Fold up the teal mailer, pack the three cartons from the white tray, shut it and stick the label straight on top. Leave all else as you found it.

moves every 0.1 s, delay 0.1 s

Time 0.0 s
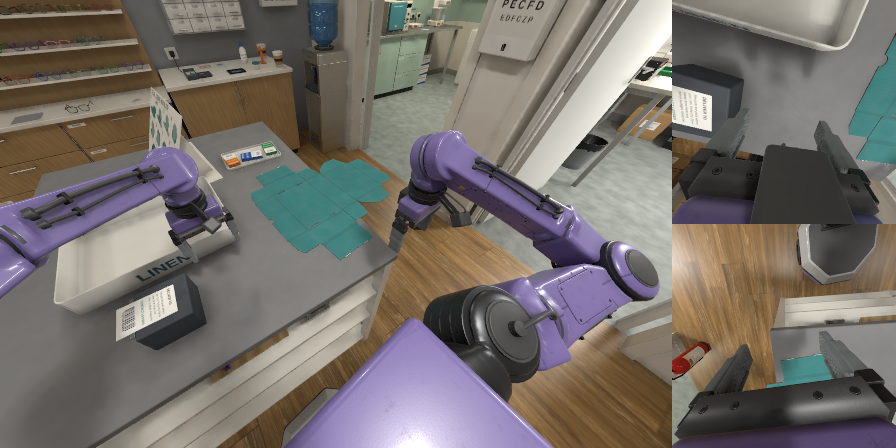C547 R543605339500600500423500436094e611582301 L425611335500600500577500564094e423538253 E460547

hold
R500498500 L500497500
R500491500e500492500 L500491500e500492500
R500483500e500483500 L500482500e500483500
R500473499e500474501 L500474500e500475500
R500469499e500471501 L500470499e501472499
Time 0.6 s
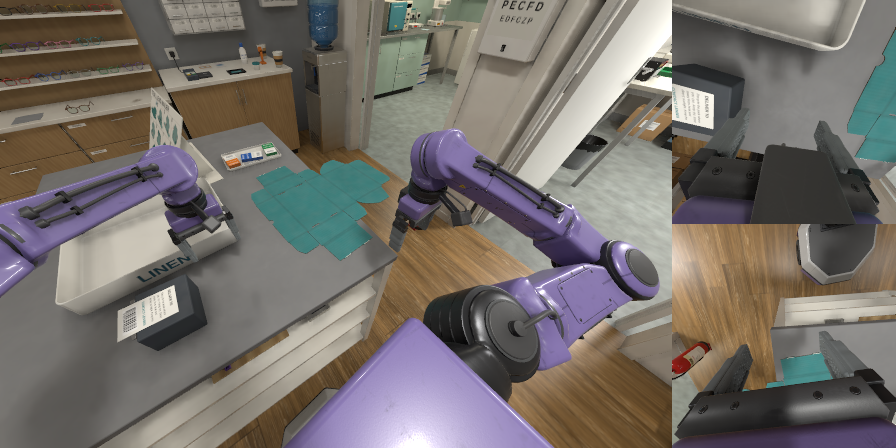C547 R543605339500600500423500436094e611580301 L425611335500600500577500564094e423536253 E460547

R500469499e500472501 L500470499e501473499
R500473500e500474501 L500473500e500475499
R500476500e500476500 L500476500e500476500
R500476500e500476500 L499476500e500476500
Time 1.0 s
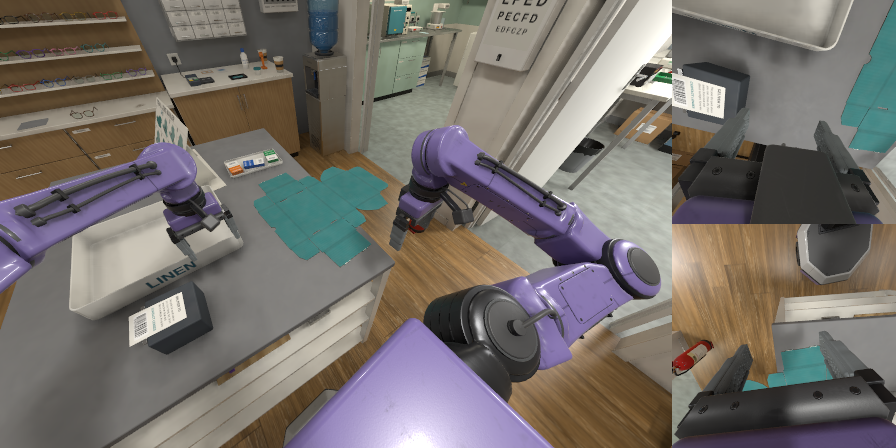C547 R543603338500600500423500436094e611580301 L425609335500600500577500564094e423536253 E460547

R500476500e500476500 L499476500e500476500
R500478500e500477500 L500477500e500476500
R500483500e500479498 L500483500e499478501
hold
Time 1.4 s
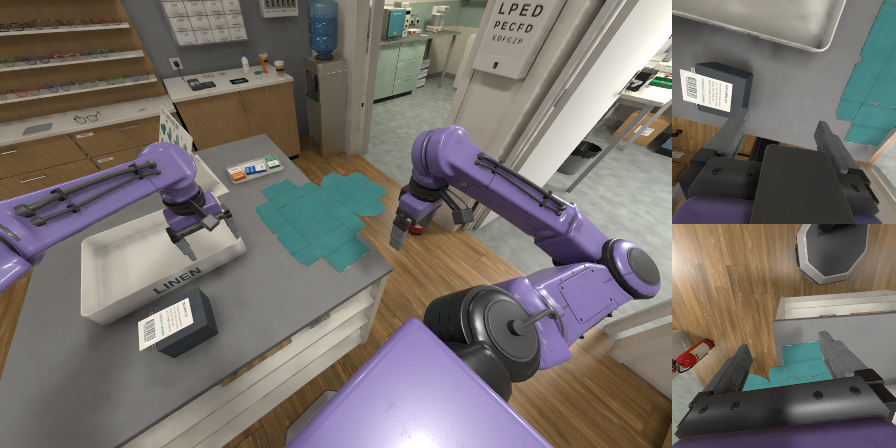C547 R543604339500600500423500436094e611580301 L425610335500600500577500564094e423536253 E460547

hold
L500500500
R499499500
hold
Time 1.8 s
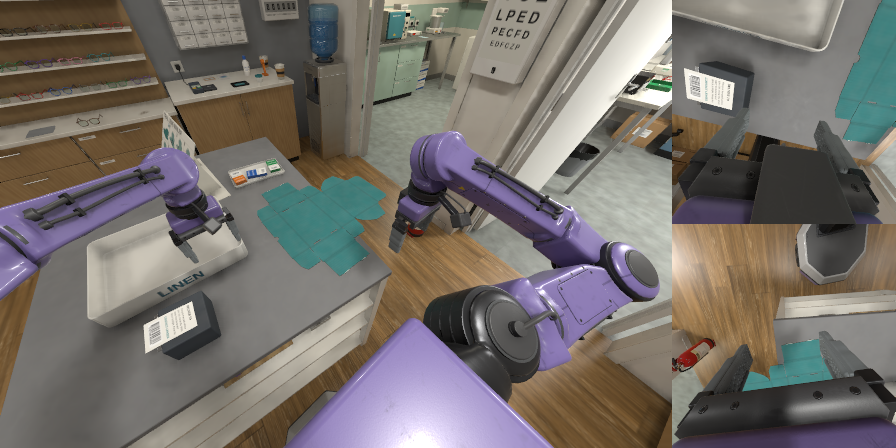C547 R543605339500600500423500436094e611582300 L425612335500600500577500564094e423538253 E460547

hold
E503500
E522498
E551495
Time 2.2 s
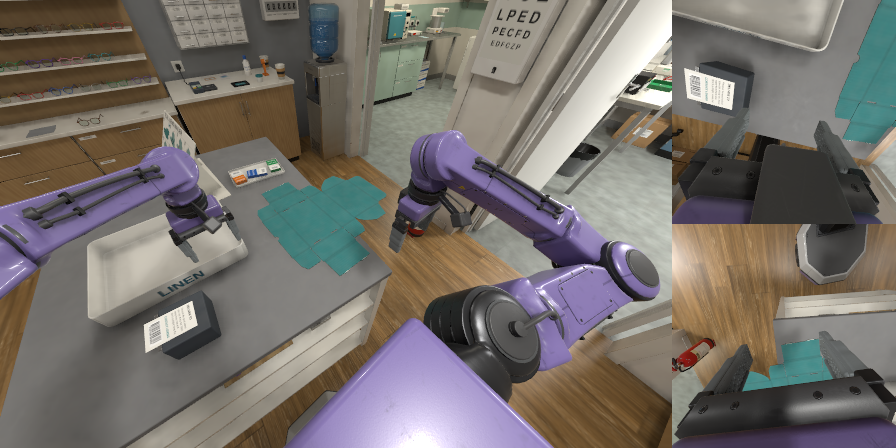C547 R545605338500600500422500437094e612582299 L427611337500600500578500563094e423538255 E461547

E580493
E594491
E585492
E557495
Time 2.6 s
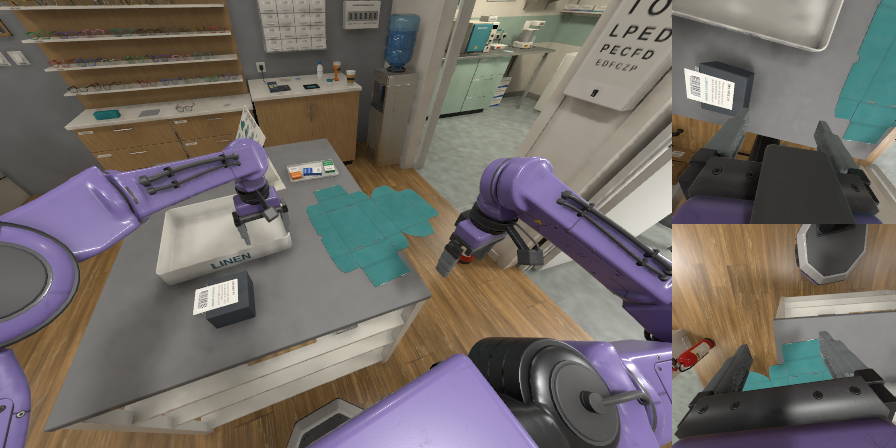C545 R577606316500600500406500466094e628582257 L465612354500600500594500534094e435538278 E480545

hold
hold
hold
hold
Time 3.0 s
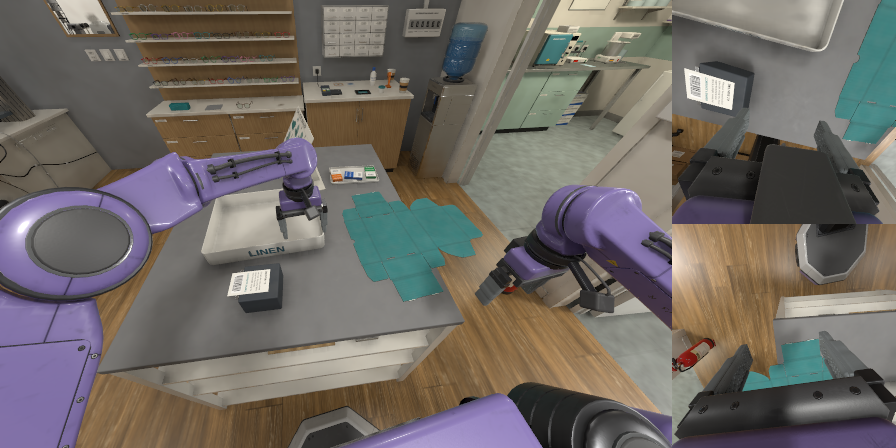C545 R586606308500600500403500476094e630582244 L478612357500600500597500524094e440538284 E486545

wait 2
L494501495500509500500
L488503490500518500500
L480506484500529500500
L475507480500536500500
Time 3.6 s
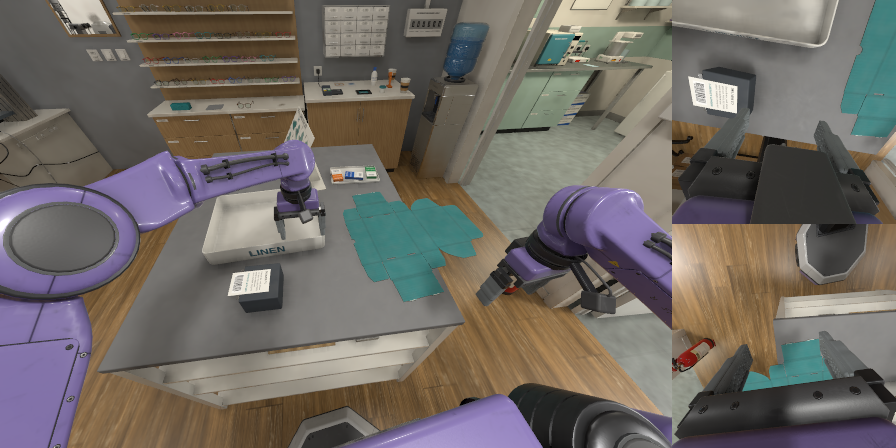C545 R586606308500600500403500476094e630582244 L475613354500600500600500506094e435536283 E486545

L473508478500541500500e460494491
L472508478500542500500
L473508478499542500500
L472508478499542500500
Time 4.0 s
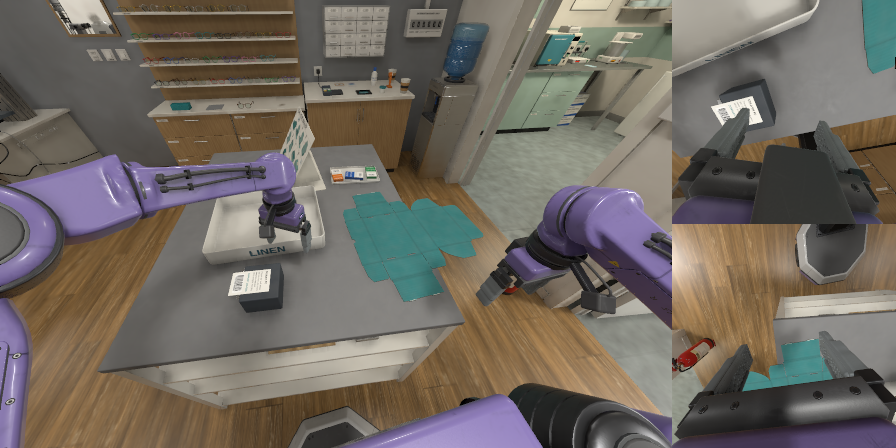C545 R586606308500600500403500476094e630582244 L466616347500600501590500457094e422534280 E486545

L473508478499542500500e460506489
L473509478500542500500e460508488
L473509478500542500500e461511487
L472509478500542500500e463511486
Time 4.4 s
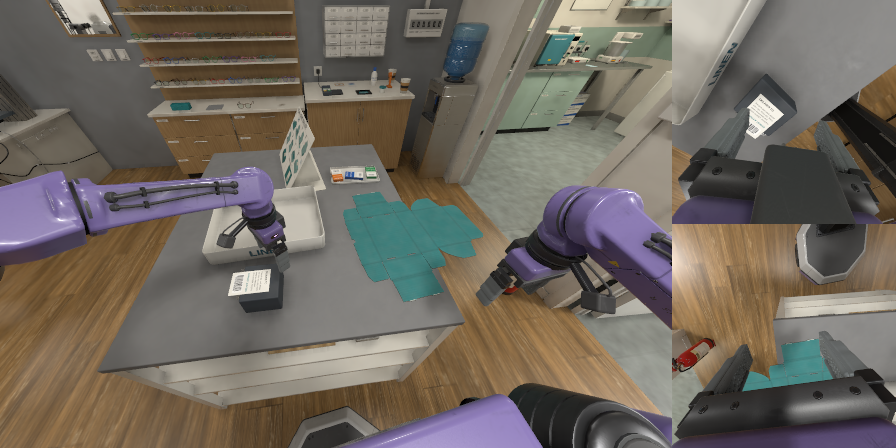C545 R586606308500600500403500476094e630582244 L456619339501600501557500418094e408537275 E486545

L472508478499541501500e463513484
L472508478500541501500
L473509478500542500500
L473509478500542500500
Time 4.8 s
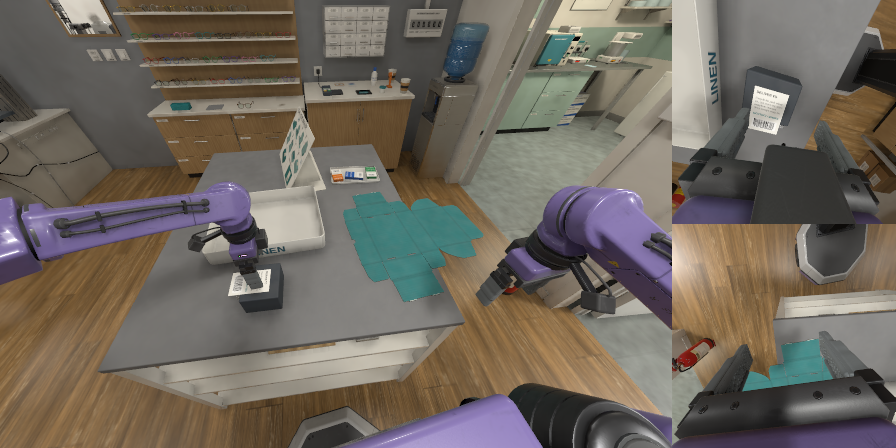C545 R586606308500600500403500476094e630582244 L446622331500600501510501400094e395542269 E486545

L473508478499542500500e468518479
L472508477499542501500e470519478
L472509477499542500500e471521477
L472509478500542500500e473520475
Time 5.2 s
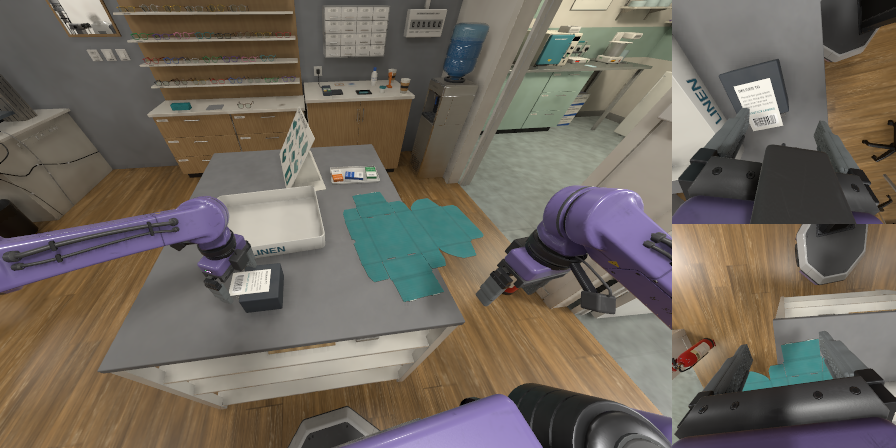C545 R586606308500600500403500476094e630582244 L437625323500600500459500409094e384548262 E486545

L472509478500541500500e475520474
L473508478500541500500e477519472
L473508478500542501500e479521472
L473508479500541500500
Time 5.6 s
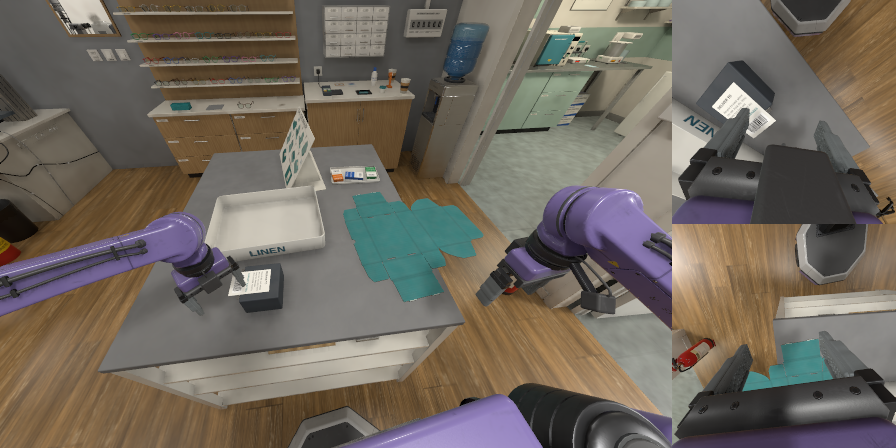C545 R586606308500600500403500476094e630582244 L427628316500600500420500440094e375555252 E486545

L476507481500536501500
L481507484499529500500
L489504491500518500500
L495502496500509500500
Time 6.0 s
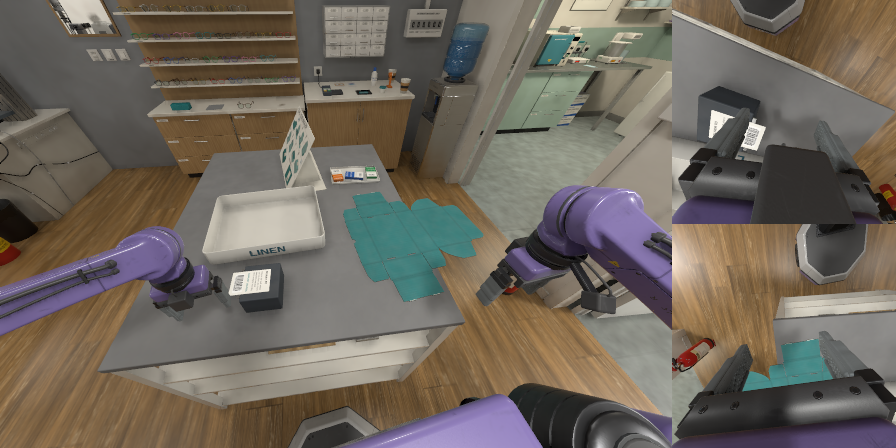C545 R586606308500600500403500476094e630582244 L420630310500600500403500474094e371561244 E486545

hold
hold
hold
hold
B500500497
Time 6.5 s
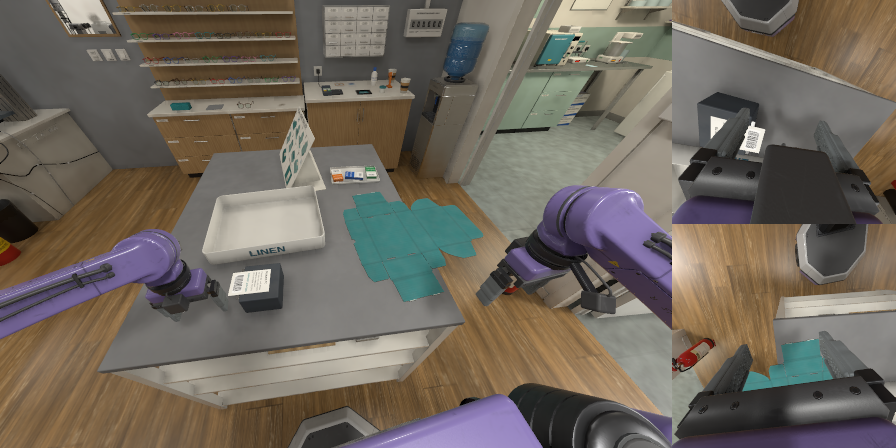C545 R586606308500600500403500476094e630582244 L419630310500600500403500477094e370561243 E486545

B500500491
B500500483
B500500475
R501500499 B499500469
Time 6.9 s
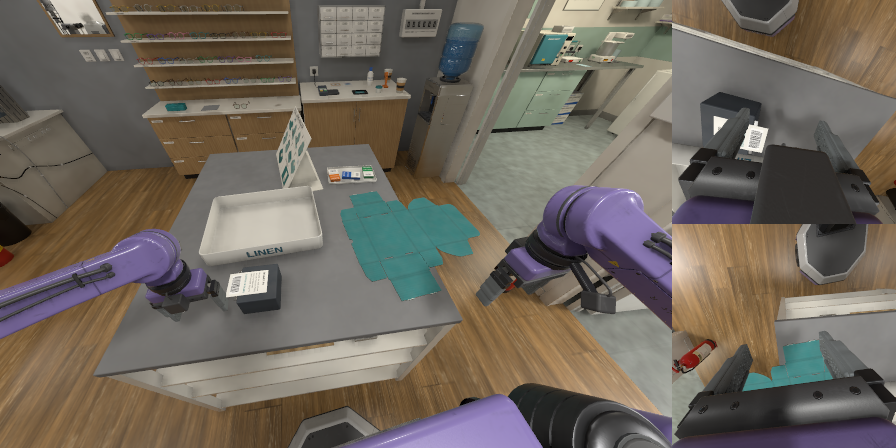C545 R586606308500600500403500476094e630582243 L420630310500600500403500476094e371561244 E486545

R501500499 B499500462
B499500456
R501500499 L501499500 B499500450
L501500501 B499500444
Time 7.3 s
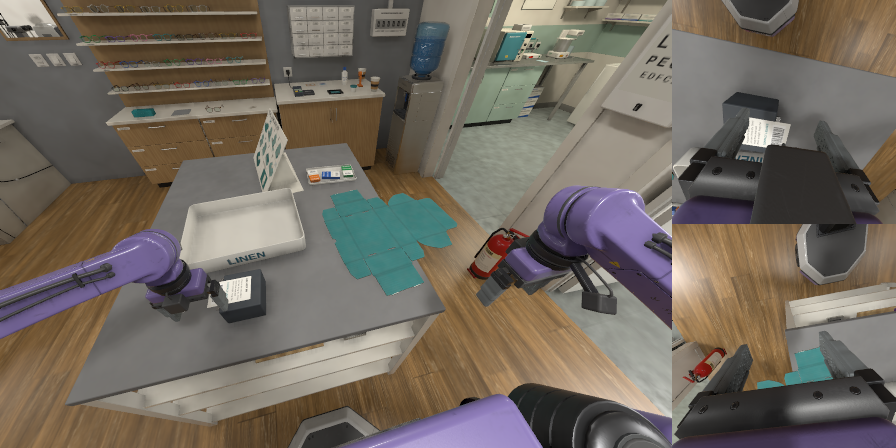C545 R586606308500600500403500476094e631582241 L420630310500600500403500476094e371561246 E486545

B499500439
B499500433
B499500429
B499500424
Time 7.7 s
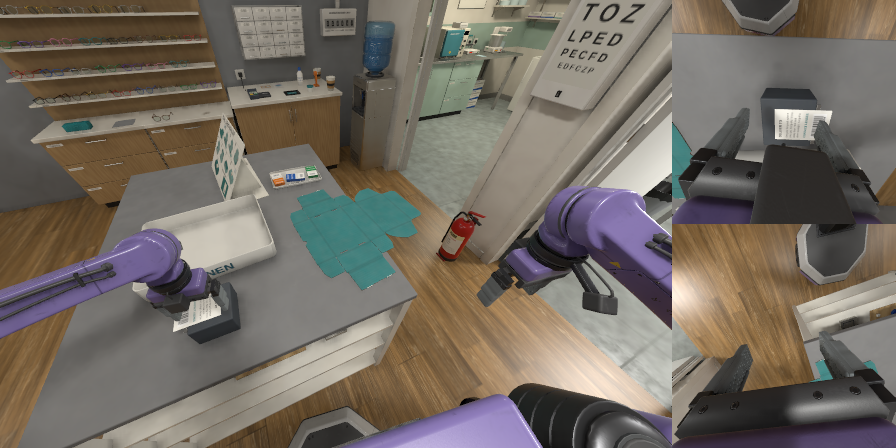C545 R586606308500600500403500476094e631583240 L420630310500600500403500476094e371561247 E486545

B499500421
B499500417
R501500499 B499500415
B498500412
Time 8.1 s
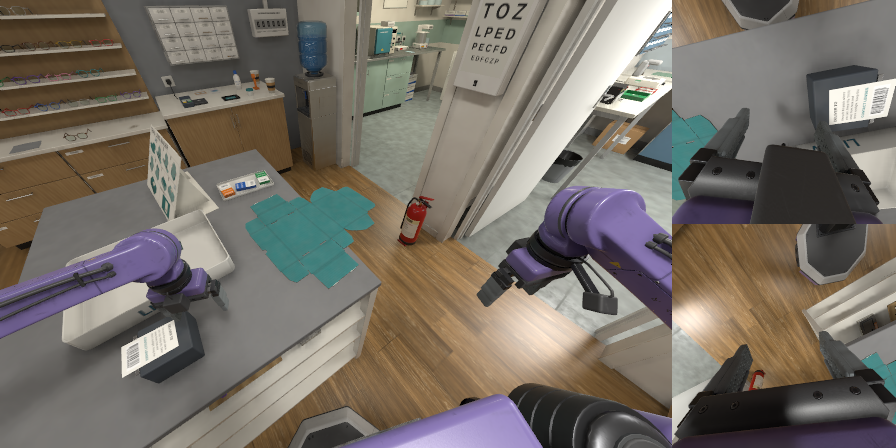C545 R586606308500600500403500476094e631583239 L420630310500600500403500476094e371561247 E486545

L501499500 B498500411
L501499500 B498500409
B499500409
B499500408
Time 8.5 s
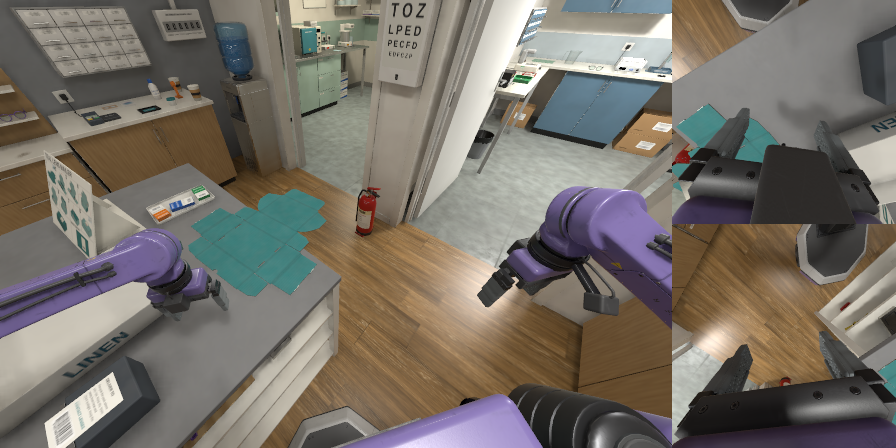C545 R586606307500600500403500476094e631583239 L420630310500600500403500476094e371560248 E486545

B499500409
B498500410
B498500412
B498500414
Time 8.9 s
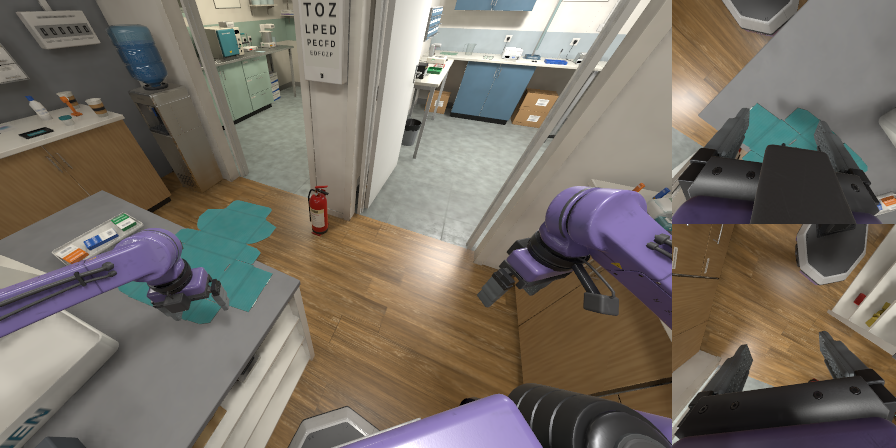C545 R586606307500600500403500476094e631583239 L420630310500600500403500476094e371560247 E486545

B499500417
B499500421
L499500500 B499500425
B499500429
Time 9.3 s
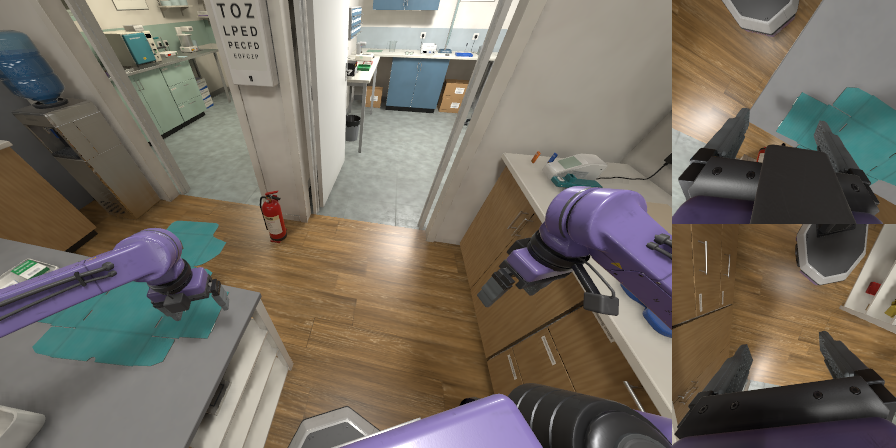C545 R586606307500600500403500476094e630583240 L420630310500600500403500476094e371560247 E486545

B499500433
B499500439
R499500500 B499500445
B499500451
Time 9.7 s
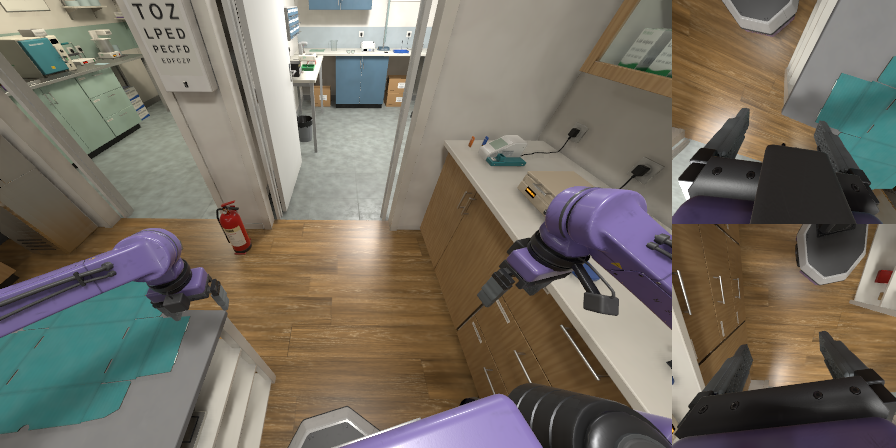C545 R586606307500600500403500476094e630583241 L420630310500600500403500476094e371561246 E486545

B499500456
L499500499 B499500462
B499500469
R499499501 B499500477
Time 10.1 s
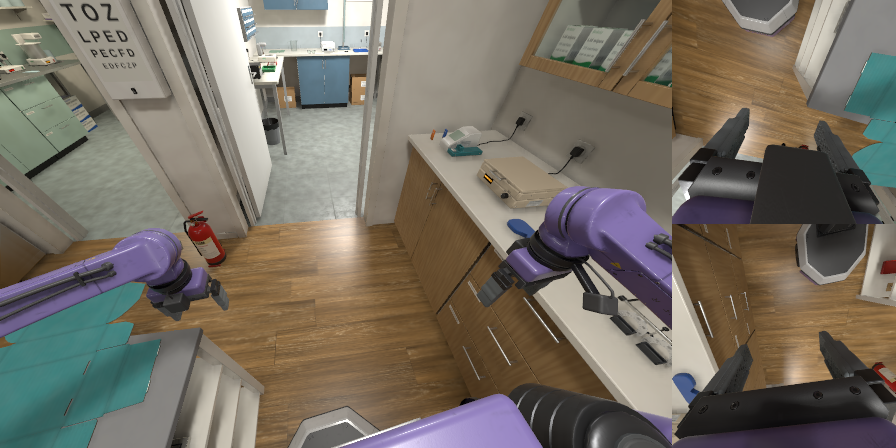C545 R586606307500600500403500476094e630583242 L420630310500600500403500476094e371561245 E486545

B500500484
L499501499 B500500491
R499500501 B502500496
B509500497
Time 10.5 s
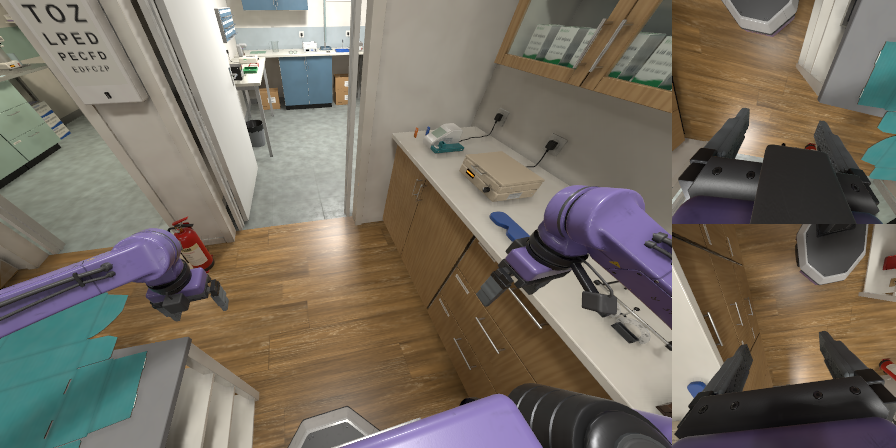C545 R586606308500600500403500476094e630582244 L420630310500600500403500476094e370561243 E486545

B521500494
B534500491
L499502505 B545499488
B554499485
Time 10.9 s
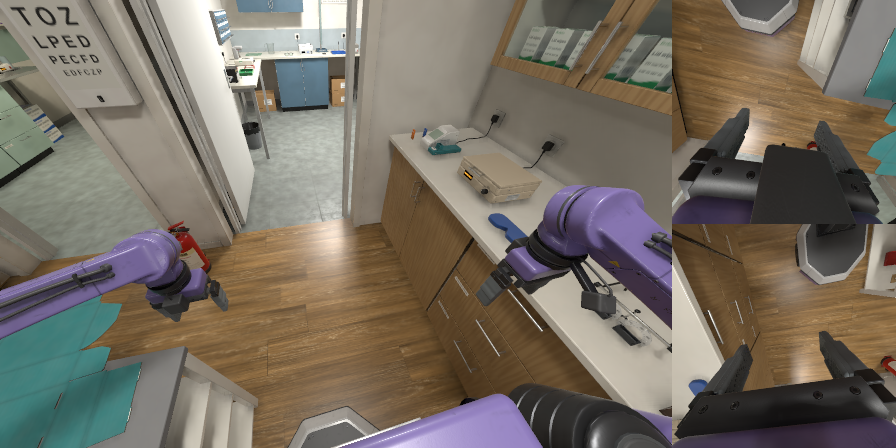C545 R586606308500600501403500476094e629583247 L419630310500600501403500476094e370561248 E486545

B561499482
B567499482
B570499479
B571499479
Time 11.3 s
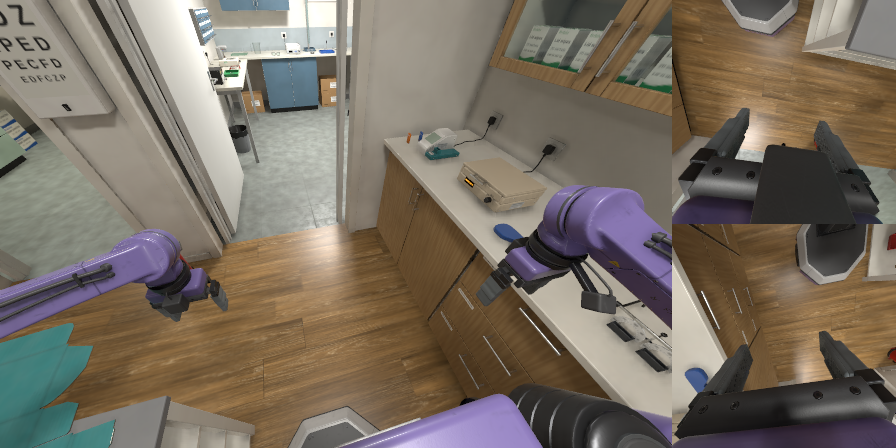C545 R586606308500600501403500476094e629582247 L419630310500600500403500476094e370561248 E486545

B569499479
R501500499 B566499480
R501500498 B560499481
B552499484
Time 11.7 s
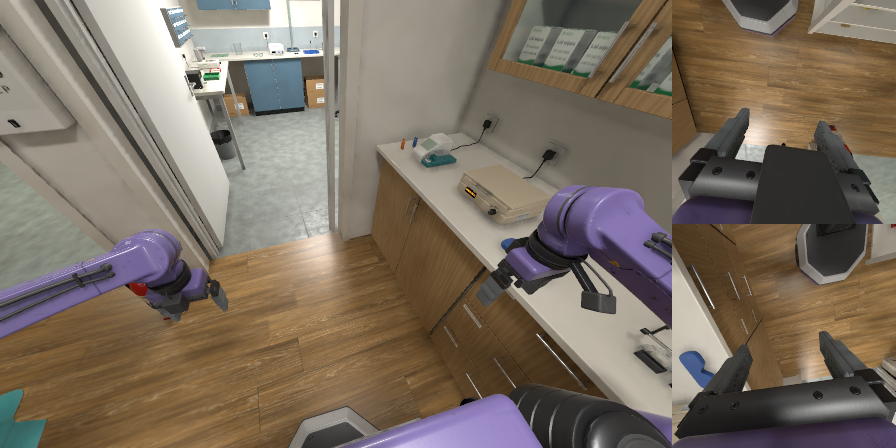C545 R586606308500600500403500476094e630582245 L420631310500600500403500476094e370561246 E486545

B542499487
B531499491
B519500495
B508500500
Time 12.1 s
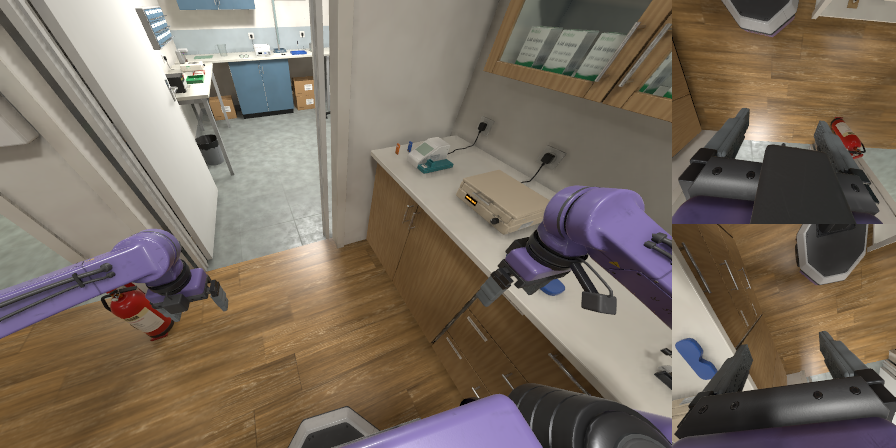C545 R586606307500600500403500476094e630582243 L420631309500600500403500476094e370561243 E486545

B504500505
B507500511
B514500518
B520500526
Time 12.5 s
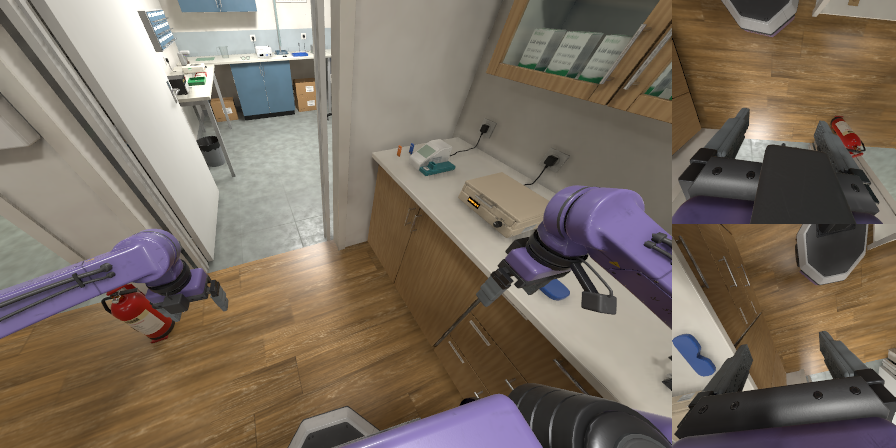C545 R586606308500600501403500476094e629583247 L419630310500600501403500476094e369561245 E486545

R498501505 L498502503 B526500534
B531501541
B536501548
B540502554
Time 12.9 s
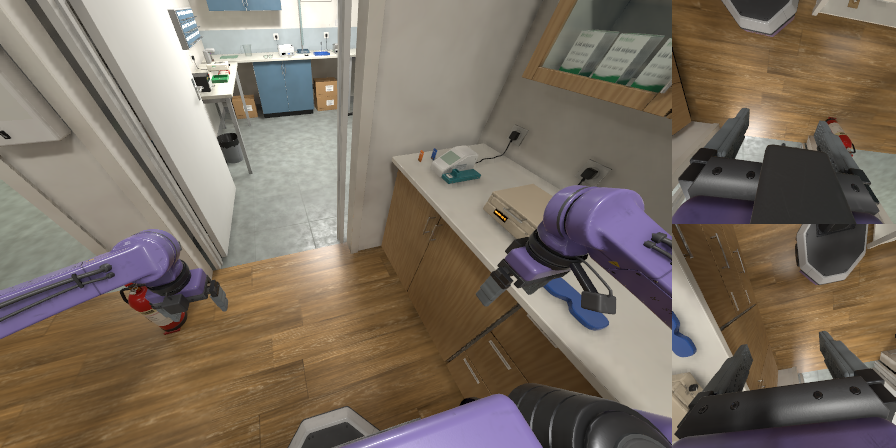C545 R586606308500600500403500476094e629582248 L419630310500600500403500476094e369561242 E486545

R499500501 B545502560
L499501501499499500500 B550503565
R498500502 B554503570
B557504575
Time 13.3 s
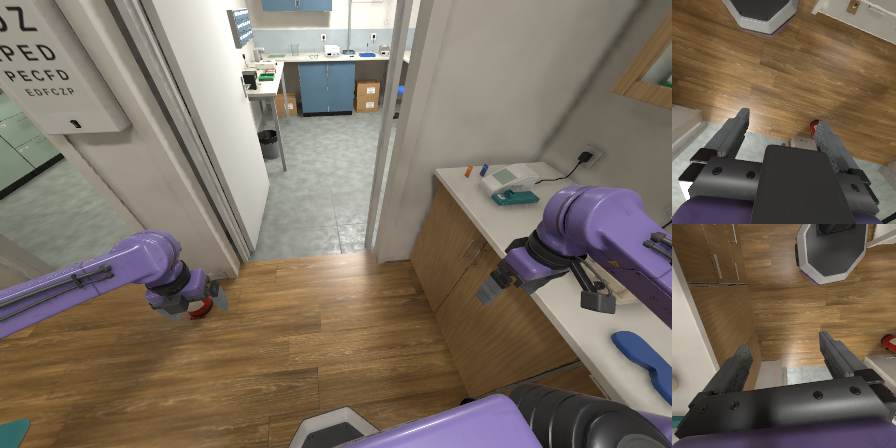C545 R585606308500600500403500476094e628582250 L419630310500600500403500476094e369561243 E486545

L498500500 B560504579
B562505582
B565505585
B567506587
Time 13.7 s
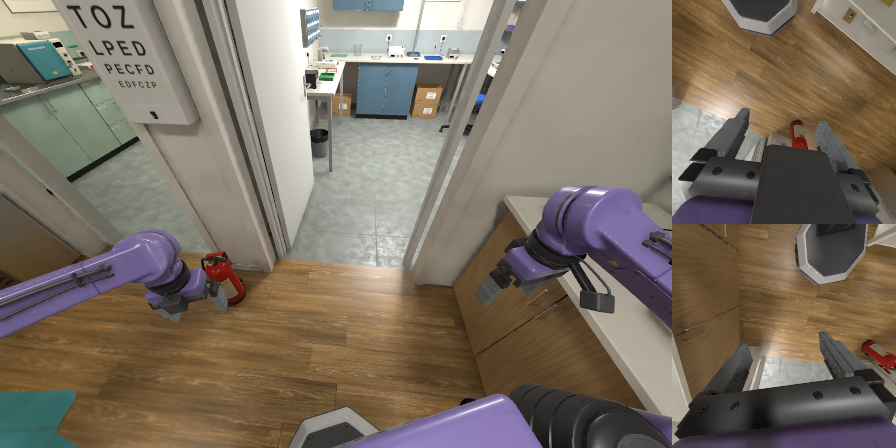C545 R585606308500600500403500476094e628582251 L419630309500600500403500475094e368561242 E486545

B569506588
B569506589
R498499500 B570506589
B569506589
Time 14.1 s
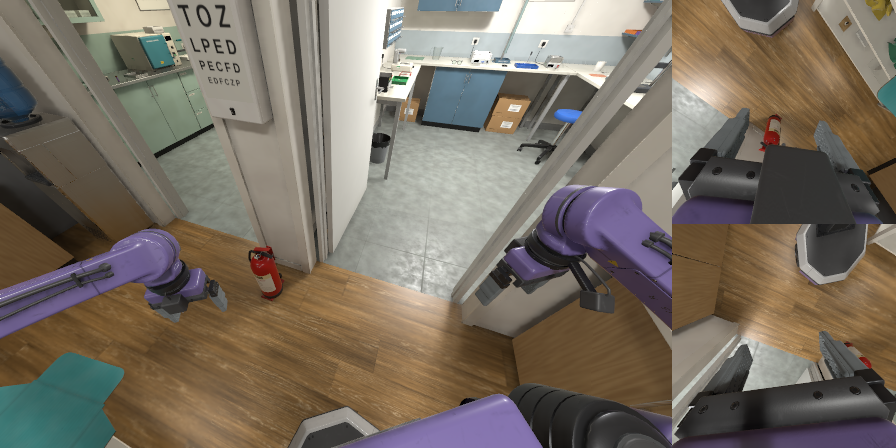C545 R585606308500600500403500476094e628582252 L419630309500600499403500475094e368561242 E486545

B569506589
B568506587
B567506586
B565506583
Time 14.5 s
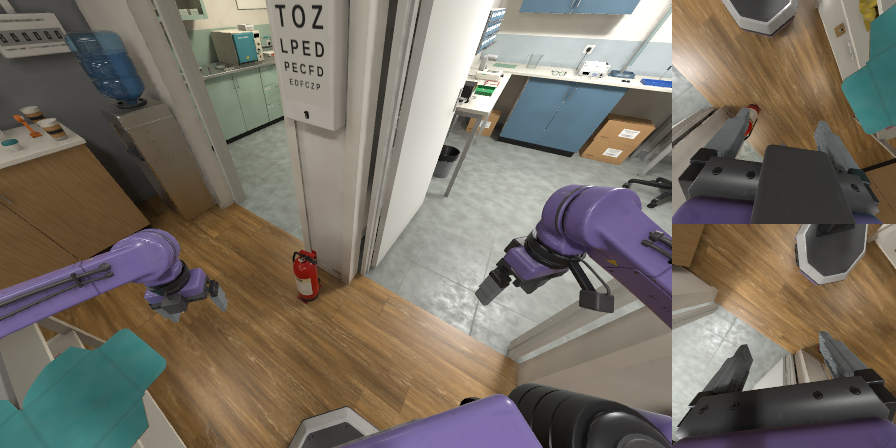C545 R585606308500600500403500476094e628582251 L419630309500600499403500475094e368561242 E486545

B563505579
B560505575
B556505572
B553504568
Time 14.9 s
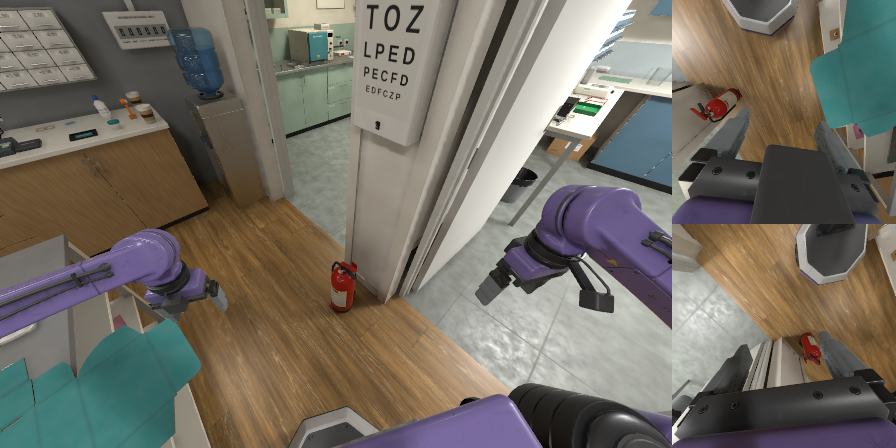C545 R585606308500600500403500476094e629582250 L419630309500600499403500475094e369561242 E486545

R500499498 B549504561
B545503556
B540503551
L501499499 B536503543
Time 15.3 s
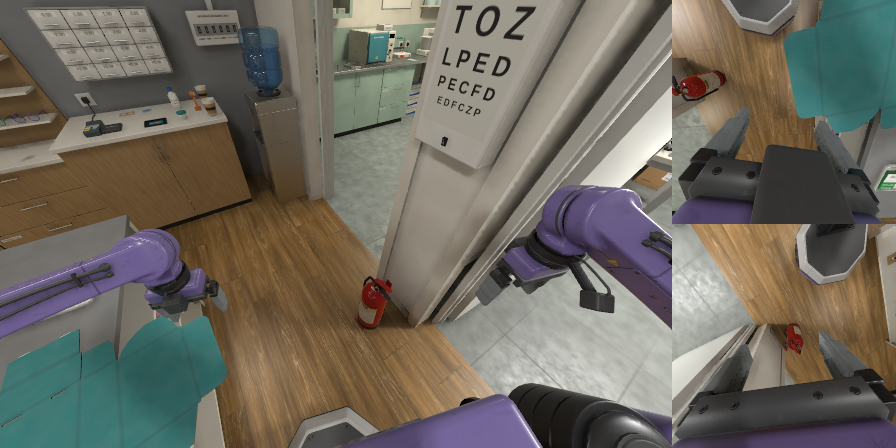C545 R585606308500600500403500476094e629582248 L419630309500600499403500475094e369561242 E486545

B530502537
B525502529
R501500498 B519501521
L501499499 B514501516
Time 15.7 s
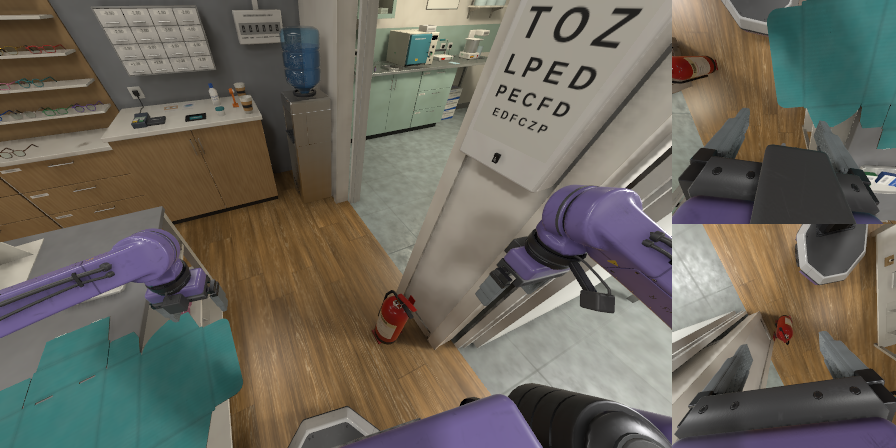C545 R586606308500600500403500476094e630582245 L419630309500600499403500476094e370560243 E486545

R502500498 B508501508
B504501505
B507501505
B516501510
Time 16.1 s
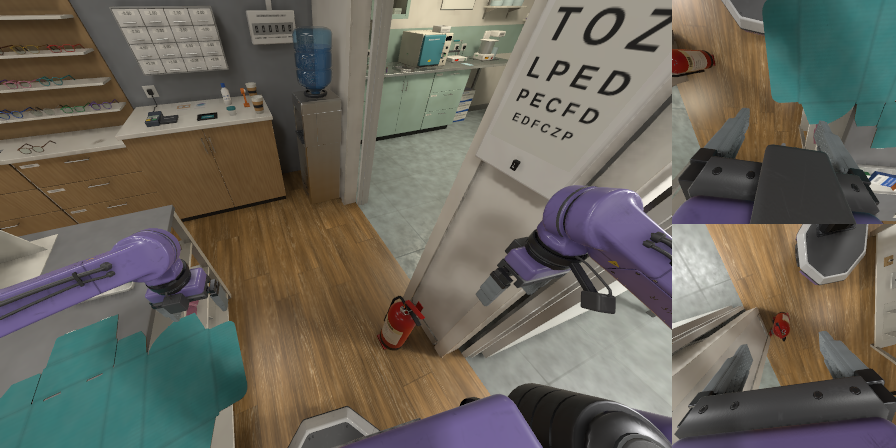C545 R586606308500600500403500476094e630582245 L419630310500600499403500476094e370560243 E486545

R499500501 L499501502500501500500 B527501514
L498503505 B537501515
B546501517
B554501521
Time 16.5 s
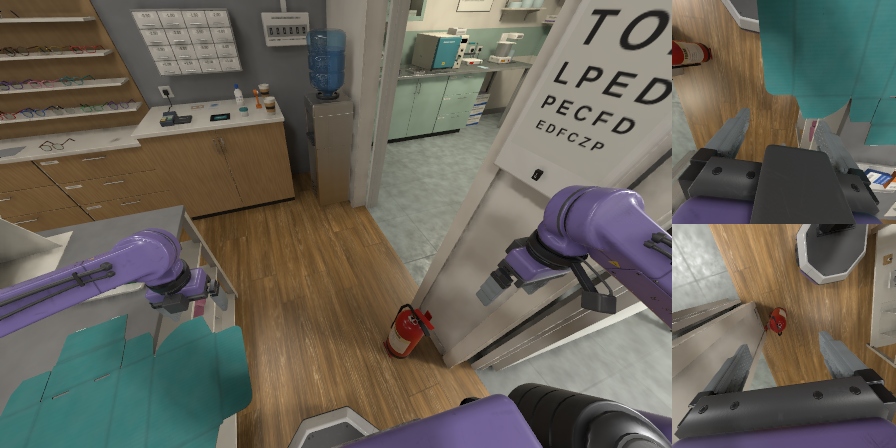C545 R586606308500600501403500476094e629582248 L419630310500600500403500476094e370561245 E486545

R499500501 L500500500 B561501524
B567502528
B570502531
B572502532
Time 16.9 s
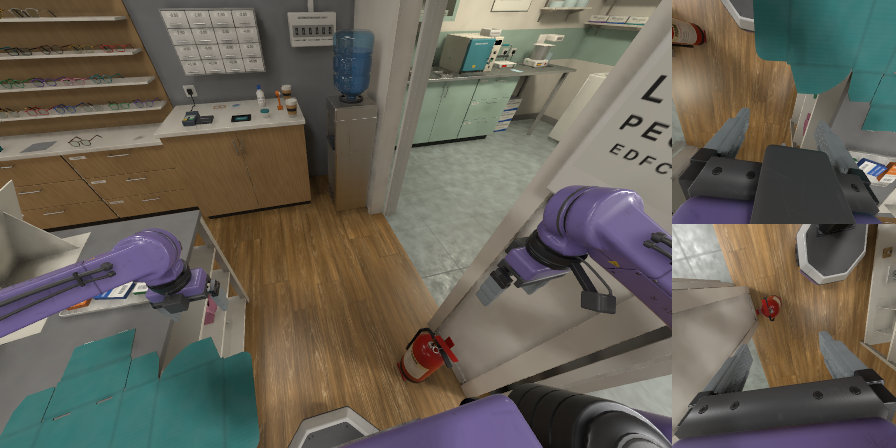C545 R585606308500600501403500476094e628582250 L419630310500600500403500476094e369561246 E486545

B573501532
B572501533
B569501533
B565501532
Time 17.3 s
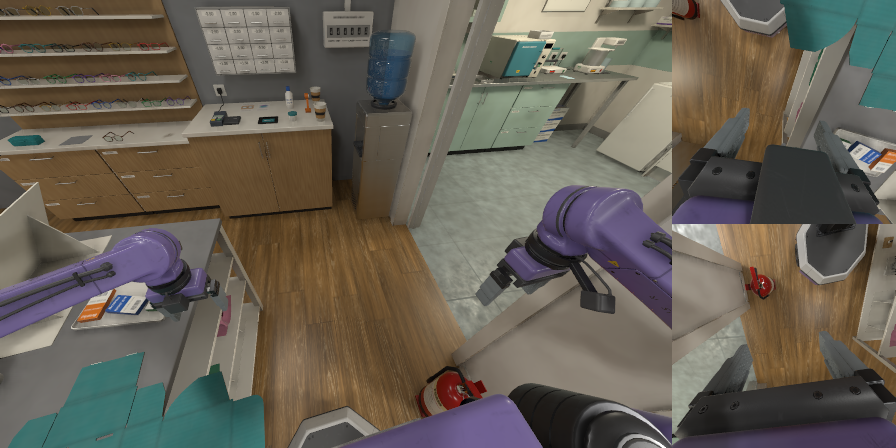C545 R585606308500600500403500476094e629582249 L419630310500600500403500476094e369560245 E486545

B559501529
B552500526
B543500523
B534500518
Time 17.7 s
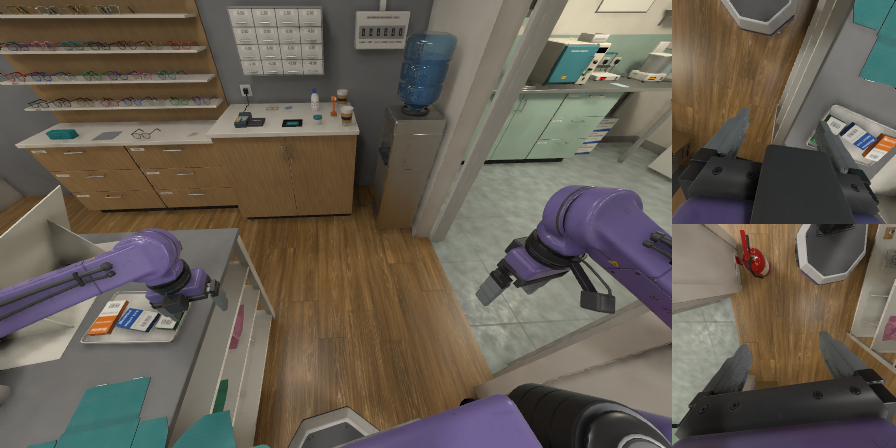C545 R586606308500600500403500476094e630582246 L420631309500600499403500476094e370560243 E486545

B524500514
R501499497 B513499507
B504499505
B500499509
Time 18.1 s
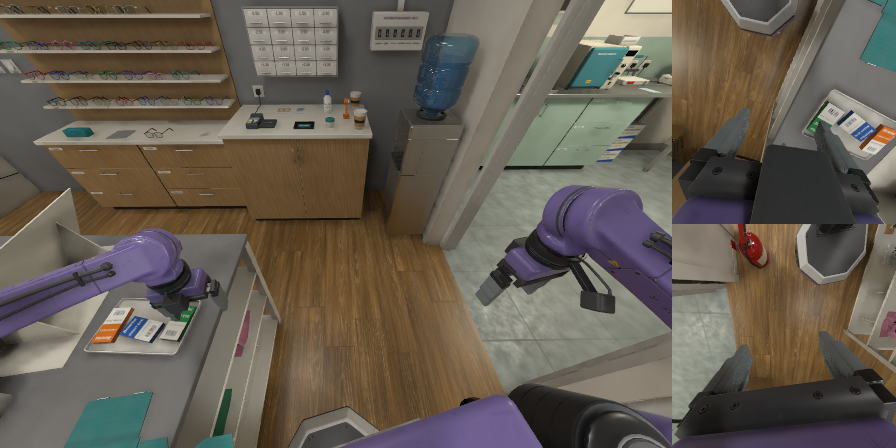C545 R586606308500600500403500476094e630582243 L420631309500600499403500476094e371560242 E486545

B500499516
B500499525
B500499532
B500499538
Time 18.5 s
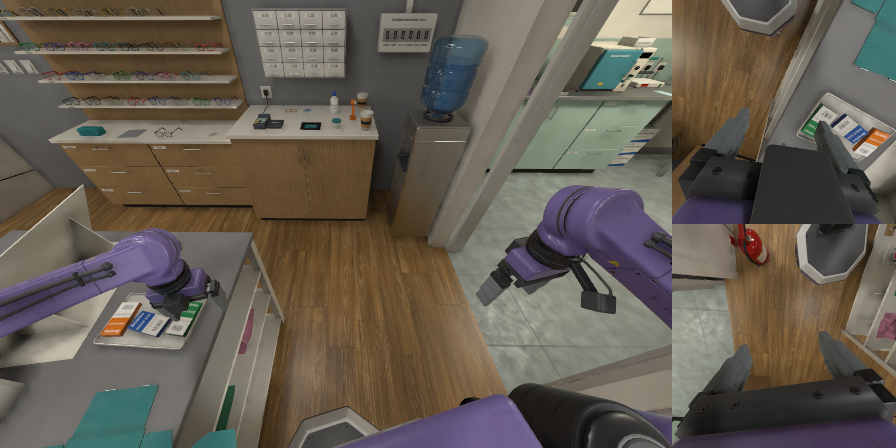C545 R586606308500600500403500476094e629582246 L419630310500600500403500476094e370560242 E486545

L499500499 B500499544
R500500499 B499499551
B499499558
L499500499 B500500563
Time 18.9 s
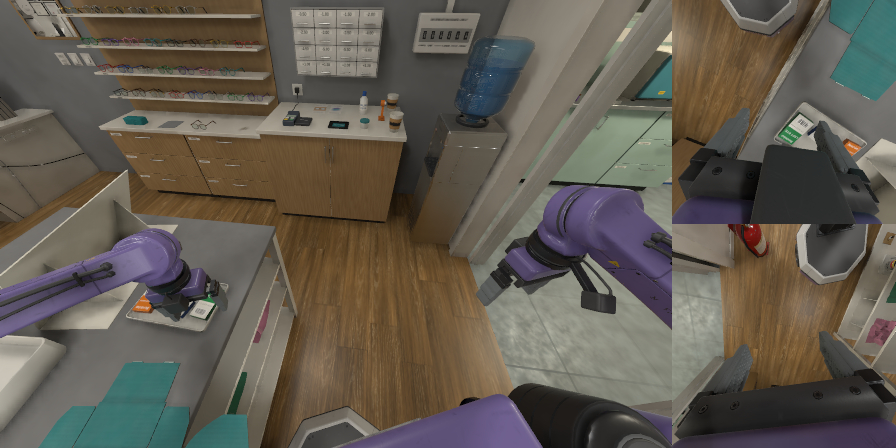C545 R586606308500600500403500476094e629582247 L419630310500600500403500476094e370561240 E486545

L499500500500499500500 B501499569
R499500501 L499500500 B500499574
B500499578
B500499581
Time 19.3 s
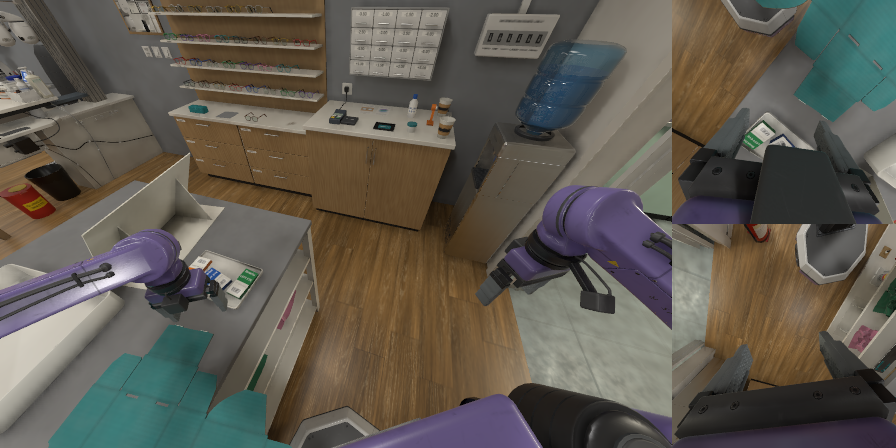C545 R585606308500600500403500476094e629582247 L419630309500600499403500476094e370561239 E486545

B500499584
B500499587
B501499589
L500500499 B501499590
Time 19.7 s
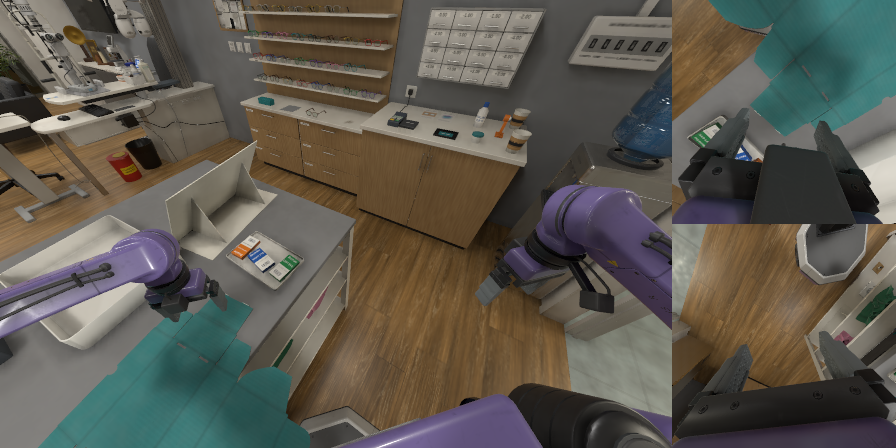C545 R585606308500600500403500476094e629582248 L419630309500600500403500476094e370561239 E486545

R499499500 B500499591
B500499591
B501499589
B501499587
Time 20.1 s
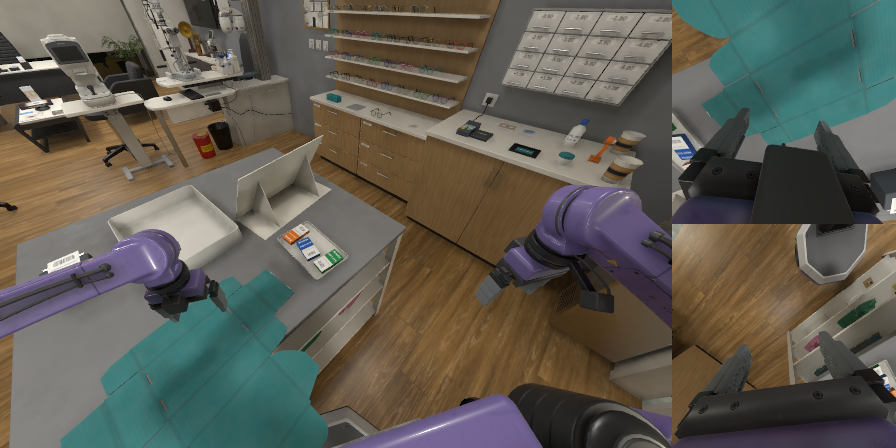C545 R585606308500600500403500476094e629582248 L419630309500600500403500475094e370561239 E486545

B501499585
B501499583
B501499579
B500499575
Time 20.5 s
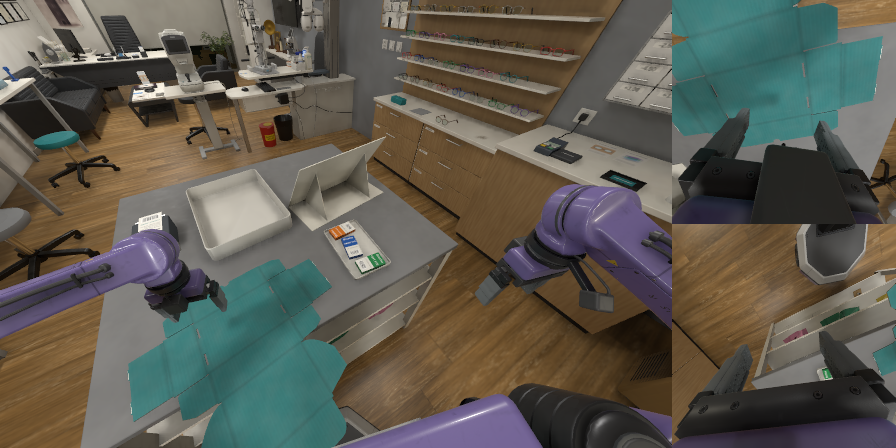C545 R585606308500600500403500476094e629582248 L419630309500600500403500476094e370561239 E486545

B500499569
R501500499 B501499563
B501499558
L501500501 B501499553
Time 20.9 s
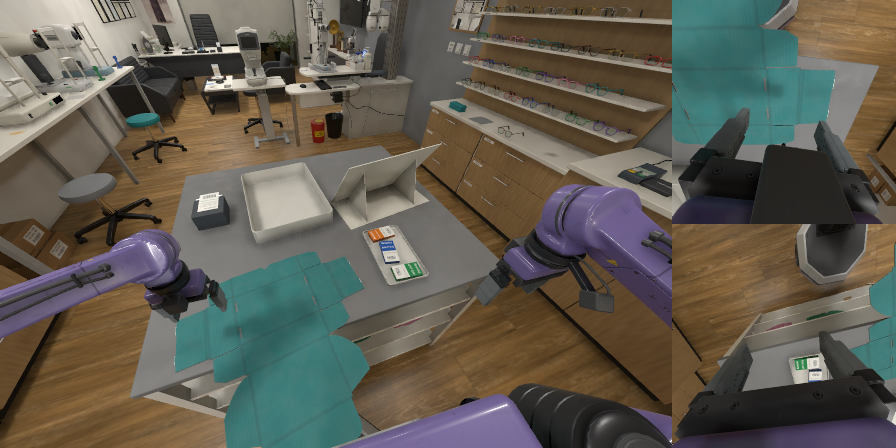C545 R585606308500600500403500476094e630582247 L419630309500600500403500476094e370561240 E486545

B501499546
B501499538
B500499531
R501500499 B500499523
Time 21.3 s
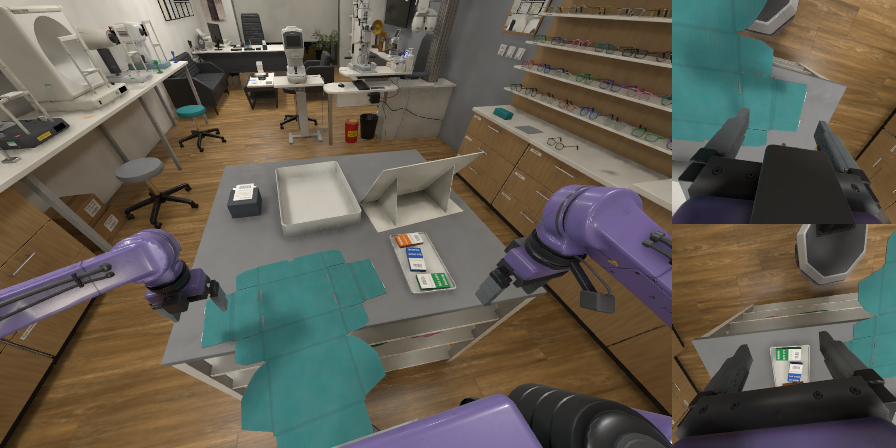C545 R585606308500600500403500476094e630582245 L419630309500600500403500476094e370561242 E486545

L501500500 B501499515
R502500499 L501500501500501500500 B501499507
hold
hold
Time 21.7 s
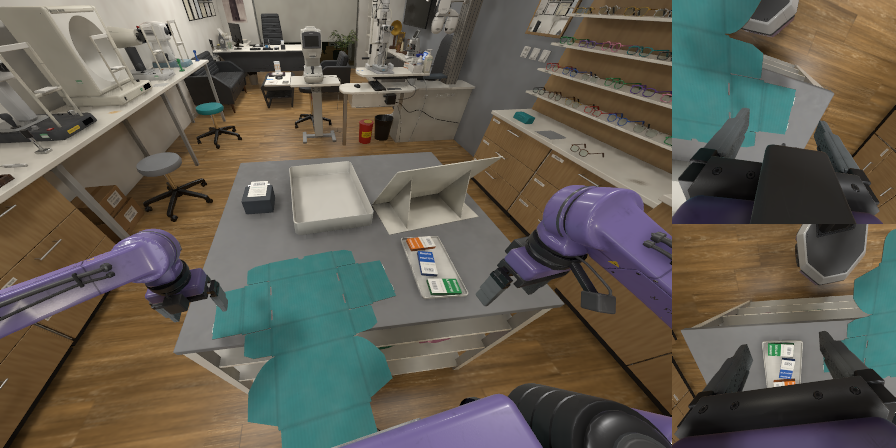C545 R586606308500600500403500476094e630582244 L419630310500600500403500476094e371561243 E486545

hold
hold
B500500500 E503504
E516522
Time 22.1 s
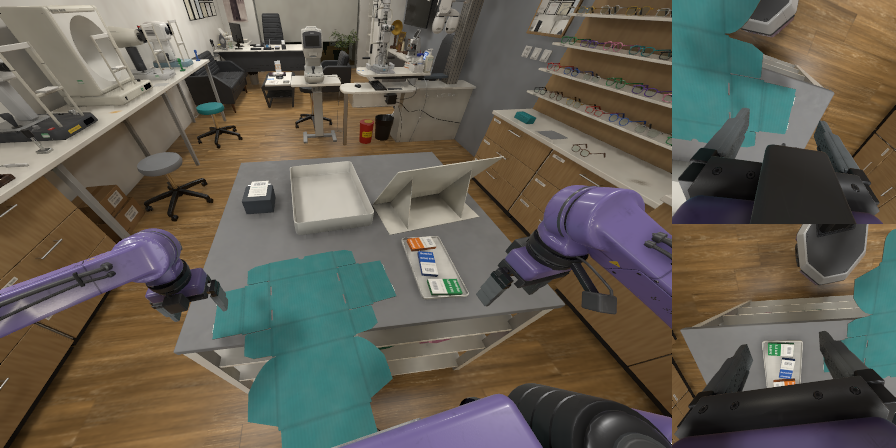C545 R586606308500600500403500476094e630582244 L419630310500600500403500476094e370560243 E486545

E535546
E549564
E546560
hold
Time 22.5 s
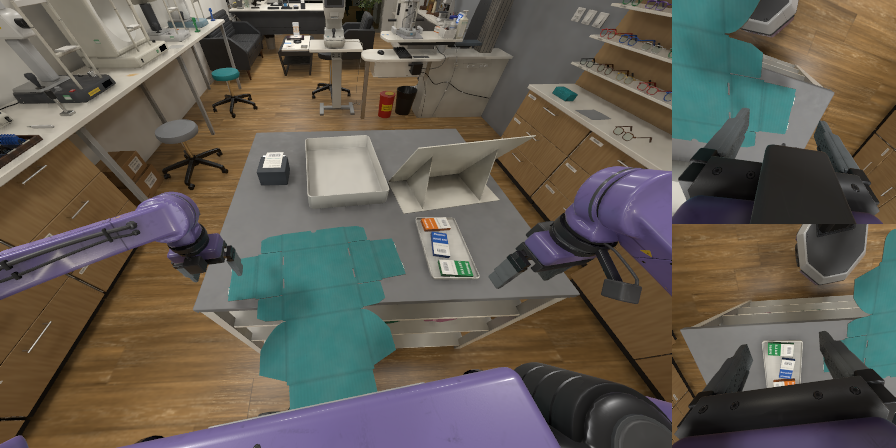C555 R595603298500600500401500489094e631579229 L430627322500600500401500489094e373557262 E494555

hold
hold
hold
hold
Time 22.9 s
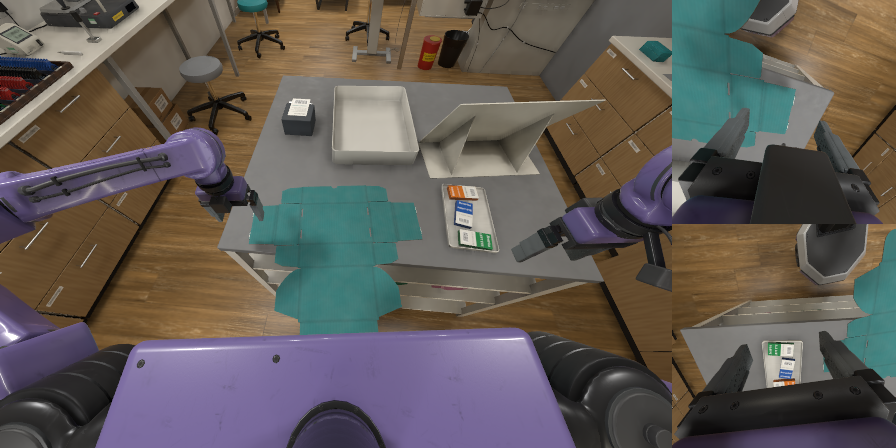C561 R600601293500600500400500496094e630578221 L437626329500600500400500497094e376556273 E498561

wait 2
R494503508500491500500 L505504512500500500493
R488507516500482500494 L510508524500500499482
R481513527501471500500 L517513540
R477516535501464500490 L521515551500500498489
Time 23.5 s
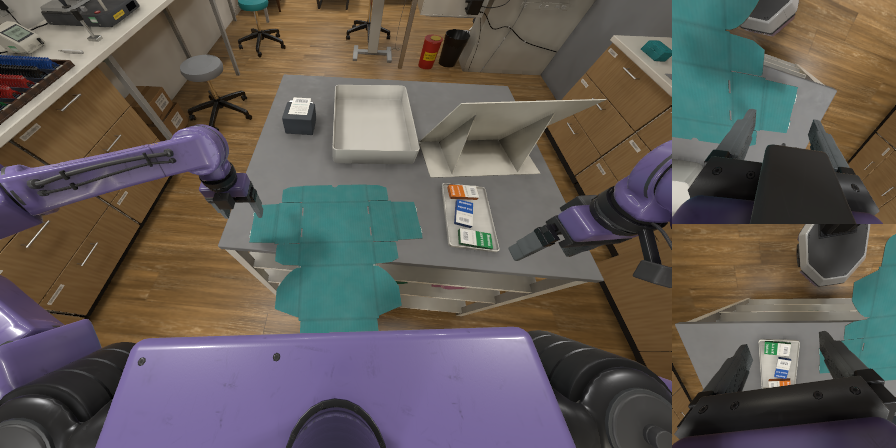C561 R597602296500600500401500484088e632578228 L439627334500600500400500497076e380555280 E498561

R474518538502459500500 L524517556501500498500e534507541
R472517538502458500496 L524517557501500497489
R472517538502458500500 L524518557
R472517538502458500496 L523517556502500497493
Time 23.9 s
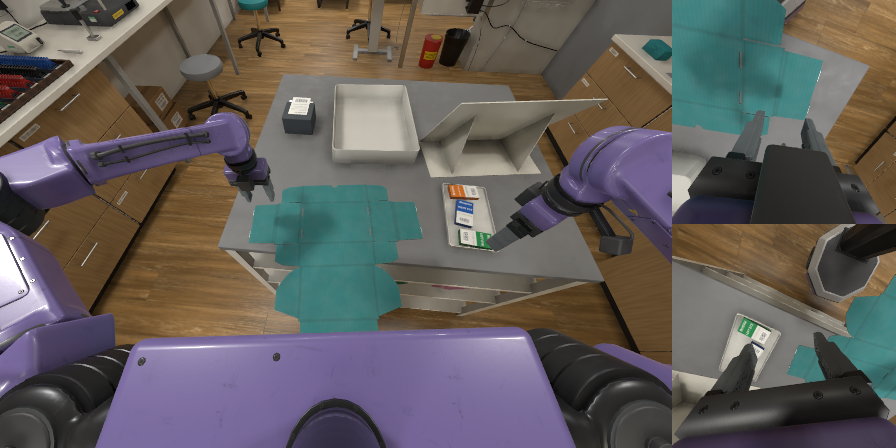C561 R588609309500600501420501440080e633574242 L447633352502600499400502497054e393558294 E498561

R472517538502457501500 L521515550
R472517538502457501496 L517512541502499498500
R472517538502457501500 L511507525
R472517538502458501497
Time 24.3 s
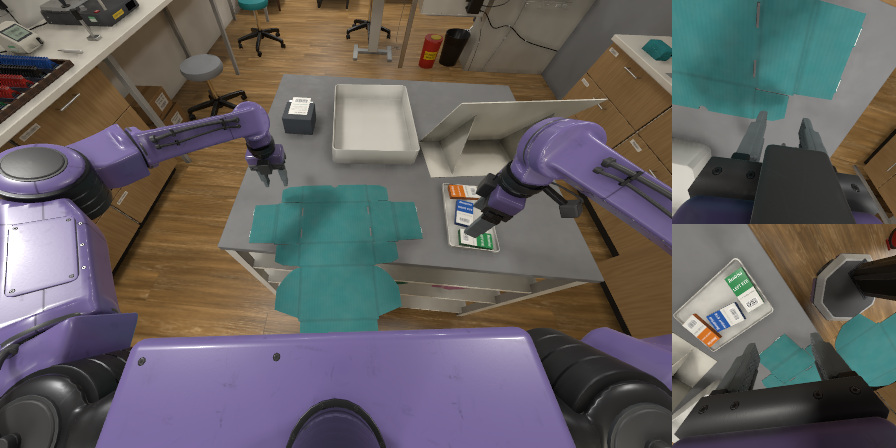C561 R578615322499600502460501408072e631566258 L454638369505600499400505496047e405562303 E498561

R471517538502458501500
R471517538502458501496
R471517538503457501500
R472518538503457501496e479501541
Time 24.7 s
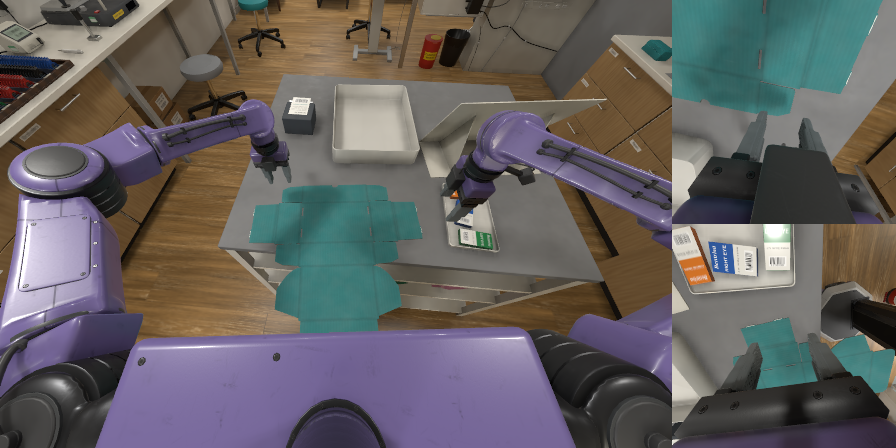C561 R569621335497600501511502401065e626561275 L454639370505600500400505496047e406563303 E498561

R472517538502458501500 Le499503500
R472518538502458501496 L500500500
R472517538502458501500
R471517538503458501496
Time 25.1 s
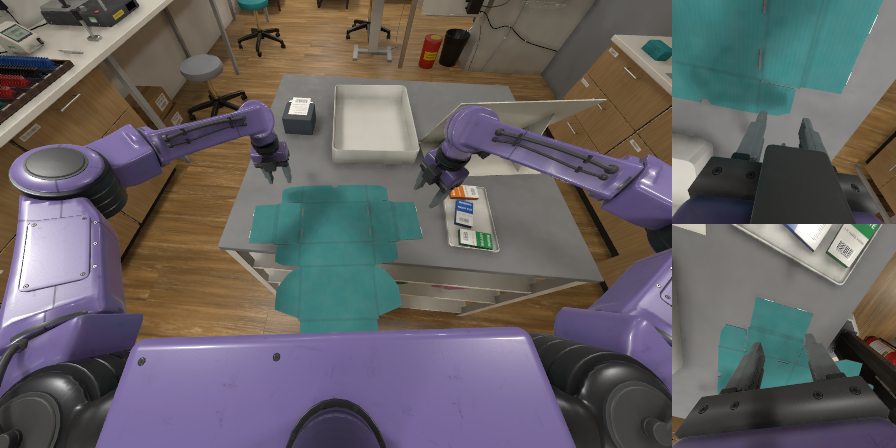C561 R559627348496600501558503419057e616562289 L454639370505600501400505496047e405563303 E498561

R472517538503458500500
R472518538502457500496
R472517538502457501500e464517531
R472517537502458501500e464521528
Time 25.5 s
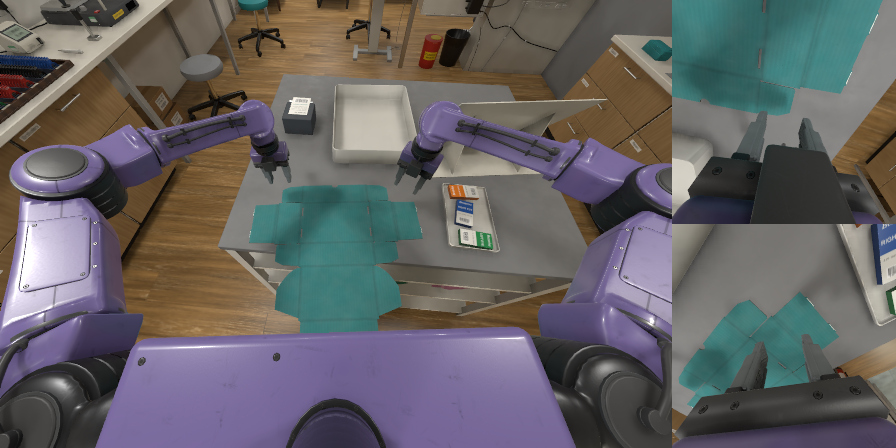C561 R549633362496600500591504458049e604566301 L454639370505600501400505496047e405563303 E498561

R475515532502464501500
R480512526502471500500
R488508516501482501500
R495504508501491501497
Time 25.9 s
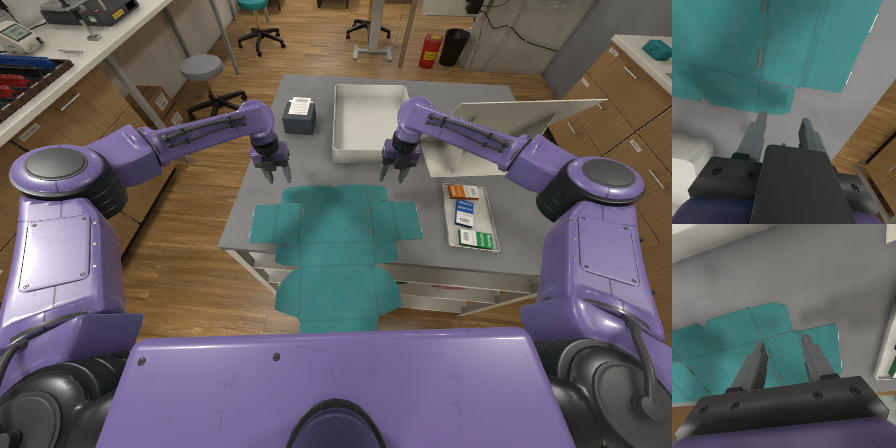C561 R541638372495600499600505499049e593571307 L454639370505600501400505496047e405563303 E498561

R499501502501498501497
R500499500501500500500
hold
hold
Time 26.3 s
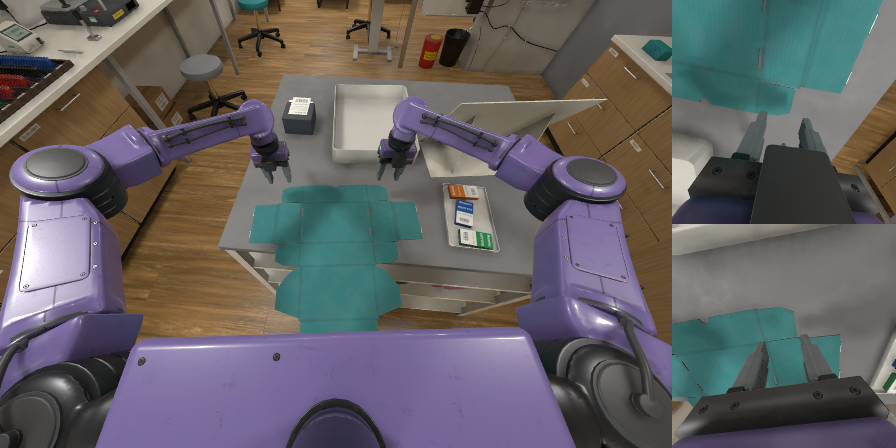C561 R540639374495600499600505503046e593572308 L454639370505600501400505496047e405563303 E498561

hold
R499513500 L500513500
R499528500 L501527500
R499544500 L502543500
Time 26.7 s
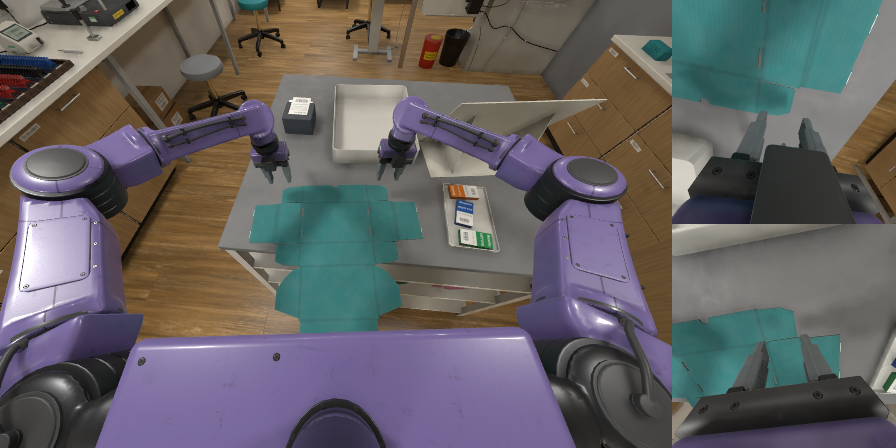C561 R540641374495600500600505503046e592573308 L454641371505600501400505496047e406565304 E498561

R499550500e493525501 L503549501
R499545500 L503546501
R499536500 L502536500
R499522500 L502522500
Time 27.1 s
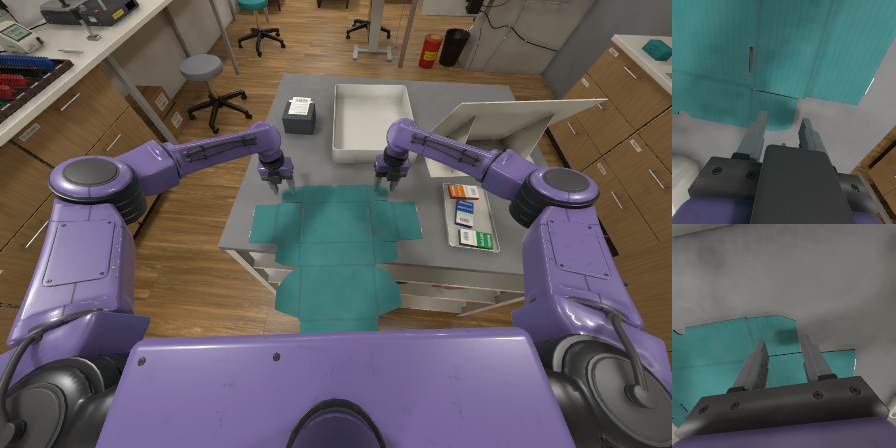C561 R539657373495600499600505504046e590581308 L455657370505600500400505496047e410572305 E498561

R499513499 L501513499
R499505499 L501506500
hold
hold
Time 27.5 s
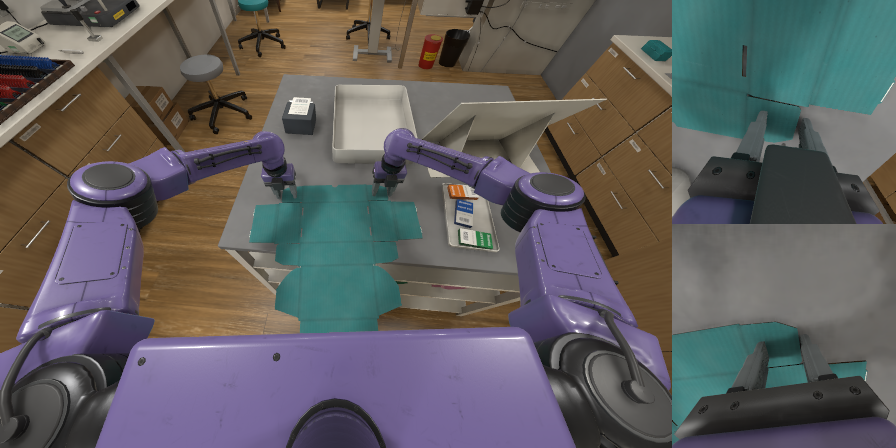C561 R539661374495600500600505504046e589582309 L456660371505600501400505496047e410574306 E498561

hold
R498503499 L502503500
R498501499 L503501500
R497501499
R496501499 L504501500
R495501500 L505501500e501504500
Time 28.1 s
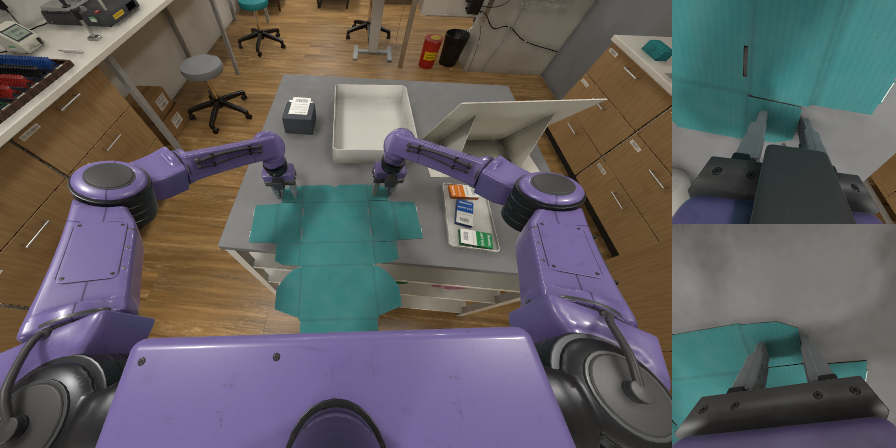C561 R539660374495600500600505503046e589581309 L456660371505600501400505496047e411573306 E498561

R494500500 L505500500
R495497500 L504497500
R494492499500500501500 L505492500500500499500
R494485499500500504500 L506485501500500496500
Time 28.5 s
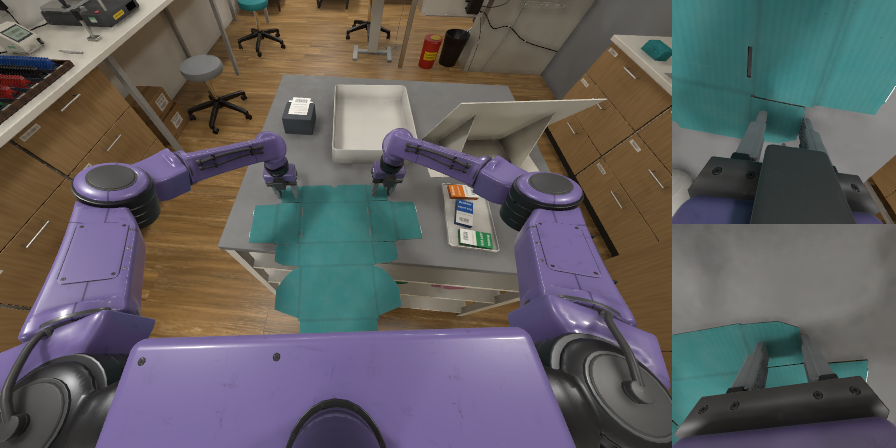C561 R538660374496600500600504503047e588581309 L457660371504600500400504496048e411574306 E498561

R492478499500500507500e509495497 L508478500500500493500
R488473499500500512500e512498495 L512473500500501488500
R484472499499500516500 L516472499500500484500
R479473499499500518500 L521472500500500482500
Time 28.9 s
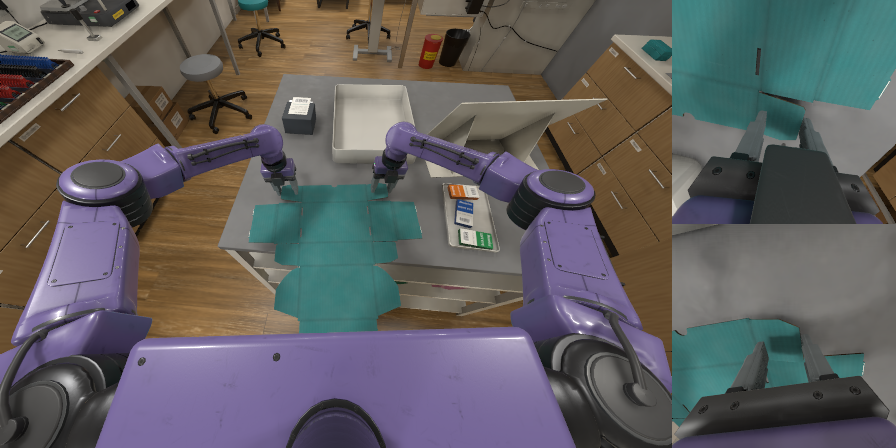C561 R537653374488599500599512503048e592579308 L458653371512599501401512496049e407571304 E498561

R475475499499500519500 L525475500500500481500
R469478499499499519500 L531478501500500481500
R465484498499499519500 L535484501500500481500
R461492498499500515500 L540492501500500485500
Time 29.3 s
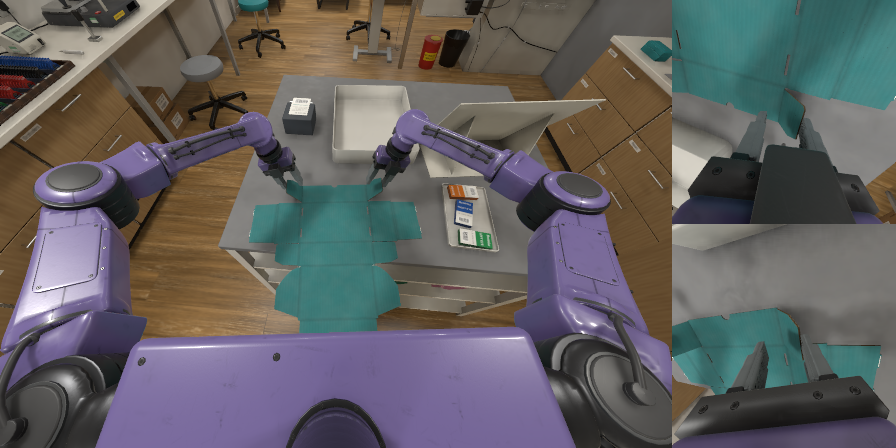C561 R529643374468595499595532503046e594579307 L466643372532595502405532497048e404571303 E498561

R460502498499500510500 L540502501500500490500e511511505
R462513499 L539514501e518514508
R467524499499500502494 L533524501499500498493
R477533499 L523533501
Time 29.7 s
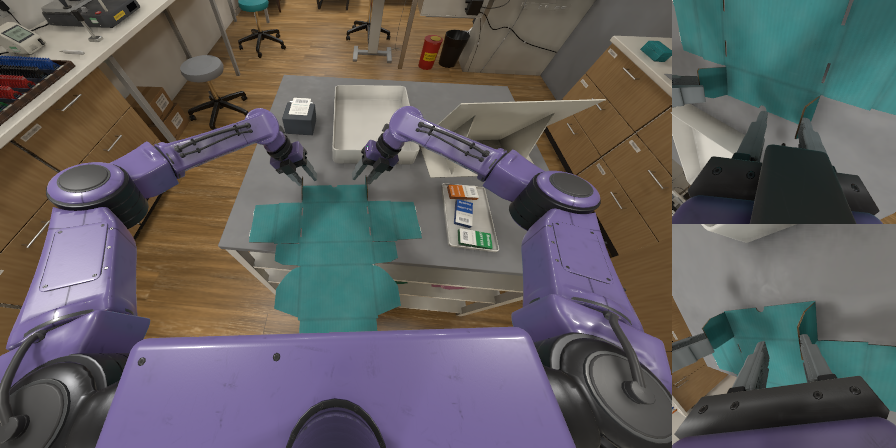C561 R516643374458591499591542503045e589582310 L479642372541591502409542497047e409575306 E498561

R484529500500500501494 L515529501500500499491
R494528499e491516500 L506529499
R498526499e493515499 L501526499
R501518500e497511498 L499518500
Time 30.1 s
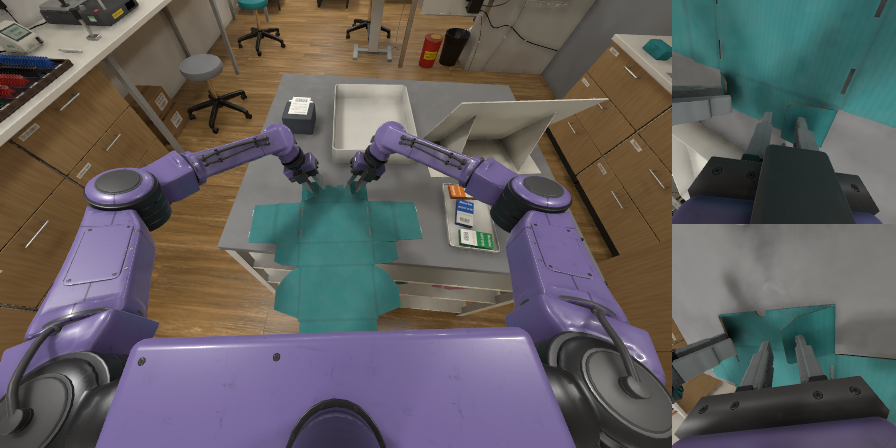C561 R511653373458591498591542503033e585586309 L484653372542591501409542497033e413580306 E498561

R501510501
hold
L500502500
hold
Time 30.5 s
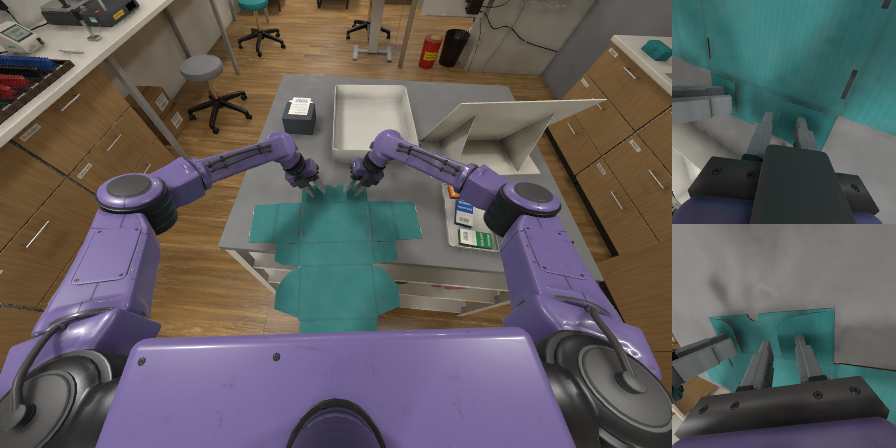C561 R511656373457590499590543503033e585588309 L484656372543590502410543497033e414581307 E498561

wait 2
R501500500 L500500500
R501491500 L500491500
R501479500 L499479500
R500464500 L500464500
R500455498 L499455498e490479498
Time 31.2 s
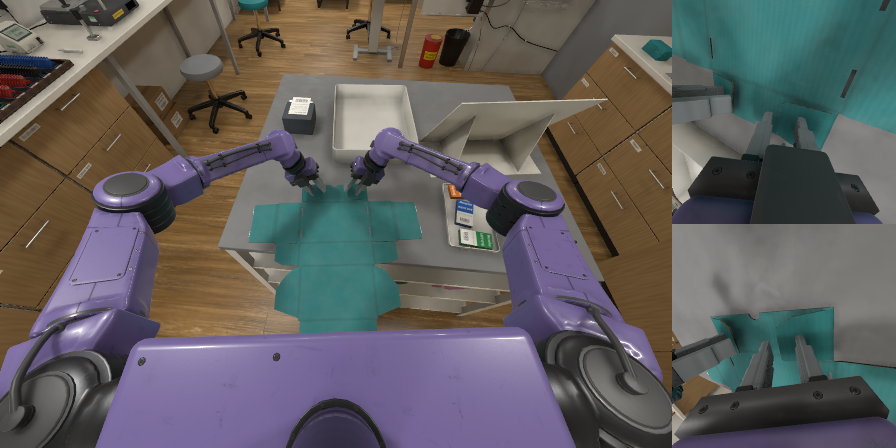C561 R511652372458591498590543503033e586585309 L484652372542591501409542497033e412577306 E498561

R503450492500500498500e513476499 L497451492500500501500e487475495
R508452485500500497503e519478495 L492453484500500503503e480473492
R516468471500500494500e528482489 L486468470500500506500e474474488
R523484459500500492500e534484484 L480484458499500509505e469476483
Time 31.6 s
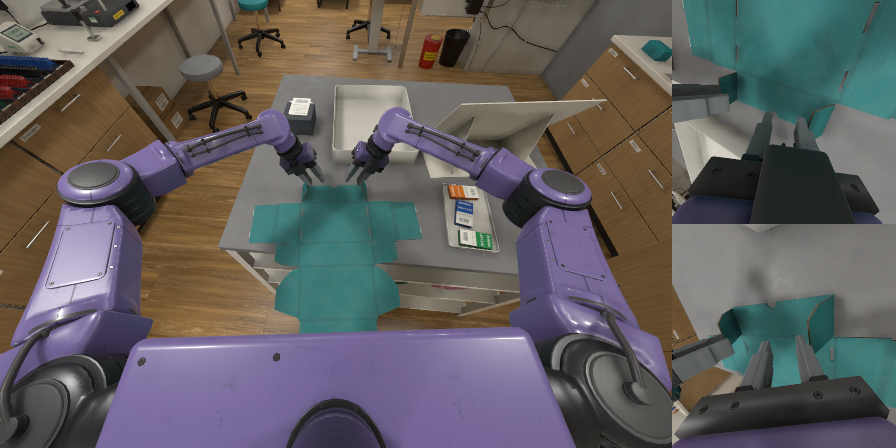C561 R513636370460591499591540503036e593577307 L482636368540591502409541497036e406568303 E498561

R528499450500500490500e536487480 L475498449499500510500e468482481
R530504448499500489505e534490478 L473504446499501511503e469484479
R530506447499500489500e532491477 L473506445499501511500e472486479
R530507447499499489500e529492477 L474507446499501511500e475486479
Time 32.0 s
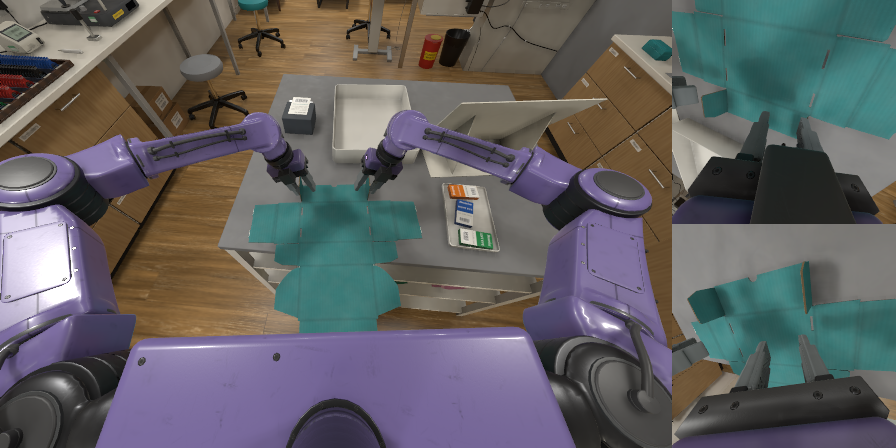C561 R522634353470596500595530503041e605573300 L474634352529596502405530497041e395562296 E498561

R530507448499499489500e527493476 L474507446499500511500e477489479
R530507448499499489504e525494476 L474506446499500511504e477491478
R530506448499500489500e523496476 L473506445498500511500
R529506448500500489500 L473506447498500511500
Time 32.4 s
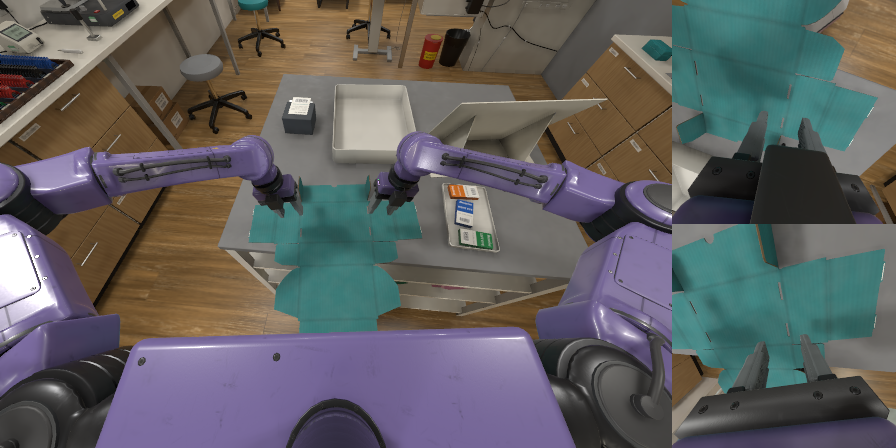C561 R533636335483598500598517504045e615570291 L465636333517599502402517497045e386558288 E498561

R526506454500500490500 L476506453499500509500
R521505463499500492500 L482505462499500508500
R513503477499500495500 L489503476
R506502489499500497503 L495501489499500503503
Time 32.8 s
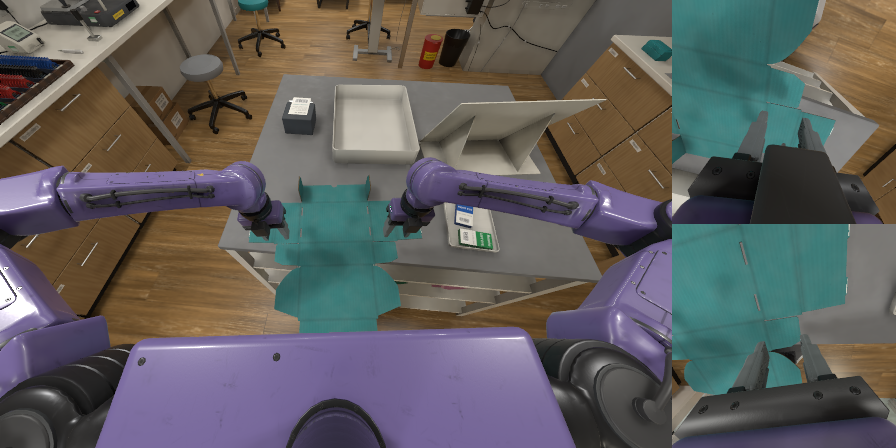C561 R541638320493600501600507503045e620569285 L458638318507600501400507496045e382557283 E498561

hold
hold
hold
L500500500
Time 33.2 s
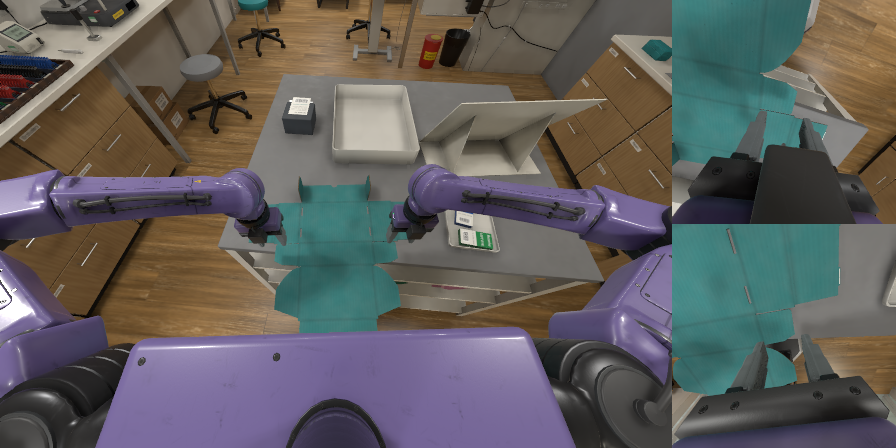C561 R542638319495600500600505503048e620569284 L457638316505600500400505496048e381556282 E498561

hold
hold
hold
R499513501 L500514500
R499527501 L500528500
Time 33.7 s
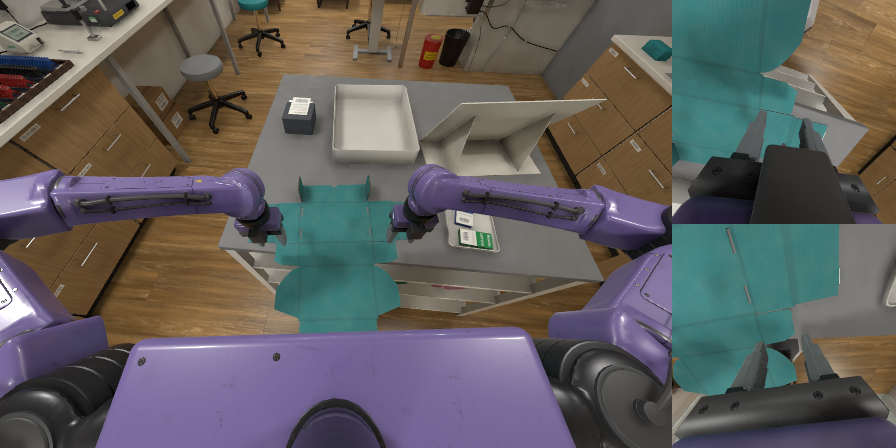C561 R542638319495600500600505503048e620569284 L457638316505600500400505496048e382557283 E498561

R498542501 L501543500e505521511
R498548501500500501500 L501548501
R497544501 L501544501
R498535500e495517504 L500535500
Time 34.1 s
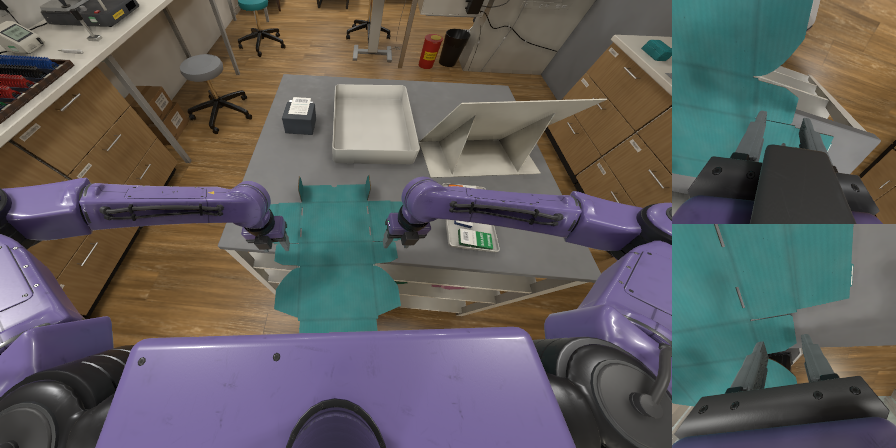C561 R542652319495600499600505503048e618575287 L457652316505600500400505496048e384564287 E498561

R498522500 L501523500
R499513499 L501514499
R498506500 L503506500
R496502499 L504502500
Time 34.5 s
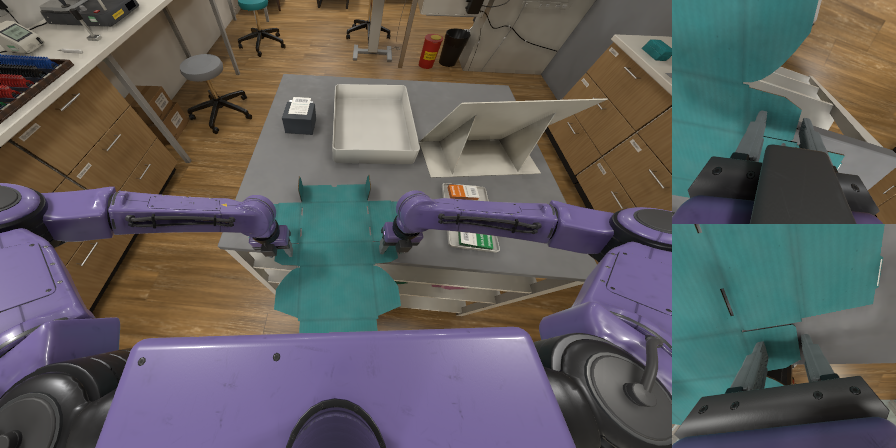C561 R541660319494600500600506503048e617578288 L457660316505600500400505496048e385566289 E498561

R495501500 L505502500
R494500500 L506501500
R495497500500499501497 L505497500
R495492500 L504492501
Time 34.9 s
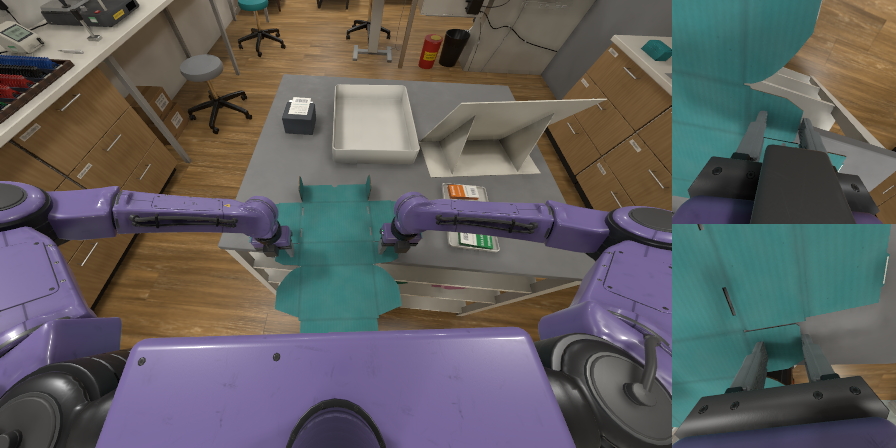C561 R540660319495600500600505503049e616578289 L458660316505600500400505496048e386566290 E498561

R494485500499500504500 L505485501500500496497
R492479499499500507500 L507479500500500493500
R489474499500500512500 L511474500500500488500e483500482
R485472498500500516500 L515472500500501484500
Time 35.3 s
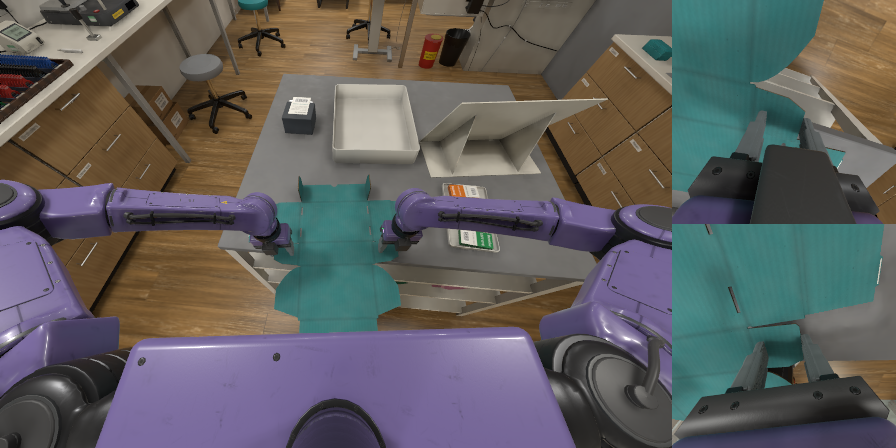C561 R539655319492600499600508503048e618576287 L459655316508600500400508496049e384564287 E498561

R480472498499500519500 L520473500500500481500
R475474498499500520500 L525475500501500481500
R469478498499500520500 L531479500500500481500
R465484498499500519500 L536483501500500481500
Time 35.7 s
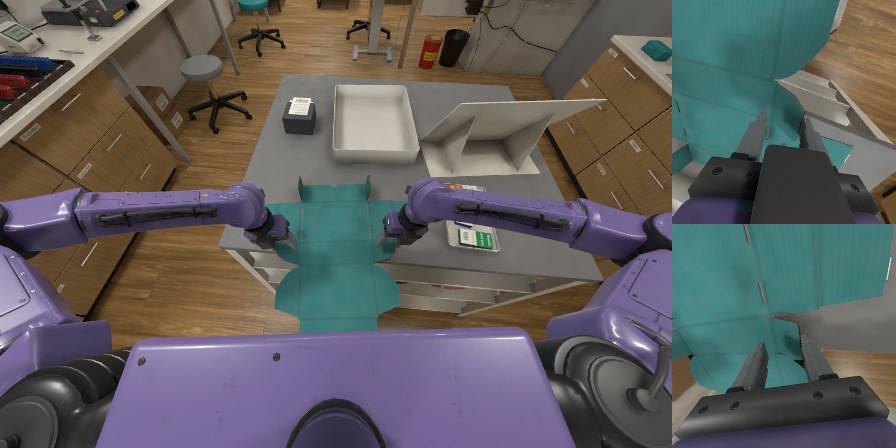C561 R534645320473596500596527503047e622574283 L465645317526596502404526497048e379565281 E498561

R462493498499499514500e493509509 L539492501500500485500
R460502498498499510500 L540502501500500490500
R462513498 L538514501
R467523499498500503495 L534524501499500497494e522512526
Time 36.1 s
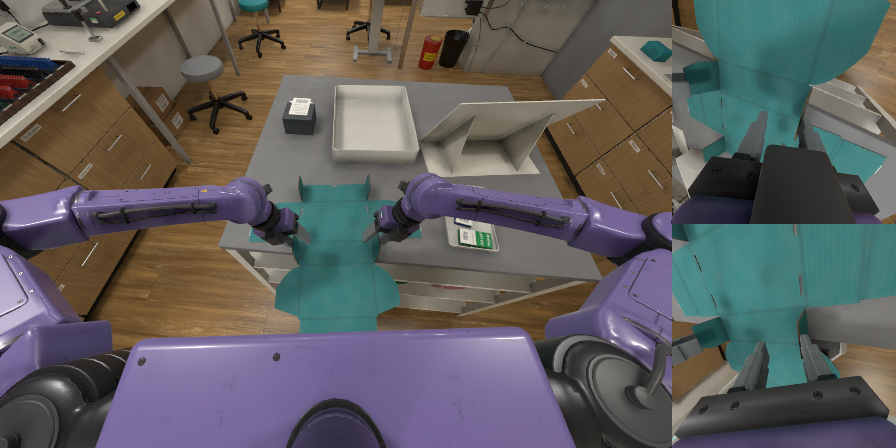C561 R521641319459591499591541504044e618576288 L477641318540591502409540497045e383565287 E498561

R477532499 L524533501e519518521
R484529500500500501487 L516529501500500498488
R493529498 L506529499
R498526498 L501526498
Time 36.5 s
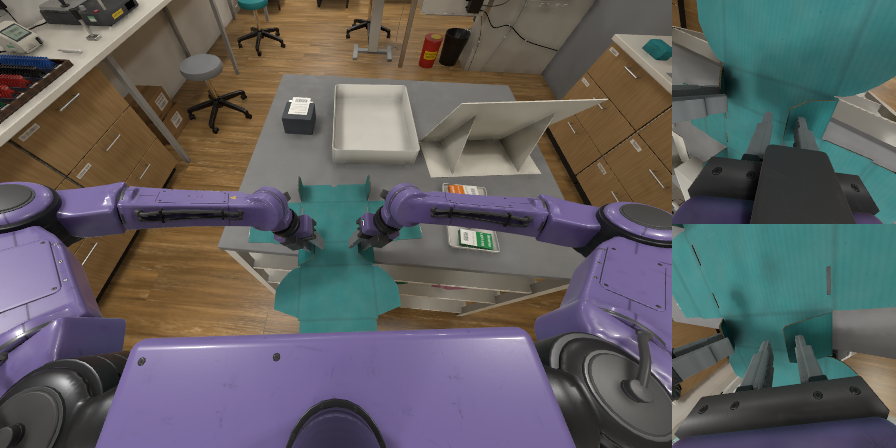C561 R513651318458591498591542504033e613581292 L486651317542591501409542497033e389571292 E498561

R501518500 L499517499
L499509500
L499503501
hold
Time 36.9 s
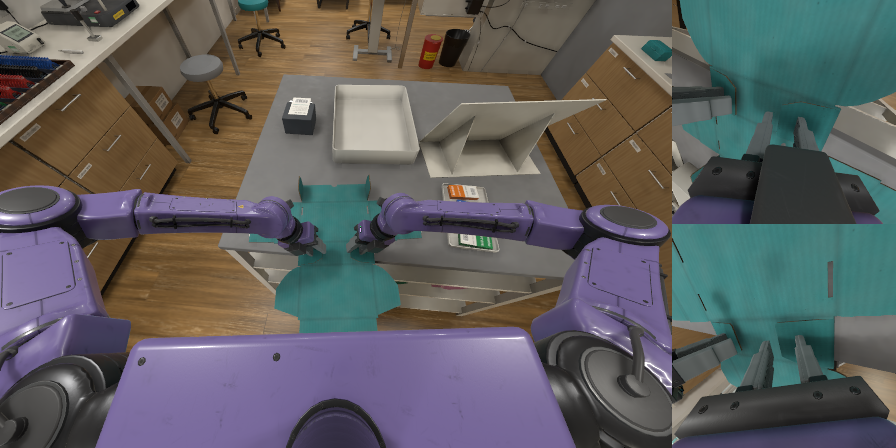C561 R513657318457590498590543504032e612583293 L486656317542591501409542497033e389573293 E498561

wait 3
R501500500 L499500501
R501491500e502499498 L499491501
R500479500e504493498 L499480501
R500464500e504487498 L500465501
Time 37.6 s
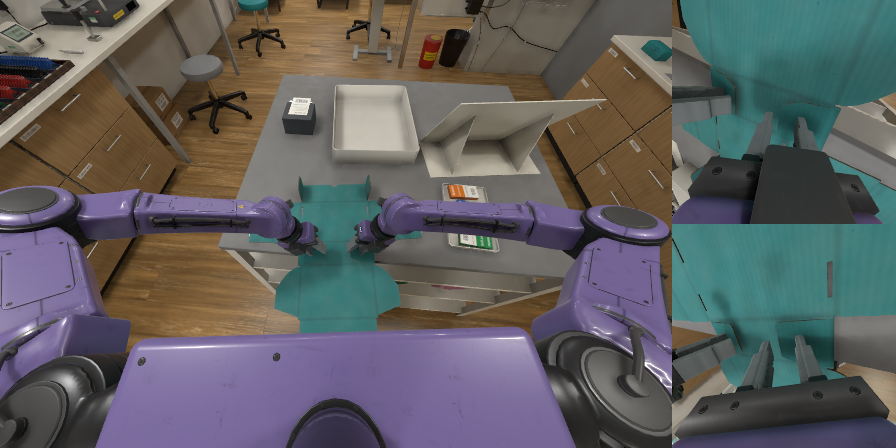C561 R513655318457590498590543504033e613582292 L485655317542591501409542497033e389571292 E498561

R500455500e505481498 L501456499
R500454500e505480498 L500453499
R499459500e503483499 L500458499
R500473500 L500473500
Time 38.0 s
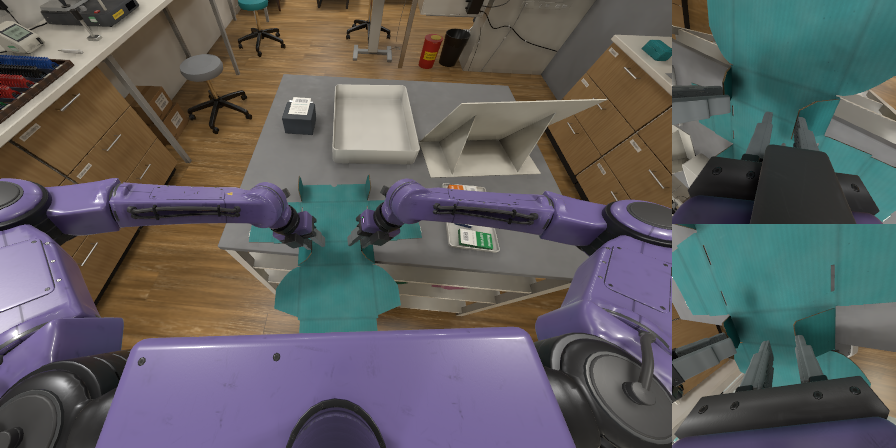C561 R513640318457590499590543504033e615576291 L485640317542591502409542497033e386564290 E498561

hold
hold
hold
L500500500
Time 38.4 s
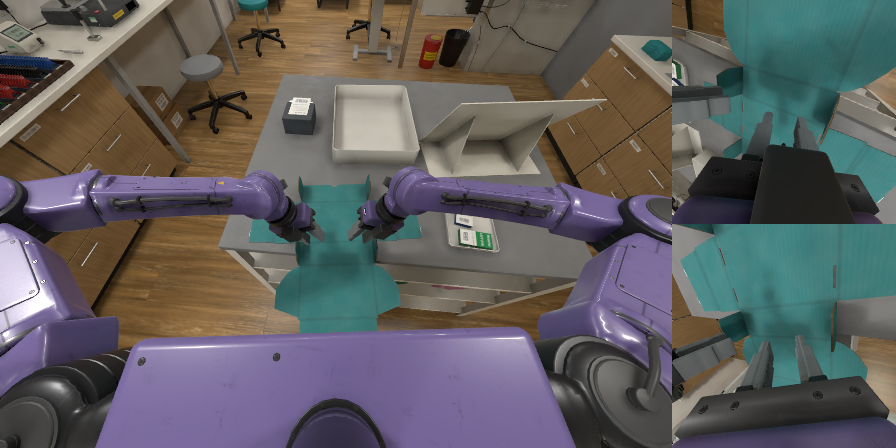C561 R513635318457590498590543504033e615574291 L485635317542591501409542497033e386562289 E498561

hold
hold
R497500511499509499506 L497500511498492502506
R494500523497518497516 L493501523496483503516
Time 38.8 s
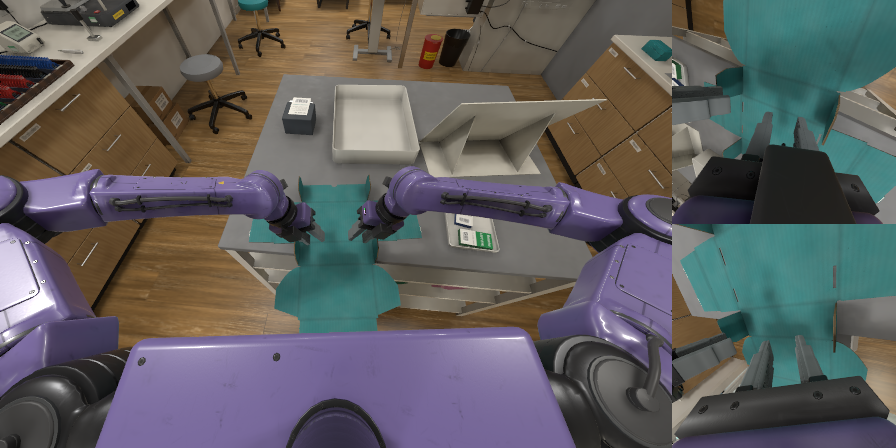C561 R513635318457590498590543503033e615574291 L485635317542591501409542497033e386562289 E498561

R490500538496529495500 L489501537493472506500e510492508
R488501547495536494510 L485502545491465507510e513490510
R487501553495540494500 L484501550490461508500e517489513
R488500553494541494509 L483501551491459508509
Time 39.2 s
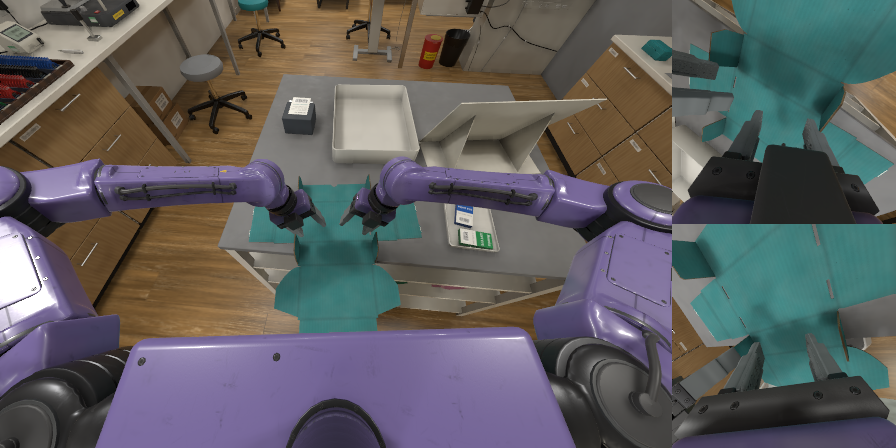C561 R510635331464593507588537470059e606571300 L481636329535594506414534463059e391559293 E498561

R488500553494541494500e461487526 L484501551491459508500
R488499552495541494510e457488525 L483501550491459509510
R488500552495542493500e454490523 L483501550490460509500
R488500552495542493510 L483501549490460508510
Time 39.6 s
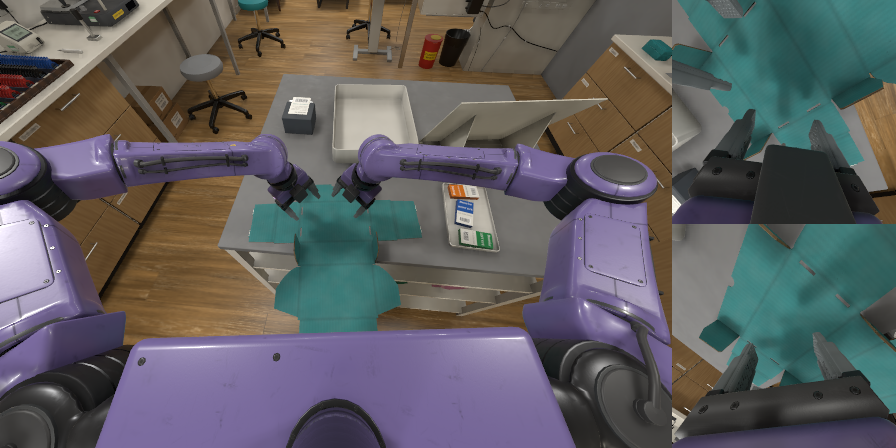C561 R505635350477596515565527429078e591566309 L475636347521597508440520422078e400554299 E498561

R488500551495542493500 L484501549491460508500
R488500550495540494506 L484501548491460508506
R490499543496535495500 L486500542492465508500
R492499535497529496500e454503507 L489500533494472506500e531508513
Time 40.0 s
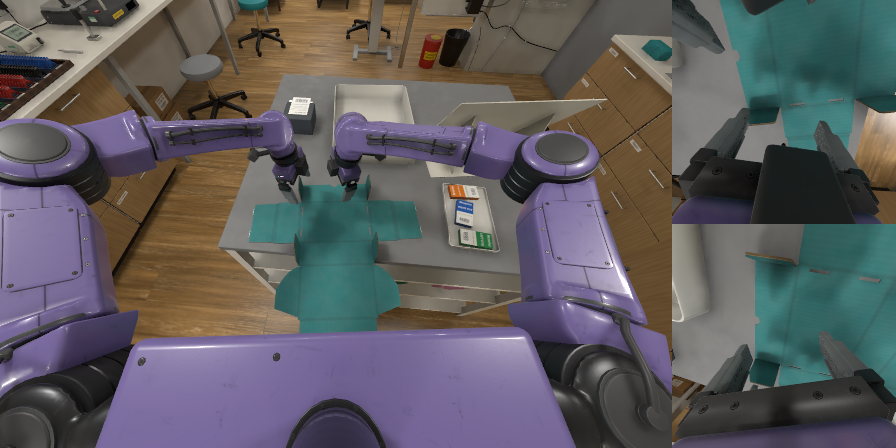C561 R501636367493598516524517404094e572564314 L470637364509600503483505402094e414553305 E498561

R495499521498518497500 L494500520497483504500
hold
hold
L500499499
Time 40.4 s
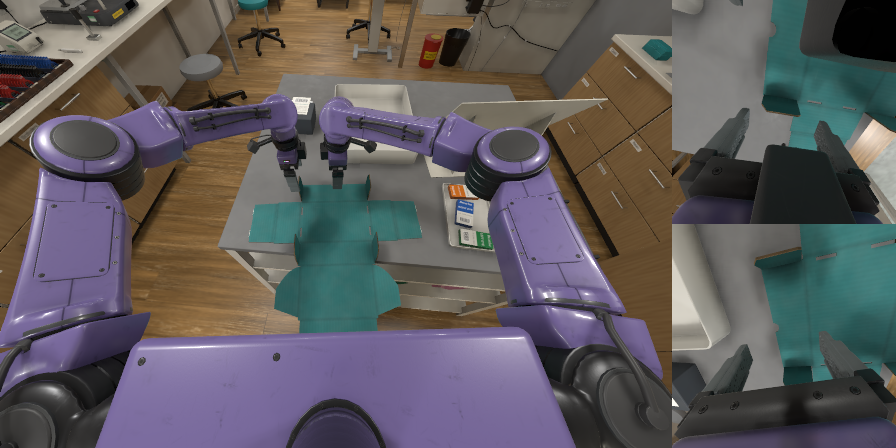C561 R499635374499599514504514401094e564565315 L467637371504600500504500400094e419555306 E498561

hold
R500502501 L500500500500500500500
R497513501 L500505500
R495526501 L500510500
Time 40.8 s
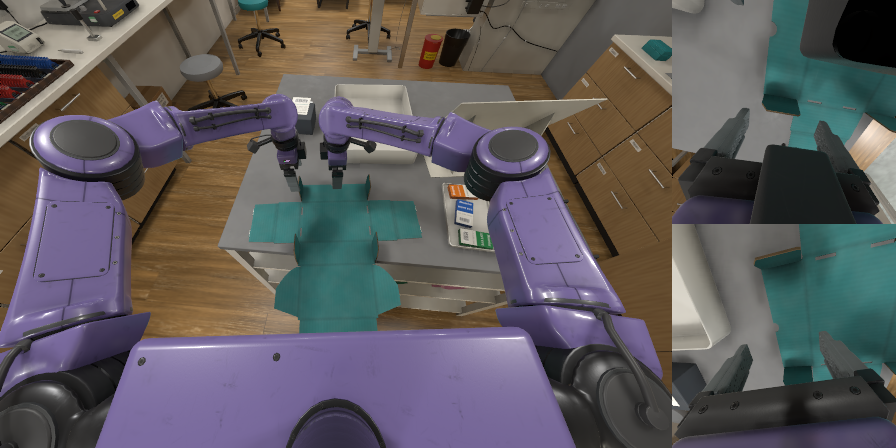C561 R499636375499599514504514401094e563565315 L467636371504600500503500400094e418555307 E498561

R492539500500501500500 L500515500
R490545501 L500519501
R491543500e483525500 L500521501
R492537500e487523498 L500522501
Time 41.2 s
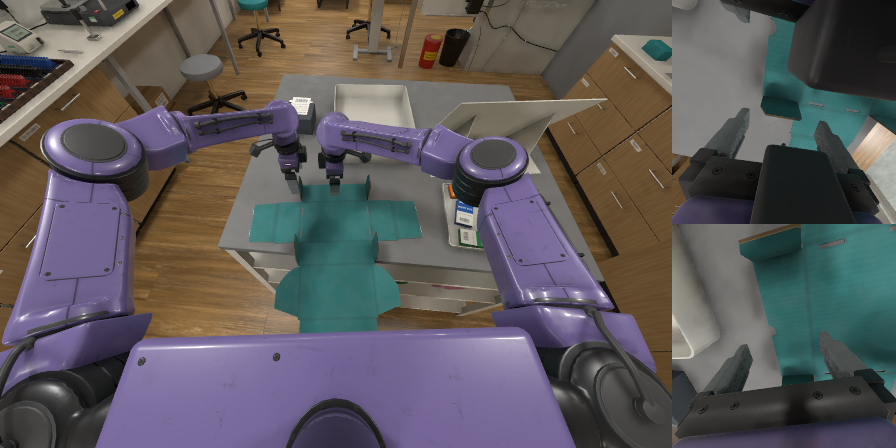C561 R496649375499599514503514401094e558573315 L467642371504600500503500400094e420558308 E498561

R495527500e491519498 L500521500
R498520500 L500521500
R500515500 L500518500
R500512500 L500515500
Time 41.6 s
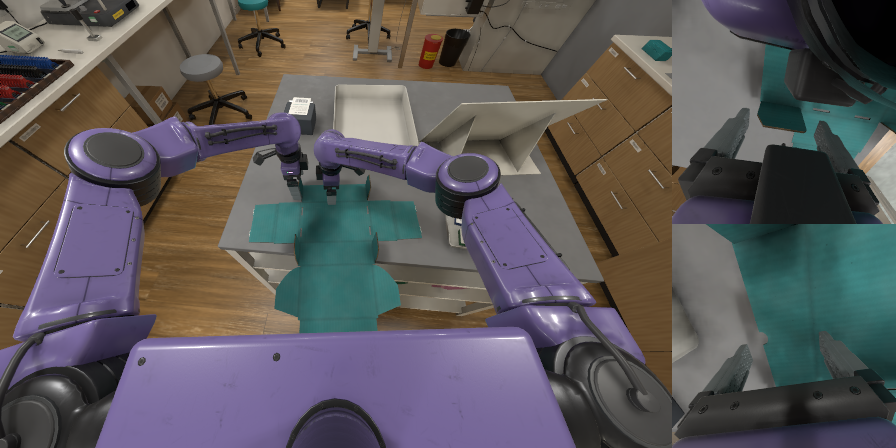C561 R495659375499599514503514401094e555578315 L467650372504600500503500400094e421562309 E498561

R500511500 L500509497
L500505494
L500499493
L500494493
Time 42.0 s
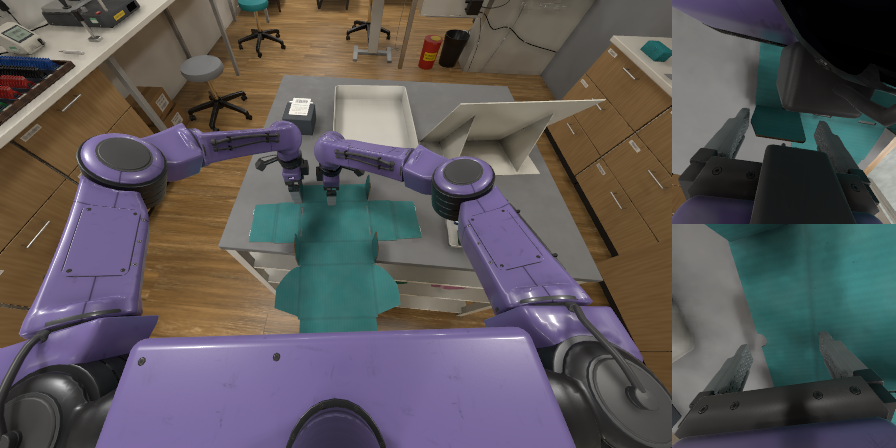C561 R495659375499599513503513401093e554579315 L467653371504600500503500400094e420562309 E498561

L500489492e491493497
L501486489
L501483485
L501482482
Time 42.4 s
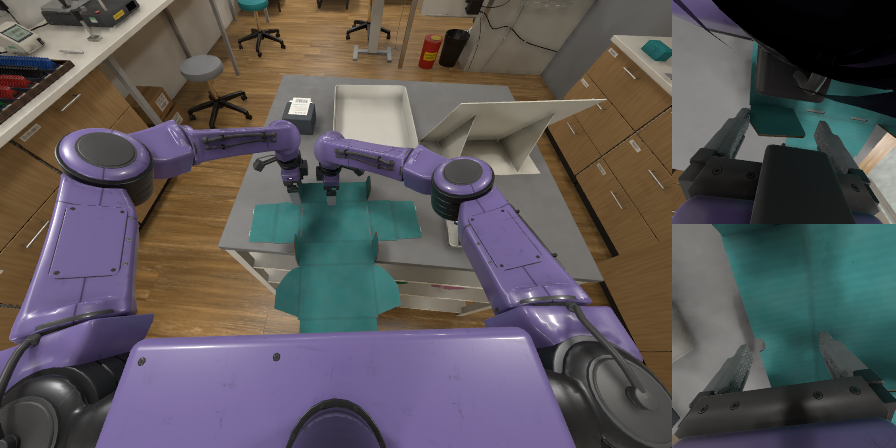C561 R495659375499599512503512401093e554579315 L467648368504600501504501400094e417558307 E498561

L500485478
R500501502501500500500 L500502504500500500500
hold
L500510513
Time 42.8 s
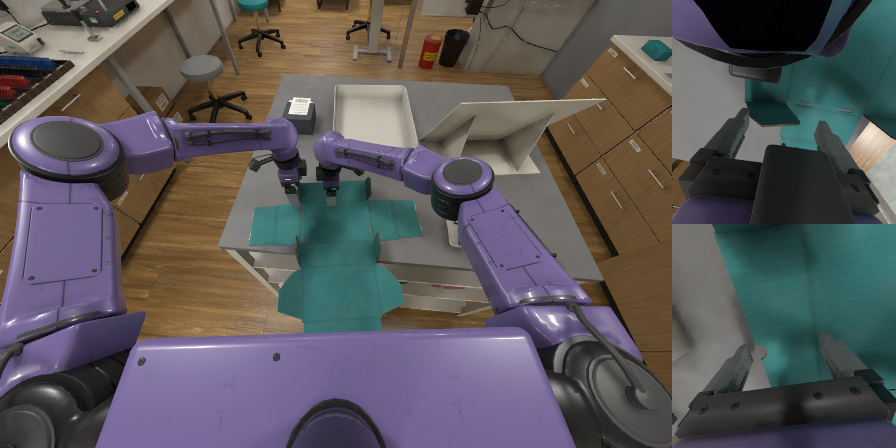C561 R495659375499599510504510401094e554579315 L467645365504600502504502400094e416556307 E498561

hold
hold
R500498501501500500460 L499499502500499500500
R500496501501500500500 L498501507499498500500
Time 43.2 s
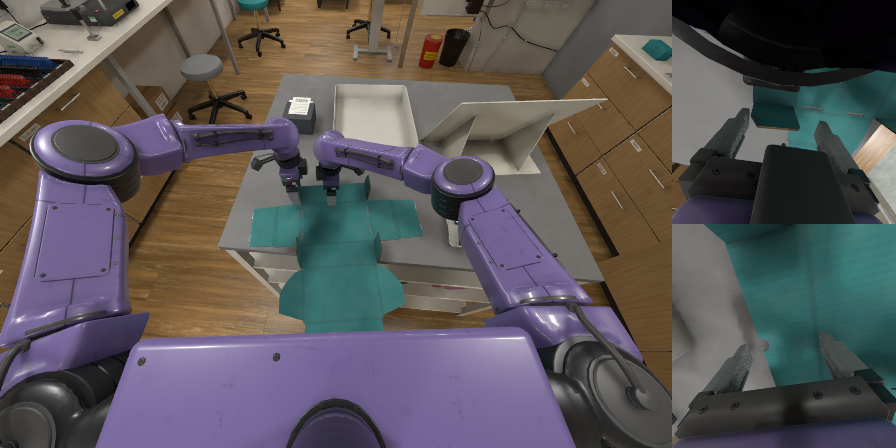C561 R495659375499599511504511401094e554578315 L467646366504600502504502400094e416557307 E498561

R498496498503498500509 L498504510499497500500
R497498495504496500500 L498507509499497500500
R497502494 L499510506
R499505496502498500500 L499513502
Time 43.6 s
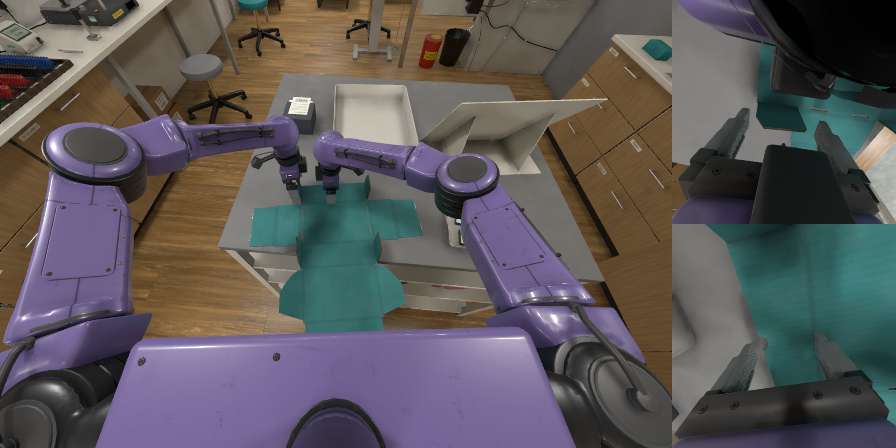C561 R494658373499599514506514401094e556577314 L467648369504600501507500400094e418559307 E498561

R499508498 L500514500500499500500
R500510500 L500512500
R500511500
hold
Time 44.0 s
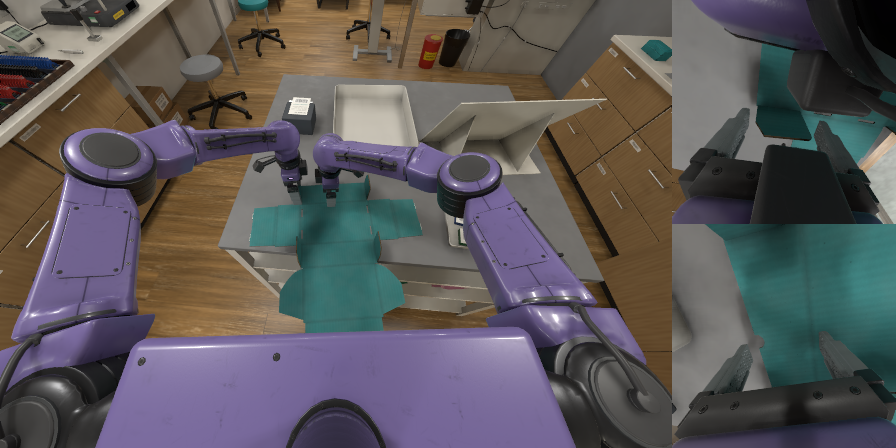C561 R494658374499599515507515401093e556577315 L467652369504600501508500400094e419561309 E498561

hold
hold
hold
L499501502
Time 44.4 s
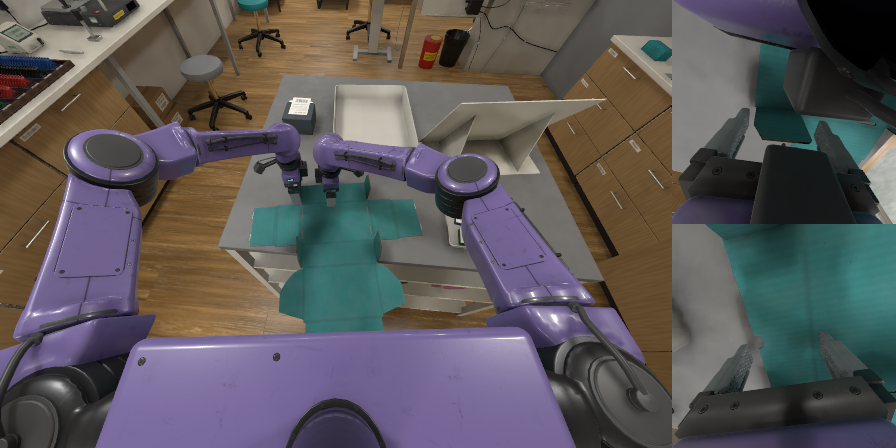C561 R494659374499599514507514401093e555577315 L467652369504600501508500400094e419561309 E498561

hold
hold
L500501502
hold
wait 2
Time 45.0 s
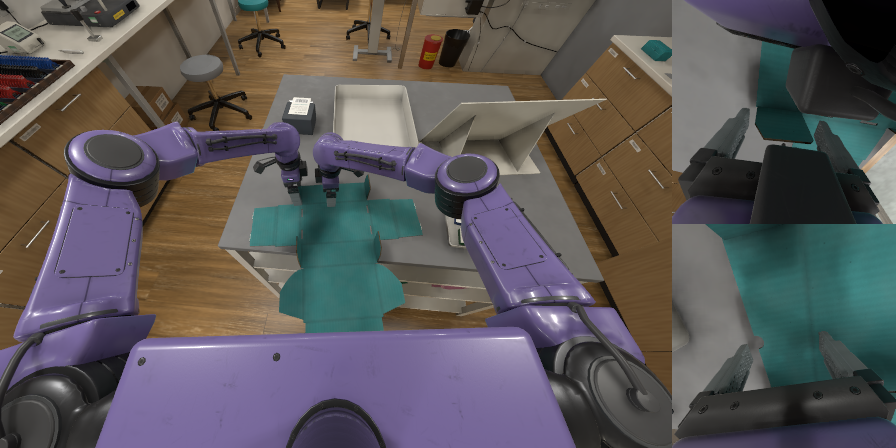C561 R494659374499599514507514401093e555578315 L466652370504600501508500400094e419562309 E498561

L501498497
L501496492e493496498
L501493490
L500492491
L500490492
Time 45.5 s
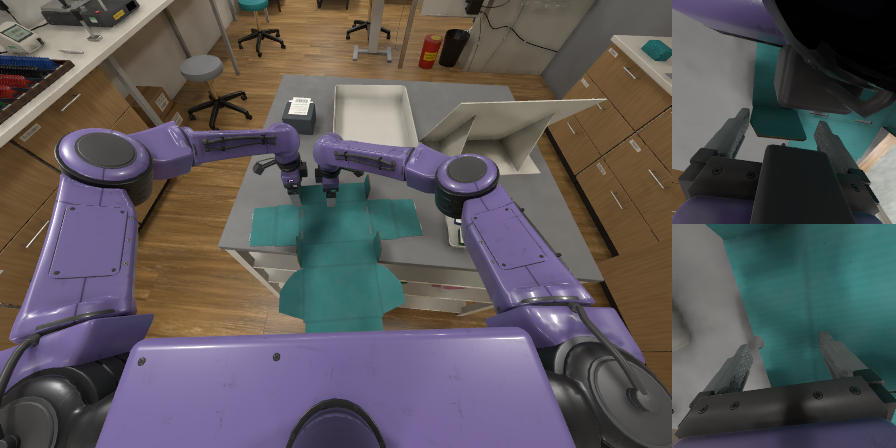C561 R494659374499599514507514401093e555577315 L467651367504600501508501400094e417559308 E498561

L501489491
L501487488
R500509501 L502486485
L501486481
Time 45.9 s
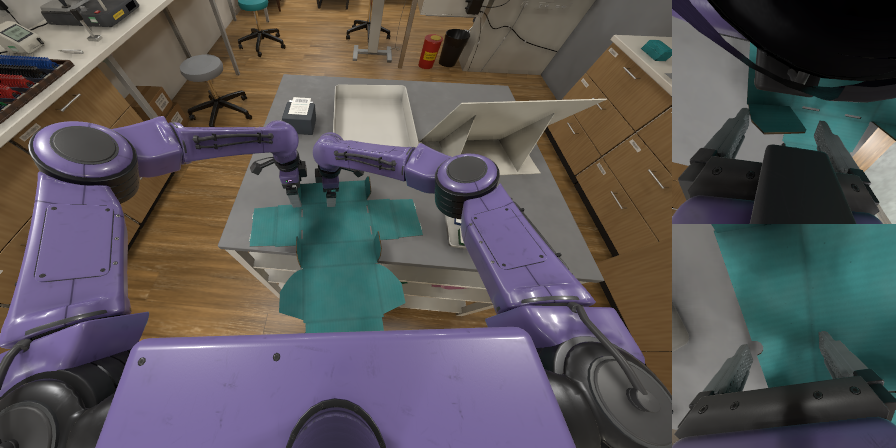C561 R494659373499599513508513401094e555577315 L467646364504600501508501400094e414555306 E498561

L502489478
L501494482
R500509502
hold
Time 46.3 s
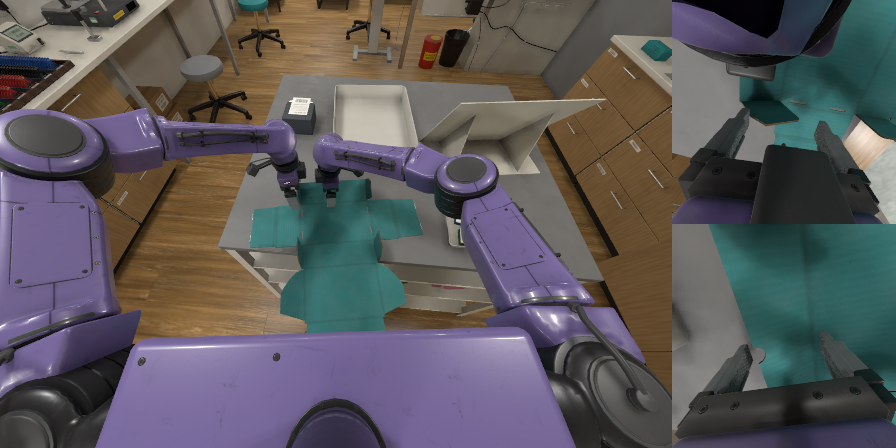C561 R494659374499599513508513401094e555578315 L467642358504600502508502400094e412550304 E498561

hold
L501501489
L502499478e492495495
L502499470
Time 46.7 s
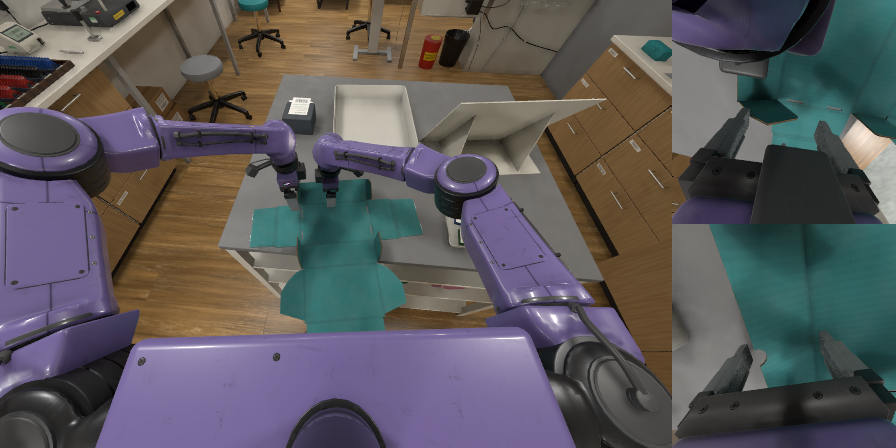C561 R494659373499599513508513401094e555578315 L468641356504600502508502400094e410549303 E498561

L502503470
L501507473
L501509477
L501510481
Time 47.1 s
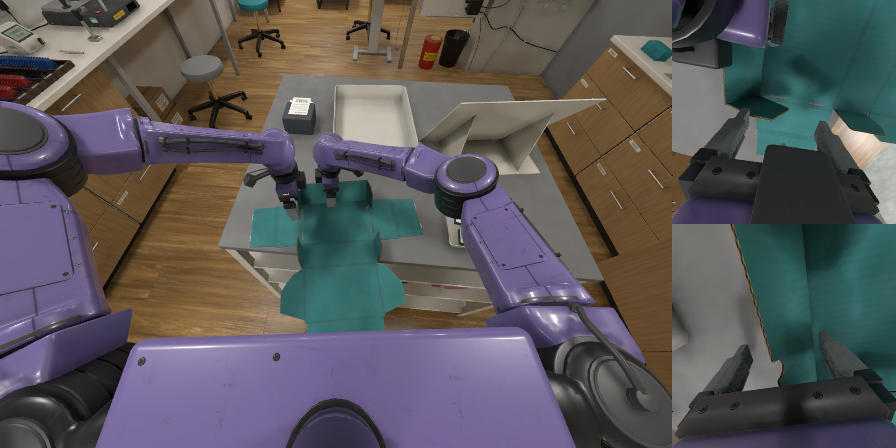C561 R494658374499599513508513401093e555578316 L468640346504600503508503400094e407545301 E498561

R500508502 L501511485
R499503502502500500500 L500510491
R499497501501500500487 L499510497
R500498489494500500500
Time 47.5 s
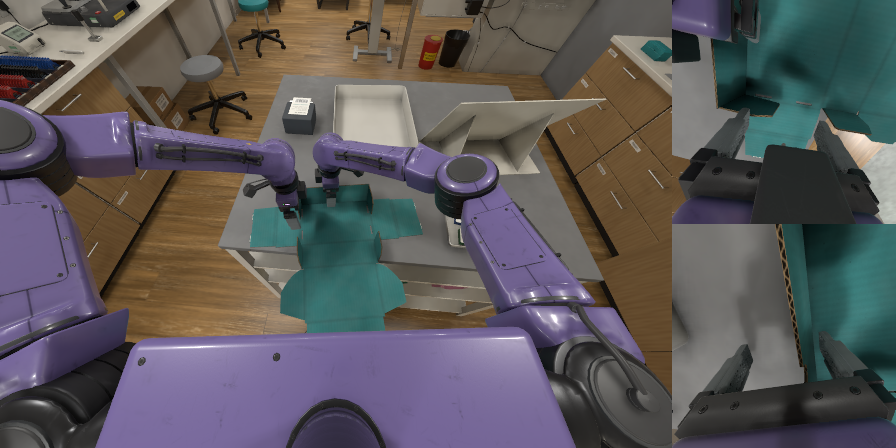C561 R494658374499599514508514401094e555577316 L469642341504600503508502400094e407545300 E498561

R502502477488500499460e504504500 L499508501
R502505473488500499462
R502505478493500499460
R501503489497500500467
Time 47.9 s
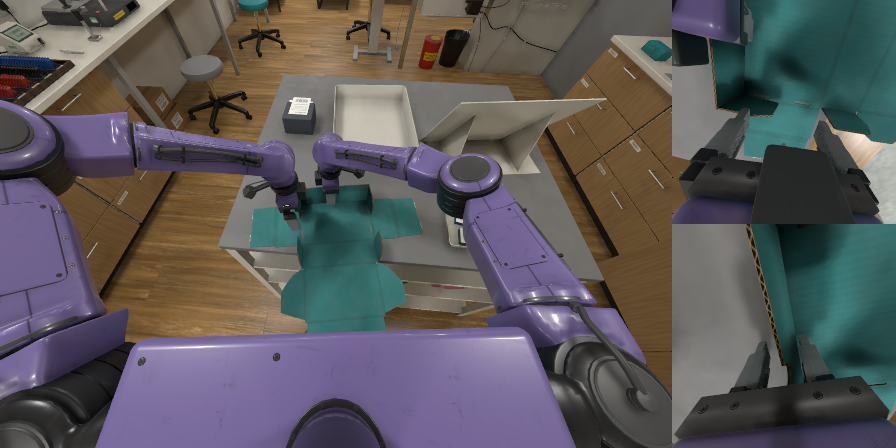C561 R494658366500600503508503400028e557577316 L469642341504600503508503400093e407544300 E498561

R500503495499500500487
hold
R500504500500499500500 L500503501
R500506500 L500499501
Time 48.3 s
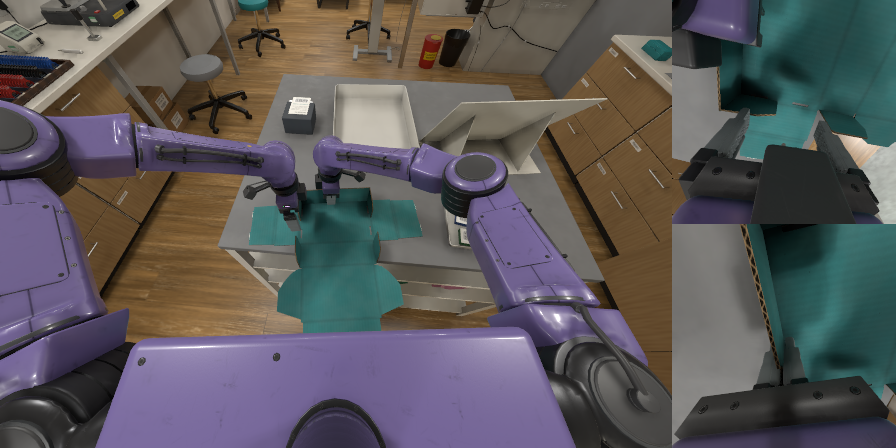C561 R495658364500600502507502400007e558577315 L469643341504600502508501400094e407545300 E498561

R500508500 L500494501
R500511500 L500484498e495493495
R500514500 L501477492e493489492
L502480476e489486488
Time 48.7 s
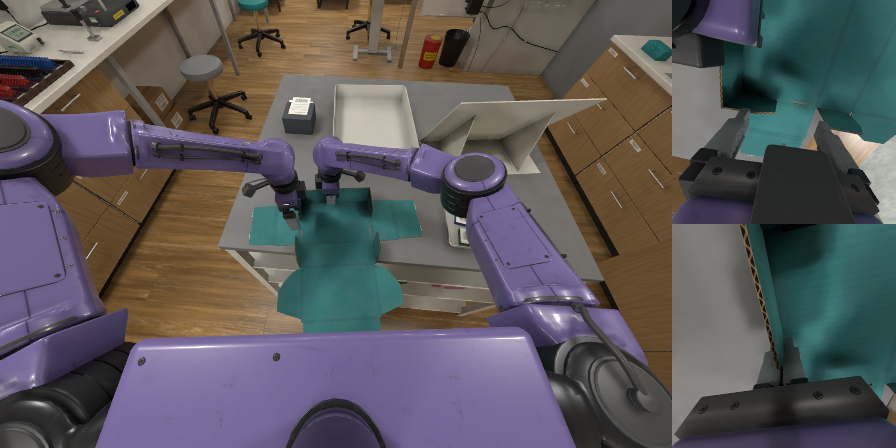C561 R494659364500600501507501400007e558577316 L469638340504600501508501400094e406543299 E498561

L503489462e491485487
L504500451e492487488
L504507450e495489491
L503522456e501497499
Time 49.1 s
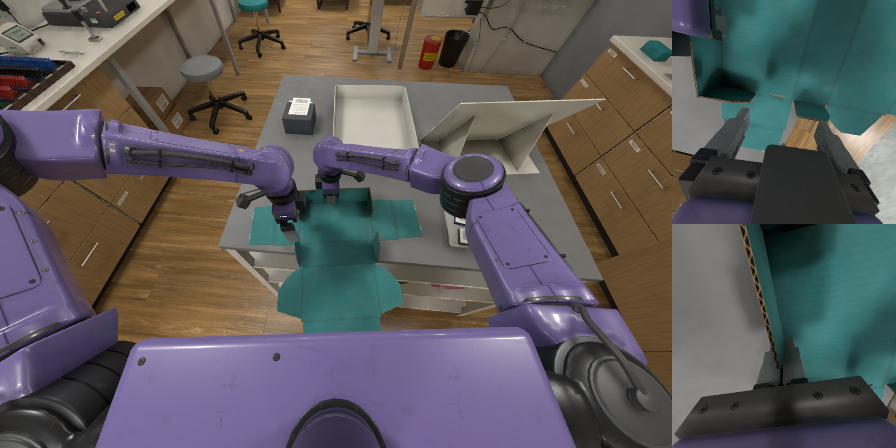C561 R494659365500600502507502400007e558578316 L470636324504600501508501400094e403538295 E498561

L502534468e506506507
L501540482e509513512
L501536493e509516513
L500524500
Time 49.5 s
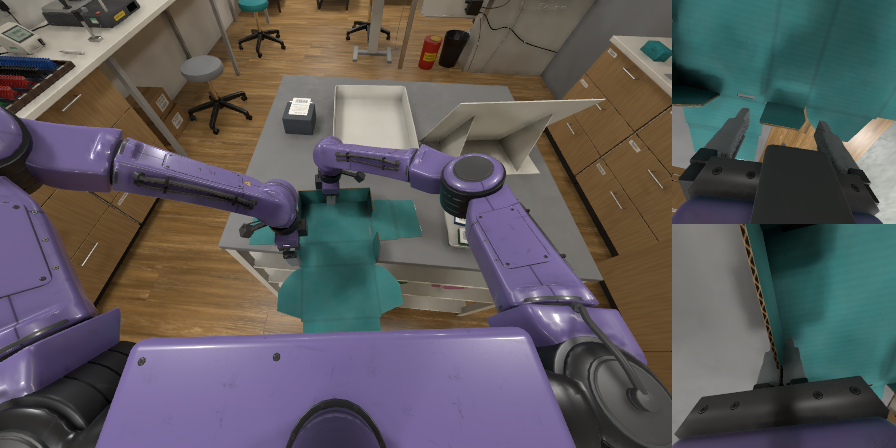C561 R494659365500600502507502400007e558577316 L471648315503600501508501400094e405541298 E498561

hold
L499504502
hold
hold
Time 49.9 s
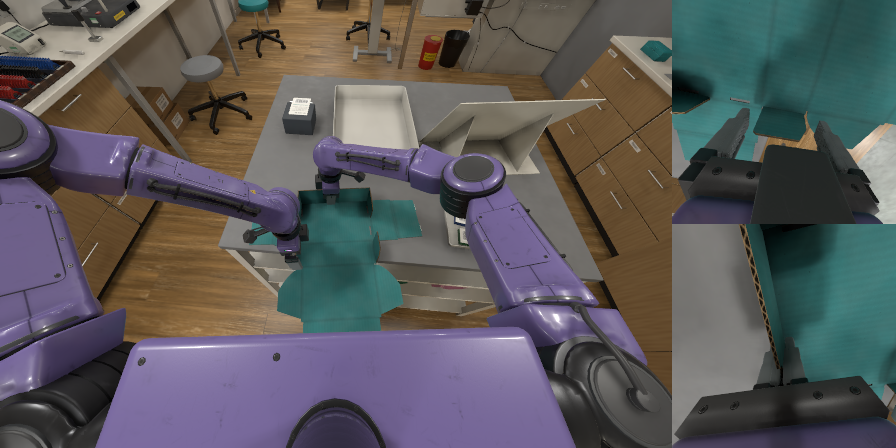C561 R494659365500600502507502400007e558578316 L471651315504600501508501400094e406543299 E498561

hold
hold
L500501504
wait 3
R500512500 L498506508499501500500
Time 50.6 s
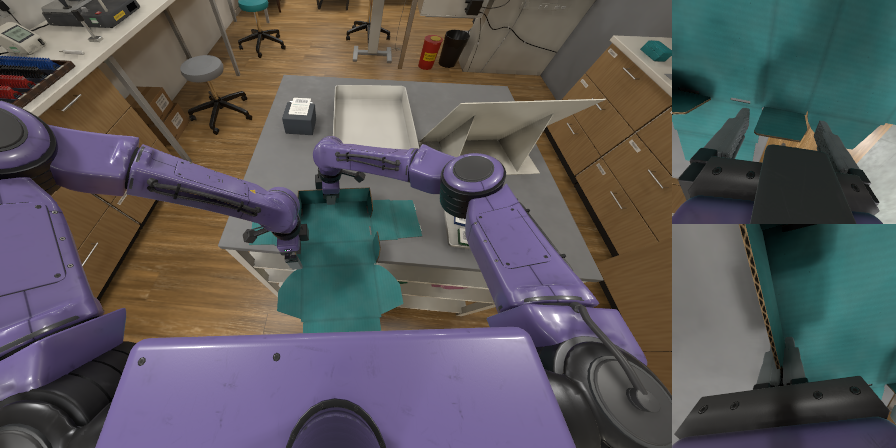C561 R494659365500600502507502400007e558577316 L471651315504600501508501400094e406543299 E498561

R500511500 L496509513499502500500
L496505515
R500510500 L497497513500501500500
L499488512
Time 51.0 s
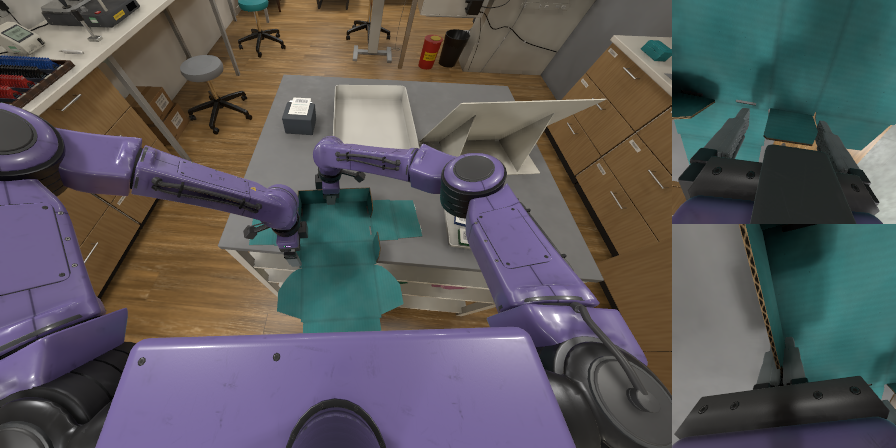C561 R495659364500600501507501400007e558577316 L470652318504600500506499400094e406545299 E498561

L499484514
L499483518
L499483522e496497496
L499484526
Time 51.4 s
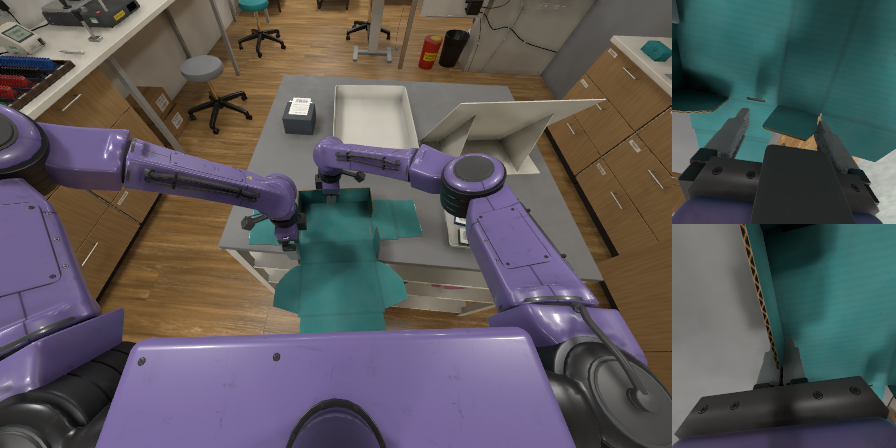C561 R495659365500600502507502400007e558577316 L470646323504600499506499400094e405543298 E498561

L498486529
L498489532
L498494534
L498498533
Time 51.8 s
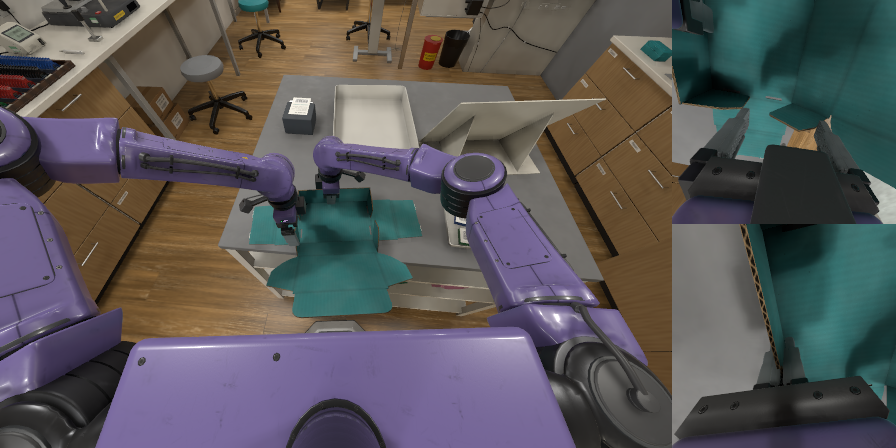C561 R495659365500600502507502400007e558577316 L469641331504600498506498400094e405542298 E498561

L498502532502500500495
L498506528e504508506
L498508525502500500493e505510507
L498509519e504509506
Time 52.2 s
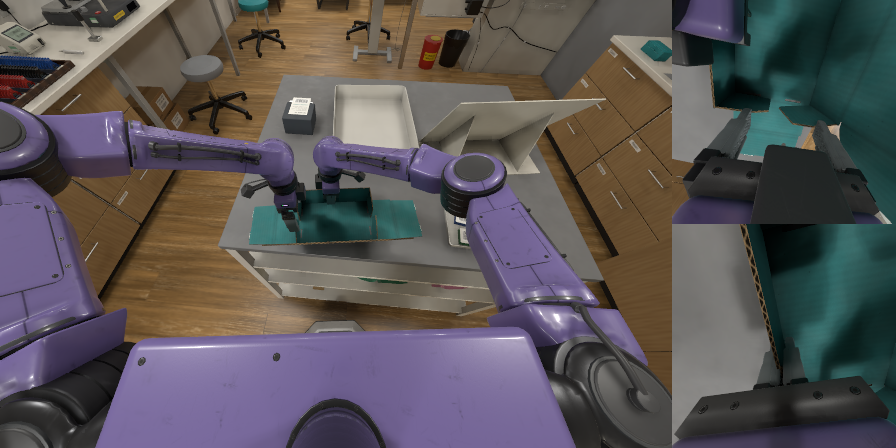C561 R495659364500600502507502400007e558577316 L469641340504600499506498400083e406545300 E498561

L499509515e504507505
L499508510e503505503
L499507506e502503502
Le501502501
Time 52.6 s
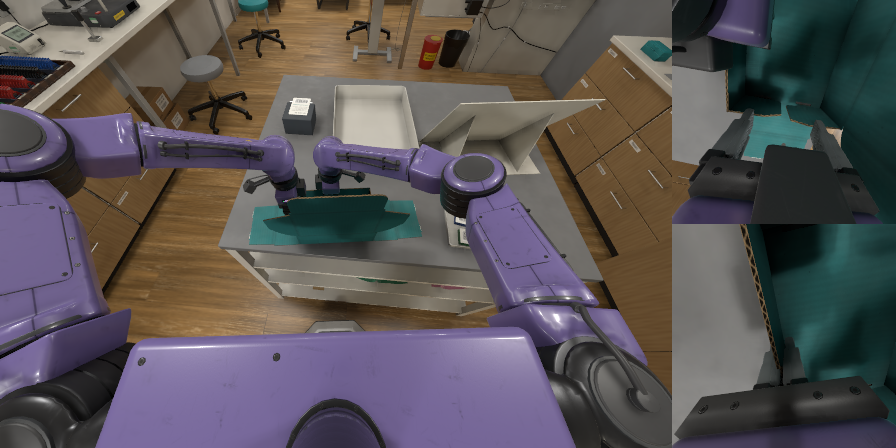C561 R495659364500600502507502400007e558577316 L468642344504600499506499400082e407547301 E498561

L500506501501500501500
hold
hold
hold
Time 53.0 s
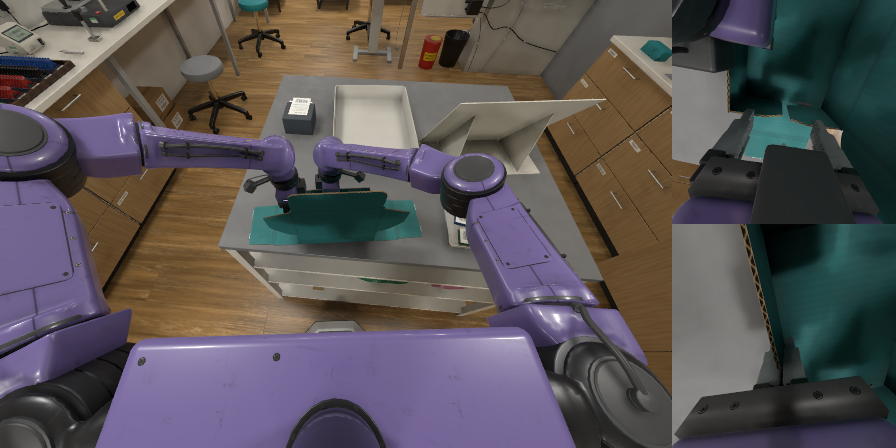C561 R495659364500600502507502400007e558577316 L468642344504600499506499400082e407547301 E498561

R500508500499500500500
R499505501499501500516
hold
hold
hold
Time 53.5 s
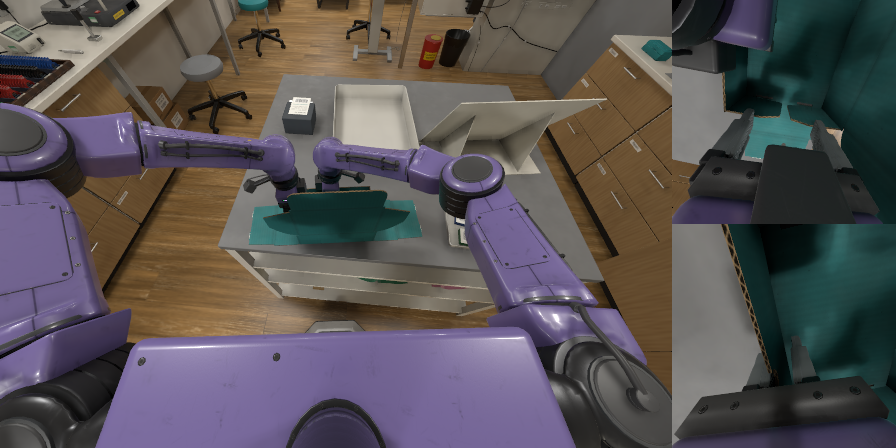C561 R494660364500600501506501400023e557578315 L469642344504600500506500400082e407547300 E498561

R500497501
R501484501
R501467501500500500505
R501450500e511474502
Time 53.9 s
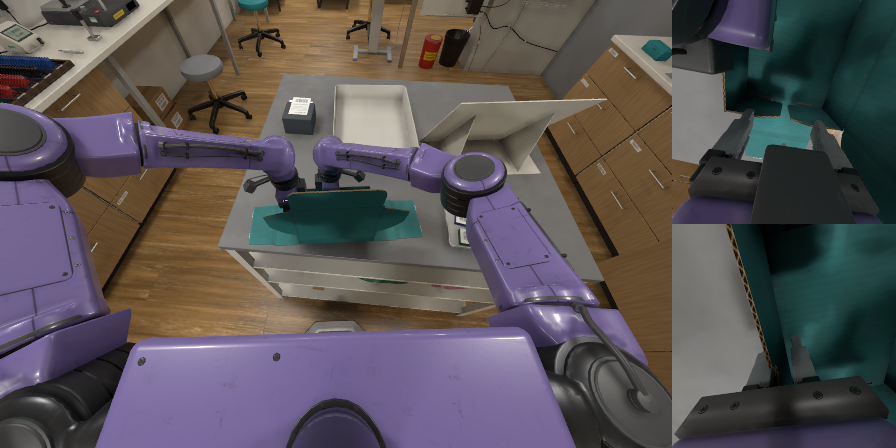C561 R495655364500600501506501400028e559575315 L469642344504600500506500400082e407547300 E498561

R503443499500496500505e513472501
R512454495500484500500e524479499
R522472489500470500505e532487498
R530489485500460499500e539499496
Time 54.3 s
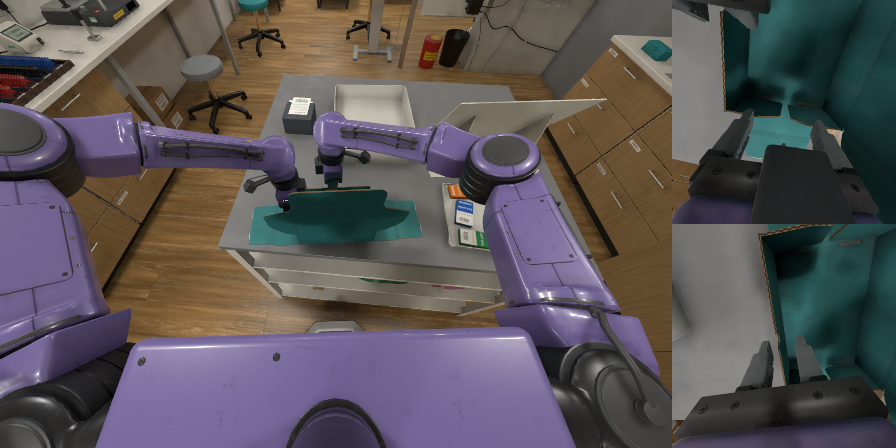C561 R498639362499600502521502402038e566567315 L469642344504600500506500400083e408547300 E498561

R533497484500456499505
R533500484499455499500
R533502484499455500505
R533502483499455500500e538509489
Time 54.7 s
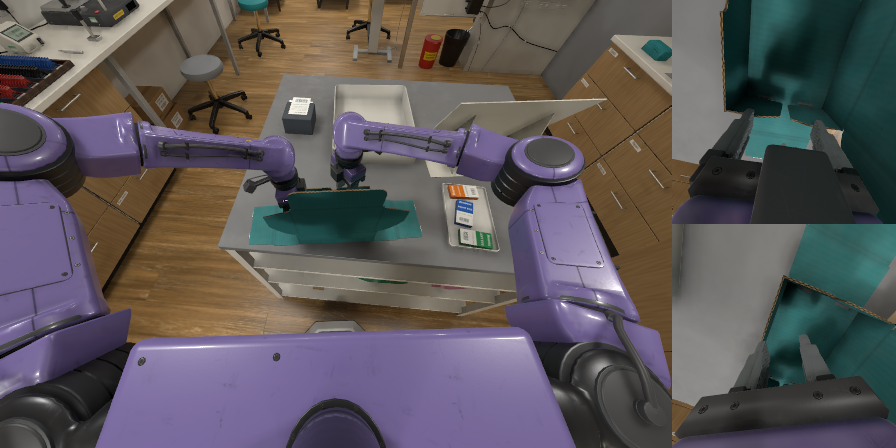C561 R509638356499600502568502427048e580567313 L469642344504600500506500400082e407547300 E498561

R533502483499455500505e537511487
R533501484500456500500e534511486
R532503484500457499503e532509485
R530512485500460499500e528514485
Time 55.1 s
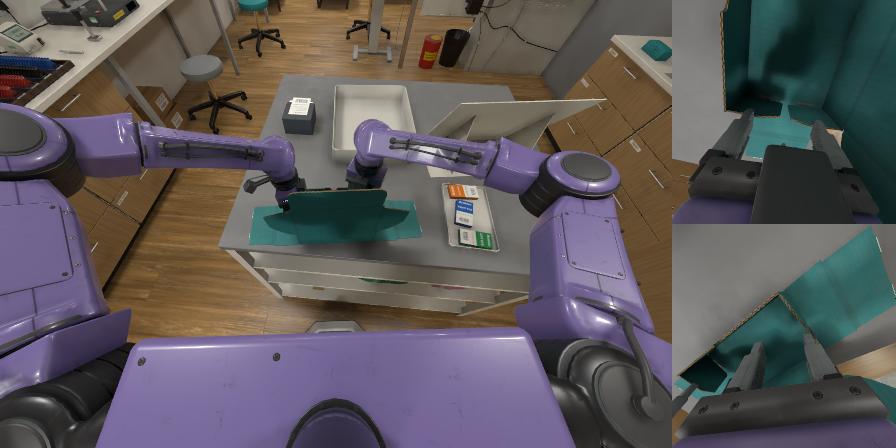C561 R521638351498600501596502473056e593571308 L468642344504600500506500400082e407547300 E498561

R526524486499464499500
R517539492499476500500
R508547497499488500477
R500545500500497500500
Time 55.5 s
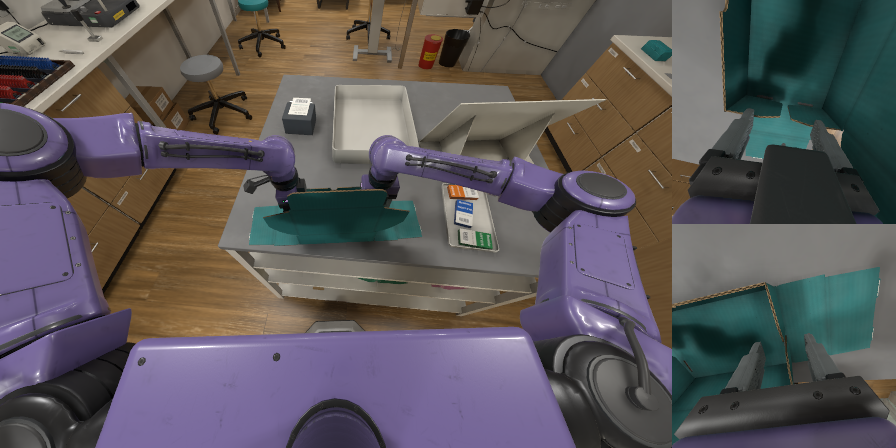C561 R528649347499600500600501506048e599578304 L468642344504600500506500400083e407547301 E498561

R497537500500500500476e494518501
R496525500e496514500
R498517500e497511500
R498508501
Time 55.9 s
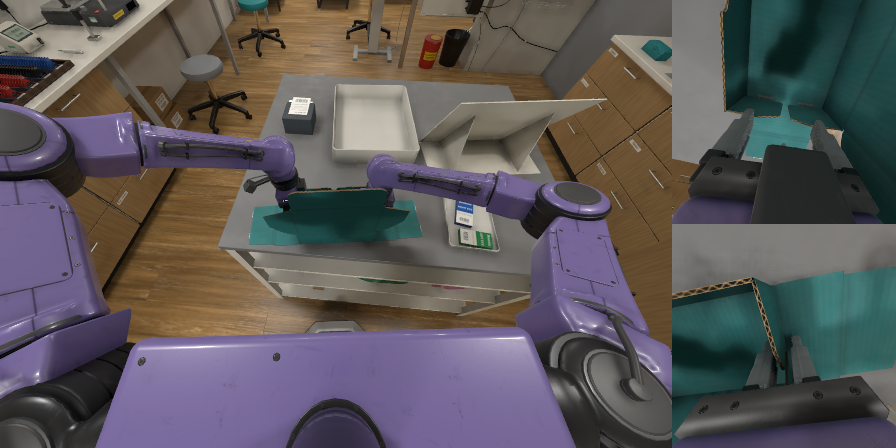C561 R527660347499600500600501506024e597583305 L469642344504600500506500400082e407546300 E498561

hold
hold
R499502501500500500476
hold
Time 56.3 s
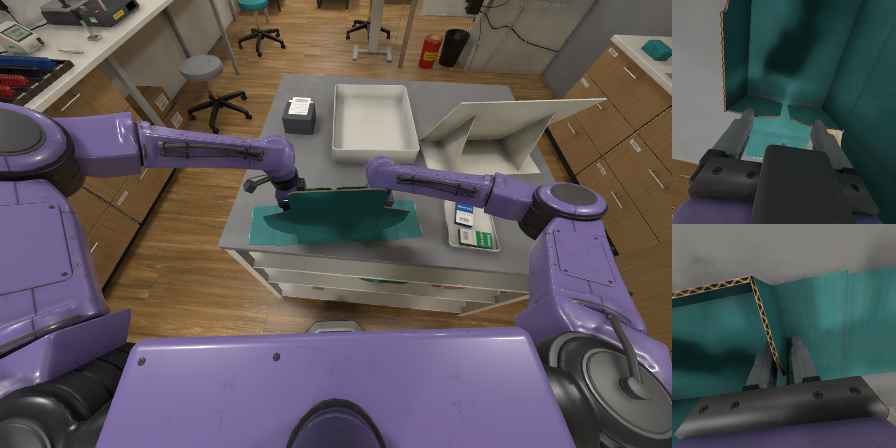C561 R527660347499600500600501506009e597583305 L469642344504600500506500400082e407546301 E498561

hold
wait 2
R500505500
R500507500
R500508500
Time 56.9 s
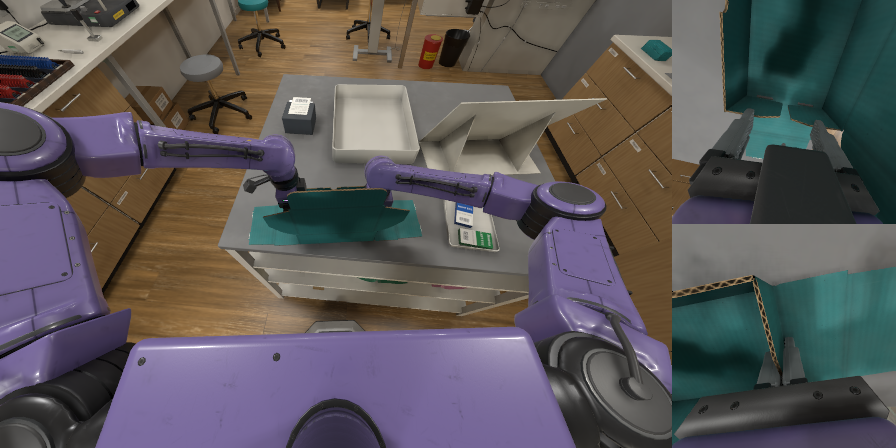C561 R527660347500600500600500506006e596583305 L469642344504600500506500400082e407547301 E498561

hold
hold
L499500499
L498493498
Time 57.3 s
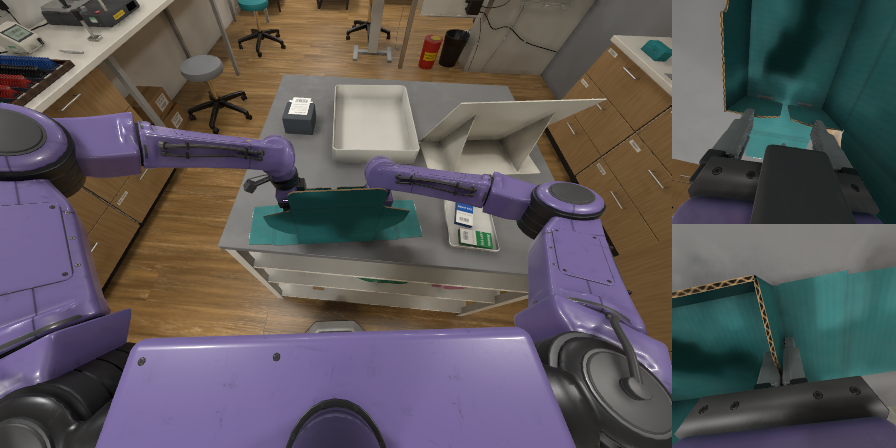C561 R527660347500600500600500506006e596583305 L469642344504600500506500400082e407547301 E498561

L499487499
L499482501500503500491
L494487500500514500500
L488494499500528501482e483506494
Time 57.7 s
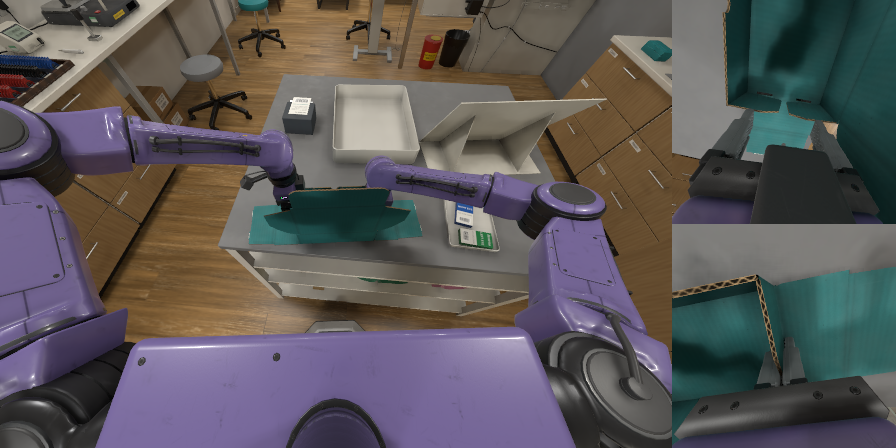C561 R527660347499600500600501506006e596583305 L468637343504600500501500400074e406544299 E498561

L483500498501538501500e480513494
L481502499501542501491e479514493
L481501499501542501500e482513493
L482501499500542501491e482512492
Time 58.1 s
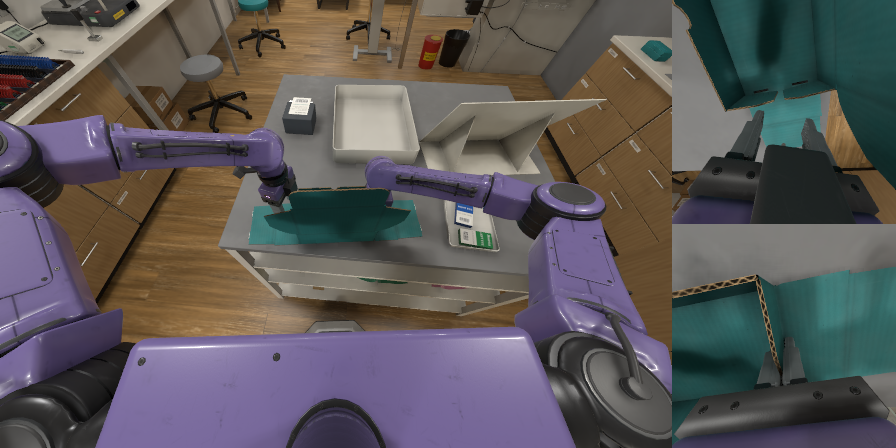C561 R527660347499600500600501506006e597583305 L462637342503600500455501411056e399548296 E498561

L482501498500542501500e483512492
L481502498500542501490e482513491
L479503498501542501500
L476505499501542501487
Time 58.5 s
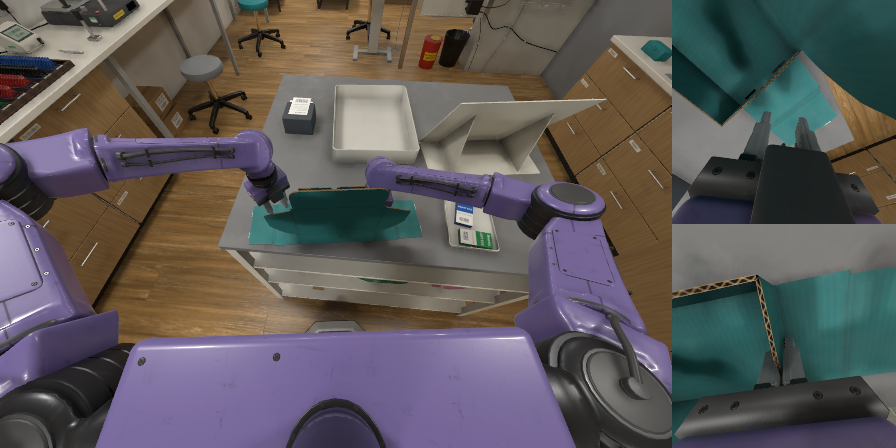C561 R527660347499600500600501506006e596583305 L455637341501600500417501444037e392553293 E498561

L470509499500542501500
L463514499500539501490
L455522499500529501500e474521478
L450529499500517500494
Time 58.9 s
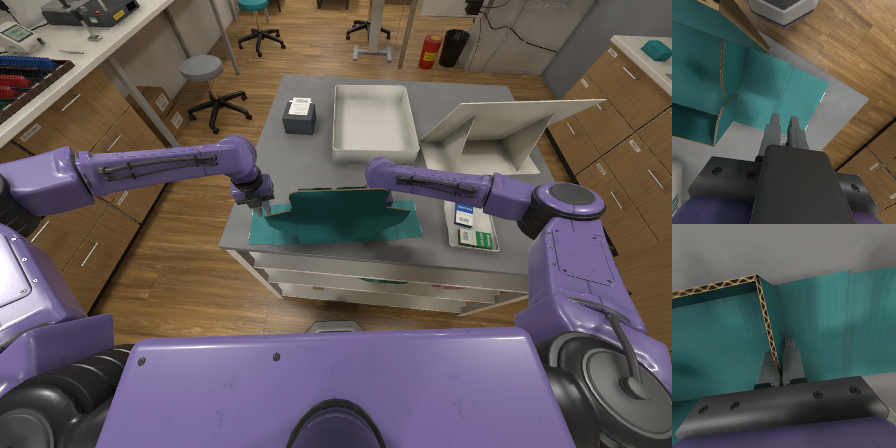C561 R527660347499600500600501506006e596583305 L442641340500600500401500488014e384558287 E498561

L449536500500507500500
L454540500
L470539501
L486535501
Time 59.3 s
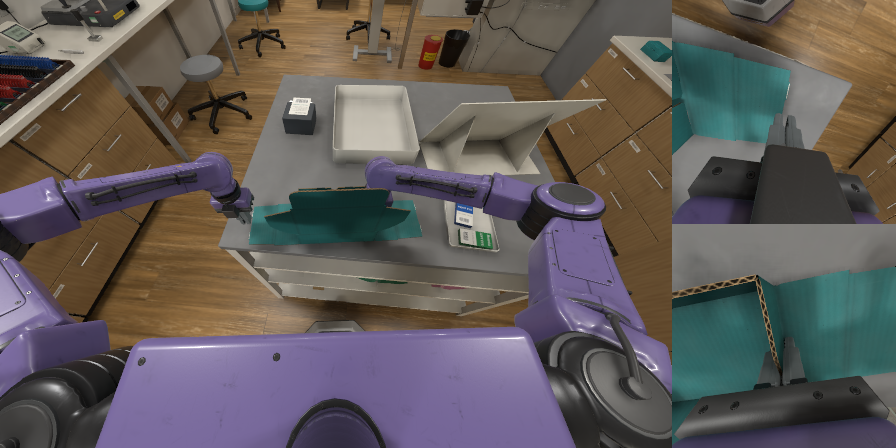C561 R527660347499600500600501506006e597583305 L426654340501600500400501494005e378565280 E498561

L498525502
L502516501
hold
hold
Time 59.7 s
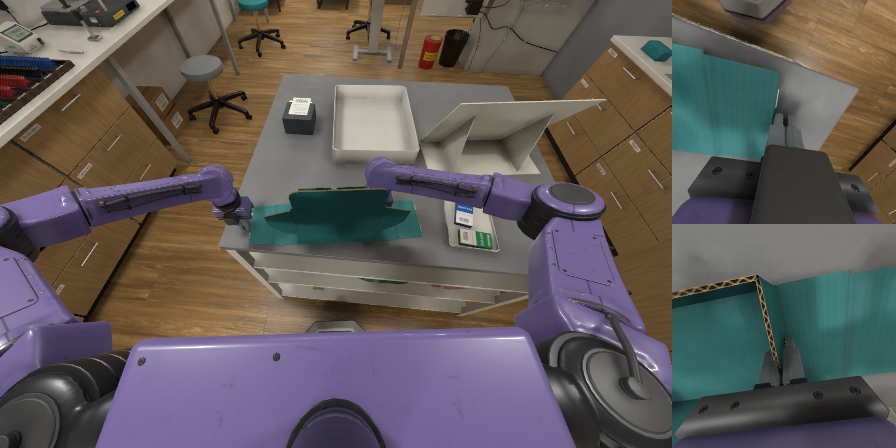C561 R527660347499600500600501506006e596583305 L426661340500600500400500494005e379567282 E498561

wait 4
L501500500
hold
hold
hold
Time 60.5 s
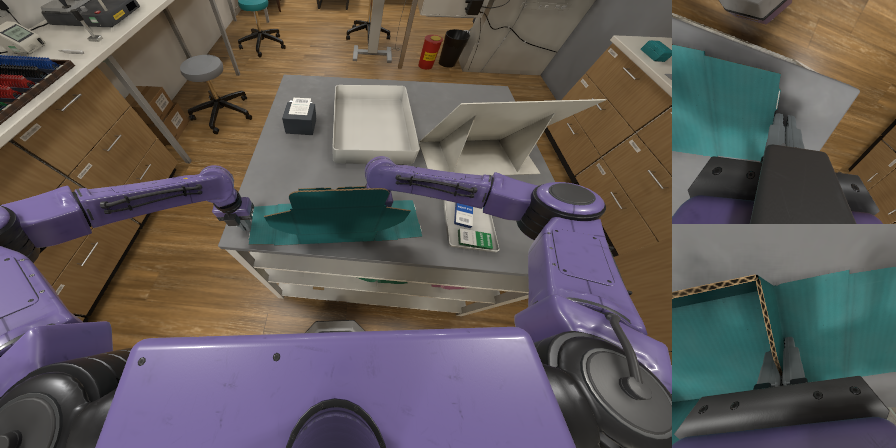C561 R527660347499600500600501506006e596583305 L426661339500600500400500494005e379567282 E498561

L500488501e498499497
L500474501e494494491
L500457502
L503449501499500500500
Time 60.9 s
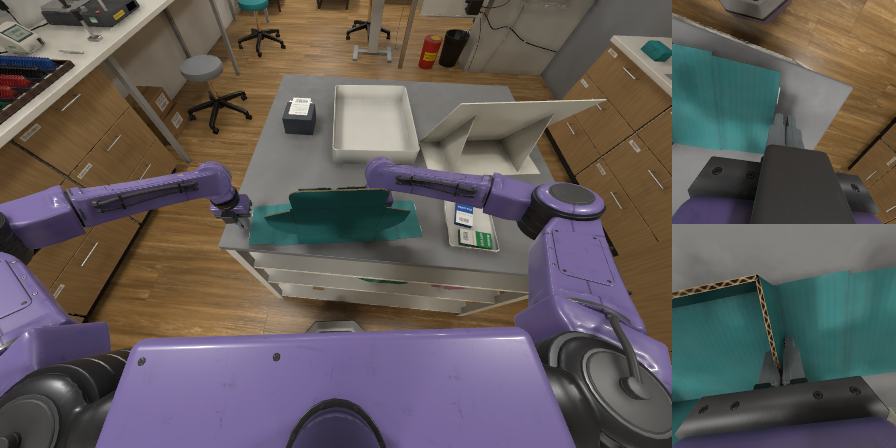C561 R527660347499600500600501506006e596583305 L426653339500600500400500494005e378565279 E498561

L513450498496500500500
L527459494492500500504
L543475490487500500504
L554489488483500500491e532490537
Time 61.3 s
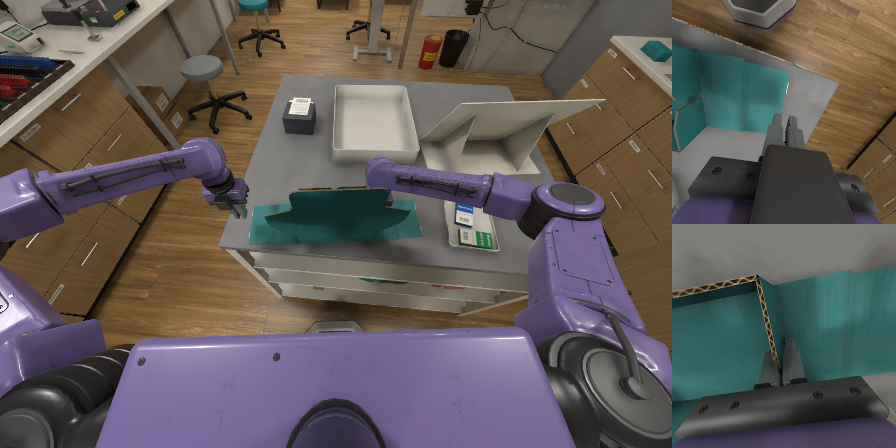C561 R527660347499600500600501506006e597583305 L433638337501600494400500494009e380558282 E498561

L560497486482500499500
L561502485482500499500
L555511487484500499500
L545523490487500499500
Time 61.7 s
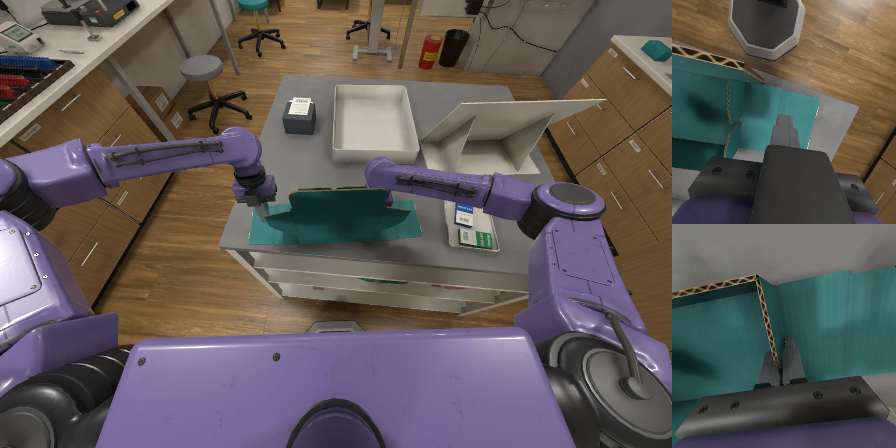C561 R527660347499600500600501506006e596583305 L454638332501596473400499494000e394556295 E498561

L529533496492500499500
L514535500
L505528503
L504518505
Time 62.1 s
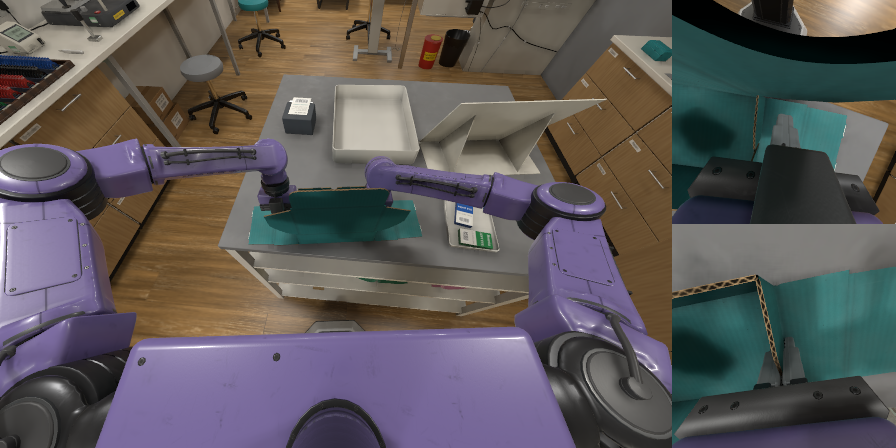C561 R527660347499600500600501506006e596583305 L461649331502594466400500494000e402562302 E498561

L511508509
L518503513e516507509
L524501513
L526501510
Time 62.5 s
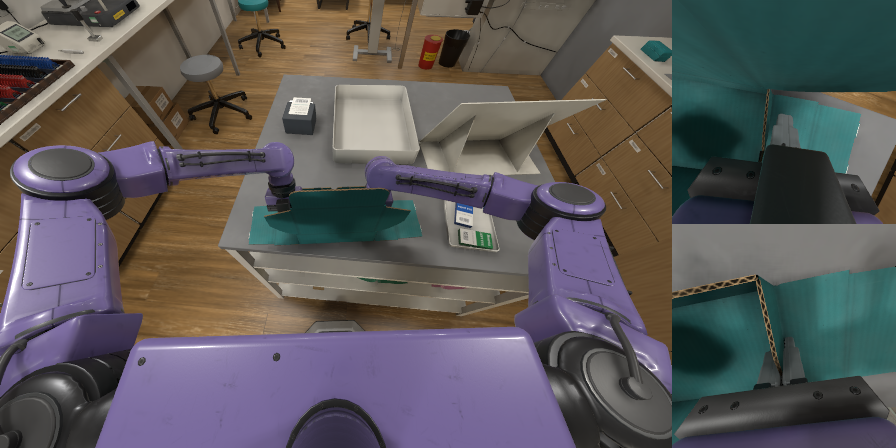C561 R527660347499600500600501506006e596583305 L466651334502594466400500494000e407564304 E498561

L527500505
L527501500
L525501496
L522501493
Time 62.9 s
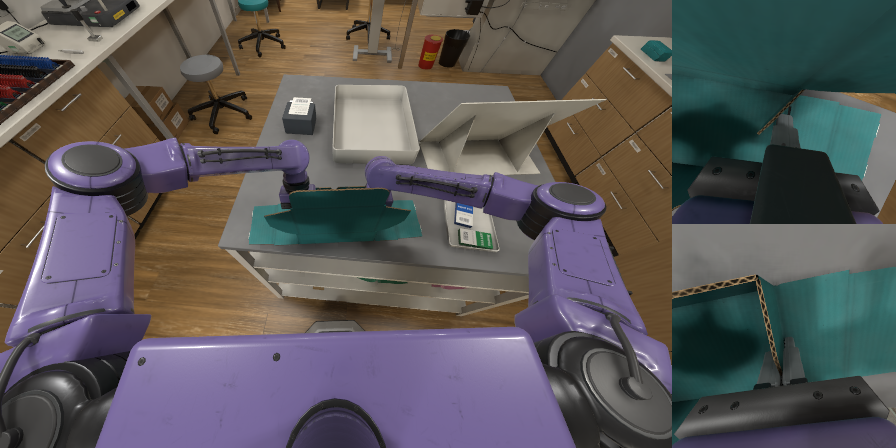C561 R527660347499600500600501506006e596583305 L476651335502594466400500494000e414565307 E498561

L516500492
L512500492
L508501493
L505501496
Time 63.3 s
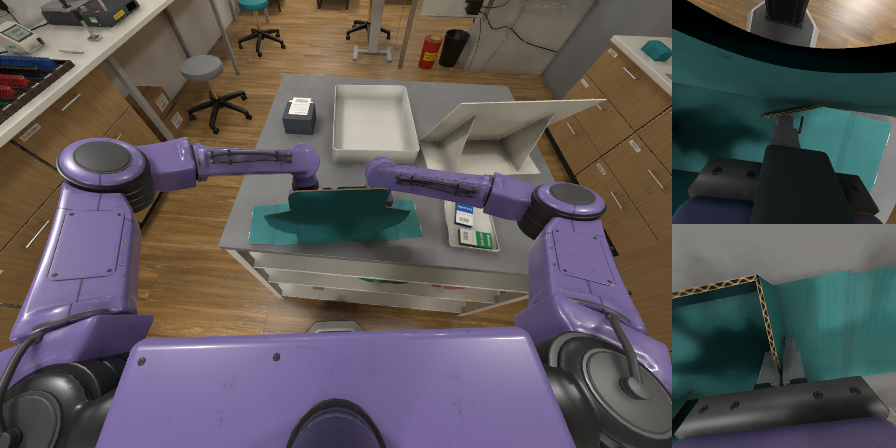C561 R527660347499600500600501506006e596583305 L480651331502594466400500494000e416564308 E498561

L503501498
hold
hold
hold
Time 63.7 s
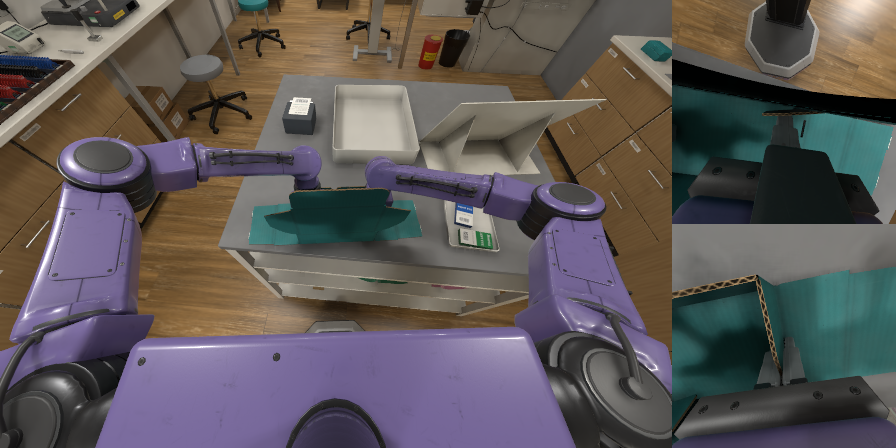C561 R527660347499600500600501506006e596583305 L481651331502594466400500494000e416564308 E498561

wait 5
L499501502
L495501506
L490501511
L481500514e489506497
L473500514e484505495
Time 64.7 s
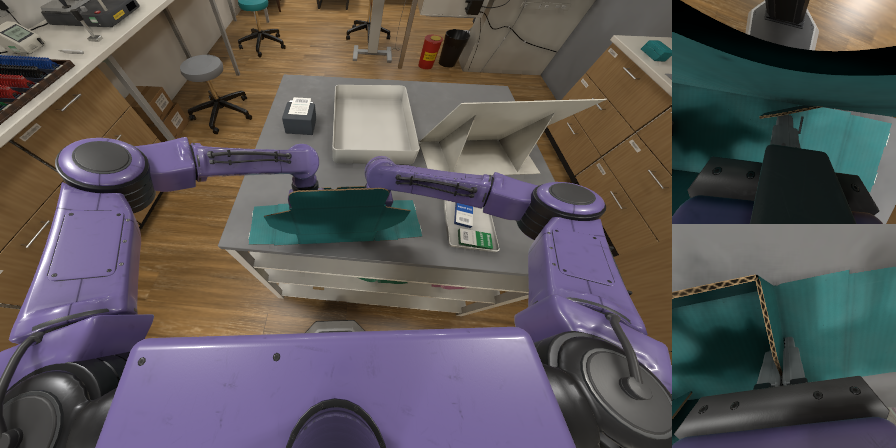C561 R527660347499600500600501506006e596583305 L478651333502594466400500494000e415564308 E498561

L469501509e480503493
L469501502
L470501494
L471498489
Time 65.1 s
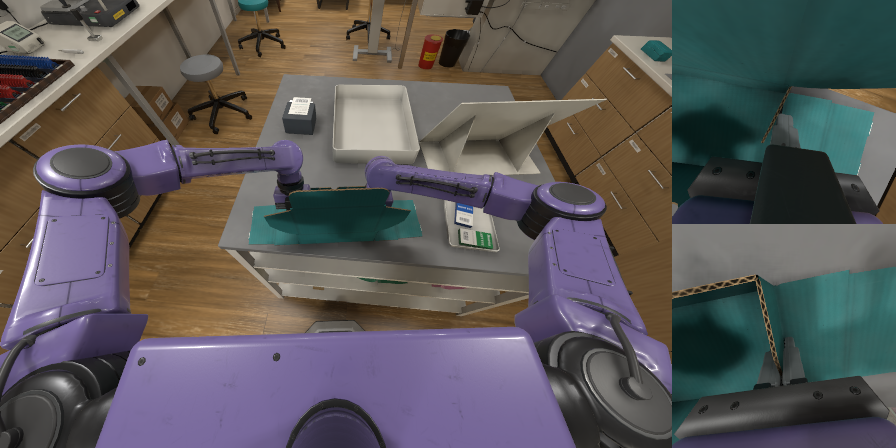C561 R527660347499600500600501506006e596583305 L467651334502594466400500494000e407565304 E498561

L480484491
L490467496
L498458500
L501461501
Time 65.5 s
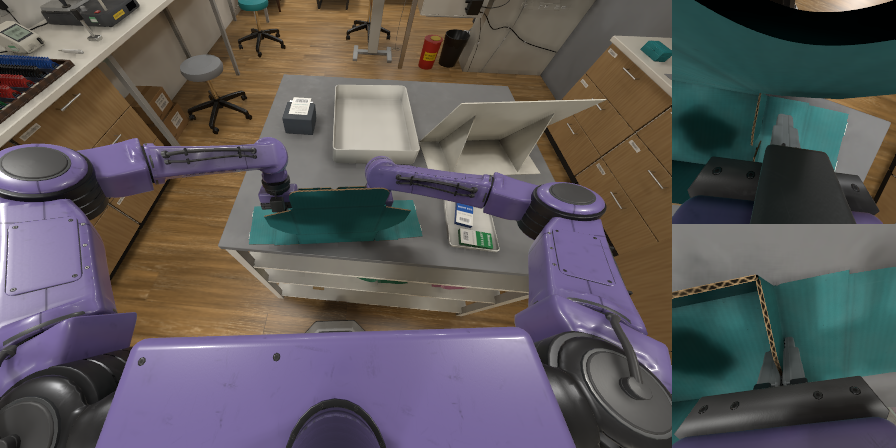C561 R527660347499600500600501506006e597583305 L462642332502594467400500494000e401558301 E498561

L501474502
hold
hold
hold
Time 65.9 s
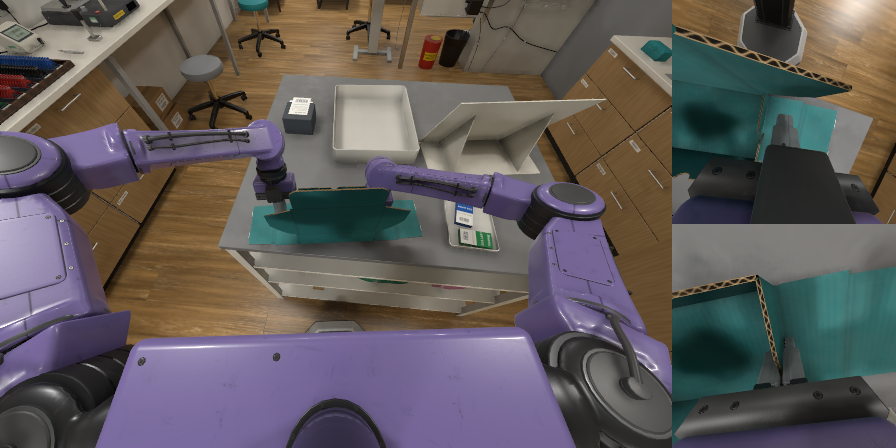C561 R527660347499600500600501506006e596583305 L462635332502594466400500494000e401555300 E498561

L488500504503500500500e490501494
L474499508507500500510e478502486
L456499513512500501506e465502475
L446499515515500501500
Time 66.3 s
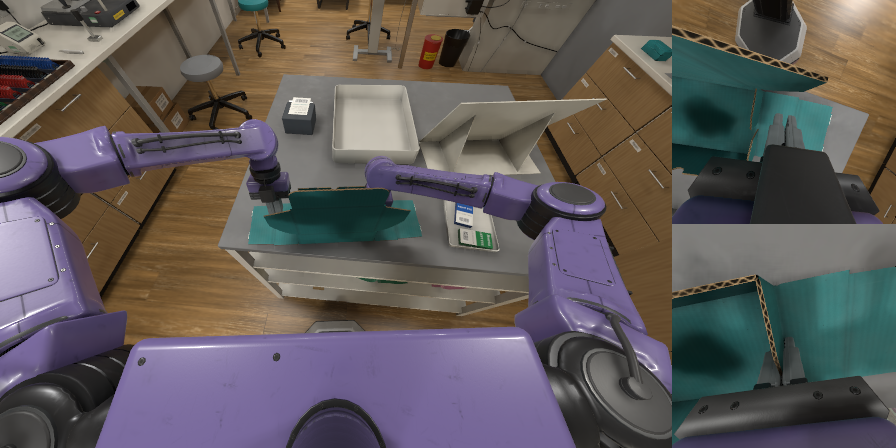C561 R527660347499600500600501506006e596583305 L454635334502596473400500494002e394555295 E498561

L440500517516500501505
L439502517517500501500
L444513515515500501500
L453527511513500501500
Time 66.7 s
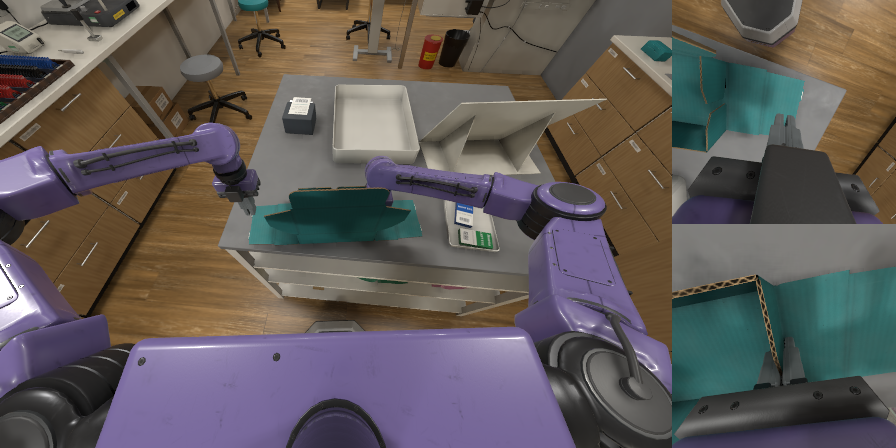C561 R527660347499600500600501506006e596583305 L433635339501600493400501494003e381557282 E498561

L469543506e486523486
L483553502504500501500
L493553500
L497545500
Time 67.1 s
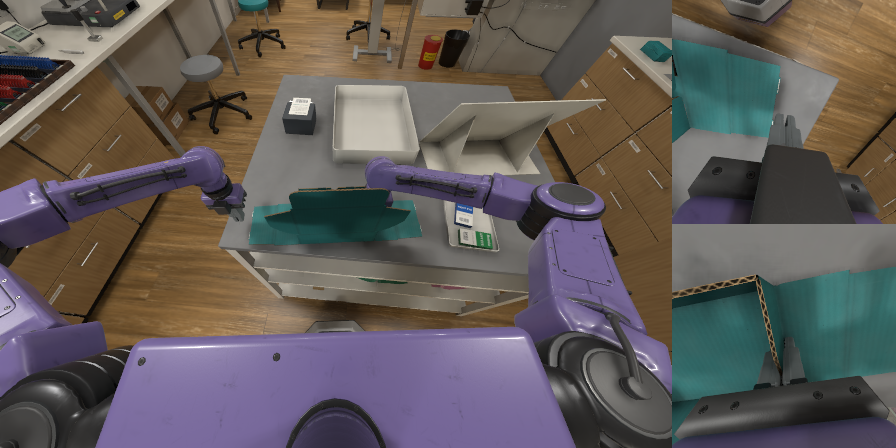C561 R527661347499600500600501506006e597583305 L425652340500600500400500494003e377565279 E498561

L499529500
hold
hold
hold
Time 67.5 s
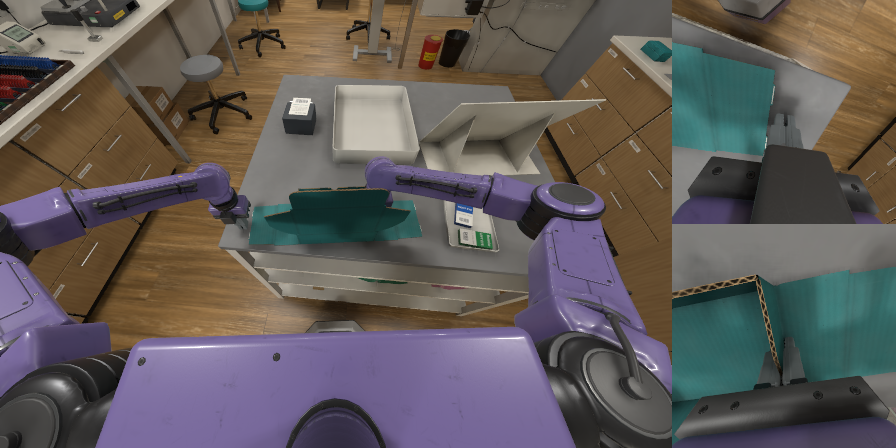C561 R527661347499600500600501506006e596583305 L424659340500600500400500494003e378567280 E498561

L505505501
L507509501
L507509501
hold
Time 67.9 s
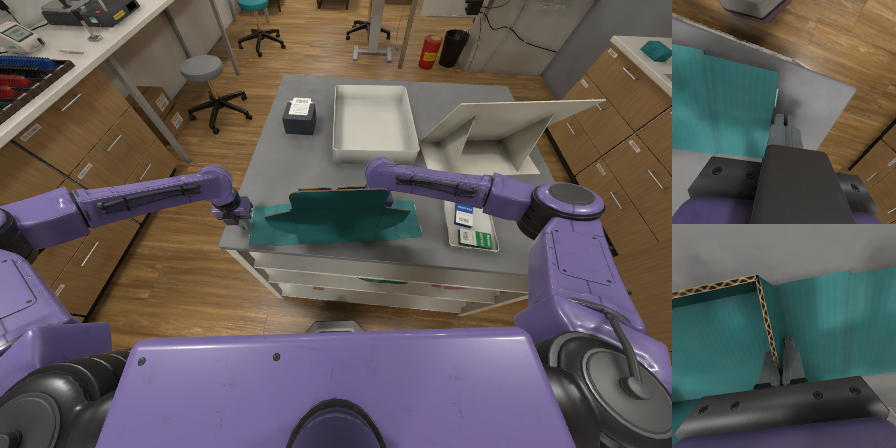C561 R527661347499600500600501506006e596583305 L426661340500600500400500494003e379568282 E498561

hold
hold
L502500502
L504500502
L506500502
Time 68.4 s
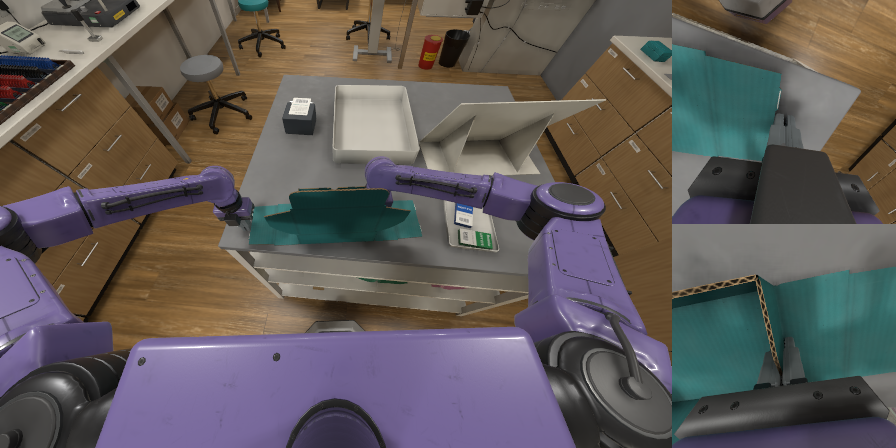C561 R527661347499600500600501506006e596583305 L427661340500600500400500494003e380568282 E498561

L506500502
L506495502500500498500
L507489501500500495500
L509483501500500488500
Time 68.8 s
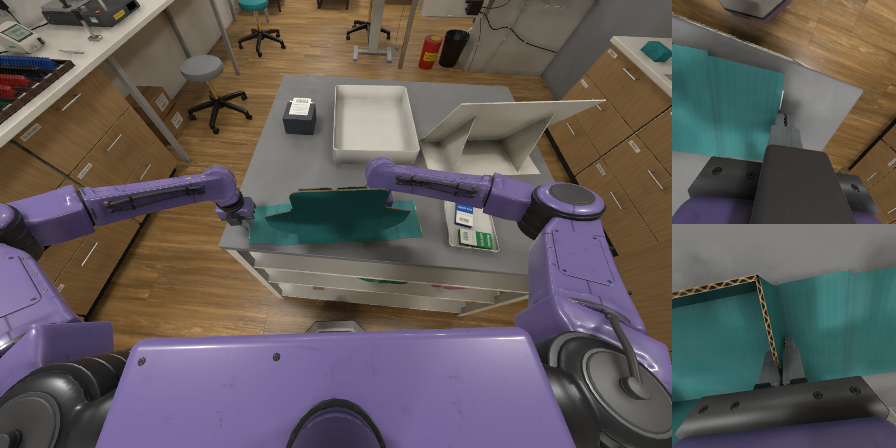C561 R527661347499600500600501506006e597583305 L428660340500600500400500494002e380567282 E498561

L511482501500501482500
L514482502501500477500
L518484502501500476500
L522487502501500476500e490511484
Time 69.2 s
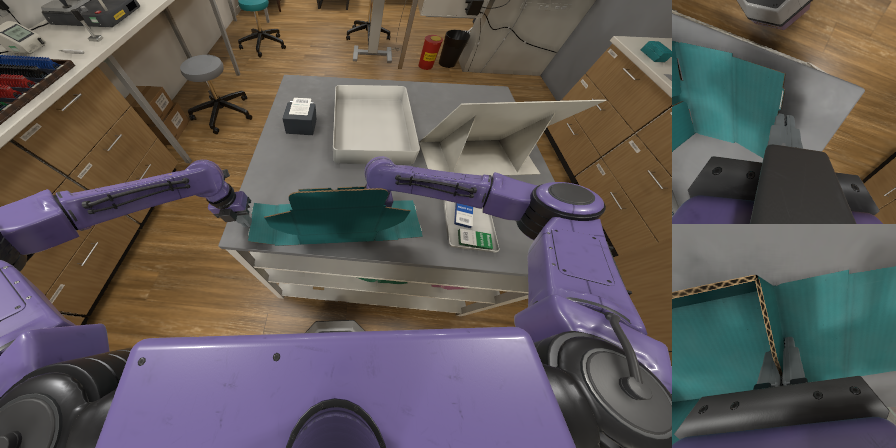C561 R527661347500600500600500506006e597583305 L430654340520598501402520494002e375568275 E498561

L526491502501500476500e494512488
L531497503501500476500e497516493
L531502503502500477500e499513498
L527511503501500484500e502512503
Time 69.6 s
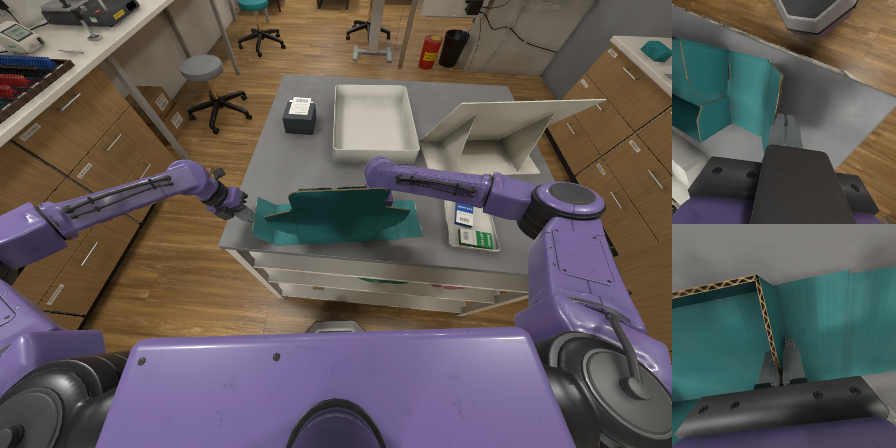C561 R527660347500600500600500506006e596583305 L438650340547588502412547495003e373572272 E498561

L521517502
L520511502500500501500
L519502502499500508500
L519485502499500514500
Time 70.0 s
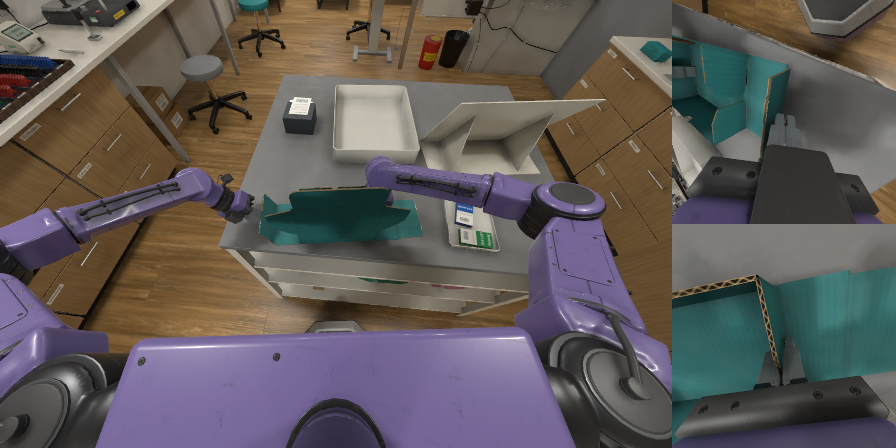C561 R527660347500600500600500506006e597583305 L445654341554584503416554495003e375573275 E498561

L519477502499500519500
L522475502499500522500
L524475503499500524500
L526476503499500524500
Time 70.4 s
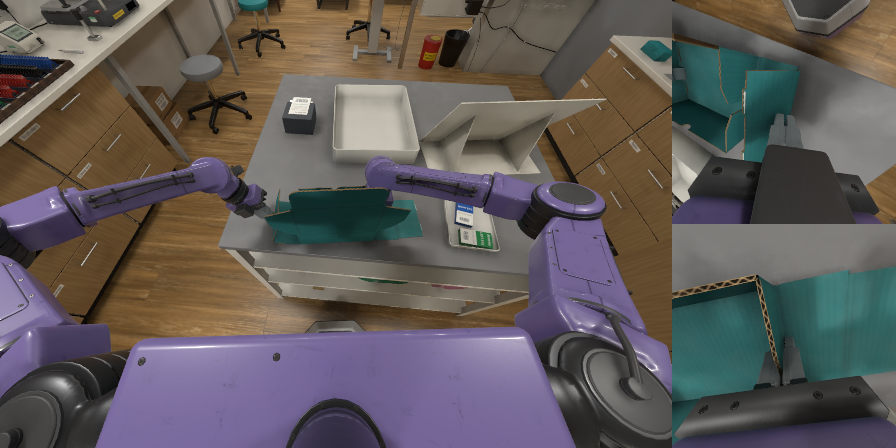C561 R527660347500600500600500506006e597583305 L451646341535594502406535494003e381564284 E498561

L527477503498501523525e540471536
L527477503493501521500
L526478503487501518540
L524483503482501512524
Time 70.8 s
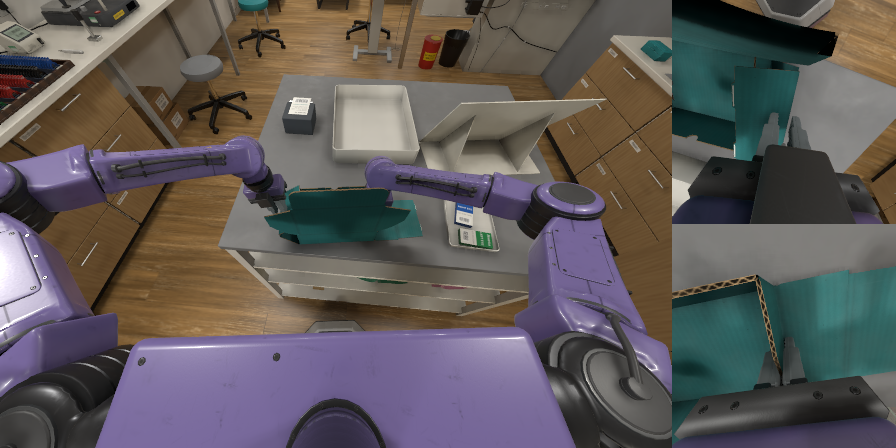C561 R527660347500600500600500506006e596583305 L460638342509600497401509494041e396554296 E498561

L523491503479501506532
L521500503478500501500
L519507503478500499500
L515513503479500499500
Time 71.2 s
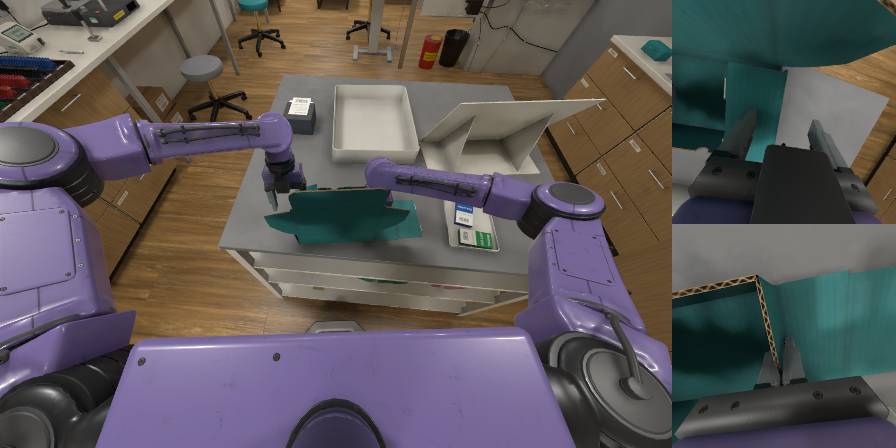C561 R527660347500600500600500506006e596583305 L468635342502596472400500494075e411556305 E498561

L511516502482500499500
L506518502488500500500
L502517501
L499512501
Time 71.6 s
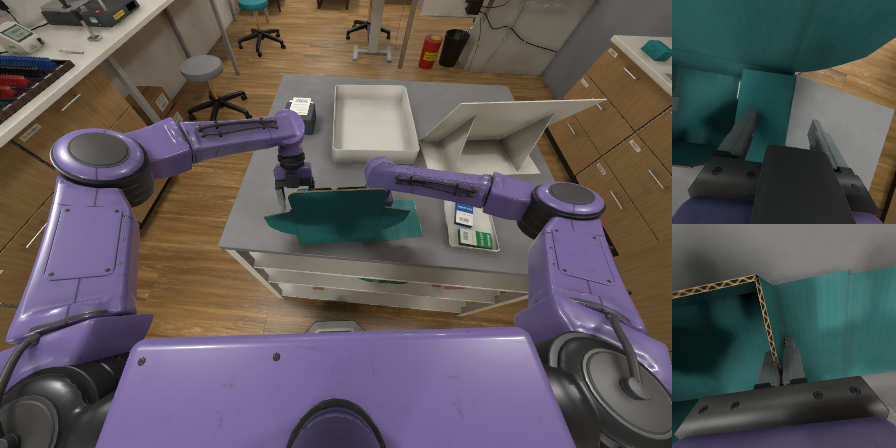C561 R527660347500600500600500506006e596583305 L472640342503588453400500494075e419562309 E498561

L499507501
hold
hold
L500502501500500500500
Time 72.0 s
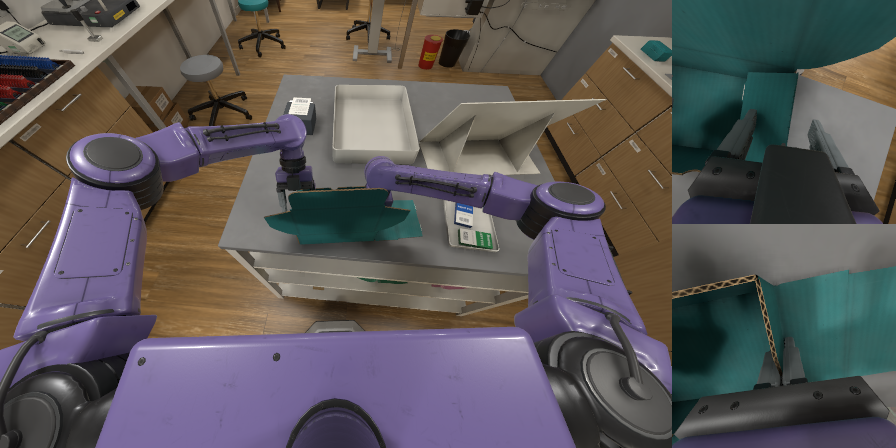C561 R527660347500600500600500506006e596583305 L471642342503588453400500494075e419563309 E498561

hold
L501502501500500499491
L508503502500500493500
L513505502501500486480
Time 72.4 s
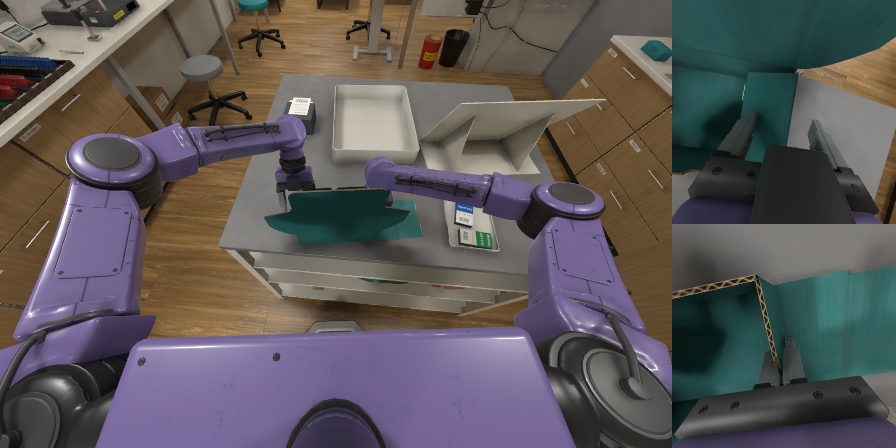C561 R527660347500600500600500506006e596583305 L472642342504588453400501494066e419563309 E498561

L512508502501500486500
L505512502501499491495
L499514501e494512499
L499515501500500498490
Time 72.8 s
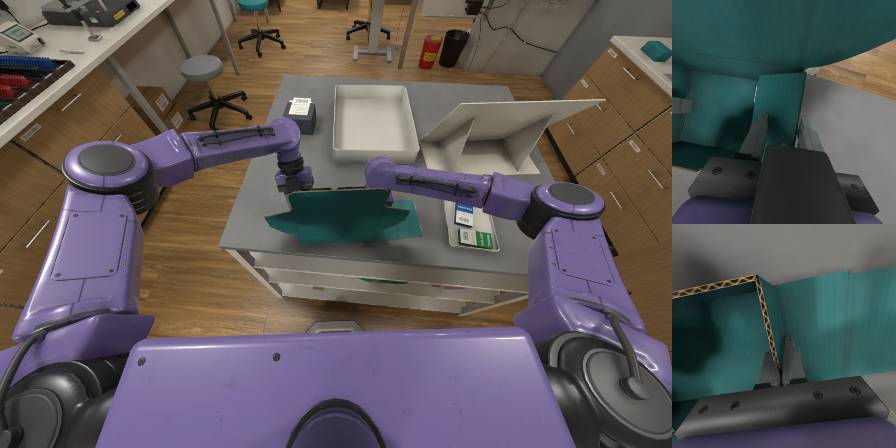C561 R528660347500600500600500506006e597583306 L475644343516588455401515494042e416567308 E498561

L497514501
L499514500499500499490
L498516500499500502490
L500519500499500505500
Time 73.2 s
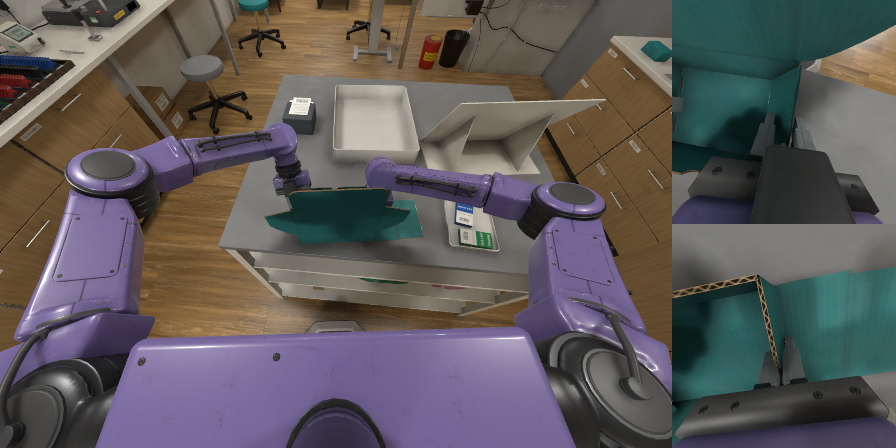C561 R527660347500600500600500506006e597583306 L472648343516588455401515494025e415569308 E498561

L500521500499500508500
R501501502500500500500 L501499502500500499500
hold
hold
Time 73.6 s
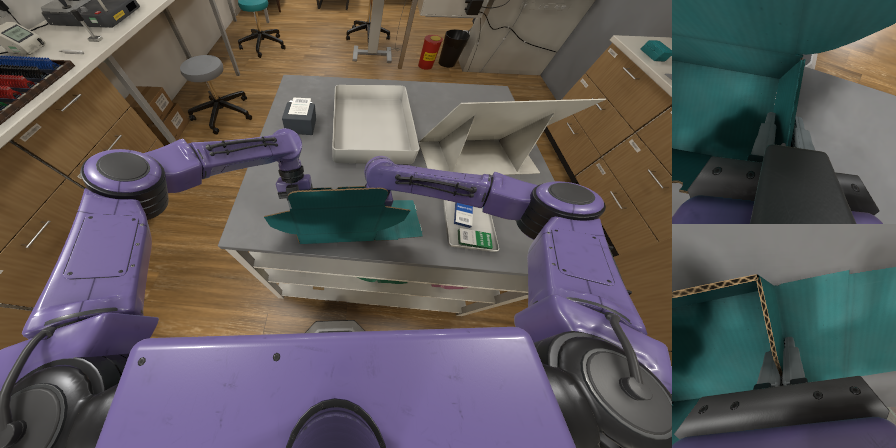C561 R527660347500600500600500506006e596583305 L472651342513588454401511494025e415569308 E498561

hold
hold
L500503499500500502500
L499508499500500504500
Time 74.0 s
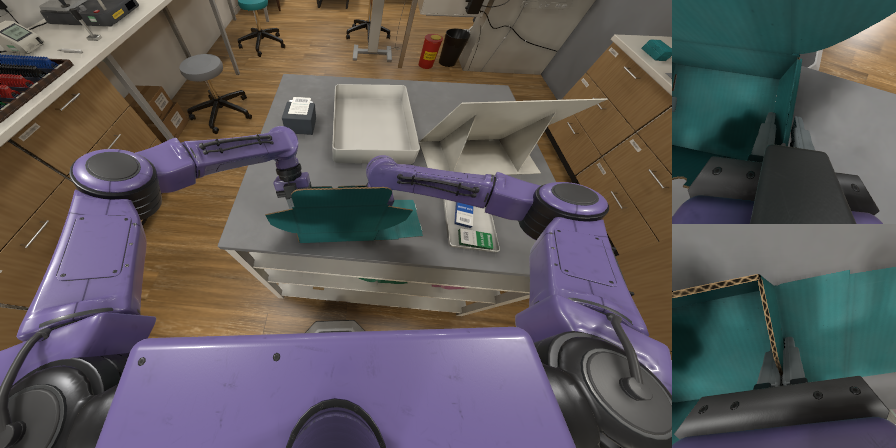C561 R527660347498600500600502506006e597583304 L472649342515588454401514494025e415569307 E498561

L498513499499500507500
L497515499499500509500
L496512499499500509500
L494508499499500508492
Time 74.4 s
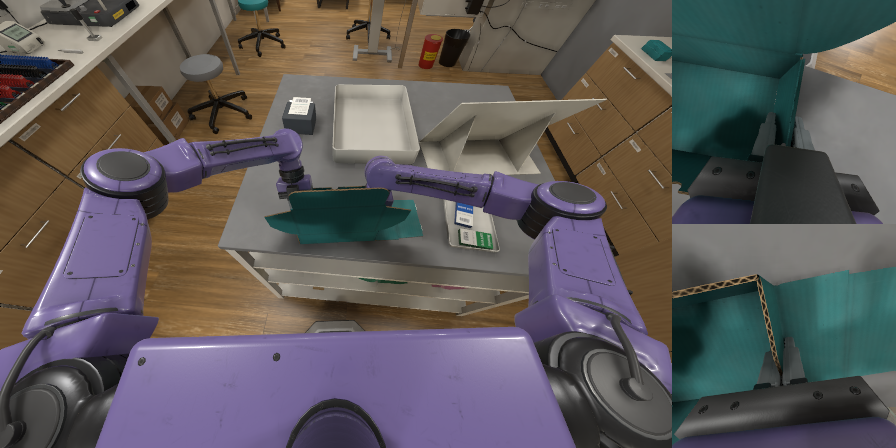C561 R527660347500600500600500506006e596583305 L472653342508588454400506494024e419570309 E498561

L493503499
L494501500500500503478
L496499500
L498498500
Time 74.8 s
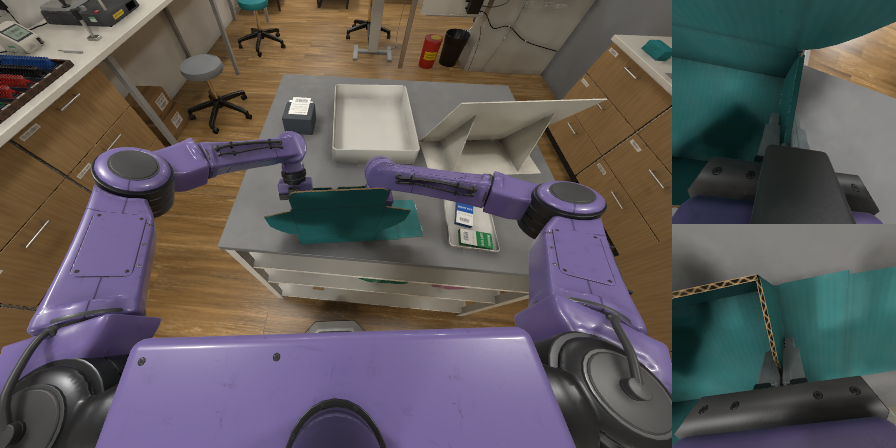C561 R527660347500600500600500506006e596583305 L471654342504588453400501494014e420569309 E498561

hold
hold
hold
hold
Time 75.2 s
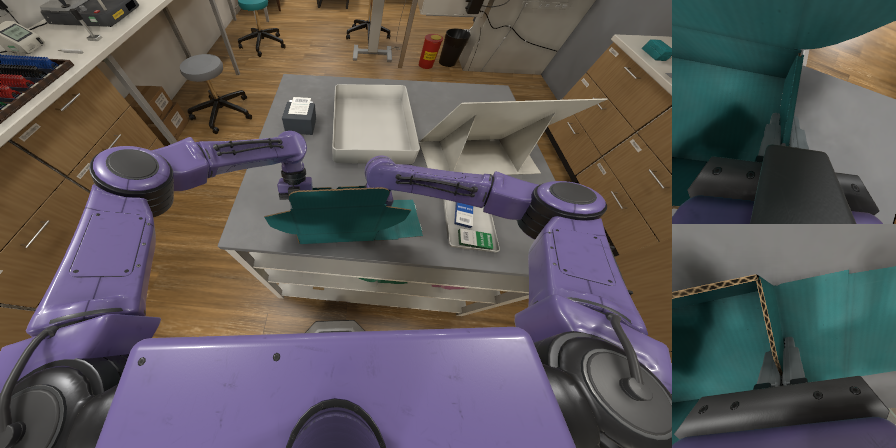C561 R527660347500600500600500506006e596583305 L470653342503588453400500494013e420569309 E498561

L499500500500500500500
hold
hold
hold
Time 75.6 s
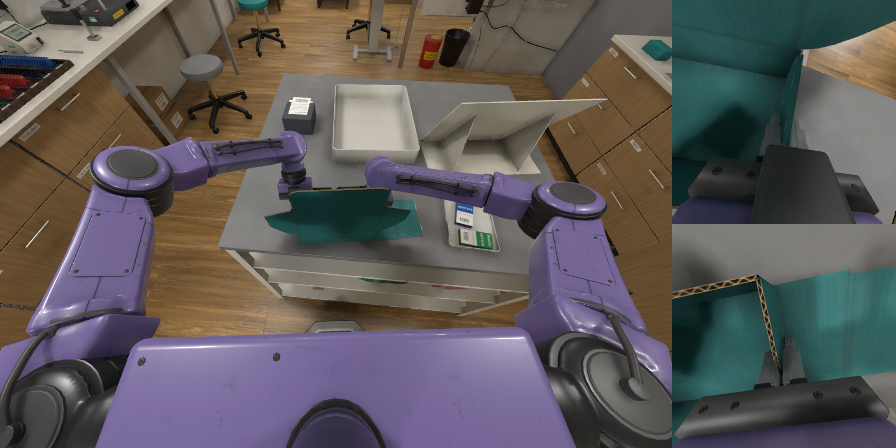C561 R527660347500600500600500506006e596583305 L470653342503588453400500494013e420569309 E498561

hold
L500504500500500500506
L500508500
L500512500
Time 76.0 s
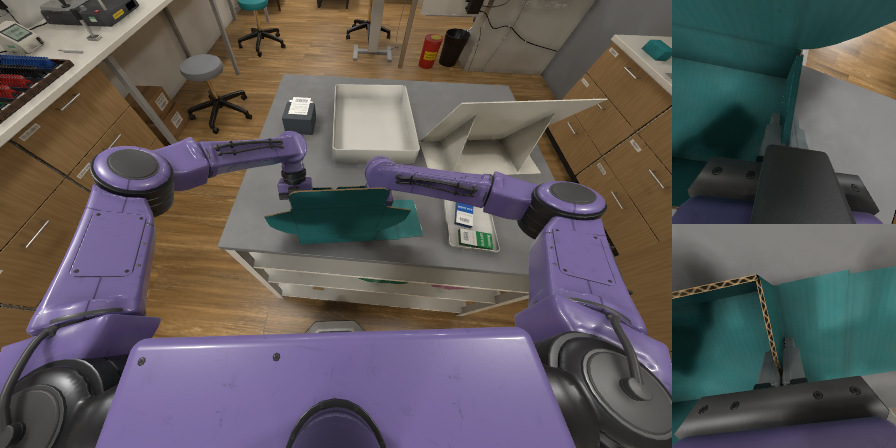C561 R527660347500600500600500506006e596583305 L470654342503588453400500494013e420569309 E498561

L499515500
L499519500
L499520500499500500506
L499519499
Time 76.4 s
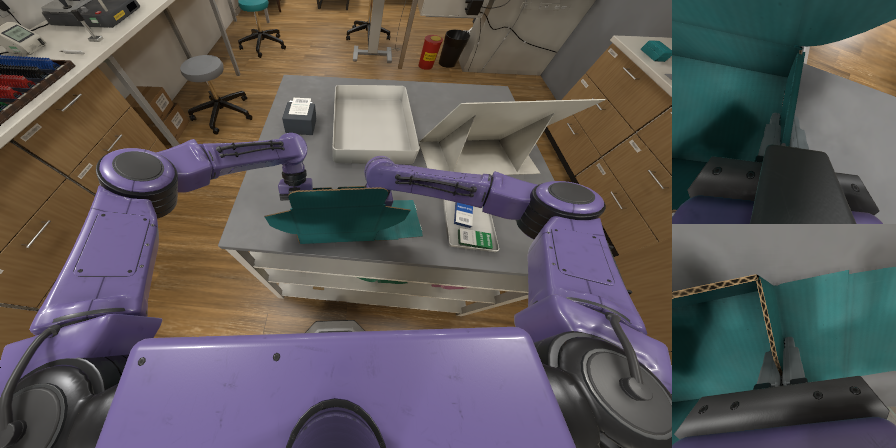C561 R527660347500600500600500506006e596583306 L470656343503589454400500494014e421571310 E498561

L499515499
hold
hold
hold
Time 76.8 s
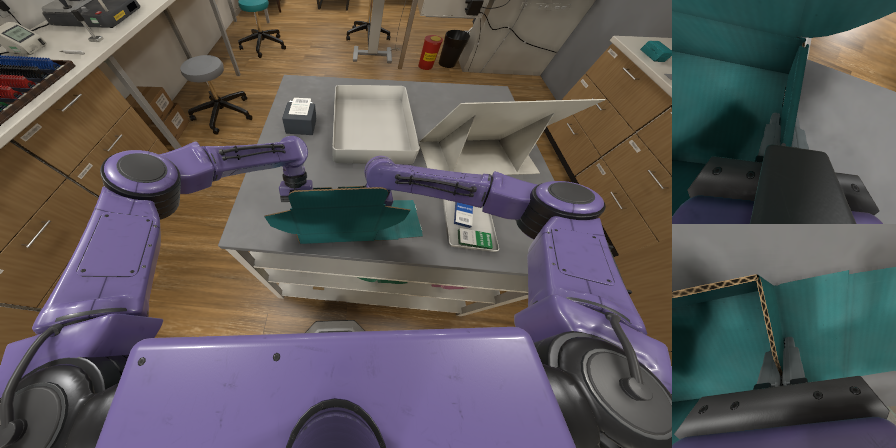C561 R527660348500600500600500506006e596583306 L470657344503590456400500494014e421571310 E498561

hold
hold
hold
L500507497
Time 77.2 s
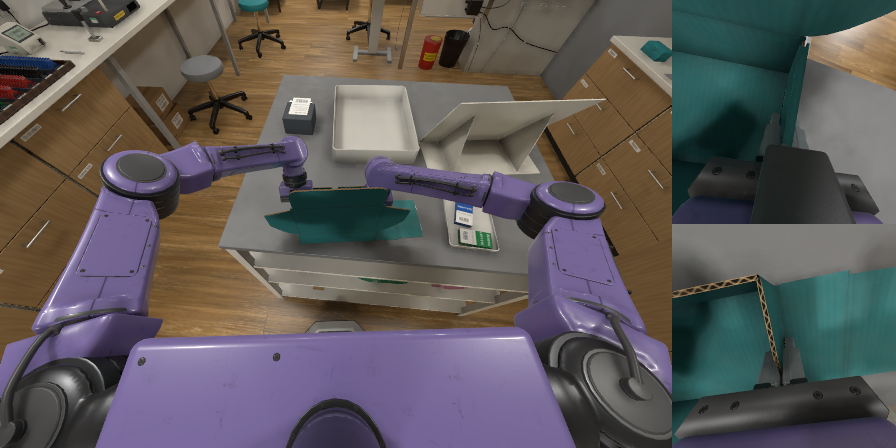C561 R527660348500600500600500506006e596583306 L470657344503590456400500495013e421571310 E498561

L500504497
L500503497
hold
hold
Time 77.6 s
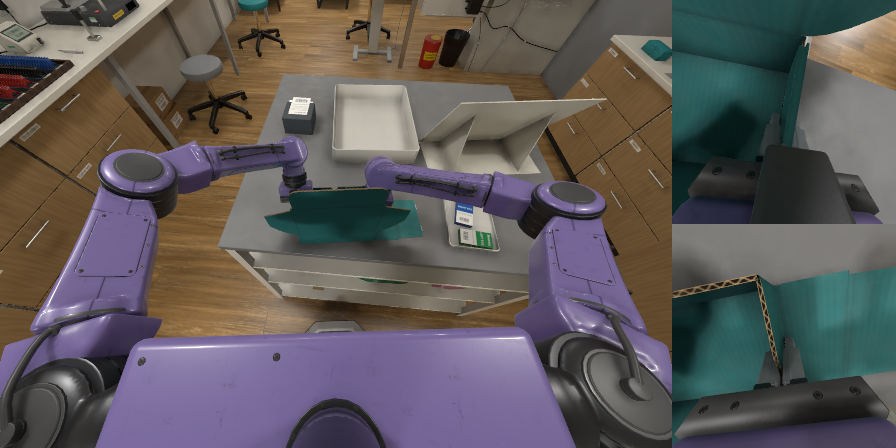C561 R527660347500600500600500506006e596583305 L470657343503590456400500494013e421571309 E498561

R503497501
R505494501500500500517
R506493502
R503495501
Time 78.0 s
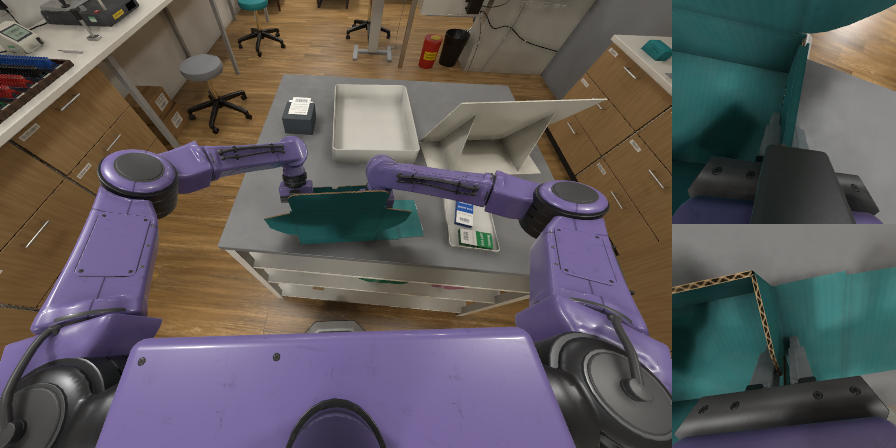C561 R529659347501600500600499506023e597582305 L470657343503589455400500494013e421571309 E498561

hold
R499497500500500500509
R499480501
R500461501500500500505e506482499
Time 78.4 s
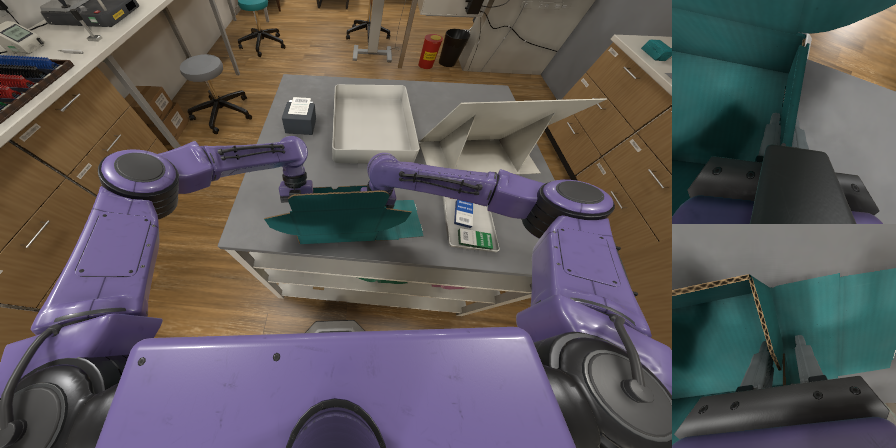C561 R529657347500600500600500506032e598581305 L470657343503589455400500494013e421571309 E498561

R500446501e508476498
R505445500500500500496e510475496
R520459500e518481489
R538477499499500500494e528490480
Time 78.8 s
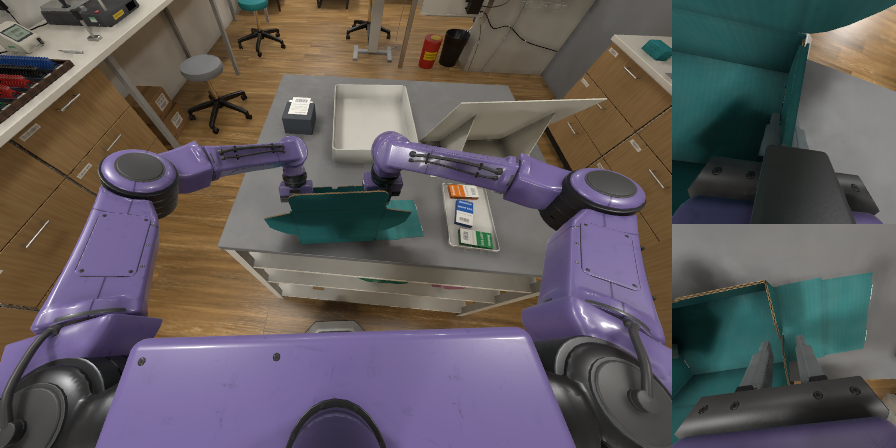C561 R531638347500600501600500506033e601572303 L470657343503589455400500494013e421571309 E498561

R551494499e534498473
R556502500499500500492e534502470
R554510501
R552517502500500499492
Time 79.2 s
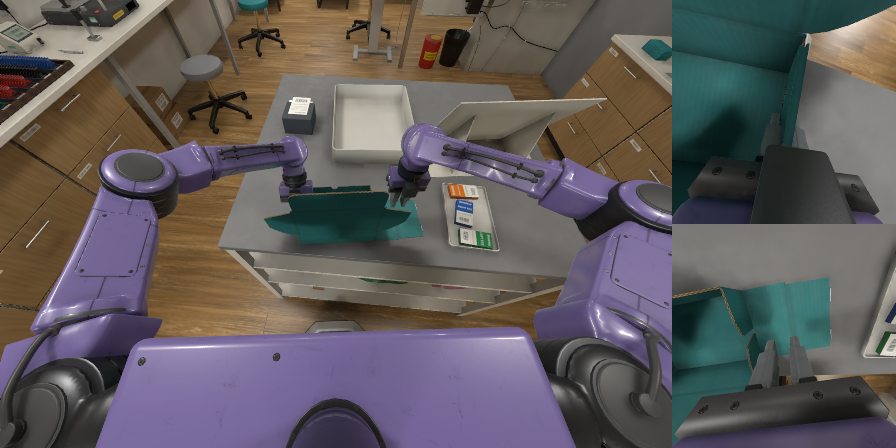C561 R549637347499600500600501506019e613572293 L470657343503589455400500494013e421571309 E498561

R549524503
R547529504500500500496
R543533505
R537537504
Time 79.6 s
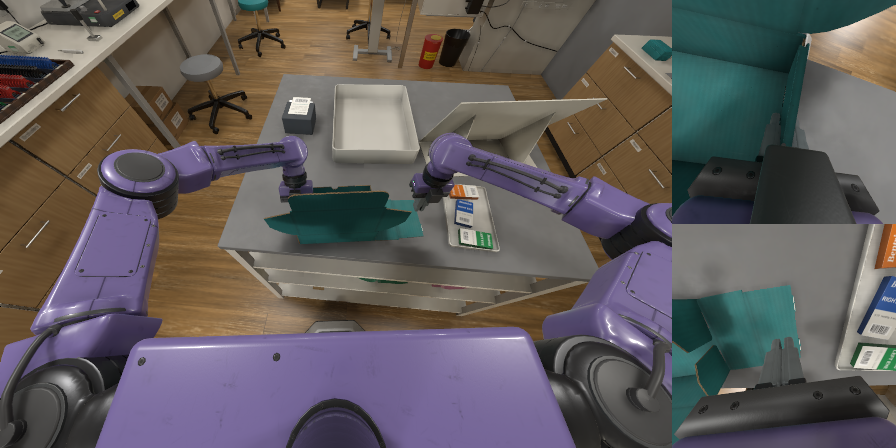C561 R566647348500600500600500506004e619575286 L470657343503589455400500494013e421571309 E498561

R523535502e503512494
R510530501e499513499
R501521501
R498513501
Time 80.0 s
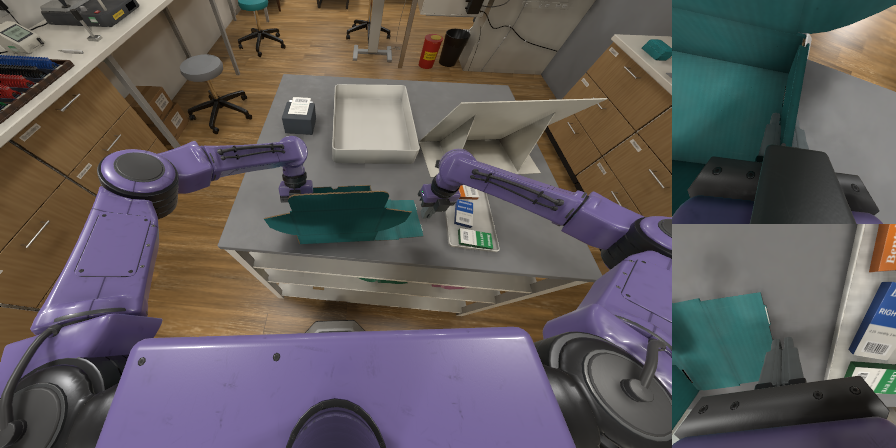C561 R572658349500600500600500506004e620579284 L470657343503589455400500494013e421571309 E498561

R498507501
hold
R499501500
hold
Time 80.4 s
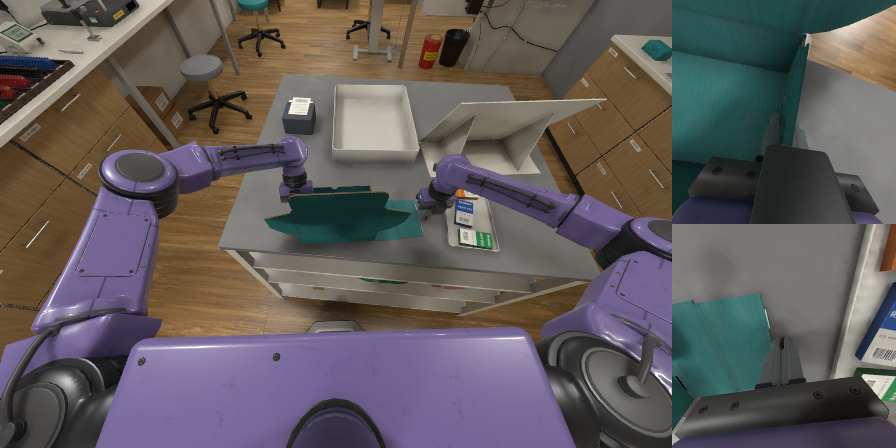C561 R571660349500600500600500506004e619580285 L470657343503589455400500494013e421571309 E498561

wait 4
R499500501
hold
hold
R498500501
R496500501
R495500500
R494500500
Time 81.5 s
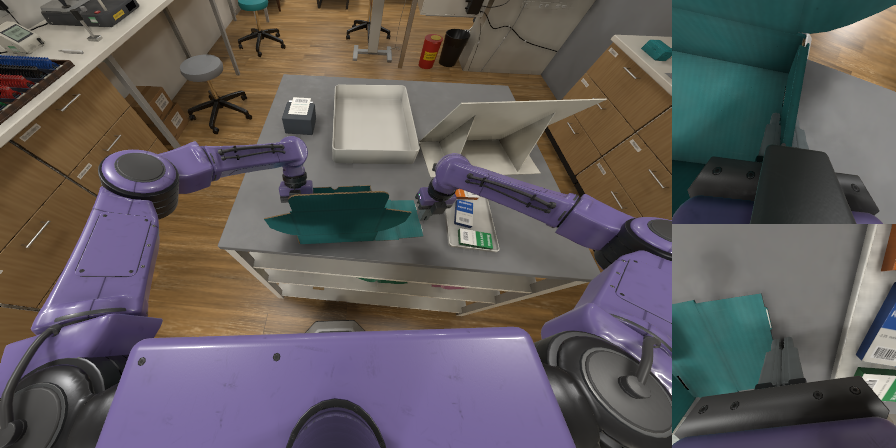C561 R571660349500600500600500506004e619580285 L470657343503589455400500494013e421571309 E498561

R495494500500501502500
R496488500499500504500
R496483501499500511500
R494482500499500517500
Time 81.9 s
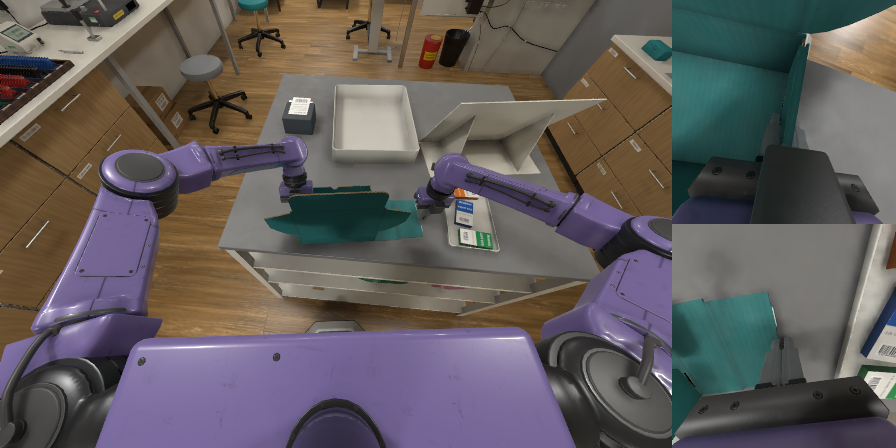C561 R569657349497600500600503506004e620579284 L470657343503589455400500494013e421571309 E498561

R491483500499500521500
R487484500498500523500
R482487500498500523500
R479490500499500523500
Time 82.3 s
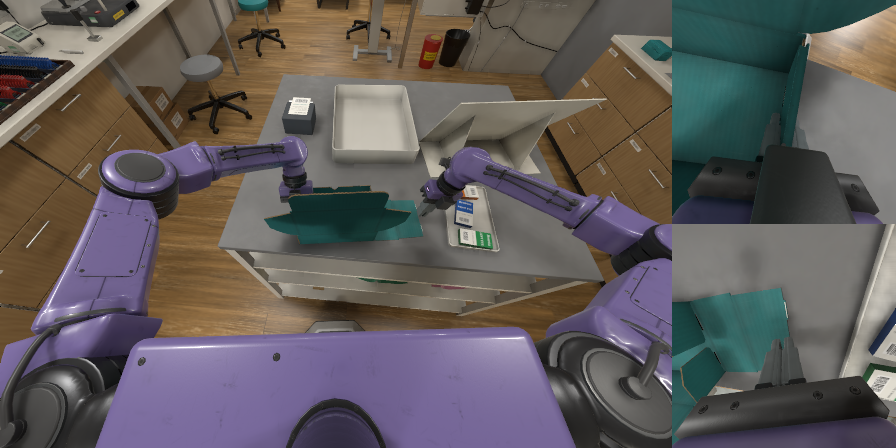C561 R566651348472596498596528506004e623578280 L470657343503589455400500494013e421571309 E498561

R474496499499500523500
R473501500499500522500e500512497
R475510500499500516500
R479516500500500507500
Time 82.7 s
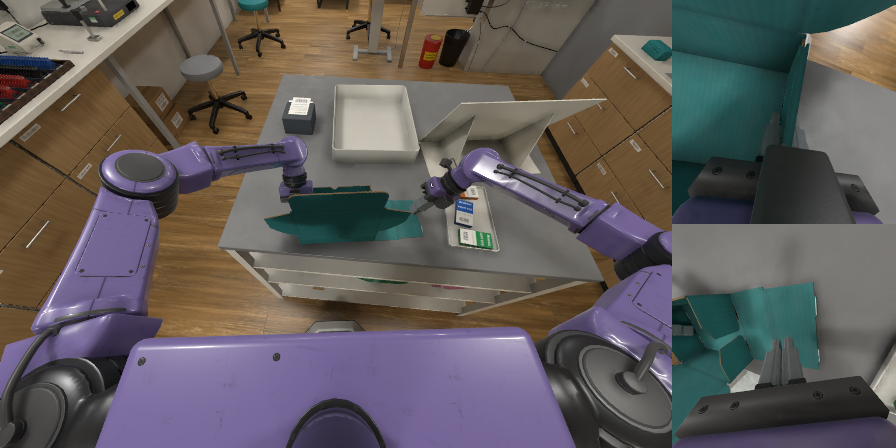C561 R557650348448585497585553505004e623581279 L470657343503589455400500494013e421571309 E498561

R484510500500501498500
R486498500501500492500
R485483500501500486500
R482476499501500481500
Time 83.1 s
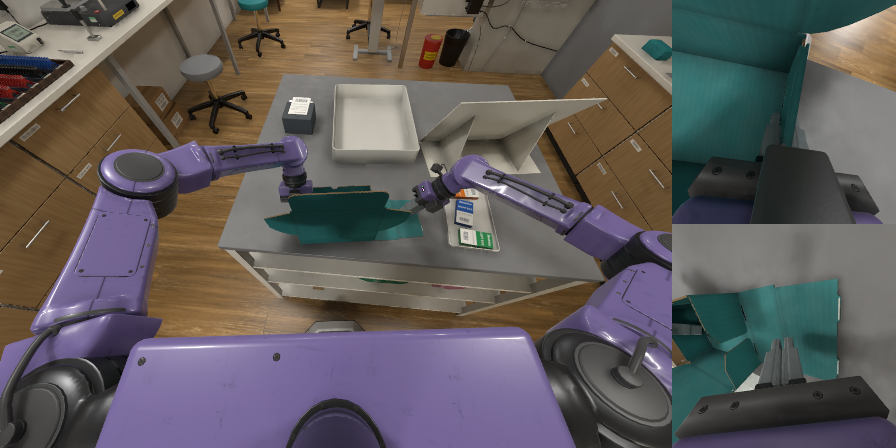C561 R551652348449586497586551505004e621581281 L470657343503589455400500494013e421571309 E498561

R479474499501500478500
R478475499501500477500
R475476500501500477500e475486532
R474476500500500477524 Le501505500
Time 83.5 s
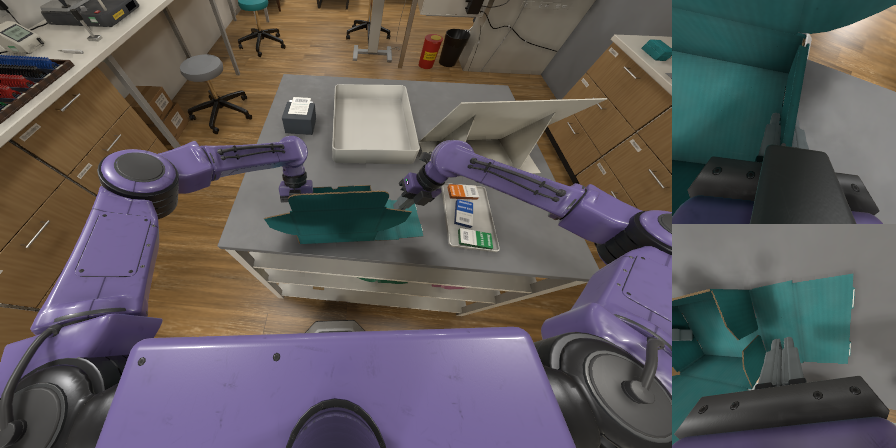C561 R544643347472596499596528506004e616575290 L470657343503589455400500494013e421571309 E498561

R473476499495499478500
R475477499489499481527
R476483500483499487500
R477491500479499493523
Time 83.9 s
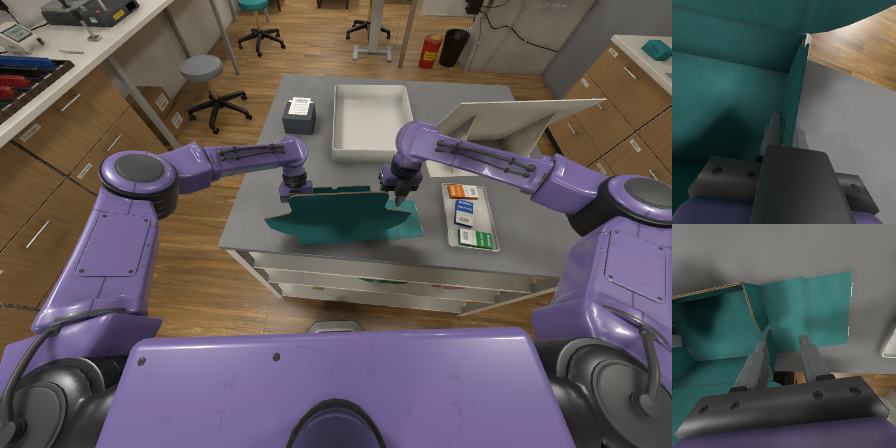C561 R535635347497600492600503506052e601569303 L470657343503589455400500494013e421571309 E498561

R479501500477500497500
R481507499477500498500
R485513500479500499500 L499503498
R489515500483500499500
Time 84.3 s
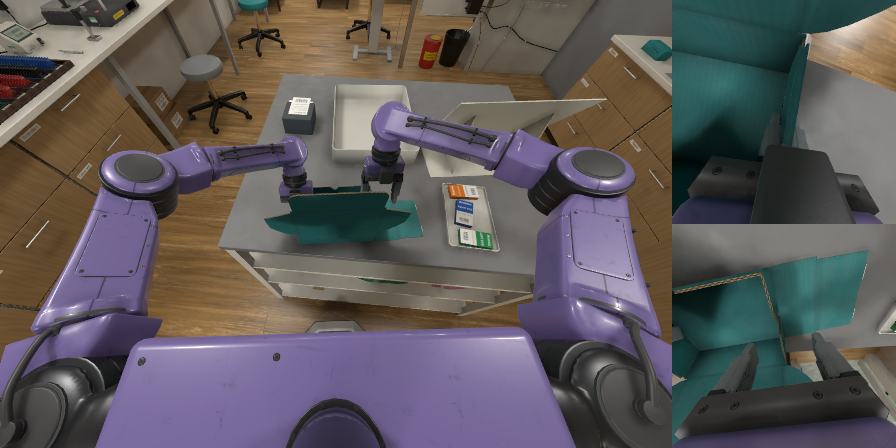C561 R528635346502594465600500506075e586569311 L470657343503589455400500494013e421571309 E498561

R495517500489500500500
R498516500
R500511500
hold
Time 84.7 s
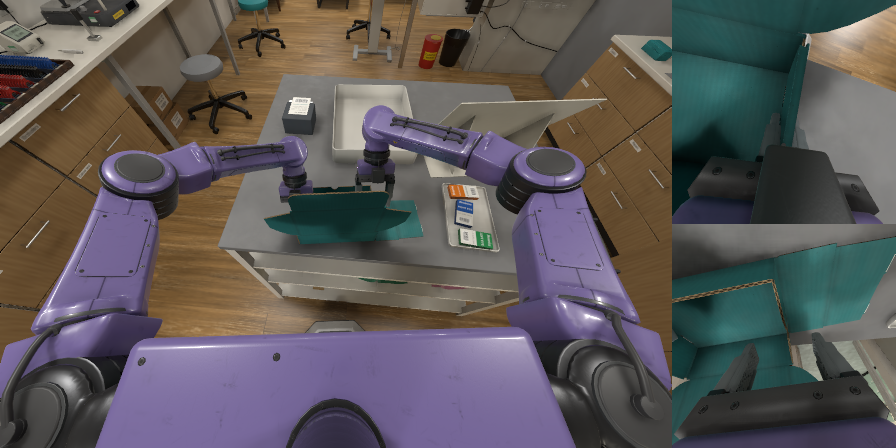C561 R526640346502588453600500506075e581572313 L470657343503589455400500494013e421571309 E498561

hold
hold
R506489501502500500495
R515480502504500500477e520490494
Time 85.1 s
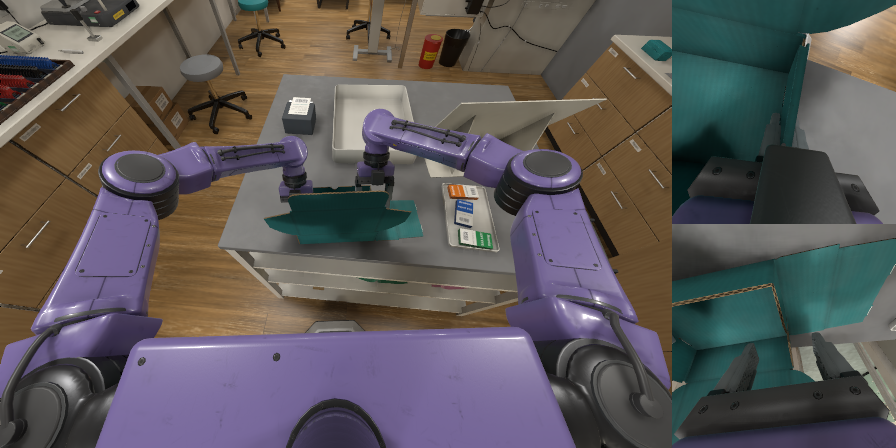C561 R527640346502589454600500506074e581572312 L470657343503589455400500494013e421571309 E498561

R533479503510500500500e539487485
R549487504515500500483e553493476
R560494505518500501500
R564497505519500501482
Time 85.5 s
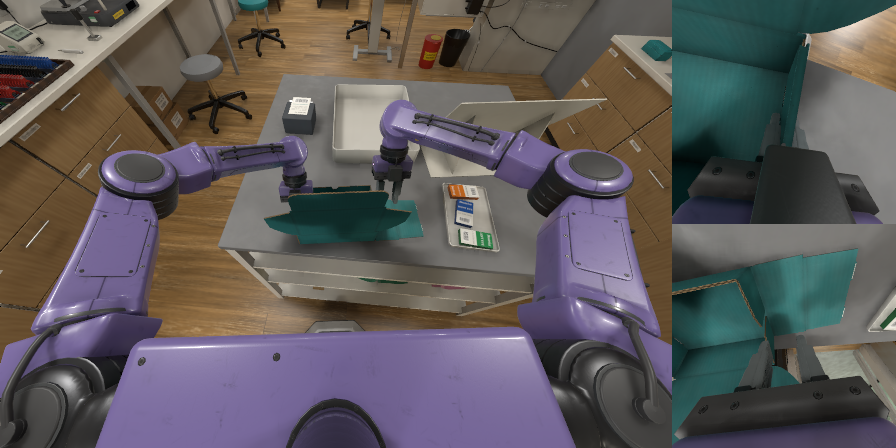C561 R541634347502595468600500506035e598569305 L470657343503589455400500494013e421571309 E498561

R564497505520500501500
R563499505519500501490
R558509504518500501500e542509454 Le503504500
R550523503515500500500e533514459
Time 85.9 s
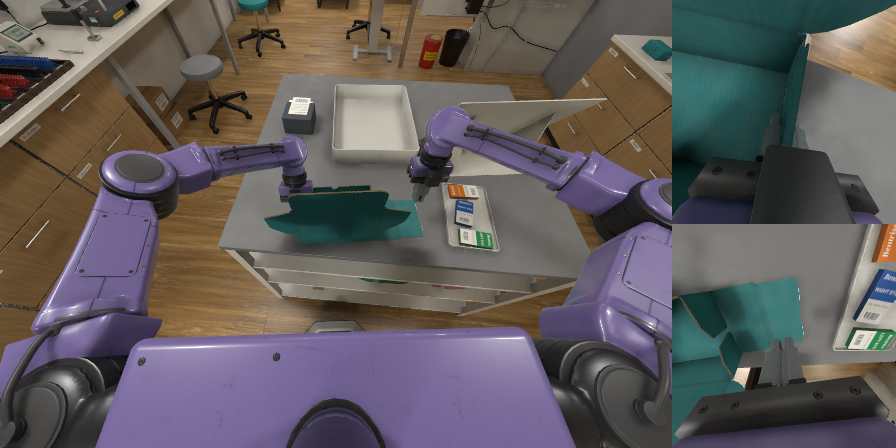C561 R564634349500600492600501506005e616569290 L470657343503589455400500494013e421572309 E498561

R534541501e518518475
R519553500504500500500
R507554499501499500500
R503546499
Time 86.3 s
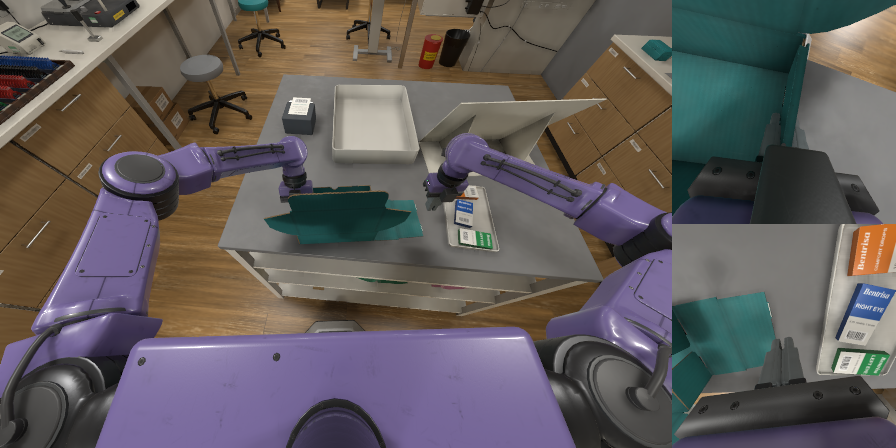C561 R573650349500600500600500506005e621576283 L470657343503589455400500494013e420572309 E498561

R501528499
R500513500
hold
hold
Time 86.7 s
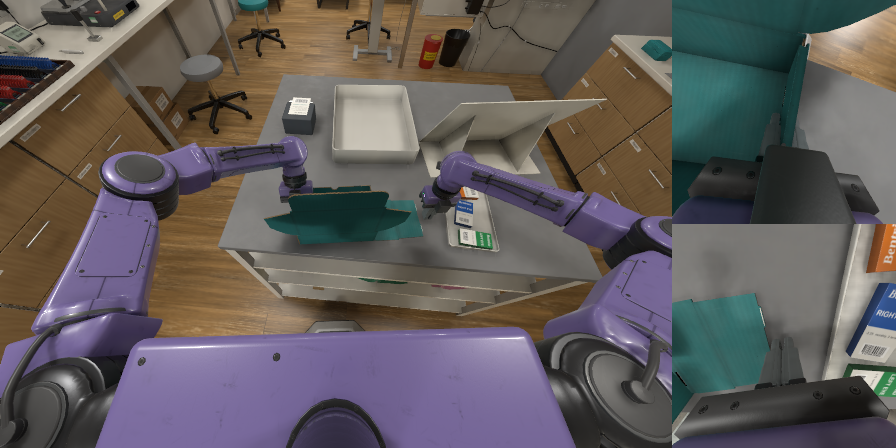C561 R573658349500600500600500507005e620578284 L470657343503589455400500494013e420572309 E498561

hold
R496504500
R493508500
R493508500
hold
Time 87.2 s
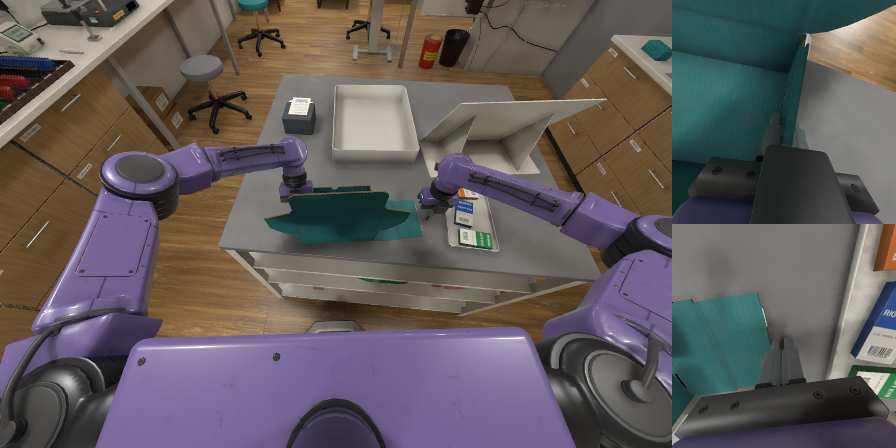C561 R572660349500600500600500506005e619578285 L470657343503589455400500494013e420572309 E498561

hold
hold
R497500501
R494500501500501500500
R492500501
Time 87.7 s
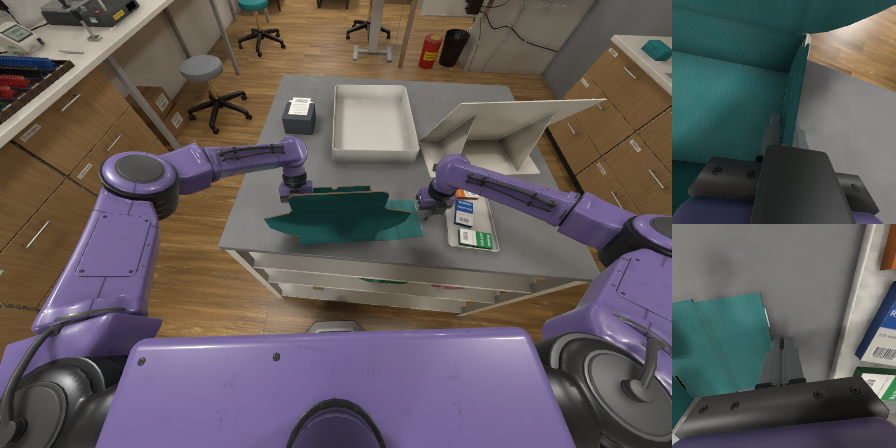C561 R571660349500600500600500506005e619578285 L470657343503589455400500494013e420572309 E498561

R493499501
R495494501500500502500
R497489500500500505500
R496484500499500511500
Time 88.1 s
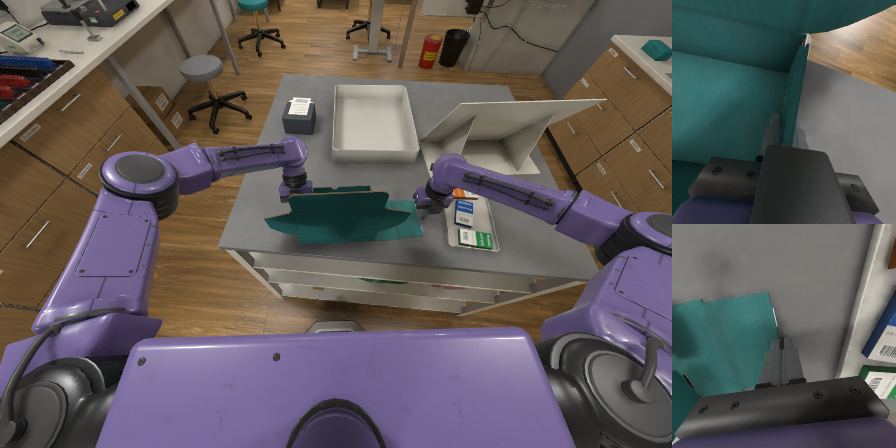C561 R569658349498600500600502506005e619578286 L470657343503589455400500494013e421572309 E498561

R494483500499500517500
R490482500499500521500
R486484500499500523500e509504485
R483487500498500523500
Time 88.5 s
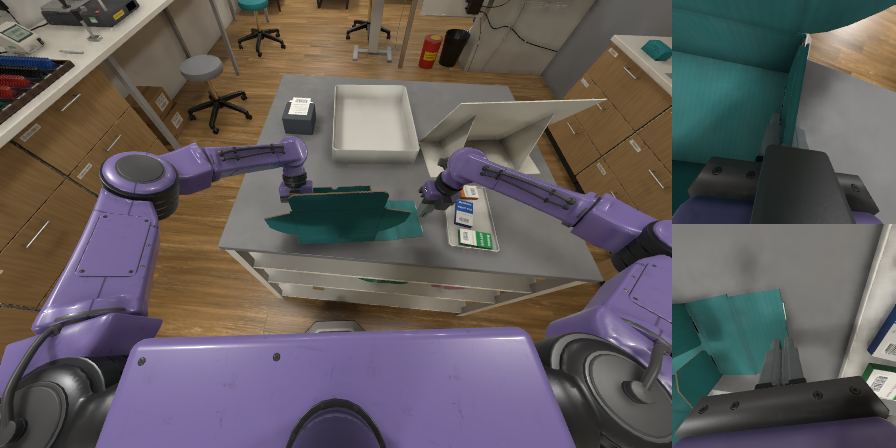C561 R566652349476597499597524506005e622577281 L470657343503589455400500494013e420572309 E498561

R480491500498500523500
R476495500499500523500
R473501499499500522500
R475510500499500516500
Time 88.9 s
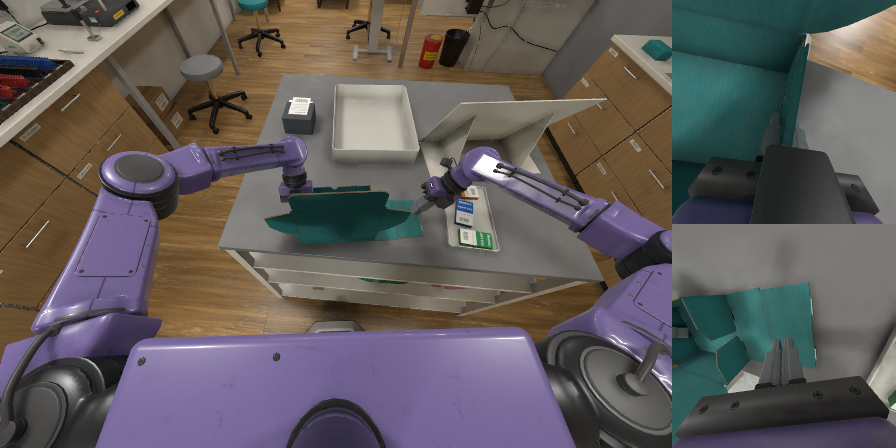C561 R558649348450587497586550505005e623579278 L470657343503589455400500494013e420572309 E498561

R479516499499500507500
R484510500500500498500
R486497500501500492500
R485484500501500486500
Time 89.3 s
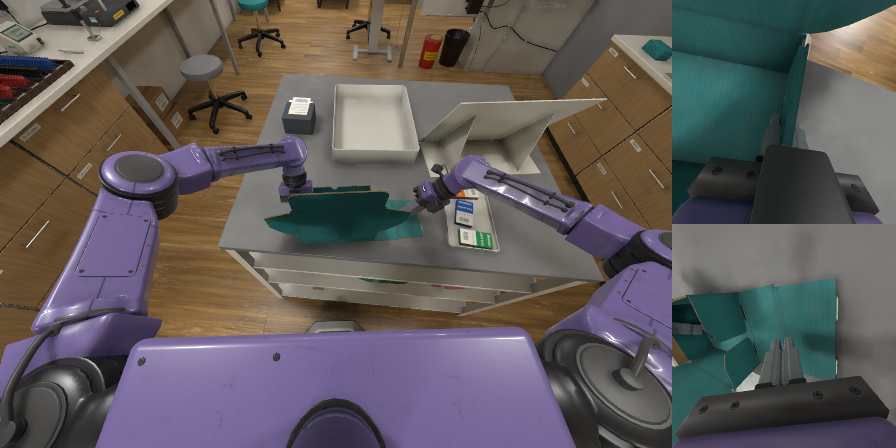C561 R552652348448585497585553505005e622581281 L470657343503589455400500494013e420572309 E498561

R482476499501500481500
R479474500501500478500e487487521
R478475500501500477500e481486527
R476477500501500477500
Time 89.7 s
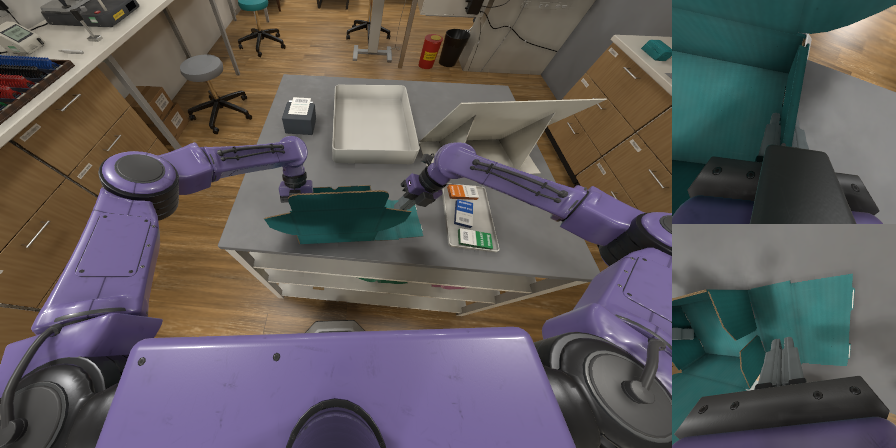C561 R545644347469595498595531506005e618577288 L470658343503589455400500494013e421572309 E498561

R474476499500500477524
R473476499496499478500
R475477500489499481540
R476483500483499487523
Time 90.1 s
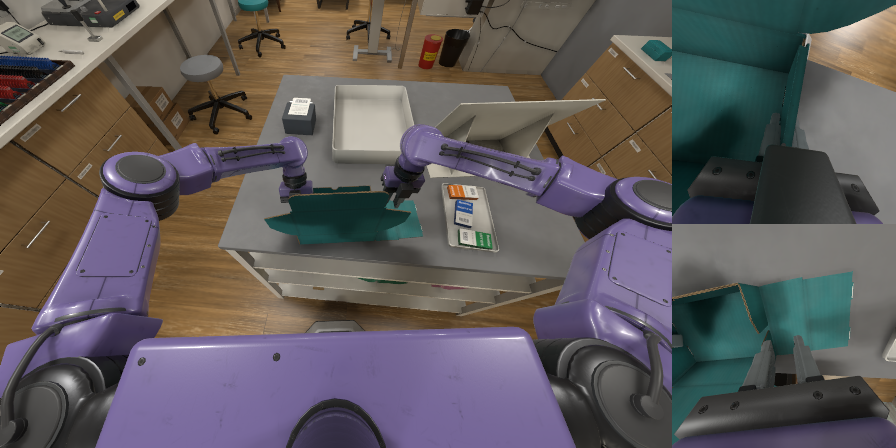C561 R536636347495600494600505506046e605569300 L470658343503589455400500494013e421572309 E498561

R477491500479499493529
R478501499478500497500
R481507500478500498500
R486512500479500499500
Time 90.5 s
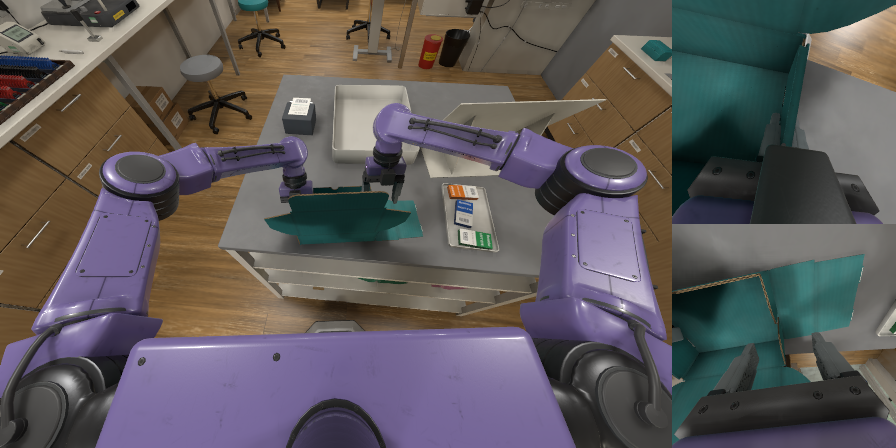C561 R529635346502595469600500505075e590567309 L470658343503589455400500494013e421572309 E498561

R490515500482500500500
R495517500488500500500e479516507
R498516500e490514503
R500511500
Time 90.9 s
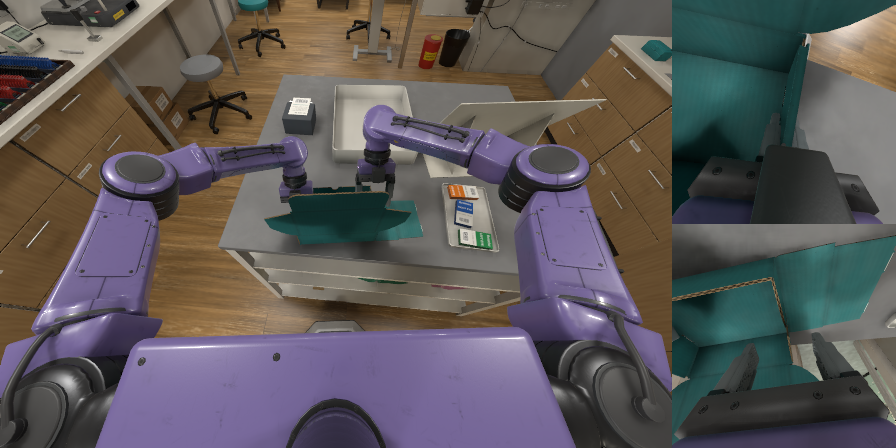C561 R526640346502588453600500506075e581571313 L470657343503589455400500494013e421572309 E498561

hold
hold
hold
R505490501502500500495
R514482502505500500477
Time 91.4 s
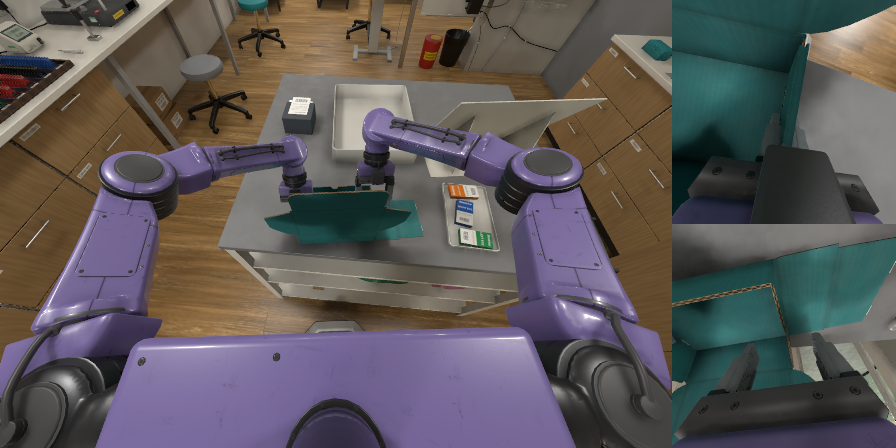C561 R527641346503588453600500506075e581571313 L470657343503589455400500494013e420572309 E498561

R531481503510500500500
R547489504515500501483e552492477
R558497504518500501500e561498468
R562501504519500501482e560502462
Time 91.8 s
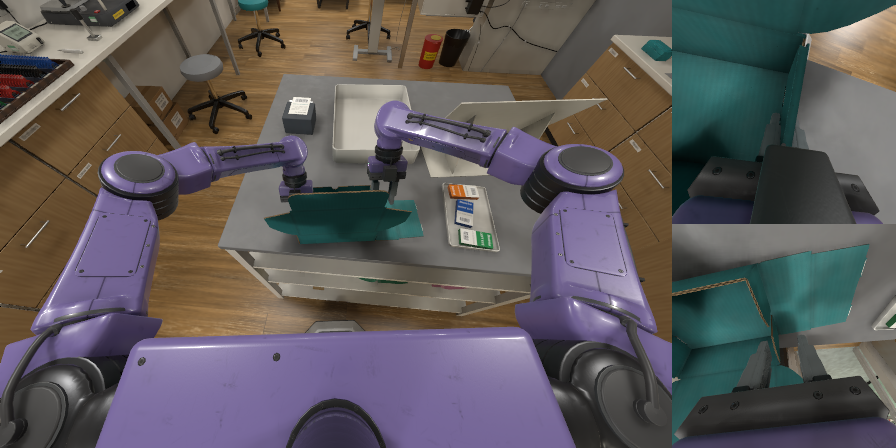C561 R538635347502594466600500506035e597568306 L470657343503589455400500494013e421572309 E498561

R563502504520500501500e556502457 Le501505500
R561504505520500501490e551504454
R556512504518500500500e543508456
R548525503514500500500e531513462 Le502503500
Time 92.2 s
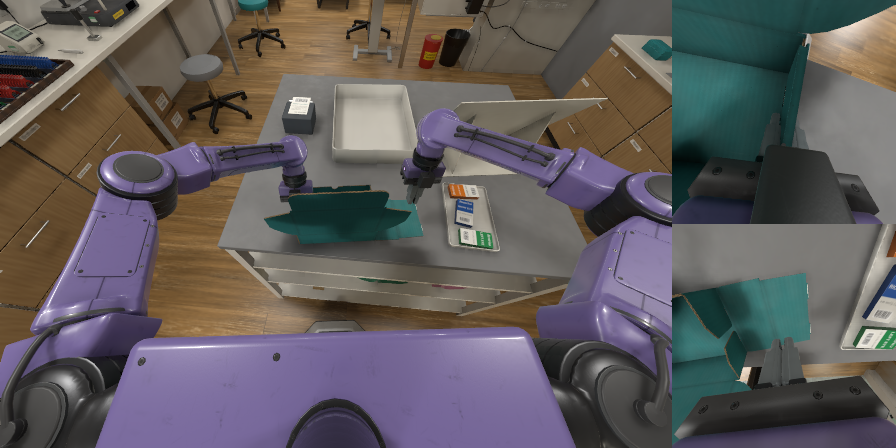C561 R560636349500599490600501506004e616569290 L470657343503589455400500494013e420571309 E498561

R533542501509500500500
R519552500
R508552499
R504544499
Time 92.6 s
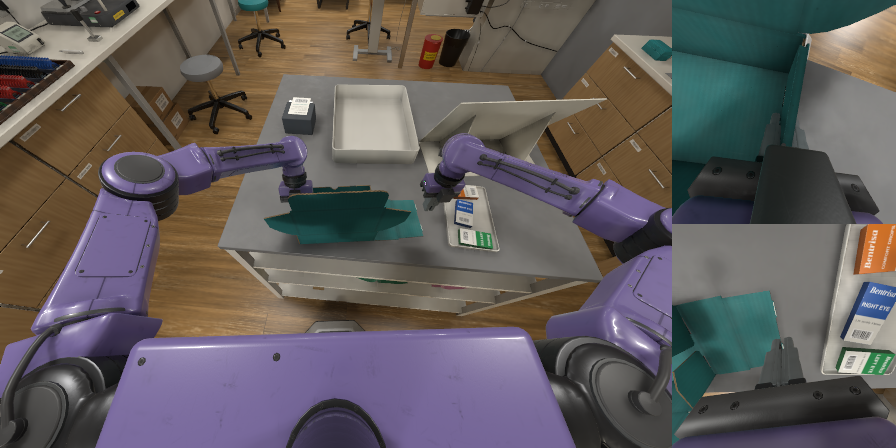C561 R571650349500600500600500506004e620575285 L470657343503589455400500494013e420572309 E498561

R501531499
R499520499
R498510500
hold
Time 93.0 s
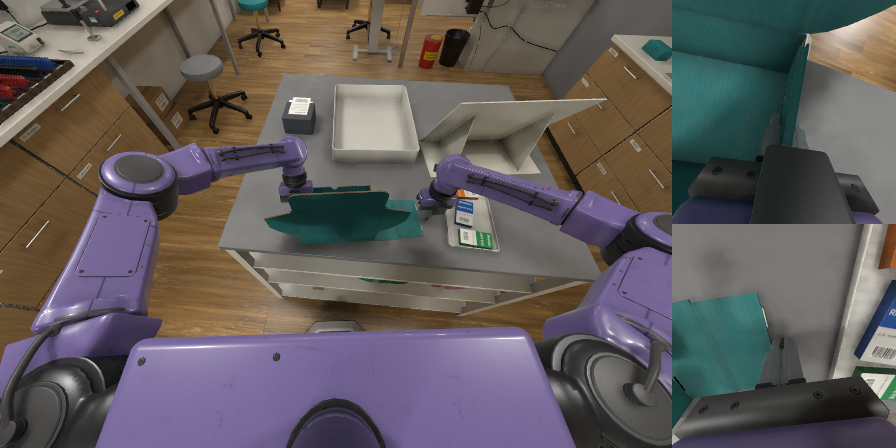C561 R572661348500600500600500506004e619577286 L470657343503589455400500494013e420572309 E498561

hold
R497502501
R495502500
R493502500
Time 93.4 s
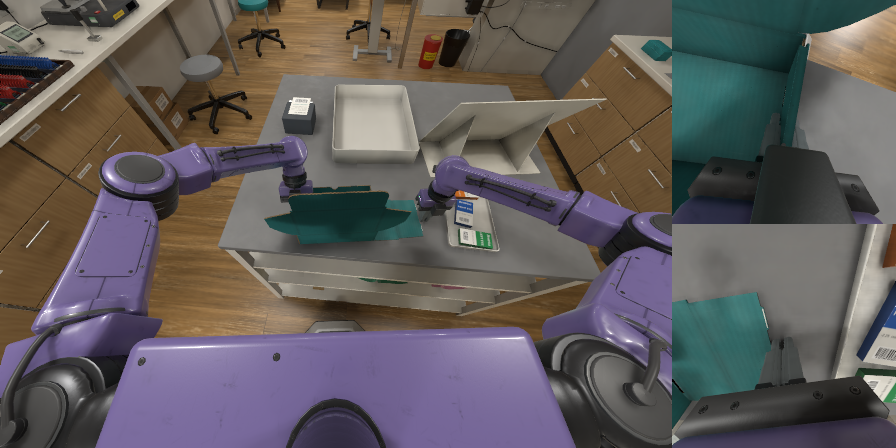C561 R572661349500600500600500506003e619577286 L470657343503589455400500494013e420572309 E498561

R491501500
R492496500500500502500
R493489500500500505500
R492483500499500512500
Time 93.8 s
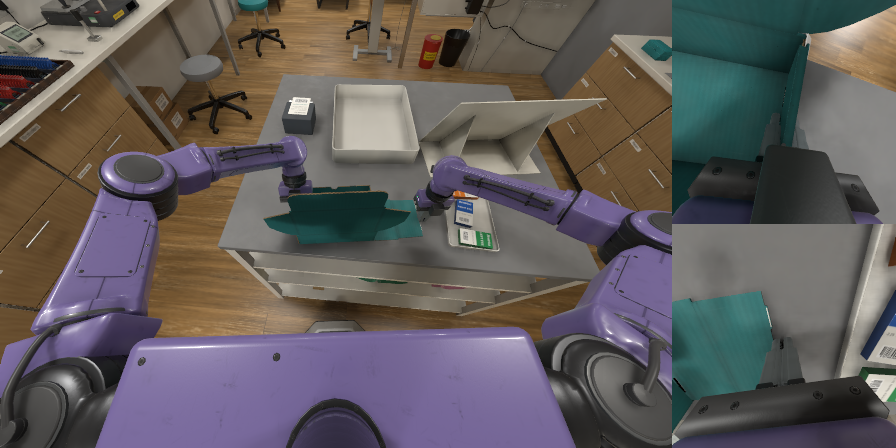C561 R570660348499600500600501506003e619577286 L470657343503589455400500494013e420572309 E498561

R490481500499500518500e510502485
R486481500499500523500
R482483500499500524500
R477486500499500524500
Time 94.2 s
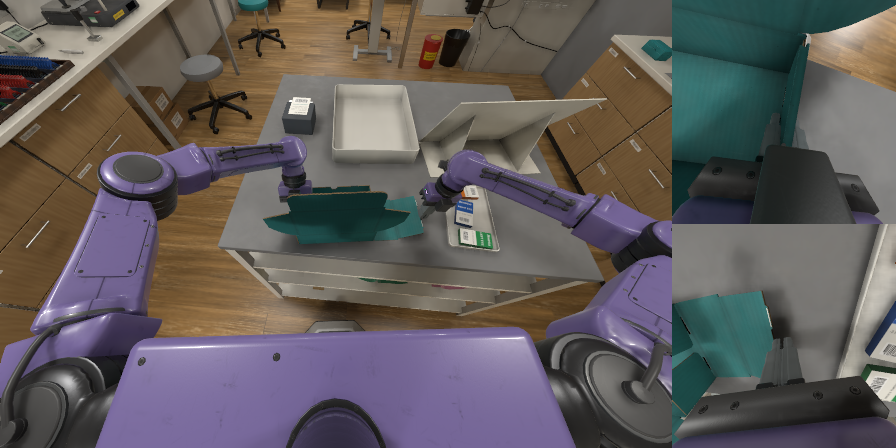C561 R567653348477597499597523505002e622577280 L469657343503589455400500494013e420572309 E498561

R472490500498500524500
R467496500498500525500
R467503500499500523500
R473511500500500517500
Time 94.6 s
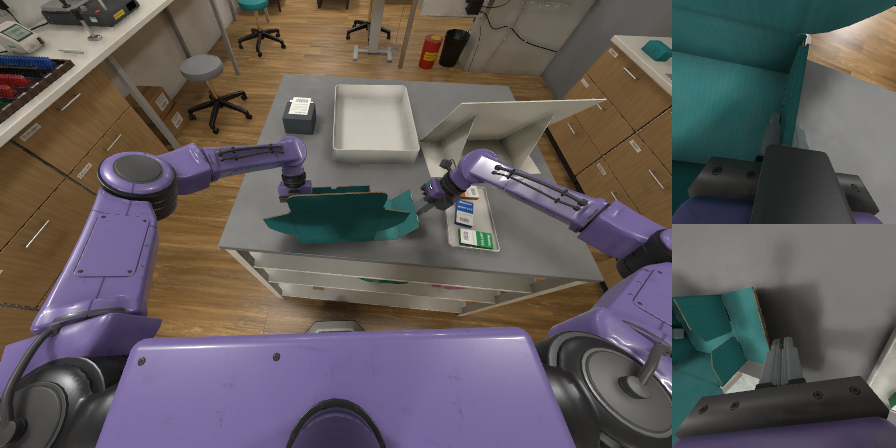C561 R558651348451587497587549505004e624579279 L470657343503589455400500494013e420572309 E498561

R479516499500500508500
R481510499500500500500
R479504499499500493500
R480488501501500486500
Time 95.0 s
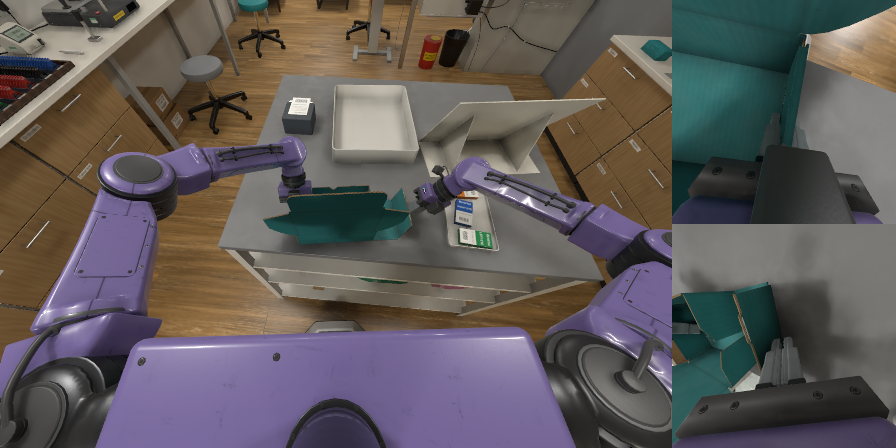C561 R552654347448585497585553505004e622580281 L470657343503589455400500494013e420572309 E498561

R480477500501500481500
R479474500501500478500
R477474500501500477500e480485528
R474476500501500476500
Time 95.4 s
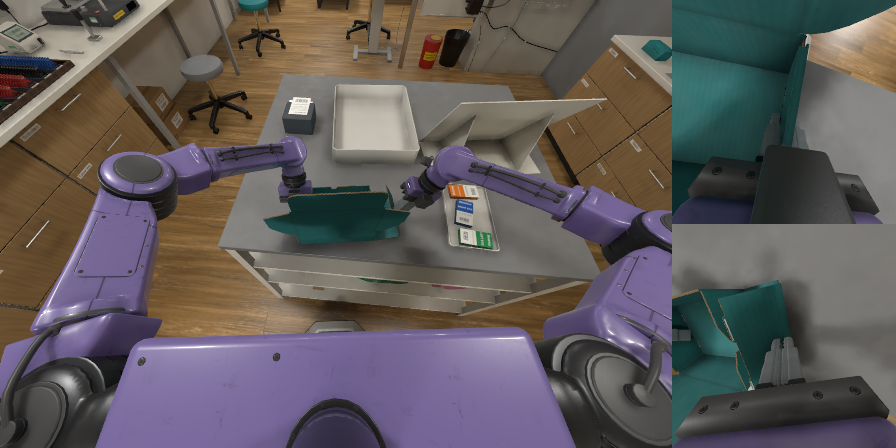C561 R545646347469595498595531505004e618575288 L470657343503589455400500494013e420572309 E498561

R472476499501500476524
R473476499496499478500
R475477500489499481530
R477483501483499487500
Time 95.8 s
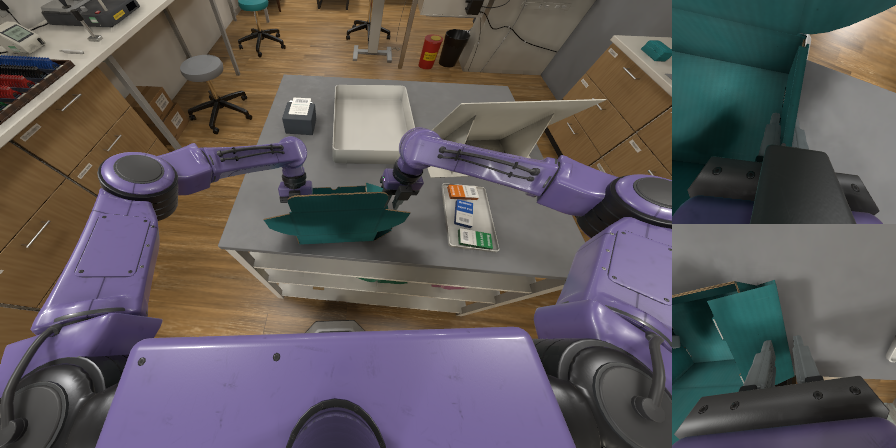C561 R536638346495600494600506506052e605568301 L470657343503589455400500494013e420572309 E498561

R477491501479499492524
R479500500478500496500
R481507500477500498500
R486513500479500499500
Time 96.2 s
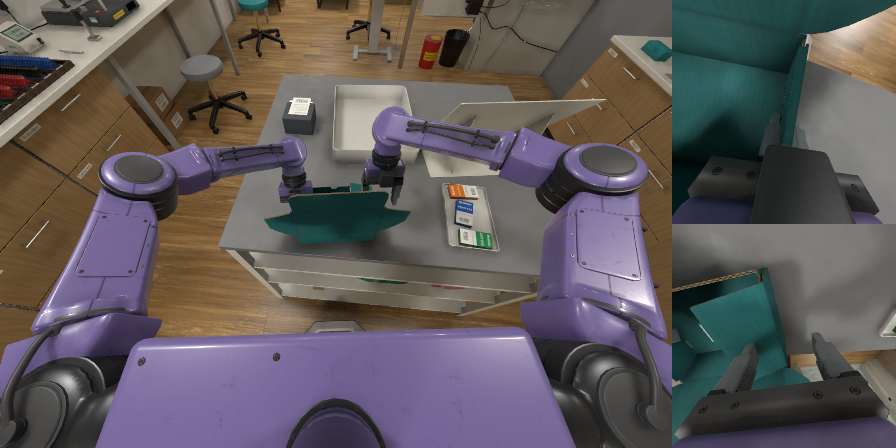C561 R529636346502595468600500506075e589566310 L470657343503589455400500493013e420572309 E498561

R490515501482500500500
R495517501489500500500
R498516501e490514503
R500512501
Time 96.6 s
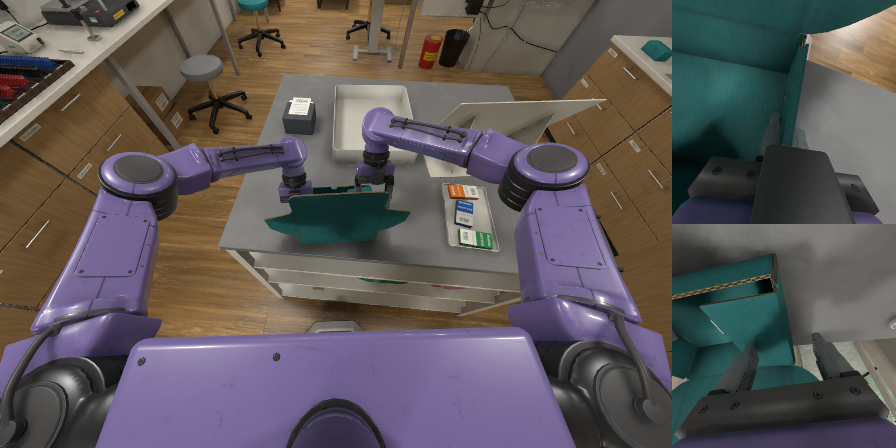C561 R526641346502588453600501506075e580571313 L470657343503589455400500493013e420572309 E498561

R501507501
hold
R501502501500500499500
hold
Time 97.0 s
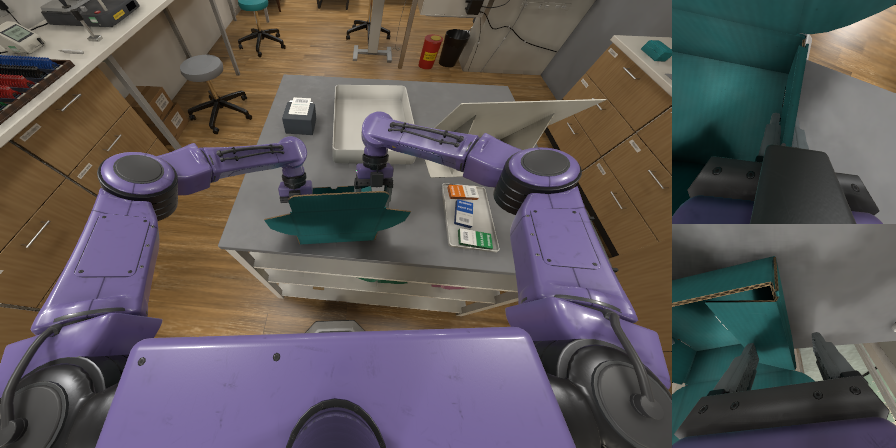C561 R526642346502588453600500506076e580572313 L470657343503589455400500493013e420572309 E498561

hold
hold
R492502501500499508490
R485504502500498514470
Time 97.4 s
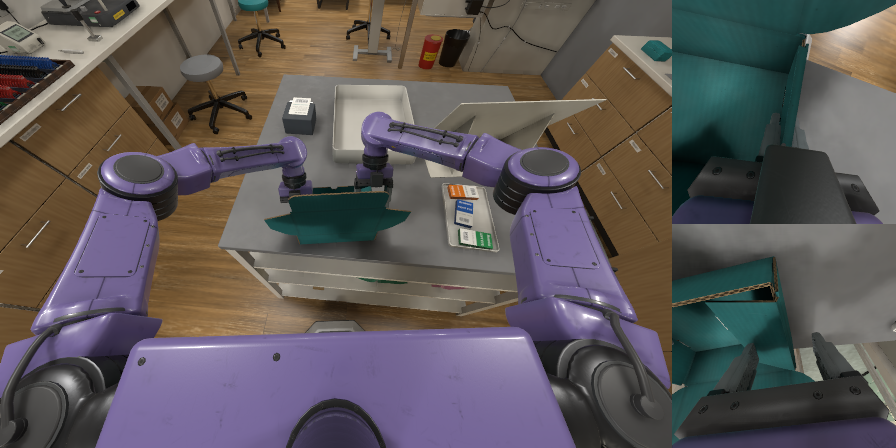C561 R526642346501588453600502506065e580572313 L470657343503589455400500493013e420572309 E498561

R487508502500498515500
R494512502500499509495
R500515501
R501517501499501502489
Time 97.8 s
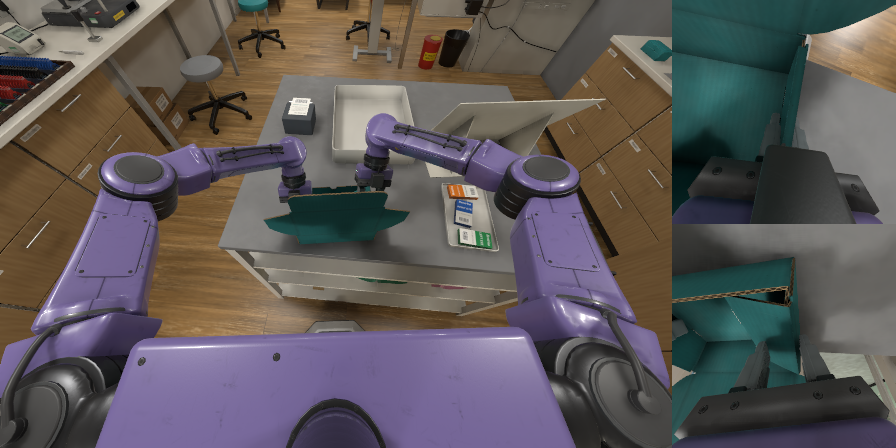C561 R523644347490588453599515508043e582575313 L469658343503589455400500493013e420572310 E498561

R503519501
R503522501499500500490
R504527501500500497490 L501503499
R501528501500500495493
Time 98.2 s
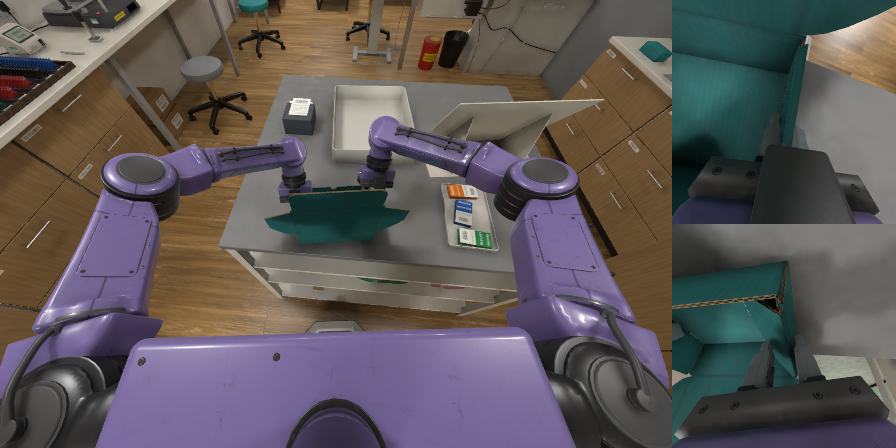C561 R525648347491588453599514508030e582577312 L470657343503589455400500493013e420572310 E498561

R501522501500500492495 L501504499
R501521500500500490500
R503517500500500491500
R505510500500500493490
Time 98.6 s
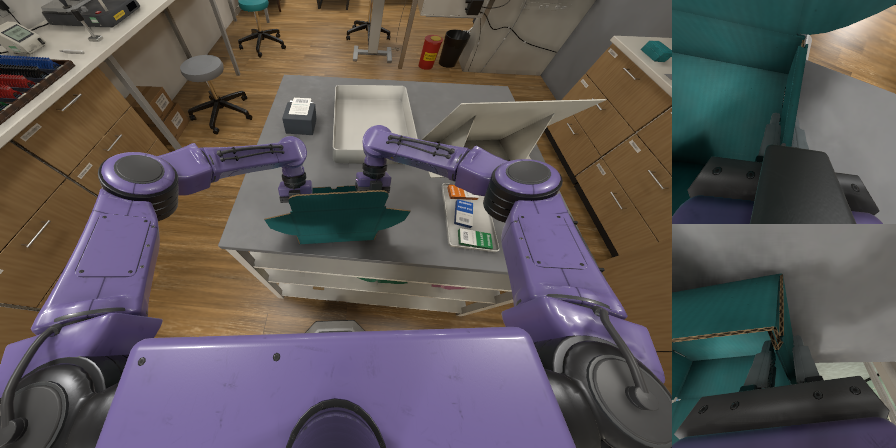C561 R526654347500588453600504508027e578578314 L470657343503589455400500493013e421572310 E498561

R505505500500500496500
R502502500500500498490
R502500500500500499490
R500499500500500499492
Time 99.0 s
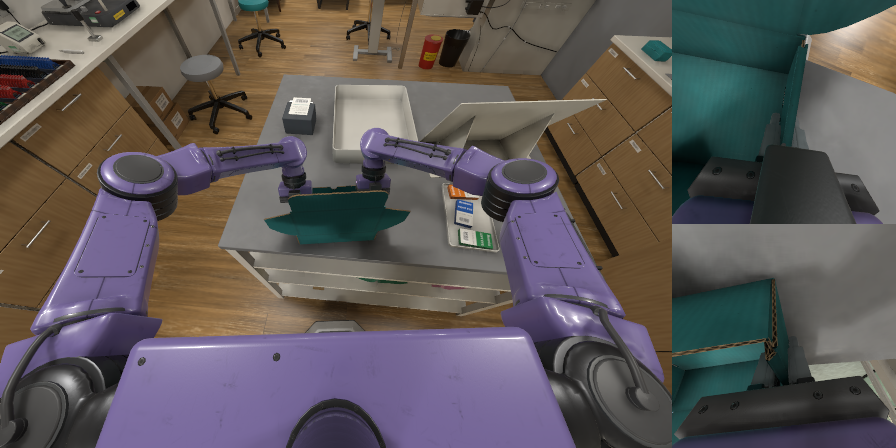C561 R527654347503588453600501507015e578578313 L470657343503589455400500494013e420572309 E498561

R499499501500500499492e501502499
R499499501500500499493
hold
hold
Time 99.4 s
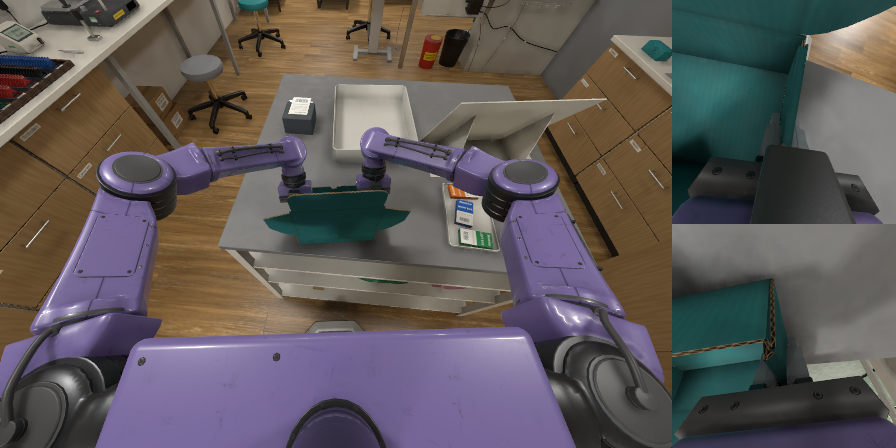C561 R527654347504588453600500507013e578578313 L470657343503589455400500494013e420572309 E498561

hold
hold
hold
hold
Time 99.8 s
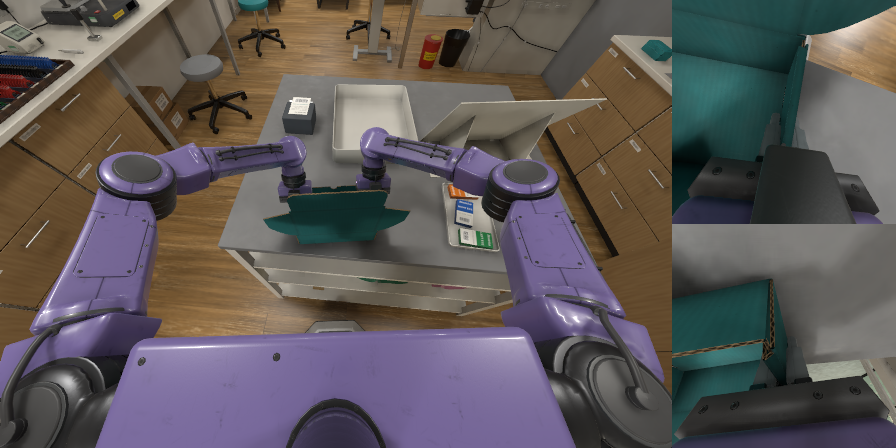C561 R527654347504588453600499507013e578578313 L470657343503589455400500494013e420572309 E498561

hold
hold
hold
R499504501500499501506
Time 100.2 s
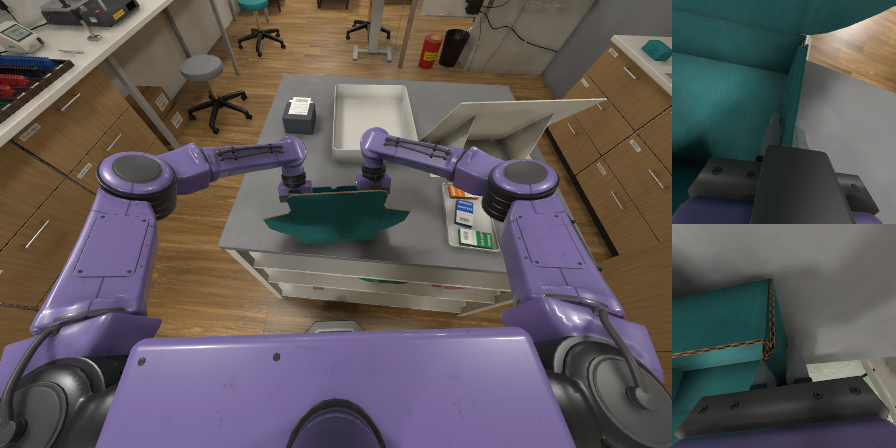C561 R527654347504588453600499507013e578578313 L470657343503589455400500494013e420572309 E498561

R499509501
R499513501
R499516501
R499520500499500499500
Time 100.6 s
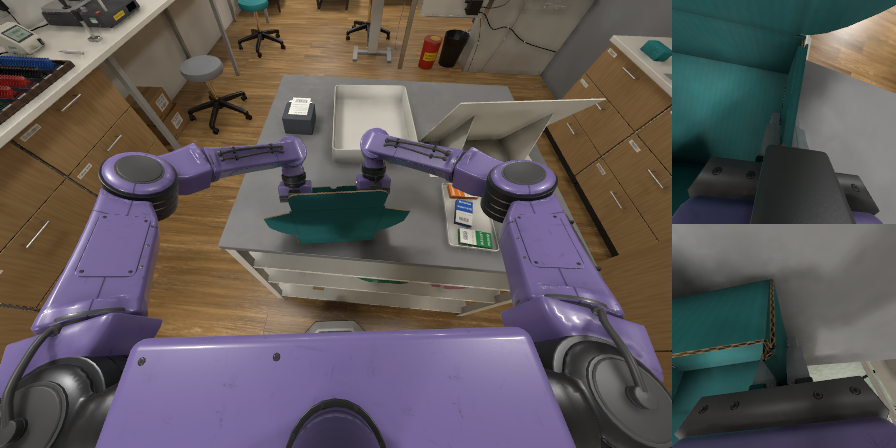C561 R527655348503589454600500507013e577579314 L470657343503589455400500494013e420572310 E498561

R499520500499500500506
R498518500
R498516499
hold
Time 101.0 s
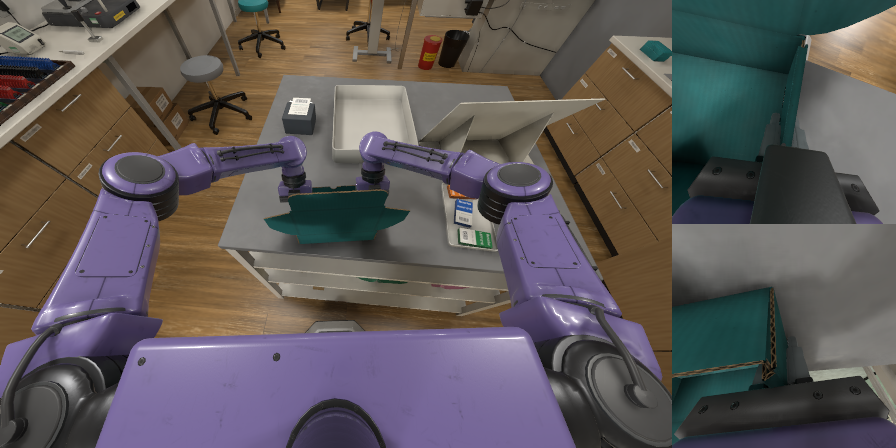C560 R527657348504590456600500507014e577580314 L470657343503589455400500493013e420572310 E498561

R499514498
hold
hold
hold
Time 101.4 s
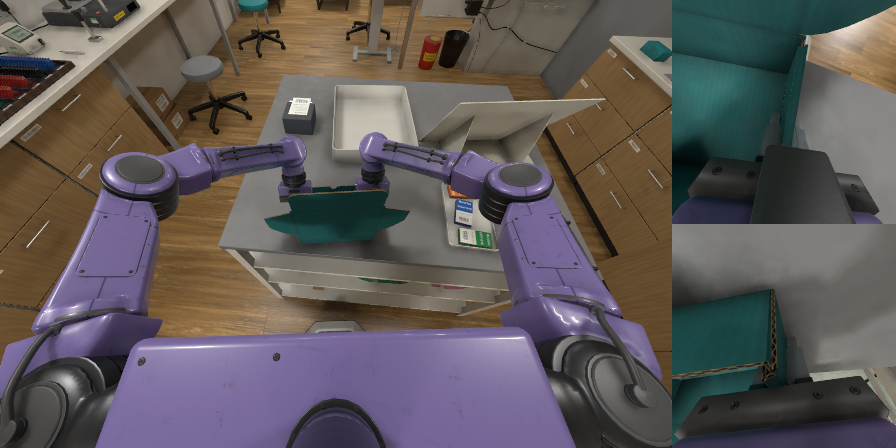C560 R527658348503590457600500508013e577580314 L470657343503589455400500493013e420572310 E498561

hold
R499509497
R499505497
R499504497
hold
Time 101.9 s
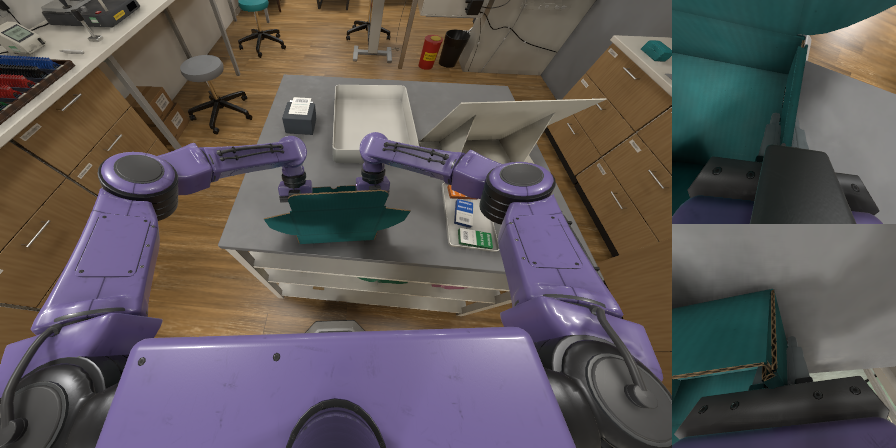C561 R527657348503590457600500508013e578580313 L470657343503589455400500494013e420572310 E498561

hold
R498502498496500500490 L500502500498500500490
R498500498496500500515 L500500500498499500515
L500499500
R498500498
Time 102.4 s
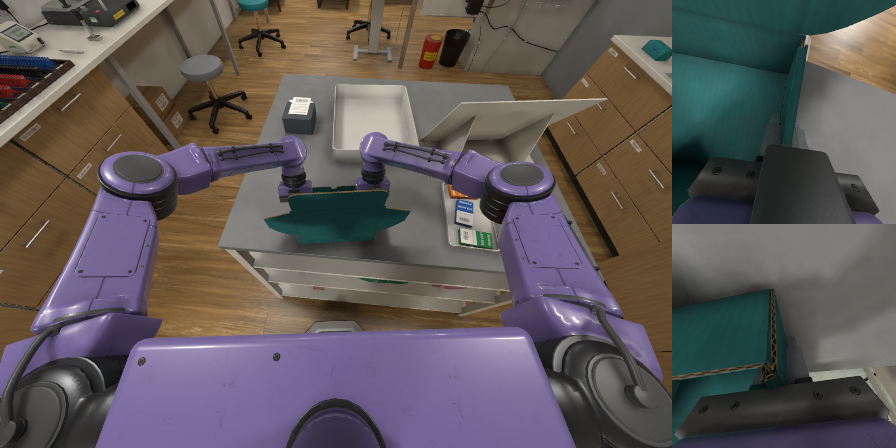C561 R527657347503589455600500507028e577579313 L470657342503589454400500493028e420571309 E498561

hold
R499499499 L500499500
R500485499 L500484500
R500468499500500499500 L500467500501500500500
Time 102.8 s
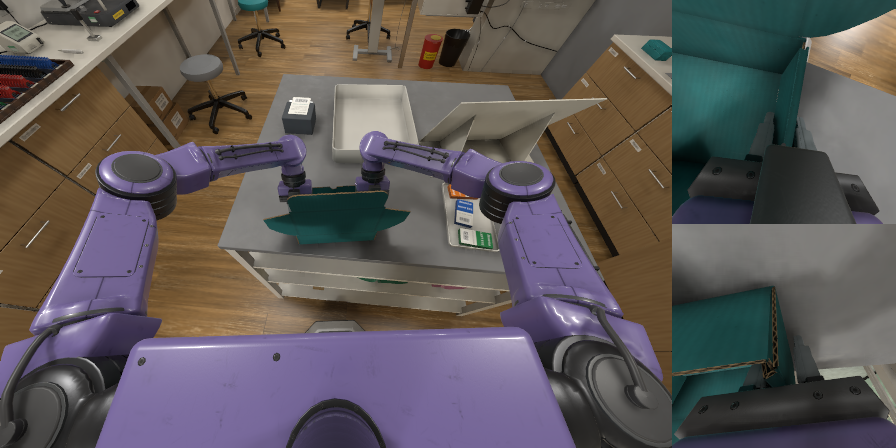C561 R527656347503589454600500507028e577579313 L470656342504589454400500493028e420571309 E498561

R500455500508500500500e520473497 L499454500508500501500
R500453499516500501500e532471491 L500453498516500501500
R499462499524500501500e537474487 L502461498524500502500
R496473499527500501500e535479485 L505473500527500502500
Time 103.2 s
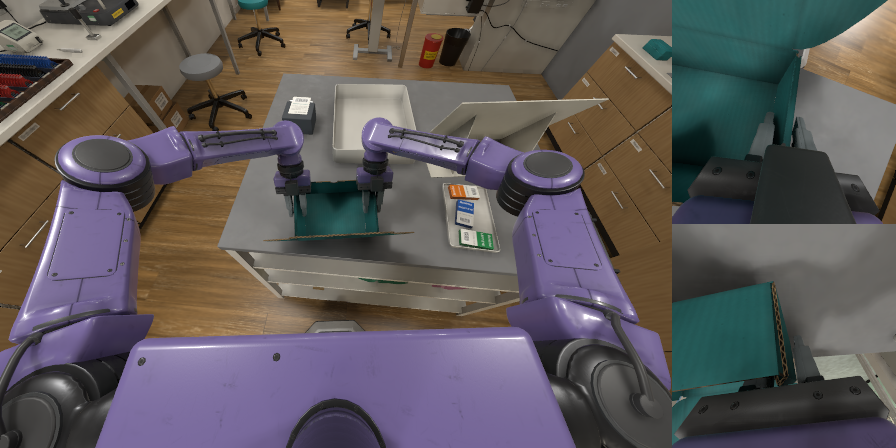C561 R527642346502593465600500507029e587569310 L470642342503593465400500492028e412557305 E498561

R489488501528500502500 L511489503528500502500
R484500502525500502500 L515500505525500501500
R486510502516500502500 L513510504516500501500e501496499
R488515500 L512515502
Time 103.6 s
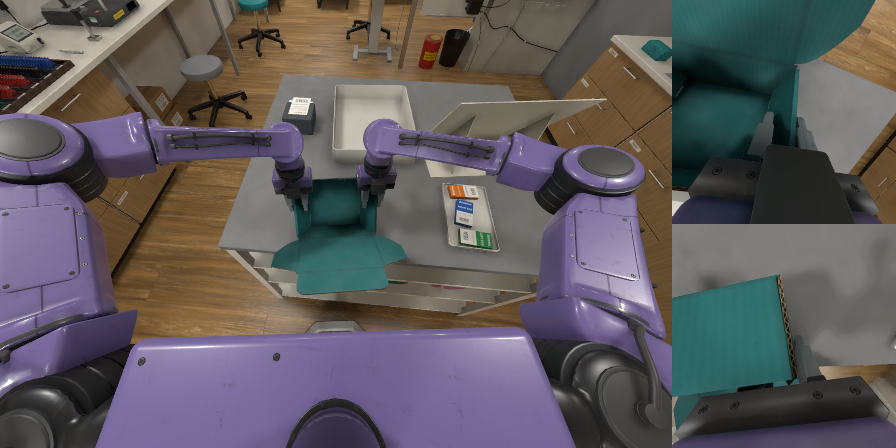C561 R524638348501600497600499507033e595566307 L472637343500600496400499492033e408550302 E498561

R489520500501499501500 L510519501
R490524500 L510523501500501499500
R500501504499500500493 L500501504499500500493
hold
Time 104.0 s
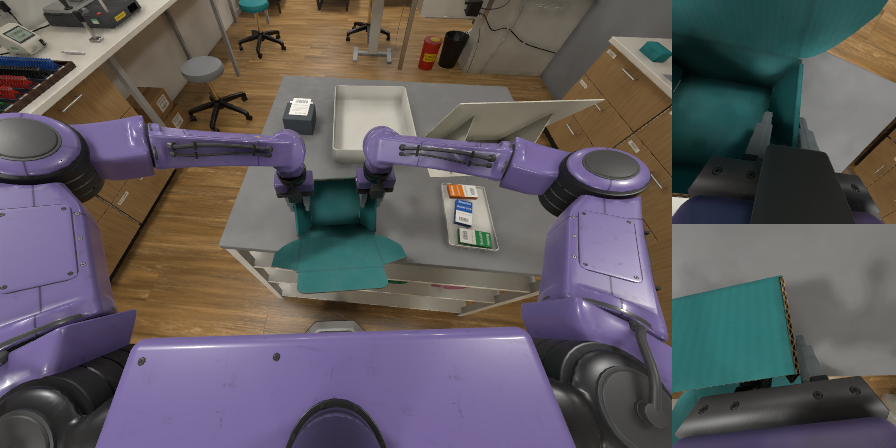C560 R524641349500600501600500507034e595567308 L472640345500600501400500492033e408552303 E498561

hold
hold
hold
R497502502496500500500 L502501503496500500500
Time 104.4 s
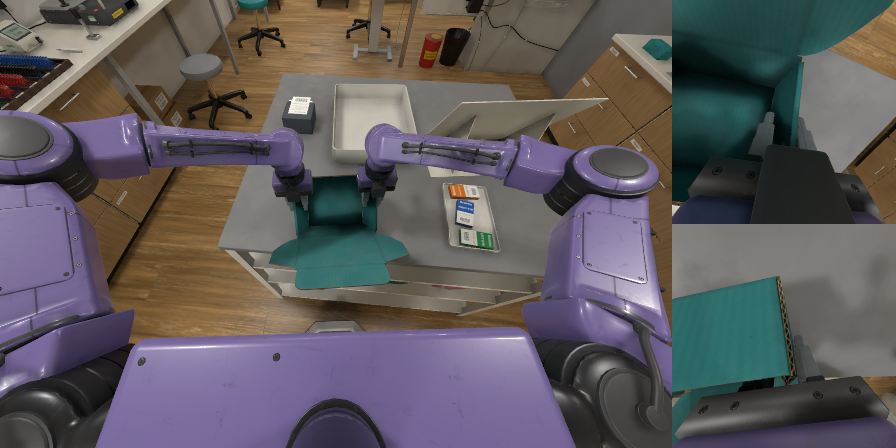C561 R525638348500600501600500507029e596565306 L472638344500600501400500492029e407550301 E498561

R497505506492500499500 L501505507491501499500
R497507509487499499500 L501507509487501499500
R497508508485499499500 L501508508485501499500
R498509507483500499500e474512512 L500508507484500499500
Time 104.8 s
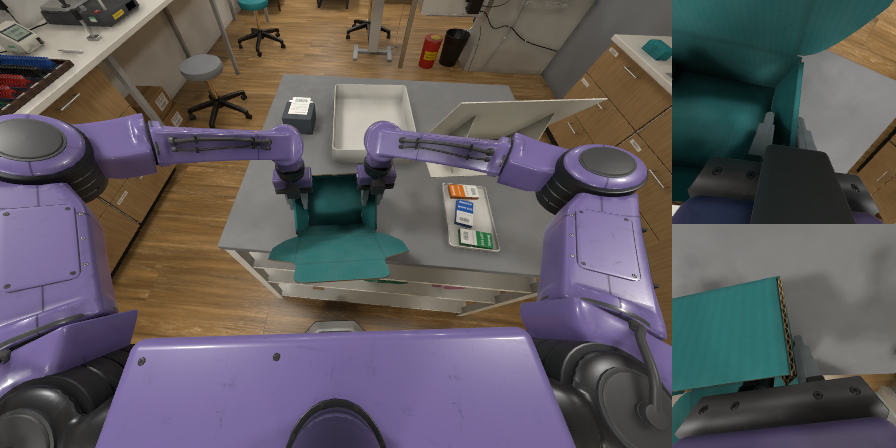C561 R525640350501600491600500507029e590567309 L471639346500600491400500493029e410553303 E498561

R498509504482500499500 L501509505482500499500
R499510501482500498500 L501510502482500498500
R499510499482500499500 L501510499481500498500
R499511496482500499500 L501510496482500499500
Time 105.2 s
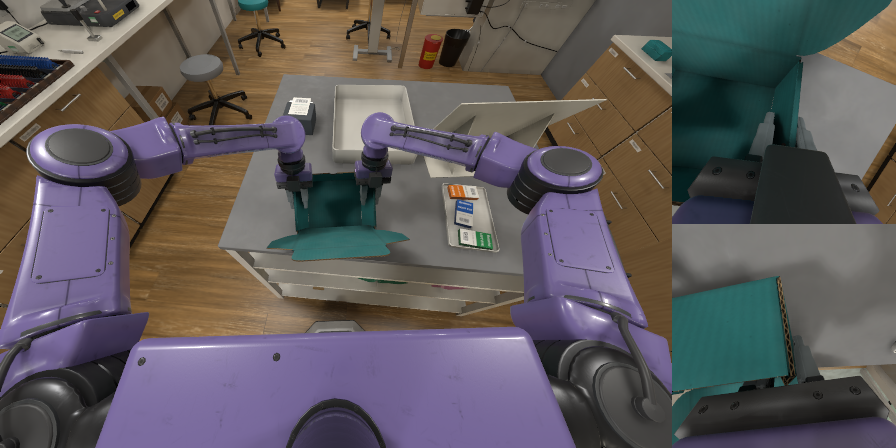C561 R525643352502596471600500507028e581571312 L471643348502596471400500493028e417561307 E498561

R499511494483500499497 L501511494483500499500
R499512492487500499496 L502512493488500499500
R499513491493500499490 L502512492
R499512492 L502512493497500500500
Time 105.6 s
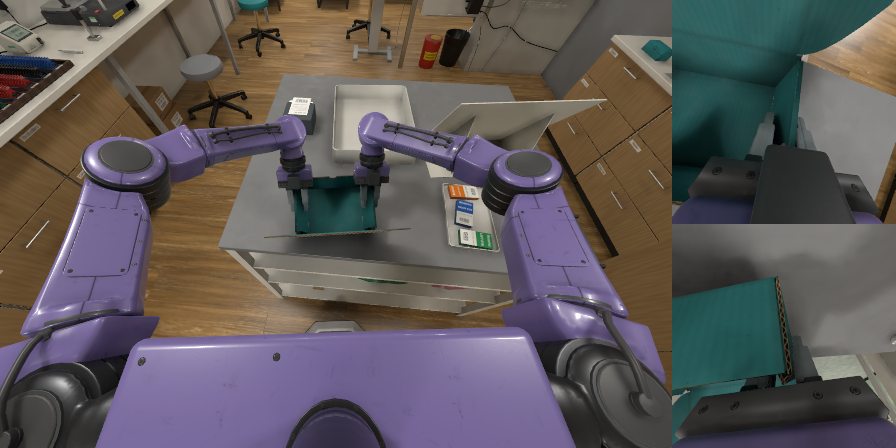C561 R525647350503589454600500507022e575575314 L471646346503589454400500493029e422566309 E498561

R498509494500500499505 L503509494499500500500e500509501
hold
L502502499
hold
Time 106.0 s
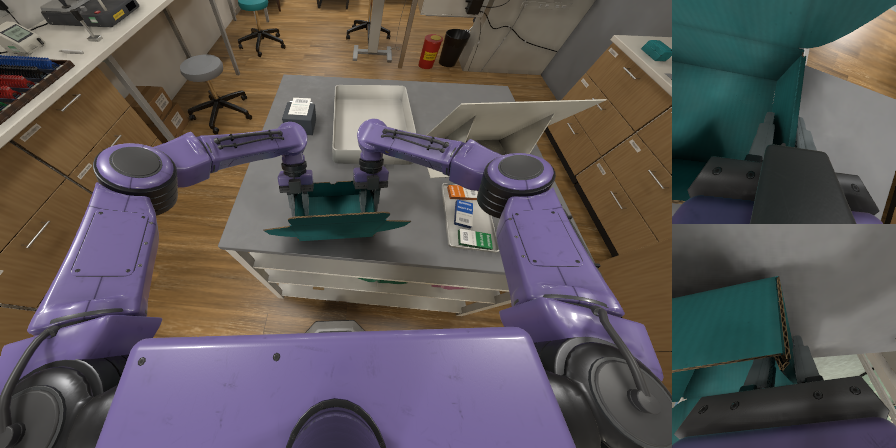C561 R525650349504588453600500507027e575576314 L471649345503588453400500493028e422569309 E498561

R500500500 L500500500
hold
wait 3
R499503502 L499503501
R499506504500499501500 L499507502500500500497
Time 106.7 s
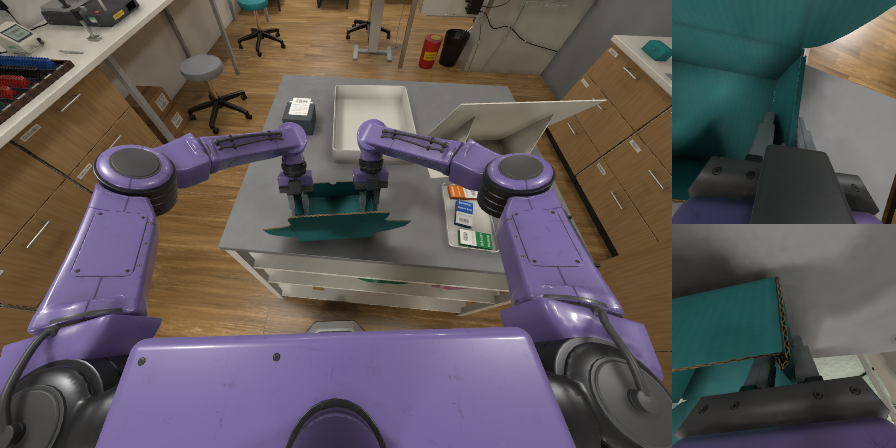C561 R525650349504588453600500507027e575576314 L471649345503588453400500493028e422569309 E498561

R499510505 L499511503500500500496
R499512504500500500497 L499512503500500500490
R499511502500500500508 L499512502
R498510500 L501510500501500501506
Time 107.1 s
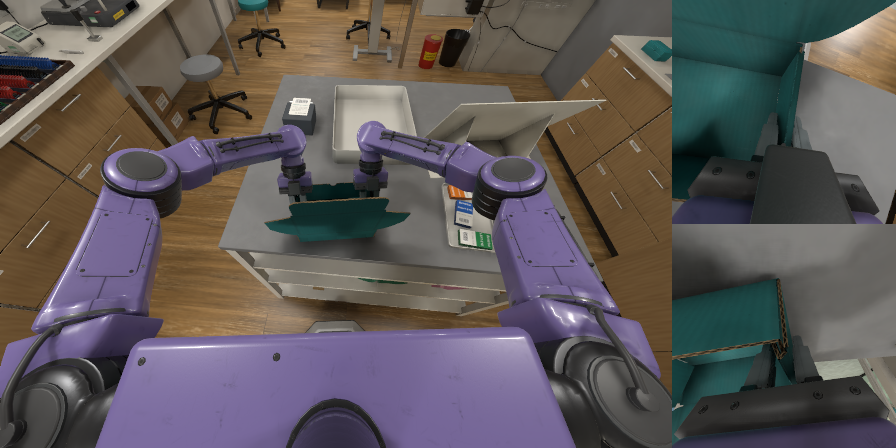C561 R525653350504588453600500508026e572578314 L470653346504588452400501492018e423572309 E498561

R499508499 L502508499501500501500
R500508499 L501507500
hold
L500503500
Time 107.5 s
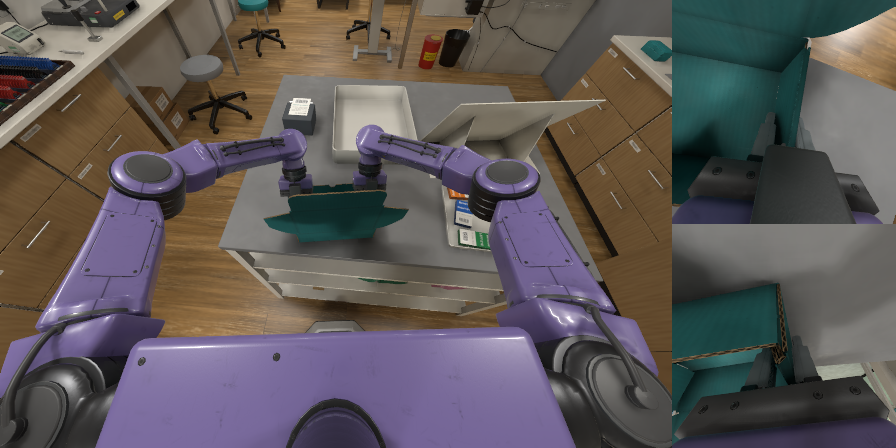C561 R525655350503588453600500508026e572580314 L470655346503588453400500492025e424573310 E498561

hold
hold
R502500500 L498500499
R504499500500500500490 L496499498500499500492
R504498500 L495498498
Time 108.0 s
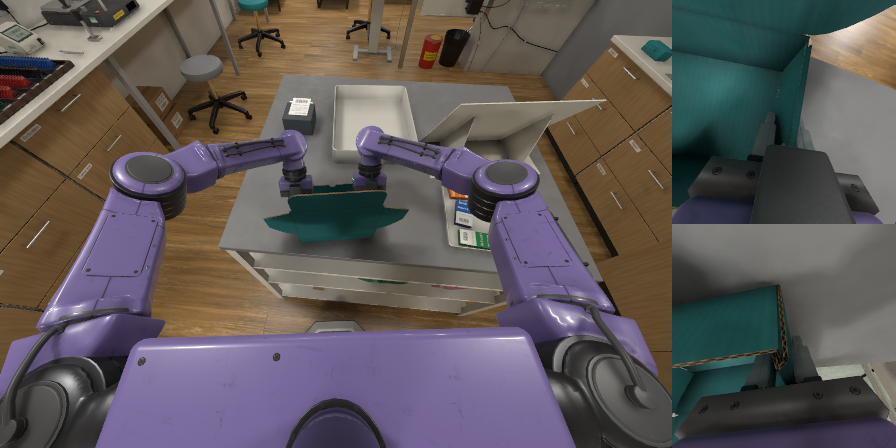C561 R525656350503588453600501508025e572579314 L470656346504588453400500492025e423572309 E498561

R503497500 L497496499500499500491
R502496500 L497496500500500500491
R501497500 L499497500500500500493
L499498500500500500494
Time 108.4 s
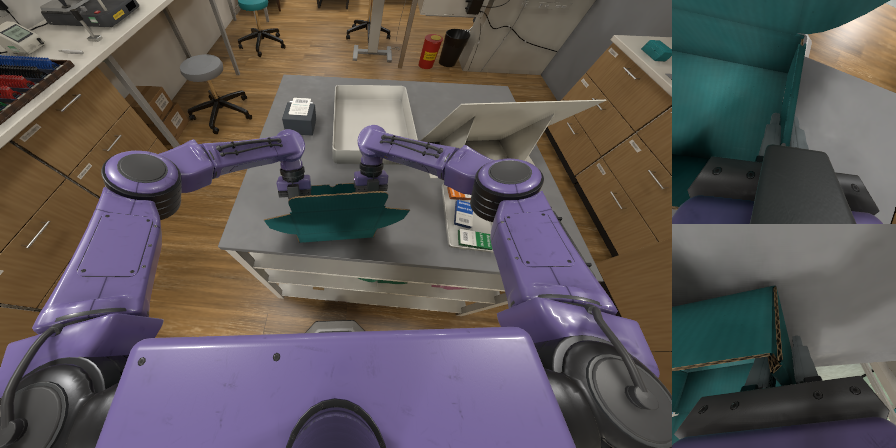C561 R526655350503588453600501508025e573579314 L469655345504588453400500491013e422571309 E498561

R500499500500499500484 L500499499500500500494
hold
R499499500500500500500
hold
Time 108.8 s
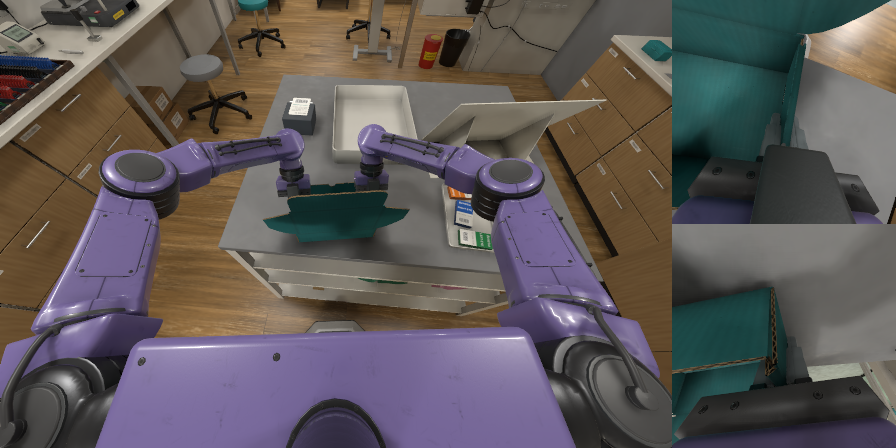C561 R526654350504588453600500509012e573579314 L469654345504588453400500491012e421571309 E498561

hold
L501500500
hold
hold
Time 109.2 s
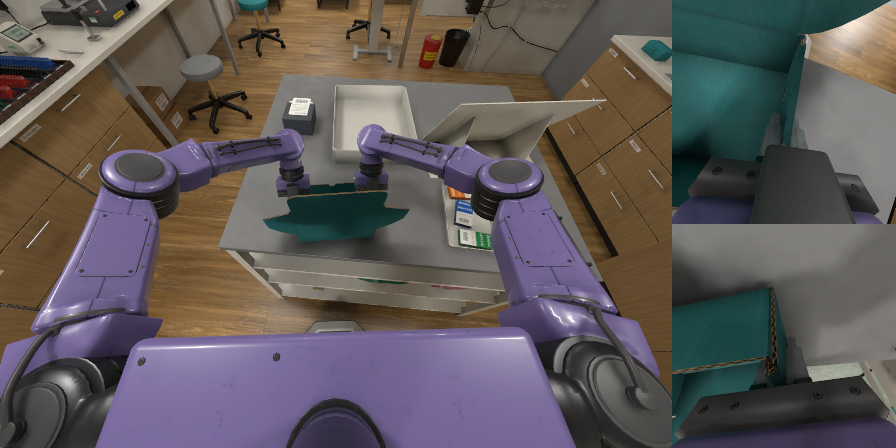C561 R526654350504588453600500509012e573578314 L469654345504588453400500491012e421571309 E498561

hold
R499504499500500501506 L501504499500500500506
R499508499 L501509499
R499512499 L501513499
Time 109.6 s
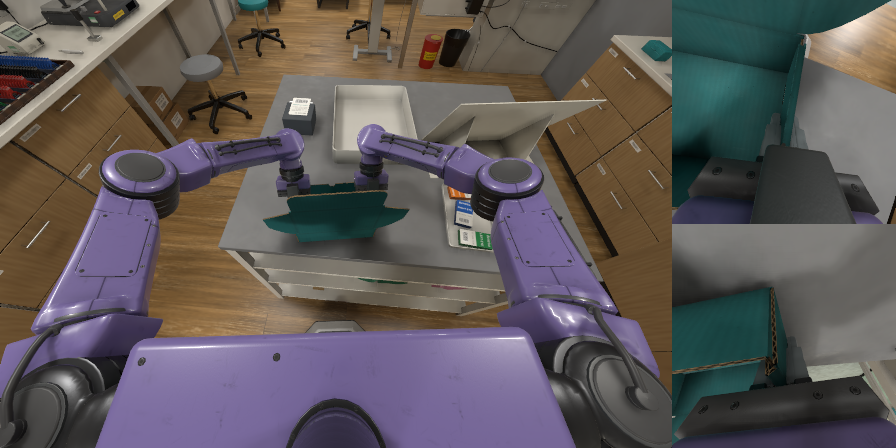C561 R526655350504588453600500509013e573579314 L469655345504588453400500491013e422572309 E498561

R500512500 L501513500
R500515500 L501516500
R500518500 L501519500
R500519500499500500506 L501519500499500500506
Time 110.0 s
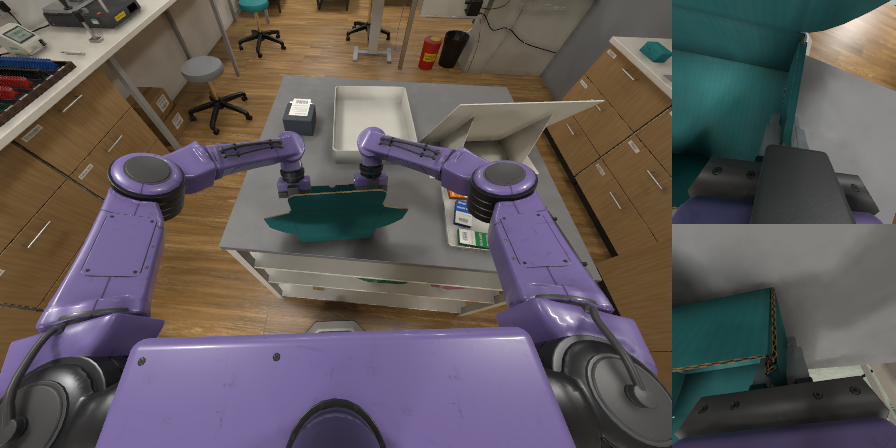C560 R526657352504589454600500508014e572581315 L469657347504589454400500492014e423574311 E498561

R499518500 L501517500
R499516500 L501516499
L501515499
R500515499497500500500
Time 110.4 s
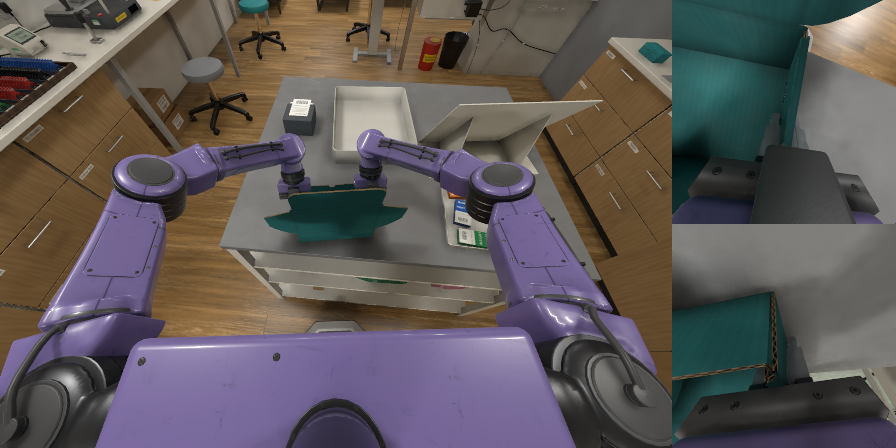C560 R526658353504590456600500508013e572581316 L469658348504590456400500491013e423574312 E498561

hold
hold
hold
hold
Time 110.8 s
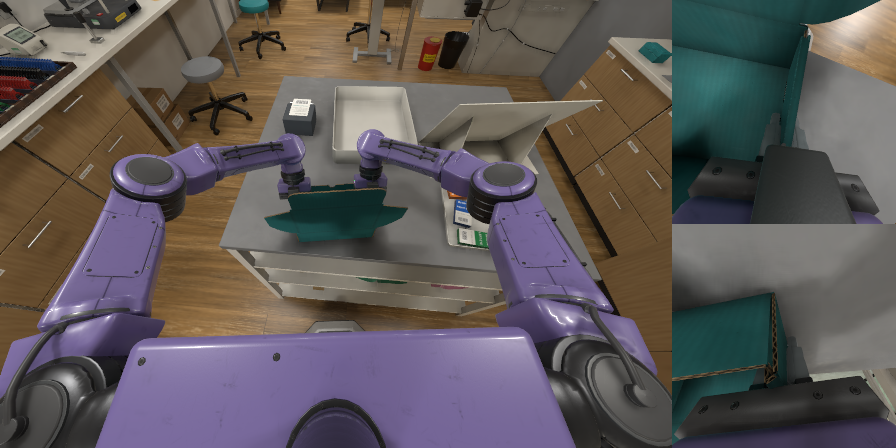C560 R526658353504590456600500509013e572581316 L469658348504590456400500492013e423574312 E498561

hold
hold
hold
R501514499496500497500 L499514498496500503500
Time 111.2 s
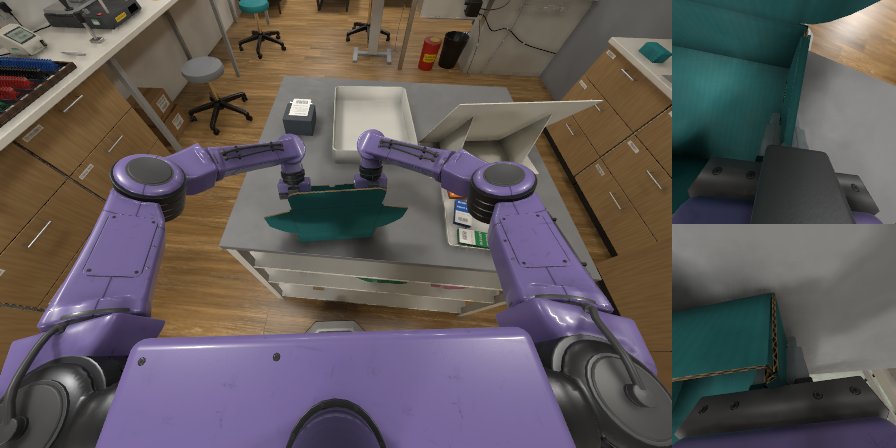C560 R526658353504590456600500509013e572581316 L469658348504590456400500492013e423574312 E498561

R503513499497500494500 L498513498496500506500
R504513499497500492500 L496513498496500508500
R505513499497500490500 L495513498495500510500
R506513499497499489500 L495513498495501510500
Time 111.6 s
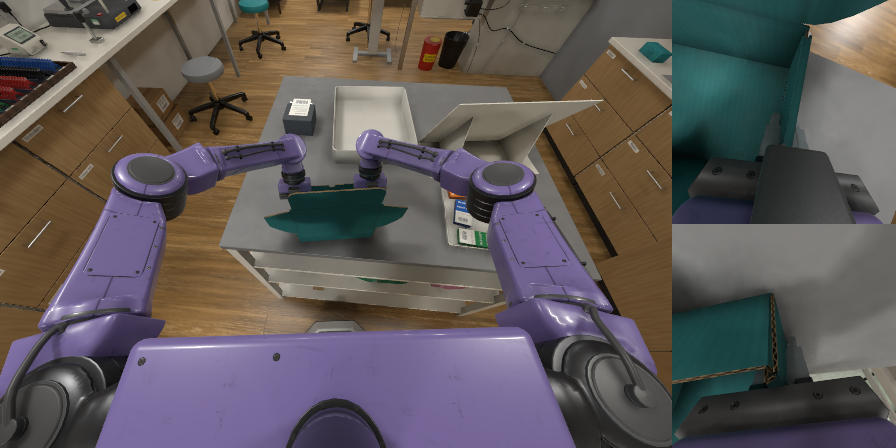C560 R526658352506590456600497507014e571580316 L468658348501590456401497490014e424573312 E498561

R506513499497499490510 L495513498496501510510
R505513499497499492506 L495513498496501508506
hold
hold
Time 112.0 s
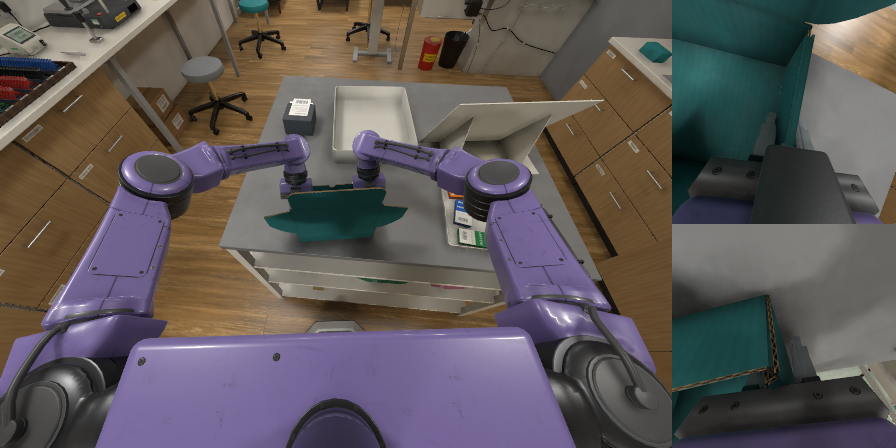C560 R527659352512590458599490507021e569579316 L467659347495590456401489490021e426572312 E498561

hold
hold
hold
hold
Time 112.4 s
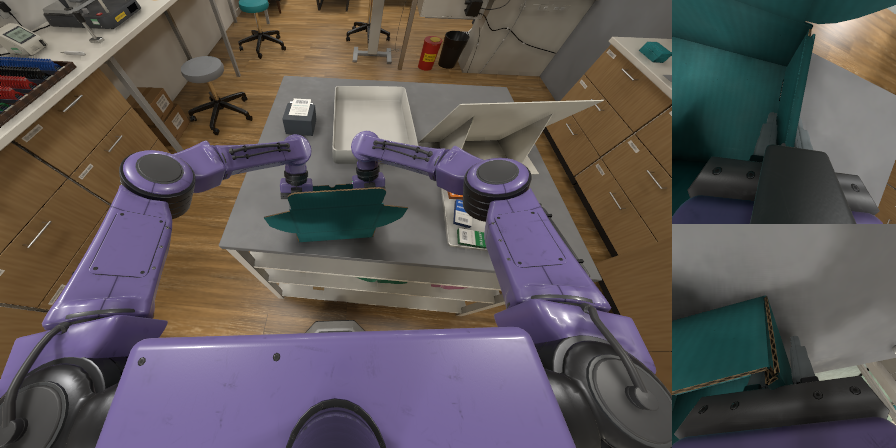C560 R527659353513590458599489507021e569579316 L467659347494590456401488490021e426572312 E498561

hold
hold
hold
hold
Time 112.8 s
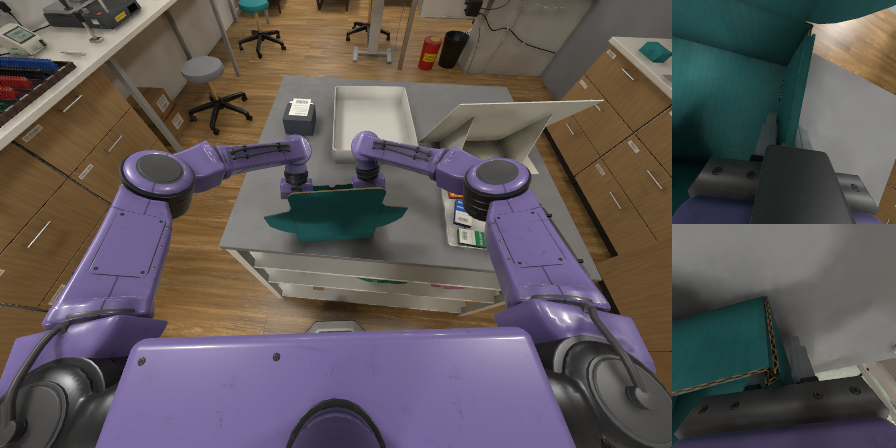C560 R527659352513590458599489507021e569579316 L467659347494590456401488490021e426572312 E498561

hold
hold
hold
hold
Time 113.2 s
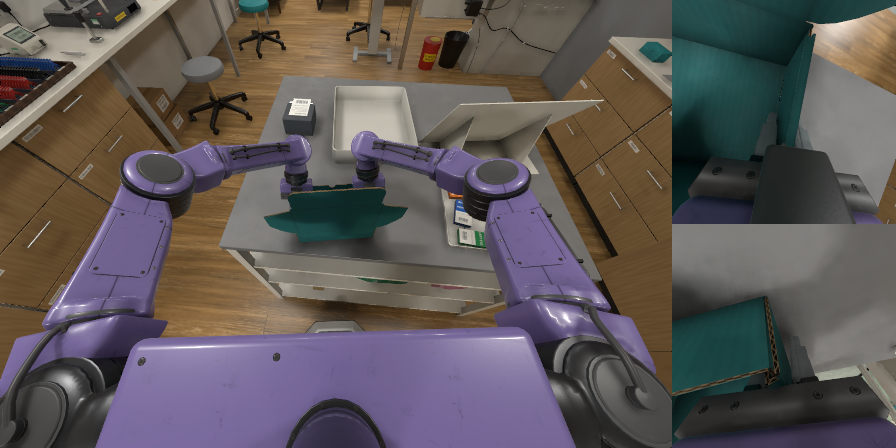C560 R527659352513590458599489507021e569579316 L467659347494590456401488490021e426572312 E498561

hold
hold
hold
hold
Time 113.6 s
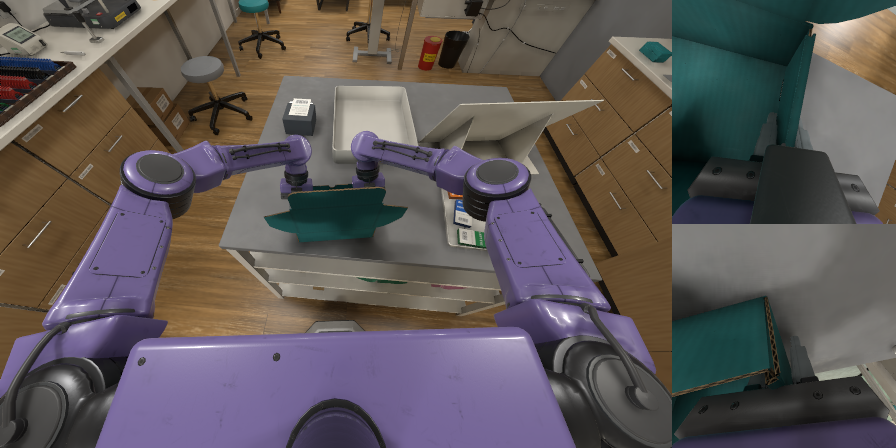C560 R527659352513590458599489507021e569579316 L467659347494590456401488490021e426572312 E498561

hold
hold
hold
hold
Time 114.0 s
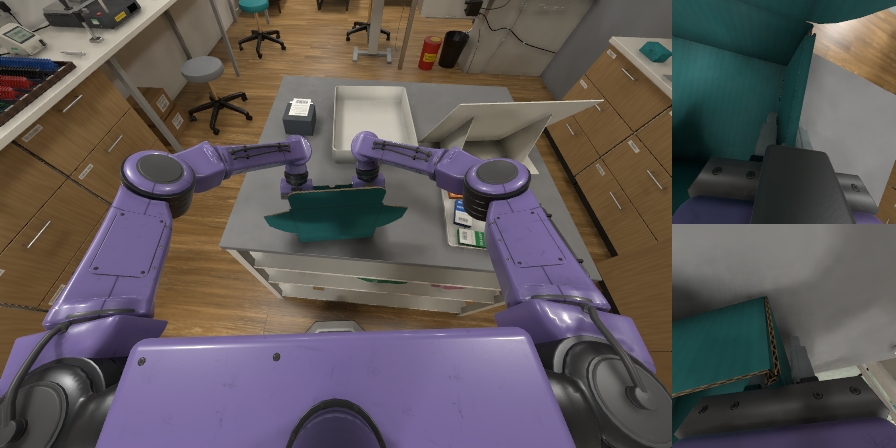C560 R527659352513590458599489507021e569579316 L467659347494590456401488490021e427572312 E498561

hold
R502512498 L499512498
R502513498 L499513498
hold
hold
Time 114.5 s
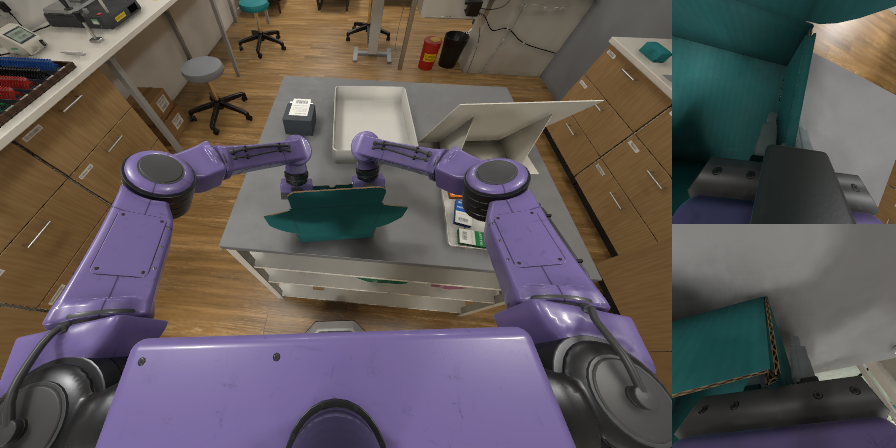C560 R527659353513590458599489507021e569580316 L467659348494590457401488490021e427573312 E498561

hold
L498512497
R502508498e495510500 L498508497
R502504498 L498504497494501501500
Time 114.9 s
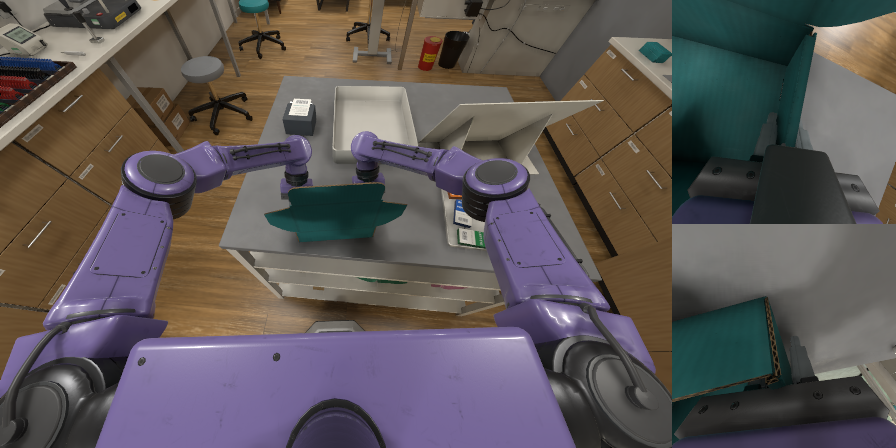C560 R527659353513590458599489507021e569580316 L467659348494590457401488490021e427573312 E498561

R501500498495499500500 L500500498495501499500
R500496498495499503500 L501496498496501496500
R497495498495499508500 L503495499497501492500
R495494499496500510509 L505494499498501489509
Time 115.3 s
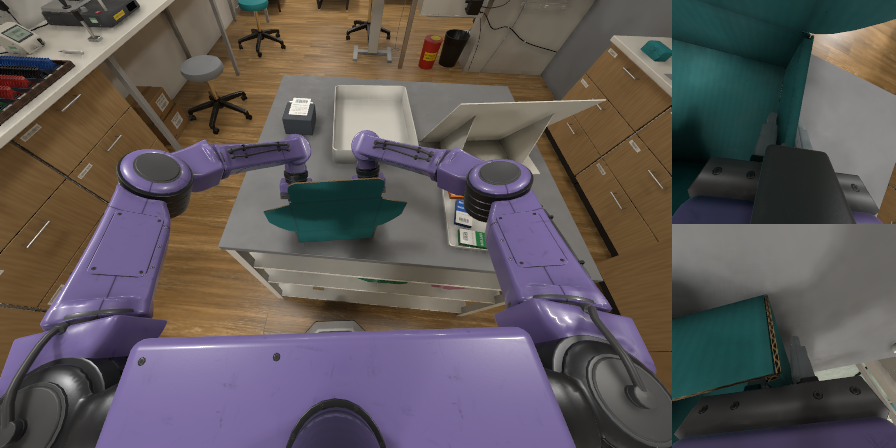C561 R527658351512589456599491508021e571580314 L468657346496589455401491491021e425571310 E498561

R496496499497500508500 Le490505498
R498497499 L503497499499500495500
hold
hold
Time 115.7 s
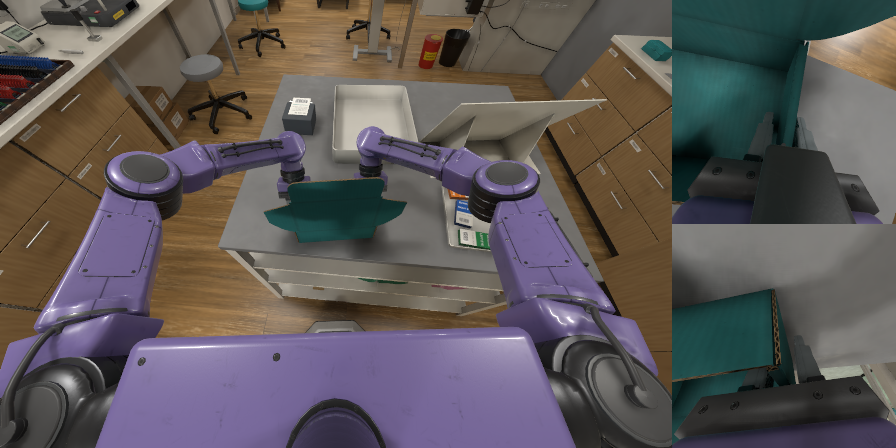C561 R526656350504588453600500509030e573580314 L469656345504588453400500492030e422572309 E498561

hold
hold
hold
hold
hold
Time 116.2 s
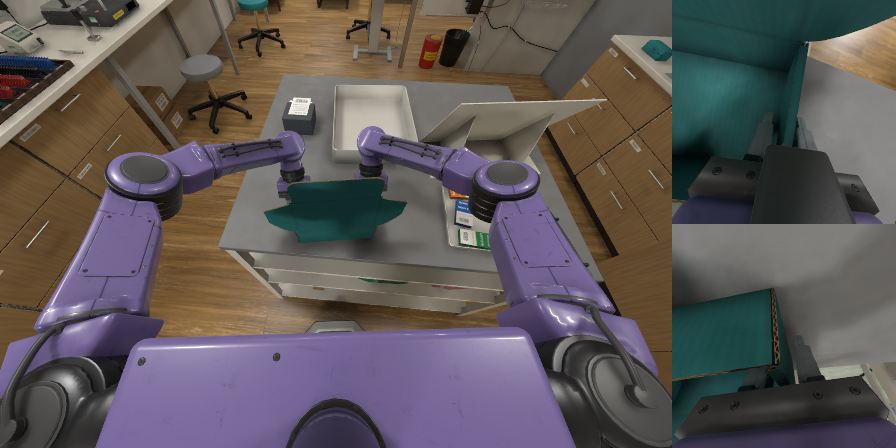C561 R526656350504588453600500508030e572580314 L469656345504588453400500492030e422573309 E498561

hold
hold
R500500499 L499500498
hold
R501500499
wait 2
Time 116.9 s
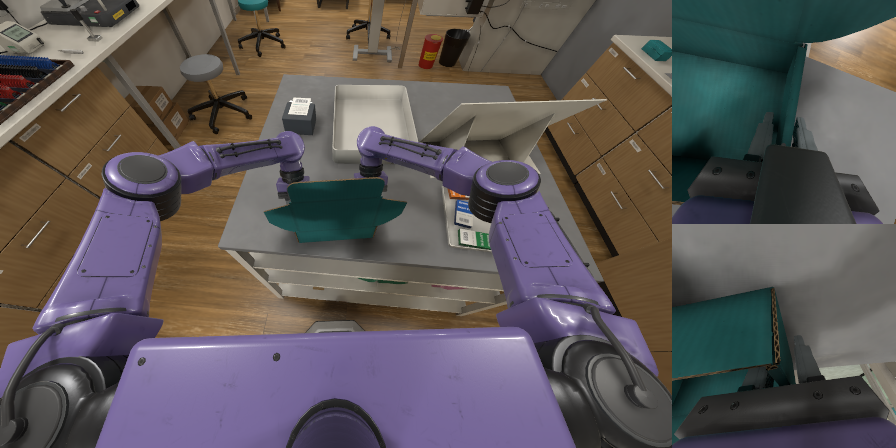C561 R526656350504588453600500509030e573580314 L469656345504588453400500492030e421572309 E498561

R500501500
R500500500501500501500 L500498500501500501500
R499499499504500501500 L500487499504500501500
R500496499508500501500 L500473498508500501500
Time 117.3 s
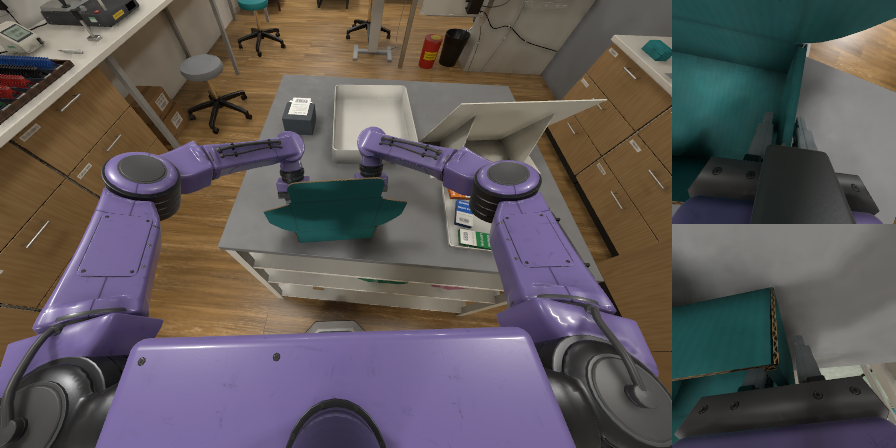C561 R526656350504589454600500508030e574579313 L469655345503589454400499492030e421571309 E498561

R500493498513500501500 L501456497513500501500
R500491498517500501500 L498446497516499501500
R499490498519500502500 L486447498516494502500e464457480
R499490499519500502500 L471456500515488503500e459466475
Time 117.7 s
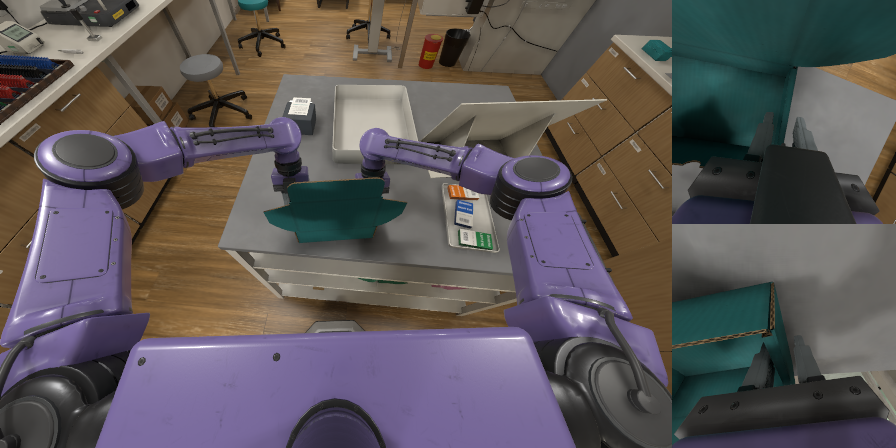C561 R526653350503596471600500509030e583574312 L468638344502596471401499490030e411556304 E498561

R499489500519500502500 L454473502512481504500
R499489500518500502500e524490490 L442486504509476504500
R499490499516499502500e522493491 L435495505507473504500
R499492499513499501500e517496492 L433497505506473504500
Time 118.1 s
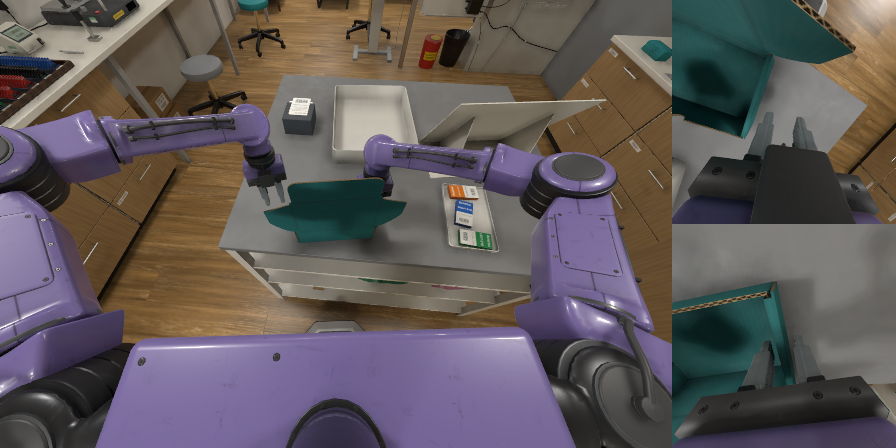C561 R526650349500600493600500509030e592570308 L450631345504599485407498464030e395550294 E498561

R499495499508500501500 L433497505506473504500
R500498500504500500470 L434497505506474504500
R500500500501500500500 L442498504505476504500
L453498504504479504500
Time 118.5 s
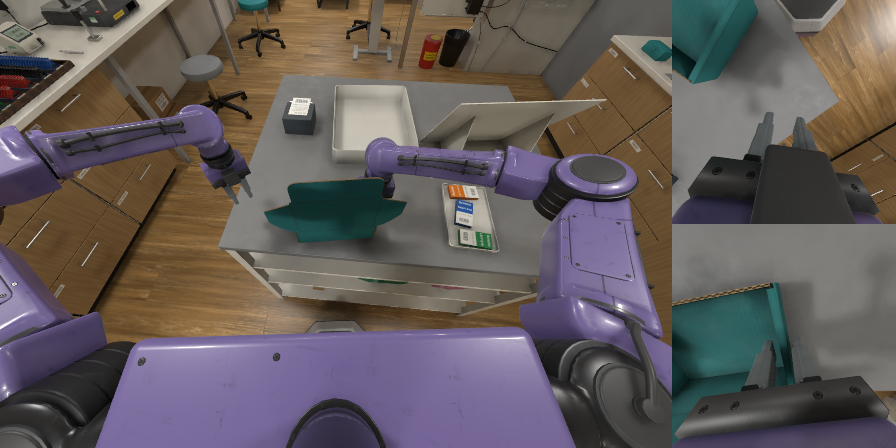C561 R526648349500600500600500509010e595570307 L427630347504600493423498437030e384549282 E498561

L463498503503481504500
R501500500 L469498502503480503500e488503485
R501494500 L475498501503478502500
R501488499500501500500 L480499500502477502500
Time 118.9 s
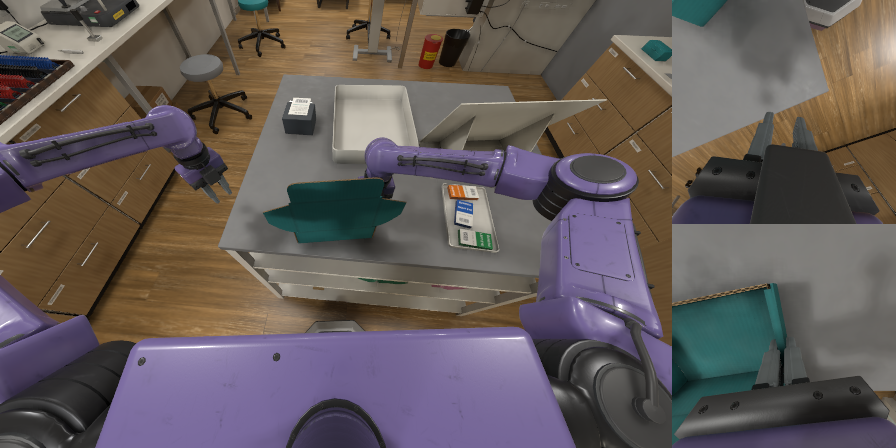C561 R526648349500600500600500509009e594570307 L415629347501600498441499419030e379550276 E498561

R500488494500506500500 L485499500501477502500
R500493488500512500500 L489499499501477501500
R499498479500521501500 L493499499501476501500
R496499472500528501500e506492496 L495499499500476501500
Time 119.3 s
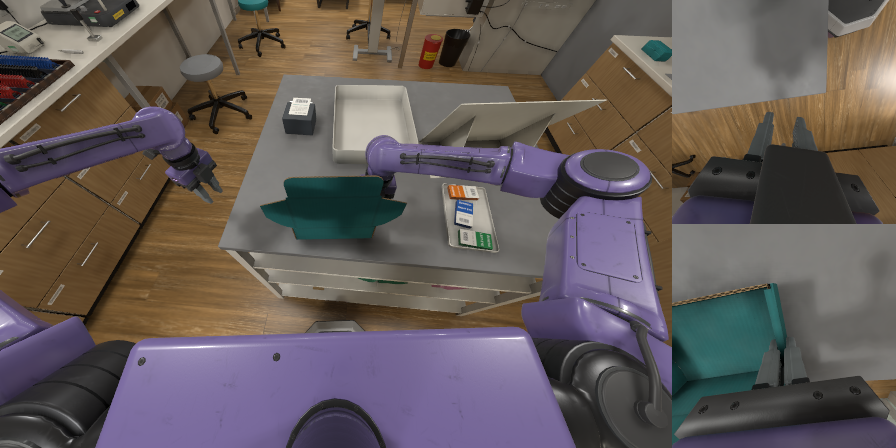C561 R526645346500600501600500497009e596566306 L411629347500600500466500406030e378549274 E498561

R492499465499535501500e506491496 L496499499500477501500
R488500463499539500500e500489499 L497498499500477500500
R482500463499541500500e493489503 L498499498500477500500
R477500464499541500500e487488506 L499499498500477500500e500498498
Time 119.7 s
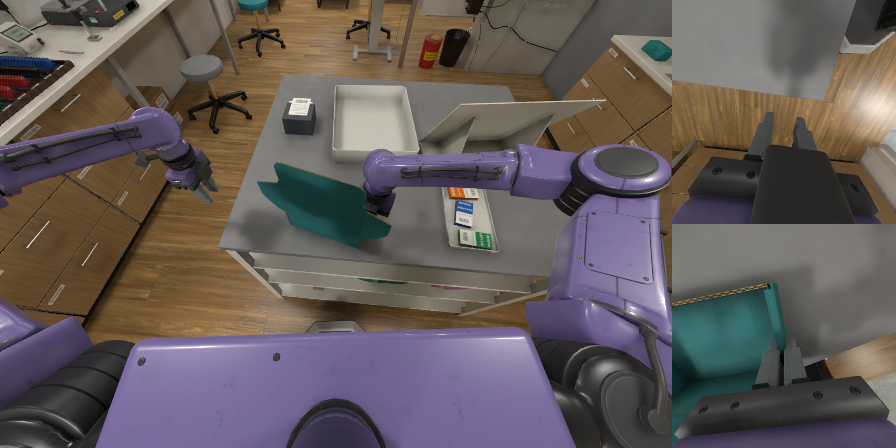C561 R522645333500600501588500453009e596563305 L410628347500600500494500400030e378547274 E498561

R473499467499541500500e482486508 L500499498500477500500
R470500471499542501500e475486510 L501499498500477500500
R466500475500542500500e468487512 L502499497500476500500
R463500479500542500500e464488512 L502499496500476500500
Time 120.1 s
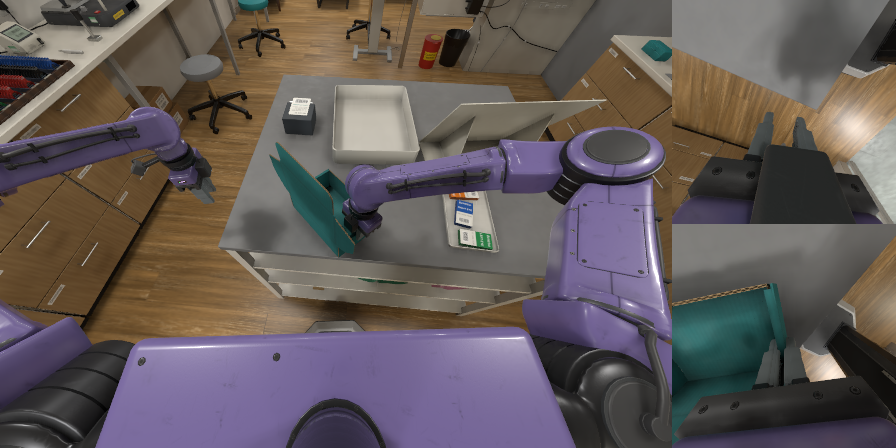C561 R512646323500600500553500415009e588558309 L410628346500600500523500403030e379546273 E498561

R460499484500541500500e459488511 L503499495500477500500
R459499490500542501500e458488509 L503499495500477500500
R458499496500542501500e456490507 L504499495500477500500
R458500500501542501500e456492505 L504499494500477500500
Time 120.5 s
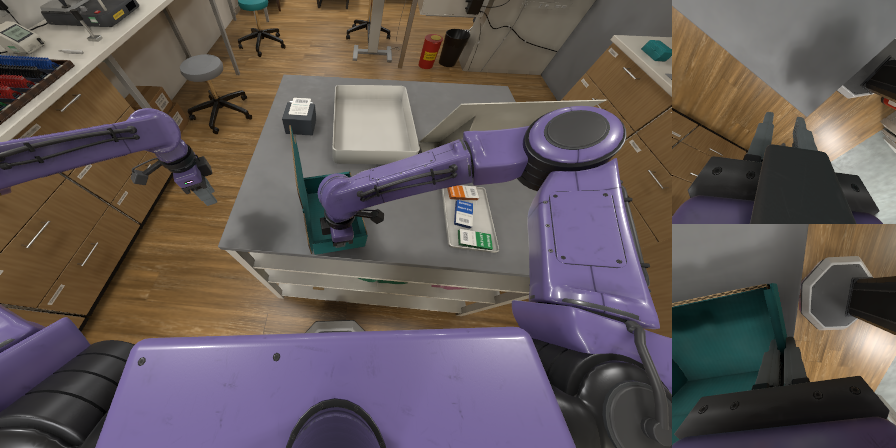C561 R498645318501600500505500400009e573554312 L411628344500600500549500413030e380543273 E498561

R458499506501541501500e456495503 L506499494500477500500
R459499511501541500500e457494500 L506499493500477500500
R461499516501542501500e459498499 L507499492500476500500
R464500520501542500500 L507499492500476500500
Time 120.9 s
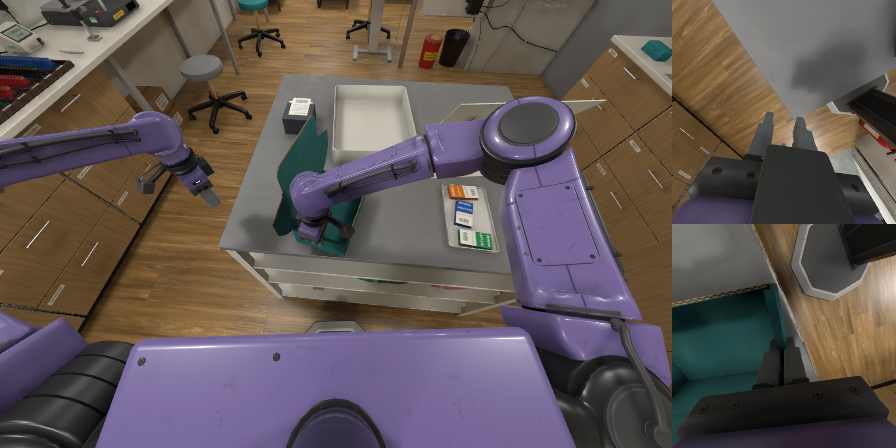C561 R483645321501600499455500411009e557552313 L413628342500600500572500431030e380541272 E498561

R467499525501542500500 L508499491500476500500
R470499530501541500500e465503495 L508499491499477500500
R474499534501541501500e469505495 L510498490500477500500
R478500536501541501500e472510496 L510498490500477500500
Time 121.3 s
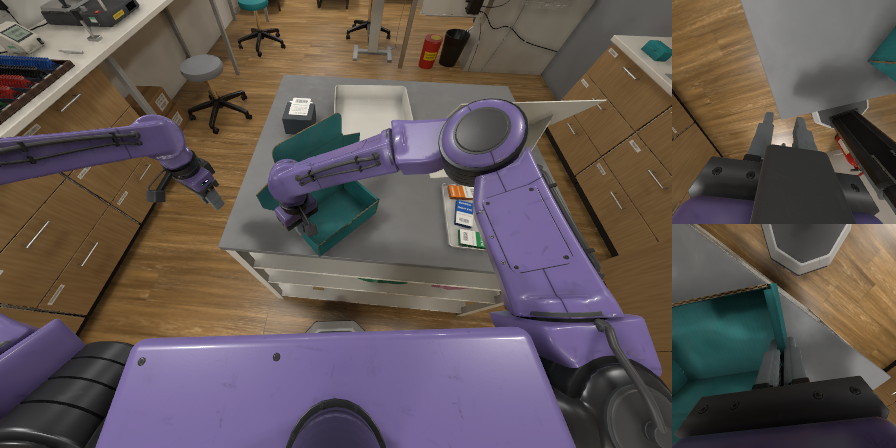C561 R472645331501600499417500445009e544553311 L416627339500600500589500454030e382537271 E498561

R484500535501539500500e476509495 L511498489500477500500
R489499533501535500500e479510496 L511499489499477500500
R494499528501528500500e484508497 L511499488500477500500
R497500521501521500500e489507498 L511499488500477500500
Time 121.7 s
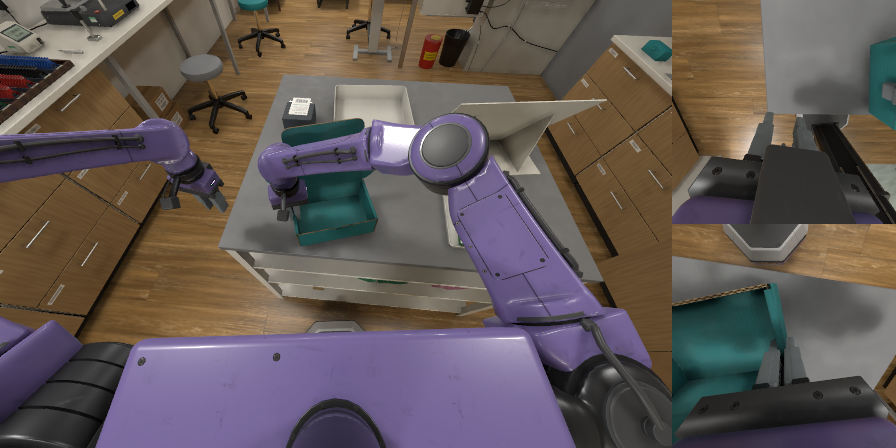C561 R467645343500600499401500486009e537557310 L420627335500600500598500481030e384533270 E498561

R499507512501512500500e494508499 L510499490500480500500
R500513505 L508499491500484499500
R500512501 L505499495500490499500
R500507500500500499519
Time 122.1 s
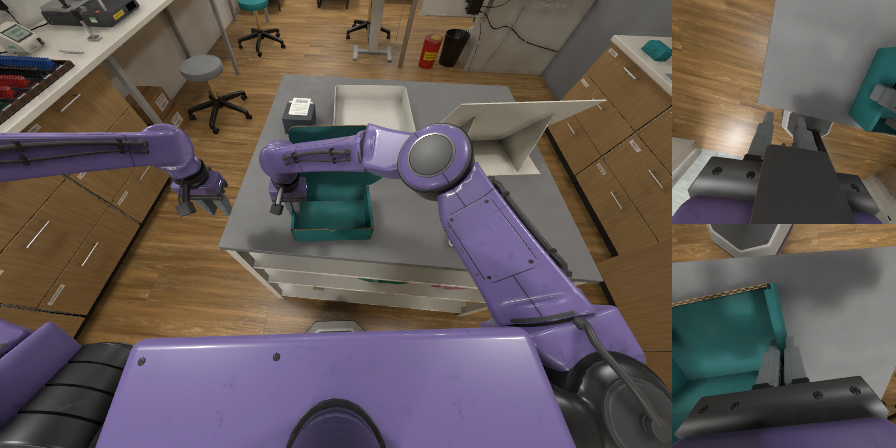C561 R467648346500600500400500497009e535560310 L422627332500600500600500502030e386529269 E498561

hold
hold
hold
hold
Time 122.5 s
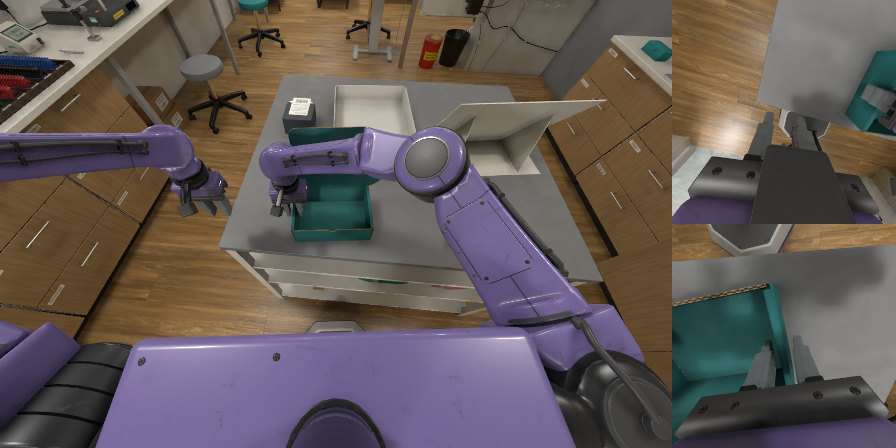C561 R467649346501600499400501497028e534560309 L422627332501600500600499503030e386529269 E498561

hold
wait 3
R501499500
hold
hold
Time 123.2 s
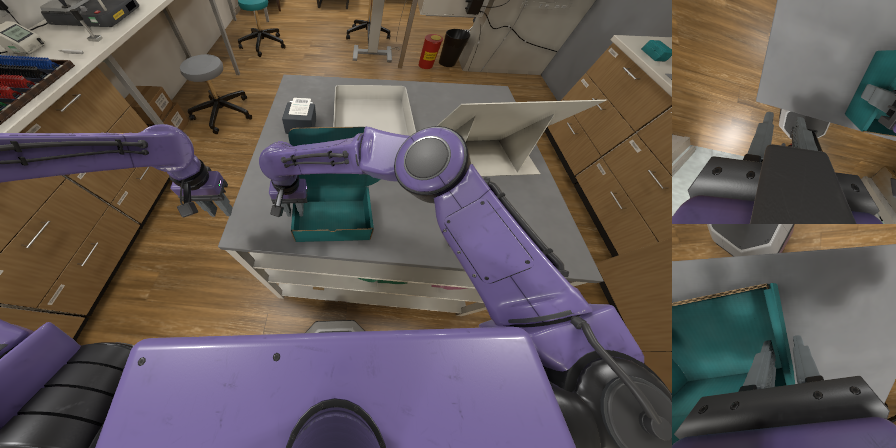C561 R467649346501600499400501497028e534560309 L422627332501600500600499503030e386529269 E498561

R500500500
hold
R500498500
R500487500
R501473499
R509461497500501500500
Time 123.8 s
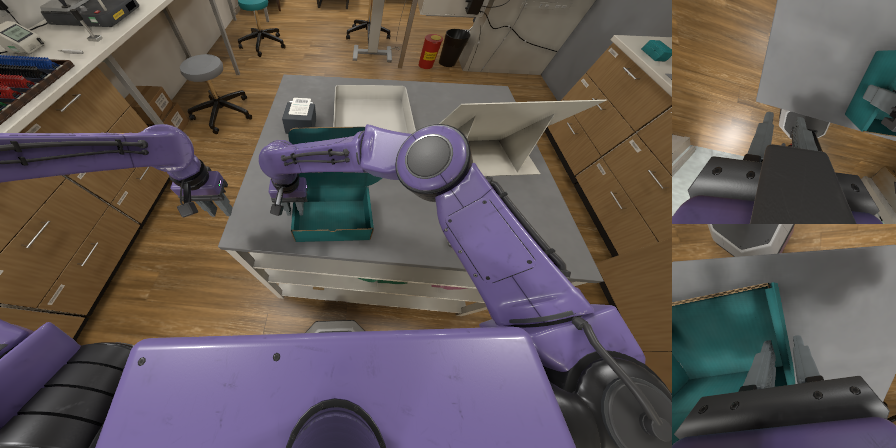C561 R467645346501600499400501496028e535558309 L422627332501600500600499503030e386529269 E498561

R519458493500502500504e526466500
R536469488500503500500e540465501
R550484484500503500504e550468501
R560496481499504500500e554471498
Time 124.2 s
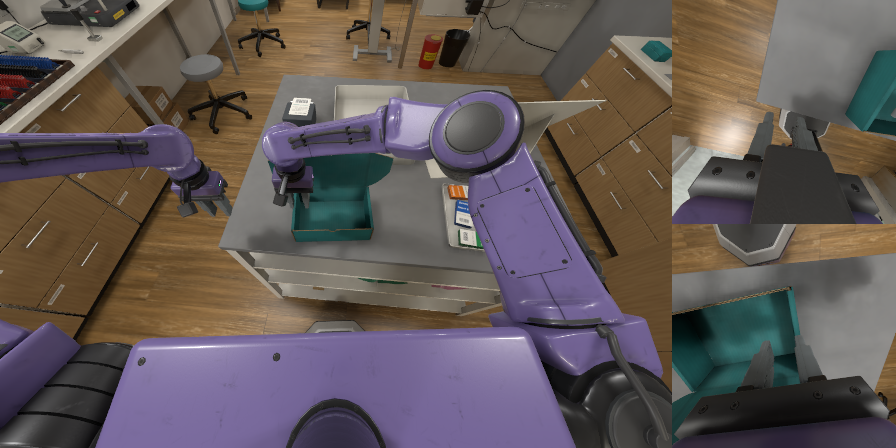C561 R477634343500600500400500499035e547545309 L423627332501600500600499503030e386529269 E498561

R563500481499504500503e554475495
R563501480499505500500e553478492
R562501479499504499500e553481489
R562501479499504499500e552484486
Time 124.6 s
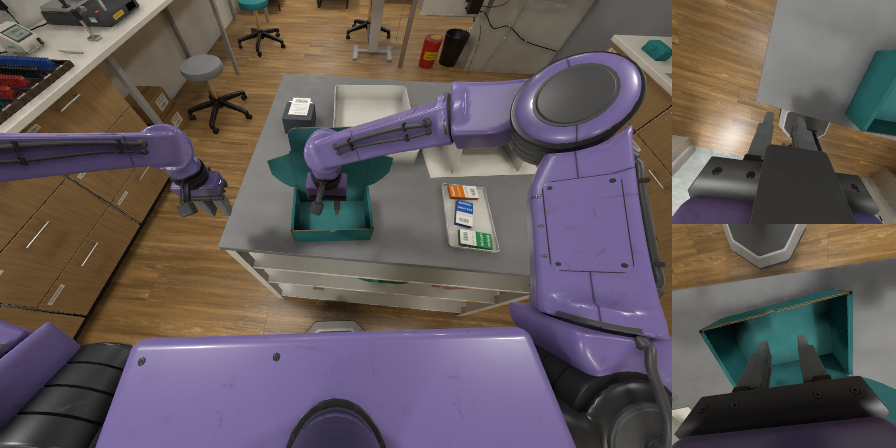C561 R499634336500600500400500504038e566537307 L422627332501600500600499503030e386529269 E498561

R562501479499504499505e550487483
R562501480499505500500e552489479
R563501481499505500503e552492476
R564502485500505499500e552497474
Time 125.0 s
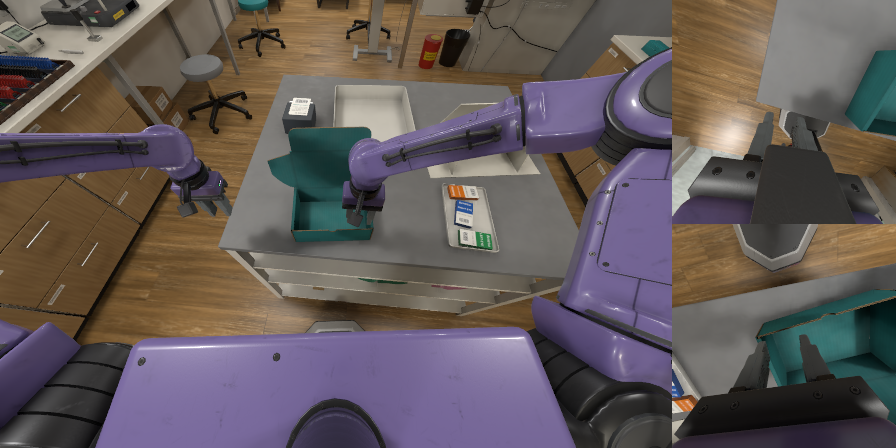C561 R520634329500600500400500510046e584533300 L422627332501600500600499503030e386529269 E498561

R564504490500504499503
R564506498500504499500
R564508505499505499503e546512473
R563510512499505499500
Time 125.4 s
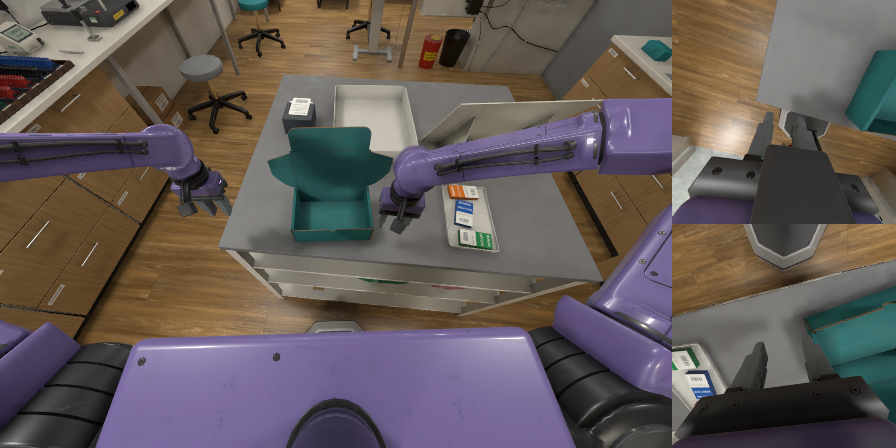C561 R542635328500600500401500515052e602534290 L422627332501600500600499503030e386529269 E498561

R562512518499505499503
R561512522500504499500e529519481
R560512523500504499500e526520483
R560512523500504499500e523520484
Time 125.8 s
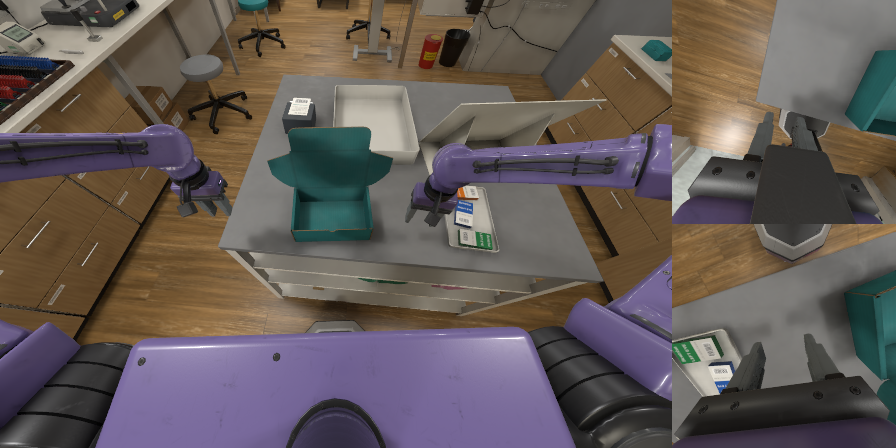C561 R563639335500600500402500520055e613541283 L422627332501600500600499503030e386529269 E498561

R560513523500504499505e519520487
R560513524500504499500
R560513524500505499503
R560513524500505499500
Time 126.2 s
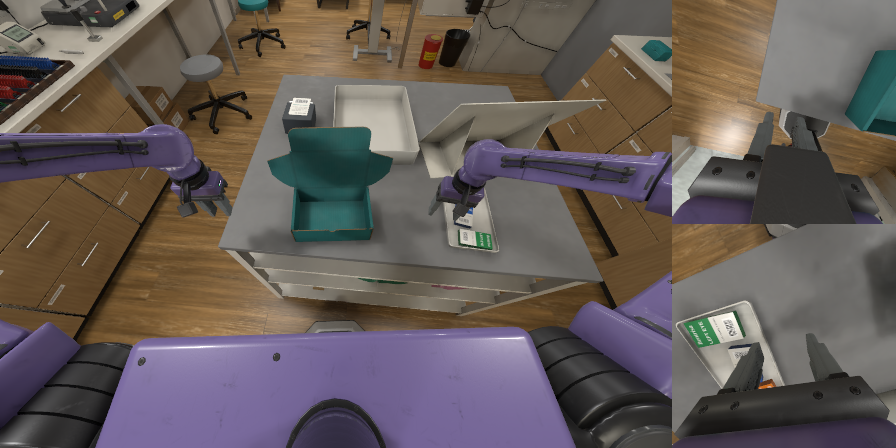C561 R584643343500600499403500525063e619547279 L422627332501600500600499503030e386529269 E498561

R559512523500504500500
R552511520500504500500e505515500
R543508516
R526505510501502499500
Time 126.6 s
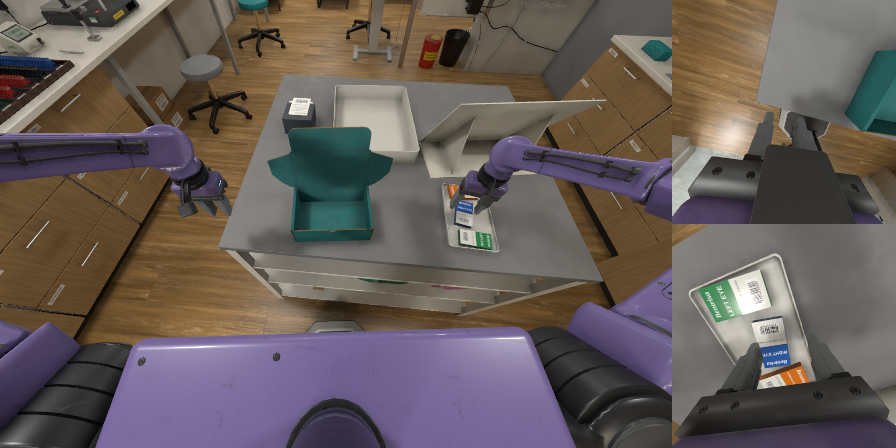C561 R602647350499600499405500530063e621552279 L422627332501600500600499503030e386529269 E498561

R512502505
hold
hold
hold
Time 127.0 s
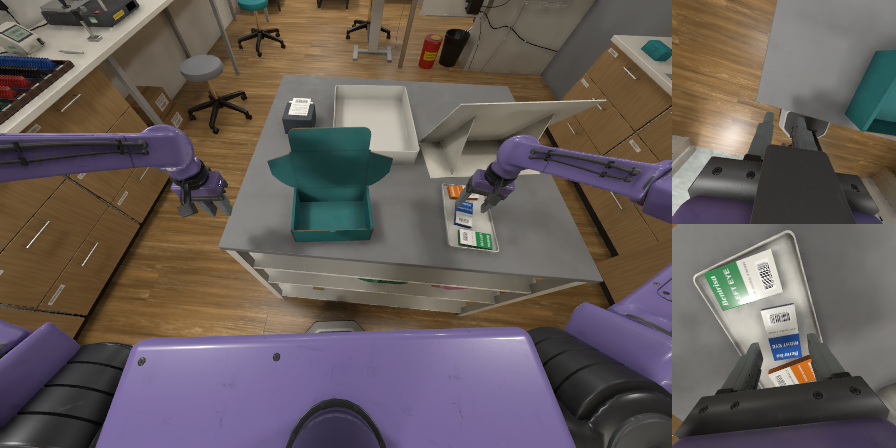C561 R605648352500600500405500530063e621553280 L422627332501600500600499503030e386529269 E498561

R501510500
R502520499500499500500
R501528499
R500528499
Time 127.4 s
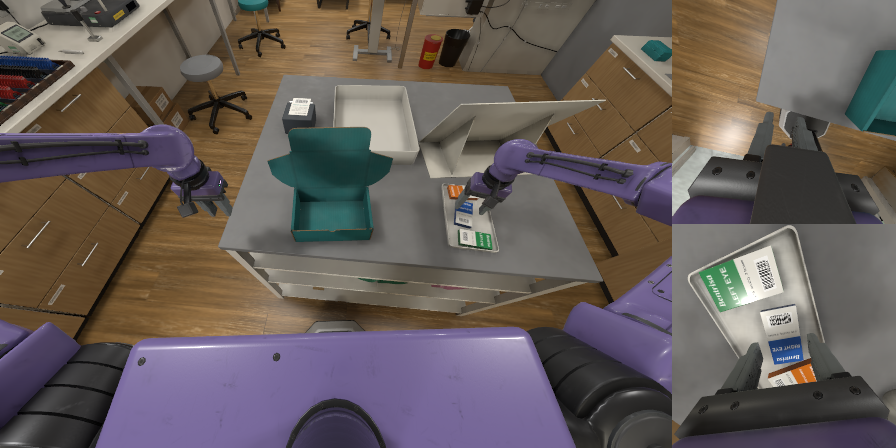C561 R606653351500600500404500530063e620554281 L422627332501600500600499503030e386529269 E498561

R500522500
R500514500
R500507500
hold
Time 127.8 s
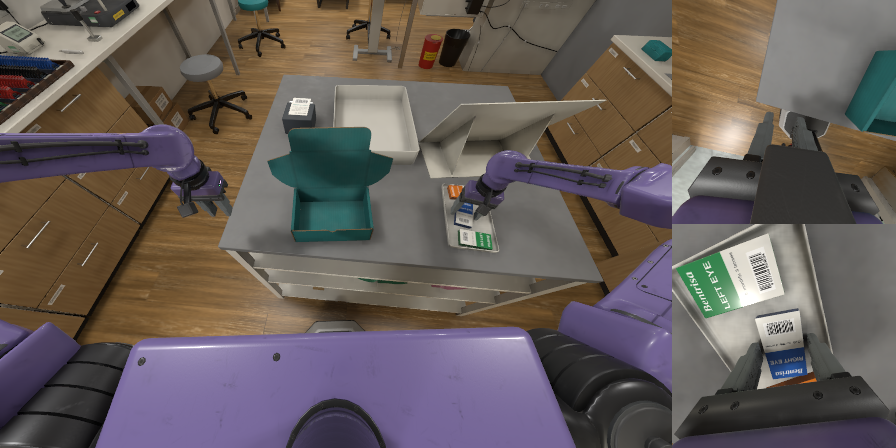C561 R606660351500600500404500529063e619556284 L422627332501600500600499503030e386529269 E498561

hold
R500499500500500500480
hold
hold
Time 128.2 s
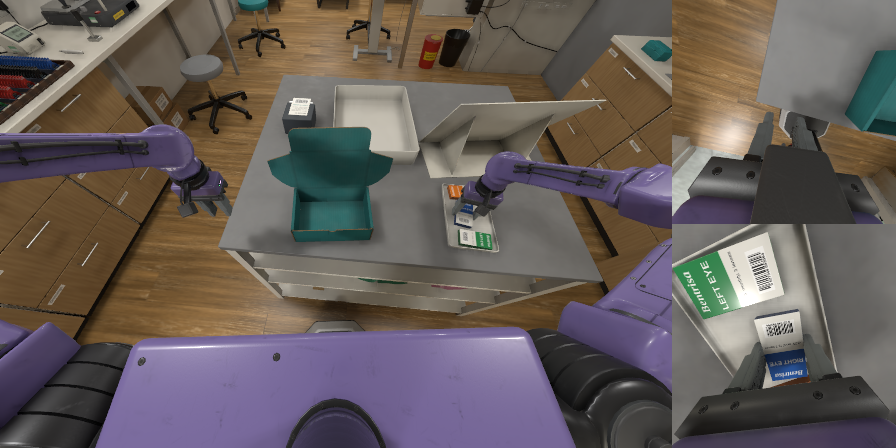C561 R606660351500600500404500529050e619556284 L422627332501600500600499503030e386529269 E498561

hold
R500500500
R500500500500500500491
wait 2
R500489499500499500500
R500479498500496500500e506496490
R501475492500484500500e512497480
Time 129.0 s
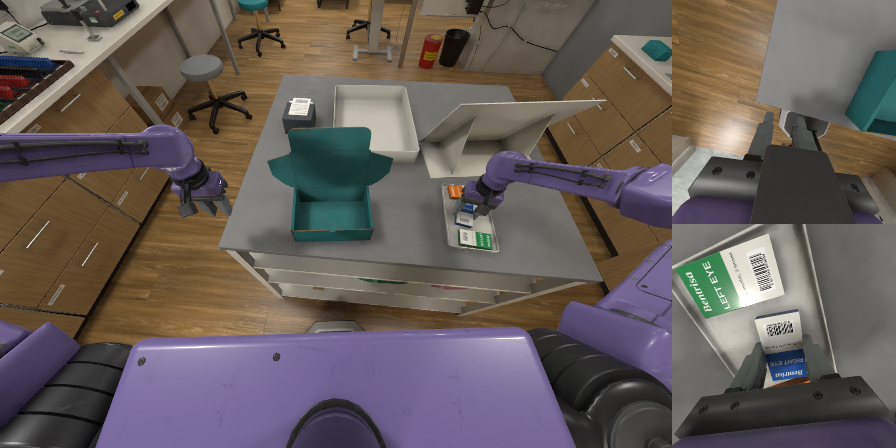C561 R606657351500600500404500528050e620555282 L422627332501600500600499503030e386529269 E498561

R501481486500472500500
R502489481500463500500
R502495480499460500500
R502498479499459500500
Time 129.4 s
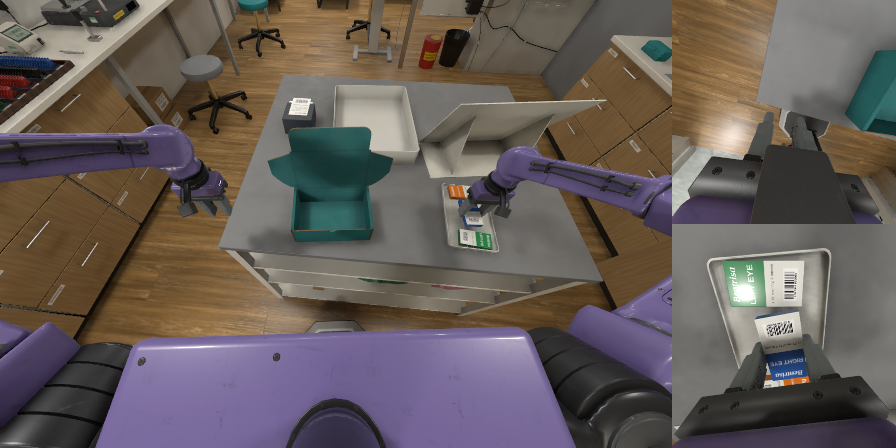C561 R606651346500600500401500490050e625557274 L422627332501600500600499503030e386529269 E498561

R501499480499459500500e513513475
R501499480500460500500
R501499480500460499500
R501498480500460499500
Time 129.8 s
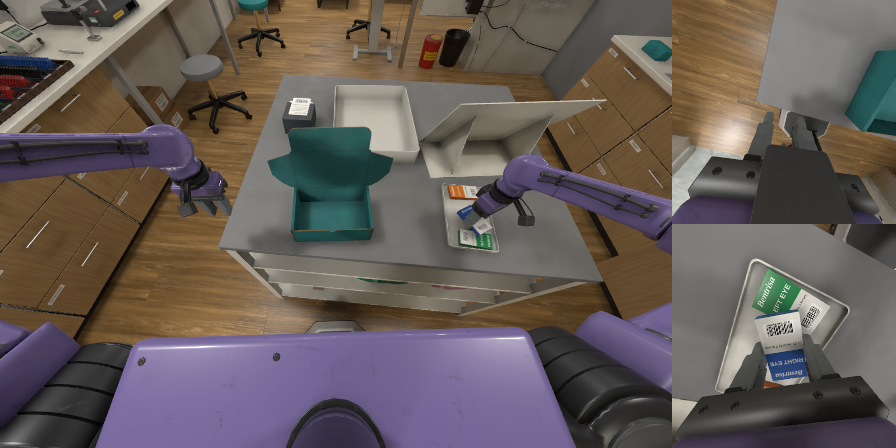C561 R607651339500600500418500443050e629561265 L422627332501600500600499503030e386529269 E498561

R502498480500459500500
R502499480500459500500
R502499480500460500500
R501499482500465500500
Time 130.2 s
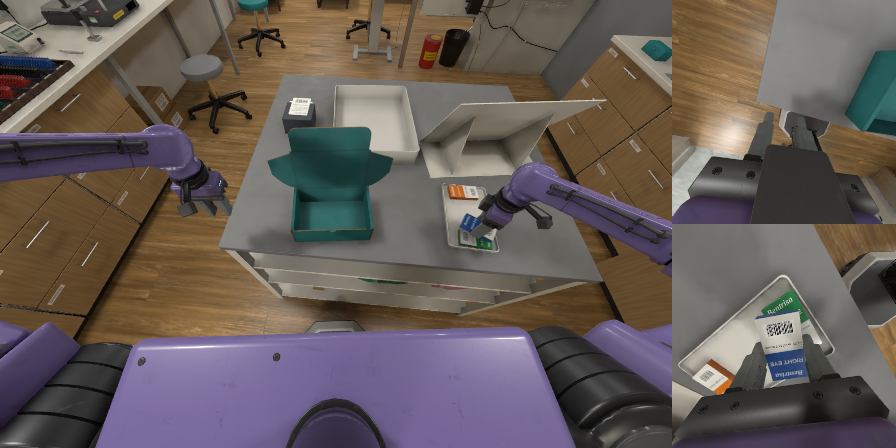C561 R608650332500600501455501411050e632569256 L422627332501600500600499503030e386529269 E498561

R500499486500472500500
R500500491499483500500
hold
hold
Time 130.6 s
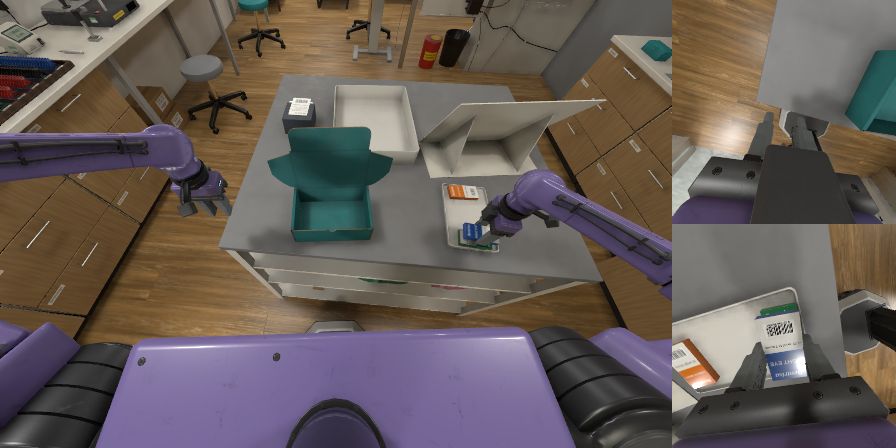C561 R608650328500600500479500402050e633573251 L422627332501600500600499503030e386529269 E498561

R500500500500500500500
hold
hold
R499508500
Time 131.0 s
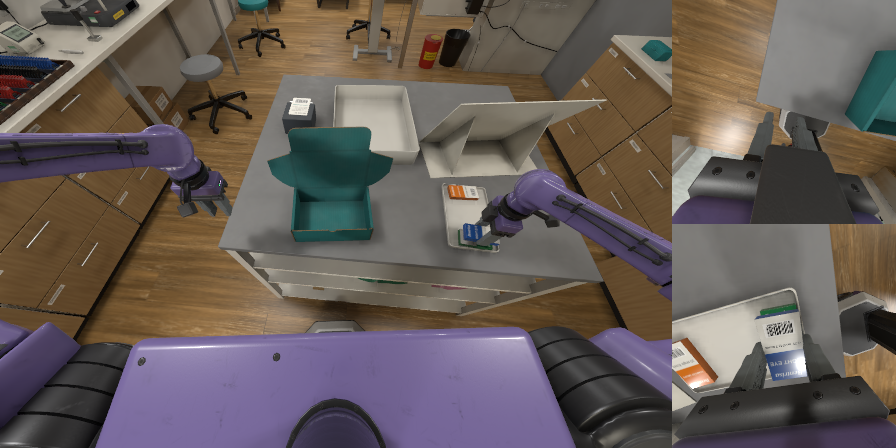C561 R608650328500600500479500402050e633573251 L422627332501600500600499503030e386529269 E498561

R499517500
R499518500500499500500
R500512500500499500512 L500500500
hold
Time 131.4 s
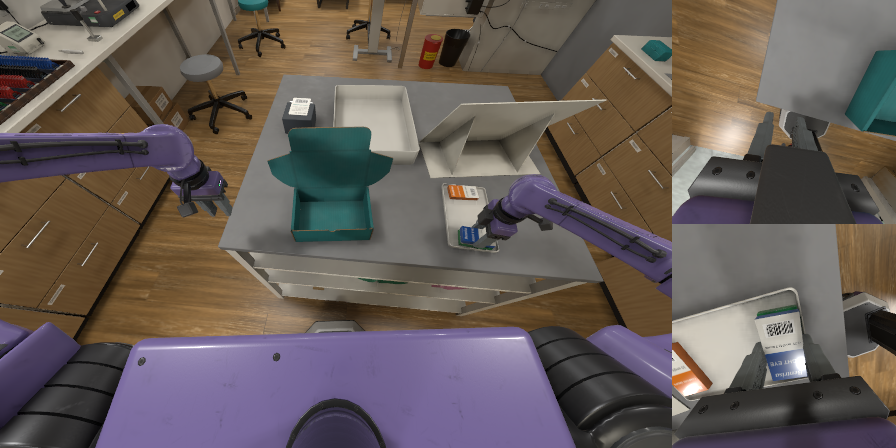C561 R607655328500600500480500402061e633571253 L422627332501600500600499503030e386529269 E498561

hold
hold
R500501500
R500504500
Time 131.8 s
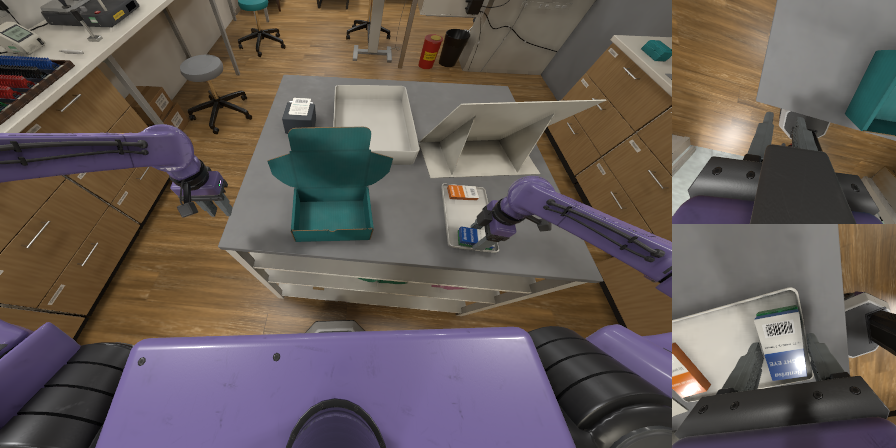C561 R607656328500600500480500402062e633571254 L422627332501600500600499503030e386529269 E498561

R500507501
R500506503
R501503507
R502500509
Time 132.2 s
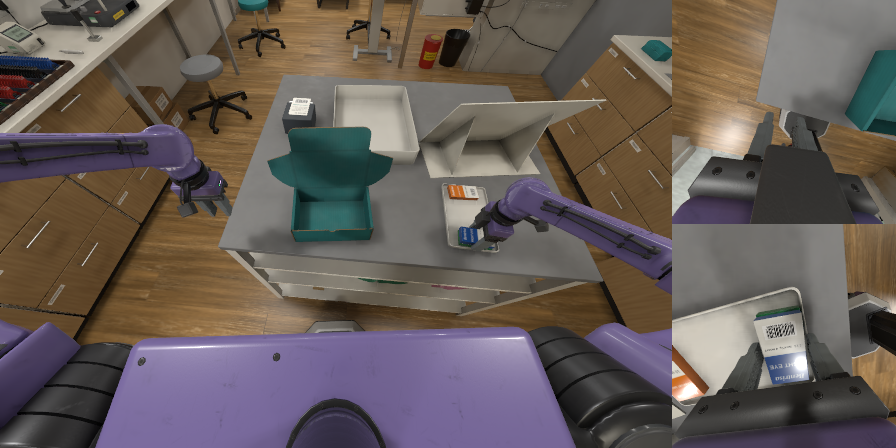C561 R607658329500600500480500402062e632569256 L422627332501600500600499503030e386529269 E498561

R502500510
R501502507
R501504504
hold
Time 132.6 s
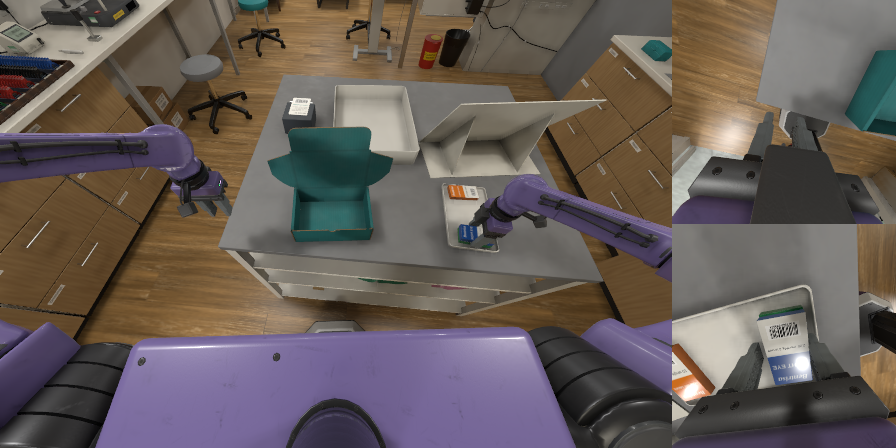C561 R608658331500600500480500402062e631566260 L422627332501600500600499503030e386529269 E498561

hold
hold
R500500500500500500481
hold
hold
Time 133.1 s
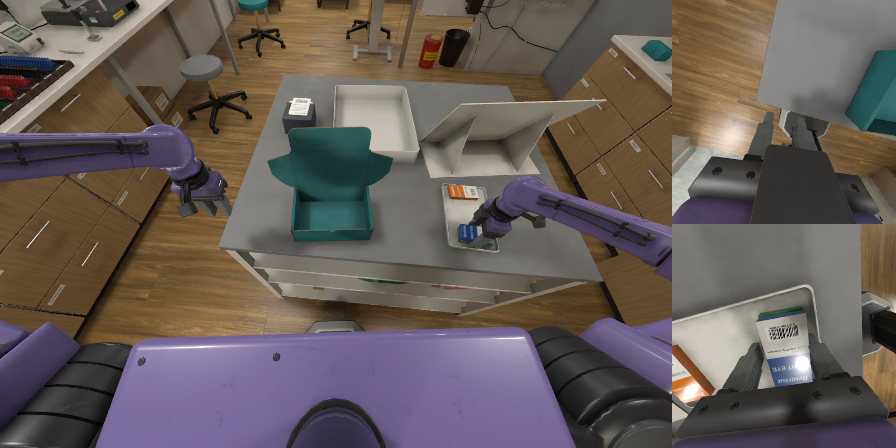C561 R608659332500600500480500402051e631566260 L422627332501600500600499503030e386529269 E498561

hold
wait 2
R500486500500500500490
R499472500
R490457501
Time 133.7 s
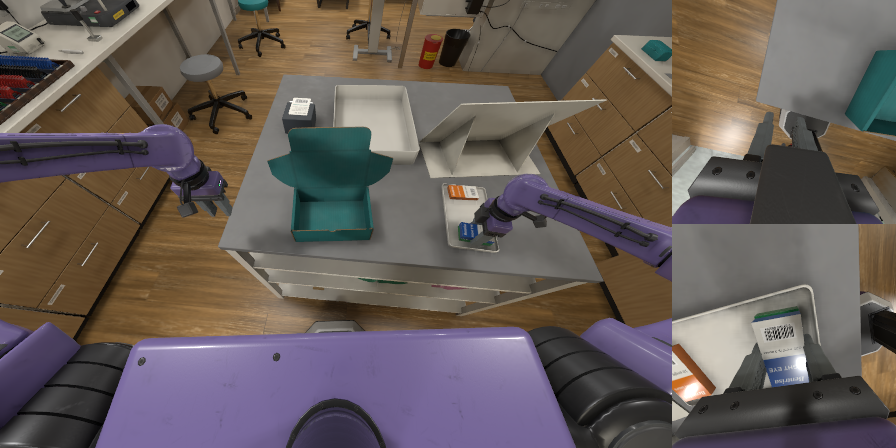C561 R608655332500600500480500402051e632567258 L422627332501600500600499503030e386529269 E498561

R478454502500499500500
R460461504500497499500
R446472507500496499500e491471528
R437481508499496500500e485464539
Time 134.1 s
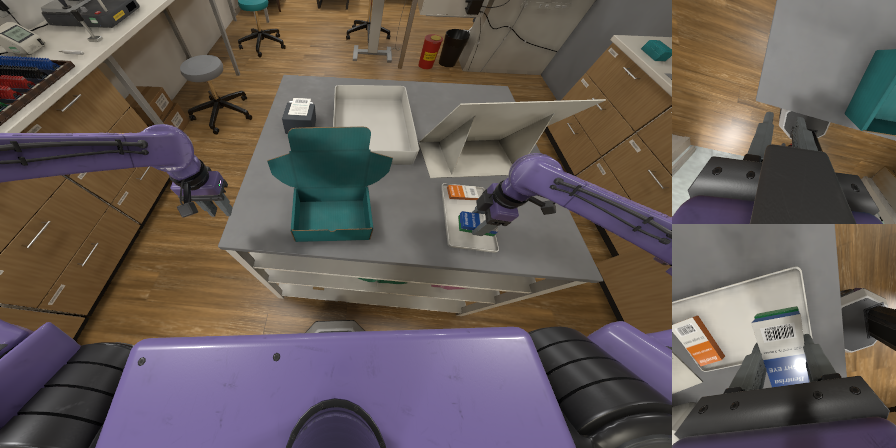C561 R597641333501600501482501402050e631563260 L422627332501600500600499503030e386529269 E498561

R434485509499496501500e480466543
R434485508500495501500e475466543
R433485508500495501500e471468543
R434485508501495501500e467472542
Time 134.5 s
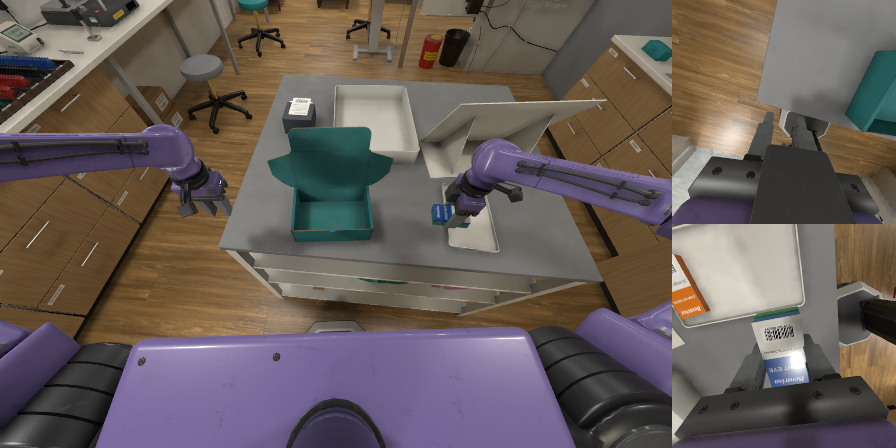C561 R574636336501600500488500401050e623551275 L422627332501600500600499503030e386529269 E498561

R433485508500496501500e464474540
R434485508500496501500e461477538
R434485508500496501500e458480536
R434485509500496501500e456483534
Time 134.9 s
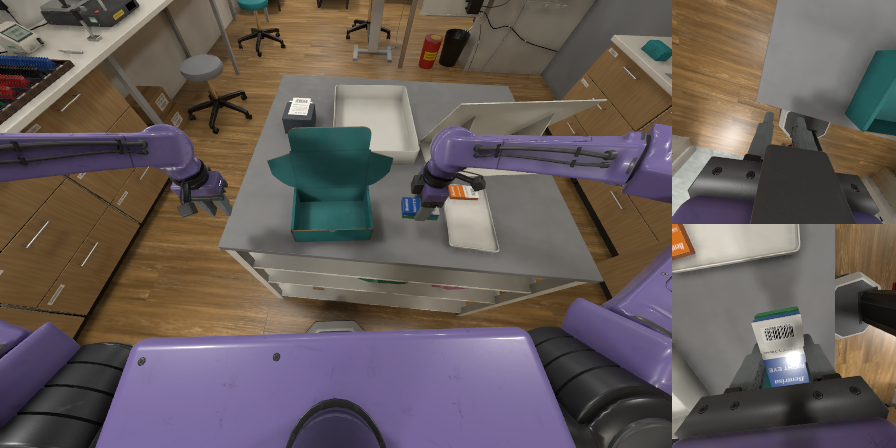C561 R551631339501600500493500400050e609542289 L422627332501600500600499503030e386529269 E498561

R433487508500495501500e453486532
R433490508501495501500e451491530
R432496508501495501500e449496529
R433505509501496501500e447503528
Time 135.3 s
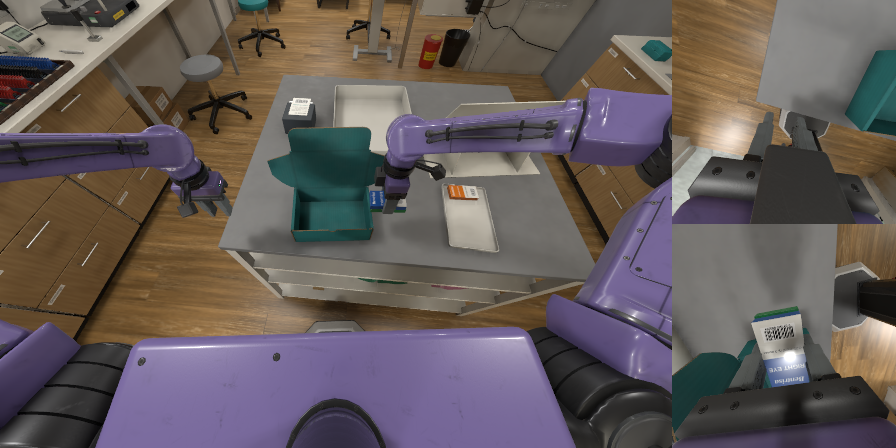C561 R528627341501600500499500400050e592538300 L422627332501600500600499503030e386529269 E498561

R436513509500496501500e447510527
R445519507500497501500
R457519506500497501500
R474513503
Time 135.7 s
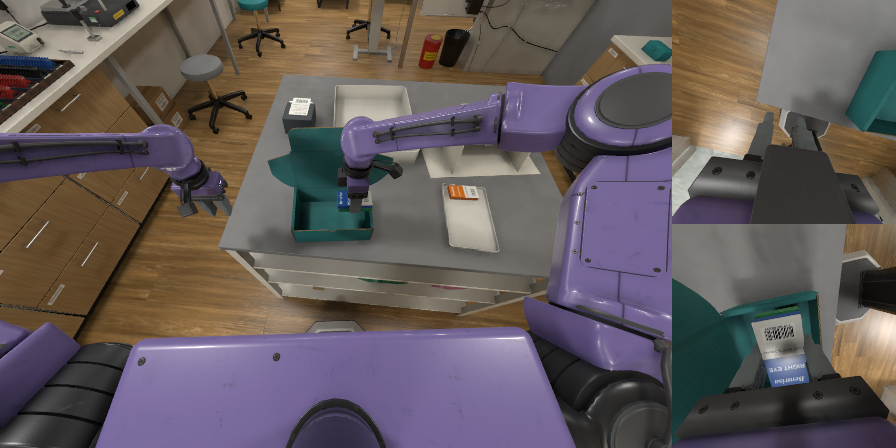C561 R508633344501600500503499400050e575542308 L423627332501600500600499503030e386529269 E498561

R488506502501499501500
hold
hold
hold
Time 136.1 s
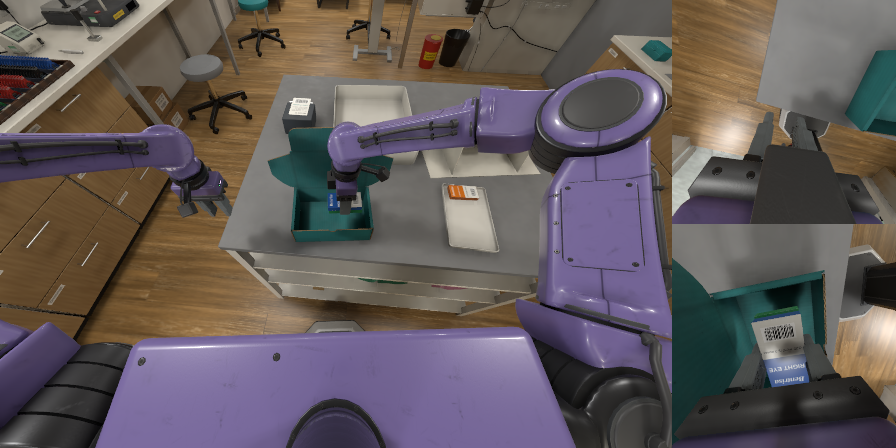C561 R505634344500600500504500400050e572543309 L422627332501600500600499503030e386529269 E498561

hold
R500514500
R501529500
R501547499e493525510
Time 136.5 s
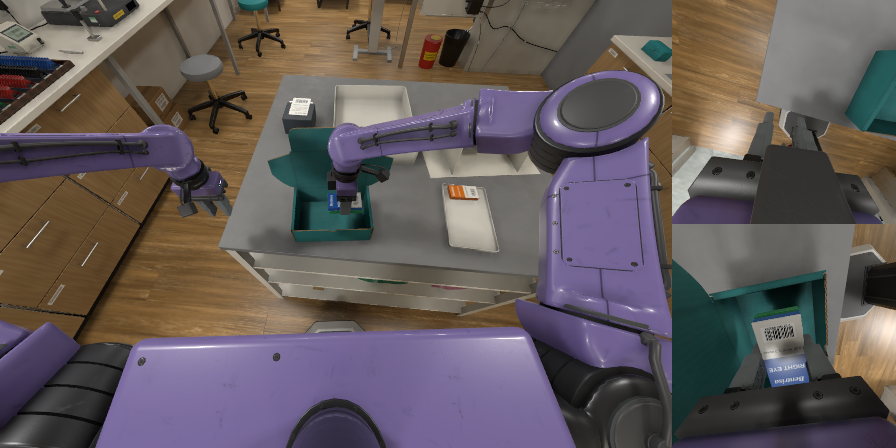C561 R505639344501600500504500400050e571545310 L423627332501600500600499503030e386529269 E498561

R500552500e493529510
R500548500
R500538500
R500524500
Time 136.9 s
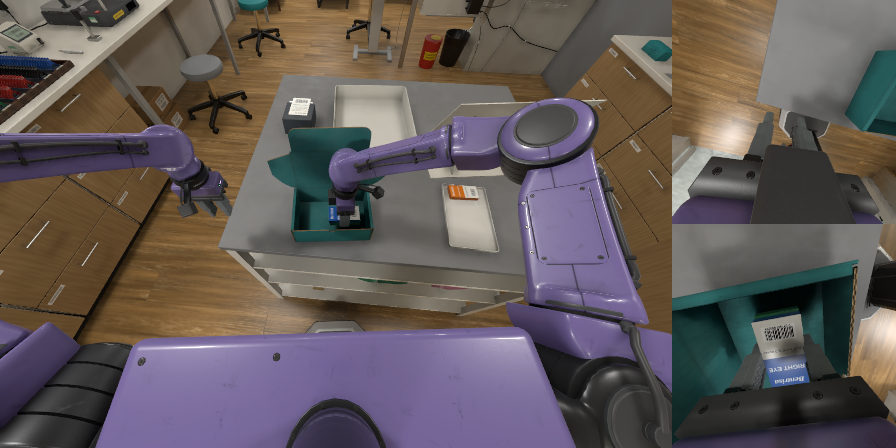C561 R505655344501600500504500400050e568554313 L422627332501600500600499503030e386529269 E498561

R500514499501500500512
R500506500
hold
hold
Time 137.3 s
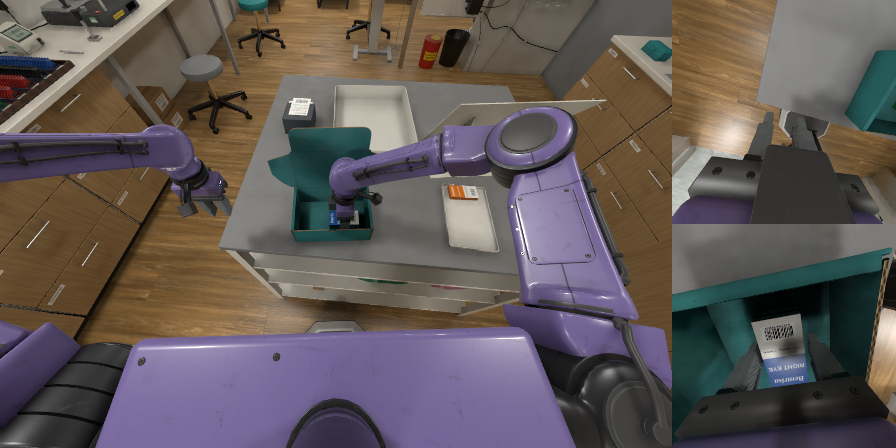C561 R505659344501600501504501400062e567556314 L422627332501600500600499503030e386529269 E498561

hold
hold
R500486499
R500472500
R500453500e512475492
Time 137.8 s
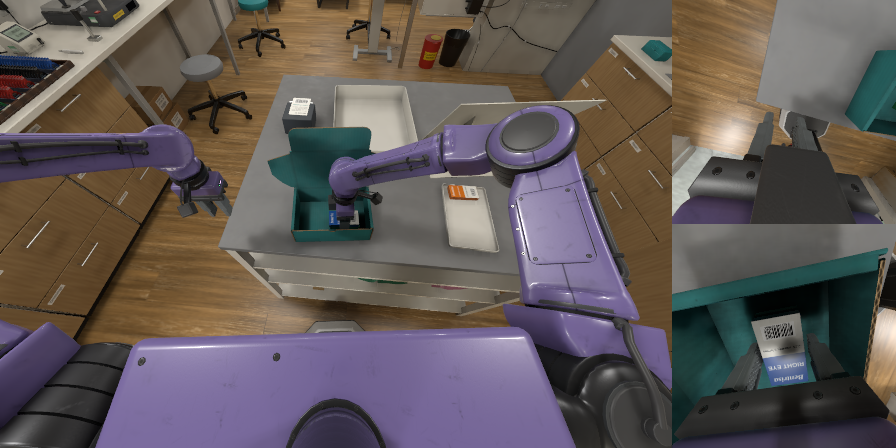C561 R505655344501600501504501400062e567553313 L422627332501600500600499503030e386529269 E498561

R503444500e515472490
R512443499e522471487
R524451499
R541468497499501500500
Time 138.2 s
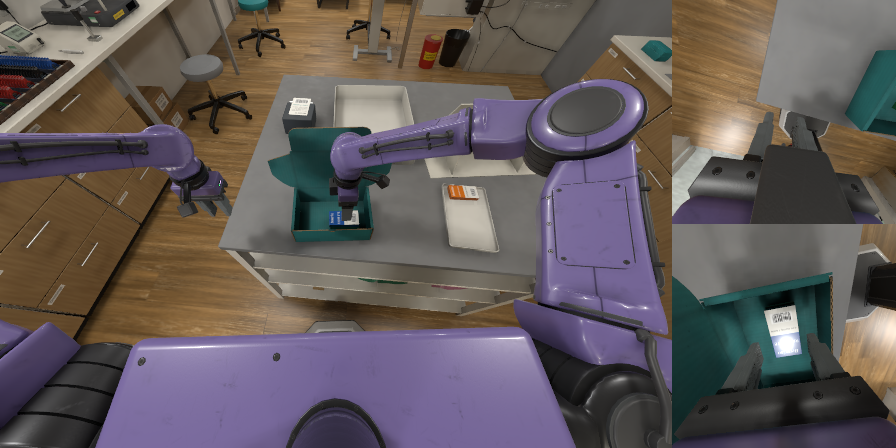C561 R509636344500600501504501400062e575543309 L423627332501600500600499503030e386529269 E498561

R555484497
R564495496e553498478
R567499496499501500500e553503476
R567499496499502500500e552505473
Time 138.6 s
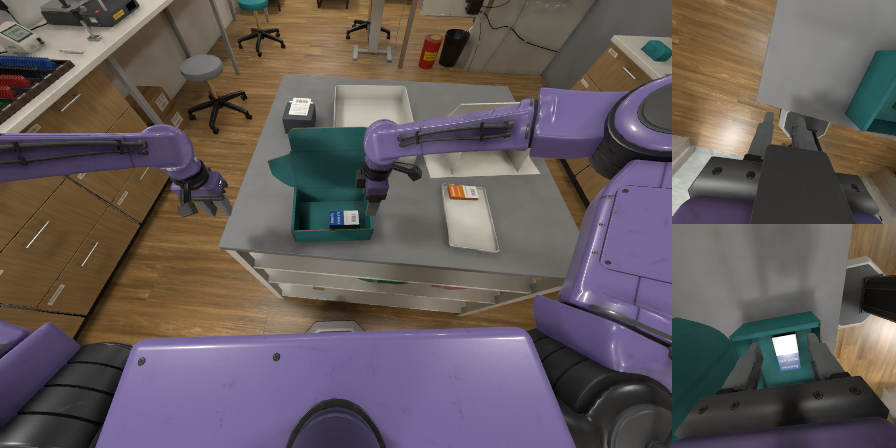C561 R528632343500600501503501400062e592541301 L422627332501600500600499503030e386529269 E498561

R567500496e549506470
R567500498500502499500e546509468
R566502500e542511467
R566504506500502499500e536515470
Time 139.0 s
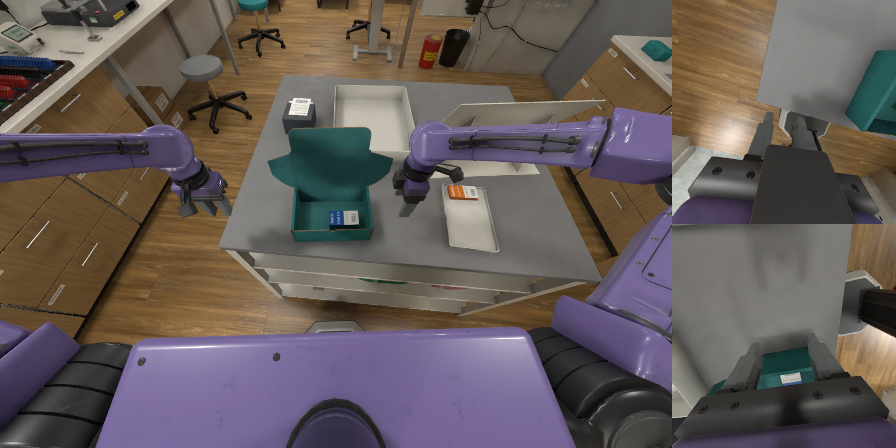C561 R551632343500600501501501400062e609544290 L422627332501600500600499503030e386529269 E498561

R565507511e529517475
R563511519e521518483
R560514526500501499500e512515492
R557517531500502499500e505515501
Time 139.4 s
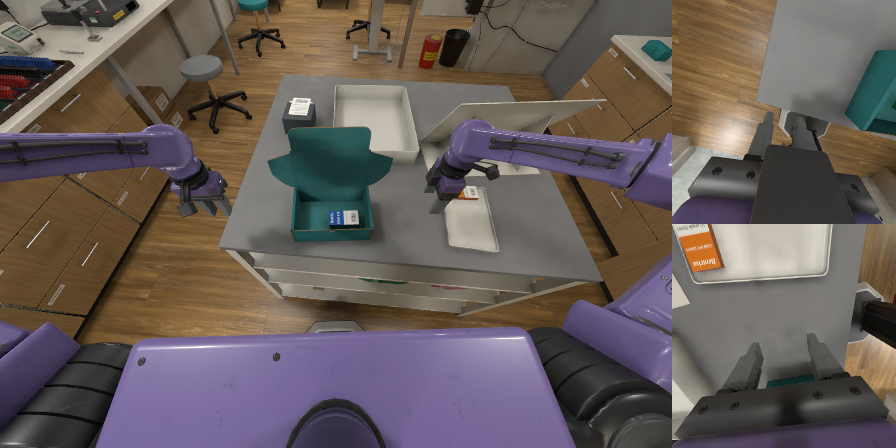C561 R573635348500600501499501400062e617549283 L422626332501600500600499503030e386529269 E498561

R554518534e500515507
R553519536500502499500e496516512
R553519537
R553519537
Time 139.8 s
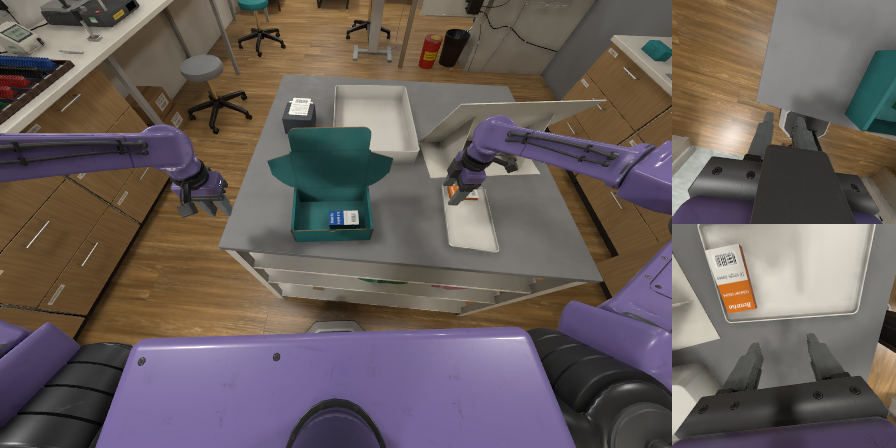C561 R592641360500600500497500400062e616555287 L422627332501600500600499503030e386529269 E498561

R551518536501501500500
R545516531501502500500
R536513526
R522508516
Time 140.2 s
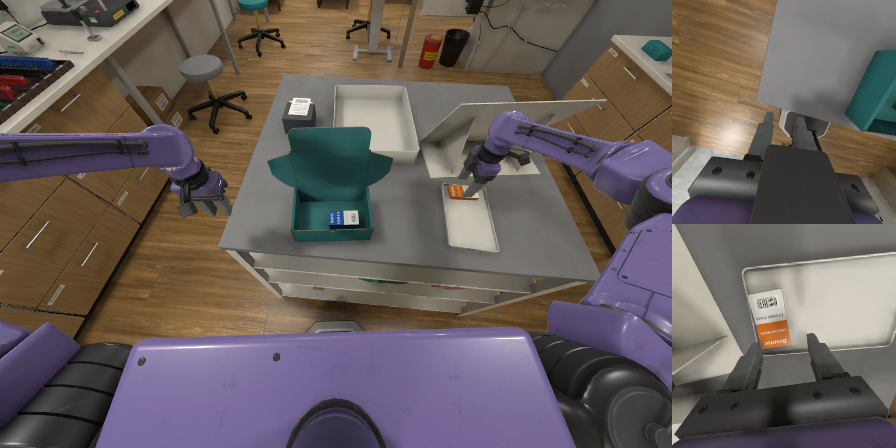C561 R608647372499600500495500400062e611561294 L422627332501600500600499503030e386529269 E498561

R511504508
hold
hold
hold
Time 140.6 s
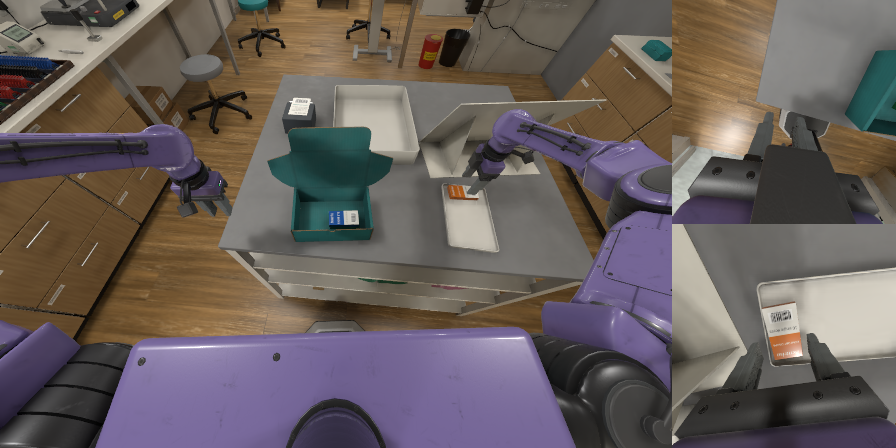C561 R611648374500600500495500400062e610562295 L422627332501600500600499503030e386529269 E498561

R501508500500499499500
R502517500500498500500
R503524499500498500500
R502524500500498500500
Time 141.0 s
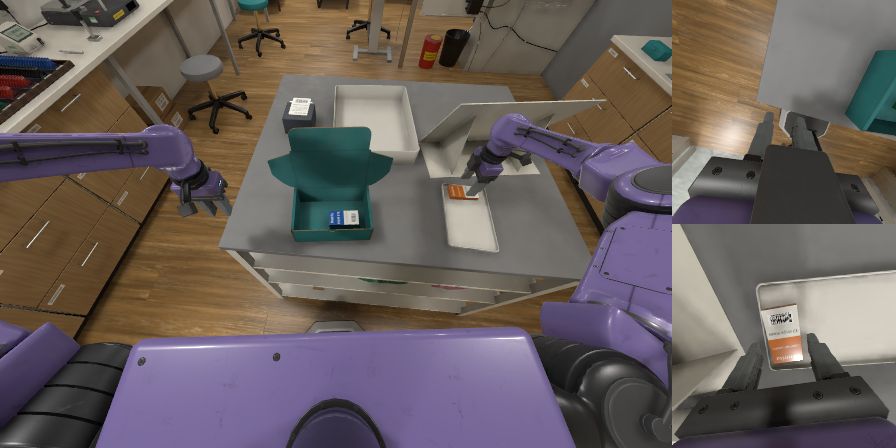C561 R611652374500600500497500400062e610565296 L422627332501600500600499503030e386529269 E498561

R501518500
R500512499
R500505496
R499502492
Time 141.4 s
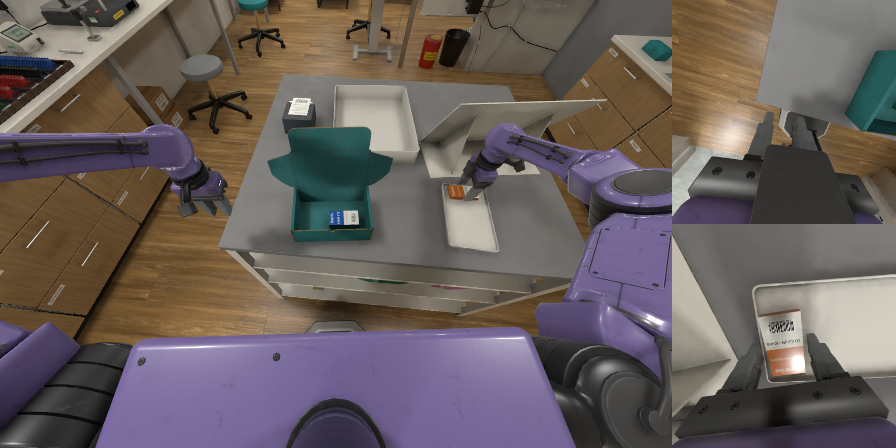C561 R611658373500600500498500400062e609567297 L422627332501600500600499503030e386529269 E498561

R500500488e511496489
R500501487e512498488
R500503491
R500505496
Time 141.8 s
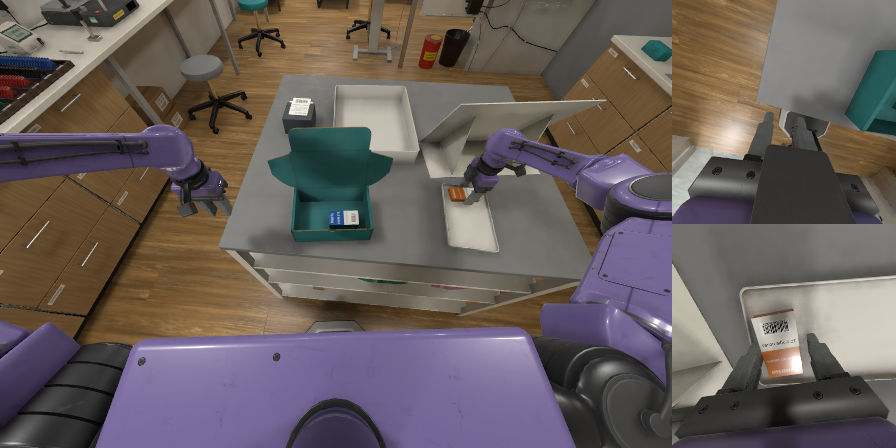C561 R611658370500600500498500400062e612566294 L422627332501600500600499503030e386529269 E498561

hold
R500503500
hold
R500500499500500500480
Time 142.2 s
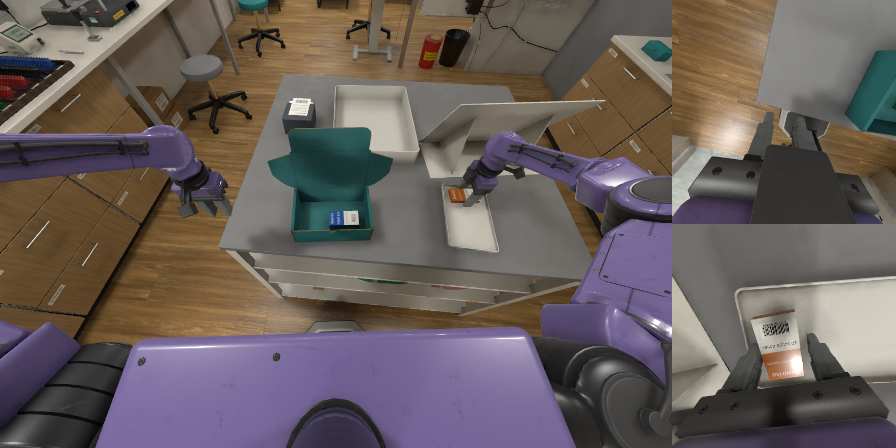C561 R611660369500600500498500400062e612567294 L422627332501600500600499503030e386529269 E498561

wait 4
R500500500500500500492
hold
hold
R500487500
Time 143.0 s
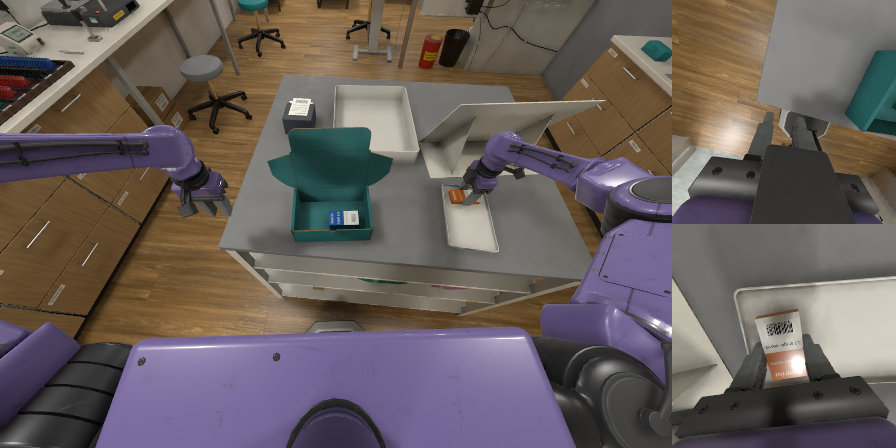C561 R611660369500600500498500400050e612567294 L422627332501600500600499503030e386529269 E498561

R499473499
R492458497
R481455491
R466464485
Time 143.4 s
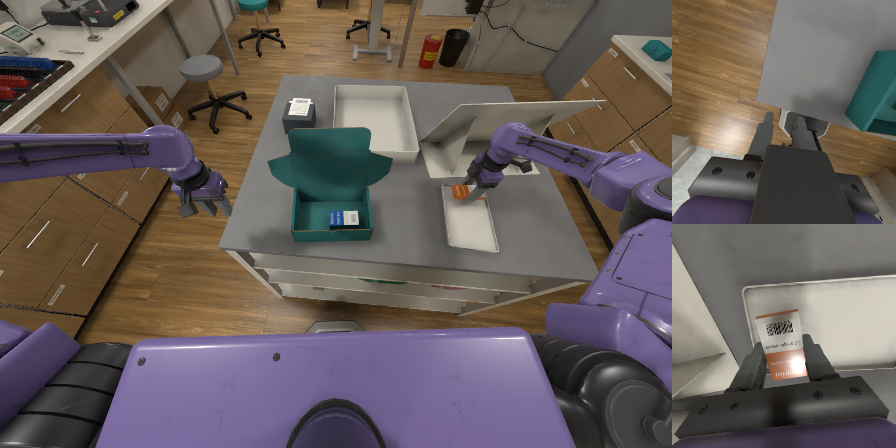C561 R609648368501600501498501400050e615561290 L422627332501600500600499503030e386529269 E498561

R453477479
R444488476e504487491
R441491475499499500500
R440492474
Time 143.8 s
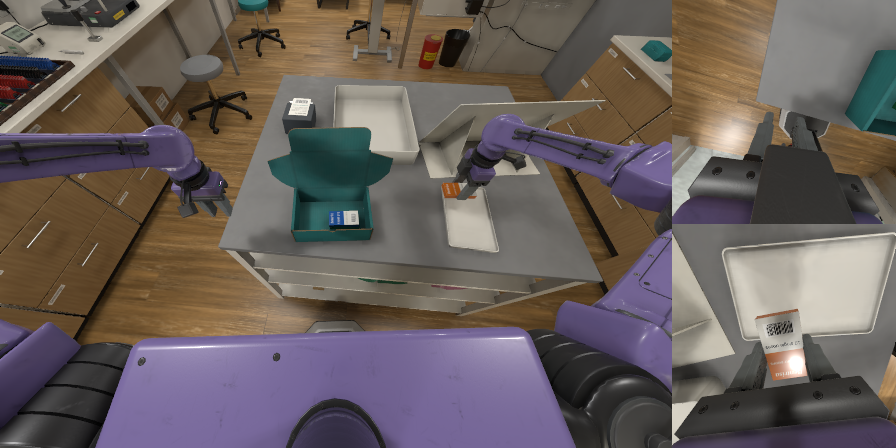C561 R592642360501600501498501400050e617555287 L422627332501600500600499503030e386529269 E498561

R441491474
R440491474500499501500
R441491474e490488506
R440491474e487488509
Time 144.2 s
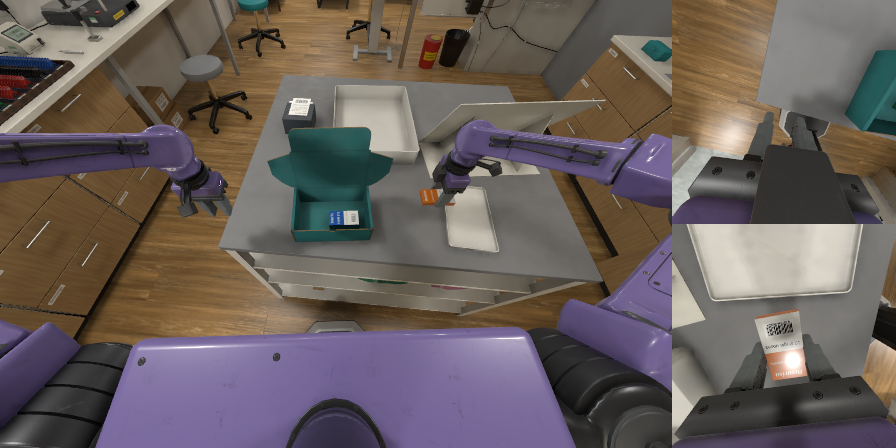C561 R571638352501600501500501400050e614549288 L422627332501600500600499503030e386529269 E498561

R441492475499499501500e483487512
R440492477e477485517
R439493480e472485520
R438494484500499500500e466487523
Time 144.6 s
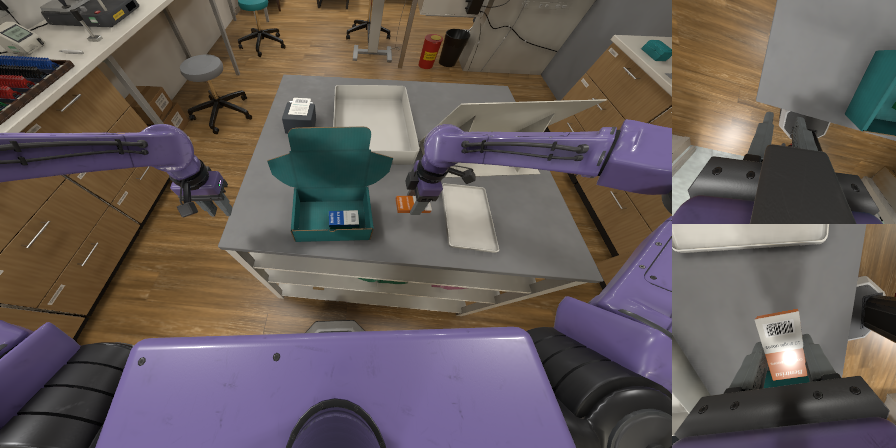C561 R550636343500600500500500400050e606544293 L422627332501600500600499503030e386529269 E498561

R437496489e460489525
R437498496500498500500e455493526
R436499502e452497526
R436501506500498501500
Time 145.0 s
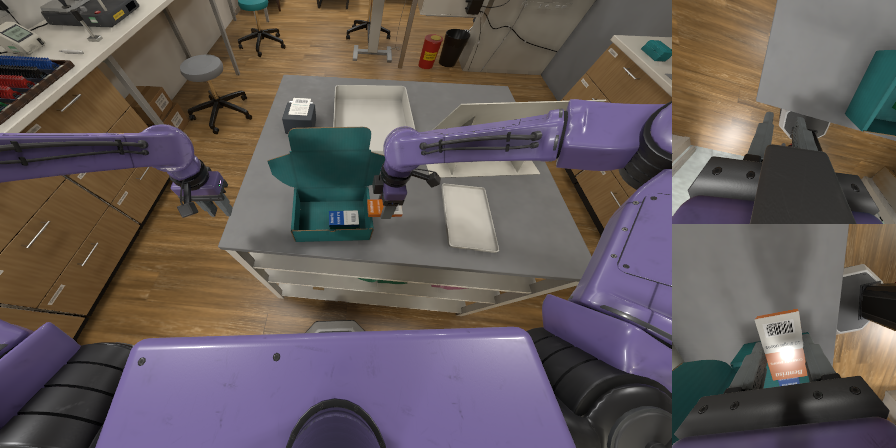C561 R528634341501600500502500400050e591541302 L422627332501600500600499503030e386529269 E498561

R437501509
R445501509
R456500508500499501500
R473500505
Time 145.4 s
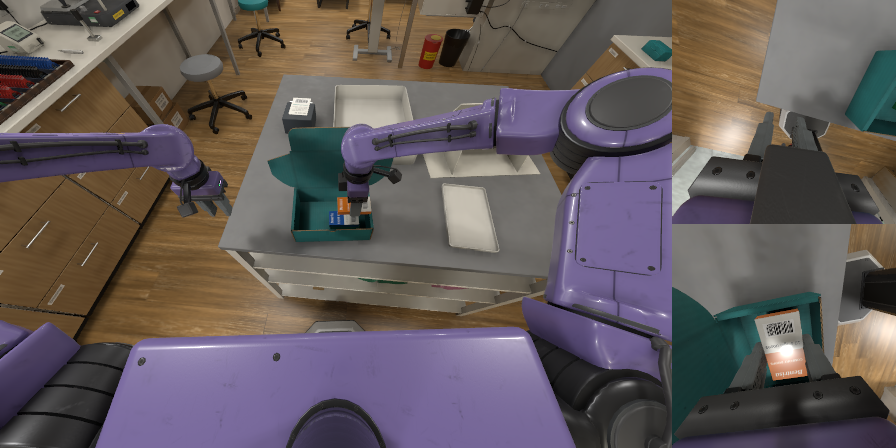C561 R509635344501600500503500400050e574542308 L423627332501600500600499503030e386529269 E498561

hold
hold
hold
hold
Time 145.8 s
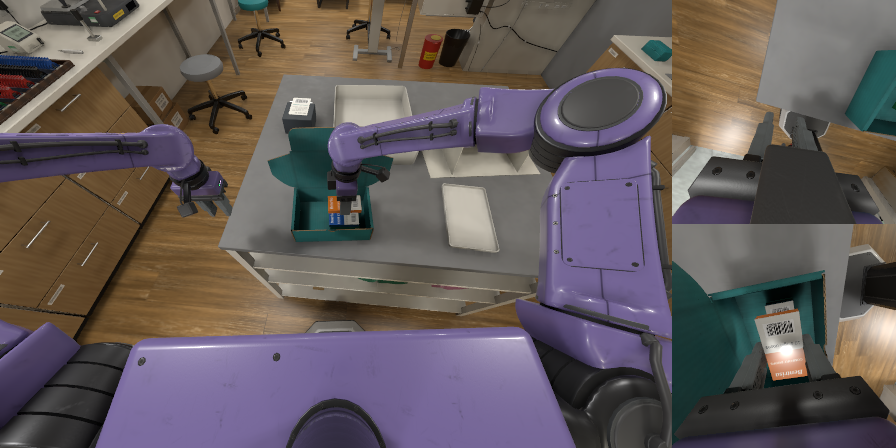C561 R505635344500600500504500400050e571543309 L422627332501600500600499503030e386529269 E498561

R500509500e501507503
R500520500e499513505
R500532500e496518507
R501536500e494519507
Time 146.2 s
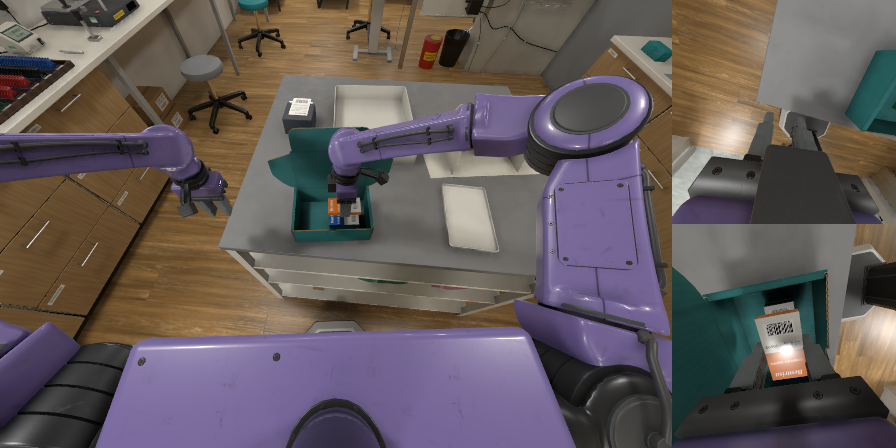C561 R505640344500600500504500400050e571546310 L423627332501600500600499503030e386529269 E498561

R500532500e494516506
R500525500e496514505
R500517500
R500511499501500500512
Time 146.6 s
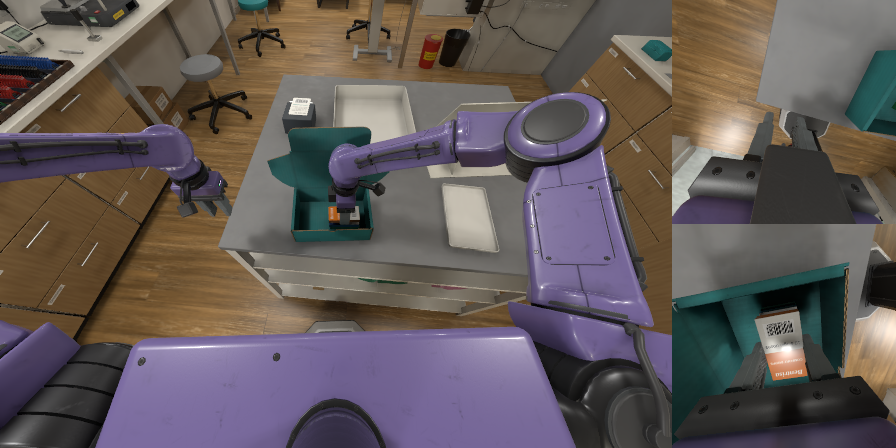C561 R505651344500600500504500400050e569552312 L423627332501600500600499503030e386529269 E498561

R500506500
hold
hold
hold
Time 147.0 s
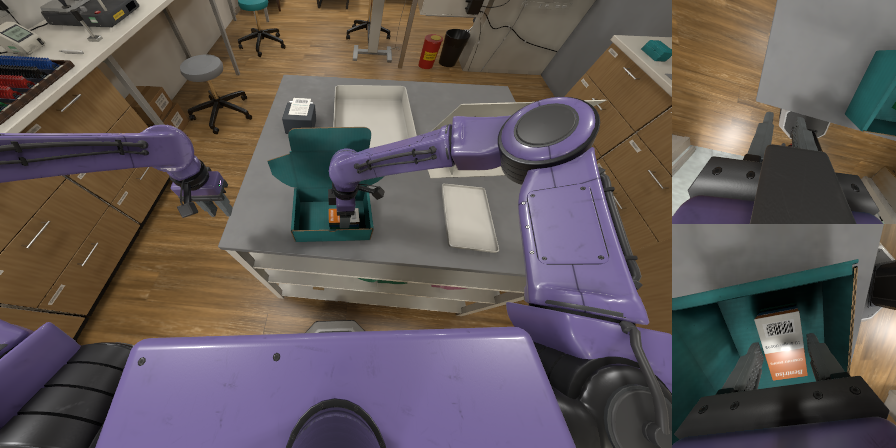C561 R505652344500600501504501400062e569552313 L422627332501600500600499503030e386529269 E498561

hold
R500486499 L503501500
R501471499 L506502501500500499504
R502453500499502501500 L510503502
R506446499498507502495e517474488 L512503502500500498503
R516452498495518504500e526477486 L513504502500500498500
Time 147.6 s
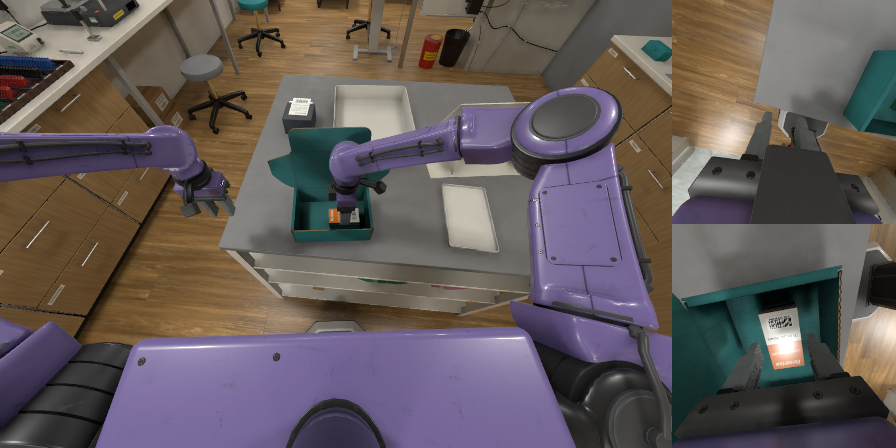C561 R506642344500600500503500400060e572545310 L425628333502600500600498503037e387529271 E498561

R526464497493530506496e534483484 L514504502500500497503
R533475497491537507500e538487483 L515504503
R534481497490540508497 L515504502500500497503
R534482497490541509500 L514504503e501504507
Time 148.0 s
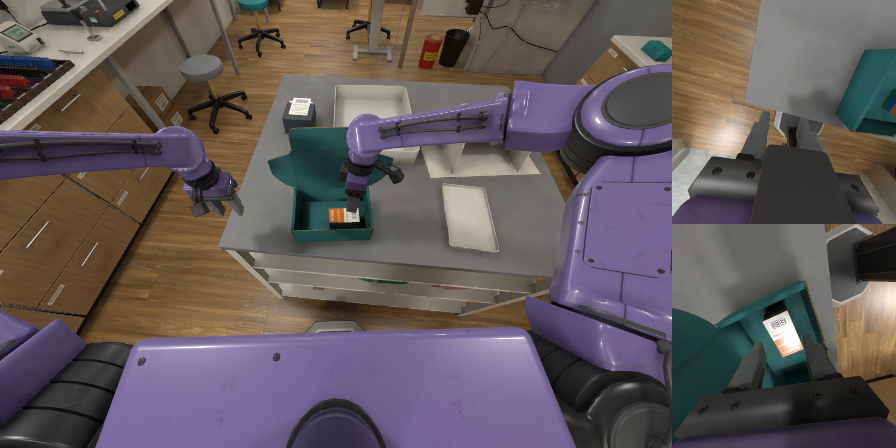C561 R514629343491599494469492405050e585539304 L430629333504600500600496503043e389530274 E498561

R534483497490541509496 L514504502500500497500e501505507
R533482497490541509500 L513504502
R532483498489540508497 L514504502500500497505
R529482500487539508500 L514504503
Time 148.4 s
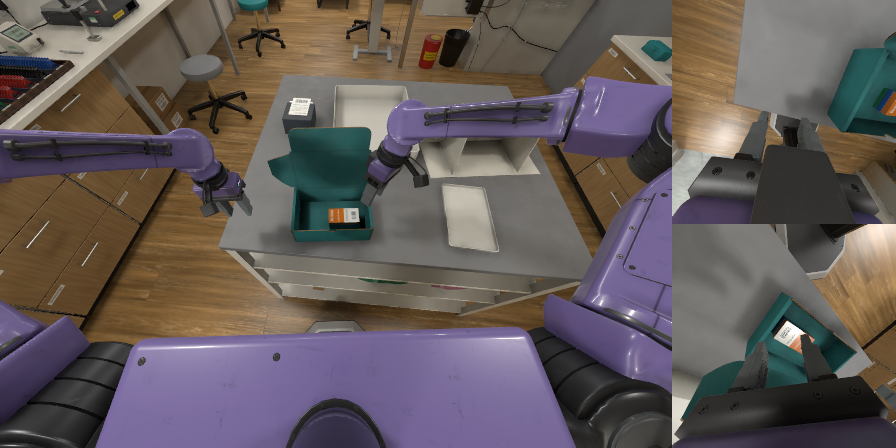C561 R526623342476597491429476433043e598536295 L434630334507600500600493503048e390531277 E498561

R526482502485538508500e526501479 L514504503501499497503
R520482505483537509500e521504484 L513504503501500497500
R516482507481536509497e516505488 L513504502500500497503
R511481509478535509500e510504493 L513504503500500497500
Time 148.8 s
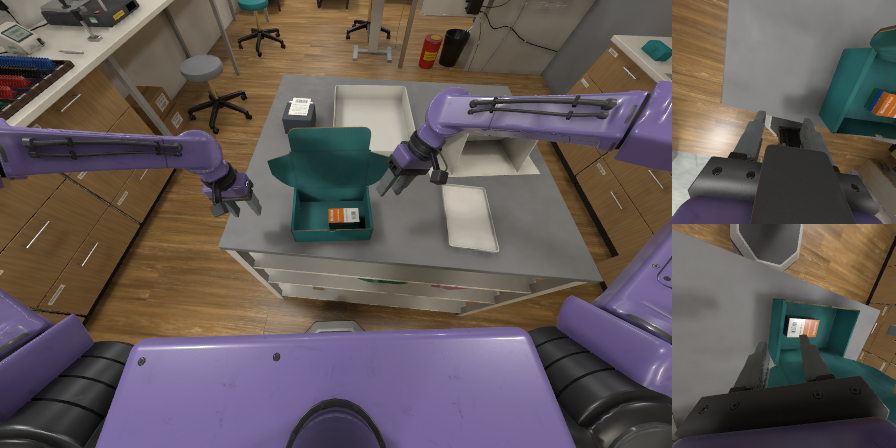C561 R534616343461592488411460477040e606537289 L439632335510599500599490504054e391532279 E498561

R508481511477534510500 L514505503500500498503
R504481514475532511500 L514505503500500498500
R500481515474530511500 L514505502500500498503
R497480517472529512500 L513504502500500497500
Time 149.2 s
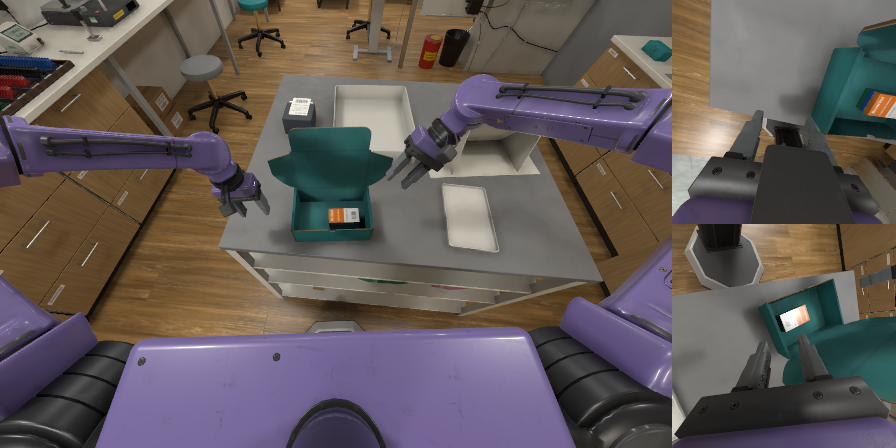C561 R537610347445581482418450527040e607539289 L444634336513599500599487503060e394532282 E498561

R493481518472528513500 L513503503500500497503
R491480519471527514500 L513504503500500497500
R490480520471527514500 L514504503500500497500
R490480522470526514500 L514504502
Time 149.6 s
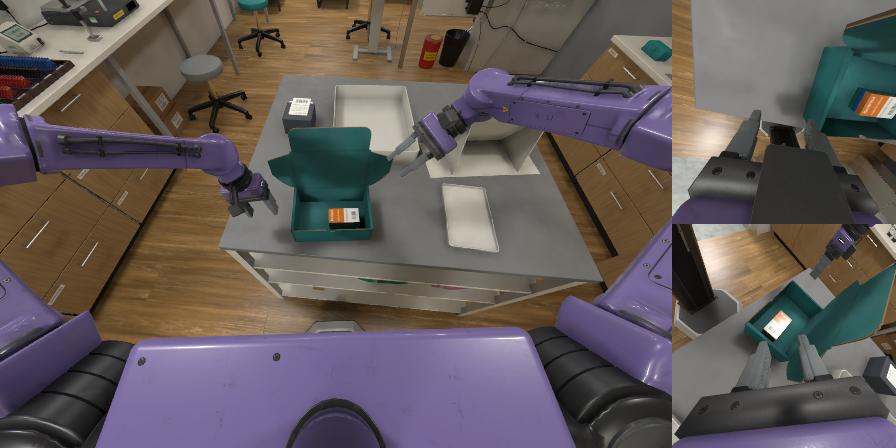C561 R535602354427565479442456568040e606541292 L449635337516599500599484504063e395533285 E498561

R489480523471526514503 L514504502501500497505e503505506
R489480523471526515500 L513504502e503505506
R489480523471526515500 L513504502500499497500
R491482521474523513500 L512503502
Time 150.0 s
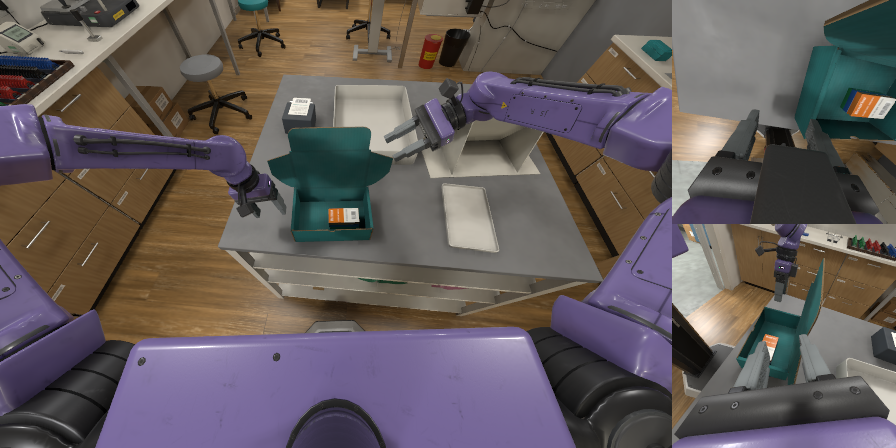C561 R531595362411544485474479594043e605545294 L453636338519598501598481503068e397535287 E498561

R494486518479518511500 L510503502500500498500
R497491511488511507500
L502501500500500499503
R499499501499502501500
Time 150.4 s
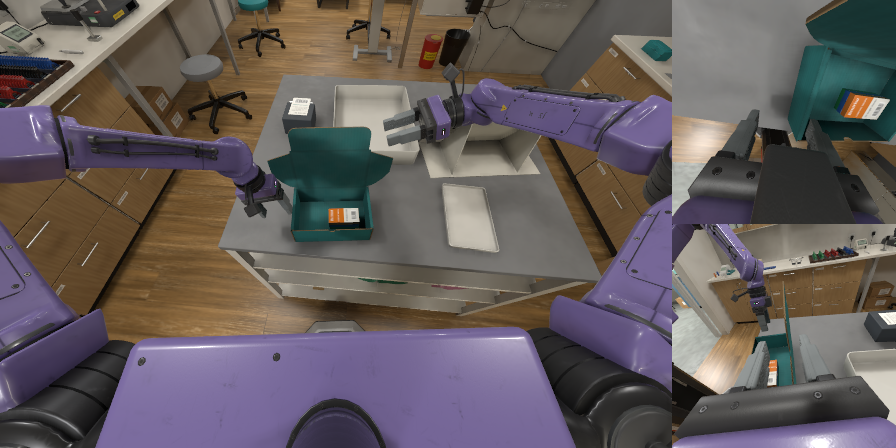C561 R529591367405531495495500600043e605546294 L456637339521598500598479504070e398536288 E498561

hold
hold
hold
hold
R490503499500500499494 L500505501501501501500
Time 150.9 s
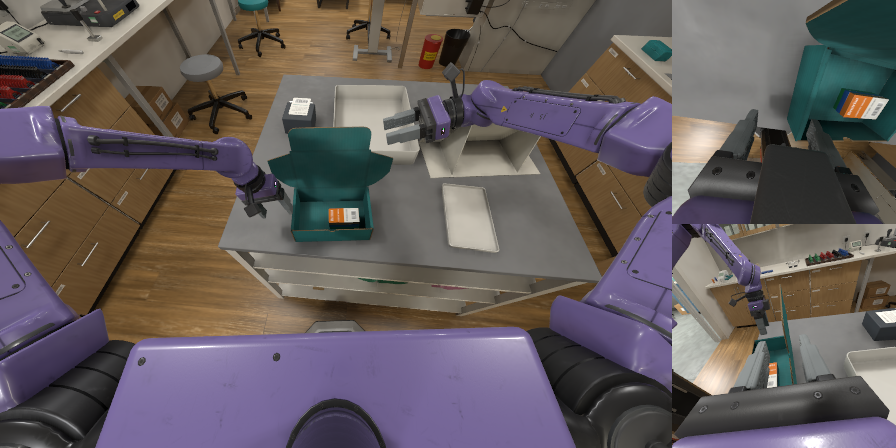C561 R529591367405530496496501600043e606546294 L457637339521598500598479504071e398536288 E498561

R480506498500500499488 L500511501
R470510498 L500515500
R468511499500500500497 L499516500
R471510499 L499514500
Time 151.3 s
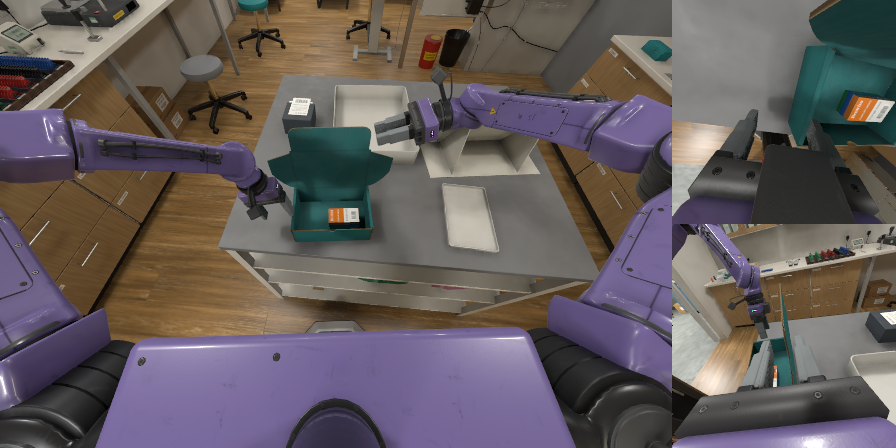C561 R520594367405531496496501600028e603546297 L457642339520598501598480503071e399537290 E498561

R478507499500500500472 L500512500
R487504499 L500509500
R494502498501500500500 L500509499
R497502497505501500500
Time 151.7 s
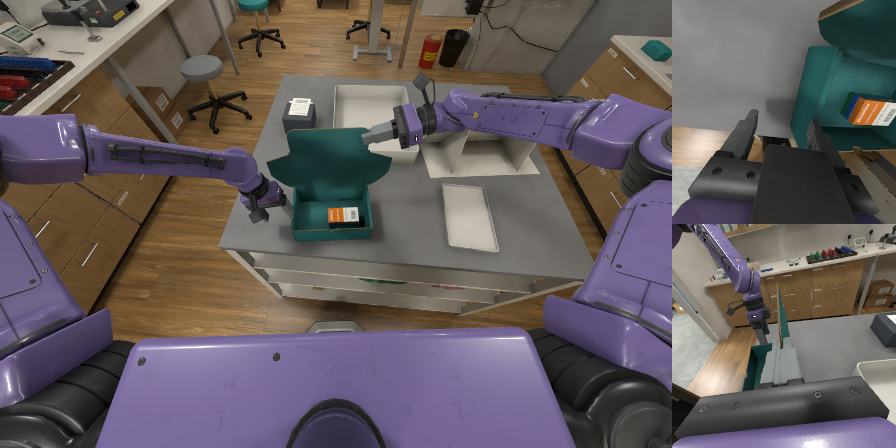C561 R515595367405531496496500600002e600546300 L456644340521598501598479503071e399538292 E498561

R497503495511501500500
R497503491519500500500e518503487
R498504488526500501500
R498506485532500501500
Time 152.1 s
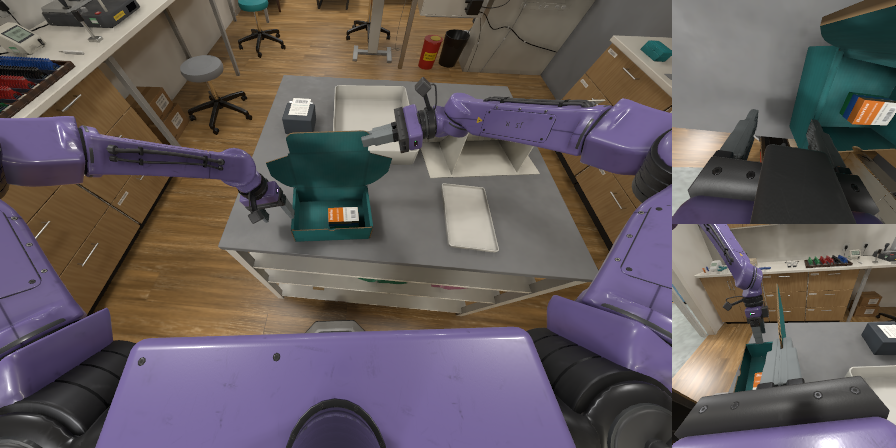C561 R515595364405531502496481598002e605547296 L456644340522597502597478504071e398539292 E498561

R498508483537500501500
R498509482541500501500
R498511482543501501500
R498513483544501501500
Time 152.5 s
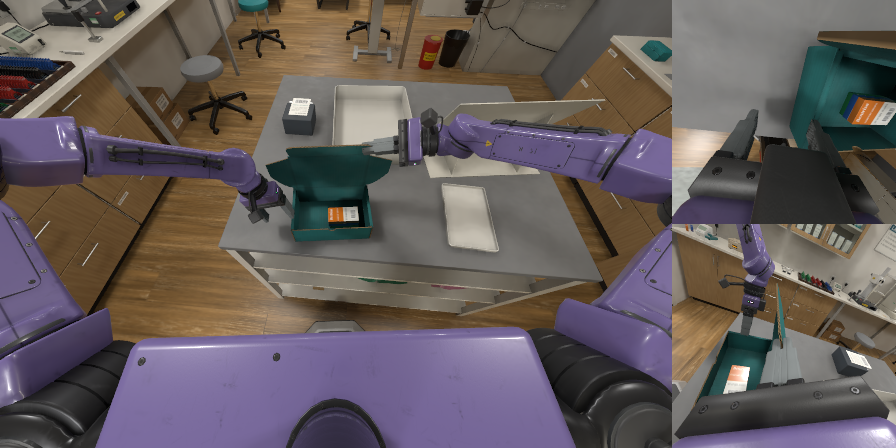C561 R515597358404525515497439579002e615553288 L456644340523597501597477504071e398539292 E498561

R498514484544500501500
R498515487543500501500
R497515490542500501500
R497515494540500501500
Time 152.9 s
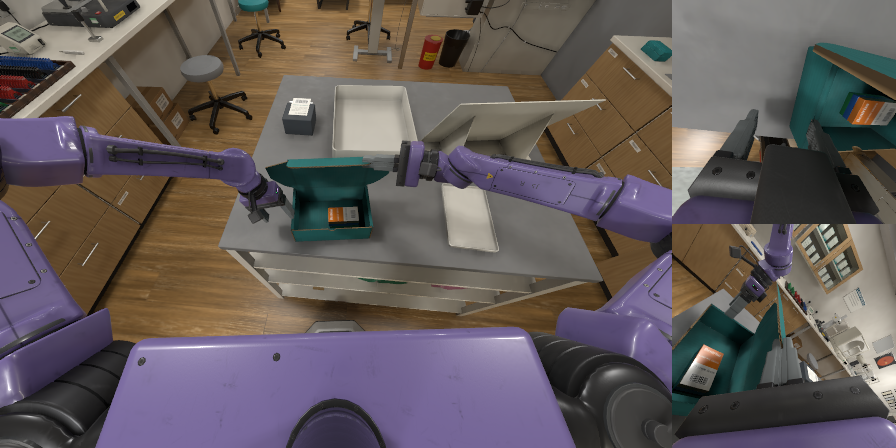C561 R515601352404512525498407537002e622567281 L456644340523597501597477504071e398539292 E498561

R497515497539500501500
R497514500538500501500
R497514502537500501500
R497513504536501501500
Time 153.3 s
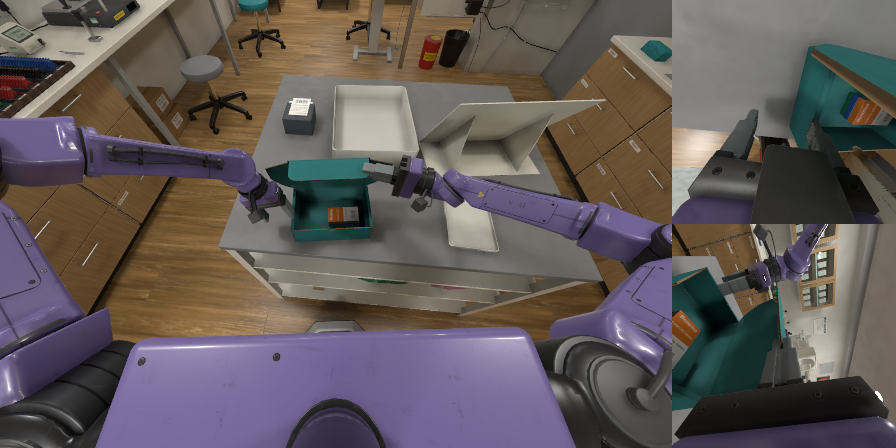C561 R516606351404497527500400491002e623577280 L456644340522597501597478504071e398539292 E498561

R497512504535501501500
R497511505533501501500
R497510506531501501500
R497509506527501501500
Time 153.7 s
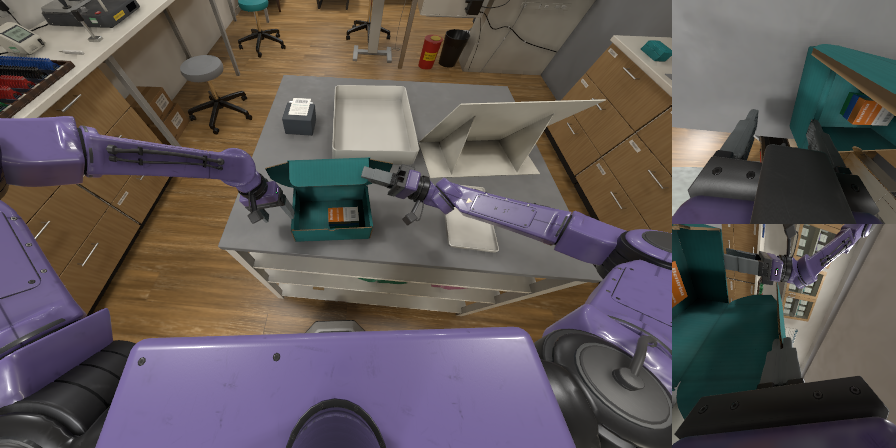C561 R516609352404485524502412452002e620584282 L456644340522597501597478504071e398539292 E498561

R497507505521501501500
R497504504513501501500
hold
hold
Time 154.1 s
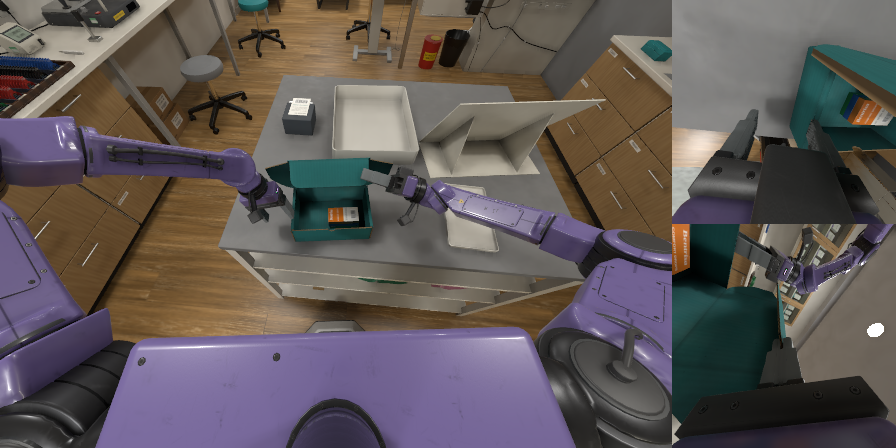C561 R515611353404480520502423436002e618587284 L456644340522597501597478504071e398539292 E498561

R497500501499501500500
R497498501490501500500
R497495500479500500510
R497491501467500500508
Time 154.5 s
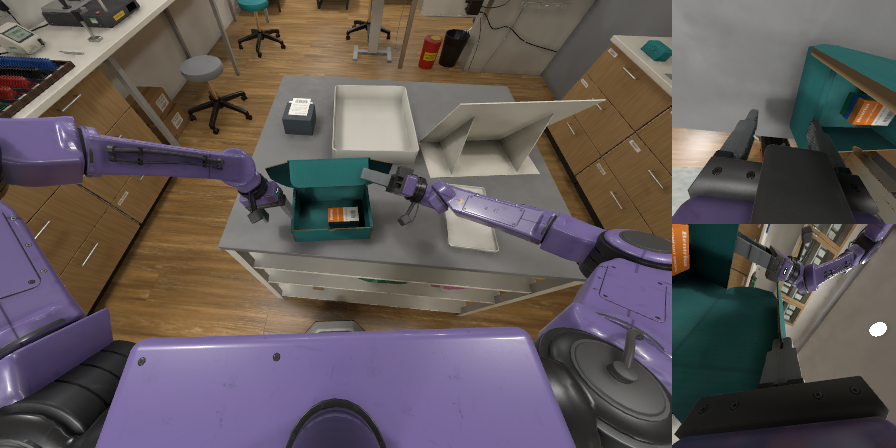C561 R515610353404483522502417444012e619586284 L456644340522597501597478504071e398539292 E498561

R498488503459501499516
R500486505455501498500
R502486506455500498523
R508486505459500499500 L499502500
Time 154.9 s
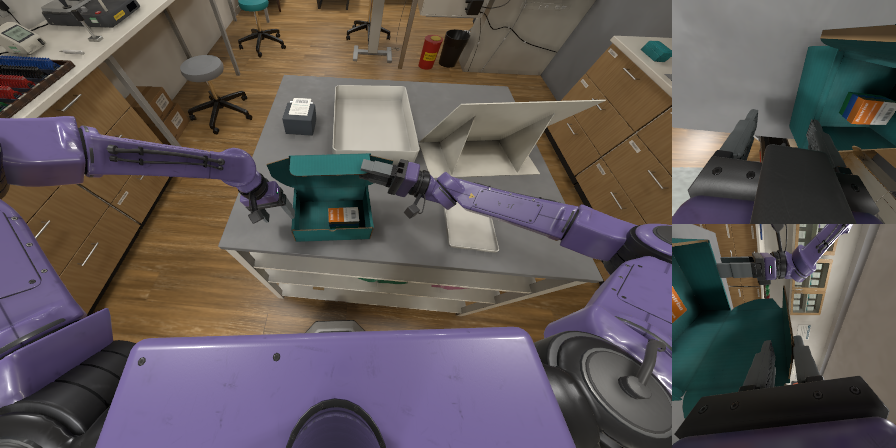C561 R515606354404498527500400492033e622577282 L457644340523597501597477504071e399539292 E498561

R516488502465500499500 L499497500e501497499
R527490497476500499500 L500489500
R538491493484500499518 L499482500501500502503
R547489491484499497500 L489478501
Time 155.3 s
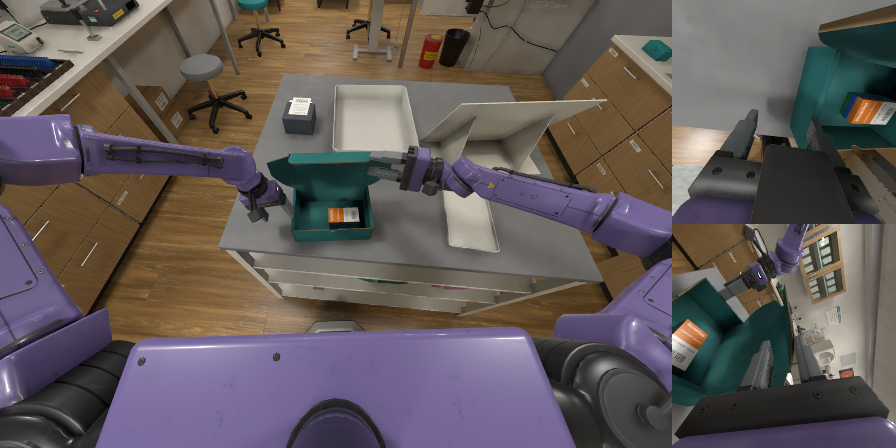C561 R523602353404509527499404526051e625568276 L457641339521598501598479503071e399537290 E498561

R552487493481497494512 L478478502500500502507
R546494501485491484500 L469479503
R536506509494485475506e493481512 L466480505499500502503e480498481
R524517516504480468500 L466480506
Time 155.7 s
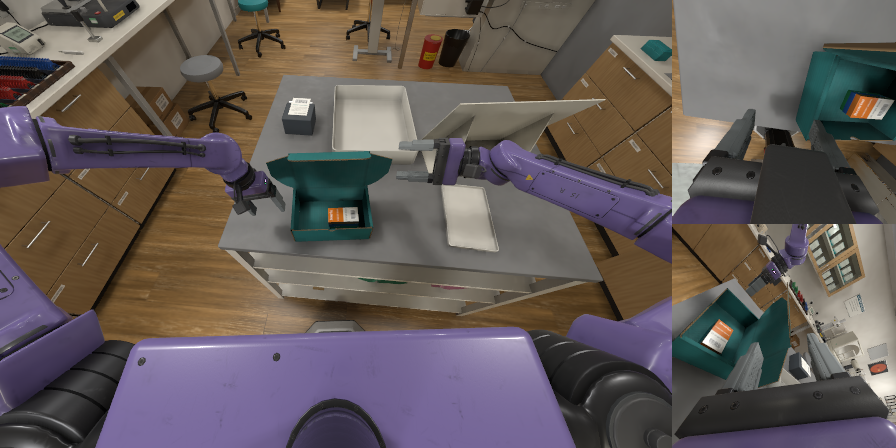C561 R539599353405527516482411541069e627563271 L447634340519598501598481503081e393535284 E498561

R517523519510478467505 L467481508500501502504
R513524520513477467500 L470482513501504502500
R513524520514477468505 L474483520502507503503
R513523520514478468500 L482486528502510503500
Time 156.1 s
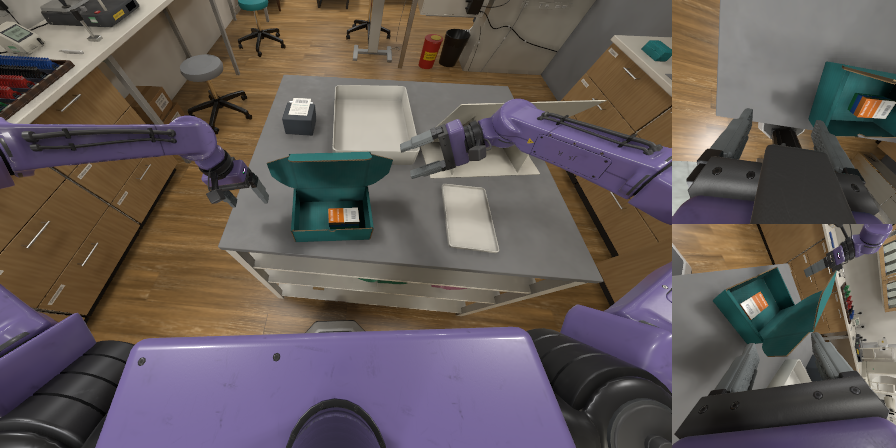C561 R545607359420561499440422519079e619555284 L437627344517598502598483499088e388535279 E498561

R513523521515478468506 L490490534502513503500
R513522522515477468500 L496494537503515503500
R514522523515477468505 L499495539504516503504e516511523
R514521523514477468500 L500495539504516504500e517512523
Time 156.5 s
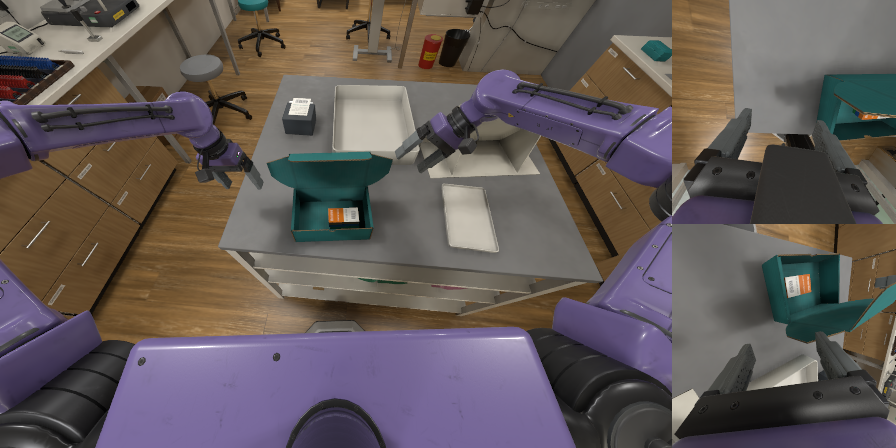C561 R550615366450586494415449488090e608548293 L434624356514599502597487482092e393538285 E498561

R514520523514478469504 L500496538504515503500
R512517522513480472500 L500496535504514503500
R511515519512483476500e478495513 L500497530503512502500
R507509512508488484500 L501498519
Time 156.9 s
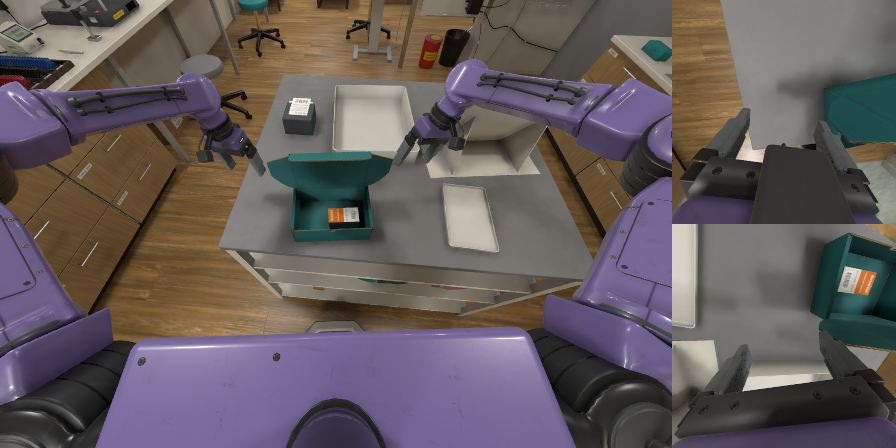C561 R555621374482598501409484461094e597544300 L434623369511599503593491465092e399542293 E498561

R503505505 L501499509501503501500
hold
hold
L500499499501500500500
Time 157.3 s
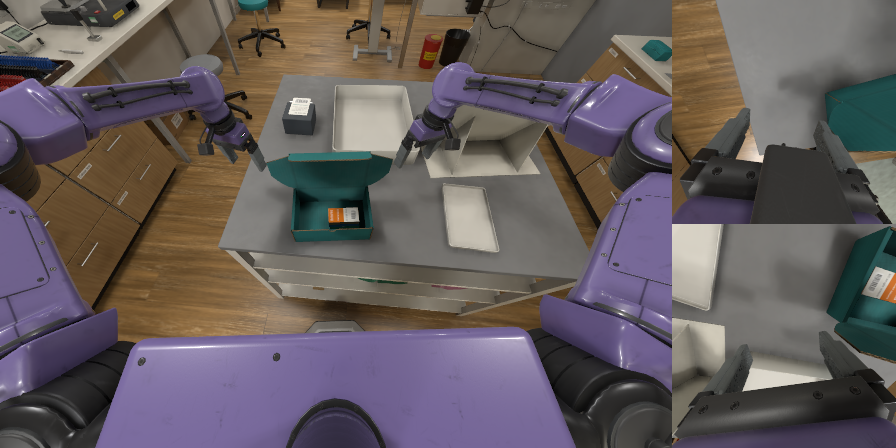C561 R555622376489599504411492455094e596544301 L434622371510599504592492462092e400543294 E498561

hold
L500500500
R500500500
hold
R497500499 L502500497
R491499496501500500500 L506499494501499500500
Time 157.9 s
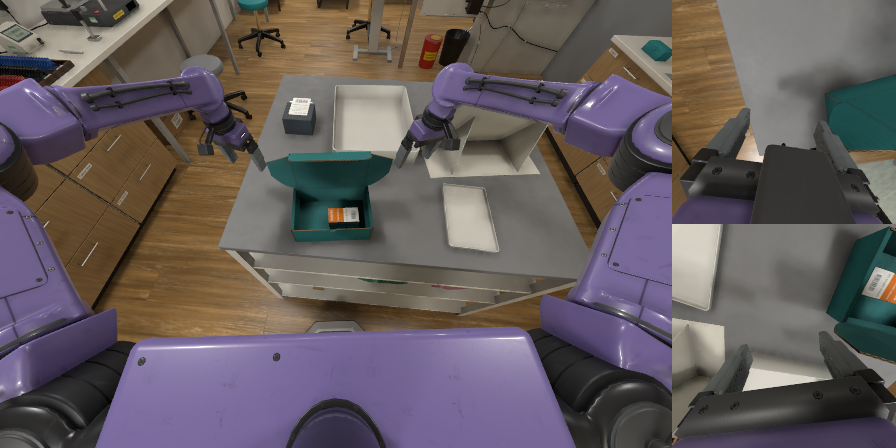C561 R555622376489599504411492455094e596544301 L434622371510599504592492462092e400542294 E498561

R487499494 L510499492
R487498493 L511498492
R490498493501499500500 L509499492501500500500
R494499491 L507500491
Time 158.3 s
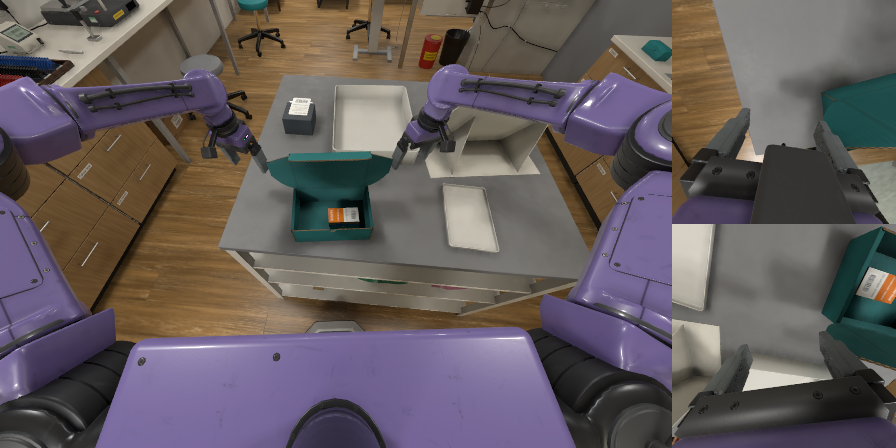C561 R551622374489599505411492455094e595543301 L437622369510599506592493463092e400540293 E498561

R495501488500499501500 L506501488500501499500
R494502484500497503500 L508502485500503497500
R491503483501495505500 L510503484501505495503
R488503483501492507500 L514504485502508493500
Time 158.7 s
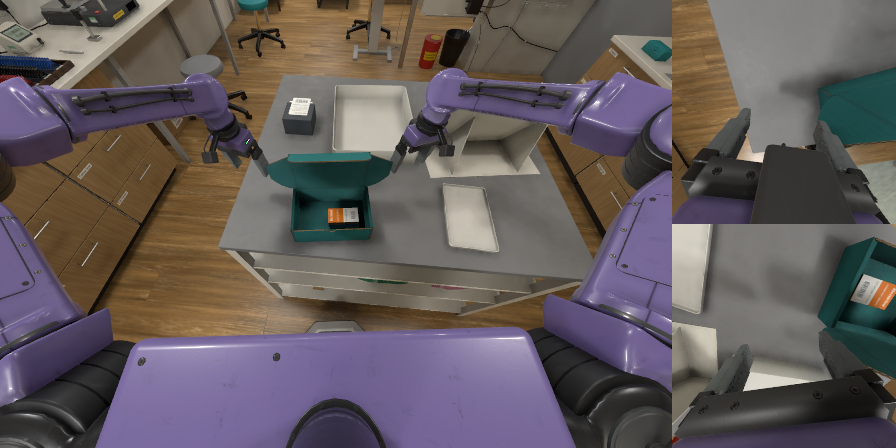C561 R550622370488599505412491453093e598542298 L439622365512599506591491461091e397539290 E498561

R484504485502488508500 L518504487503512492500
R480504488503483510500 L521503490504517491500e486513495
R478505492505478511500 L522504493505522489500e485519497
R477506495507474514500 L523506497507526487500e485525499
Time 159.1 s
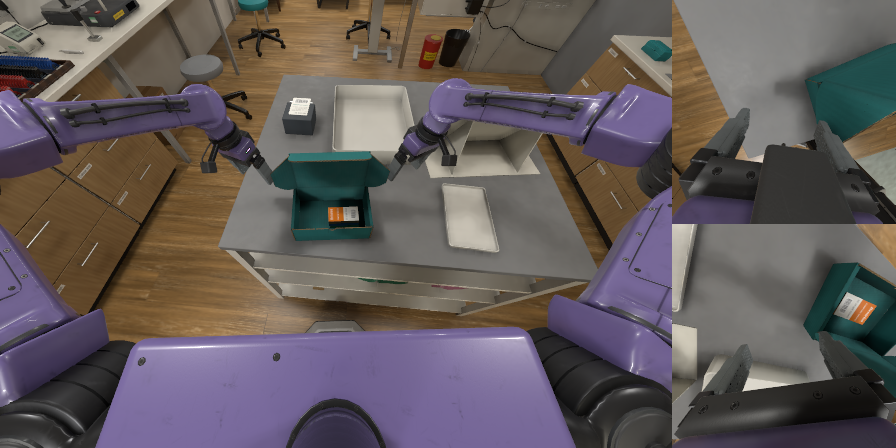C561 R545624365477597505422485439093e603545296 L444623360522597507583485446094e392543288 E498561

R475506499509470515500 L524506501510530485500
R473505502511468517500 L527505505513532484500
R470502506514467518500 L531502508516533483500
R467499507517467519500 L532499509518533482500
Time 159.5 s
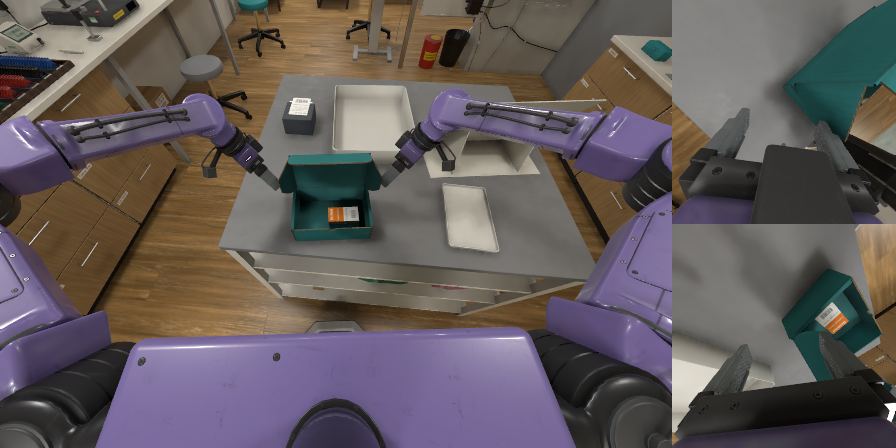C561 R536625364459591503453481414094e606554297 L453625361541591506554481418094e388553289 E498561

R466497505519468520491e504533504 L533497507520532482491
R467495501520470520500 L532495503522530482500
R471494497520474519474 L530495499521526482481
R475494495518479518500 L526495497519521483500
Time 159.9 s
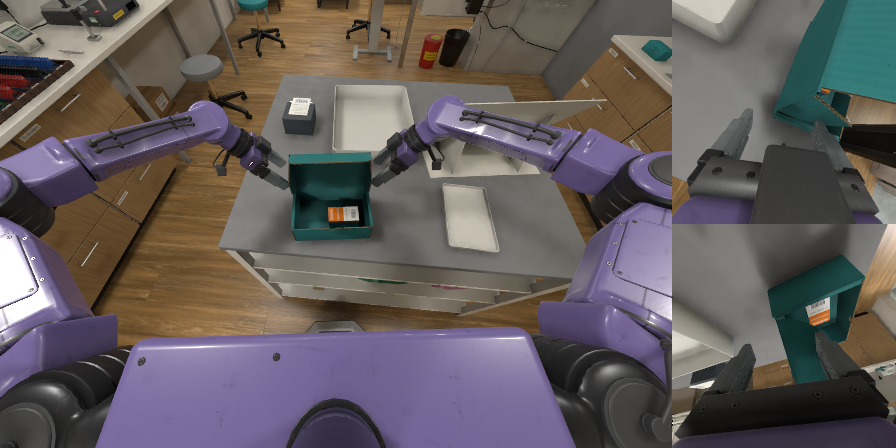C561 R525624365438578501493496400070e607564298 L465624363562578506515496401070e387562290 E498561

R479497493513486517469 L521497495514514484469
R484500491507493515500 L517499493509507486500
R487502492502498513490 L515501493503502488490
R487502495498501511500 L514502497499499489500
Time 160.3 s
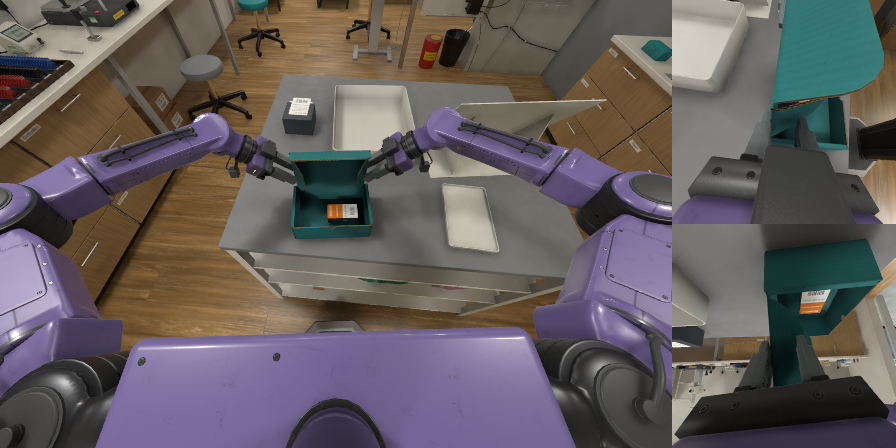C561 R519623363423564501508511401028e610571296 L471623361576564507500511401027e385569288 E498561

R486502500496502508490 L514502501496498492490
R490502505495503504500 L509502505495497495500
R492502506495503501491 L506501506496497498492
R493502506 L504501507
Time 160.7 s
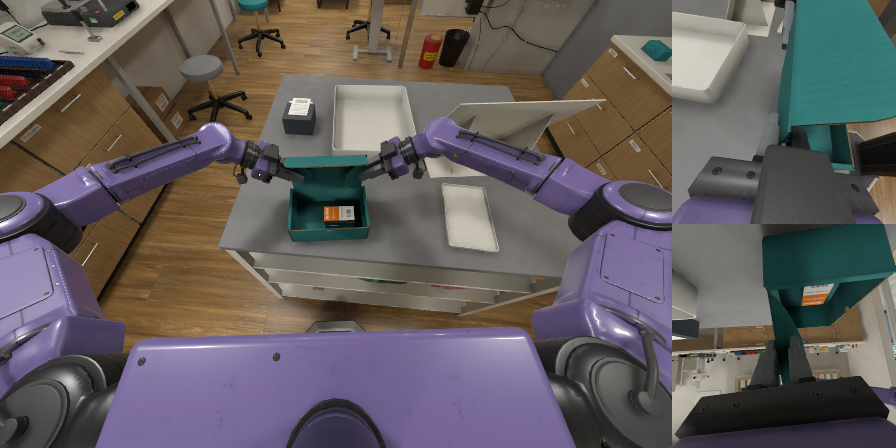C561 R515623364418557500505508400010e608574298 L475623362582557507503507400011e386572290 E498561

R493502504498501500491 L505501506499499500495
R493502504 L505501505499500500495
L505501505499499500495
hold
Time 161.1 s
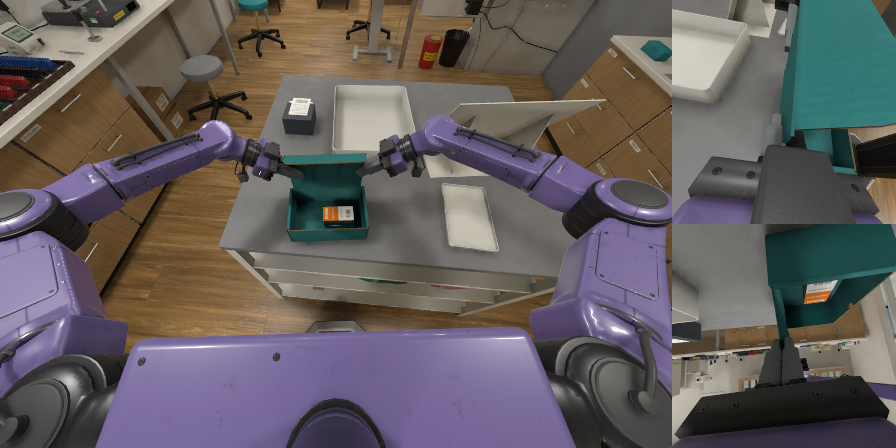C561 R515623365418557499505505400005e607574299 L475623363582557505502506400010e388572291 E498561

hold
hold
hold
L505501502500497500500
R494502500500501499514 L505501501500497500510
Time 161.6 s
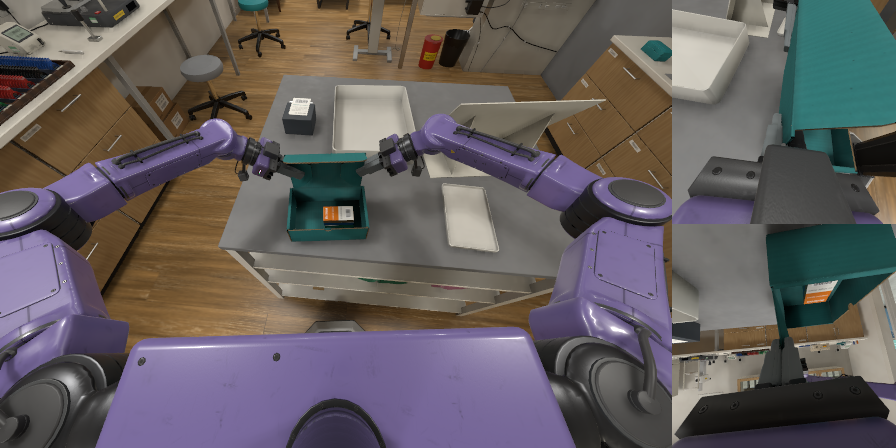C561 R515623366418557499505505400005e606574299 L475623364582557504502505400010e388572291 E498561

R494502498 L505501500500497500509
R495501495500502499540 L504500497500497500540
R503498492500502500532 L497498492500498500533
R511493489501501500535 L489493488500499500540
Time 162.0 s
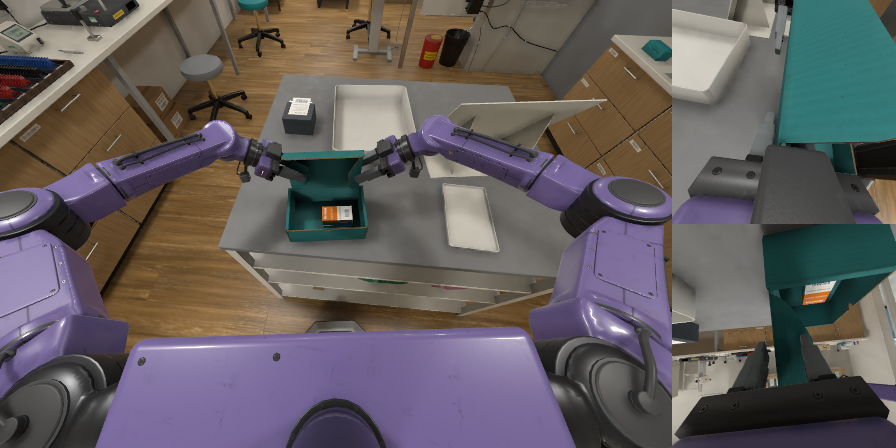C561 R514623364418557499504505400051e607573298 L476623362582557506503505400052e387572290 E498561

R519488488 L483487486500499500528e484498483
R526483489500500500514 L476482488500499500527
R532478493 L469478490
R532472495497499495500 L468483490500500504495
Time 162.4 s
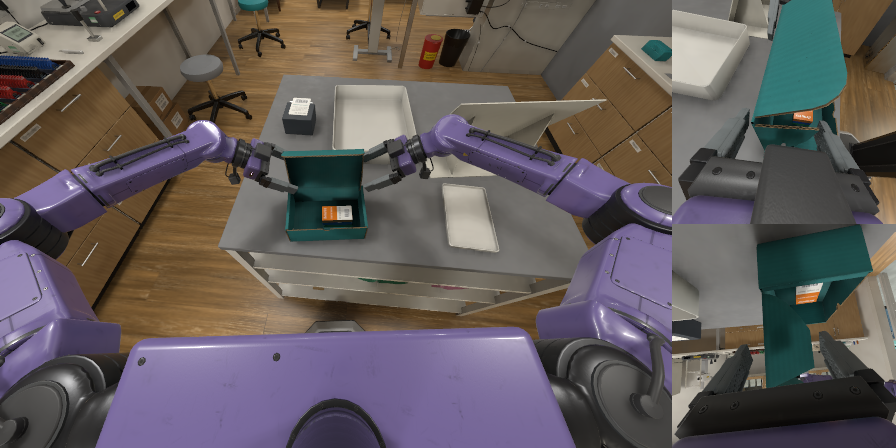C561 R522618360418557500504506400094e614571292 L468618358582557507505506400094e381570284 E498561

R528465495493498486500e504475494 L472496486498500511500
R523459495490498478500e494466503 L483513481497500518493
R520457495488498473500e485461510 L494529479496500522500
R513459495488498472500e476459516 L503538477496500525493
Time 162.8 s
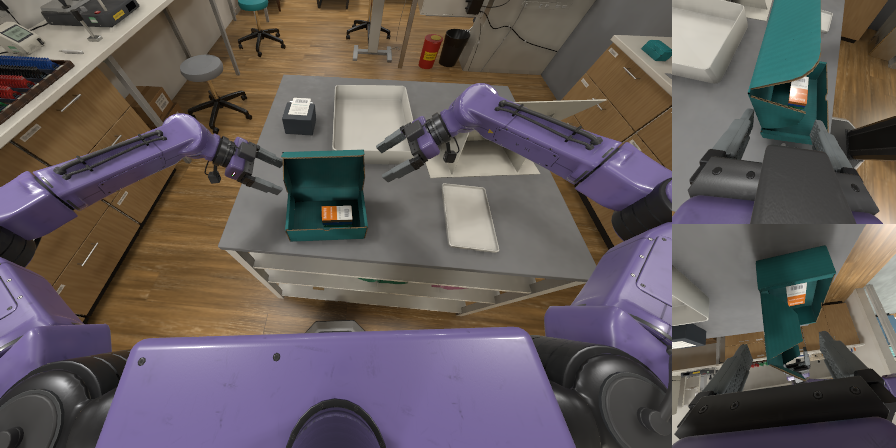C561 R531605359431572493506495400094e613561292 L461620352571570506504504400082e378566280 E498561

R503463495488498471500e466457520 L507542477496500526500
R486472495489497472500e455461525 L507539479497500525495
R467482495490495474500e443466529 L506534482497500521500
R452491495492494476500e433473531 L503523487498499515500
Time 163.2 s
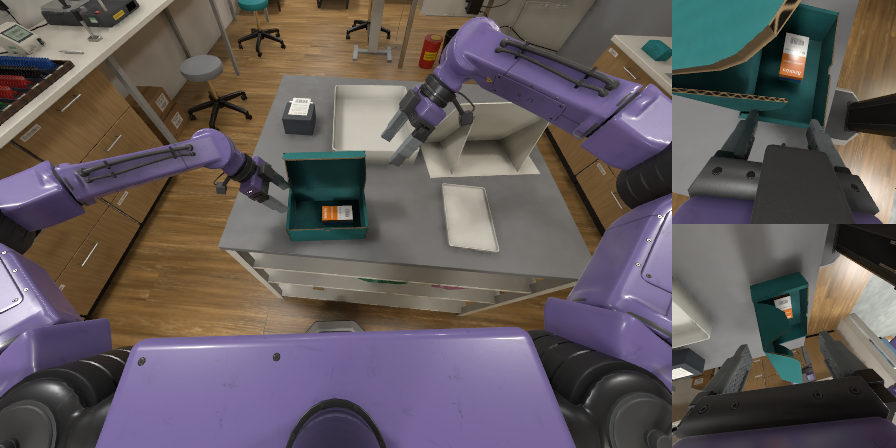C561 R528594357459589480505480402094e599547300 L463634345547588503504501400070e382561285 E498561

R444497496493494477500e425479528 L501513492
R442499496494495478500 L499504497500500504500
R442499495494495479500 L500500499
R446498495495495481500
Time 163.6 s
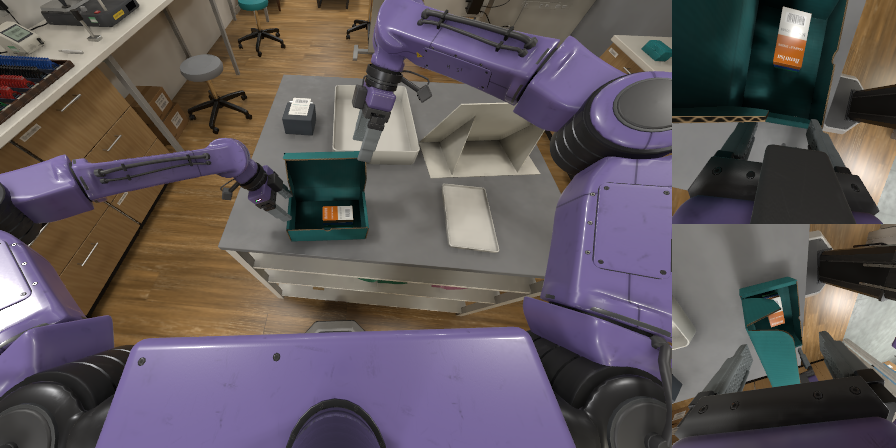C561 R509594355485594470505470405094e572541308 L464637343540591502504500400070e385559287 E498561

R454498496496495485500
R467499498498497489500
R483500499
hold
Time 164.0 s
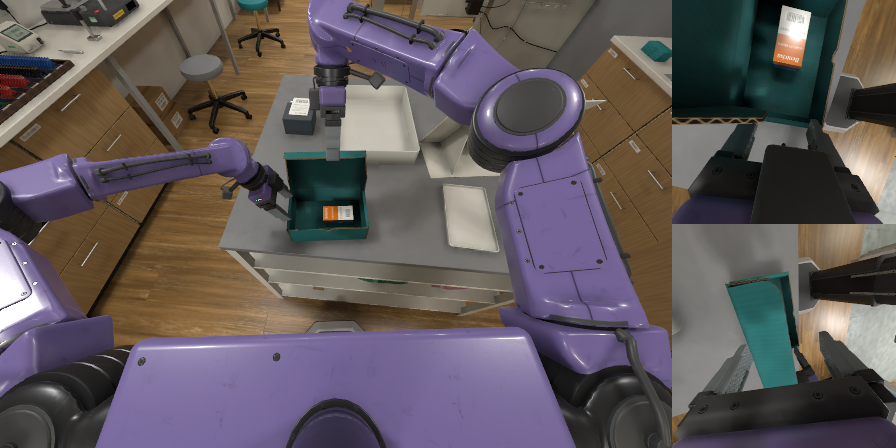C561 R495593354502594466504466406094e550543309 L464637343540592502504500400070e385559287 E498561

hold
hold
hold
hold
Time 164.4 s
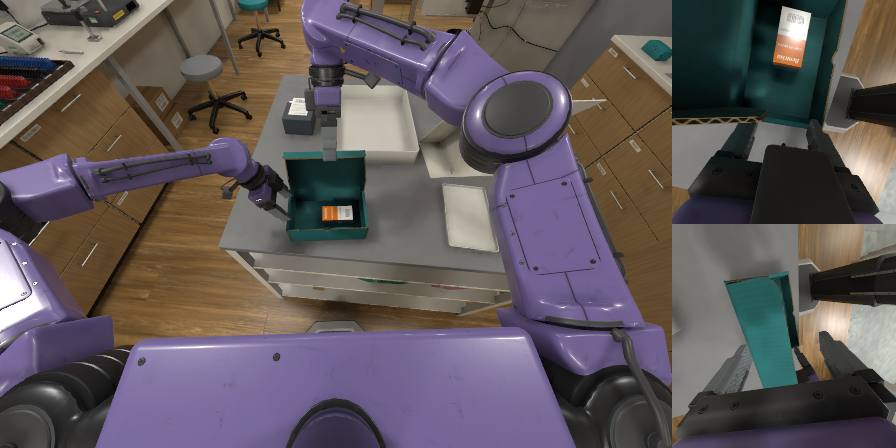C561 R495593354501594466504466406094e549543309 L464637343540592502504500400070e385559287 E498561

R498508500 L494508500500500499500
R496517501 L490516501
R494525501499500500500 L490519501
R493527501 L495515501
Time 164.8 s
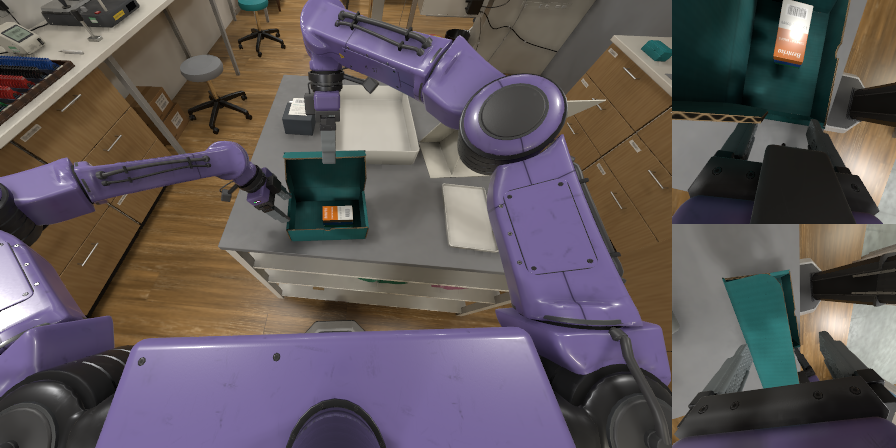C561 R494598354502594466504466406094e548545310 L461641343541591502504500400070e384561286 E498561

R494526501 L498510500
R495522499e500513504 L500507500
R496522488
R497523477 L500507501499500500500
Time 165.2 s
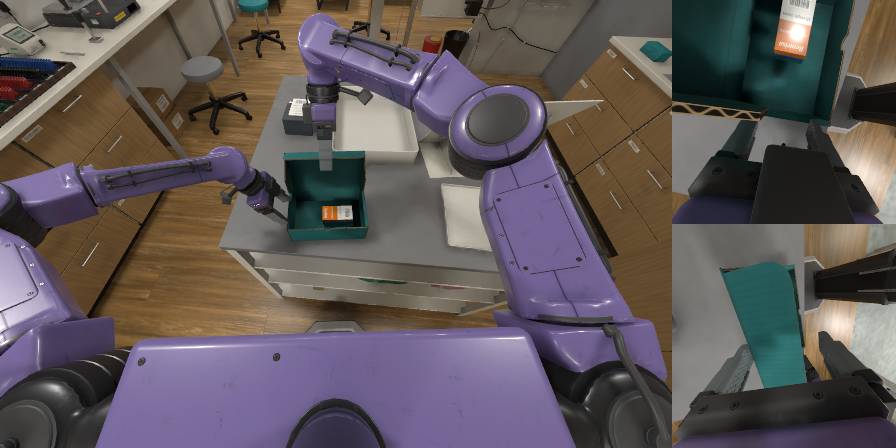C560 R492602356501595469503469405092e548547312 L460643345541591503505501400069e383562289 E498561

R497525469
R498527467
R498529470
R498529476494498501484
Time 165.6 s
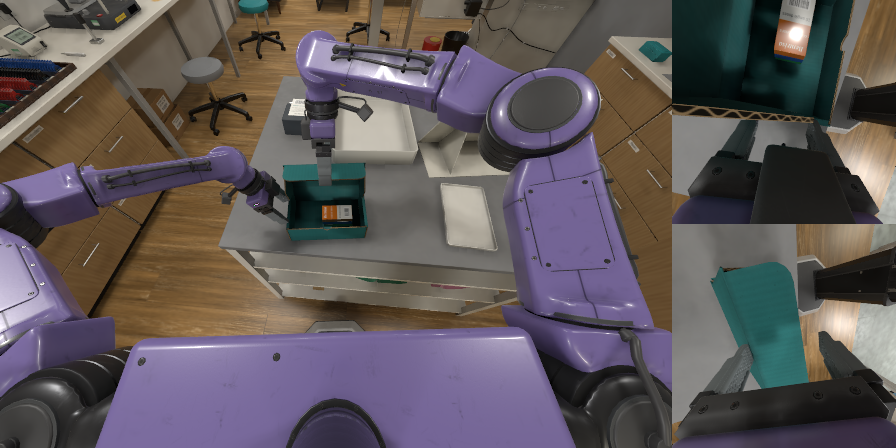C560 R493608344502595469503469405094e556543311 L461642344542591502504500400069e384562288 E498561

R499515486499499501500 L499507502
R500511494504499501500
R500510498509499501500
R500510499511500501500
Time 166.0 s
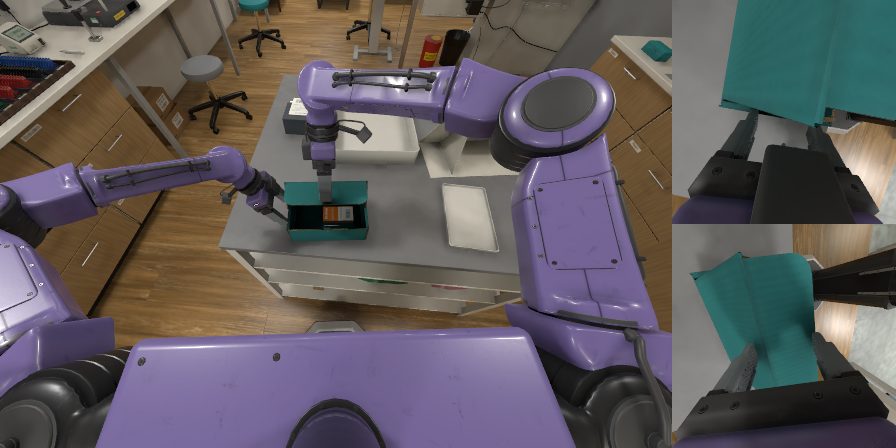C561 R492613340501596472505472404076e560543310 L461643344542591501504500400070e384562287 E498561

R501510498512500500500e514492496
R501509497512500500500
R501509498513500500500
R500509498513500501500
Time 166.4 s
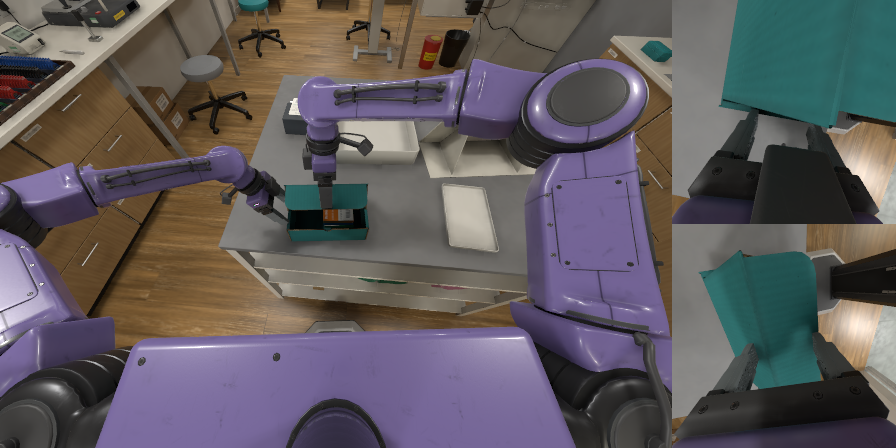C561 R493616338501599487505487401077e564540309 L461643344542591501504499400070e384562287 E498561

R500510499513500501500
R500510499512500500500
R500511500512500500500
R500511501512500500500
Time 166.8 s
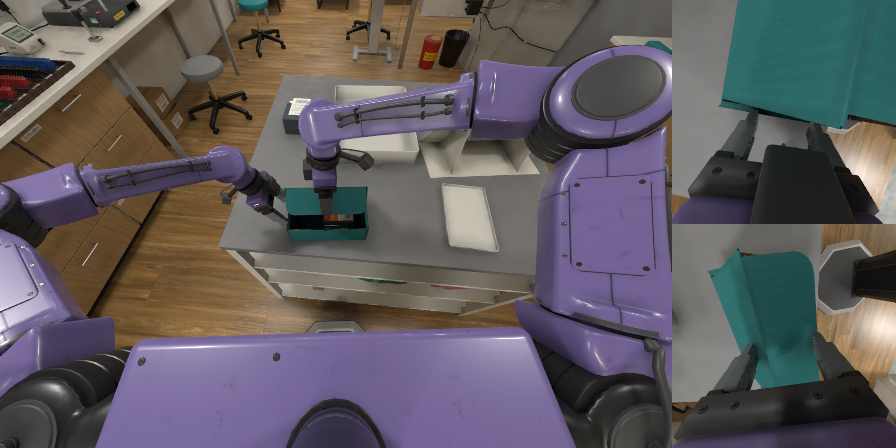C561 R493619338500600503505503400076e566536307 L461643344542591501505499400070e384562287 E498561

R500512501513500501500e502495497
R501513502513500501500e500495497
R500518505511500500500e497499500
R500523509509500500500
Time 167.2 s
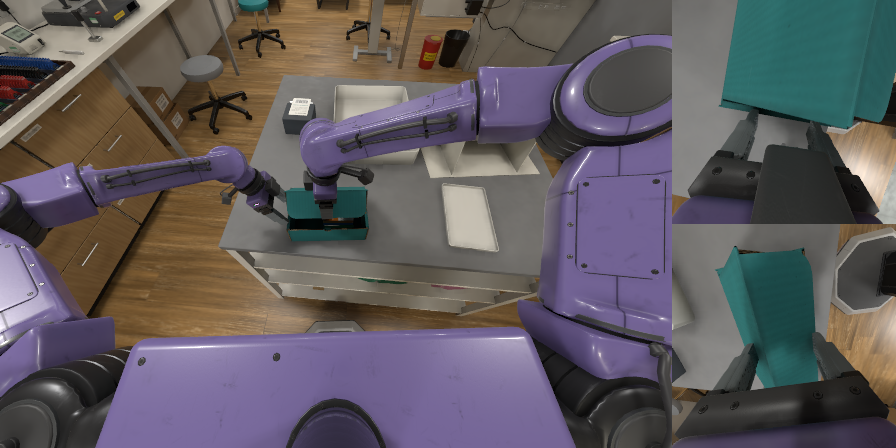C561 R493623338499598519504519402077e566534306 L461643344542591501505499400070e384562287 E498561

R500526512504500500500
R500526514500500500500
R500522511498500500497
R500519507
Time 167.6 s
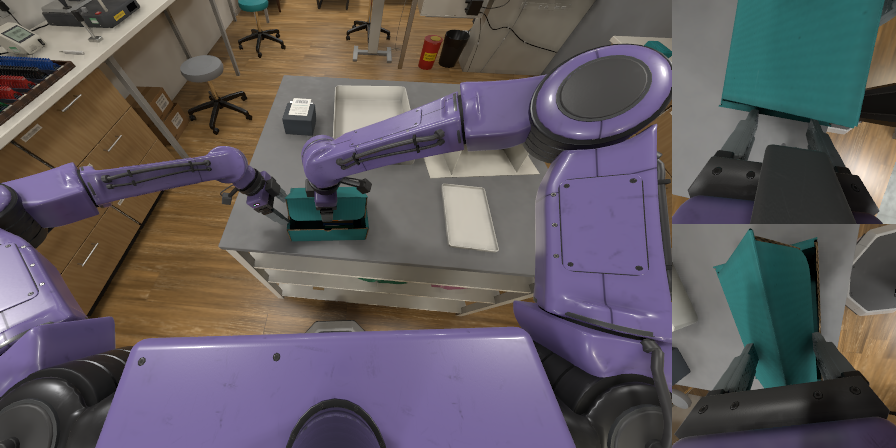C561 R493632342499598521504521402074e563538308 L461643344542591501505499400070e384562287 E498561

R500516502
R500514500
R500512498
R501511497498499499500
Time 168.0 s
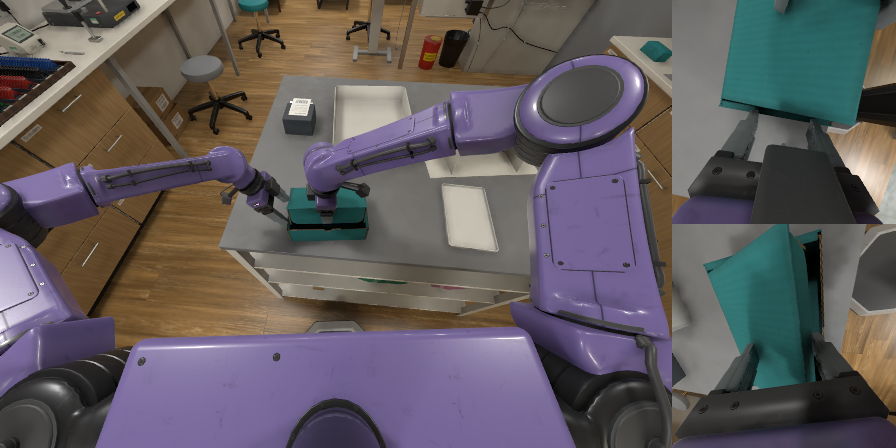C561 R492636342499598522504522402075e562539309 L461643344542591502505500400070e384562287 E498561

R501510496496499499500
R501510496493500499503
R500509496489500500500e504516506
R500508495486500499506e504518507
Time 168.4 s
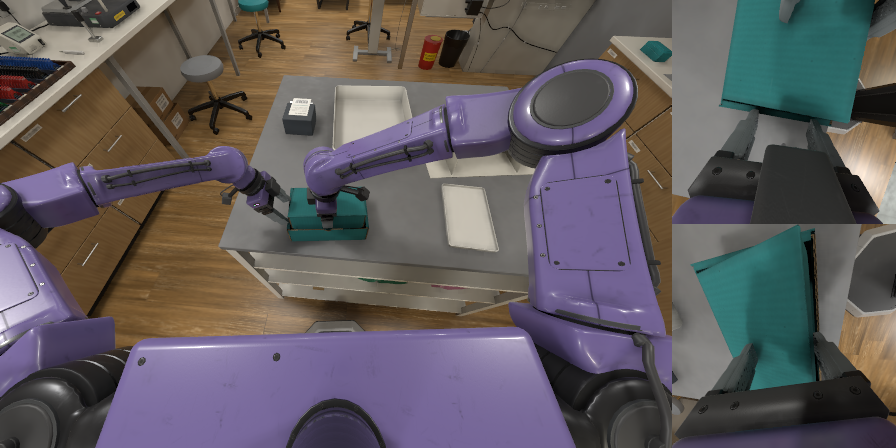C561 R493638340499599516504516401079e562541310 L461643344542591502505500400070e384562287 E498561

R501507492483500499500e504519507
R501506491483500499500e502517506
R500507492486500500500
R500508495490500500500
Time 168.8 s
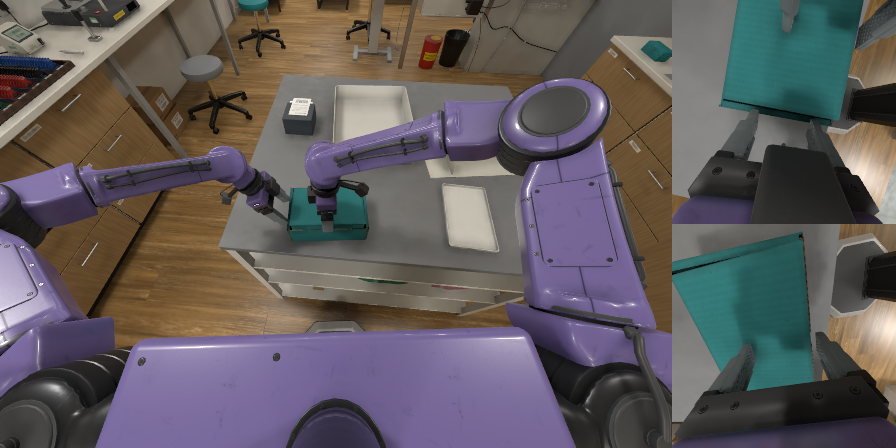C561 R493640337500600498504498400085e563547312 L461643344542591501505499400070e384562287 E498561

R500507498494500500500
hold
R500497500 L500503500
R500489500 L500500500
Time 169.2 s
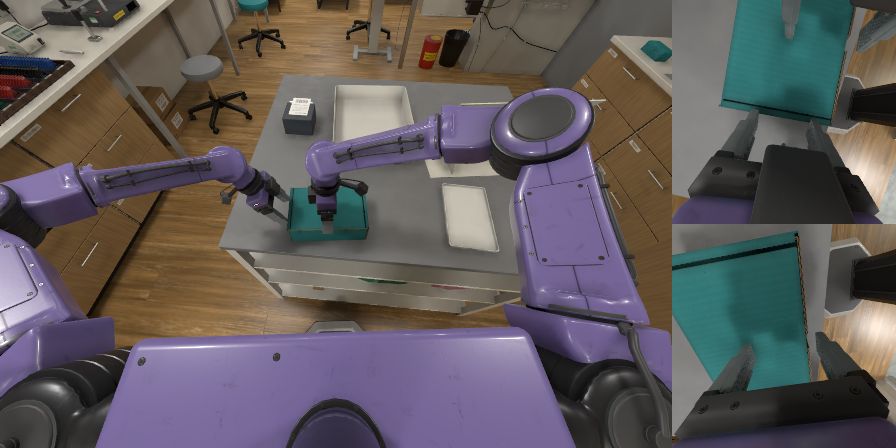C561 R493641336500600494504494400085e563549313 L461643344542591501505499400070e384562287 E498561

R500475500 L500495500
R500463500 L501489500
R500458500e506481493 L501483500
R500462499 L501482500
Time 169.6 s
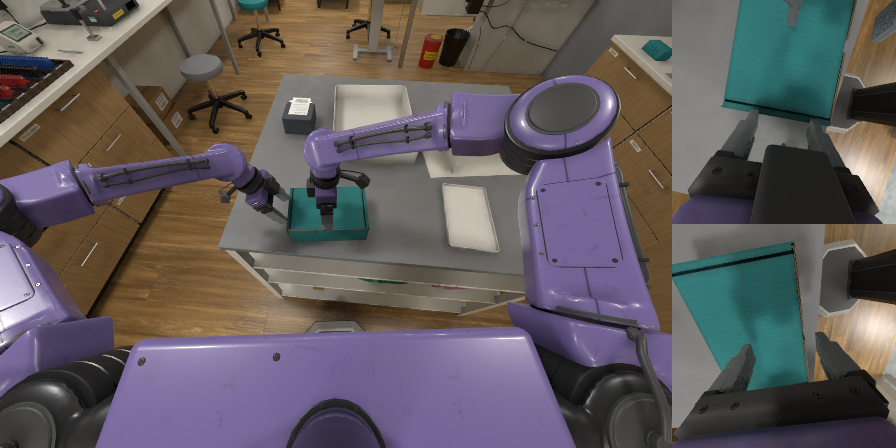C561 R493630336500600493504493400085e565543310 L461640343541591502505500400070e384560286 E498561

R500476499 L500487500
R500489500
L500499500
R500500501
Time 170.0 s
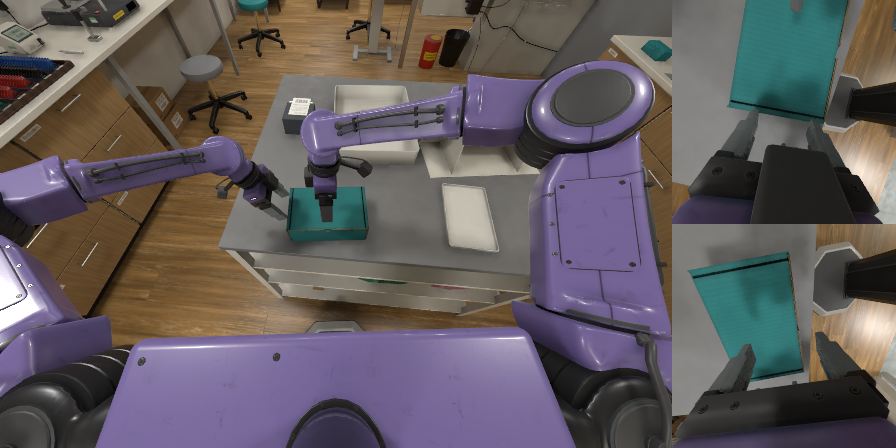C561 R493624336500600493504493400085e566541309 L461637343541591502505500400070e383559285 E498561

hold
hold
hold
B500500502
B500500506
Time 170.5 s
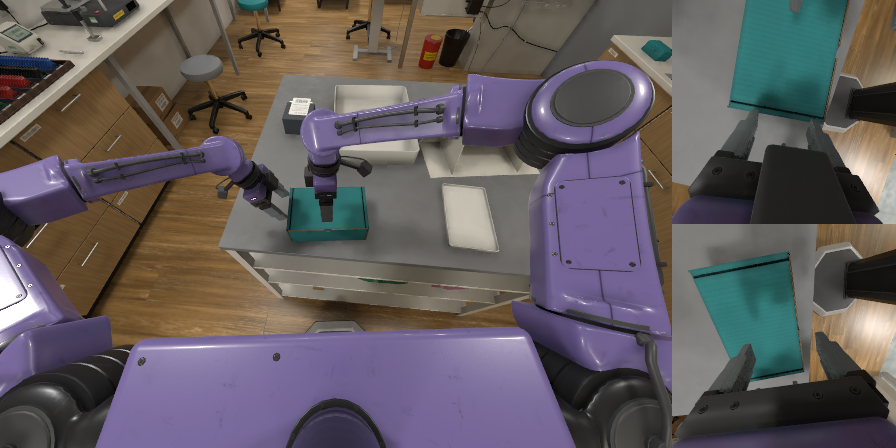C561 R493624336500600493504493400085e565541309 L461636343541591502505500400070e383559285 E498561

B499500513
B499500521
L499500499 B499500529
L498500499 B498500536
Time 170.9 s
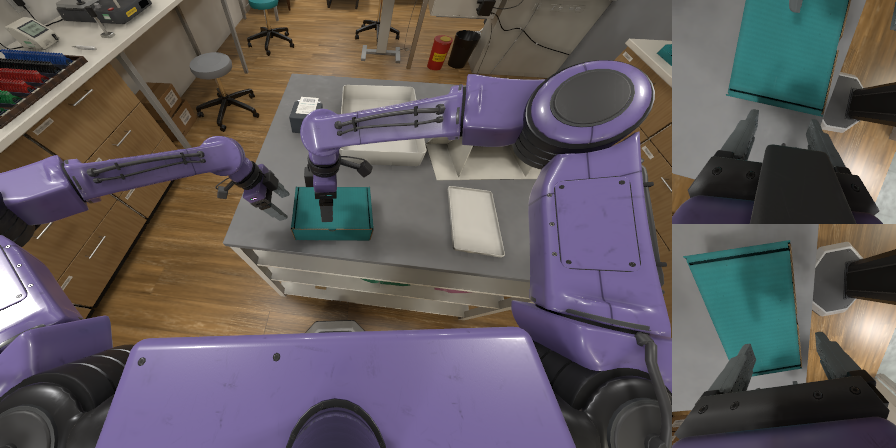C561 R493624336500600493504493400085e565541309 L461636343541591502505500400070e383559285 E498561

R499500500 B498500542
B497500549
R499500499500499500500 B497500555
B497500561
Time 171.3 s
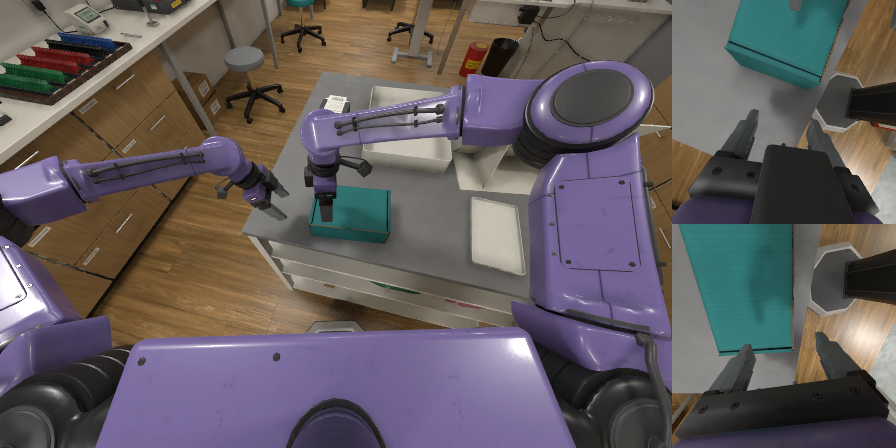C561 R493624336500600493505493400085e565541309 L461637343541591502505500400070e383559285 E498561

L499499499 B497500566
R499500500 B497500571
B496500575
B496500579
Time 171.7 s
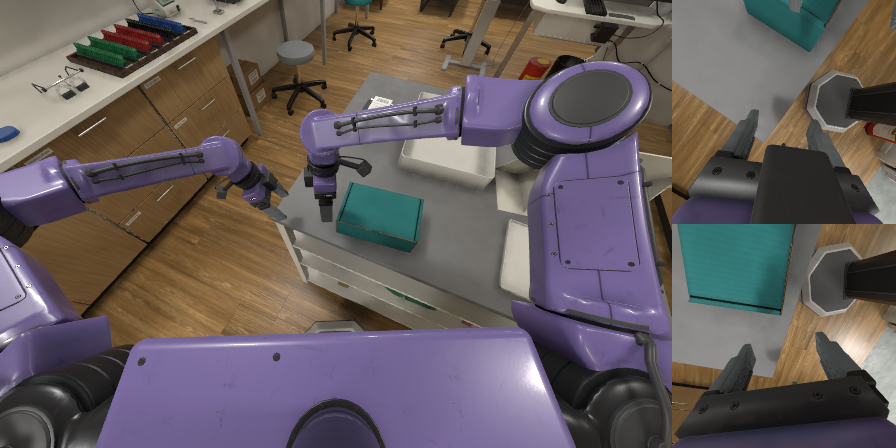C561 R492624336500600493505493400085e565541309 L461636343541591502505500400070e383559285 E498561

B496500582
B496500586
L500500500 B495500588
B495500590
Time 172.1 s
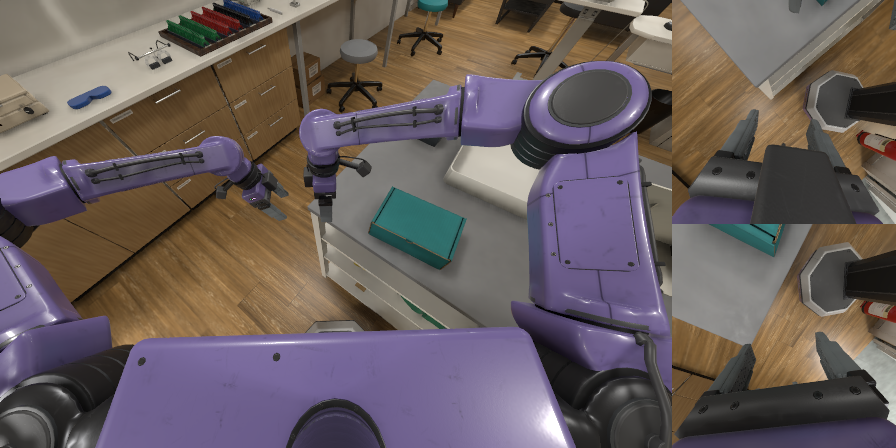C561 R492624336500600493505493400085e565541309 L461636343541591502505500400070e383559285 E498561

B496500590
B496500591
B495500591
B495500591
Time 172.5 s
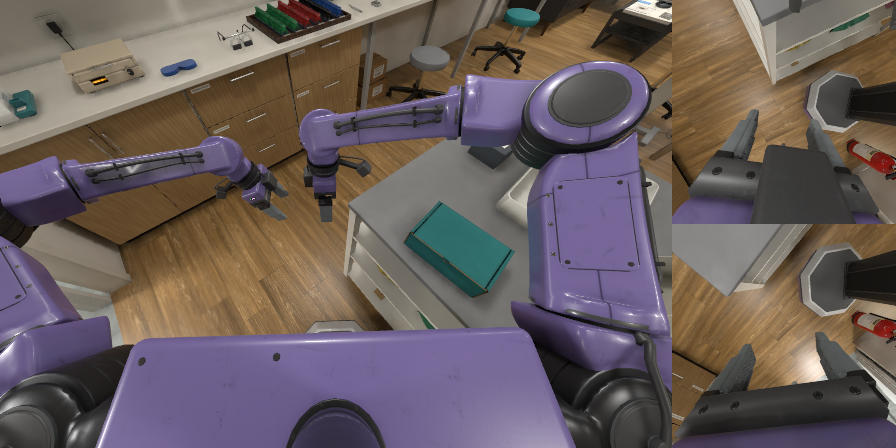C561 R492624336500600493505493400085e565541309 L461637343541591502505500400070e383559285 E498561

R500499499 B495500589
B496500587
B496500584
B496500581
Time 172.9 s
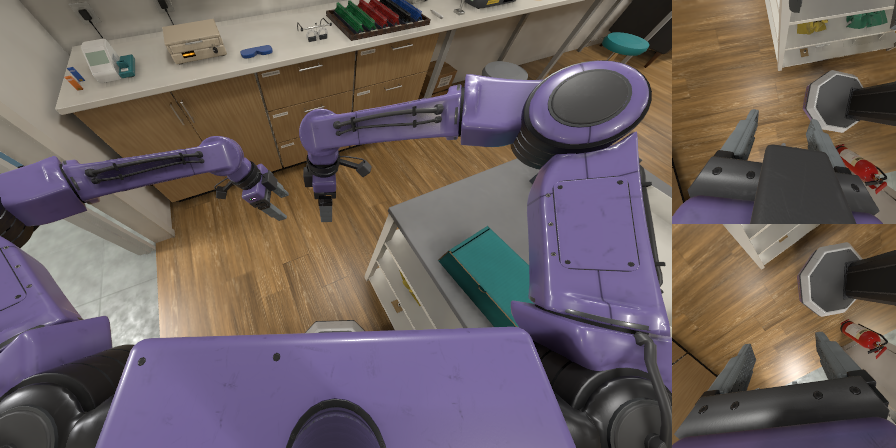C561 R492624336500600493505493400085e565541309 L461636343541591502505500400070e383559285 E498561

B496500577
B496500572
B496500567
R501500500 B496500562
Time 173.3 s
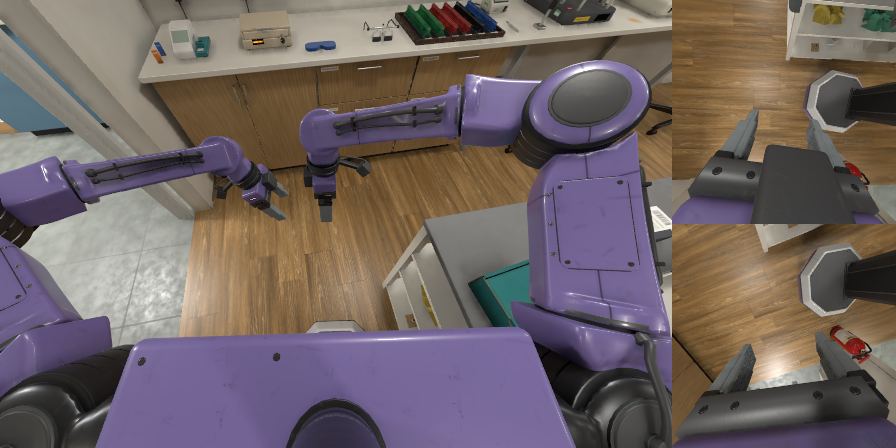C561 R492624336500600493505493400085e565541309 L461636343541591502505500400070e383559285 E498561

B497500557
L501500500 B498500551
R501500500 B498500544
B498500537
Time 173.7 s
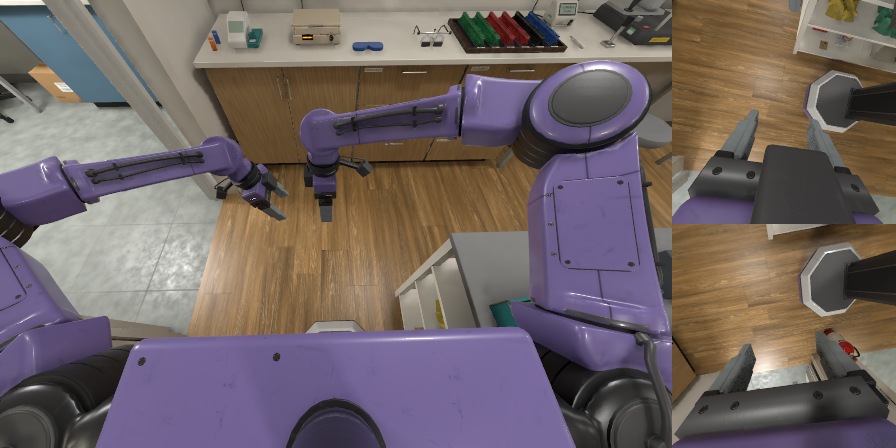C561 R493624336500600493505493400085e565541309 L461636343541591502505500400070e383559285 E498561

L501500500 B498500529
B499500522
R501500500 B499500515
R502500501500501500500 L502500501 B499500508
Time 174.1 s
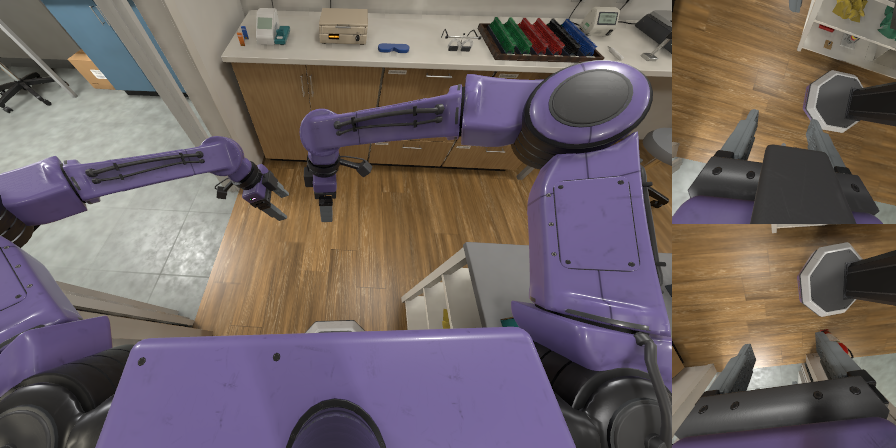C561 R493624336500600493505493400085e565541309 L461636343541591502505500400070e383559285 E498561

B503500502
B511500496
B523500492
B535500487
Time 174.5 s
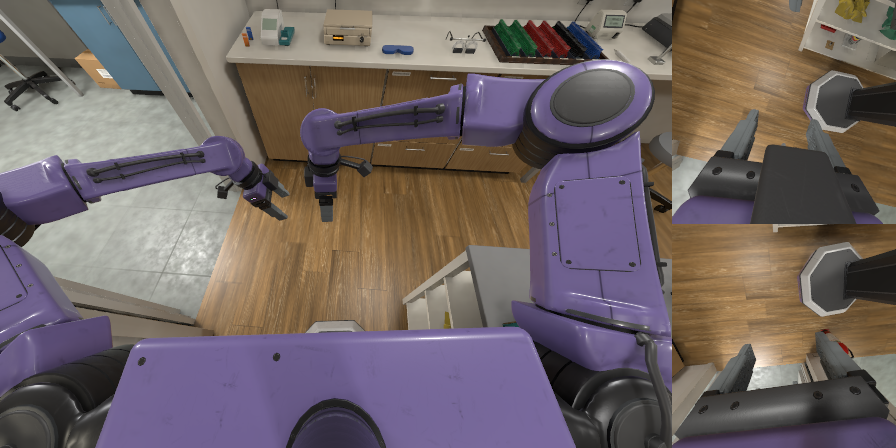C560 R493624337500600493504493400085e565541311 L461636344541591502505500400070e383559287 E498561

B546499483
B555499479
B562498478
B568498478
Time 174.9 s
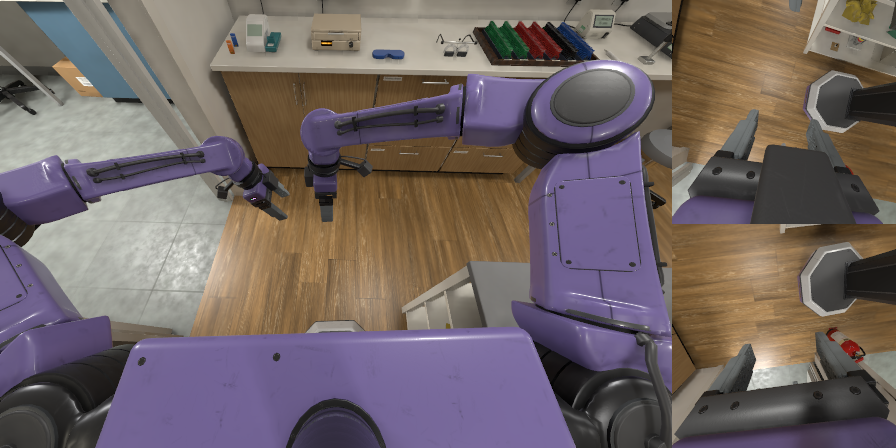C561 R493624336500600493504493400085e566541309 L461636343541591502505500400070e384559286 E498561

B570498477
B571499479
B569499479
B566499479
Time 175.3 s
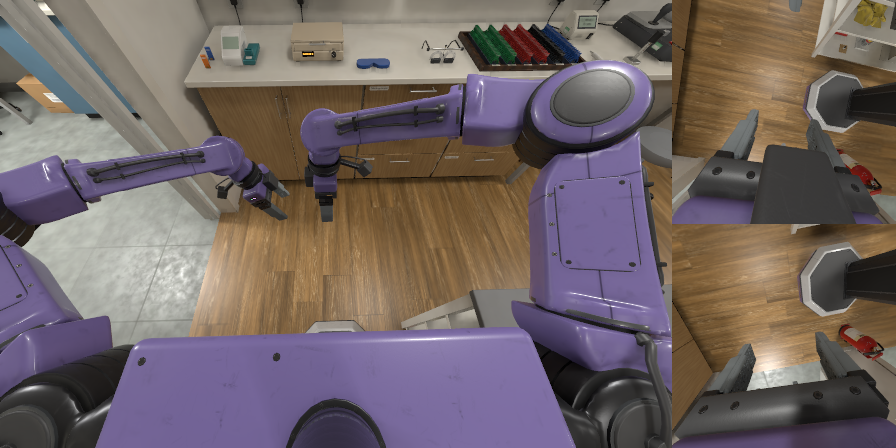C561 R493624336500600493504493400085e566541308 L461637343541591501505500400070e384559285 E498561

B559499480
B551499484
B542499487
B531499491
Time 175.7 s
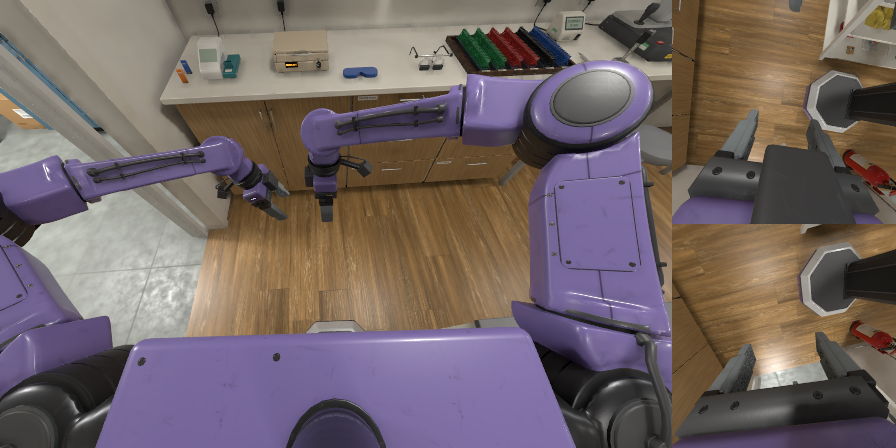C561 R493624336500600493504493400085e565541308 L461637343541591501504499400070e383559284 E498561

B519500495
hold
B504500497
B506500493
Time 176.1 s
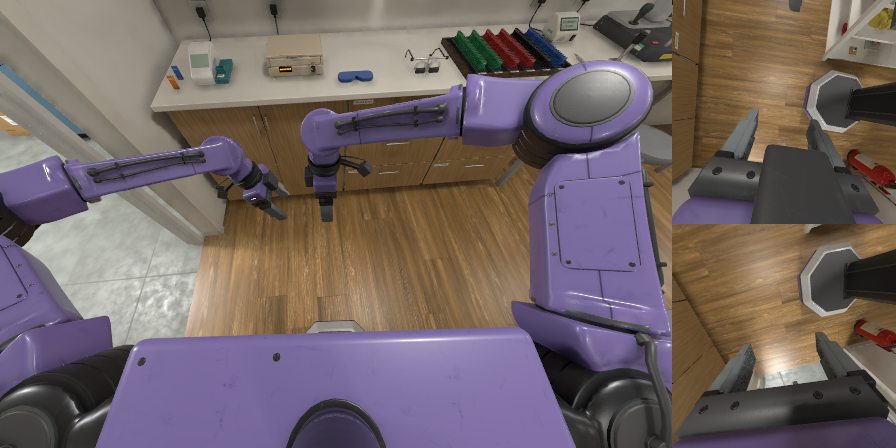C561 R493624336500600493504493400085e566541309 L461637343541591501504500400070e384559285 E498561

R500500499 B512500487
B517499482
B522499476
R501501502 B527499472
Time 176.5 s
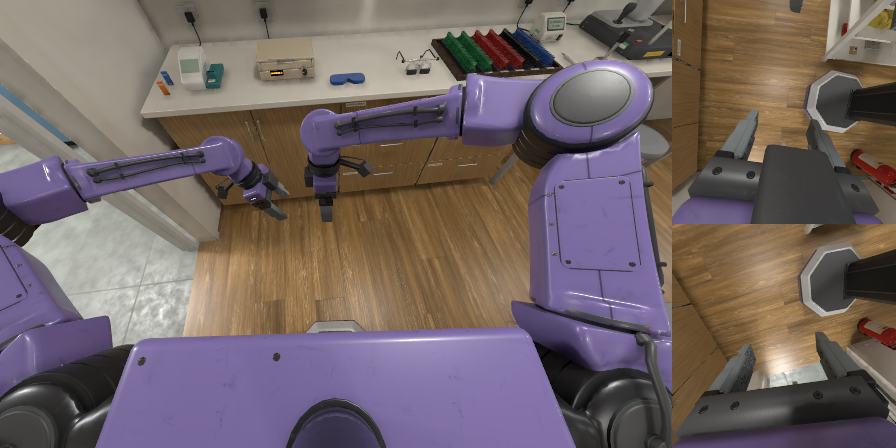C561 R493624336500600493504493400085e566541309 L461637343541591502505500400070e384559285 E498561

B531499468
B535499463
R501500501 L501500501 B540498458
B544498454
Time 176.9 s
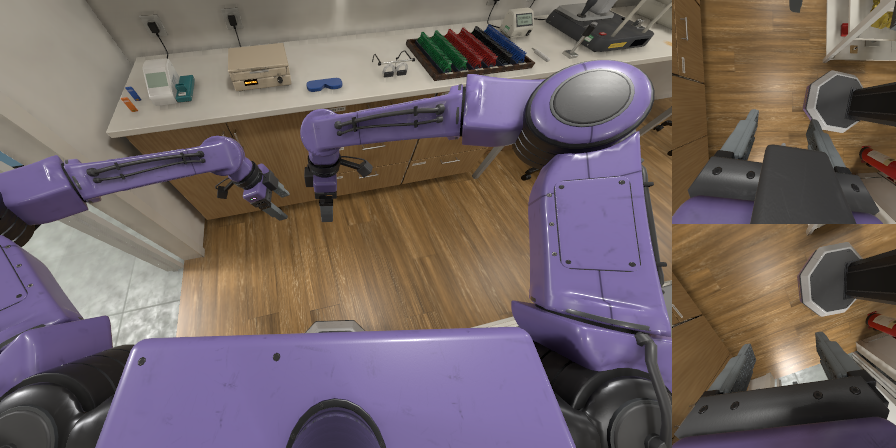C561 R493624336500600493504493400085e566541310 L461636344541591502505500400070e384559286 E498561

B548497450
B552497446
L501500500 B556497442
B559497440
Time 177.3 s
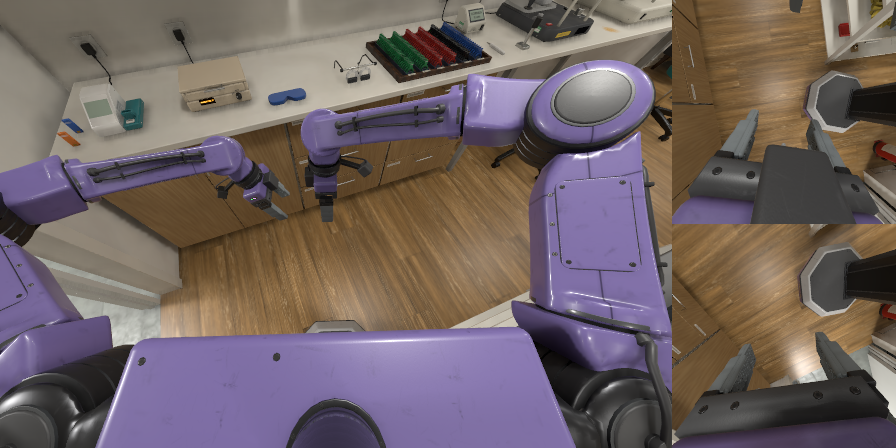C561 R493624336500600493504493400085e566541309 L461636344541591502505500400070e384559286 E498561

B562496435
B566496430
L502500501 B568495428
R503500501 B571495426
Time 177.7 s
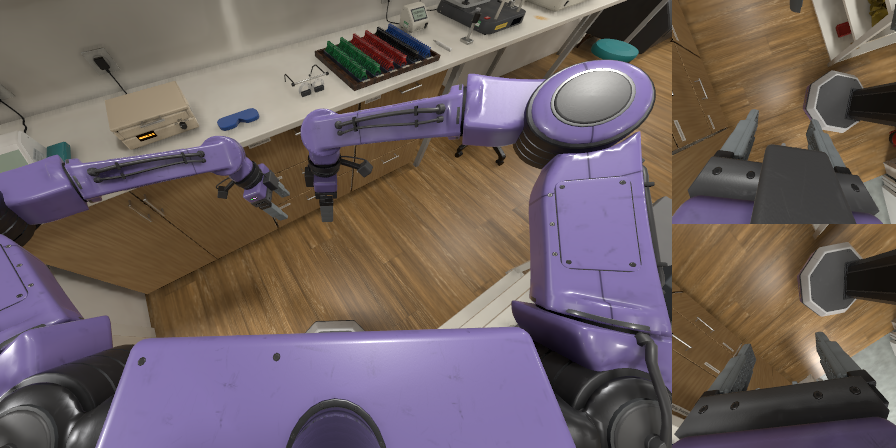C561 R493624336500600493504493400085e566541309 L462636343541591502505500400070e384559286 E498561

R502500500 L502500500 B573495424
B575494423
B576494420
B578494419
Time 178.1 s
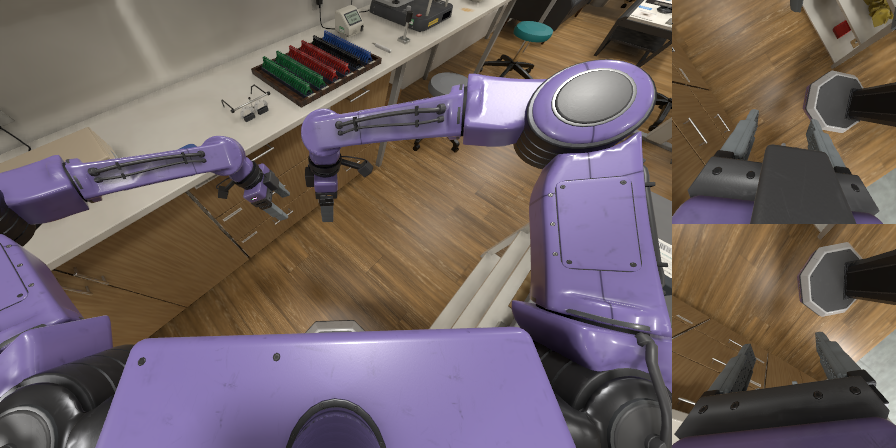C561 R494624336500600493504493400085e566541309 L462637343541591502505500400070e384559286 E498561

R502500500 B579494419
B580493416
B580493416
B580493417
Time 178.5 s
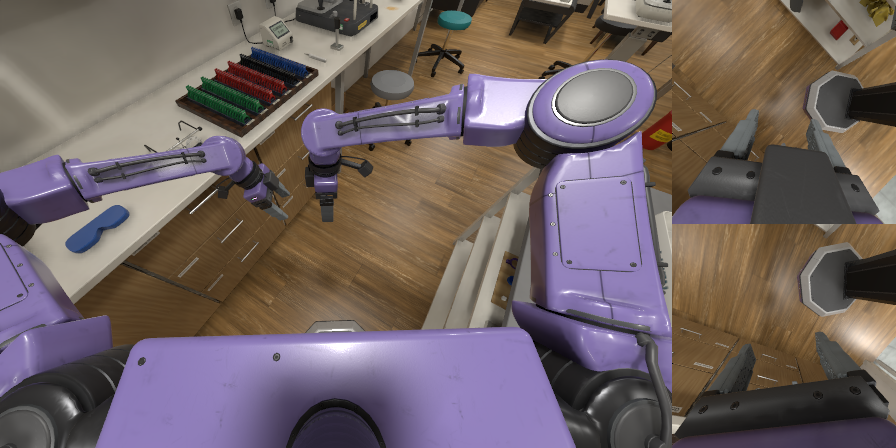C561 R494624336500600493504493400085e566541309 L462637343541591502504500400070e384559285 E498561

B580493417
B580493417
B580493418
B579493419
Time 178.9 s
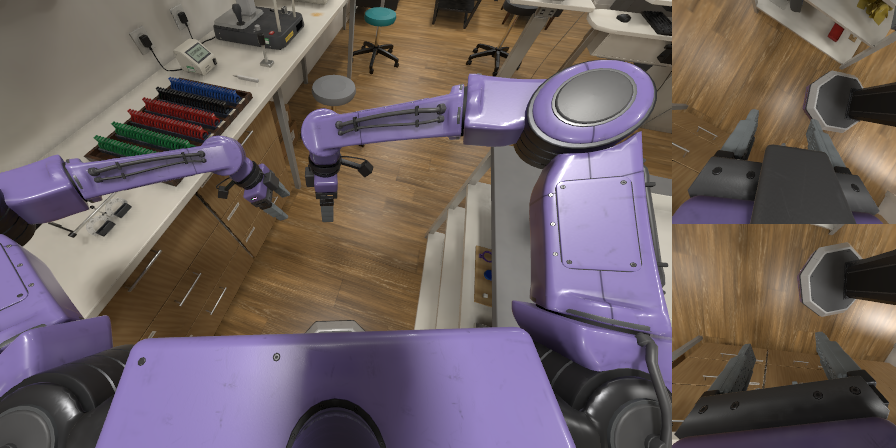C561 R493624336500600493504493400085e566541309 L462637343541591502504500400070e384559286 E498561

B577493420
B575494423
B574494426
B572495428
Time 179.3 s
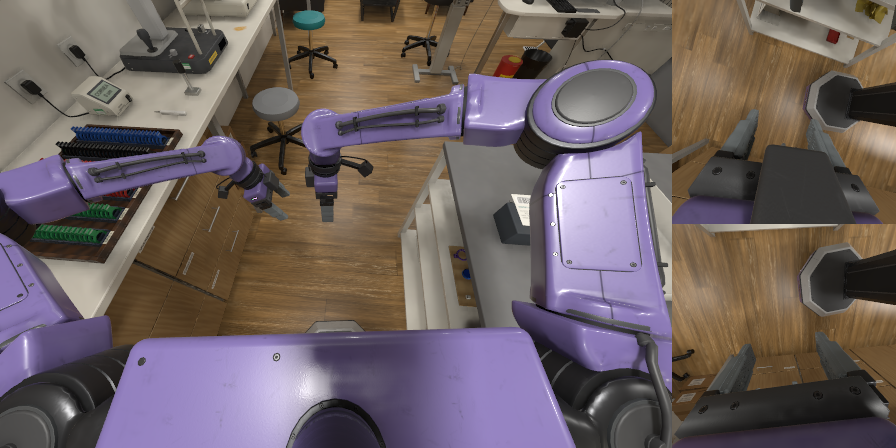C561 R493624336500600493504493400085e566541309 L462637343541591501504500400070e384559285 E498561

B570495430
B567495433
B564496436
B560496440
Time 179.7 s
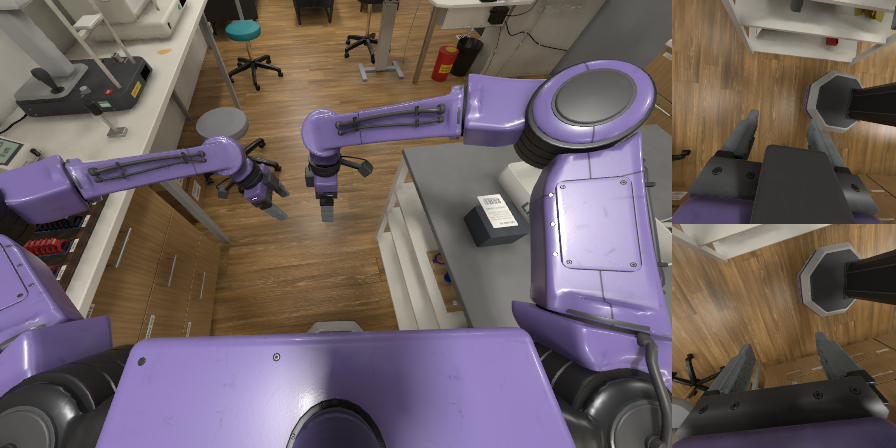C561 R493624336500600493504493400085e566540308 L462637343541591501504499400070e384559285 E498561

B557497444
B554497446
L500499499 B551497451
B547498454
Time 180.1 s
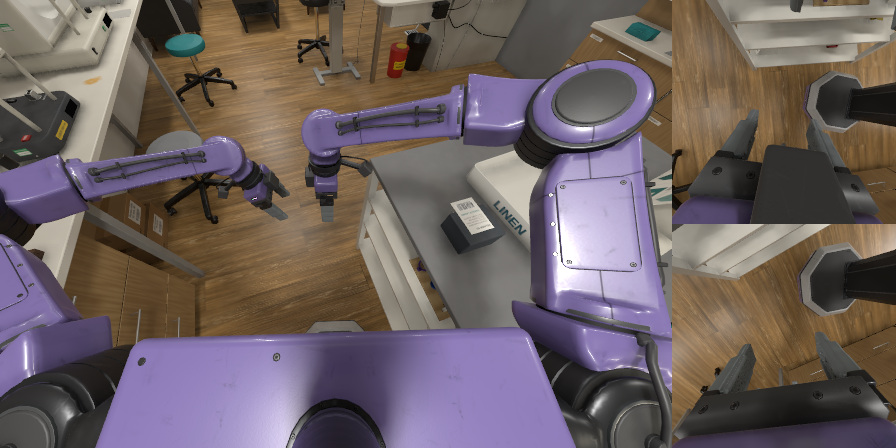C561 R493624336500600493504493400085e566541309 L462637343541591501504500400070e384559285 E498561

B543498460
B538499464
R499499498 B534499467
B530499473
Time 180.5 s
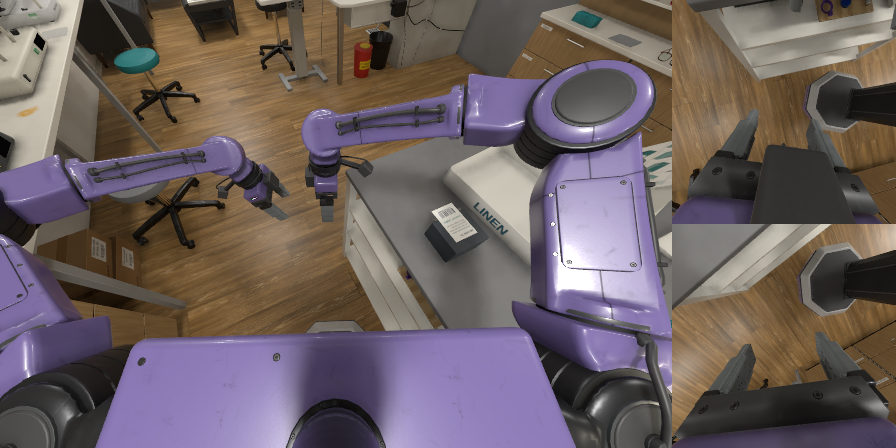C561 R493624336500600493504493400085e566541308 L461637343541591501504500400070e384559285 E498561

B525499476
L499500499 B520500482
B516500486
R499499498 B511500490
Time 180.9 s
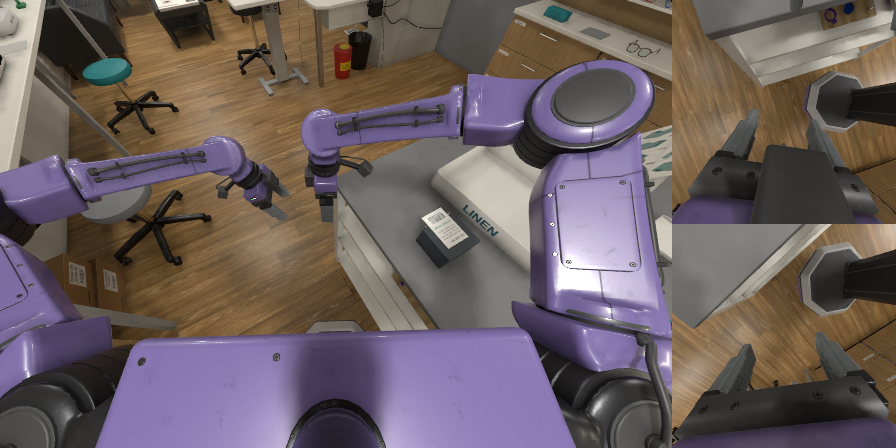C561 R493624336500600493504493400085e565541308 L461637343541591501505499400070e383559285 E498561

B506500493
hold
B501500499
L500499499 B501500501
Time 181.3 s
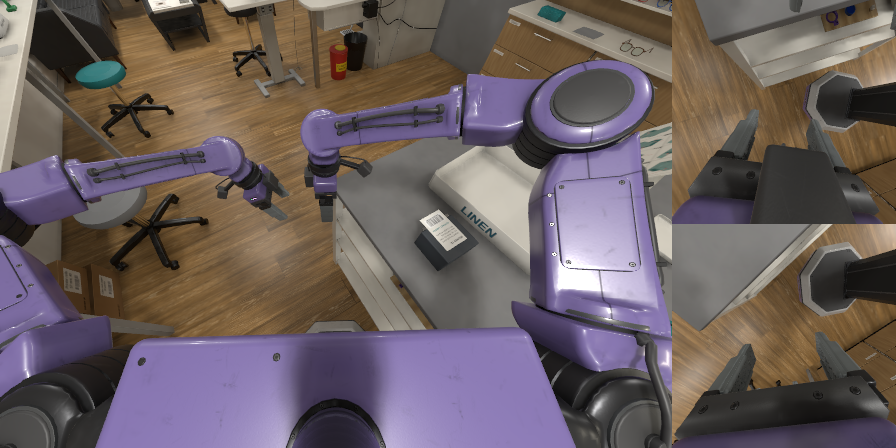C561 R493624336500600493504493400085e565541309 L461637343541591502505500400070e383559285 E498561

B501500504
B502500506
B503500509
B504500511
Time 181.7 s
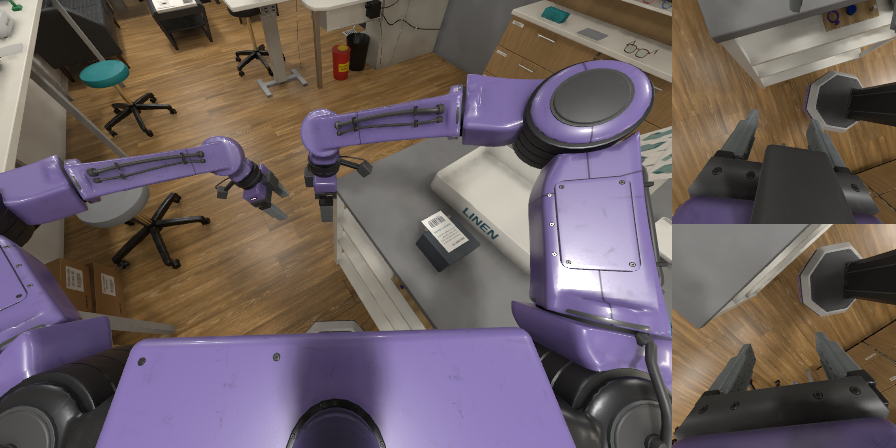C561 R493624336500600493504493400085e565541309 L461636343541591502505500400070e383559285 E498561

B504500513
B504500514
B505500516
B505500517
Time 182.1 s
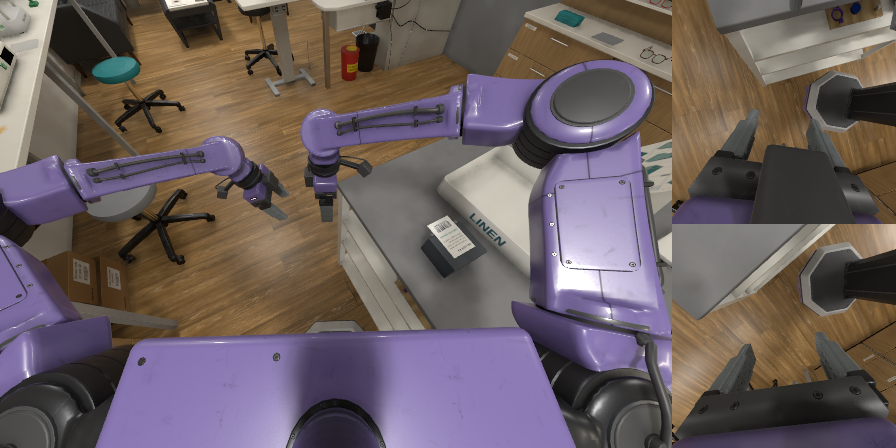C561 R493624336500600493504493400085e565541309 L461636343541591502505500400070e383559285 E498561

B506500518
B506500518
B506500518
B506500519
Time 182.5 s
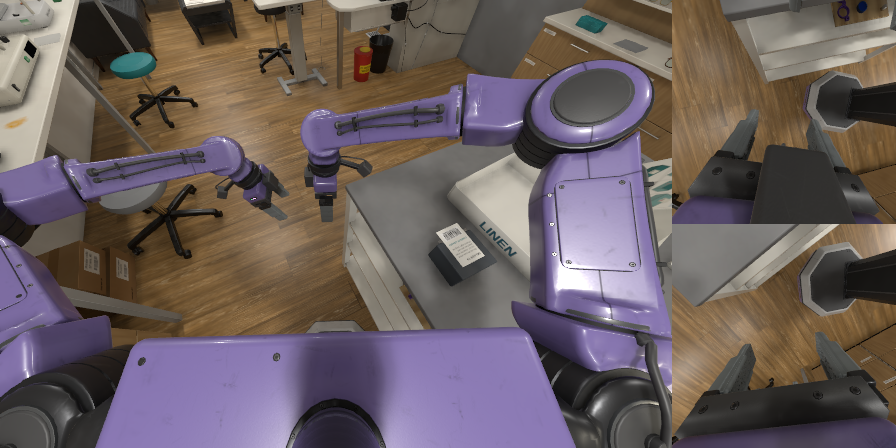C561 R493624336500600493504493400085e565541309 L461636343541591502505500400070e383559285 E498561

B506500519
B506500519
B506500518
B506500518
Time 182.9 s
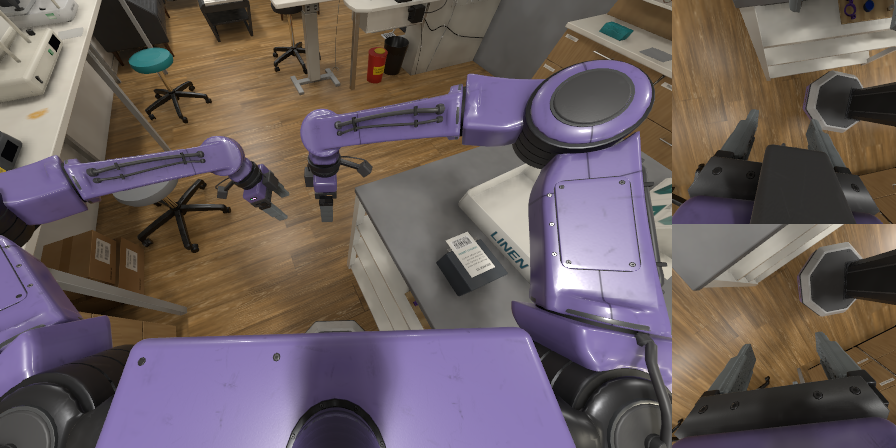C561 R493624336500600493504493400085e565541309 L461636343541591502505500400070e383559285 E498561

B506500517
B505500516
B505500515
B505500514
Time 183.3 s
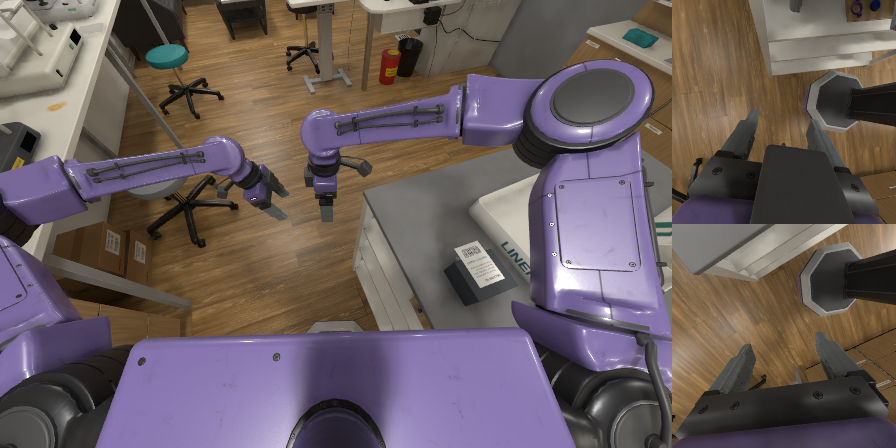C561 R493624336500600493504493400085e565541309 L461636343541591502505500400070e383559285 E498561

B504500512
B504500511
B503500509
B503500507
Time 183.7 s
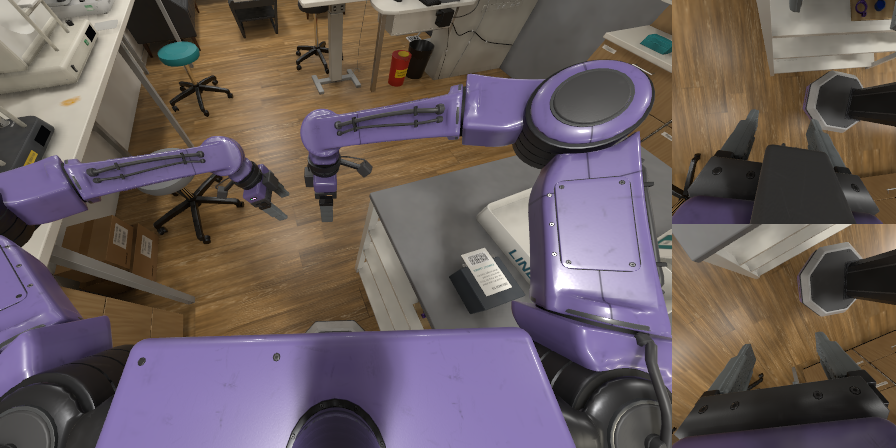C561 R493624336500600493504493400085e565541309 L461636343541591502505500400070e383559285 E498561

B501500505
hold
B500500501
hold
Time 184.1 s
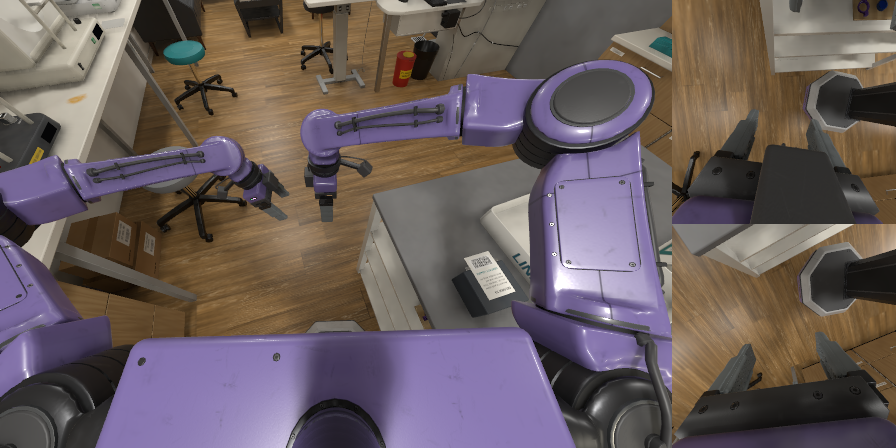C561 R493624336500600493504493400085e565541309 L461636343541591502505500400070e383559285 E498561

hold
hold
hold
hold
hold
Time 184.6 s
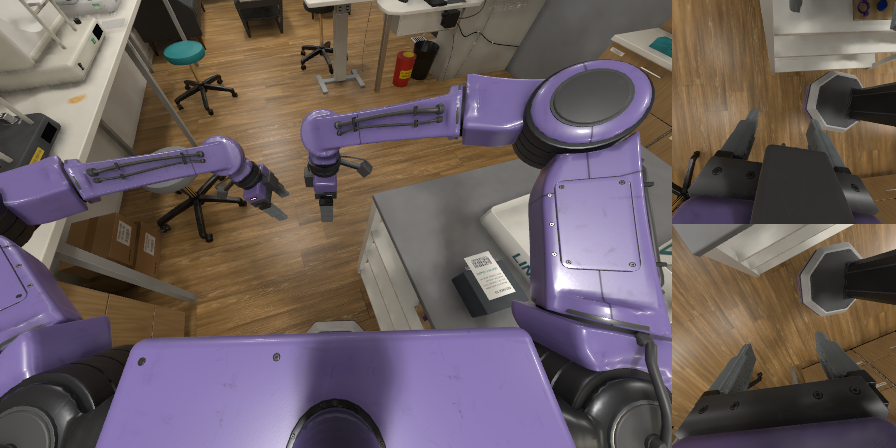C561 R493624336500600493504493400085e565541309 L461636343541591502505500400070e383559285 E498561

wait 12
E492498
E469492
E436484
E402475
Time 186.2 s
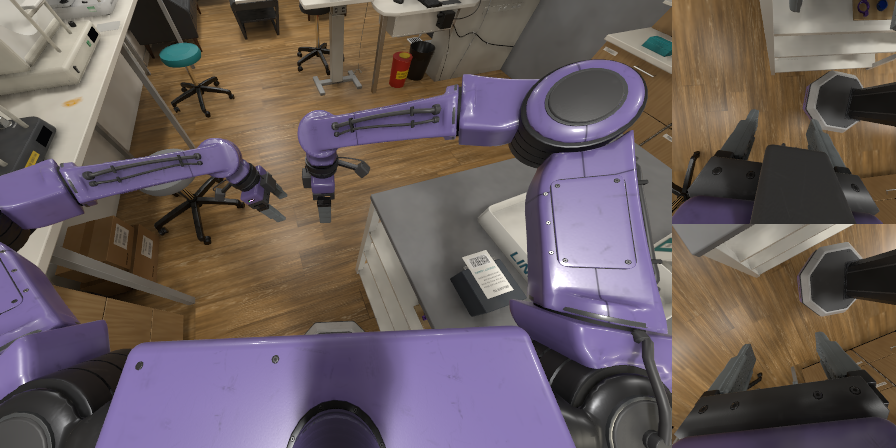C560 R487624335501600493510493401085e561541312 L455637341541591504510500401070e381559278 E495560

E377469
E368466
E376468
E401475
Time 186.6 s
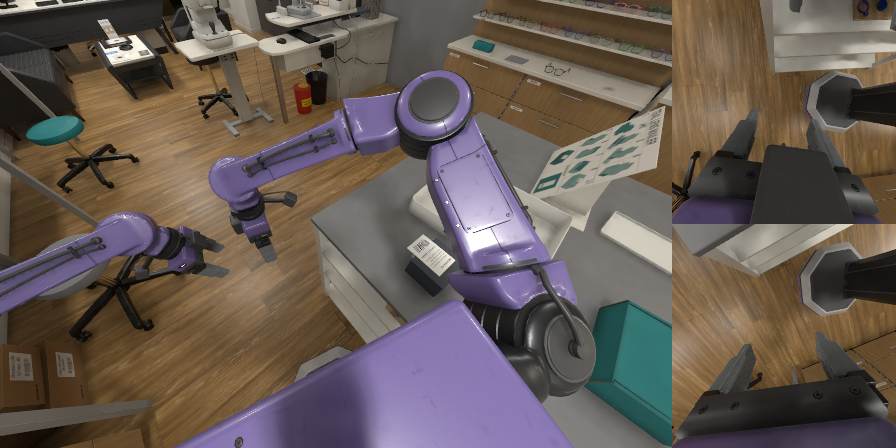C553 R442626316504600494555493417085e519543330 L411639306535591522555500416070e374561217 E467553

E438484
hold
hold
hold
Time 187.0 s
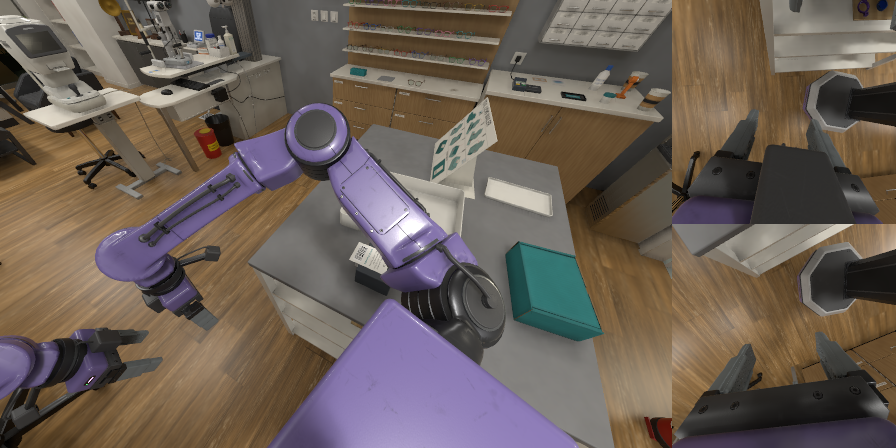C549 R422628297505600495575493435085e492544331 L395640279527591531575500434070e383562182 E452549

hold
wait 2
R511502507498499496497
R523505515495498492500
R538509525491497487492
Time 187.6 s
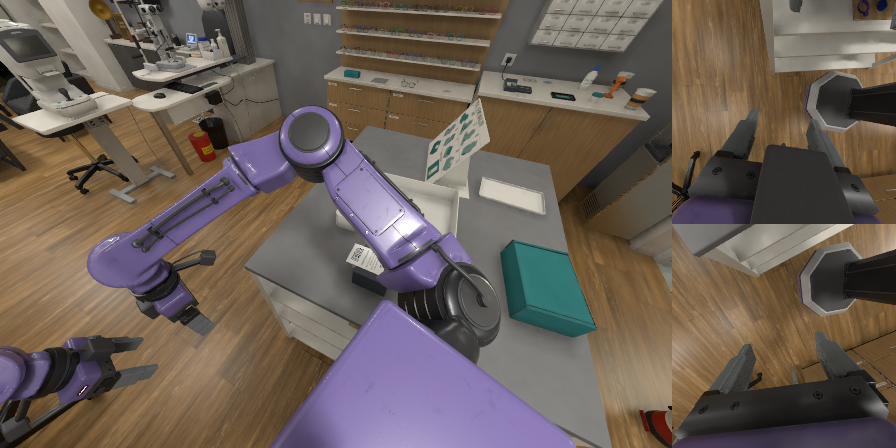C549 R423628297508600494576491436082e493545332 L395640278527591531576500435070e384562182 E451549

R546510531489497484488e523515525
R551511534488497482500
R553511535488496481495
R553510535488496481500
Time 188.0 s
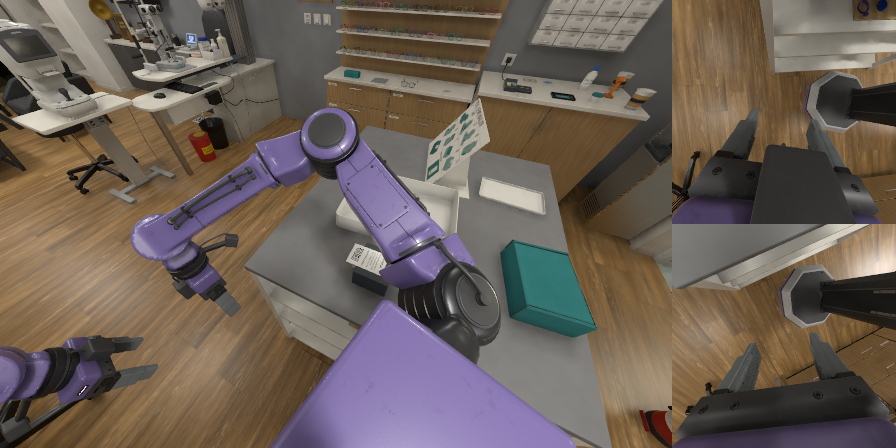C549 R439631308526595482574469441064e501549340 L395640278527591531576500435070e384562181 E451549

R553510535488496481494e519515516
R553510535487496481500e518515514
R553510536487496481495e516515512
R553509537488496481500e513514510
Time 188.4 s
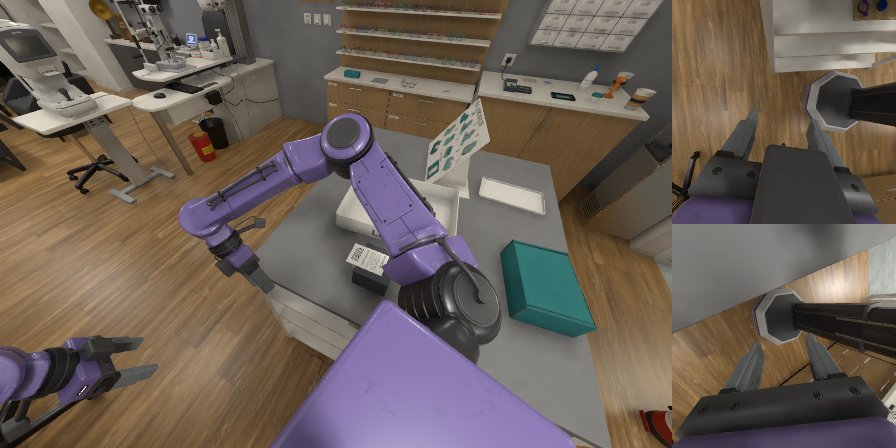C549 R458635320547583471567445451053e508554346 L395640278527591531576500435070e384562182 E451549

R552509537488496481494
R552508536488496481500
R552509536488496480494
R552508537488495481500
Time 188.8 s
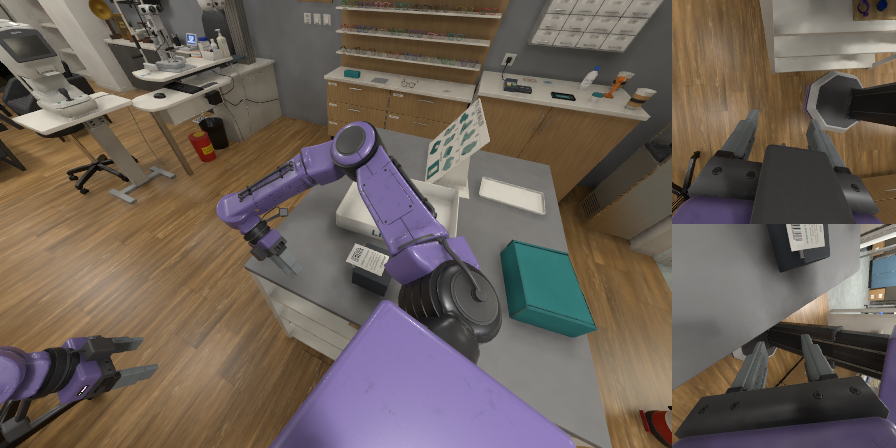C549 R476638333565565462555424464041e511559348 L395640278527591531576500435070e384562182 E451549

R551508537488495481495e498515502
R551507538488495481500e497518502
R550507537488496481496e490515498
R544507533490496483500e483513495
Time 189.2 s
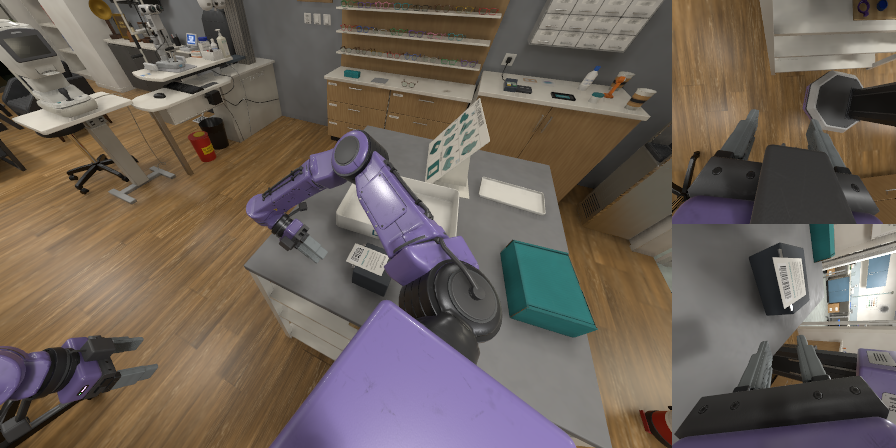C549 R494641346580543457537410479032e510564349 L395640278527591531576500435070e384562182 E451549

R535505526492497487500e479509493
R521502517495497492500e485505494
R510500508498498496500
hold
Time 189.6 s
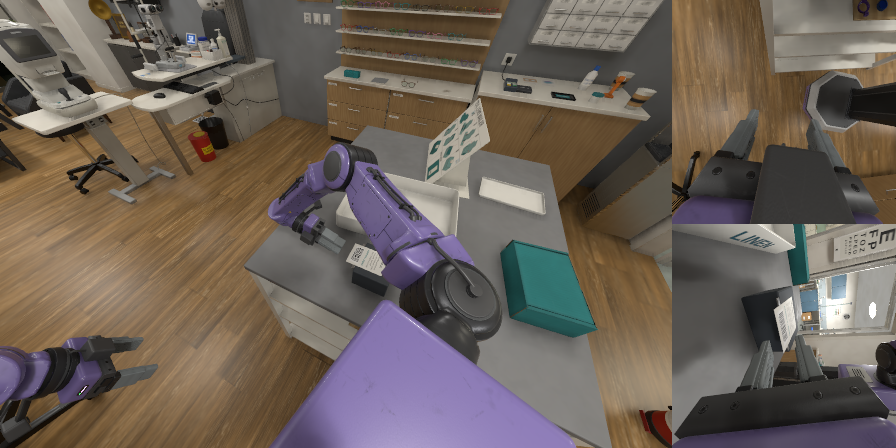C549 R505643354586526456524404489033e505566347 L395640278527591531576500435070e384562182 E451549

R500500500
hold
hold
hold
R507502498e504497501
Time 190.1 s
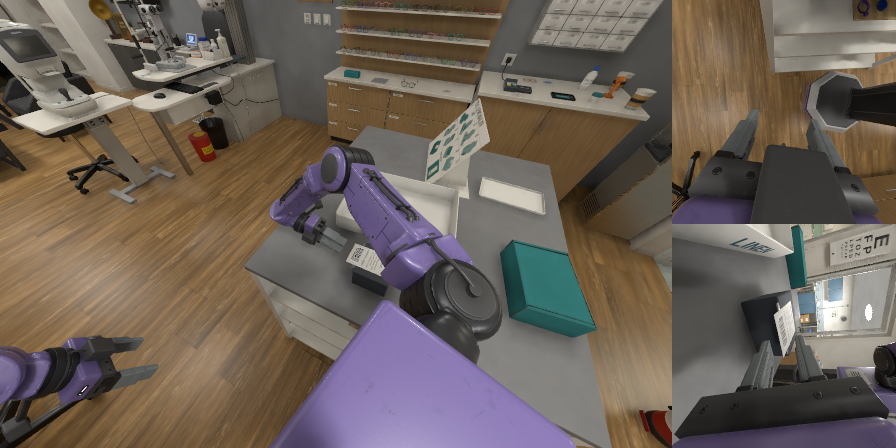C549 R505643354587526457523403488033e505566347 L395640278527591531576500435070e384562182 E451549

R514503495e506494502
R520505492
R521505490
R519505491500501500500
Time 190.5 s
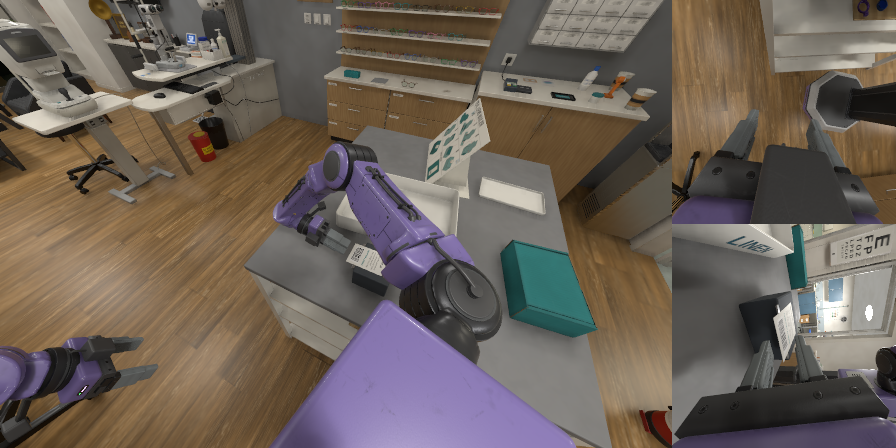C549 R510644353587526457523403488033e508564348 L395640278527591531576500435070e384562182 E451549

R514504493
R508503496
hold
hold
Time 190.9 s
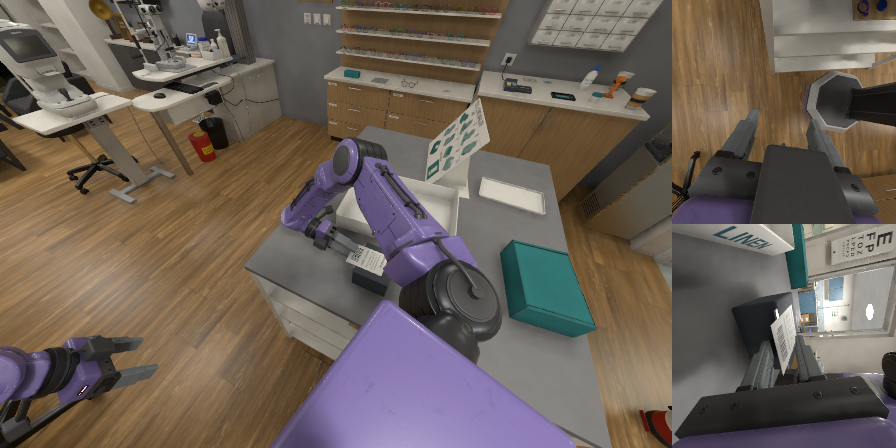C549 R514645350586526457523403488033e511564349 L395640278527591531576500435070e383562182 E451549

R500500500500500500467
hold
hold
hold
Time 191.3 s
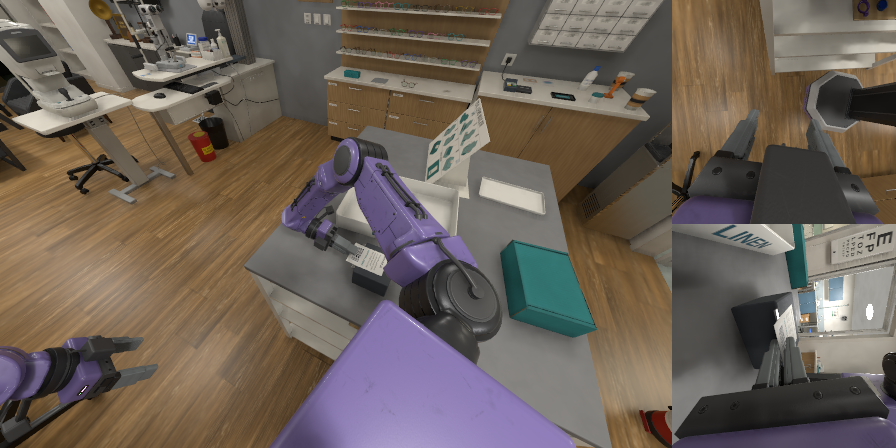C549 R515645350586525457523403489000e511564349 L395640278527591531576500435070e384562182 E451549

R500501500
R500498500
R501495500
R501490500501500502500
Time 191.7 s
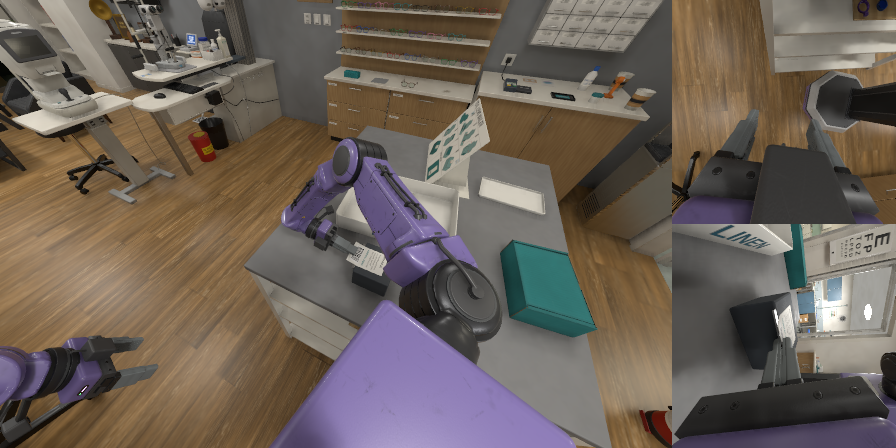C549 R515645350587525457522403489000e511563349 L395640278527591531576500435070e384562182 E451549

R501486500501500502500
R503483499502500504500
R504481498502500504500
R506480497503500505500
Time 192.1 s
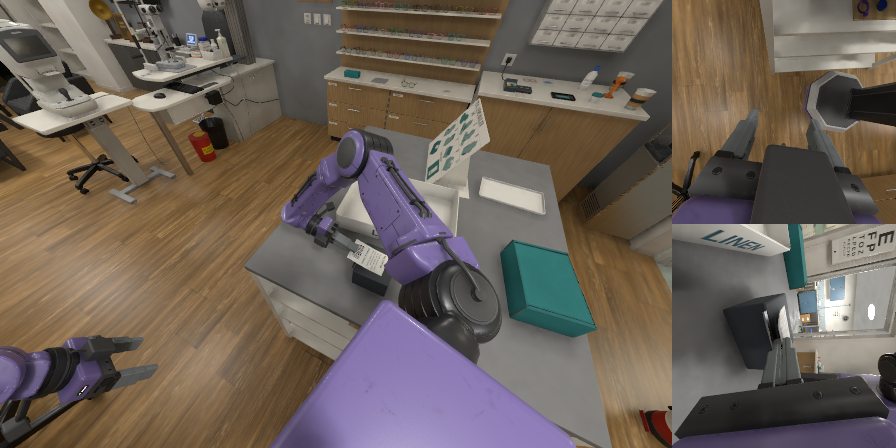C549 R515640350585529457526404487000e515557349 L395640278527591531576500435070e384562182 E451549

R506479497502500504500
R507478496502500503500
R507476496e517480497
R508472496
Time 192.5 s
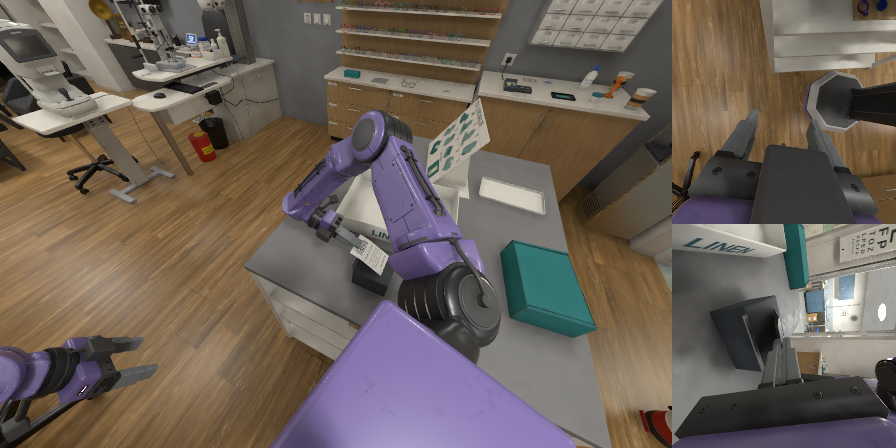C549 R517632349584534458531406484000e522549349 L395640278527591531576500435070e384562182 E451549

R507470497
R505477498
hold
hold
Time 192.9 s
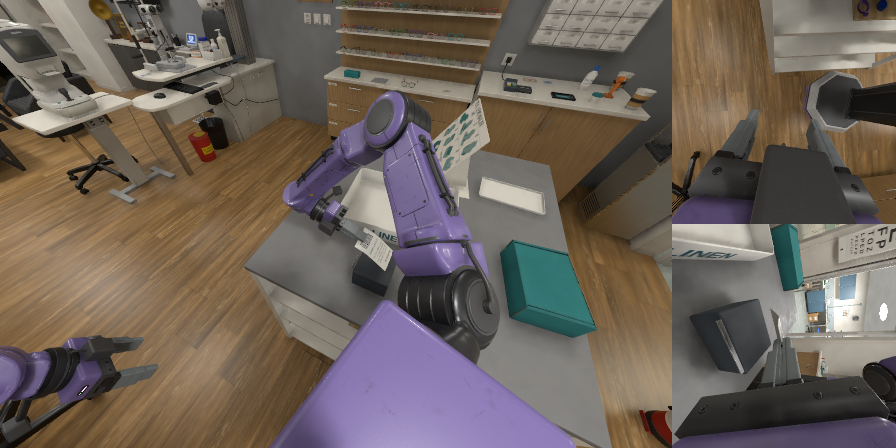C549 R520623348584535458531406484000e525543347 L395640278527591531576500435070e383562182 E451549

R500500500
hold
hold
B497500501
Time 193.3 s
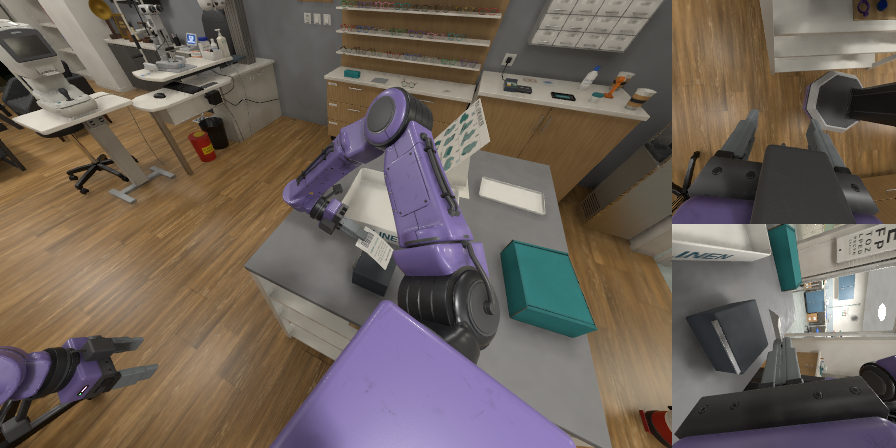C549 R520623348584534458530406484000e525543347 L395640278527591531576500435070e384562182 E451549

B492500503
B485500505
B479500508
B472500510
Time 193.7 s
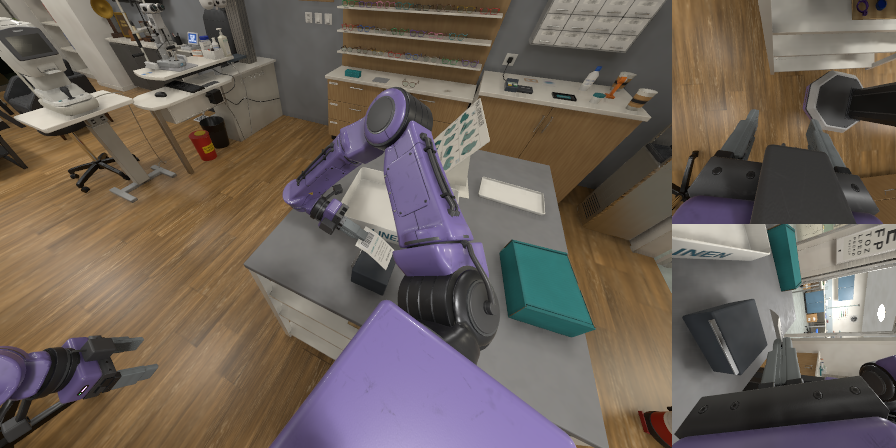C549 R520623348584534458530406484000e526543345 L395640278527591531576499435070e385562180 E451549

B466500512
B460499514
B455499517
B450499518
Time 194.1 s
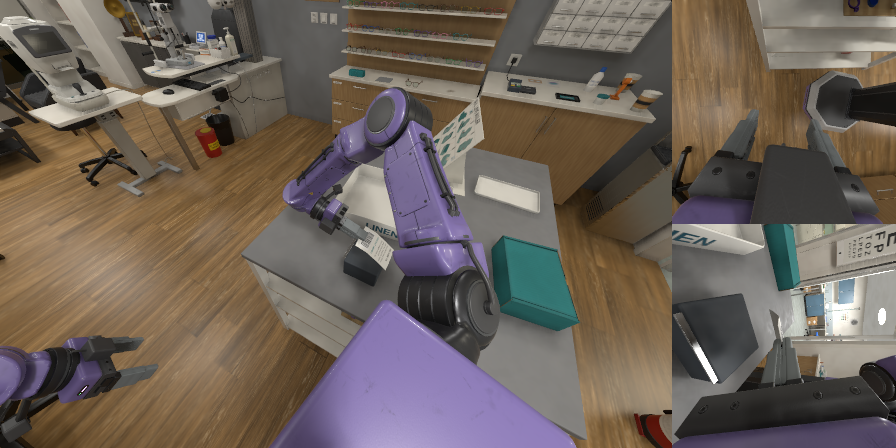C549 R520623348584534458530406484000e526543345 L395640278527591531576500435070e386562179 E451549

B445499518
B440499521
L501499499 B436499523
B433499524
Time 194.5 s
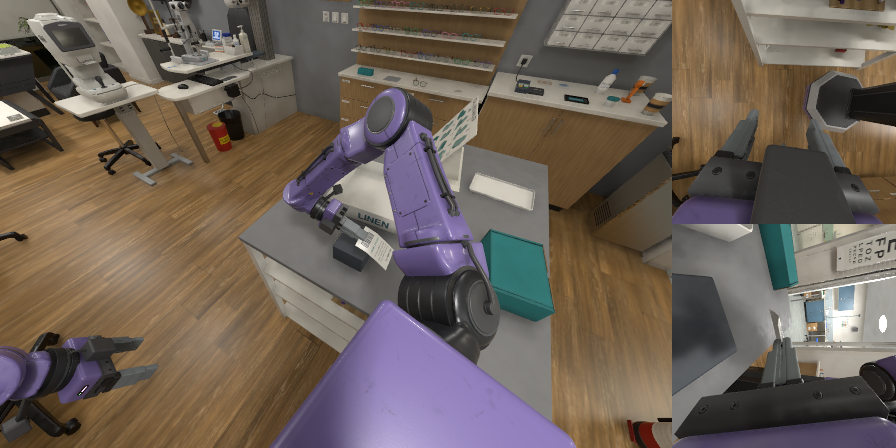C549 R520623348584534458530406484000e527543344 L395640278527591531576500435070e387562178 E451549

R500499499 B430498526
B426498527
B424498527
B423498526
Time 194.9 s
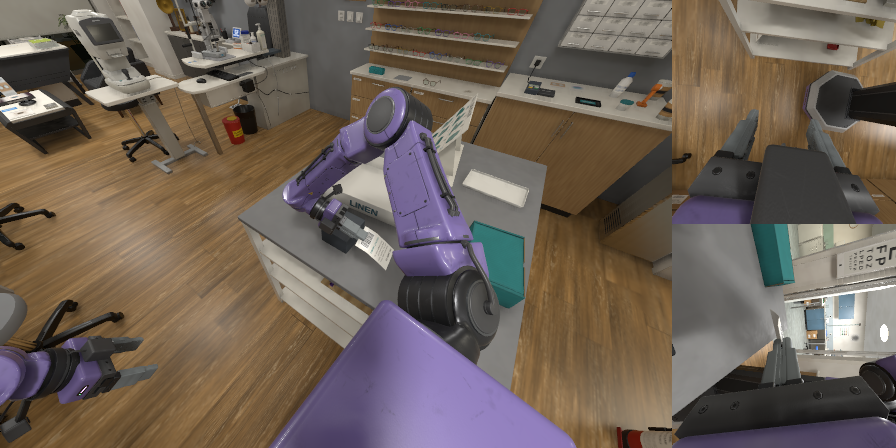C549 R520623348584534458530406484000e527543344 L395640278527591531576500435070e387562178 E451549

B422498527
L500500500 B421498527
B421498528
B421498529
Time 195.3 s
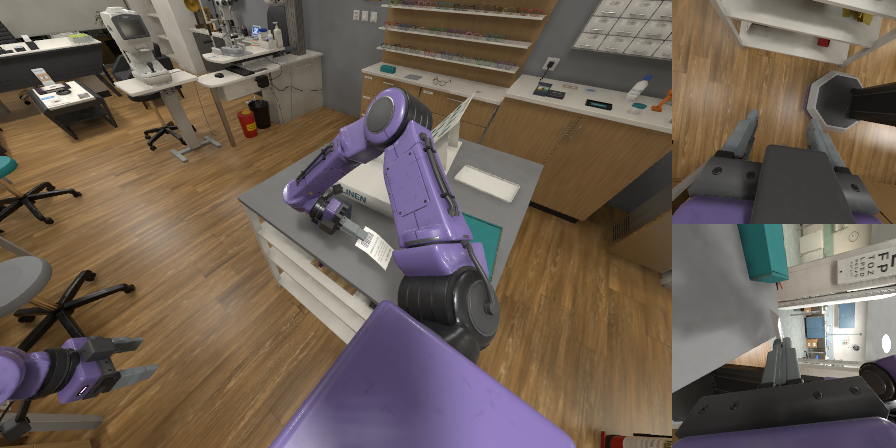C549 R520623348584534458530406484000e527543344 L395640278527591531576500435070e387562177 E451549

B422498528
B424498527
B426498526
B428498525
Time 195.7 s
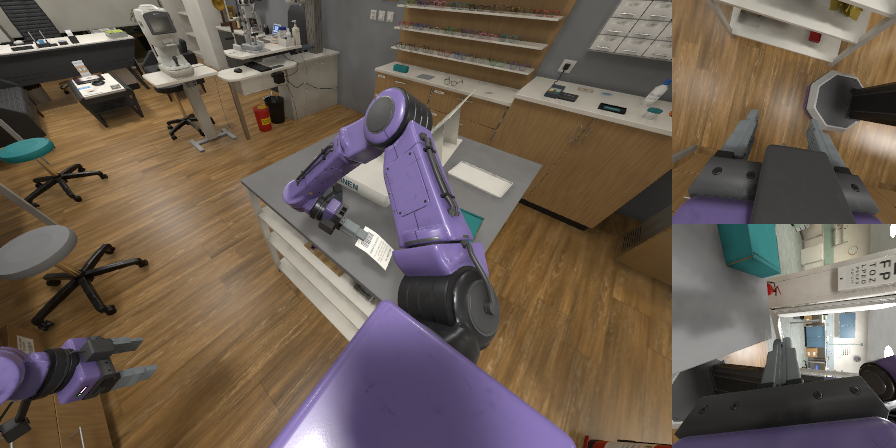C549 R519623348584534458530406484000e527543345 L394640278527591531576500435070e387562178 E451549

B431498524
B435498523
B439499521
B443499519
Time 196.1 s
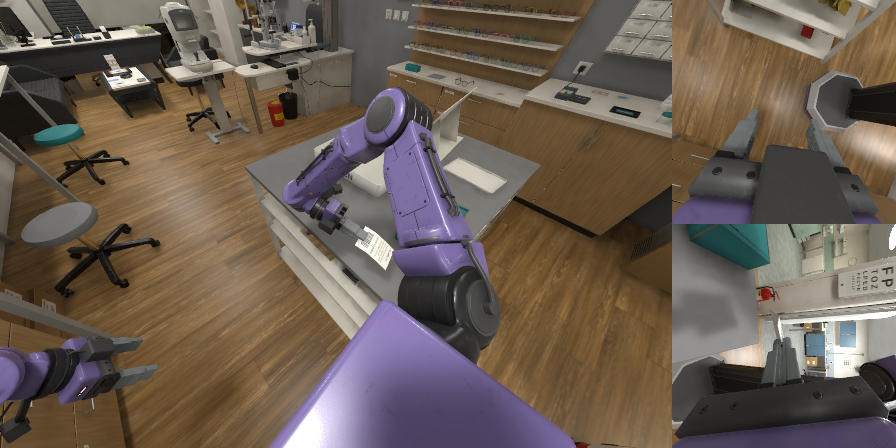C549 R519623348584534458530406484000e526543345 L394640278527591531576500435070e386562179 E451549

B448499518
R500501501 L500500502 B453499517
B459499514
B464499512
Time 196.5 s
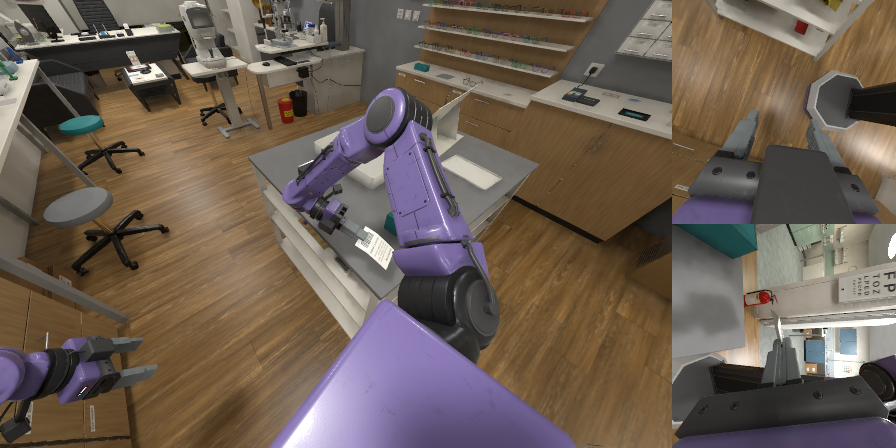C549 R519623348584534458530406484000e526543346 L394640278527591531576500435070e385562180 E451549

B470499510
B476500507
B483500505
B489500504
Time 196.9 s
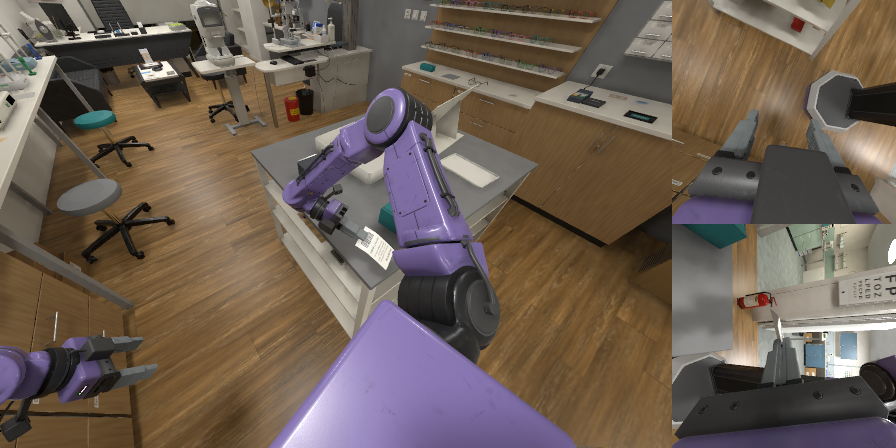C549 R520623348584534458530406484000e525543347 L394640278527591531576500435070e384562182 E451549

hold
R499500501 B498500497
B498500487
B496500475
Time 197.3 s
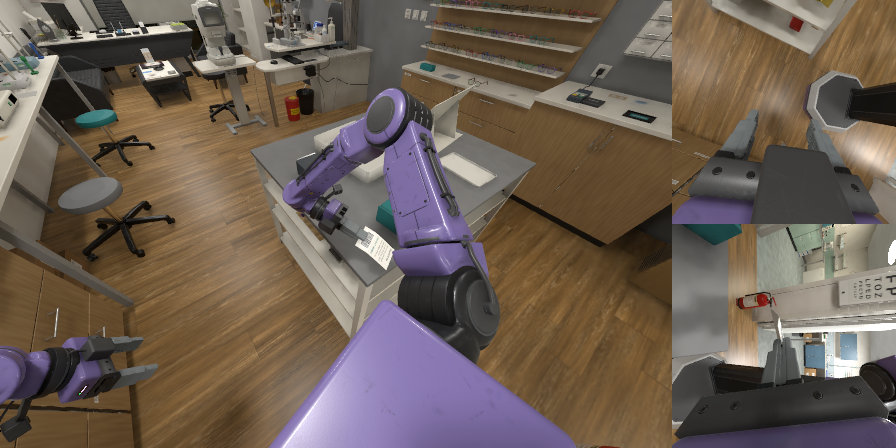C549 R520623348584534458530406484000e526543346 L395640278527591531576500435070e384562182 E451549

R503500500 L502499500 B494500464
B492500453
L502500501 B490500443
B489500435
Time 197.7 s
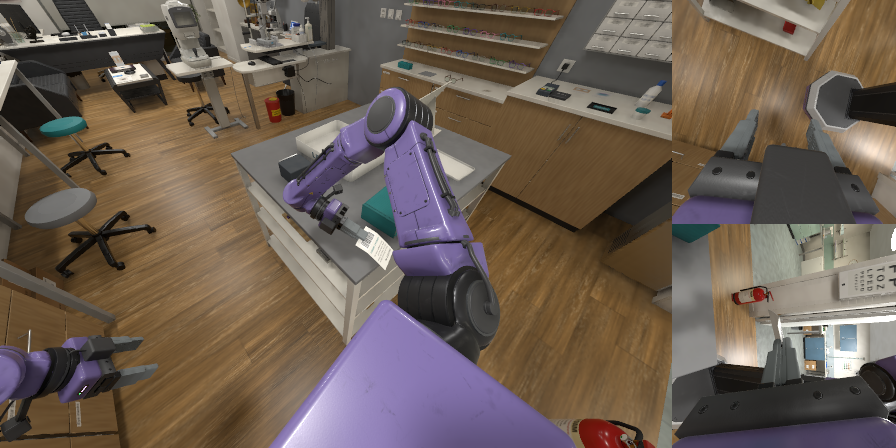C549 R520623348584534458530406484000e528543346 L395640278527591531576500435070e383562184 E451549

R501500499 B487501428
B486501422
R502500499 L501499500 B486501417
B486501415
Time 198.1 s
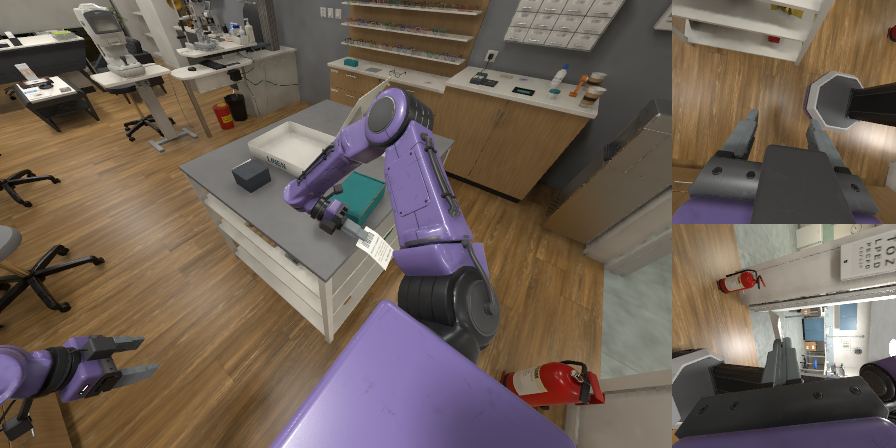C549 R520623348584534458530406484000e530543346 L395640278527591531576500435070e383562185 E451549

B485501413
B485501413
B485501414
B486501418
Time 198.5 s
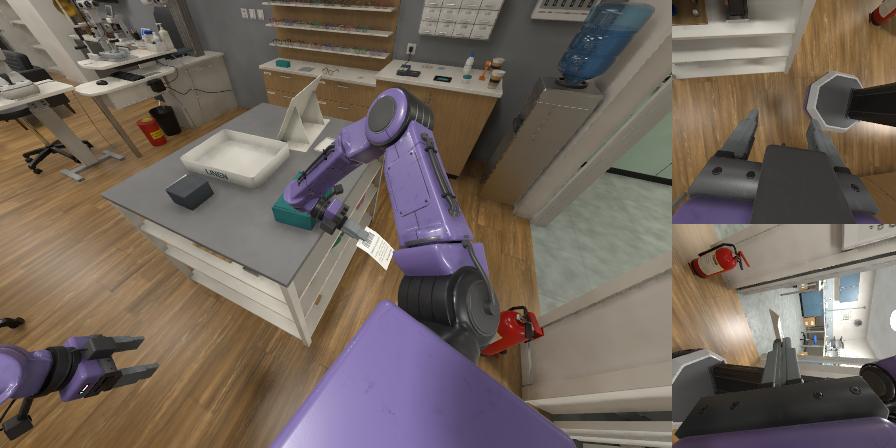C549 R520623348584534458530406484000e530543345 L395640278527591531576500435070e383562185 E451549

B486501422
B488501428
B489501436
B490500445
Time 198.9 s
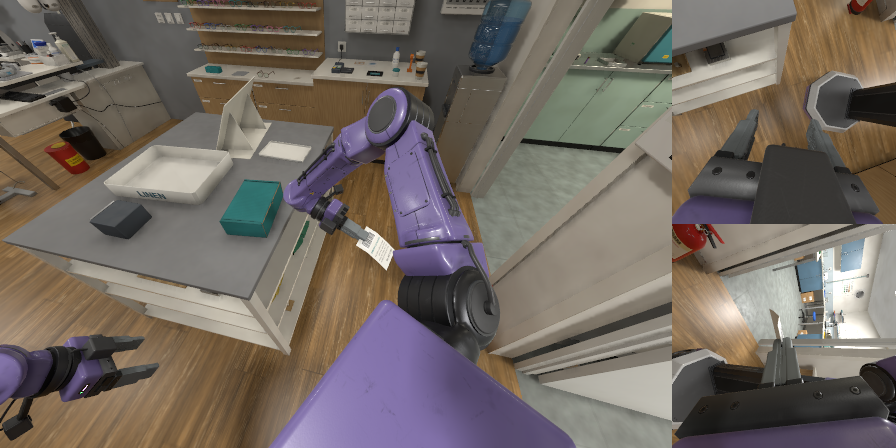C549 R520623348584534458530406484000e528543346 L395640278527591531576500435070e383562184 E451549

B491500454
R499499500 L499500499 B494500464
B496500475
R498500500 L499501499 B498500487
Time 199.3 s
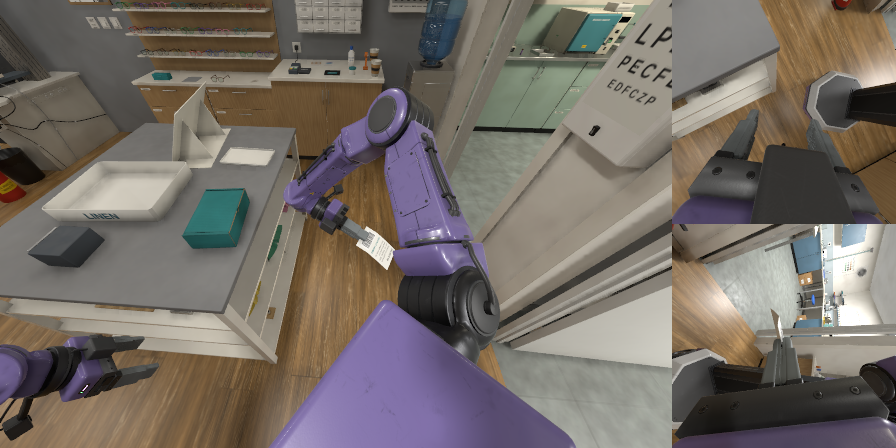C549 R520623348584534458531406484000e526543347 L395640278527591531576500435070e383562183 E451549

R497500500 L498501498 B501500492
L499500498 B510500485
B522499469
R500501502 L500501503 B533499453
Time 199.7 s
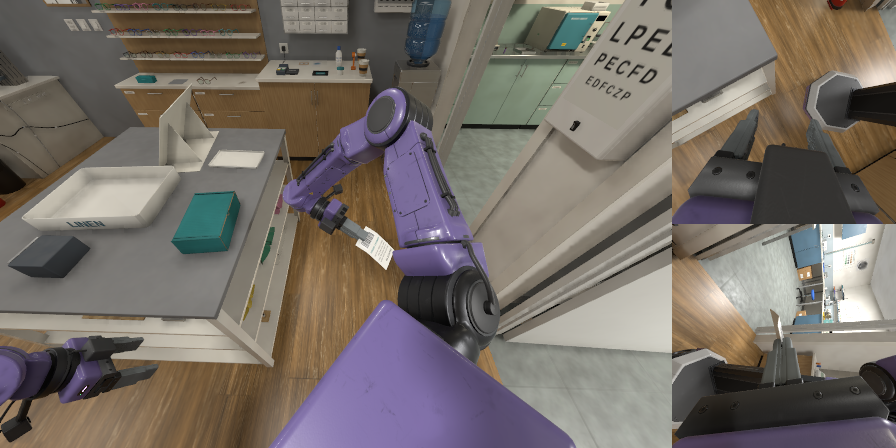C548 R520623348584534458531406484000e525543349 L394640279527591532576500435070e381562186 E451549

L499502506 B541498441
B547497433
L500500502 B550497427
R502500500 B549497429
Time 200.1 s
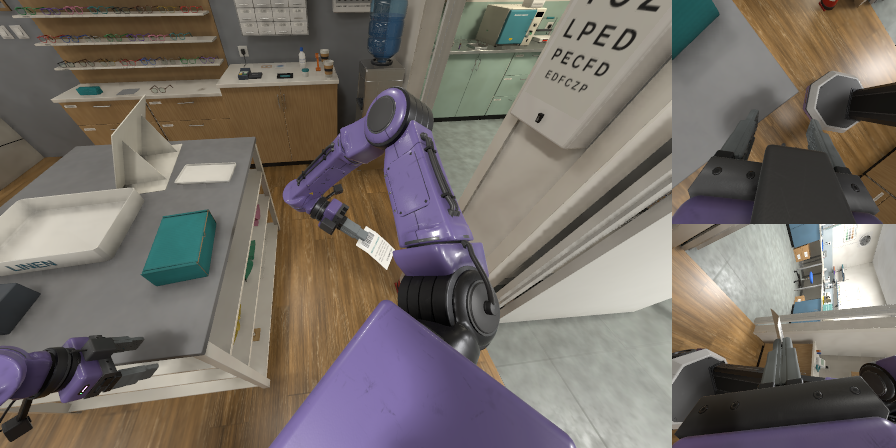C549 R520623348584534458530406484000e527543348 L395640278527591531576500435070e381562187 E451549

B545497434
B538498443
B528499459
R501499498 B517500475
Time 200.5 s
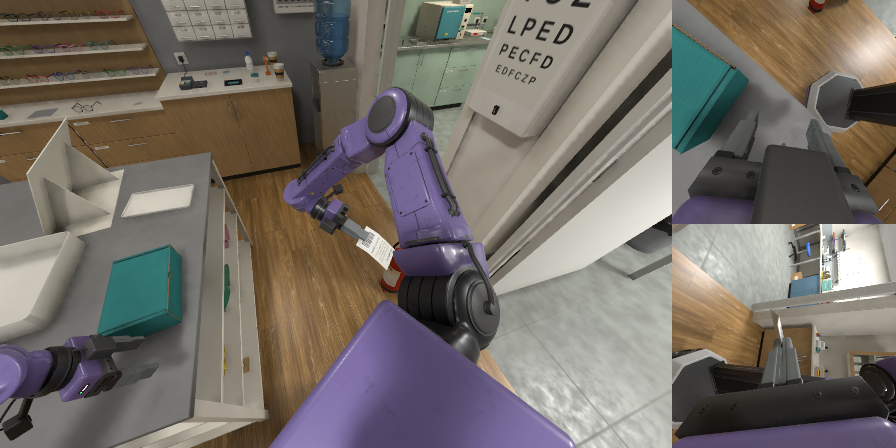C549 R520623347584534458530406485000e527542346 L395640278527591531576499435070e383562183 E451549

R500498496 L501498496
L501498495
hold
R500500500
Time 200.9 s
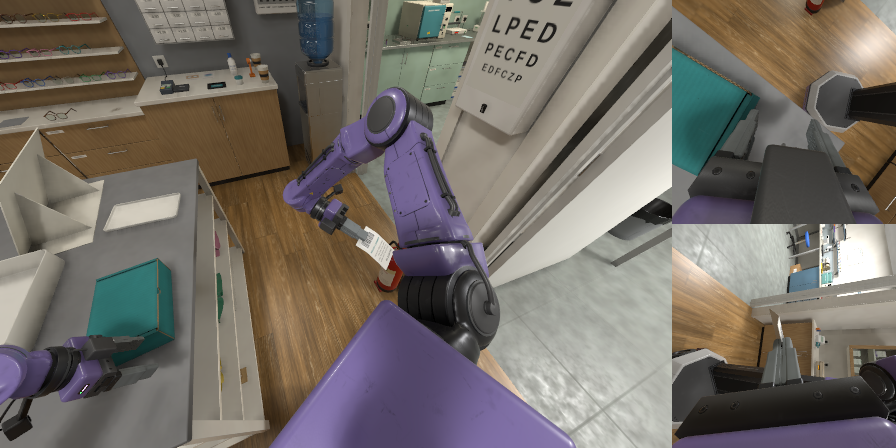C549 R520623348584534458530406484000e525543347 L395640278527591531576500435070e384562182 E451549

hold
hold
hold
hold
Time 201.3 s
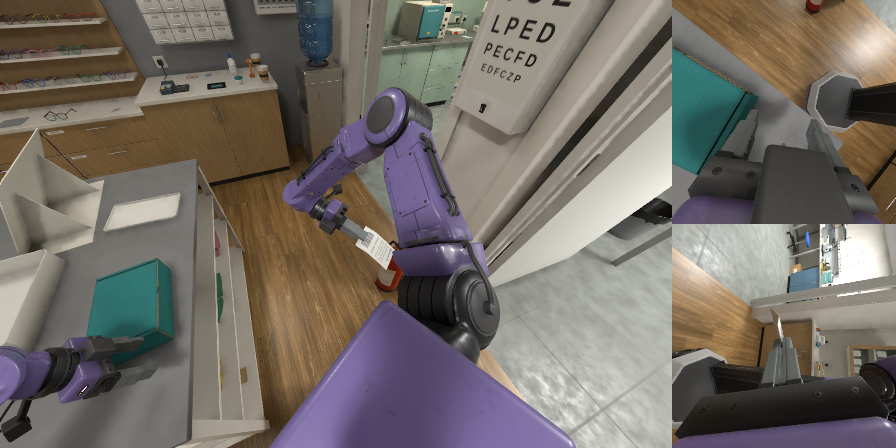C549 R520623348584534458530406484000e525543346 L395640278527591531576500435070e384562181 E451549

hold
hold
hold
E504500
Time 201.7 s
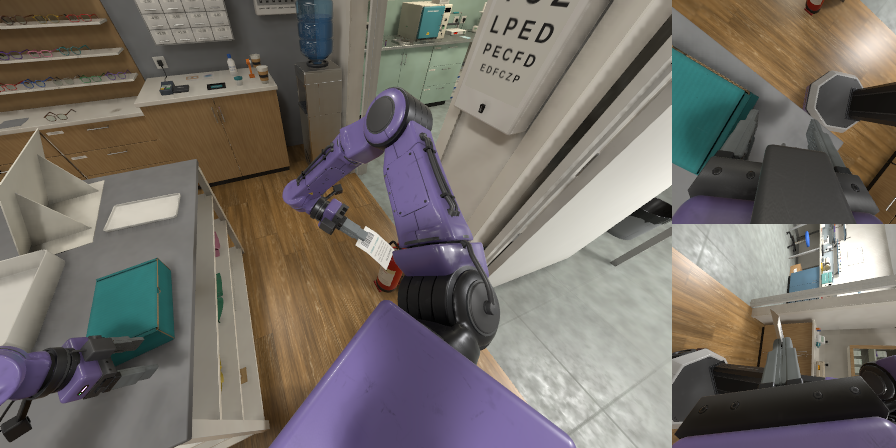C549 R520623348584534458530406484000e525543347 L395640278527591531576500435070e384562182 E451549

E523500
E554500
E589499
E620499
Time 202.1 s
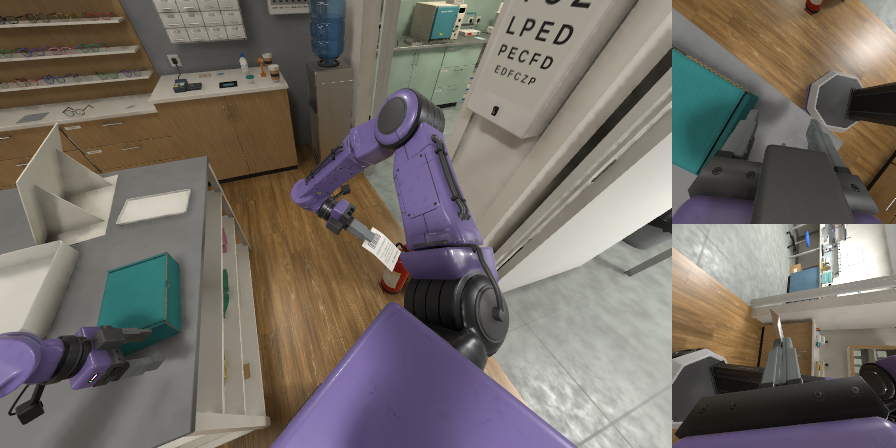C549 R533623345579534449528406481000e538543343 L400640290530591528568500427070e379562195 E458549

E639499
E645499
E636499
E613499
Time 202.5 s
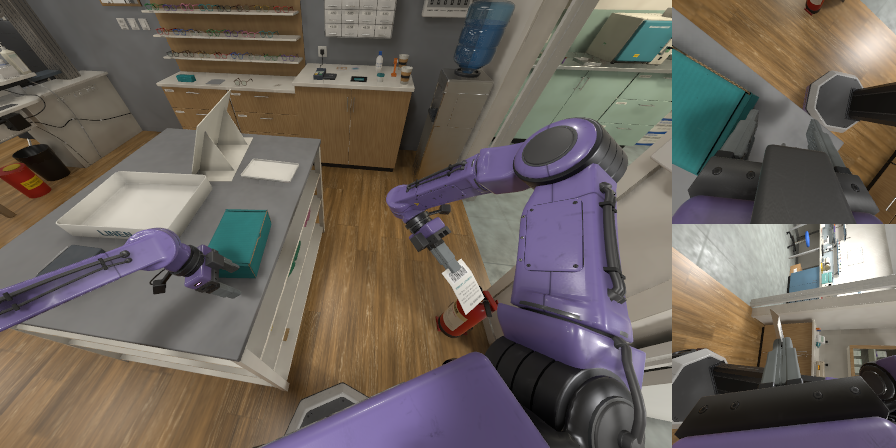C548 R587623310540534415514406469000e590543306 L446640333541591508519500402070e377562264 E490548

E579500
hold
hold
hold
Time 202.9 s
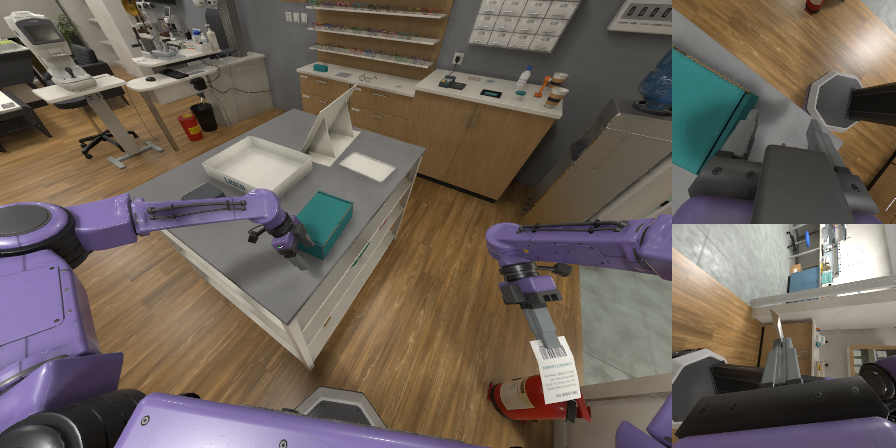C548 R608623277510534407503406466000e610543272 L482640345541591494486500401070e395562302 E509548

hold
hold
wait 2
R490500509500505500500
R478500520500512500500
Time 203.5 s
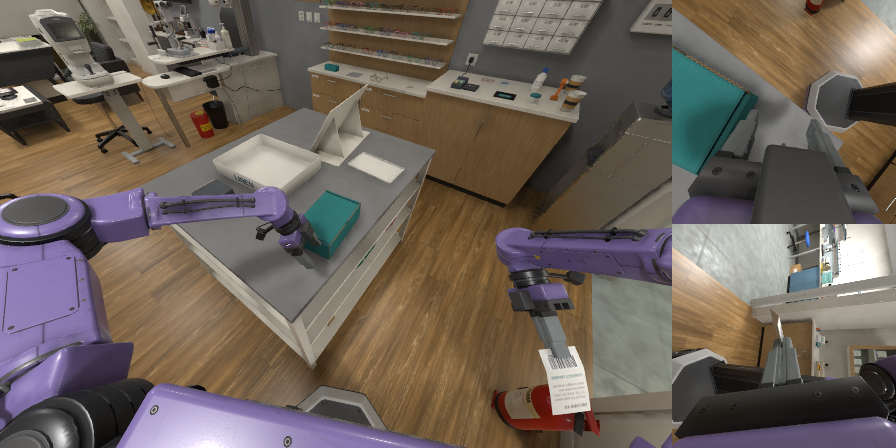C548 R608623276509534406503406466000e610543271 L483640345541591494485500401070e395562304 E509548

R464500533500519500500
R455499542500524500500
R450499547500526500500e472511528
R449500548500527500500
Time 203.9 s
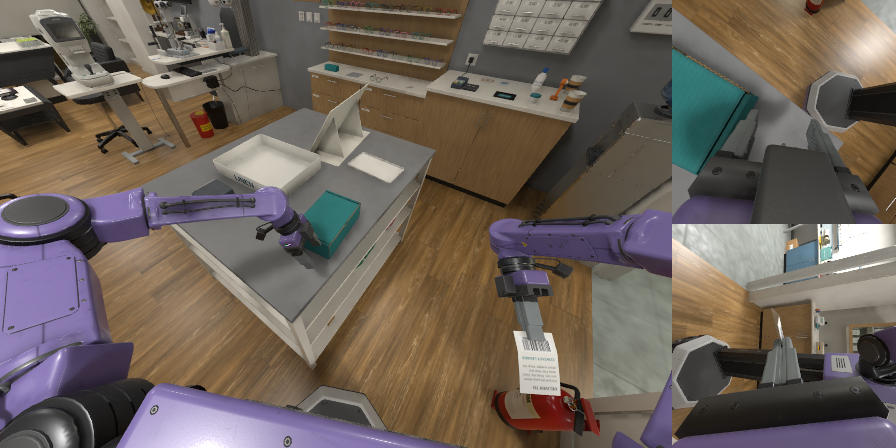C548 R596623287488534407495406467000e600545281 L483640345541591494485500401070e395562304 E509548

R449500548500528500500
R449500548500528500500
R449499550501528500500
R449499551501528501500
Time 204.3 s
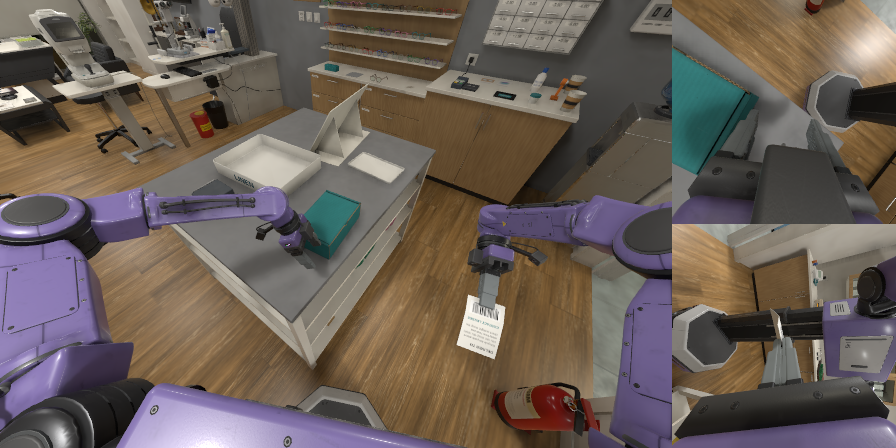C548 R578623304459534416484406470000e593550288 L483640345541591494485500401070e395562304 E509548

R450499551500529501500
R450500551500529501500
R451500552500529500500
R451499552500528500500
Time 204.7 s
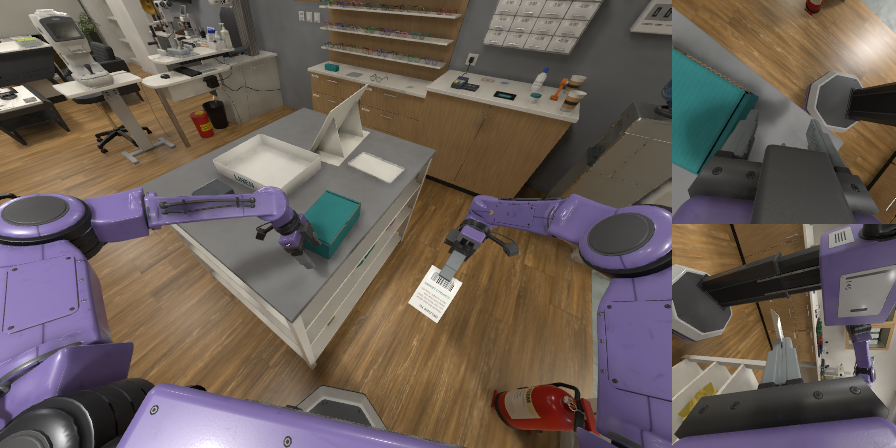C548 R560623322433534434476406476000e591555291 L483640345541591494485500401070e395562304 E509548

R452499553500528500500
R452499553500528500500
R453499554501529500500
R453499554501529500500e481497507
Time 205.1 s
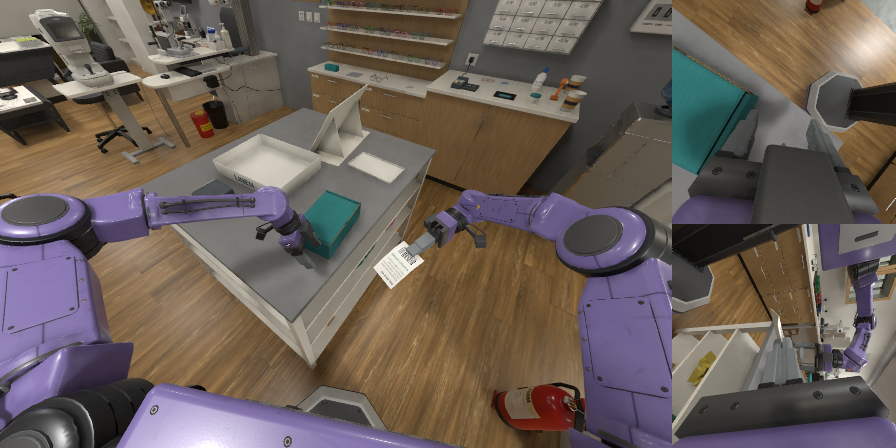C548 R544623340416534459469406486000e586558293 L483640345541591494485500401070e395562304 E509548

R454500554501529500500e480496506
R455500554500528500500e477497506 L500499501500499500492
R455500554500529500500 L498496508500492500500
R456500554500529500500 L496492517500484500487
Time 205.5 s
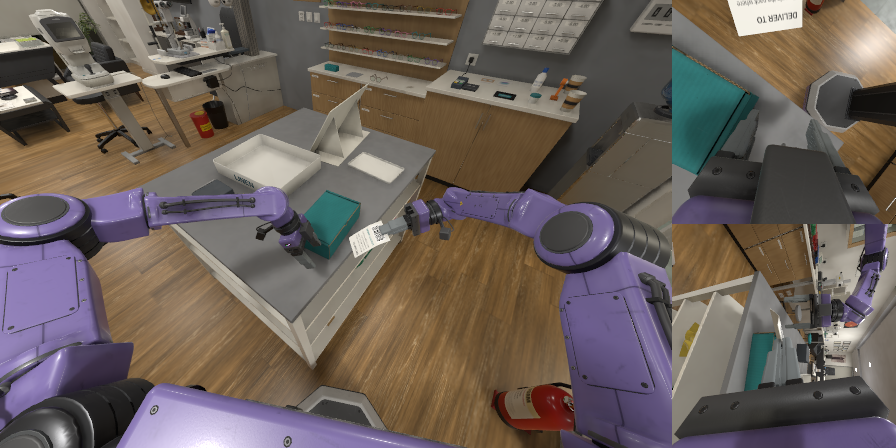C548 R527623359407534488466406496000e579557296 L483640345541591494486500401062e395562304 E509548

R457500554501529499500 L494487527500474500500
R457501554501528499500 L492484533500468500486
R458502554500528500500 L491481538501464500500
R459504552500528500500 L489481539501463500487e503485498
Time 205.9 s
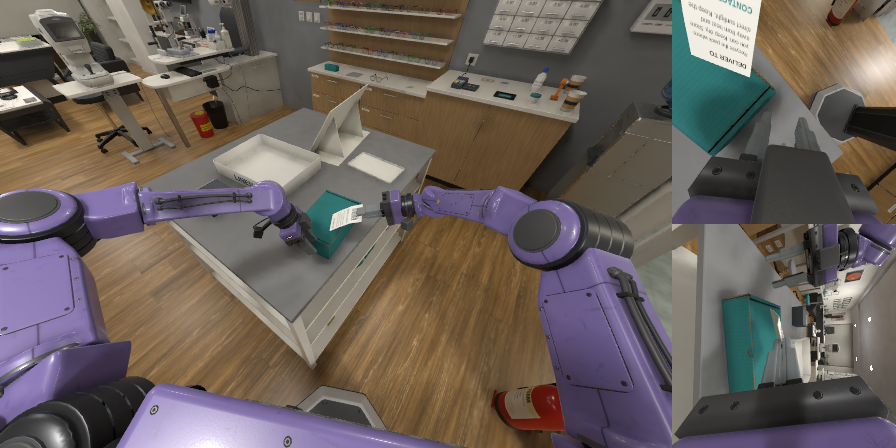C548 R512623377408534520466406507000e570558298 L481635355541591507517500401035e396557303 E509548

R465504546500525500500 L489480540501462500500e507483500
R471503537500521499500 L489480539500462499487
R483501523500514500500 L489480539500462499500
R493500511 L489481537500464500492
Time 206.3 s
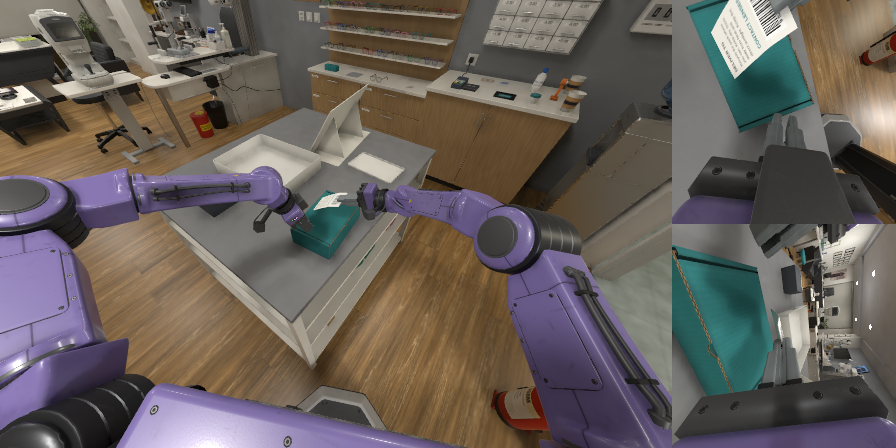C548 R500625393417534544470406517000e561562299 L477629369534591524559500419008e399551303 E509548

L490483533501468500500
L492486526501474500500
L495492516501483500500
hold
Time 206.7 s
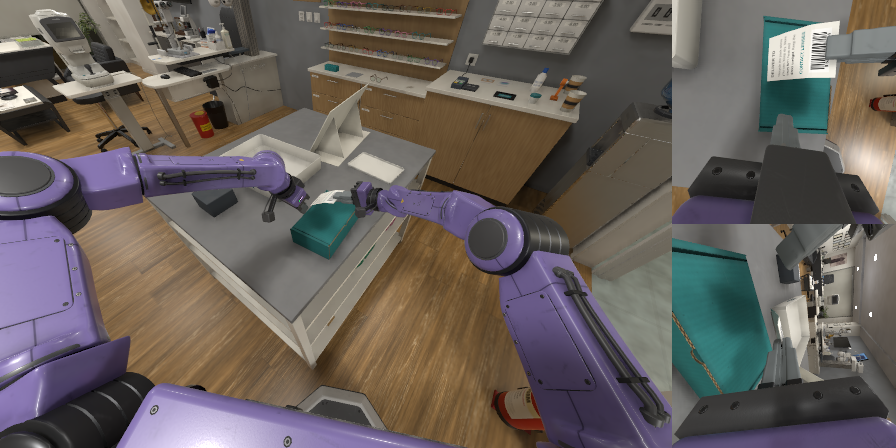C548 R499625394419534547471406518000e560562299 L473623380523591535584499446000e405545304 E509548

hold
hold
hold
R500500500
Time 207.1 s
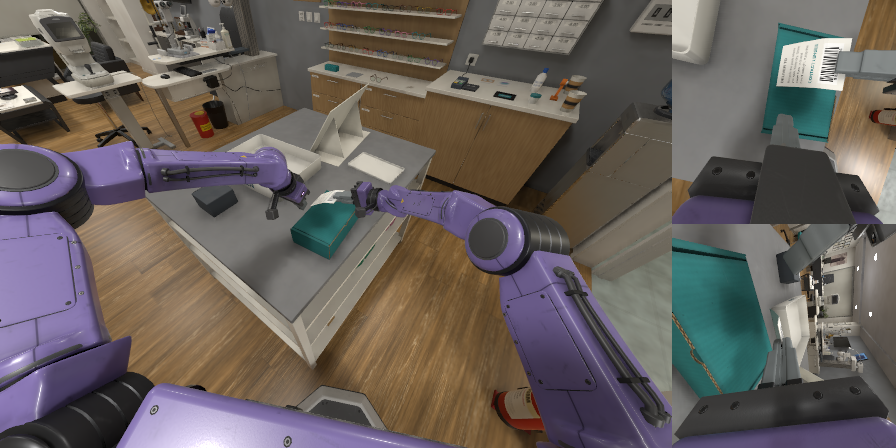C548 R499625394419534547471406518000e561562299 L473623381521590537586500450000e406544304 E509548

hold
R499505500 L503500504
R500514501501499500500 L507501511e509506508
R500520501 L512503520e517509513
R501519501 L517505529e524513517
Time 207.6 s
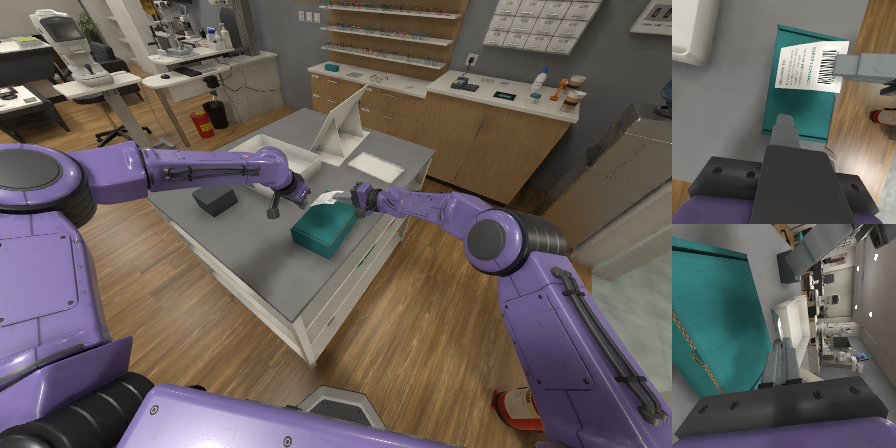C548 R499627395418534547471406517000e560566300 L475623383521591537586500450000e409546307 E509548

R501515501 L520505535e530515519
R501512500 L521505537e534518520
R503512498 L521508535500499500500e535522519
R504513497 L520513533e535525517
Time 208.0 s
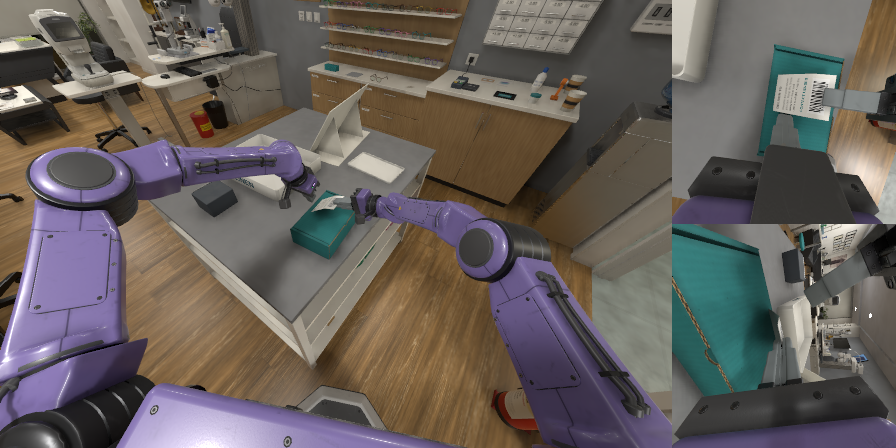C548 R499633394418534547471406516000e560570299 L481625395521591536586500450000e420551313 E509548

R506515496 L516522528e532526514
R506517497 L511531520
R506518496 L506535512
R505518497 L503534505
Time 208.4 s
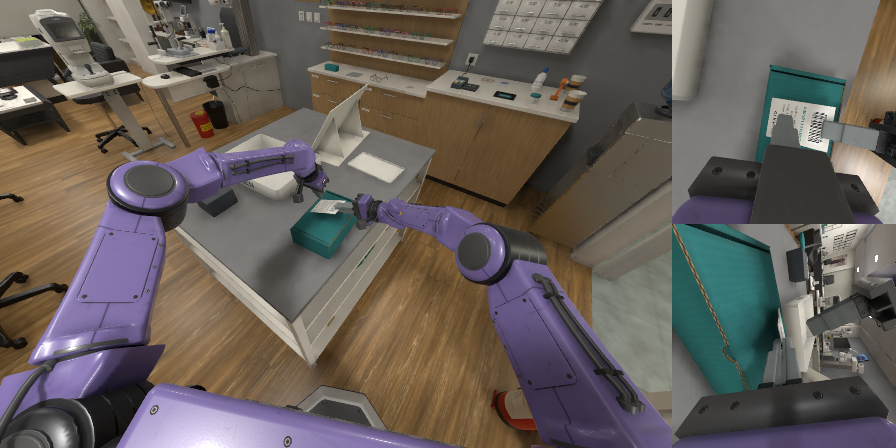C548 R501638393418534547471406517000e561573300 L486633404521591536587500450000e430560318 E509548

R504514497 L501528502
R502509498 L500520500
L500514500
L500510499
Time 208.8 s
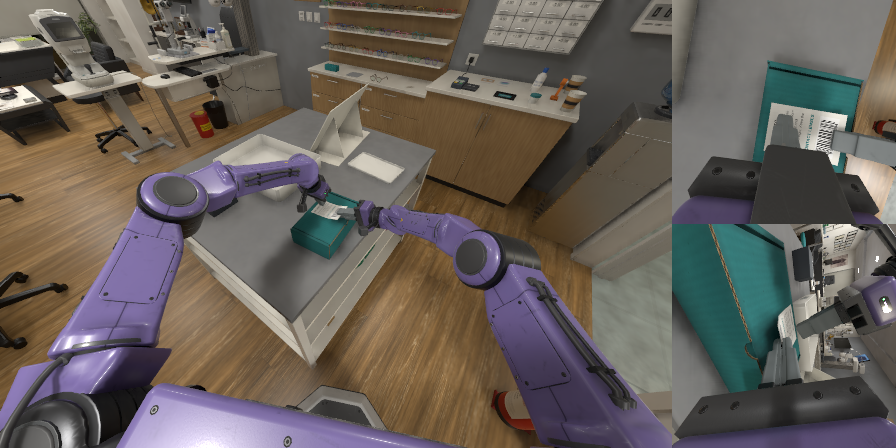C548 R502643393418534547471406516000e562576300 L487642405521591536587500450000e432565319 E509548

R500499500499500499510 L500508500
R500497500499500499507
R500496500500500500512
R501496500
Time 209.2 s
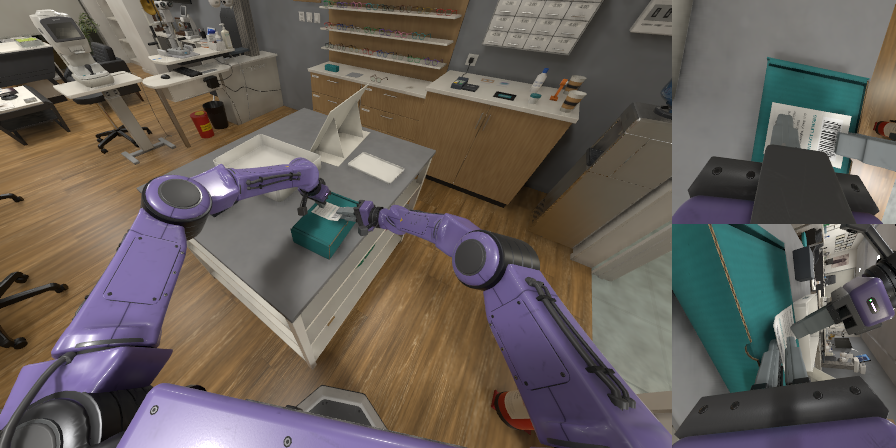C548 R502642393419535547470406517005e562575300 L487644405521591537587500450000e432565319 E509548

R503496500e500494501
R506496498
R510496495
R513497493
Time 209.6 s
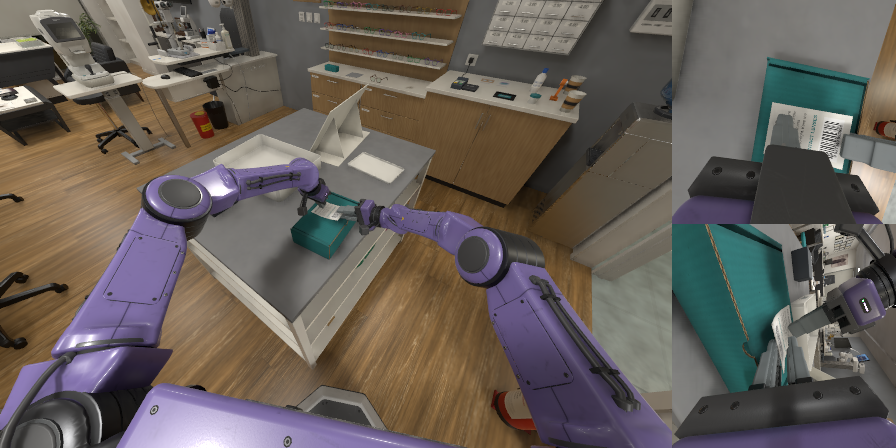C548 R503640392418534547471406516014e563572300 L487644405521591537587500450000e432565319 E509548

R517496491
R520494489
R526490487 L500500500
R531486483 L500495500
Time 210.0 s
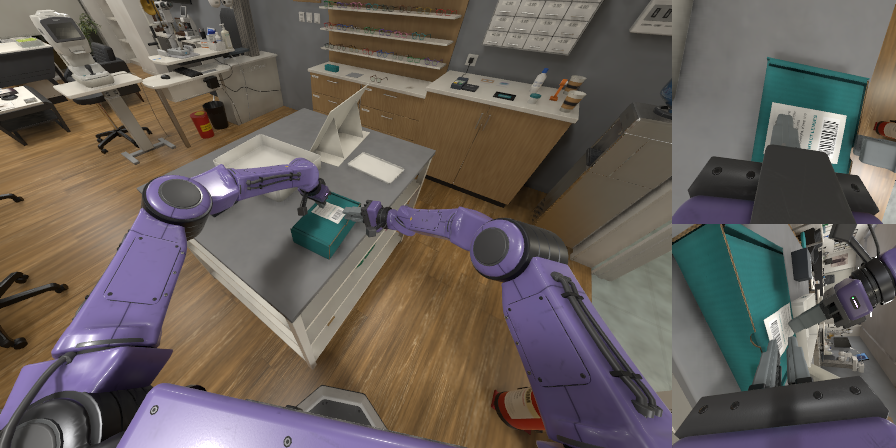C548 R509639389419534547471406517014e569566299 L487644405521591537587500450000e432565319 E509548

R528487484 L503488498500500500528
R518490489 L510480494
L520480488e504487499
R501499498 L530486482e509488499
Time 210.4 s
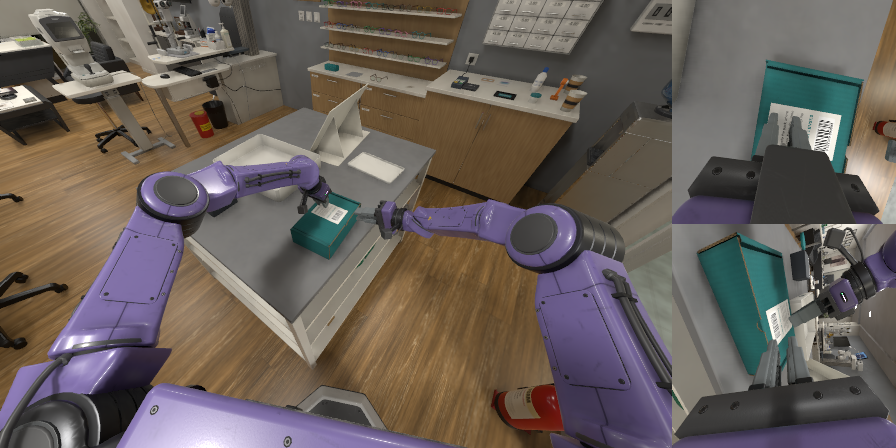C548 R518634384419534547471406517014e575559297 L489640404521591537587500450028e432561318 E509548

L531498482
L525507486
L514513492
L505515497
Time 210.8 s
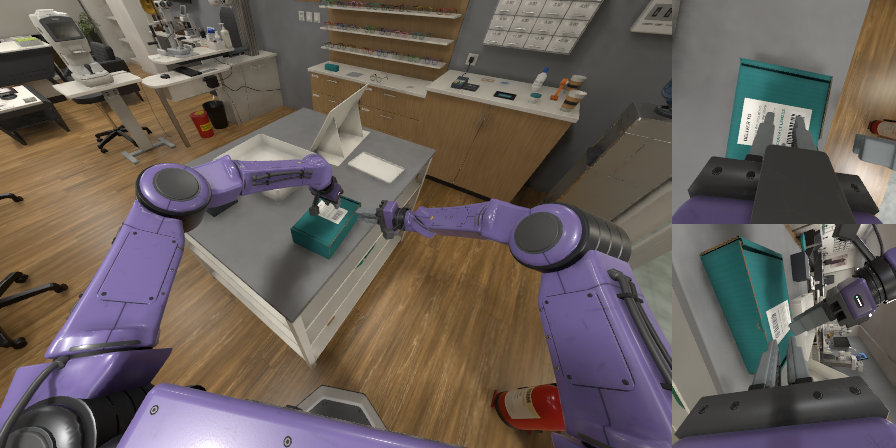C548 R518634383418534547471406517014e575559297 L498639398521591537587500450028e436560318 E509548

L501515499
L500513500
L500509500
L500505500
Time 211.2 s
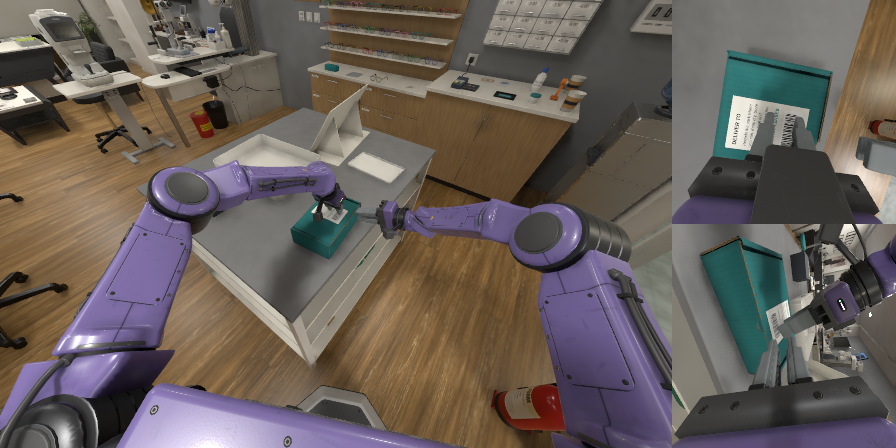C548 R518634383418534547471406517014e575559297 L499644398521591537587500450028e437562319 E509548

L500499500
L500494500
L500481500
L499465500
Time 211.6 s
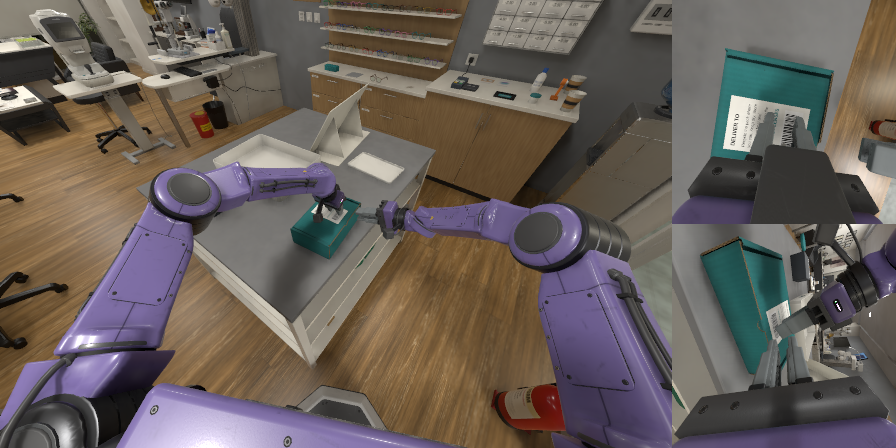C548 R518634383418534547471406517014e575559297 L499643398521591537587500450028e437561318 E509548

L500450499e491478495
L500442499
L501443499
L500451500
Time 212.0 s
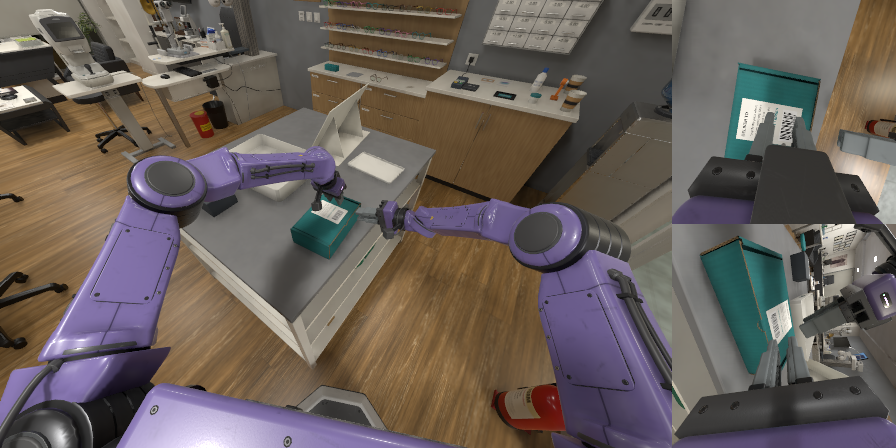C548 R518634384418534547471406517014e575559297 L499626398521590537587500450028e434552316 E509548

L500466500
L500482500
hold
hold
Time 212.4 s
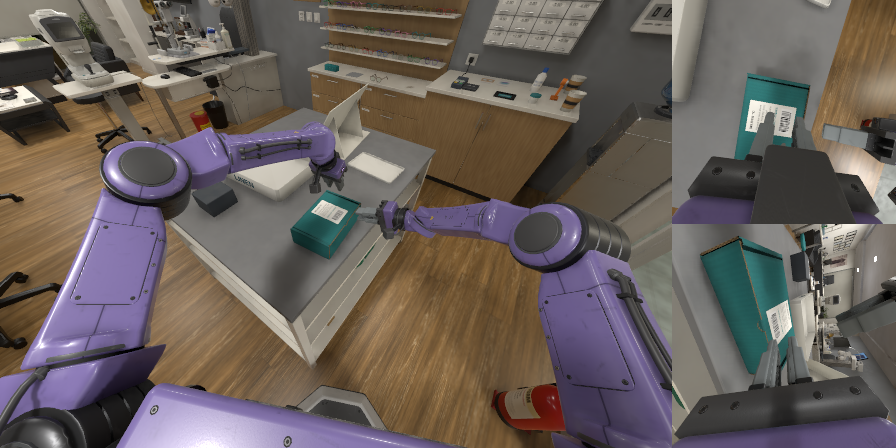C548 R518634383418534547471406517014e575559297 L499615398521591537587500451028e434548315 E509548

hold
R503495494500500500522e499490498 L495495492500500500518
R507489486500500500540e505480494 L490489483500500500540
R511481477500500500540 L483480472500500500536e470479487
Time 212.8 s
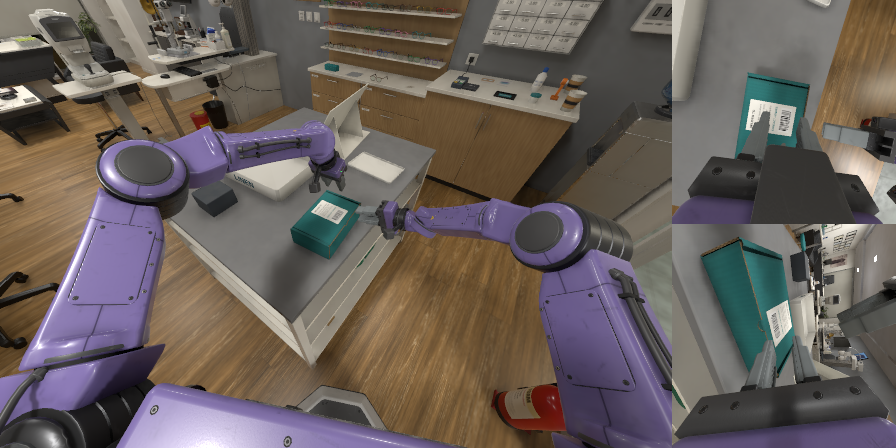C548 R518633381418534547471406517054e575556296 L498614395521591537587500450068e431546313 E509548

R513477472500500500540 L480477466500500500526e466477483
R513477473 L481477467e467479482
R511481478 L485482472
R506489487 L491490483
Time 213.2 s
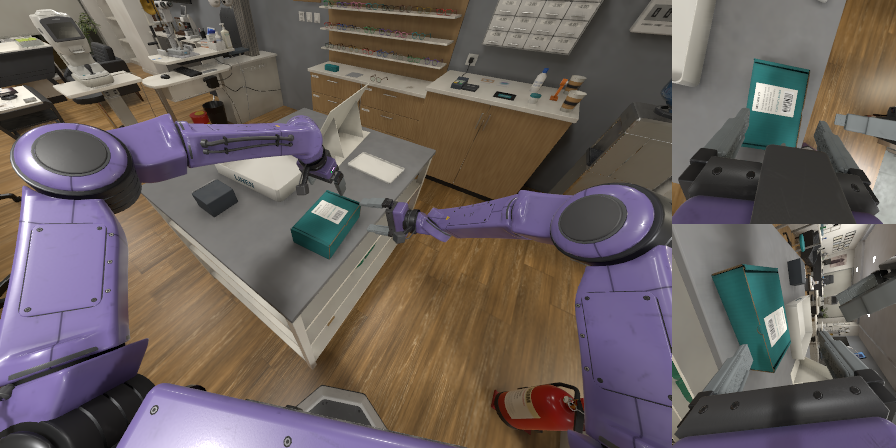C548 R523626373419534547471406517094e581546292 L492606385521590538587500450094e420539308 E509548

hold
R500500499
L499500500
hold
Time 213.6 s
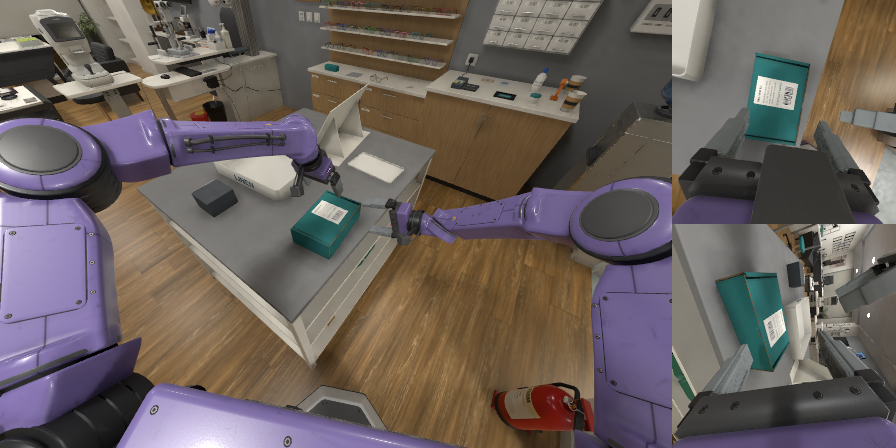C548 R524625371418534547471406517094e581544290 L490605383521591537587500451094e419538306 E509548

L500499499
hold
hold
L500500501
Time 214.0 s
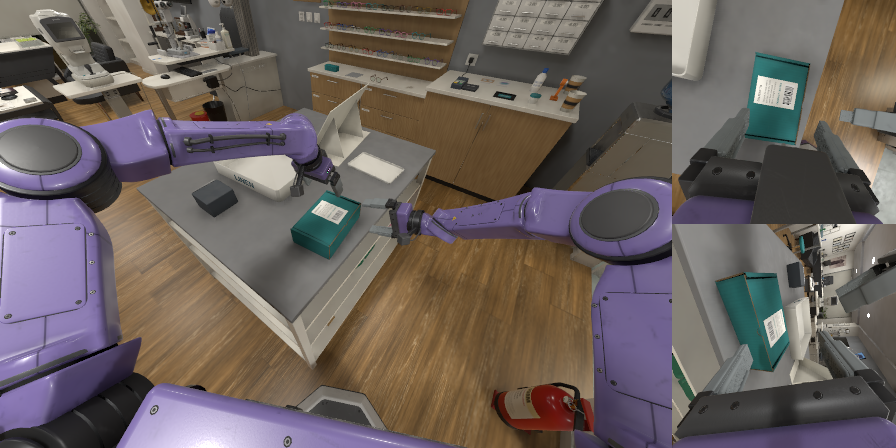C548 R524625371418534547471406517094e581544290 L490605383521591537587500450094e419538307 E509548

hold
hold
hold
hold
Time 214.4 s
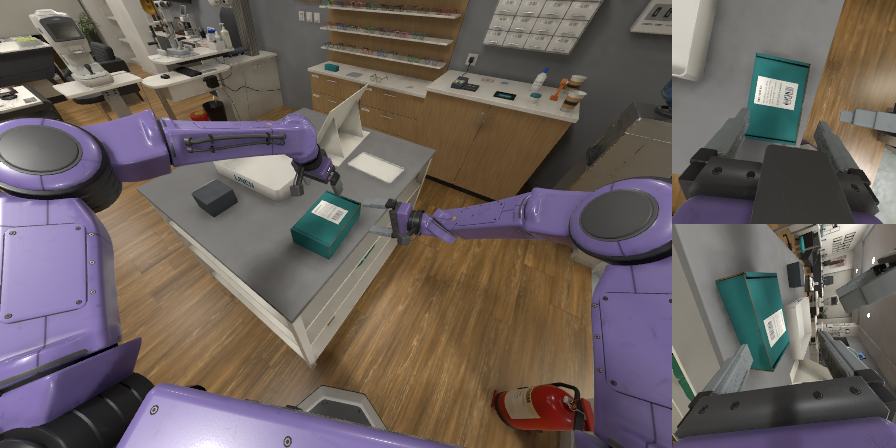C548 R524625371418534547471406517094e582544290 L490605383521591537587500450094e419538307 E509548

hold
hold
hold
hold
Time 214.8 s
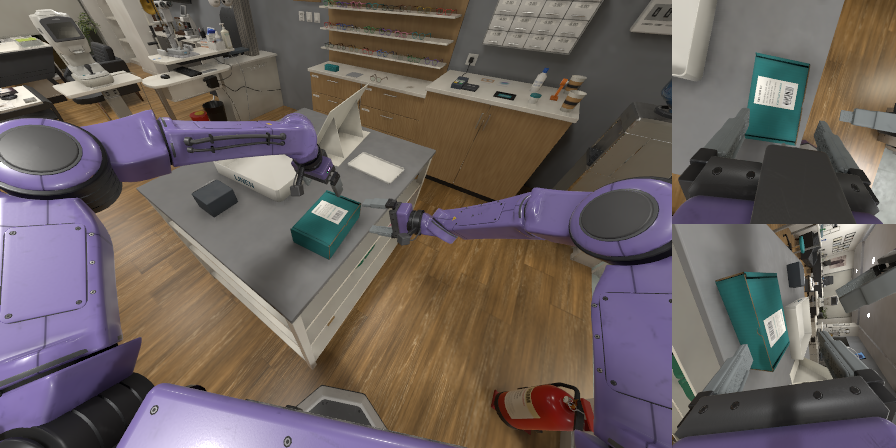C548 R524625371418534547471406517094e581544290 L490605383521591537587500450094e419538307 E509548

hold
hold
hold
hold
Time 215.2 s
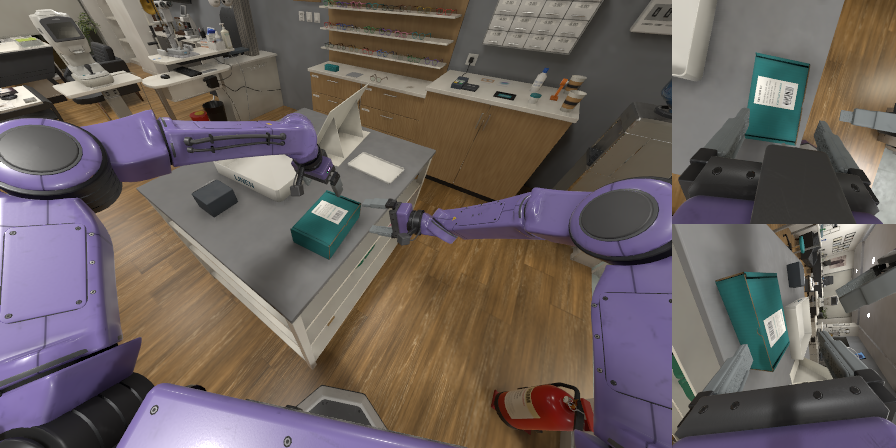C548 R524625371418534547471406517094e581544290 L490605383521591537587500450094e419538307 E509548

done
